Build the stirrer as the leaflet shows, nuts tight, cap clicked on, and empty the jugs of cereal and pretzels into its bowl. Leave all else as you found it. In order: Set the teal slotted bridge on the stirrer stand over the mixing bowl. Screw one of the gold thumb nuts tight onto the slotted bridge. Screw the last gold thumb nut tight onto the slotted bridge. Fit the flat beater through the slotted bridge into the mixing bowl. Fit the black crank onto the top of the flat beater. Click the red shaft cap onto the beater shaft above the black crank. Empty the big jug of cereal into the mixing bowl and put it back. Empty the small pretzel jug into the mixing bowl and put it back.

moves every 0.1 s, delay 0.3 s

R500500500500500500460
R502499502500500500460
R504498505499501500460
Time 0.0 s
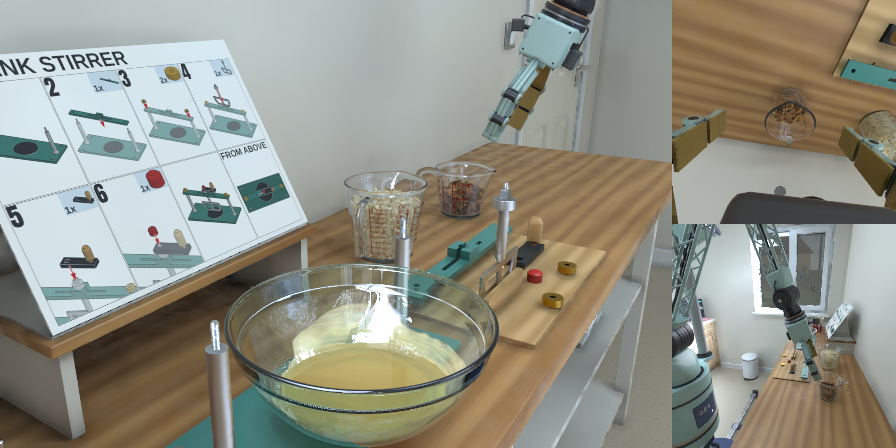C519 R584562574463592517451496413176e664379543

R509496511497503499500
R515494518496505499460
R521492525495506498460
R527490530494508498460
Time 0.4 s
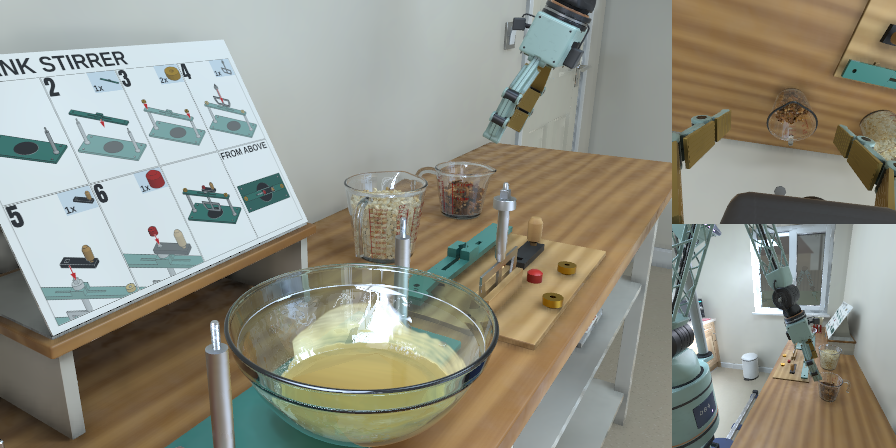C519 R586561576464592516449495414149e666378545

R530490533493508498460
R531491533494505497470
R528493532497500497500
R524493528500494497500
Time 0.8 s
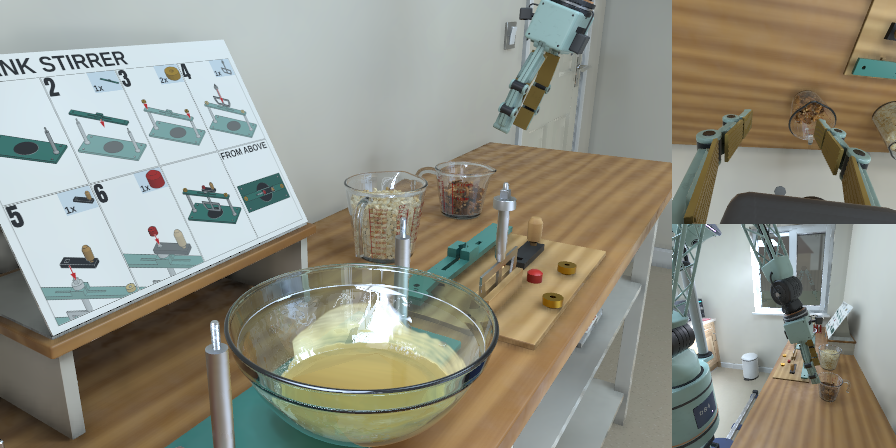C519 R596556589467594510441488420091e677375551

R521494522503486497500
R517496519505479496500
R514497516507475497500
R512497514508473497500
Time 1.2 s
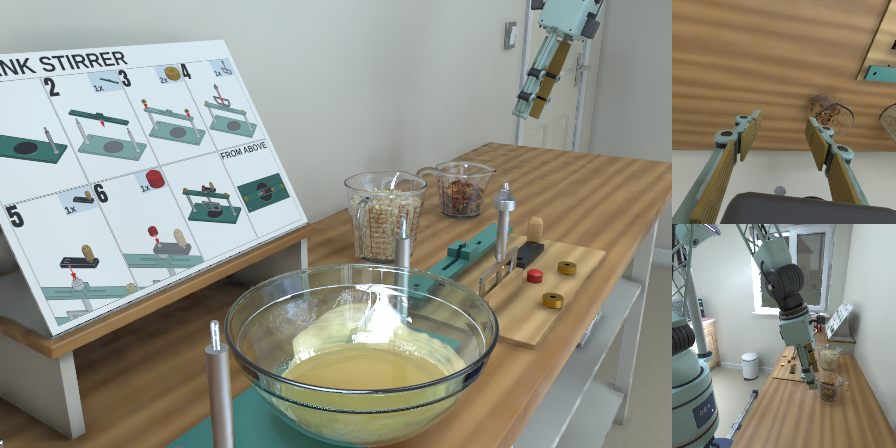C519 R607552601469595505449488415076e685373556

R511497512508472498500
R510497511508472498500
R510497510507471499500
R509496511508471499500
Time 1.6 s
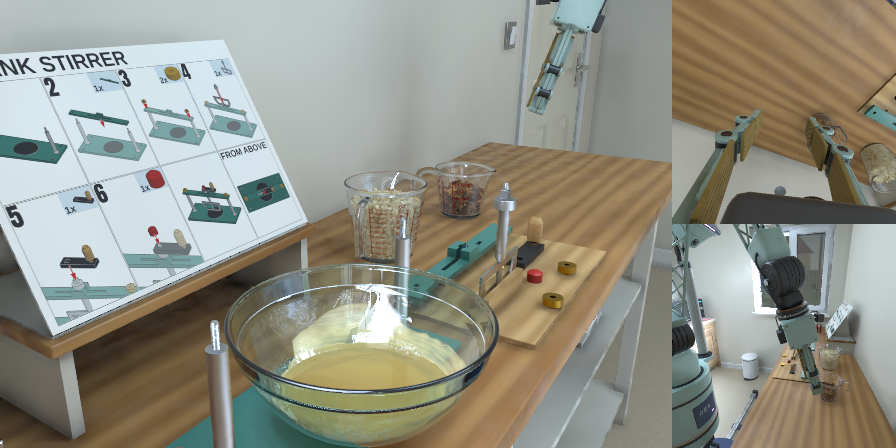C519 R612550607470596502487498401076e688373559

R509497511508471499500
R509496509508471499500
R508497510508471500500
R508497509508471500500
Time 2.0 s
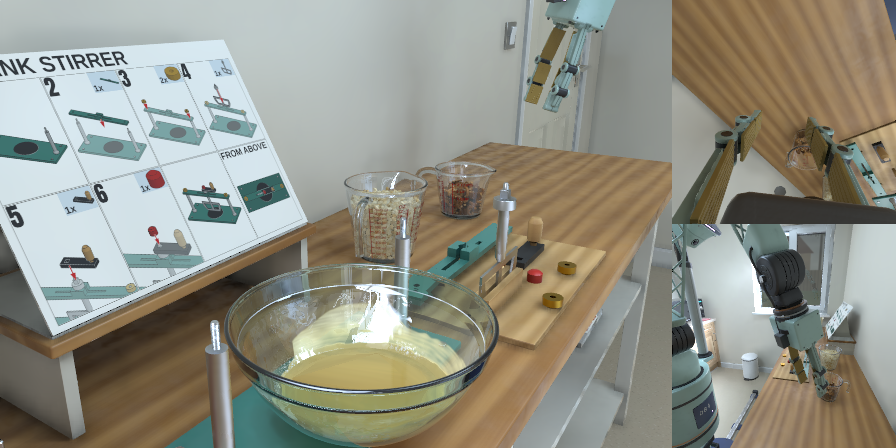C519 R616548612471596500532510406076e691373561

R508497509508471500500
R507497509508470500500
R507497509508470501500
R507497509508470501500
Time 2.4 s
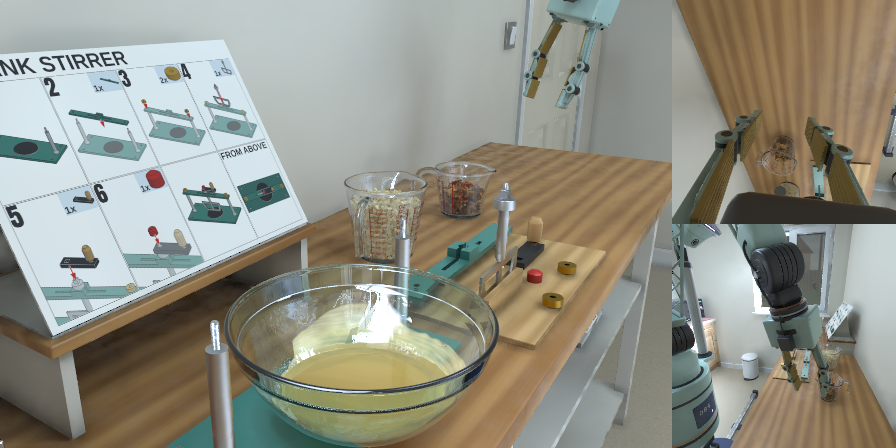C519 R620547616471596498570520431076e693373563

R508497508508470501500
R507498508509470501500
R507498508509470501500
R507497507509470501500
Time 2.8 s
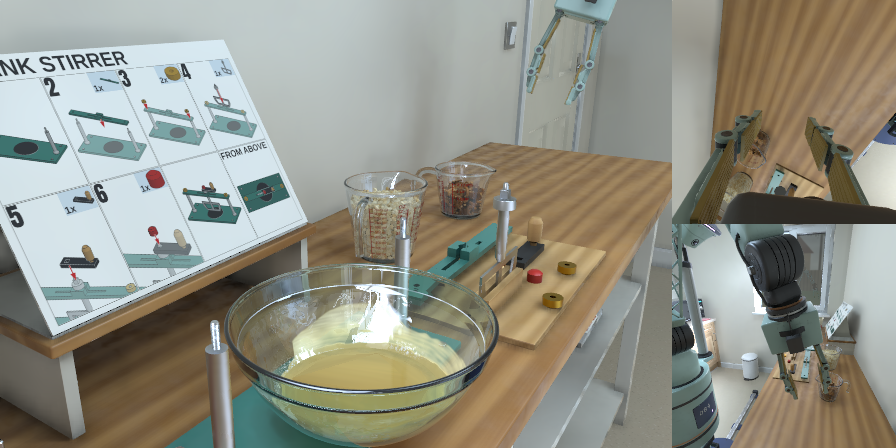C519 R623545620470595496592528473076e695373565

R506497508509470502500
R506497507509469502500
R506498508509469502500
R506498508509470502500
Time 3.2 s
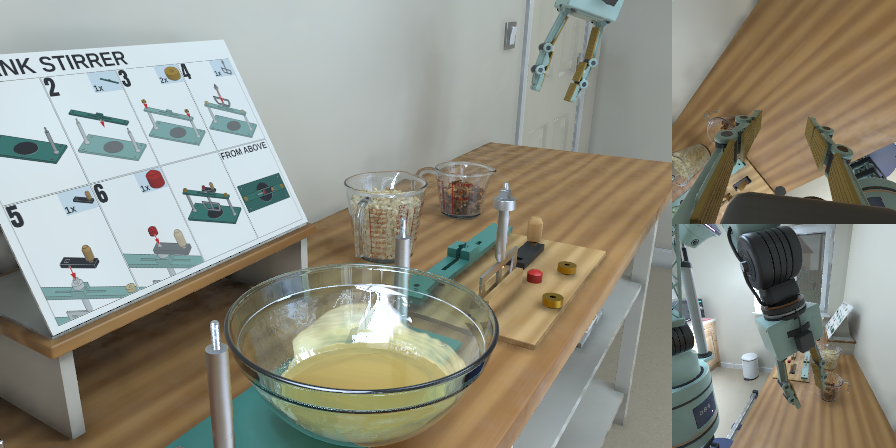C519 R626544623469595495593531522076e697373566

R506498507509470502500
R506497506509469502500
R506498507509469502500
R506498507509470503500
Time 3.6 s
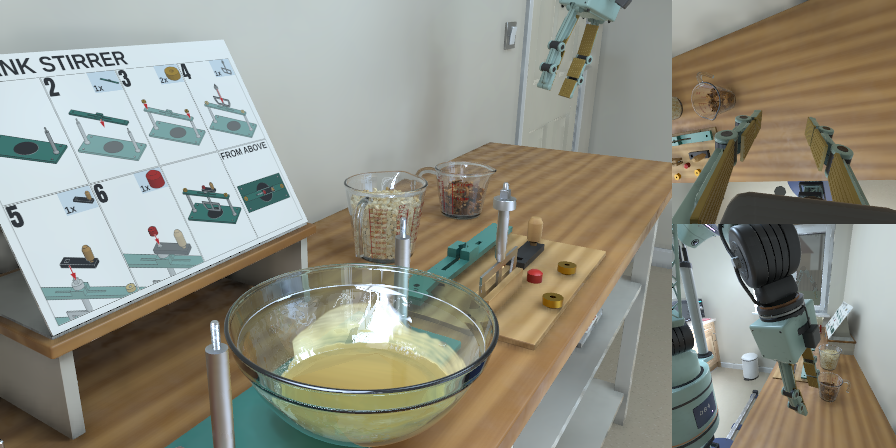C519 R628543626469595493574529561076e698373568

R506498506509470503500
R506498506510470503500
R504498506510470503500
R505498506509471503500
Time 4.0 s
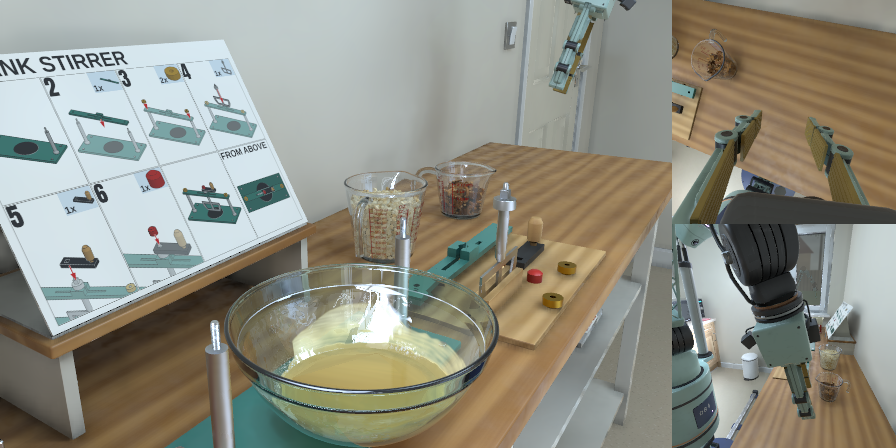C519 R632542629468594491531519593076e700374570

R505498506508475503500
R504499505507479502500
R503499503505484501500
R501499502503490501500
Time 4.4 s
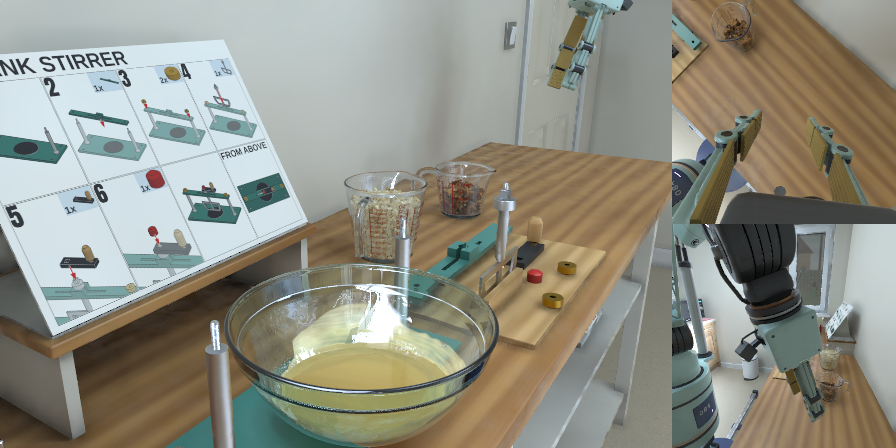C519 R634541632467594490487506599076e701374572

R501499501502495501500
hold
hold
hold
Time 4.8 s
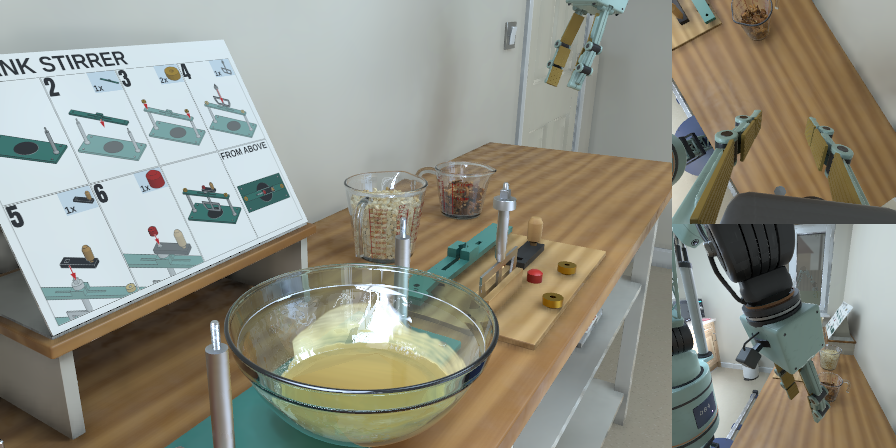C519 R635540633467594490470500595076e702374572

B500500504
B500500513
B500500525
B500500538
B500500549
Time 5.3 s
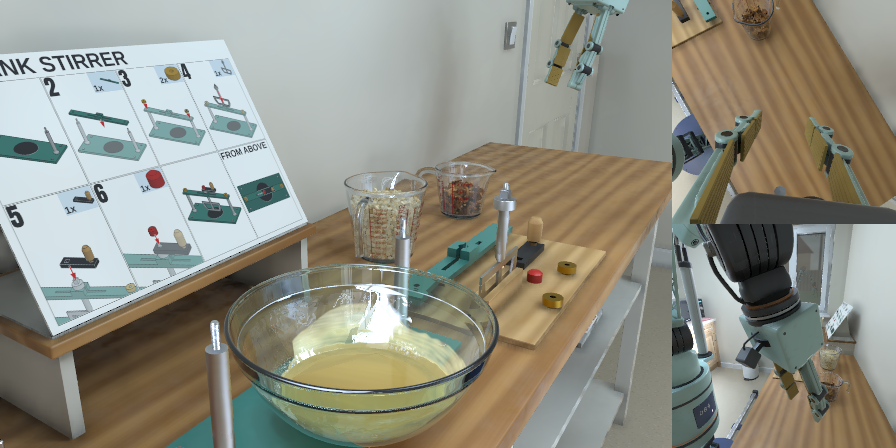C519 R634540632467594490469500595076e701374571

B500500558
B500500566
B500500571
B500500574
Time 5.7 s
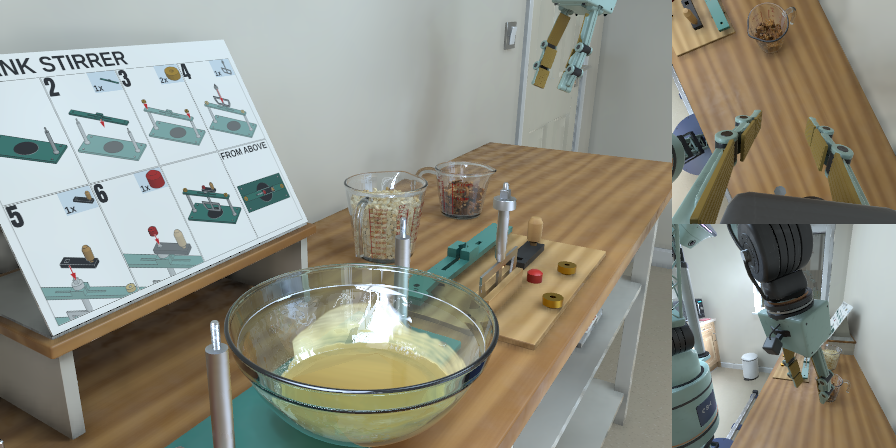C519 R620540618469594486457500591076e693374566

B500500575
B500500574
B500500570
B500500564
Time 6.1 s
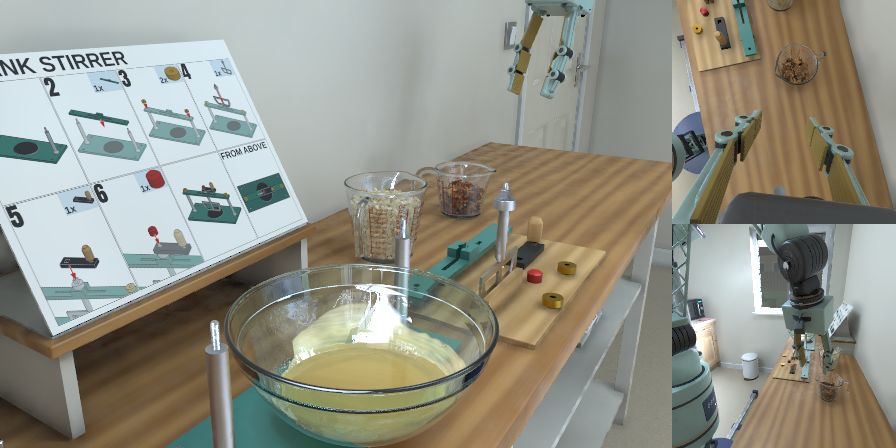C519 R600540590473594480439500579076e683374554

B500500556
B500500546
B500500535
B500500523
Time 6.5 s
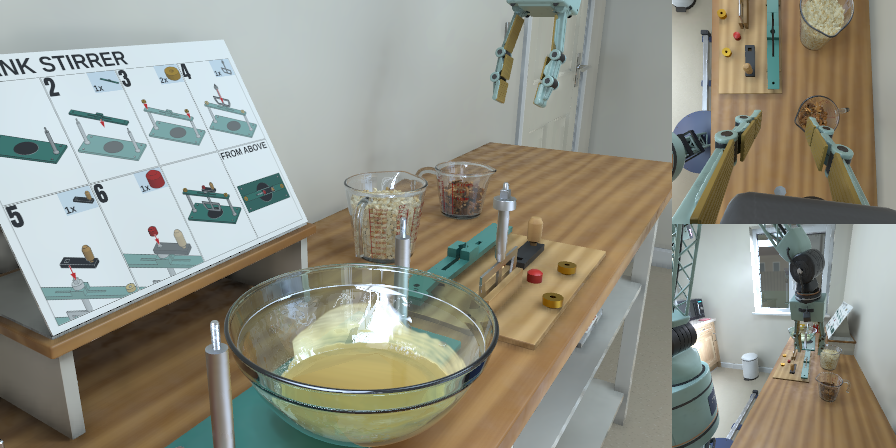C519 R588540560478594475424500565076e677374543

B500500511
hold
R500500500499500500500
hold
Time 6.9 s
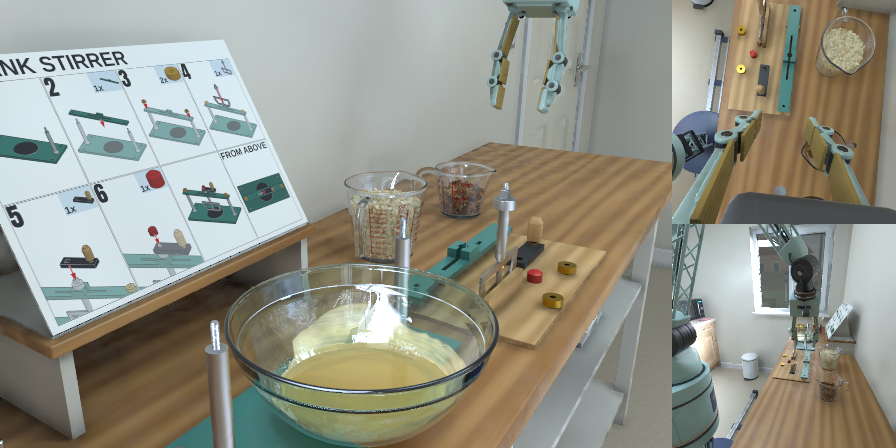C519 R585540547480594473418499557076e675374539

hold
R500501500
R500505500e500505500
R500512500e501512499
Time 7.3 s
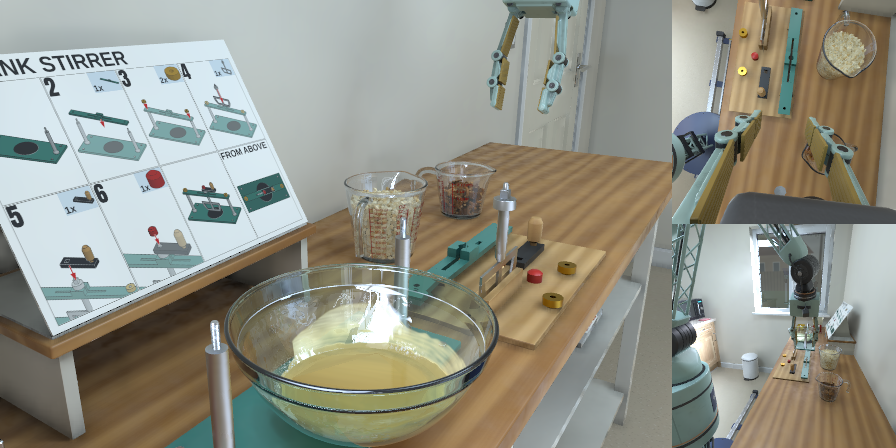C519 R584540546481594472418500557076e675374539

R500518500e501519499
R500523500e499522500
R500527500e496523501
R500525500e497522501
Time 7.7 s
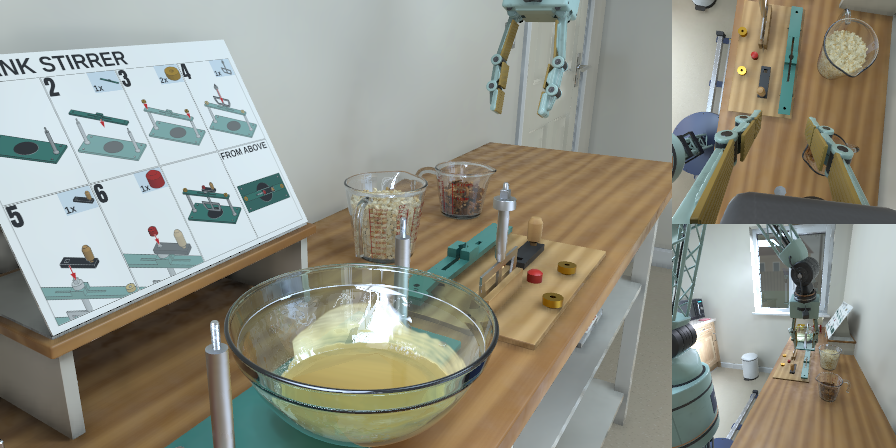C519 R585544546481594472418500557076e675379539

R500521500e500520500
R500519500e501519499
R500520500e501520499
R500519500e502520499
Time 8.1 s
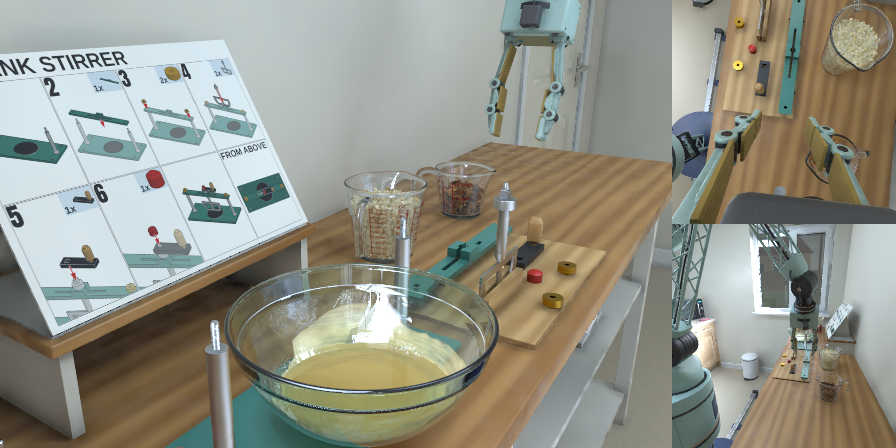C519 R584555546481594472418500557076e673389539

R500519500e502520499
R500521500e500521500
R500521500e500521500
R500520500e501520499
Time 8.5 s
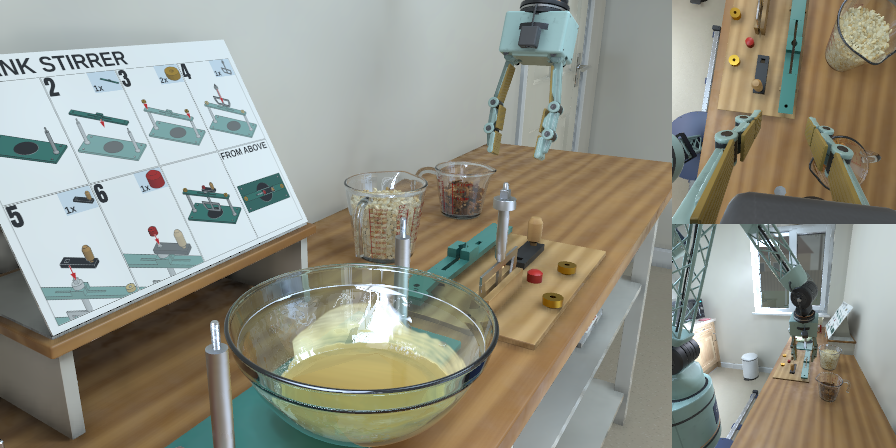C519 R584564546480594472418500557076e674398539

R500516500e504519498
R500510500e505514498
hold
hold
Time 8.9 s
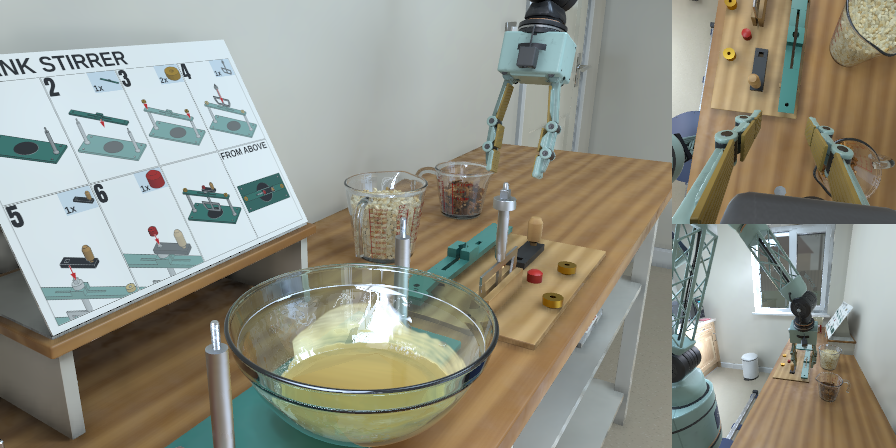C519 R584573546481594472418500557076e674407539

hold
hold
hold
R496502494
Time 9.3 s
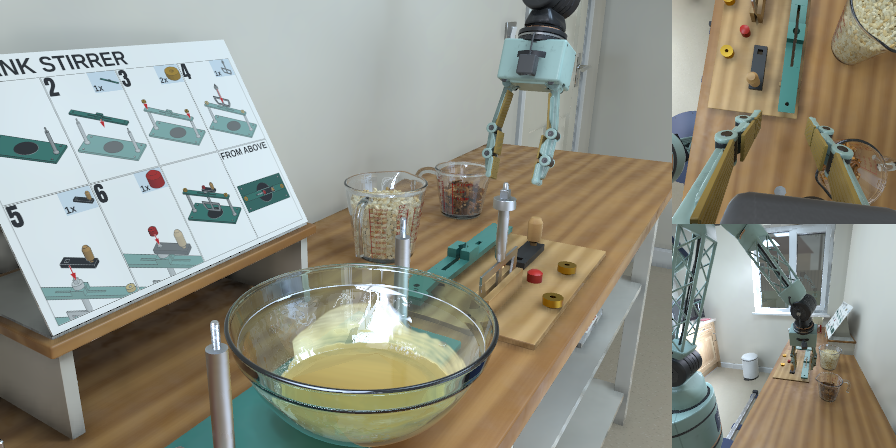C519 R584574546480594472418500557076e675408539

R490504487
R482506476
R476508467
R472509461
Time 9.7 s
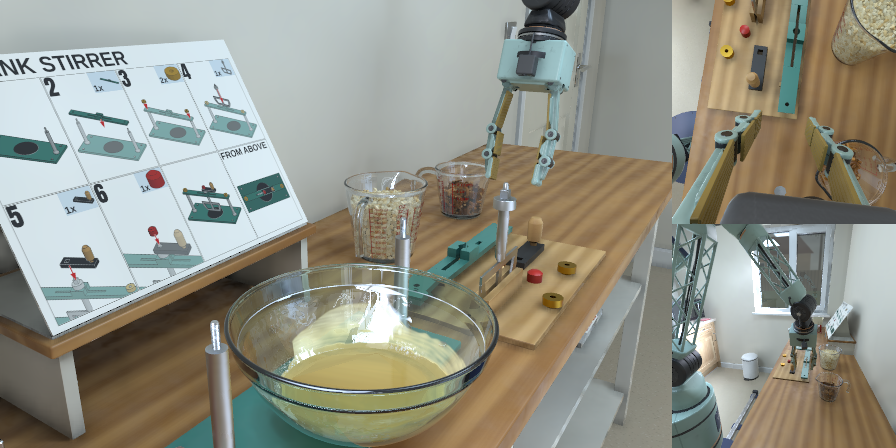C519 R584575545480594472418500557076e674408538

R471510460
R470509460
R471509460
R472510461
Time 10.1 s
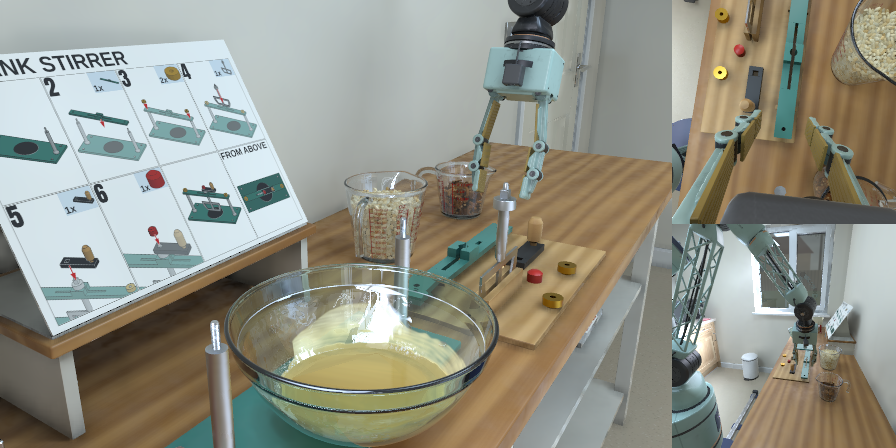C519 R573579529482594473418500557076e664412532

R474512464
R478518471
R485523479
R490524487499499502500
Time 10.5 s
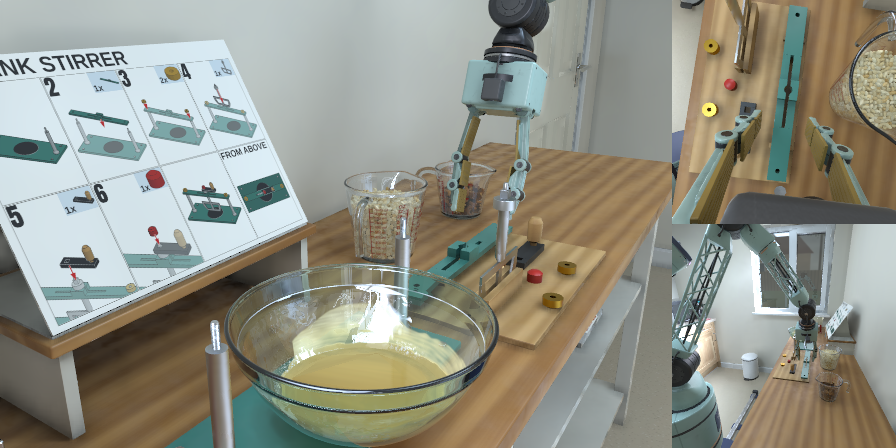C519 R560583512482595473418500557076e653416524

R494522491
R496516495
R498511498
hold
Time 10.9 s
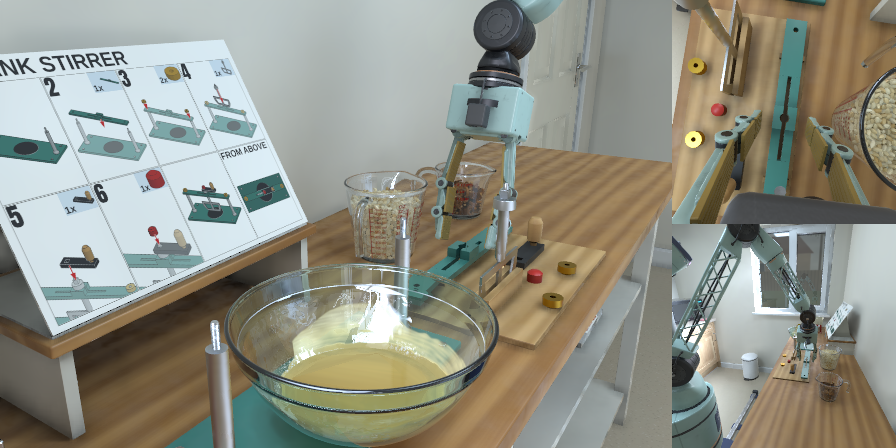C519 R554592504482595473417500556076e645421522

R500501500
hold
R500500500499500500460
R500500500499500500460
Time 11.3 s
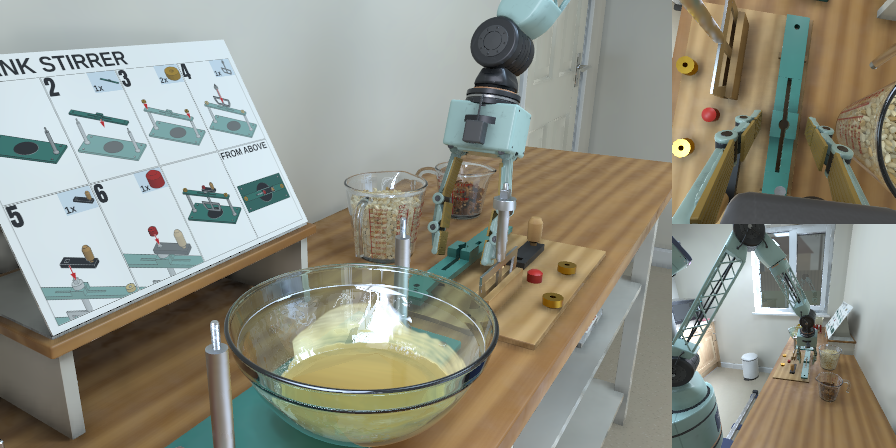C519 R553597503481594472417500556076e641423521

R500500500500500500460
R501500500500500500460
R500500500500500500464
hold
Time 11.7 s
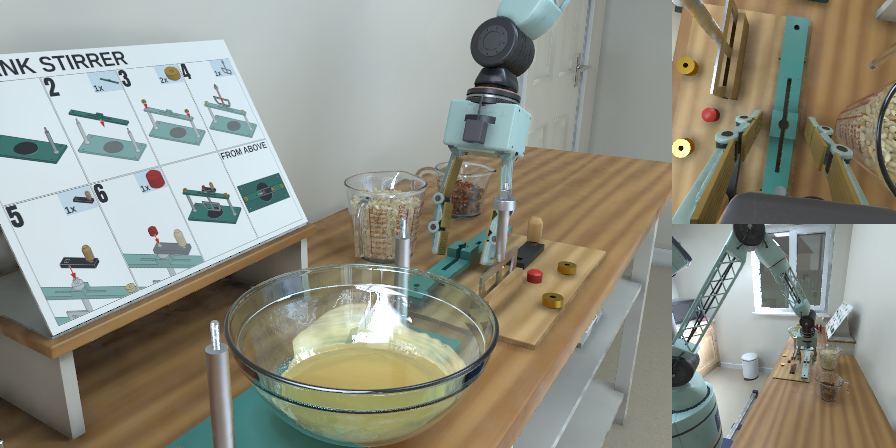C519 R553597503481594472417500556063e641423522

hold
hold
hold
hold
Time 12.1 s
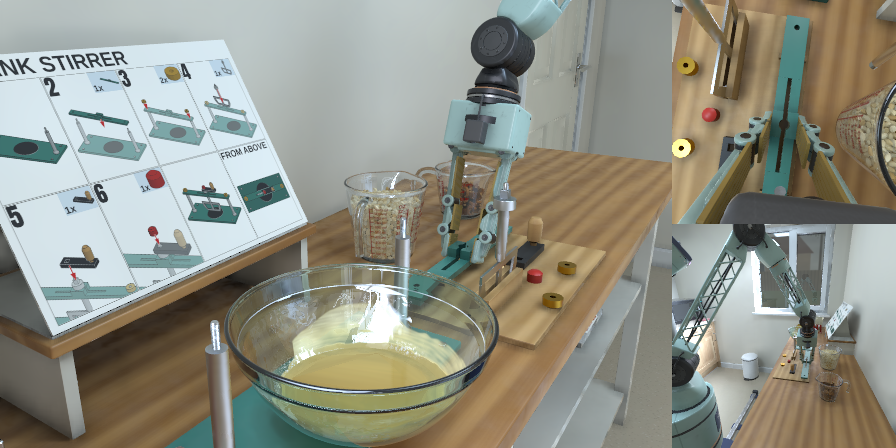C519 R553597503481594472417500556040e641423522

R500497500
R500492500
R500483500
R499476499
R495468496
R490464492
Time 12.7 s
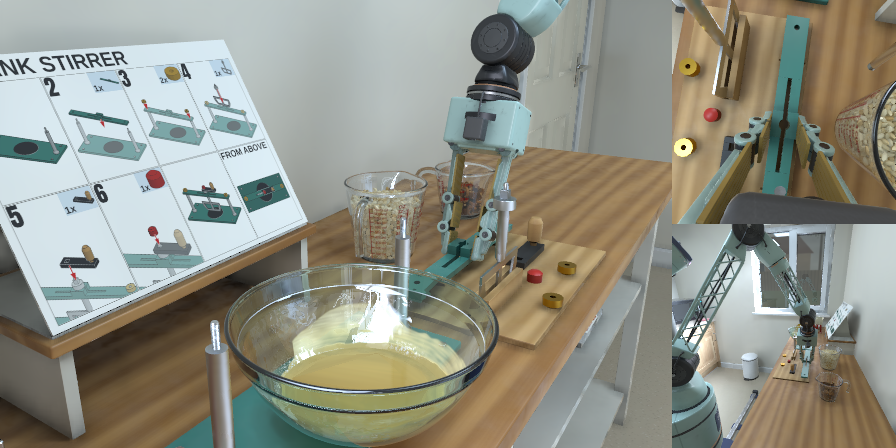C519 R553593503481594472417500556040e643422521

R485462487
R479463482
R474463478
R471464475
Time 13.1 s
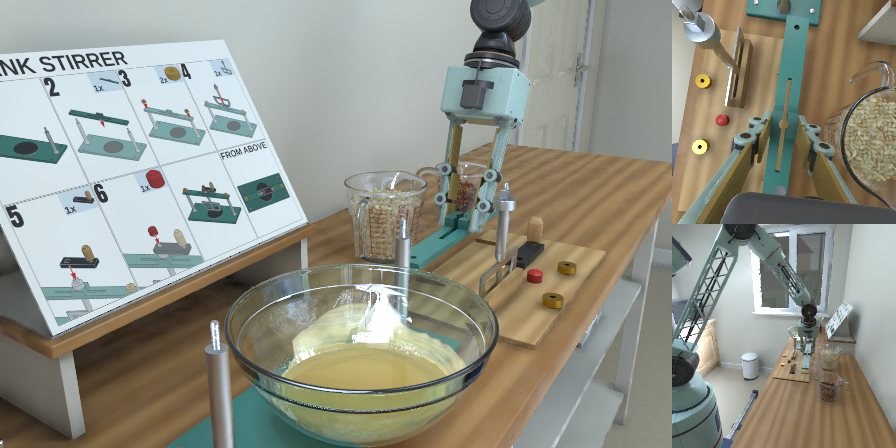C519 R549579499481594473417500556040e651417519

R470466474
R470468473
R470471470
R470477468
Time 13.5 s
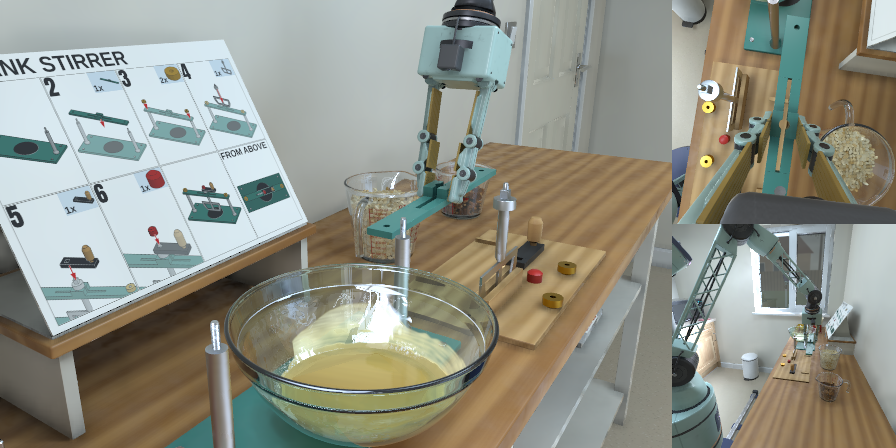C519 R537563489482595473417501556040e650417514

R471484464
R472490460
R473494457
R474498456
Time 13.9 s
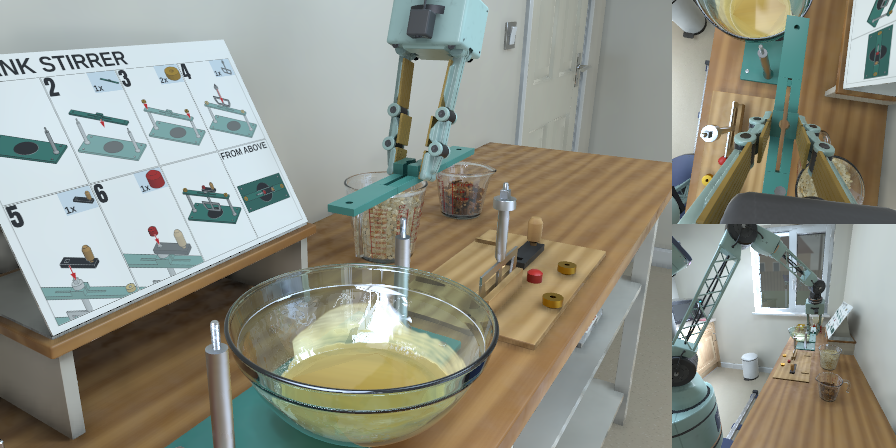C519 R524553475482595473417501556040e645421508

R474500455
R475500454
R477501453
R480501453
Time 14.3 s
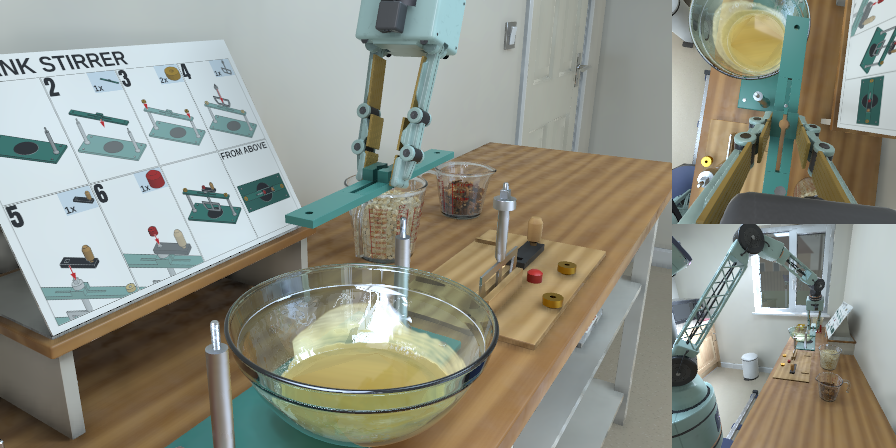C519 R513552455482595473417500556040e636428498

R483501452
R485502450
R487503451
R489503453
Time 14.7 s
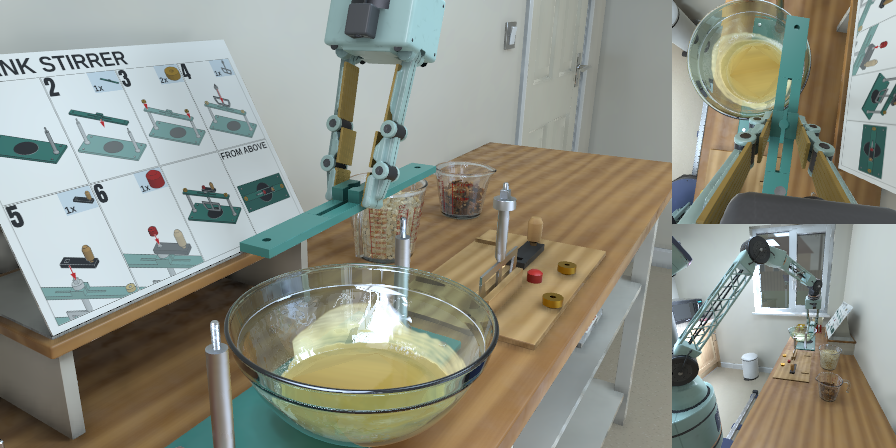C519 R504552434482595473417500556040e627436487

R492501459
R493501467
R495500479
R497500487
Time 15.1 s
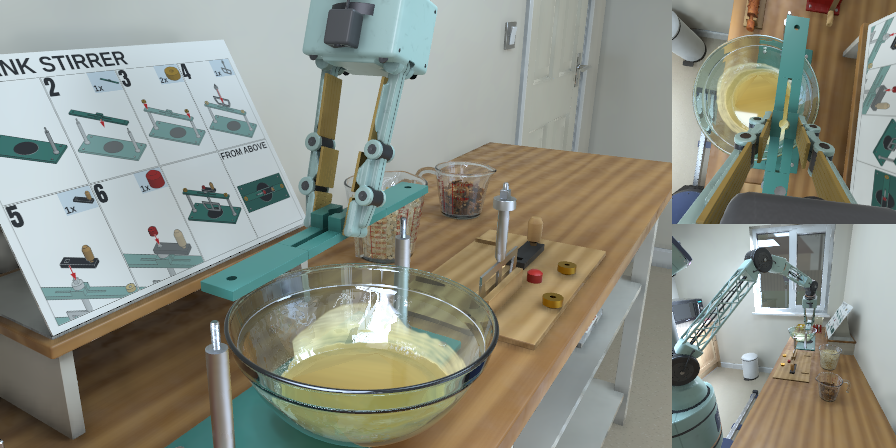C519 R499554414482595473417500556040e622444476

R500499495
hold
hold
R500498500
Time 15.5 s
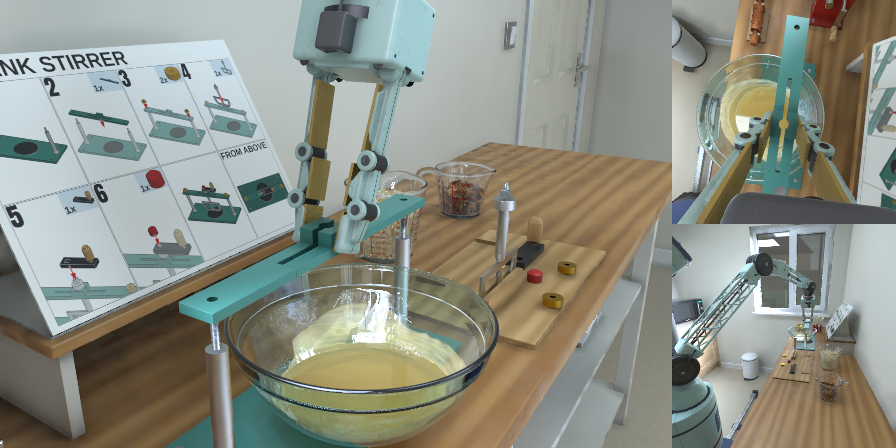C519 R497554407481594472417500556040e620447473

R500499500
R500500500
R500502501
R500505501
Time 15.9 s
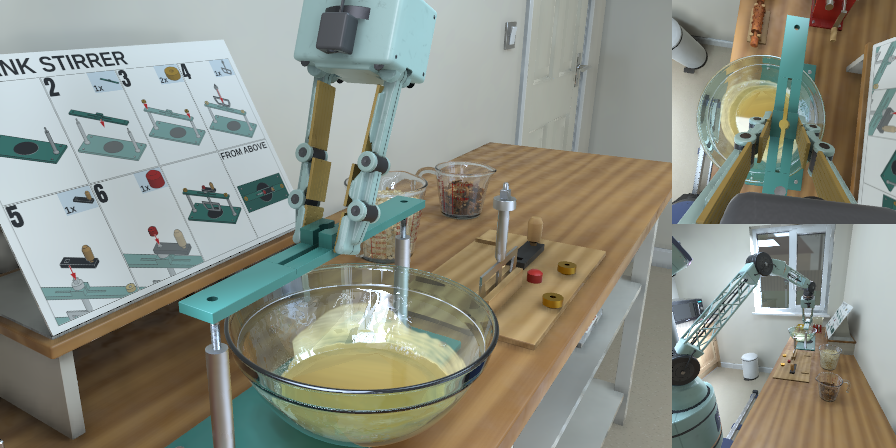C519 R497554407481594472417500556040e620447473

R500507502500500501500
R500507501
R501506501
R501508500
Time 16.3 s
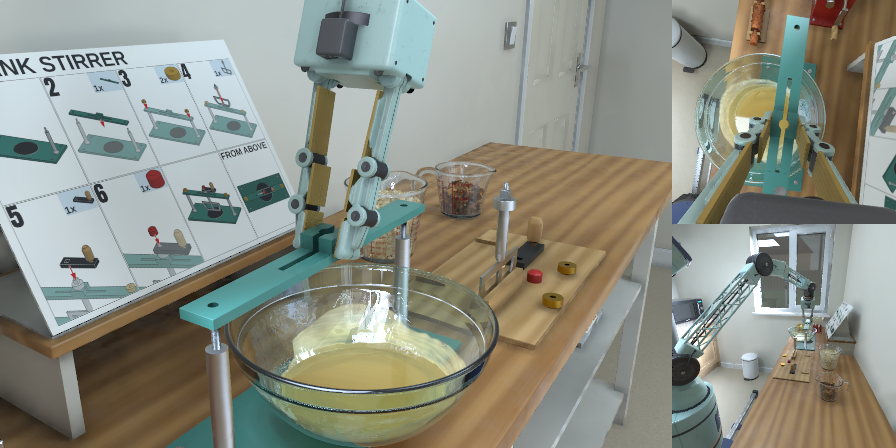C519 R497557408480594472417500556040e620447473

R501510500
R500510500
R500508500
R500506500
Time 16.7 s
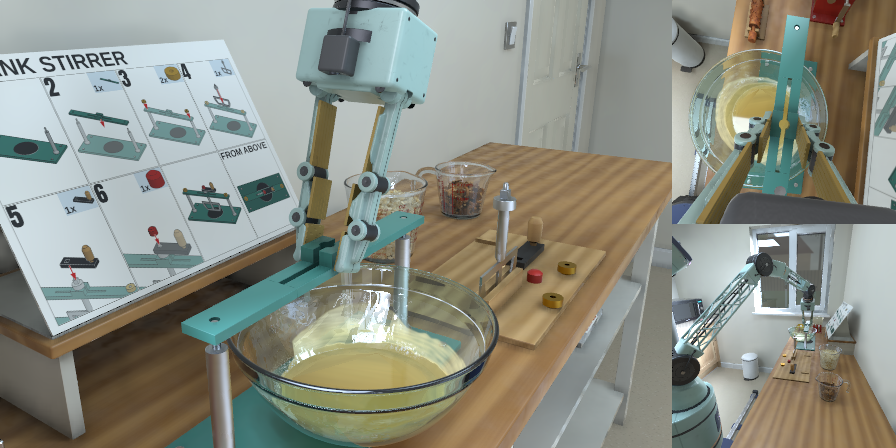C519 R497561408480594472417499556040e620448473

hold
R500500500
hold
hold
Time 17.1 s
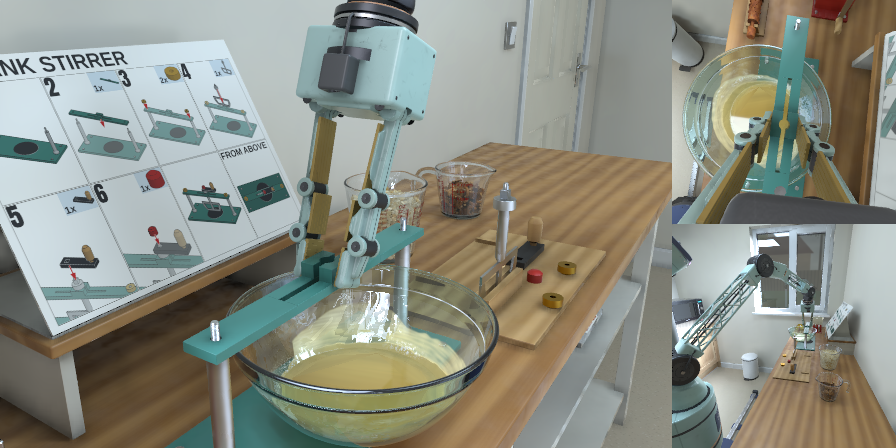C519 R497564408480594472417499556040e619448473

R500501500500500500536
hold
hold
hold
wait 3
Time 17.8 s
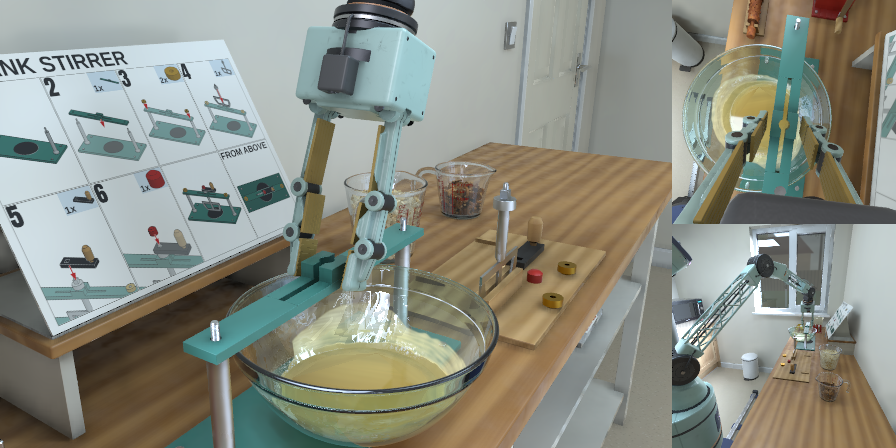C519 R497564408480594472417499556071e619449472

hold
R501496502
R502492503
R504486505
R507484506501498500476
R514482509501495501500
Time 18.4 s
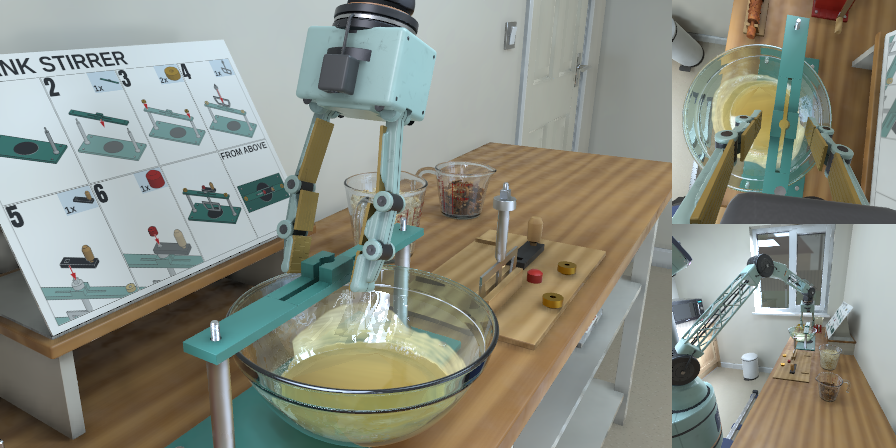C519 R497563408480594472417499556076e620447473

R522484512502492502500
R530490514503488503500
R535497514504483504500
R541502516505480505500
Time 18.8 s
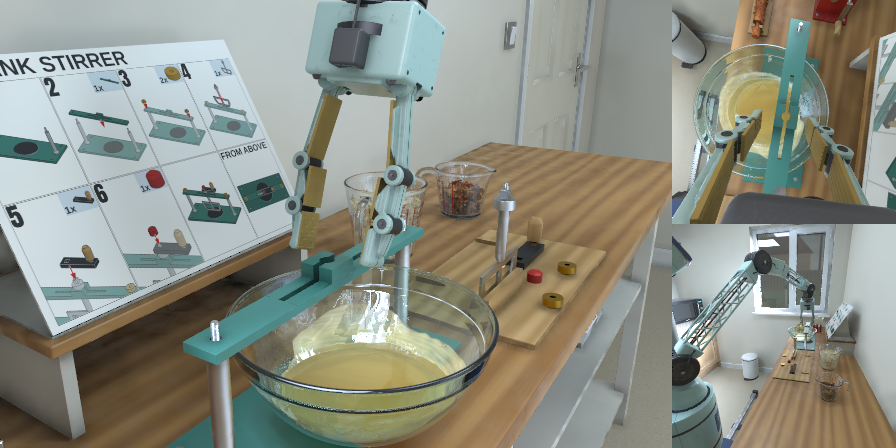C519 R501557411480594472415498553074e623443475

R544505517506479505500
R546506517506478505500
R545507517506478504500
R545507517507478503500
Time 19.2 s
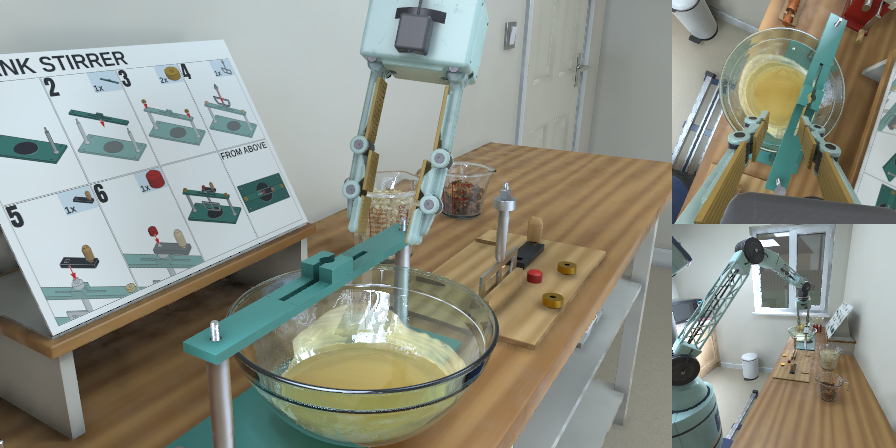C519 R516555417479594472406489532052e636431480

R543508518507478503500
R540511519507478502500
R536512521507478500500
R532516523508478498500
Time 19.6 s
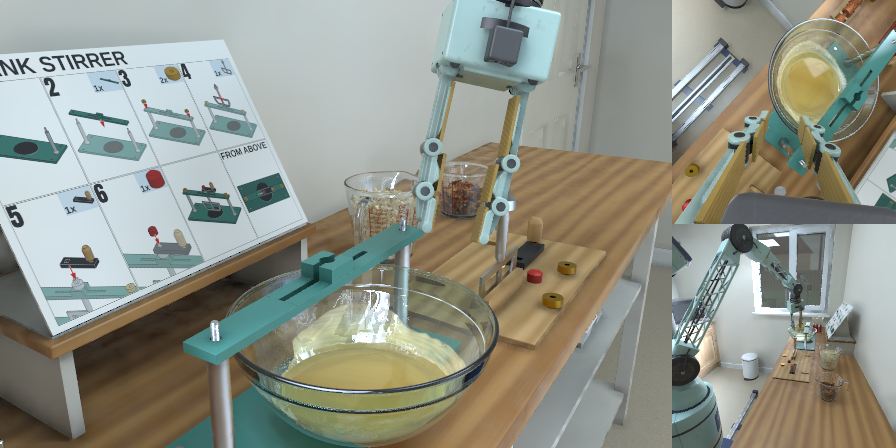C519 R538558426479594473403477493052e653419486

R529517525509478498500
R527519526510478497500
R526520527510479496500
R525520527510479496500
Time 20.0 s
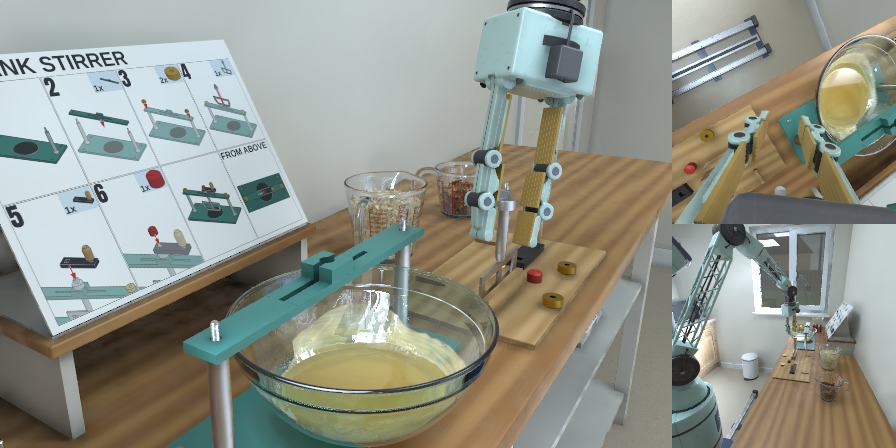C519 R554564436485596476412476459052e658416490

R525520527510478497500
R524519527510479497500
R523518526510481497500
R520516522509483497500
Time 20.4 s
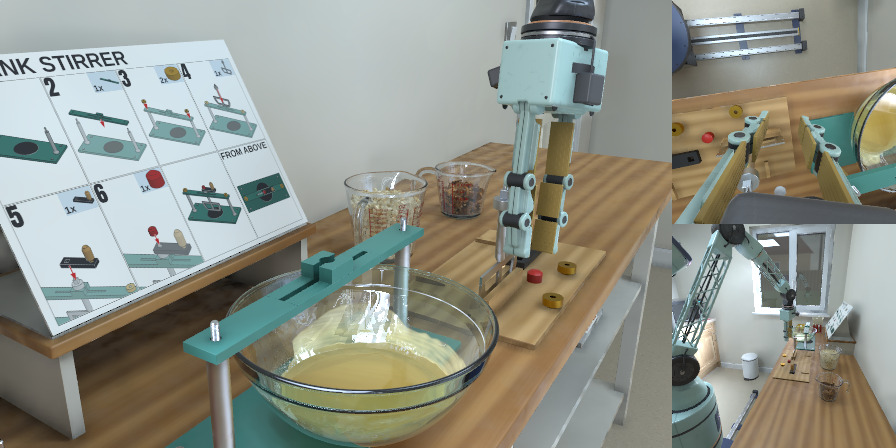C519 R566573447494599486430485430052e658416491

R515512517507486498500
R510508512505491498500
R506505507503495499500
R503503503502498499500
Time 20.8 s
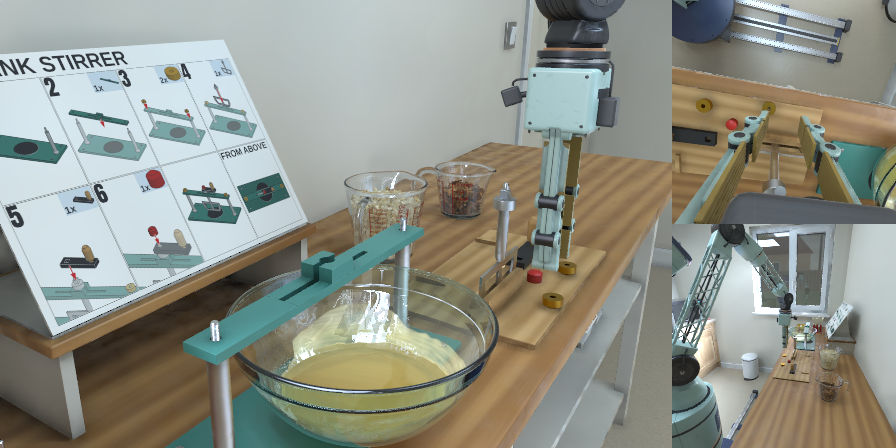C519 R576580458498600496452496412052e658416490

hold
hold
hold
R500505501
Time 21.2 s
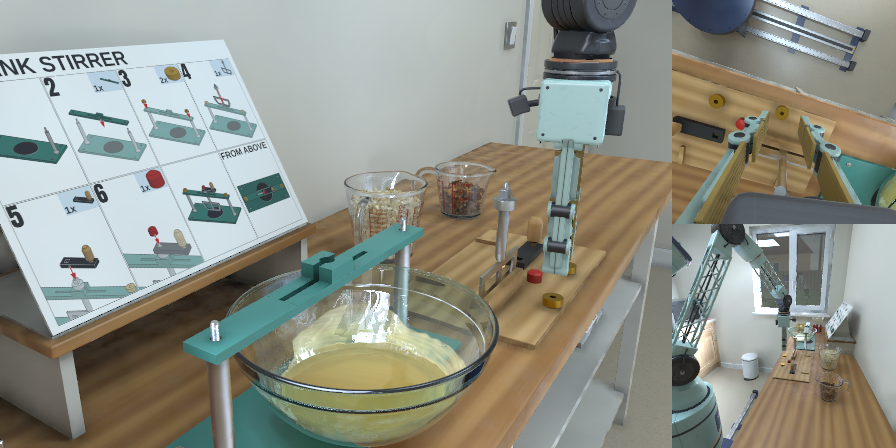C519 R578582461500600499459499409052e658416490

R500511501
R500519501
R500525502
R500526502
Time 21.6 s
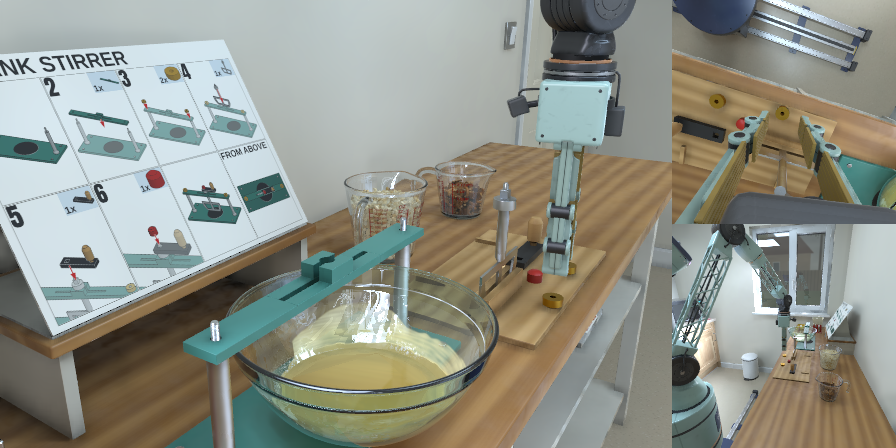C519 R578584461500600500459500409052e657417489

R500523501
R500516500
R500509500
R500503500
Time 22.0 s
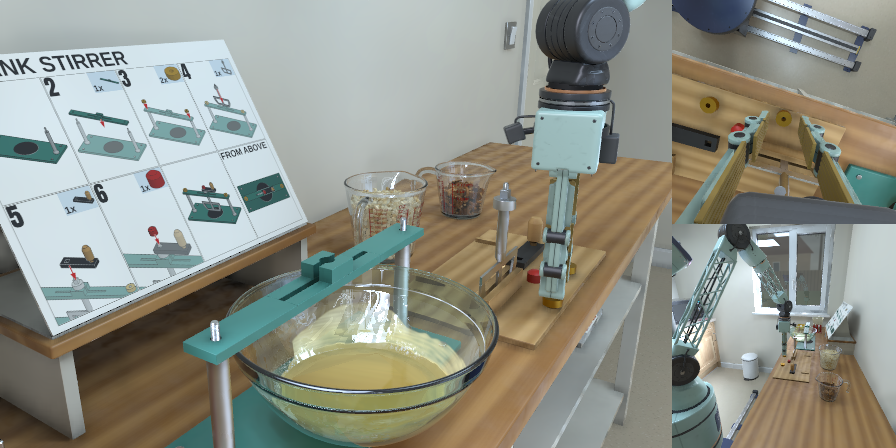C519 R578593461501600500458500409052e651420488

R500501500
hold
R500500500500499500461
hold
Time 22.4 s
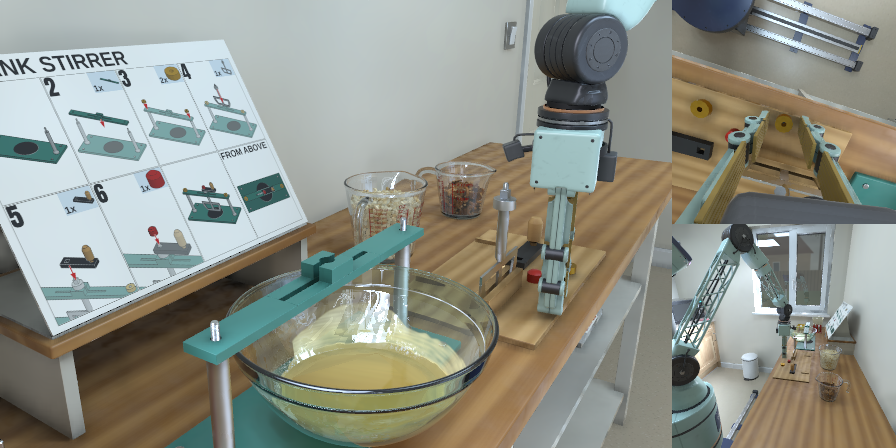C519 R578598461500600500459500409052e648422487

hold
hold
hold
hold
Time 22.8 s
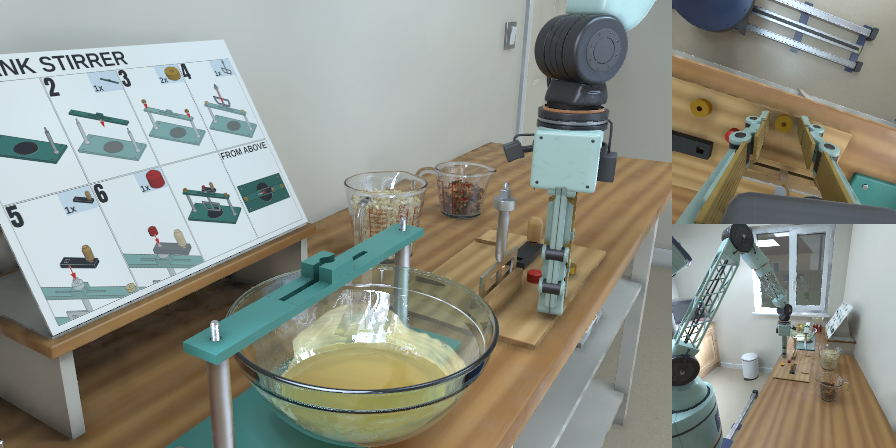C519 R578598461500600500459500409037e648422487

hold
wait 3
R500497500
R500493500
R499486499500500501500
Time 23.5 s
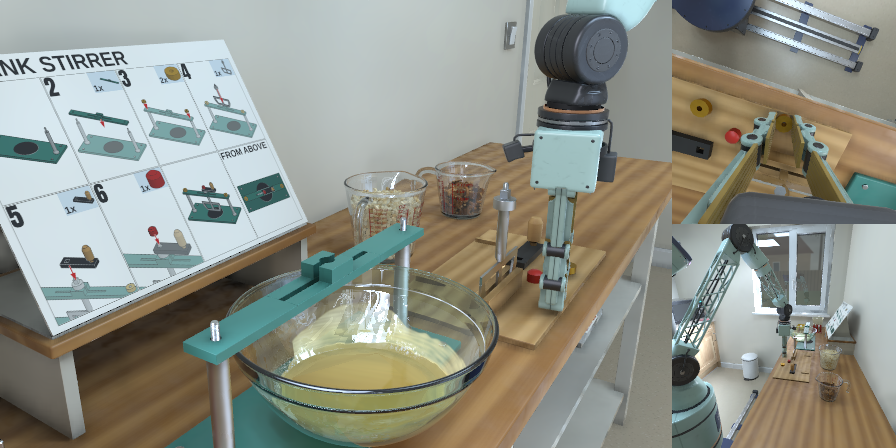C519 R578598461500600500459500409027e648422487

R497480498500500502500
R495471495499499503500
R491465491498497505500
R487461488497496508500
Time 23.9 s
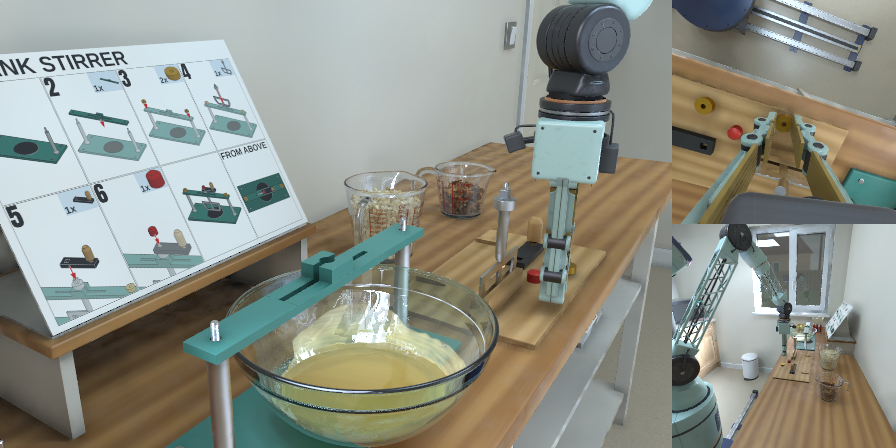C519 R577592461499600500459499409027e652419488

R484460485497495511500
R482459483496494512500
R480460481496494512500
R476466482497493511500
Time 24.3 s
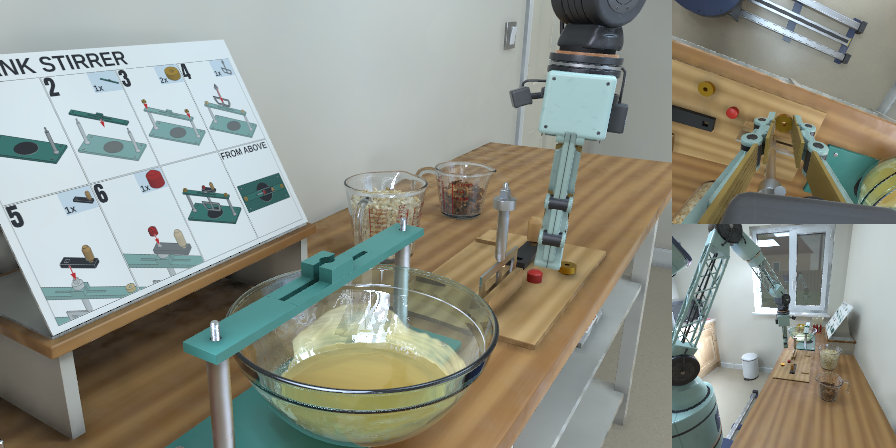C519 R572575456487599496465492407027e665413491

R472472482498492509500
R466481484499491507500
R462488484501491504500
R457495486502491501500
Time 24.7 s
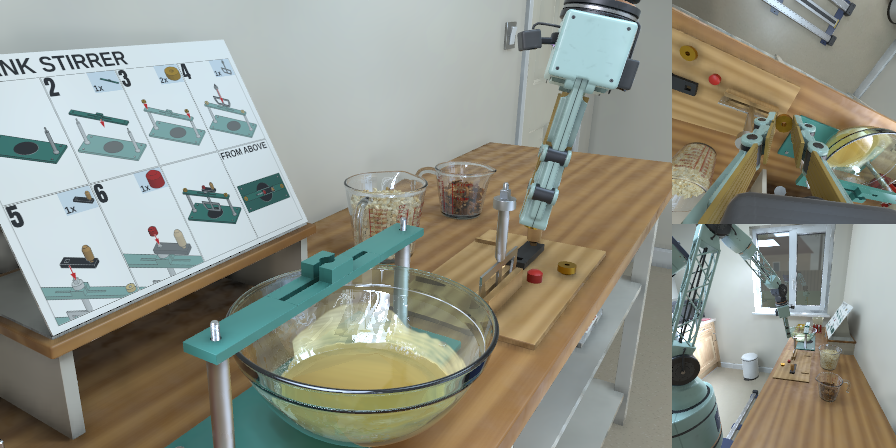C519 R563561449474596491476484404027e672409493

R455498488504490499500
R455497492504490496500
R457496494505492493500
R461495498505493491500
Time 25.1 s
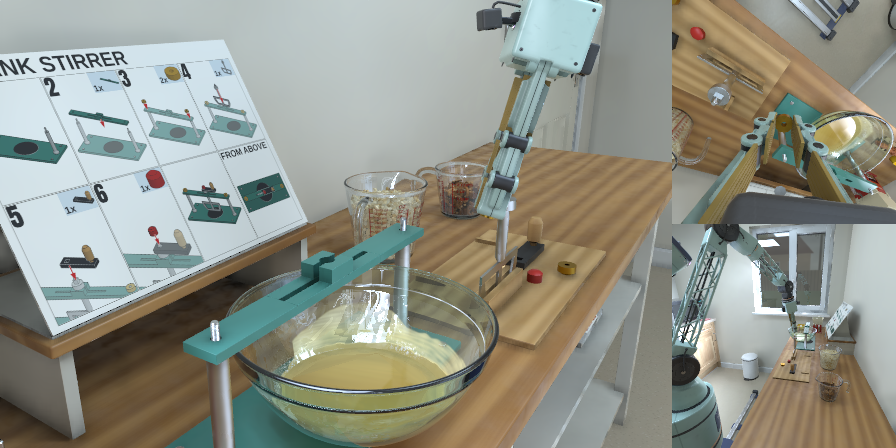C519 R544556442475596490492488401027e660415488

R466494500505493490500
R473494503505495491500
R480495503504496492500
R487496502503497495500
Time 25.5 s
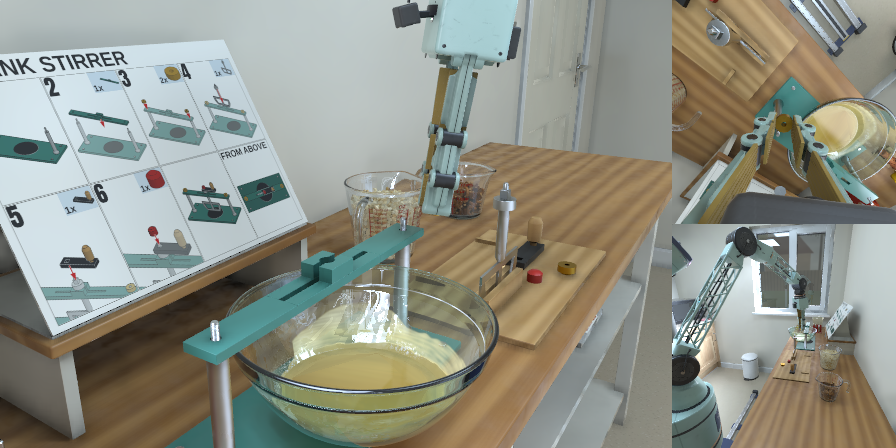C519 R527553440490599495503496400027e639429482

R493498502502498497500
hold
R500500501500500500500
hold
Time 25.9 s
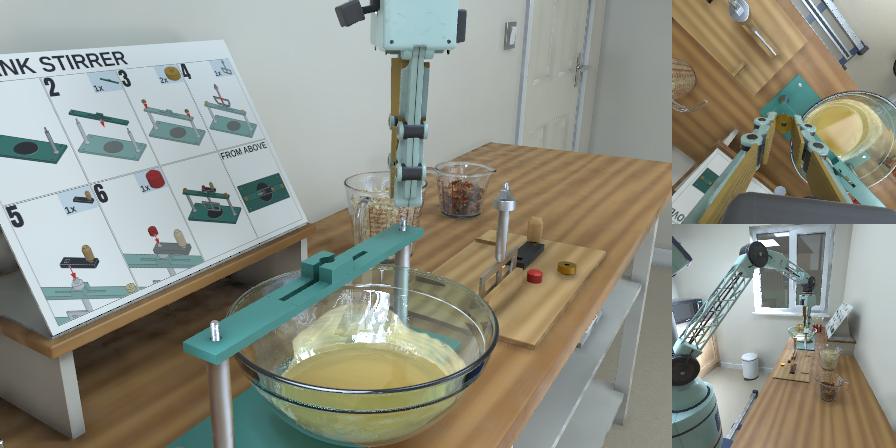C519 R520552441500600500508500400027e628438480

hold
R500501499
R500503500
R500506500
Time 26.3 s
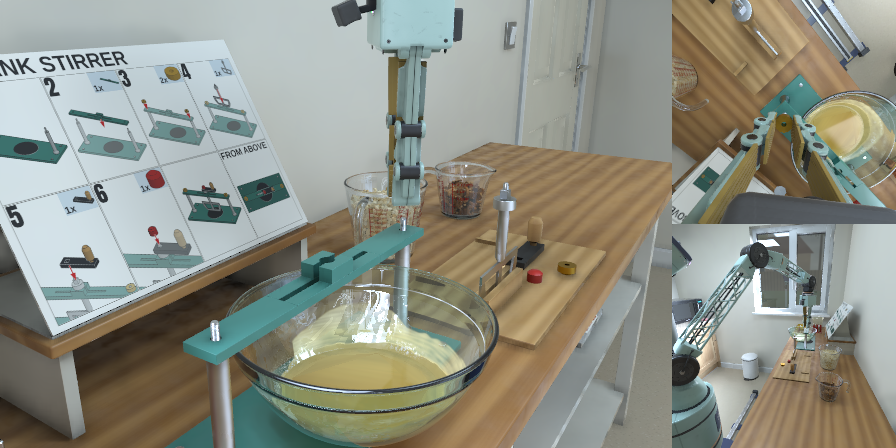C519 R520552441500600500508500400027e628438480

R500508500
R500508500
R500507500
R500505500
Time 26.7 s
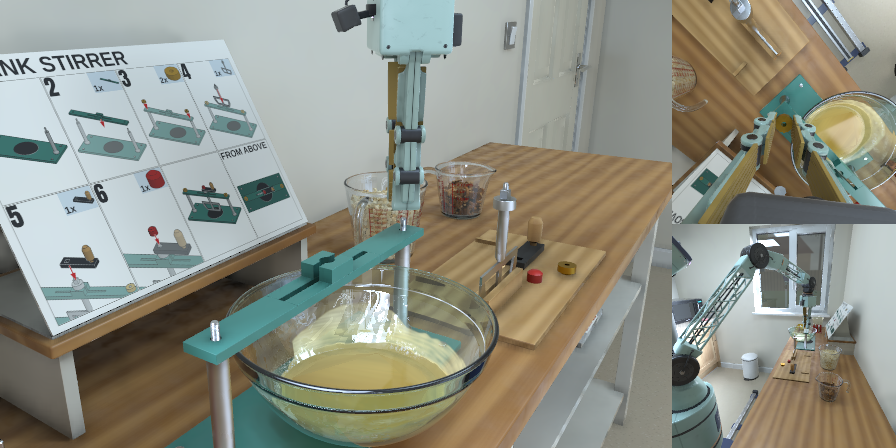C519 R520554441500600500508500400027e627438479

R500505500
R500506500
R500507500
R500506500
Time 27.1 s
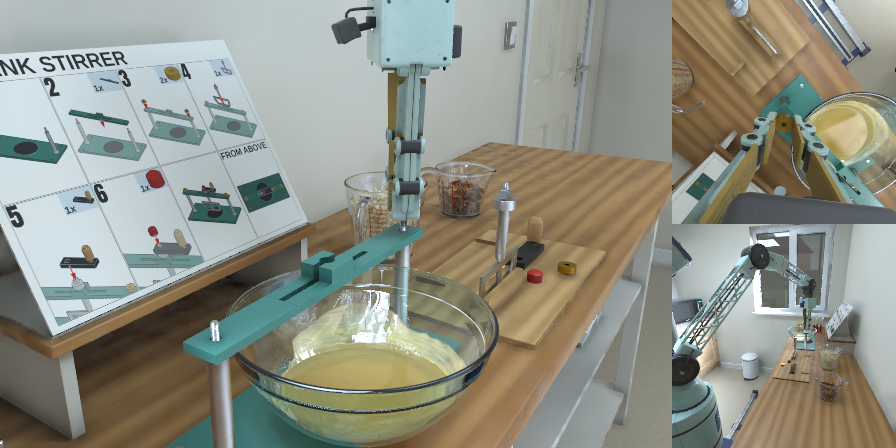C519 R520557441500600500508500400027e627439479

R500504500500503500500
R500502500500517501500
R500501500500532501500
R500501500500539500500
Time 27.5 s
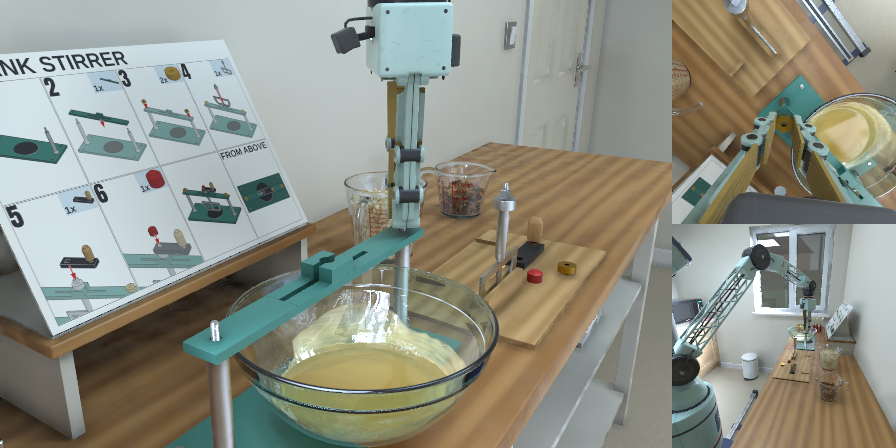C519 R520559441501600500507500400027e626440479

R500501500500540500500
R499501500500540500500
R499501500500540500500
R499501500500539500500
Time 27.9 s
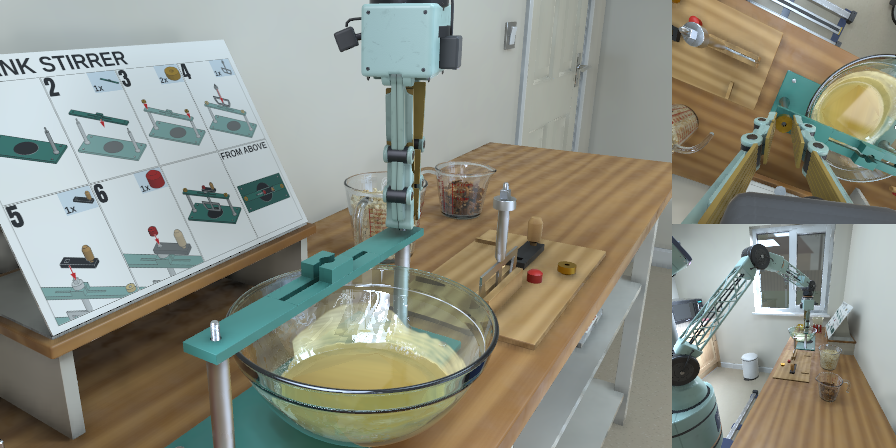C519 R520559441500600500454500411027e626439479

R499501500500539500500
R499501500500539500500
R499501499500539500500
R499501499500539500500
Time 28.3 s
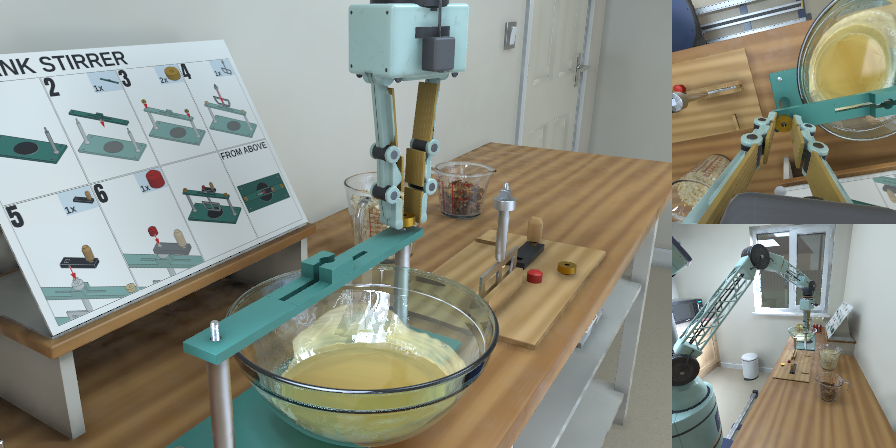C519 R520559441500600500415500447027e626439479

R499501500500540500500
R499501500500540500500
R499501500500539500500
R499501499500539500500
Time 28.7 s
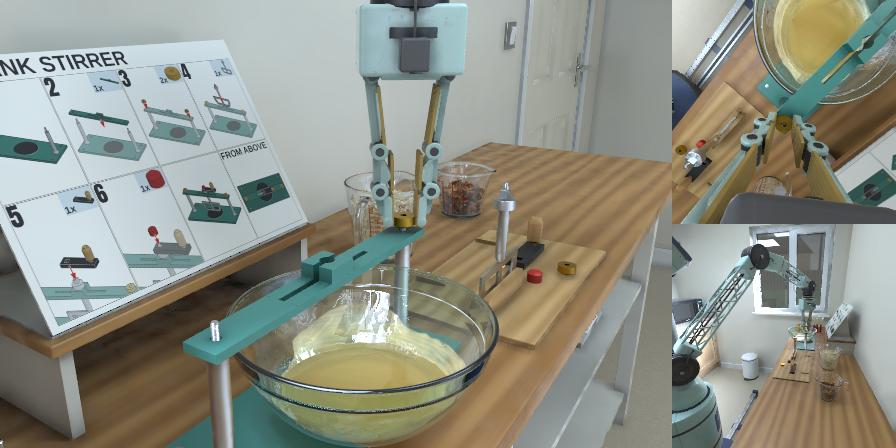C519 R520559441500600500401500513027e626439479

R499501499500539500500
R499501500500539500500
R499501500500539500500
R499501500500540500500
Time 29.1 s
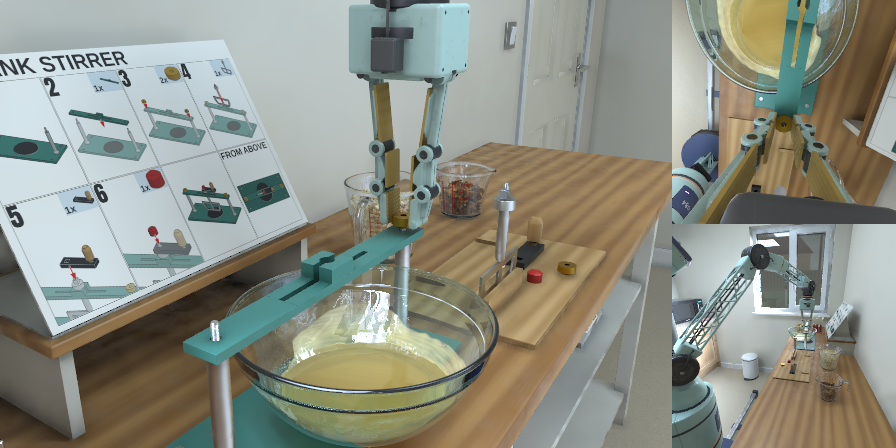C519 R520559441500600500426500567027e626439479

R499501500500540501500
R499501500500539501500
R499501500500539500500
R499501500500540500500
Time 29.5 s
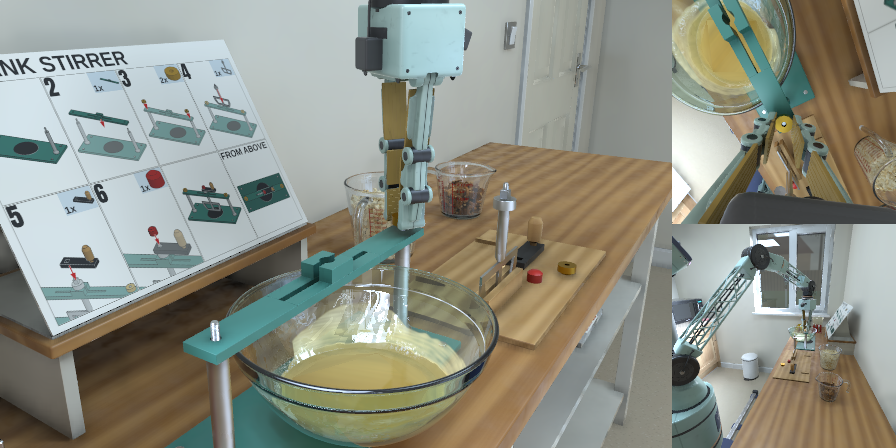C519 R520559441500600500478500598027e627439479

R499501500500540500500
R499501500500539500500
R499501500500539501500
R499501500500539501500
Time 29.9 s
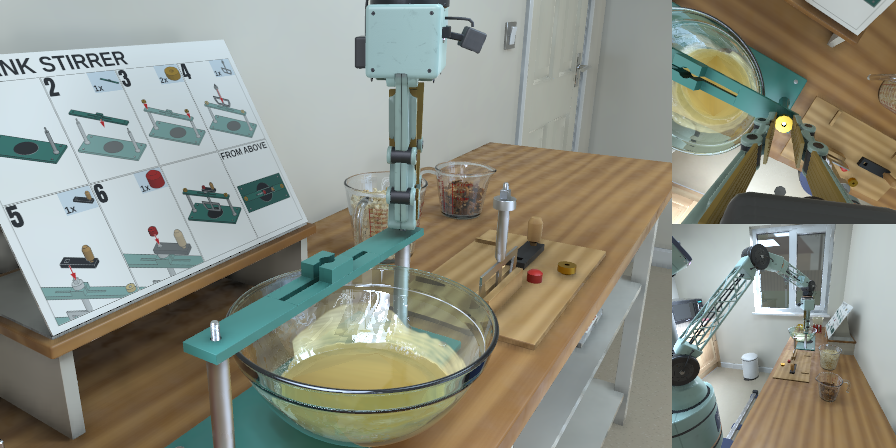C519 R520559441500600500538500592027e626439479

R499500500500539500500
R499500500500539500500
R499500500500539501500
R499500500500540501500
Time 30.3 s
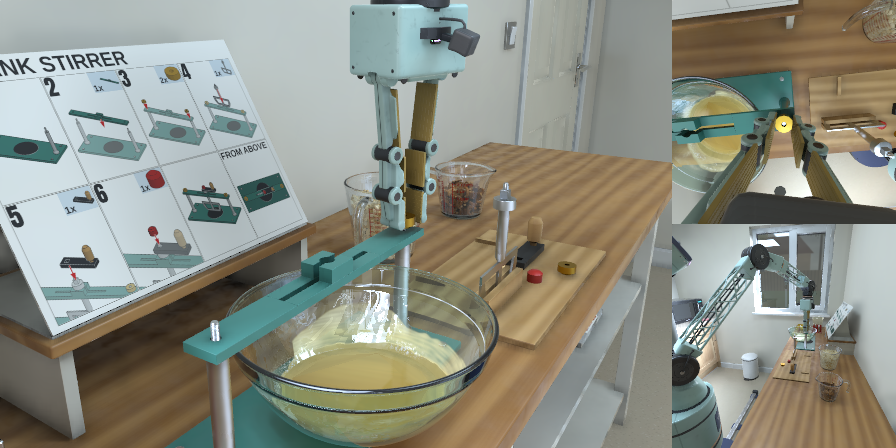C519 R520559441500600500584500554027e626439479

R499500500500540500500
R499500500500539501500
R499500500500539501500
R499500500500539500500
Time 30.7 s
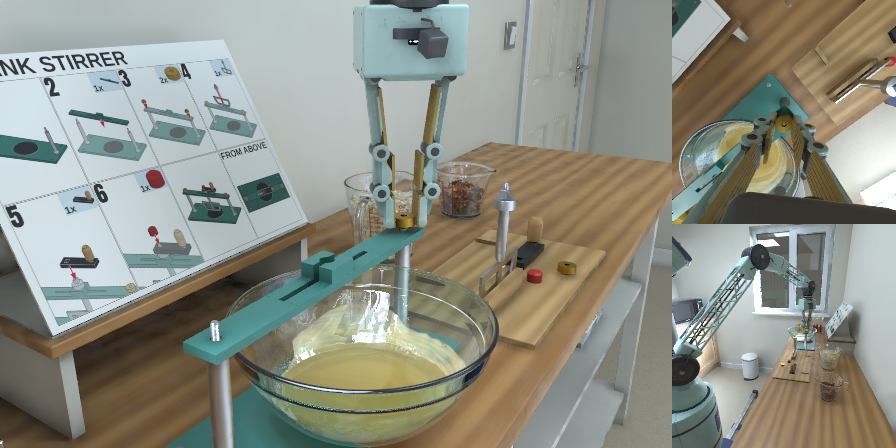C519 R520559441500600500600500496027e626440479

R499500500500539501500
R499500500500540501500
R499500500500535500500
R499500500500519501500
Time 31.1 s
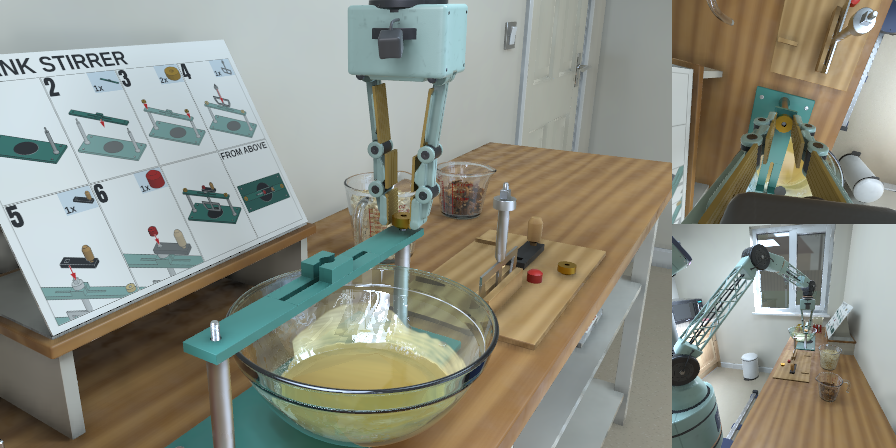C519 R520559441500600500580500440027e626439479

R500500500500505501500
hold
hold
R499500500500500500514
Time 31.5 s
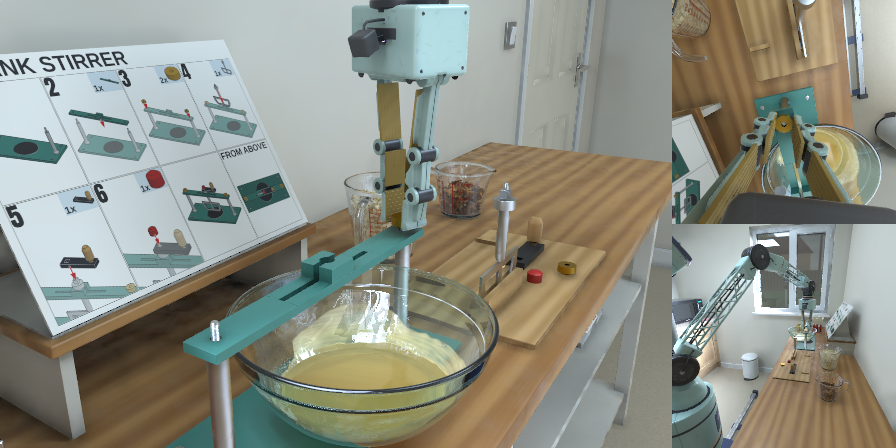C519 R520559441500600500557500418027e626439479

hold
hold
hold
R501501500500495500500
R501501500500480500500
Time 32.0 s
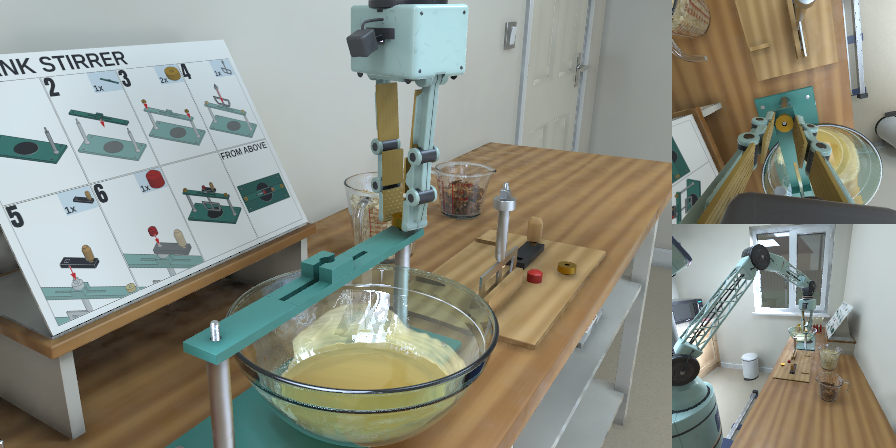C519 R520559441500600500557500418041e626440479

R500500500500466500500
R500500500500461500500
R500500500500461500500
R500500500500461500500
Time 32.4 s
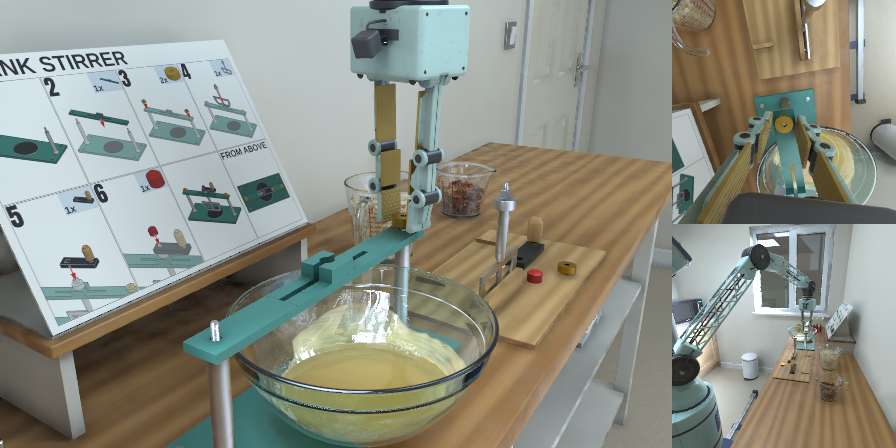C519 R520560441500600500572500431041e626439479

R500500500500461500500
R500501500500461500500
R500501500500461500500
R500500500500461500500
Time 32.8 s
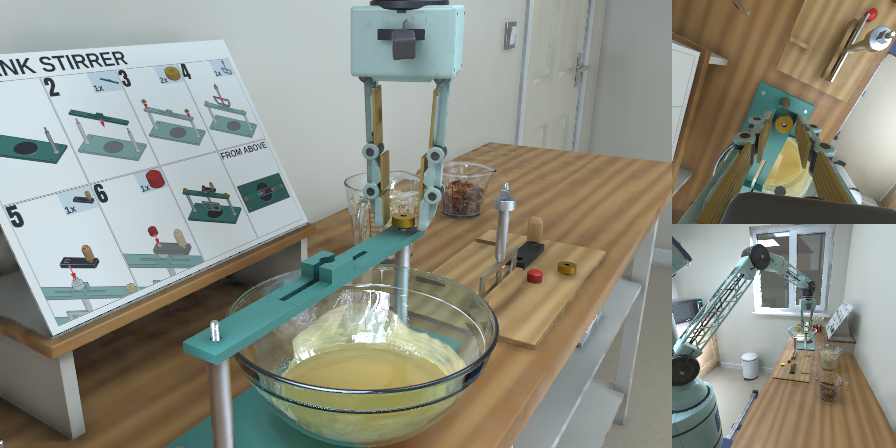C519 R520559441500600500599500485041e626439479

R500500500500461500500
R500500500500461500500
R500501500500461500500
R500501500500461500500
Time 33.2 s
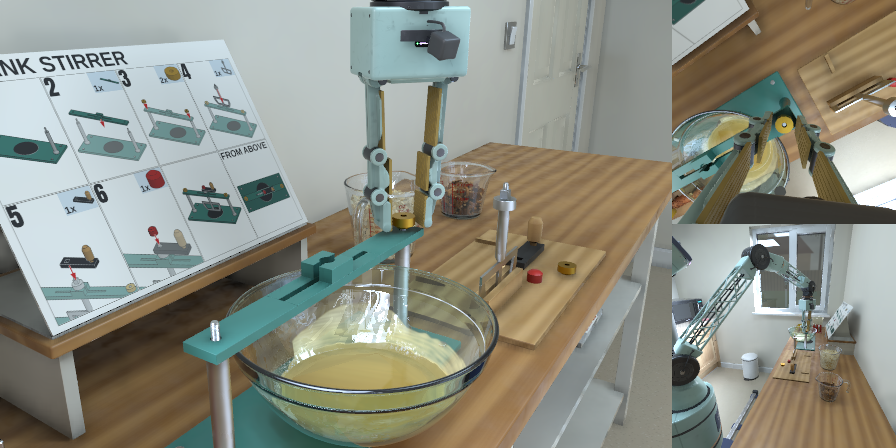C519 R520560441500600500590500544041e626439479

R500501500500461500500
R500500500500461500500
R500500500500461500500
R500500500500461500500
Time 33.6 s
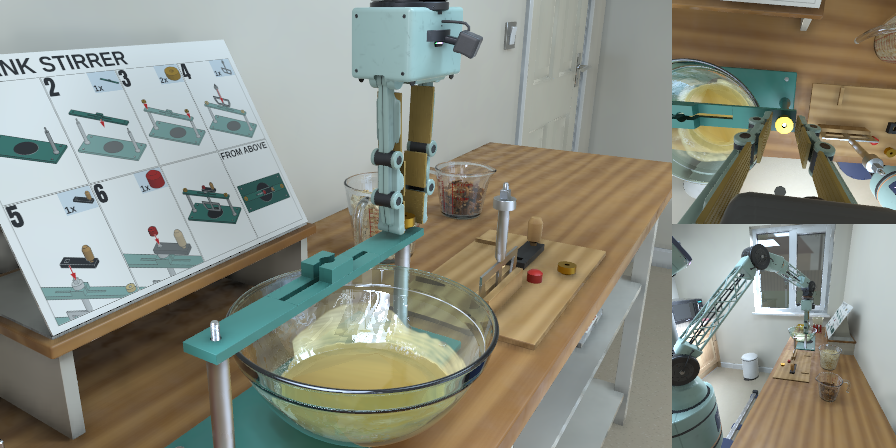C519 R520560441500600500549500587041e626439479

R500501500501462500500
R501501500501462500500
R501500500500461500500
R500500501500461500500
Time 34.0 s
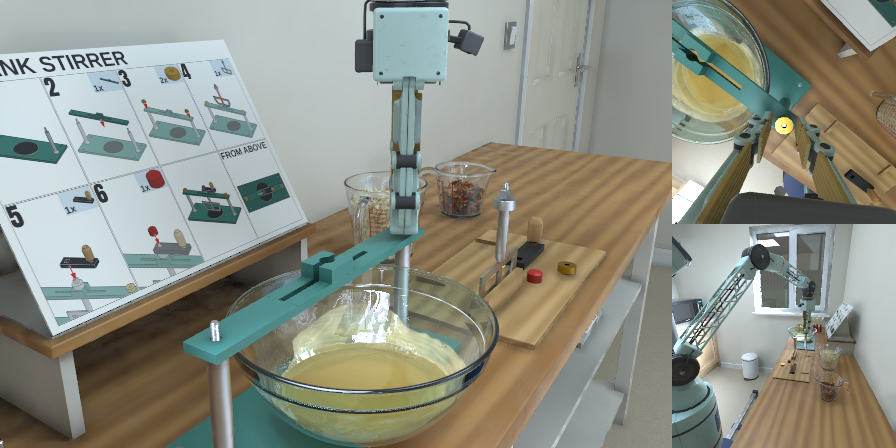C519 R520560441500600500491500600041e626440479

R500500500500461500500
R500501500500461500500
R500500500500461500500
R500500500500461500500
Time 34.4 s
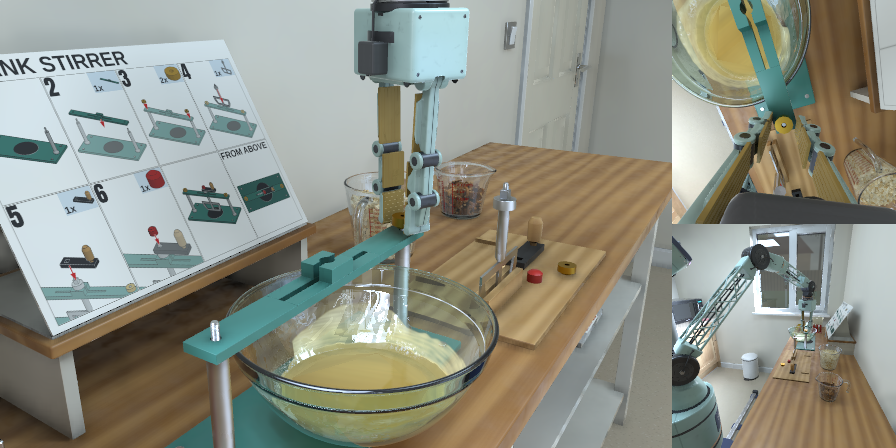C519 R520560441500600500436500577041e626439479

R500500500500461500500
R500500500500461500500
R500500500500461500500
R500500500500461500500
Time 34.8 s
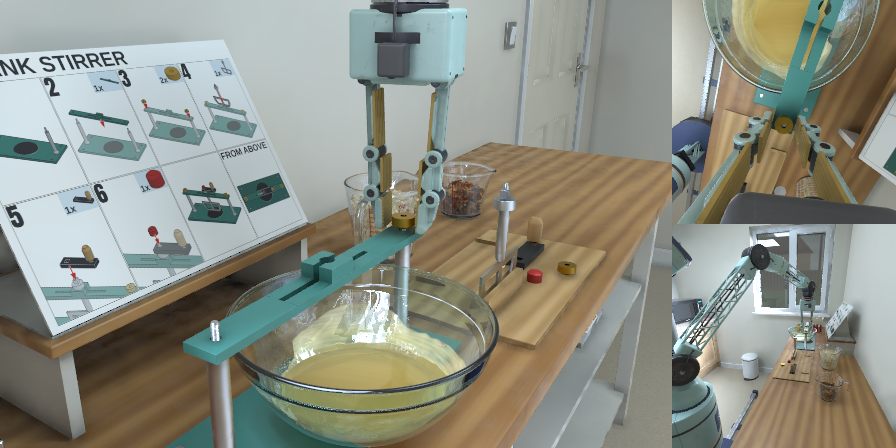C519 R520560441500600500404500527041e626439479

R500500500500462500500
R500500500500461500500
R500500500500461500500
R500500500500461500500
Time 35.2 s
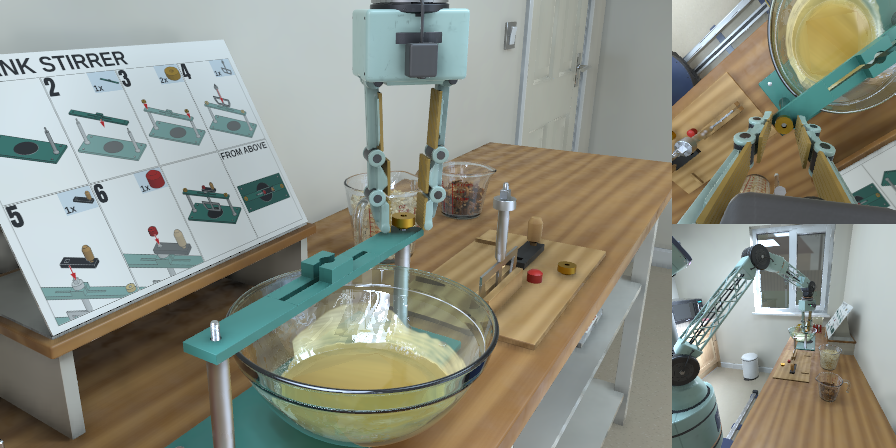C519 R520560441500600500405500468041e626439479

R500500500500461500500
R500500500500461500500
R500500500500462500472
R500501500500475500500
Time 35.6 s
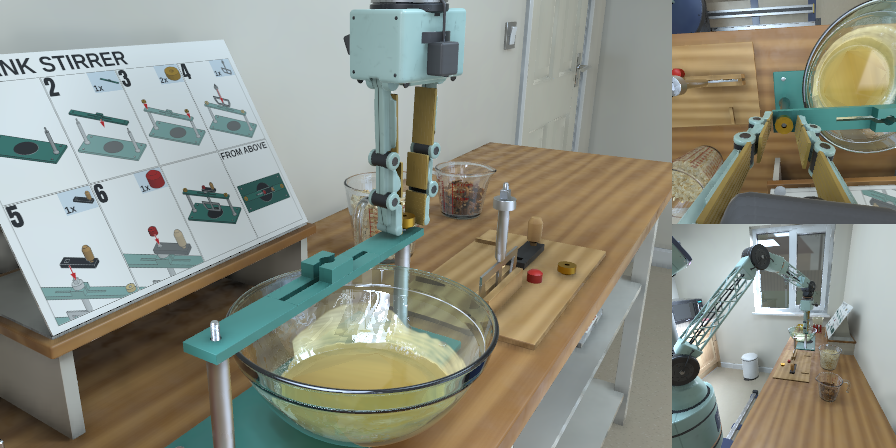C519 R520560441500600500435500424041e626439479

R500500500500491500500
R500500500
hold
R500500500500514500500
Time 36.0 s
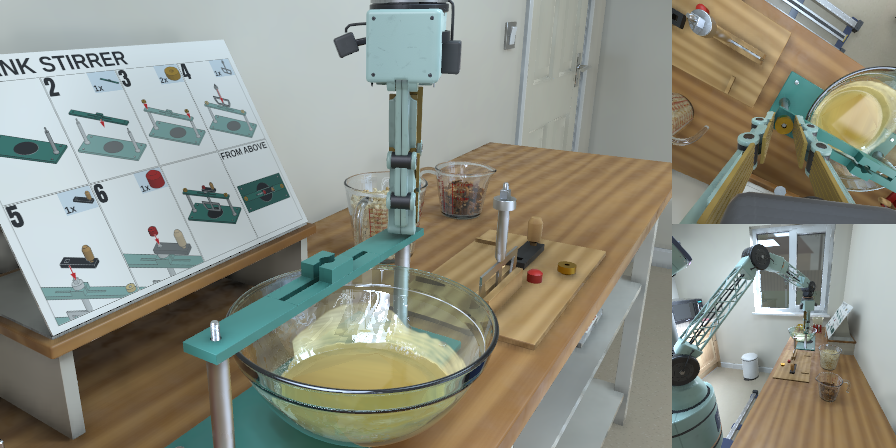C519 R520560441500600500482500402027e626440479

R500500500500530500500
R500500500500538500500
R500500500500539500500
R500500500500539500500
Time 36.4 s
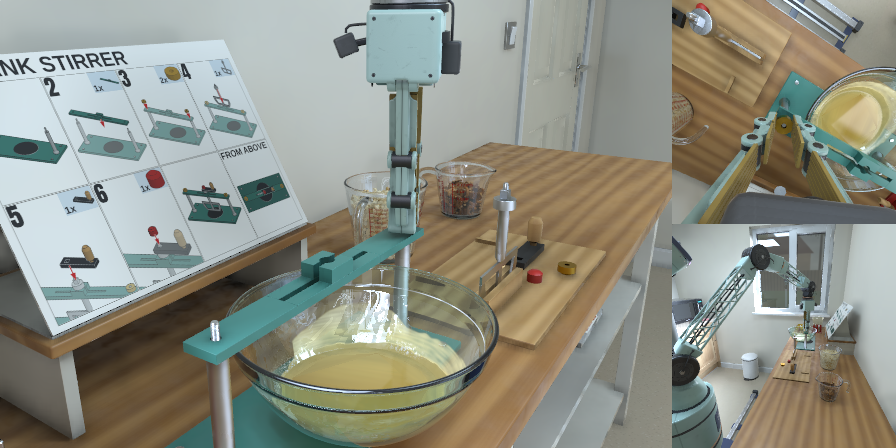C519 R520561441500600500467500405026e626440479

R500500500500539500500
R500500500500539500500
R500500500500539500500
R500500500500539500500
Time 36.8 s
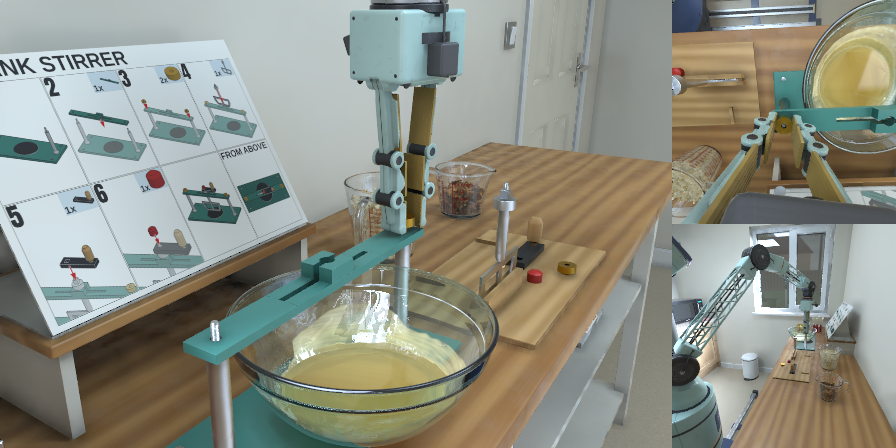C519 R520561441500600500419500441026e626440479

R500500500500539500500
R500500500500539500500
R500500500500539500500
R500500500500539500500
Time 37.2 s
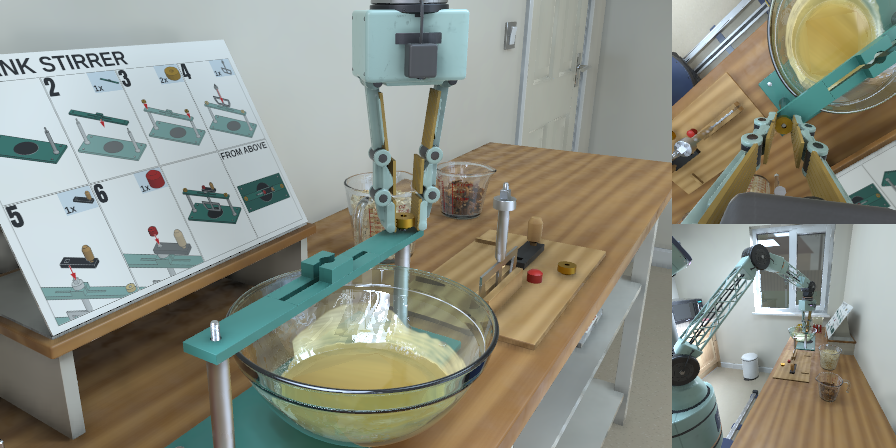C519 R520561441500600500400500497026e626440479

R500500500500538500500
R500500500500538500500
R500500500500539500500
R500500500500539500500
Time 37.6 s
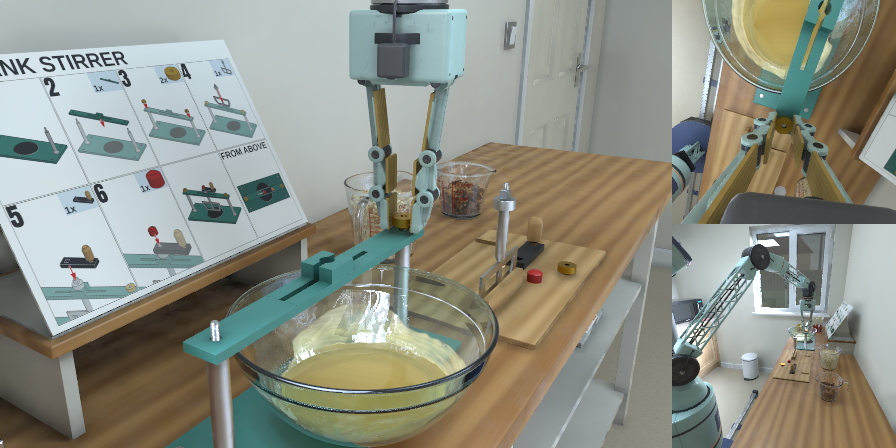C519 R520561441500600500412500548026e626439479

R500500500500539500500
R500499500500539500500
R500499500500539500500
R500499500500539500500
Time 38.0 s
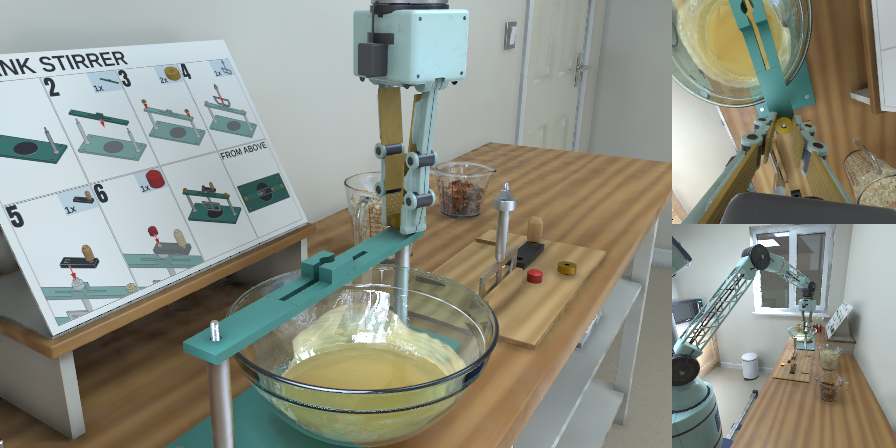C519 R520561441500600500461500592026e626439479

R500499500500539500500
R500499500500539500500
R500499500500539500500
R500499500500539500500
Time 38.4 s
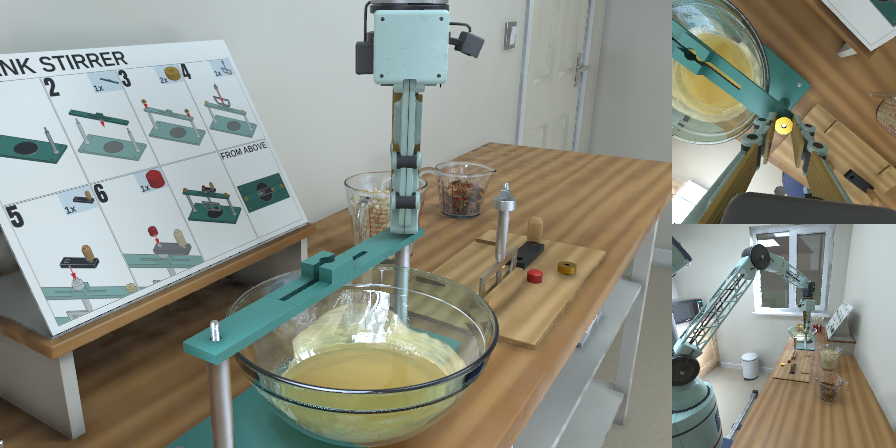C519 R520561441500600500521500598026e626439479

R500499500500539500500
R500499500500539500500
R500499500500539500500
R500499500500539500500
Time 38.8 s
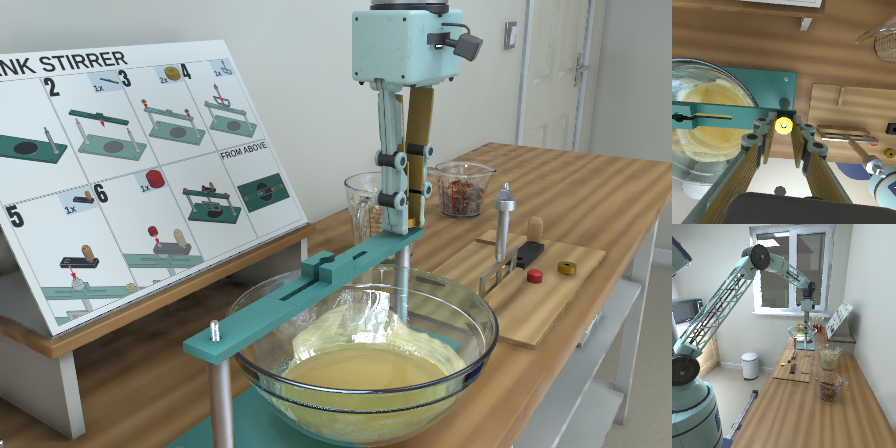C519 R520561441500600500572500569026e626440479

R500499500500539500500
R500499500500539500500
R500499500500539500500
R500499500500539500500
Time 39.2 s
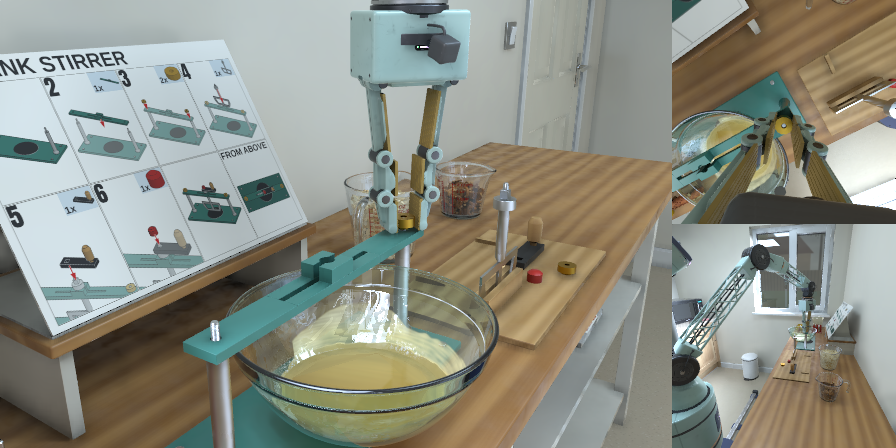C519 R520561441500600500599500516026e626440479

R500499500500539500500
R500499500500539500500
R500499500500539500500
R500499500500532500500
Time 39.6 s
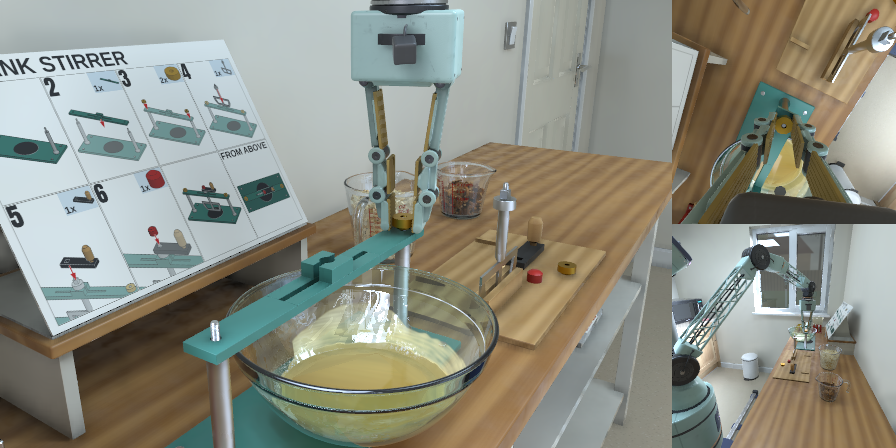C519 R520561441500600500590500457026e626440479

R500499500500516500500
hold
hold
hold
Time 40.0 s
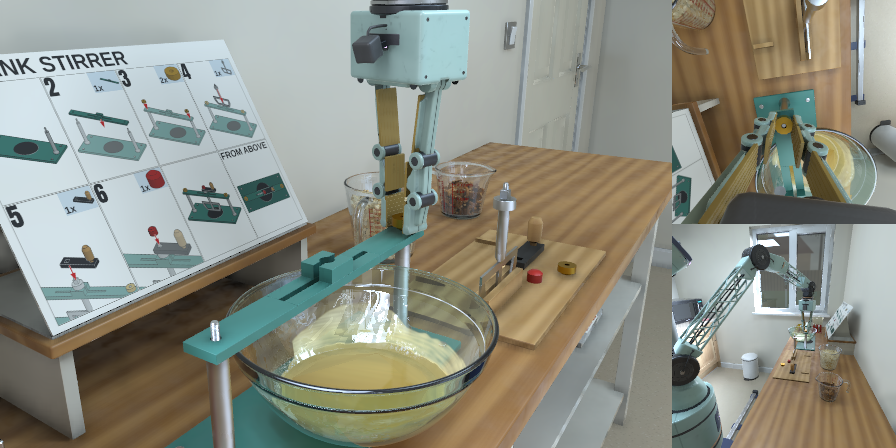C519 R520561441500600500557500418026e626440479

hold
hold
R500498500
hold
hold
R500498500500500500514
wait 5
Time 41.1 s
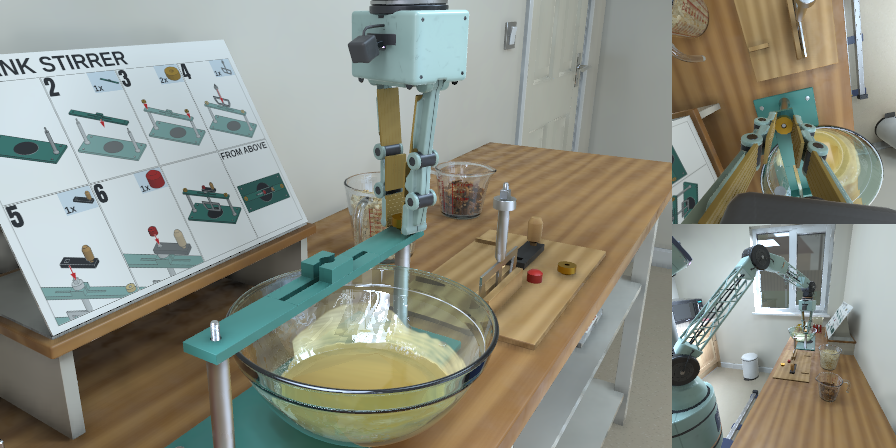C519 R520560441500600500557500418036e626440479

R500500500500493500500
R500500500500477500500
R500500500500465500500
R500500500500461500500
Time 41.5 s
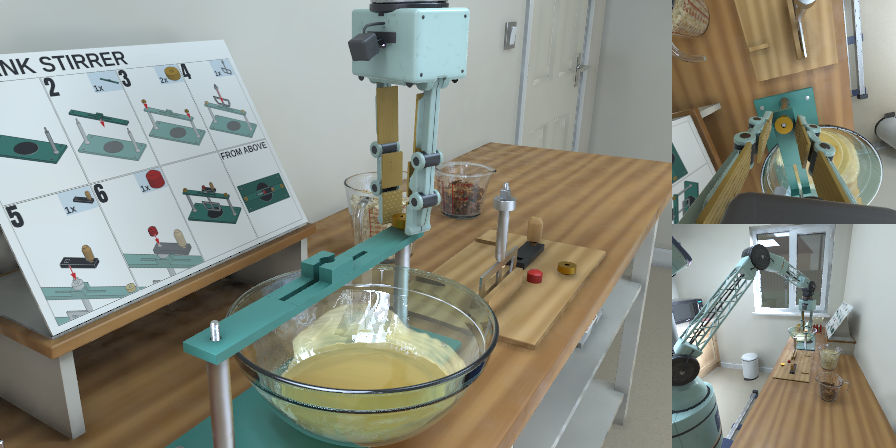C519 R520560441500600500558500419041e626440479

R500500500500461500500
R500500500500461500500
R500500500500460500500
R500500500500461500500
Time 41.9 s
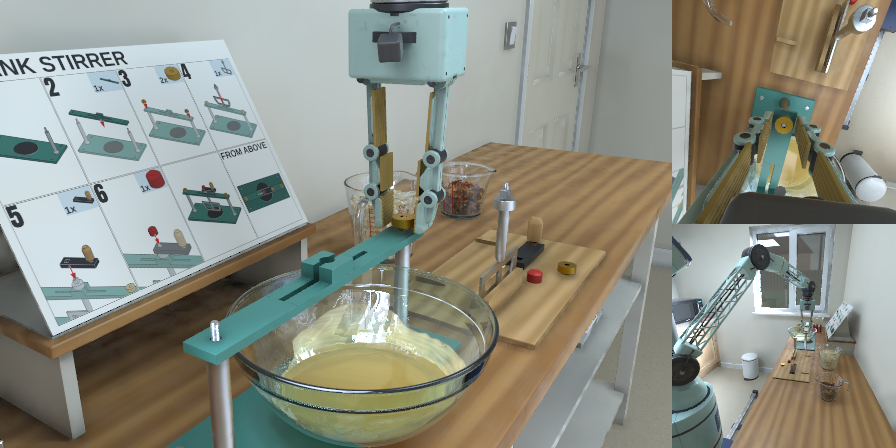C519 R520560441500600500591500458041e626440479

R500500500500461500500
R500500500500461500500
R500500500500461500500
R500500500500461500500
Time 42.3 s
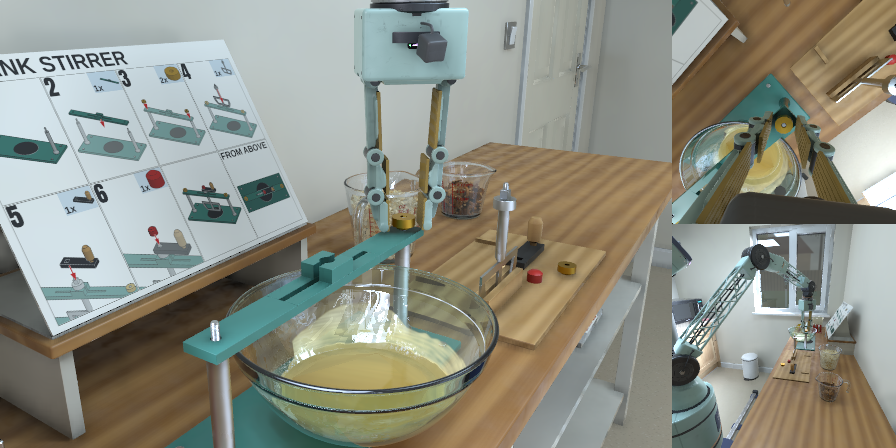C519 R520560441500600500597500525041e626439479

R500500500500461500500
R500500500500461500500
R500500500500461500500
R500500500500462500500
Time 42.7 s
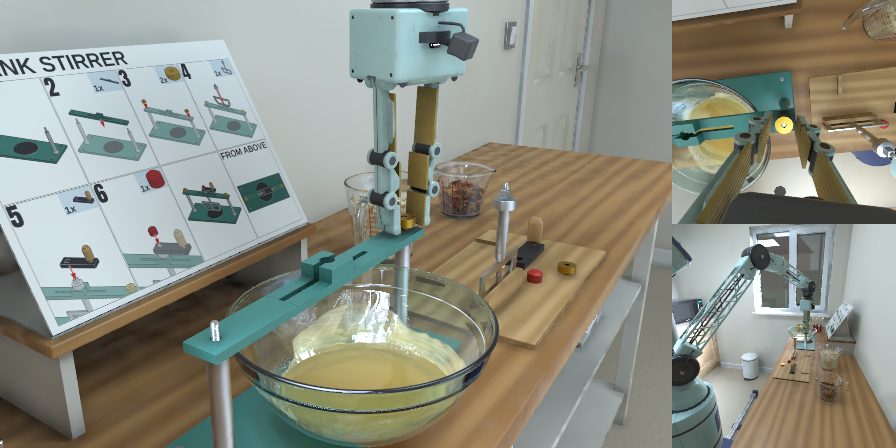C519 R520560441500600500565500576041e626439479

R500500500500462500500
R500500500500461500500
R500500500500461500500
R500500500500461500500
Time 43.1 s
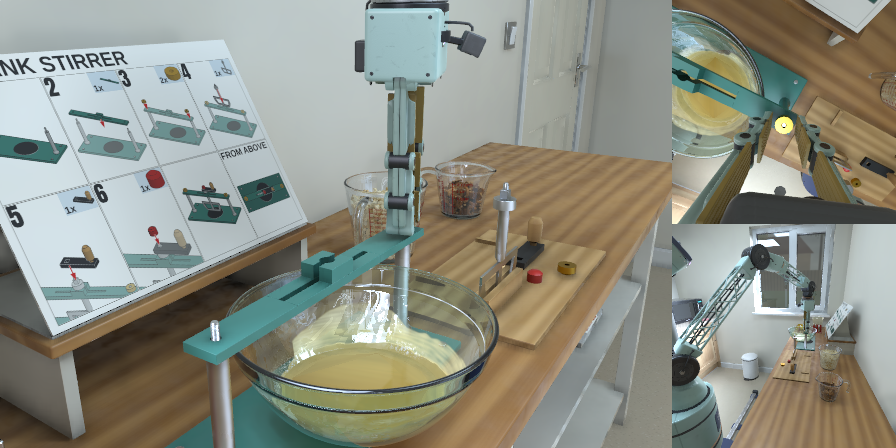C519 R520560441500600500511500599041e626439479

R500500500501461500500
R500500500501461500500
R500500500500461500500
R500500501500462500500
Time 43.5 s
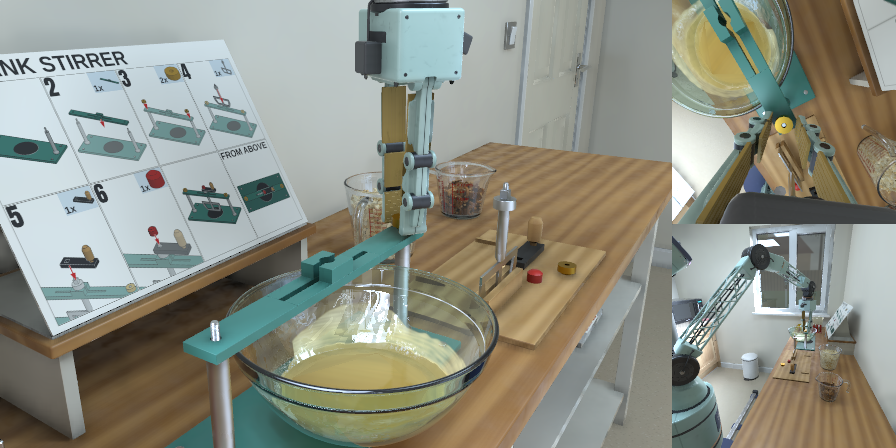C519 R520560441500600500452500588041e626439479

R500500500500462500500
R500500500500461500500
R500500500500461500500
R500500500500461500500
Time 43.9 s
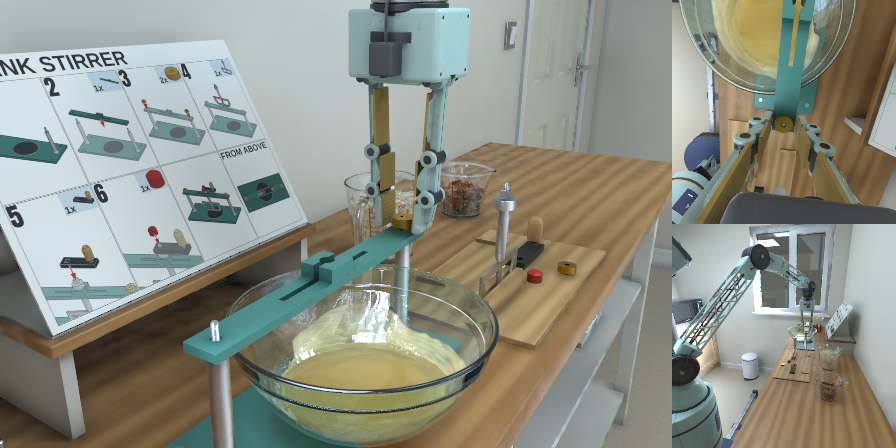C519 R520560441500600500411500546041e626439479

R500500500500461500500
R500500500500461500500
R500500500500461500500
R500500500500461500500
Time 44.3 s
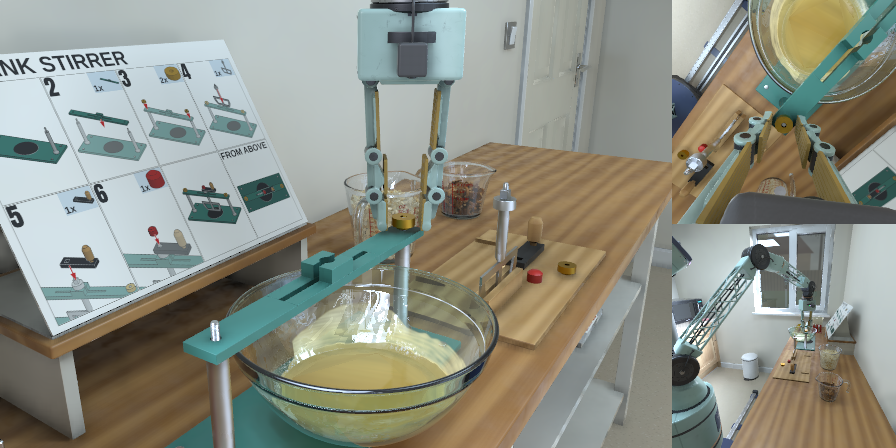C519 R520560441500600500401500487041e626439479

R500500500500461500500
R500500500500461500500
R500500500500461500500
R500500500500461500500
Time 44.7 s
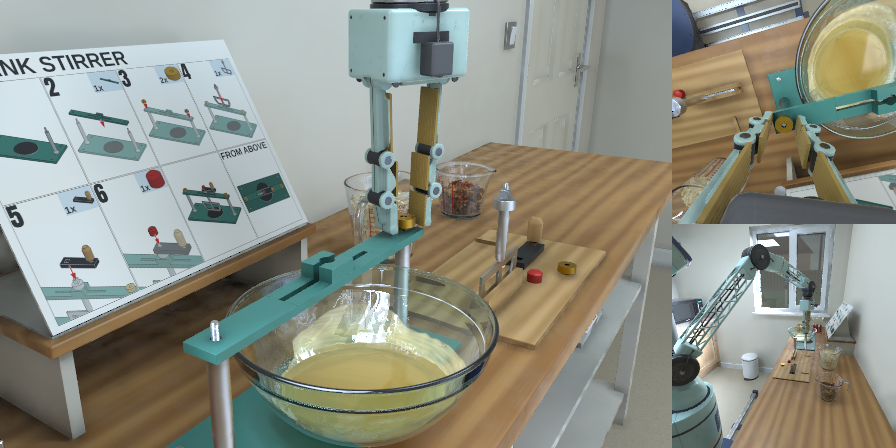C519 R520560441500600500426500433041e626439479

R500500500500464500500
R500500500500478500500
R500500500500493500500
hold
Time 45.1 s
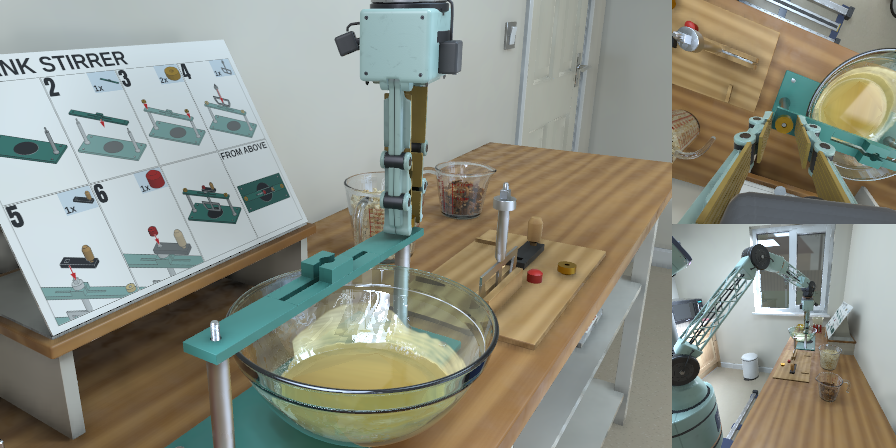C519 R520560441500600500470500405041e626439479

R500500500500501500472
hold
hold
hold
hold
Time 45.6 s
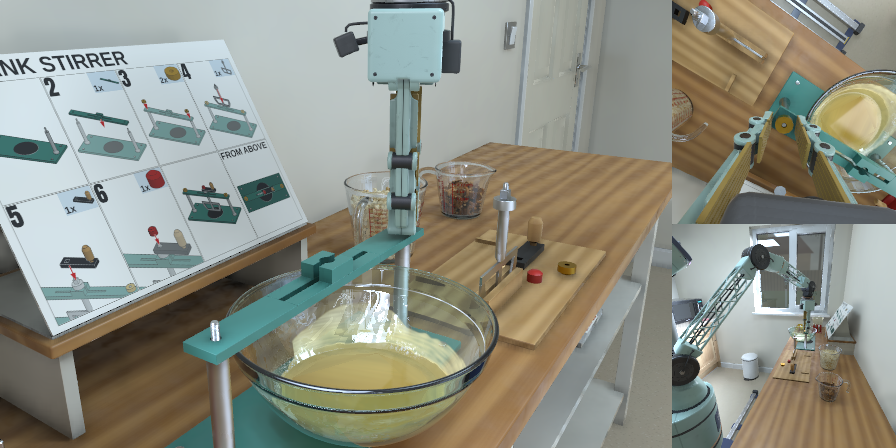C519 R520560441500600500482500402041e626439479

hold
R500500500500502500500
R500500500500516500500
R500500500500532500500
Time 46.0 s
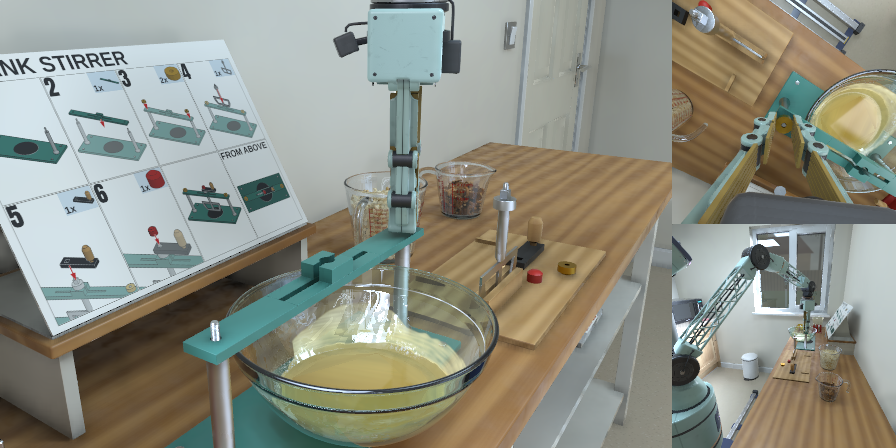C519 R520560441500600500482500402027e626439479

R500500500500539500500
R500500500500539500500
R500500500500539500500
R500500500500539500500
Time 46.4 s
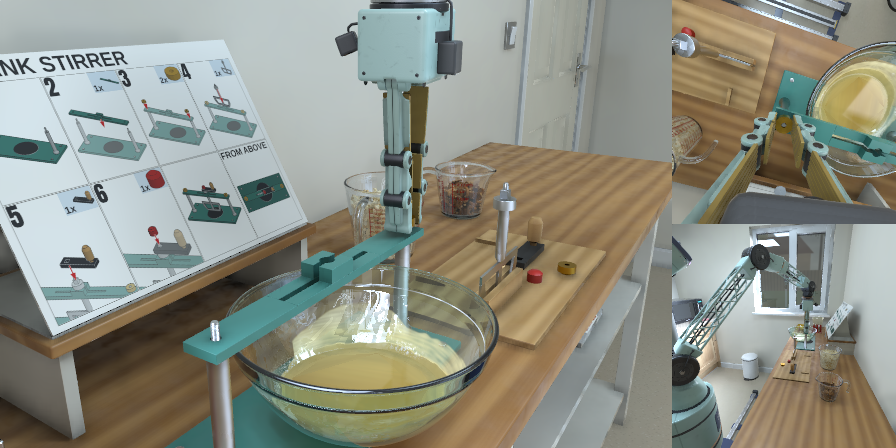C519 R520560441500600500444500417026e626440479

R500500500500539500500
R500500500500539500500
R500500500500539500500
R500500500500539500500
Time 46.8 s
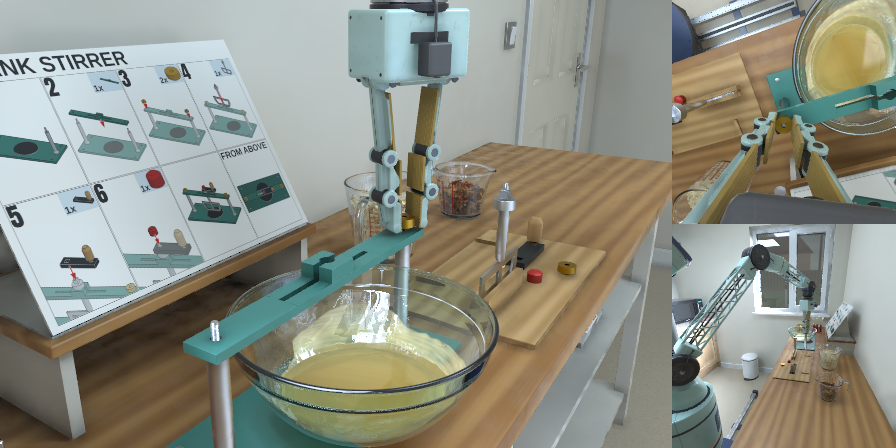C519 R520560441500600500407500463026e626440479

R500500500500539500500
R500499500500539500500
R500499500500539500500
R500499500500539500500
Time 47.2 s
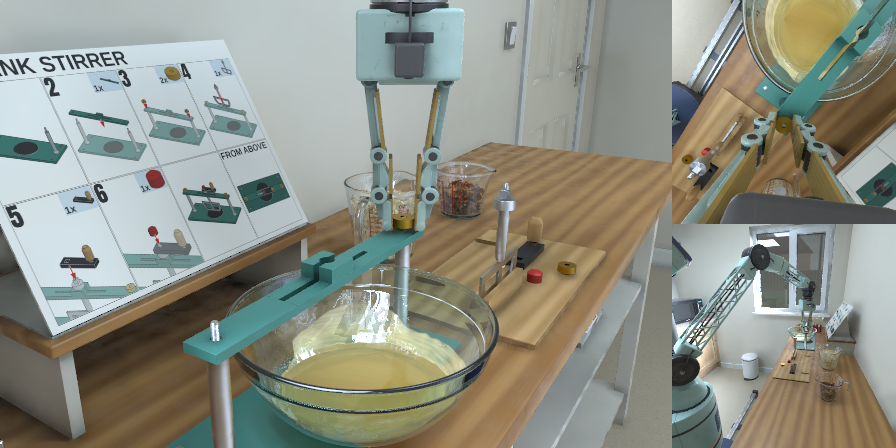C519 R520560441500600500402500522026e626440479

R500499500500539500500
R500499500500539500500
R500499500500539500500
R500499500500539500500
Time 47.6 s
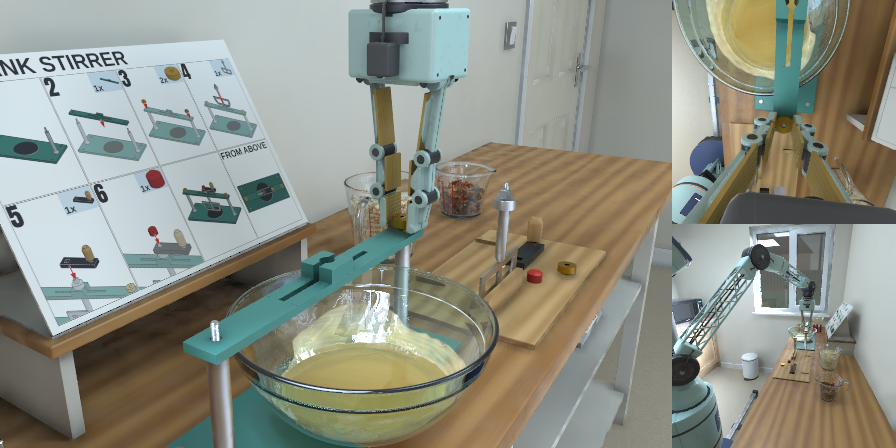C519 R520560441500600500432500574026e626439479

R500499500500539500500
R500499500500539500500
R500499500500539500500
R500499500500539500500
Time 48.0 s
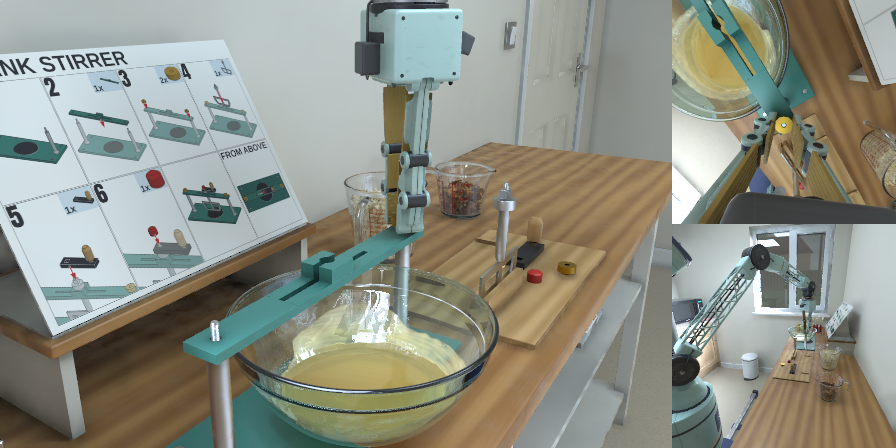C519 R520560441500600500486500599026e626439479

R500499500500539500500
R500499500500539500500
R500499500500539500500
R500499500500539500500
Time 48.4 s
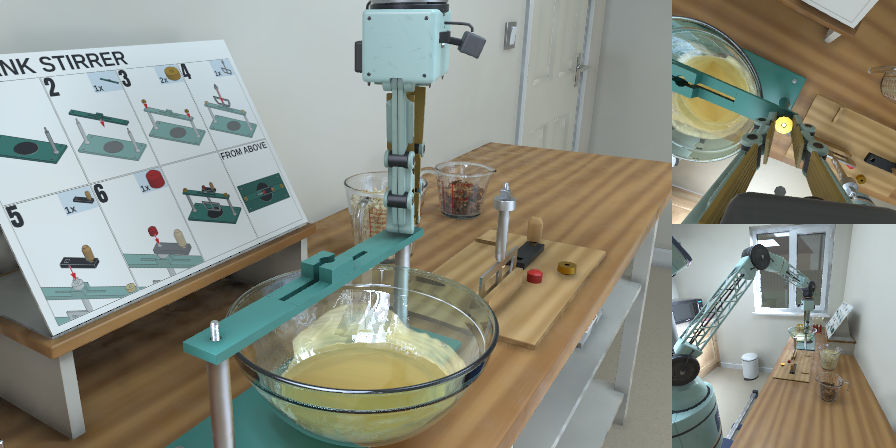C519 R520560441500600500545500589026e626439479

R500499500500539500500
R500499500500539500500
R500499500500539500500
R500499500500539500500
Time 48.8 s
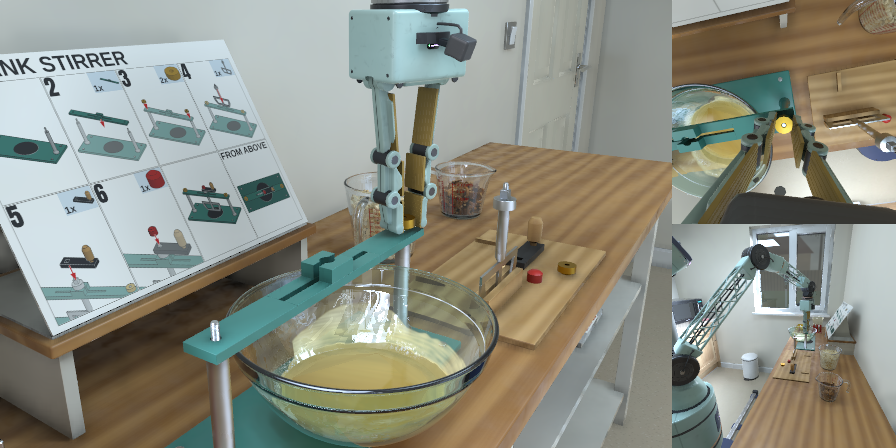C519 R520560441500600500588500548026e626439479

R500499500500539500500
R500499500500539500500
R500499500500539500500
R500499500500539500500
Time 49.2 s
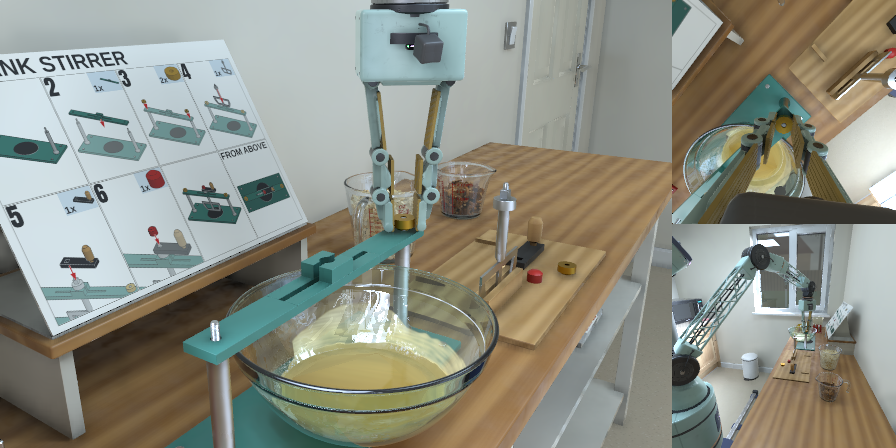C519 R520561441500600500599500489026e626439479

R500499500500539500500
R500499500500538500500
R500499500500528500500
R500499500500513500500
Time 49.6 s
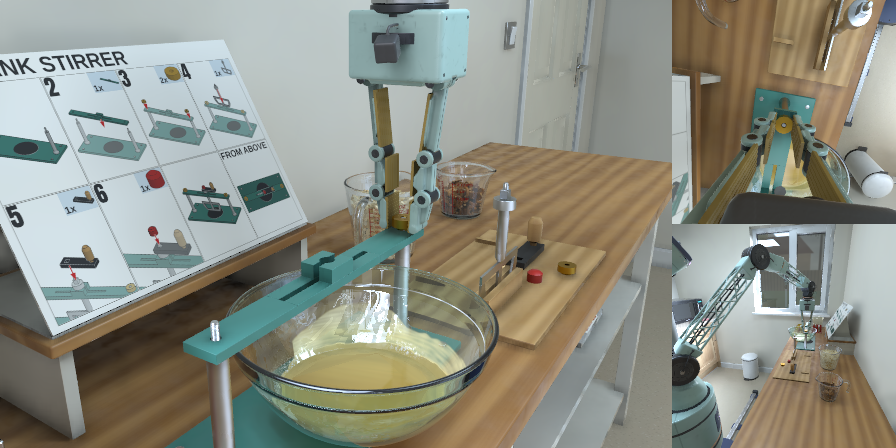C519 R520561441500600500576500435026e626439479

hold
hold
R500499500500500500514
hold
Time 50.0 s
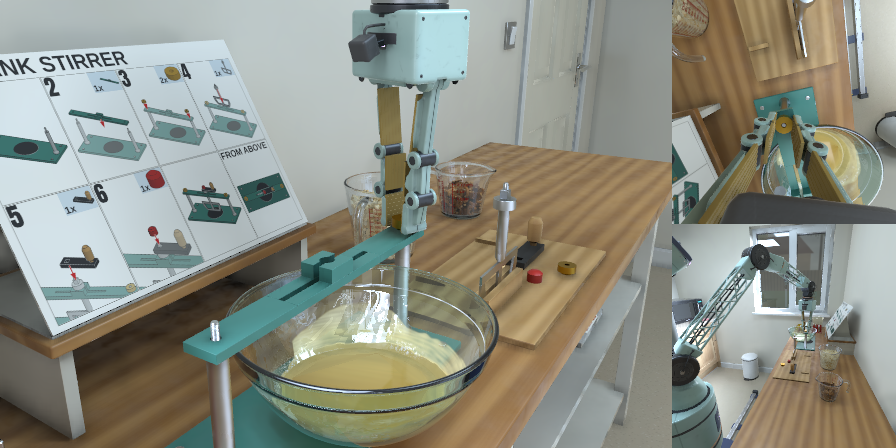C519 R520561441500600500556500417026e626439479

hold
hold
R500500500500496500500
R500500500500481500500
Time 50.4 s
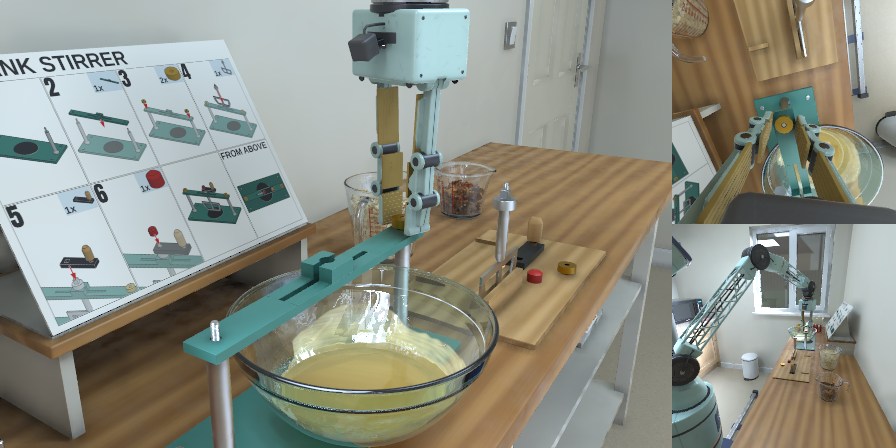C519 R520560441500600500556500417041e626439479

R500500500500467500500
R500500500500461500500
R500500500500461500500
R500500500500461500500
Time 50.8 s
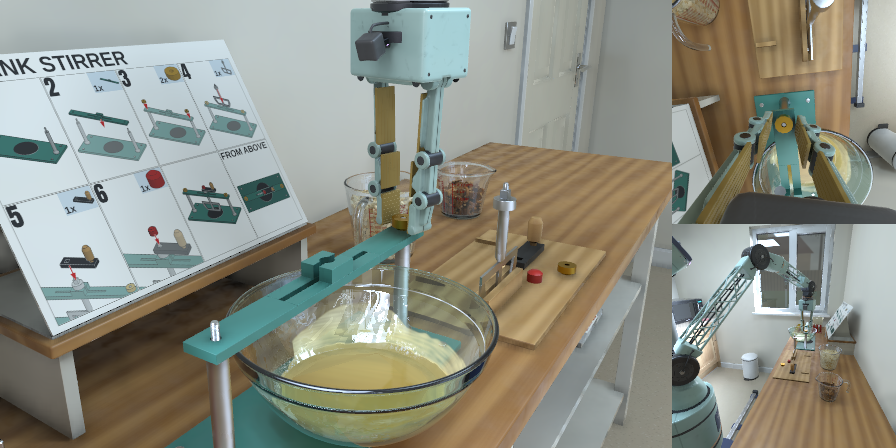C519 R520560441500600500577500436041e626439479

R500500500500461500500
R500500501500461500500
R500500501500461500500
R500500500500461500500
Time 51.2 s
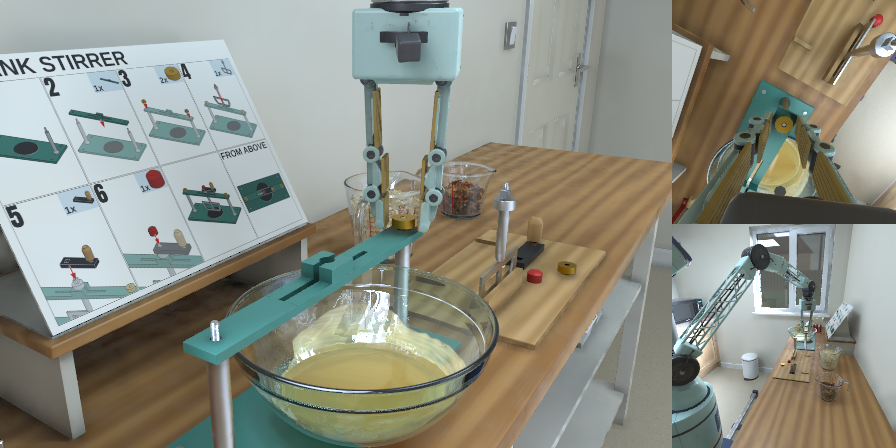C519 R520560441500600500600500491041e626439479

R500500499500461500500
R500500500500461500500
R500500500501461500500
R500500500501461500500
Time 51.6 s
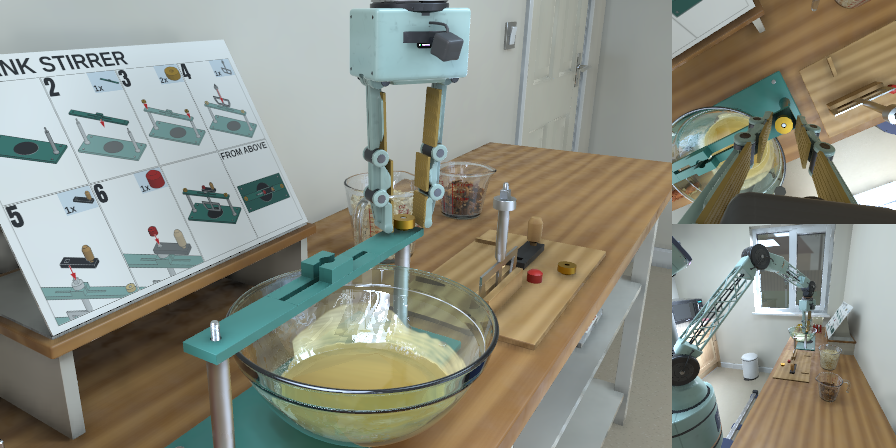C519 R520560441500600500587500549041e626439479

R500500499500461500500
R500500500500462500500
R500500500500462500500
R500500500500461500500
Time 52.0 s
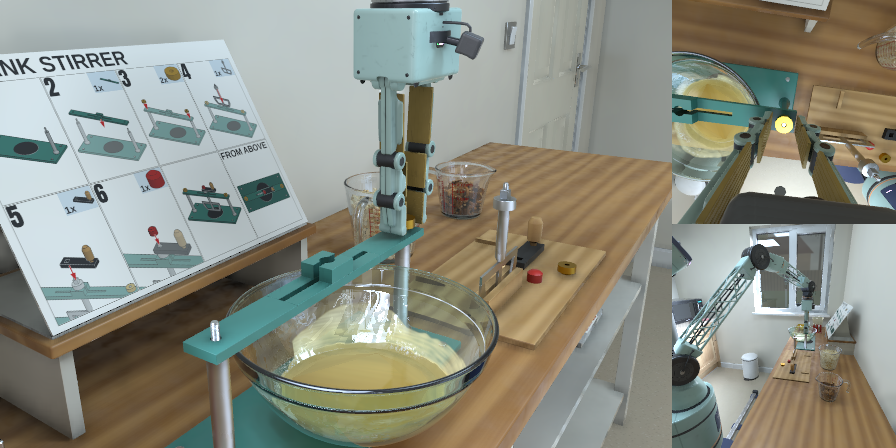C519 R520560441500600500544500590041e626439479

R500500501500461500500
R500500500500461500500
R500500500500461500500
R500500500500461500500
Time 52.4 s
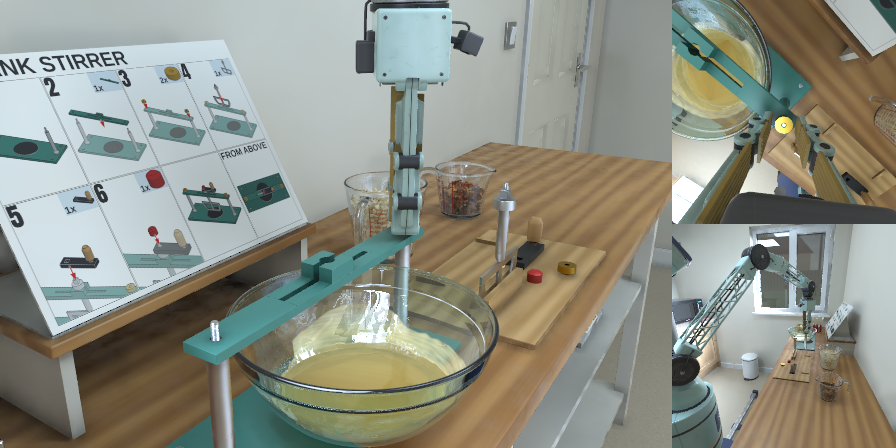C519 R520560441500600500493500600041e626439479

R500500500500461500500
R500500500500461500500
R500500500500461500500
R500500500500461500500
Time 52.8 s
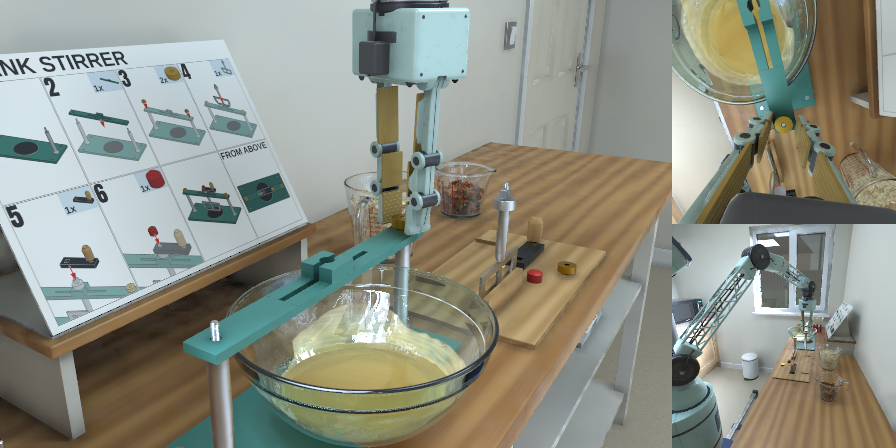C519 R520560441500600500432500573041e626439479

R500500500500461500500
R500500500500461500500
R500500500500461500500
R500500500500461500500
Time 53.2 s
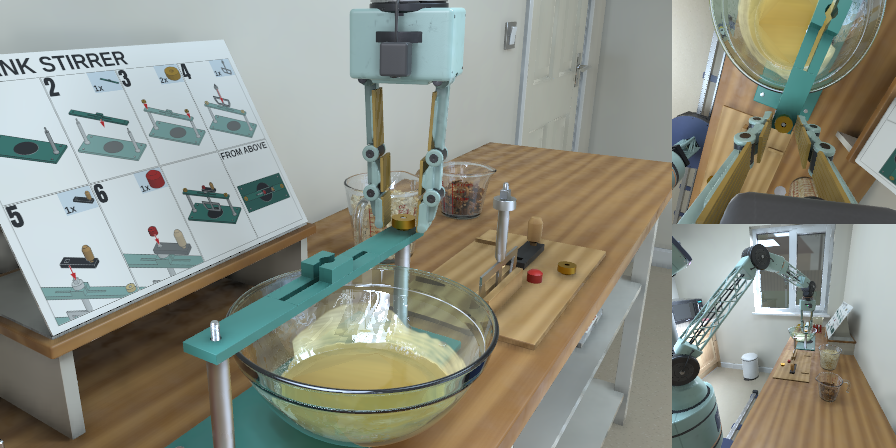C519 R520560441500600500402500521041e626439479

R500500500500461500500
R500500500500461501500
R500500500500462501500
R500500500500462500500
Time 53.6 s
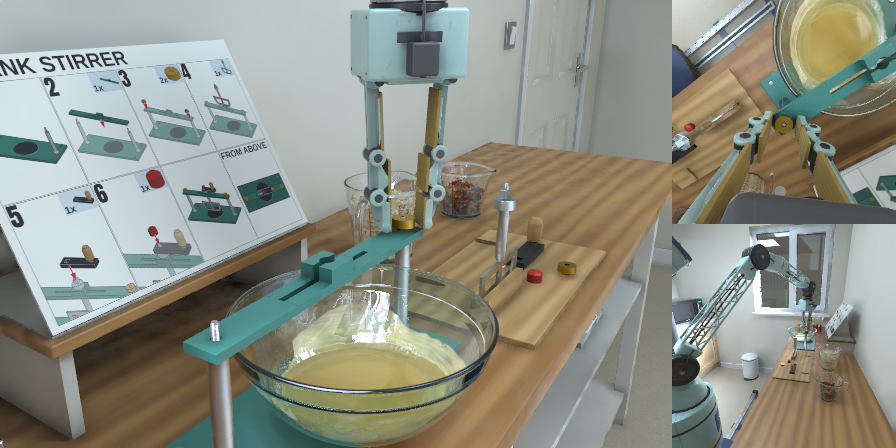C519 R520560441500600500408500462041e626440479

R500500500500461500500
R500500500500461500500
R501499500500461500500
R500501500500473500500
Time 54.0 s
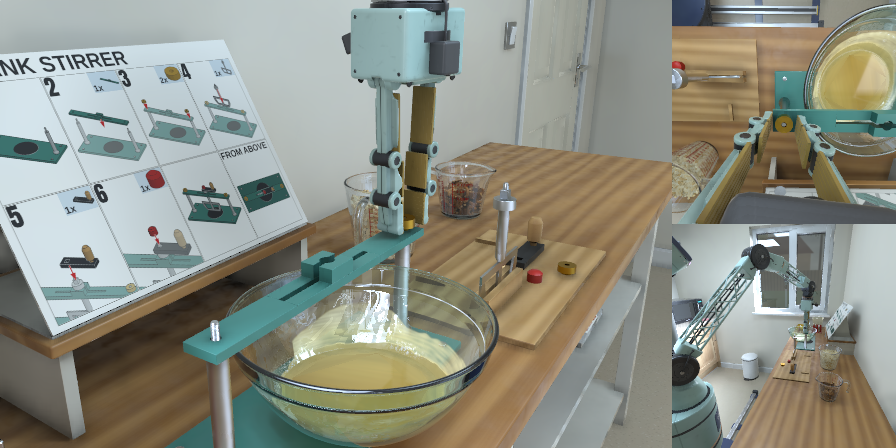C519 R520560441500600500445500416041e626439479

R500500500500490500500
hold
R500500500500500500472
hold
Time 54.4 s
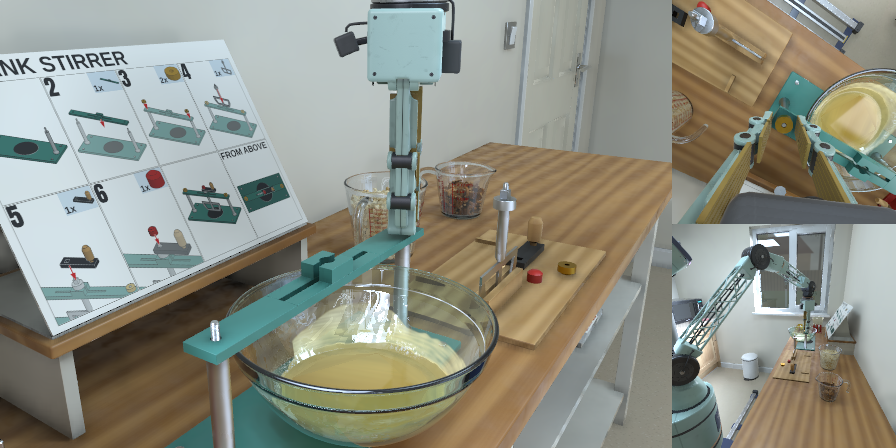C519 R520560441500600500482500402041e626439479

hold
hold
hold
hold
R500500500500501500500
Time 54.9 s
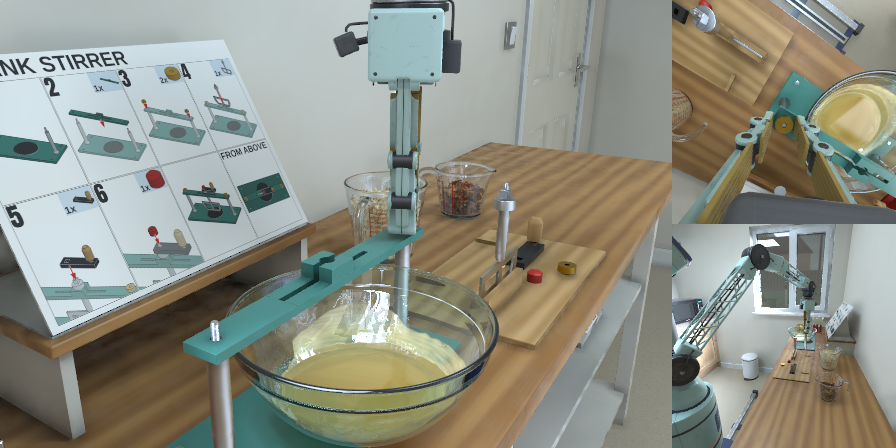C519 R520560441500600500482500402027e626439479

R500500500500512500500
R500500500500528500500
R500500500500537500500
R500500500500539500500
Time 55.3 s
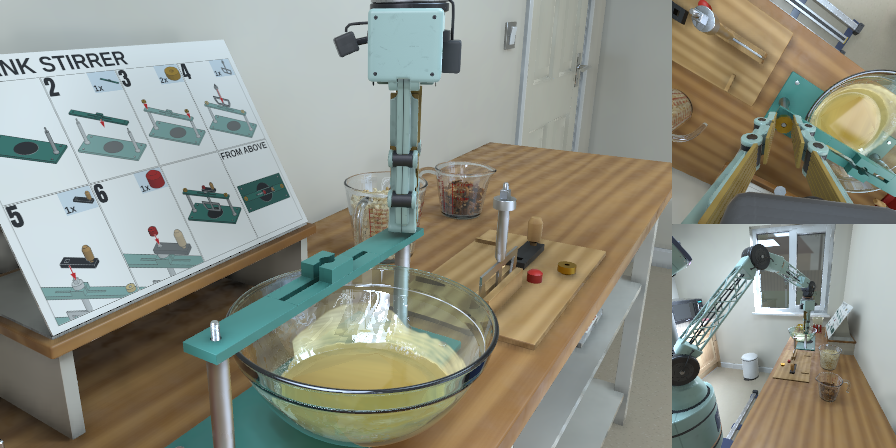C519 R520560441500600500479500402027e626439479

R500500500500539500500
R500500500500539500500
R500500500500539500500
R500500500500539500500
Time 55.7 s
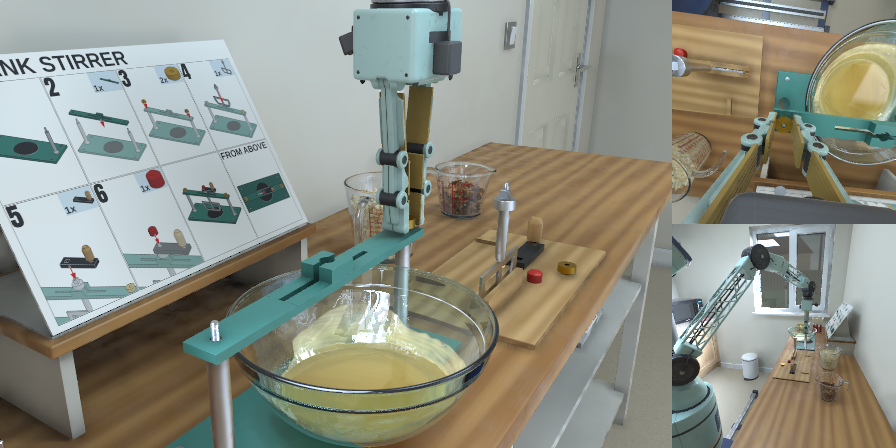C519 R520560441500600500431500428027e626439479

R500500500500539500500
R500500500500539500500
R500500500500539500500
R500500500500539500500
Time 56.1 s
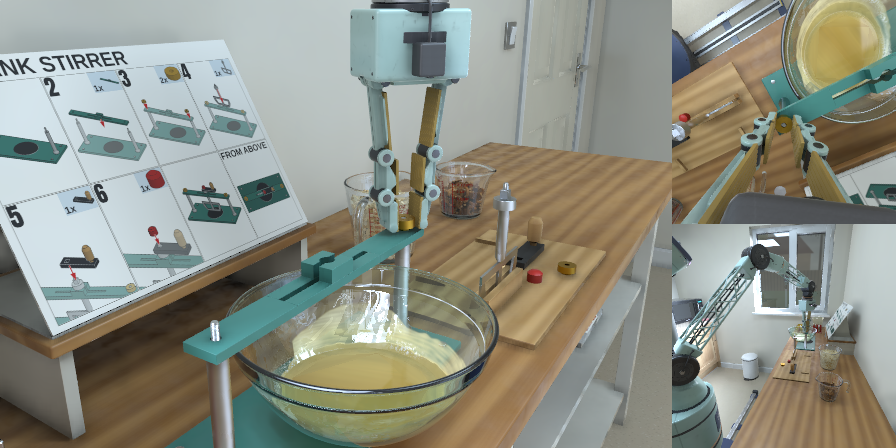C519 R520560441500600500402500480027e626439479

R500500500500539500500
R500500500500539500500
R500500500500539500500
R500500500500539500500
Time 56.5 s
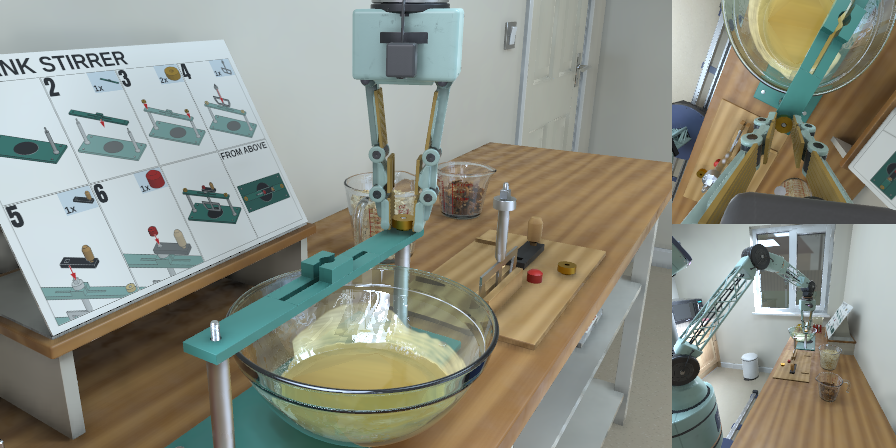C519 R520560441500600500408500539027e626439479

R500499500500539500500
R500499500500539500500
R500499500500539500500
R500499500500539500500
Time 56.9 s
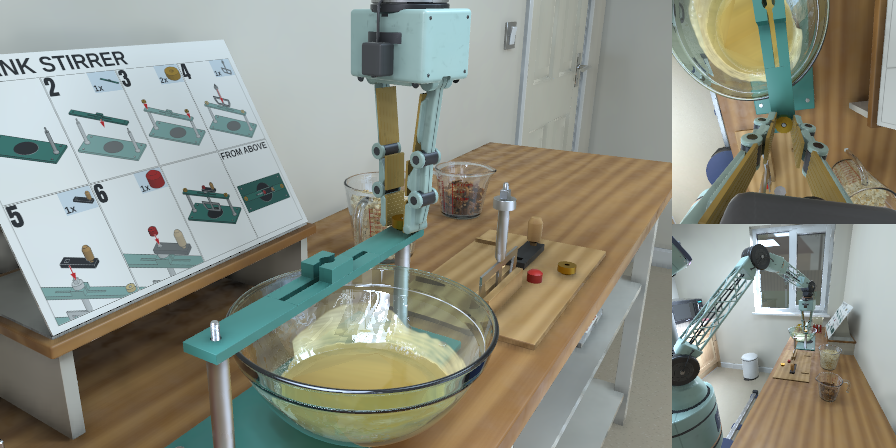C519 R520560441500600500447500584027e626439479

R500499500500539500500
R500499500500539500500
R500499500500539500500
R500499500500539500500
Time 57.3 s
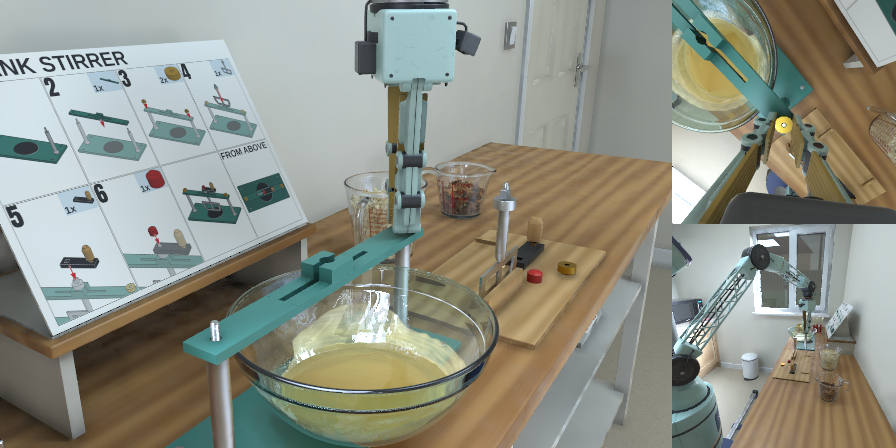C519 R520560441500600500504500600027e626440479

R500499500500539500500
R500499500500539500500
R500499500500539500500
R500499500500539500500
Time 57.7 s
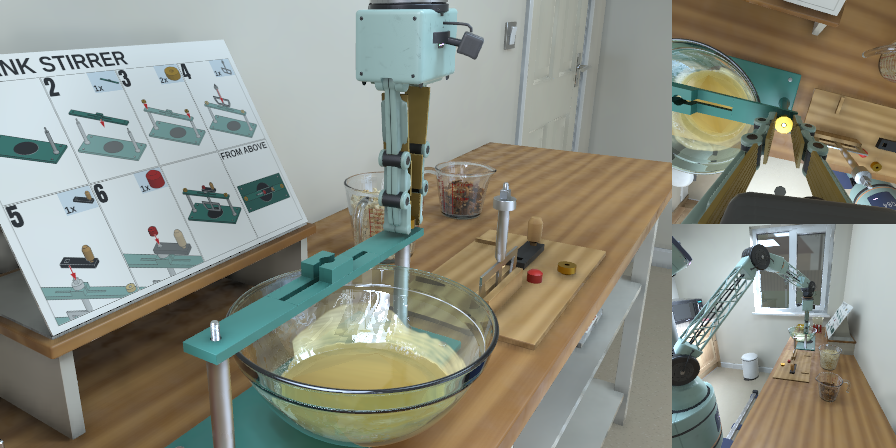C519 R520560441500600500560500580027e626440479

R500499500500539501500
R500499500500539501500
R500499500500539500500
R500499500500539500500
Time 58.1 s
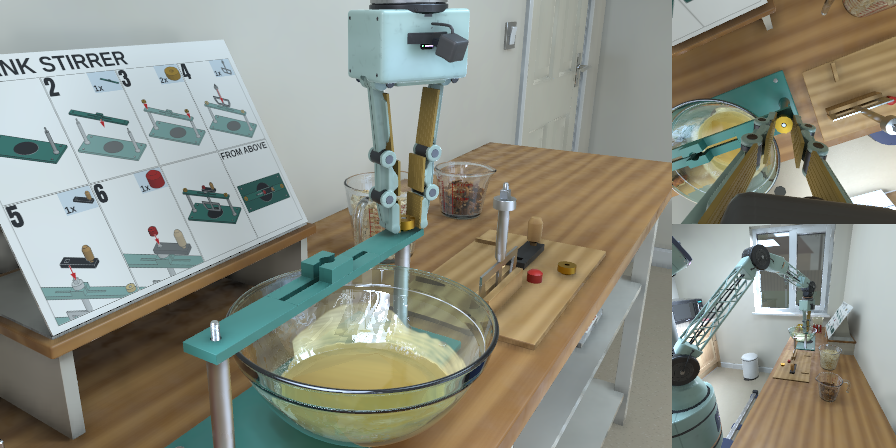C519 R520560441500600500592500538027e626440479

R500499500500539501500
R500499500500539500500
R500499500500539500500
R500499500500539501500
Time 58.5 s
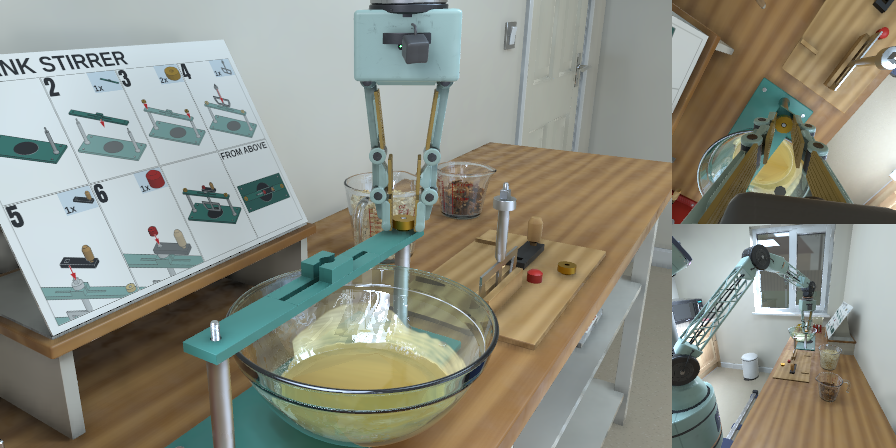C519 R520561441500600500596500472027e626440479

R500499500500533500500
R500499500500517500500
hold
hold
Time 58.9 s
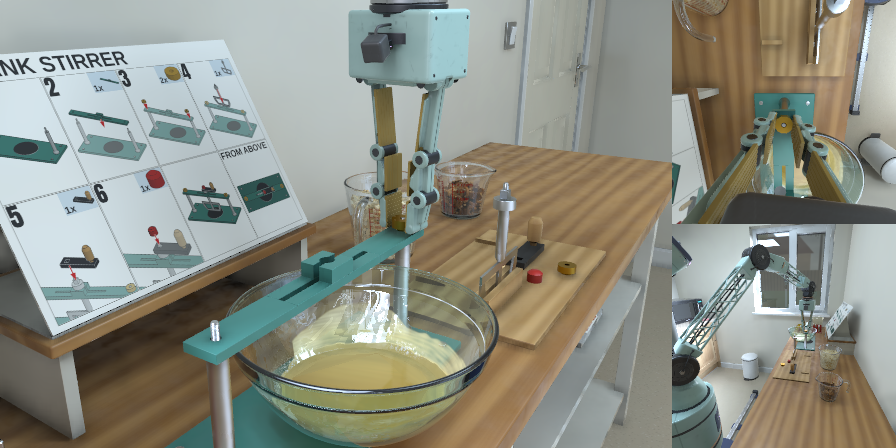C519 R520561441500600500564500423027e626440479

R500499500500500500514
hold
hold
hold
R500500500500499500500
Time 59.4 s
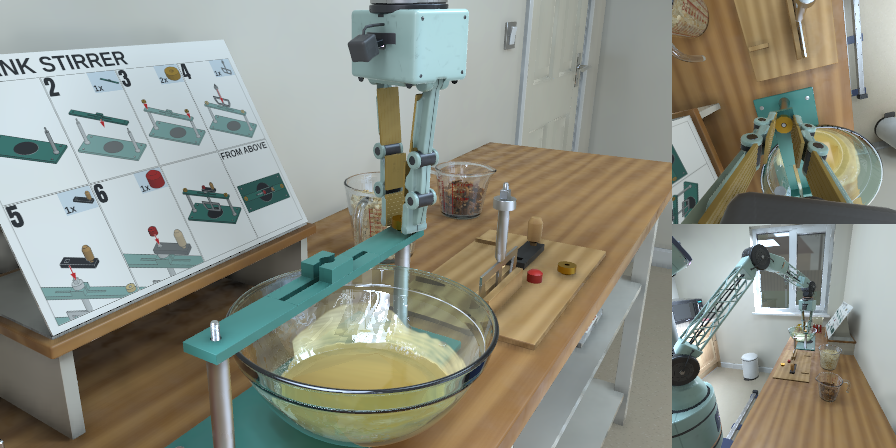C519 R520560441500600500557500418028e626440479

R500500500500487500500
R500500500500471500500
R500500500500462500500
R500500500500461500500
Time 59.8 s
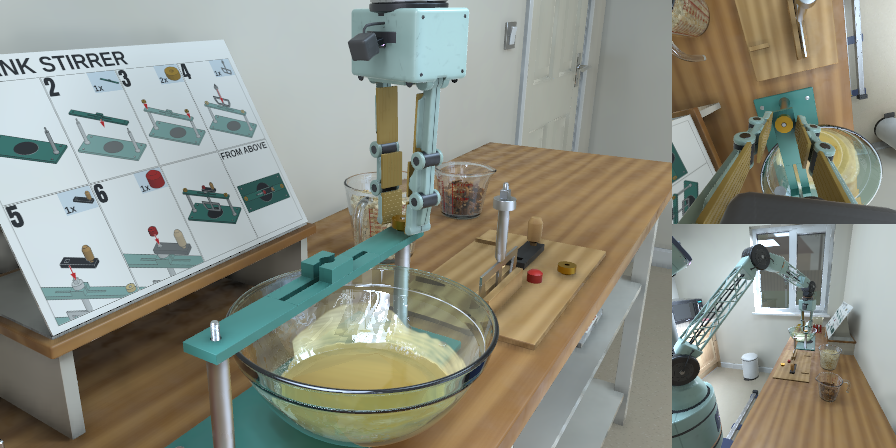C519 R520560441500600500563500423041e626440479

R500500500500461500500
R500500500500461500500
R500500500500461500500
R500500500500461500500
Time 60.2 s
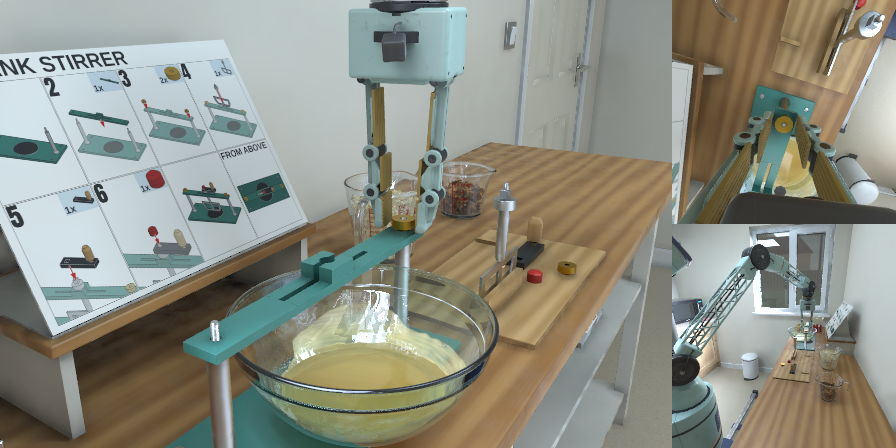C519 R520560441500600500596500471041e626440479

R500500500500461500500
R500500500500461500500
R500500500500461500500
R500500500500461500500
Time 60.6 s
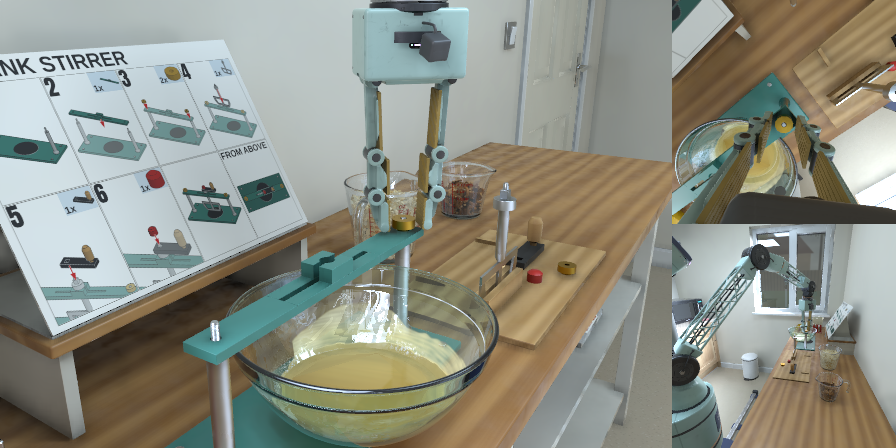C519 R520560441500600500595500531041e626439479

R500500500500461500500
R500500500500461500500
R500500500500461500500
R500500500500461500500
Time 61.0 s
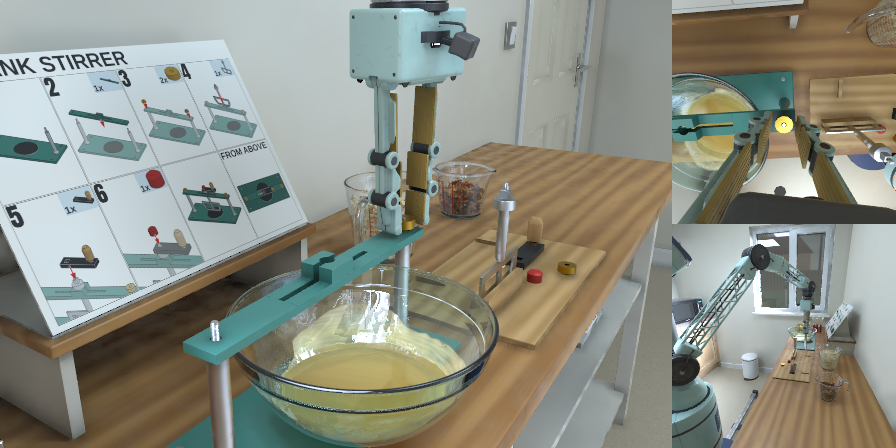C519 R520560441500600500561500579041e626439479

R500500500500461500500
R500500500500461500500
R500500500500462500500
R500500500500461500500
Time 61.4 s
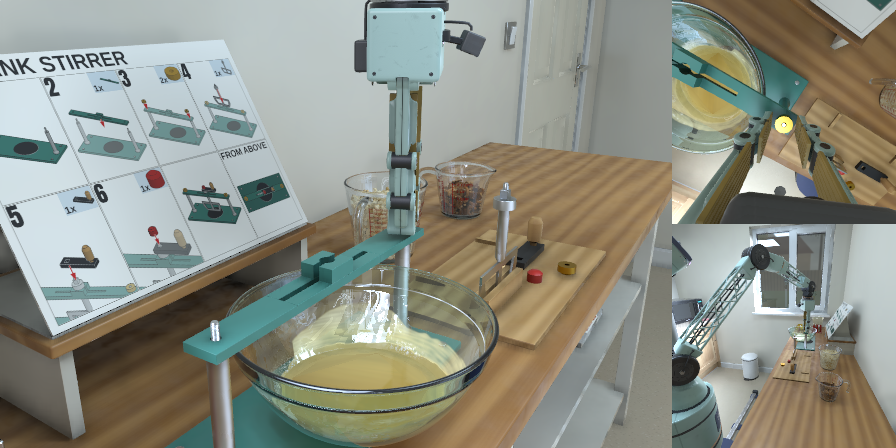C519 R520560441500600500504500600041e626439479

R500500500500461500500
R500500500500461500500
R500500500500461500500
R500500500500461500500
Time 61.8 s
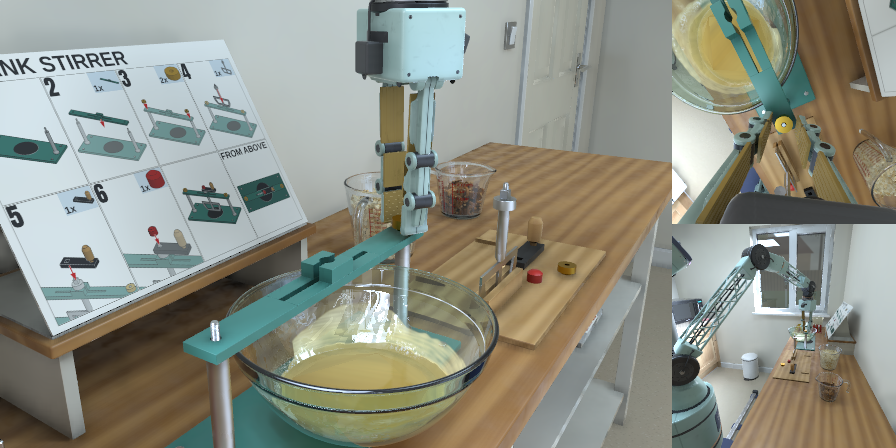C519 R520560441500600500447500585041e626439479

R500500500500461500500
R500500500500462500500
R500500500500462501500
R500500500500461501500
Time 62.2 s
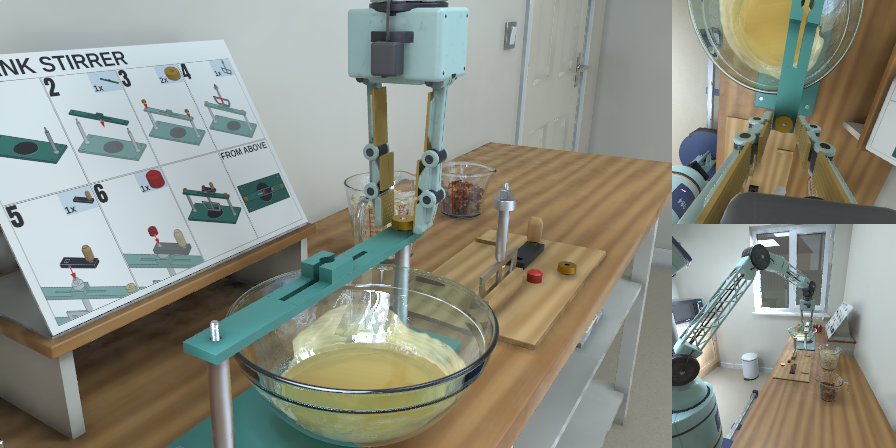C519 R520560441500600500408500539041e626440479

R500500500500461500500
R500500500500461500500
R500500500500461500500
R501500500500461500500
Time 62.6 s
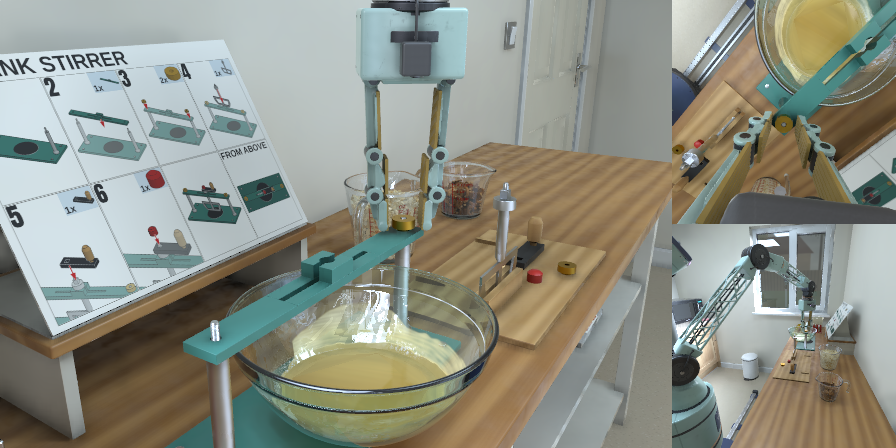C519 R520560441500600500402500481041e626439479

R500501500500461500500
R500500500500461500500
R500499500500461500500
R500500500500461500500
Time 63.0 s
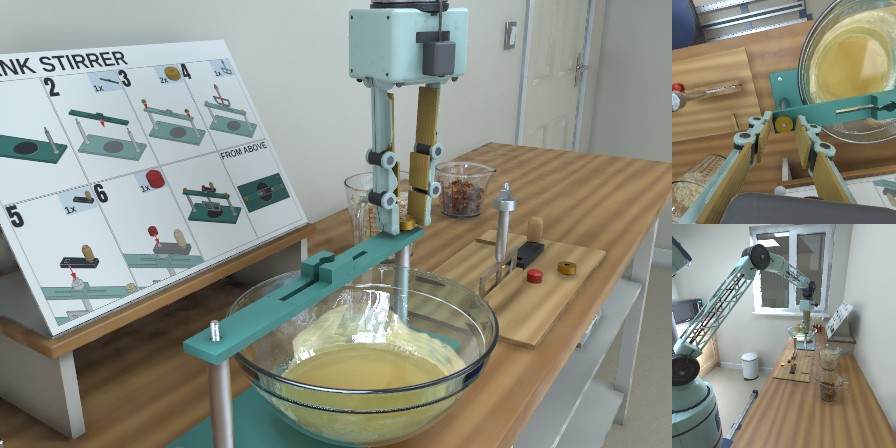C519 R520560441500600500430500428041e626439479

R500500500500469500500
R500500500500485500500
R500500500
hold
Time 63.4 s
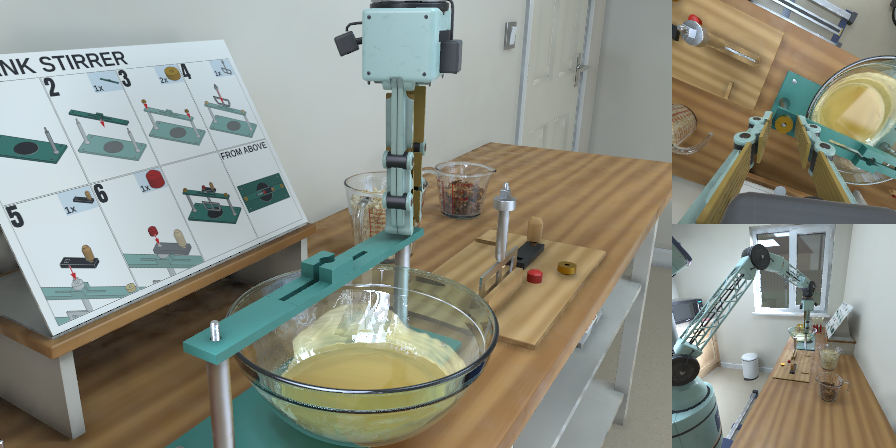C519 R520560441500600500479500402041e626439479

R500500500500500500472
R500500500
hold
hold
hold
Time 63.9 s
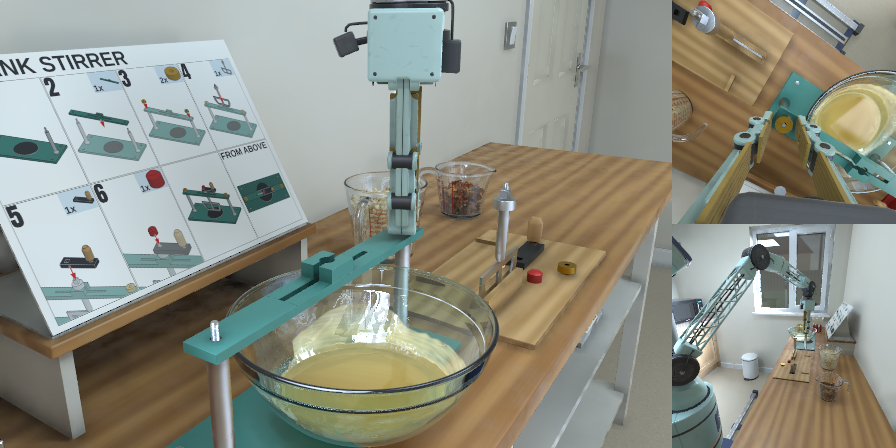C519 R520560441500600500482500402041e626439479

hold
R500500500500508500500
R500500500500525500500
R500500500500536500500
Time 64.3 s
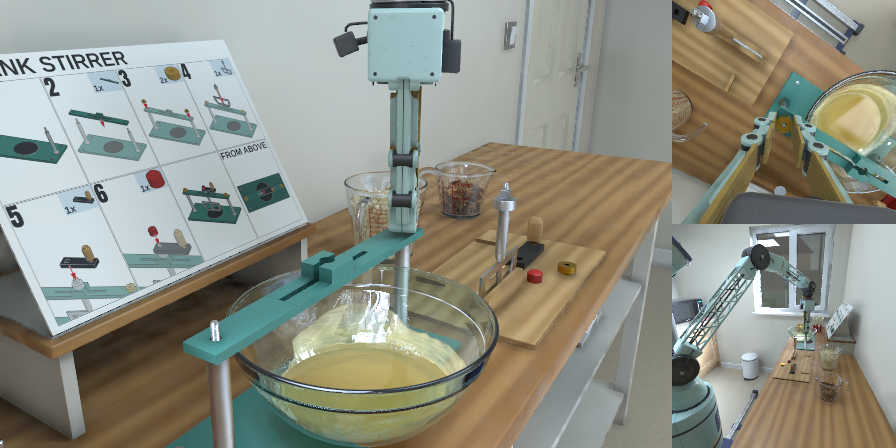C519 R520560441500600500482500402027e626439479

R500500500500540500500
R500500500500540500500
R500500500500540500500
R500500500500540500500
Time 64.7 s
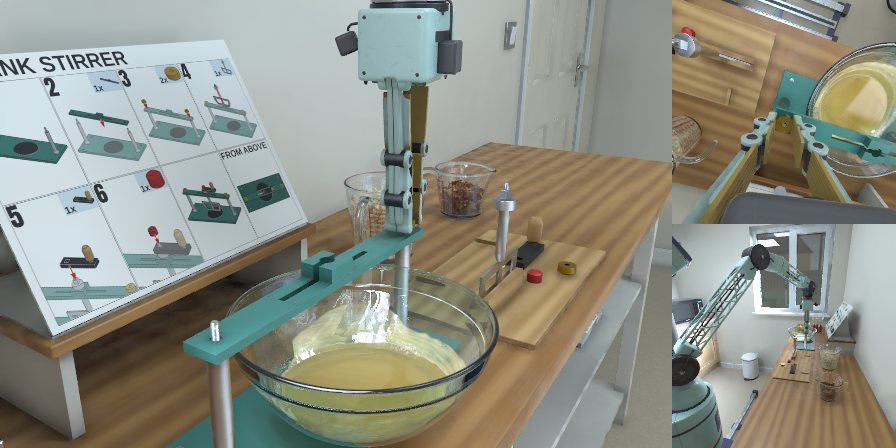C519 R520560441500600500445500416027e626439479

R500500500500540500500
R500500501500540500500
R500500501500540500500
R500500500500541500500
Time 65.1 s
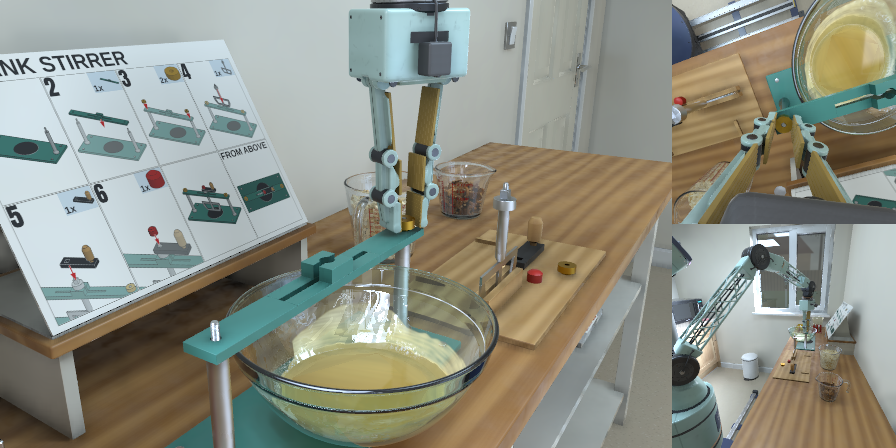C519 R520560441500600500407500464027e626439479

R500500500500541500500
R500500500500540500500
R500500501500540500500
R500500501500540500500
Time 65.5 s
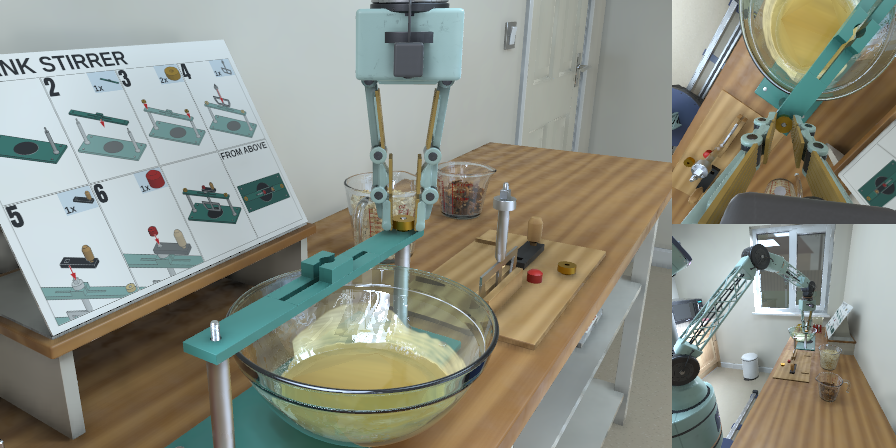C519 R520560441500600500403500526027e626439479

R500500500500540500500
R500500500500541500500
R500500500500540500500
R500500501500540500500
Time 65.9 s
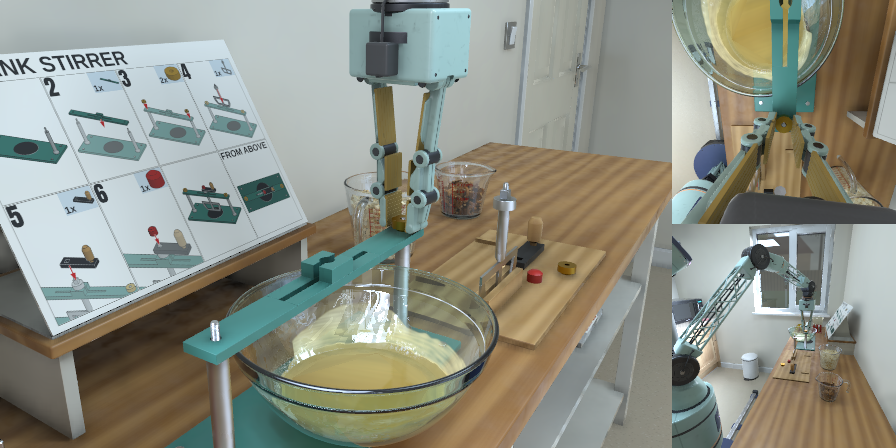C519 R520560441500600500436500577027e626439479

R500500501500540500500
R500500500500540500500
R500500500500541500500
R500500500500542500500
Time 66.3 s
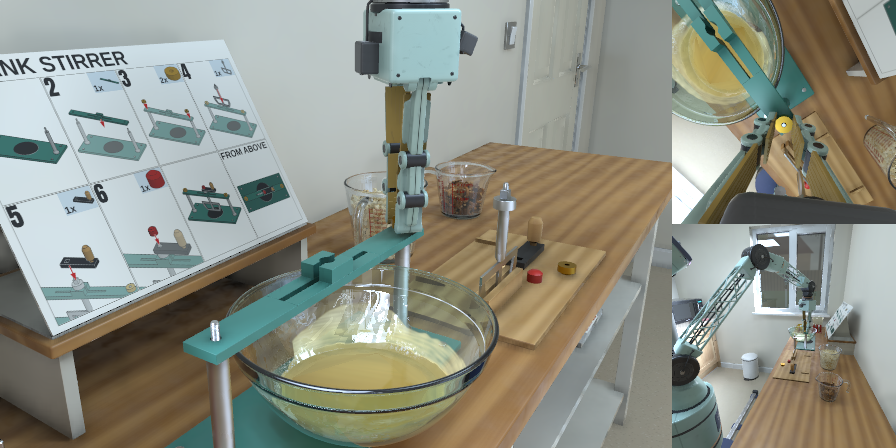C519 R520560441500600500493500600027e626439479

R500500500500543500500
R500500500500543500500
R500500500499542500500
R500500501499541500500
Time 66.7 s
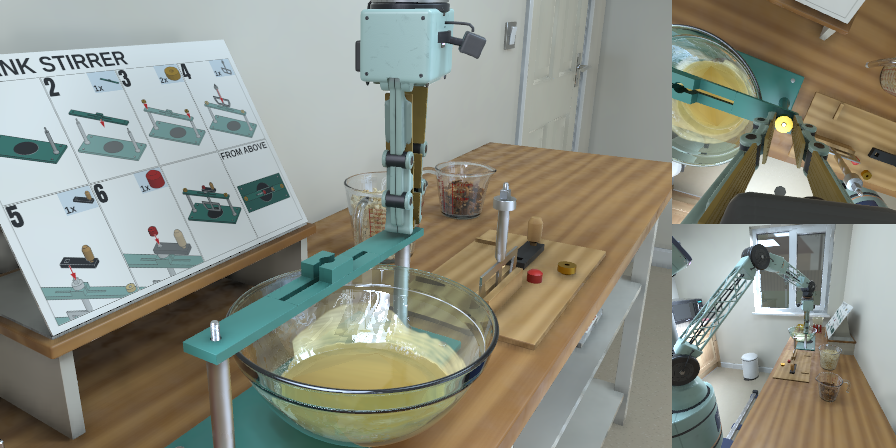C519 R520560441500600500551500586029e626439479

R500499500500540500500
R500500500500541500500
R500500500500542500500
R500500500500542500500
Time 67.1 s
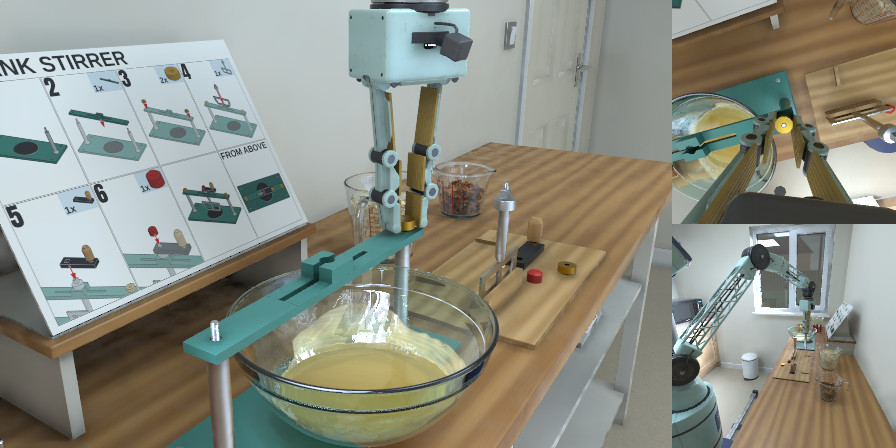C519 R520560441500600500592500539029e626439479

R500500499500541500500
R500500500500538500500
R500500500500525500500
hold
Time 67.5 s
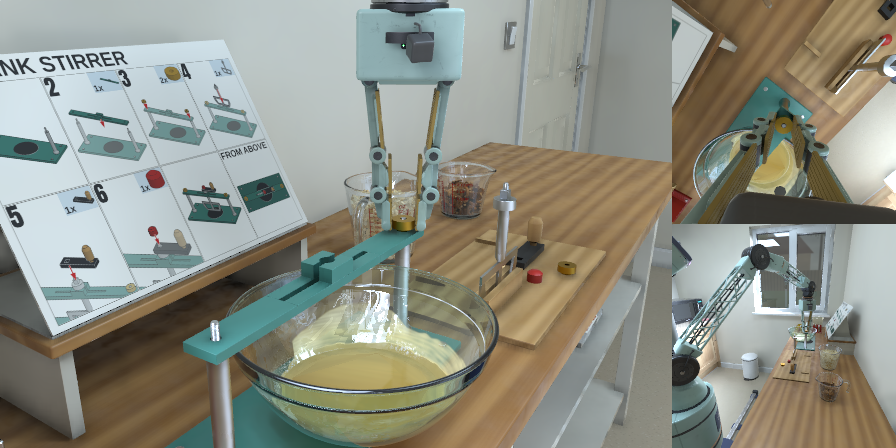C519 R520560441500600500597500477028e626439479

R500500500500502500500
hold
R500500500500501500517
hold
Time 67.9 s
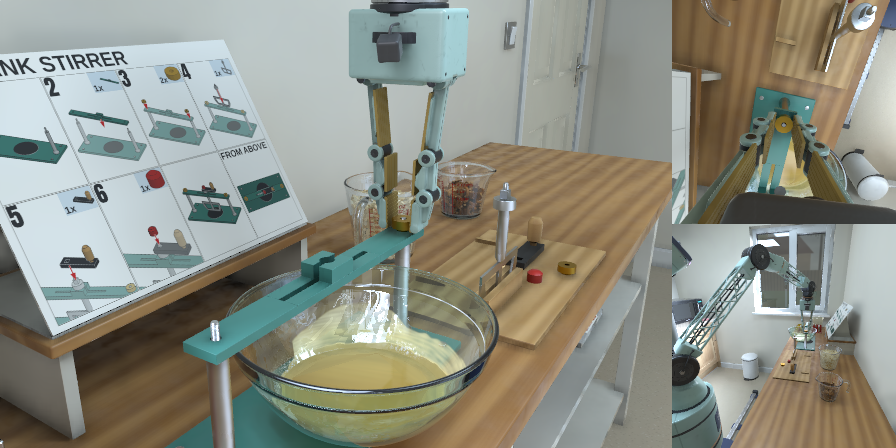C519 R520560441500600500587500450029e626439479

R500499500
hold
hold
hold
hold
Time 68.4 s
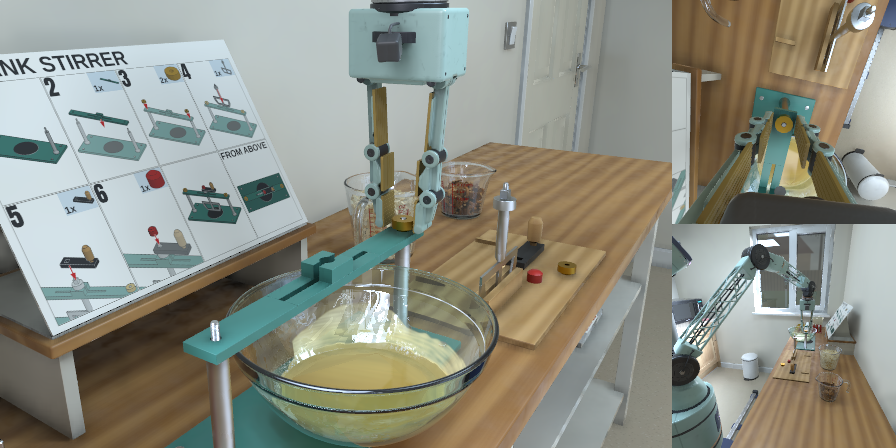C519 R520560441500600500586500450046e626439479

hold
hold
hold
R500501500
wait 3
R500497500
R500492500
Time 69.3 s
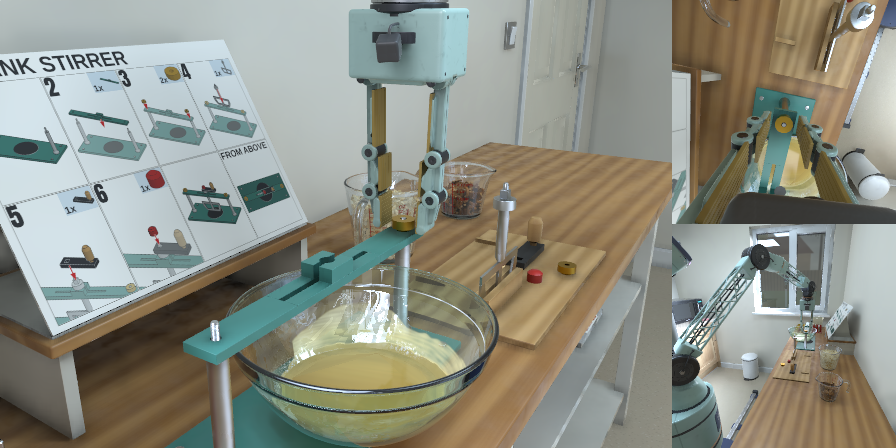C519 R520560441500600500586500449046e626439479

R501486500500499500500
R503482501500497501506
R508481502500492502500
R514482504499486503500
R520488505499479505500
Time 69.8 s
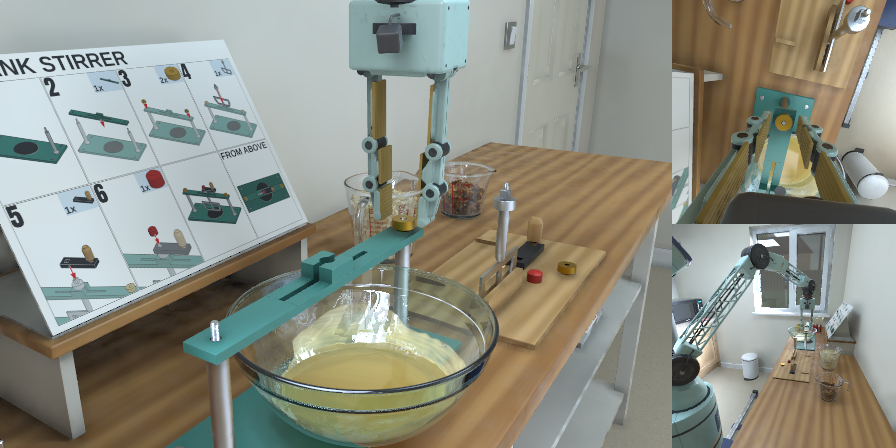C519 R520556441500600500587500450046e628437480

R527493507500474507500
R533497509501470508500
R536500511501468508500
R539501512502467508500
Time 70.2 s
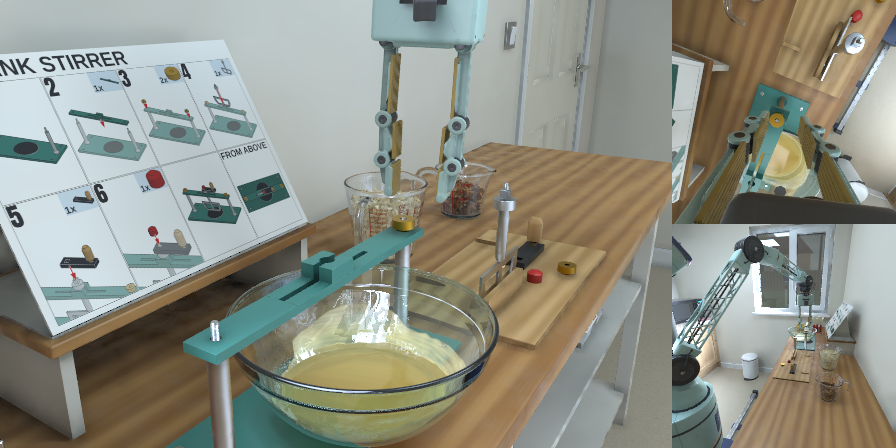C519 R528550443493600498596506474052e641427484

R542502512503467508500
R544502513504468508500
R544505515506468508500
R541508517507469506500
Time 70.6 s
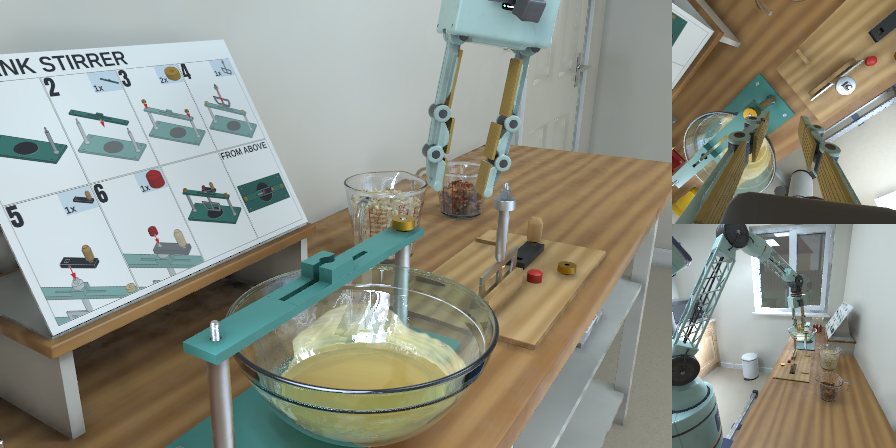C519 R542550447483598495597518517052e657417489

R538511519508469504500
R531516522508470501500
R527519525509471498500
R521523528511471495500
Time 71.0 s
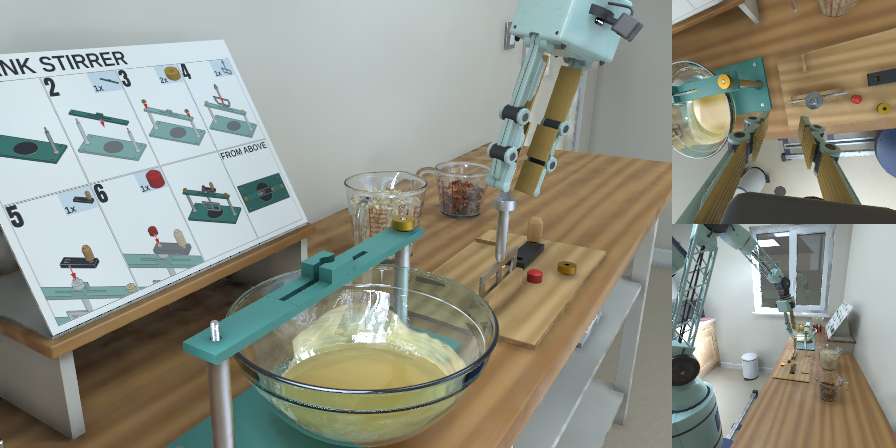C519 R563553455471595491569527567052e680406498

R519525529511471494500
R517525530510471493500
R519524529510471493500
R520523528509471494500
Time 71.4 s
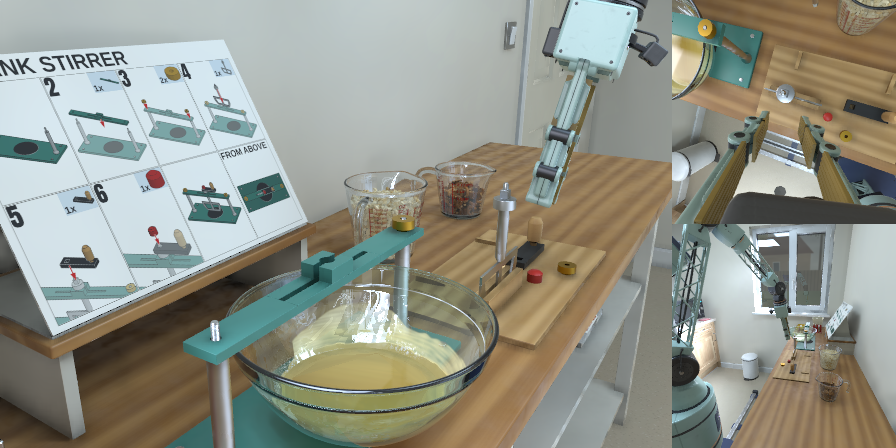C519 R574562466476597492532516593052e680405501

R521523527507471493500
R521521527506471493500
R521519524506472493500
R519515520505476494500
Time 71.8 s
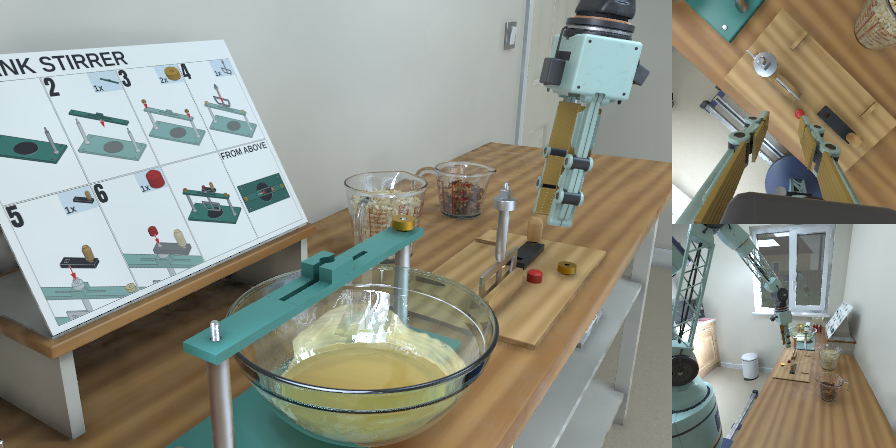C519 R582571477486599495493504600052e677406502

R514512516503482495500
R511509511502487496500
R506506507502492497500
R503502503
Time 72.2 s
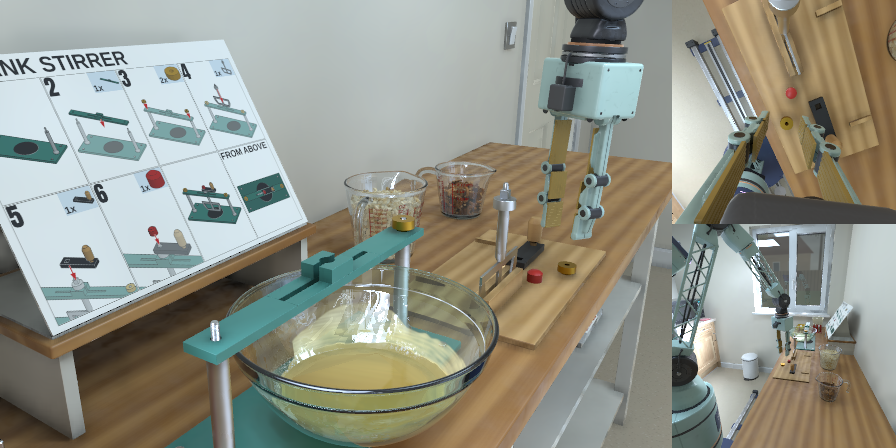C519 R591580489496600498450500587052e671408505

hold
hold
R499500499500500500500
hold
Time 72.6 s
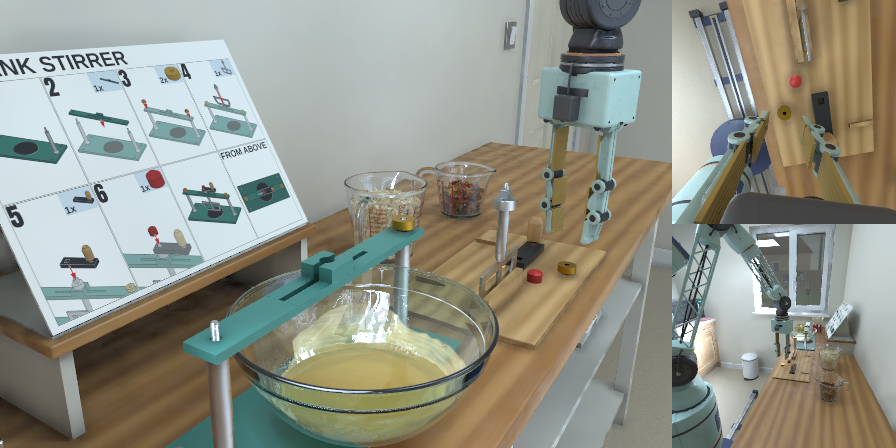C519 R594582492500600500442500581052e670409505

R500500500
hold
R500505500
R500511500
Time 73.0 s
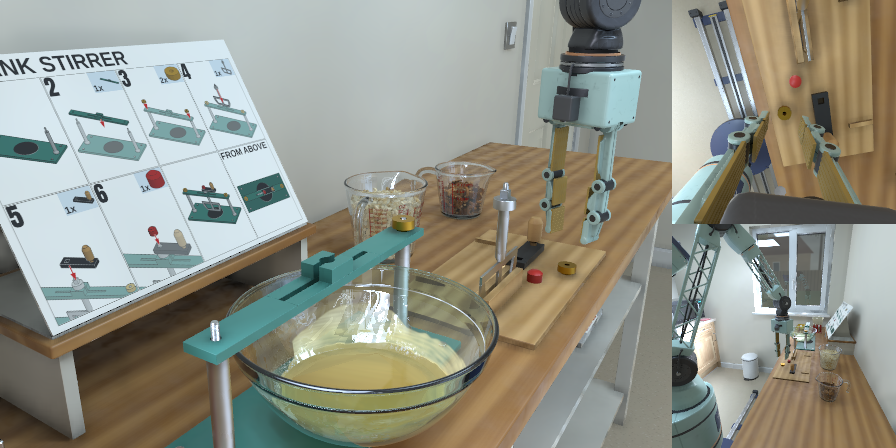C519 R594582492500600500442500581052e670409505

R499519500
R500524500
R500526500
R500522500
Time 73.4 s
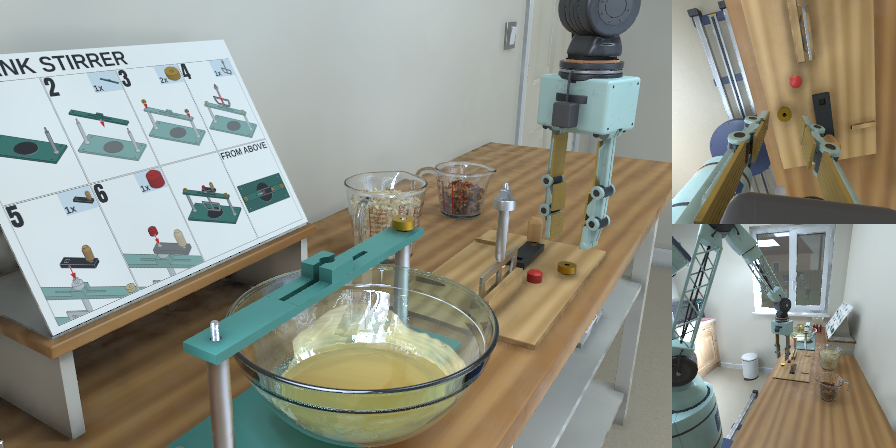C519 R594587492500600500442500581052e666410505

R500515500
R500509500
R501504500
hold
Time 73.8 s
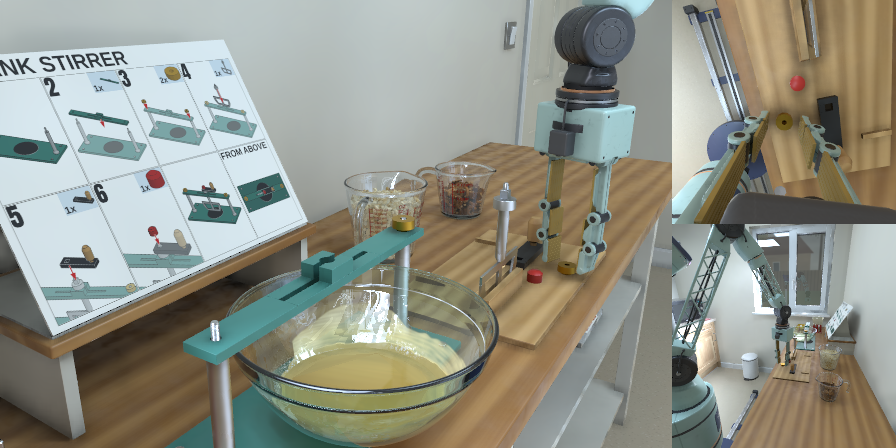C519 R593597492500600500442500581052e658414503

hold
R500500500500500500461
hold
hold
hold
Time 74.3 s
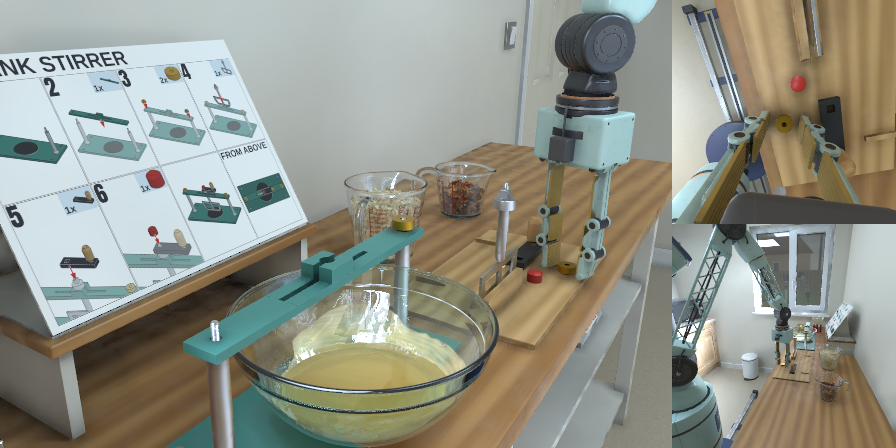C519 R594598492500600500442500581052e657414503

hold
hold
hold
hold
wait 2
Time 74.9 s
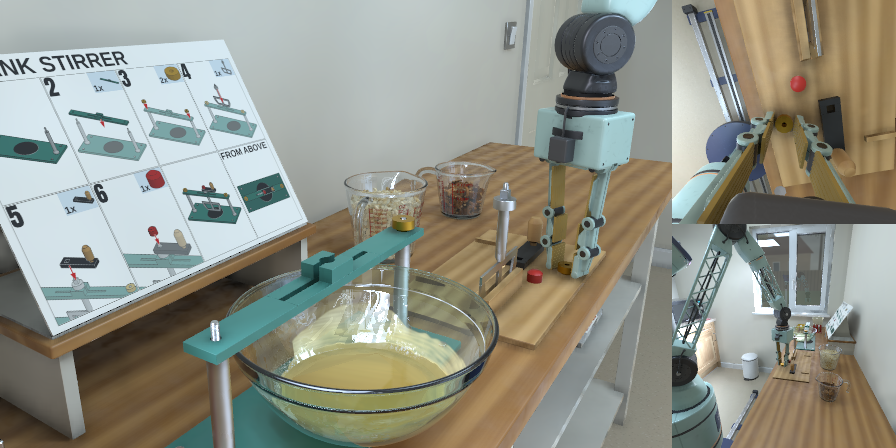C519 R594598492500600500442500581029e657414503

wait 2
R500496500
R500492500
R499487498500499501500
R498483495500497501500
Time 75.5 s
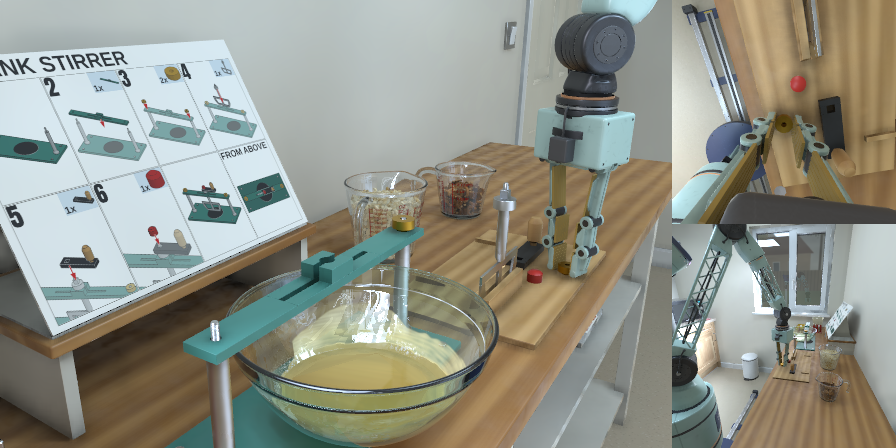C519 R594597492500600500442500581028e658414503

R497478489501493502500
R494478483501488505500
R492480475500483507500
R490483469499480509500
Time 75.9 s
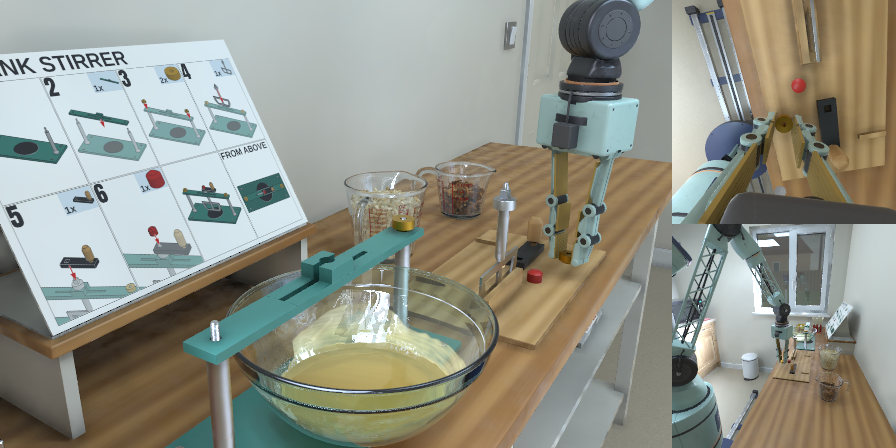C519 R593590489498600500437498578028e665411503

R488486464499477510500
R487487462499475511500
R486488462499475511500
R486488463499475510500
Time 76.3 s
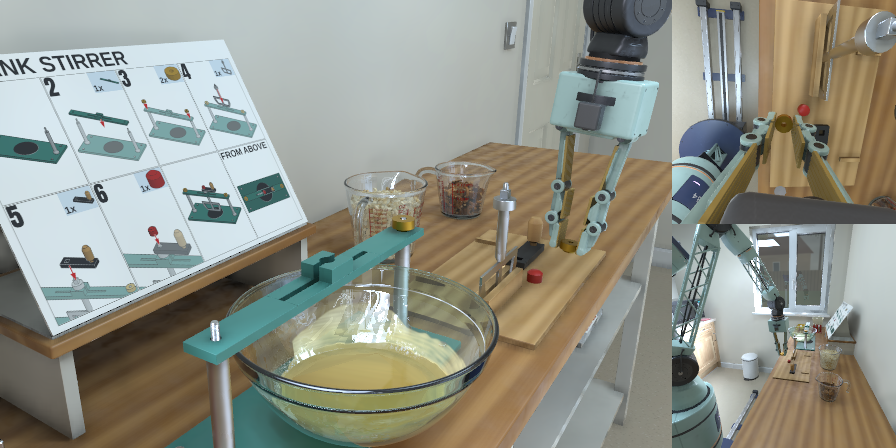C519 R588582476485599499418488556028e673408499

R482487463500474509500
R478487465501474507500
R474487468503474506500
R471487470504473505500
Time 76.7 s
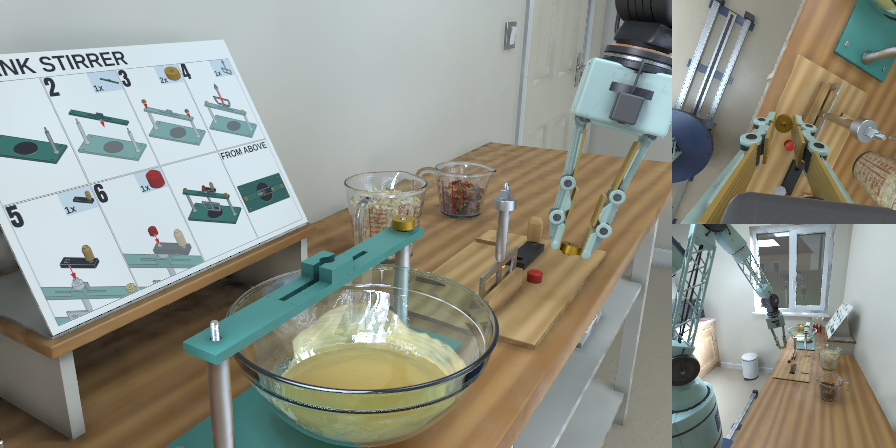C519 R583577462474596494406476526028e677407496

R468486470505473505500
R466487471506474504500
R466487472506474504500
R466487472506474505500
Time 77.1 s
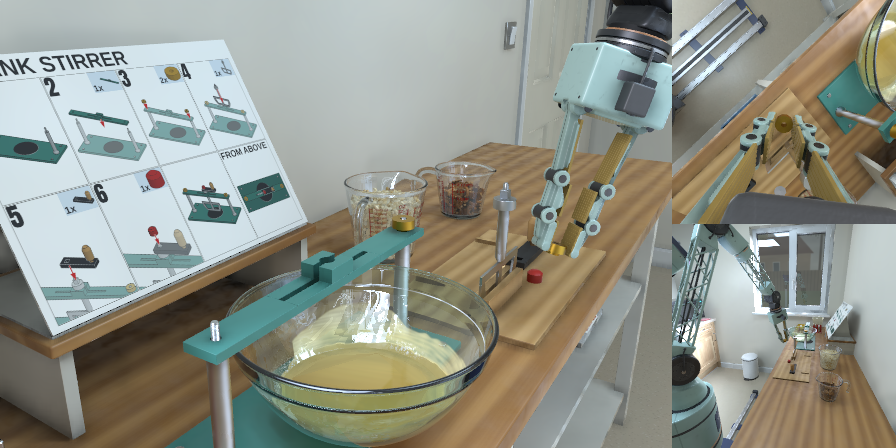C519 R570571446471595488407469479028e673409491

R466486472506474505500
R465487473506474504500
R462488476506474502500
R460488478506474501500
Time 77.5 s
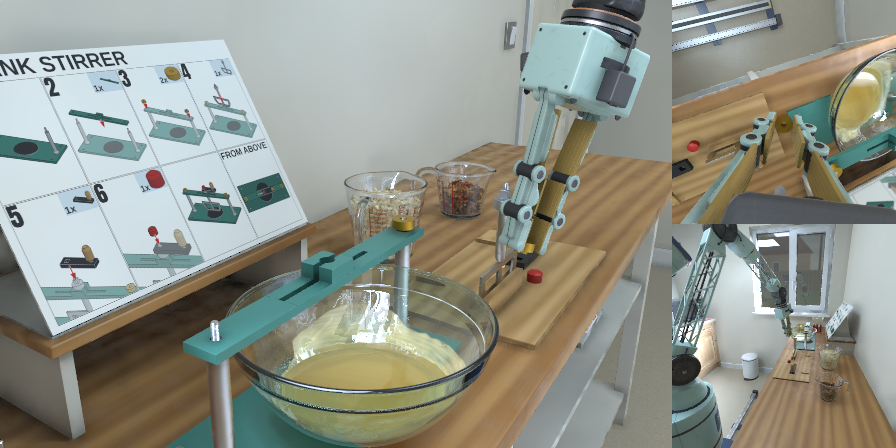C519 R555565433472595487425470442028e664414485

R457488481506474499500
R455488484506475497500
R454489487506477495500
R456490488506478495500
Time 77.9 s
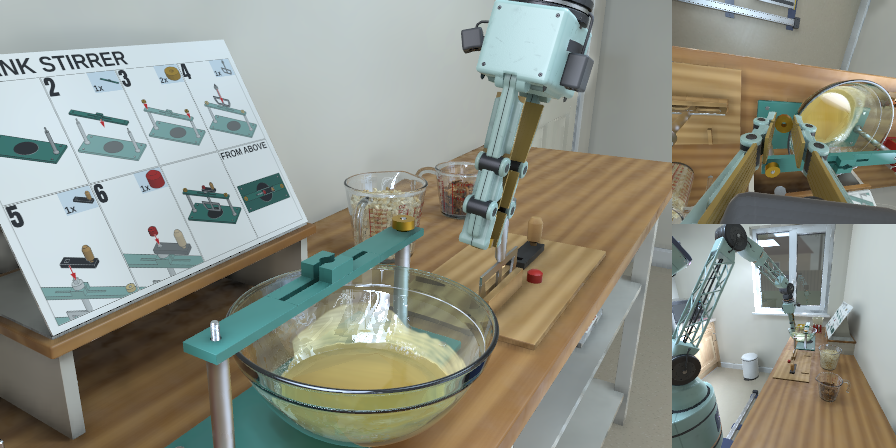C519 R538559423478597488454479414028e651422479

R459491489506479496500
R462492490505481497500
R464493491505483497500
R467493492505484497500
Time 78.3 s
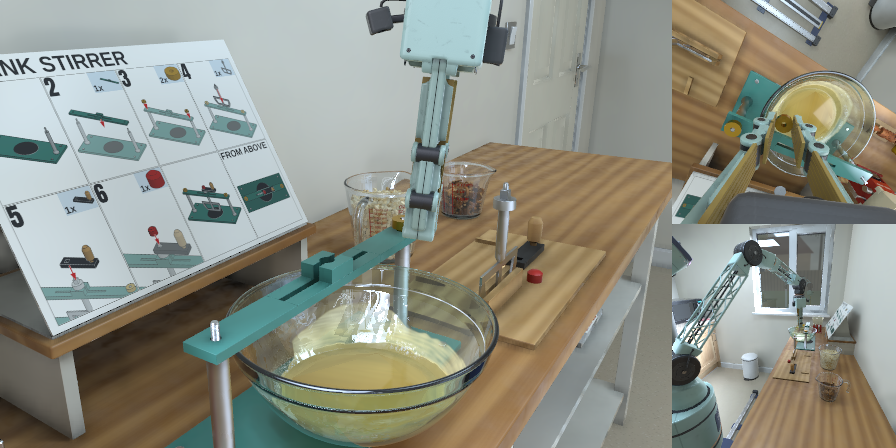C519 R519554418491599492486491401028e630439471

R471495493505486497500
R479497495503490498500
R487499497502494499500
hold
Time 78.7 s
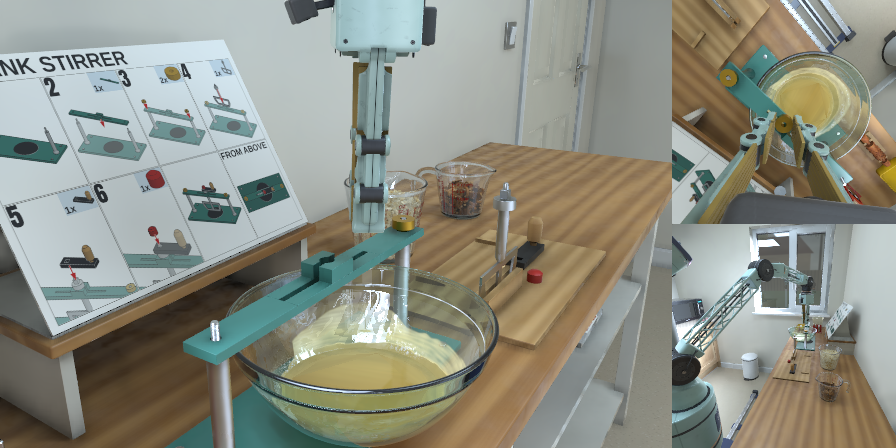C519 R505550414499600499510499401028e613459463

R499500500
hold
hold
B501501500
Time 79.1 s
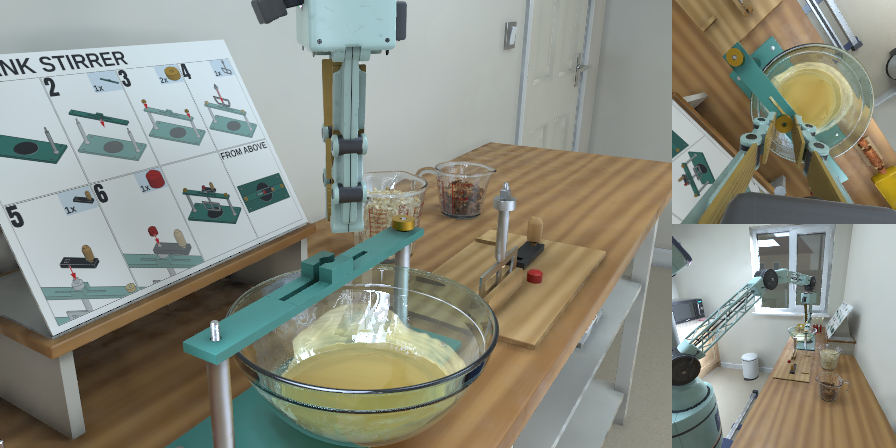C519 R501550413500600500516500401028e609465461

B505507500
B513517500
B522528500
B529538500
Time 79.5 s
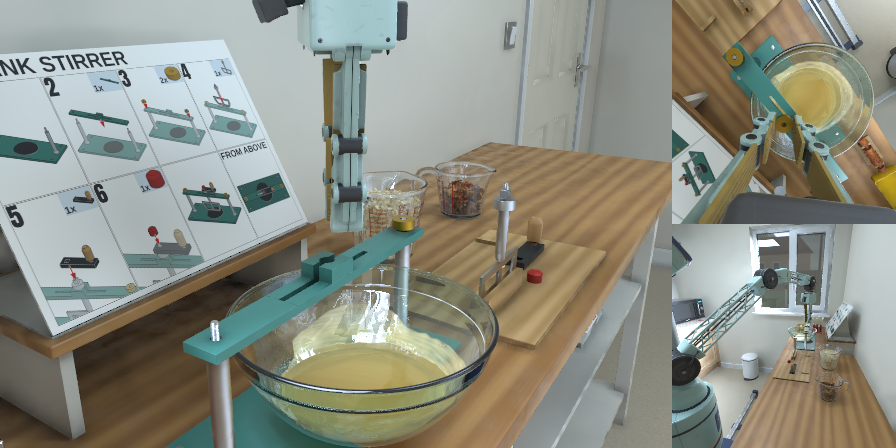C519 R501550413500600500516500401028e609464461

B534544501
B536547501
B536547500
B534544500
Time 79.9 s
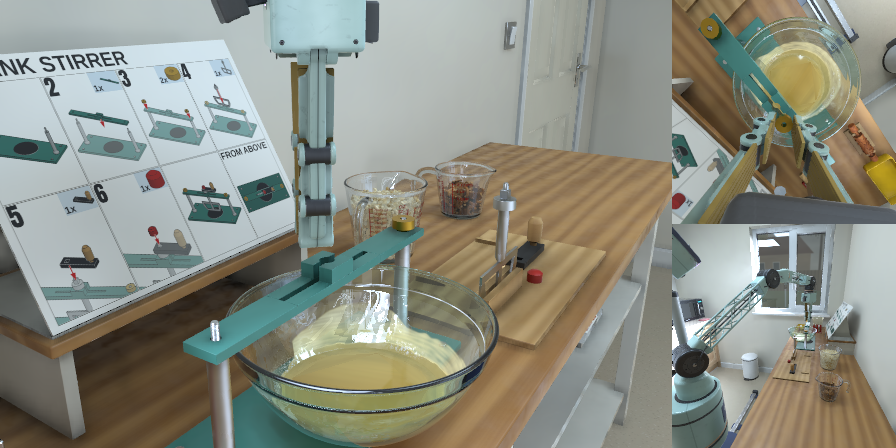C519 R490550396499600500516500401028e598464445

B529537500
B523528500
B514518500
B505508500
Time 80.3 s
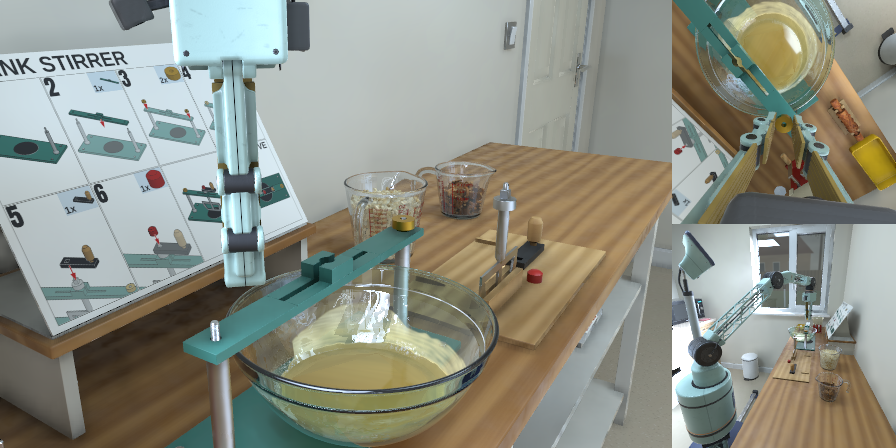C519 R476550375500600501516501401028e584465424

hold
hold
hold
hold
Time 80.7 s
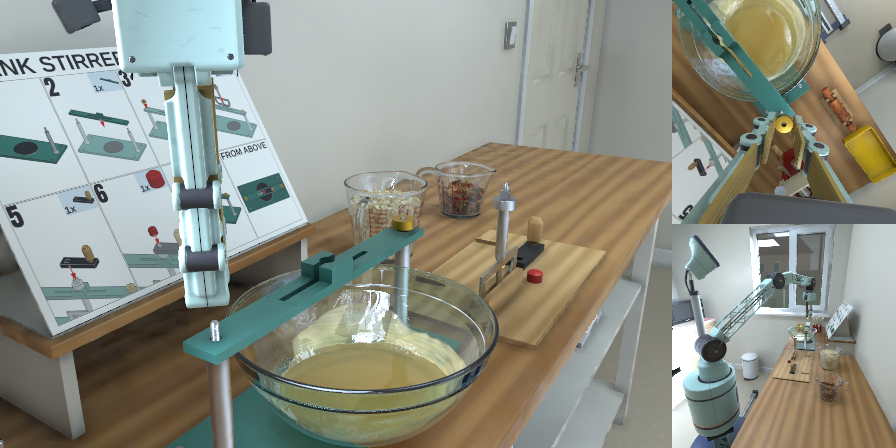C519 R472550371500600501516501401028e580465419

hold
R500501501
R500503501
R500503501
R501503501
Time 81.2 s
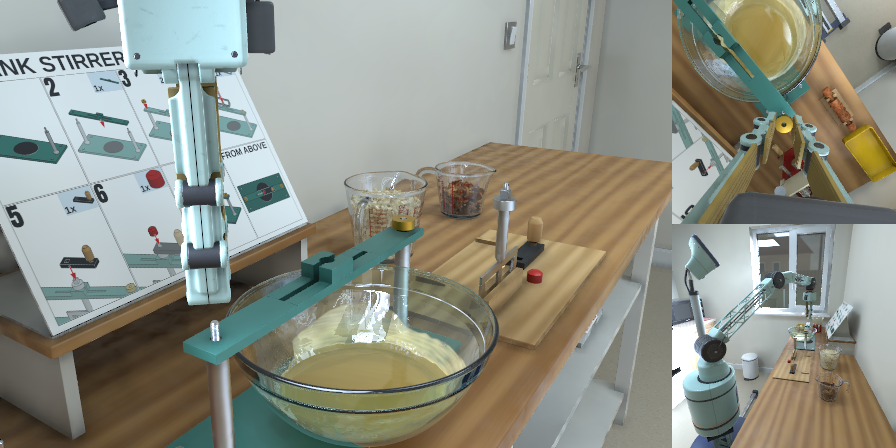C519 R473550371500600500516500401028e580464419

R501503502
hold
R500501501
hold
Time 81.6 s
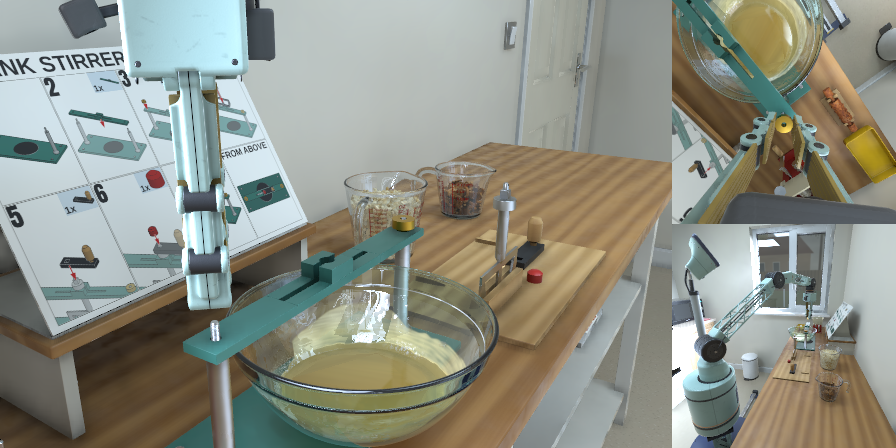C519 R473551371500600500516500401028e581464420

hold
R500500500
hold
R500502500
R500503500
R500506500
R500507501
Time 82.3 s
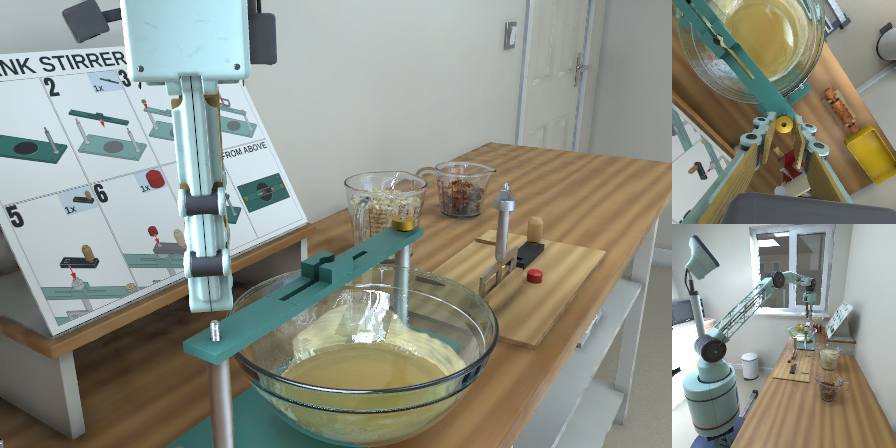C519 R473552372500600500516500401028e581464420

R500507500
R500506500
R500506500
R500506500
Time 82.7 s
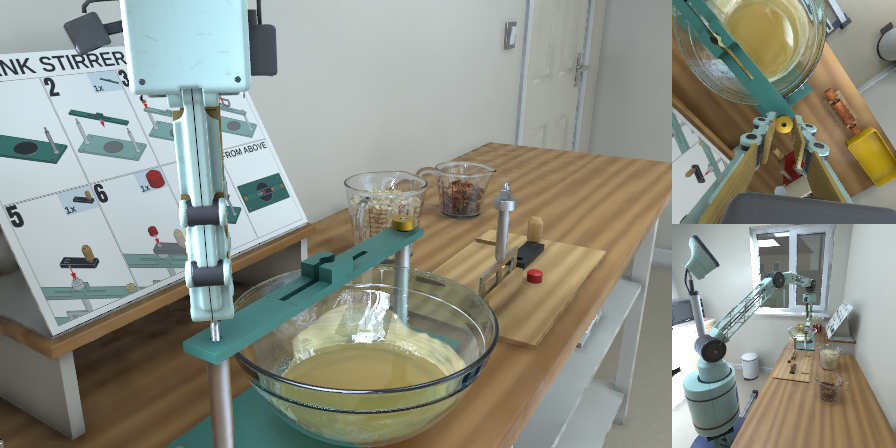C519 R473555372500600501516501401028e581464420

R500506500
R500506500
R500505500
R500503500499503500500
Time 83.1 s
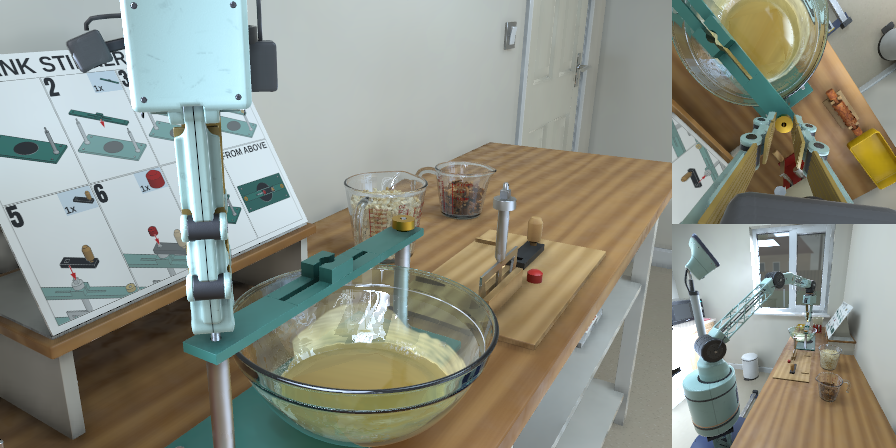C519 R473557372500600500516500401028e580464420

R500502500499517500500
R500502500500532500500
R500502500500539500500
R500502500500540500500
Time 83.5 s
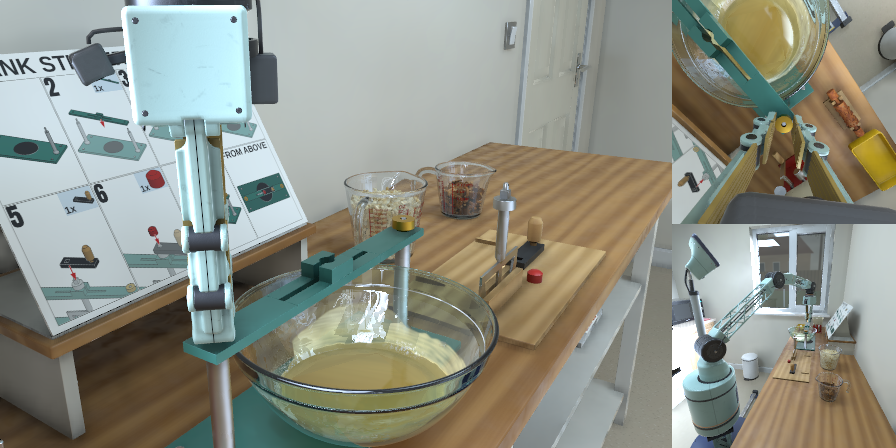C519 R473559372500600500511500401028e580464420

R500501500500540500500
R500501500500540500500
R500501500500540500500
R500501500500539500500
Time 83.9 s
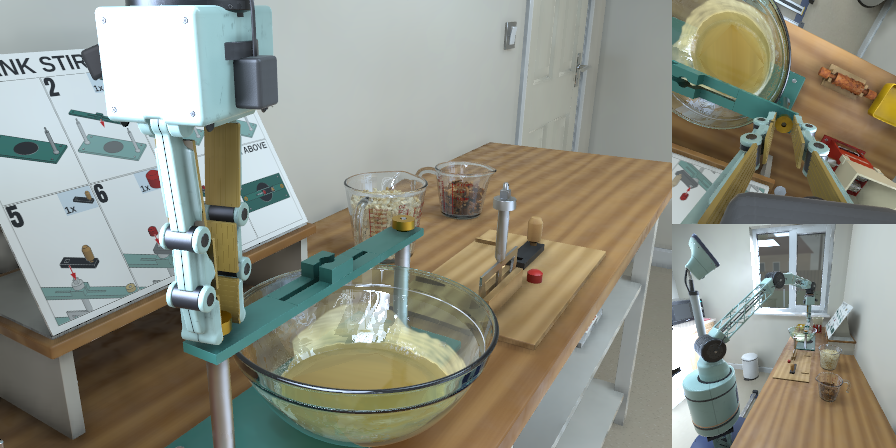C519 R473559372500600500454500411028e580464420

R500501500500539500500
R500501500500539500500
R500501500500540500500
R500501500500540500500
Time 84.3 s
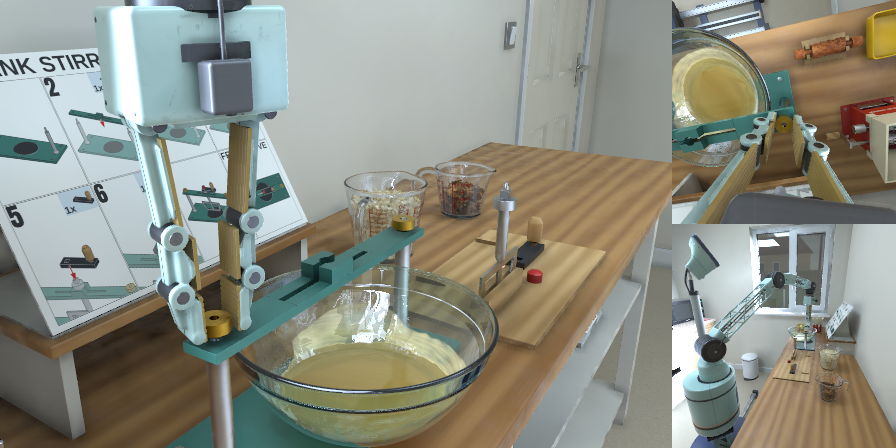C519 R473559372500600500411500453028e580464420

R500501500500539500500
R500501500500539500500
R500501500500539500500
R500501500500539500500
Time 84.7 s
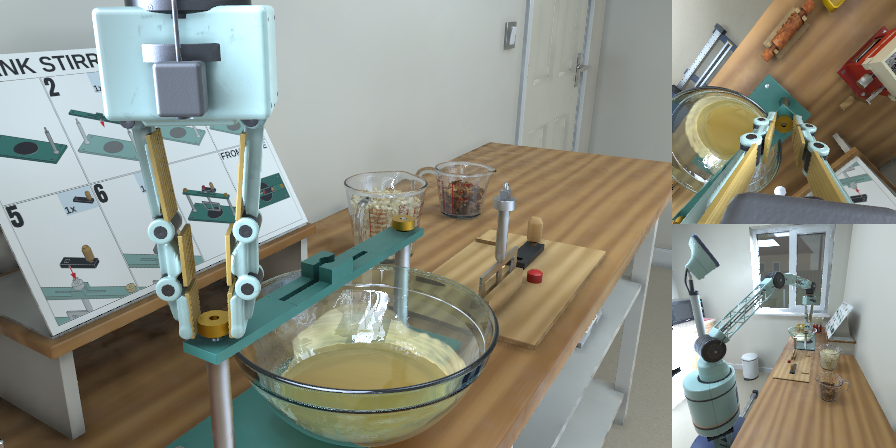C519 R473559372500600500401500513028e580464420

R500501500500540500500
R500501500500540500500
R500501500500539500500
R500501500500539500500
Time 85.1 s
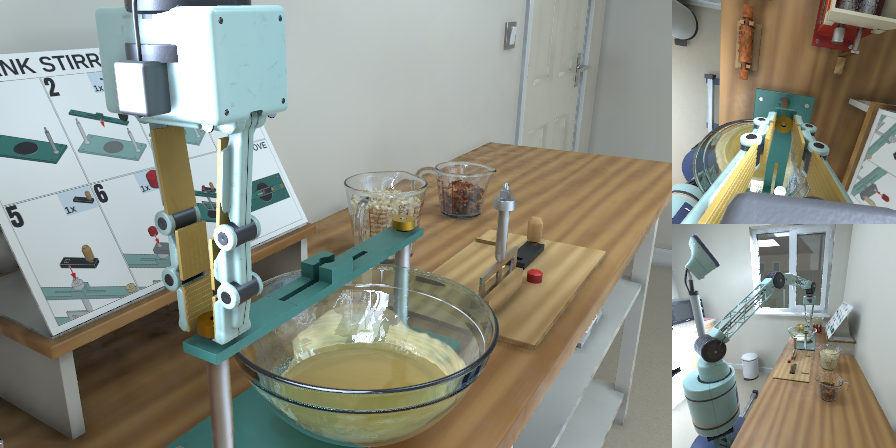C519 R473559372500600500426500567028e580465420

R500501500500539500500
R500501500500539500500
R500501500500539500500
R500501500500540500500
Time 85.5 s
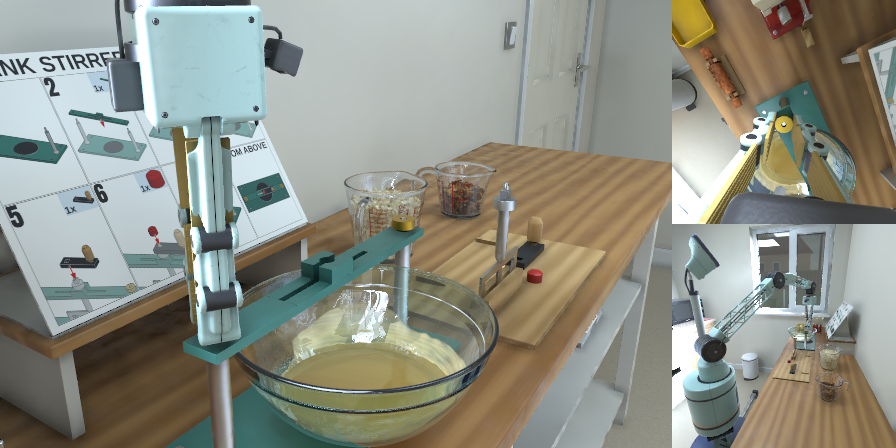C519 R473559372500600500478500598028e580465420

R500501500500540500500
R500501500500539500500
R500501500500539500500
R500501500500539500500
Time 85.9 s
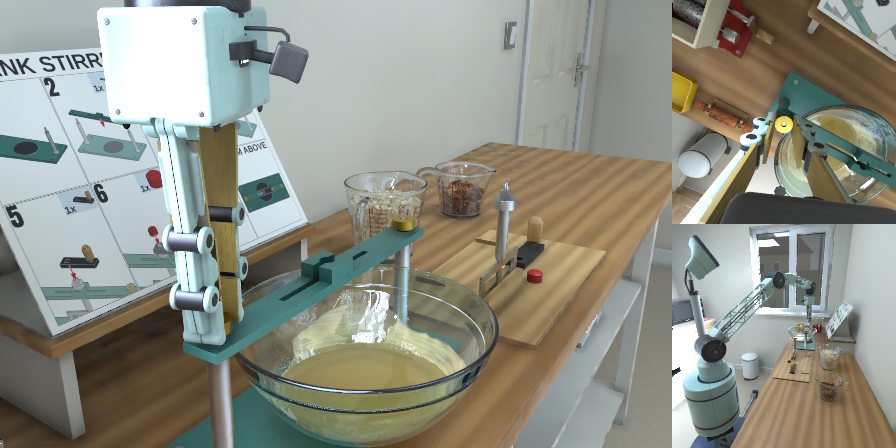C519 R473559372500600500538500593028e580465420

R500501500500539500500
R500501500500539500500
R500501500500540500500
R500501500500540500500
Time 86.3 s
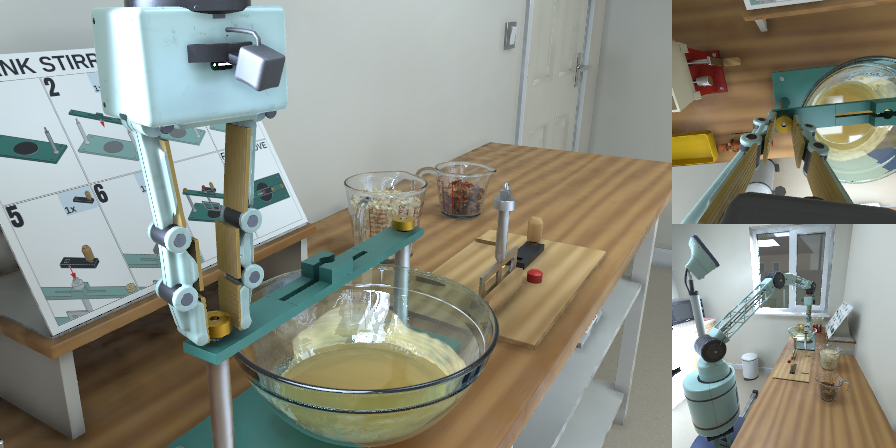C519 R473559372500600500584500555028e580464420

R500501500500539500500
R500501500500539500500
R500501500500540500500
R500501500500540500500
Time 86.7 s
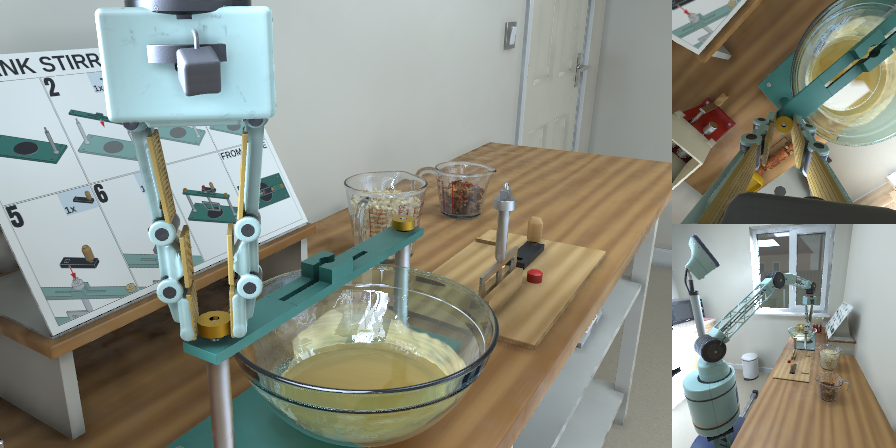C519 R473559372500600500600500497028e580464420

R500501500500539500500
R500501500500534500500
R500500500500519500500
hold
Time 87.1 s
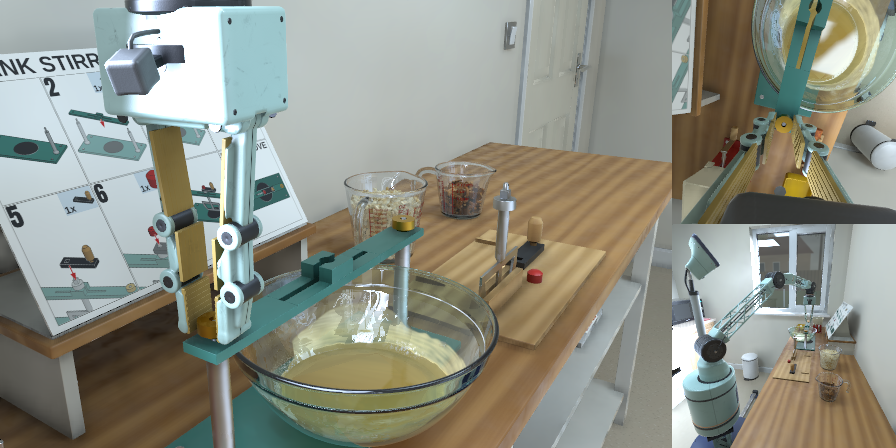C519 R473559372500600500580500440028e580464420

hold
R500501500500500500513
hold
hold
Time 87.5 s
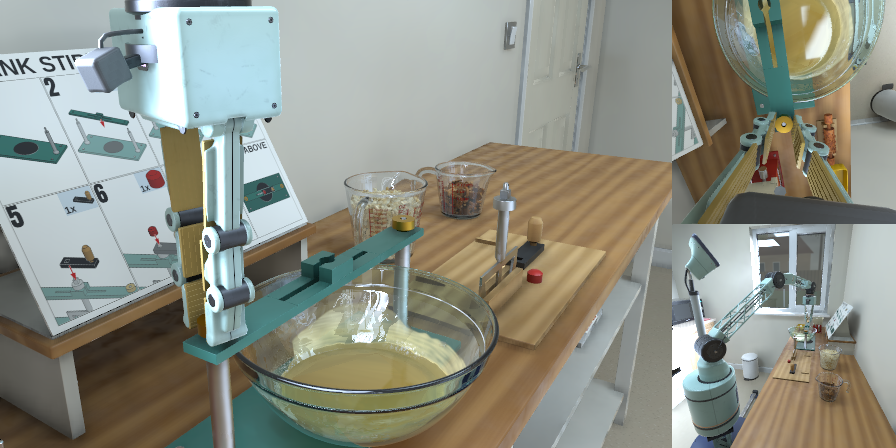C519 R473559372500600500563500422028e580464420

hold
hold
R500499500500488500500
R500500500500472500500
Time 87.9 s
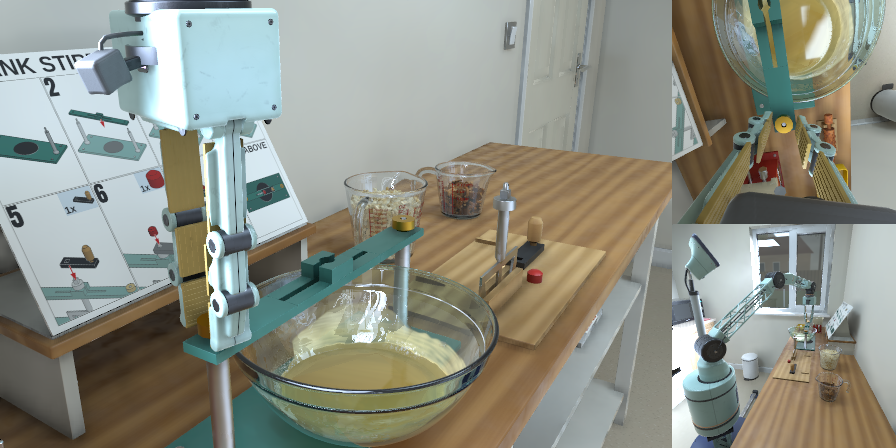C519 R473560372500600500563500422041e580464420

R500500500500463500500
R500500500500461500500
R500500500500461500500
R500501500500461500500
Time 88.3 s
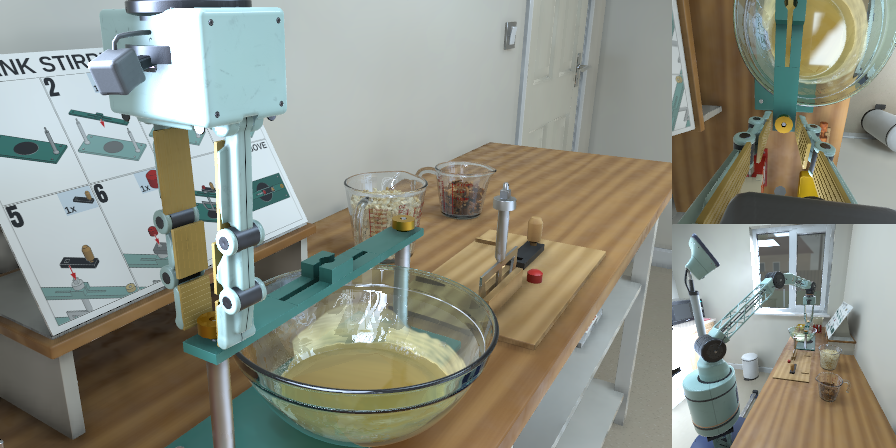C519 R473560372500600500586500449041e580464420

R500501500500461500500
R500500500500461500500
R500500500500461500500
R500500500500461500500
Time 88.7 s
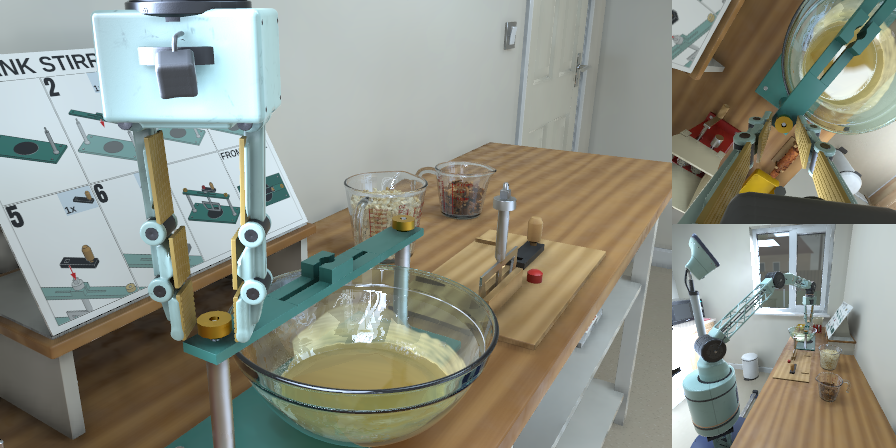C519 R473560372500600500600500500041e580464420

R500500500500461500500
R500500500500461500500
R500501500500461500500
R500501500500461500500
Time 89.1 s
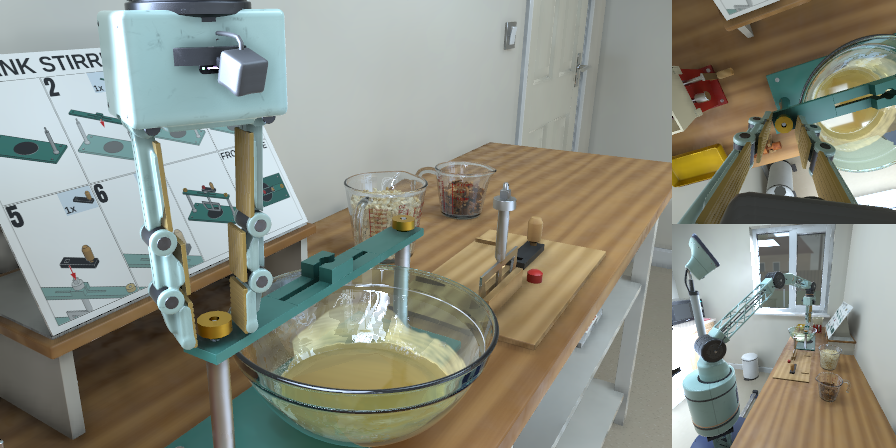C519 R473560372500600500578500563041e580464420

R500500500500461500500
R500500500500461500500
R500500500500461501500
R500500500500461501500
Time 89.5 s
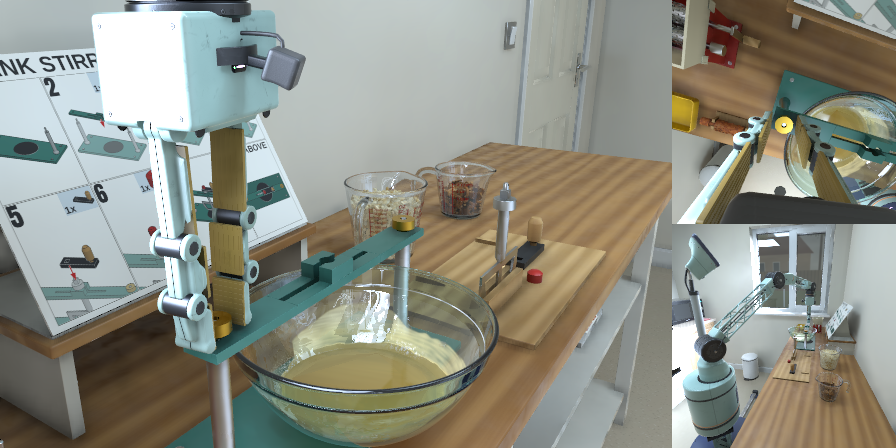C519 R473560372500600500528500596041e580465420

R500500500500462500500
R499501500501461500500
R500501500501461500500
R501499500500461500500
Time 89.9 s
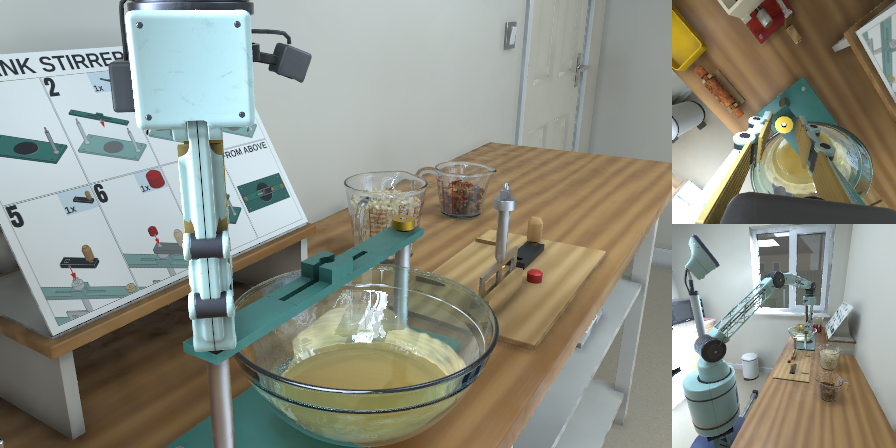C519 R473560372500600500469500595041e580464420

R500500500500461500500
R500500500500461500500
R500501500500461500500
R500500500500461500500
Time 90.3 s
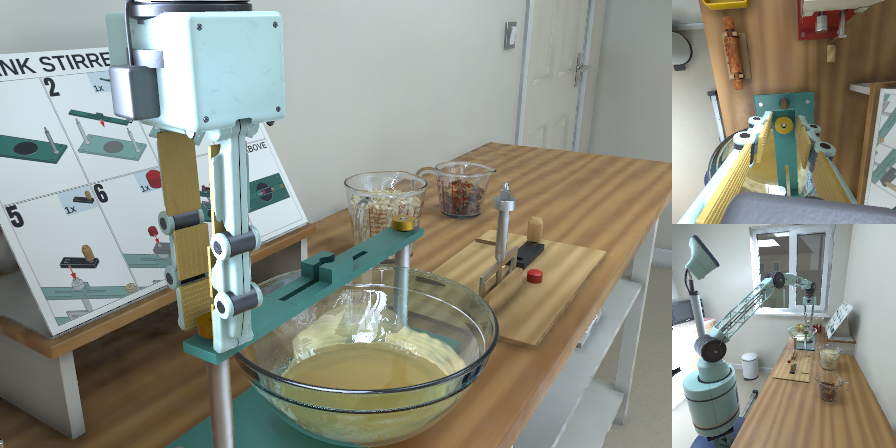C519 R473560372500600500420500560041e580464420

R500500500500462500500
R500500500500461500500
R500500500500461500500
R500500500500461500500
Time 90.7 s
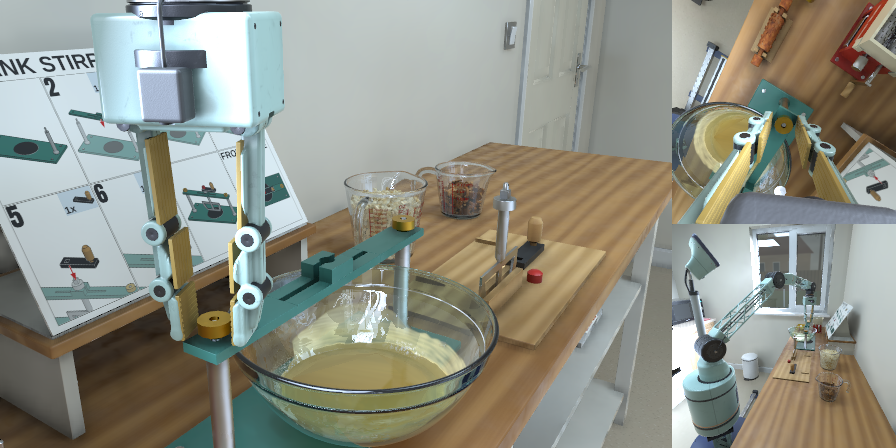C519 R473560372500600500400500505041e580464420

R500500500500461500500
R500500500500461500500
R500500500500462500500
R500500500500461500500
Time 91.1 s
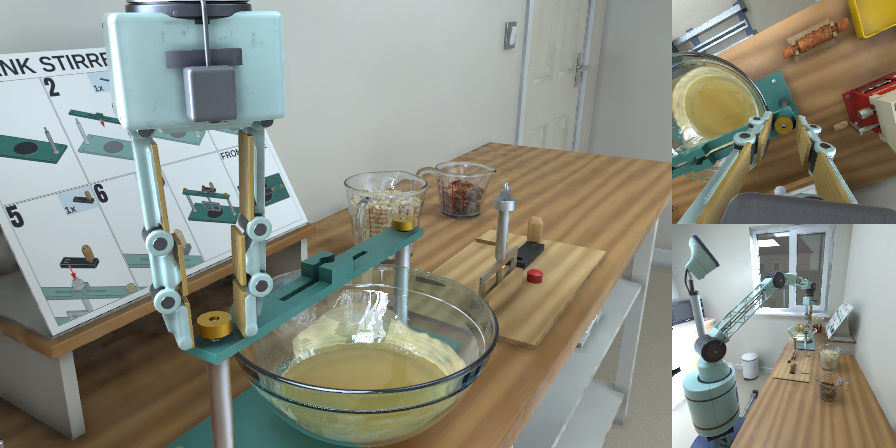C519 R473560372500600500415500447041e580464420

R500500500500461500500
R500500500500461501500
R500500500500468501472
R500500500500483500500
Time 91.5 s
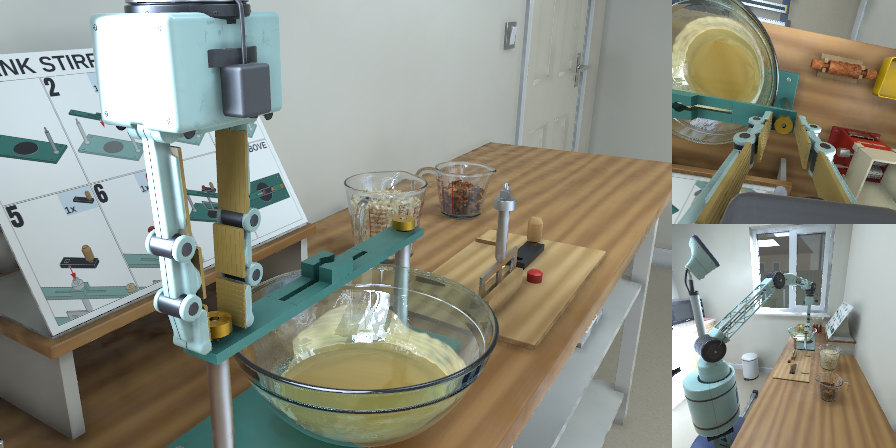C519 R473560372500600500460500408041e580465420

hold
R500500500
hold
hold
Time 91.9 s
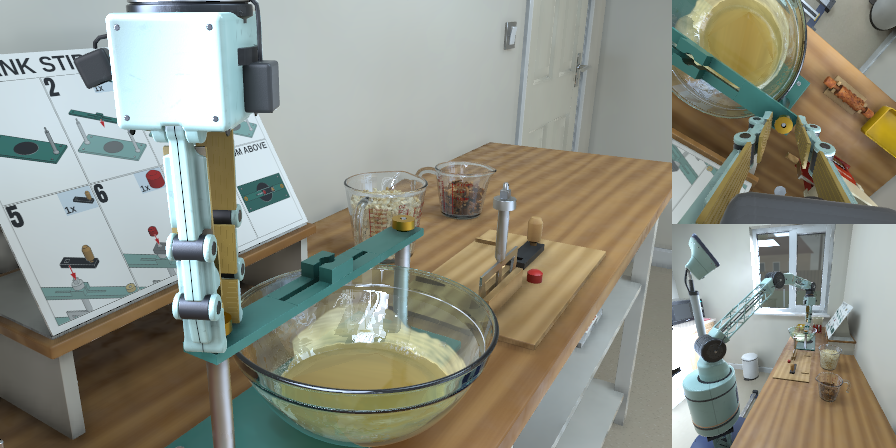C519 R473560372500600500490500401030e580464420

R500499500500506500500
R500499500500522500500
R500499500500535500500
R500499500500539500500
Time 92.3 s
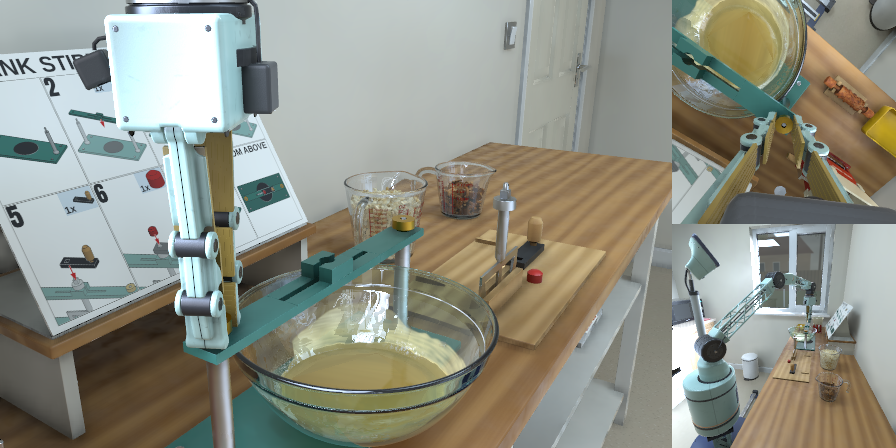C519 R473560372500600500486500401028e580464420

R500499500500539500500
R500499500500539500500
R500499499500538500500
R500499499500539500500
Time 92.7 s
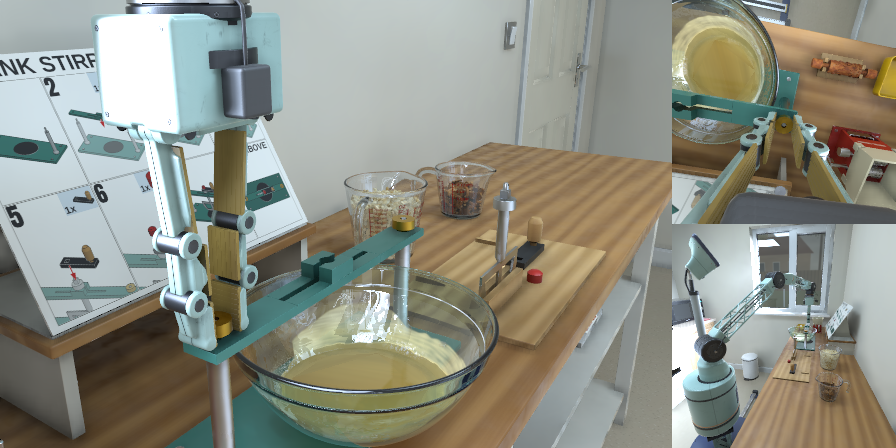C519 R473560372500600500435500424028e580464420

R500499499500539500500
R500499500500539500500
R500499499500539500500
R500499499500539500500
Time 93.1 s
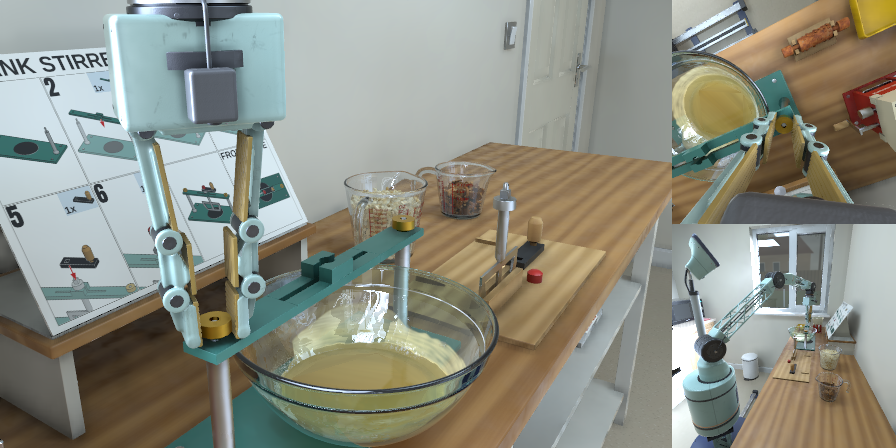C519 R473560372500600500403500474028e580464420

R500499499500539500500
R500499499499539500500
R500499499499539500500
R499499500500539500500
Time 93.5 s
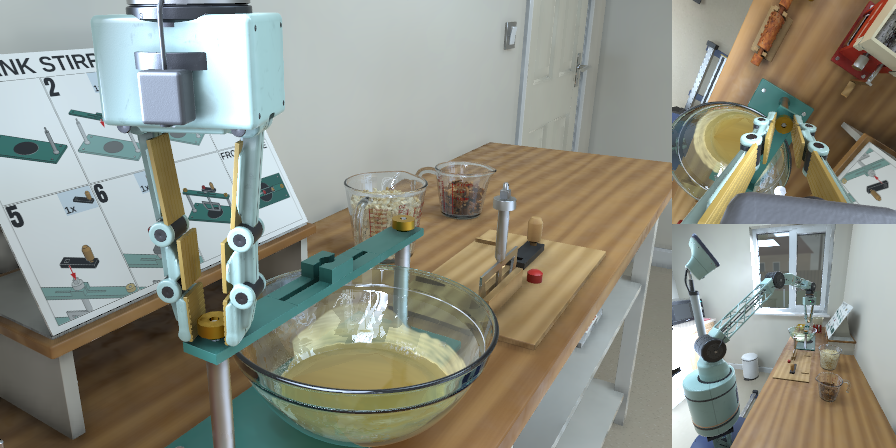C519 R473561372500600501406500534028e580464420

R499499499500539500500
R499499499499539500500
R499499499499539501500
R499499500500539501500
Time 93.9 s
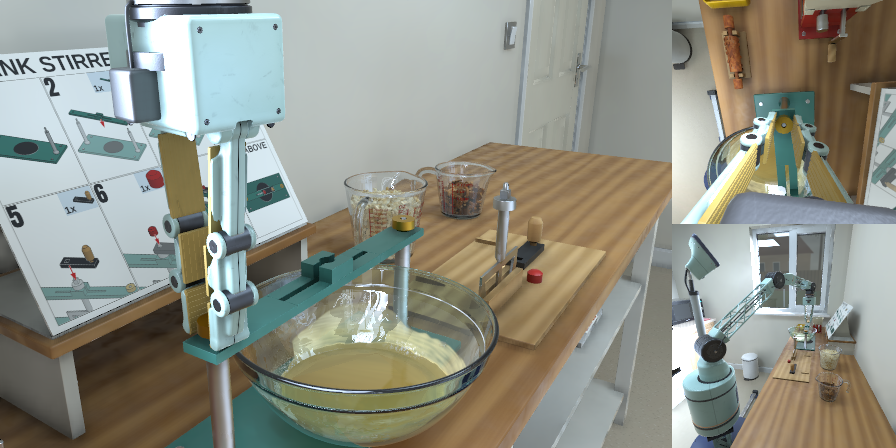C519 R473561372500600501442500581028e580465420

R499499500500539500500
R499499500500539500500
R499499500500539500500
R500499500500539501500
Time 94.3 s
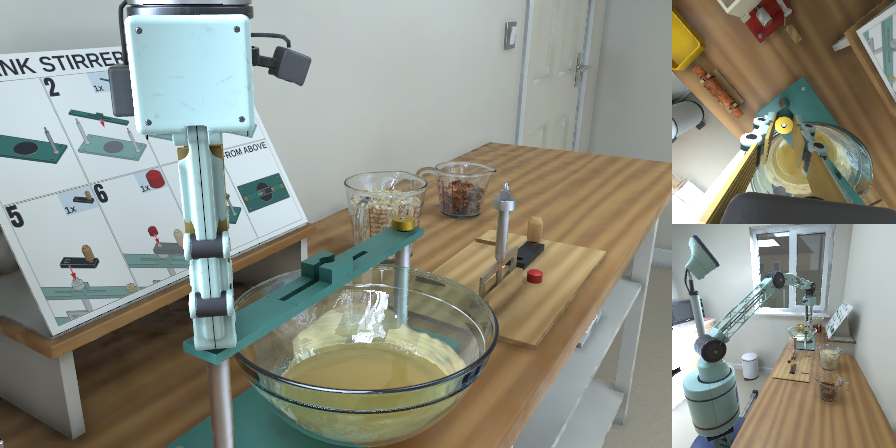C519 R473561372500600500498500600028e580464420

R499499500500539501500
R499498500500539500500
R499498500499539500500
R500498500499539501500
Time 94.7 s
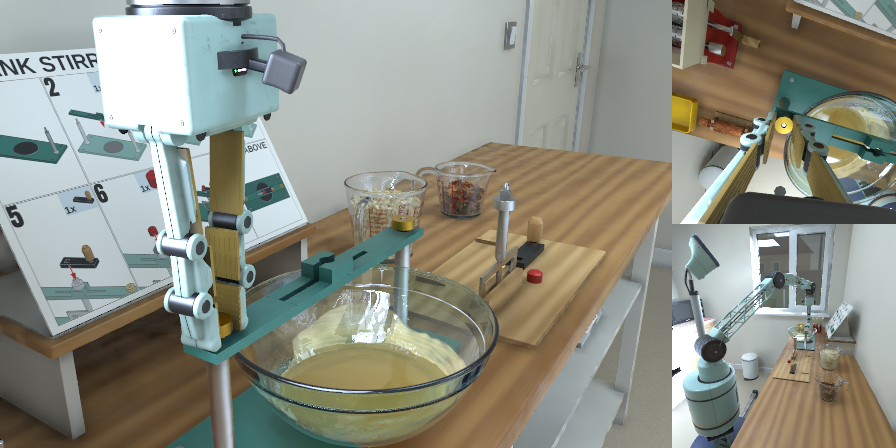C519 R473561372500600500549500587028e580464420

R500498500500539501500
R500498500500539500500
R500498500500539500500
R500498500500539500500
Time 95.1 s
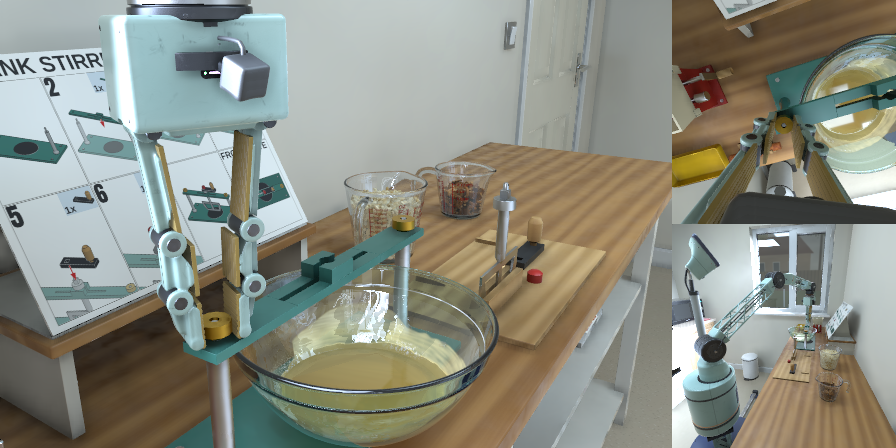C519 R473561372500600500593500537028e580464420

R500498500500539500500
R500498500500539500500
R500498500500539500500
R500498500500539500500
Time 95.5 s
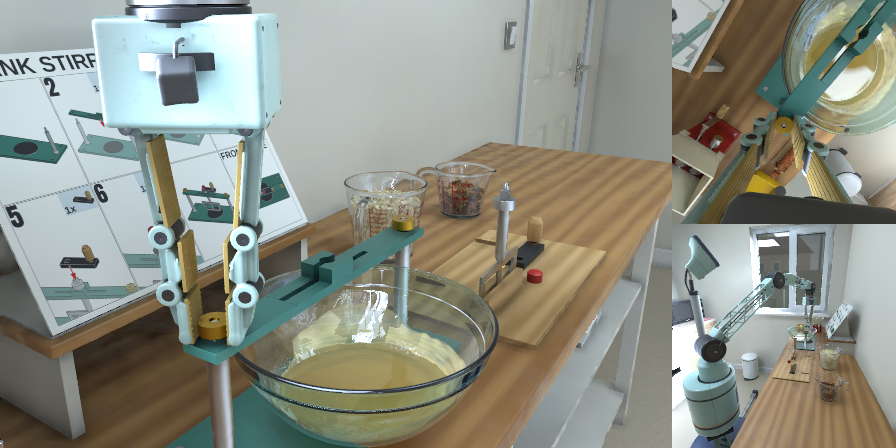C519 R473561372500600500598500478027e580465420

R500498500500537500500
R500498500500524500500
hold
hold
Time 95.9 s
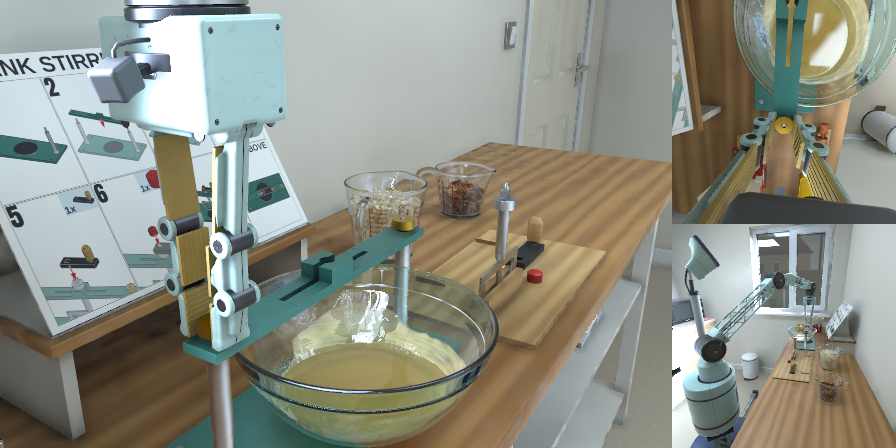C519 R473561372500600500569500427027e580465420

hold
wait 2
R501497501
R501496501
hold
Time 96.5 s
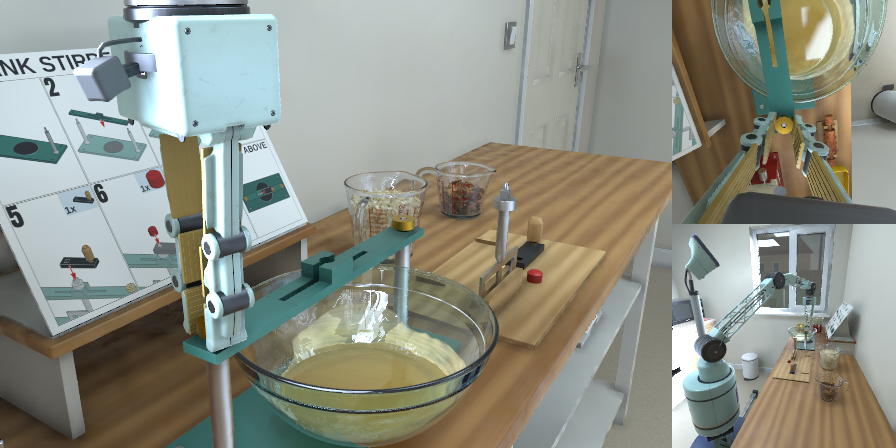C519 R473561372500600500563500422027e580465420

hold
R501496500500501500513
hold
hold
hold
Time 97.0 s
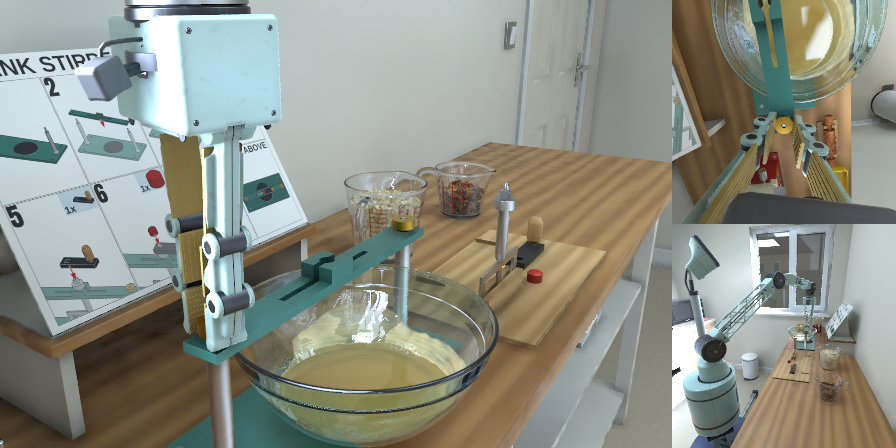C519 R473561372500600500563500422027e580465420

hold
hold
R500500500500493500500
R499501500500478500500
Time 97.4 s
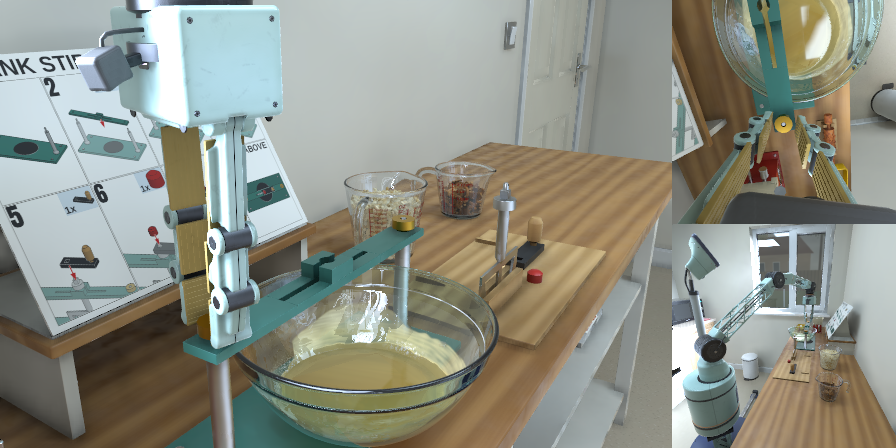C519 R473560372500600500563500422041e580464420

R500500500500466500500
R500500501500461500500
R500500500500461500500
R500501500500461500500
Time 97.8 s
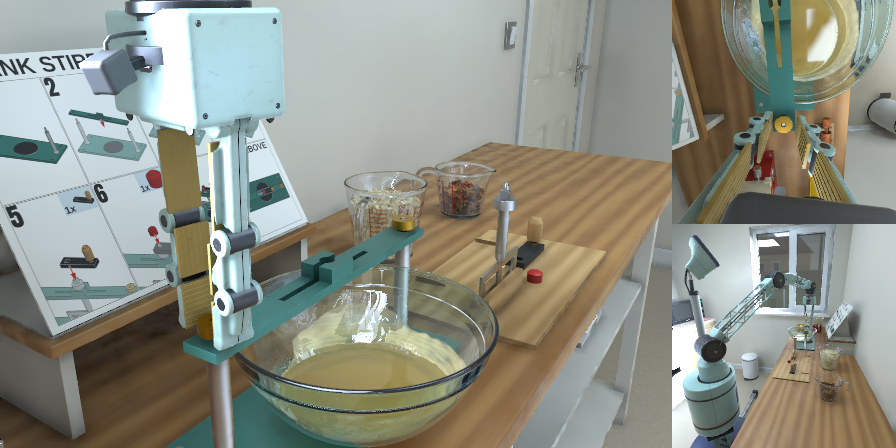C519 R473560372500600500578500438041e580464420

R500500500500461500500
R500499500500461500500
R500500500500461500500
R500501500500461500500
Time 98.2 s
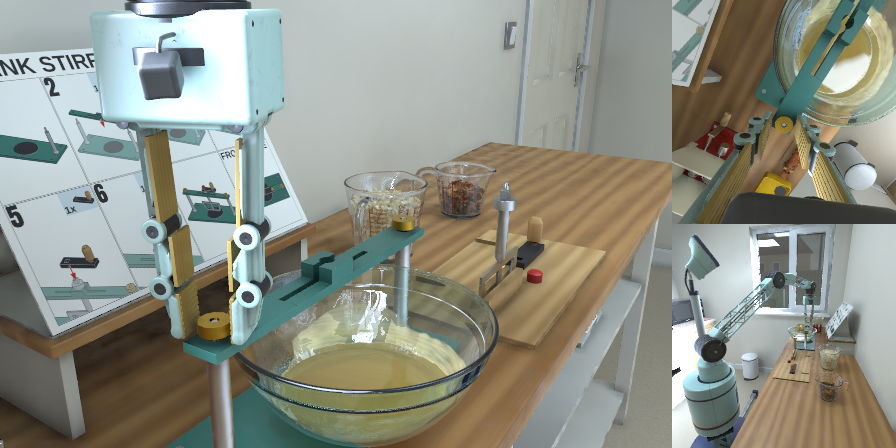C519 R473560372500600500600500494041e580464420

R500499500500461500500
R500500500500461500500
R500500500500461500500
R500500500500461500500
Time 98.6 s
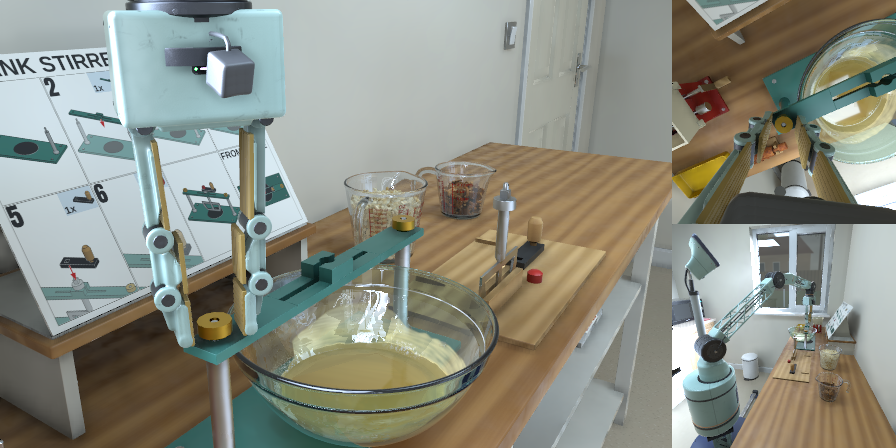C519 R473560372500600500586500552041e580464420

R500500500500461500500
R500500500500461500500
R500500500500461500500
R500500500500461500500
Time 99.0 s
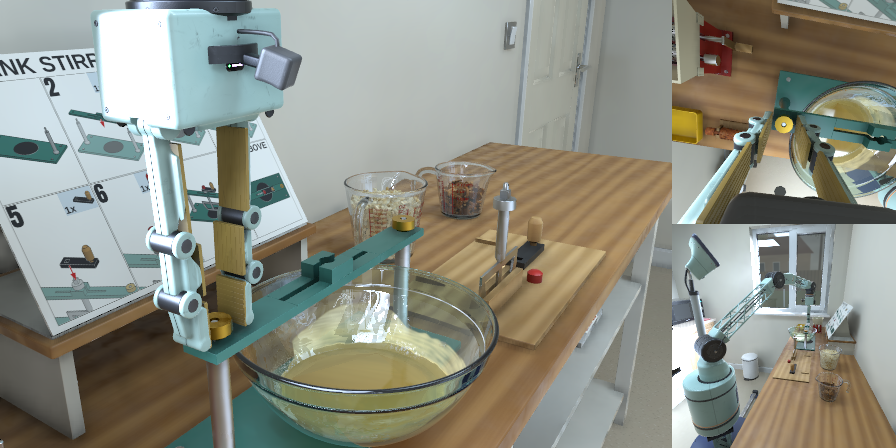C519 R473560372500600500541500591041e580464420

R500500500500461500500
R500500500500461500500
R500500500500462500500
R500500500500462500500
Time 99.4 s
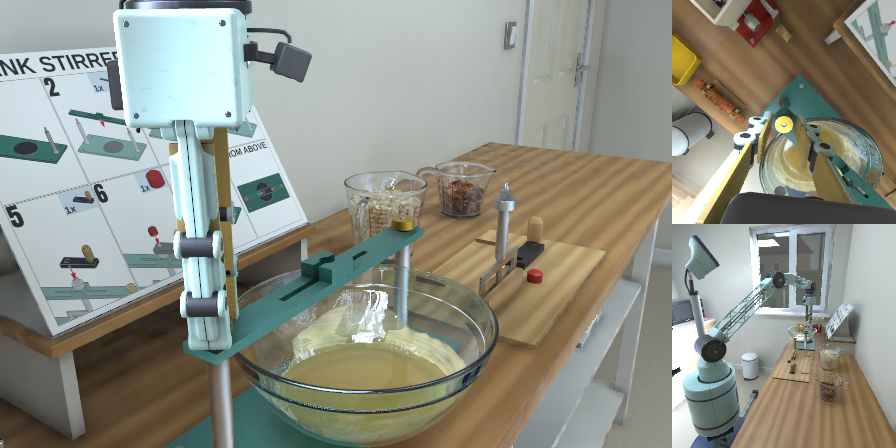C519 R473560372500600500482500598041e580464420

R500500500500461501500
R500500500500461501500
R500500500501461500500
R500500500501461500500
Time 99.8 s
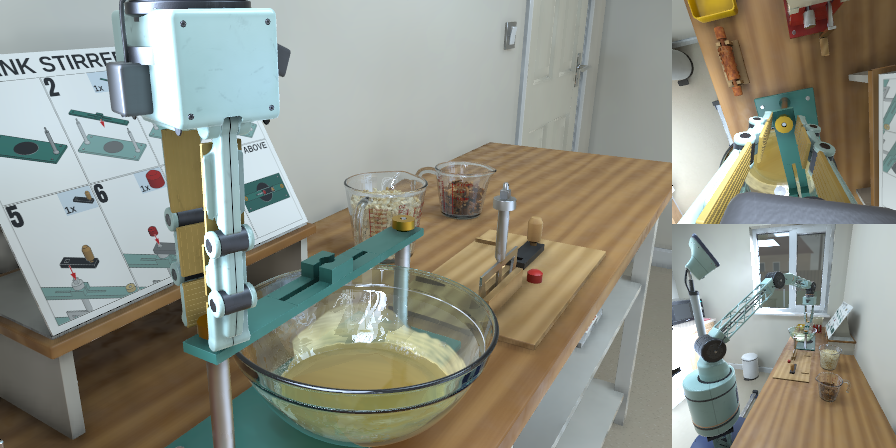C519 R473560372500600500429500571041e580464420

R500500500500461500500
R500499501500461500500
R500501500500461500500
R501501500500461500500
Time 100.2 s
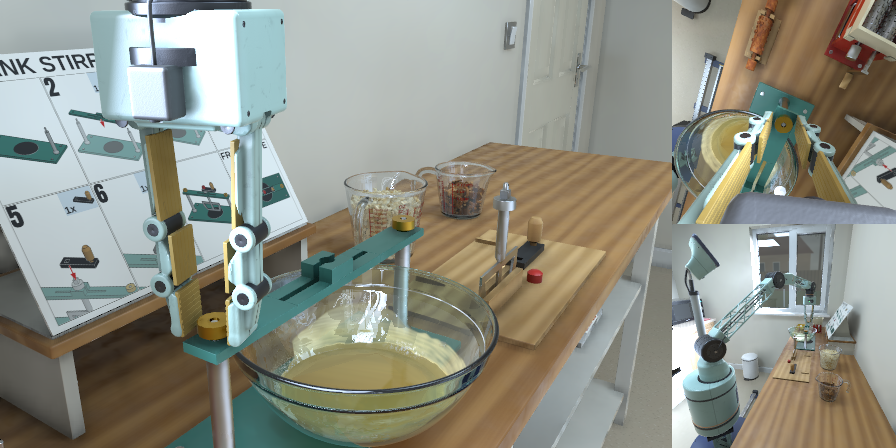C519 R473560372500600500403500525041e580464420

R500499500500461500500
R500499500500462500500
R500500500500461500500
R500500500500461500500
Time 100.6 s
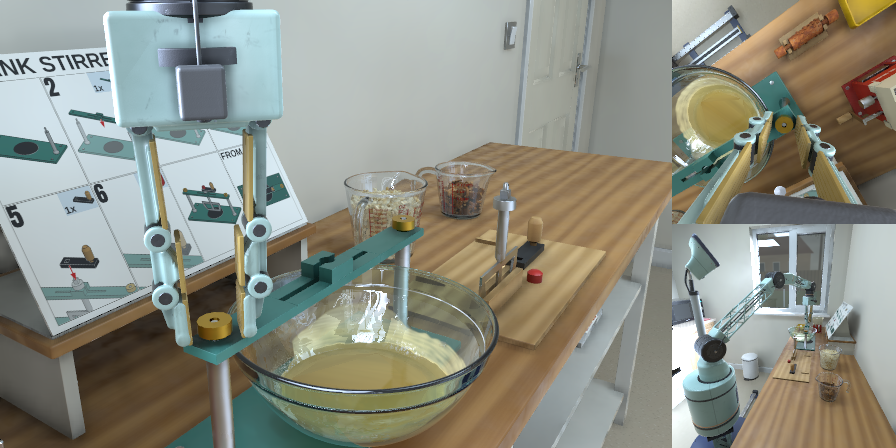C519 R473560372500600500406500466041e580464420

R500500500500461500500
R500501500500461500500
R500500500500463500500
R500500500500476500500
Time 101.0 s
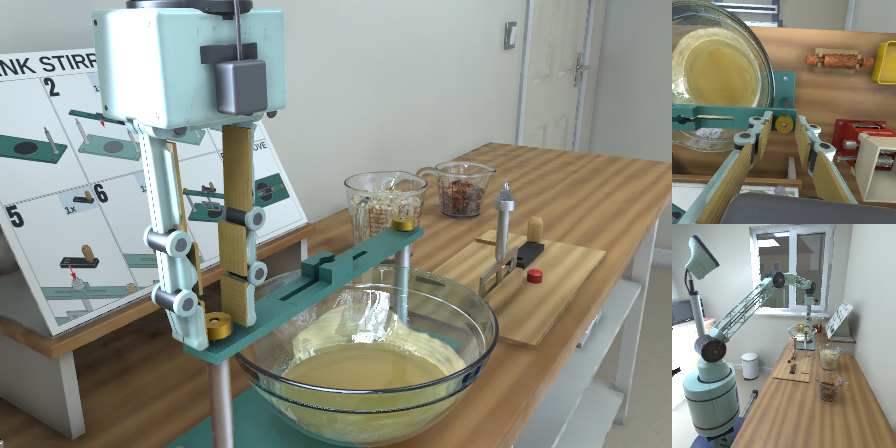C519 R473560372500600500448500414041e580464420

hold
hold
R500500500500501500472
hold
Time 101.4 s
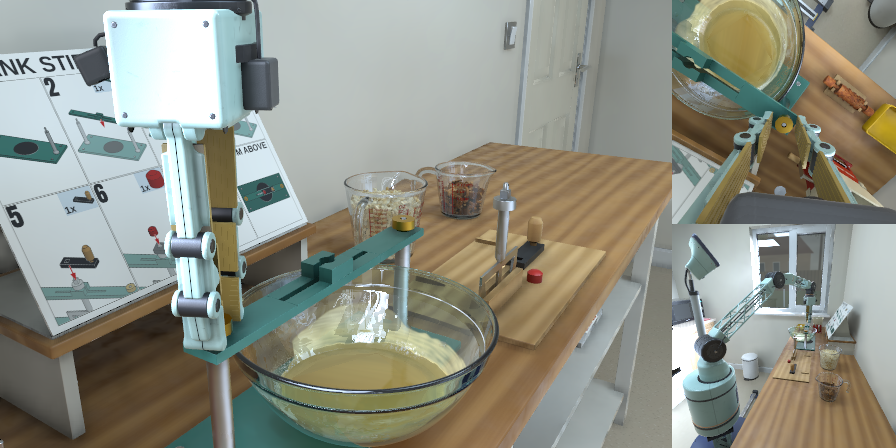C519 R473560372500600500490500400041e580464420

hold
hold
hold
hold
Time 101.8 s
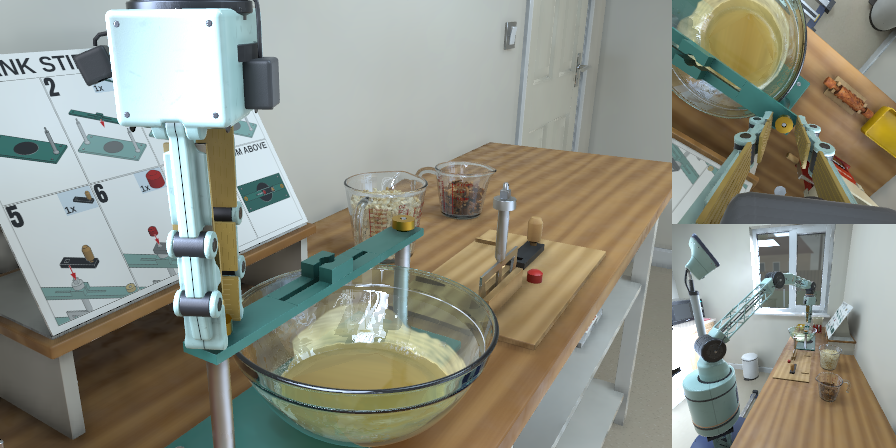C519 R473560372500600500489500401029e580464420

R500500500500502500500
R500500500500515500500
R500500500500530500500
R500500500500538500500
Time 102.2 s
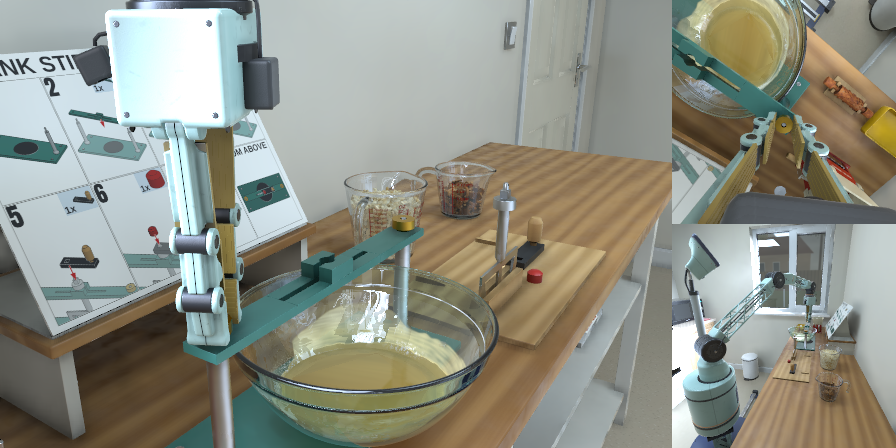C519 R473560372500600500488500401028e580464420

R500500500500539500500
R500500501500539500500
R500500501500539500500
R500500501500539500500
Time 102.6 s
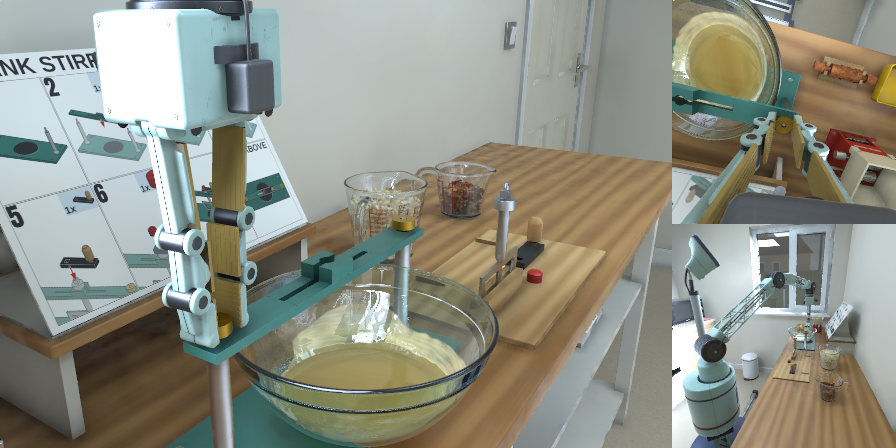C519 R473560372500600500440500420028e580464420

R500500500500539500500
R500500500500539500500
R500500500500539500500
R500500500500539500500
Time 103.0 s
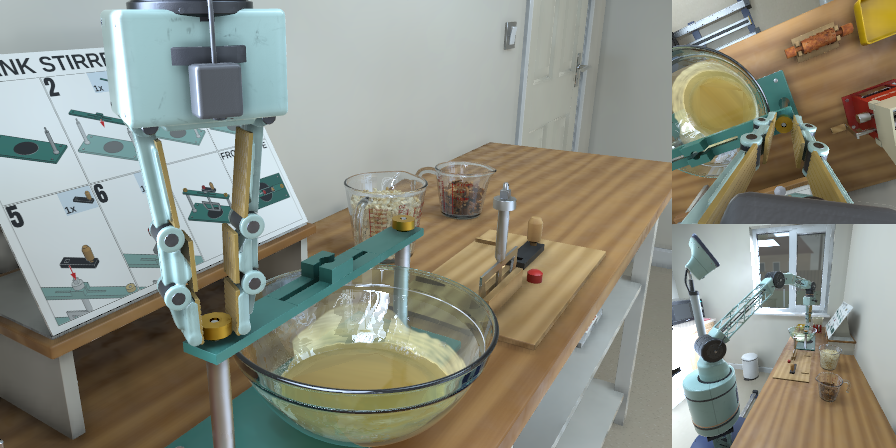C519 R473560372500600500405500469027e581464420

R500500500500539500500
R500500500500539500500
R500500500500539500500
R500500500500539500500
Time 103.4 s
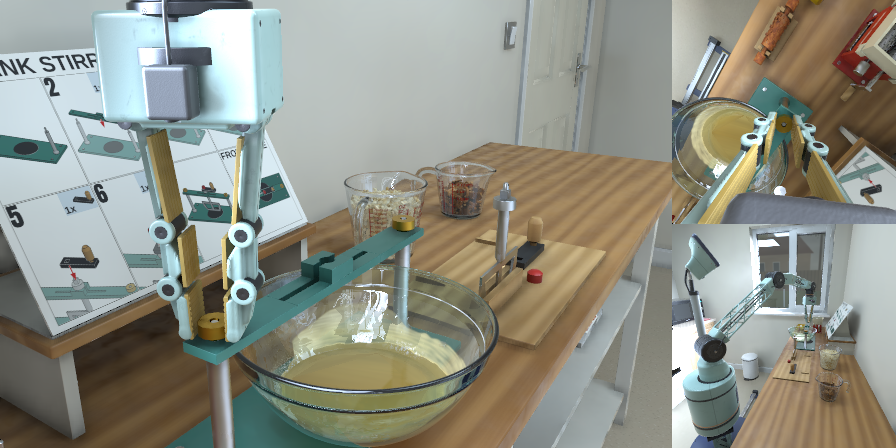C519 R473560372500600500402500521027e580464420

R500500500500539500500
R500500500500539500500
R500500500500539500500
R500500500500539500500
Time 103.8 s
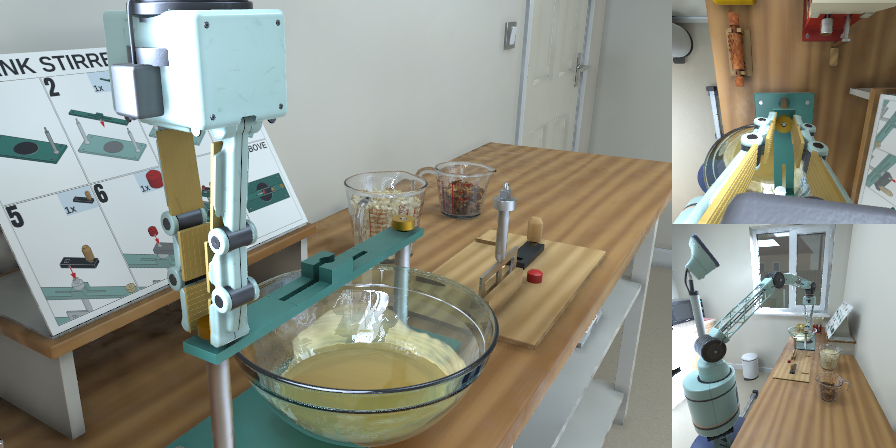C519 R473560372500600500437500578027e580464420

R500500500500539500500
R500499500500539500500
R500499500500539500500
R500499500500539500500
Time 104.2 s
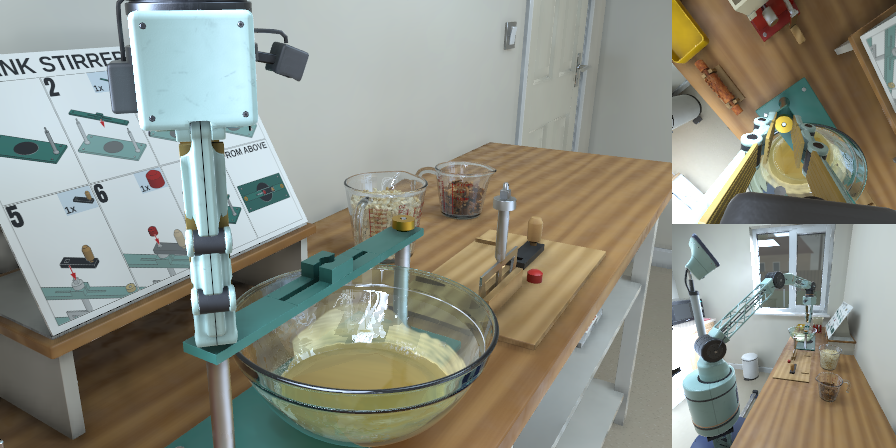C519 R473560372500600500492500600027e580464420

R500499500500539500500
R500499501500539500500
R500499501500539501500
R500499500500539501500
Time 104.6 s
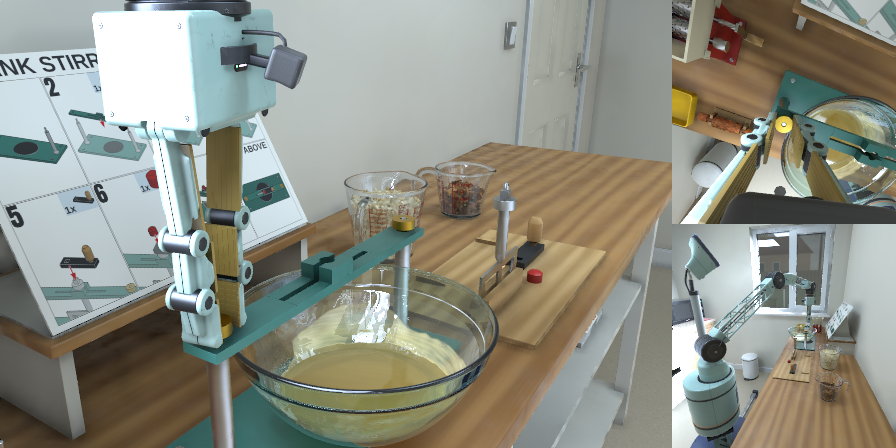C519 R473560372500600500550500586027e580465420

R500499500500539500500
R500499500499539500500
R500499501499539500500
R500499501500539500500
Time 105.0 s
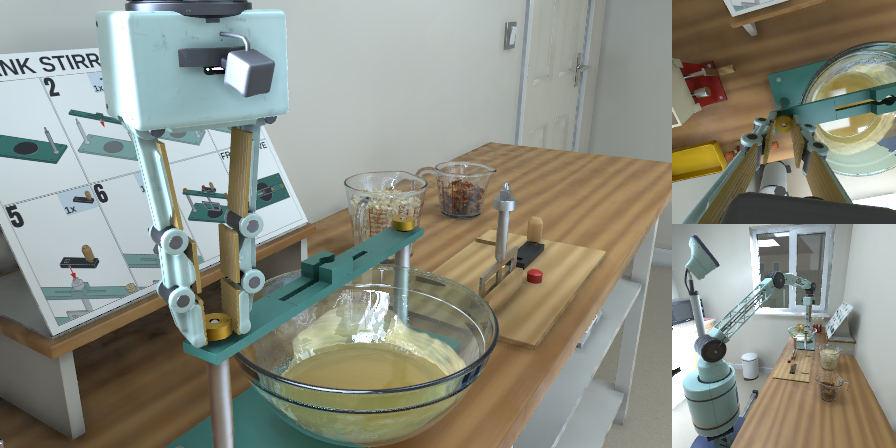C519 R473560372500600500591500542027e580465420

R500499501500539500500
R500499500500539500500
R500499500500539500500
R500499500500539500500
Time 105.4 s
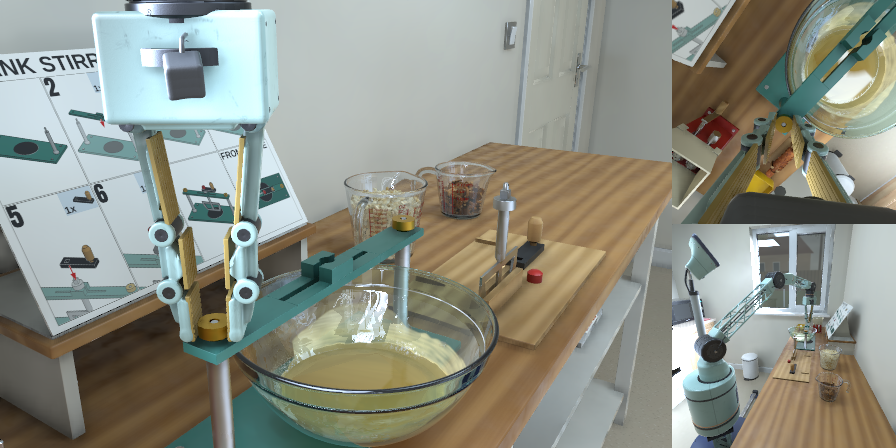C519 R473560372500600500599500484027e580464420

R500499501500539500500
R500499501500530500500
R500499501500514500500
hold
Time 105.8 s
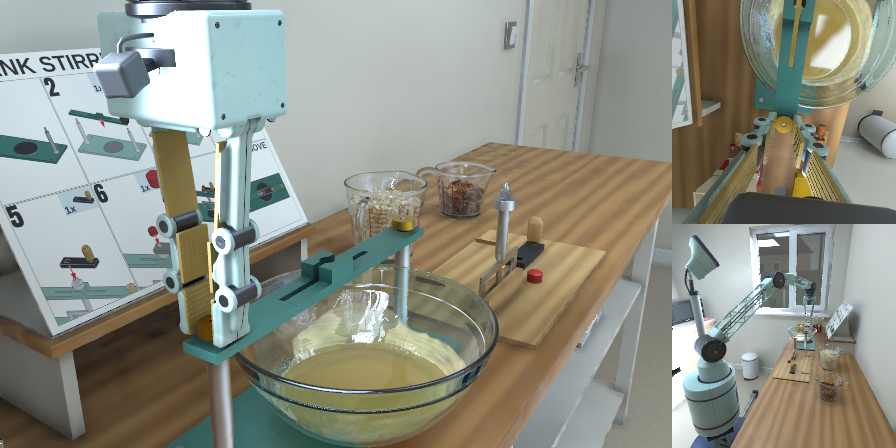C519 R473560372500600500572500430027e580464420

hold
R500499500500499500514
hold
hold
R501499500500500500500
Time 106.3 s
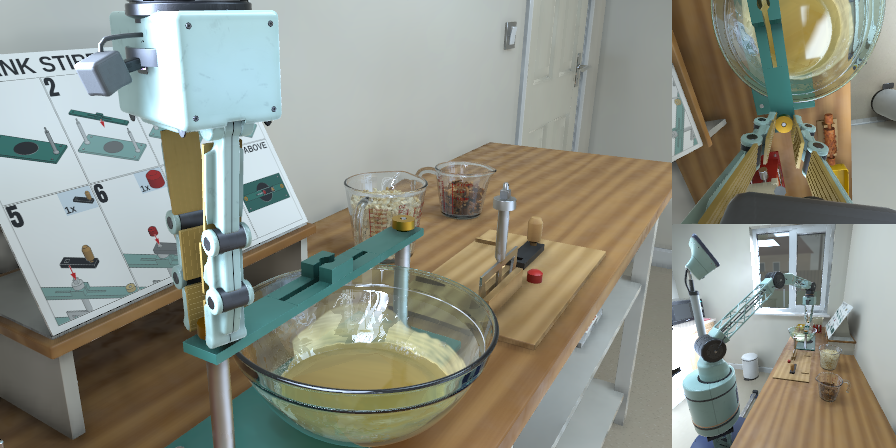C519 R473560372500600500563500422027e580464420

R501501500500497500500
R500500500500483500500
R499500500500468500500
R500500500500462500500
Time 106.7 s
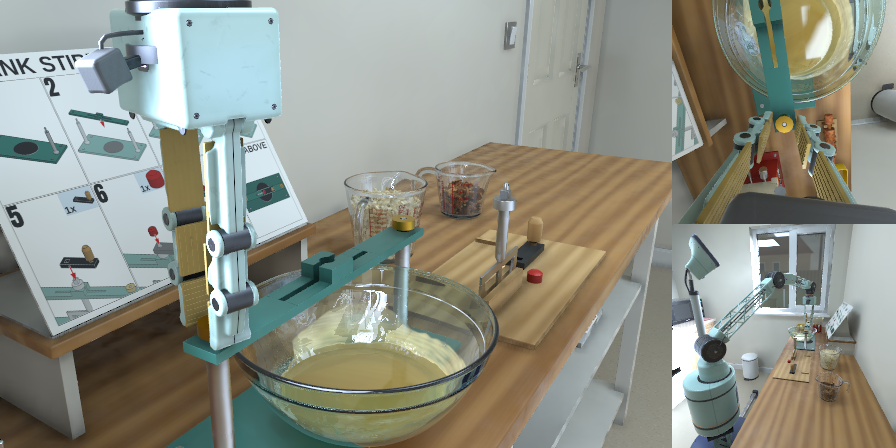C519 R473560372500600500563500422041e580464420

R500501500500461500500
R500500500500461500500
R500500500500461500500
R500500500500461500500
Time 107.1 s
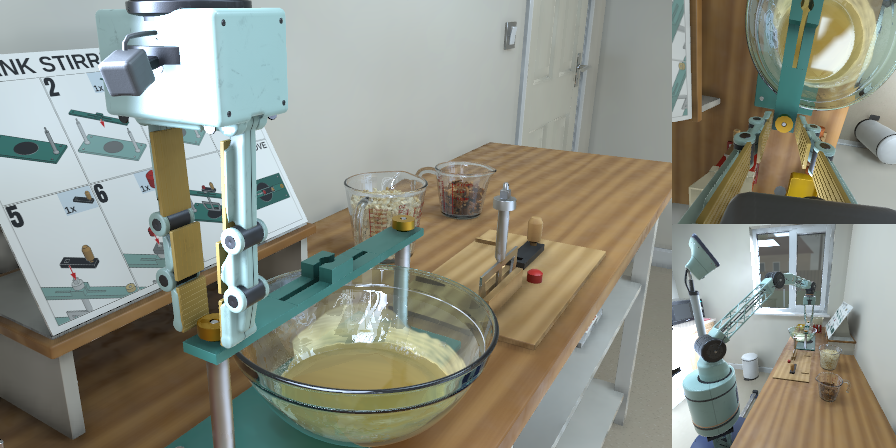C519 R473560372500600500592500460041e580464420

R500500500500461500500
R500500500500461500500
R500500500500461500500
R500500500501461500500
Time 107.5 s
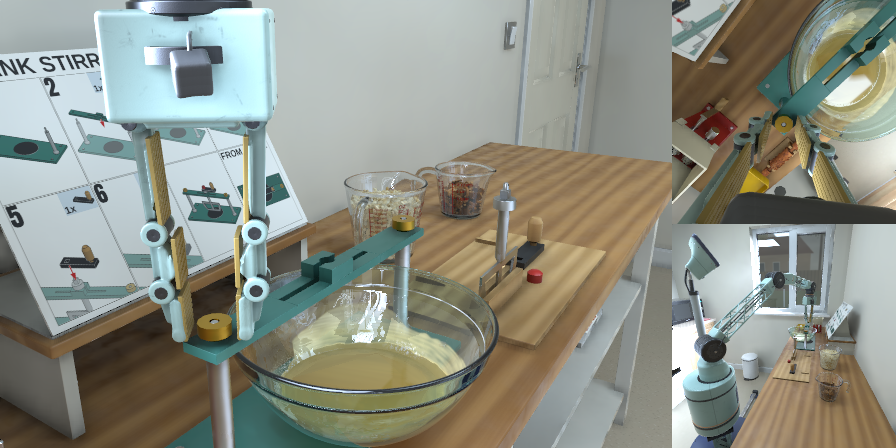C519 R473560372500600500598500520041e580464420

R500500500501461500500
R500500500500461500500
R500500500500461500500
R500500500500461500500
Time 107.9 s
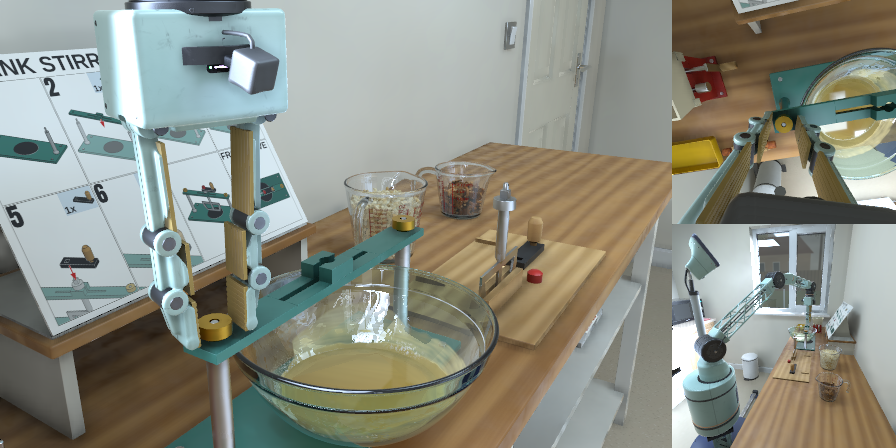C519 R473560372500600500570500572041e580465420

R500500500500461500500
R500500500500461500500
R500500500500461500500
R500500500500462500500
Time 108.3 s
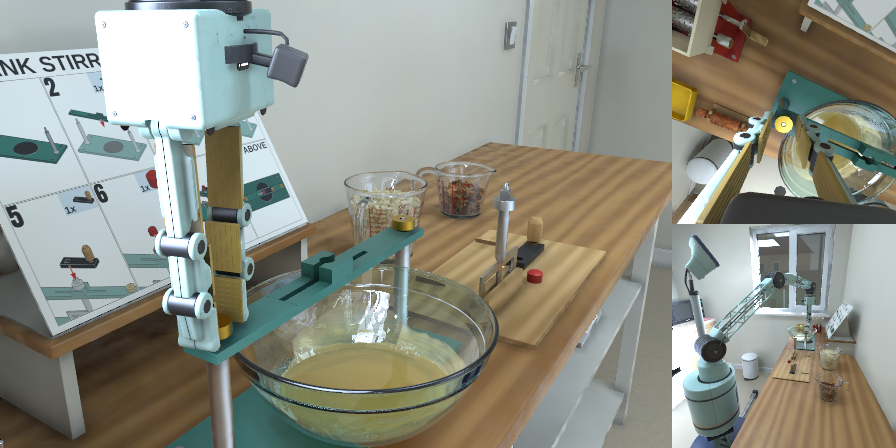C519 R473560372500600500524500597041e580464420

R500500500500461500500
R500500500500461500500
R500500500500461500500
R500500500500461500500
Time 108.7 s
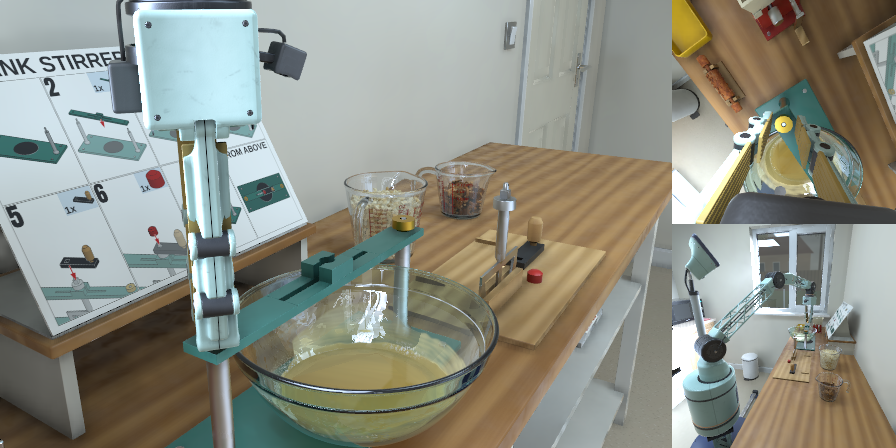C519 R473560372500600500458500591041e580464420

R500500500500461500500
R500500500500461500500
R500500500500461500500
R500500500500462500500
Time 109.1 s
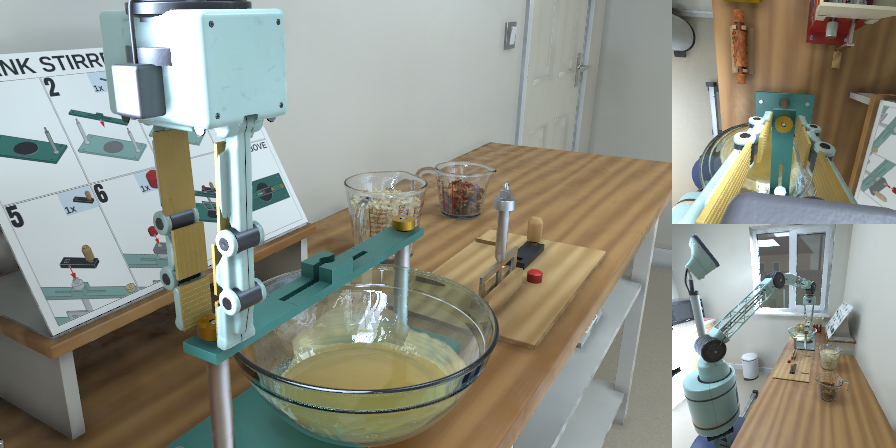C519 R473560372500600500418500557041e580464420

R500500500500462500500
R500500500500461500500
R500500500500461501500
R500500500500461501500
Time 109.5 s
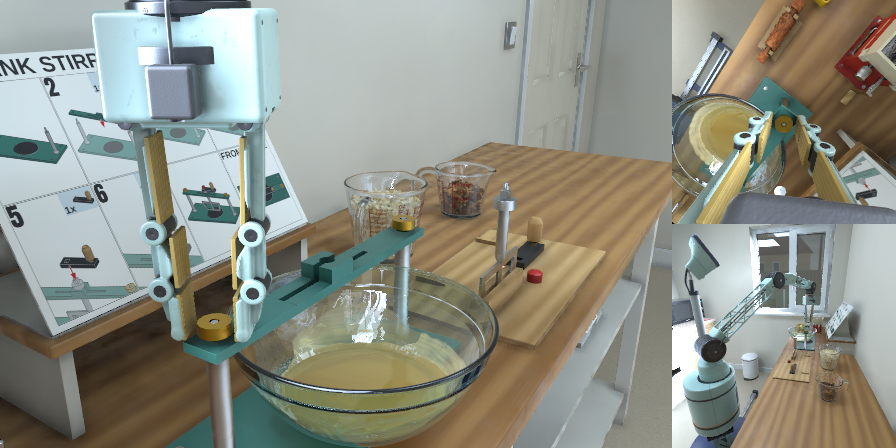C519 R473560372500600500400500493041e580465420

R501499500500461500500
R500500500500461500500
R500500500500461500500
R500500500501461500500
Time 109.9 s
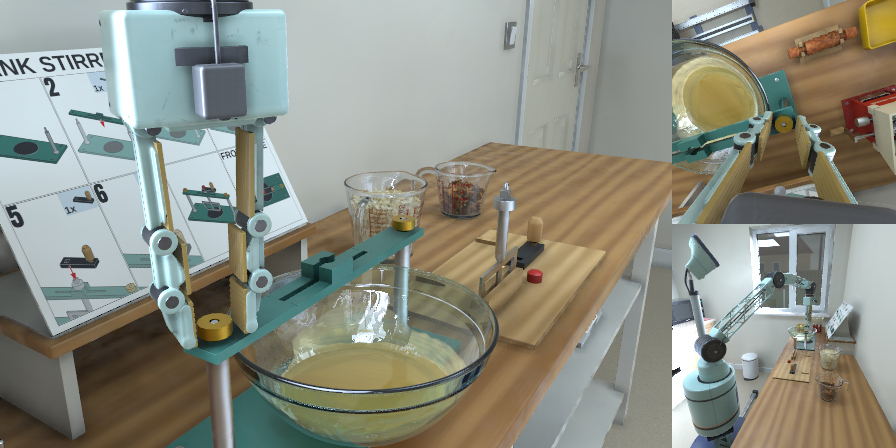C519 R473560372500600500422499437041e581464420

R500500500501461500500
R500501500500471500500
R500500501500488500500
hold
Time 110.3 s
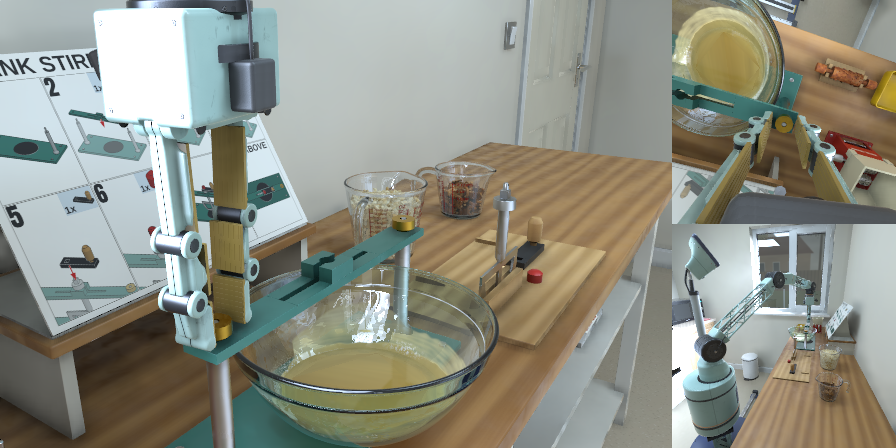C519 R473560372500600500472500404041e580464420

R500500500500501500472
R500500500
hold
hold
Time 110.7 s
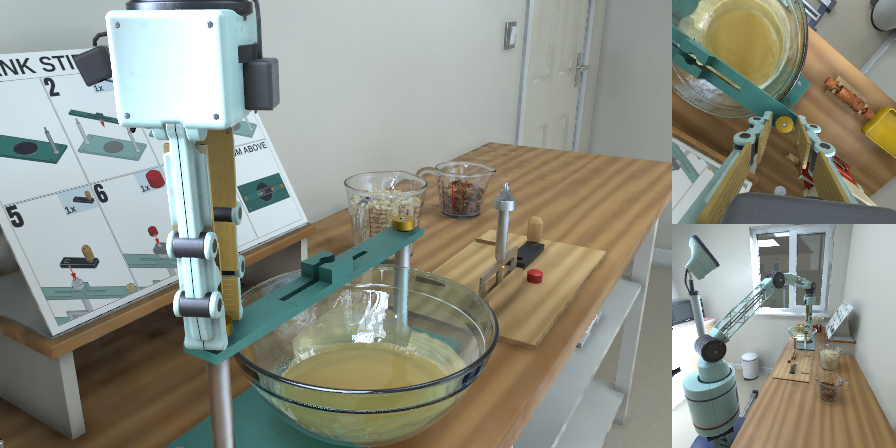C519 R473560372500600500490500401041e580464420

hold
hold
hold
R500500500500510500500
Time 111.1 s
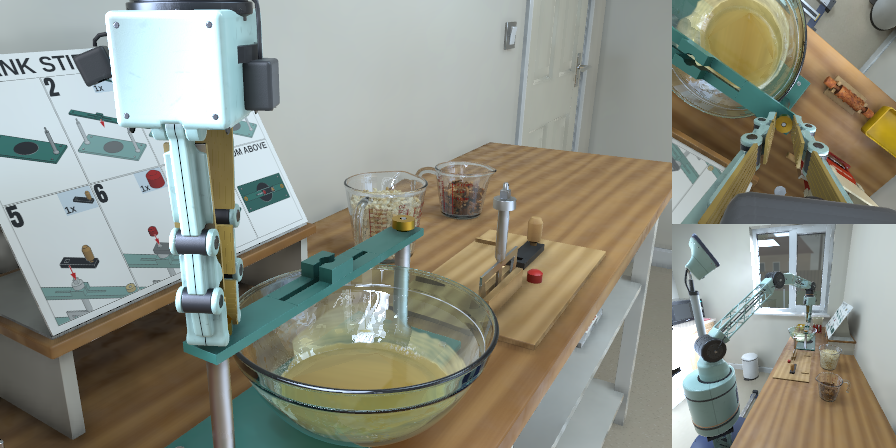C519 R473560372500600500489500401027e580464420

R500500500500527500500
R500500500500537500500
R500500500500539500500
R500500500500539500500
R500500500500539500500
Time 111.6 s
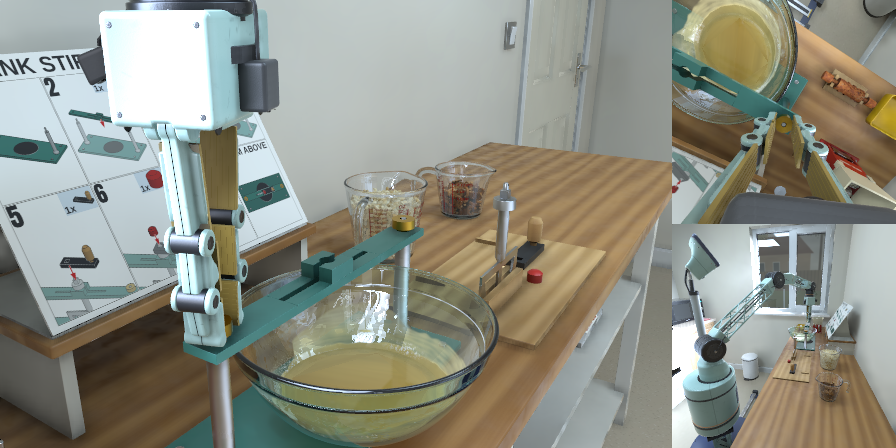C519 R473560372500600500463500407027e580464420

R500499501500539500500
R500499501500539500500
R500499500500539500500
R500499500500539500500
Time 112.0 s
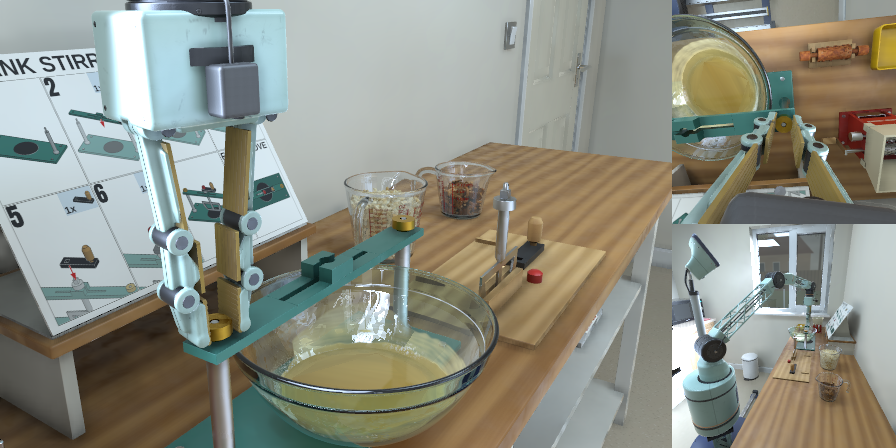C519 R473560372500600500417500444027e580464420

R500499500500539500500
R500499501500539500500
R500499501500539500500
R500499500500539500500
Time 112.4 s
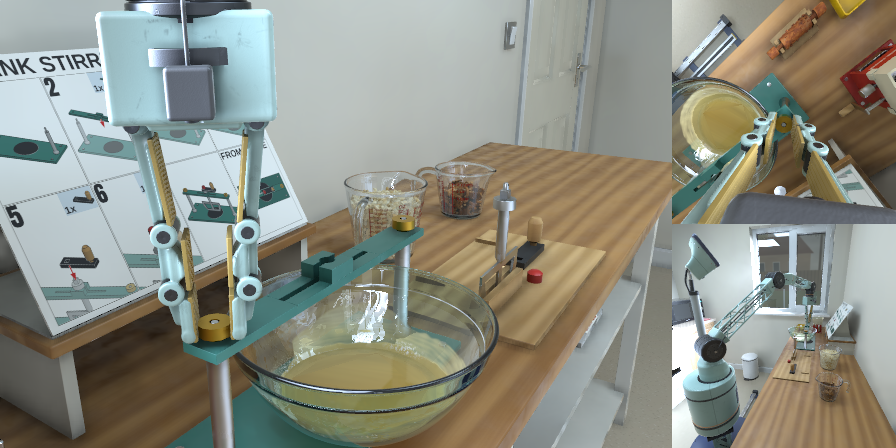C519 R473560372500600500400500501027e580465420

R500499500500539500500
R500499500500539501500
R500499501500539501500
R500499500500539500500
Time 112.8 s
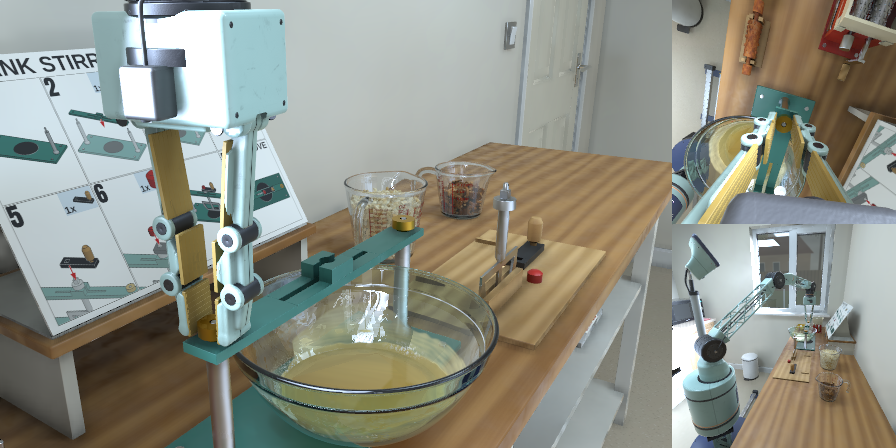C519 R473560372500600500414500552027e580465420

R500499500500539500500
R500499500500539500500
R500499500500539500500
R500499500500539500500
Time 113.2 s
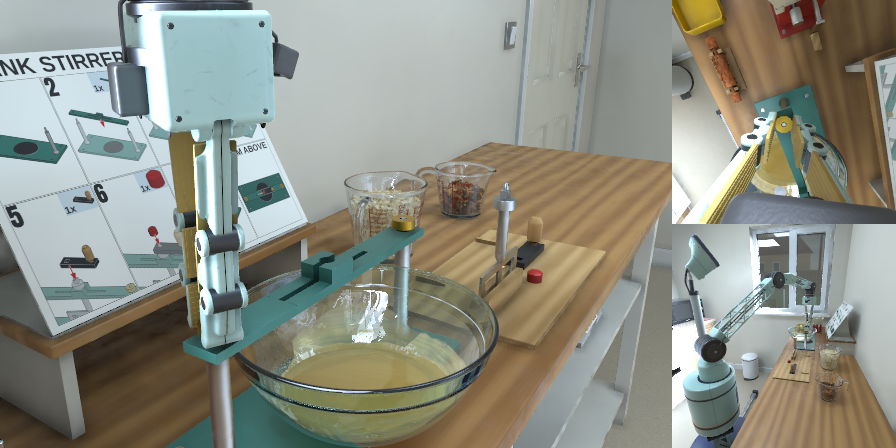C519 R473560372500600500466500594027e580464420

R500499500500538500500
R500499500500539500500
R500499500500539500500
R500499500500539500500
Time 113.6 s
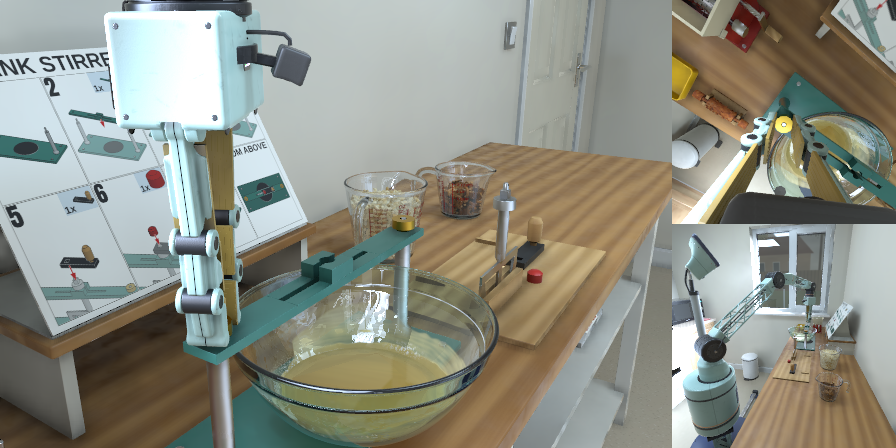C519 R473560372500600500525500597027e580464420

R500499500500539500500
R500499500500539500500
R500499500500539500500
R500499500500539500500
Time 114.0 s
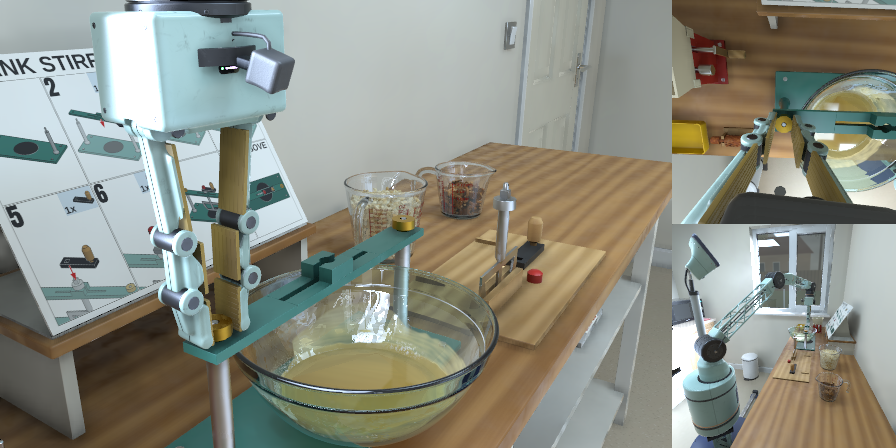C519 R473560372500600500576500566027e580465420

R500499500500539500500
R500499500500539500500
R500499500500539500500
R500499500500539500500
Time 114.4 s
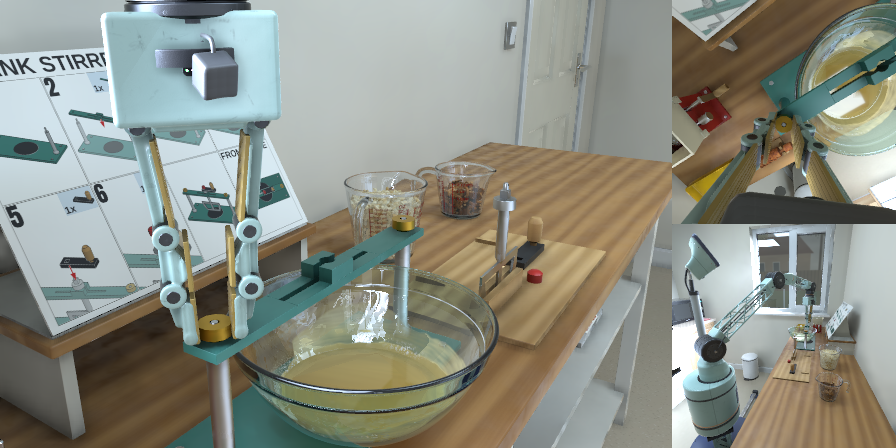C519 R473560372500600500599500511027e580465420

R500499500500539500500
R500499500500539500500
R500499500500534501500
R500499500500519501500
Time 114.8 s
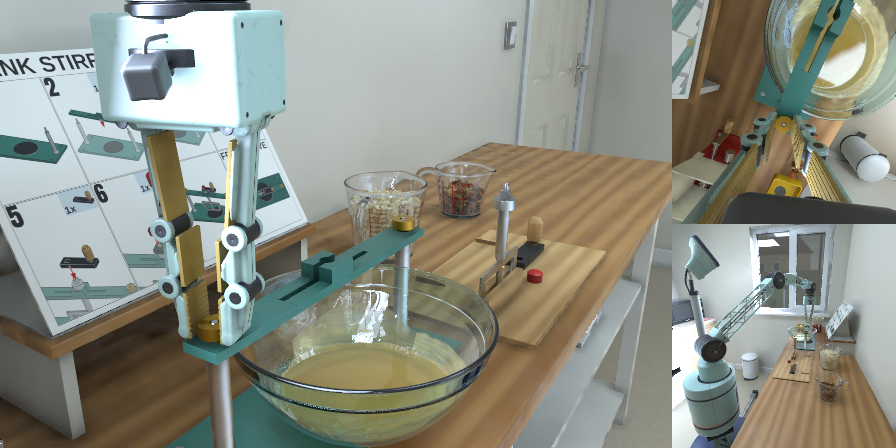C519 R473560372500600500591500459027e580465420

hold
hold
R500499500500500500500
hold
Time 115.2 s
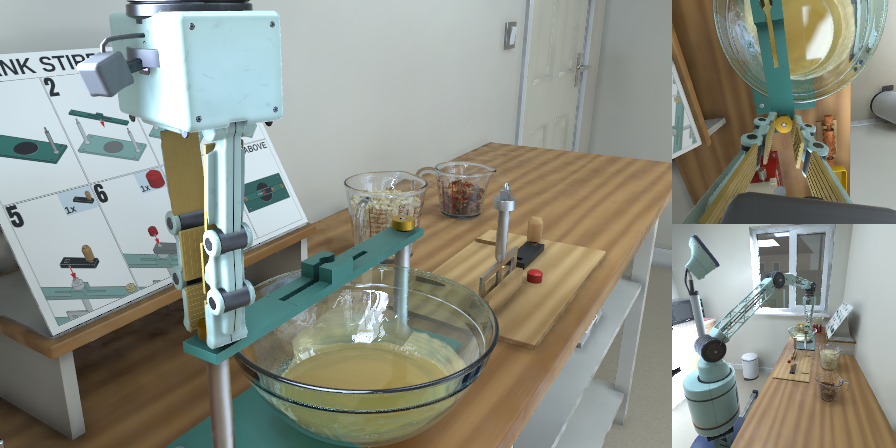C519 R473560372500600500563500422027e580464420

R500499500500500500514
hold
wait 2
R500500500500495500500
R500500500500480500500
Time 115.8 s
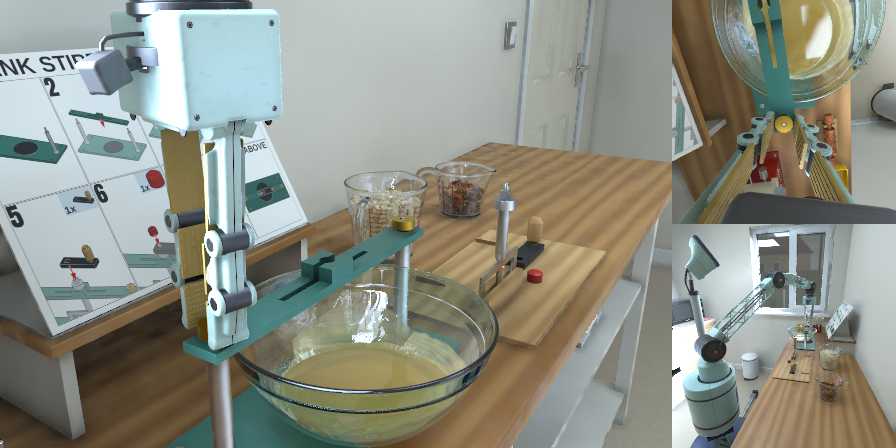C519 R473560372500600500563500422041e580464420

R500500500500466500500
R500500500500461500500
R500500501500461500500
R500500501500461500500
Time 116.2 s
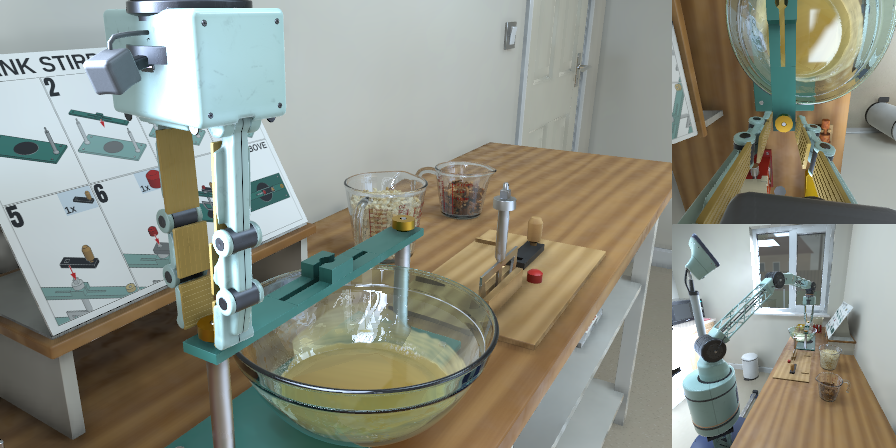C519 R473560372500600500582500443041e580464420

R500500500501461500500
R500500499501461500500
R500500499500461500500
R500500501500461500500
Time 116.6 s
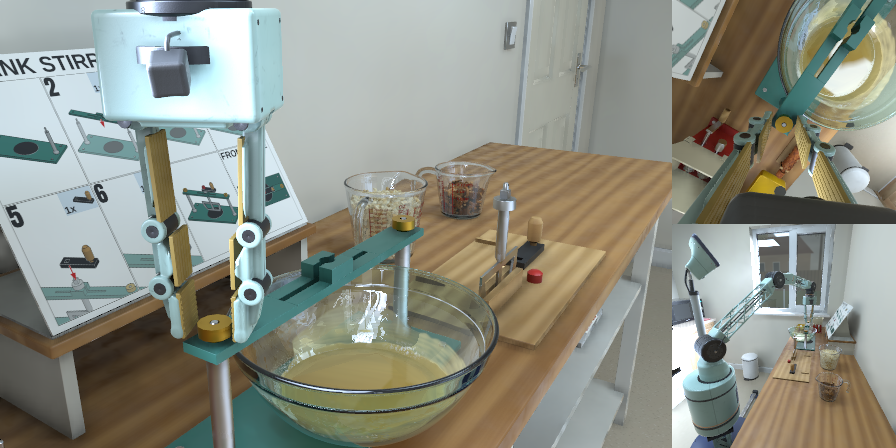C519 R473560372500600500600500500041e580464420

R501500501500461500500
R500500500500461500500
R500500500500461500500
R500500500500461500500
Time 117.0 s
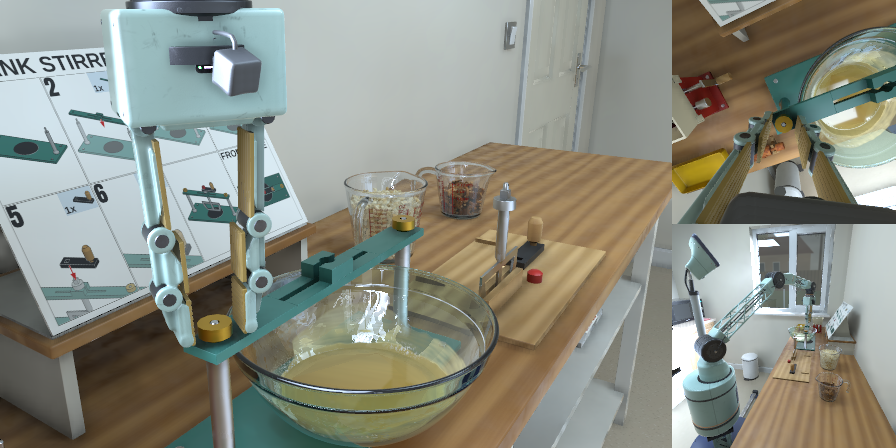C519 R473560372500600500582500557041e581464420

R500500500500461500500
R500500500500461500500
R500500500500461500500
R500500500500461500500
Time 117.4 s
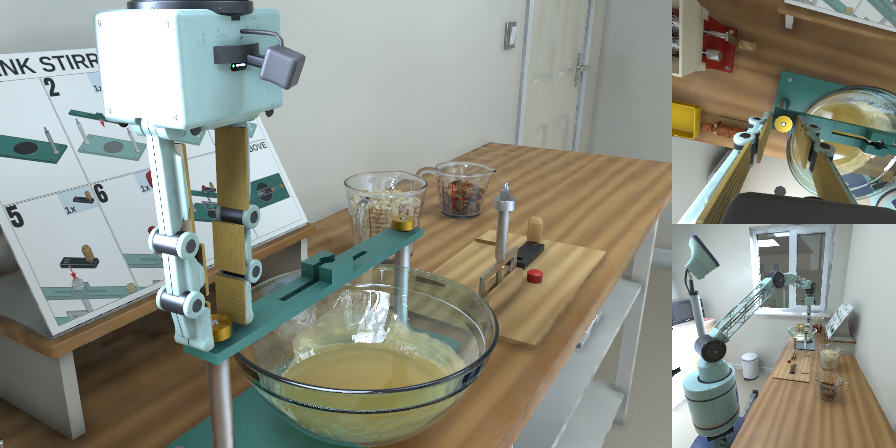C519 R473560372500600500535500594041e581464420

R500500500501461500500
R500500500501462500500
R500500499500461500500
R500500500500461500500
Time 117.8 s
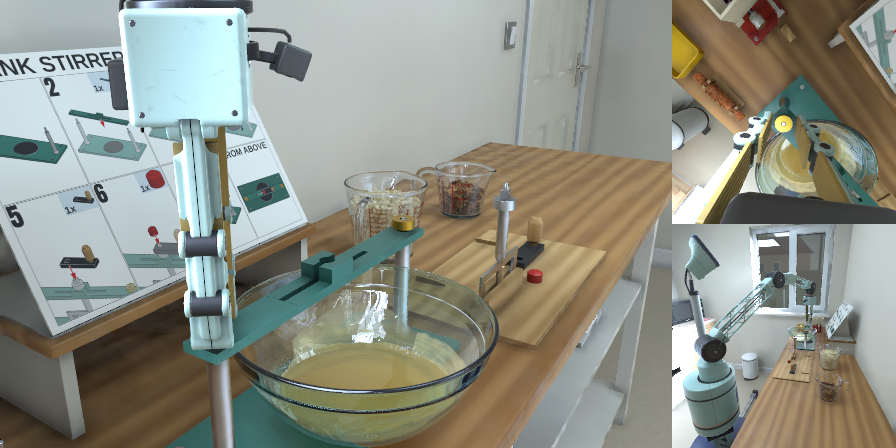C519 R473560372500600500483500599041e580464420

R500500500500461500500
R500500500500461500500
R500500500500461500500
R500500500500461500500
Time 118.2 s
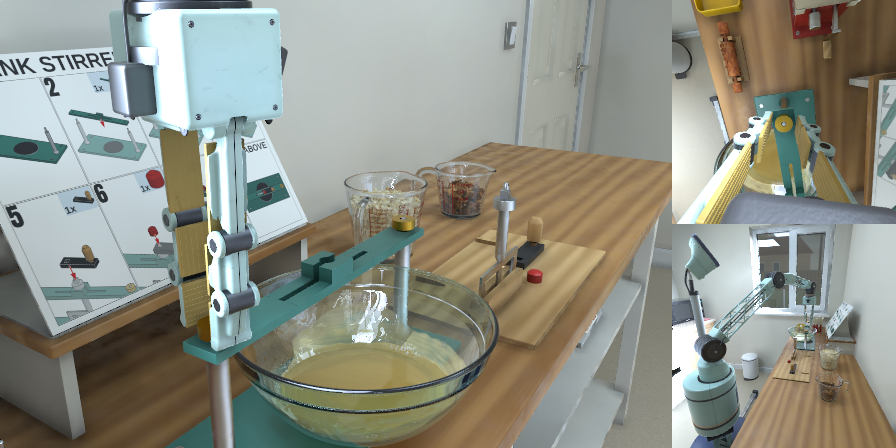C519 R473560372500600500425500566041e580464420

R500500500500461500500
R500500500500461500500
R500500500500461500500
R500500500500462500500
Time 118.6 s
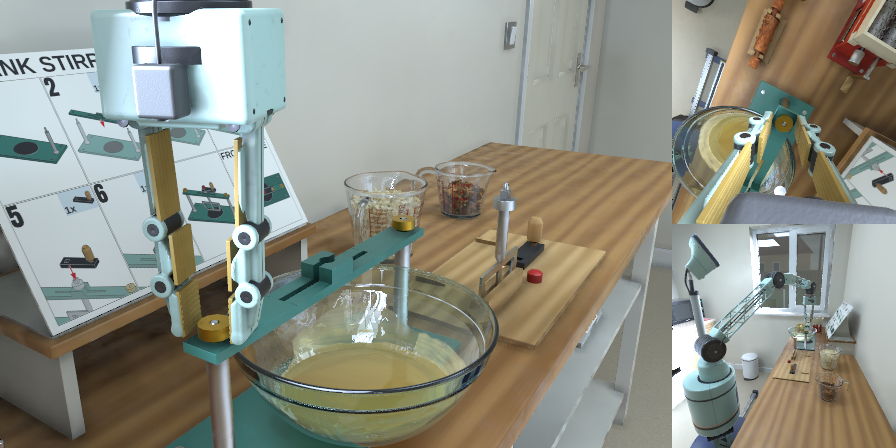C519 R473560372500600500401500512041e580464420

R500500500500461500500
R500500500500461500500
R500500500500461500500
R500500500500461500500
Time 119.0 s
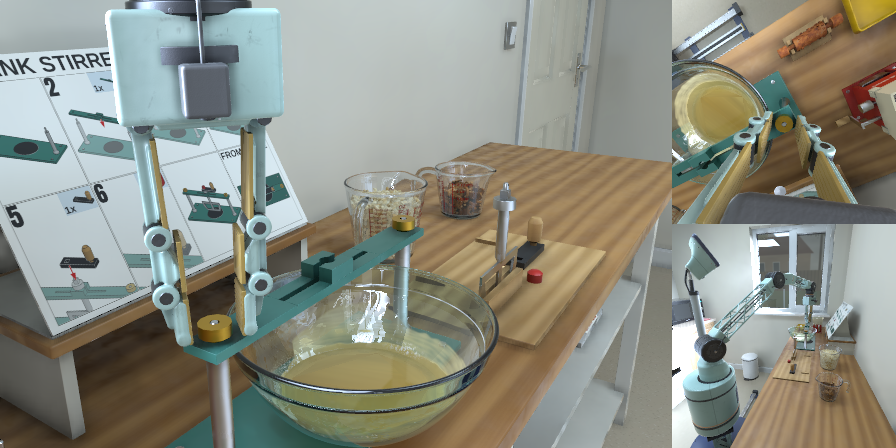C519 R473560372500600500411500454041e580464420

R500500500500461500500
R500500500500461501500
R500500500500462501500
R500500500500475500500
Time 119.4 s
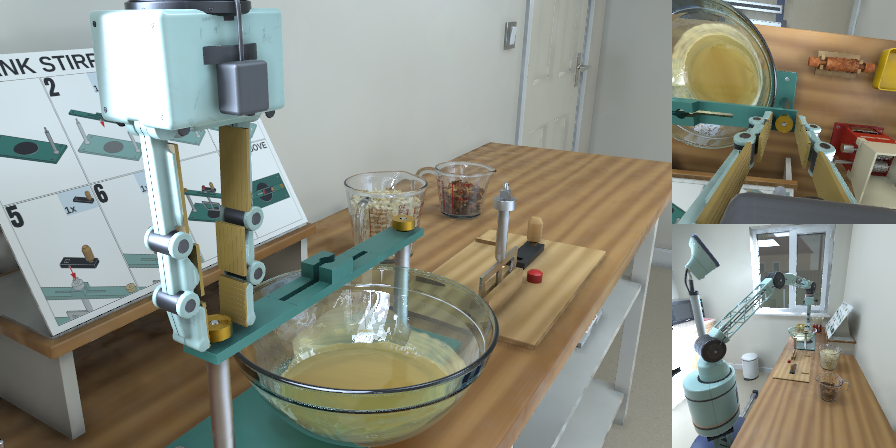C519 R473560372500600500454500411041e580464420

R500500500500491500500
hold
R500499500500501500472
hold
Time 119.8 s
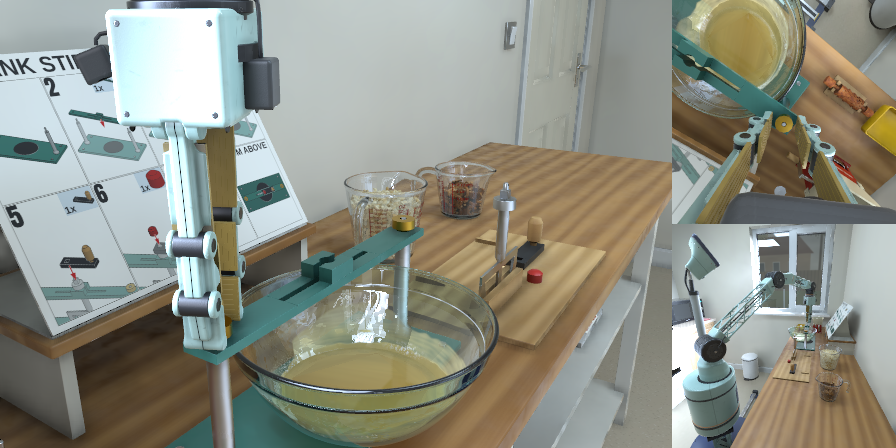C519 R473560372500600500490500400041e581464420

R500501500
hold
hold
hold
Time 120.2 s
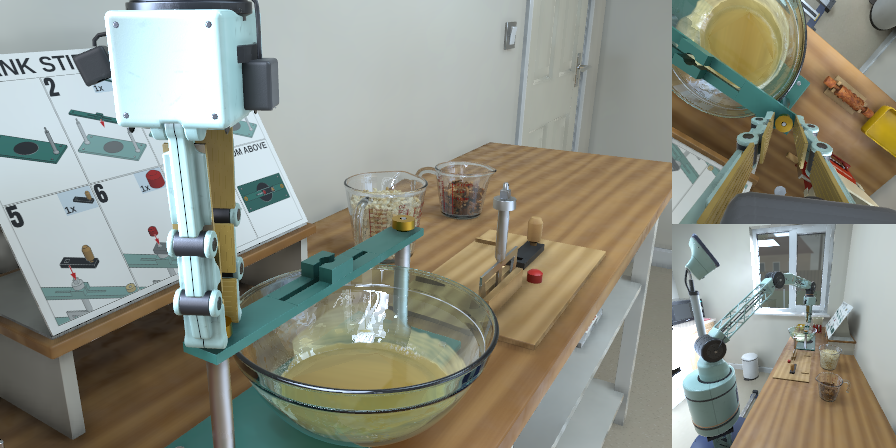C519 R473560372500600500489500401027e580464420

R500500500500501500500
R500500500500514500500
R500500500500530500500
R500500500500538500500
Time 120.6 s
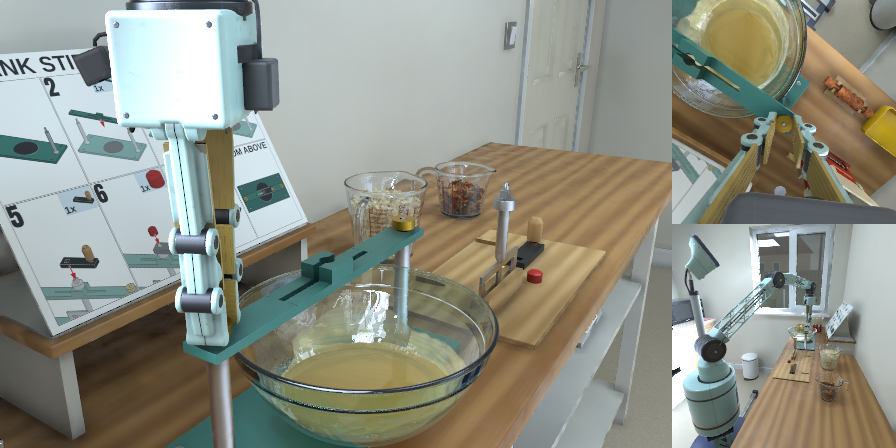C519 R473560372500600500489500401027e580464420

R500500500500540500500
R500500500500540500500
R500500500500541500500
R500500500500540500500
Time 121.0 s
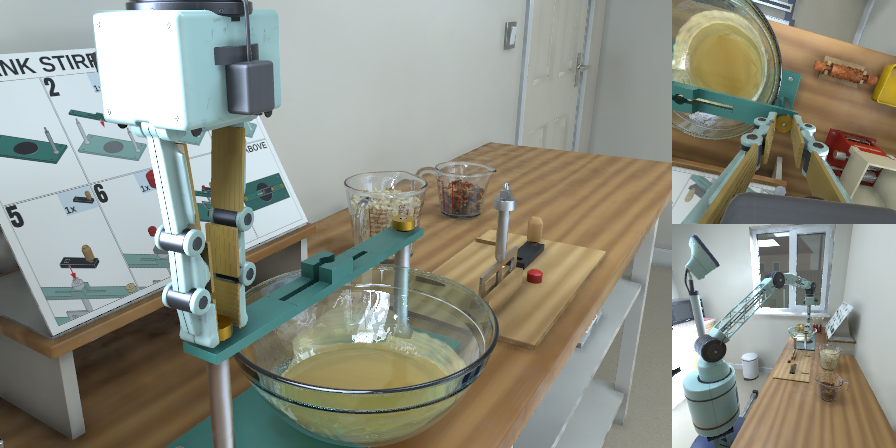C519 R473560372500600500440500420027e580464420

R500499500500540500500
R500499500500540500500
R500499500500540500500
R500499500500540500500
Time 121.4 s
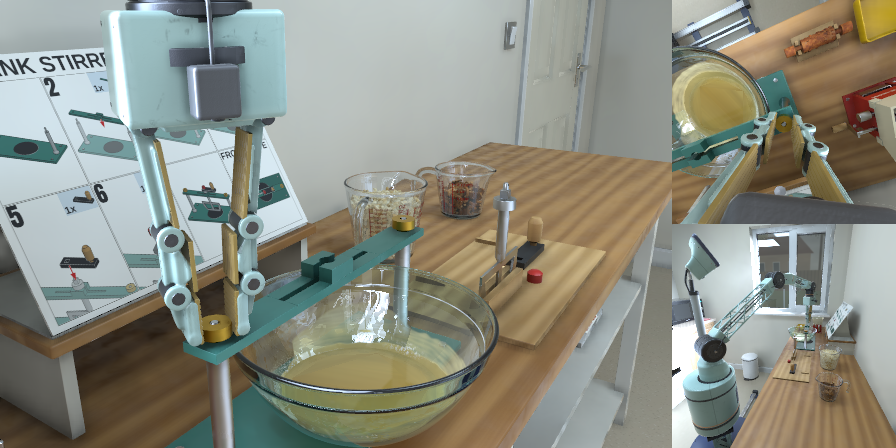C519 R473560372500600500405500470027e580464420

R500499500500540500500
R500499500500540500500
R500499500500541500500
R500499500500541500500
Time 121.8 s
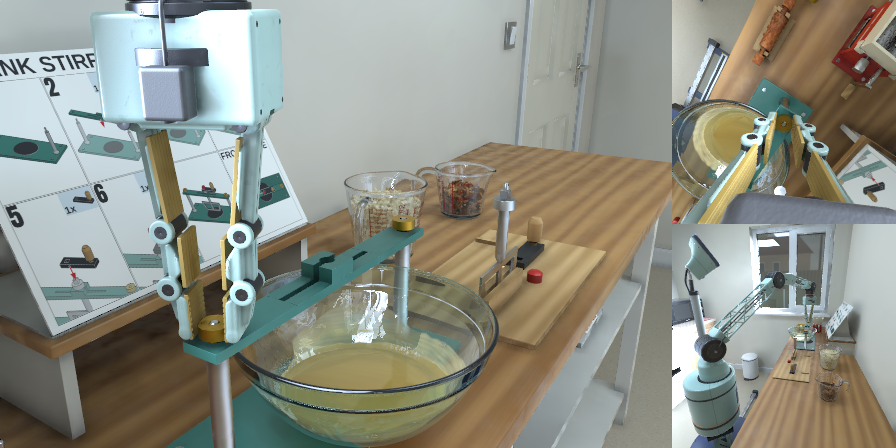C519 R473560372500600500403500524027e580464420

R500499500500540500500
R500499500500540500500
R500499500500540501500
R500499500500540501500
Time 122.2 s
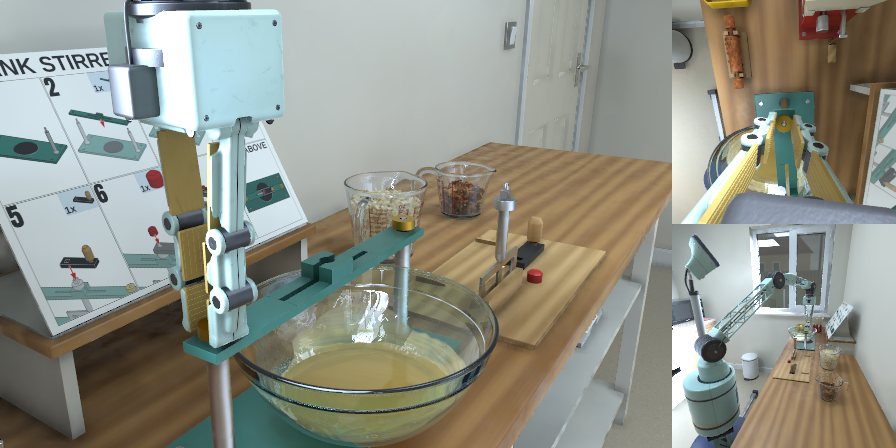C519 R473560372500600500441500581027e580465420

R500499500500541500500
R500499500500541500500
R500499500500542500500
R500499500499543500500
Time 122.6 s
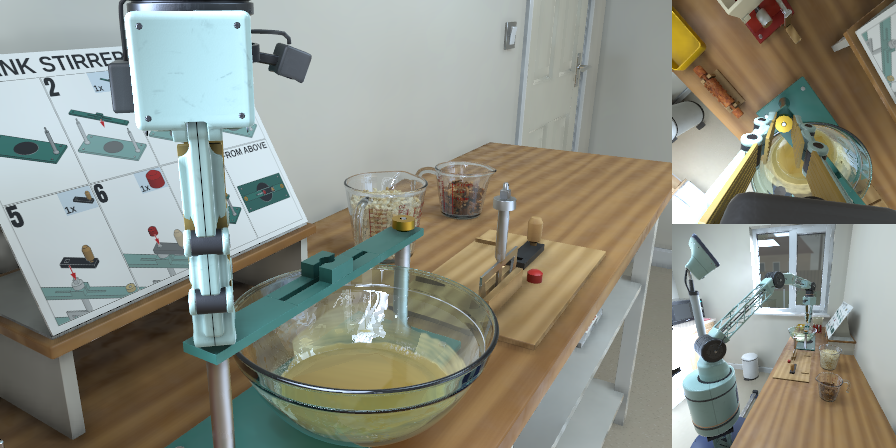C519 R473560372500600500498500600027e580464420

R500500500499542500500
R501500500500542500500
R500500500501542500500
R500500501500541500500
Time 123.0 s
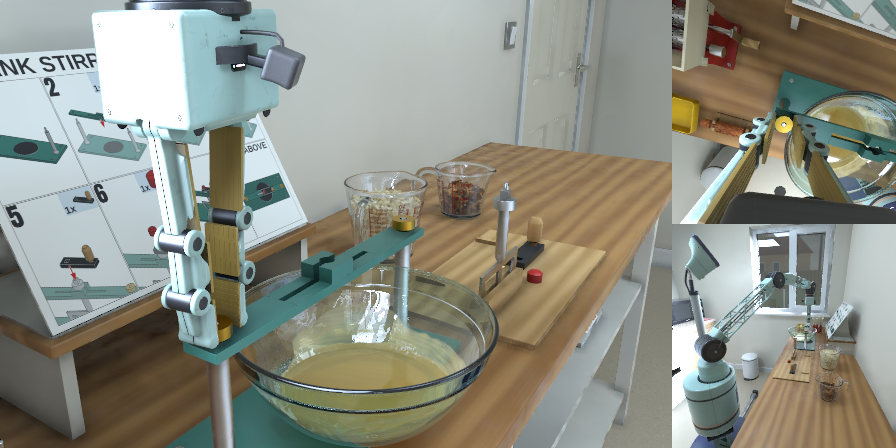C519 R473560372500600499557501582029e580464420

R500500501499541500500
R500500500500542500500
R501500499500542500500
R500500499500541500500
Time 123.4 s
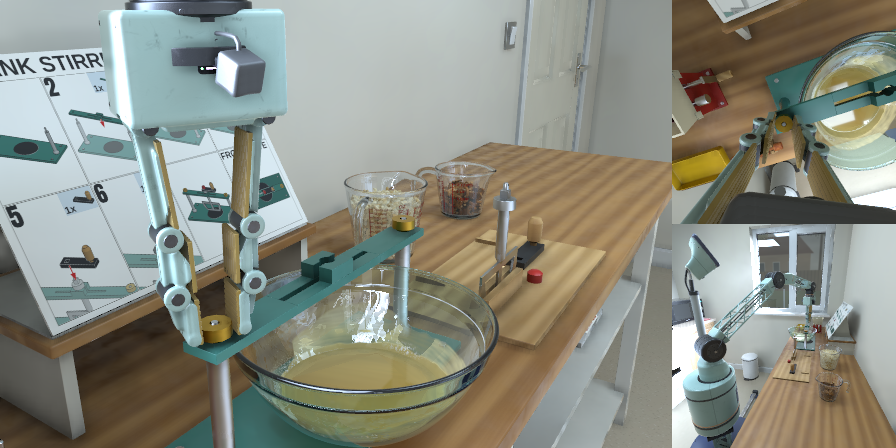C519 R473560372500600500594500533029e580464420

R500500501500540500500
R500500501500534500500
R500500500500519500500
hold
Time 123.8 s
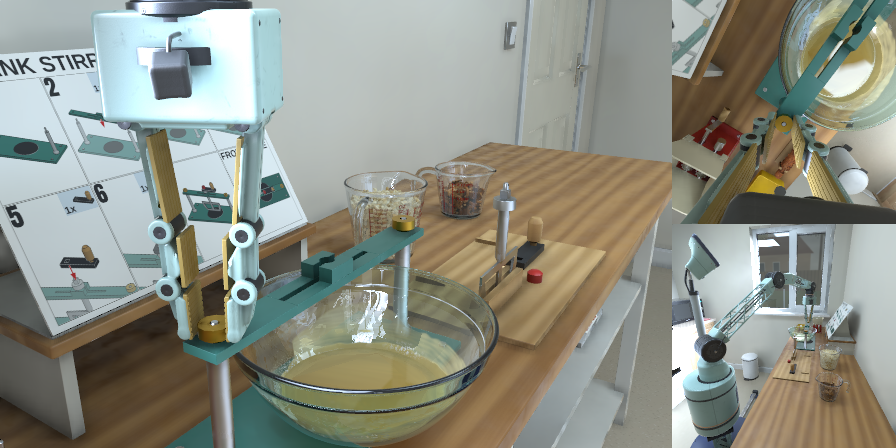C519 R473560372500600500596500472029e580464420

hold
R500500500499500500517
hold
hold
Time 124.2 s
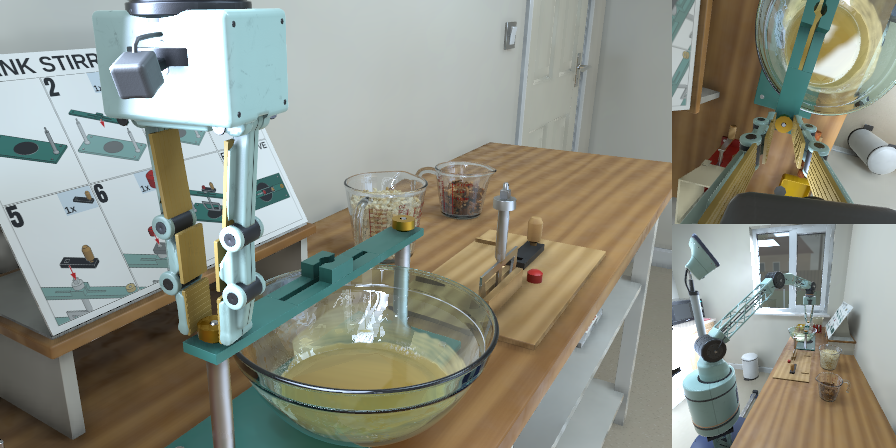C519 R473560372500600500590500456029e580465420

hold
hold
hold
hold
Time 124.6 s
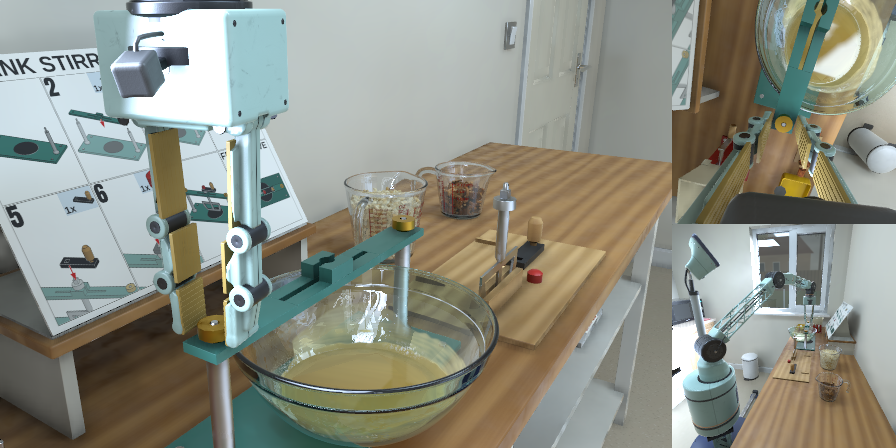C519 R473560372500600500590500456046e580464420

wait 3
R500501500
hold
R500501500
hold
hold
R500496500
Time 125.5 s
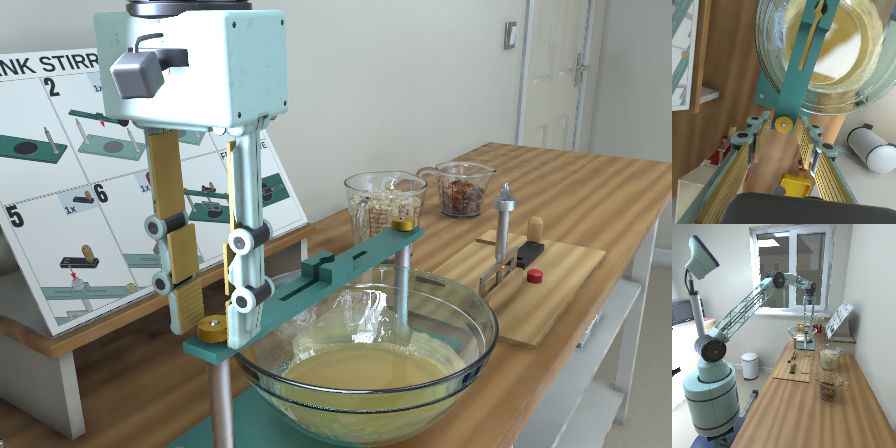C519 R473560372500600500590500456046e580464420

R500491500
R501485501500499501500
R502481503499496501518
R506477506498491502500
R509477510497485504500
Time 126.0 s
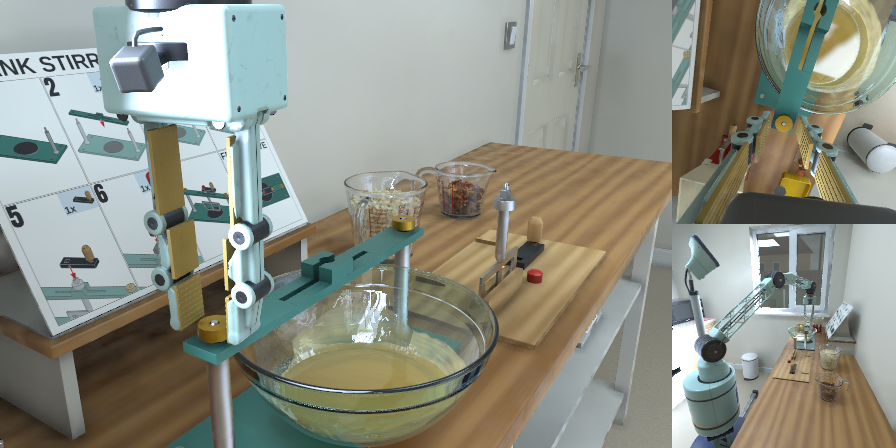C519 R473558372500600500590500457046e581463421

R515479515495479506500
R519484520494476507500
R524488523495475508500
R527490524496474509500
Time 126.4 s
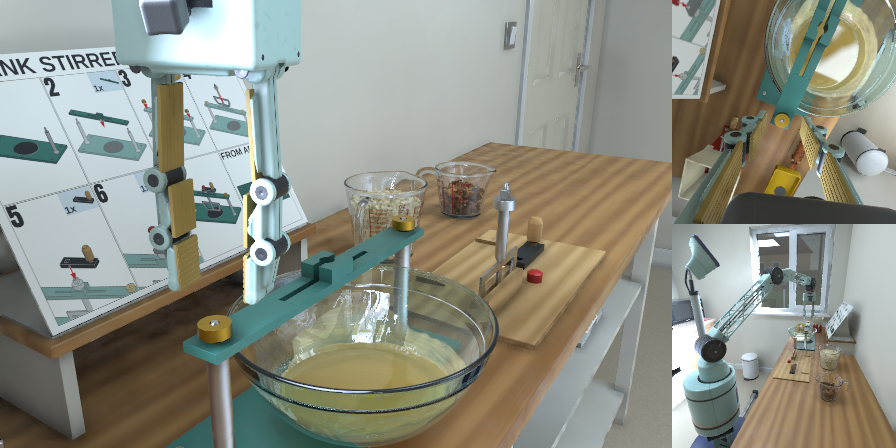C519 R476548375495600496596503473064e590450427

R531492526497474510500
R534493529499475510500
R536493532500475510500
R535496535502475509500
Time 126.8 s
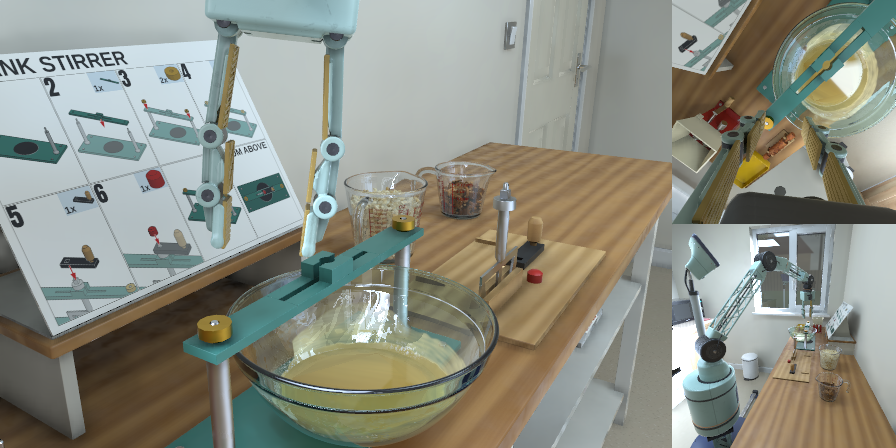C519 R487544386486598485598516512064e609430440

R533497536504475507500
R531497536505474505500
R530498537506473503500
R529498536506474502500
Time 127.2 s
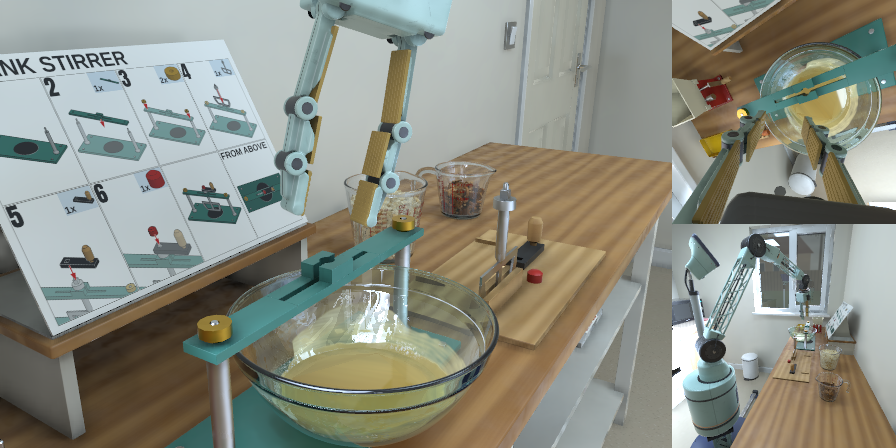C519 R502542400476594478582532547064e629415452

R528498535506474502500
R529498534506474503500
R531499532506473503500
R531499531505473503500
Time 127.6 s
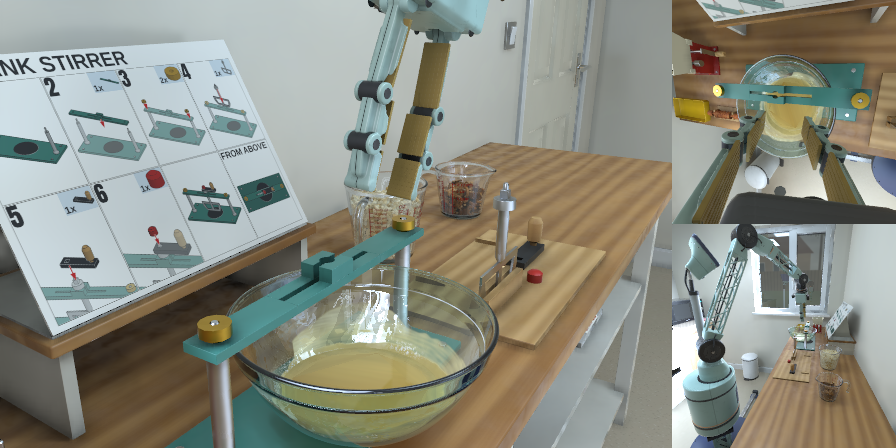C519 R515541416478594475554533577064e640409461

R530500530505474504500
R531500530505474504500
R530501530505474504500
R527503532505475505500
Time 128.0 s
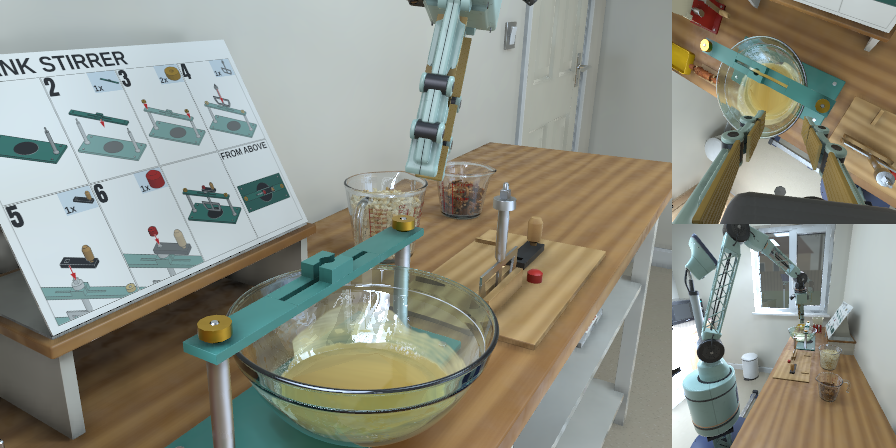C519 R529540431480594473516531594064e651405468

R526504533506475506500
R524505534506475506500
R523506534506476505500
R523506534506476506500
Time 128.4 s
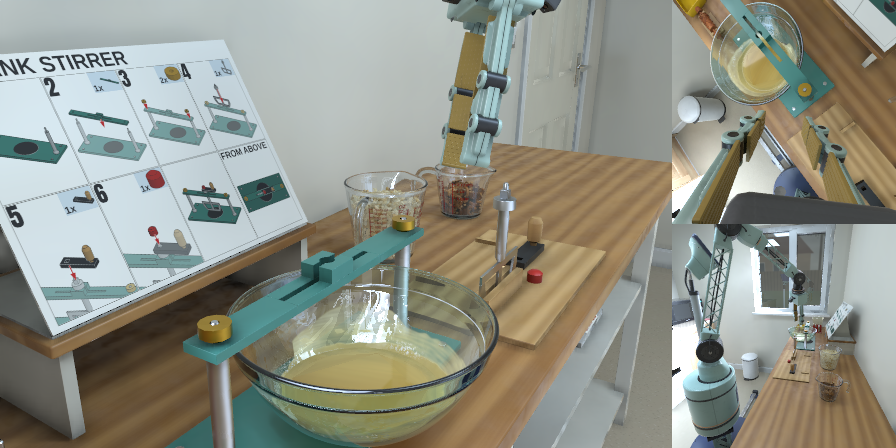C519 R542541444481594471476524594064e661402473

R524506532506476506500
R524507531507477506500
R520506526506480505500
R518504520505484504500
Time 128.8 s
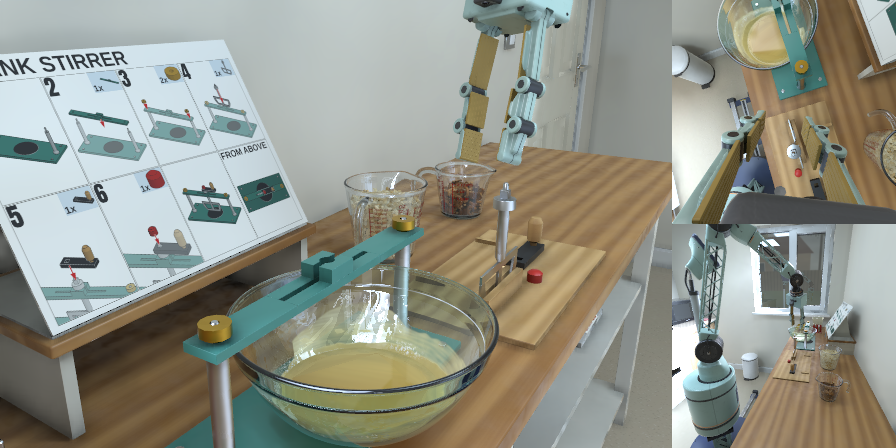C519 R552543459480593470441513579064e669400477

R512504514504489502500
R508502509503493501500
R503501504502496500500
R500500501
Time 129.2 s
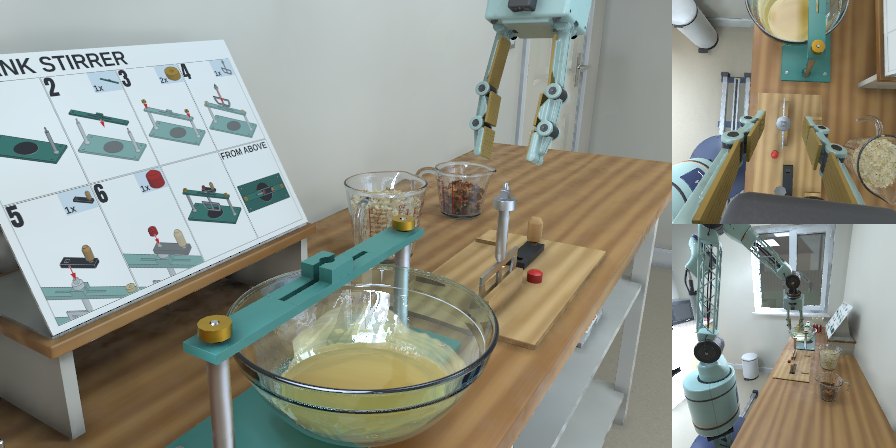C519 R561546470480593470420502560064e674399478

hold
hold
R499504499
R498510497
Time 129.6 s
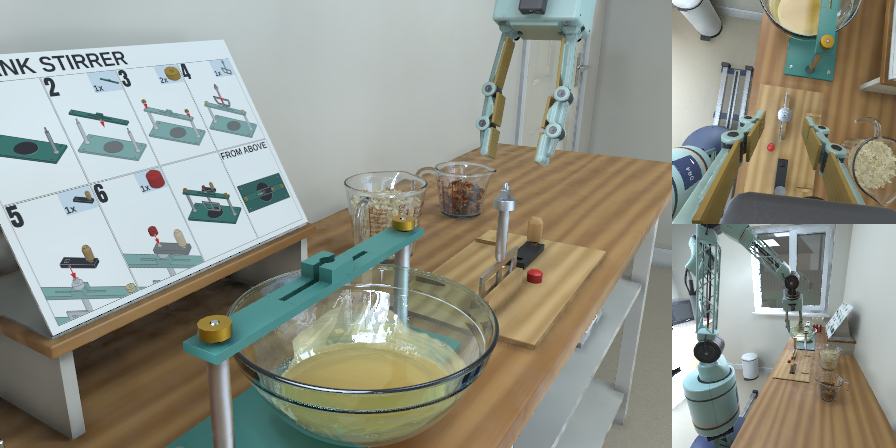C519 R563546472480594471417500556064e674399479

R496518495
R494523493
R494525493
R496522493
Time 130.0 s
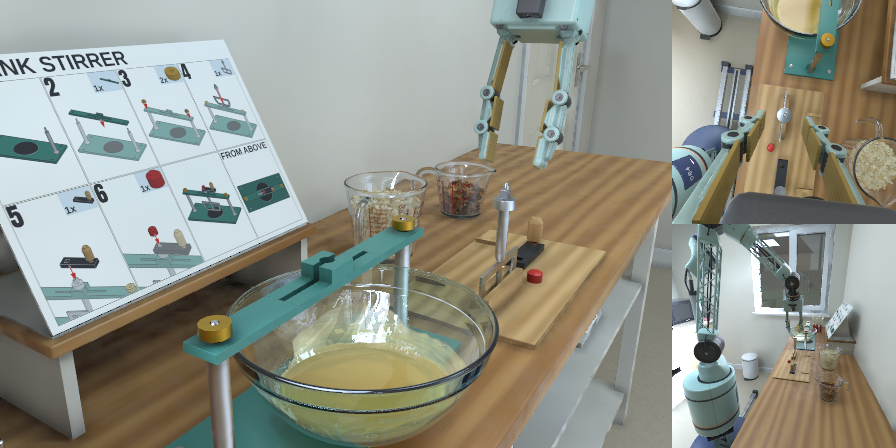C519 R562549471481594471417500556064e671400479

R497515496
R498508498
R500503499
hold
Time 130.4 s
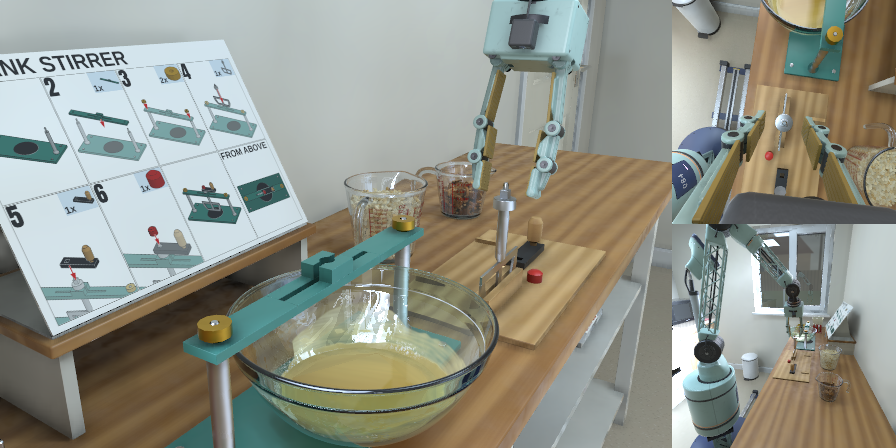C519 R560559468481594471417501556064e663402479

hold
R500500500501500500460
R500500500501500500460
R500500500500500500460
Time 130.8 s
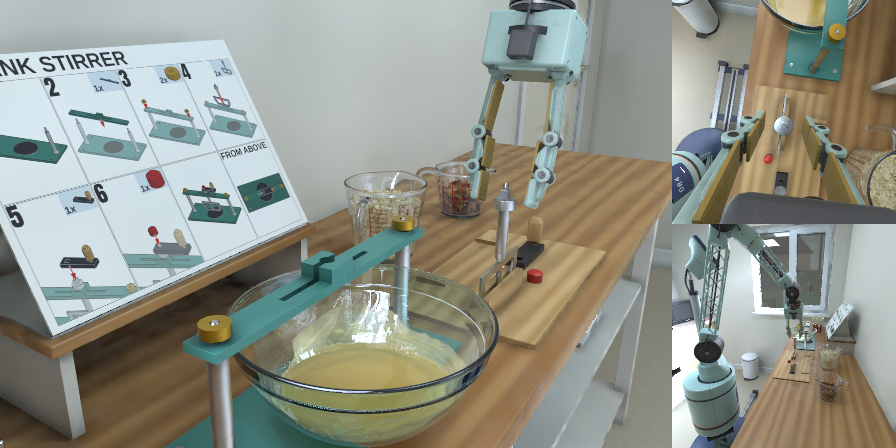C519 R559561467481594471417500556064e662402479

R500500500500500500460
R500500500500500500470
hold
R500500500
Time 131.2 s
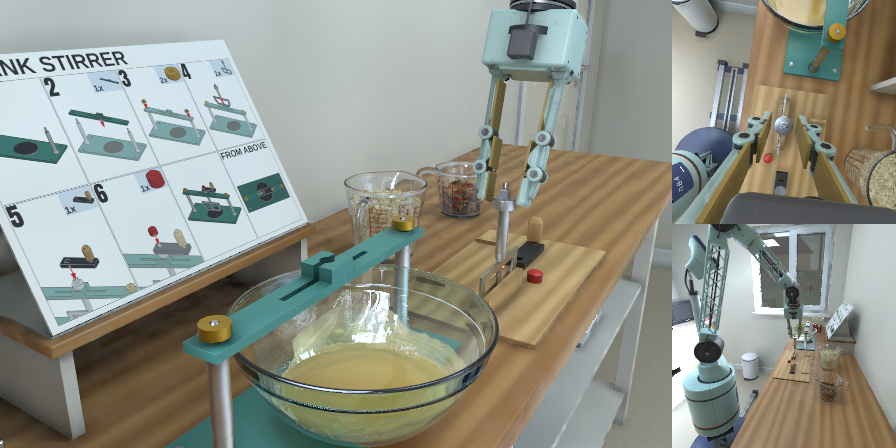C519 R559561467481594472417500556031e662402479

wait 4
R500498500
R500494500
R500489500
R500483500
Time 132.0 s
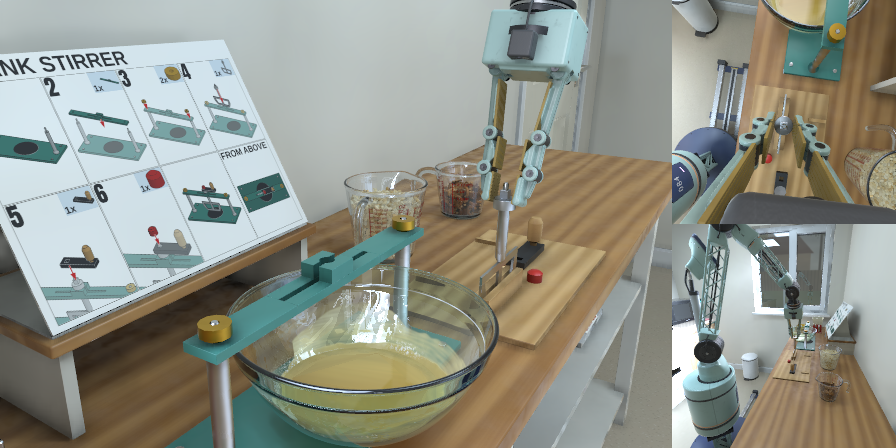C519 R559561467481594472417500556030e662402479

R500475500
R500468500
R498464498
R494462494
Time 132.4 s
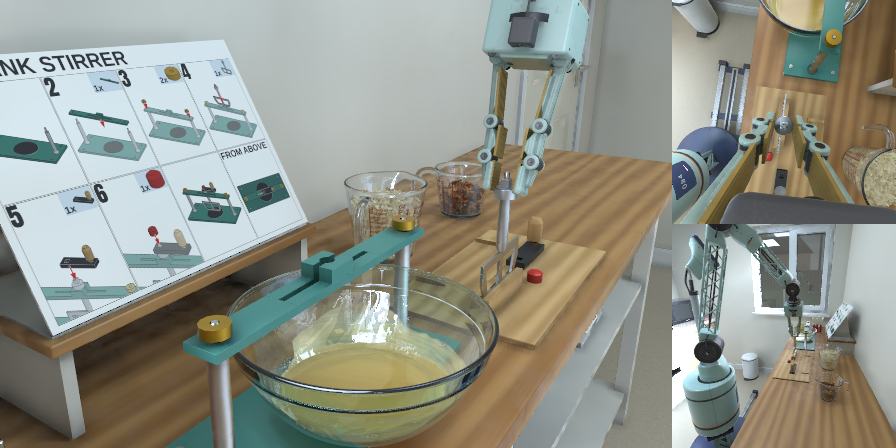C519 R559553467481594472417500556030e667401478

R489461489
R484461485
R479463481
R474466477
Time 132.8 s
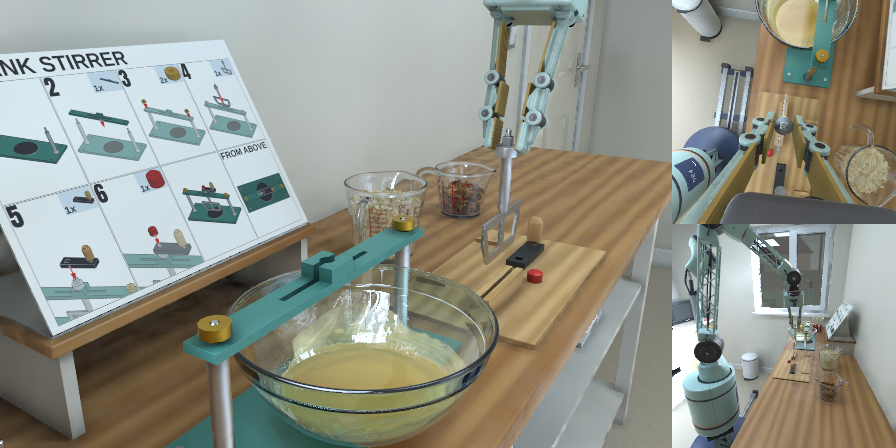C519 R557537465481594473418500557030e675399477

R472470474
R471473472
R469478470
R467484469
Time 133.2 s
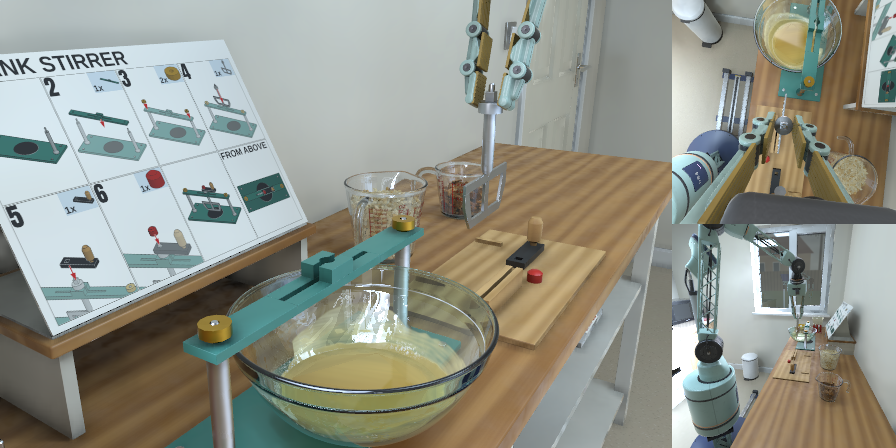C519 R548523457482595474417500557030e674399475

R465491467
R464496466
R463499465
R464499465
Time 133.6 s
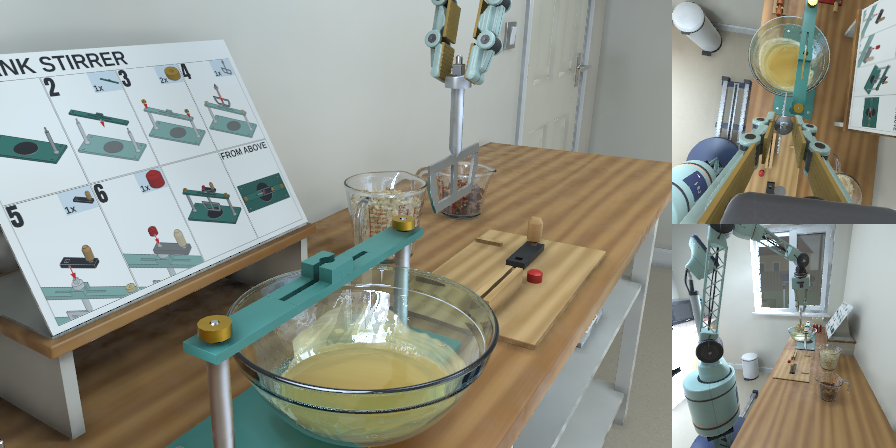C519 R532515441482595474417500556030e661402471

R463500465
R464501466
R464502466
R466502468
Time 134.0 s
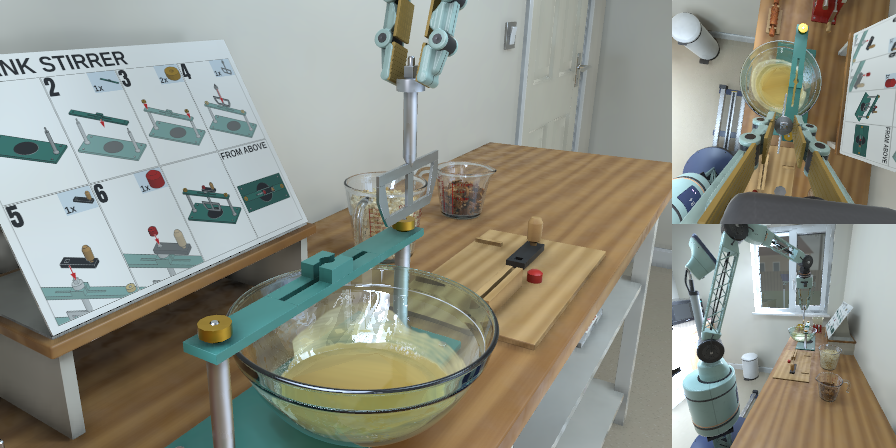C519 R516514426482595474417500556030e645407465

R471501473
R477501479
R485500486
R491500492
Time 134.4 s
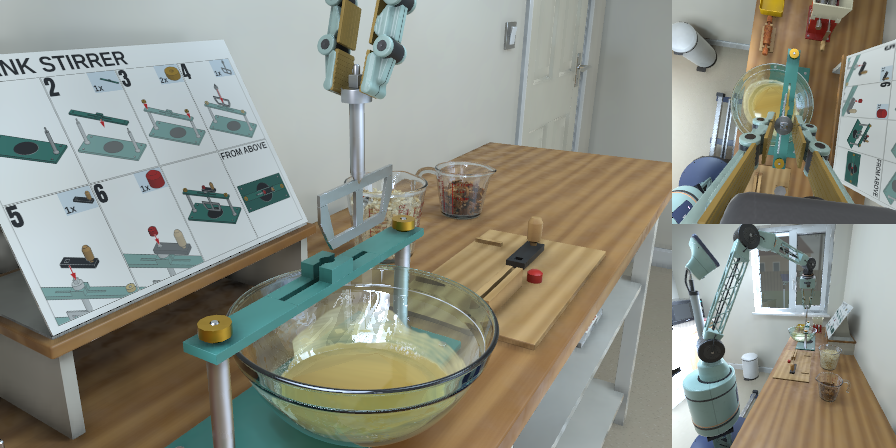C519 R502515412482595474417500556030e630414459

R496499497499500502500
hold
hold
hold
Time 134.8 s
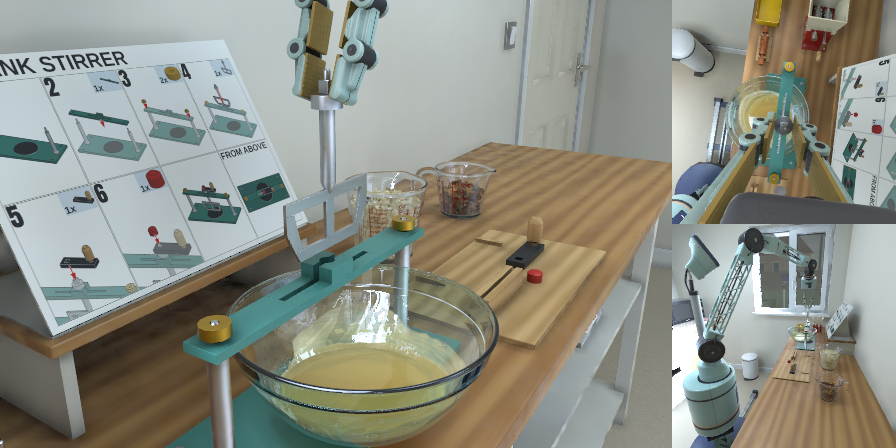C519 R497515407481594472417500556030e627416457

hold
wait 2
R500501500
R500503500
R500505500500500499500
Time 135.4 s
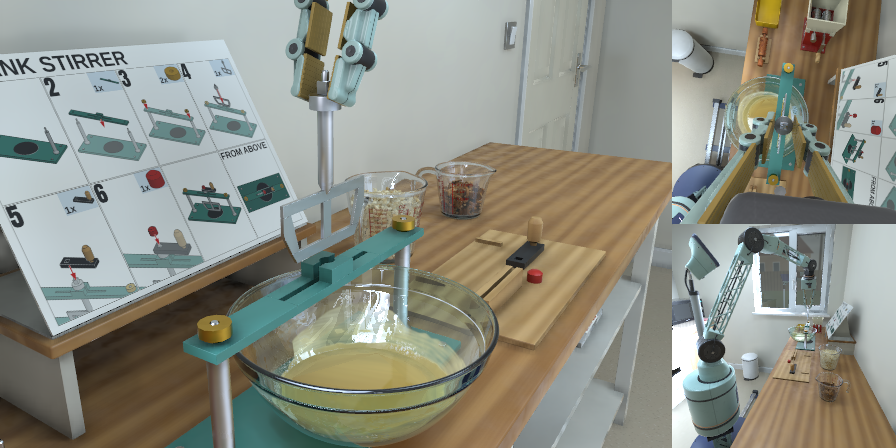C519 R497516407480594472417499556030e627416457

R500507500
R500509500
R501510500
R501511500
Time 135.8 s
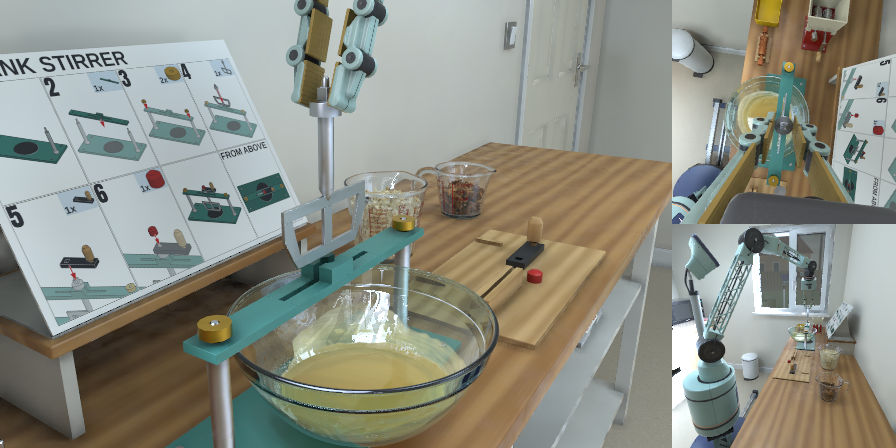C519 R497518407481594472417500556030e626416457

R500514500
R500517500
R500521501
R500524500
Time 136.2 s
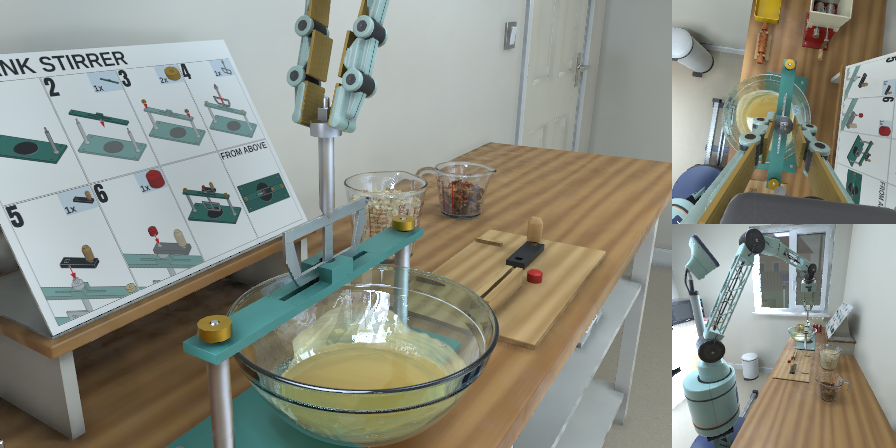C519 R497524407481594472417500556030e625417456

R501527500
R501530500
R500532501
R500532501
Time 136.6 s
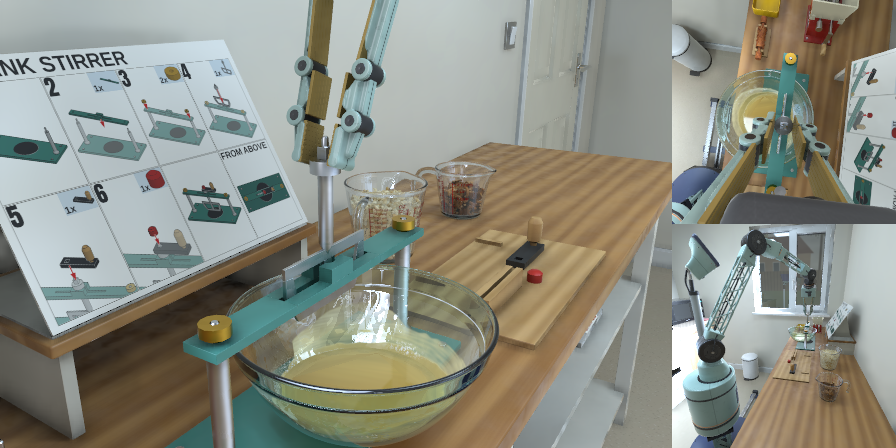C519 R497535407481594472417500556030e622418456

R500529500
R501524500
R501518501
R501511501
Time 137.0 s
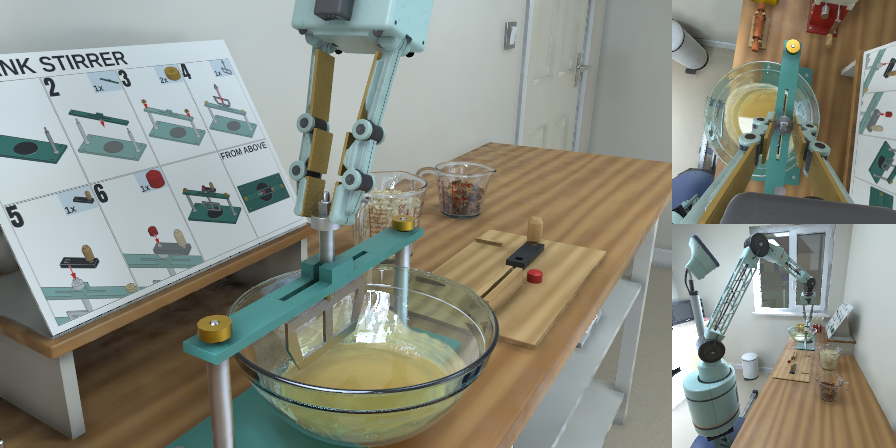C519 R497548407481594472417500556030e619420455

R501506500
R500503500
R500501500
hold
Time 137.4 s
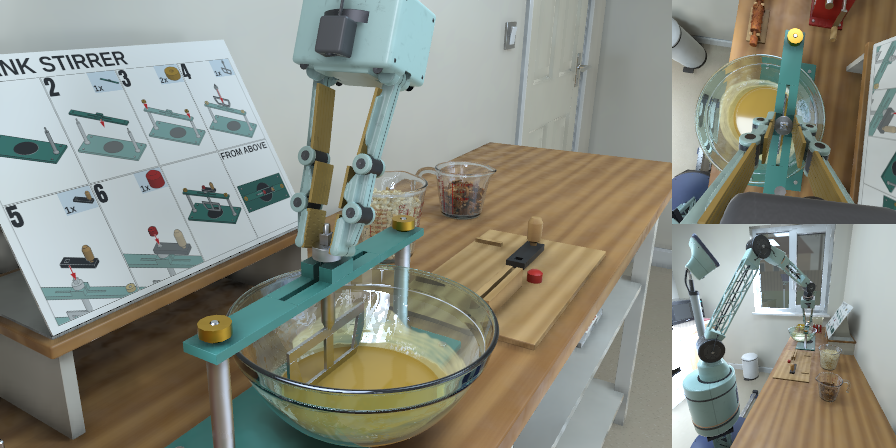C519 R497556407481594472417500556030e616422454

hold
R501501500501500500534
hold
hold
hold
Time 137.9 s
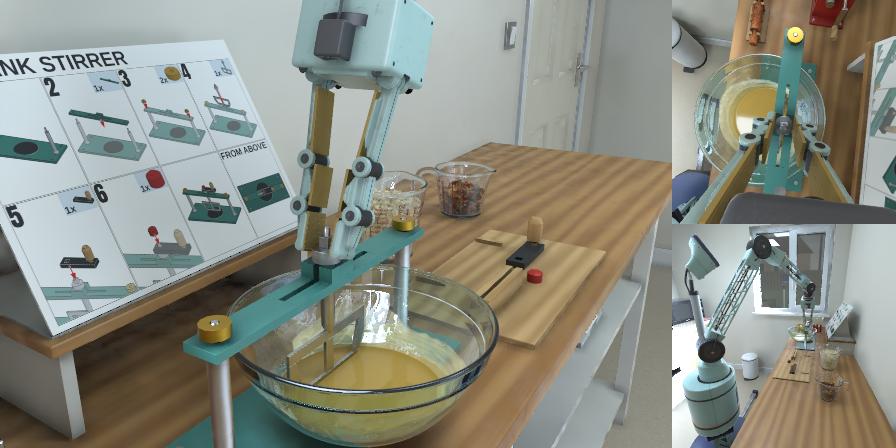C519 R497556407481594472418500557030e616422454

hold
hold
hold
hold
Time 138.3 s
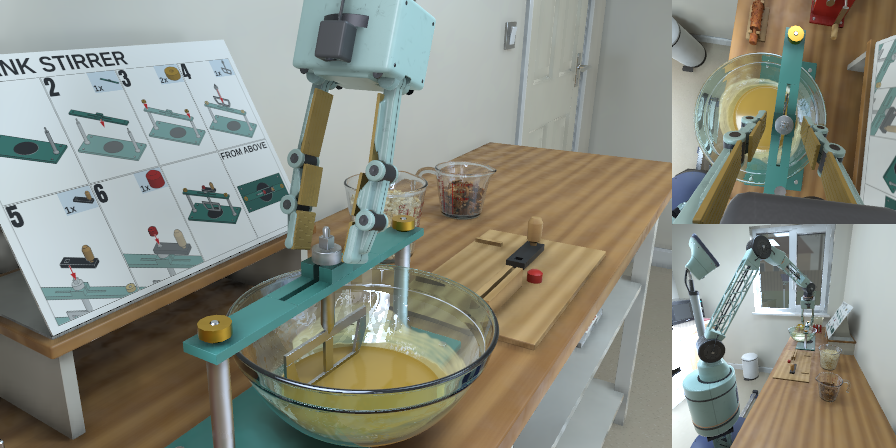C519 R497556407481594473417500556065e616422454

R500497501
R501492503
R504486506
R507483508500500500497
R511483514
R516484520
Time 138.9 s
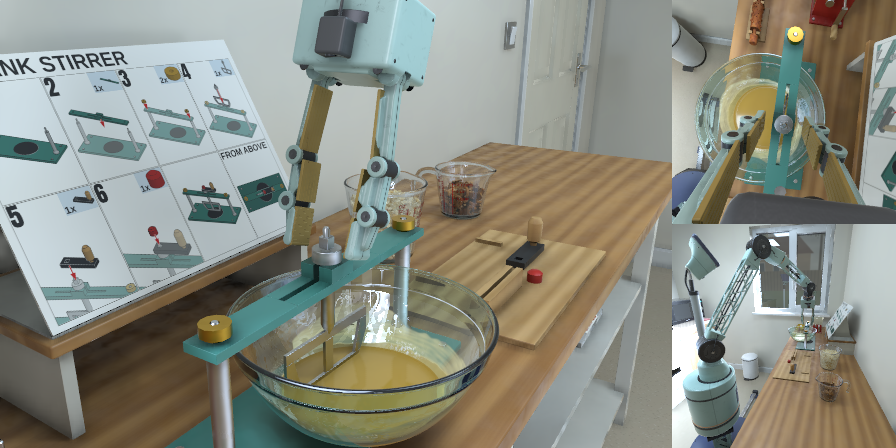C519 R497553408481594473417500556065e618421455

R522490527
R527497532
R531502537
R533504539
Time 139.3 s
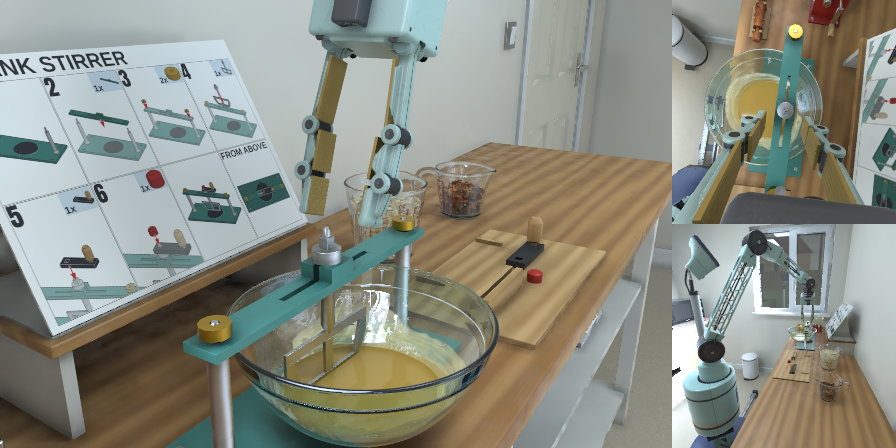C519 R503546415480594472418499557062e626416460

R534506541
R534507541
R534507541
R533507540
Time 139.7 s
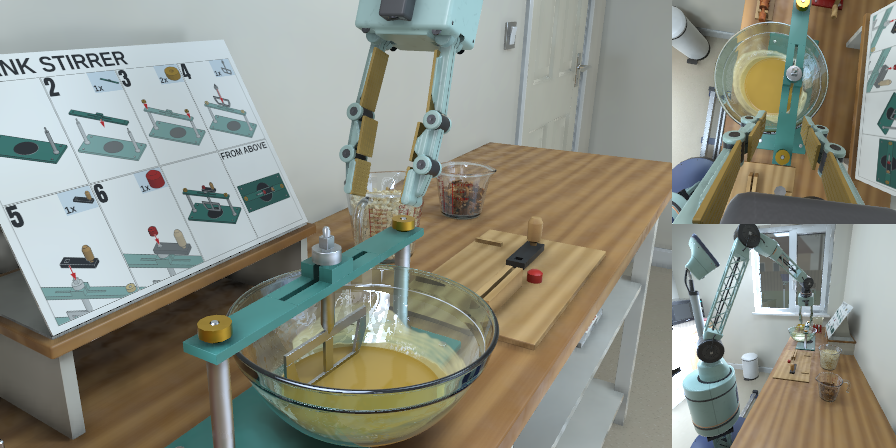C519 R517548432480594472418499557062e638410468

R533508540
R534508540
R533511539501500498500
R532514538
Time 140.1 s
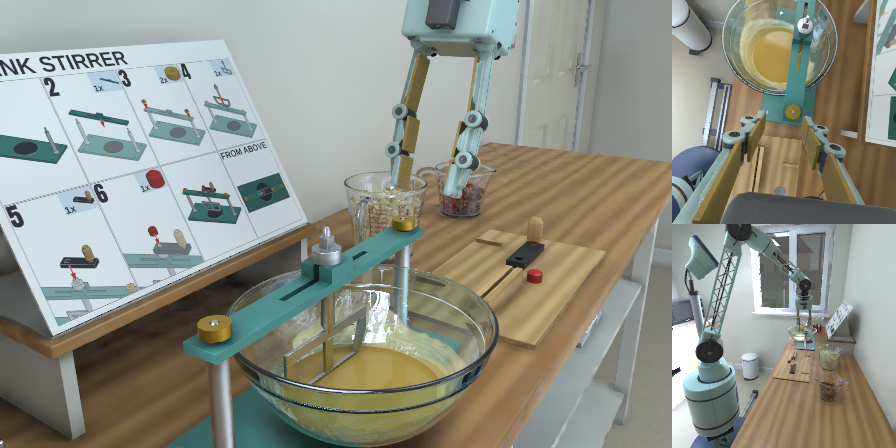C519 R532551450479594471418499557062e649406475

R532518538
R531519538
R531520538
R531522537
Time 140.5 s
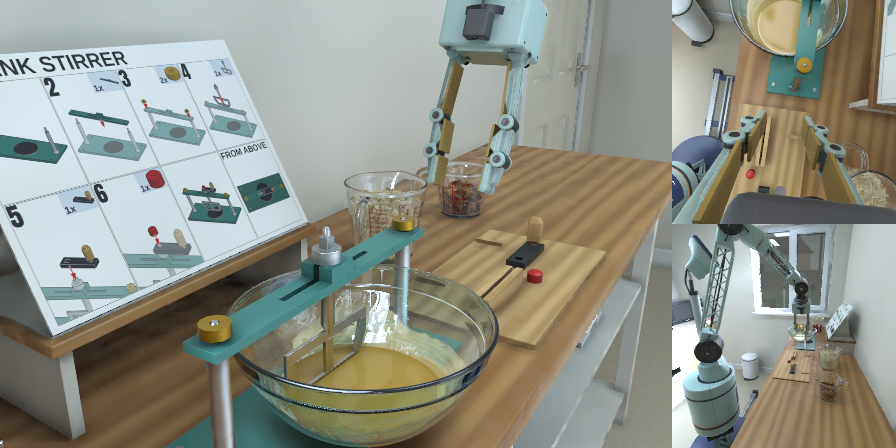C519 R546556467479593471418500557062e656403480

R531522537
R530523538
R531523538
R531523537
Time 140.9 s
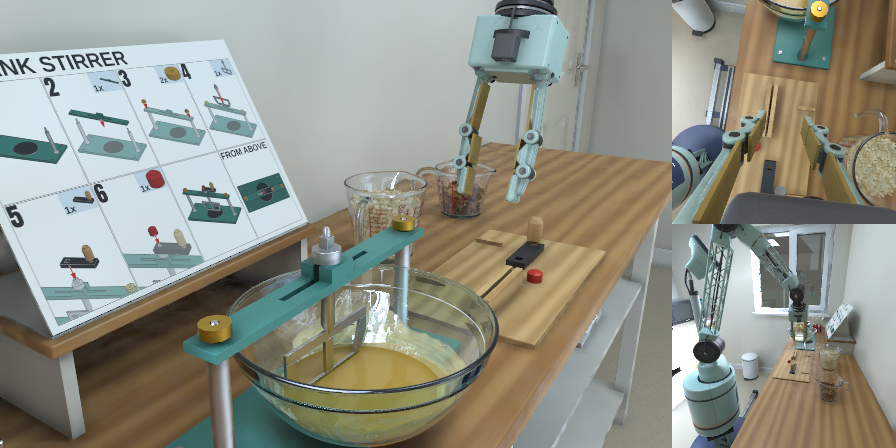C519 R560565483479593470418500557062e659403486

R530522536
R529521535
R525518530
R520515523
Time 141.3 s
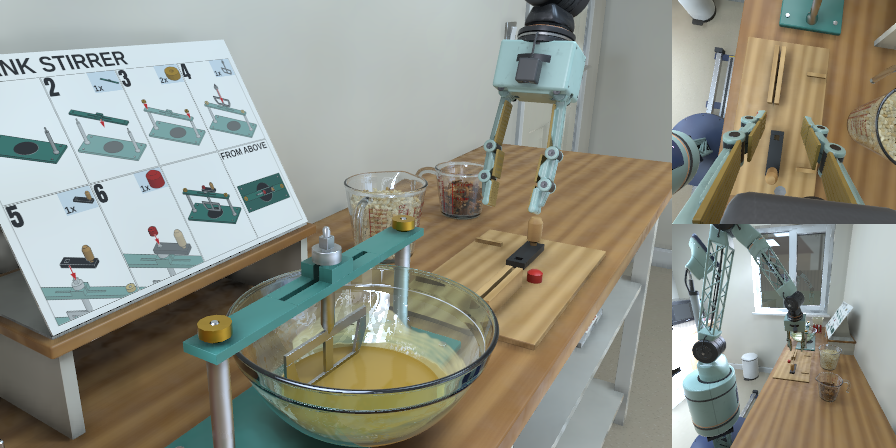C519 R574574500479593470418500557062e658404494

R513511516
R507506511
R503503505
hold
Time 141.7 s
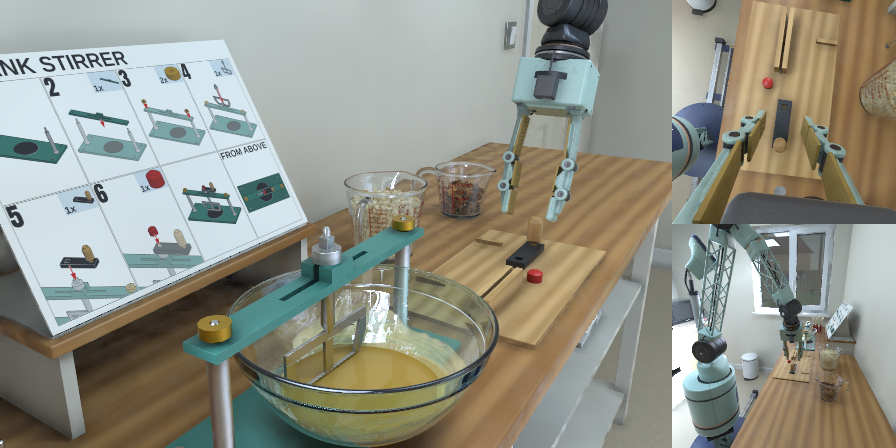C519 R584581511480593470418500557062e658405501

hold
R500500500500500500500
hold
hold
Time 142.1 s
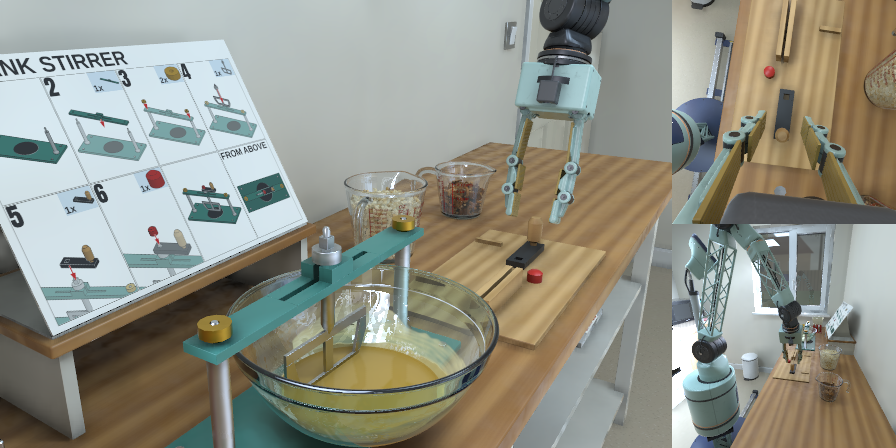C519 R585582513481594472418500557062e657405501

R499505498
R498510497
R496518495
R495523494
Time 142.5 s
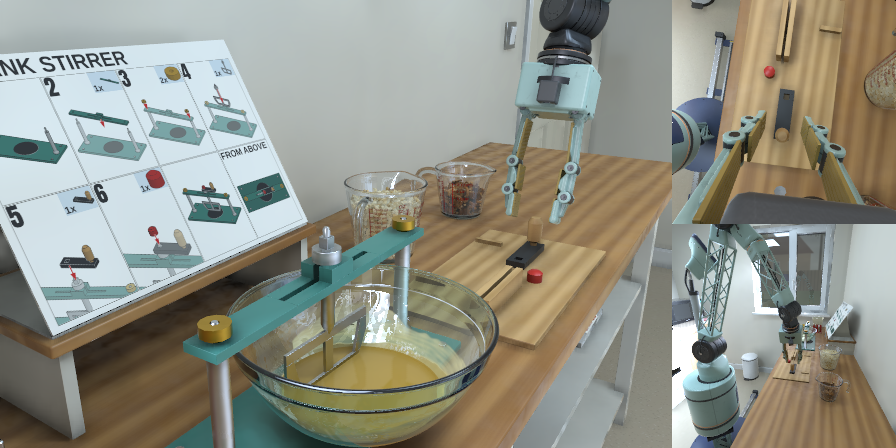C519 R585583513481594472418500557062e657406502

R494524493
R496521494
R497515496
R499509497
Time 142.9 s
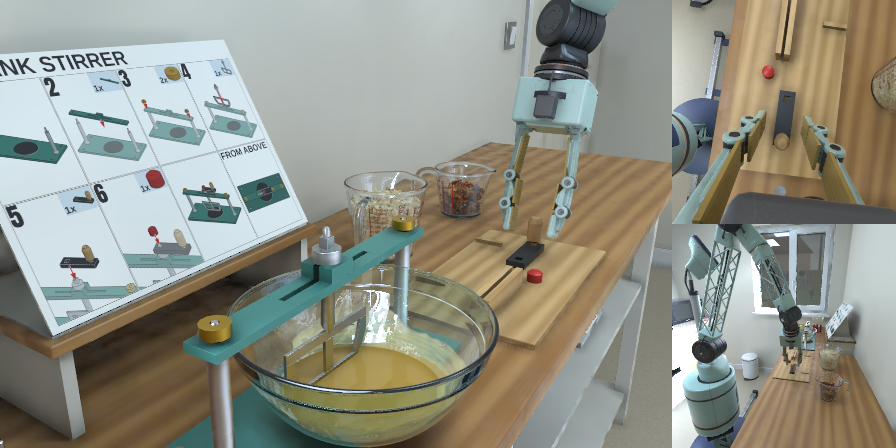C519 R583591511481594471417501556062e647409506

hold
hold
hold
R499500500500500500460
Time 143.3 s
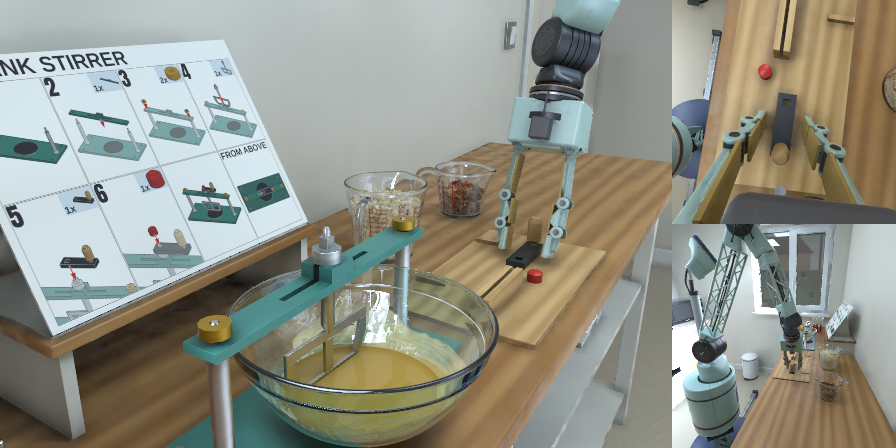C519 R582597509481594471417500556062e643411507

R499500500500500500460
R500500500500500500460
R500500500500500500460
R500500500500500500467
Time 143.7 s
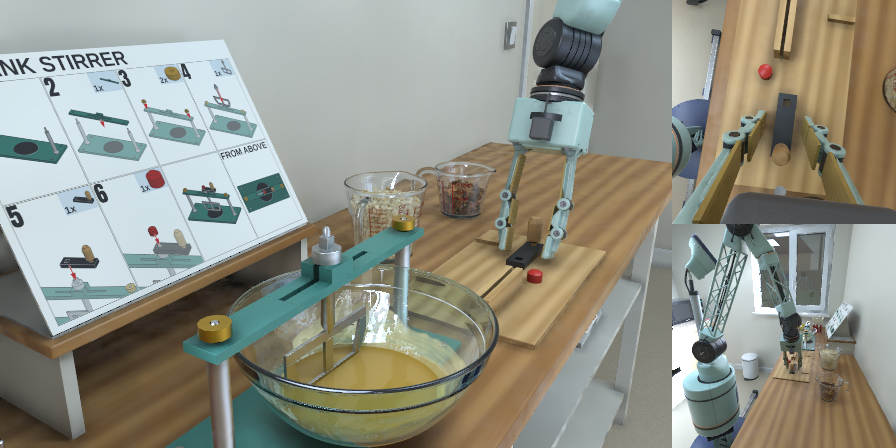C519 R582597509481594472417500556061e643411507

hold
hold
hold
hold
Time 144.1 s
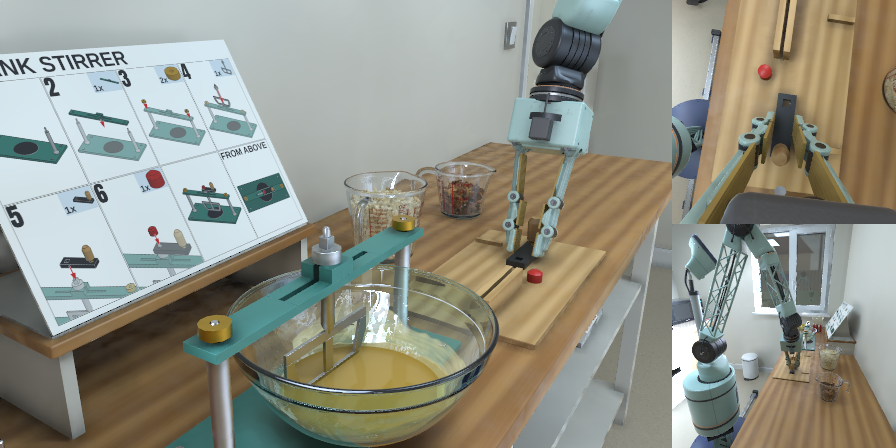C519 R582597509481594472417500556031e643411507

hold
R500497500
R500492500
R498485498
R496479495
R492474489
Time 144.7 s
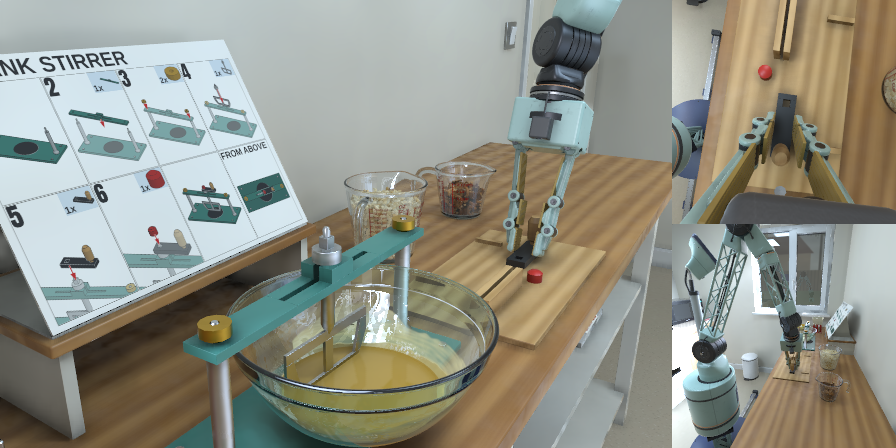C519 R582595509481594472418500557031e644411506

R485470483
R479470476
R475471471
R472471467
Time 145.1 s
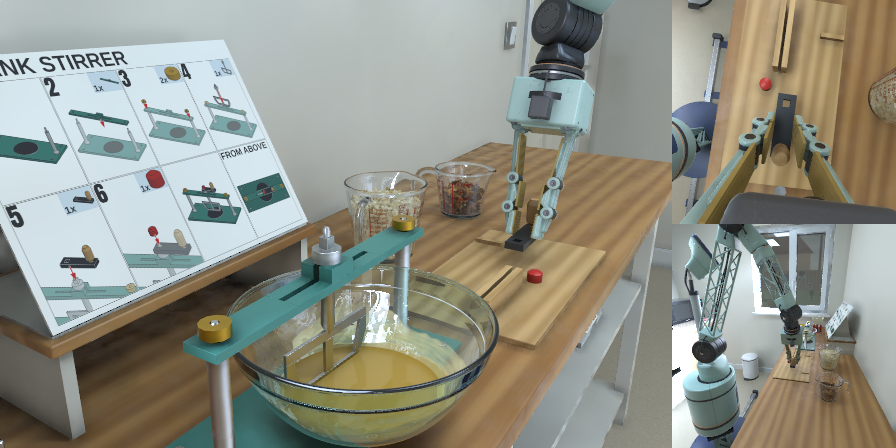C519 R578584504481594473418500557031e652406498

R470471465
R469472464
R469472464
R469472464
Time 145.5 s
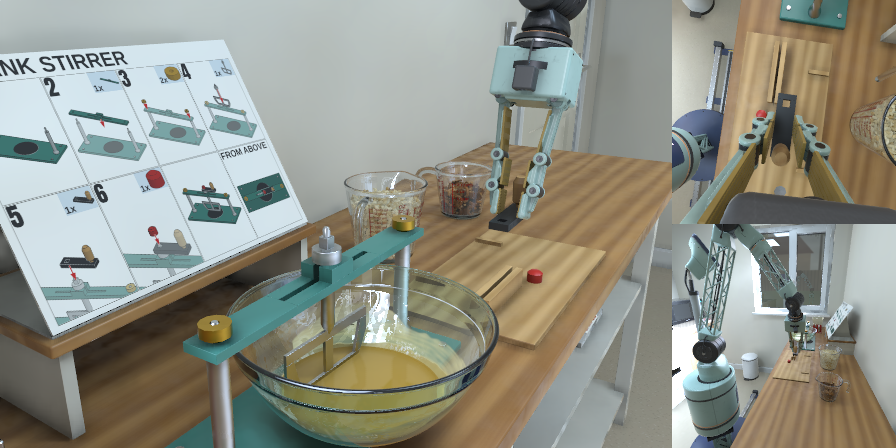C519 R566572491482595474418500557031e657404488

R470472464
R470474464
R469475464
R467480463
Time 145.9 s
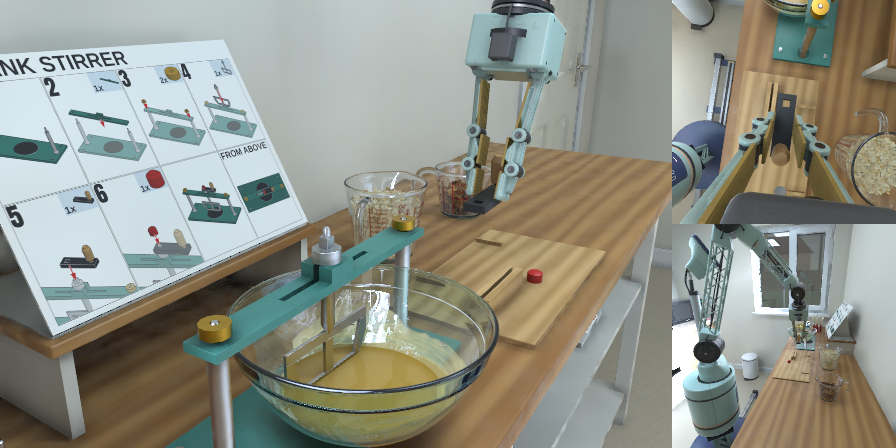C519 R553559475482595474418500557031e658403481

R467484462
R466489461
R466492460
R464495459
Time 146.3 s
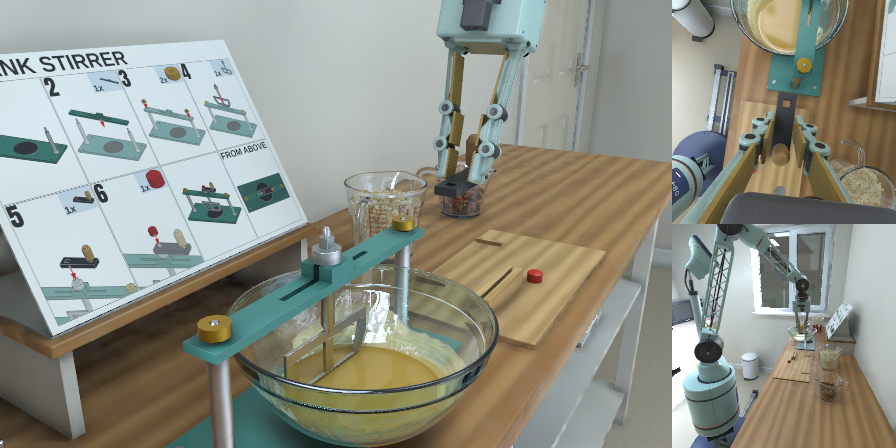C519 R539550459482595474417500557031e653404476

R464496459
R464497458
R465498459
R465497460
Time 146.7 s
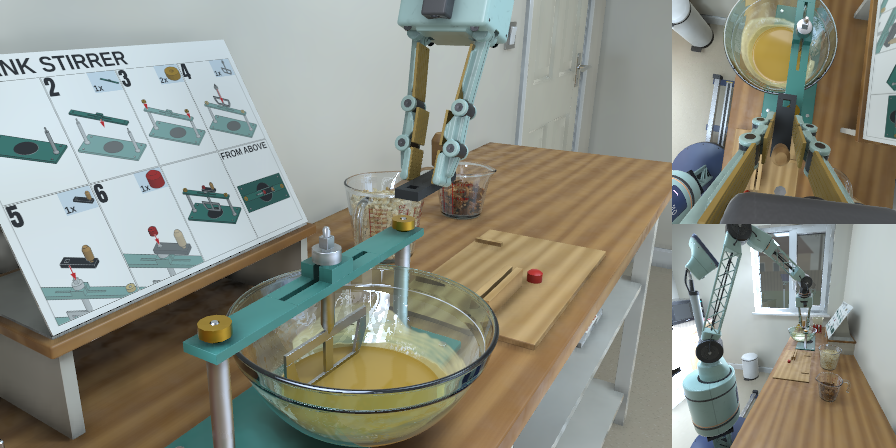C519 R524546441482595473418500557031e642408470

R467497462
R472498468
R478499475
R486499484
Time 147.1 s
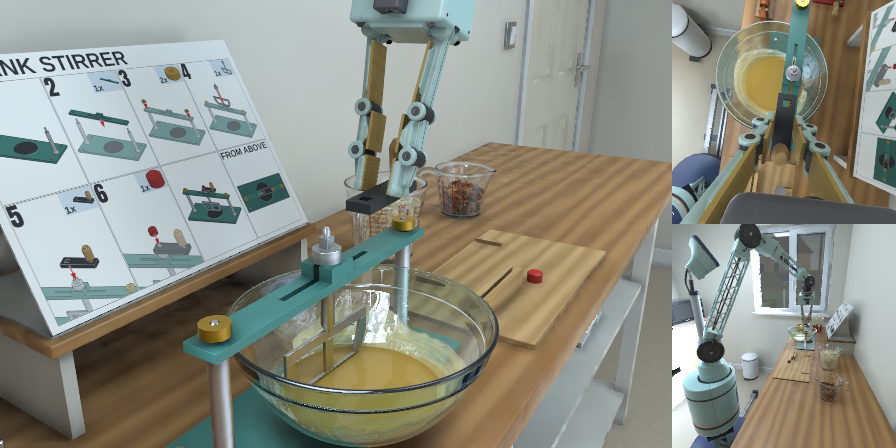C519 R509545423482595473417500556031e630414463

R492500490
R496500496
hold
hold
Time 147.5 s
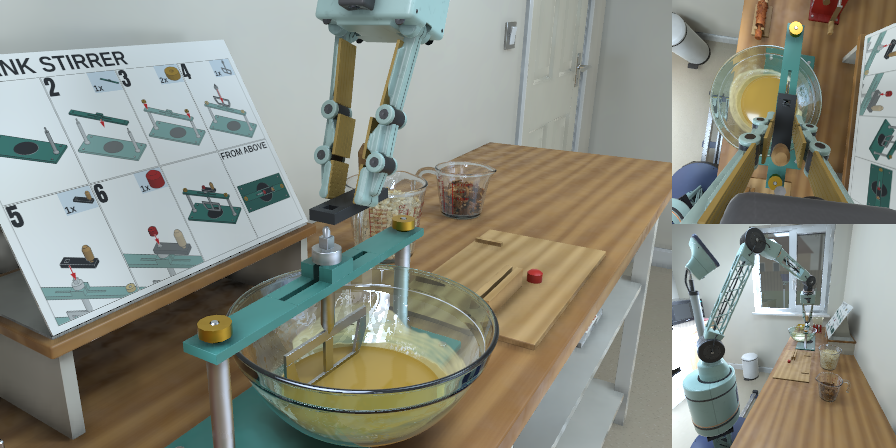C519 R503544415481594472417500556031e625417459

hold
R500502500
R500503500
R499506500
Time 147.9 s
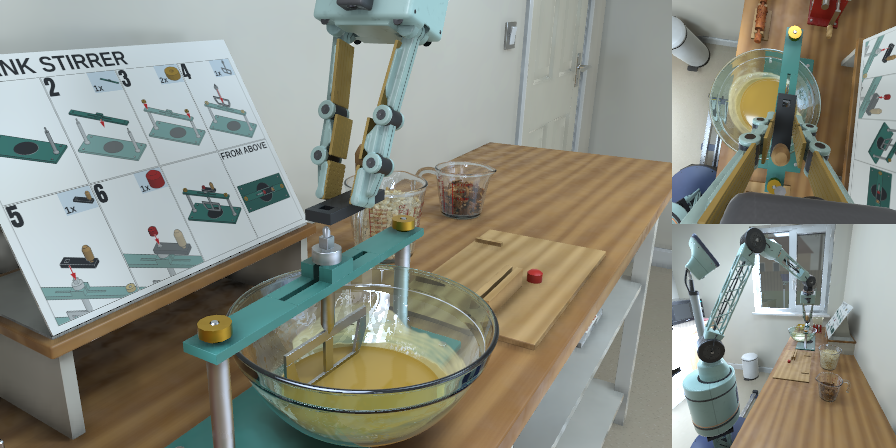C519 R502544415481594471417500556031e625417459

R500507500
R500508500
R500507500
R500506500
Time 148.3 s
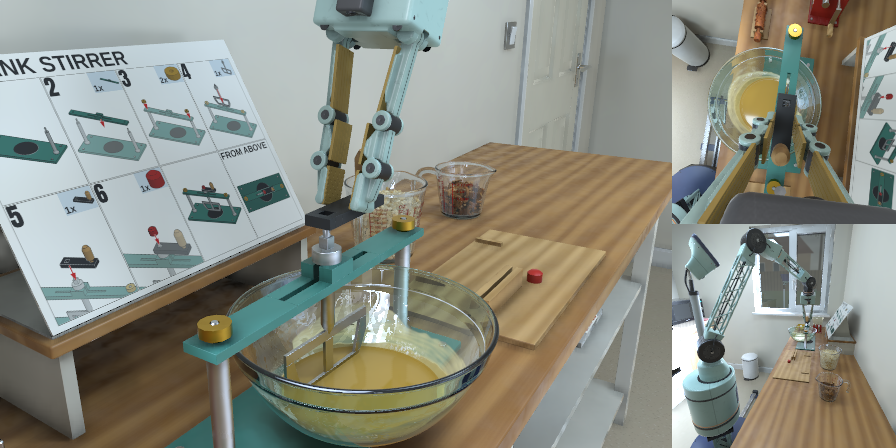C519 R502546415481594472417500556031e624417459

R500505500
R500505501
R500506500
R500506500
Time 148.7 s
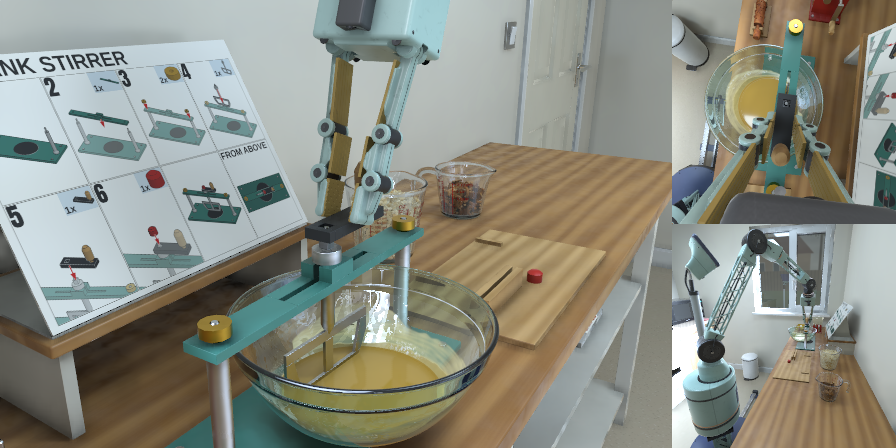C519 R502549415481594471417500556031e623418459

R500505500
R500504500
R500503500
hold
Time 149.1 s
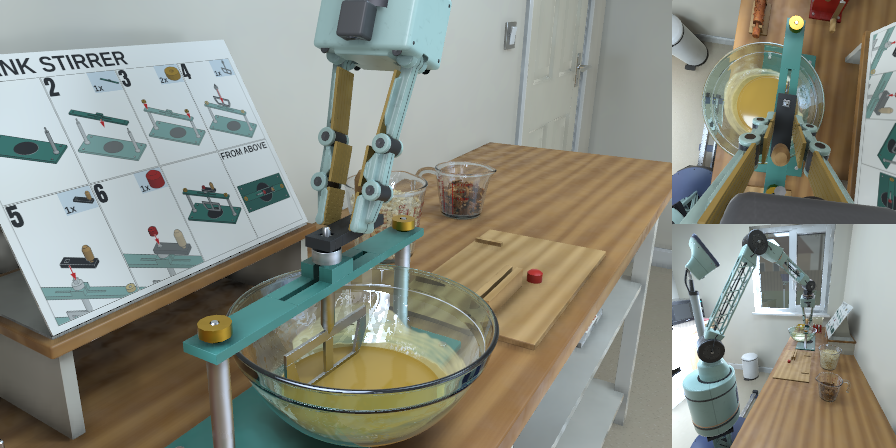C519 R502552415481594472417500556031e622418459

hold
R500502500501500500531
hold
hold
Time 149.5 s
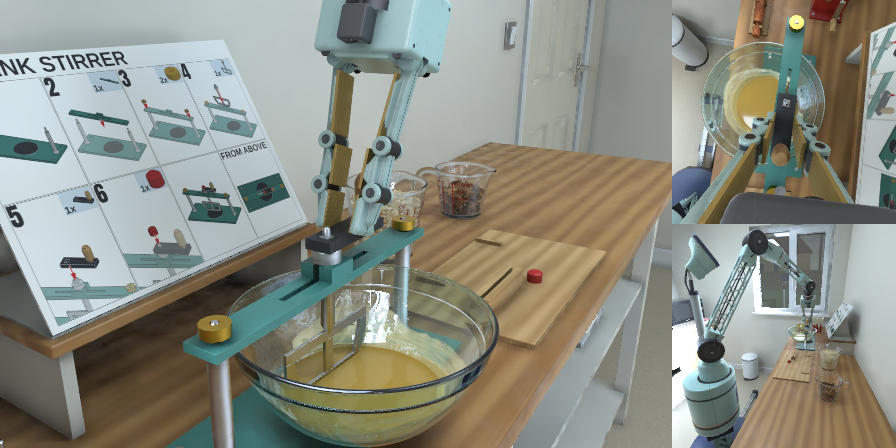C519 R502552415480594471417500556031e622418459

hold
hold
hold
hold
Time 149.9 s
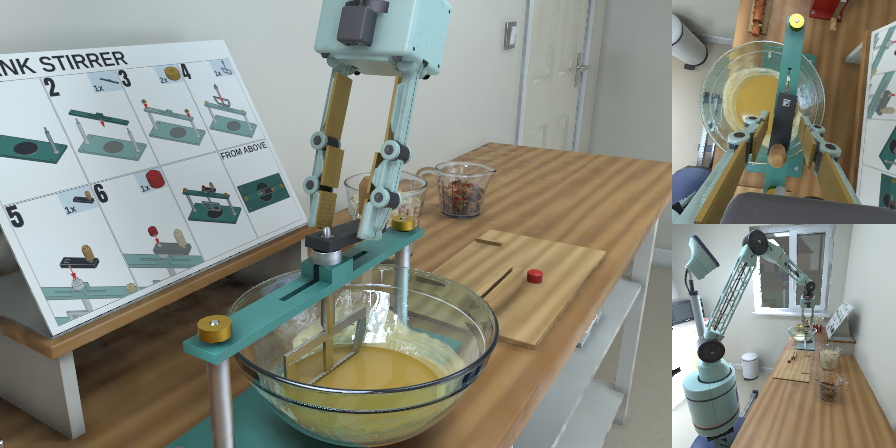C519 R502553415480594472417500556059e622418459

hold
R501496502
R502492503
R504487506
R506485510500501499486
R511486517501501499500
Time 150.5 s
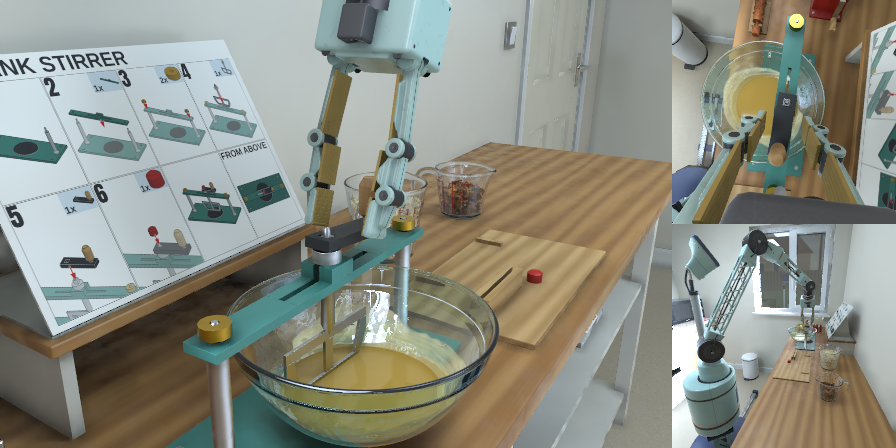C519 R503551416480594472417500556062e623418459

R514491523502501499500
R519500530503503500500
R523508536504504500500
R527513538504504501500
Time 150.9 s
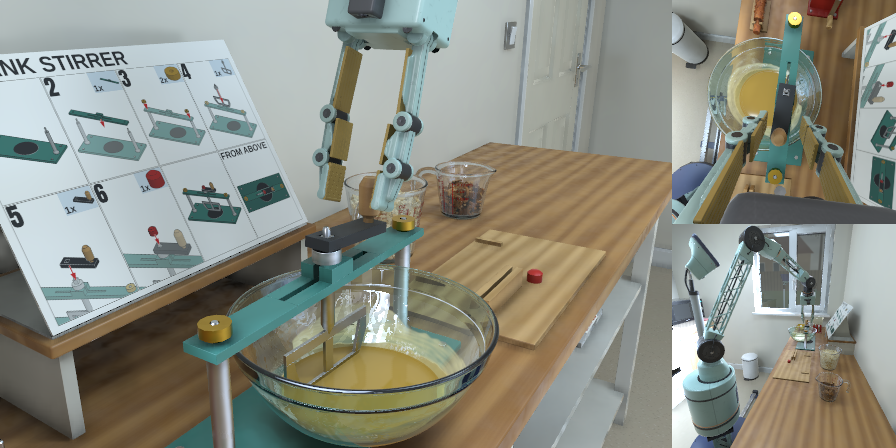C519 R507545423480594473418499558048e629414462

R529515540505504501500
R532515541505504502500
R534515540505504502500
R536514538505504502500
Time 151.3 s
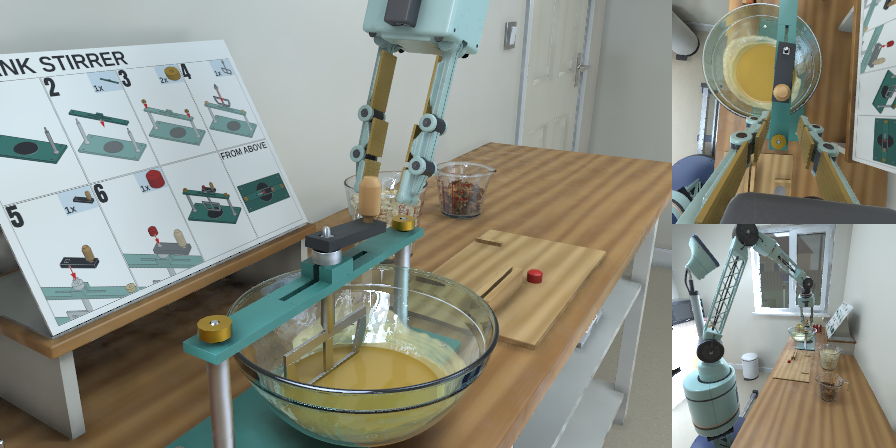C519 R518550439477595479422495562048e639409468

R537514536506504501500
R539517534506503500500
R539519532505503498500
R539522530505503494500
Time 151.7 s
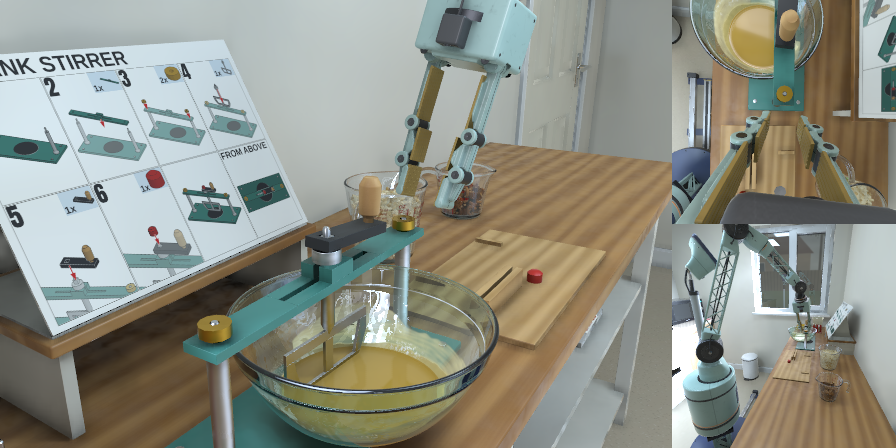C519 R534557456471595485426488566048e652405472

R540525528505502492500
R540528525505501489500
R541527524505501488500
R540526524505502487500
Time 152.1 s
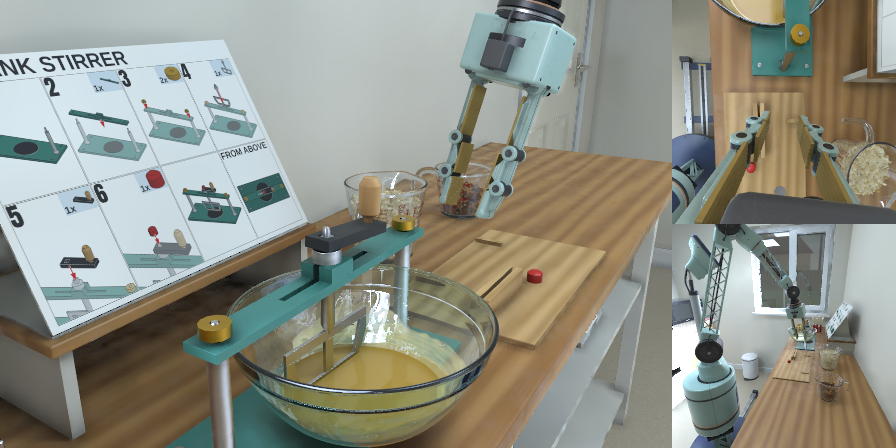C519 R551566470475596491428487568048e658403475

R541524523505502488500
R535521519504501489500
R529515514504501490500
R519510511503501493500
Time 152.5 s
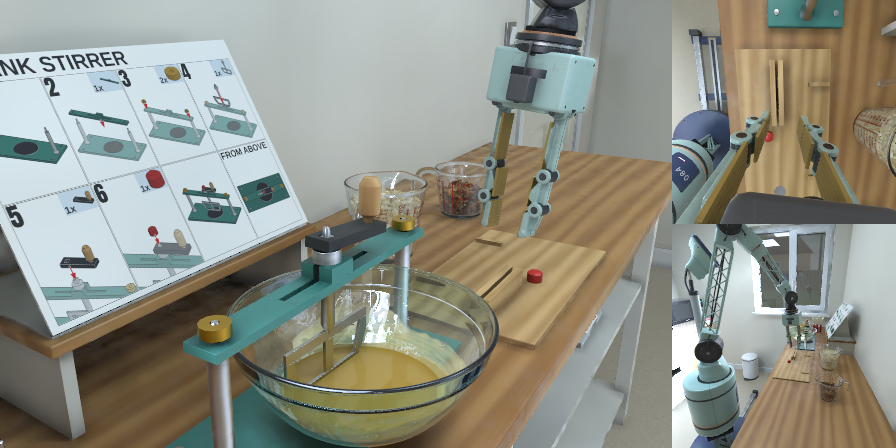C519 R569577480489599496428495569048e655404477

R512506506502500495500
R506503503
hold
hold
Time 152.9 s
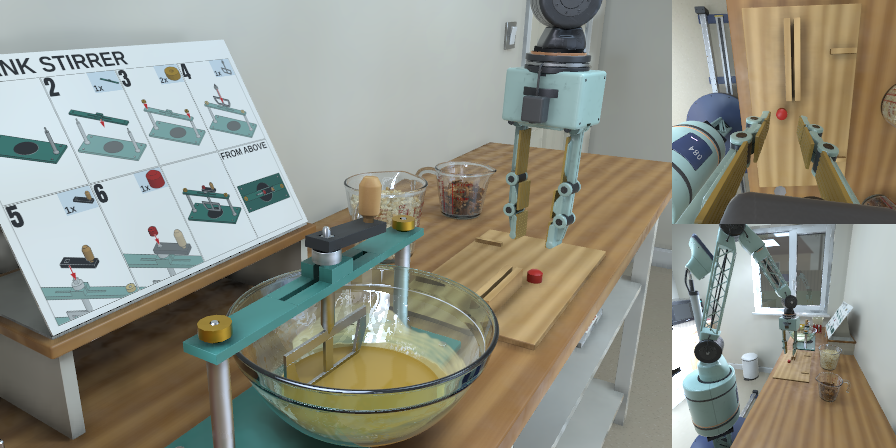C519 R578582485498600499428500570048e652405479

hold
R500505499
R499511499
R499520498
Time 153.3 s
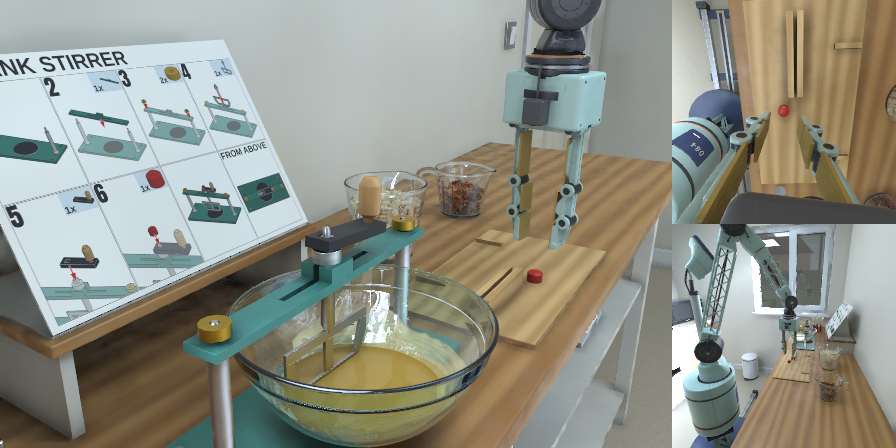C519 R579583485500600500428500570048e651405479

R499525498
R499526498
R499522499
R500516499
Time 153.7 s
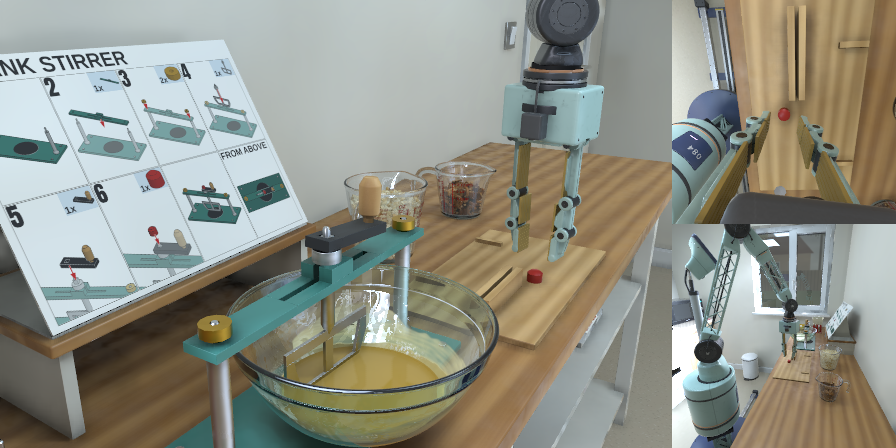C519 R578591485500600500428500570048e643408479

R500509500
R500503500
hold
R500500500
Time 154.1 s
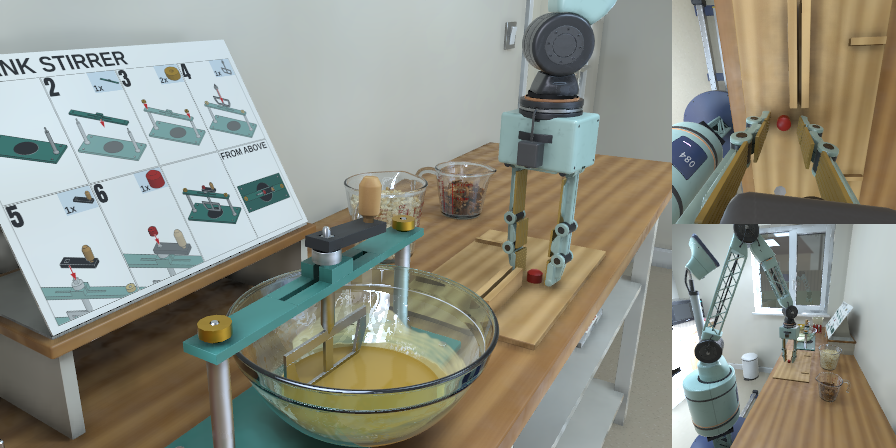C519 R578598484500600500428500570048e636410479

R500500500500500500465
hold
hold
hold
hold
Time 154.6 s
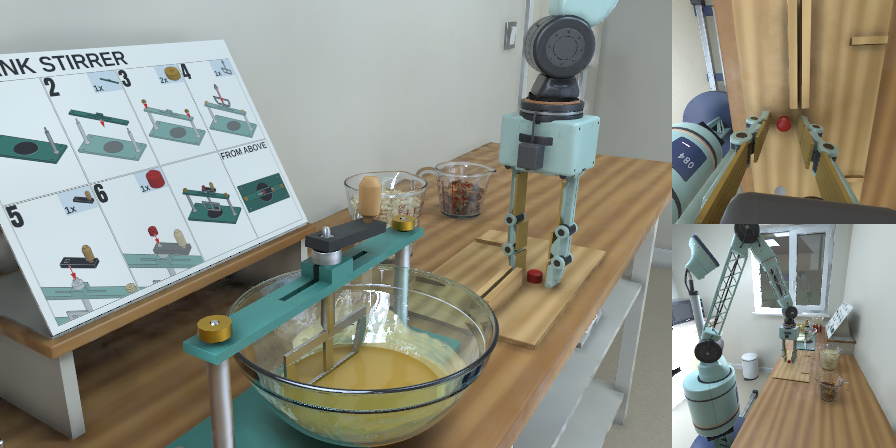C519 R578598484500600500428500570041e636411479

hold
hold
hold
R500497500
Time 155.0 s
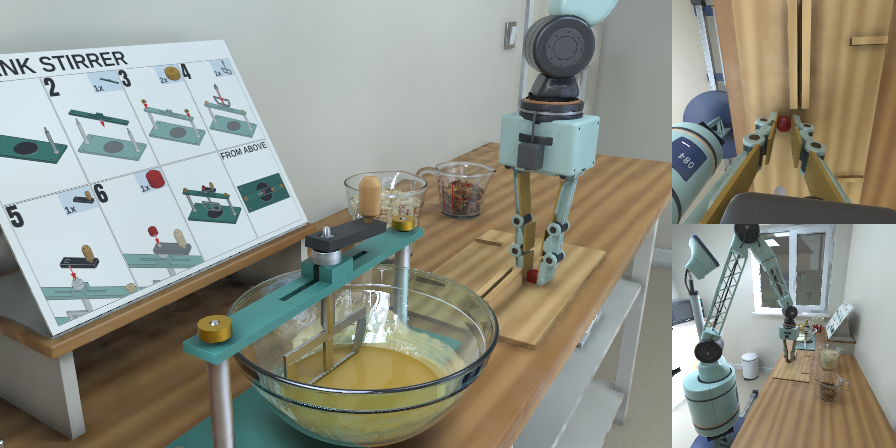C519 R578598484500600500428500570022e636411479

R500492500
R501486498500500501500
R503482495
R506477488500500503500
R508475480500499505500
R508476472499499507500
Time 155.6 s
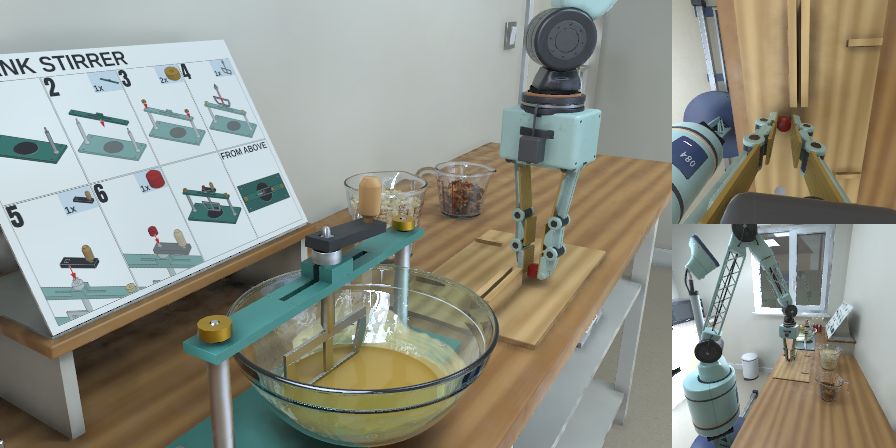C519 R578594484499600500428499570022e642408478

R504478467499499507500
R497480464498498505500
R488482462497498504500
R477483463497498502500
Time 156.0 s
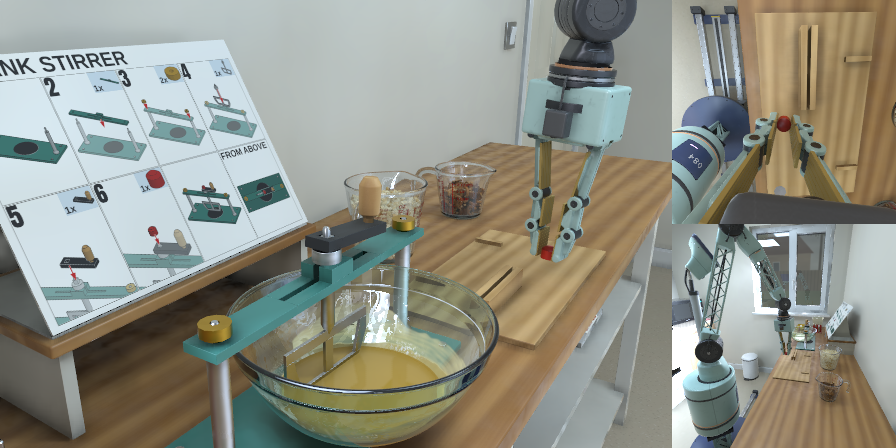C519 R581583474490599501428492569022e660402473

R470483464497497501500
R465484465
R464484465497498500500
R463484465498497501500
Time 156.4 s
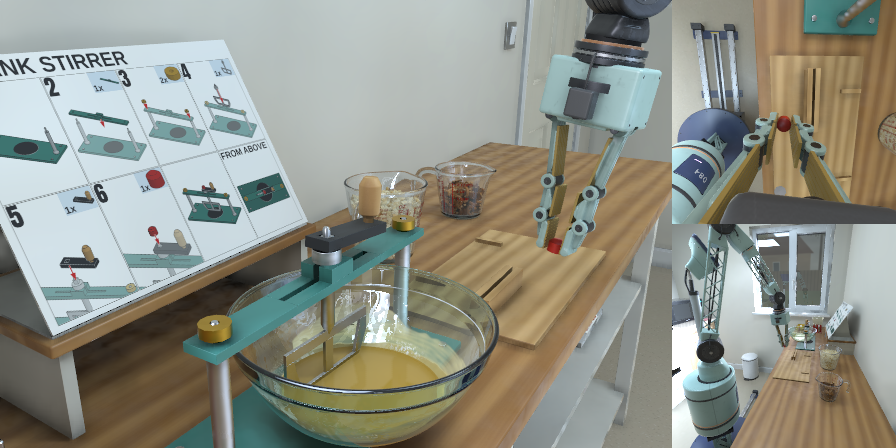C519 R575575458485599500427488567022e663402468

R462484466498497501500
R462484466498497501500
R462484465
R463484465498498501500
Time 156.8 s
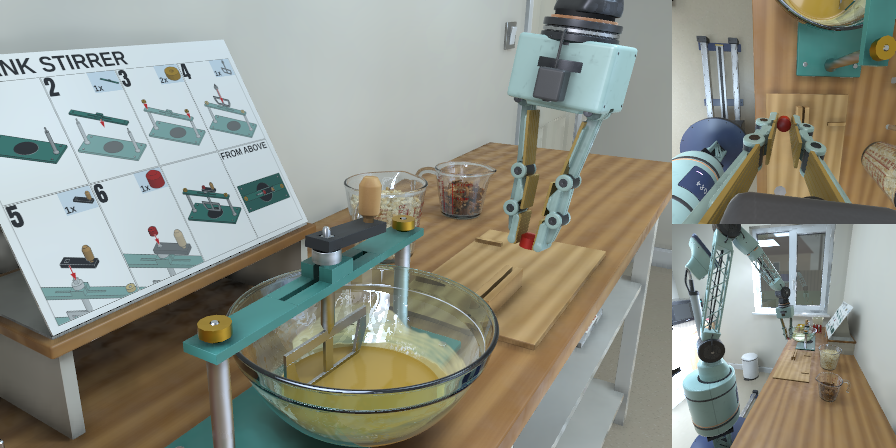C519 R559567443486599499424490565022e655404463

R463484465498497502500
R463484466498497501500
R463484466498498501500
R462485467498498501500
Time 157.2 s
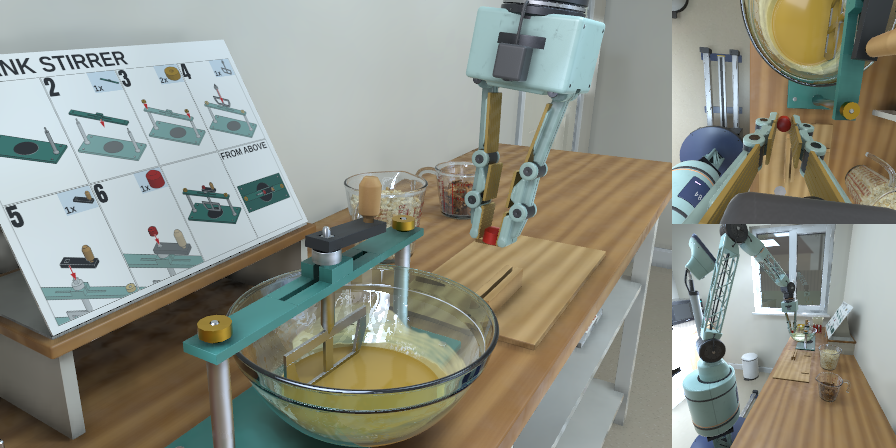C519 R543560428486599498422490562022e646408457

R462485468498497501500
R460486473499498500500
R458487480500498498500
R456489489500498496500
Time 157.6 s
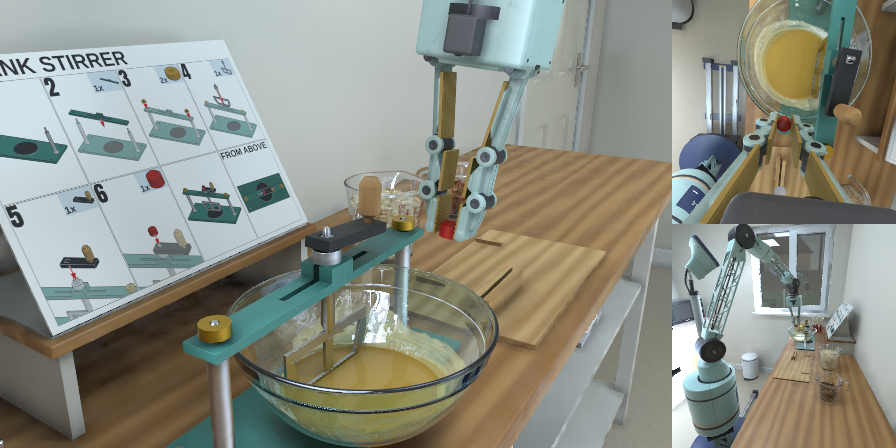C519 R527552413487599496420491560022e635413450

R457492496501499495500
R461494502501499495500
R468496505502499495500
R478498505502500497500
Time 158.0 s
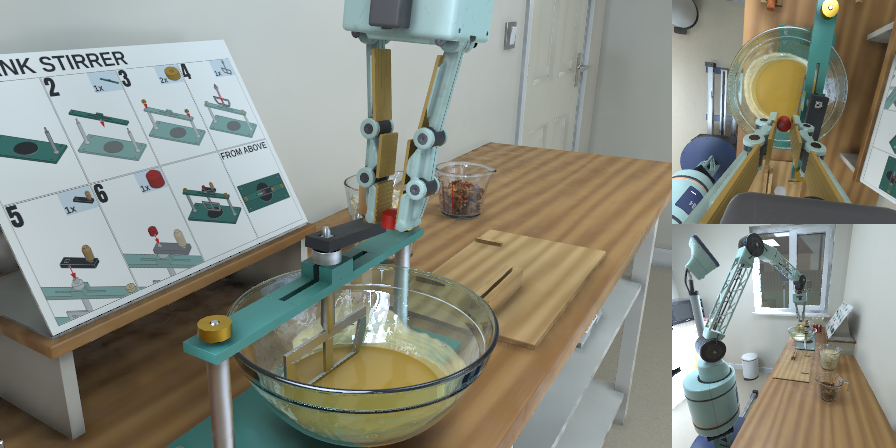C519 R509546405493600497418496557022e618423444

R487500503501500499500
R494500502501500500500
hold
hold
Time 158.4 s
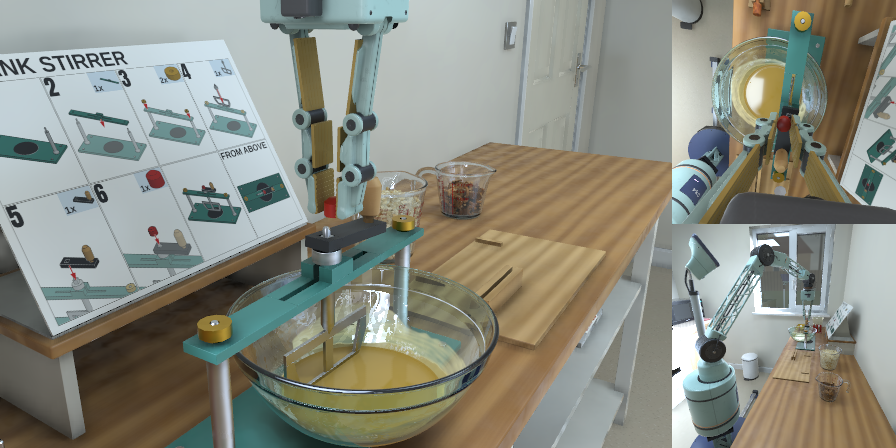C519 R497544406500600500418500557022e606431442

R500500501
hold
hold
R499502500
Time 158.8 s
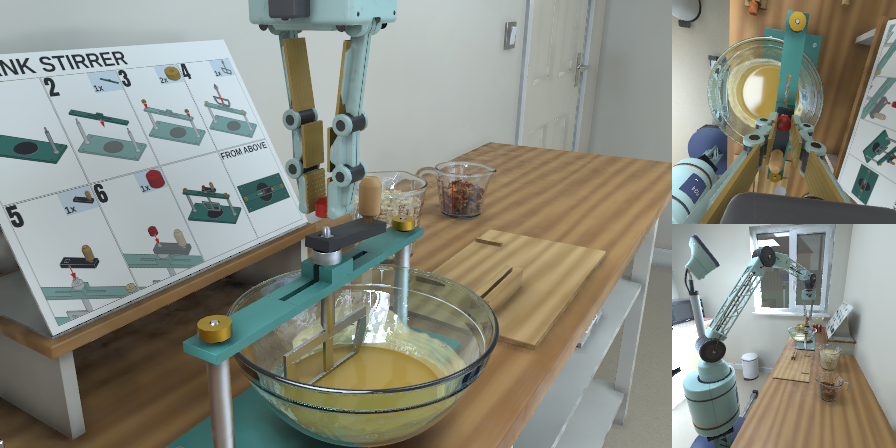C519 R497544406500600500418500557022e605432442

R499505500
R500507500
R500508500
R500508499
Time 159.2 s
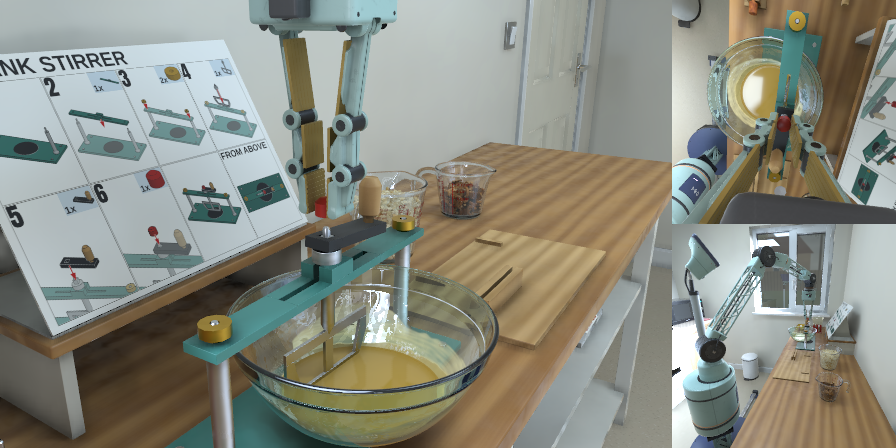C519 R496545407500600500418500557022e605432442

R500508500
R501507500
R500507500
R500507500
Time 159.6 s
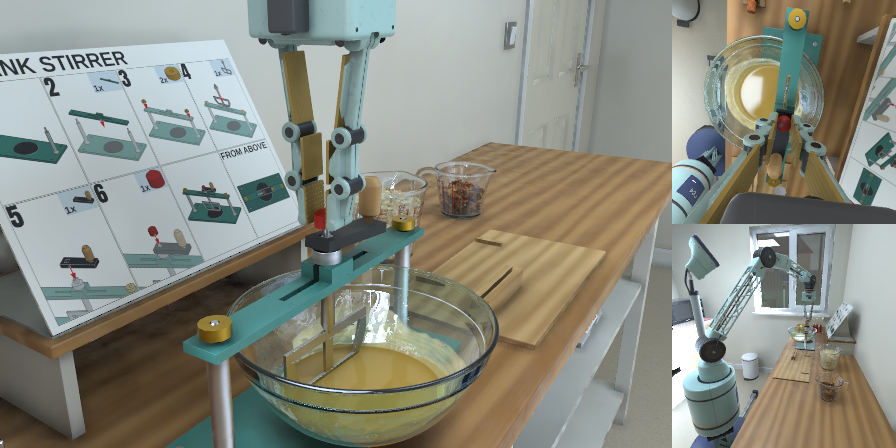C519 R496548406500600500418500557022e604433442

R499510500
R500512500
R500514500
R500515500
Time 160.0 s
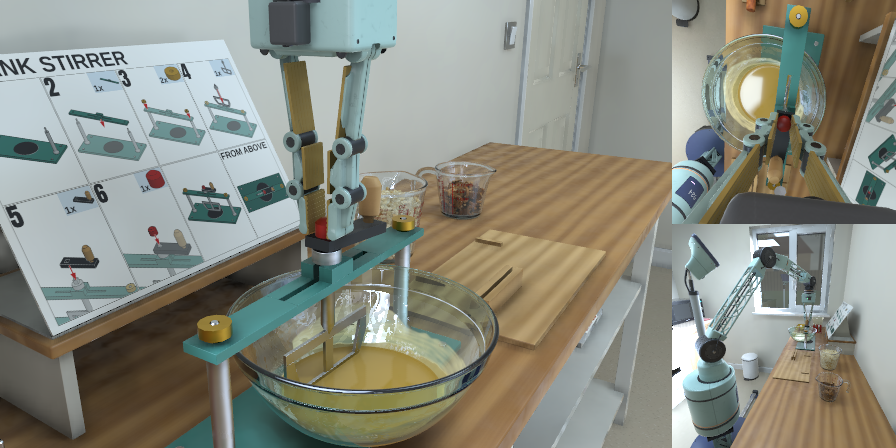C519 R496550407500600500418500557022e604433442

hold
R500512500
R500509500
R500505500
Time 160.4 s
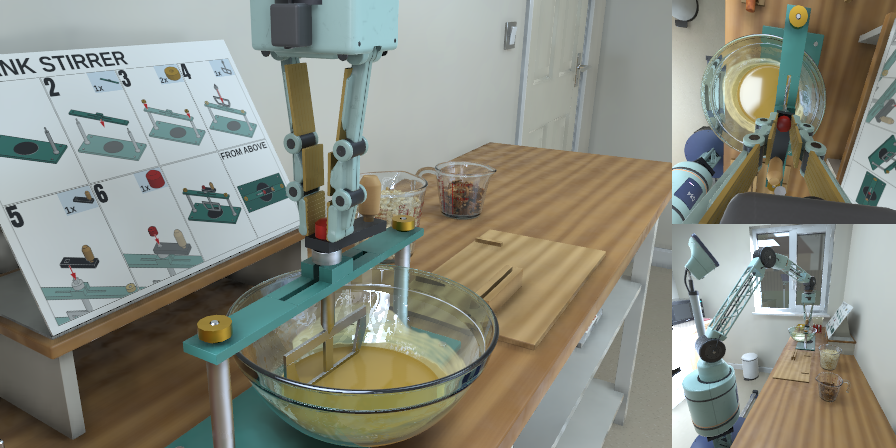C519 R496550406500600500418500557022e604433442

R500500500
R500497500
R500495500
R500494500
hold
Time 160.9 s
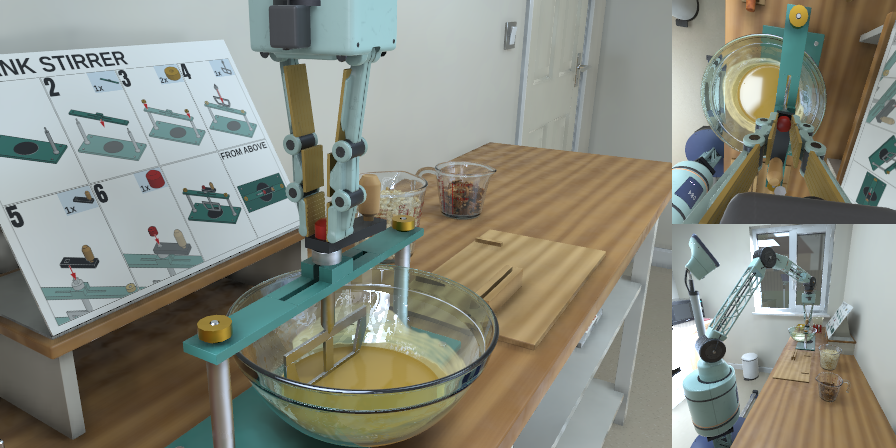C519 R496550406500600500418500557022e604433442

hold
hold
R500501500
R500502500
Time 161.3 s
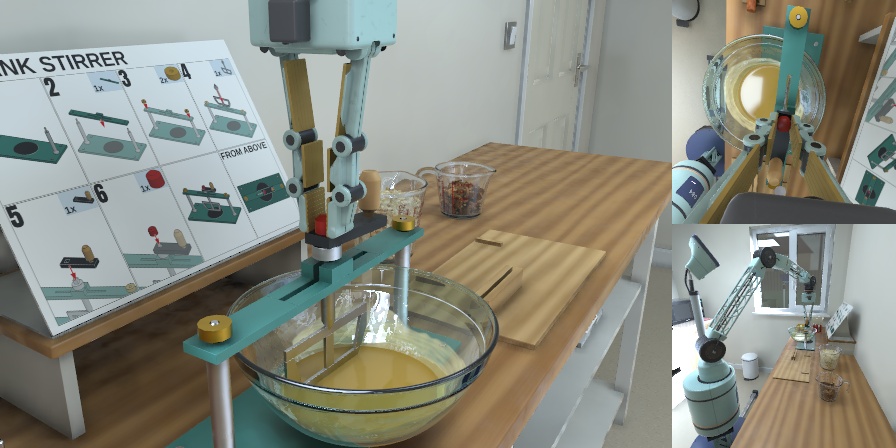C519 R496549406500600500418500557022e604433442

R500503500
R500502500500500500538
hold
hold
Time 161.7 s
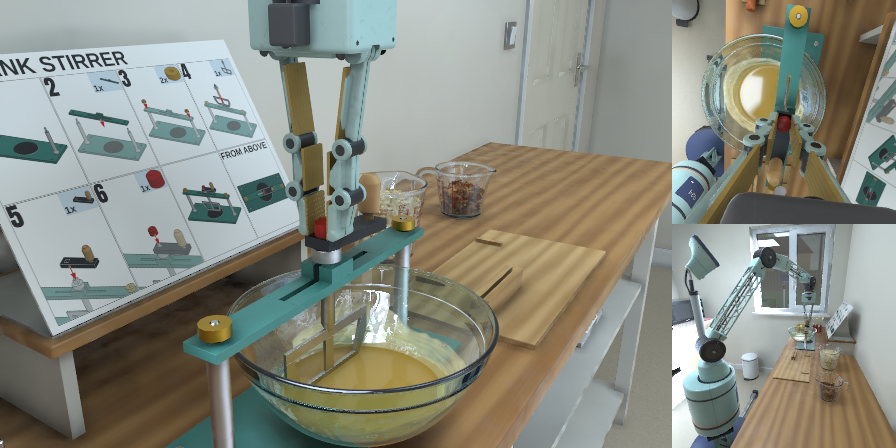C519 R496550406500600500418500557022e604433442

hold
hold
hold
hold
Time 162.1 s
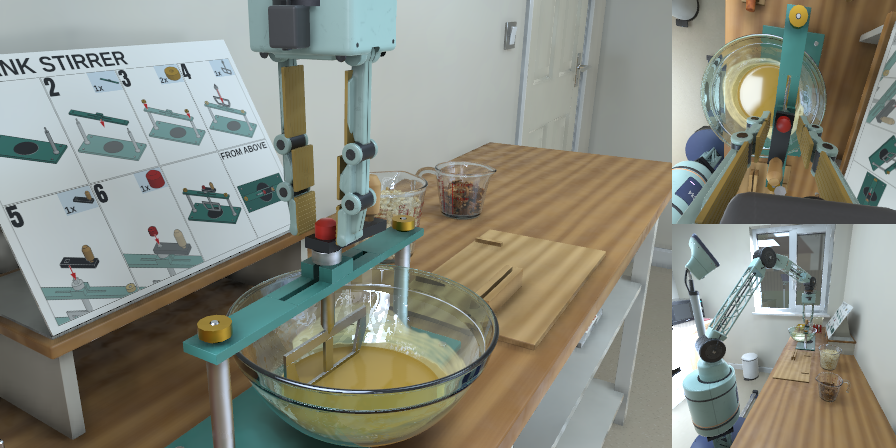C519 R496550406500600500418500557060e604433442

hold
R500496500
R500492500
R500485500
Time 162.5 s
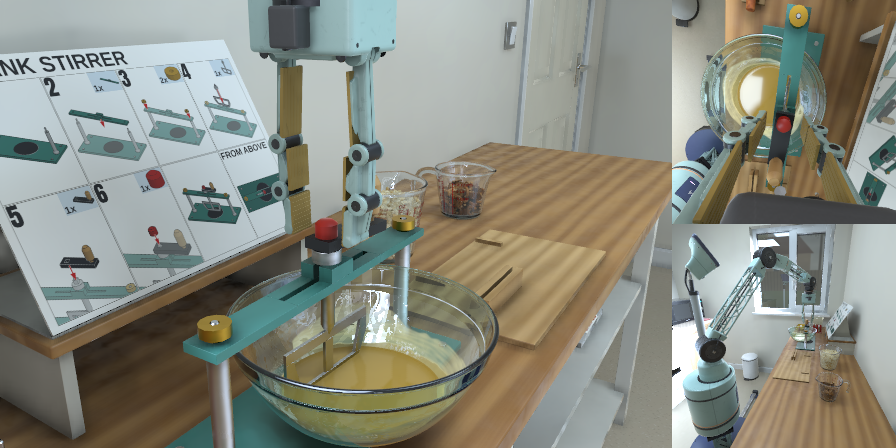C519 R496550406500600500418500557060e604433442

R500480501
R503476505501500502500
R505477509503501504540
R509482514505501506540
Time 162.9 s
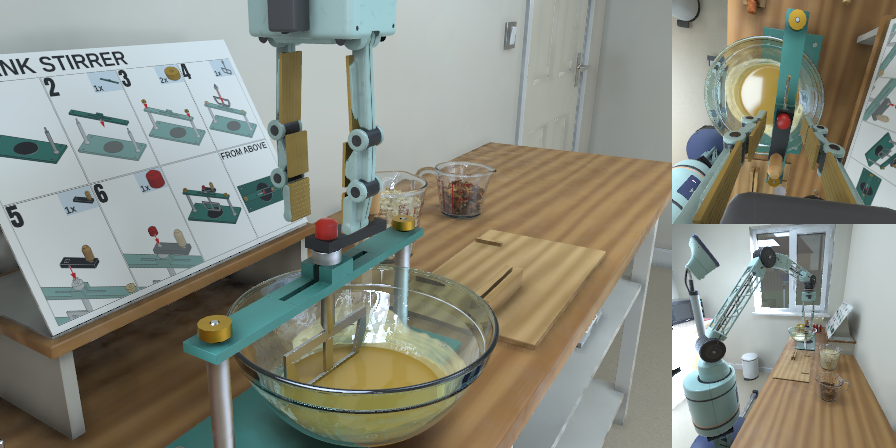C519 R496544407500600500418500557060e605432442

R512491520506501508540
R516498528507501511540
R519504533508501514540
R521509536508500515540
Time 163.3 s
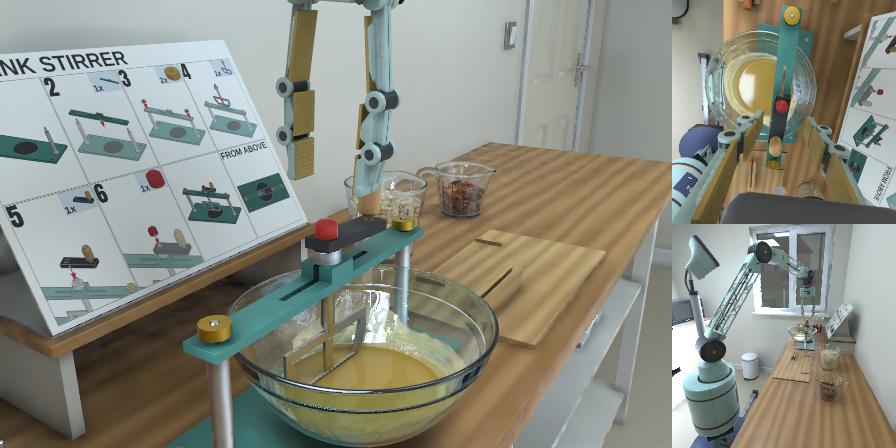C519 R500537413491599506419489557084e616424445

R522510538507498515540
R521509539504498514540
R520508540501498514534
R518507541499498513500
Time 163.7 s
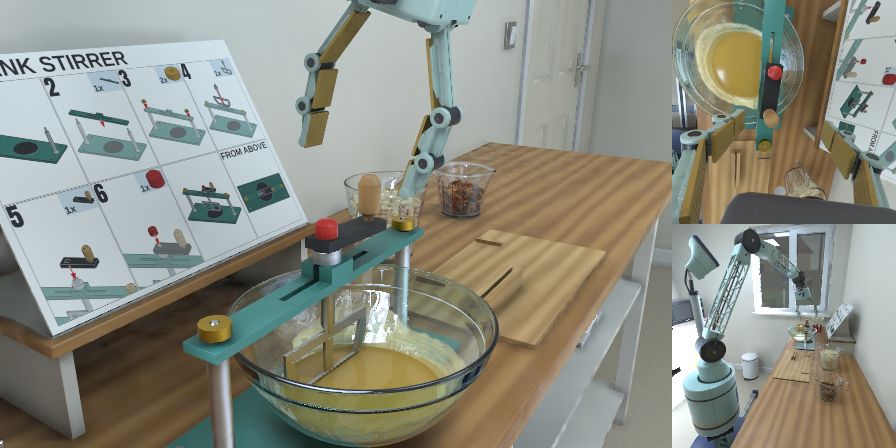C519 R508541429470594516424466555142e635412451

R517506542497499512500
R514504538495500510500
R512502534494500508500
R510502530494501506500
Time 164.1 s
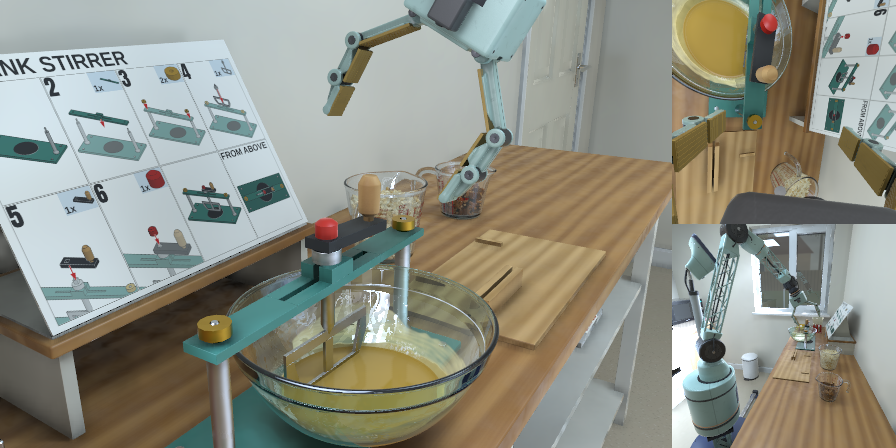C519 R515543444452587514430453553176e649406458

R509502528495501506500
R507502523495502505500
R506501519496502503500
R505501517496502503500
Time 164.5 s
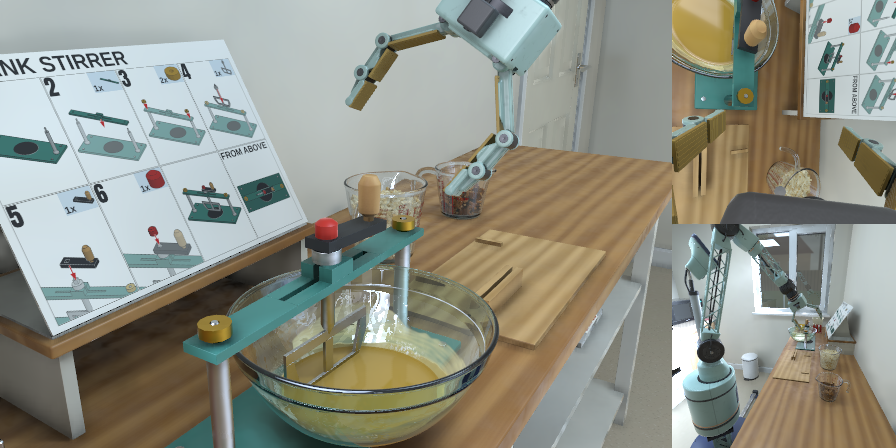C519 R521545460440580505437449558176e662402468

R505500517496502503500
R505500518496502503500
R504501517496501503500
R504502517496502503500
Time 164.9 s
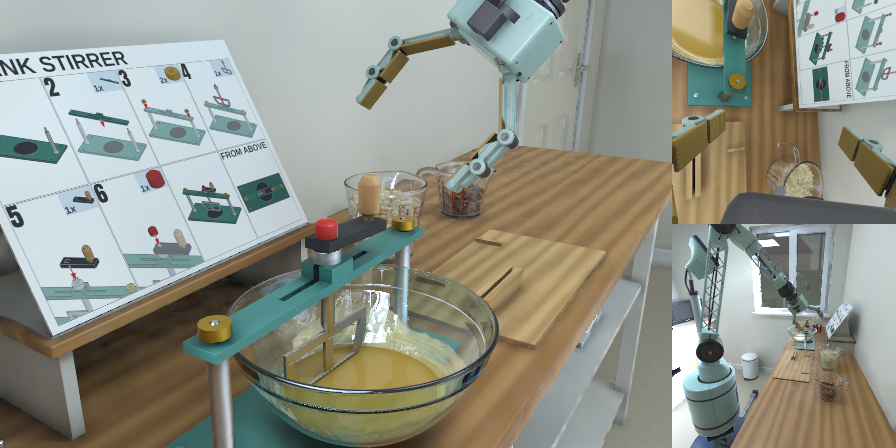C519 R523545468436577500441450564176e665401472

R504501518496502504500
R504502518496502504500
R504502519496502504500
R503504522495502504500
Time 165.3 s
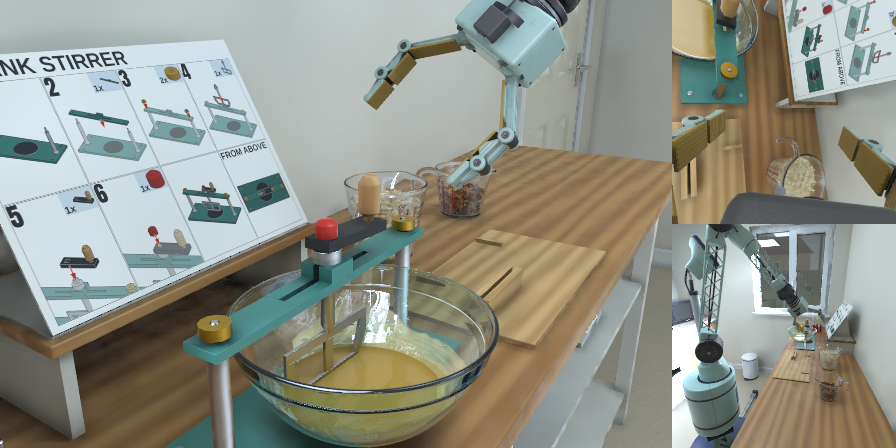C519 R525546475432573497445452568176e666401475

R504506526493503505500
R504509529491503505500
R504511531491503505500
R503514533490503505500
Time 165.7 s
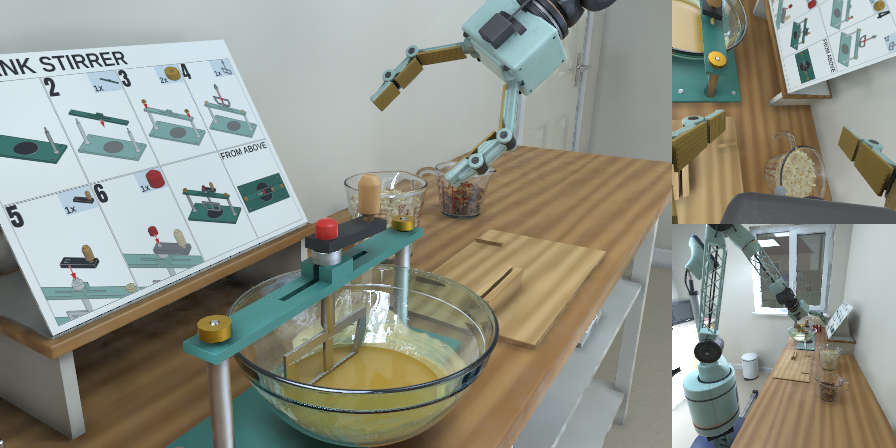C519 R527548485427568492451455574176e664401479

R502516533488502505500
R501517535487502505500
R501518534486501505500
R501518533485500505500
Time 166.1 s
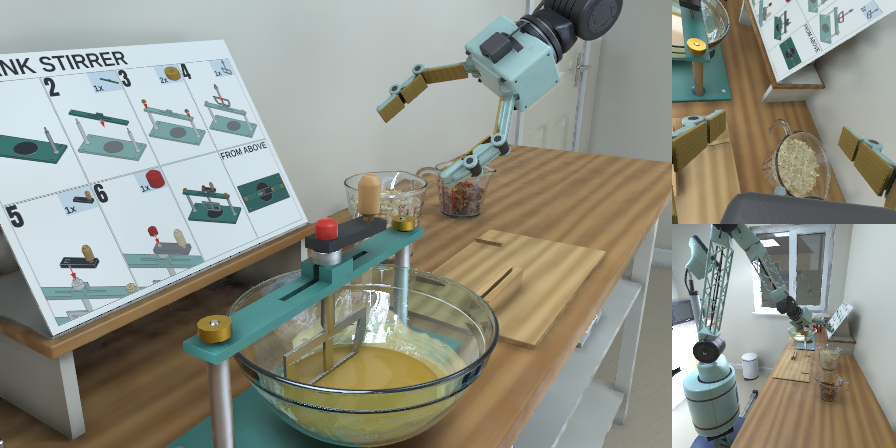C519 R528554499421560484456464583176e655404490

R501519534483500505500
R501518532482499504500
R501515528484499504500
R501512522488499503500
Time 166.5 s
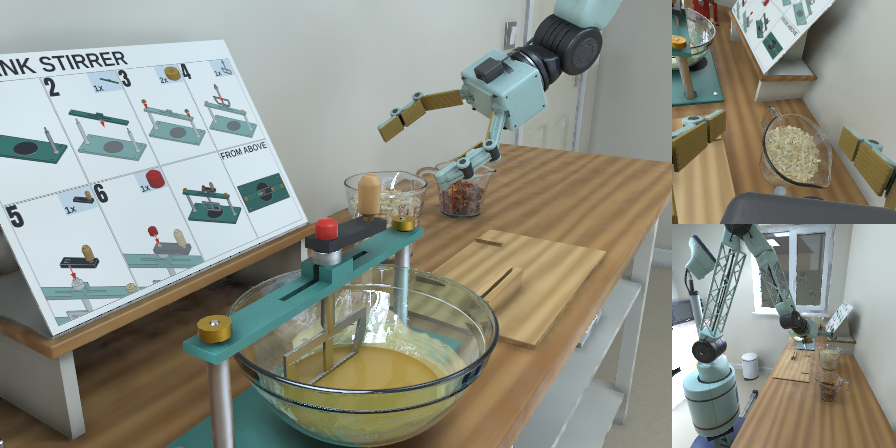C519 R529561512418551473458479589176e644410505

R502508514492499502500
R501505508495499502500
R500502504497500501500
R500501501
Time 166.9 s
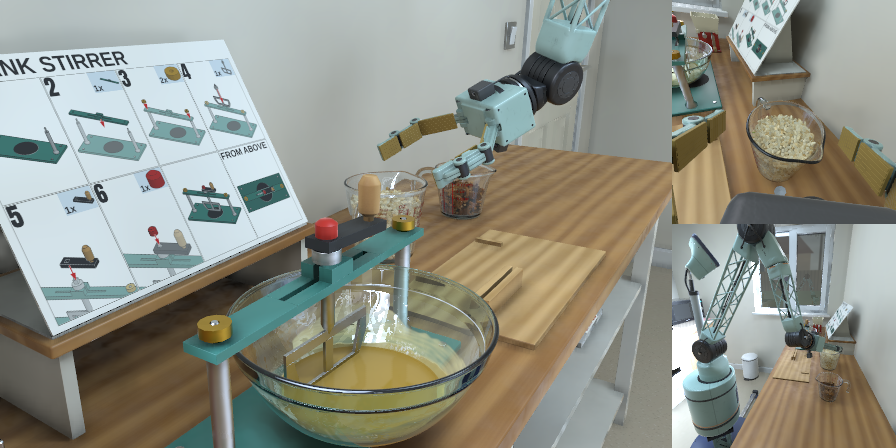C519 R530567524417539461457498590176e632423530

hold
hold
R498506499
R496514498
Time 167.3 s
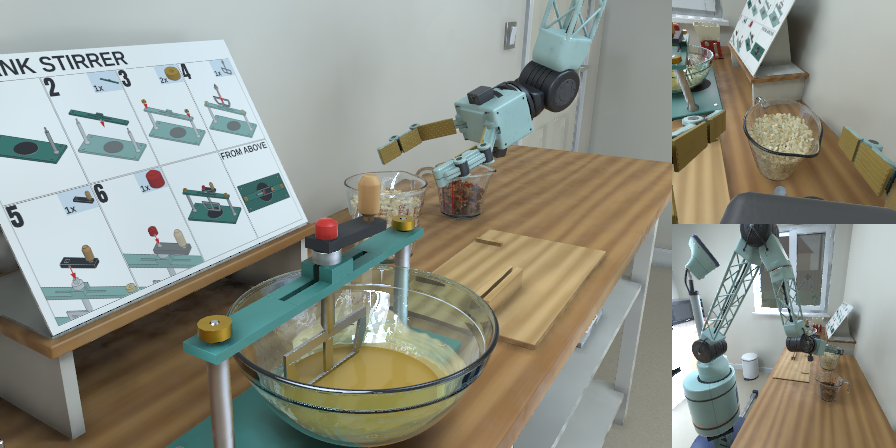C519 R530568525416537460457501590176e631425533

R492525497
R490532495
R487536495
R487534494
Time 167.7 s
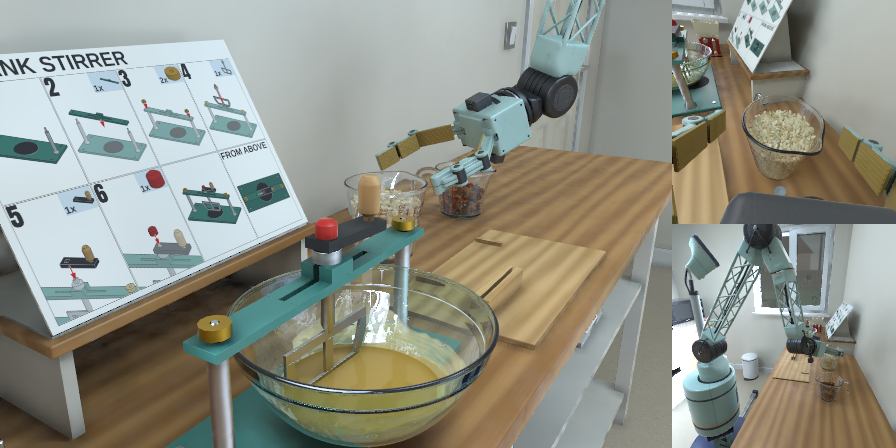C519 R528574524416538460457500590176e626429535

R488529494
R488524494
R491516496
R494510497
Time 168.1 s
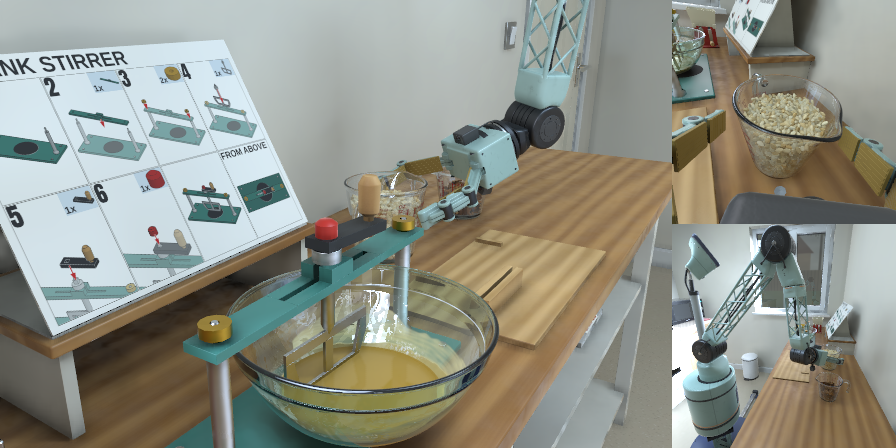C519 R522588521416537460457500590176e612441541

R498504499
hold
hold
R500499500500500500460
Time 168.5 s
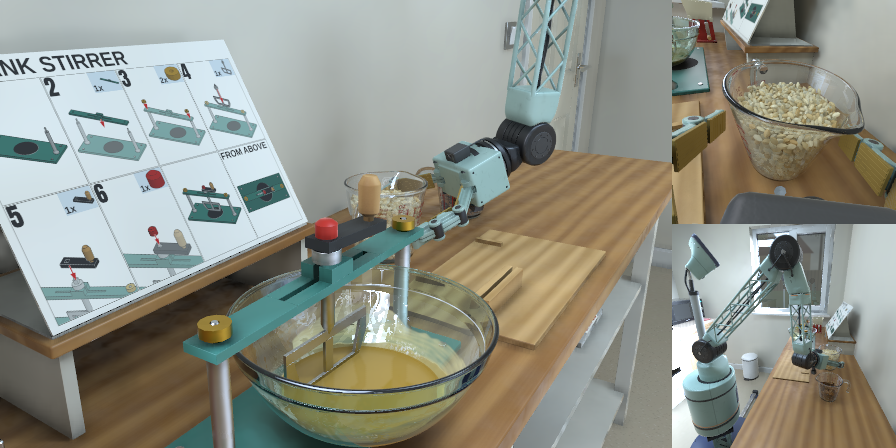C519 R519594520416537460457500590176e607446542

R500500500500500500460
R500500500500500500460
R500500500500500500460
R500500500500500500461
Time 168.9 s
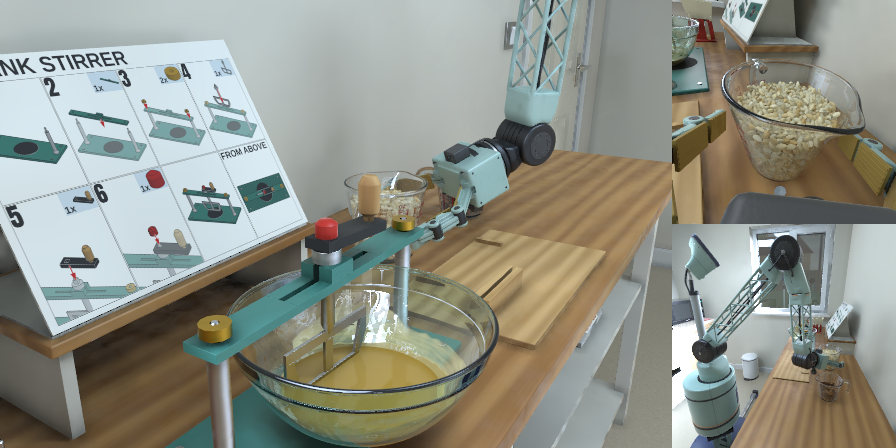C519 R519593520416537460457500590163e607445542

hold
hold
hold
hold
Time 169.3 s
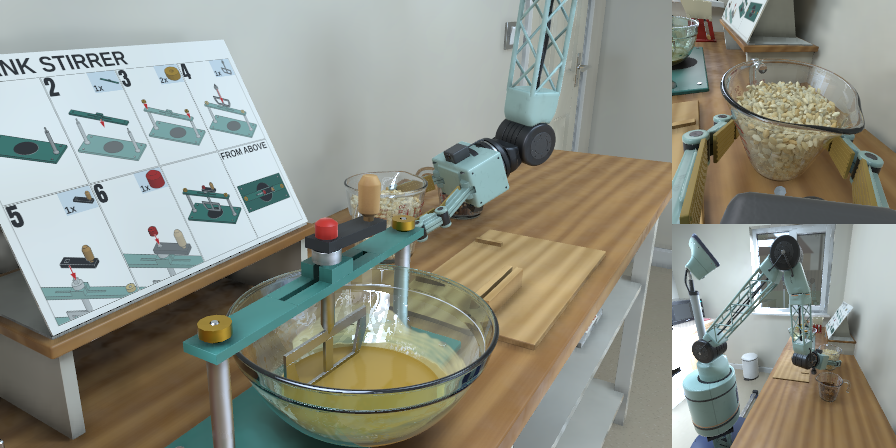C519 R519593520416537460457500590125e607445542

hold
R500496500
R500492500
R501484498
R502478496
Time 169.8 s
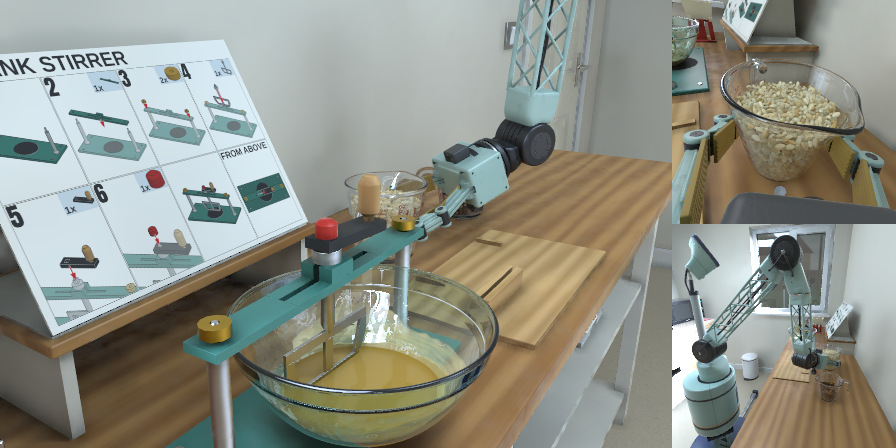C519 R519593520416538460457501590124e607445542

R504469490
R505464483
R507462475499499500500
R508463469498499499500
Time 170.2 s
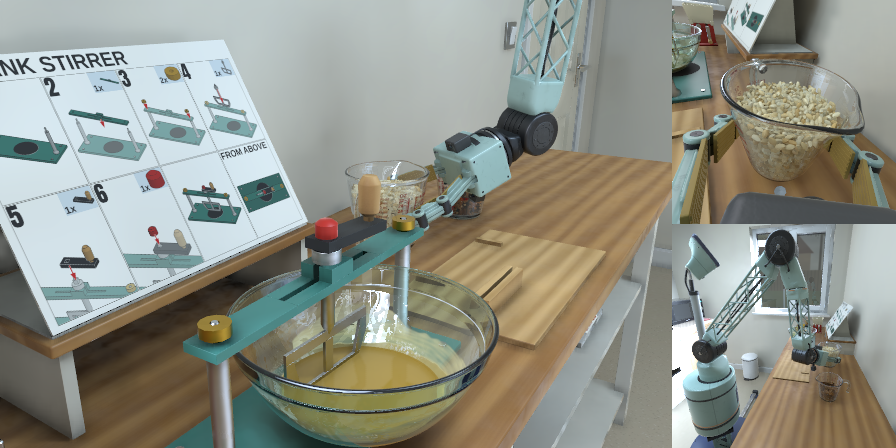C519 R520585518416538460457501590124e613438536

R509463465
R510463462499498500500
R509463462498498500500
R510462462498498499500
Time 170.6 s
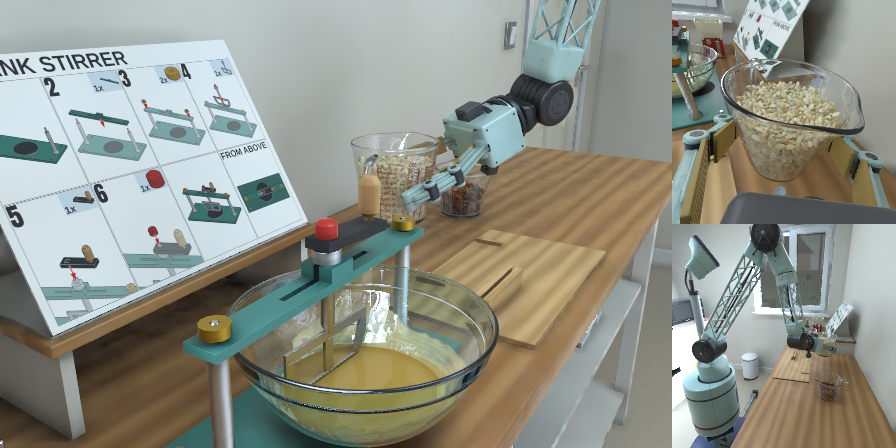C519 R523569505417539460457502590124e625423520

R510462462498498499500
R510463462498498499500
R509466462498498500500
R509470460498498500500
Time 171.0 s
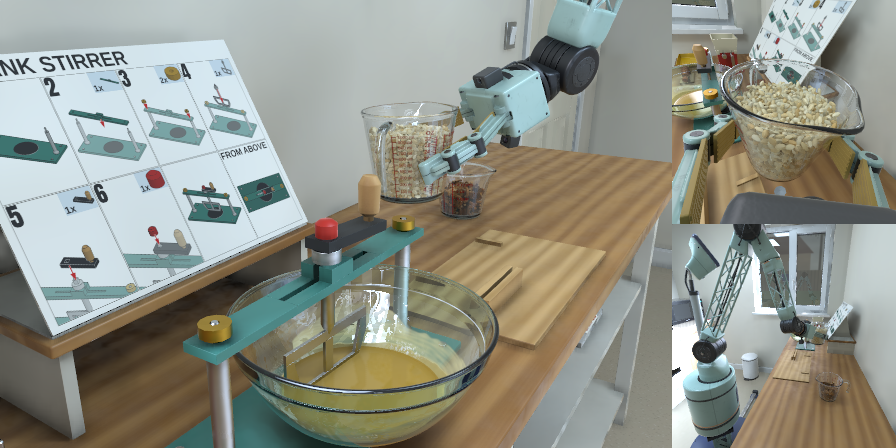C519 R528553488419541458456505590124e640411502

R508476457498498500500
R508481454497498499500
R507489452497497499500
R506494451497497499500
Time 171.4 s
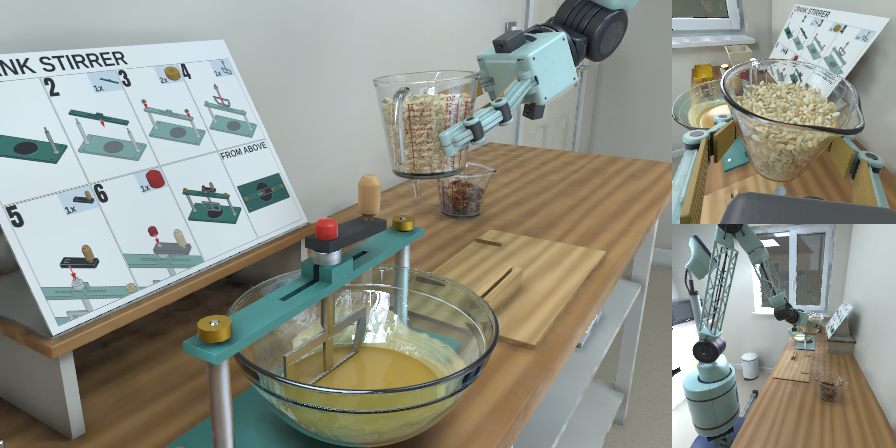C519 R531541470420542457456507590124e656404488

R504497449497497499500
R505498448497497498500
R505499448498497498500
R505499448497497498500
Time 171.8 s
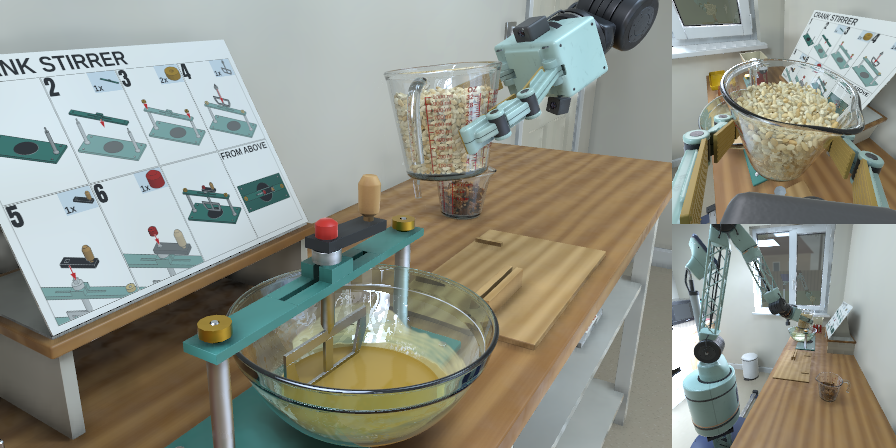C519 R534538448421542455455511589124e662402479

R505500449497497498500
R503503449497496498500
R500507449497496498500
R498510450497497498500
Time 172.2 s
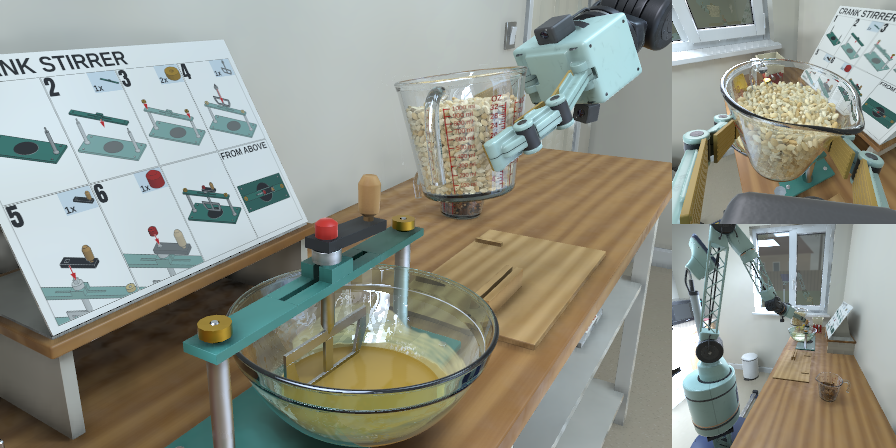C519 R536539425423544453454515588124e663401470

R497514451497497498500
R496517452497497498500
R494518454497497498500
R495517456497497497500
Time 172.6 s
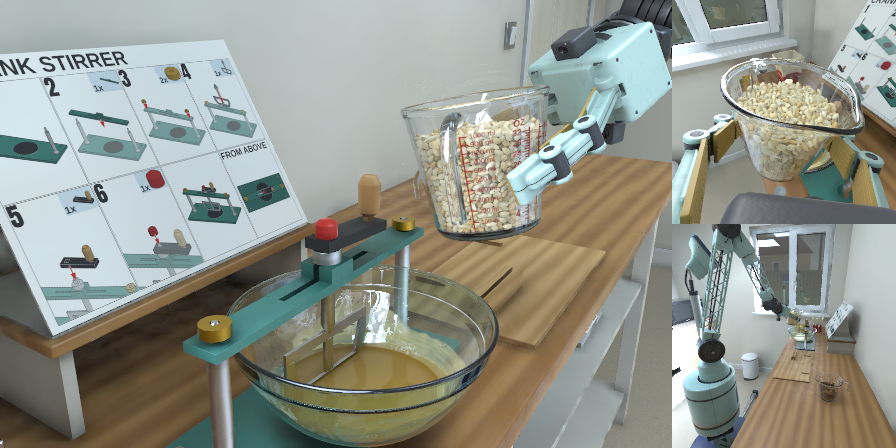C519 R536543403426545450453519586124e656404461

R497513463496498495500
R499508470494498493500
R501502480493498492500
R501498488493499491500
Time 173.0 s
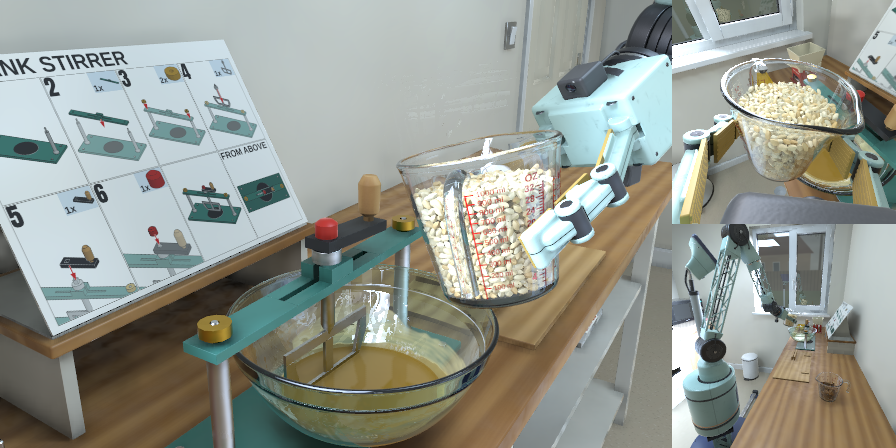C519 R533551384430547446453525584124e646408451

R502495495493499491500
R503494498494500492500
R502495500496500495500
R501496501497500498500
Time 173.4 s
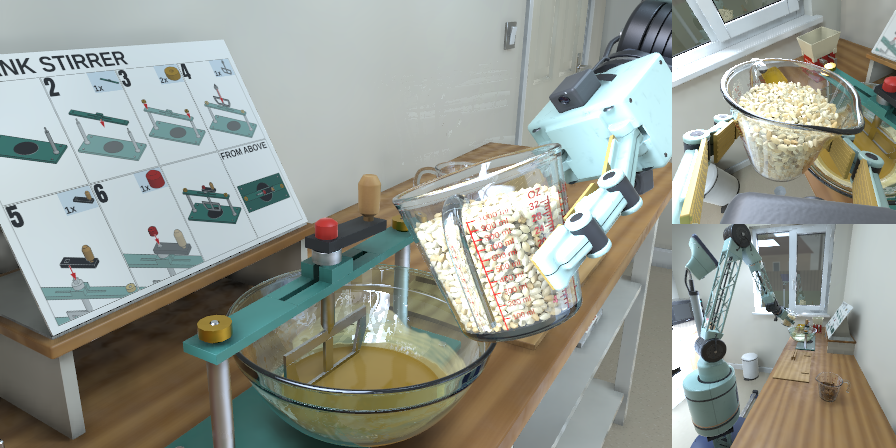C519 R534552377436550442456538581124e645409450

R500498501498500499500
hold
hold
hold
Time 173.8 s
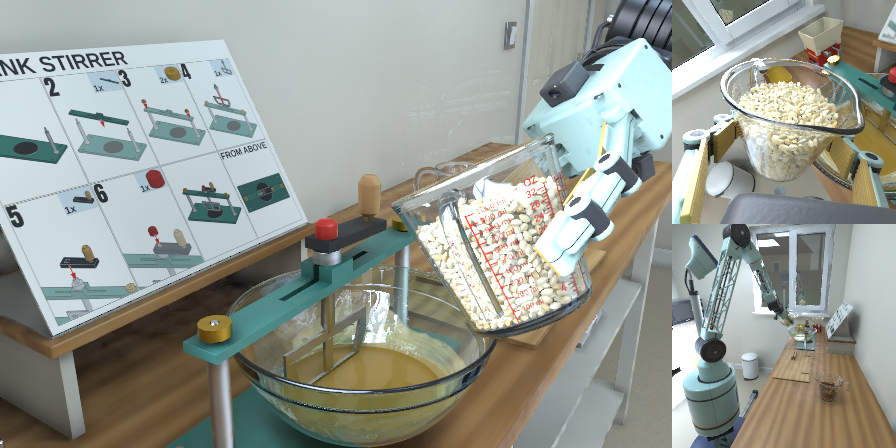C519 R535551376440551438458546578124e645408452

hold
hold
hold
hold
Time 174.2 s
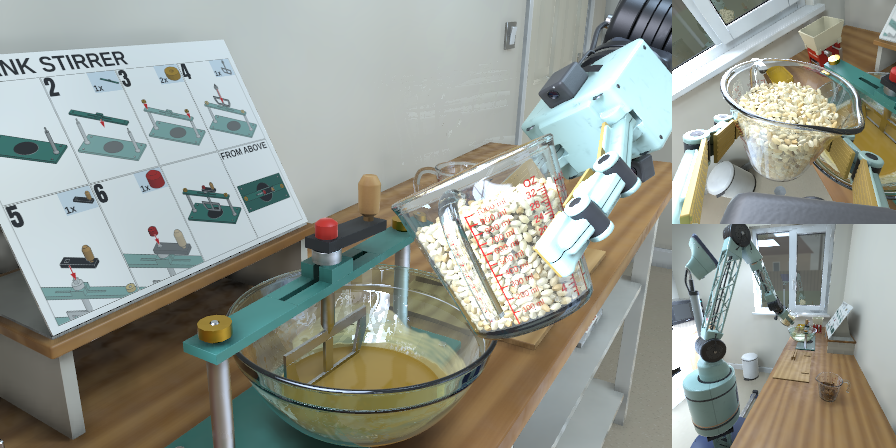C519 R535551376440551438459546579124e645408452

hold
R501498500499500499500
R501499500498500497500
R502501500496500494500
R502502499494500492500
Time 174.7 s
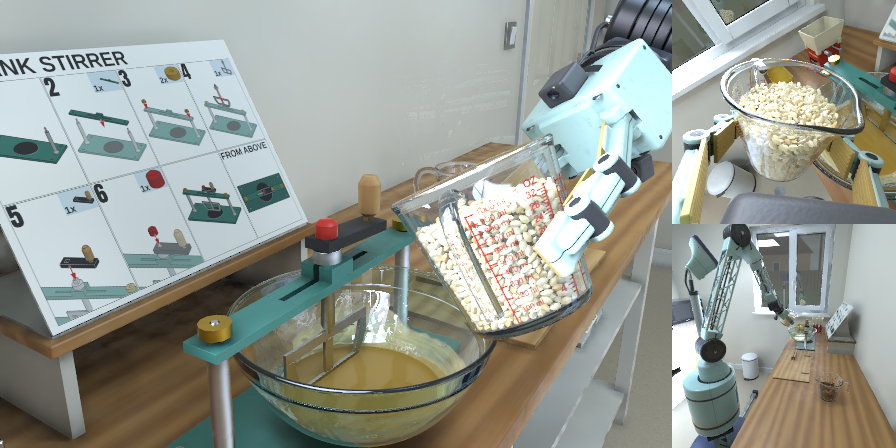C519 R535551376440551438459546578124e645408452

R502501499492500490500
R501500499491500488500
R501499500492500488500
R501499501492500489500
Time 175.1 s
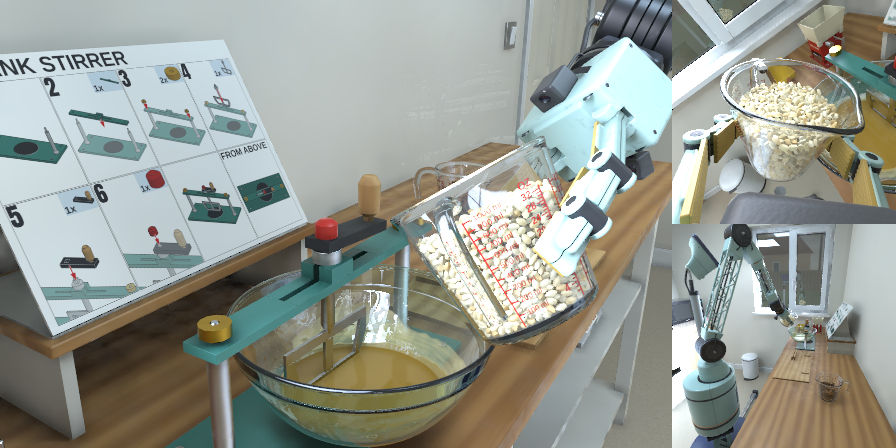C519 R536553376446553435464556575124e642409453

R501498501493500491500
R500497501494500493500
R500497501495500494500
R499497501495500494500
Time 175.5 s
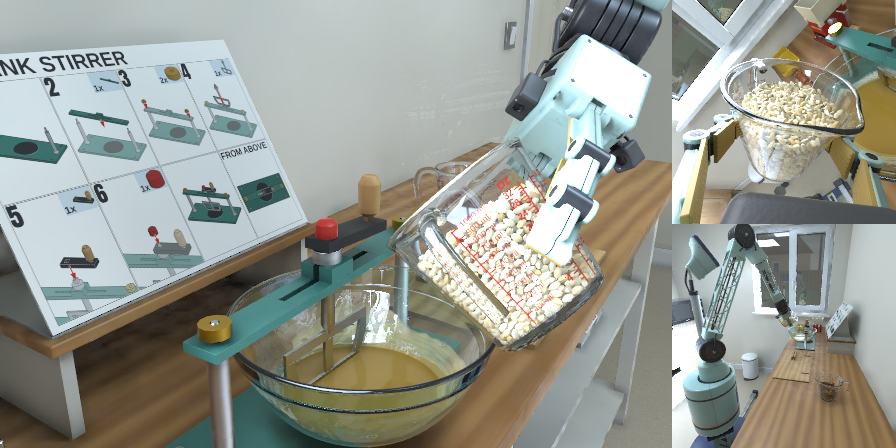C519 R536553376456554428476570567124e637411456

R499498501495501494500
R499498502495501494500
R499497502495500494500
R498497502495500494500
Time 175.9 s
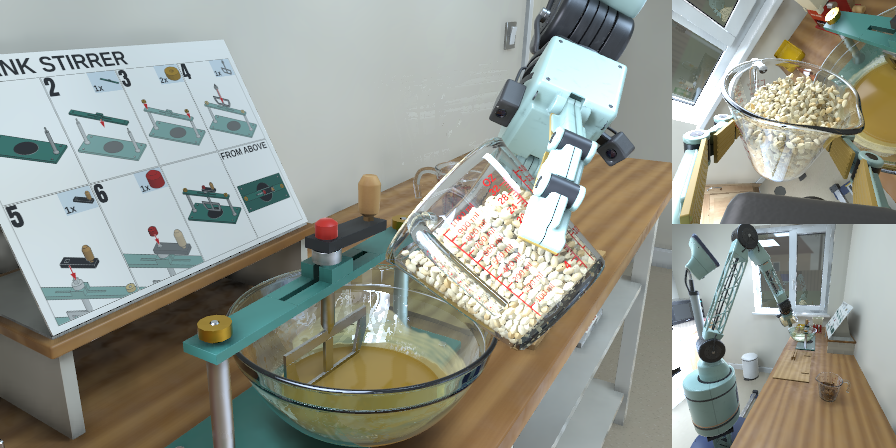C519 R536553376462552424484577561124e634412457

R498497502496500494500
R499497502496500494500
R499497502495500494500
R498497502495500494500
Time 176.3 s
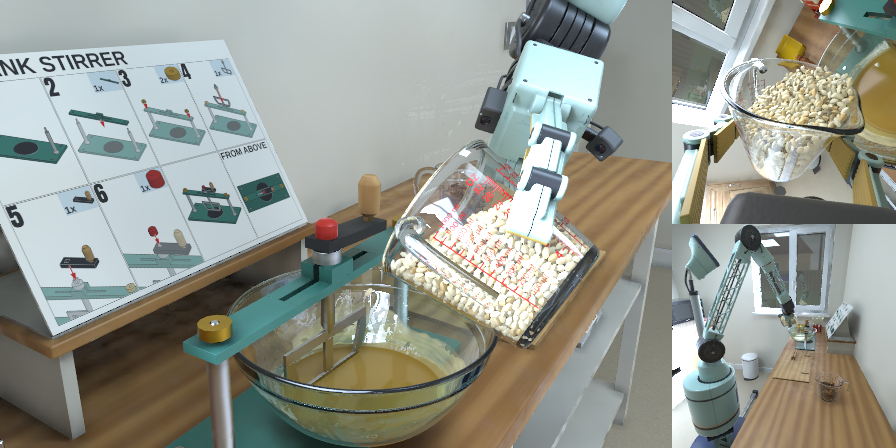C519 R535553376467551420492583556124e630414458

R497498503495500494500
R498498503495500494500
R498498502495500495500
R498498502496500494500
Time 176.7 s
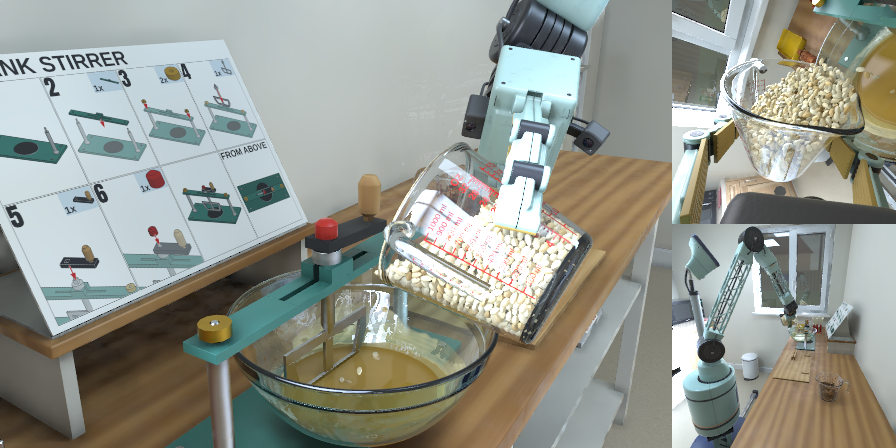C519 R534552377472548417501587550124e625416460

R497497503496500494500
R496496504495500494500
R496496503495501494500
R497496502495500494500
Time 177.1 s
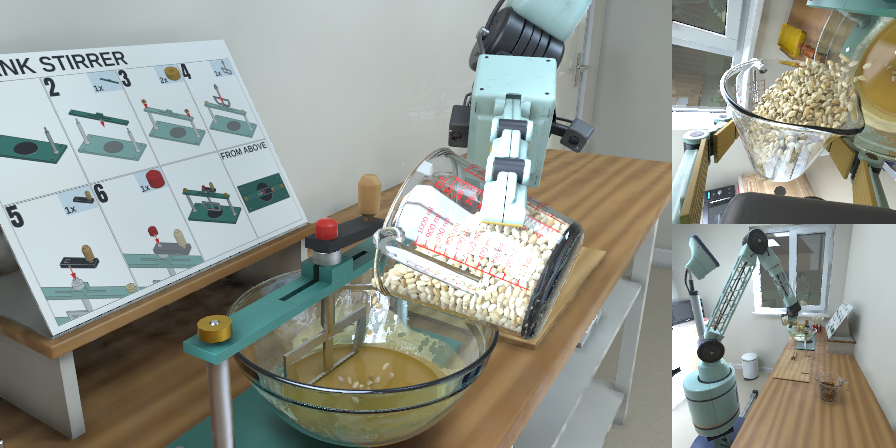C519 R533552378477545414510589544124e621419461

R497496503495500494500
R496496504495500494500
R496496503495500494500
R496496503496500494500
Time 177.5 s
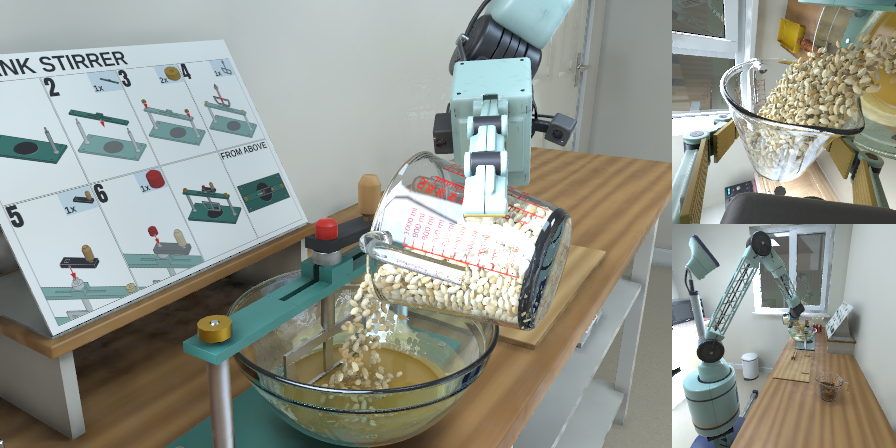C519 R532551379481541411519591537124e616421463

R496495503495501494500
R495495504495501495500
R495496504495500495500
R496497504495500494500
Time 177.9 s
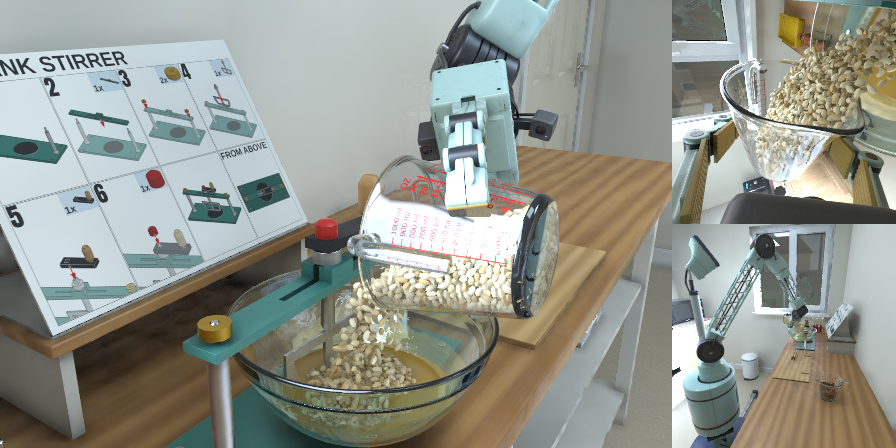C519 R530550380486537408529590532124e611424465

R496496504495500494500
R495495503495500494500
R495495504496500494500
R495495504495500494500
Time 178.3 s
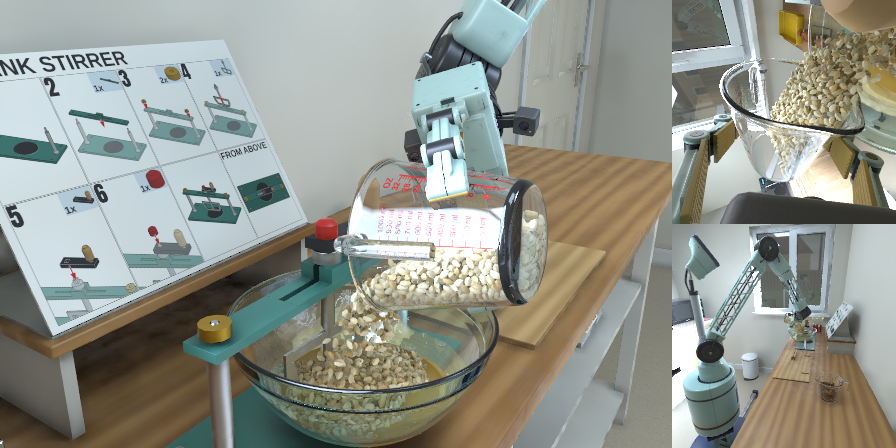C519 R528549381488531406537589525124e606428467

R495494504495500494500
R494496504495500494500
R495495504495500494500
R495495504495501494500
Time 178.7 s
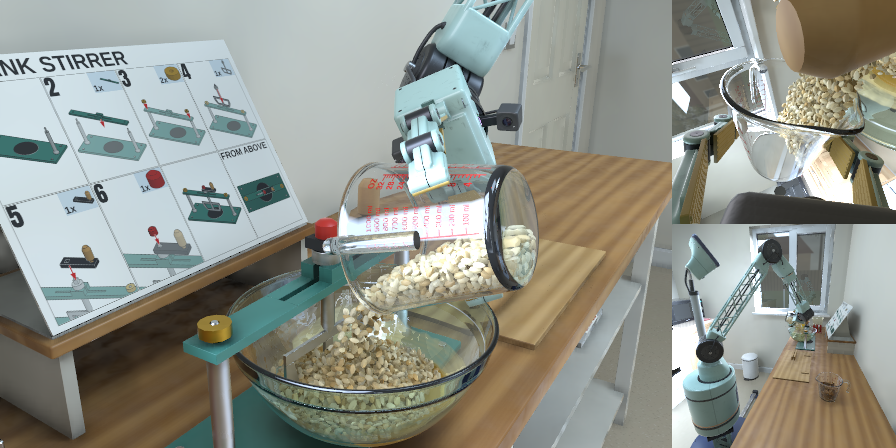C519 R525548383491526404546587519124e602431468

R495496503496501495500
R496497503497500496500
R497497503497500497500
hold
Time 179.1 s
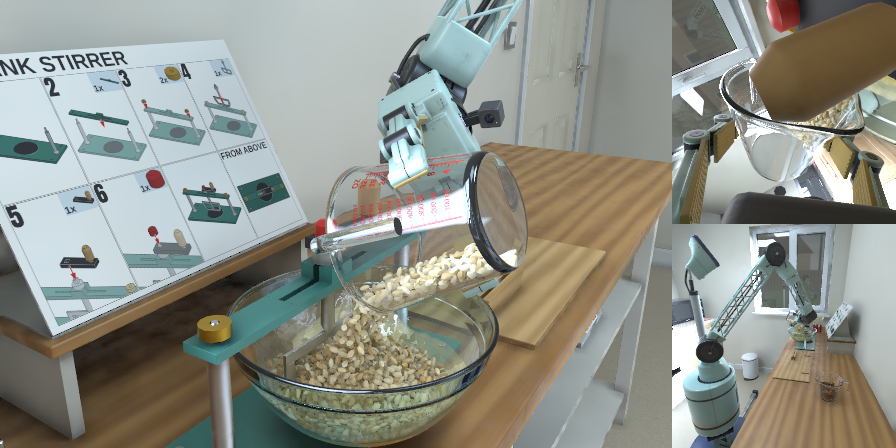C519 R523546384493520402555583513124e597434470

hold
R500498500500500500500
R500498500
hold
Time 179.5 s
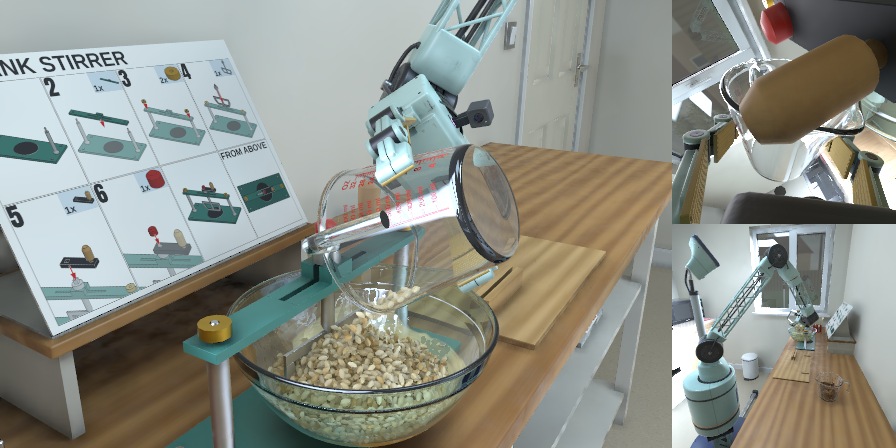C519 R522546385494517402558581510124e596435471

hold
hold
hold
hold
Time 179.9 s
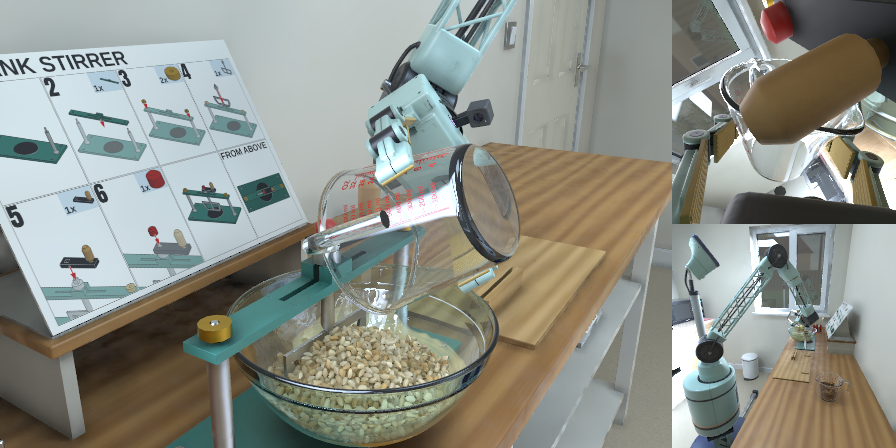C519 R522546385494517402558581511124e596435470

hold
hold
hold
hold
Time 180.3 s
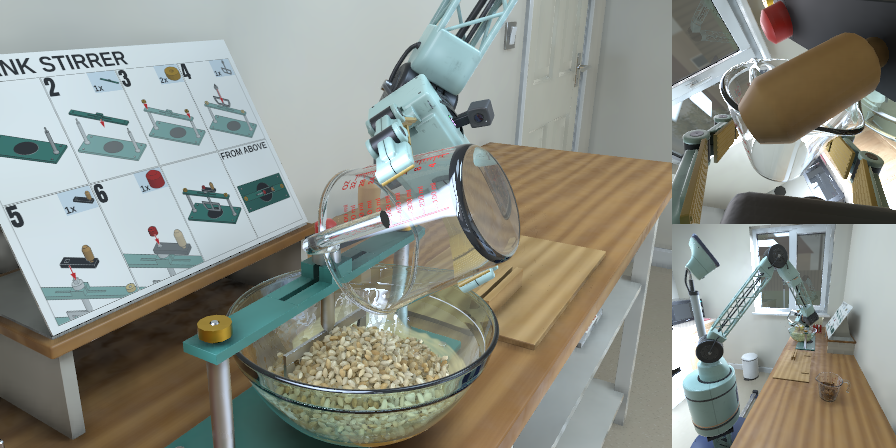C519 R522546385494517402558581511124e596435470

hold
hold
hold
hold
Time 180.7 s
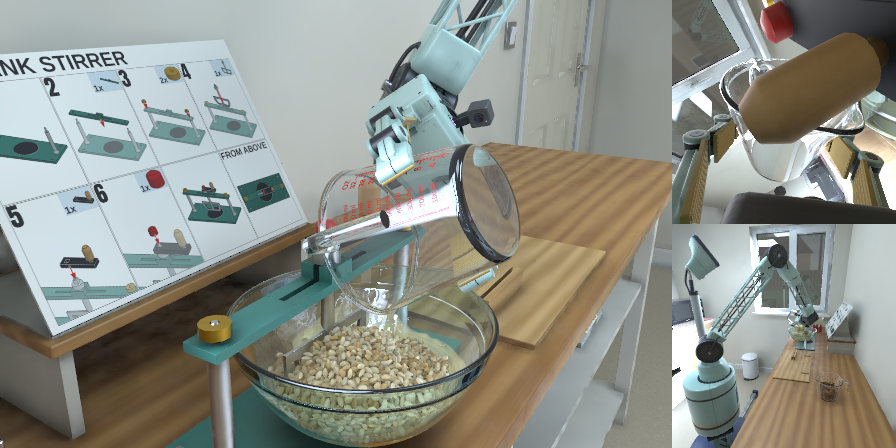C519 R522546385494517402558581510124e596435470

hold
hold
R502499499501500502500
R504499498503500505500
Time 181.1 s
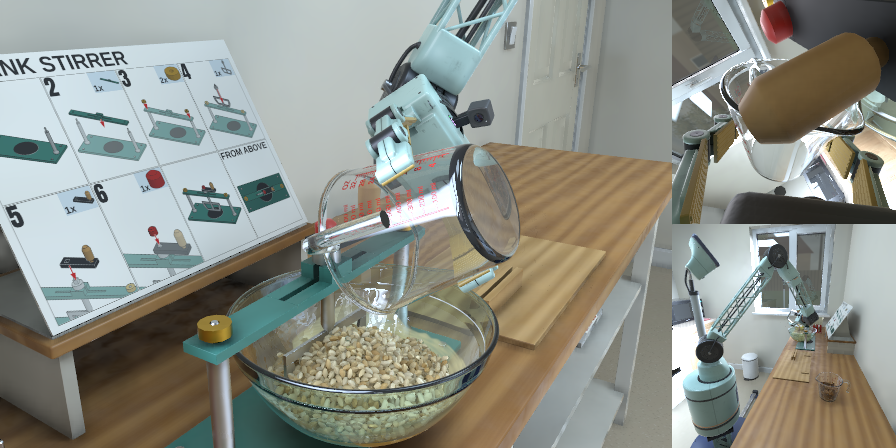C519 R522546385494517402558581511124e596435470

R507500496506500508500
R510501494509500512500
R513501492511500516500
R515501491513500519500
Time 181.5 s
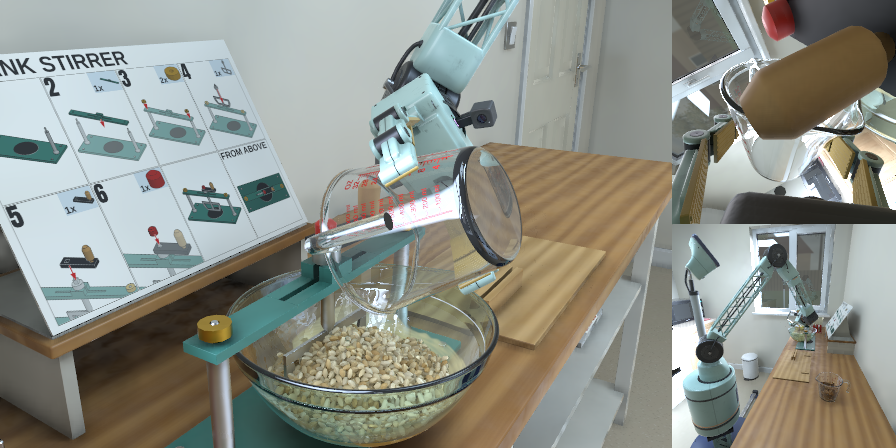C519 R523546384493519402554583513124e599433469

R516501493515501521500
R516501498515501521500
R517498508513501521500
R517497518511501521500
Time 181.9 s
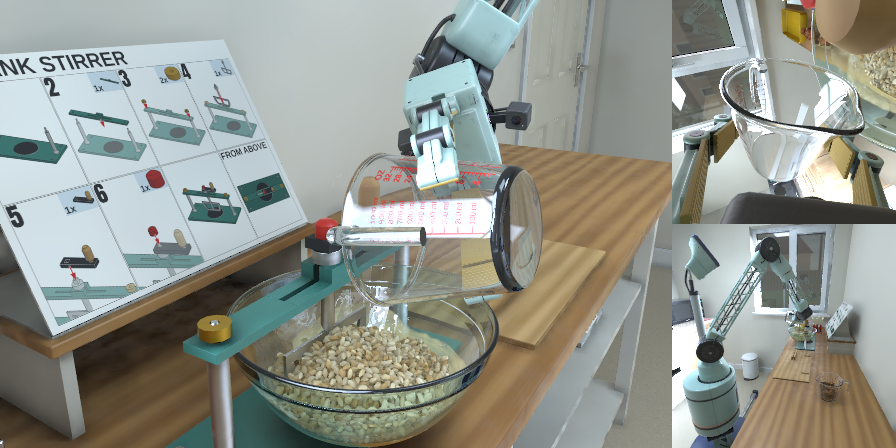C519 R528548381486533407531591528124e613423465

R517495529509501521500
R517495537508501521500
R513496544508501519500
R508497547508501517500
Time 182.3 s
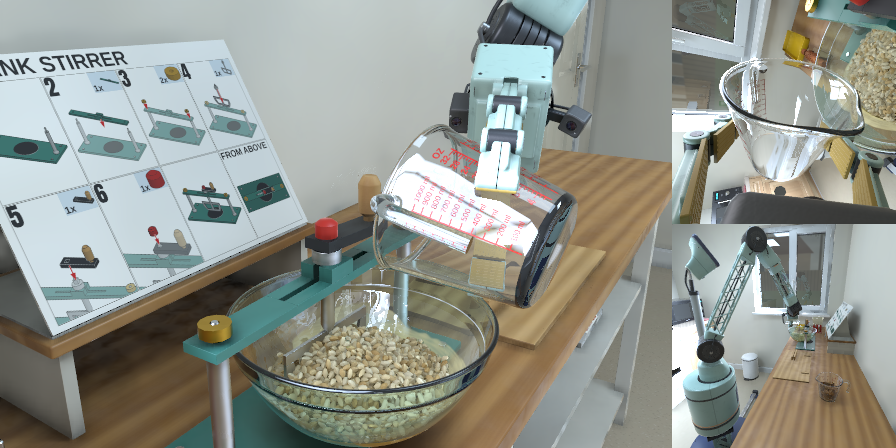C519 R536548386469542415501590544124e630413466

R502498550508501515500
R497498552508502514500
R493499554509503513500
R492499555509503512500
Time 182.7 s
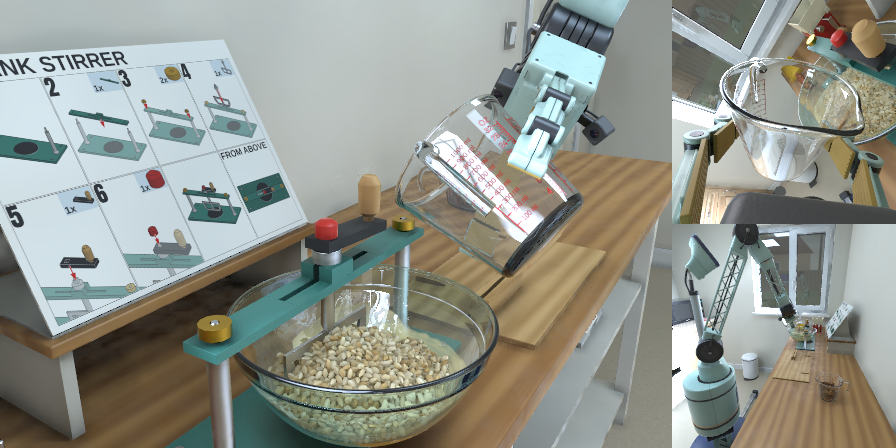C519 R540546405454540421476580555124e638410474

R493498555509503512500
R494498555509504512500
R496499555510504511500
R496501555510504511500
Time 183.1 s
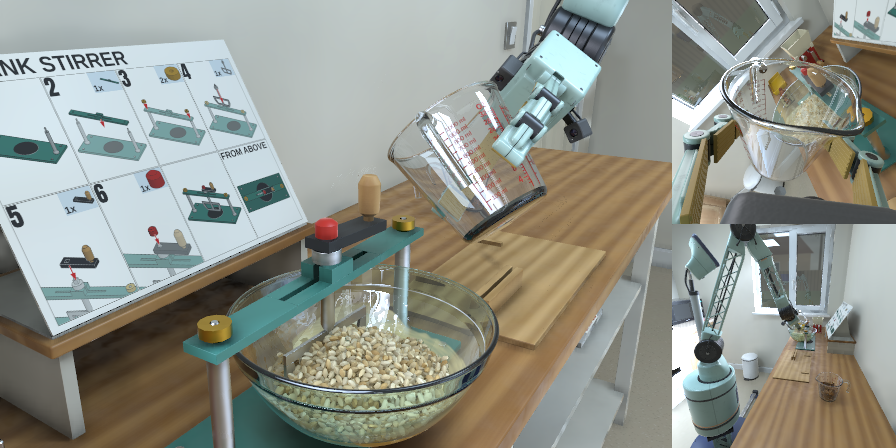C519 R538547429444539427462566565124e641409484

R493505553510503510500
R489510551509503509500
R485516549508503508500
R483521548508504507500
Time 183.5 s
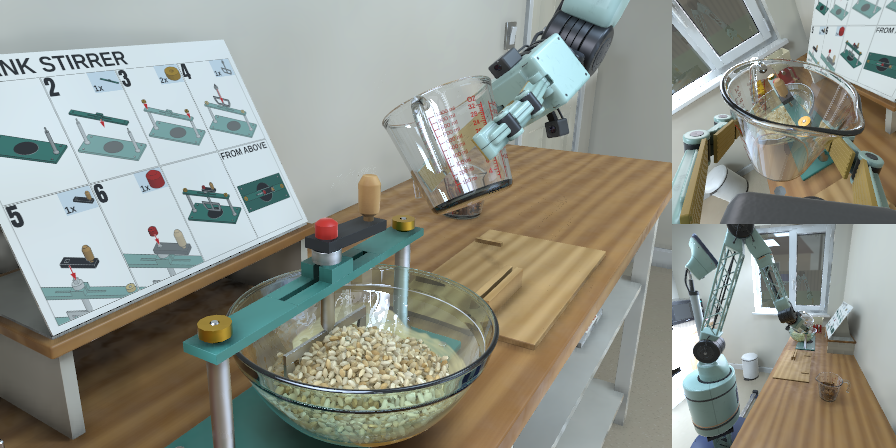C519 R536547453433538436455548575124e642409493

R482523547508504506500
R482524546508503505500
R483526547508503505500
R486527547508503505500
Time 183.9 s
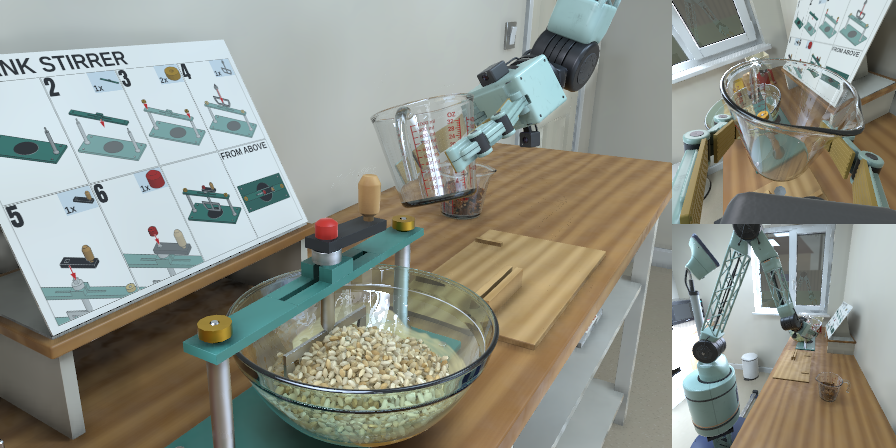C519 R530555474427537443453532582124e632416505

R488527548508504505500
R490528547507504504500
R492529545507504504500
R494529543507503504500
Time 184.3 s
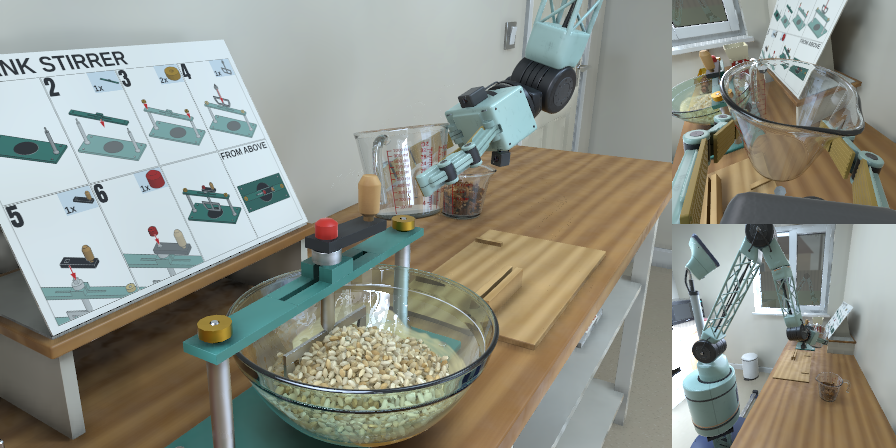C519 R524567494422537450453517586124e622425520

R496528536506503503500
R498527528505503501500
R498524517504502501500
R499521510
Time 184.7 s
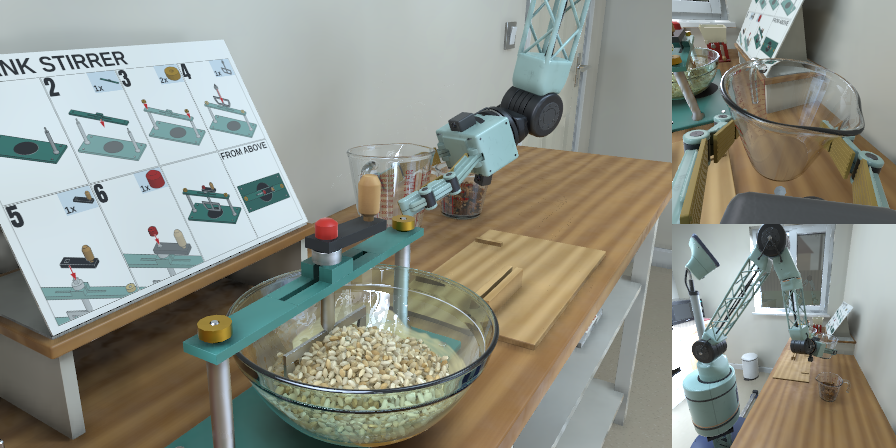C519 R520580513418537456455505589124e614436535

R500516504
R501510501
R500505500
R500501500
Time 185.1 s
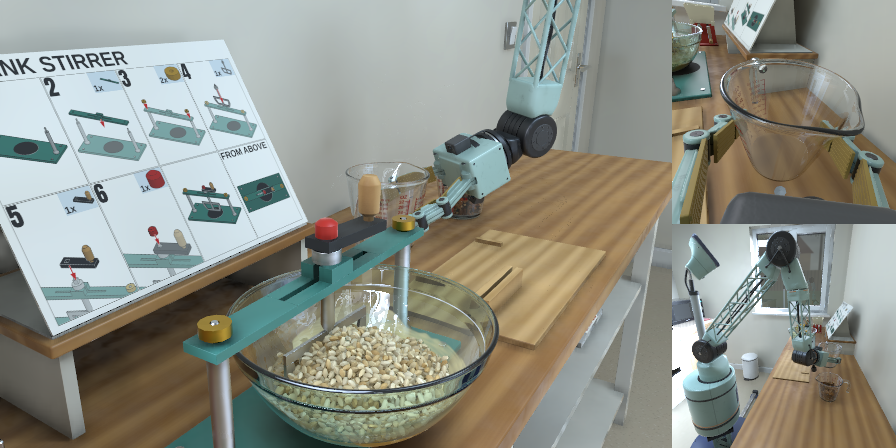C519 R520591520416537460457500590124e608444541

hold
hold
R500501500500500500540
R500501500501500500540
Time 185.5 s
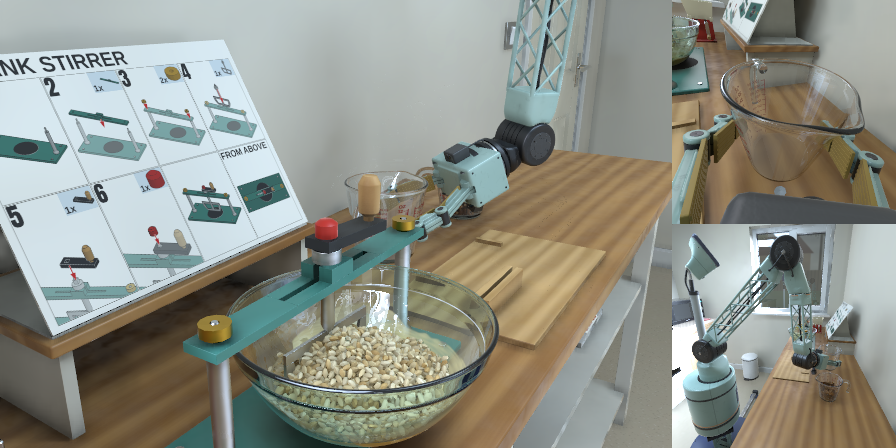C519 R520593520417537460457500590124e607445542

R501501500501500500540
R501500500500500500540
R500500500500500500530
hold
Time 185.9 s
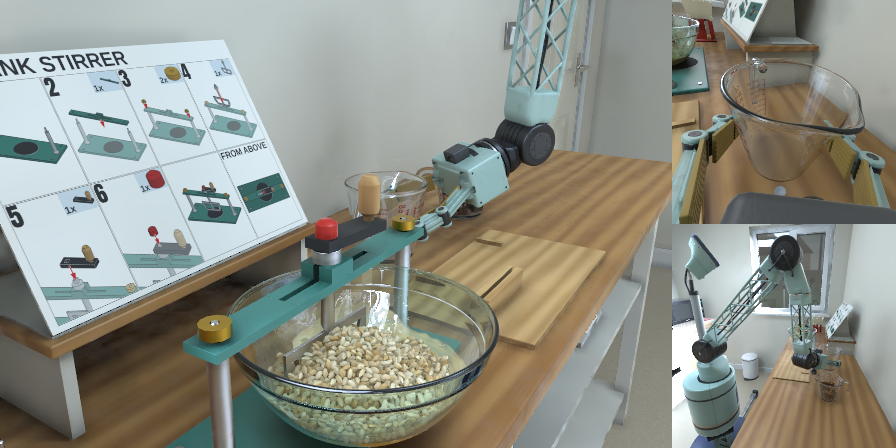C519 R520594520416538460457500590139e607445542

hold
hold
hold
hold
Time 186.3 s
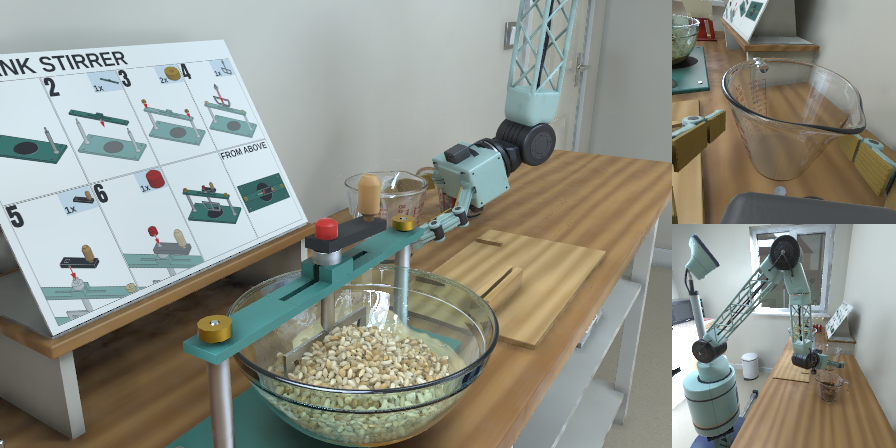C519 R520594520416538460457500590176e607445542

R502496502
R505491503
R509483504
R512476505
R515467507500500500500
R517463510500500500484
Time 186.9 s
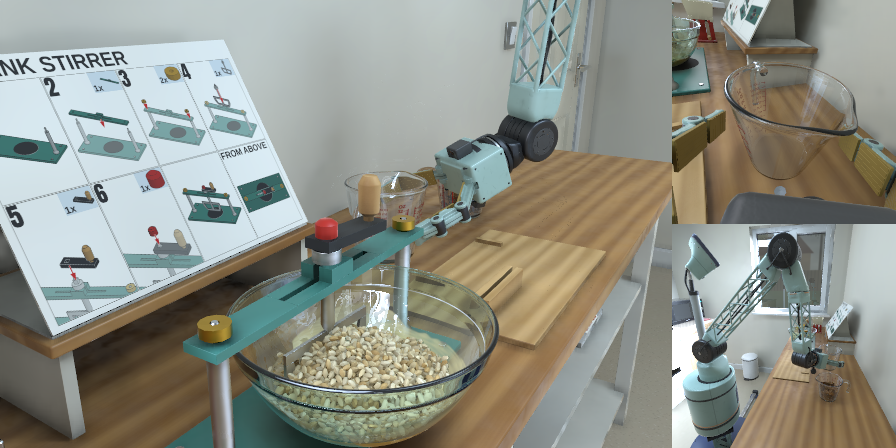C519 R522590521416538460457500590176e611442541

R520465514500501500500
R522471519500502500500
R525479525500504500500
R528488531499505500500
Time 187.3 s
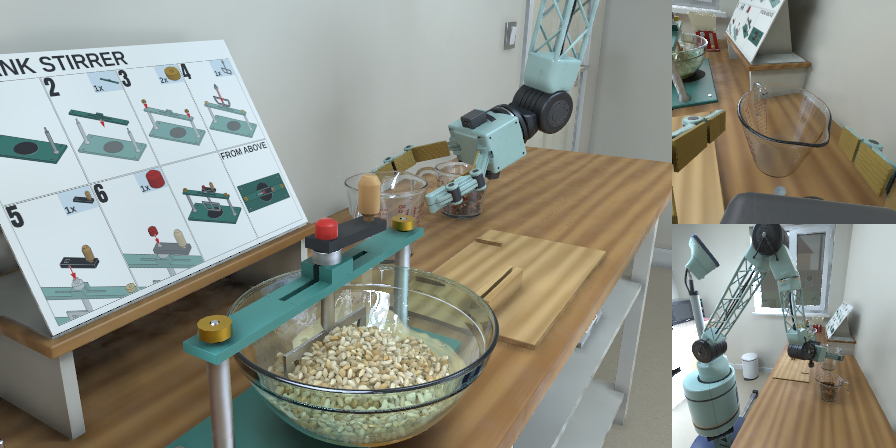C519 R529575526416538461458500591169e626429537

R532495536499506501500
R534500540500507501500
R535501541500507500500
R535501541500508499500
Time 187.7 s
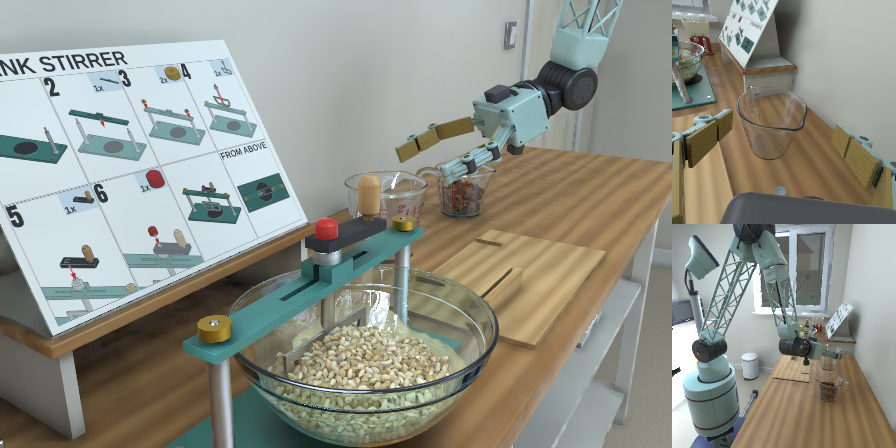C519 R542568539413538468465500594160e640424540

R534501541500508500500
R534501540500508500500
R534502541500508499500
R533501539500507499500
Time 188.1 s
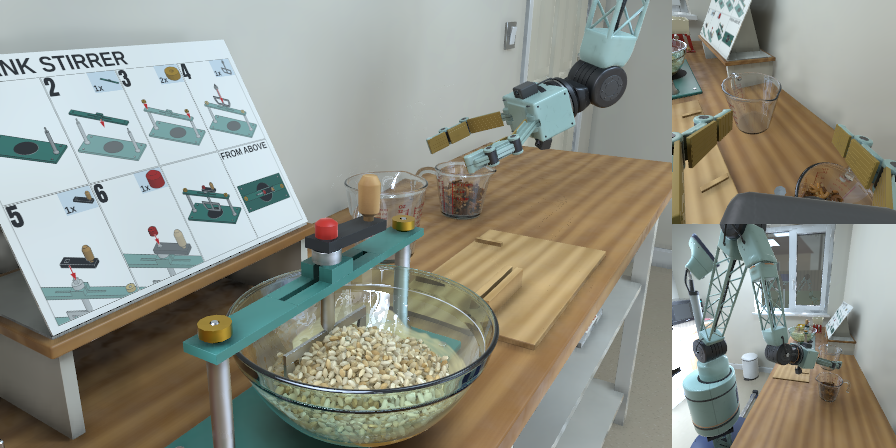C519 R558568557410537478476500597160e652423548

R528501534501506499500
R522501527501506499500
R515500519
R510501512500503500500
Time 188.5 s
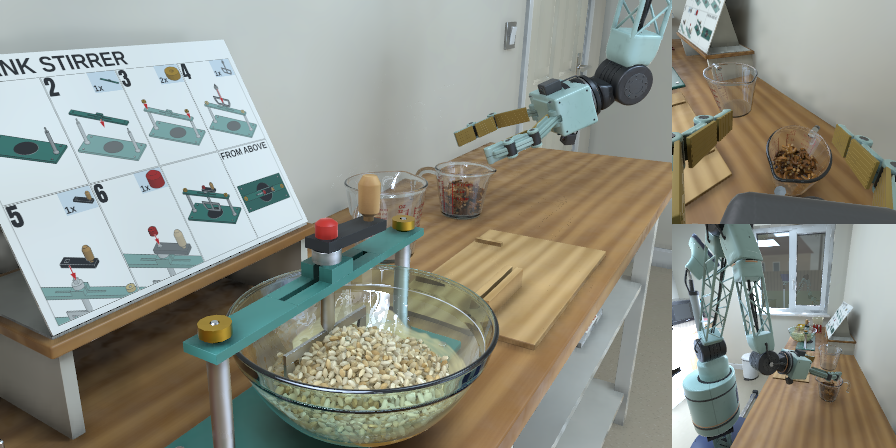C519 R572568573408537487486500599160e663423554

R504501506
hold
hold
hold
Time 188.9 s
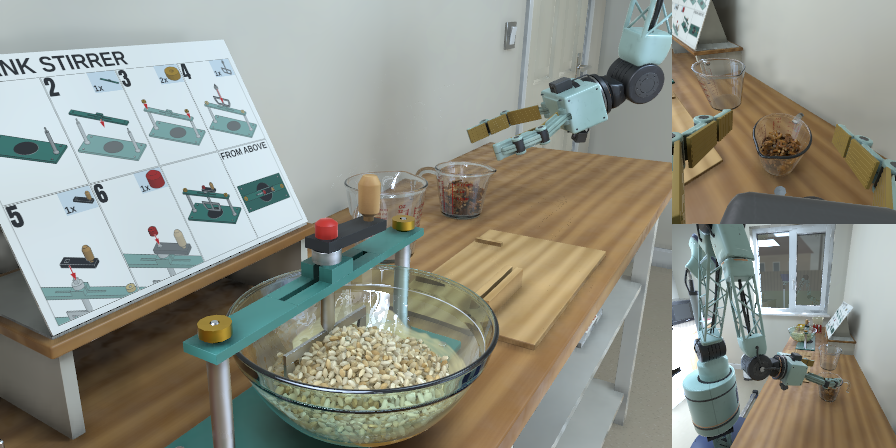C519 R577568579408537491490500600160e667424556

R498506500
R495514499
R491525499
R488532499
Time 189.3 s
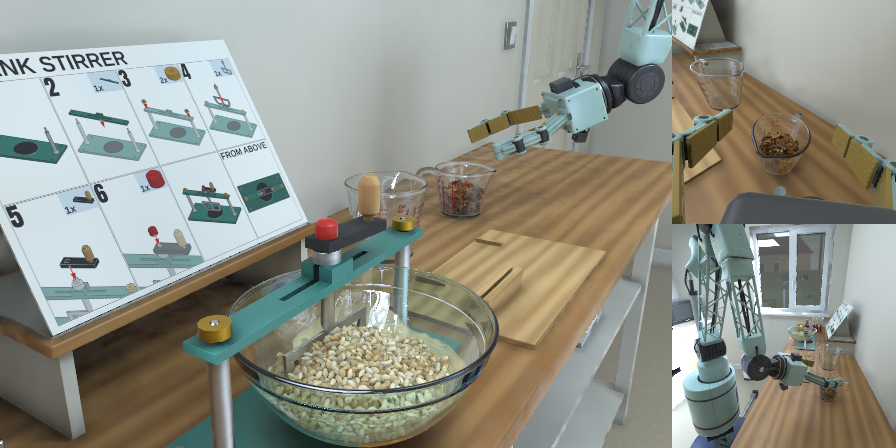C519 R576569579408537491490500600160e666424557

R486536499
R486534498
R486529498
R486523499
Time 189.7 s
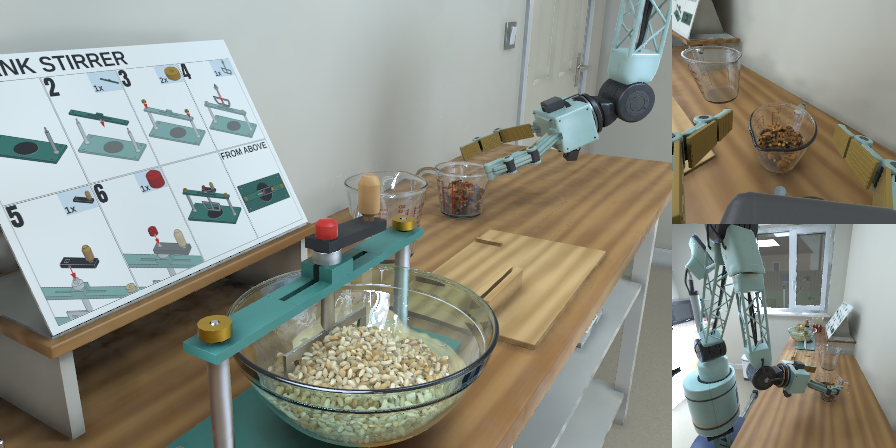C519 R571582579408537491490500600160e658435568

R490516500
R494510499
R498505499
hold
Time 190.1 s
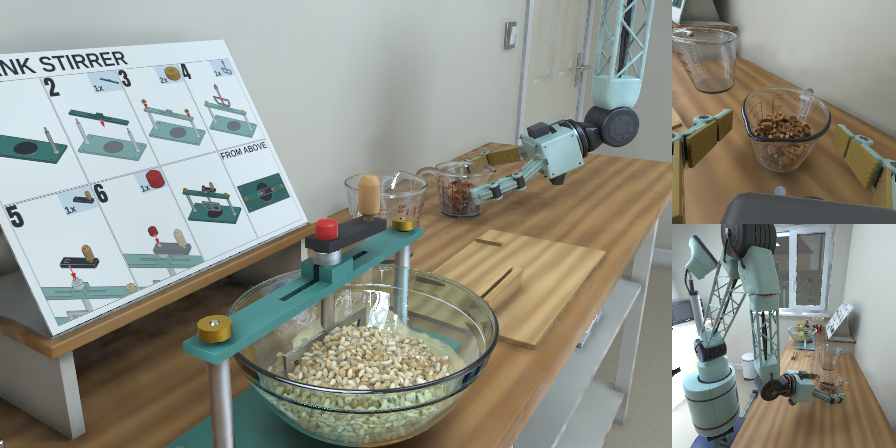C519 R565593578407537491490500600160e649444576

hold
R500499500500500499460
R500500500500500499460
R500500500500500500460
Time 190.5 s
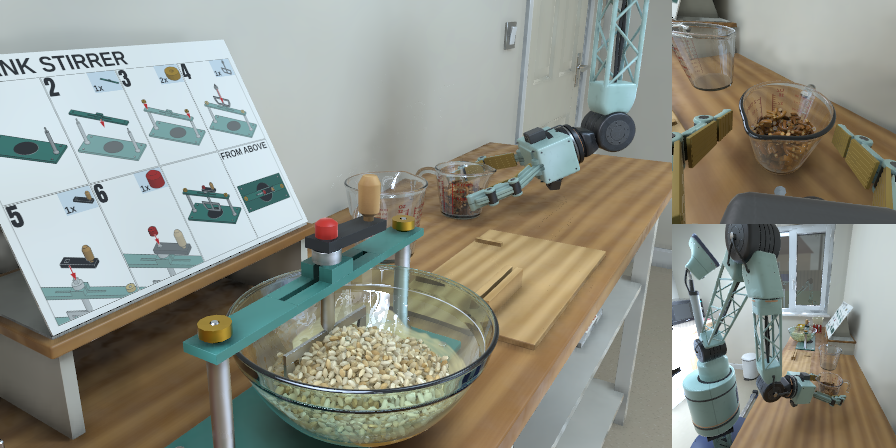C519 R565594578408537491490500600160e648445576

R500500500500500500460
R500500500500500500460
R500500500500500500462
hold
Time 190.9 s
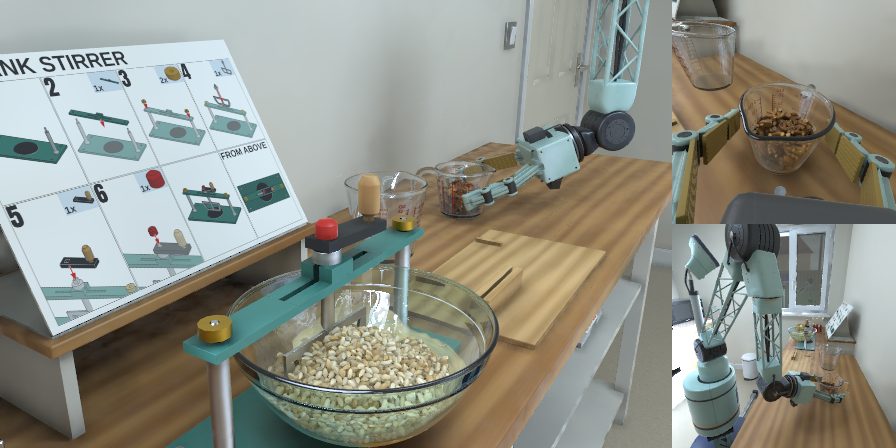C519 R565594578408538491490500600126e648445576

hold
hold
hold
R500496500
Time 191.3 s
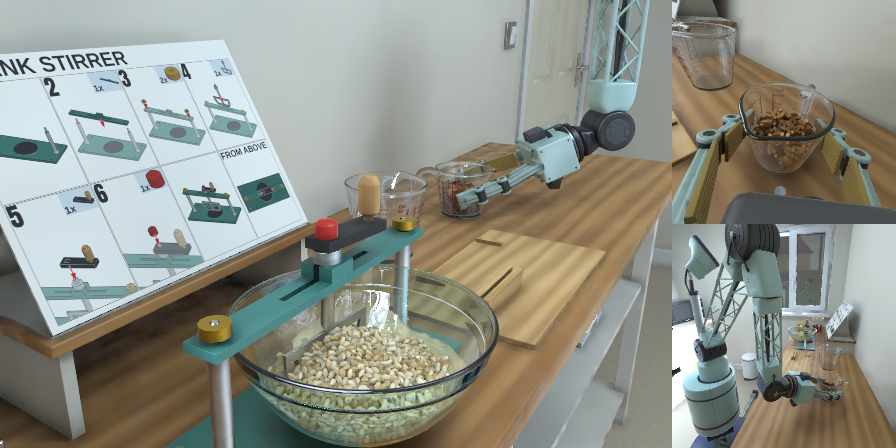C519 R565594578408538491490501600105e648445576

R500491500
R499484498
R498478494
R496470487
R493466480500499500500
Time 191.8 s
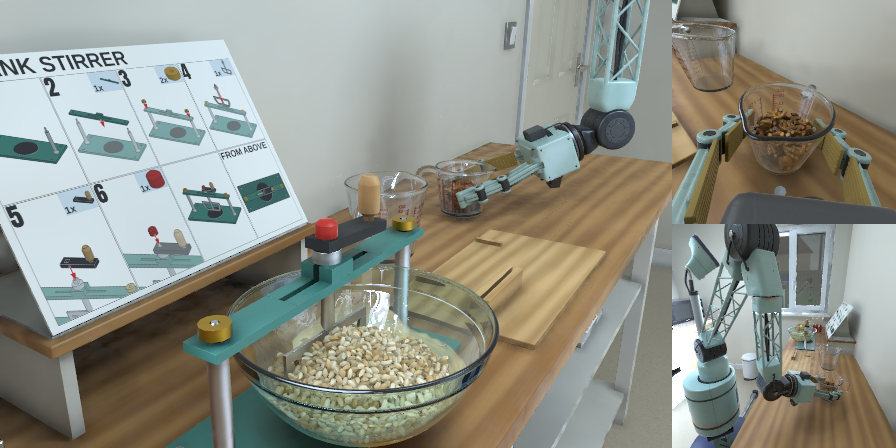C519 R565592578408538491490500600105e649441573

R490465472499498500500
R488465465
R486465461499498501500
R485465459498497501500
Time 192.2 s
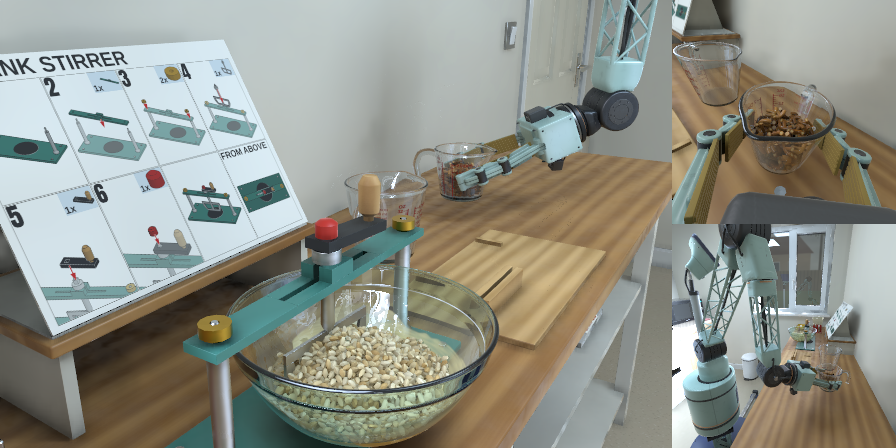C519 R563581573408538491490501600105e651432562

R485466459498496500500
R485465459498497500500
R486466459498497501500
R486466459499497501500
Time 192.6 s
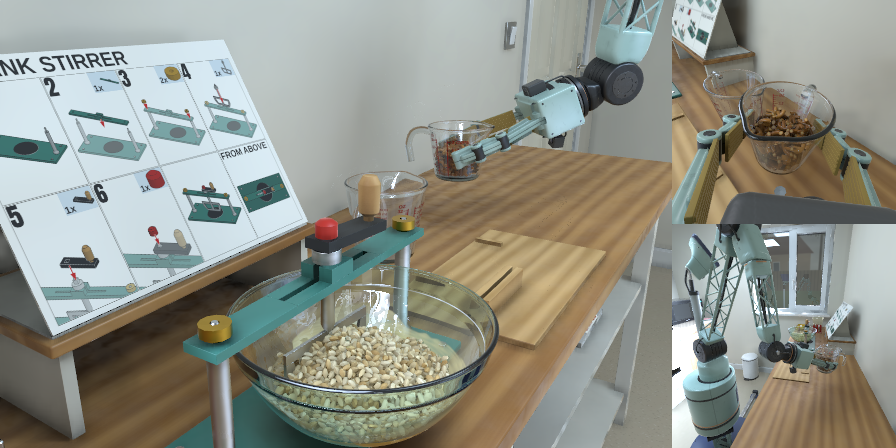C519 R556564554409539487488503599105e654416535

R485466460498497501500
R486465459498497500500
R486465460498497500500
R486465459
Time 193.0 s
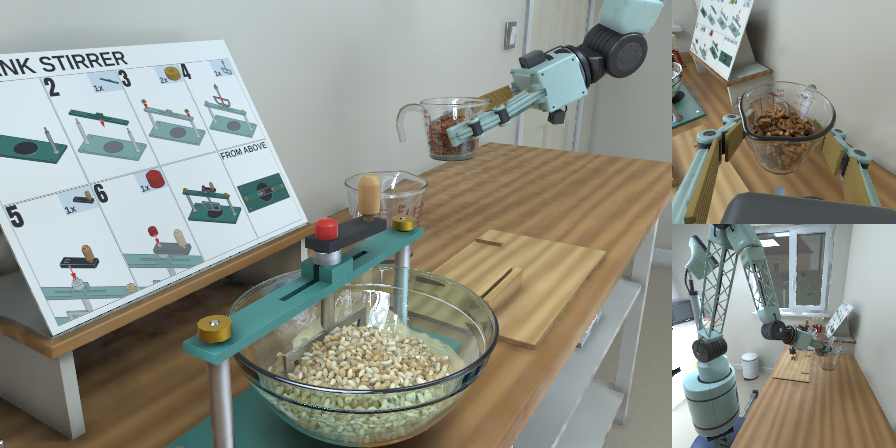C519 R549550536410540484485505599105e660407513

R485466459498497501500
R486468458498497501500
R487473457498497501500
R488479454498497501500
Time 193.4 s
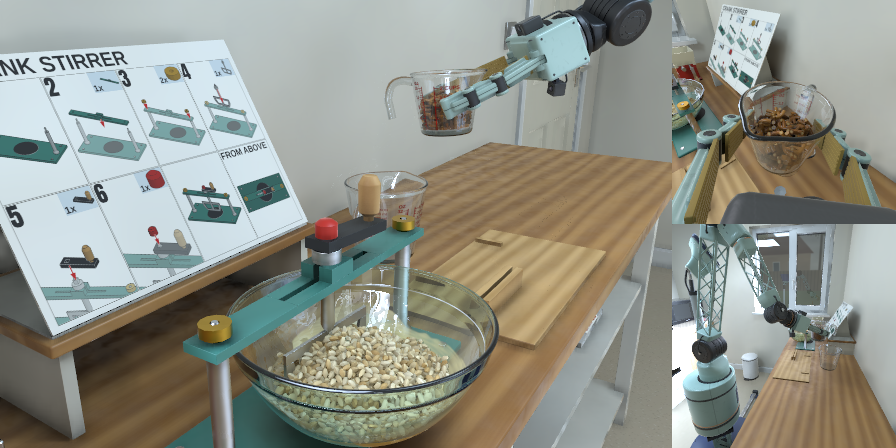C519 R543535517411541481482508598105e672401494

R489486452498496501500
R490491450498496500500
R490496448498496500500
R491498447498496500500
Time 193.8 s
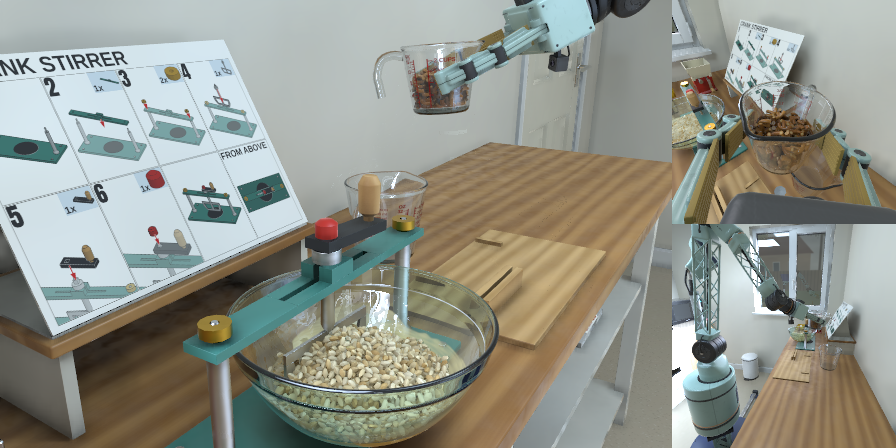C519 R538526500412542478480510597105e679399485

R491499447497496500500
R492499446497496500500
R491499446498495500500
R491499446498495500500
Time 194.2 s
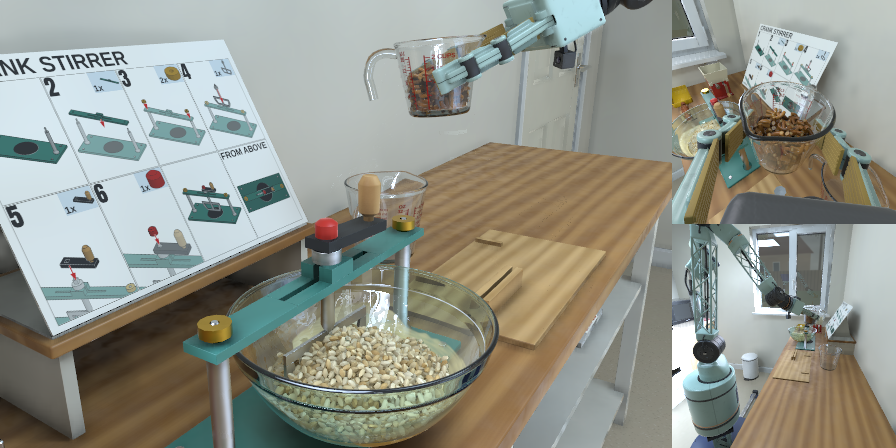C519 R533524474413542474477513596105e681398478

R490499447497496499500
R491499446497496499500
R491499446497496500500
R491499446497496500500
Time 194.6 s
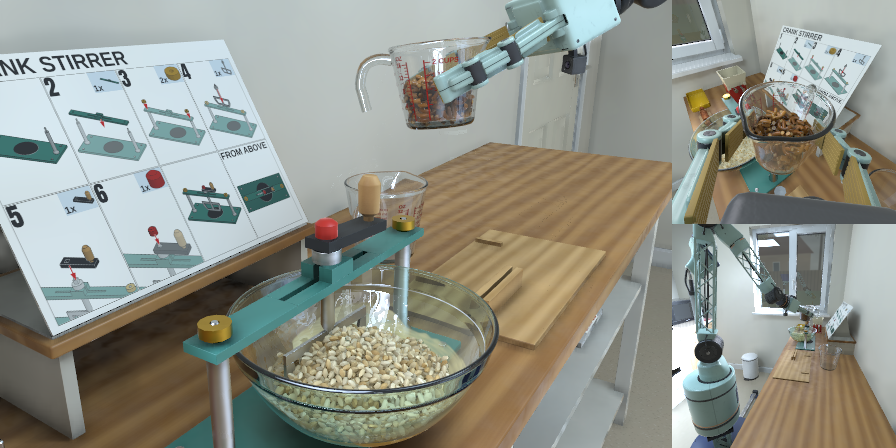C519 R529524451415542469474516595105e678399474

R490499446498495500500
R491499447498495500500
R491502448497496500500
R492506449497496500500
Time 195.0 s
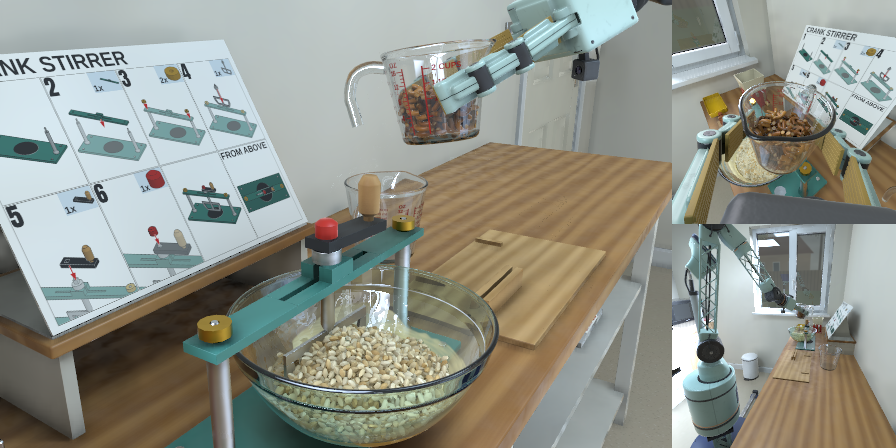C519 R526524427417543465471519594105e673400469

R493512453498497500500
R496521456499497499500
R498530460498497500500
R499536464498497500500
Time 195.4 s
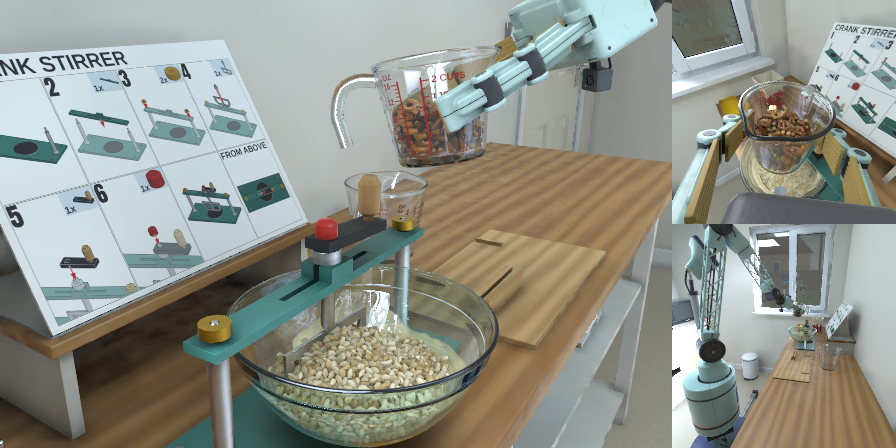C519 R523525407418542461468522592105e667401463

R500540467498497500500
R501540469498497499500
R502534473497498497500
R503526478495498495500
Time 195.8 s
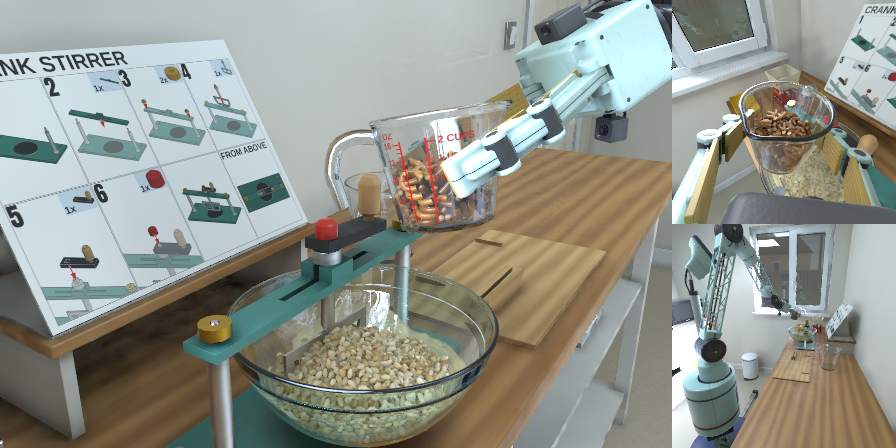C519 R522539387419542458465524591105e648408449

R503515485493499493500
R502508491491499492500
R502501495491499493500
R501497499492499494500
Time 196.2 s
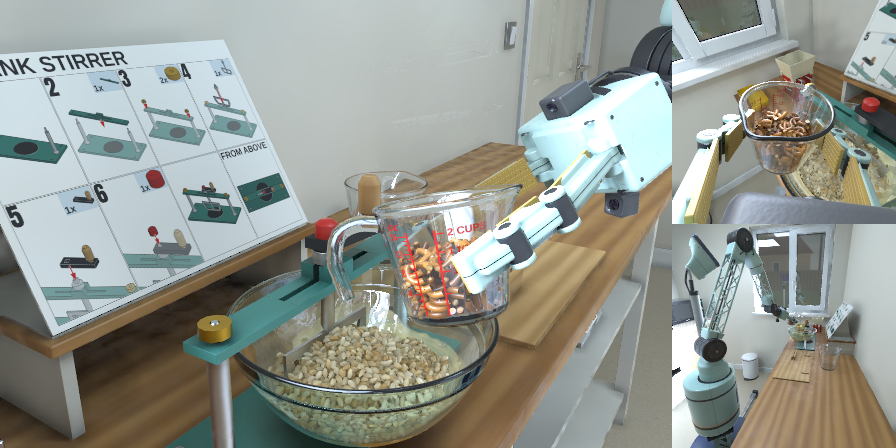C519 R523553376422543454465532588105e638413441

R501496500494500495500
R501497501496500497500
R500498500
hold
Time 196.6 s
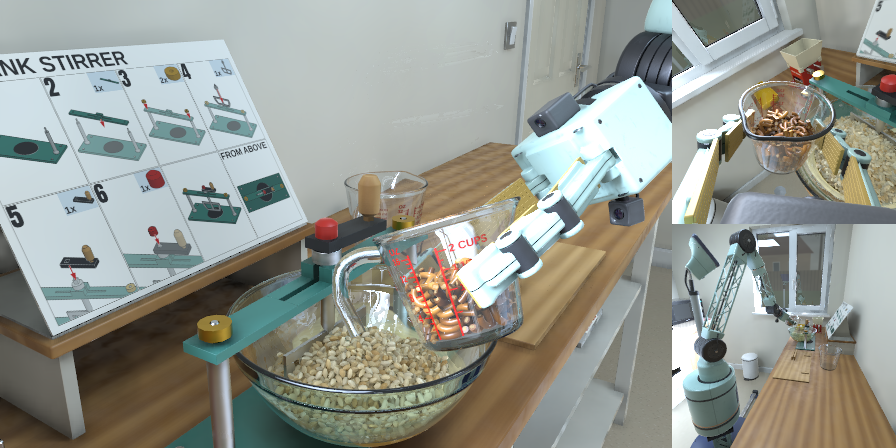C519 R523554374427544448469546583105e637413443

hold
hold
R501498500498500499500
R501498500497500497500
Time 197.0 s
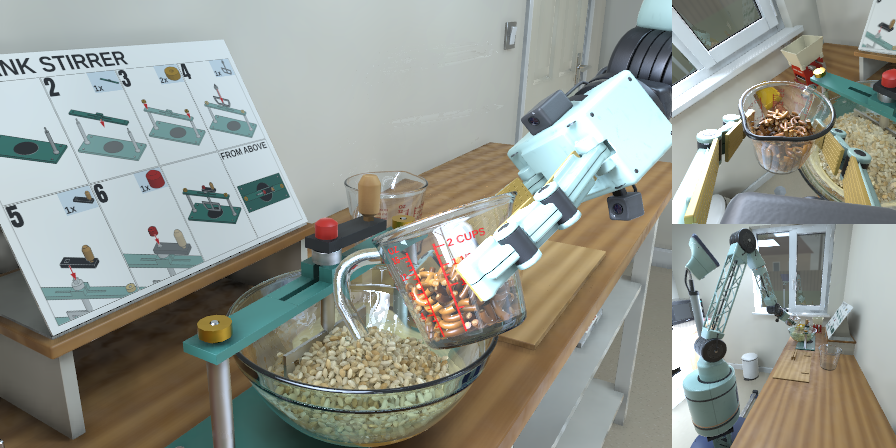C519 R523554373428544447469549582105e636413443

R500498500494500495500
R500497500491500494500
R501498501489500492500
R501497501488500491500
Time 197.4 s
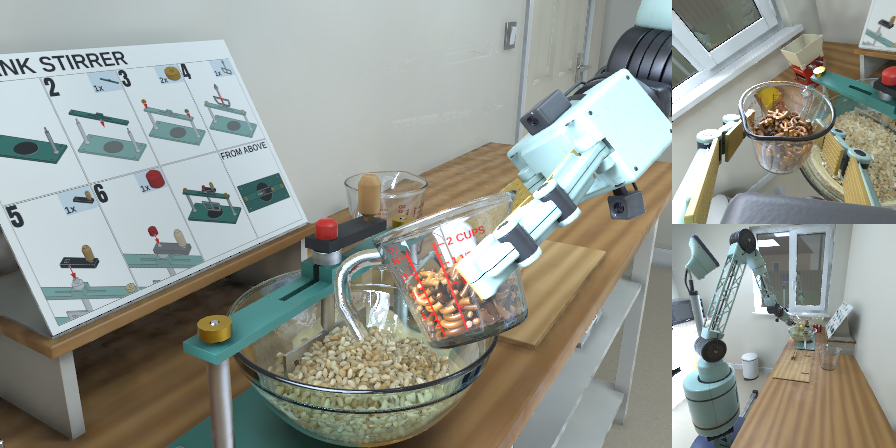C519 R524554373429545445471553580105e636413444

R500497501488499491500
R500497501488500491500
R499495502487500491500
R499495502487500491500
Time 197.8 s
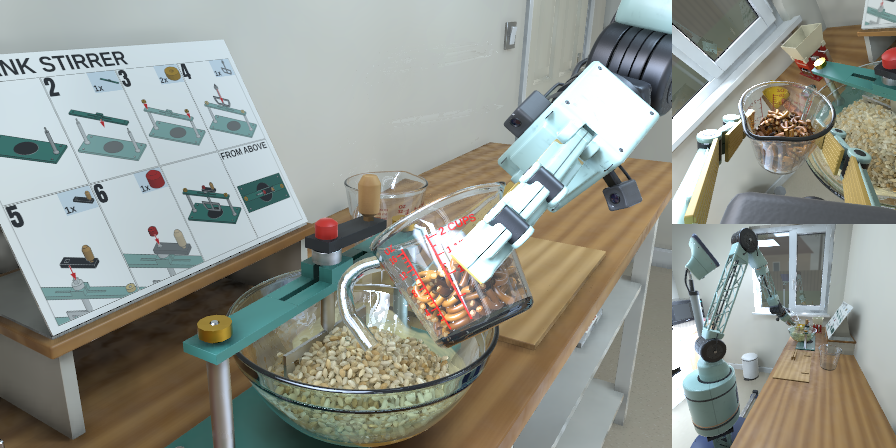C519 R524553373435544438479569570105e633414448

R498495503488500491500
R498494503489500492500
R498495503491500494500
R498497503492500495500
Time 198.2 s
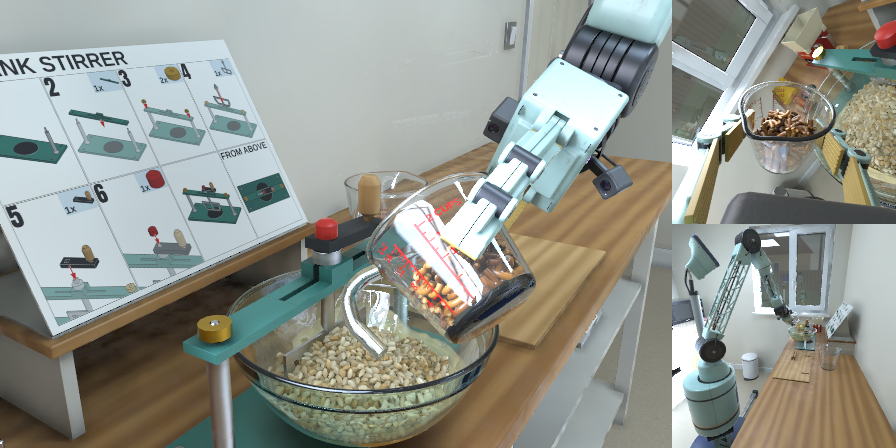C519 R523552374441540431489582557105e630415451

R499498502492500495500
R499499502493500495500
R498499503494500495500
R498499503494500495500
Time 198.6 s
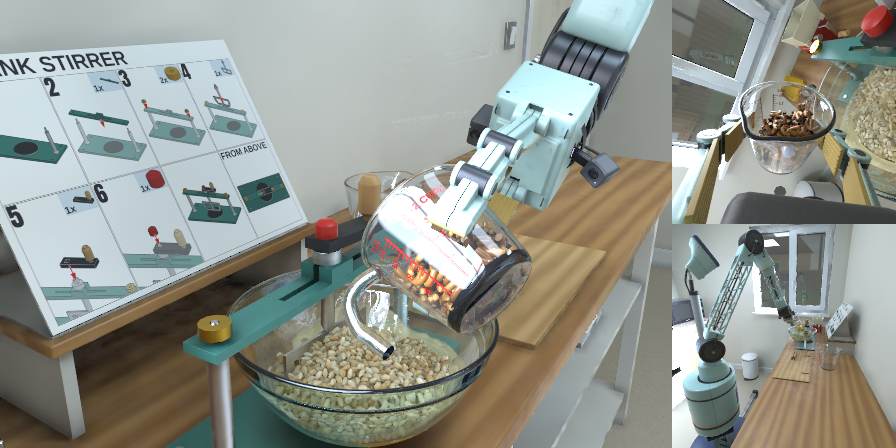C519 R523550375445536425498590544105e625417454

R498499503493500496500
R498500503493500496500
R498501503494500495500
R498500502494500495500
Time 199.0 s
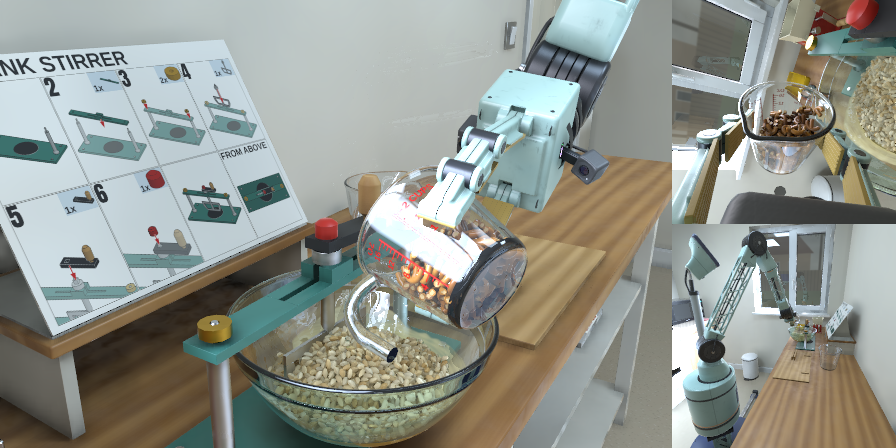C519 R522550376448533421507594534105e620420456

R498500503494500496500
R498500503493500496500
R498500504493500496500
R498500503494500495500
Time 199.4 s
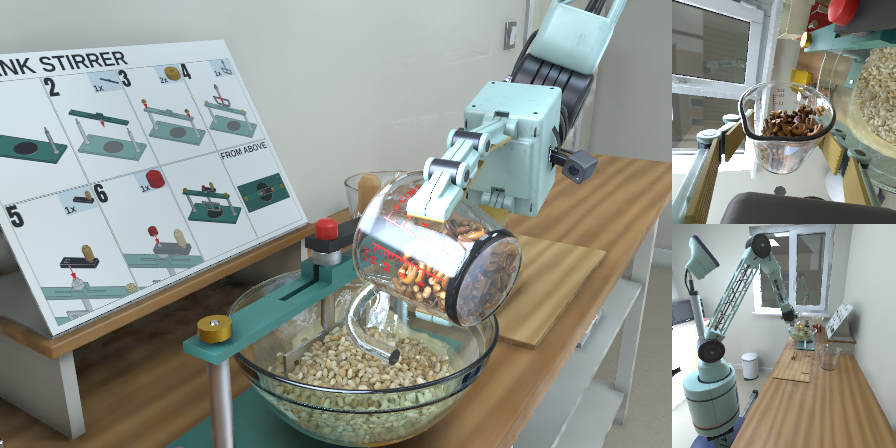C519 R521551377450529418514596525105e615422457

R498500503494500495500
R498500503494500495500
R497499504493500496500
R497499504493500496500
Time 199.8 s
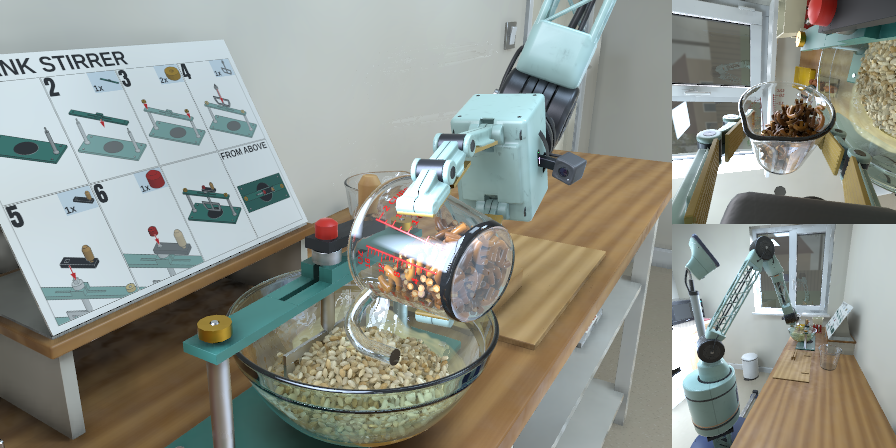C519 R520551378452524416520597517105e612424458

R497499504493500496500
R498499504494500495500
R497499504494500495500
R497498504494500496500
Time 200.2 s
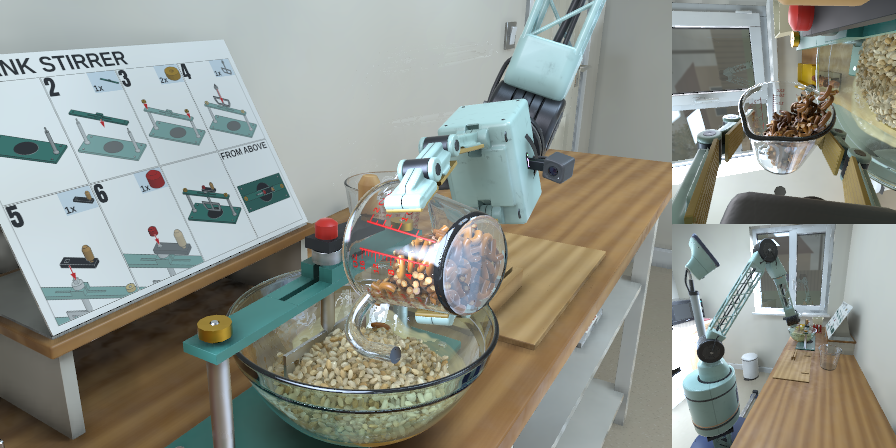C519 R519552380454519413528596506105e605429460

R497499504493500496500
R498499504493500495500
R497499504493500495500
R497498504494500496500
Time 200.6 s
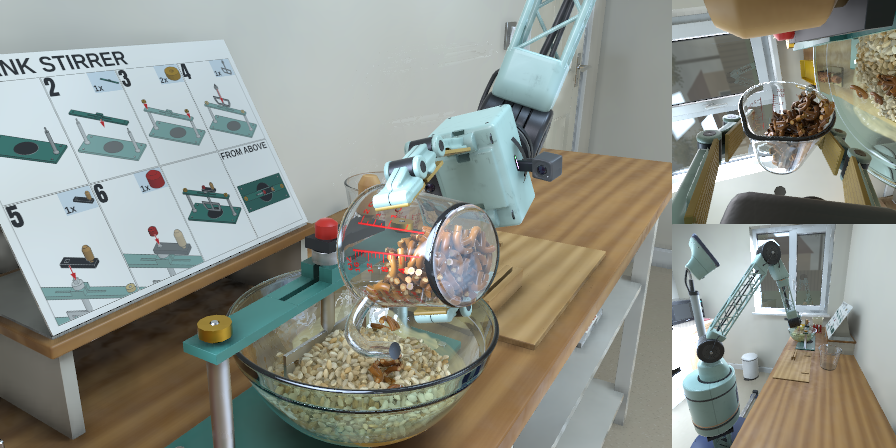C519 R517551382455514412534594498105e601431462

R497499504494500496500
R497499504494500495500
R497498504494500496500
R498498503495500497500
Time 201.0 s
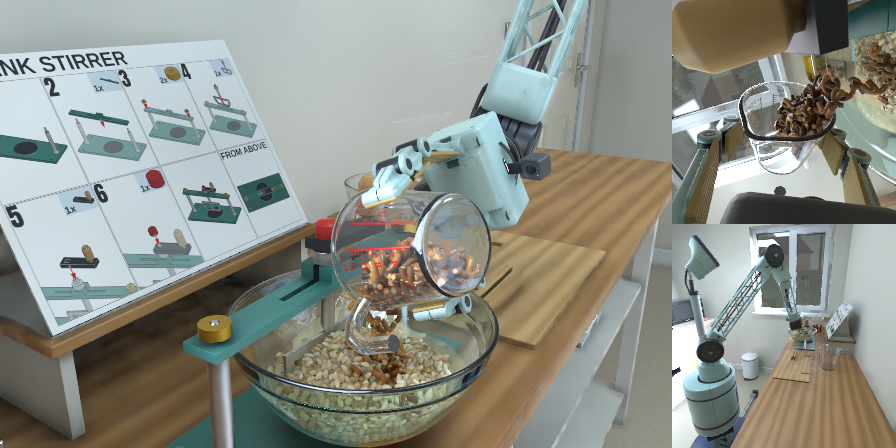C519 R516551383456510411541591490105e598434463

R499499502496501498500
R499499501498500499500
R500499500499500499500
hold
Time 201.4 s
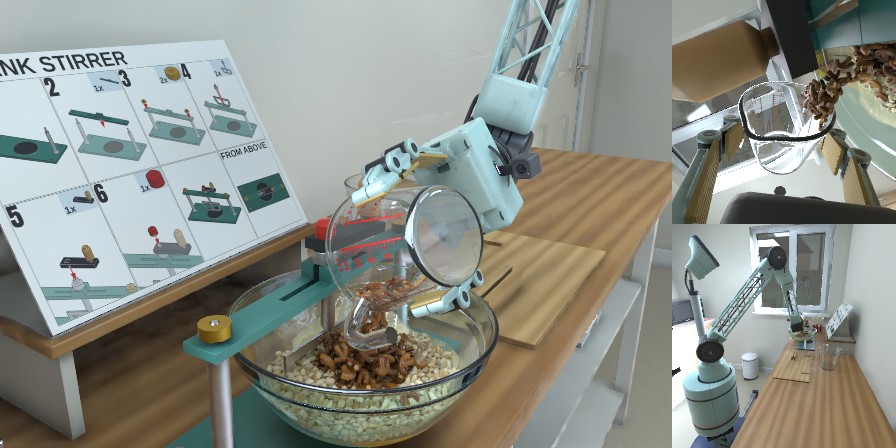C519 R515551385456504410547586481105e594437464

hold
hold
hold
hold
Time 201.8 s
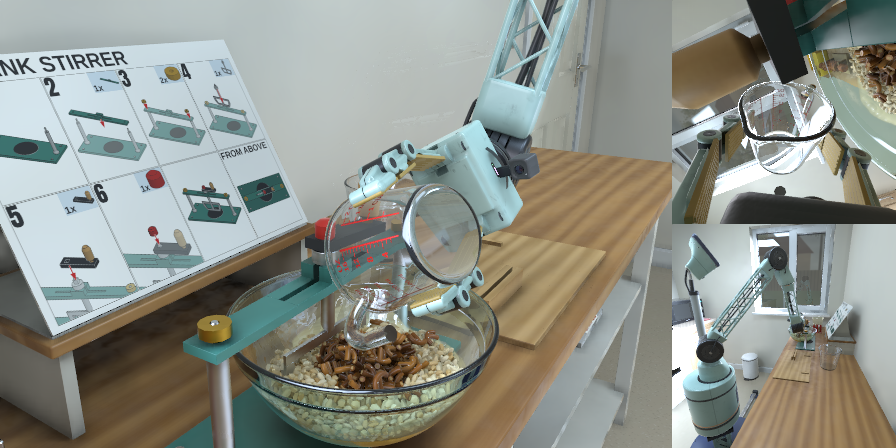C519 R515551385456504410548586480105e594437464

hold
hold
hold
hold
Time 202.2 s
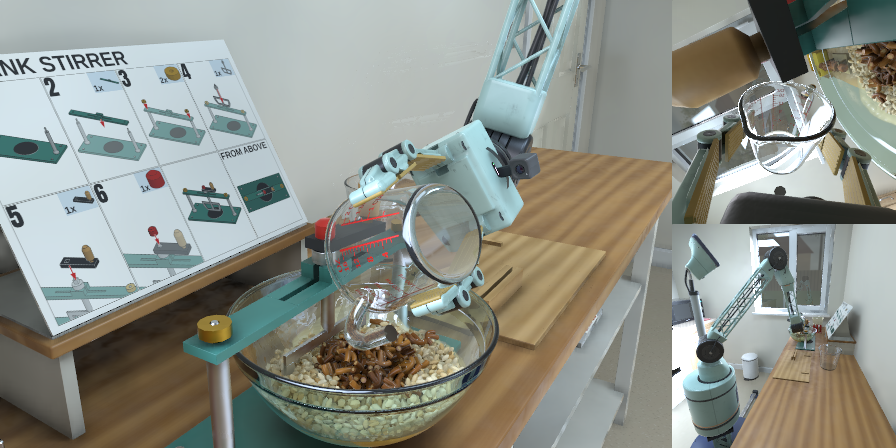C519 R515551385456504410548586480105e594437464

hold
hold
hold
hold
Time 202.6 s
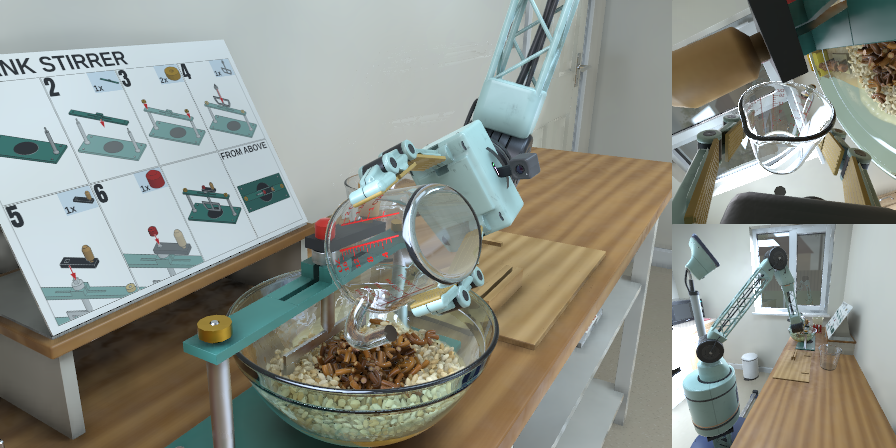C519 R515551385456504410548586480105e594437464

hold
hold
hold
hold
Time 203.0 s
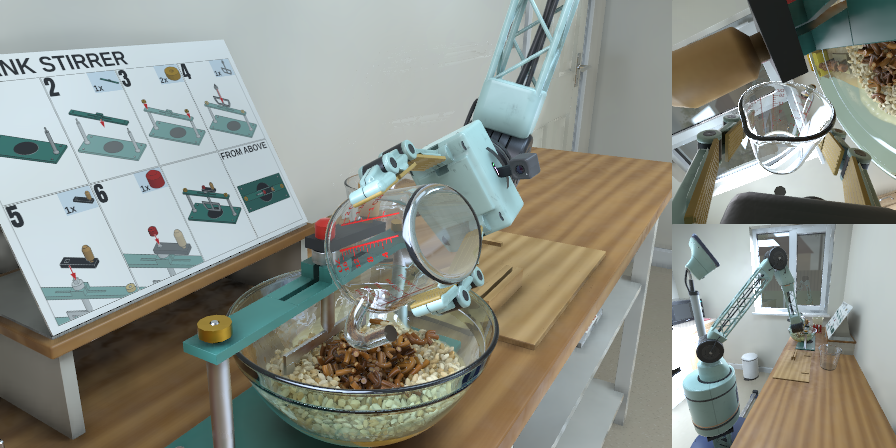C519 R515551385456504410548586480105e594437464

hold
hold
hold
hold
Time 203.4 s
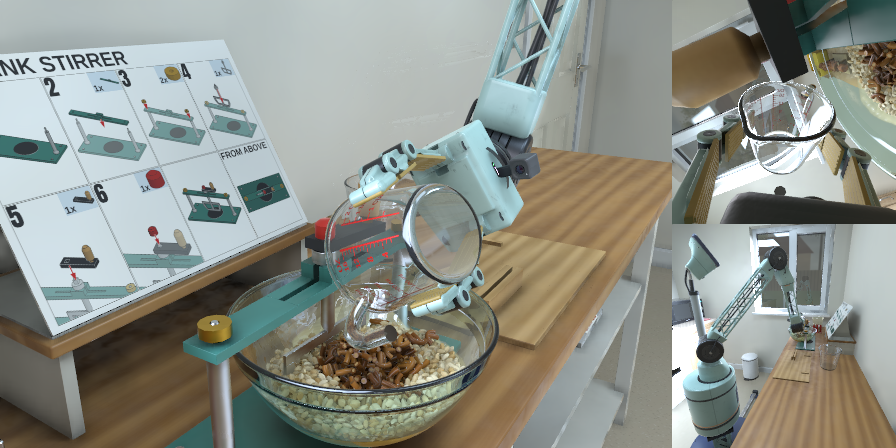C519 R515551385456504410548586480105e594437464

hold
hold
hold
hold
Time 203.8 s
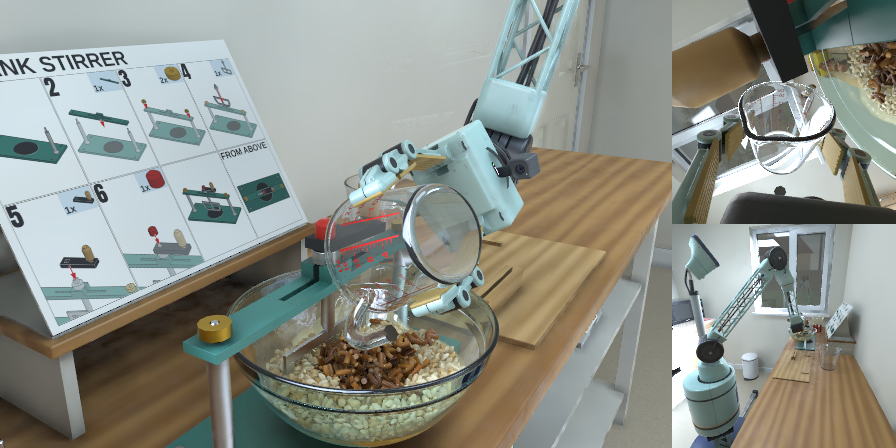C519 R515551385456504410548586480105e594437464

hold
hold
hold
hold
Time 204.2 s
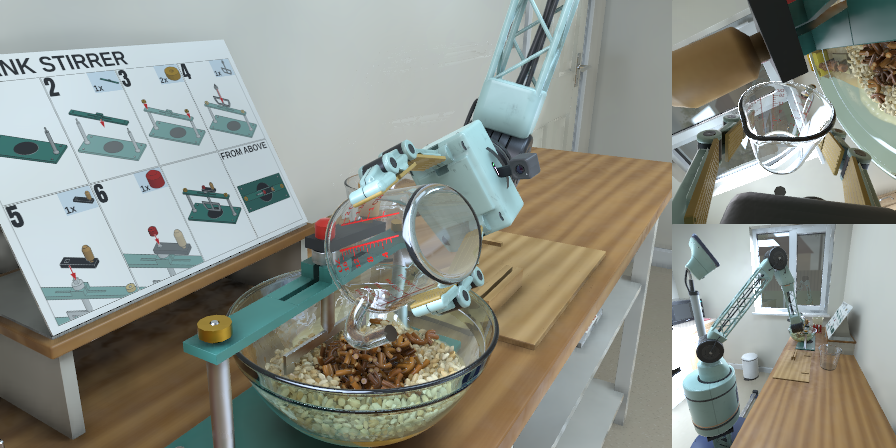C519 R515551385456504410548586480105e594437464

hold
hold
hold
hold
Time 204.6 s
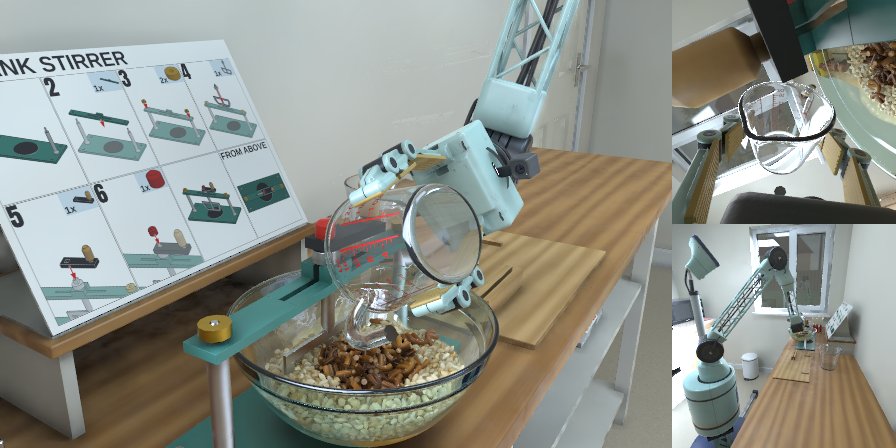C519 R515551385456504410548586480105e594437464

hold
hold
hold
R501498499502500502500
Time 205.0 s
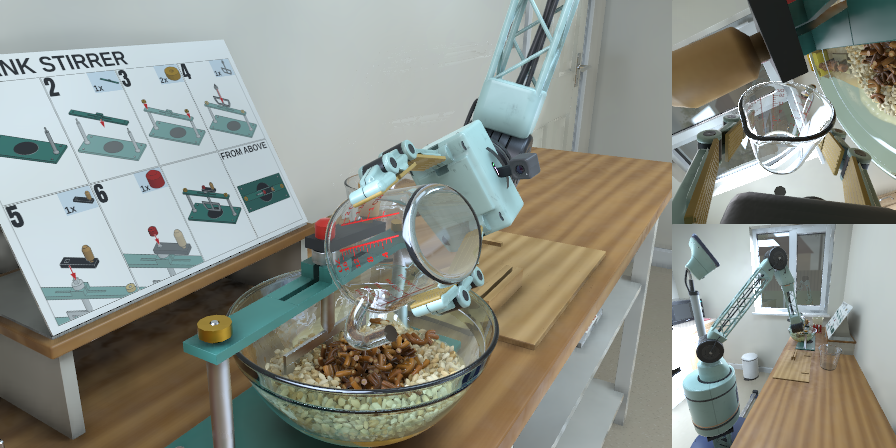C519 R515551385456504410548586480105e594437464

R502498497504500503500
R504497495508500506500
R506497493512500509500
R508495491516500511500
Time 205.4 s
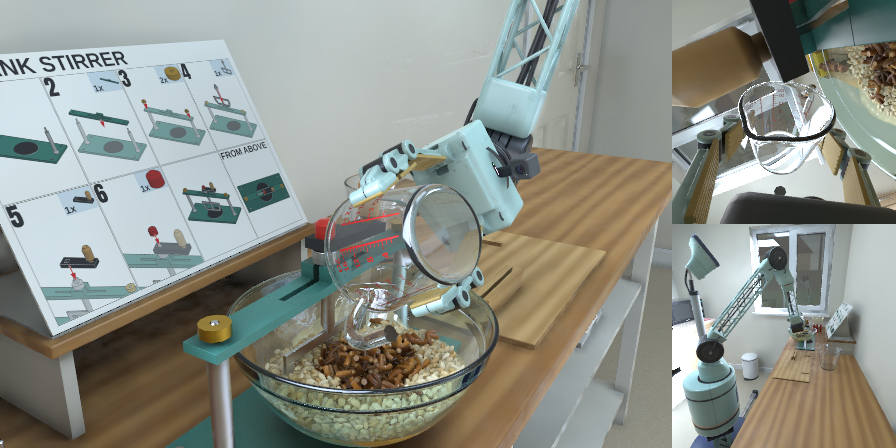C519 R515551385456505410546587482105e595436464

R509494490518501513500
R509491492519501515500
R508488498519501514500
R508484508517501512500
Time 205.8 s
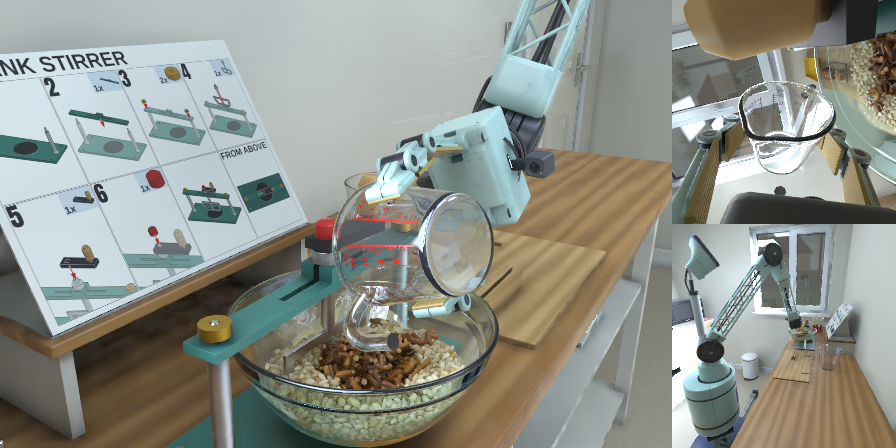C519 R517550382455514412534594497105e602431462

R507479518514501511500
R506475529511502511500
R506472538509502509500
R508471544508503508500
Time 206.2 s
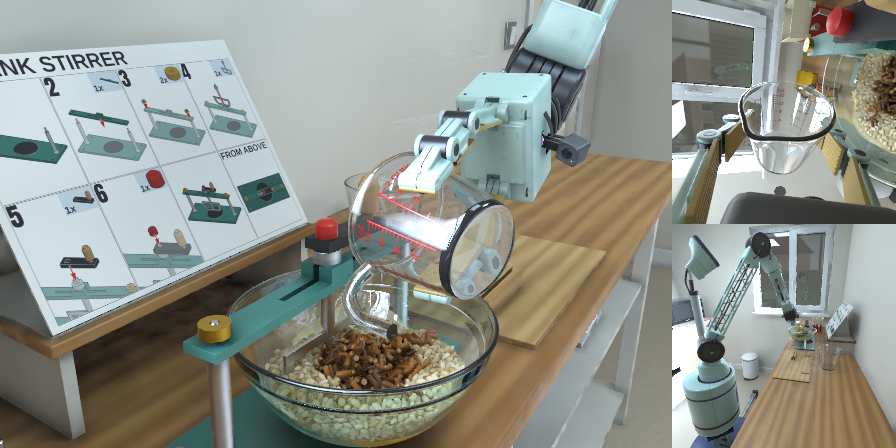C519 R521545382448529419512596527105e625417461

R509471545507504508500
R511471545507504509500
R513472546508504508500
R514474547509504508500
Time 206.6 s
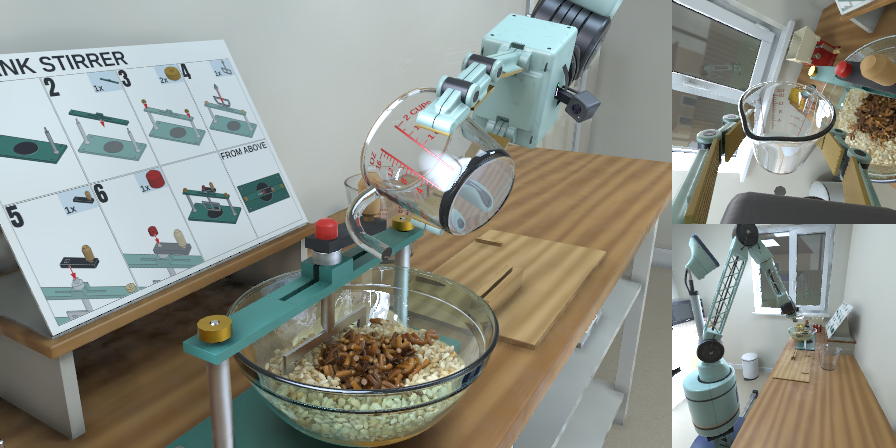C519 R524533399441532426500592540105e643408469

R513477547509504507500
R511482549508504507500
R508486550508504507500
R505492552508504507500
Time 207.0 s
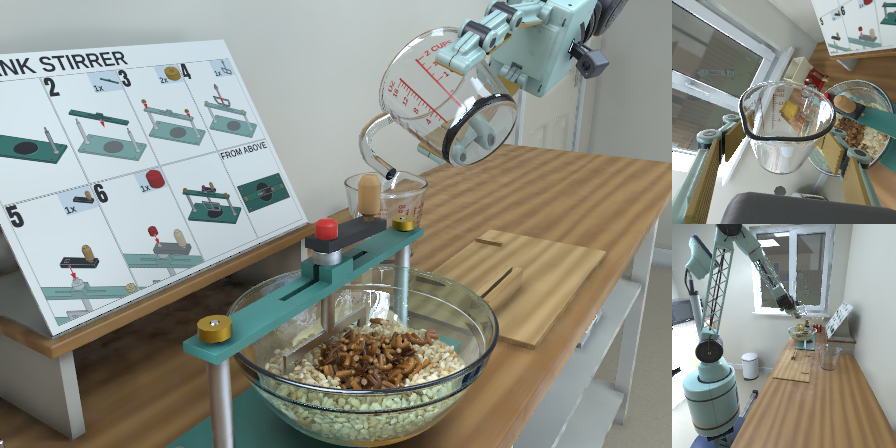C519 R530522420433533433491585552105e663401475

R504495553508504506500
R504498554508504505500
R504499554509504505500
R506499554509504505500
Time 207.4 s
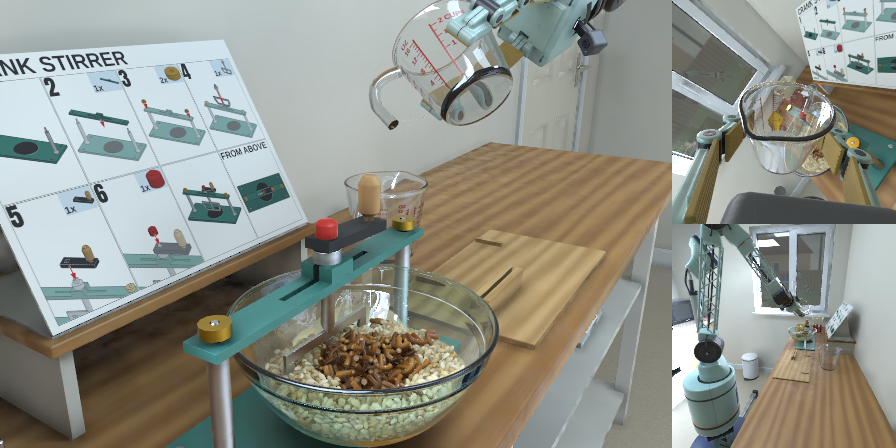C519 R534516442427534441484576563105e673400479

R509499554509504505500
R512499554509504505500
R513500553509504504500
R515500553509504503500
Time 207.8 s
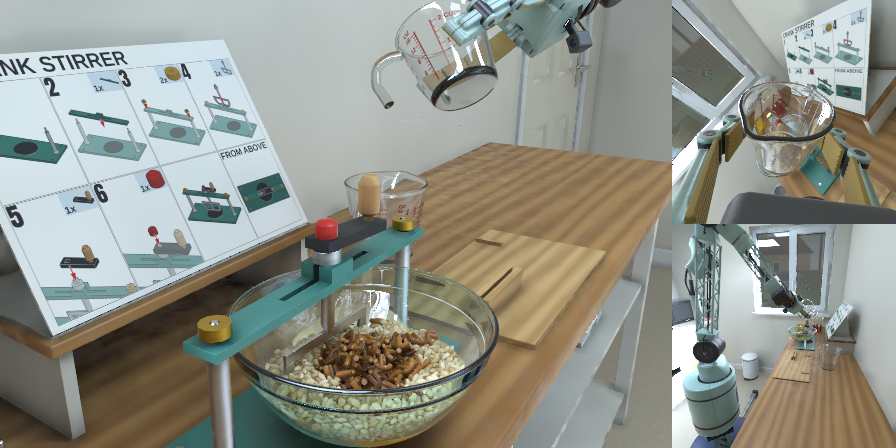C519 R536516466422534448481566572105e677399483

R518501552509504503500
R520502551510504503500
R519503549510504503500
R516508548509504503500
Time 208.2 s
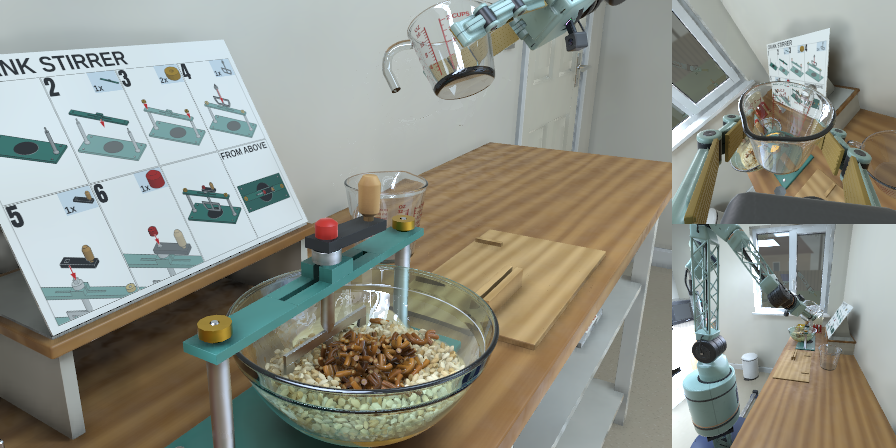C519 R543516489417535456480554582105e681399486

R512514546508503502500
R507522545507503502500
R503528544507503502500
R499533543507502501500
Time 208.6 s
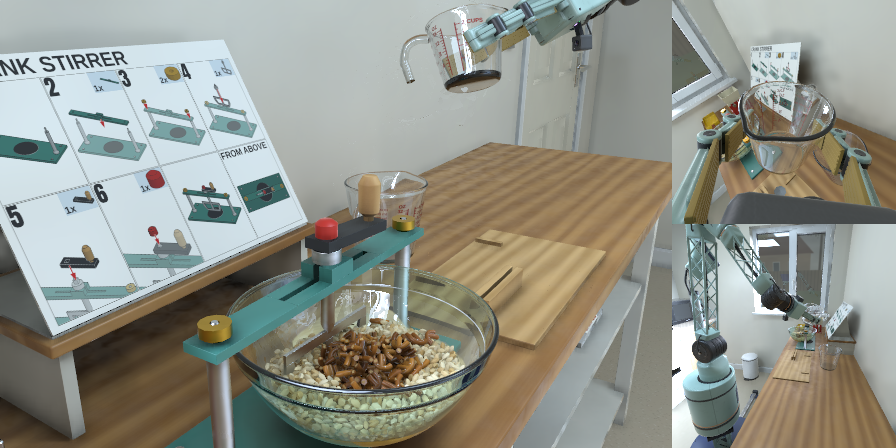C519 R551519511414536465481541589105e681399491

R499536541506502501500
R500538541506503501500
R502538541506503501500
R504538540506502500500
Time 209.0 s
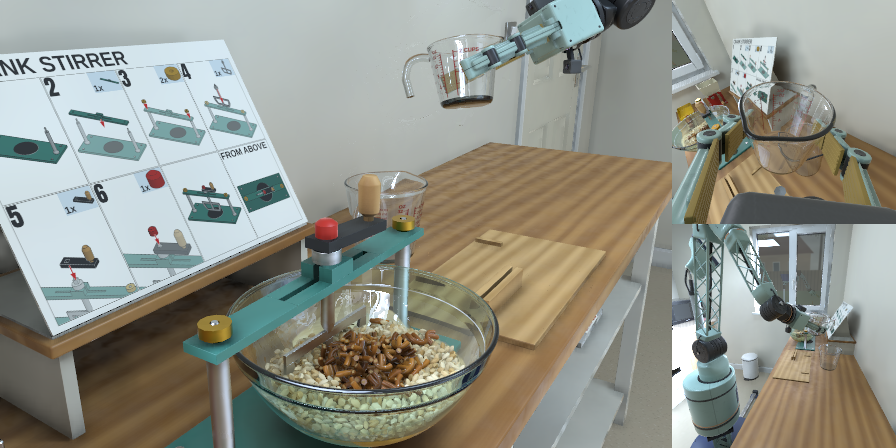C519 R552531529412537470481531593105e670404508

R505539539507503500500
R508539538507503501500
R510539537507503501500
R512540537506503500500
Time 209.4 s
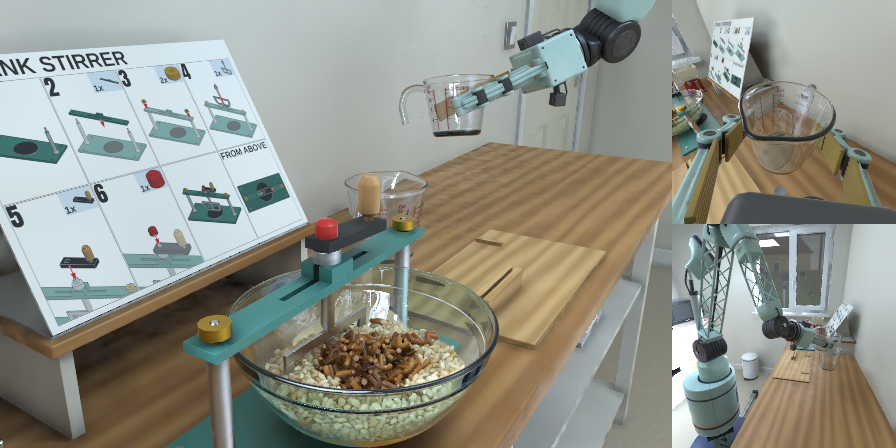C519 R553548547410537476483521596105e659412529

R513541535506503500500
R514540533507503500500
R514539529507503499500
R513537524505503499500
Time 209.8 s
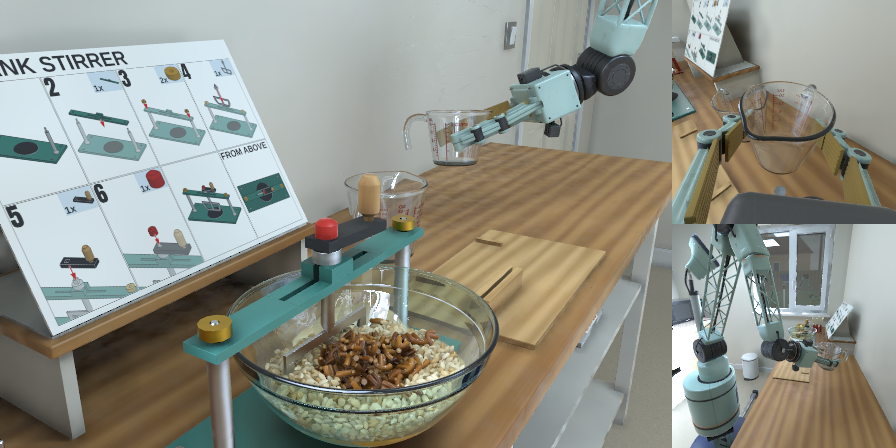C519 R558566563408536483486511598105e653424551

R510535518504502499500
R507530511
R504523505501501499500
R502516502
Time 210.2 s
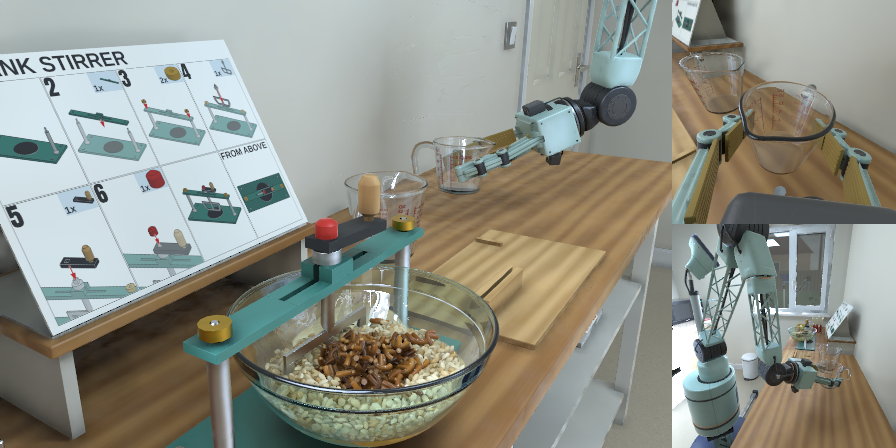C519 R563583576408537489489502599105e651437569

R501510500
R501506500
hold
R500500500
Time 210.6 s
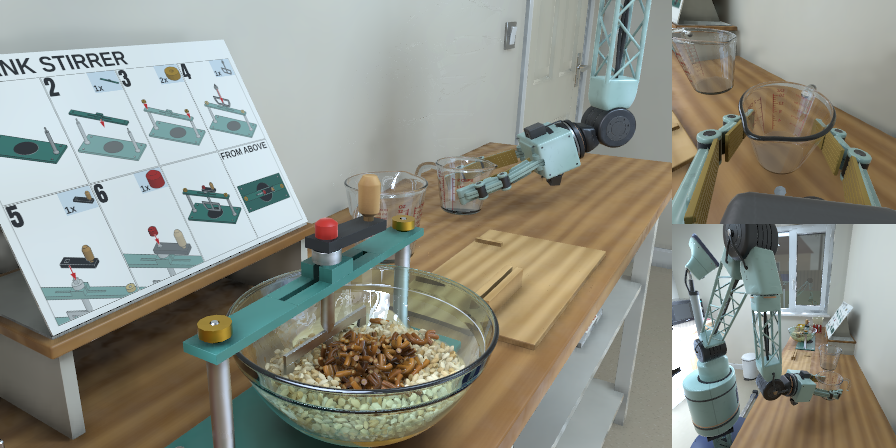C519 R565593578408537491490500600105e648444576

hold
hold
R500500500501500500540
R500500500501500500540
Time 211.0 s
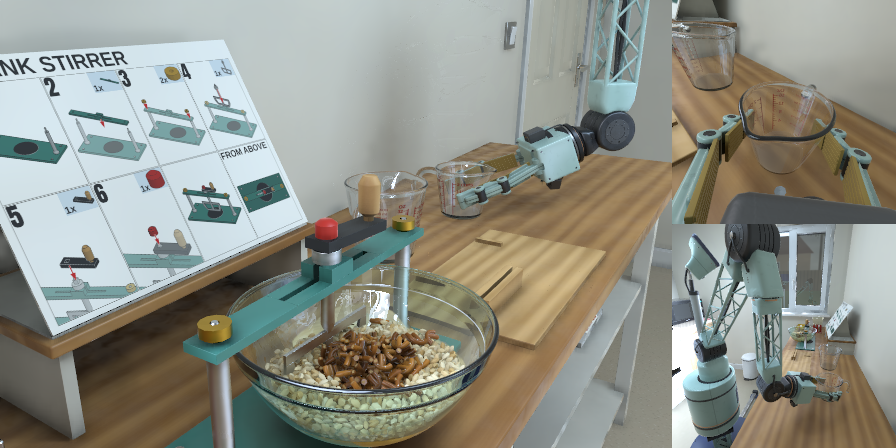C519 R565594578408538491490501600105e648445576

R500500500500500500540
R500500500500500500540
R500500500500500500540
R500501500500500500529
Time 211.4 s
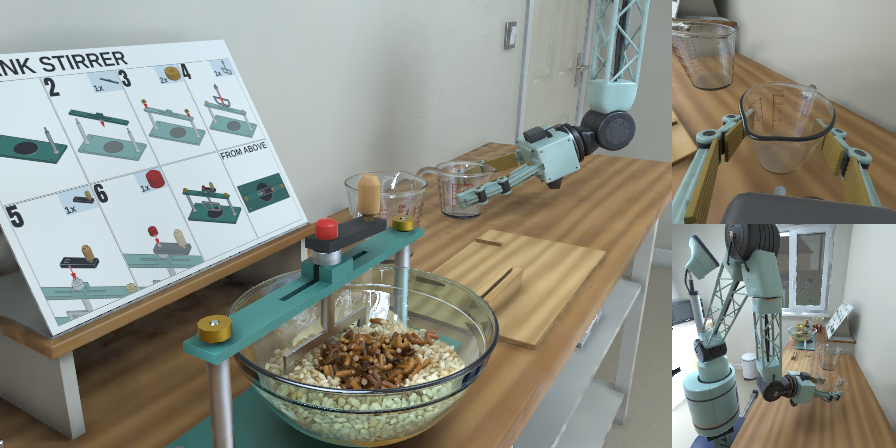C519 R565594578408538491490500600118e648445576

hold
R500500500
hold
hold
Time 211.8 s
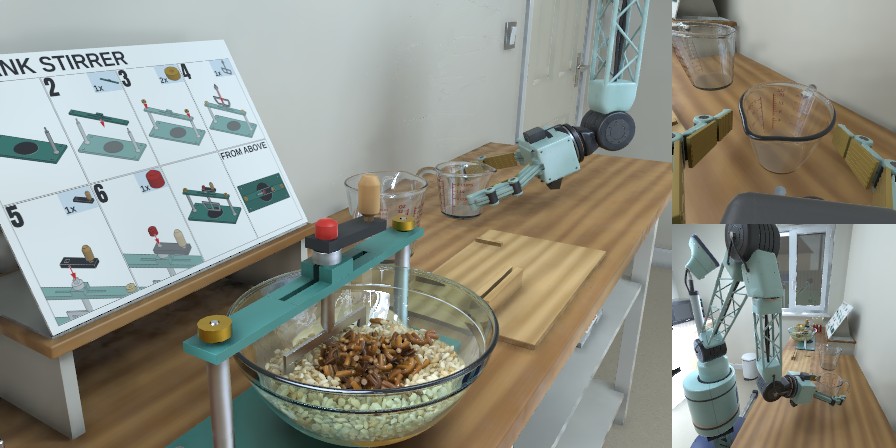C519 R565594578408538491490500600160e648445576

R503496500
R506491501
R510483501
R512477501
R515467501
R518462502
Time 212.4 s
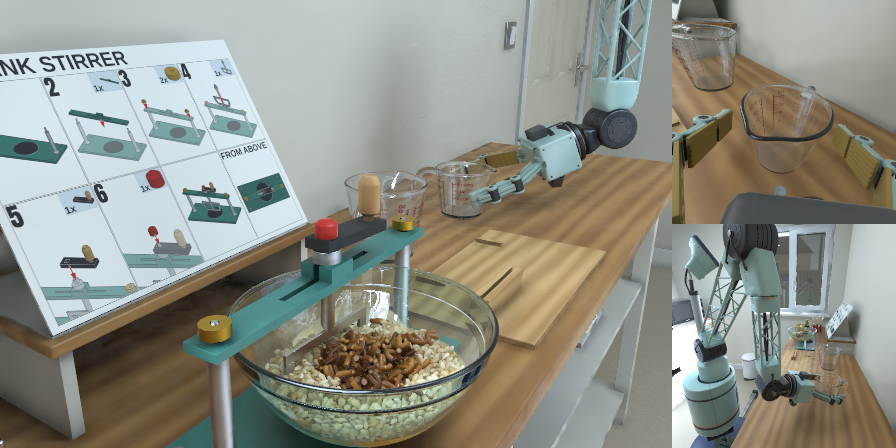C519 R567591578408538491491500600160e651441574

R521459501
R522459502
R525460503
R527464503
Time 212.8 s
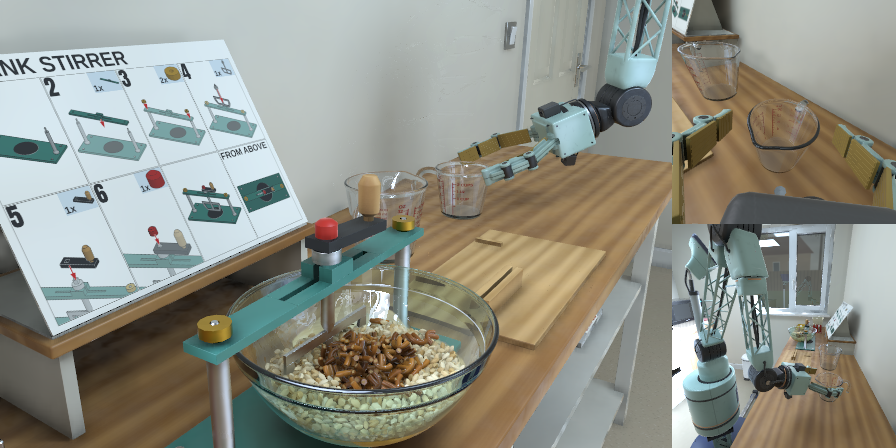C519 R574577579408538491491500600161e664427561

R525470502
R521477502
R515485502
R509491501
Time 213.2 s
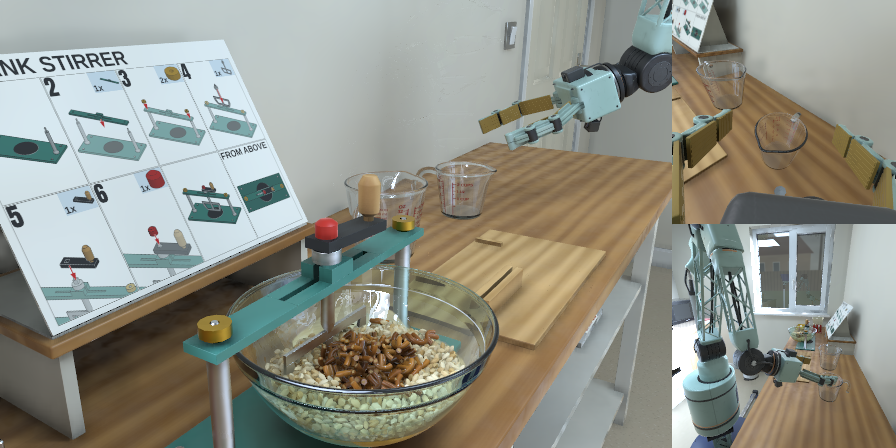C519 R585560580408538491491500600160e677416546

R503496501
hold
hold
hold
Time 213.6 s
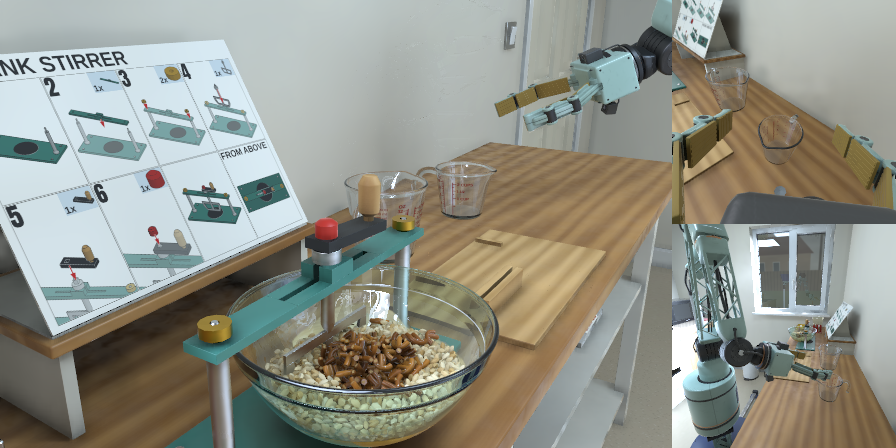C519 R591554580408538491491500600160e682413542

hold
hold
hold
hold
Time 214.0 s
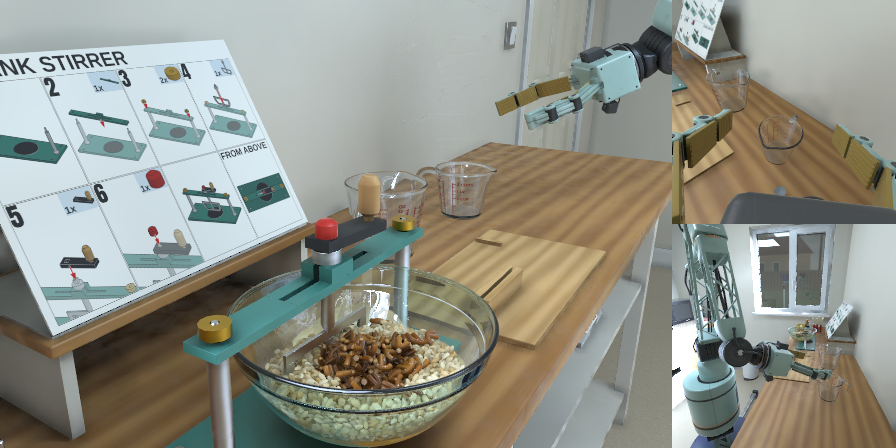C519 R591554581408538491490500600161e682413542

hold
hold
hold
hold
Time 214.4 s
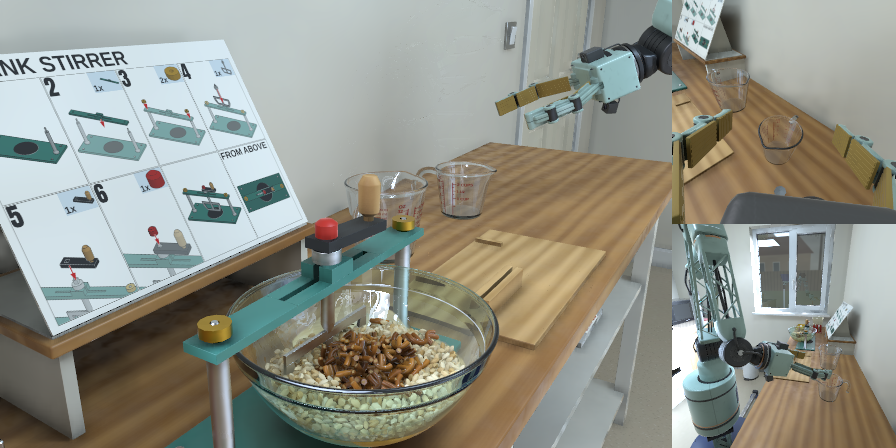C519 R591554581408538491490500600161e682414543

hold
hold
hold
hold
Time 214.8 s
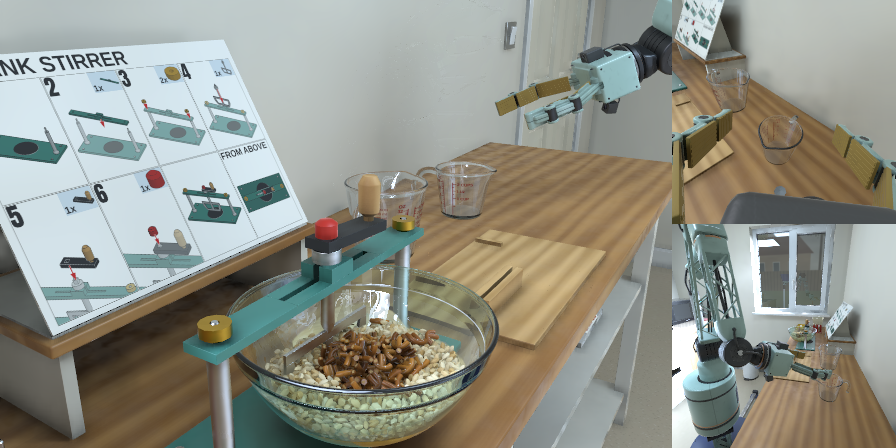C519 R591554581408538491490500600161e682414543

done
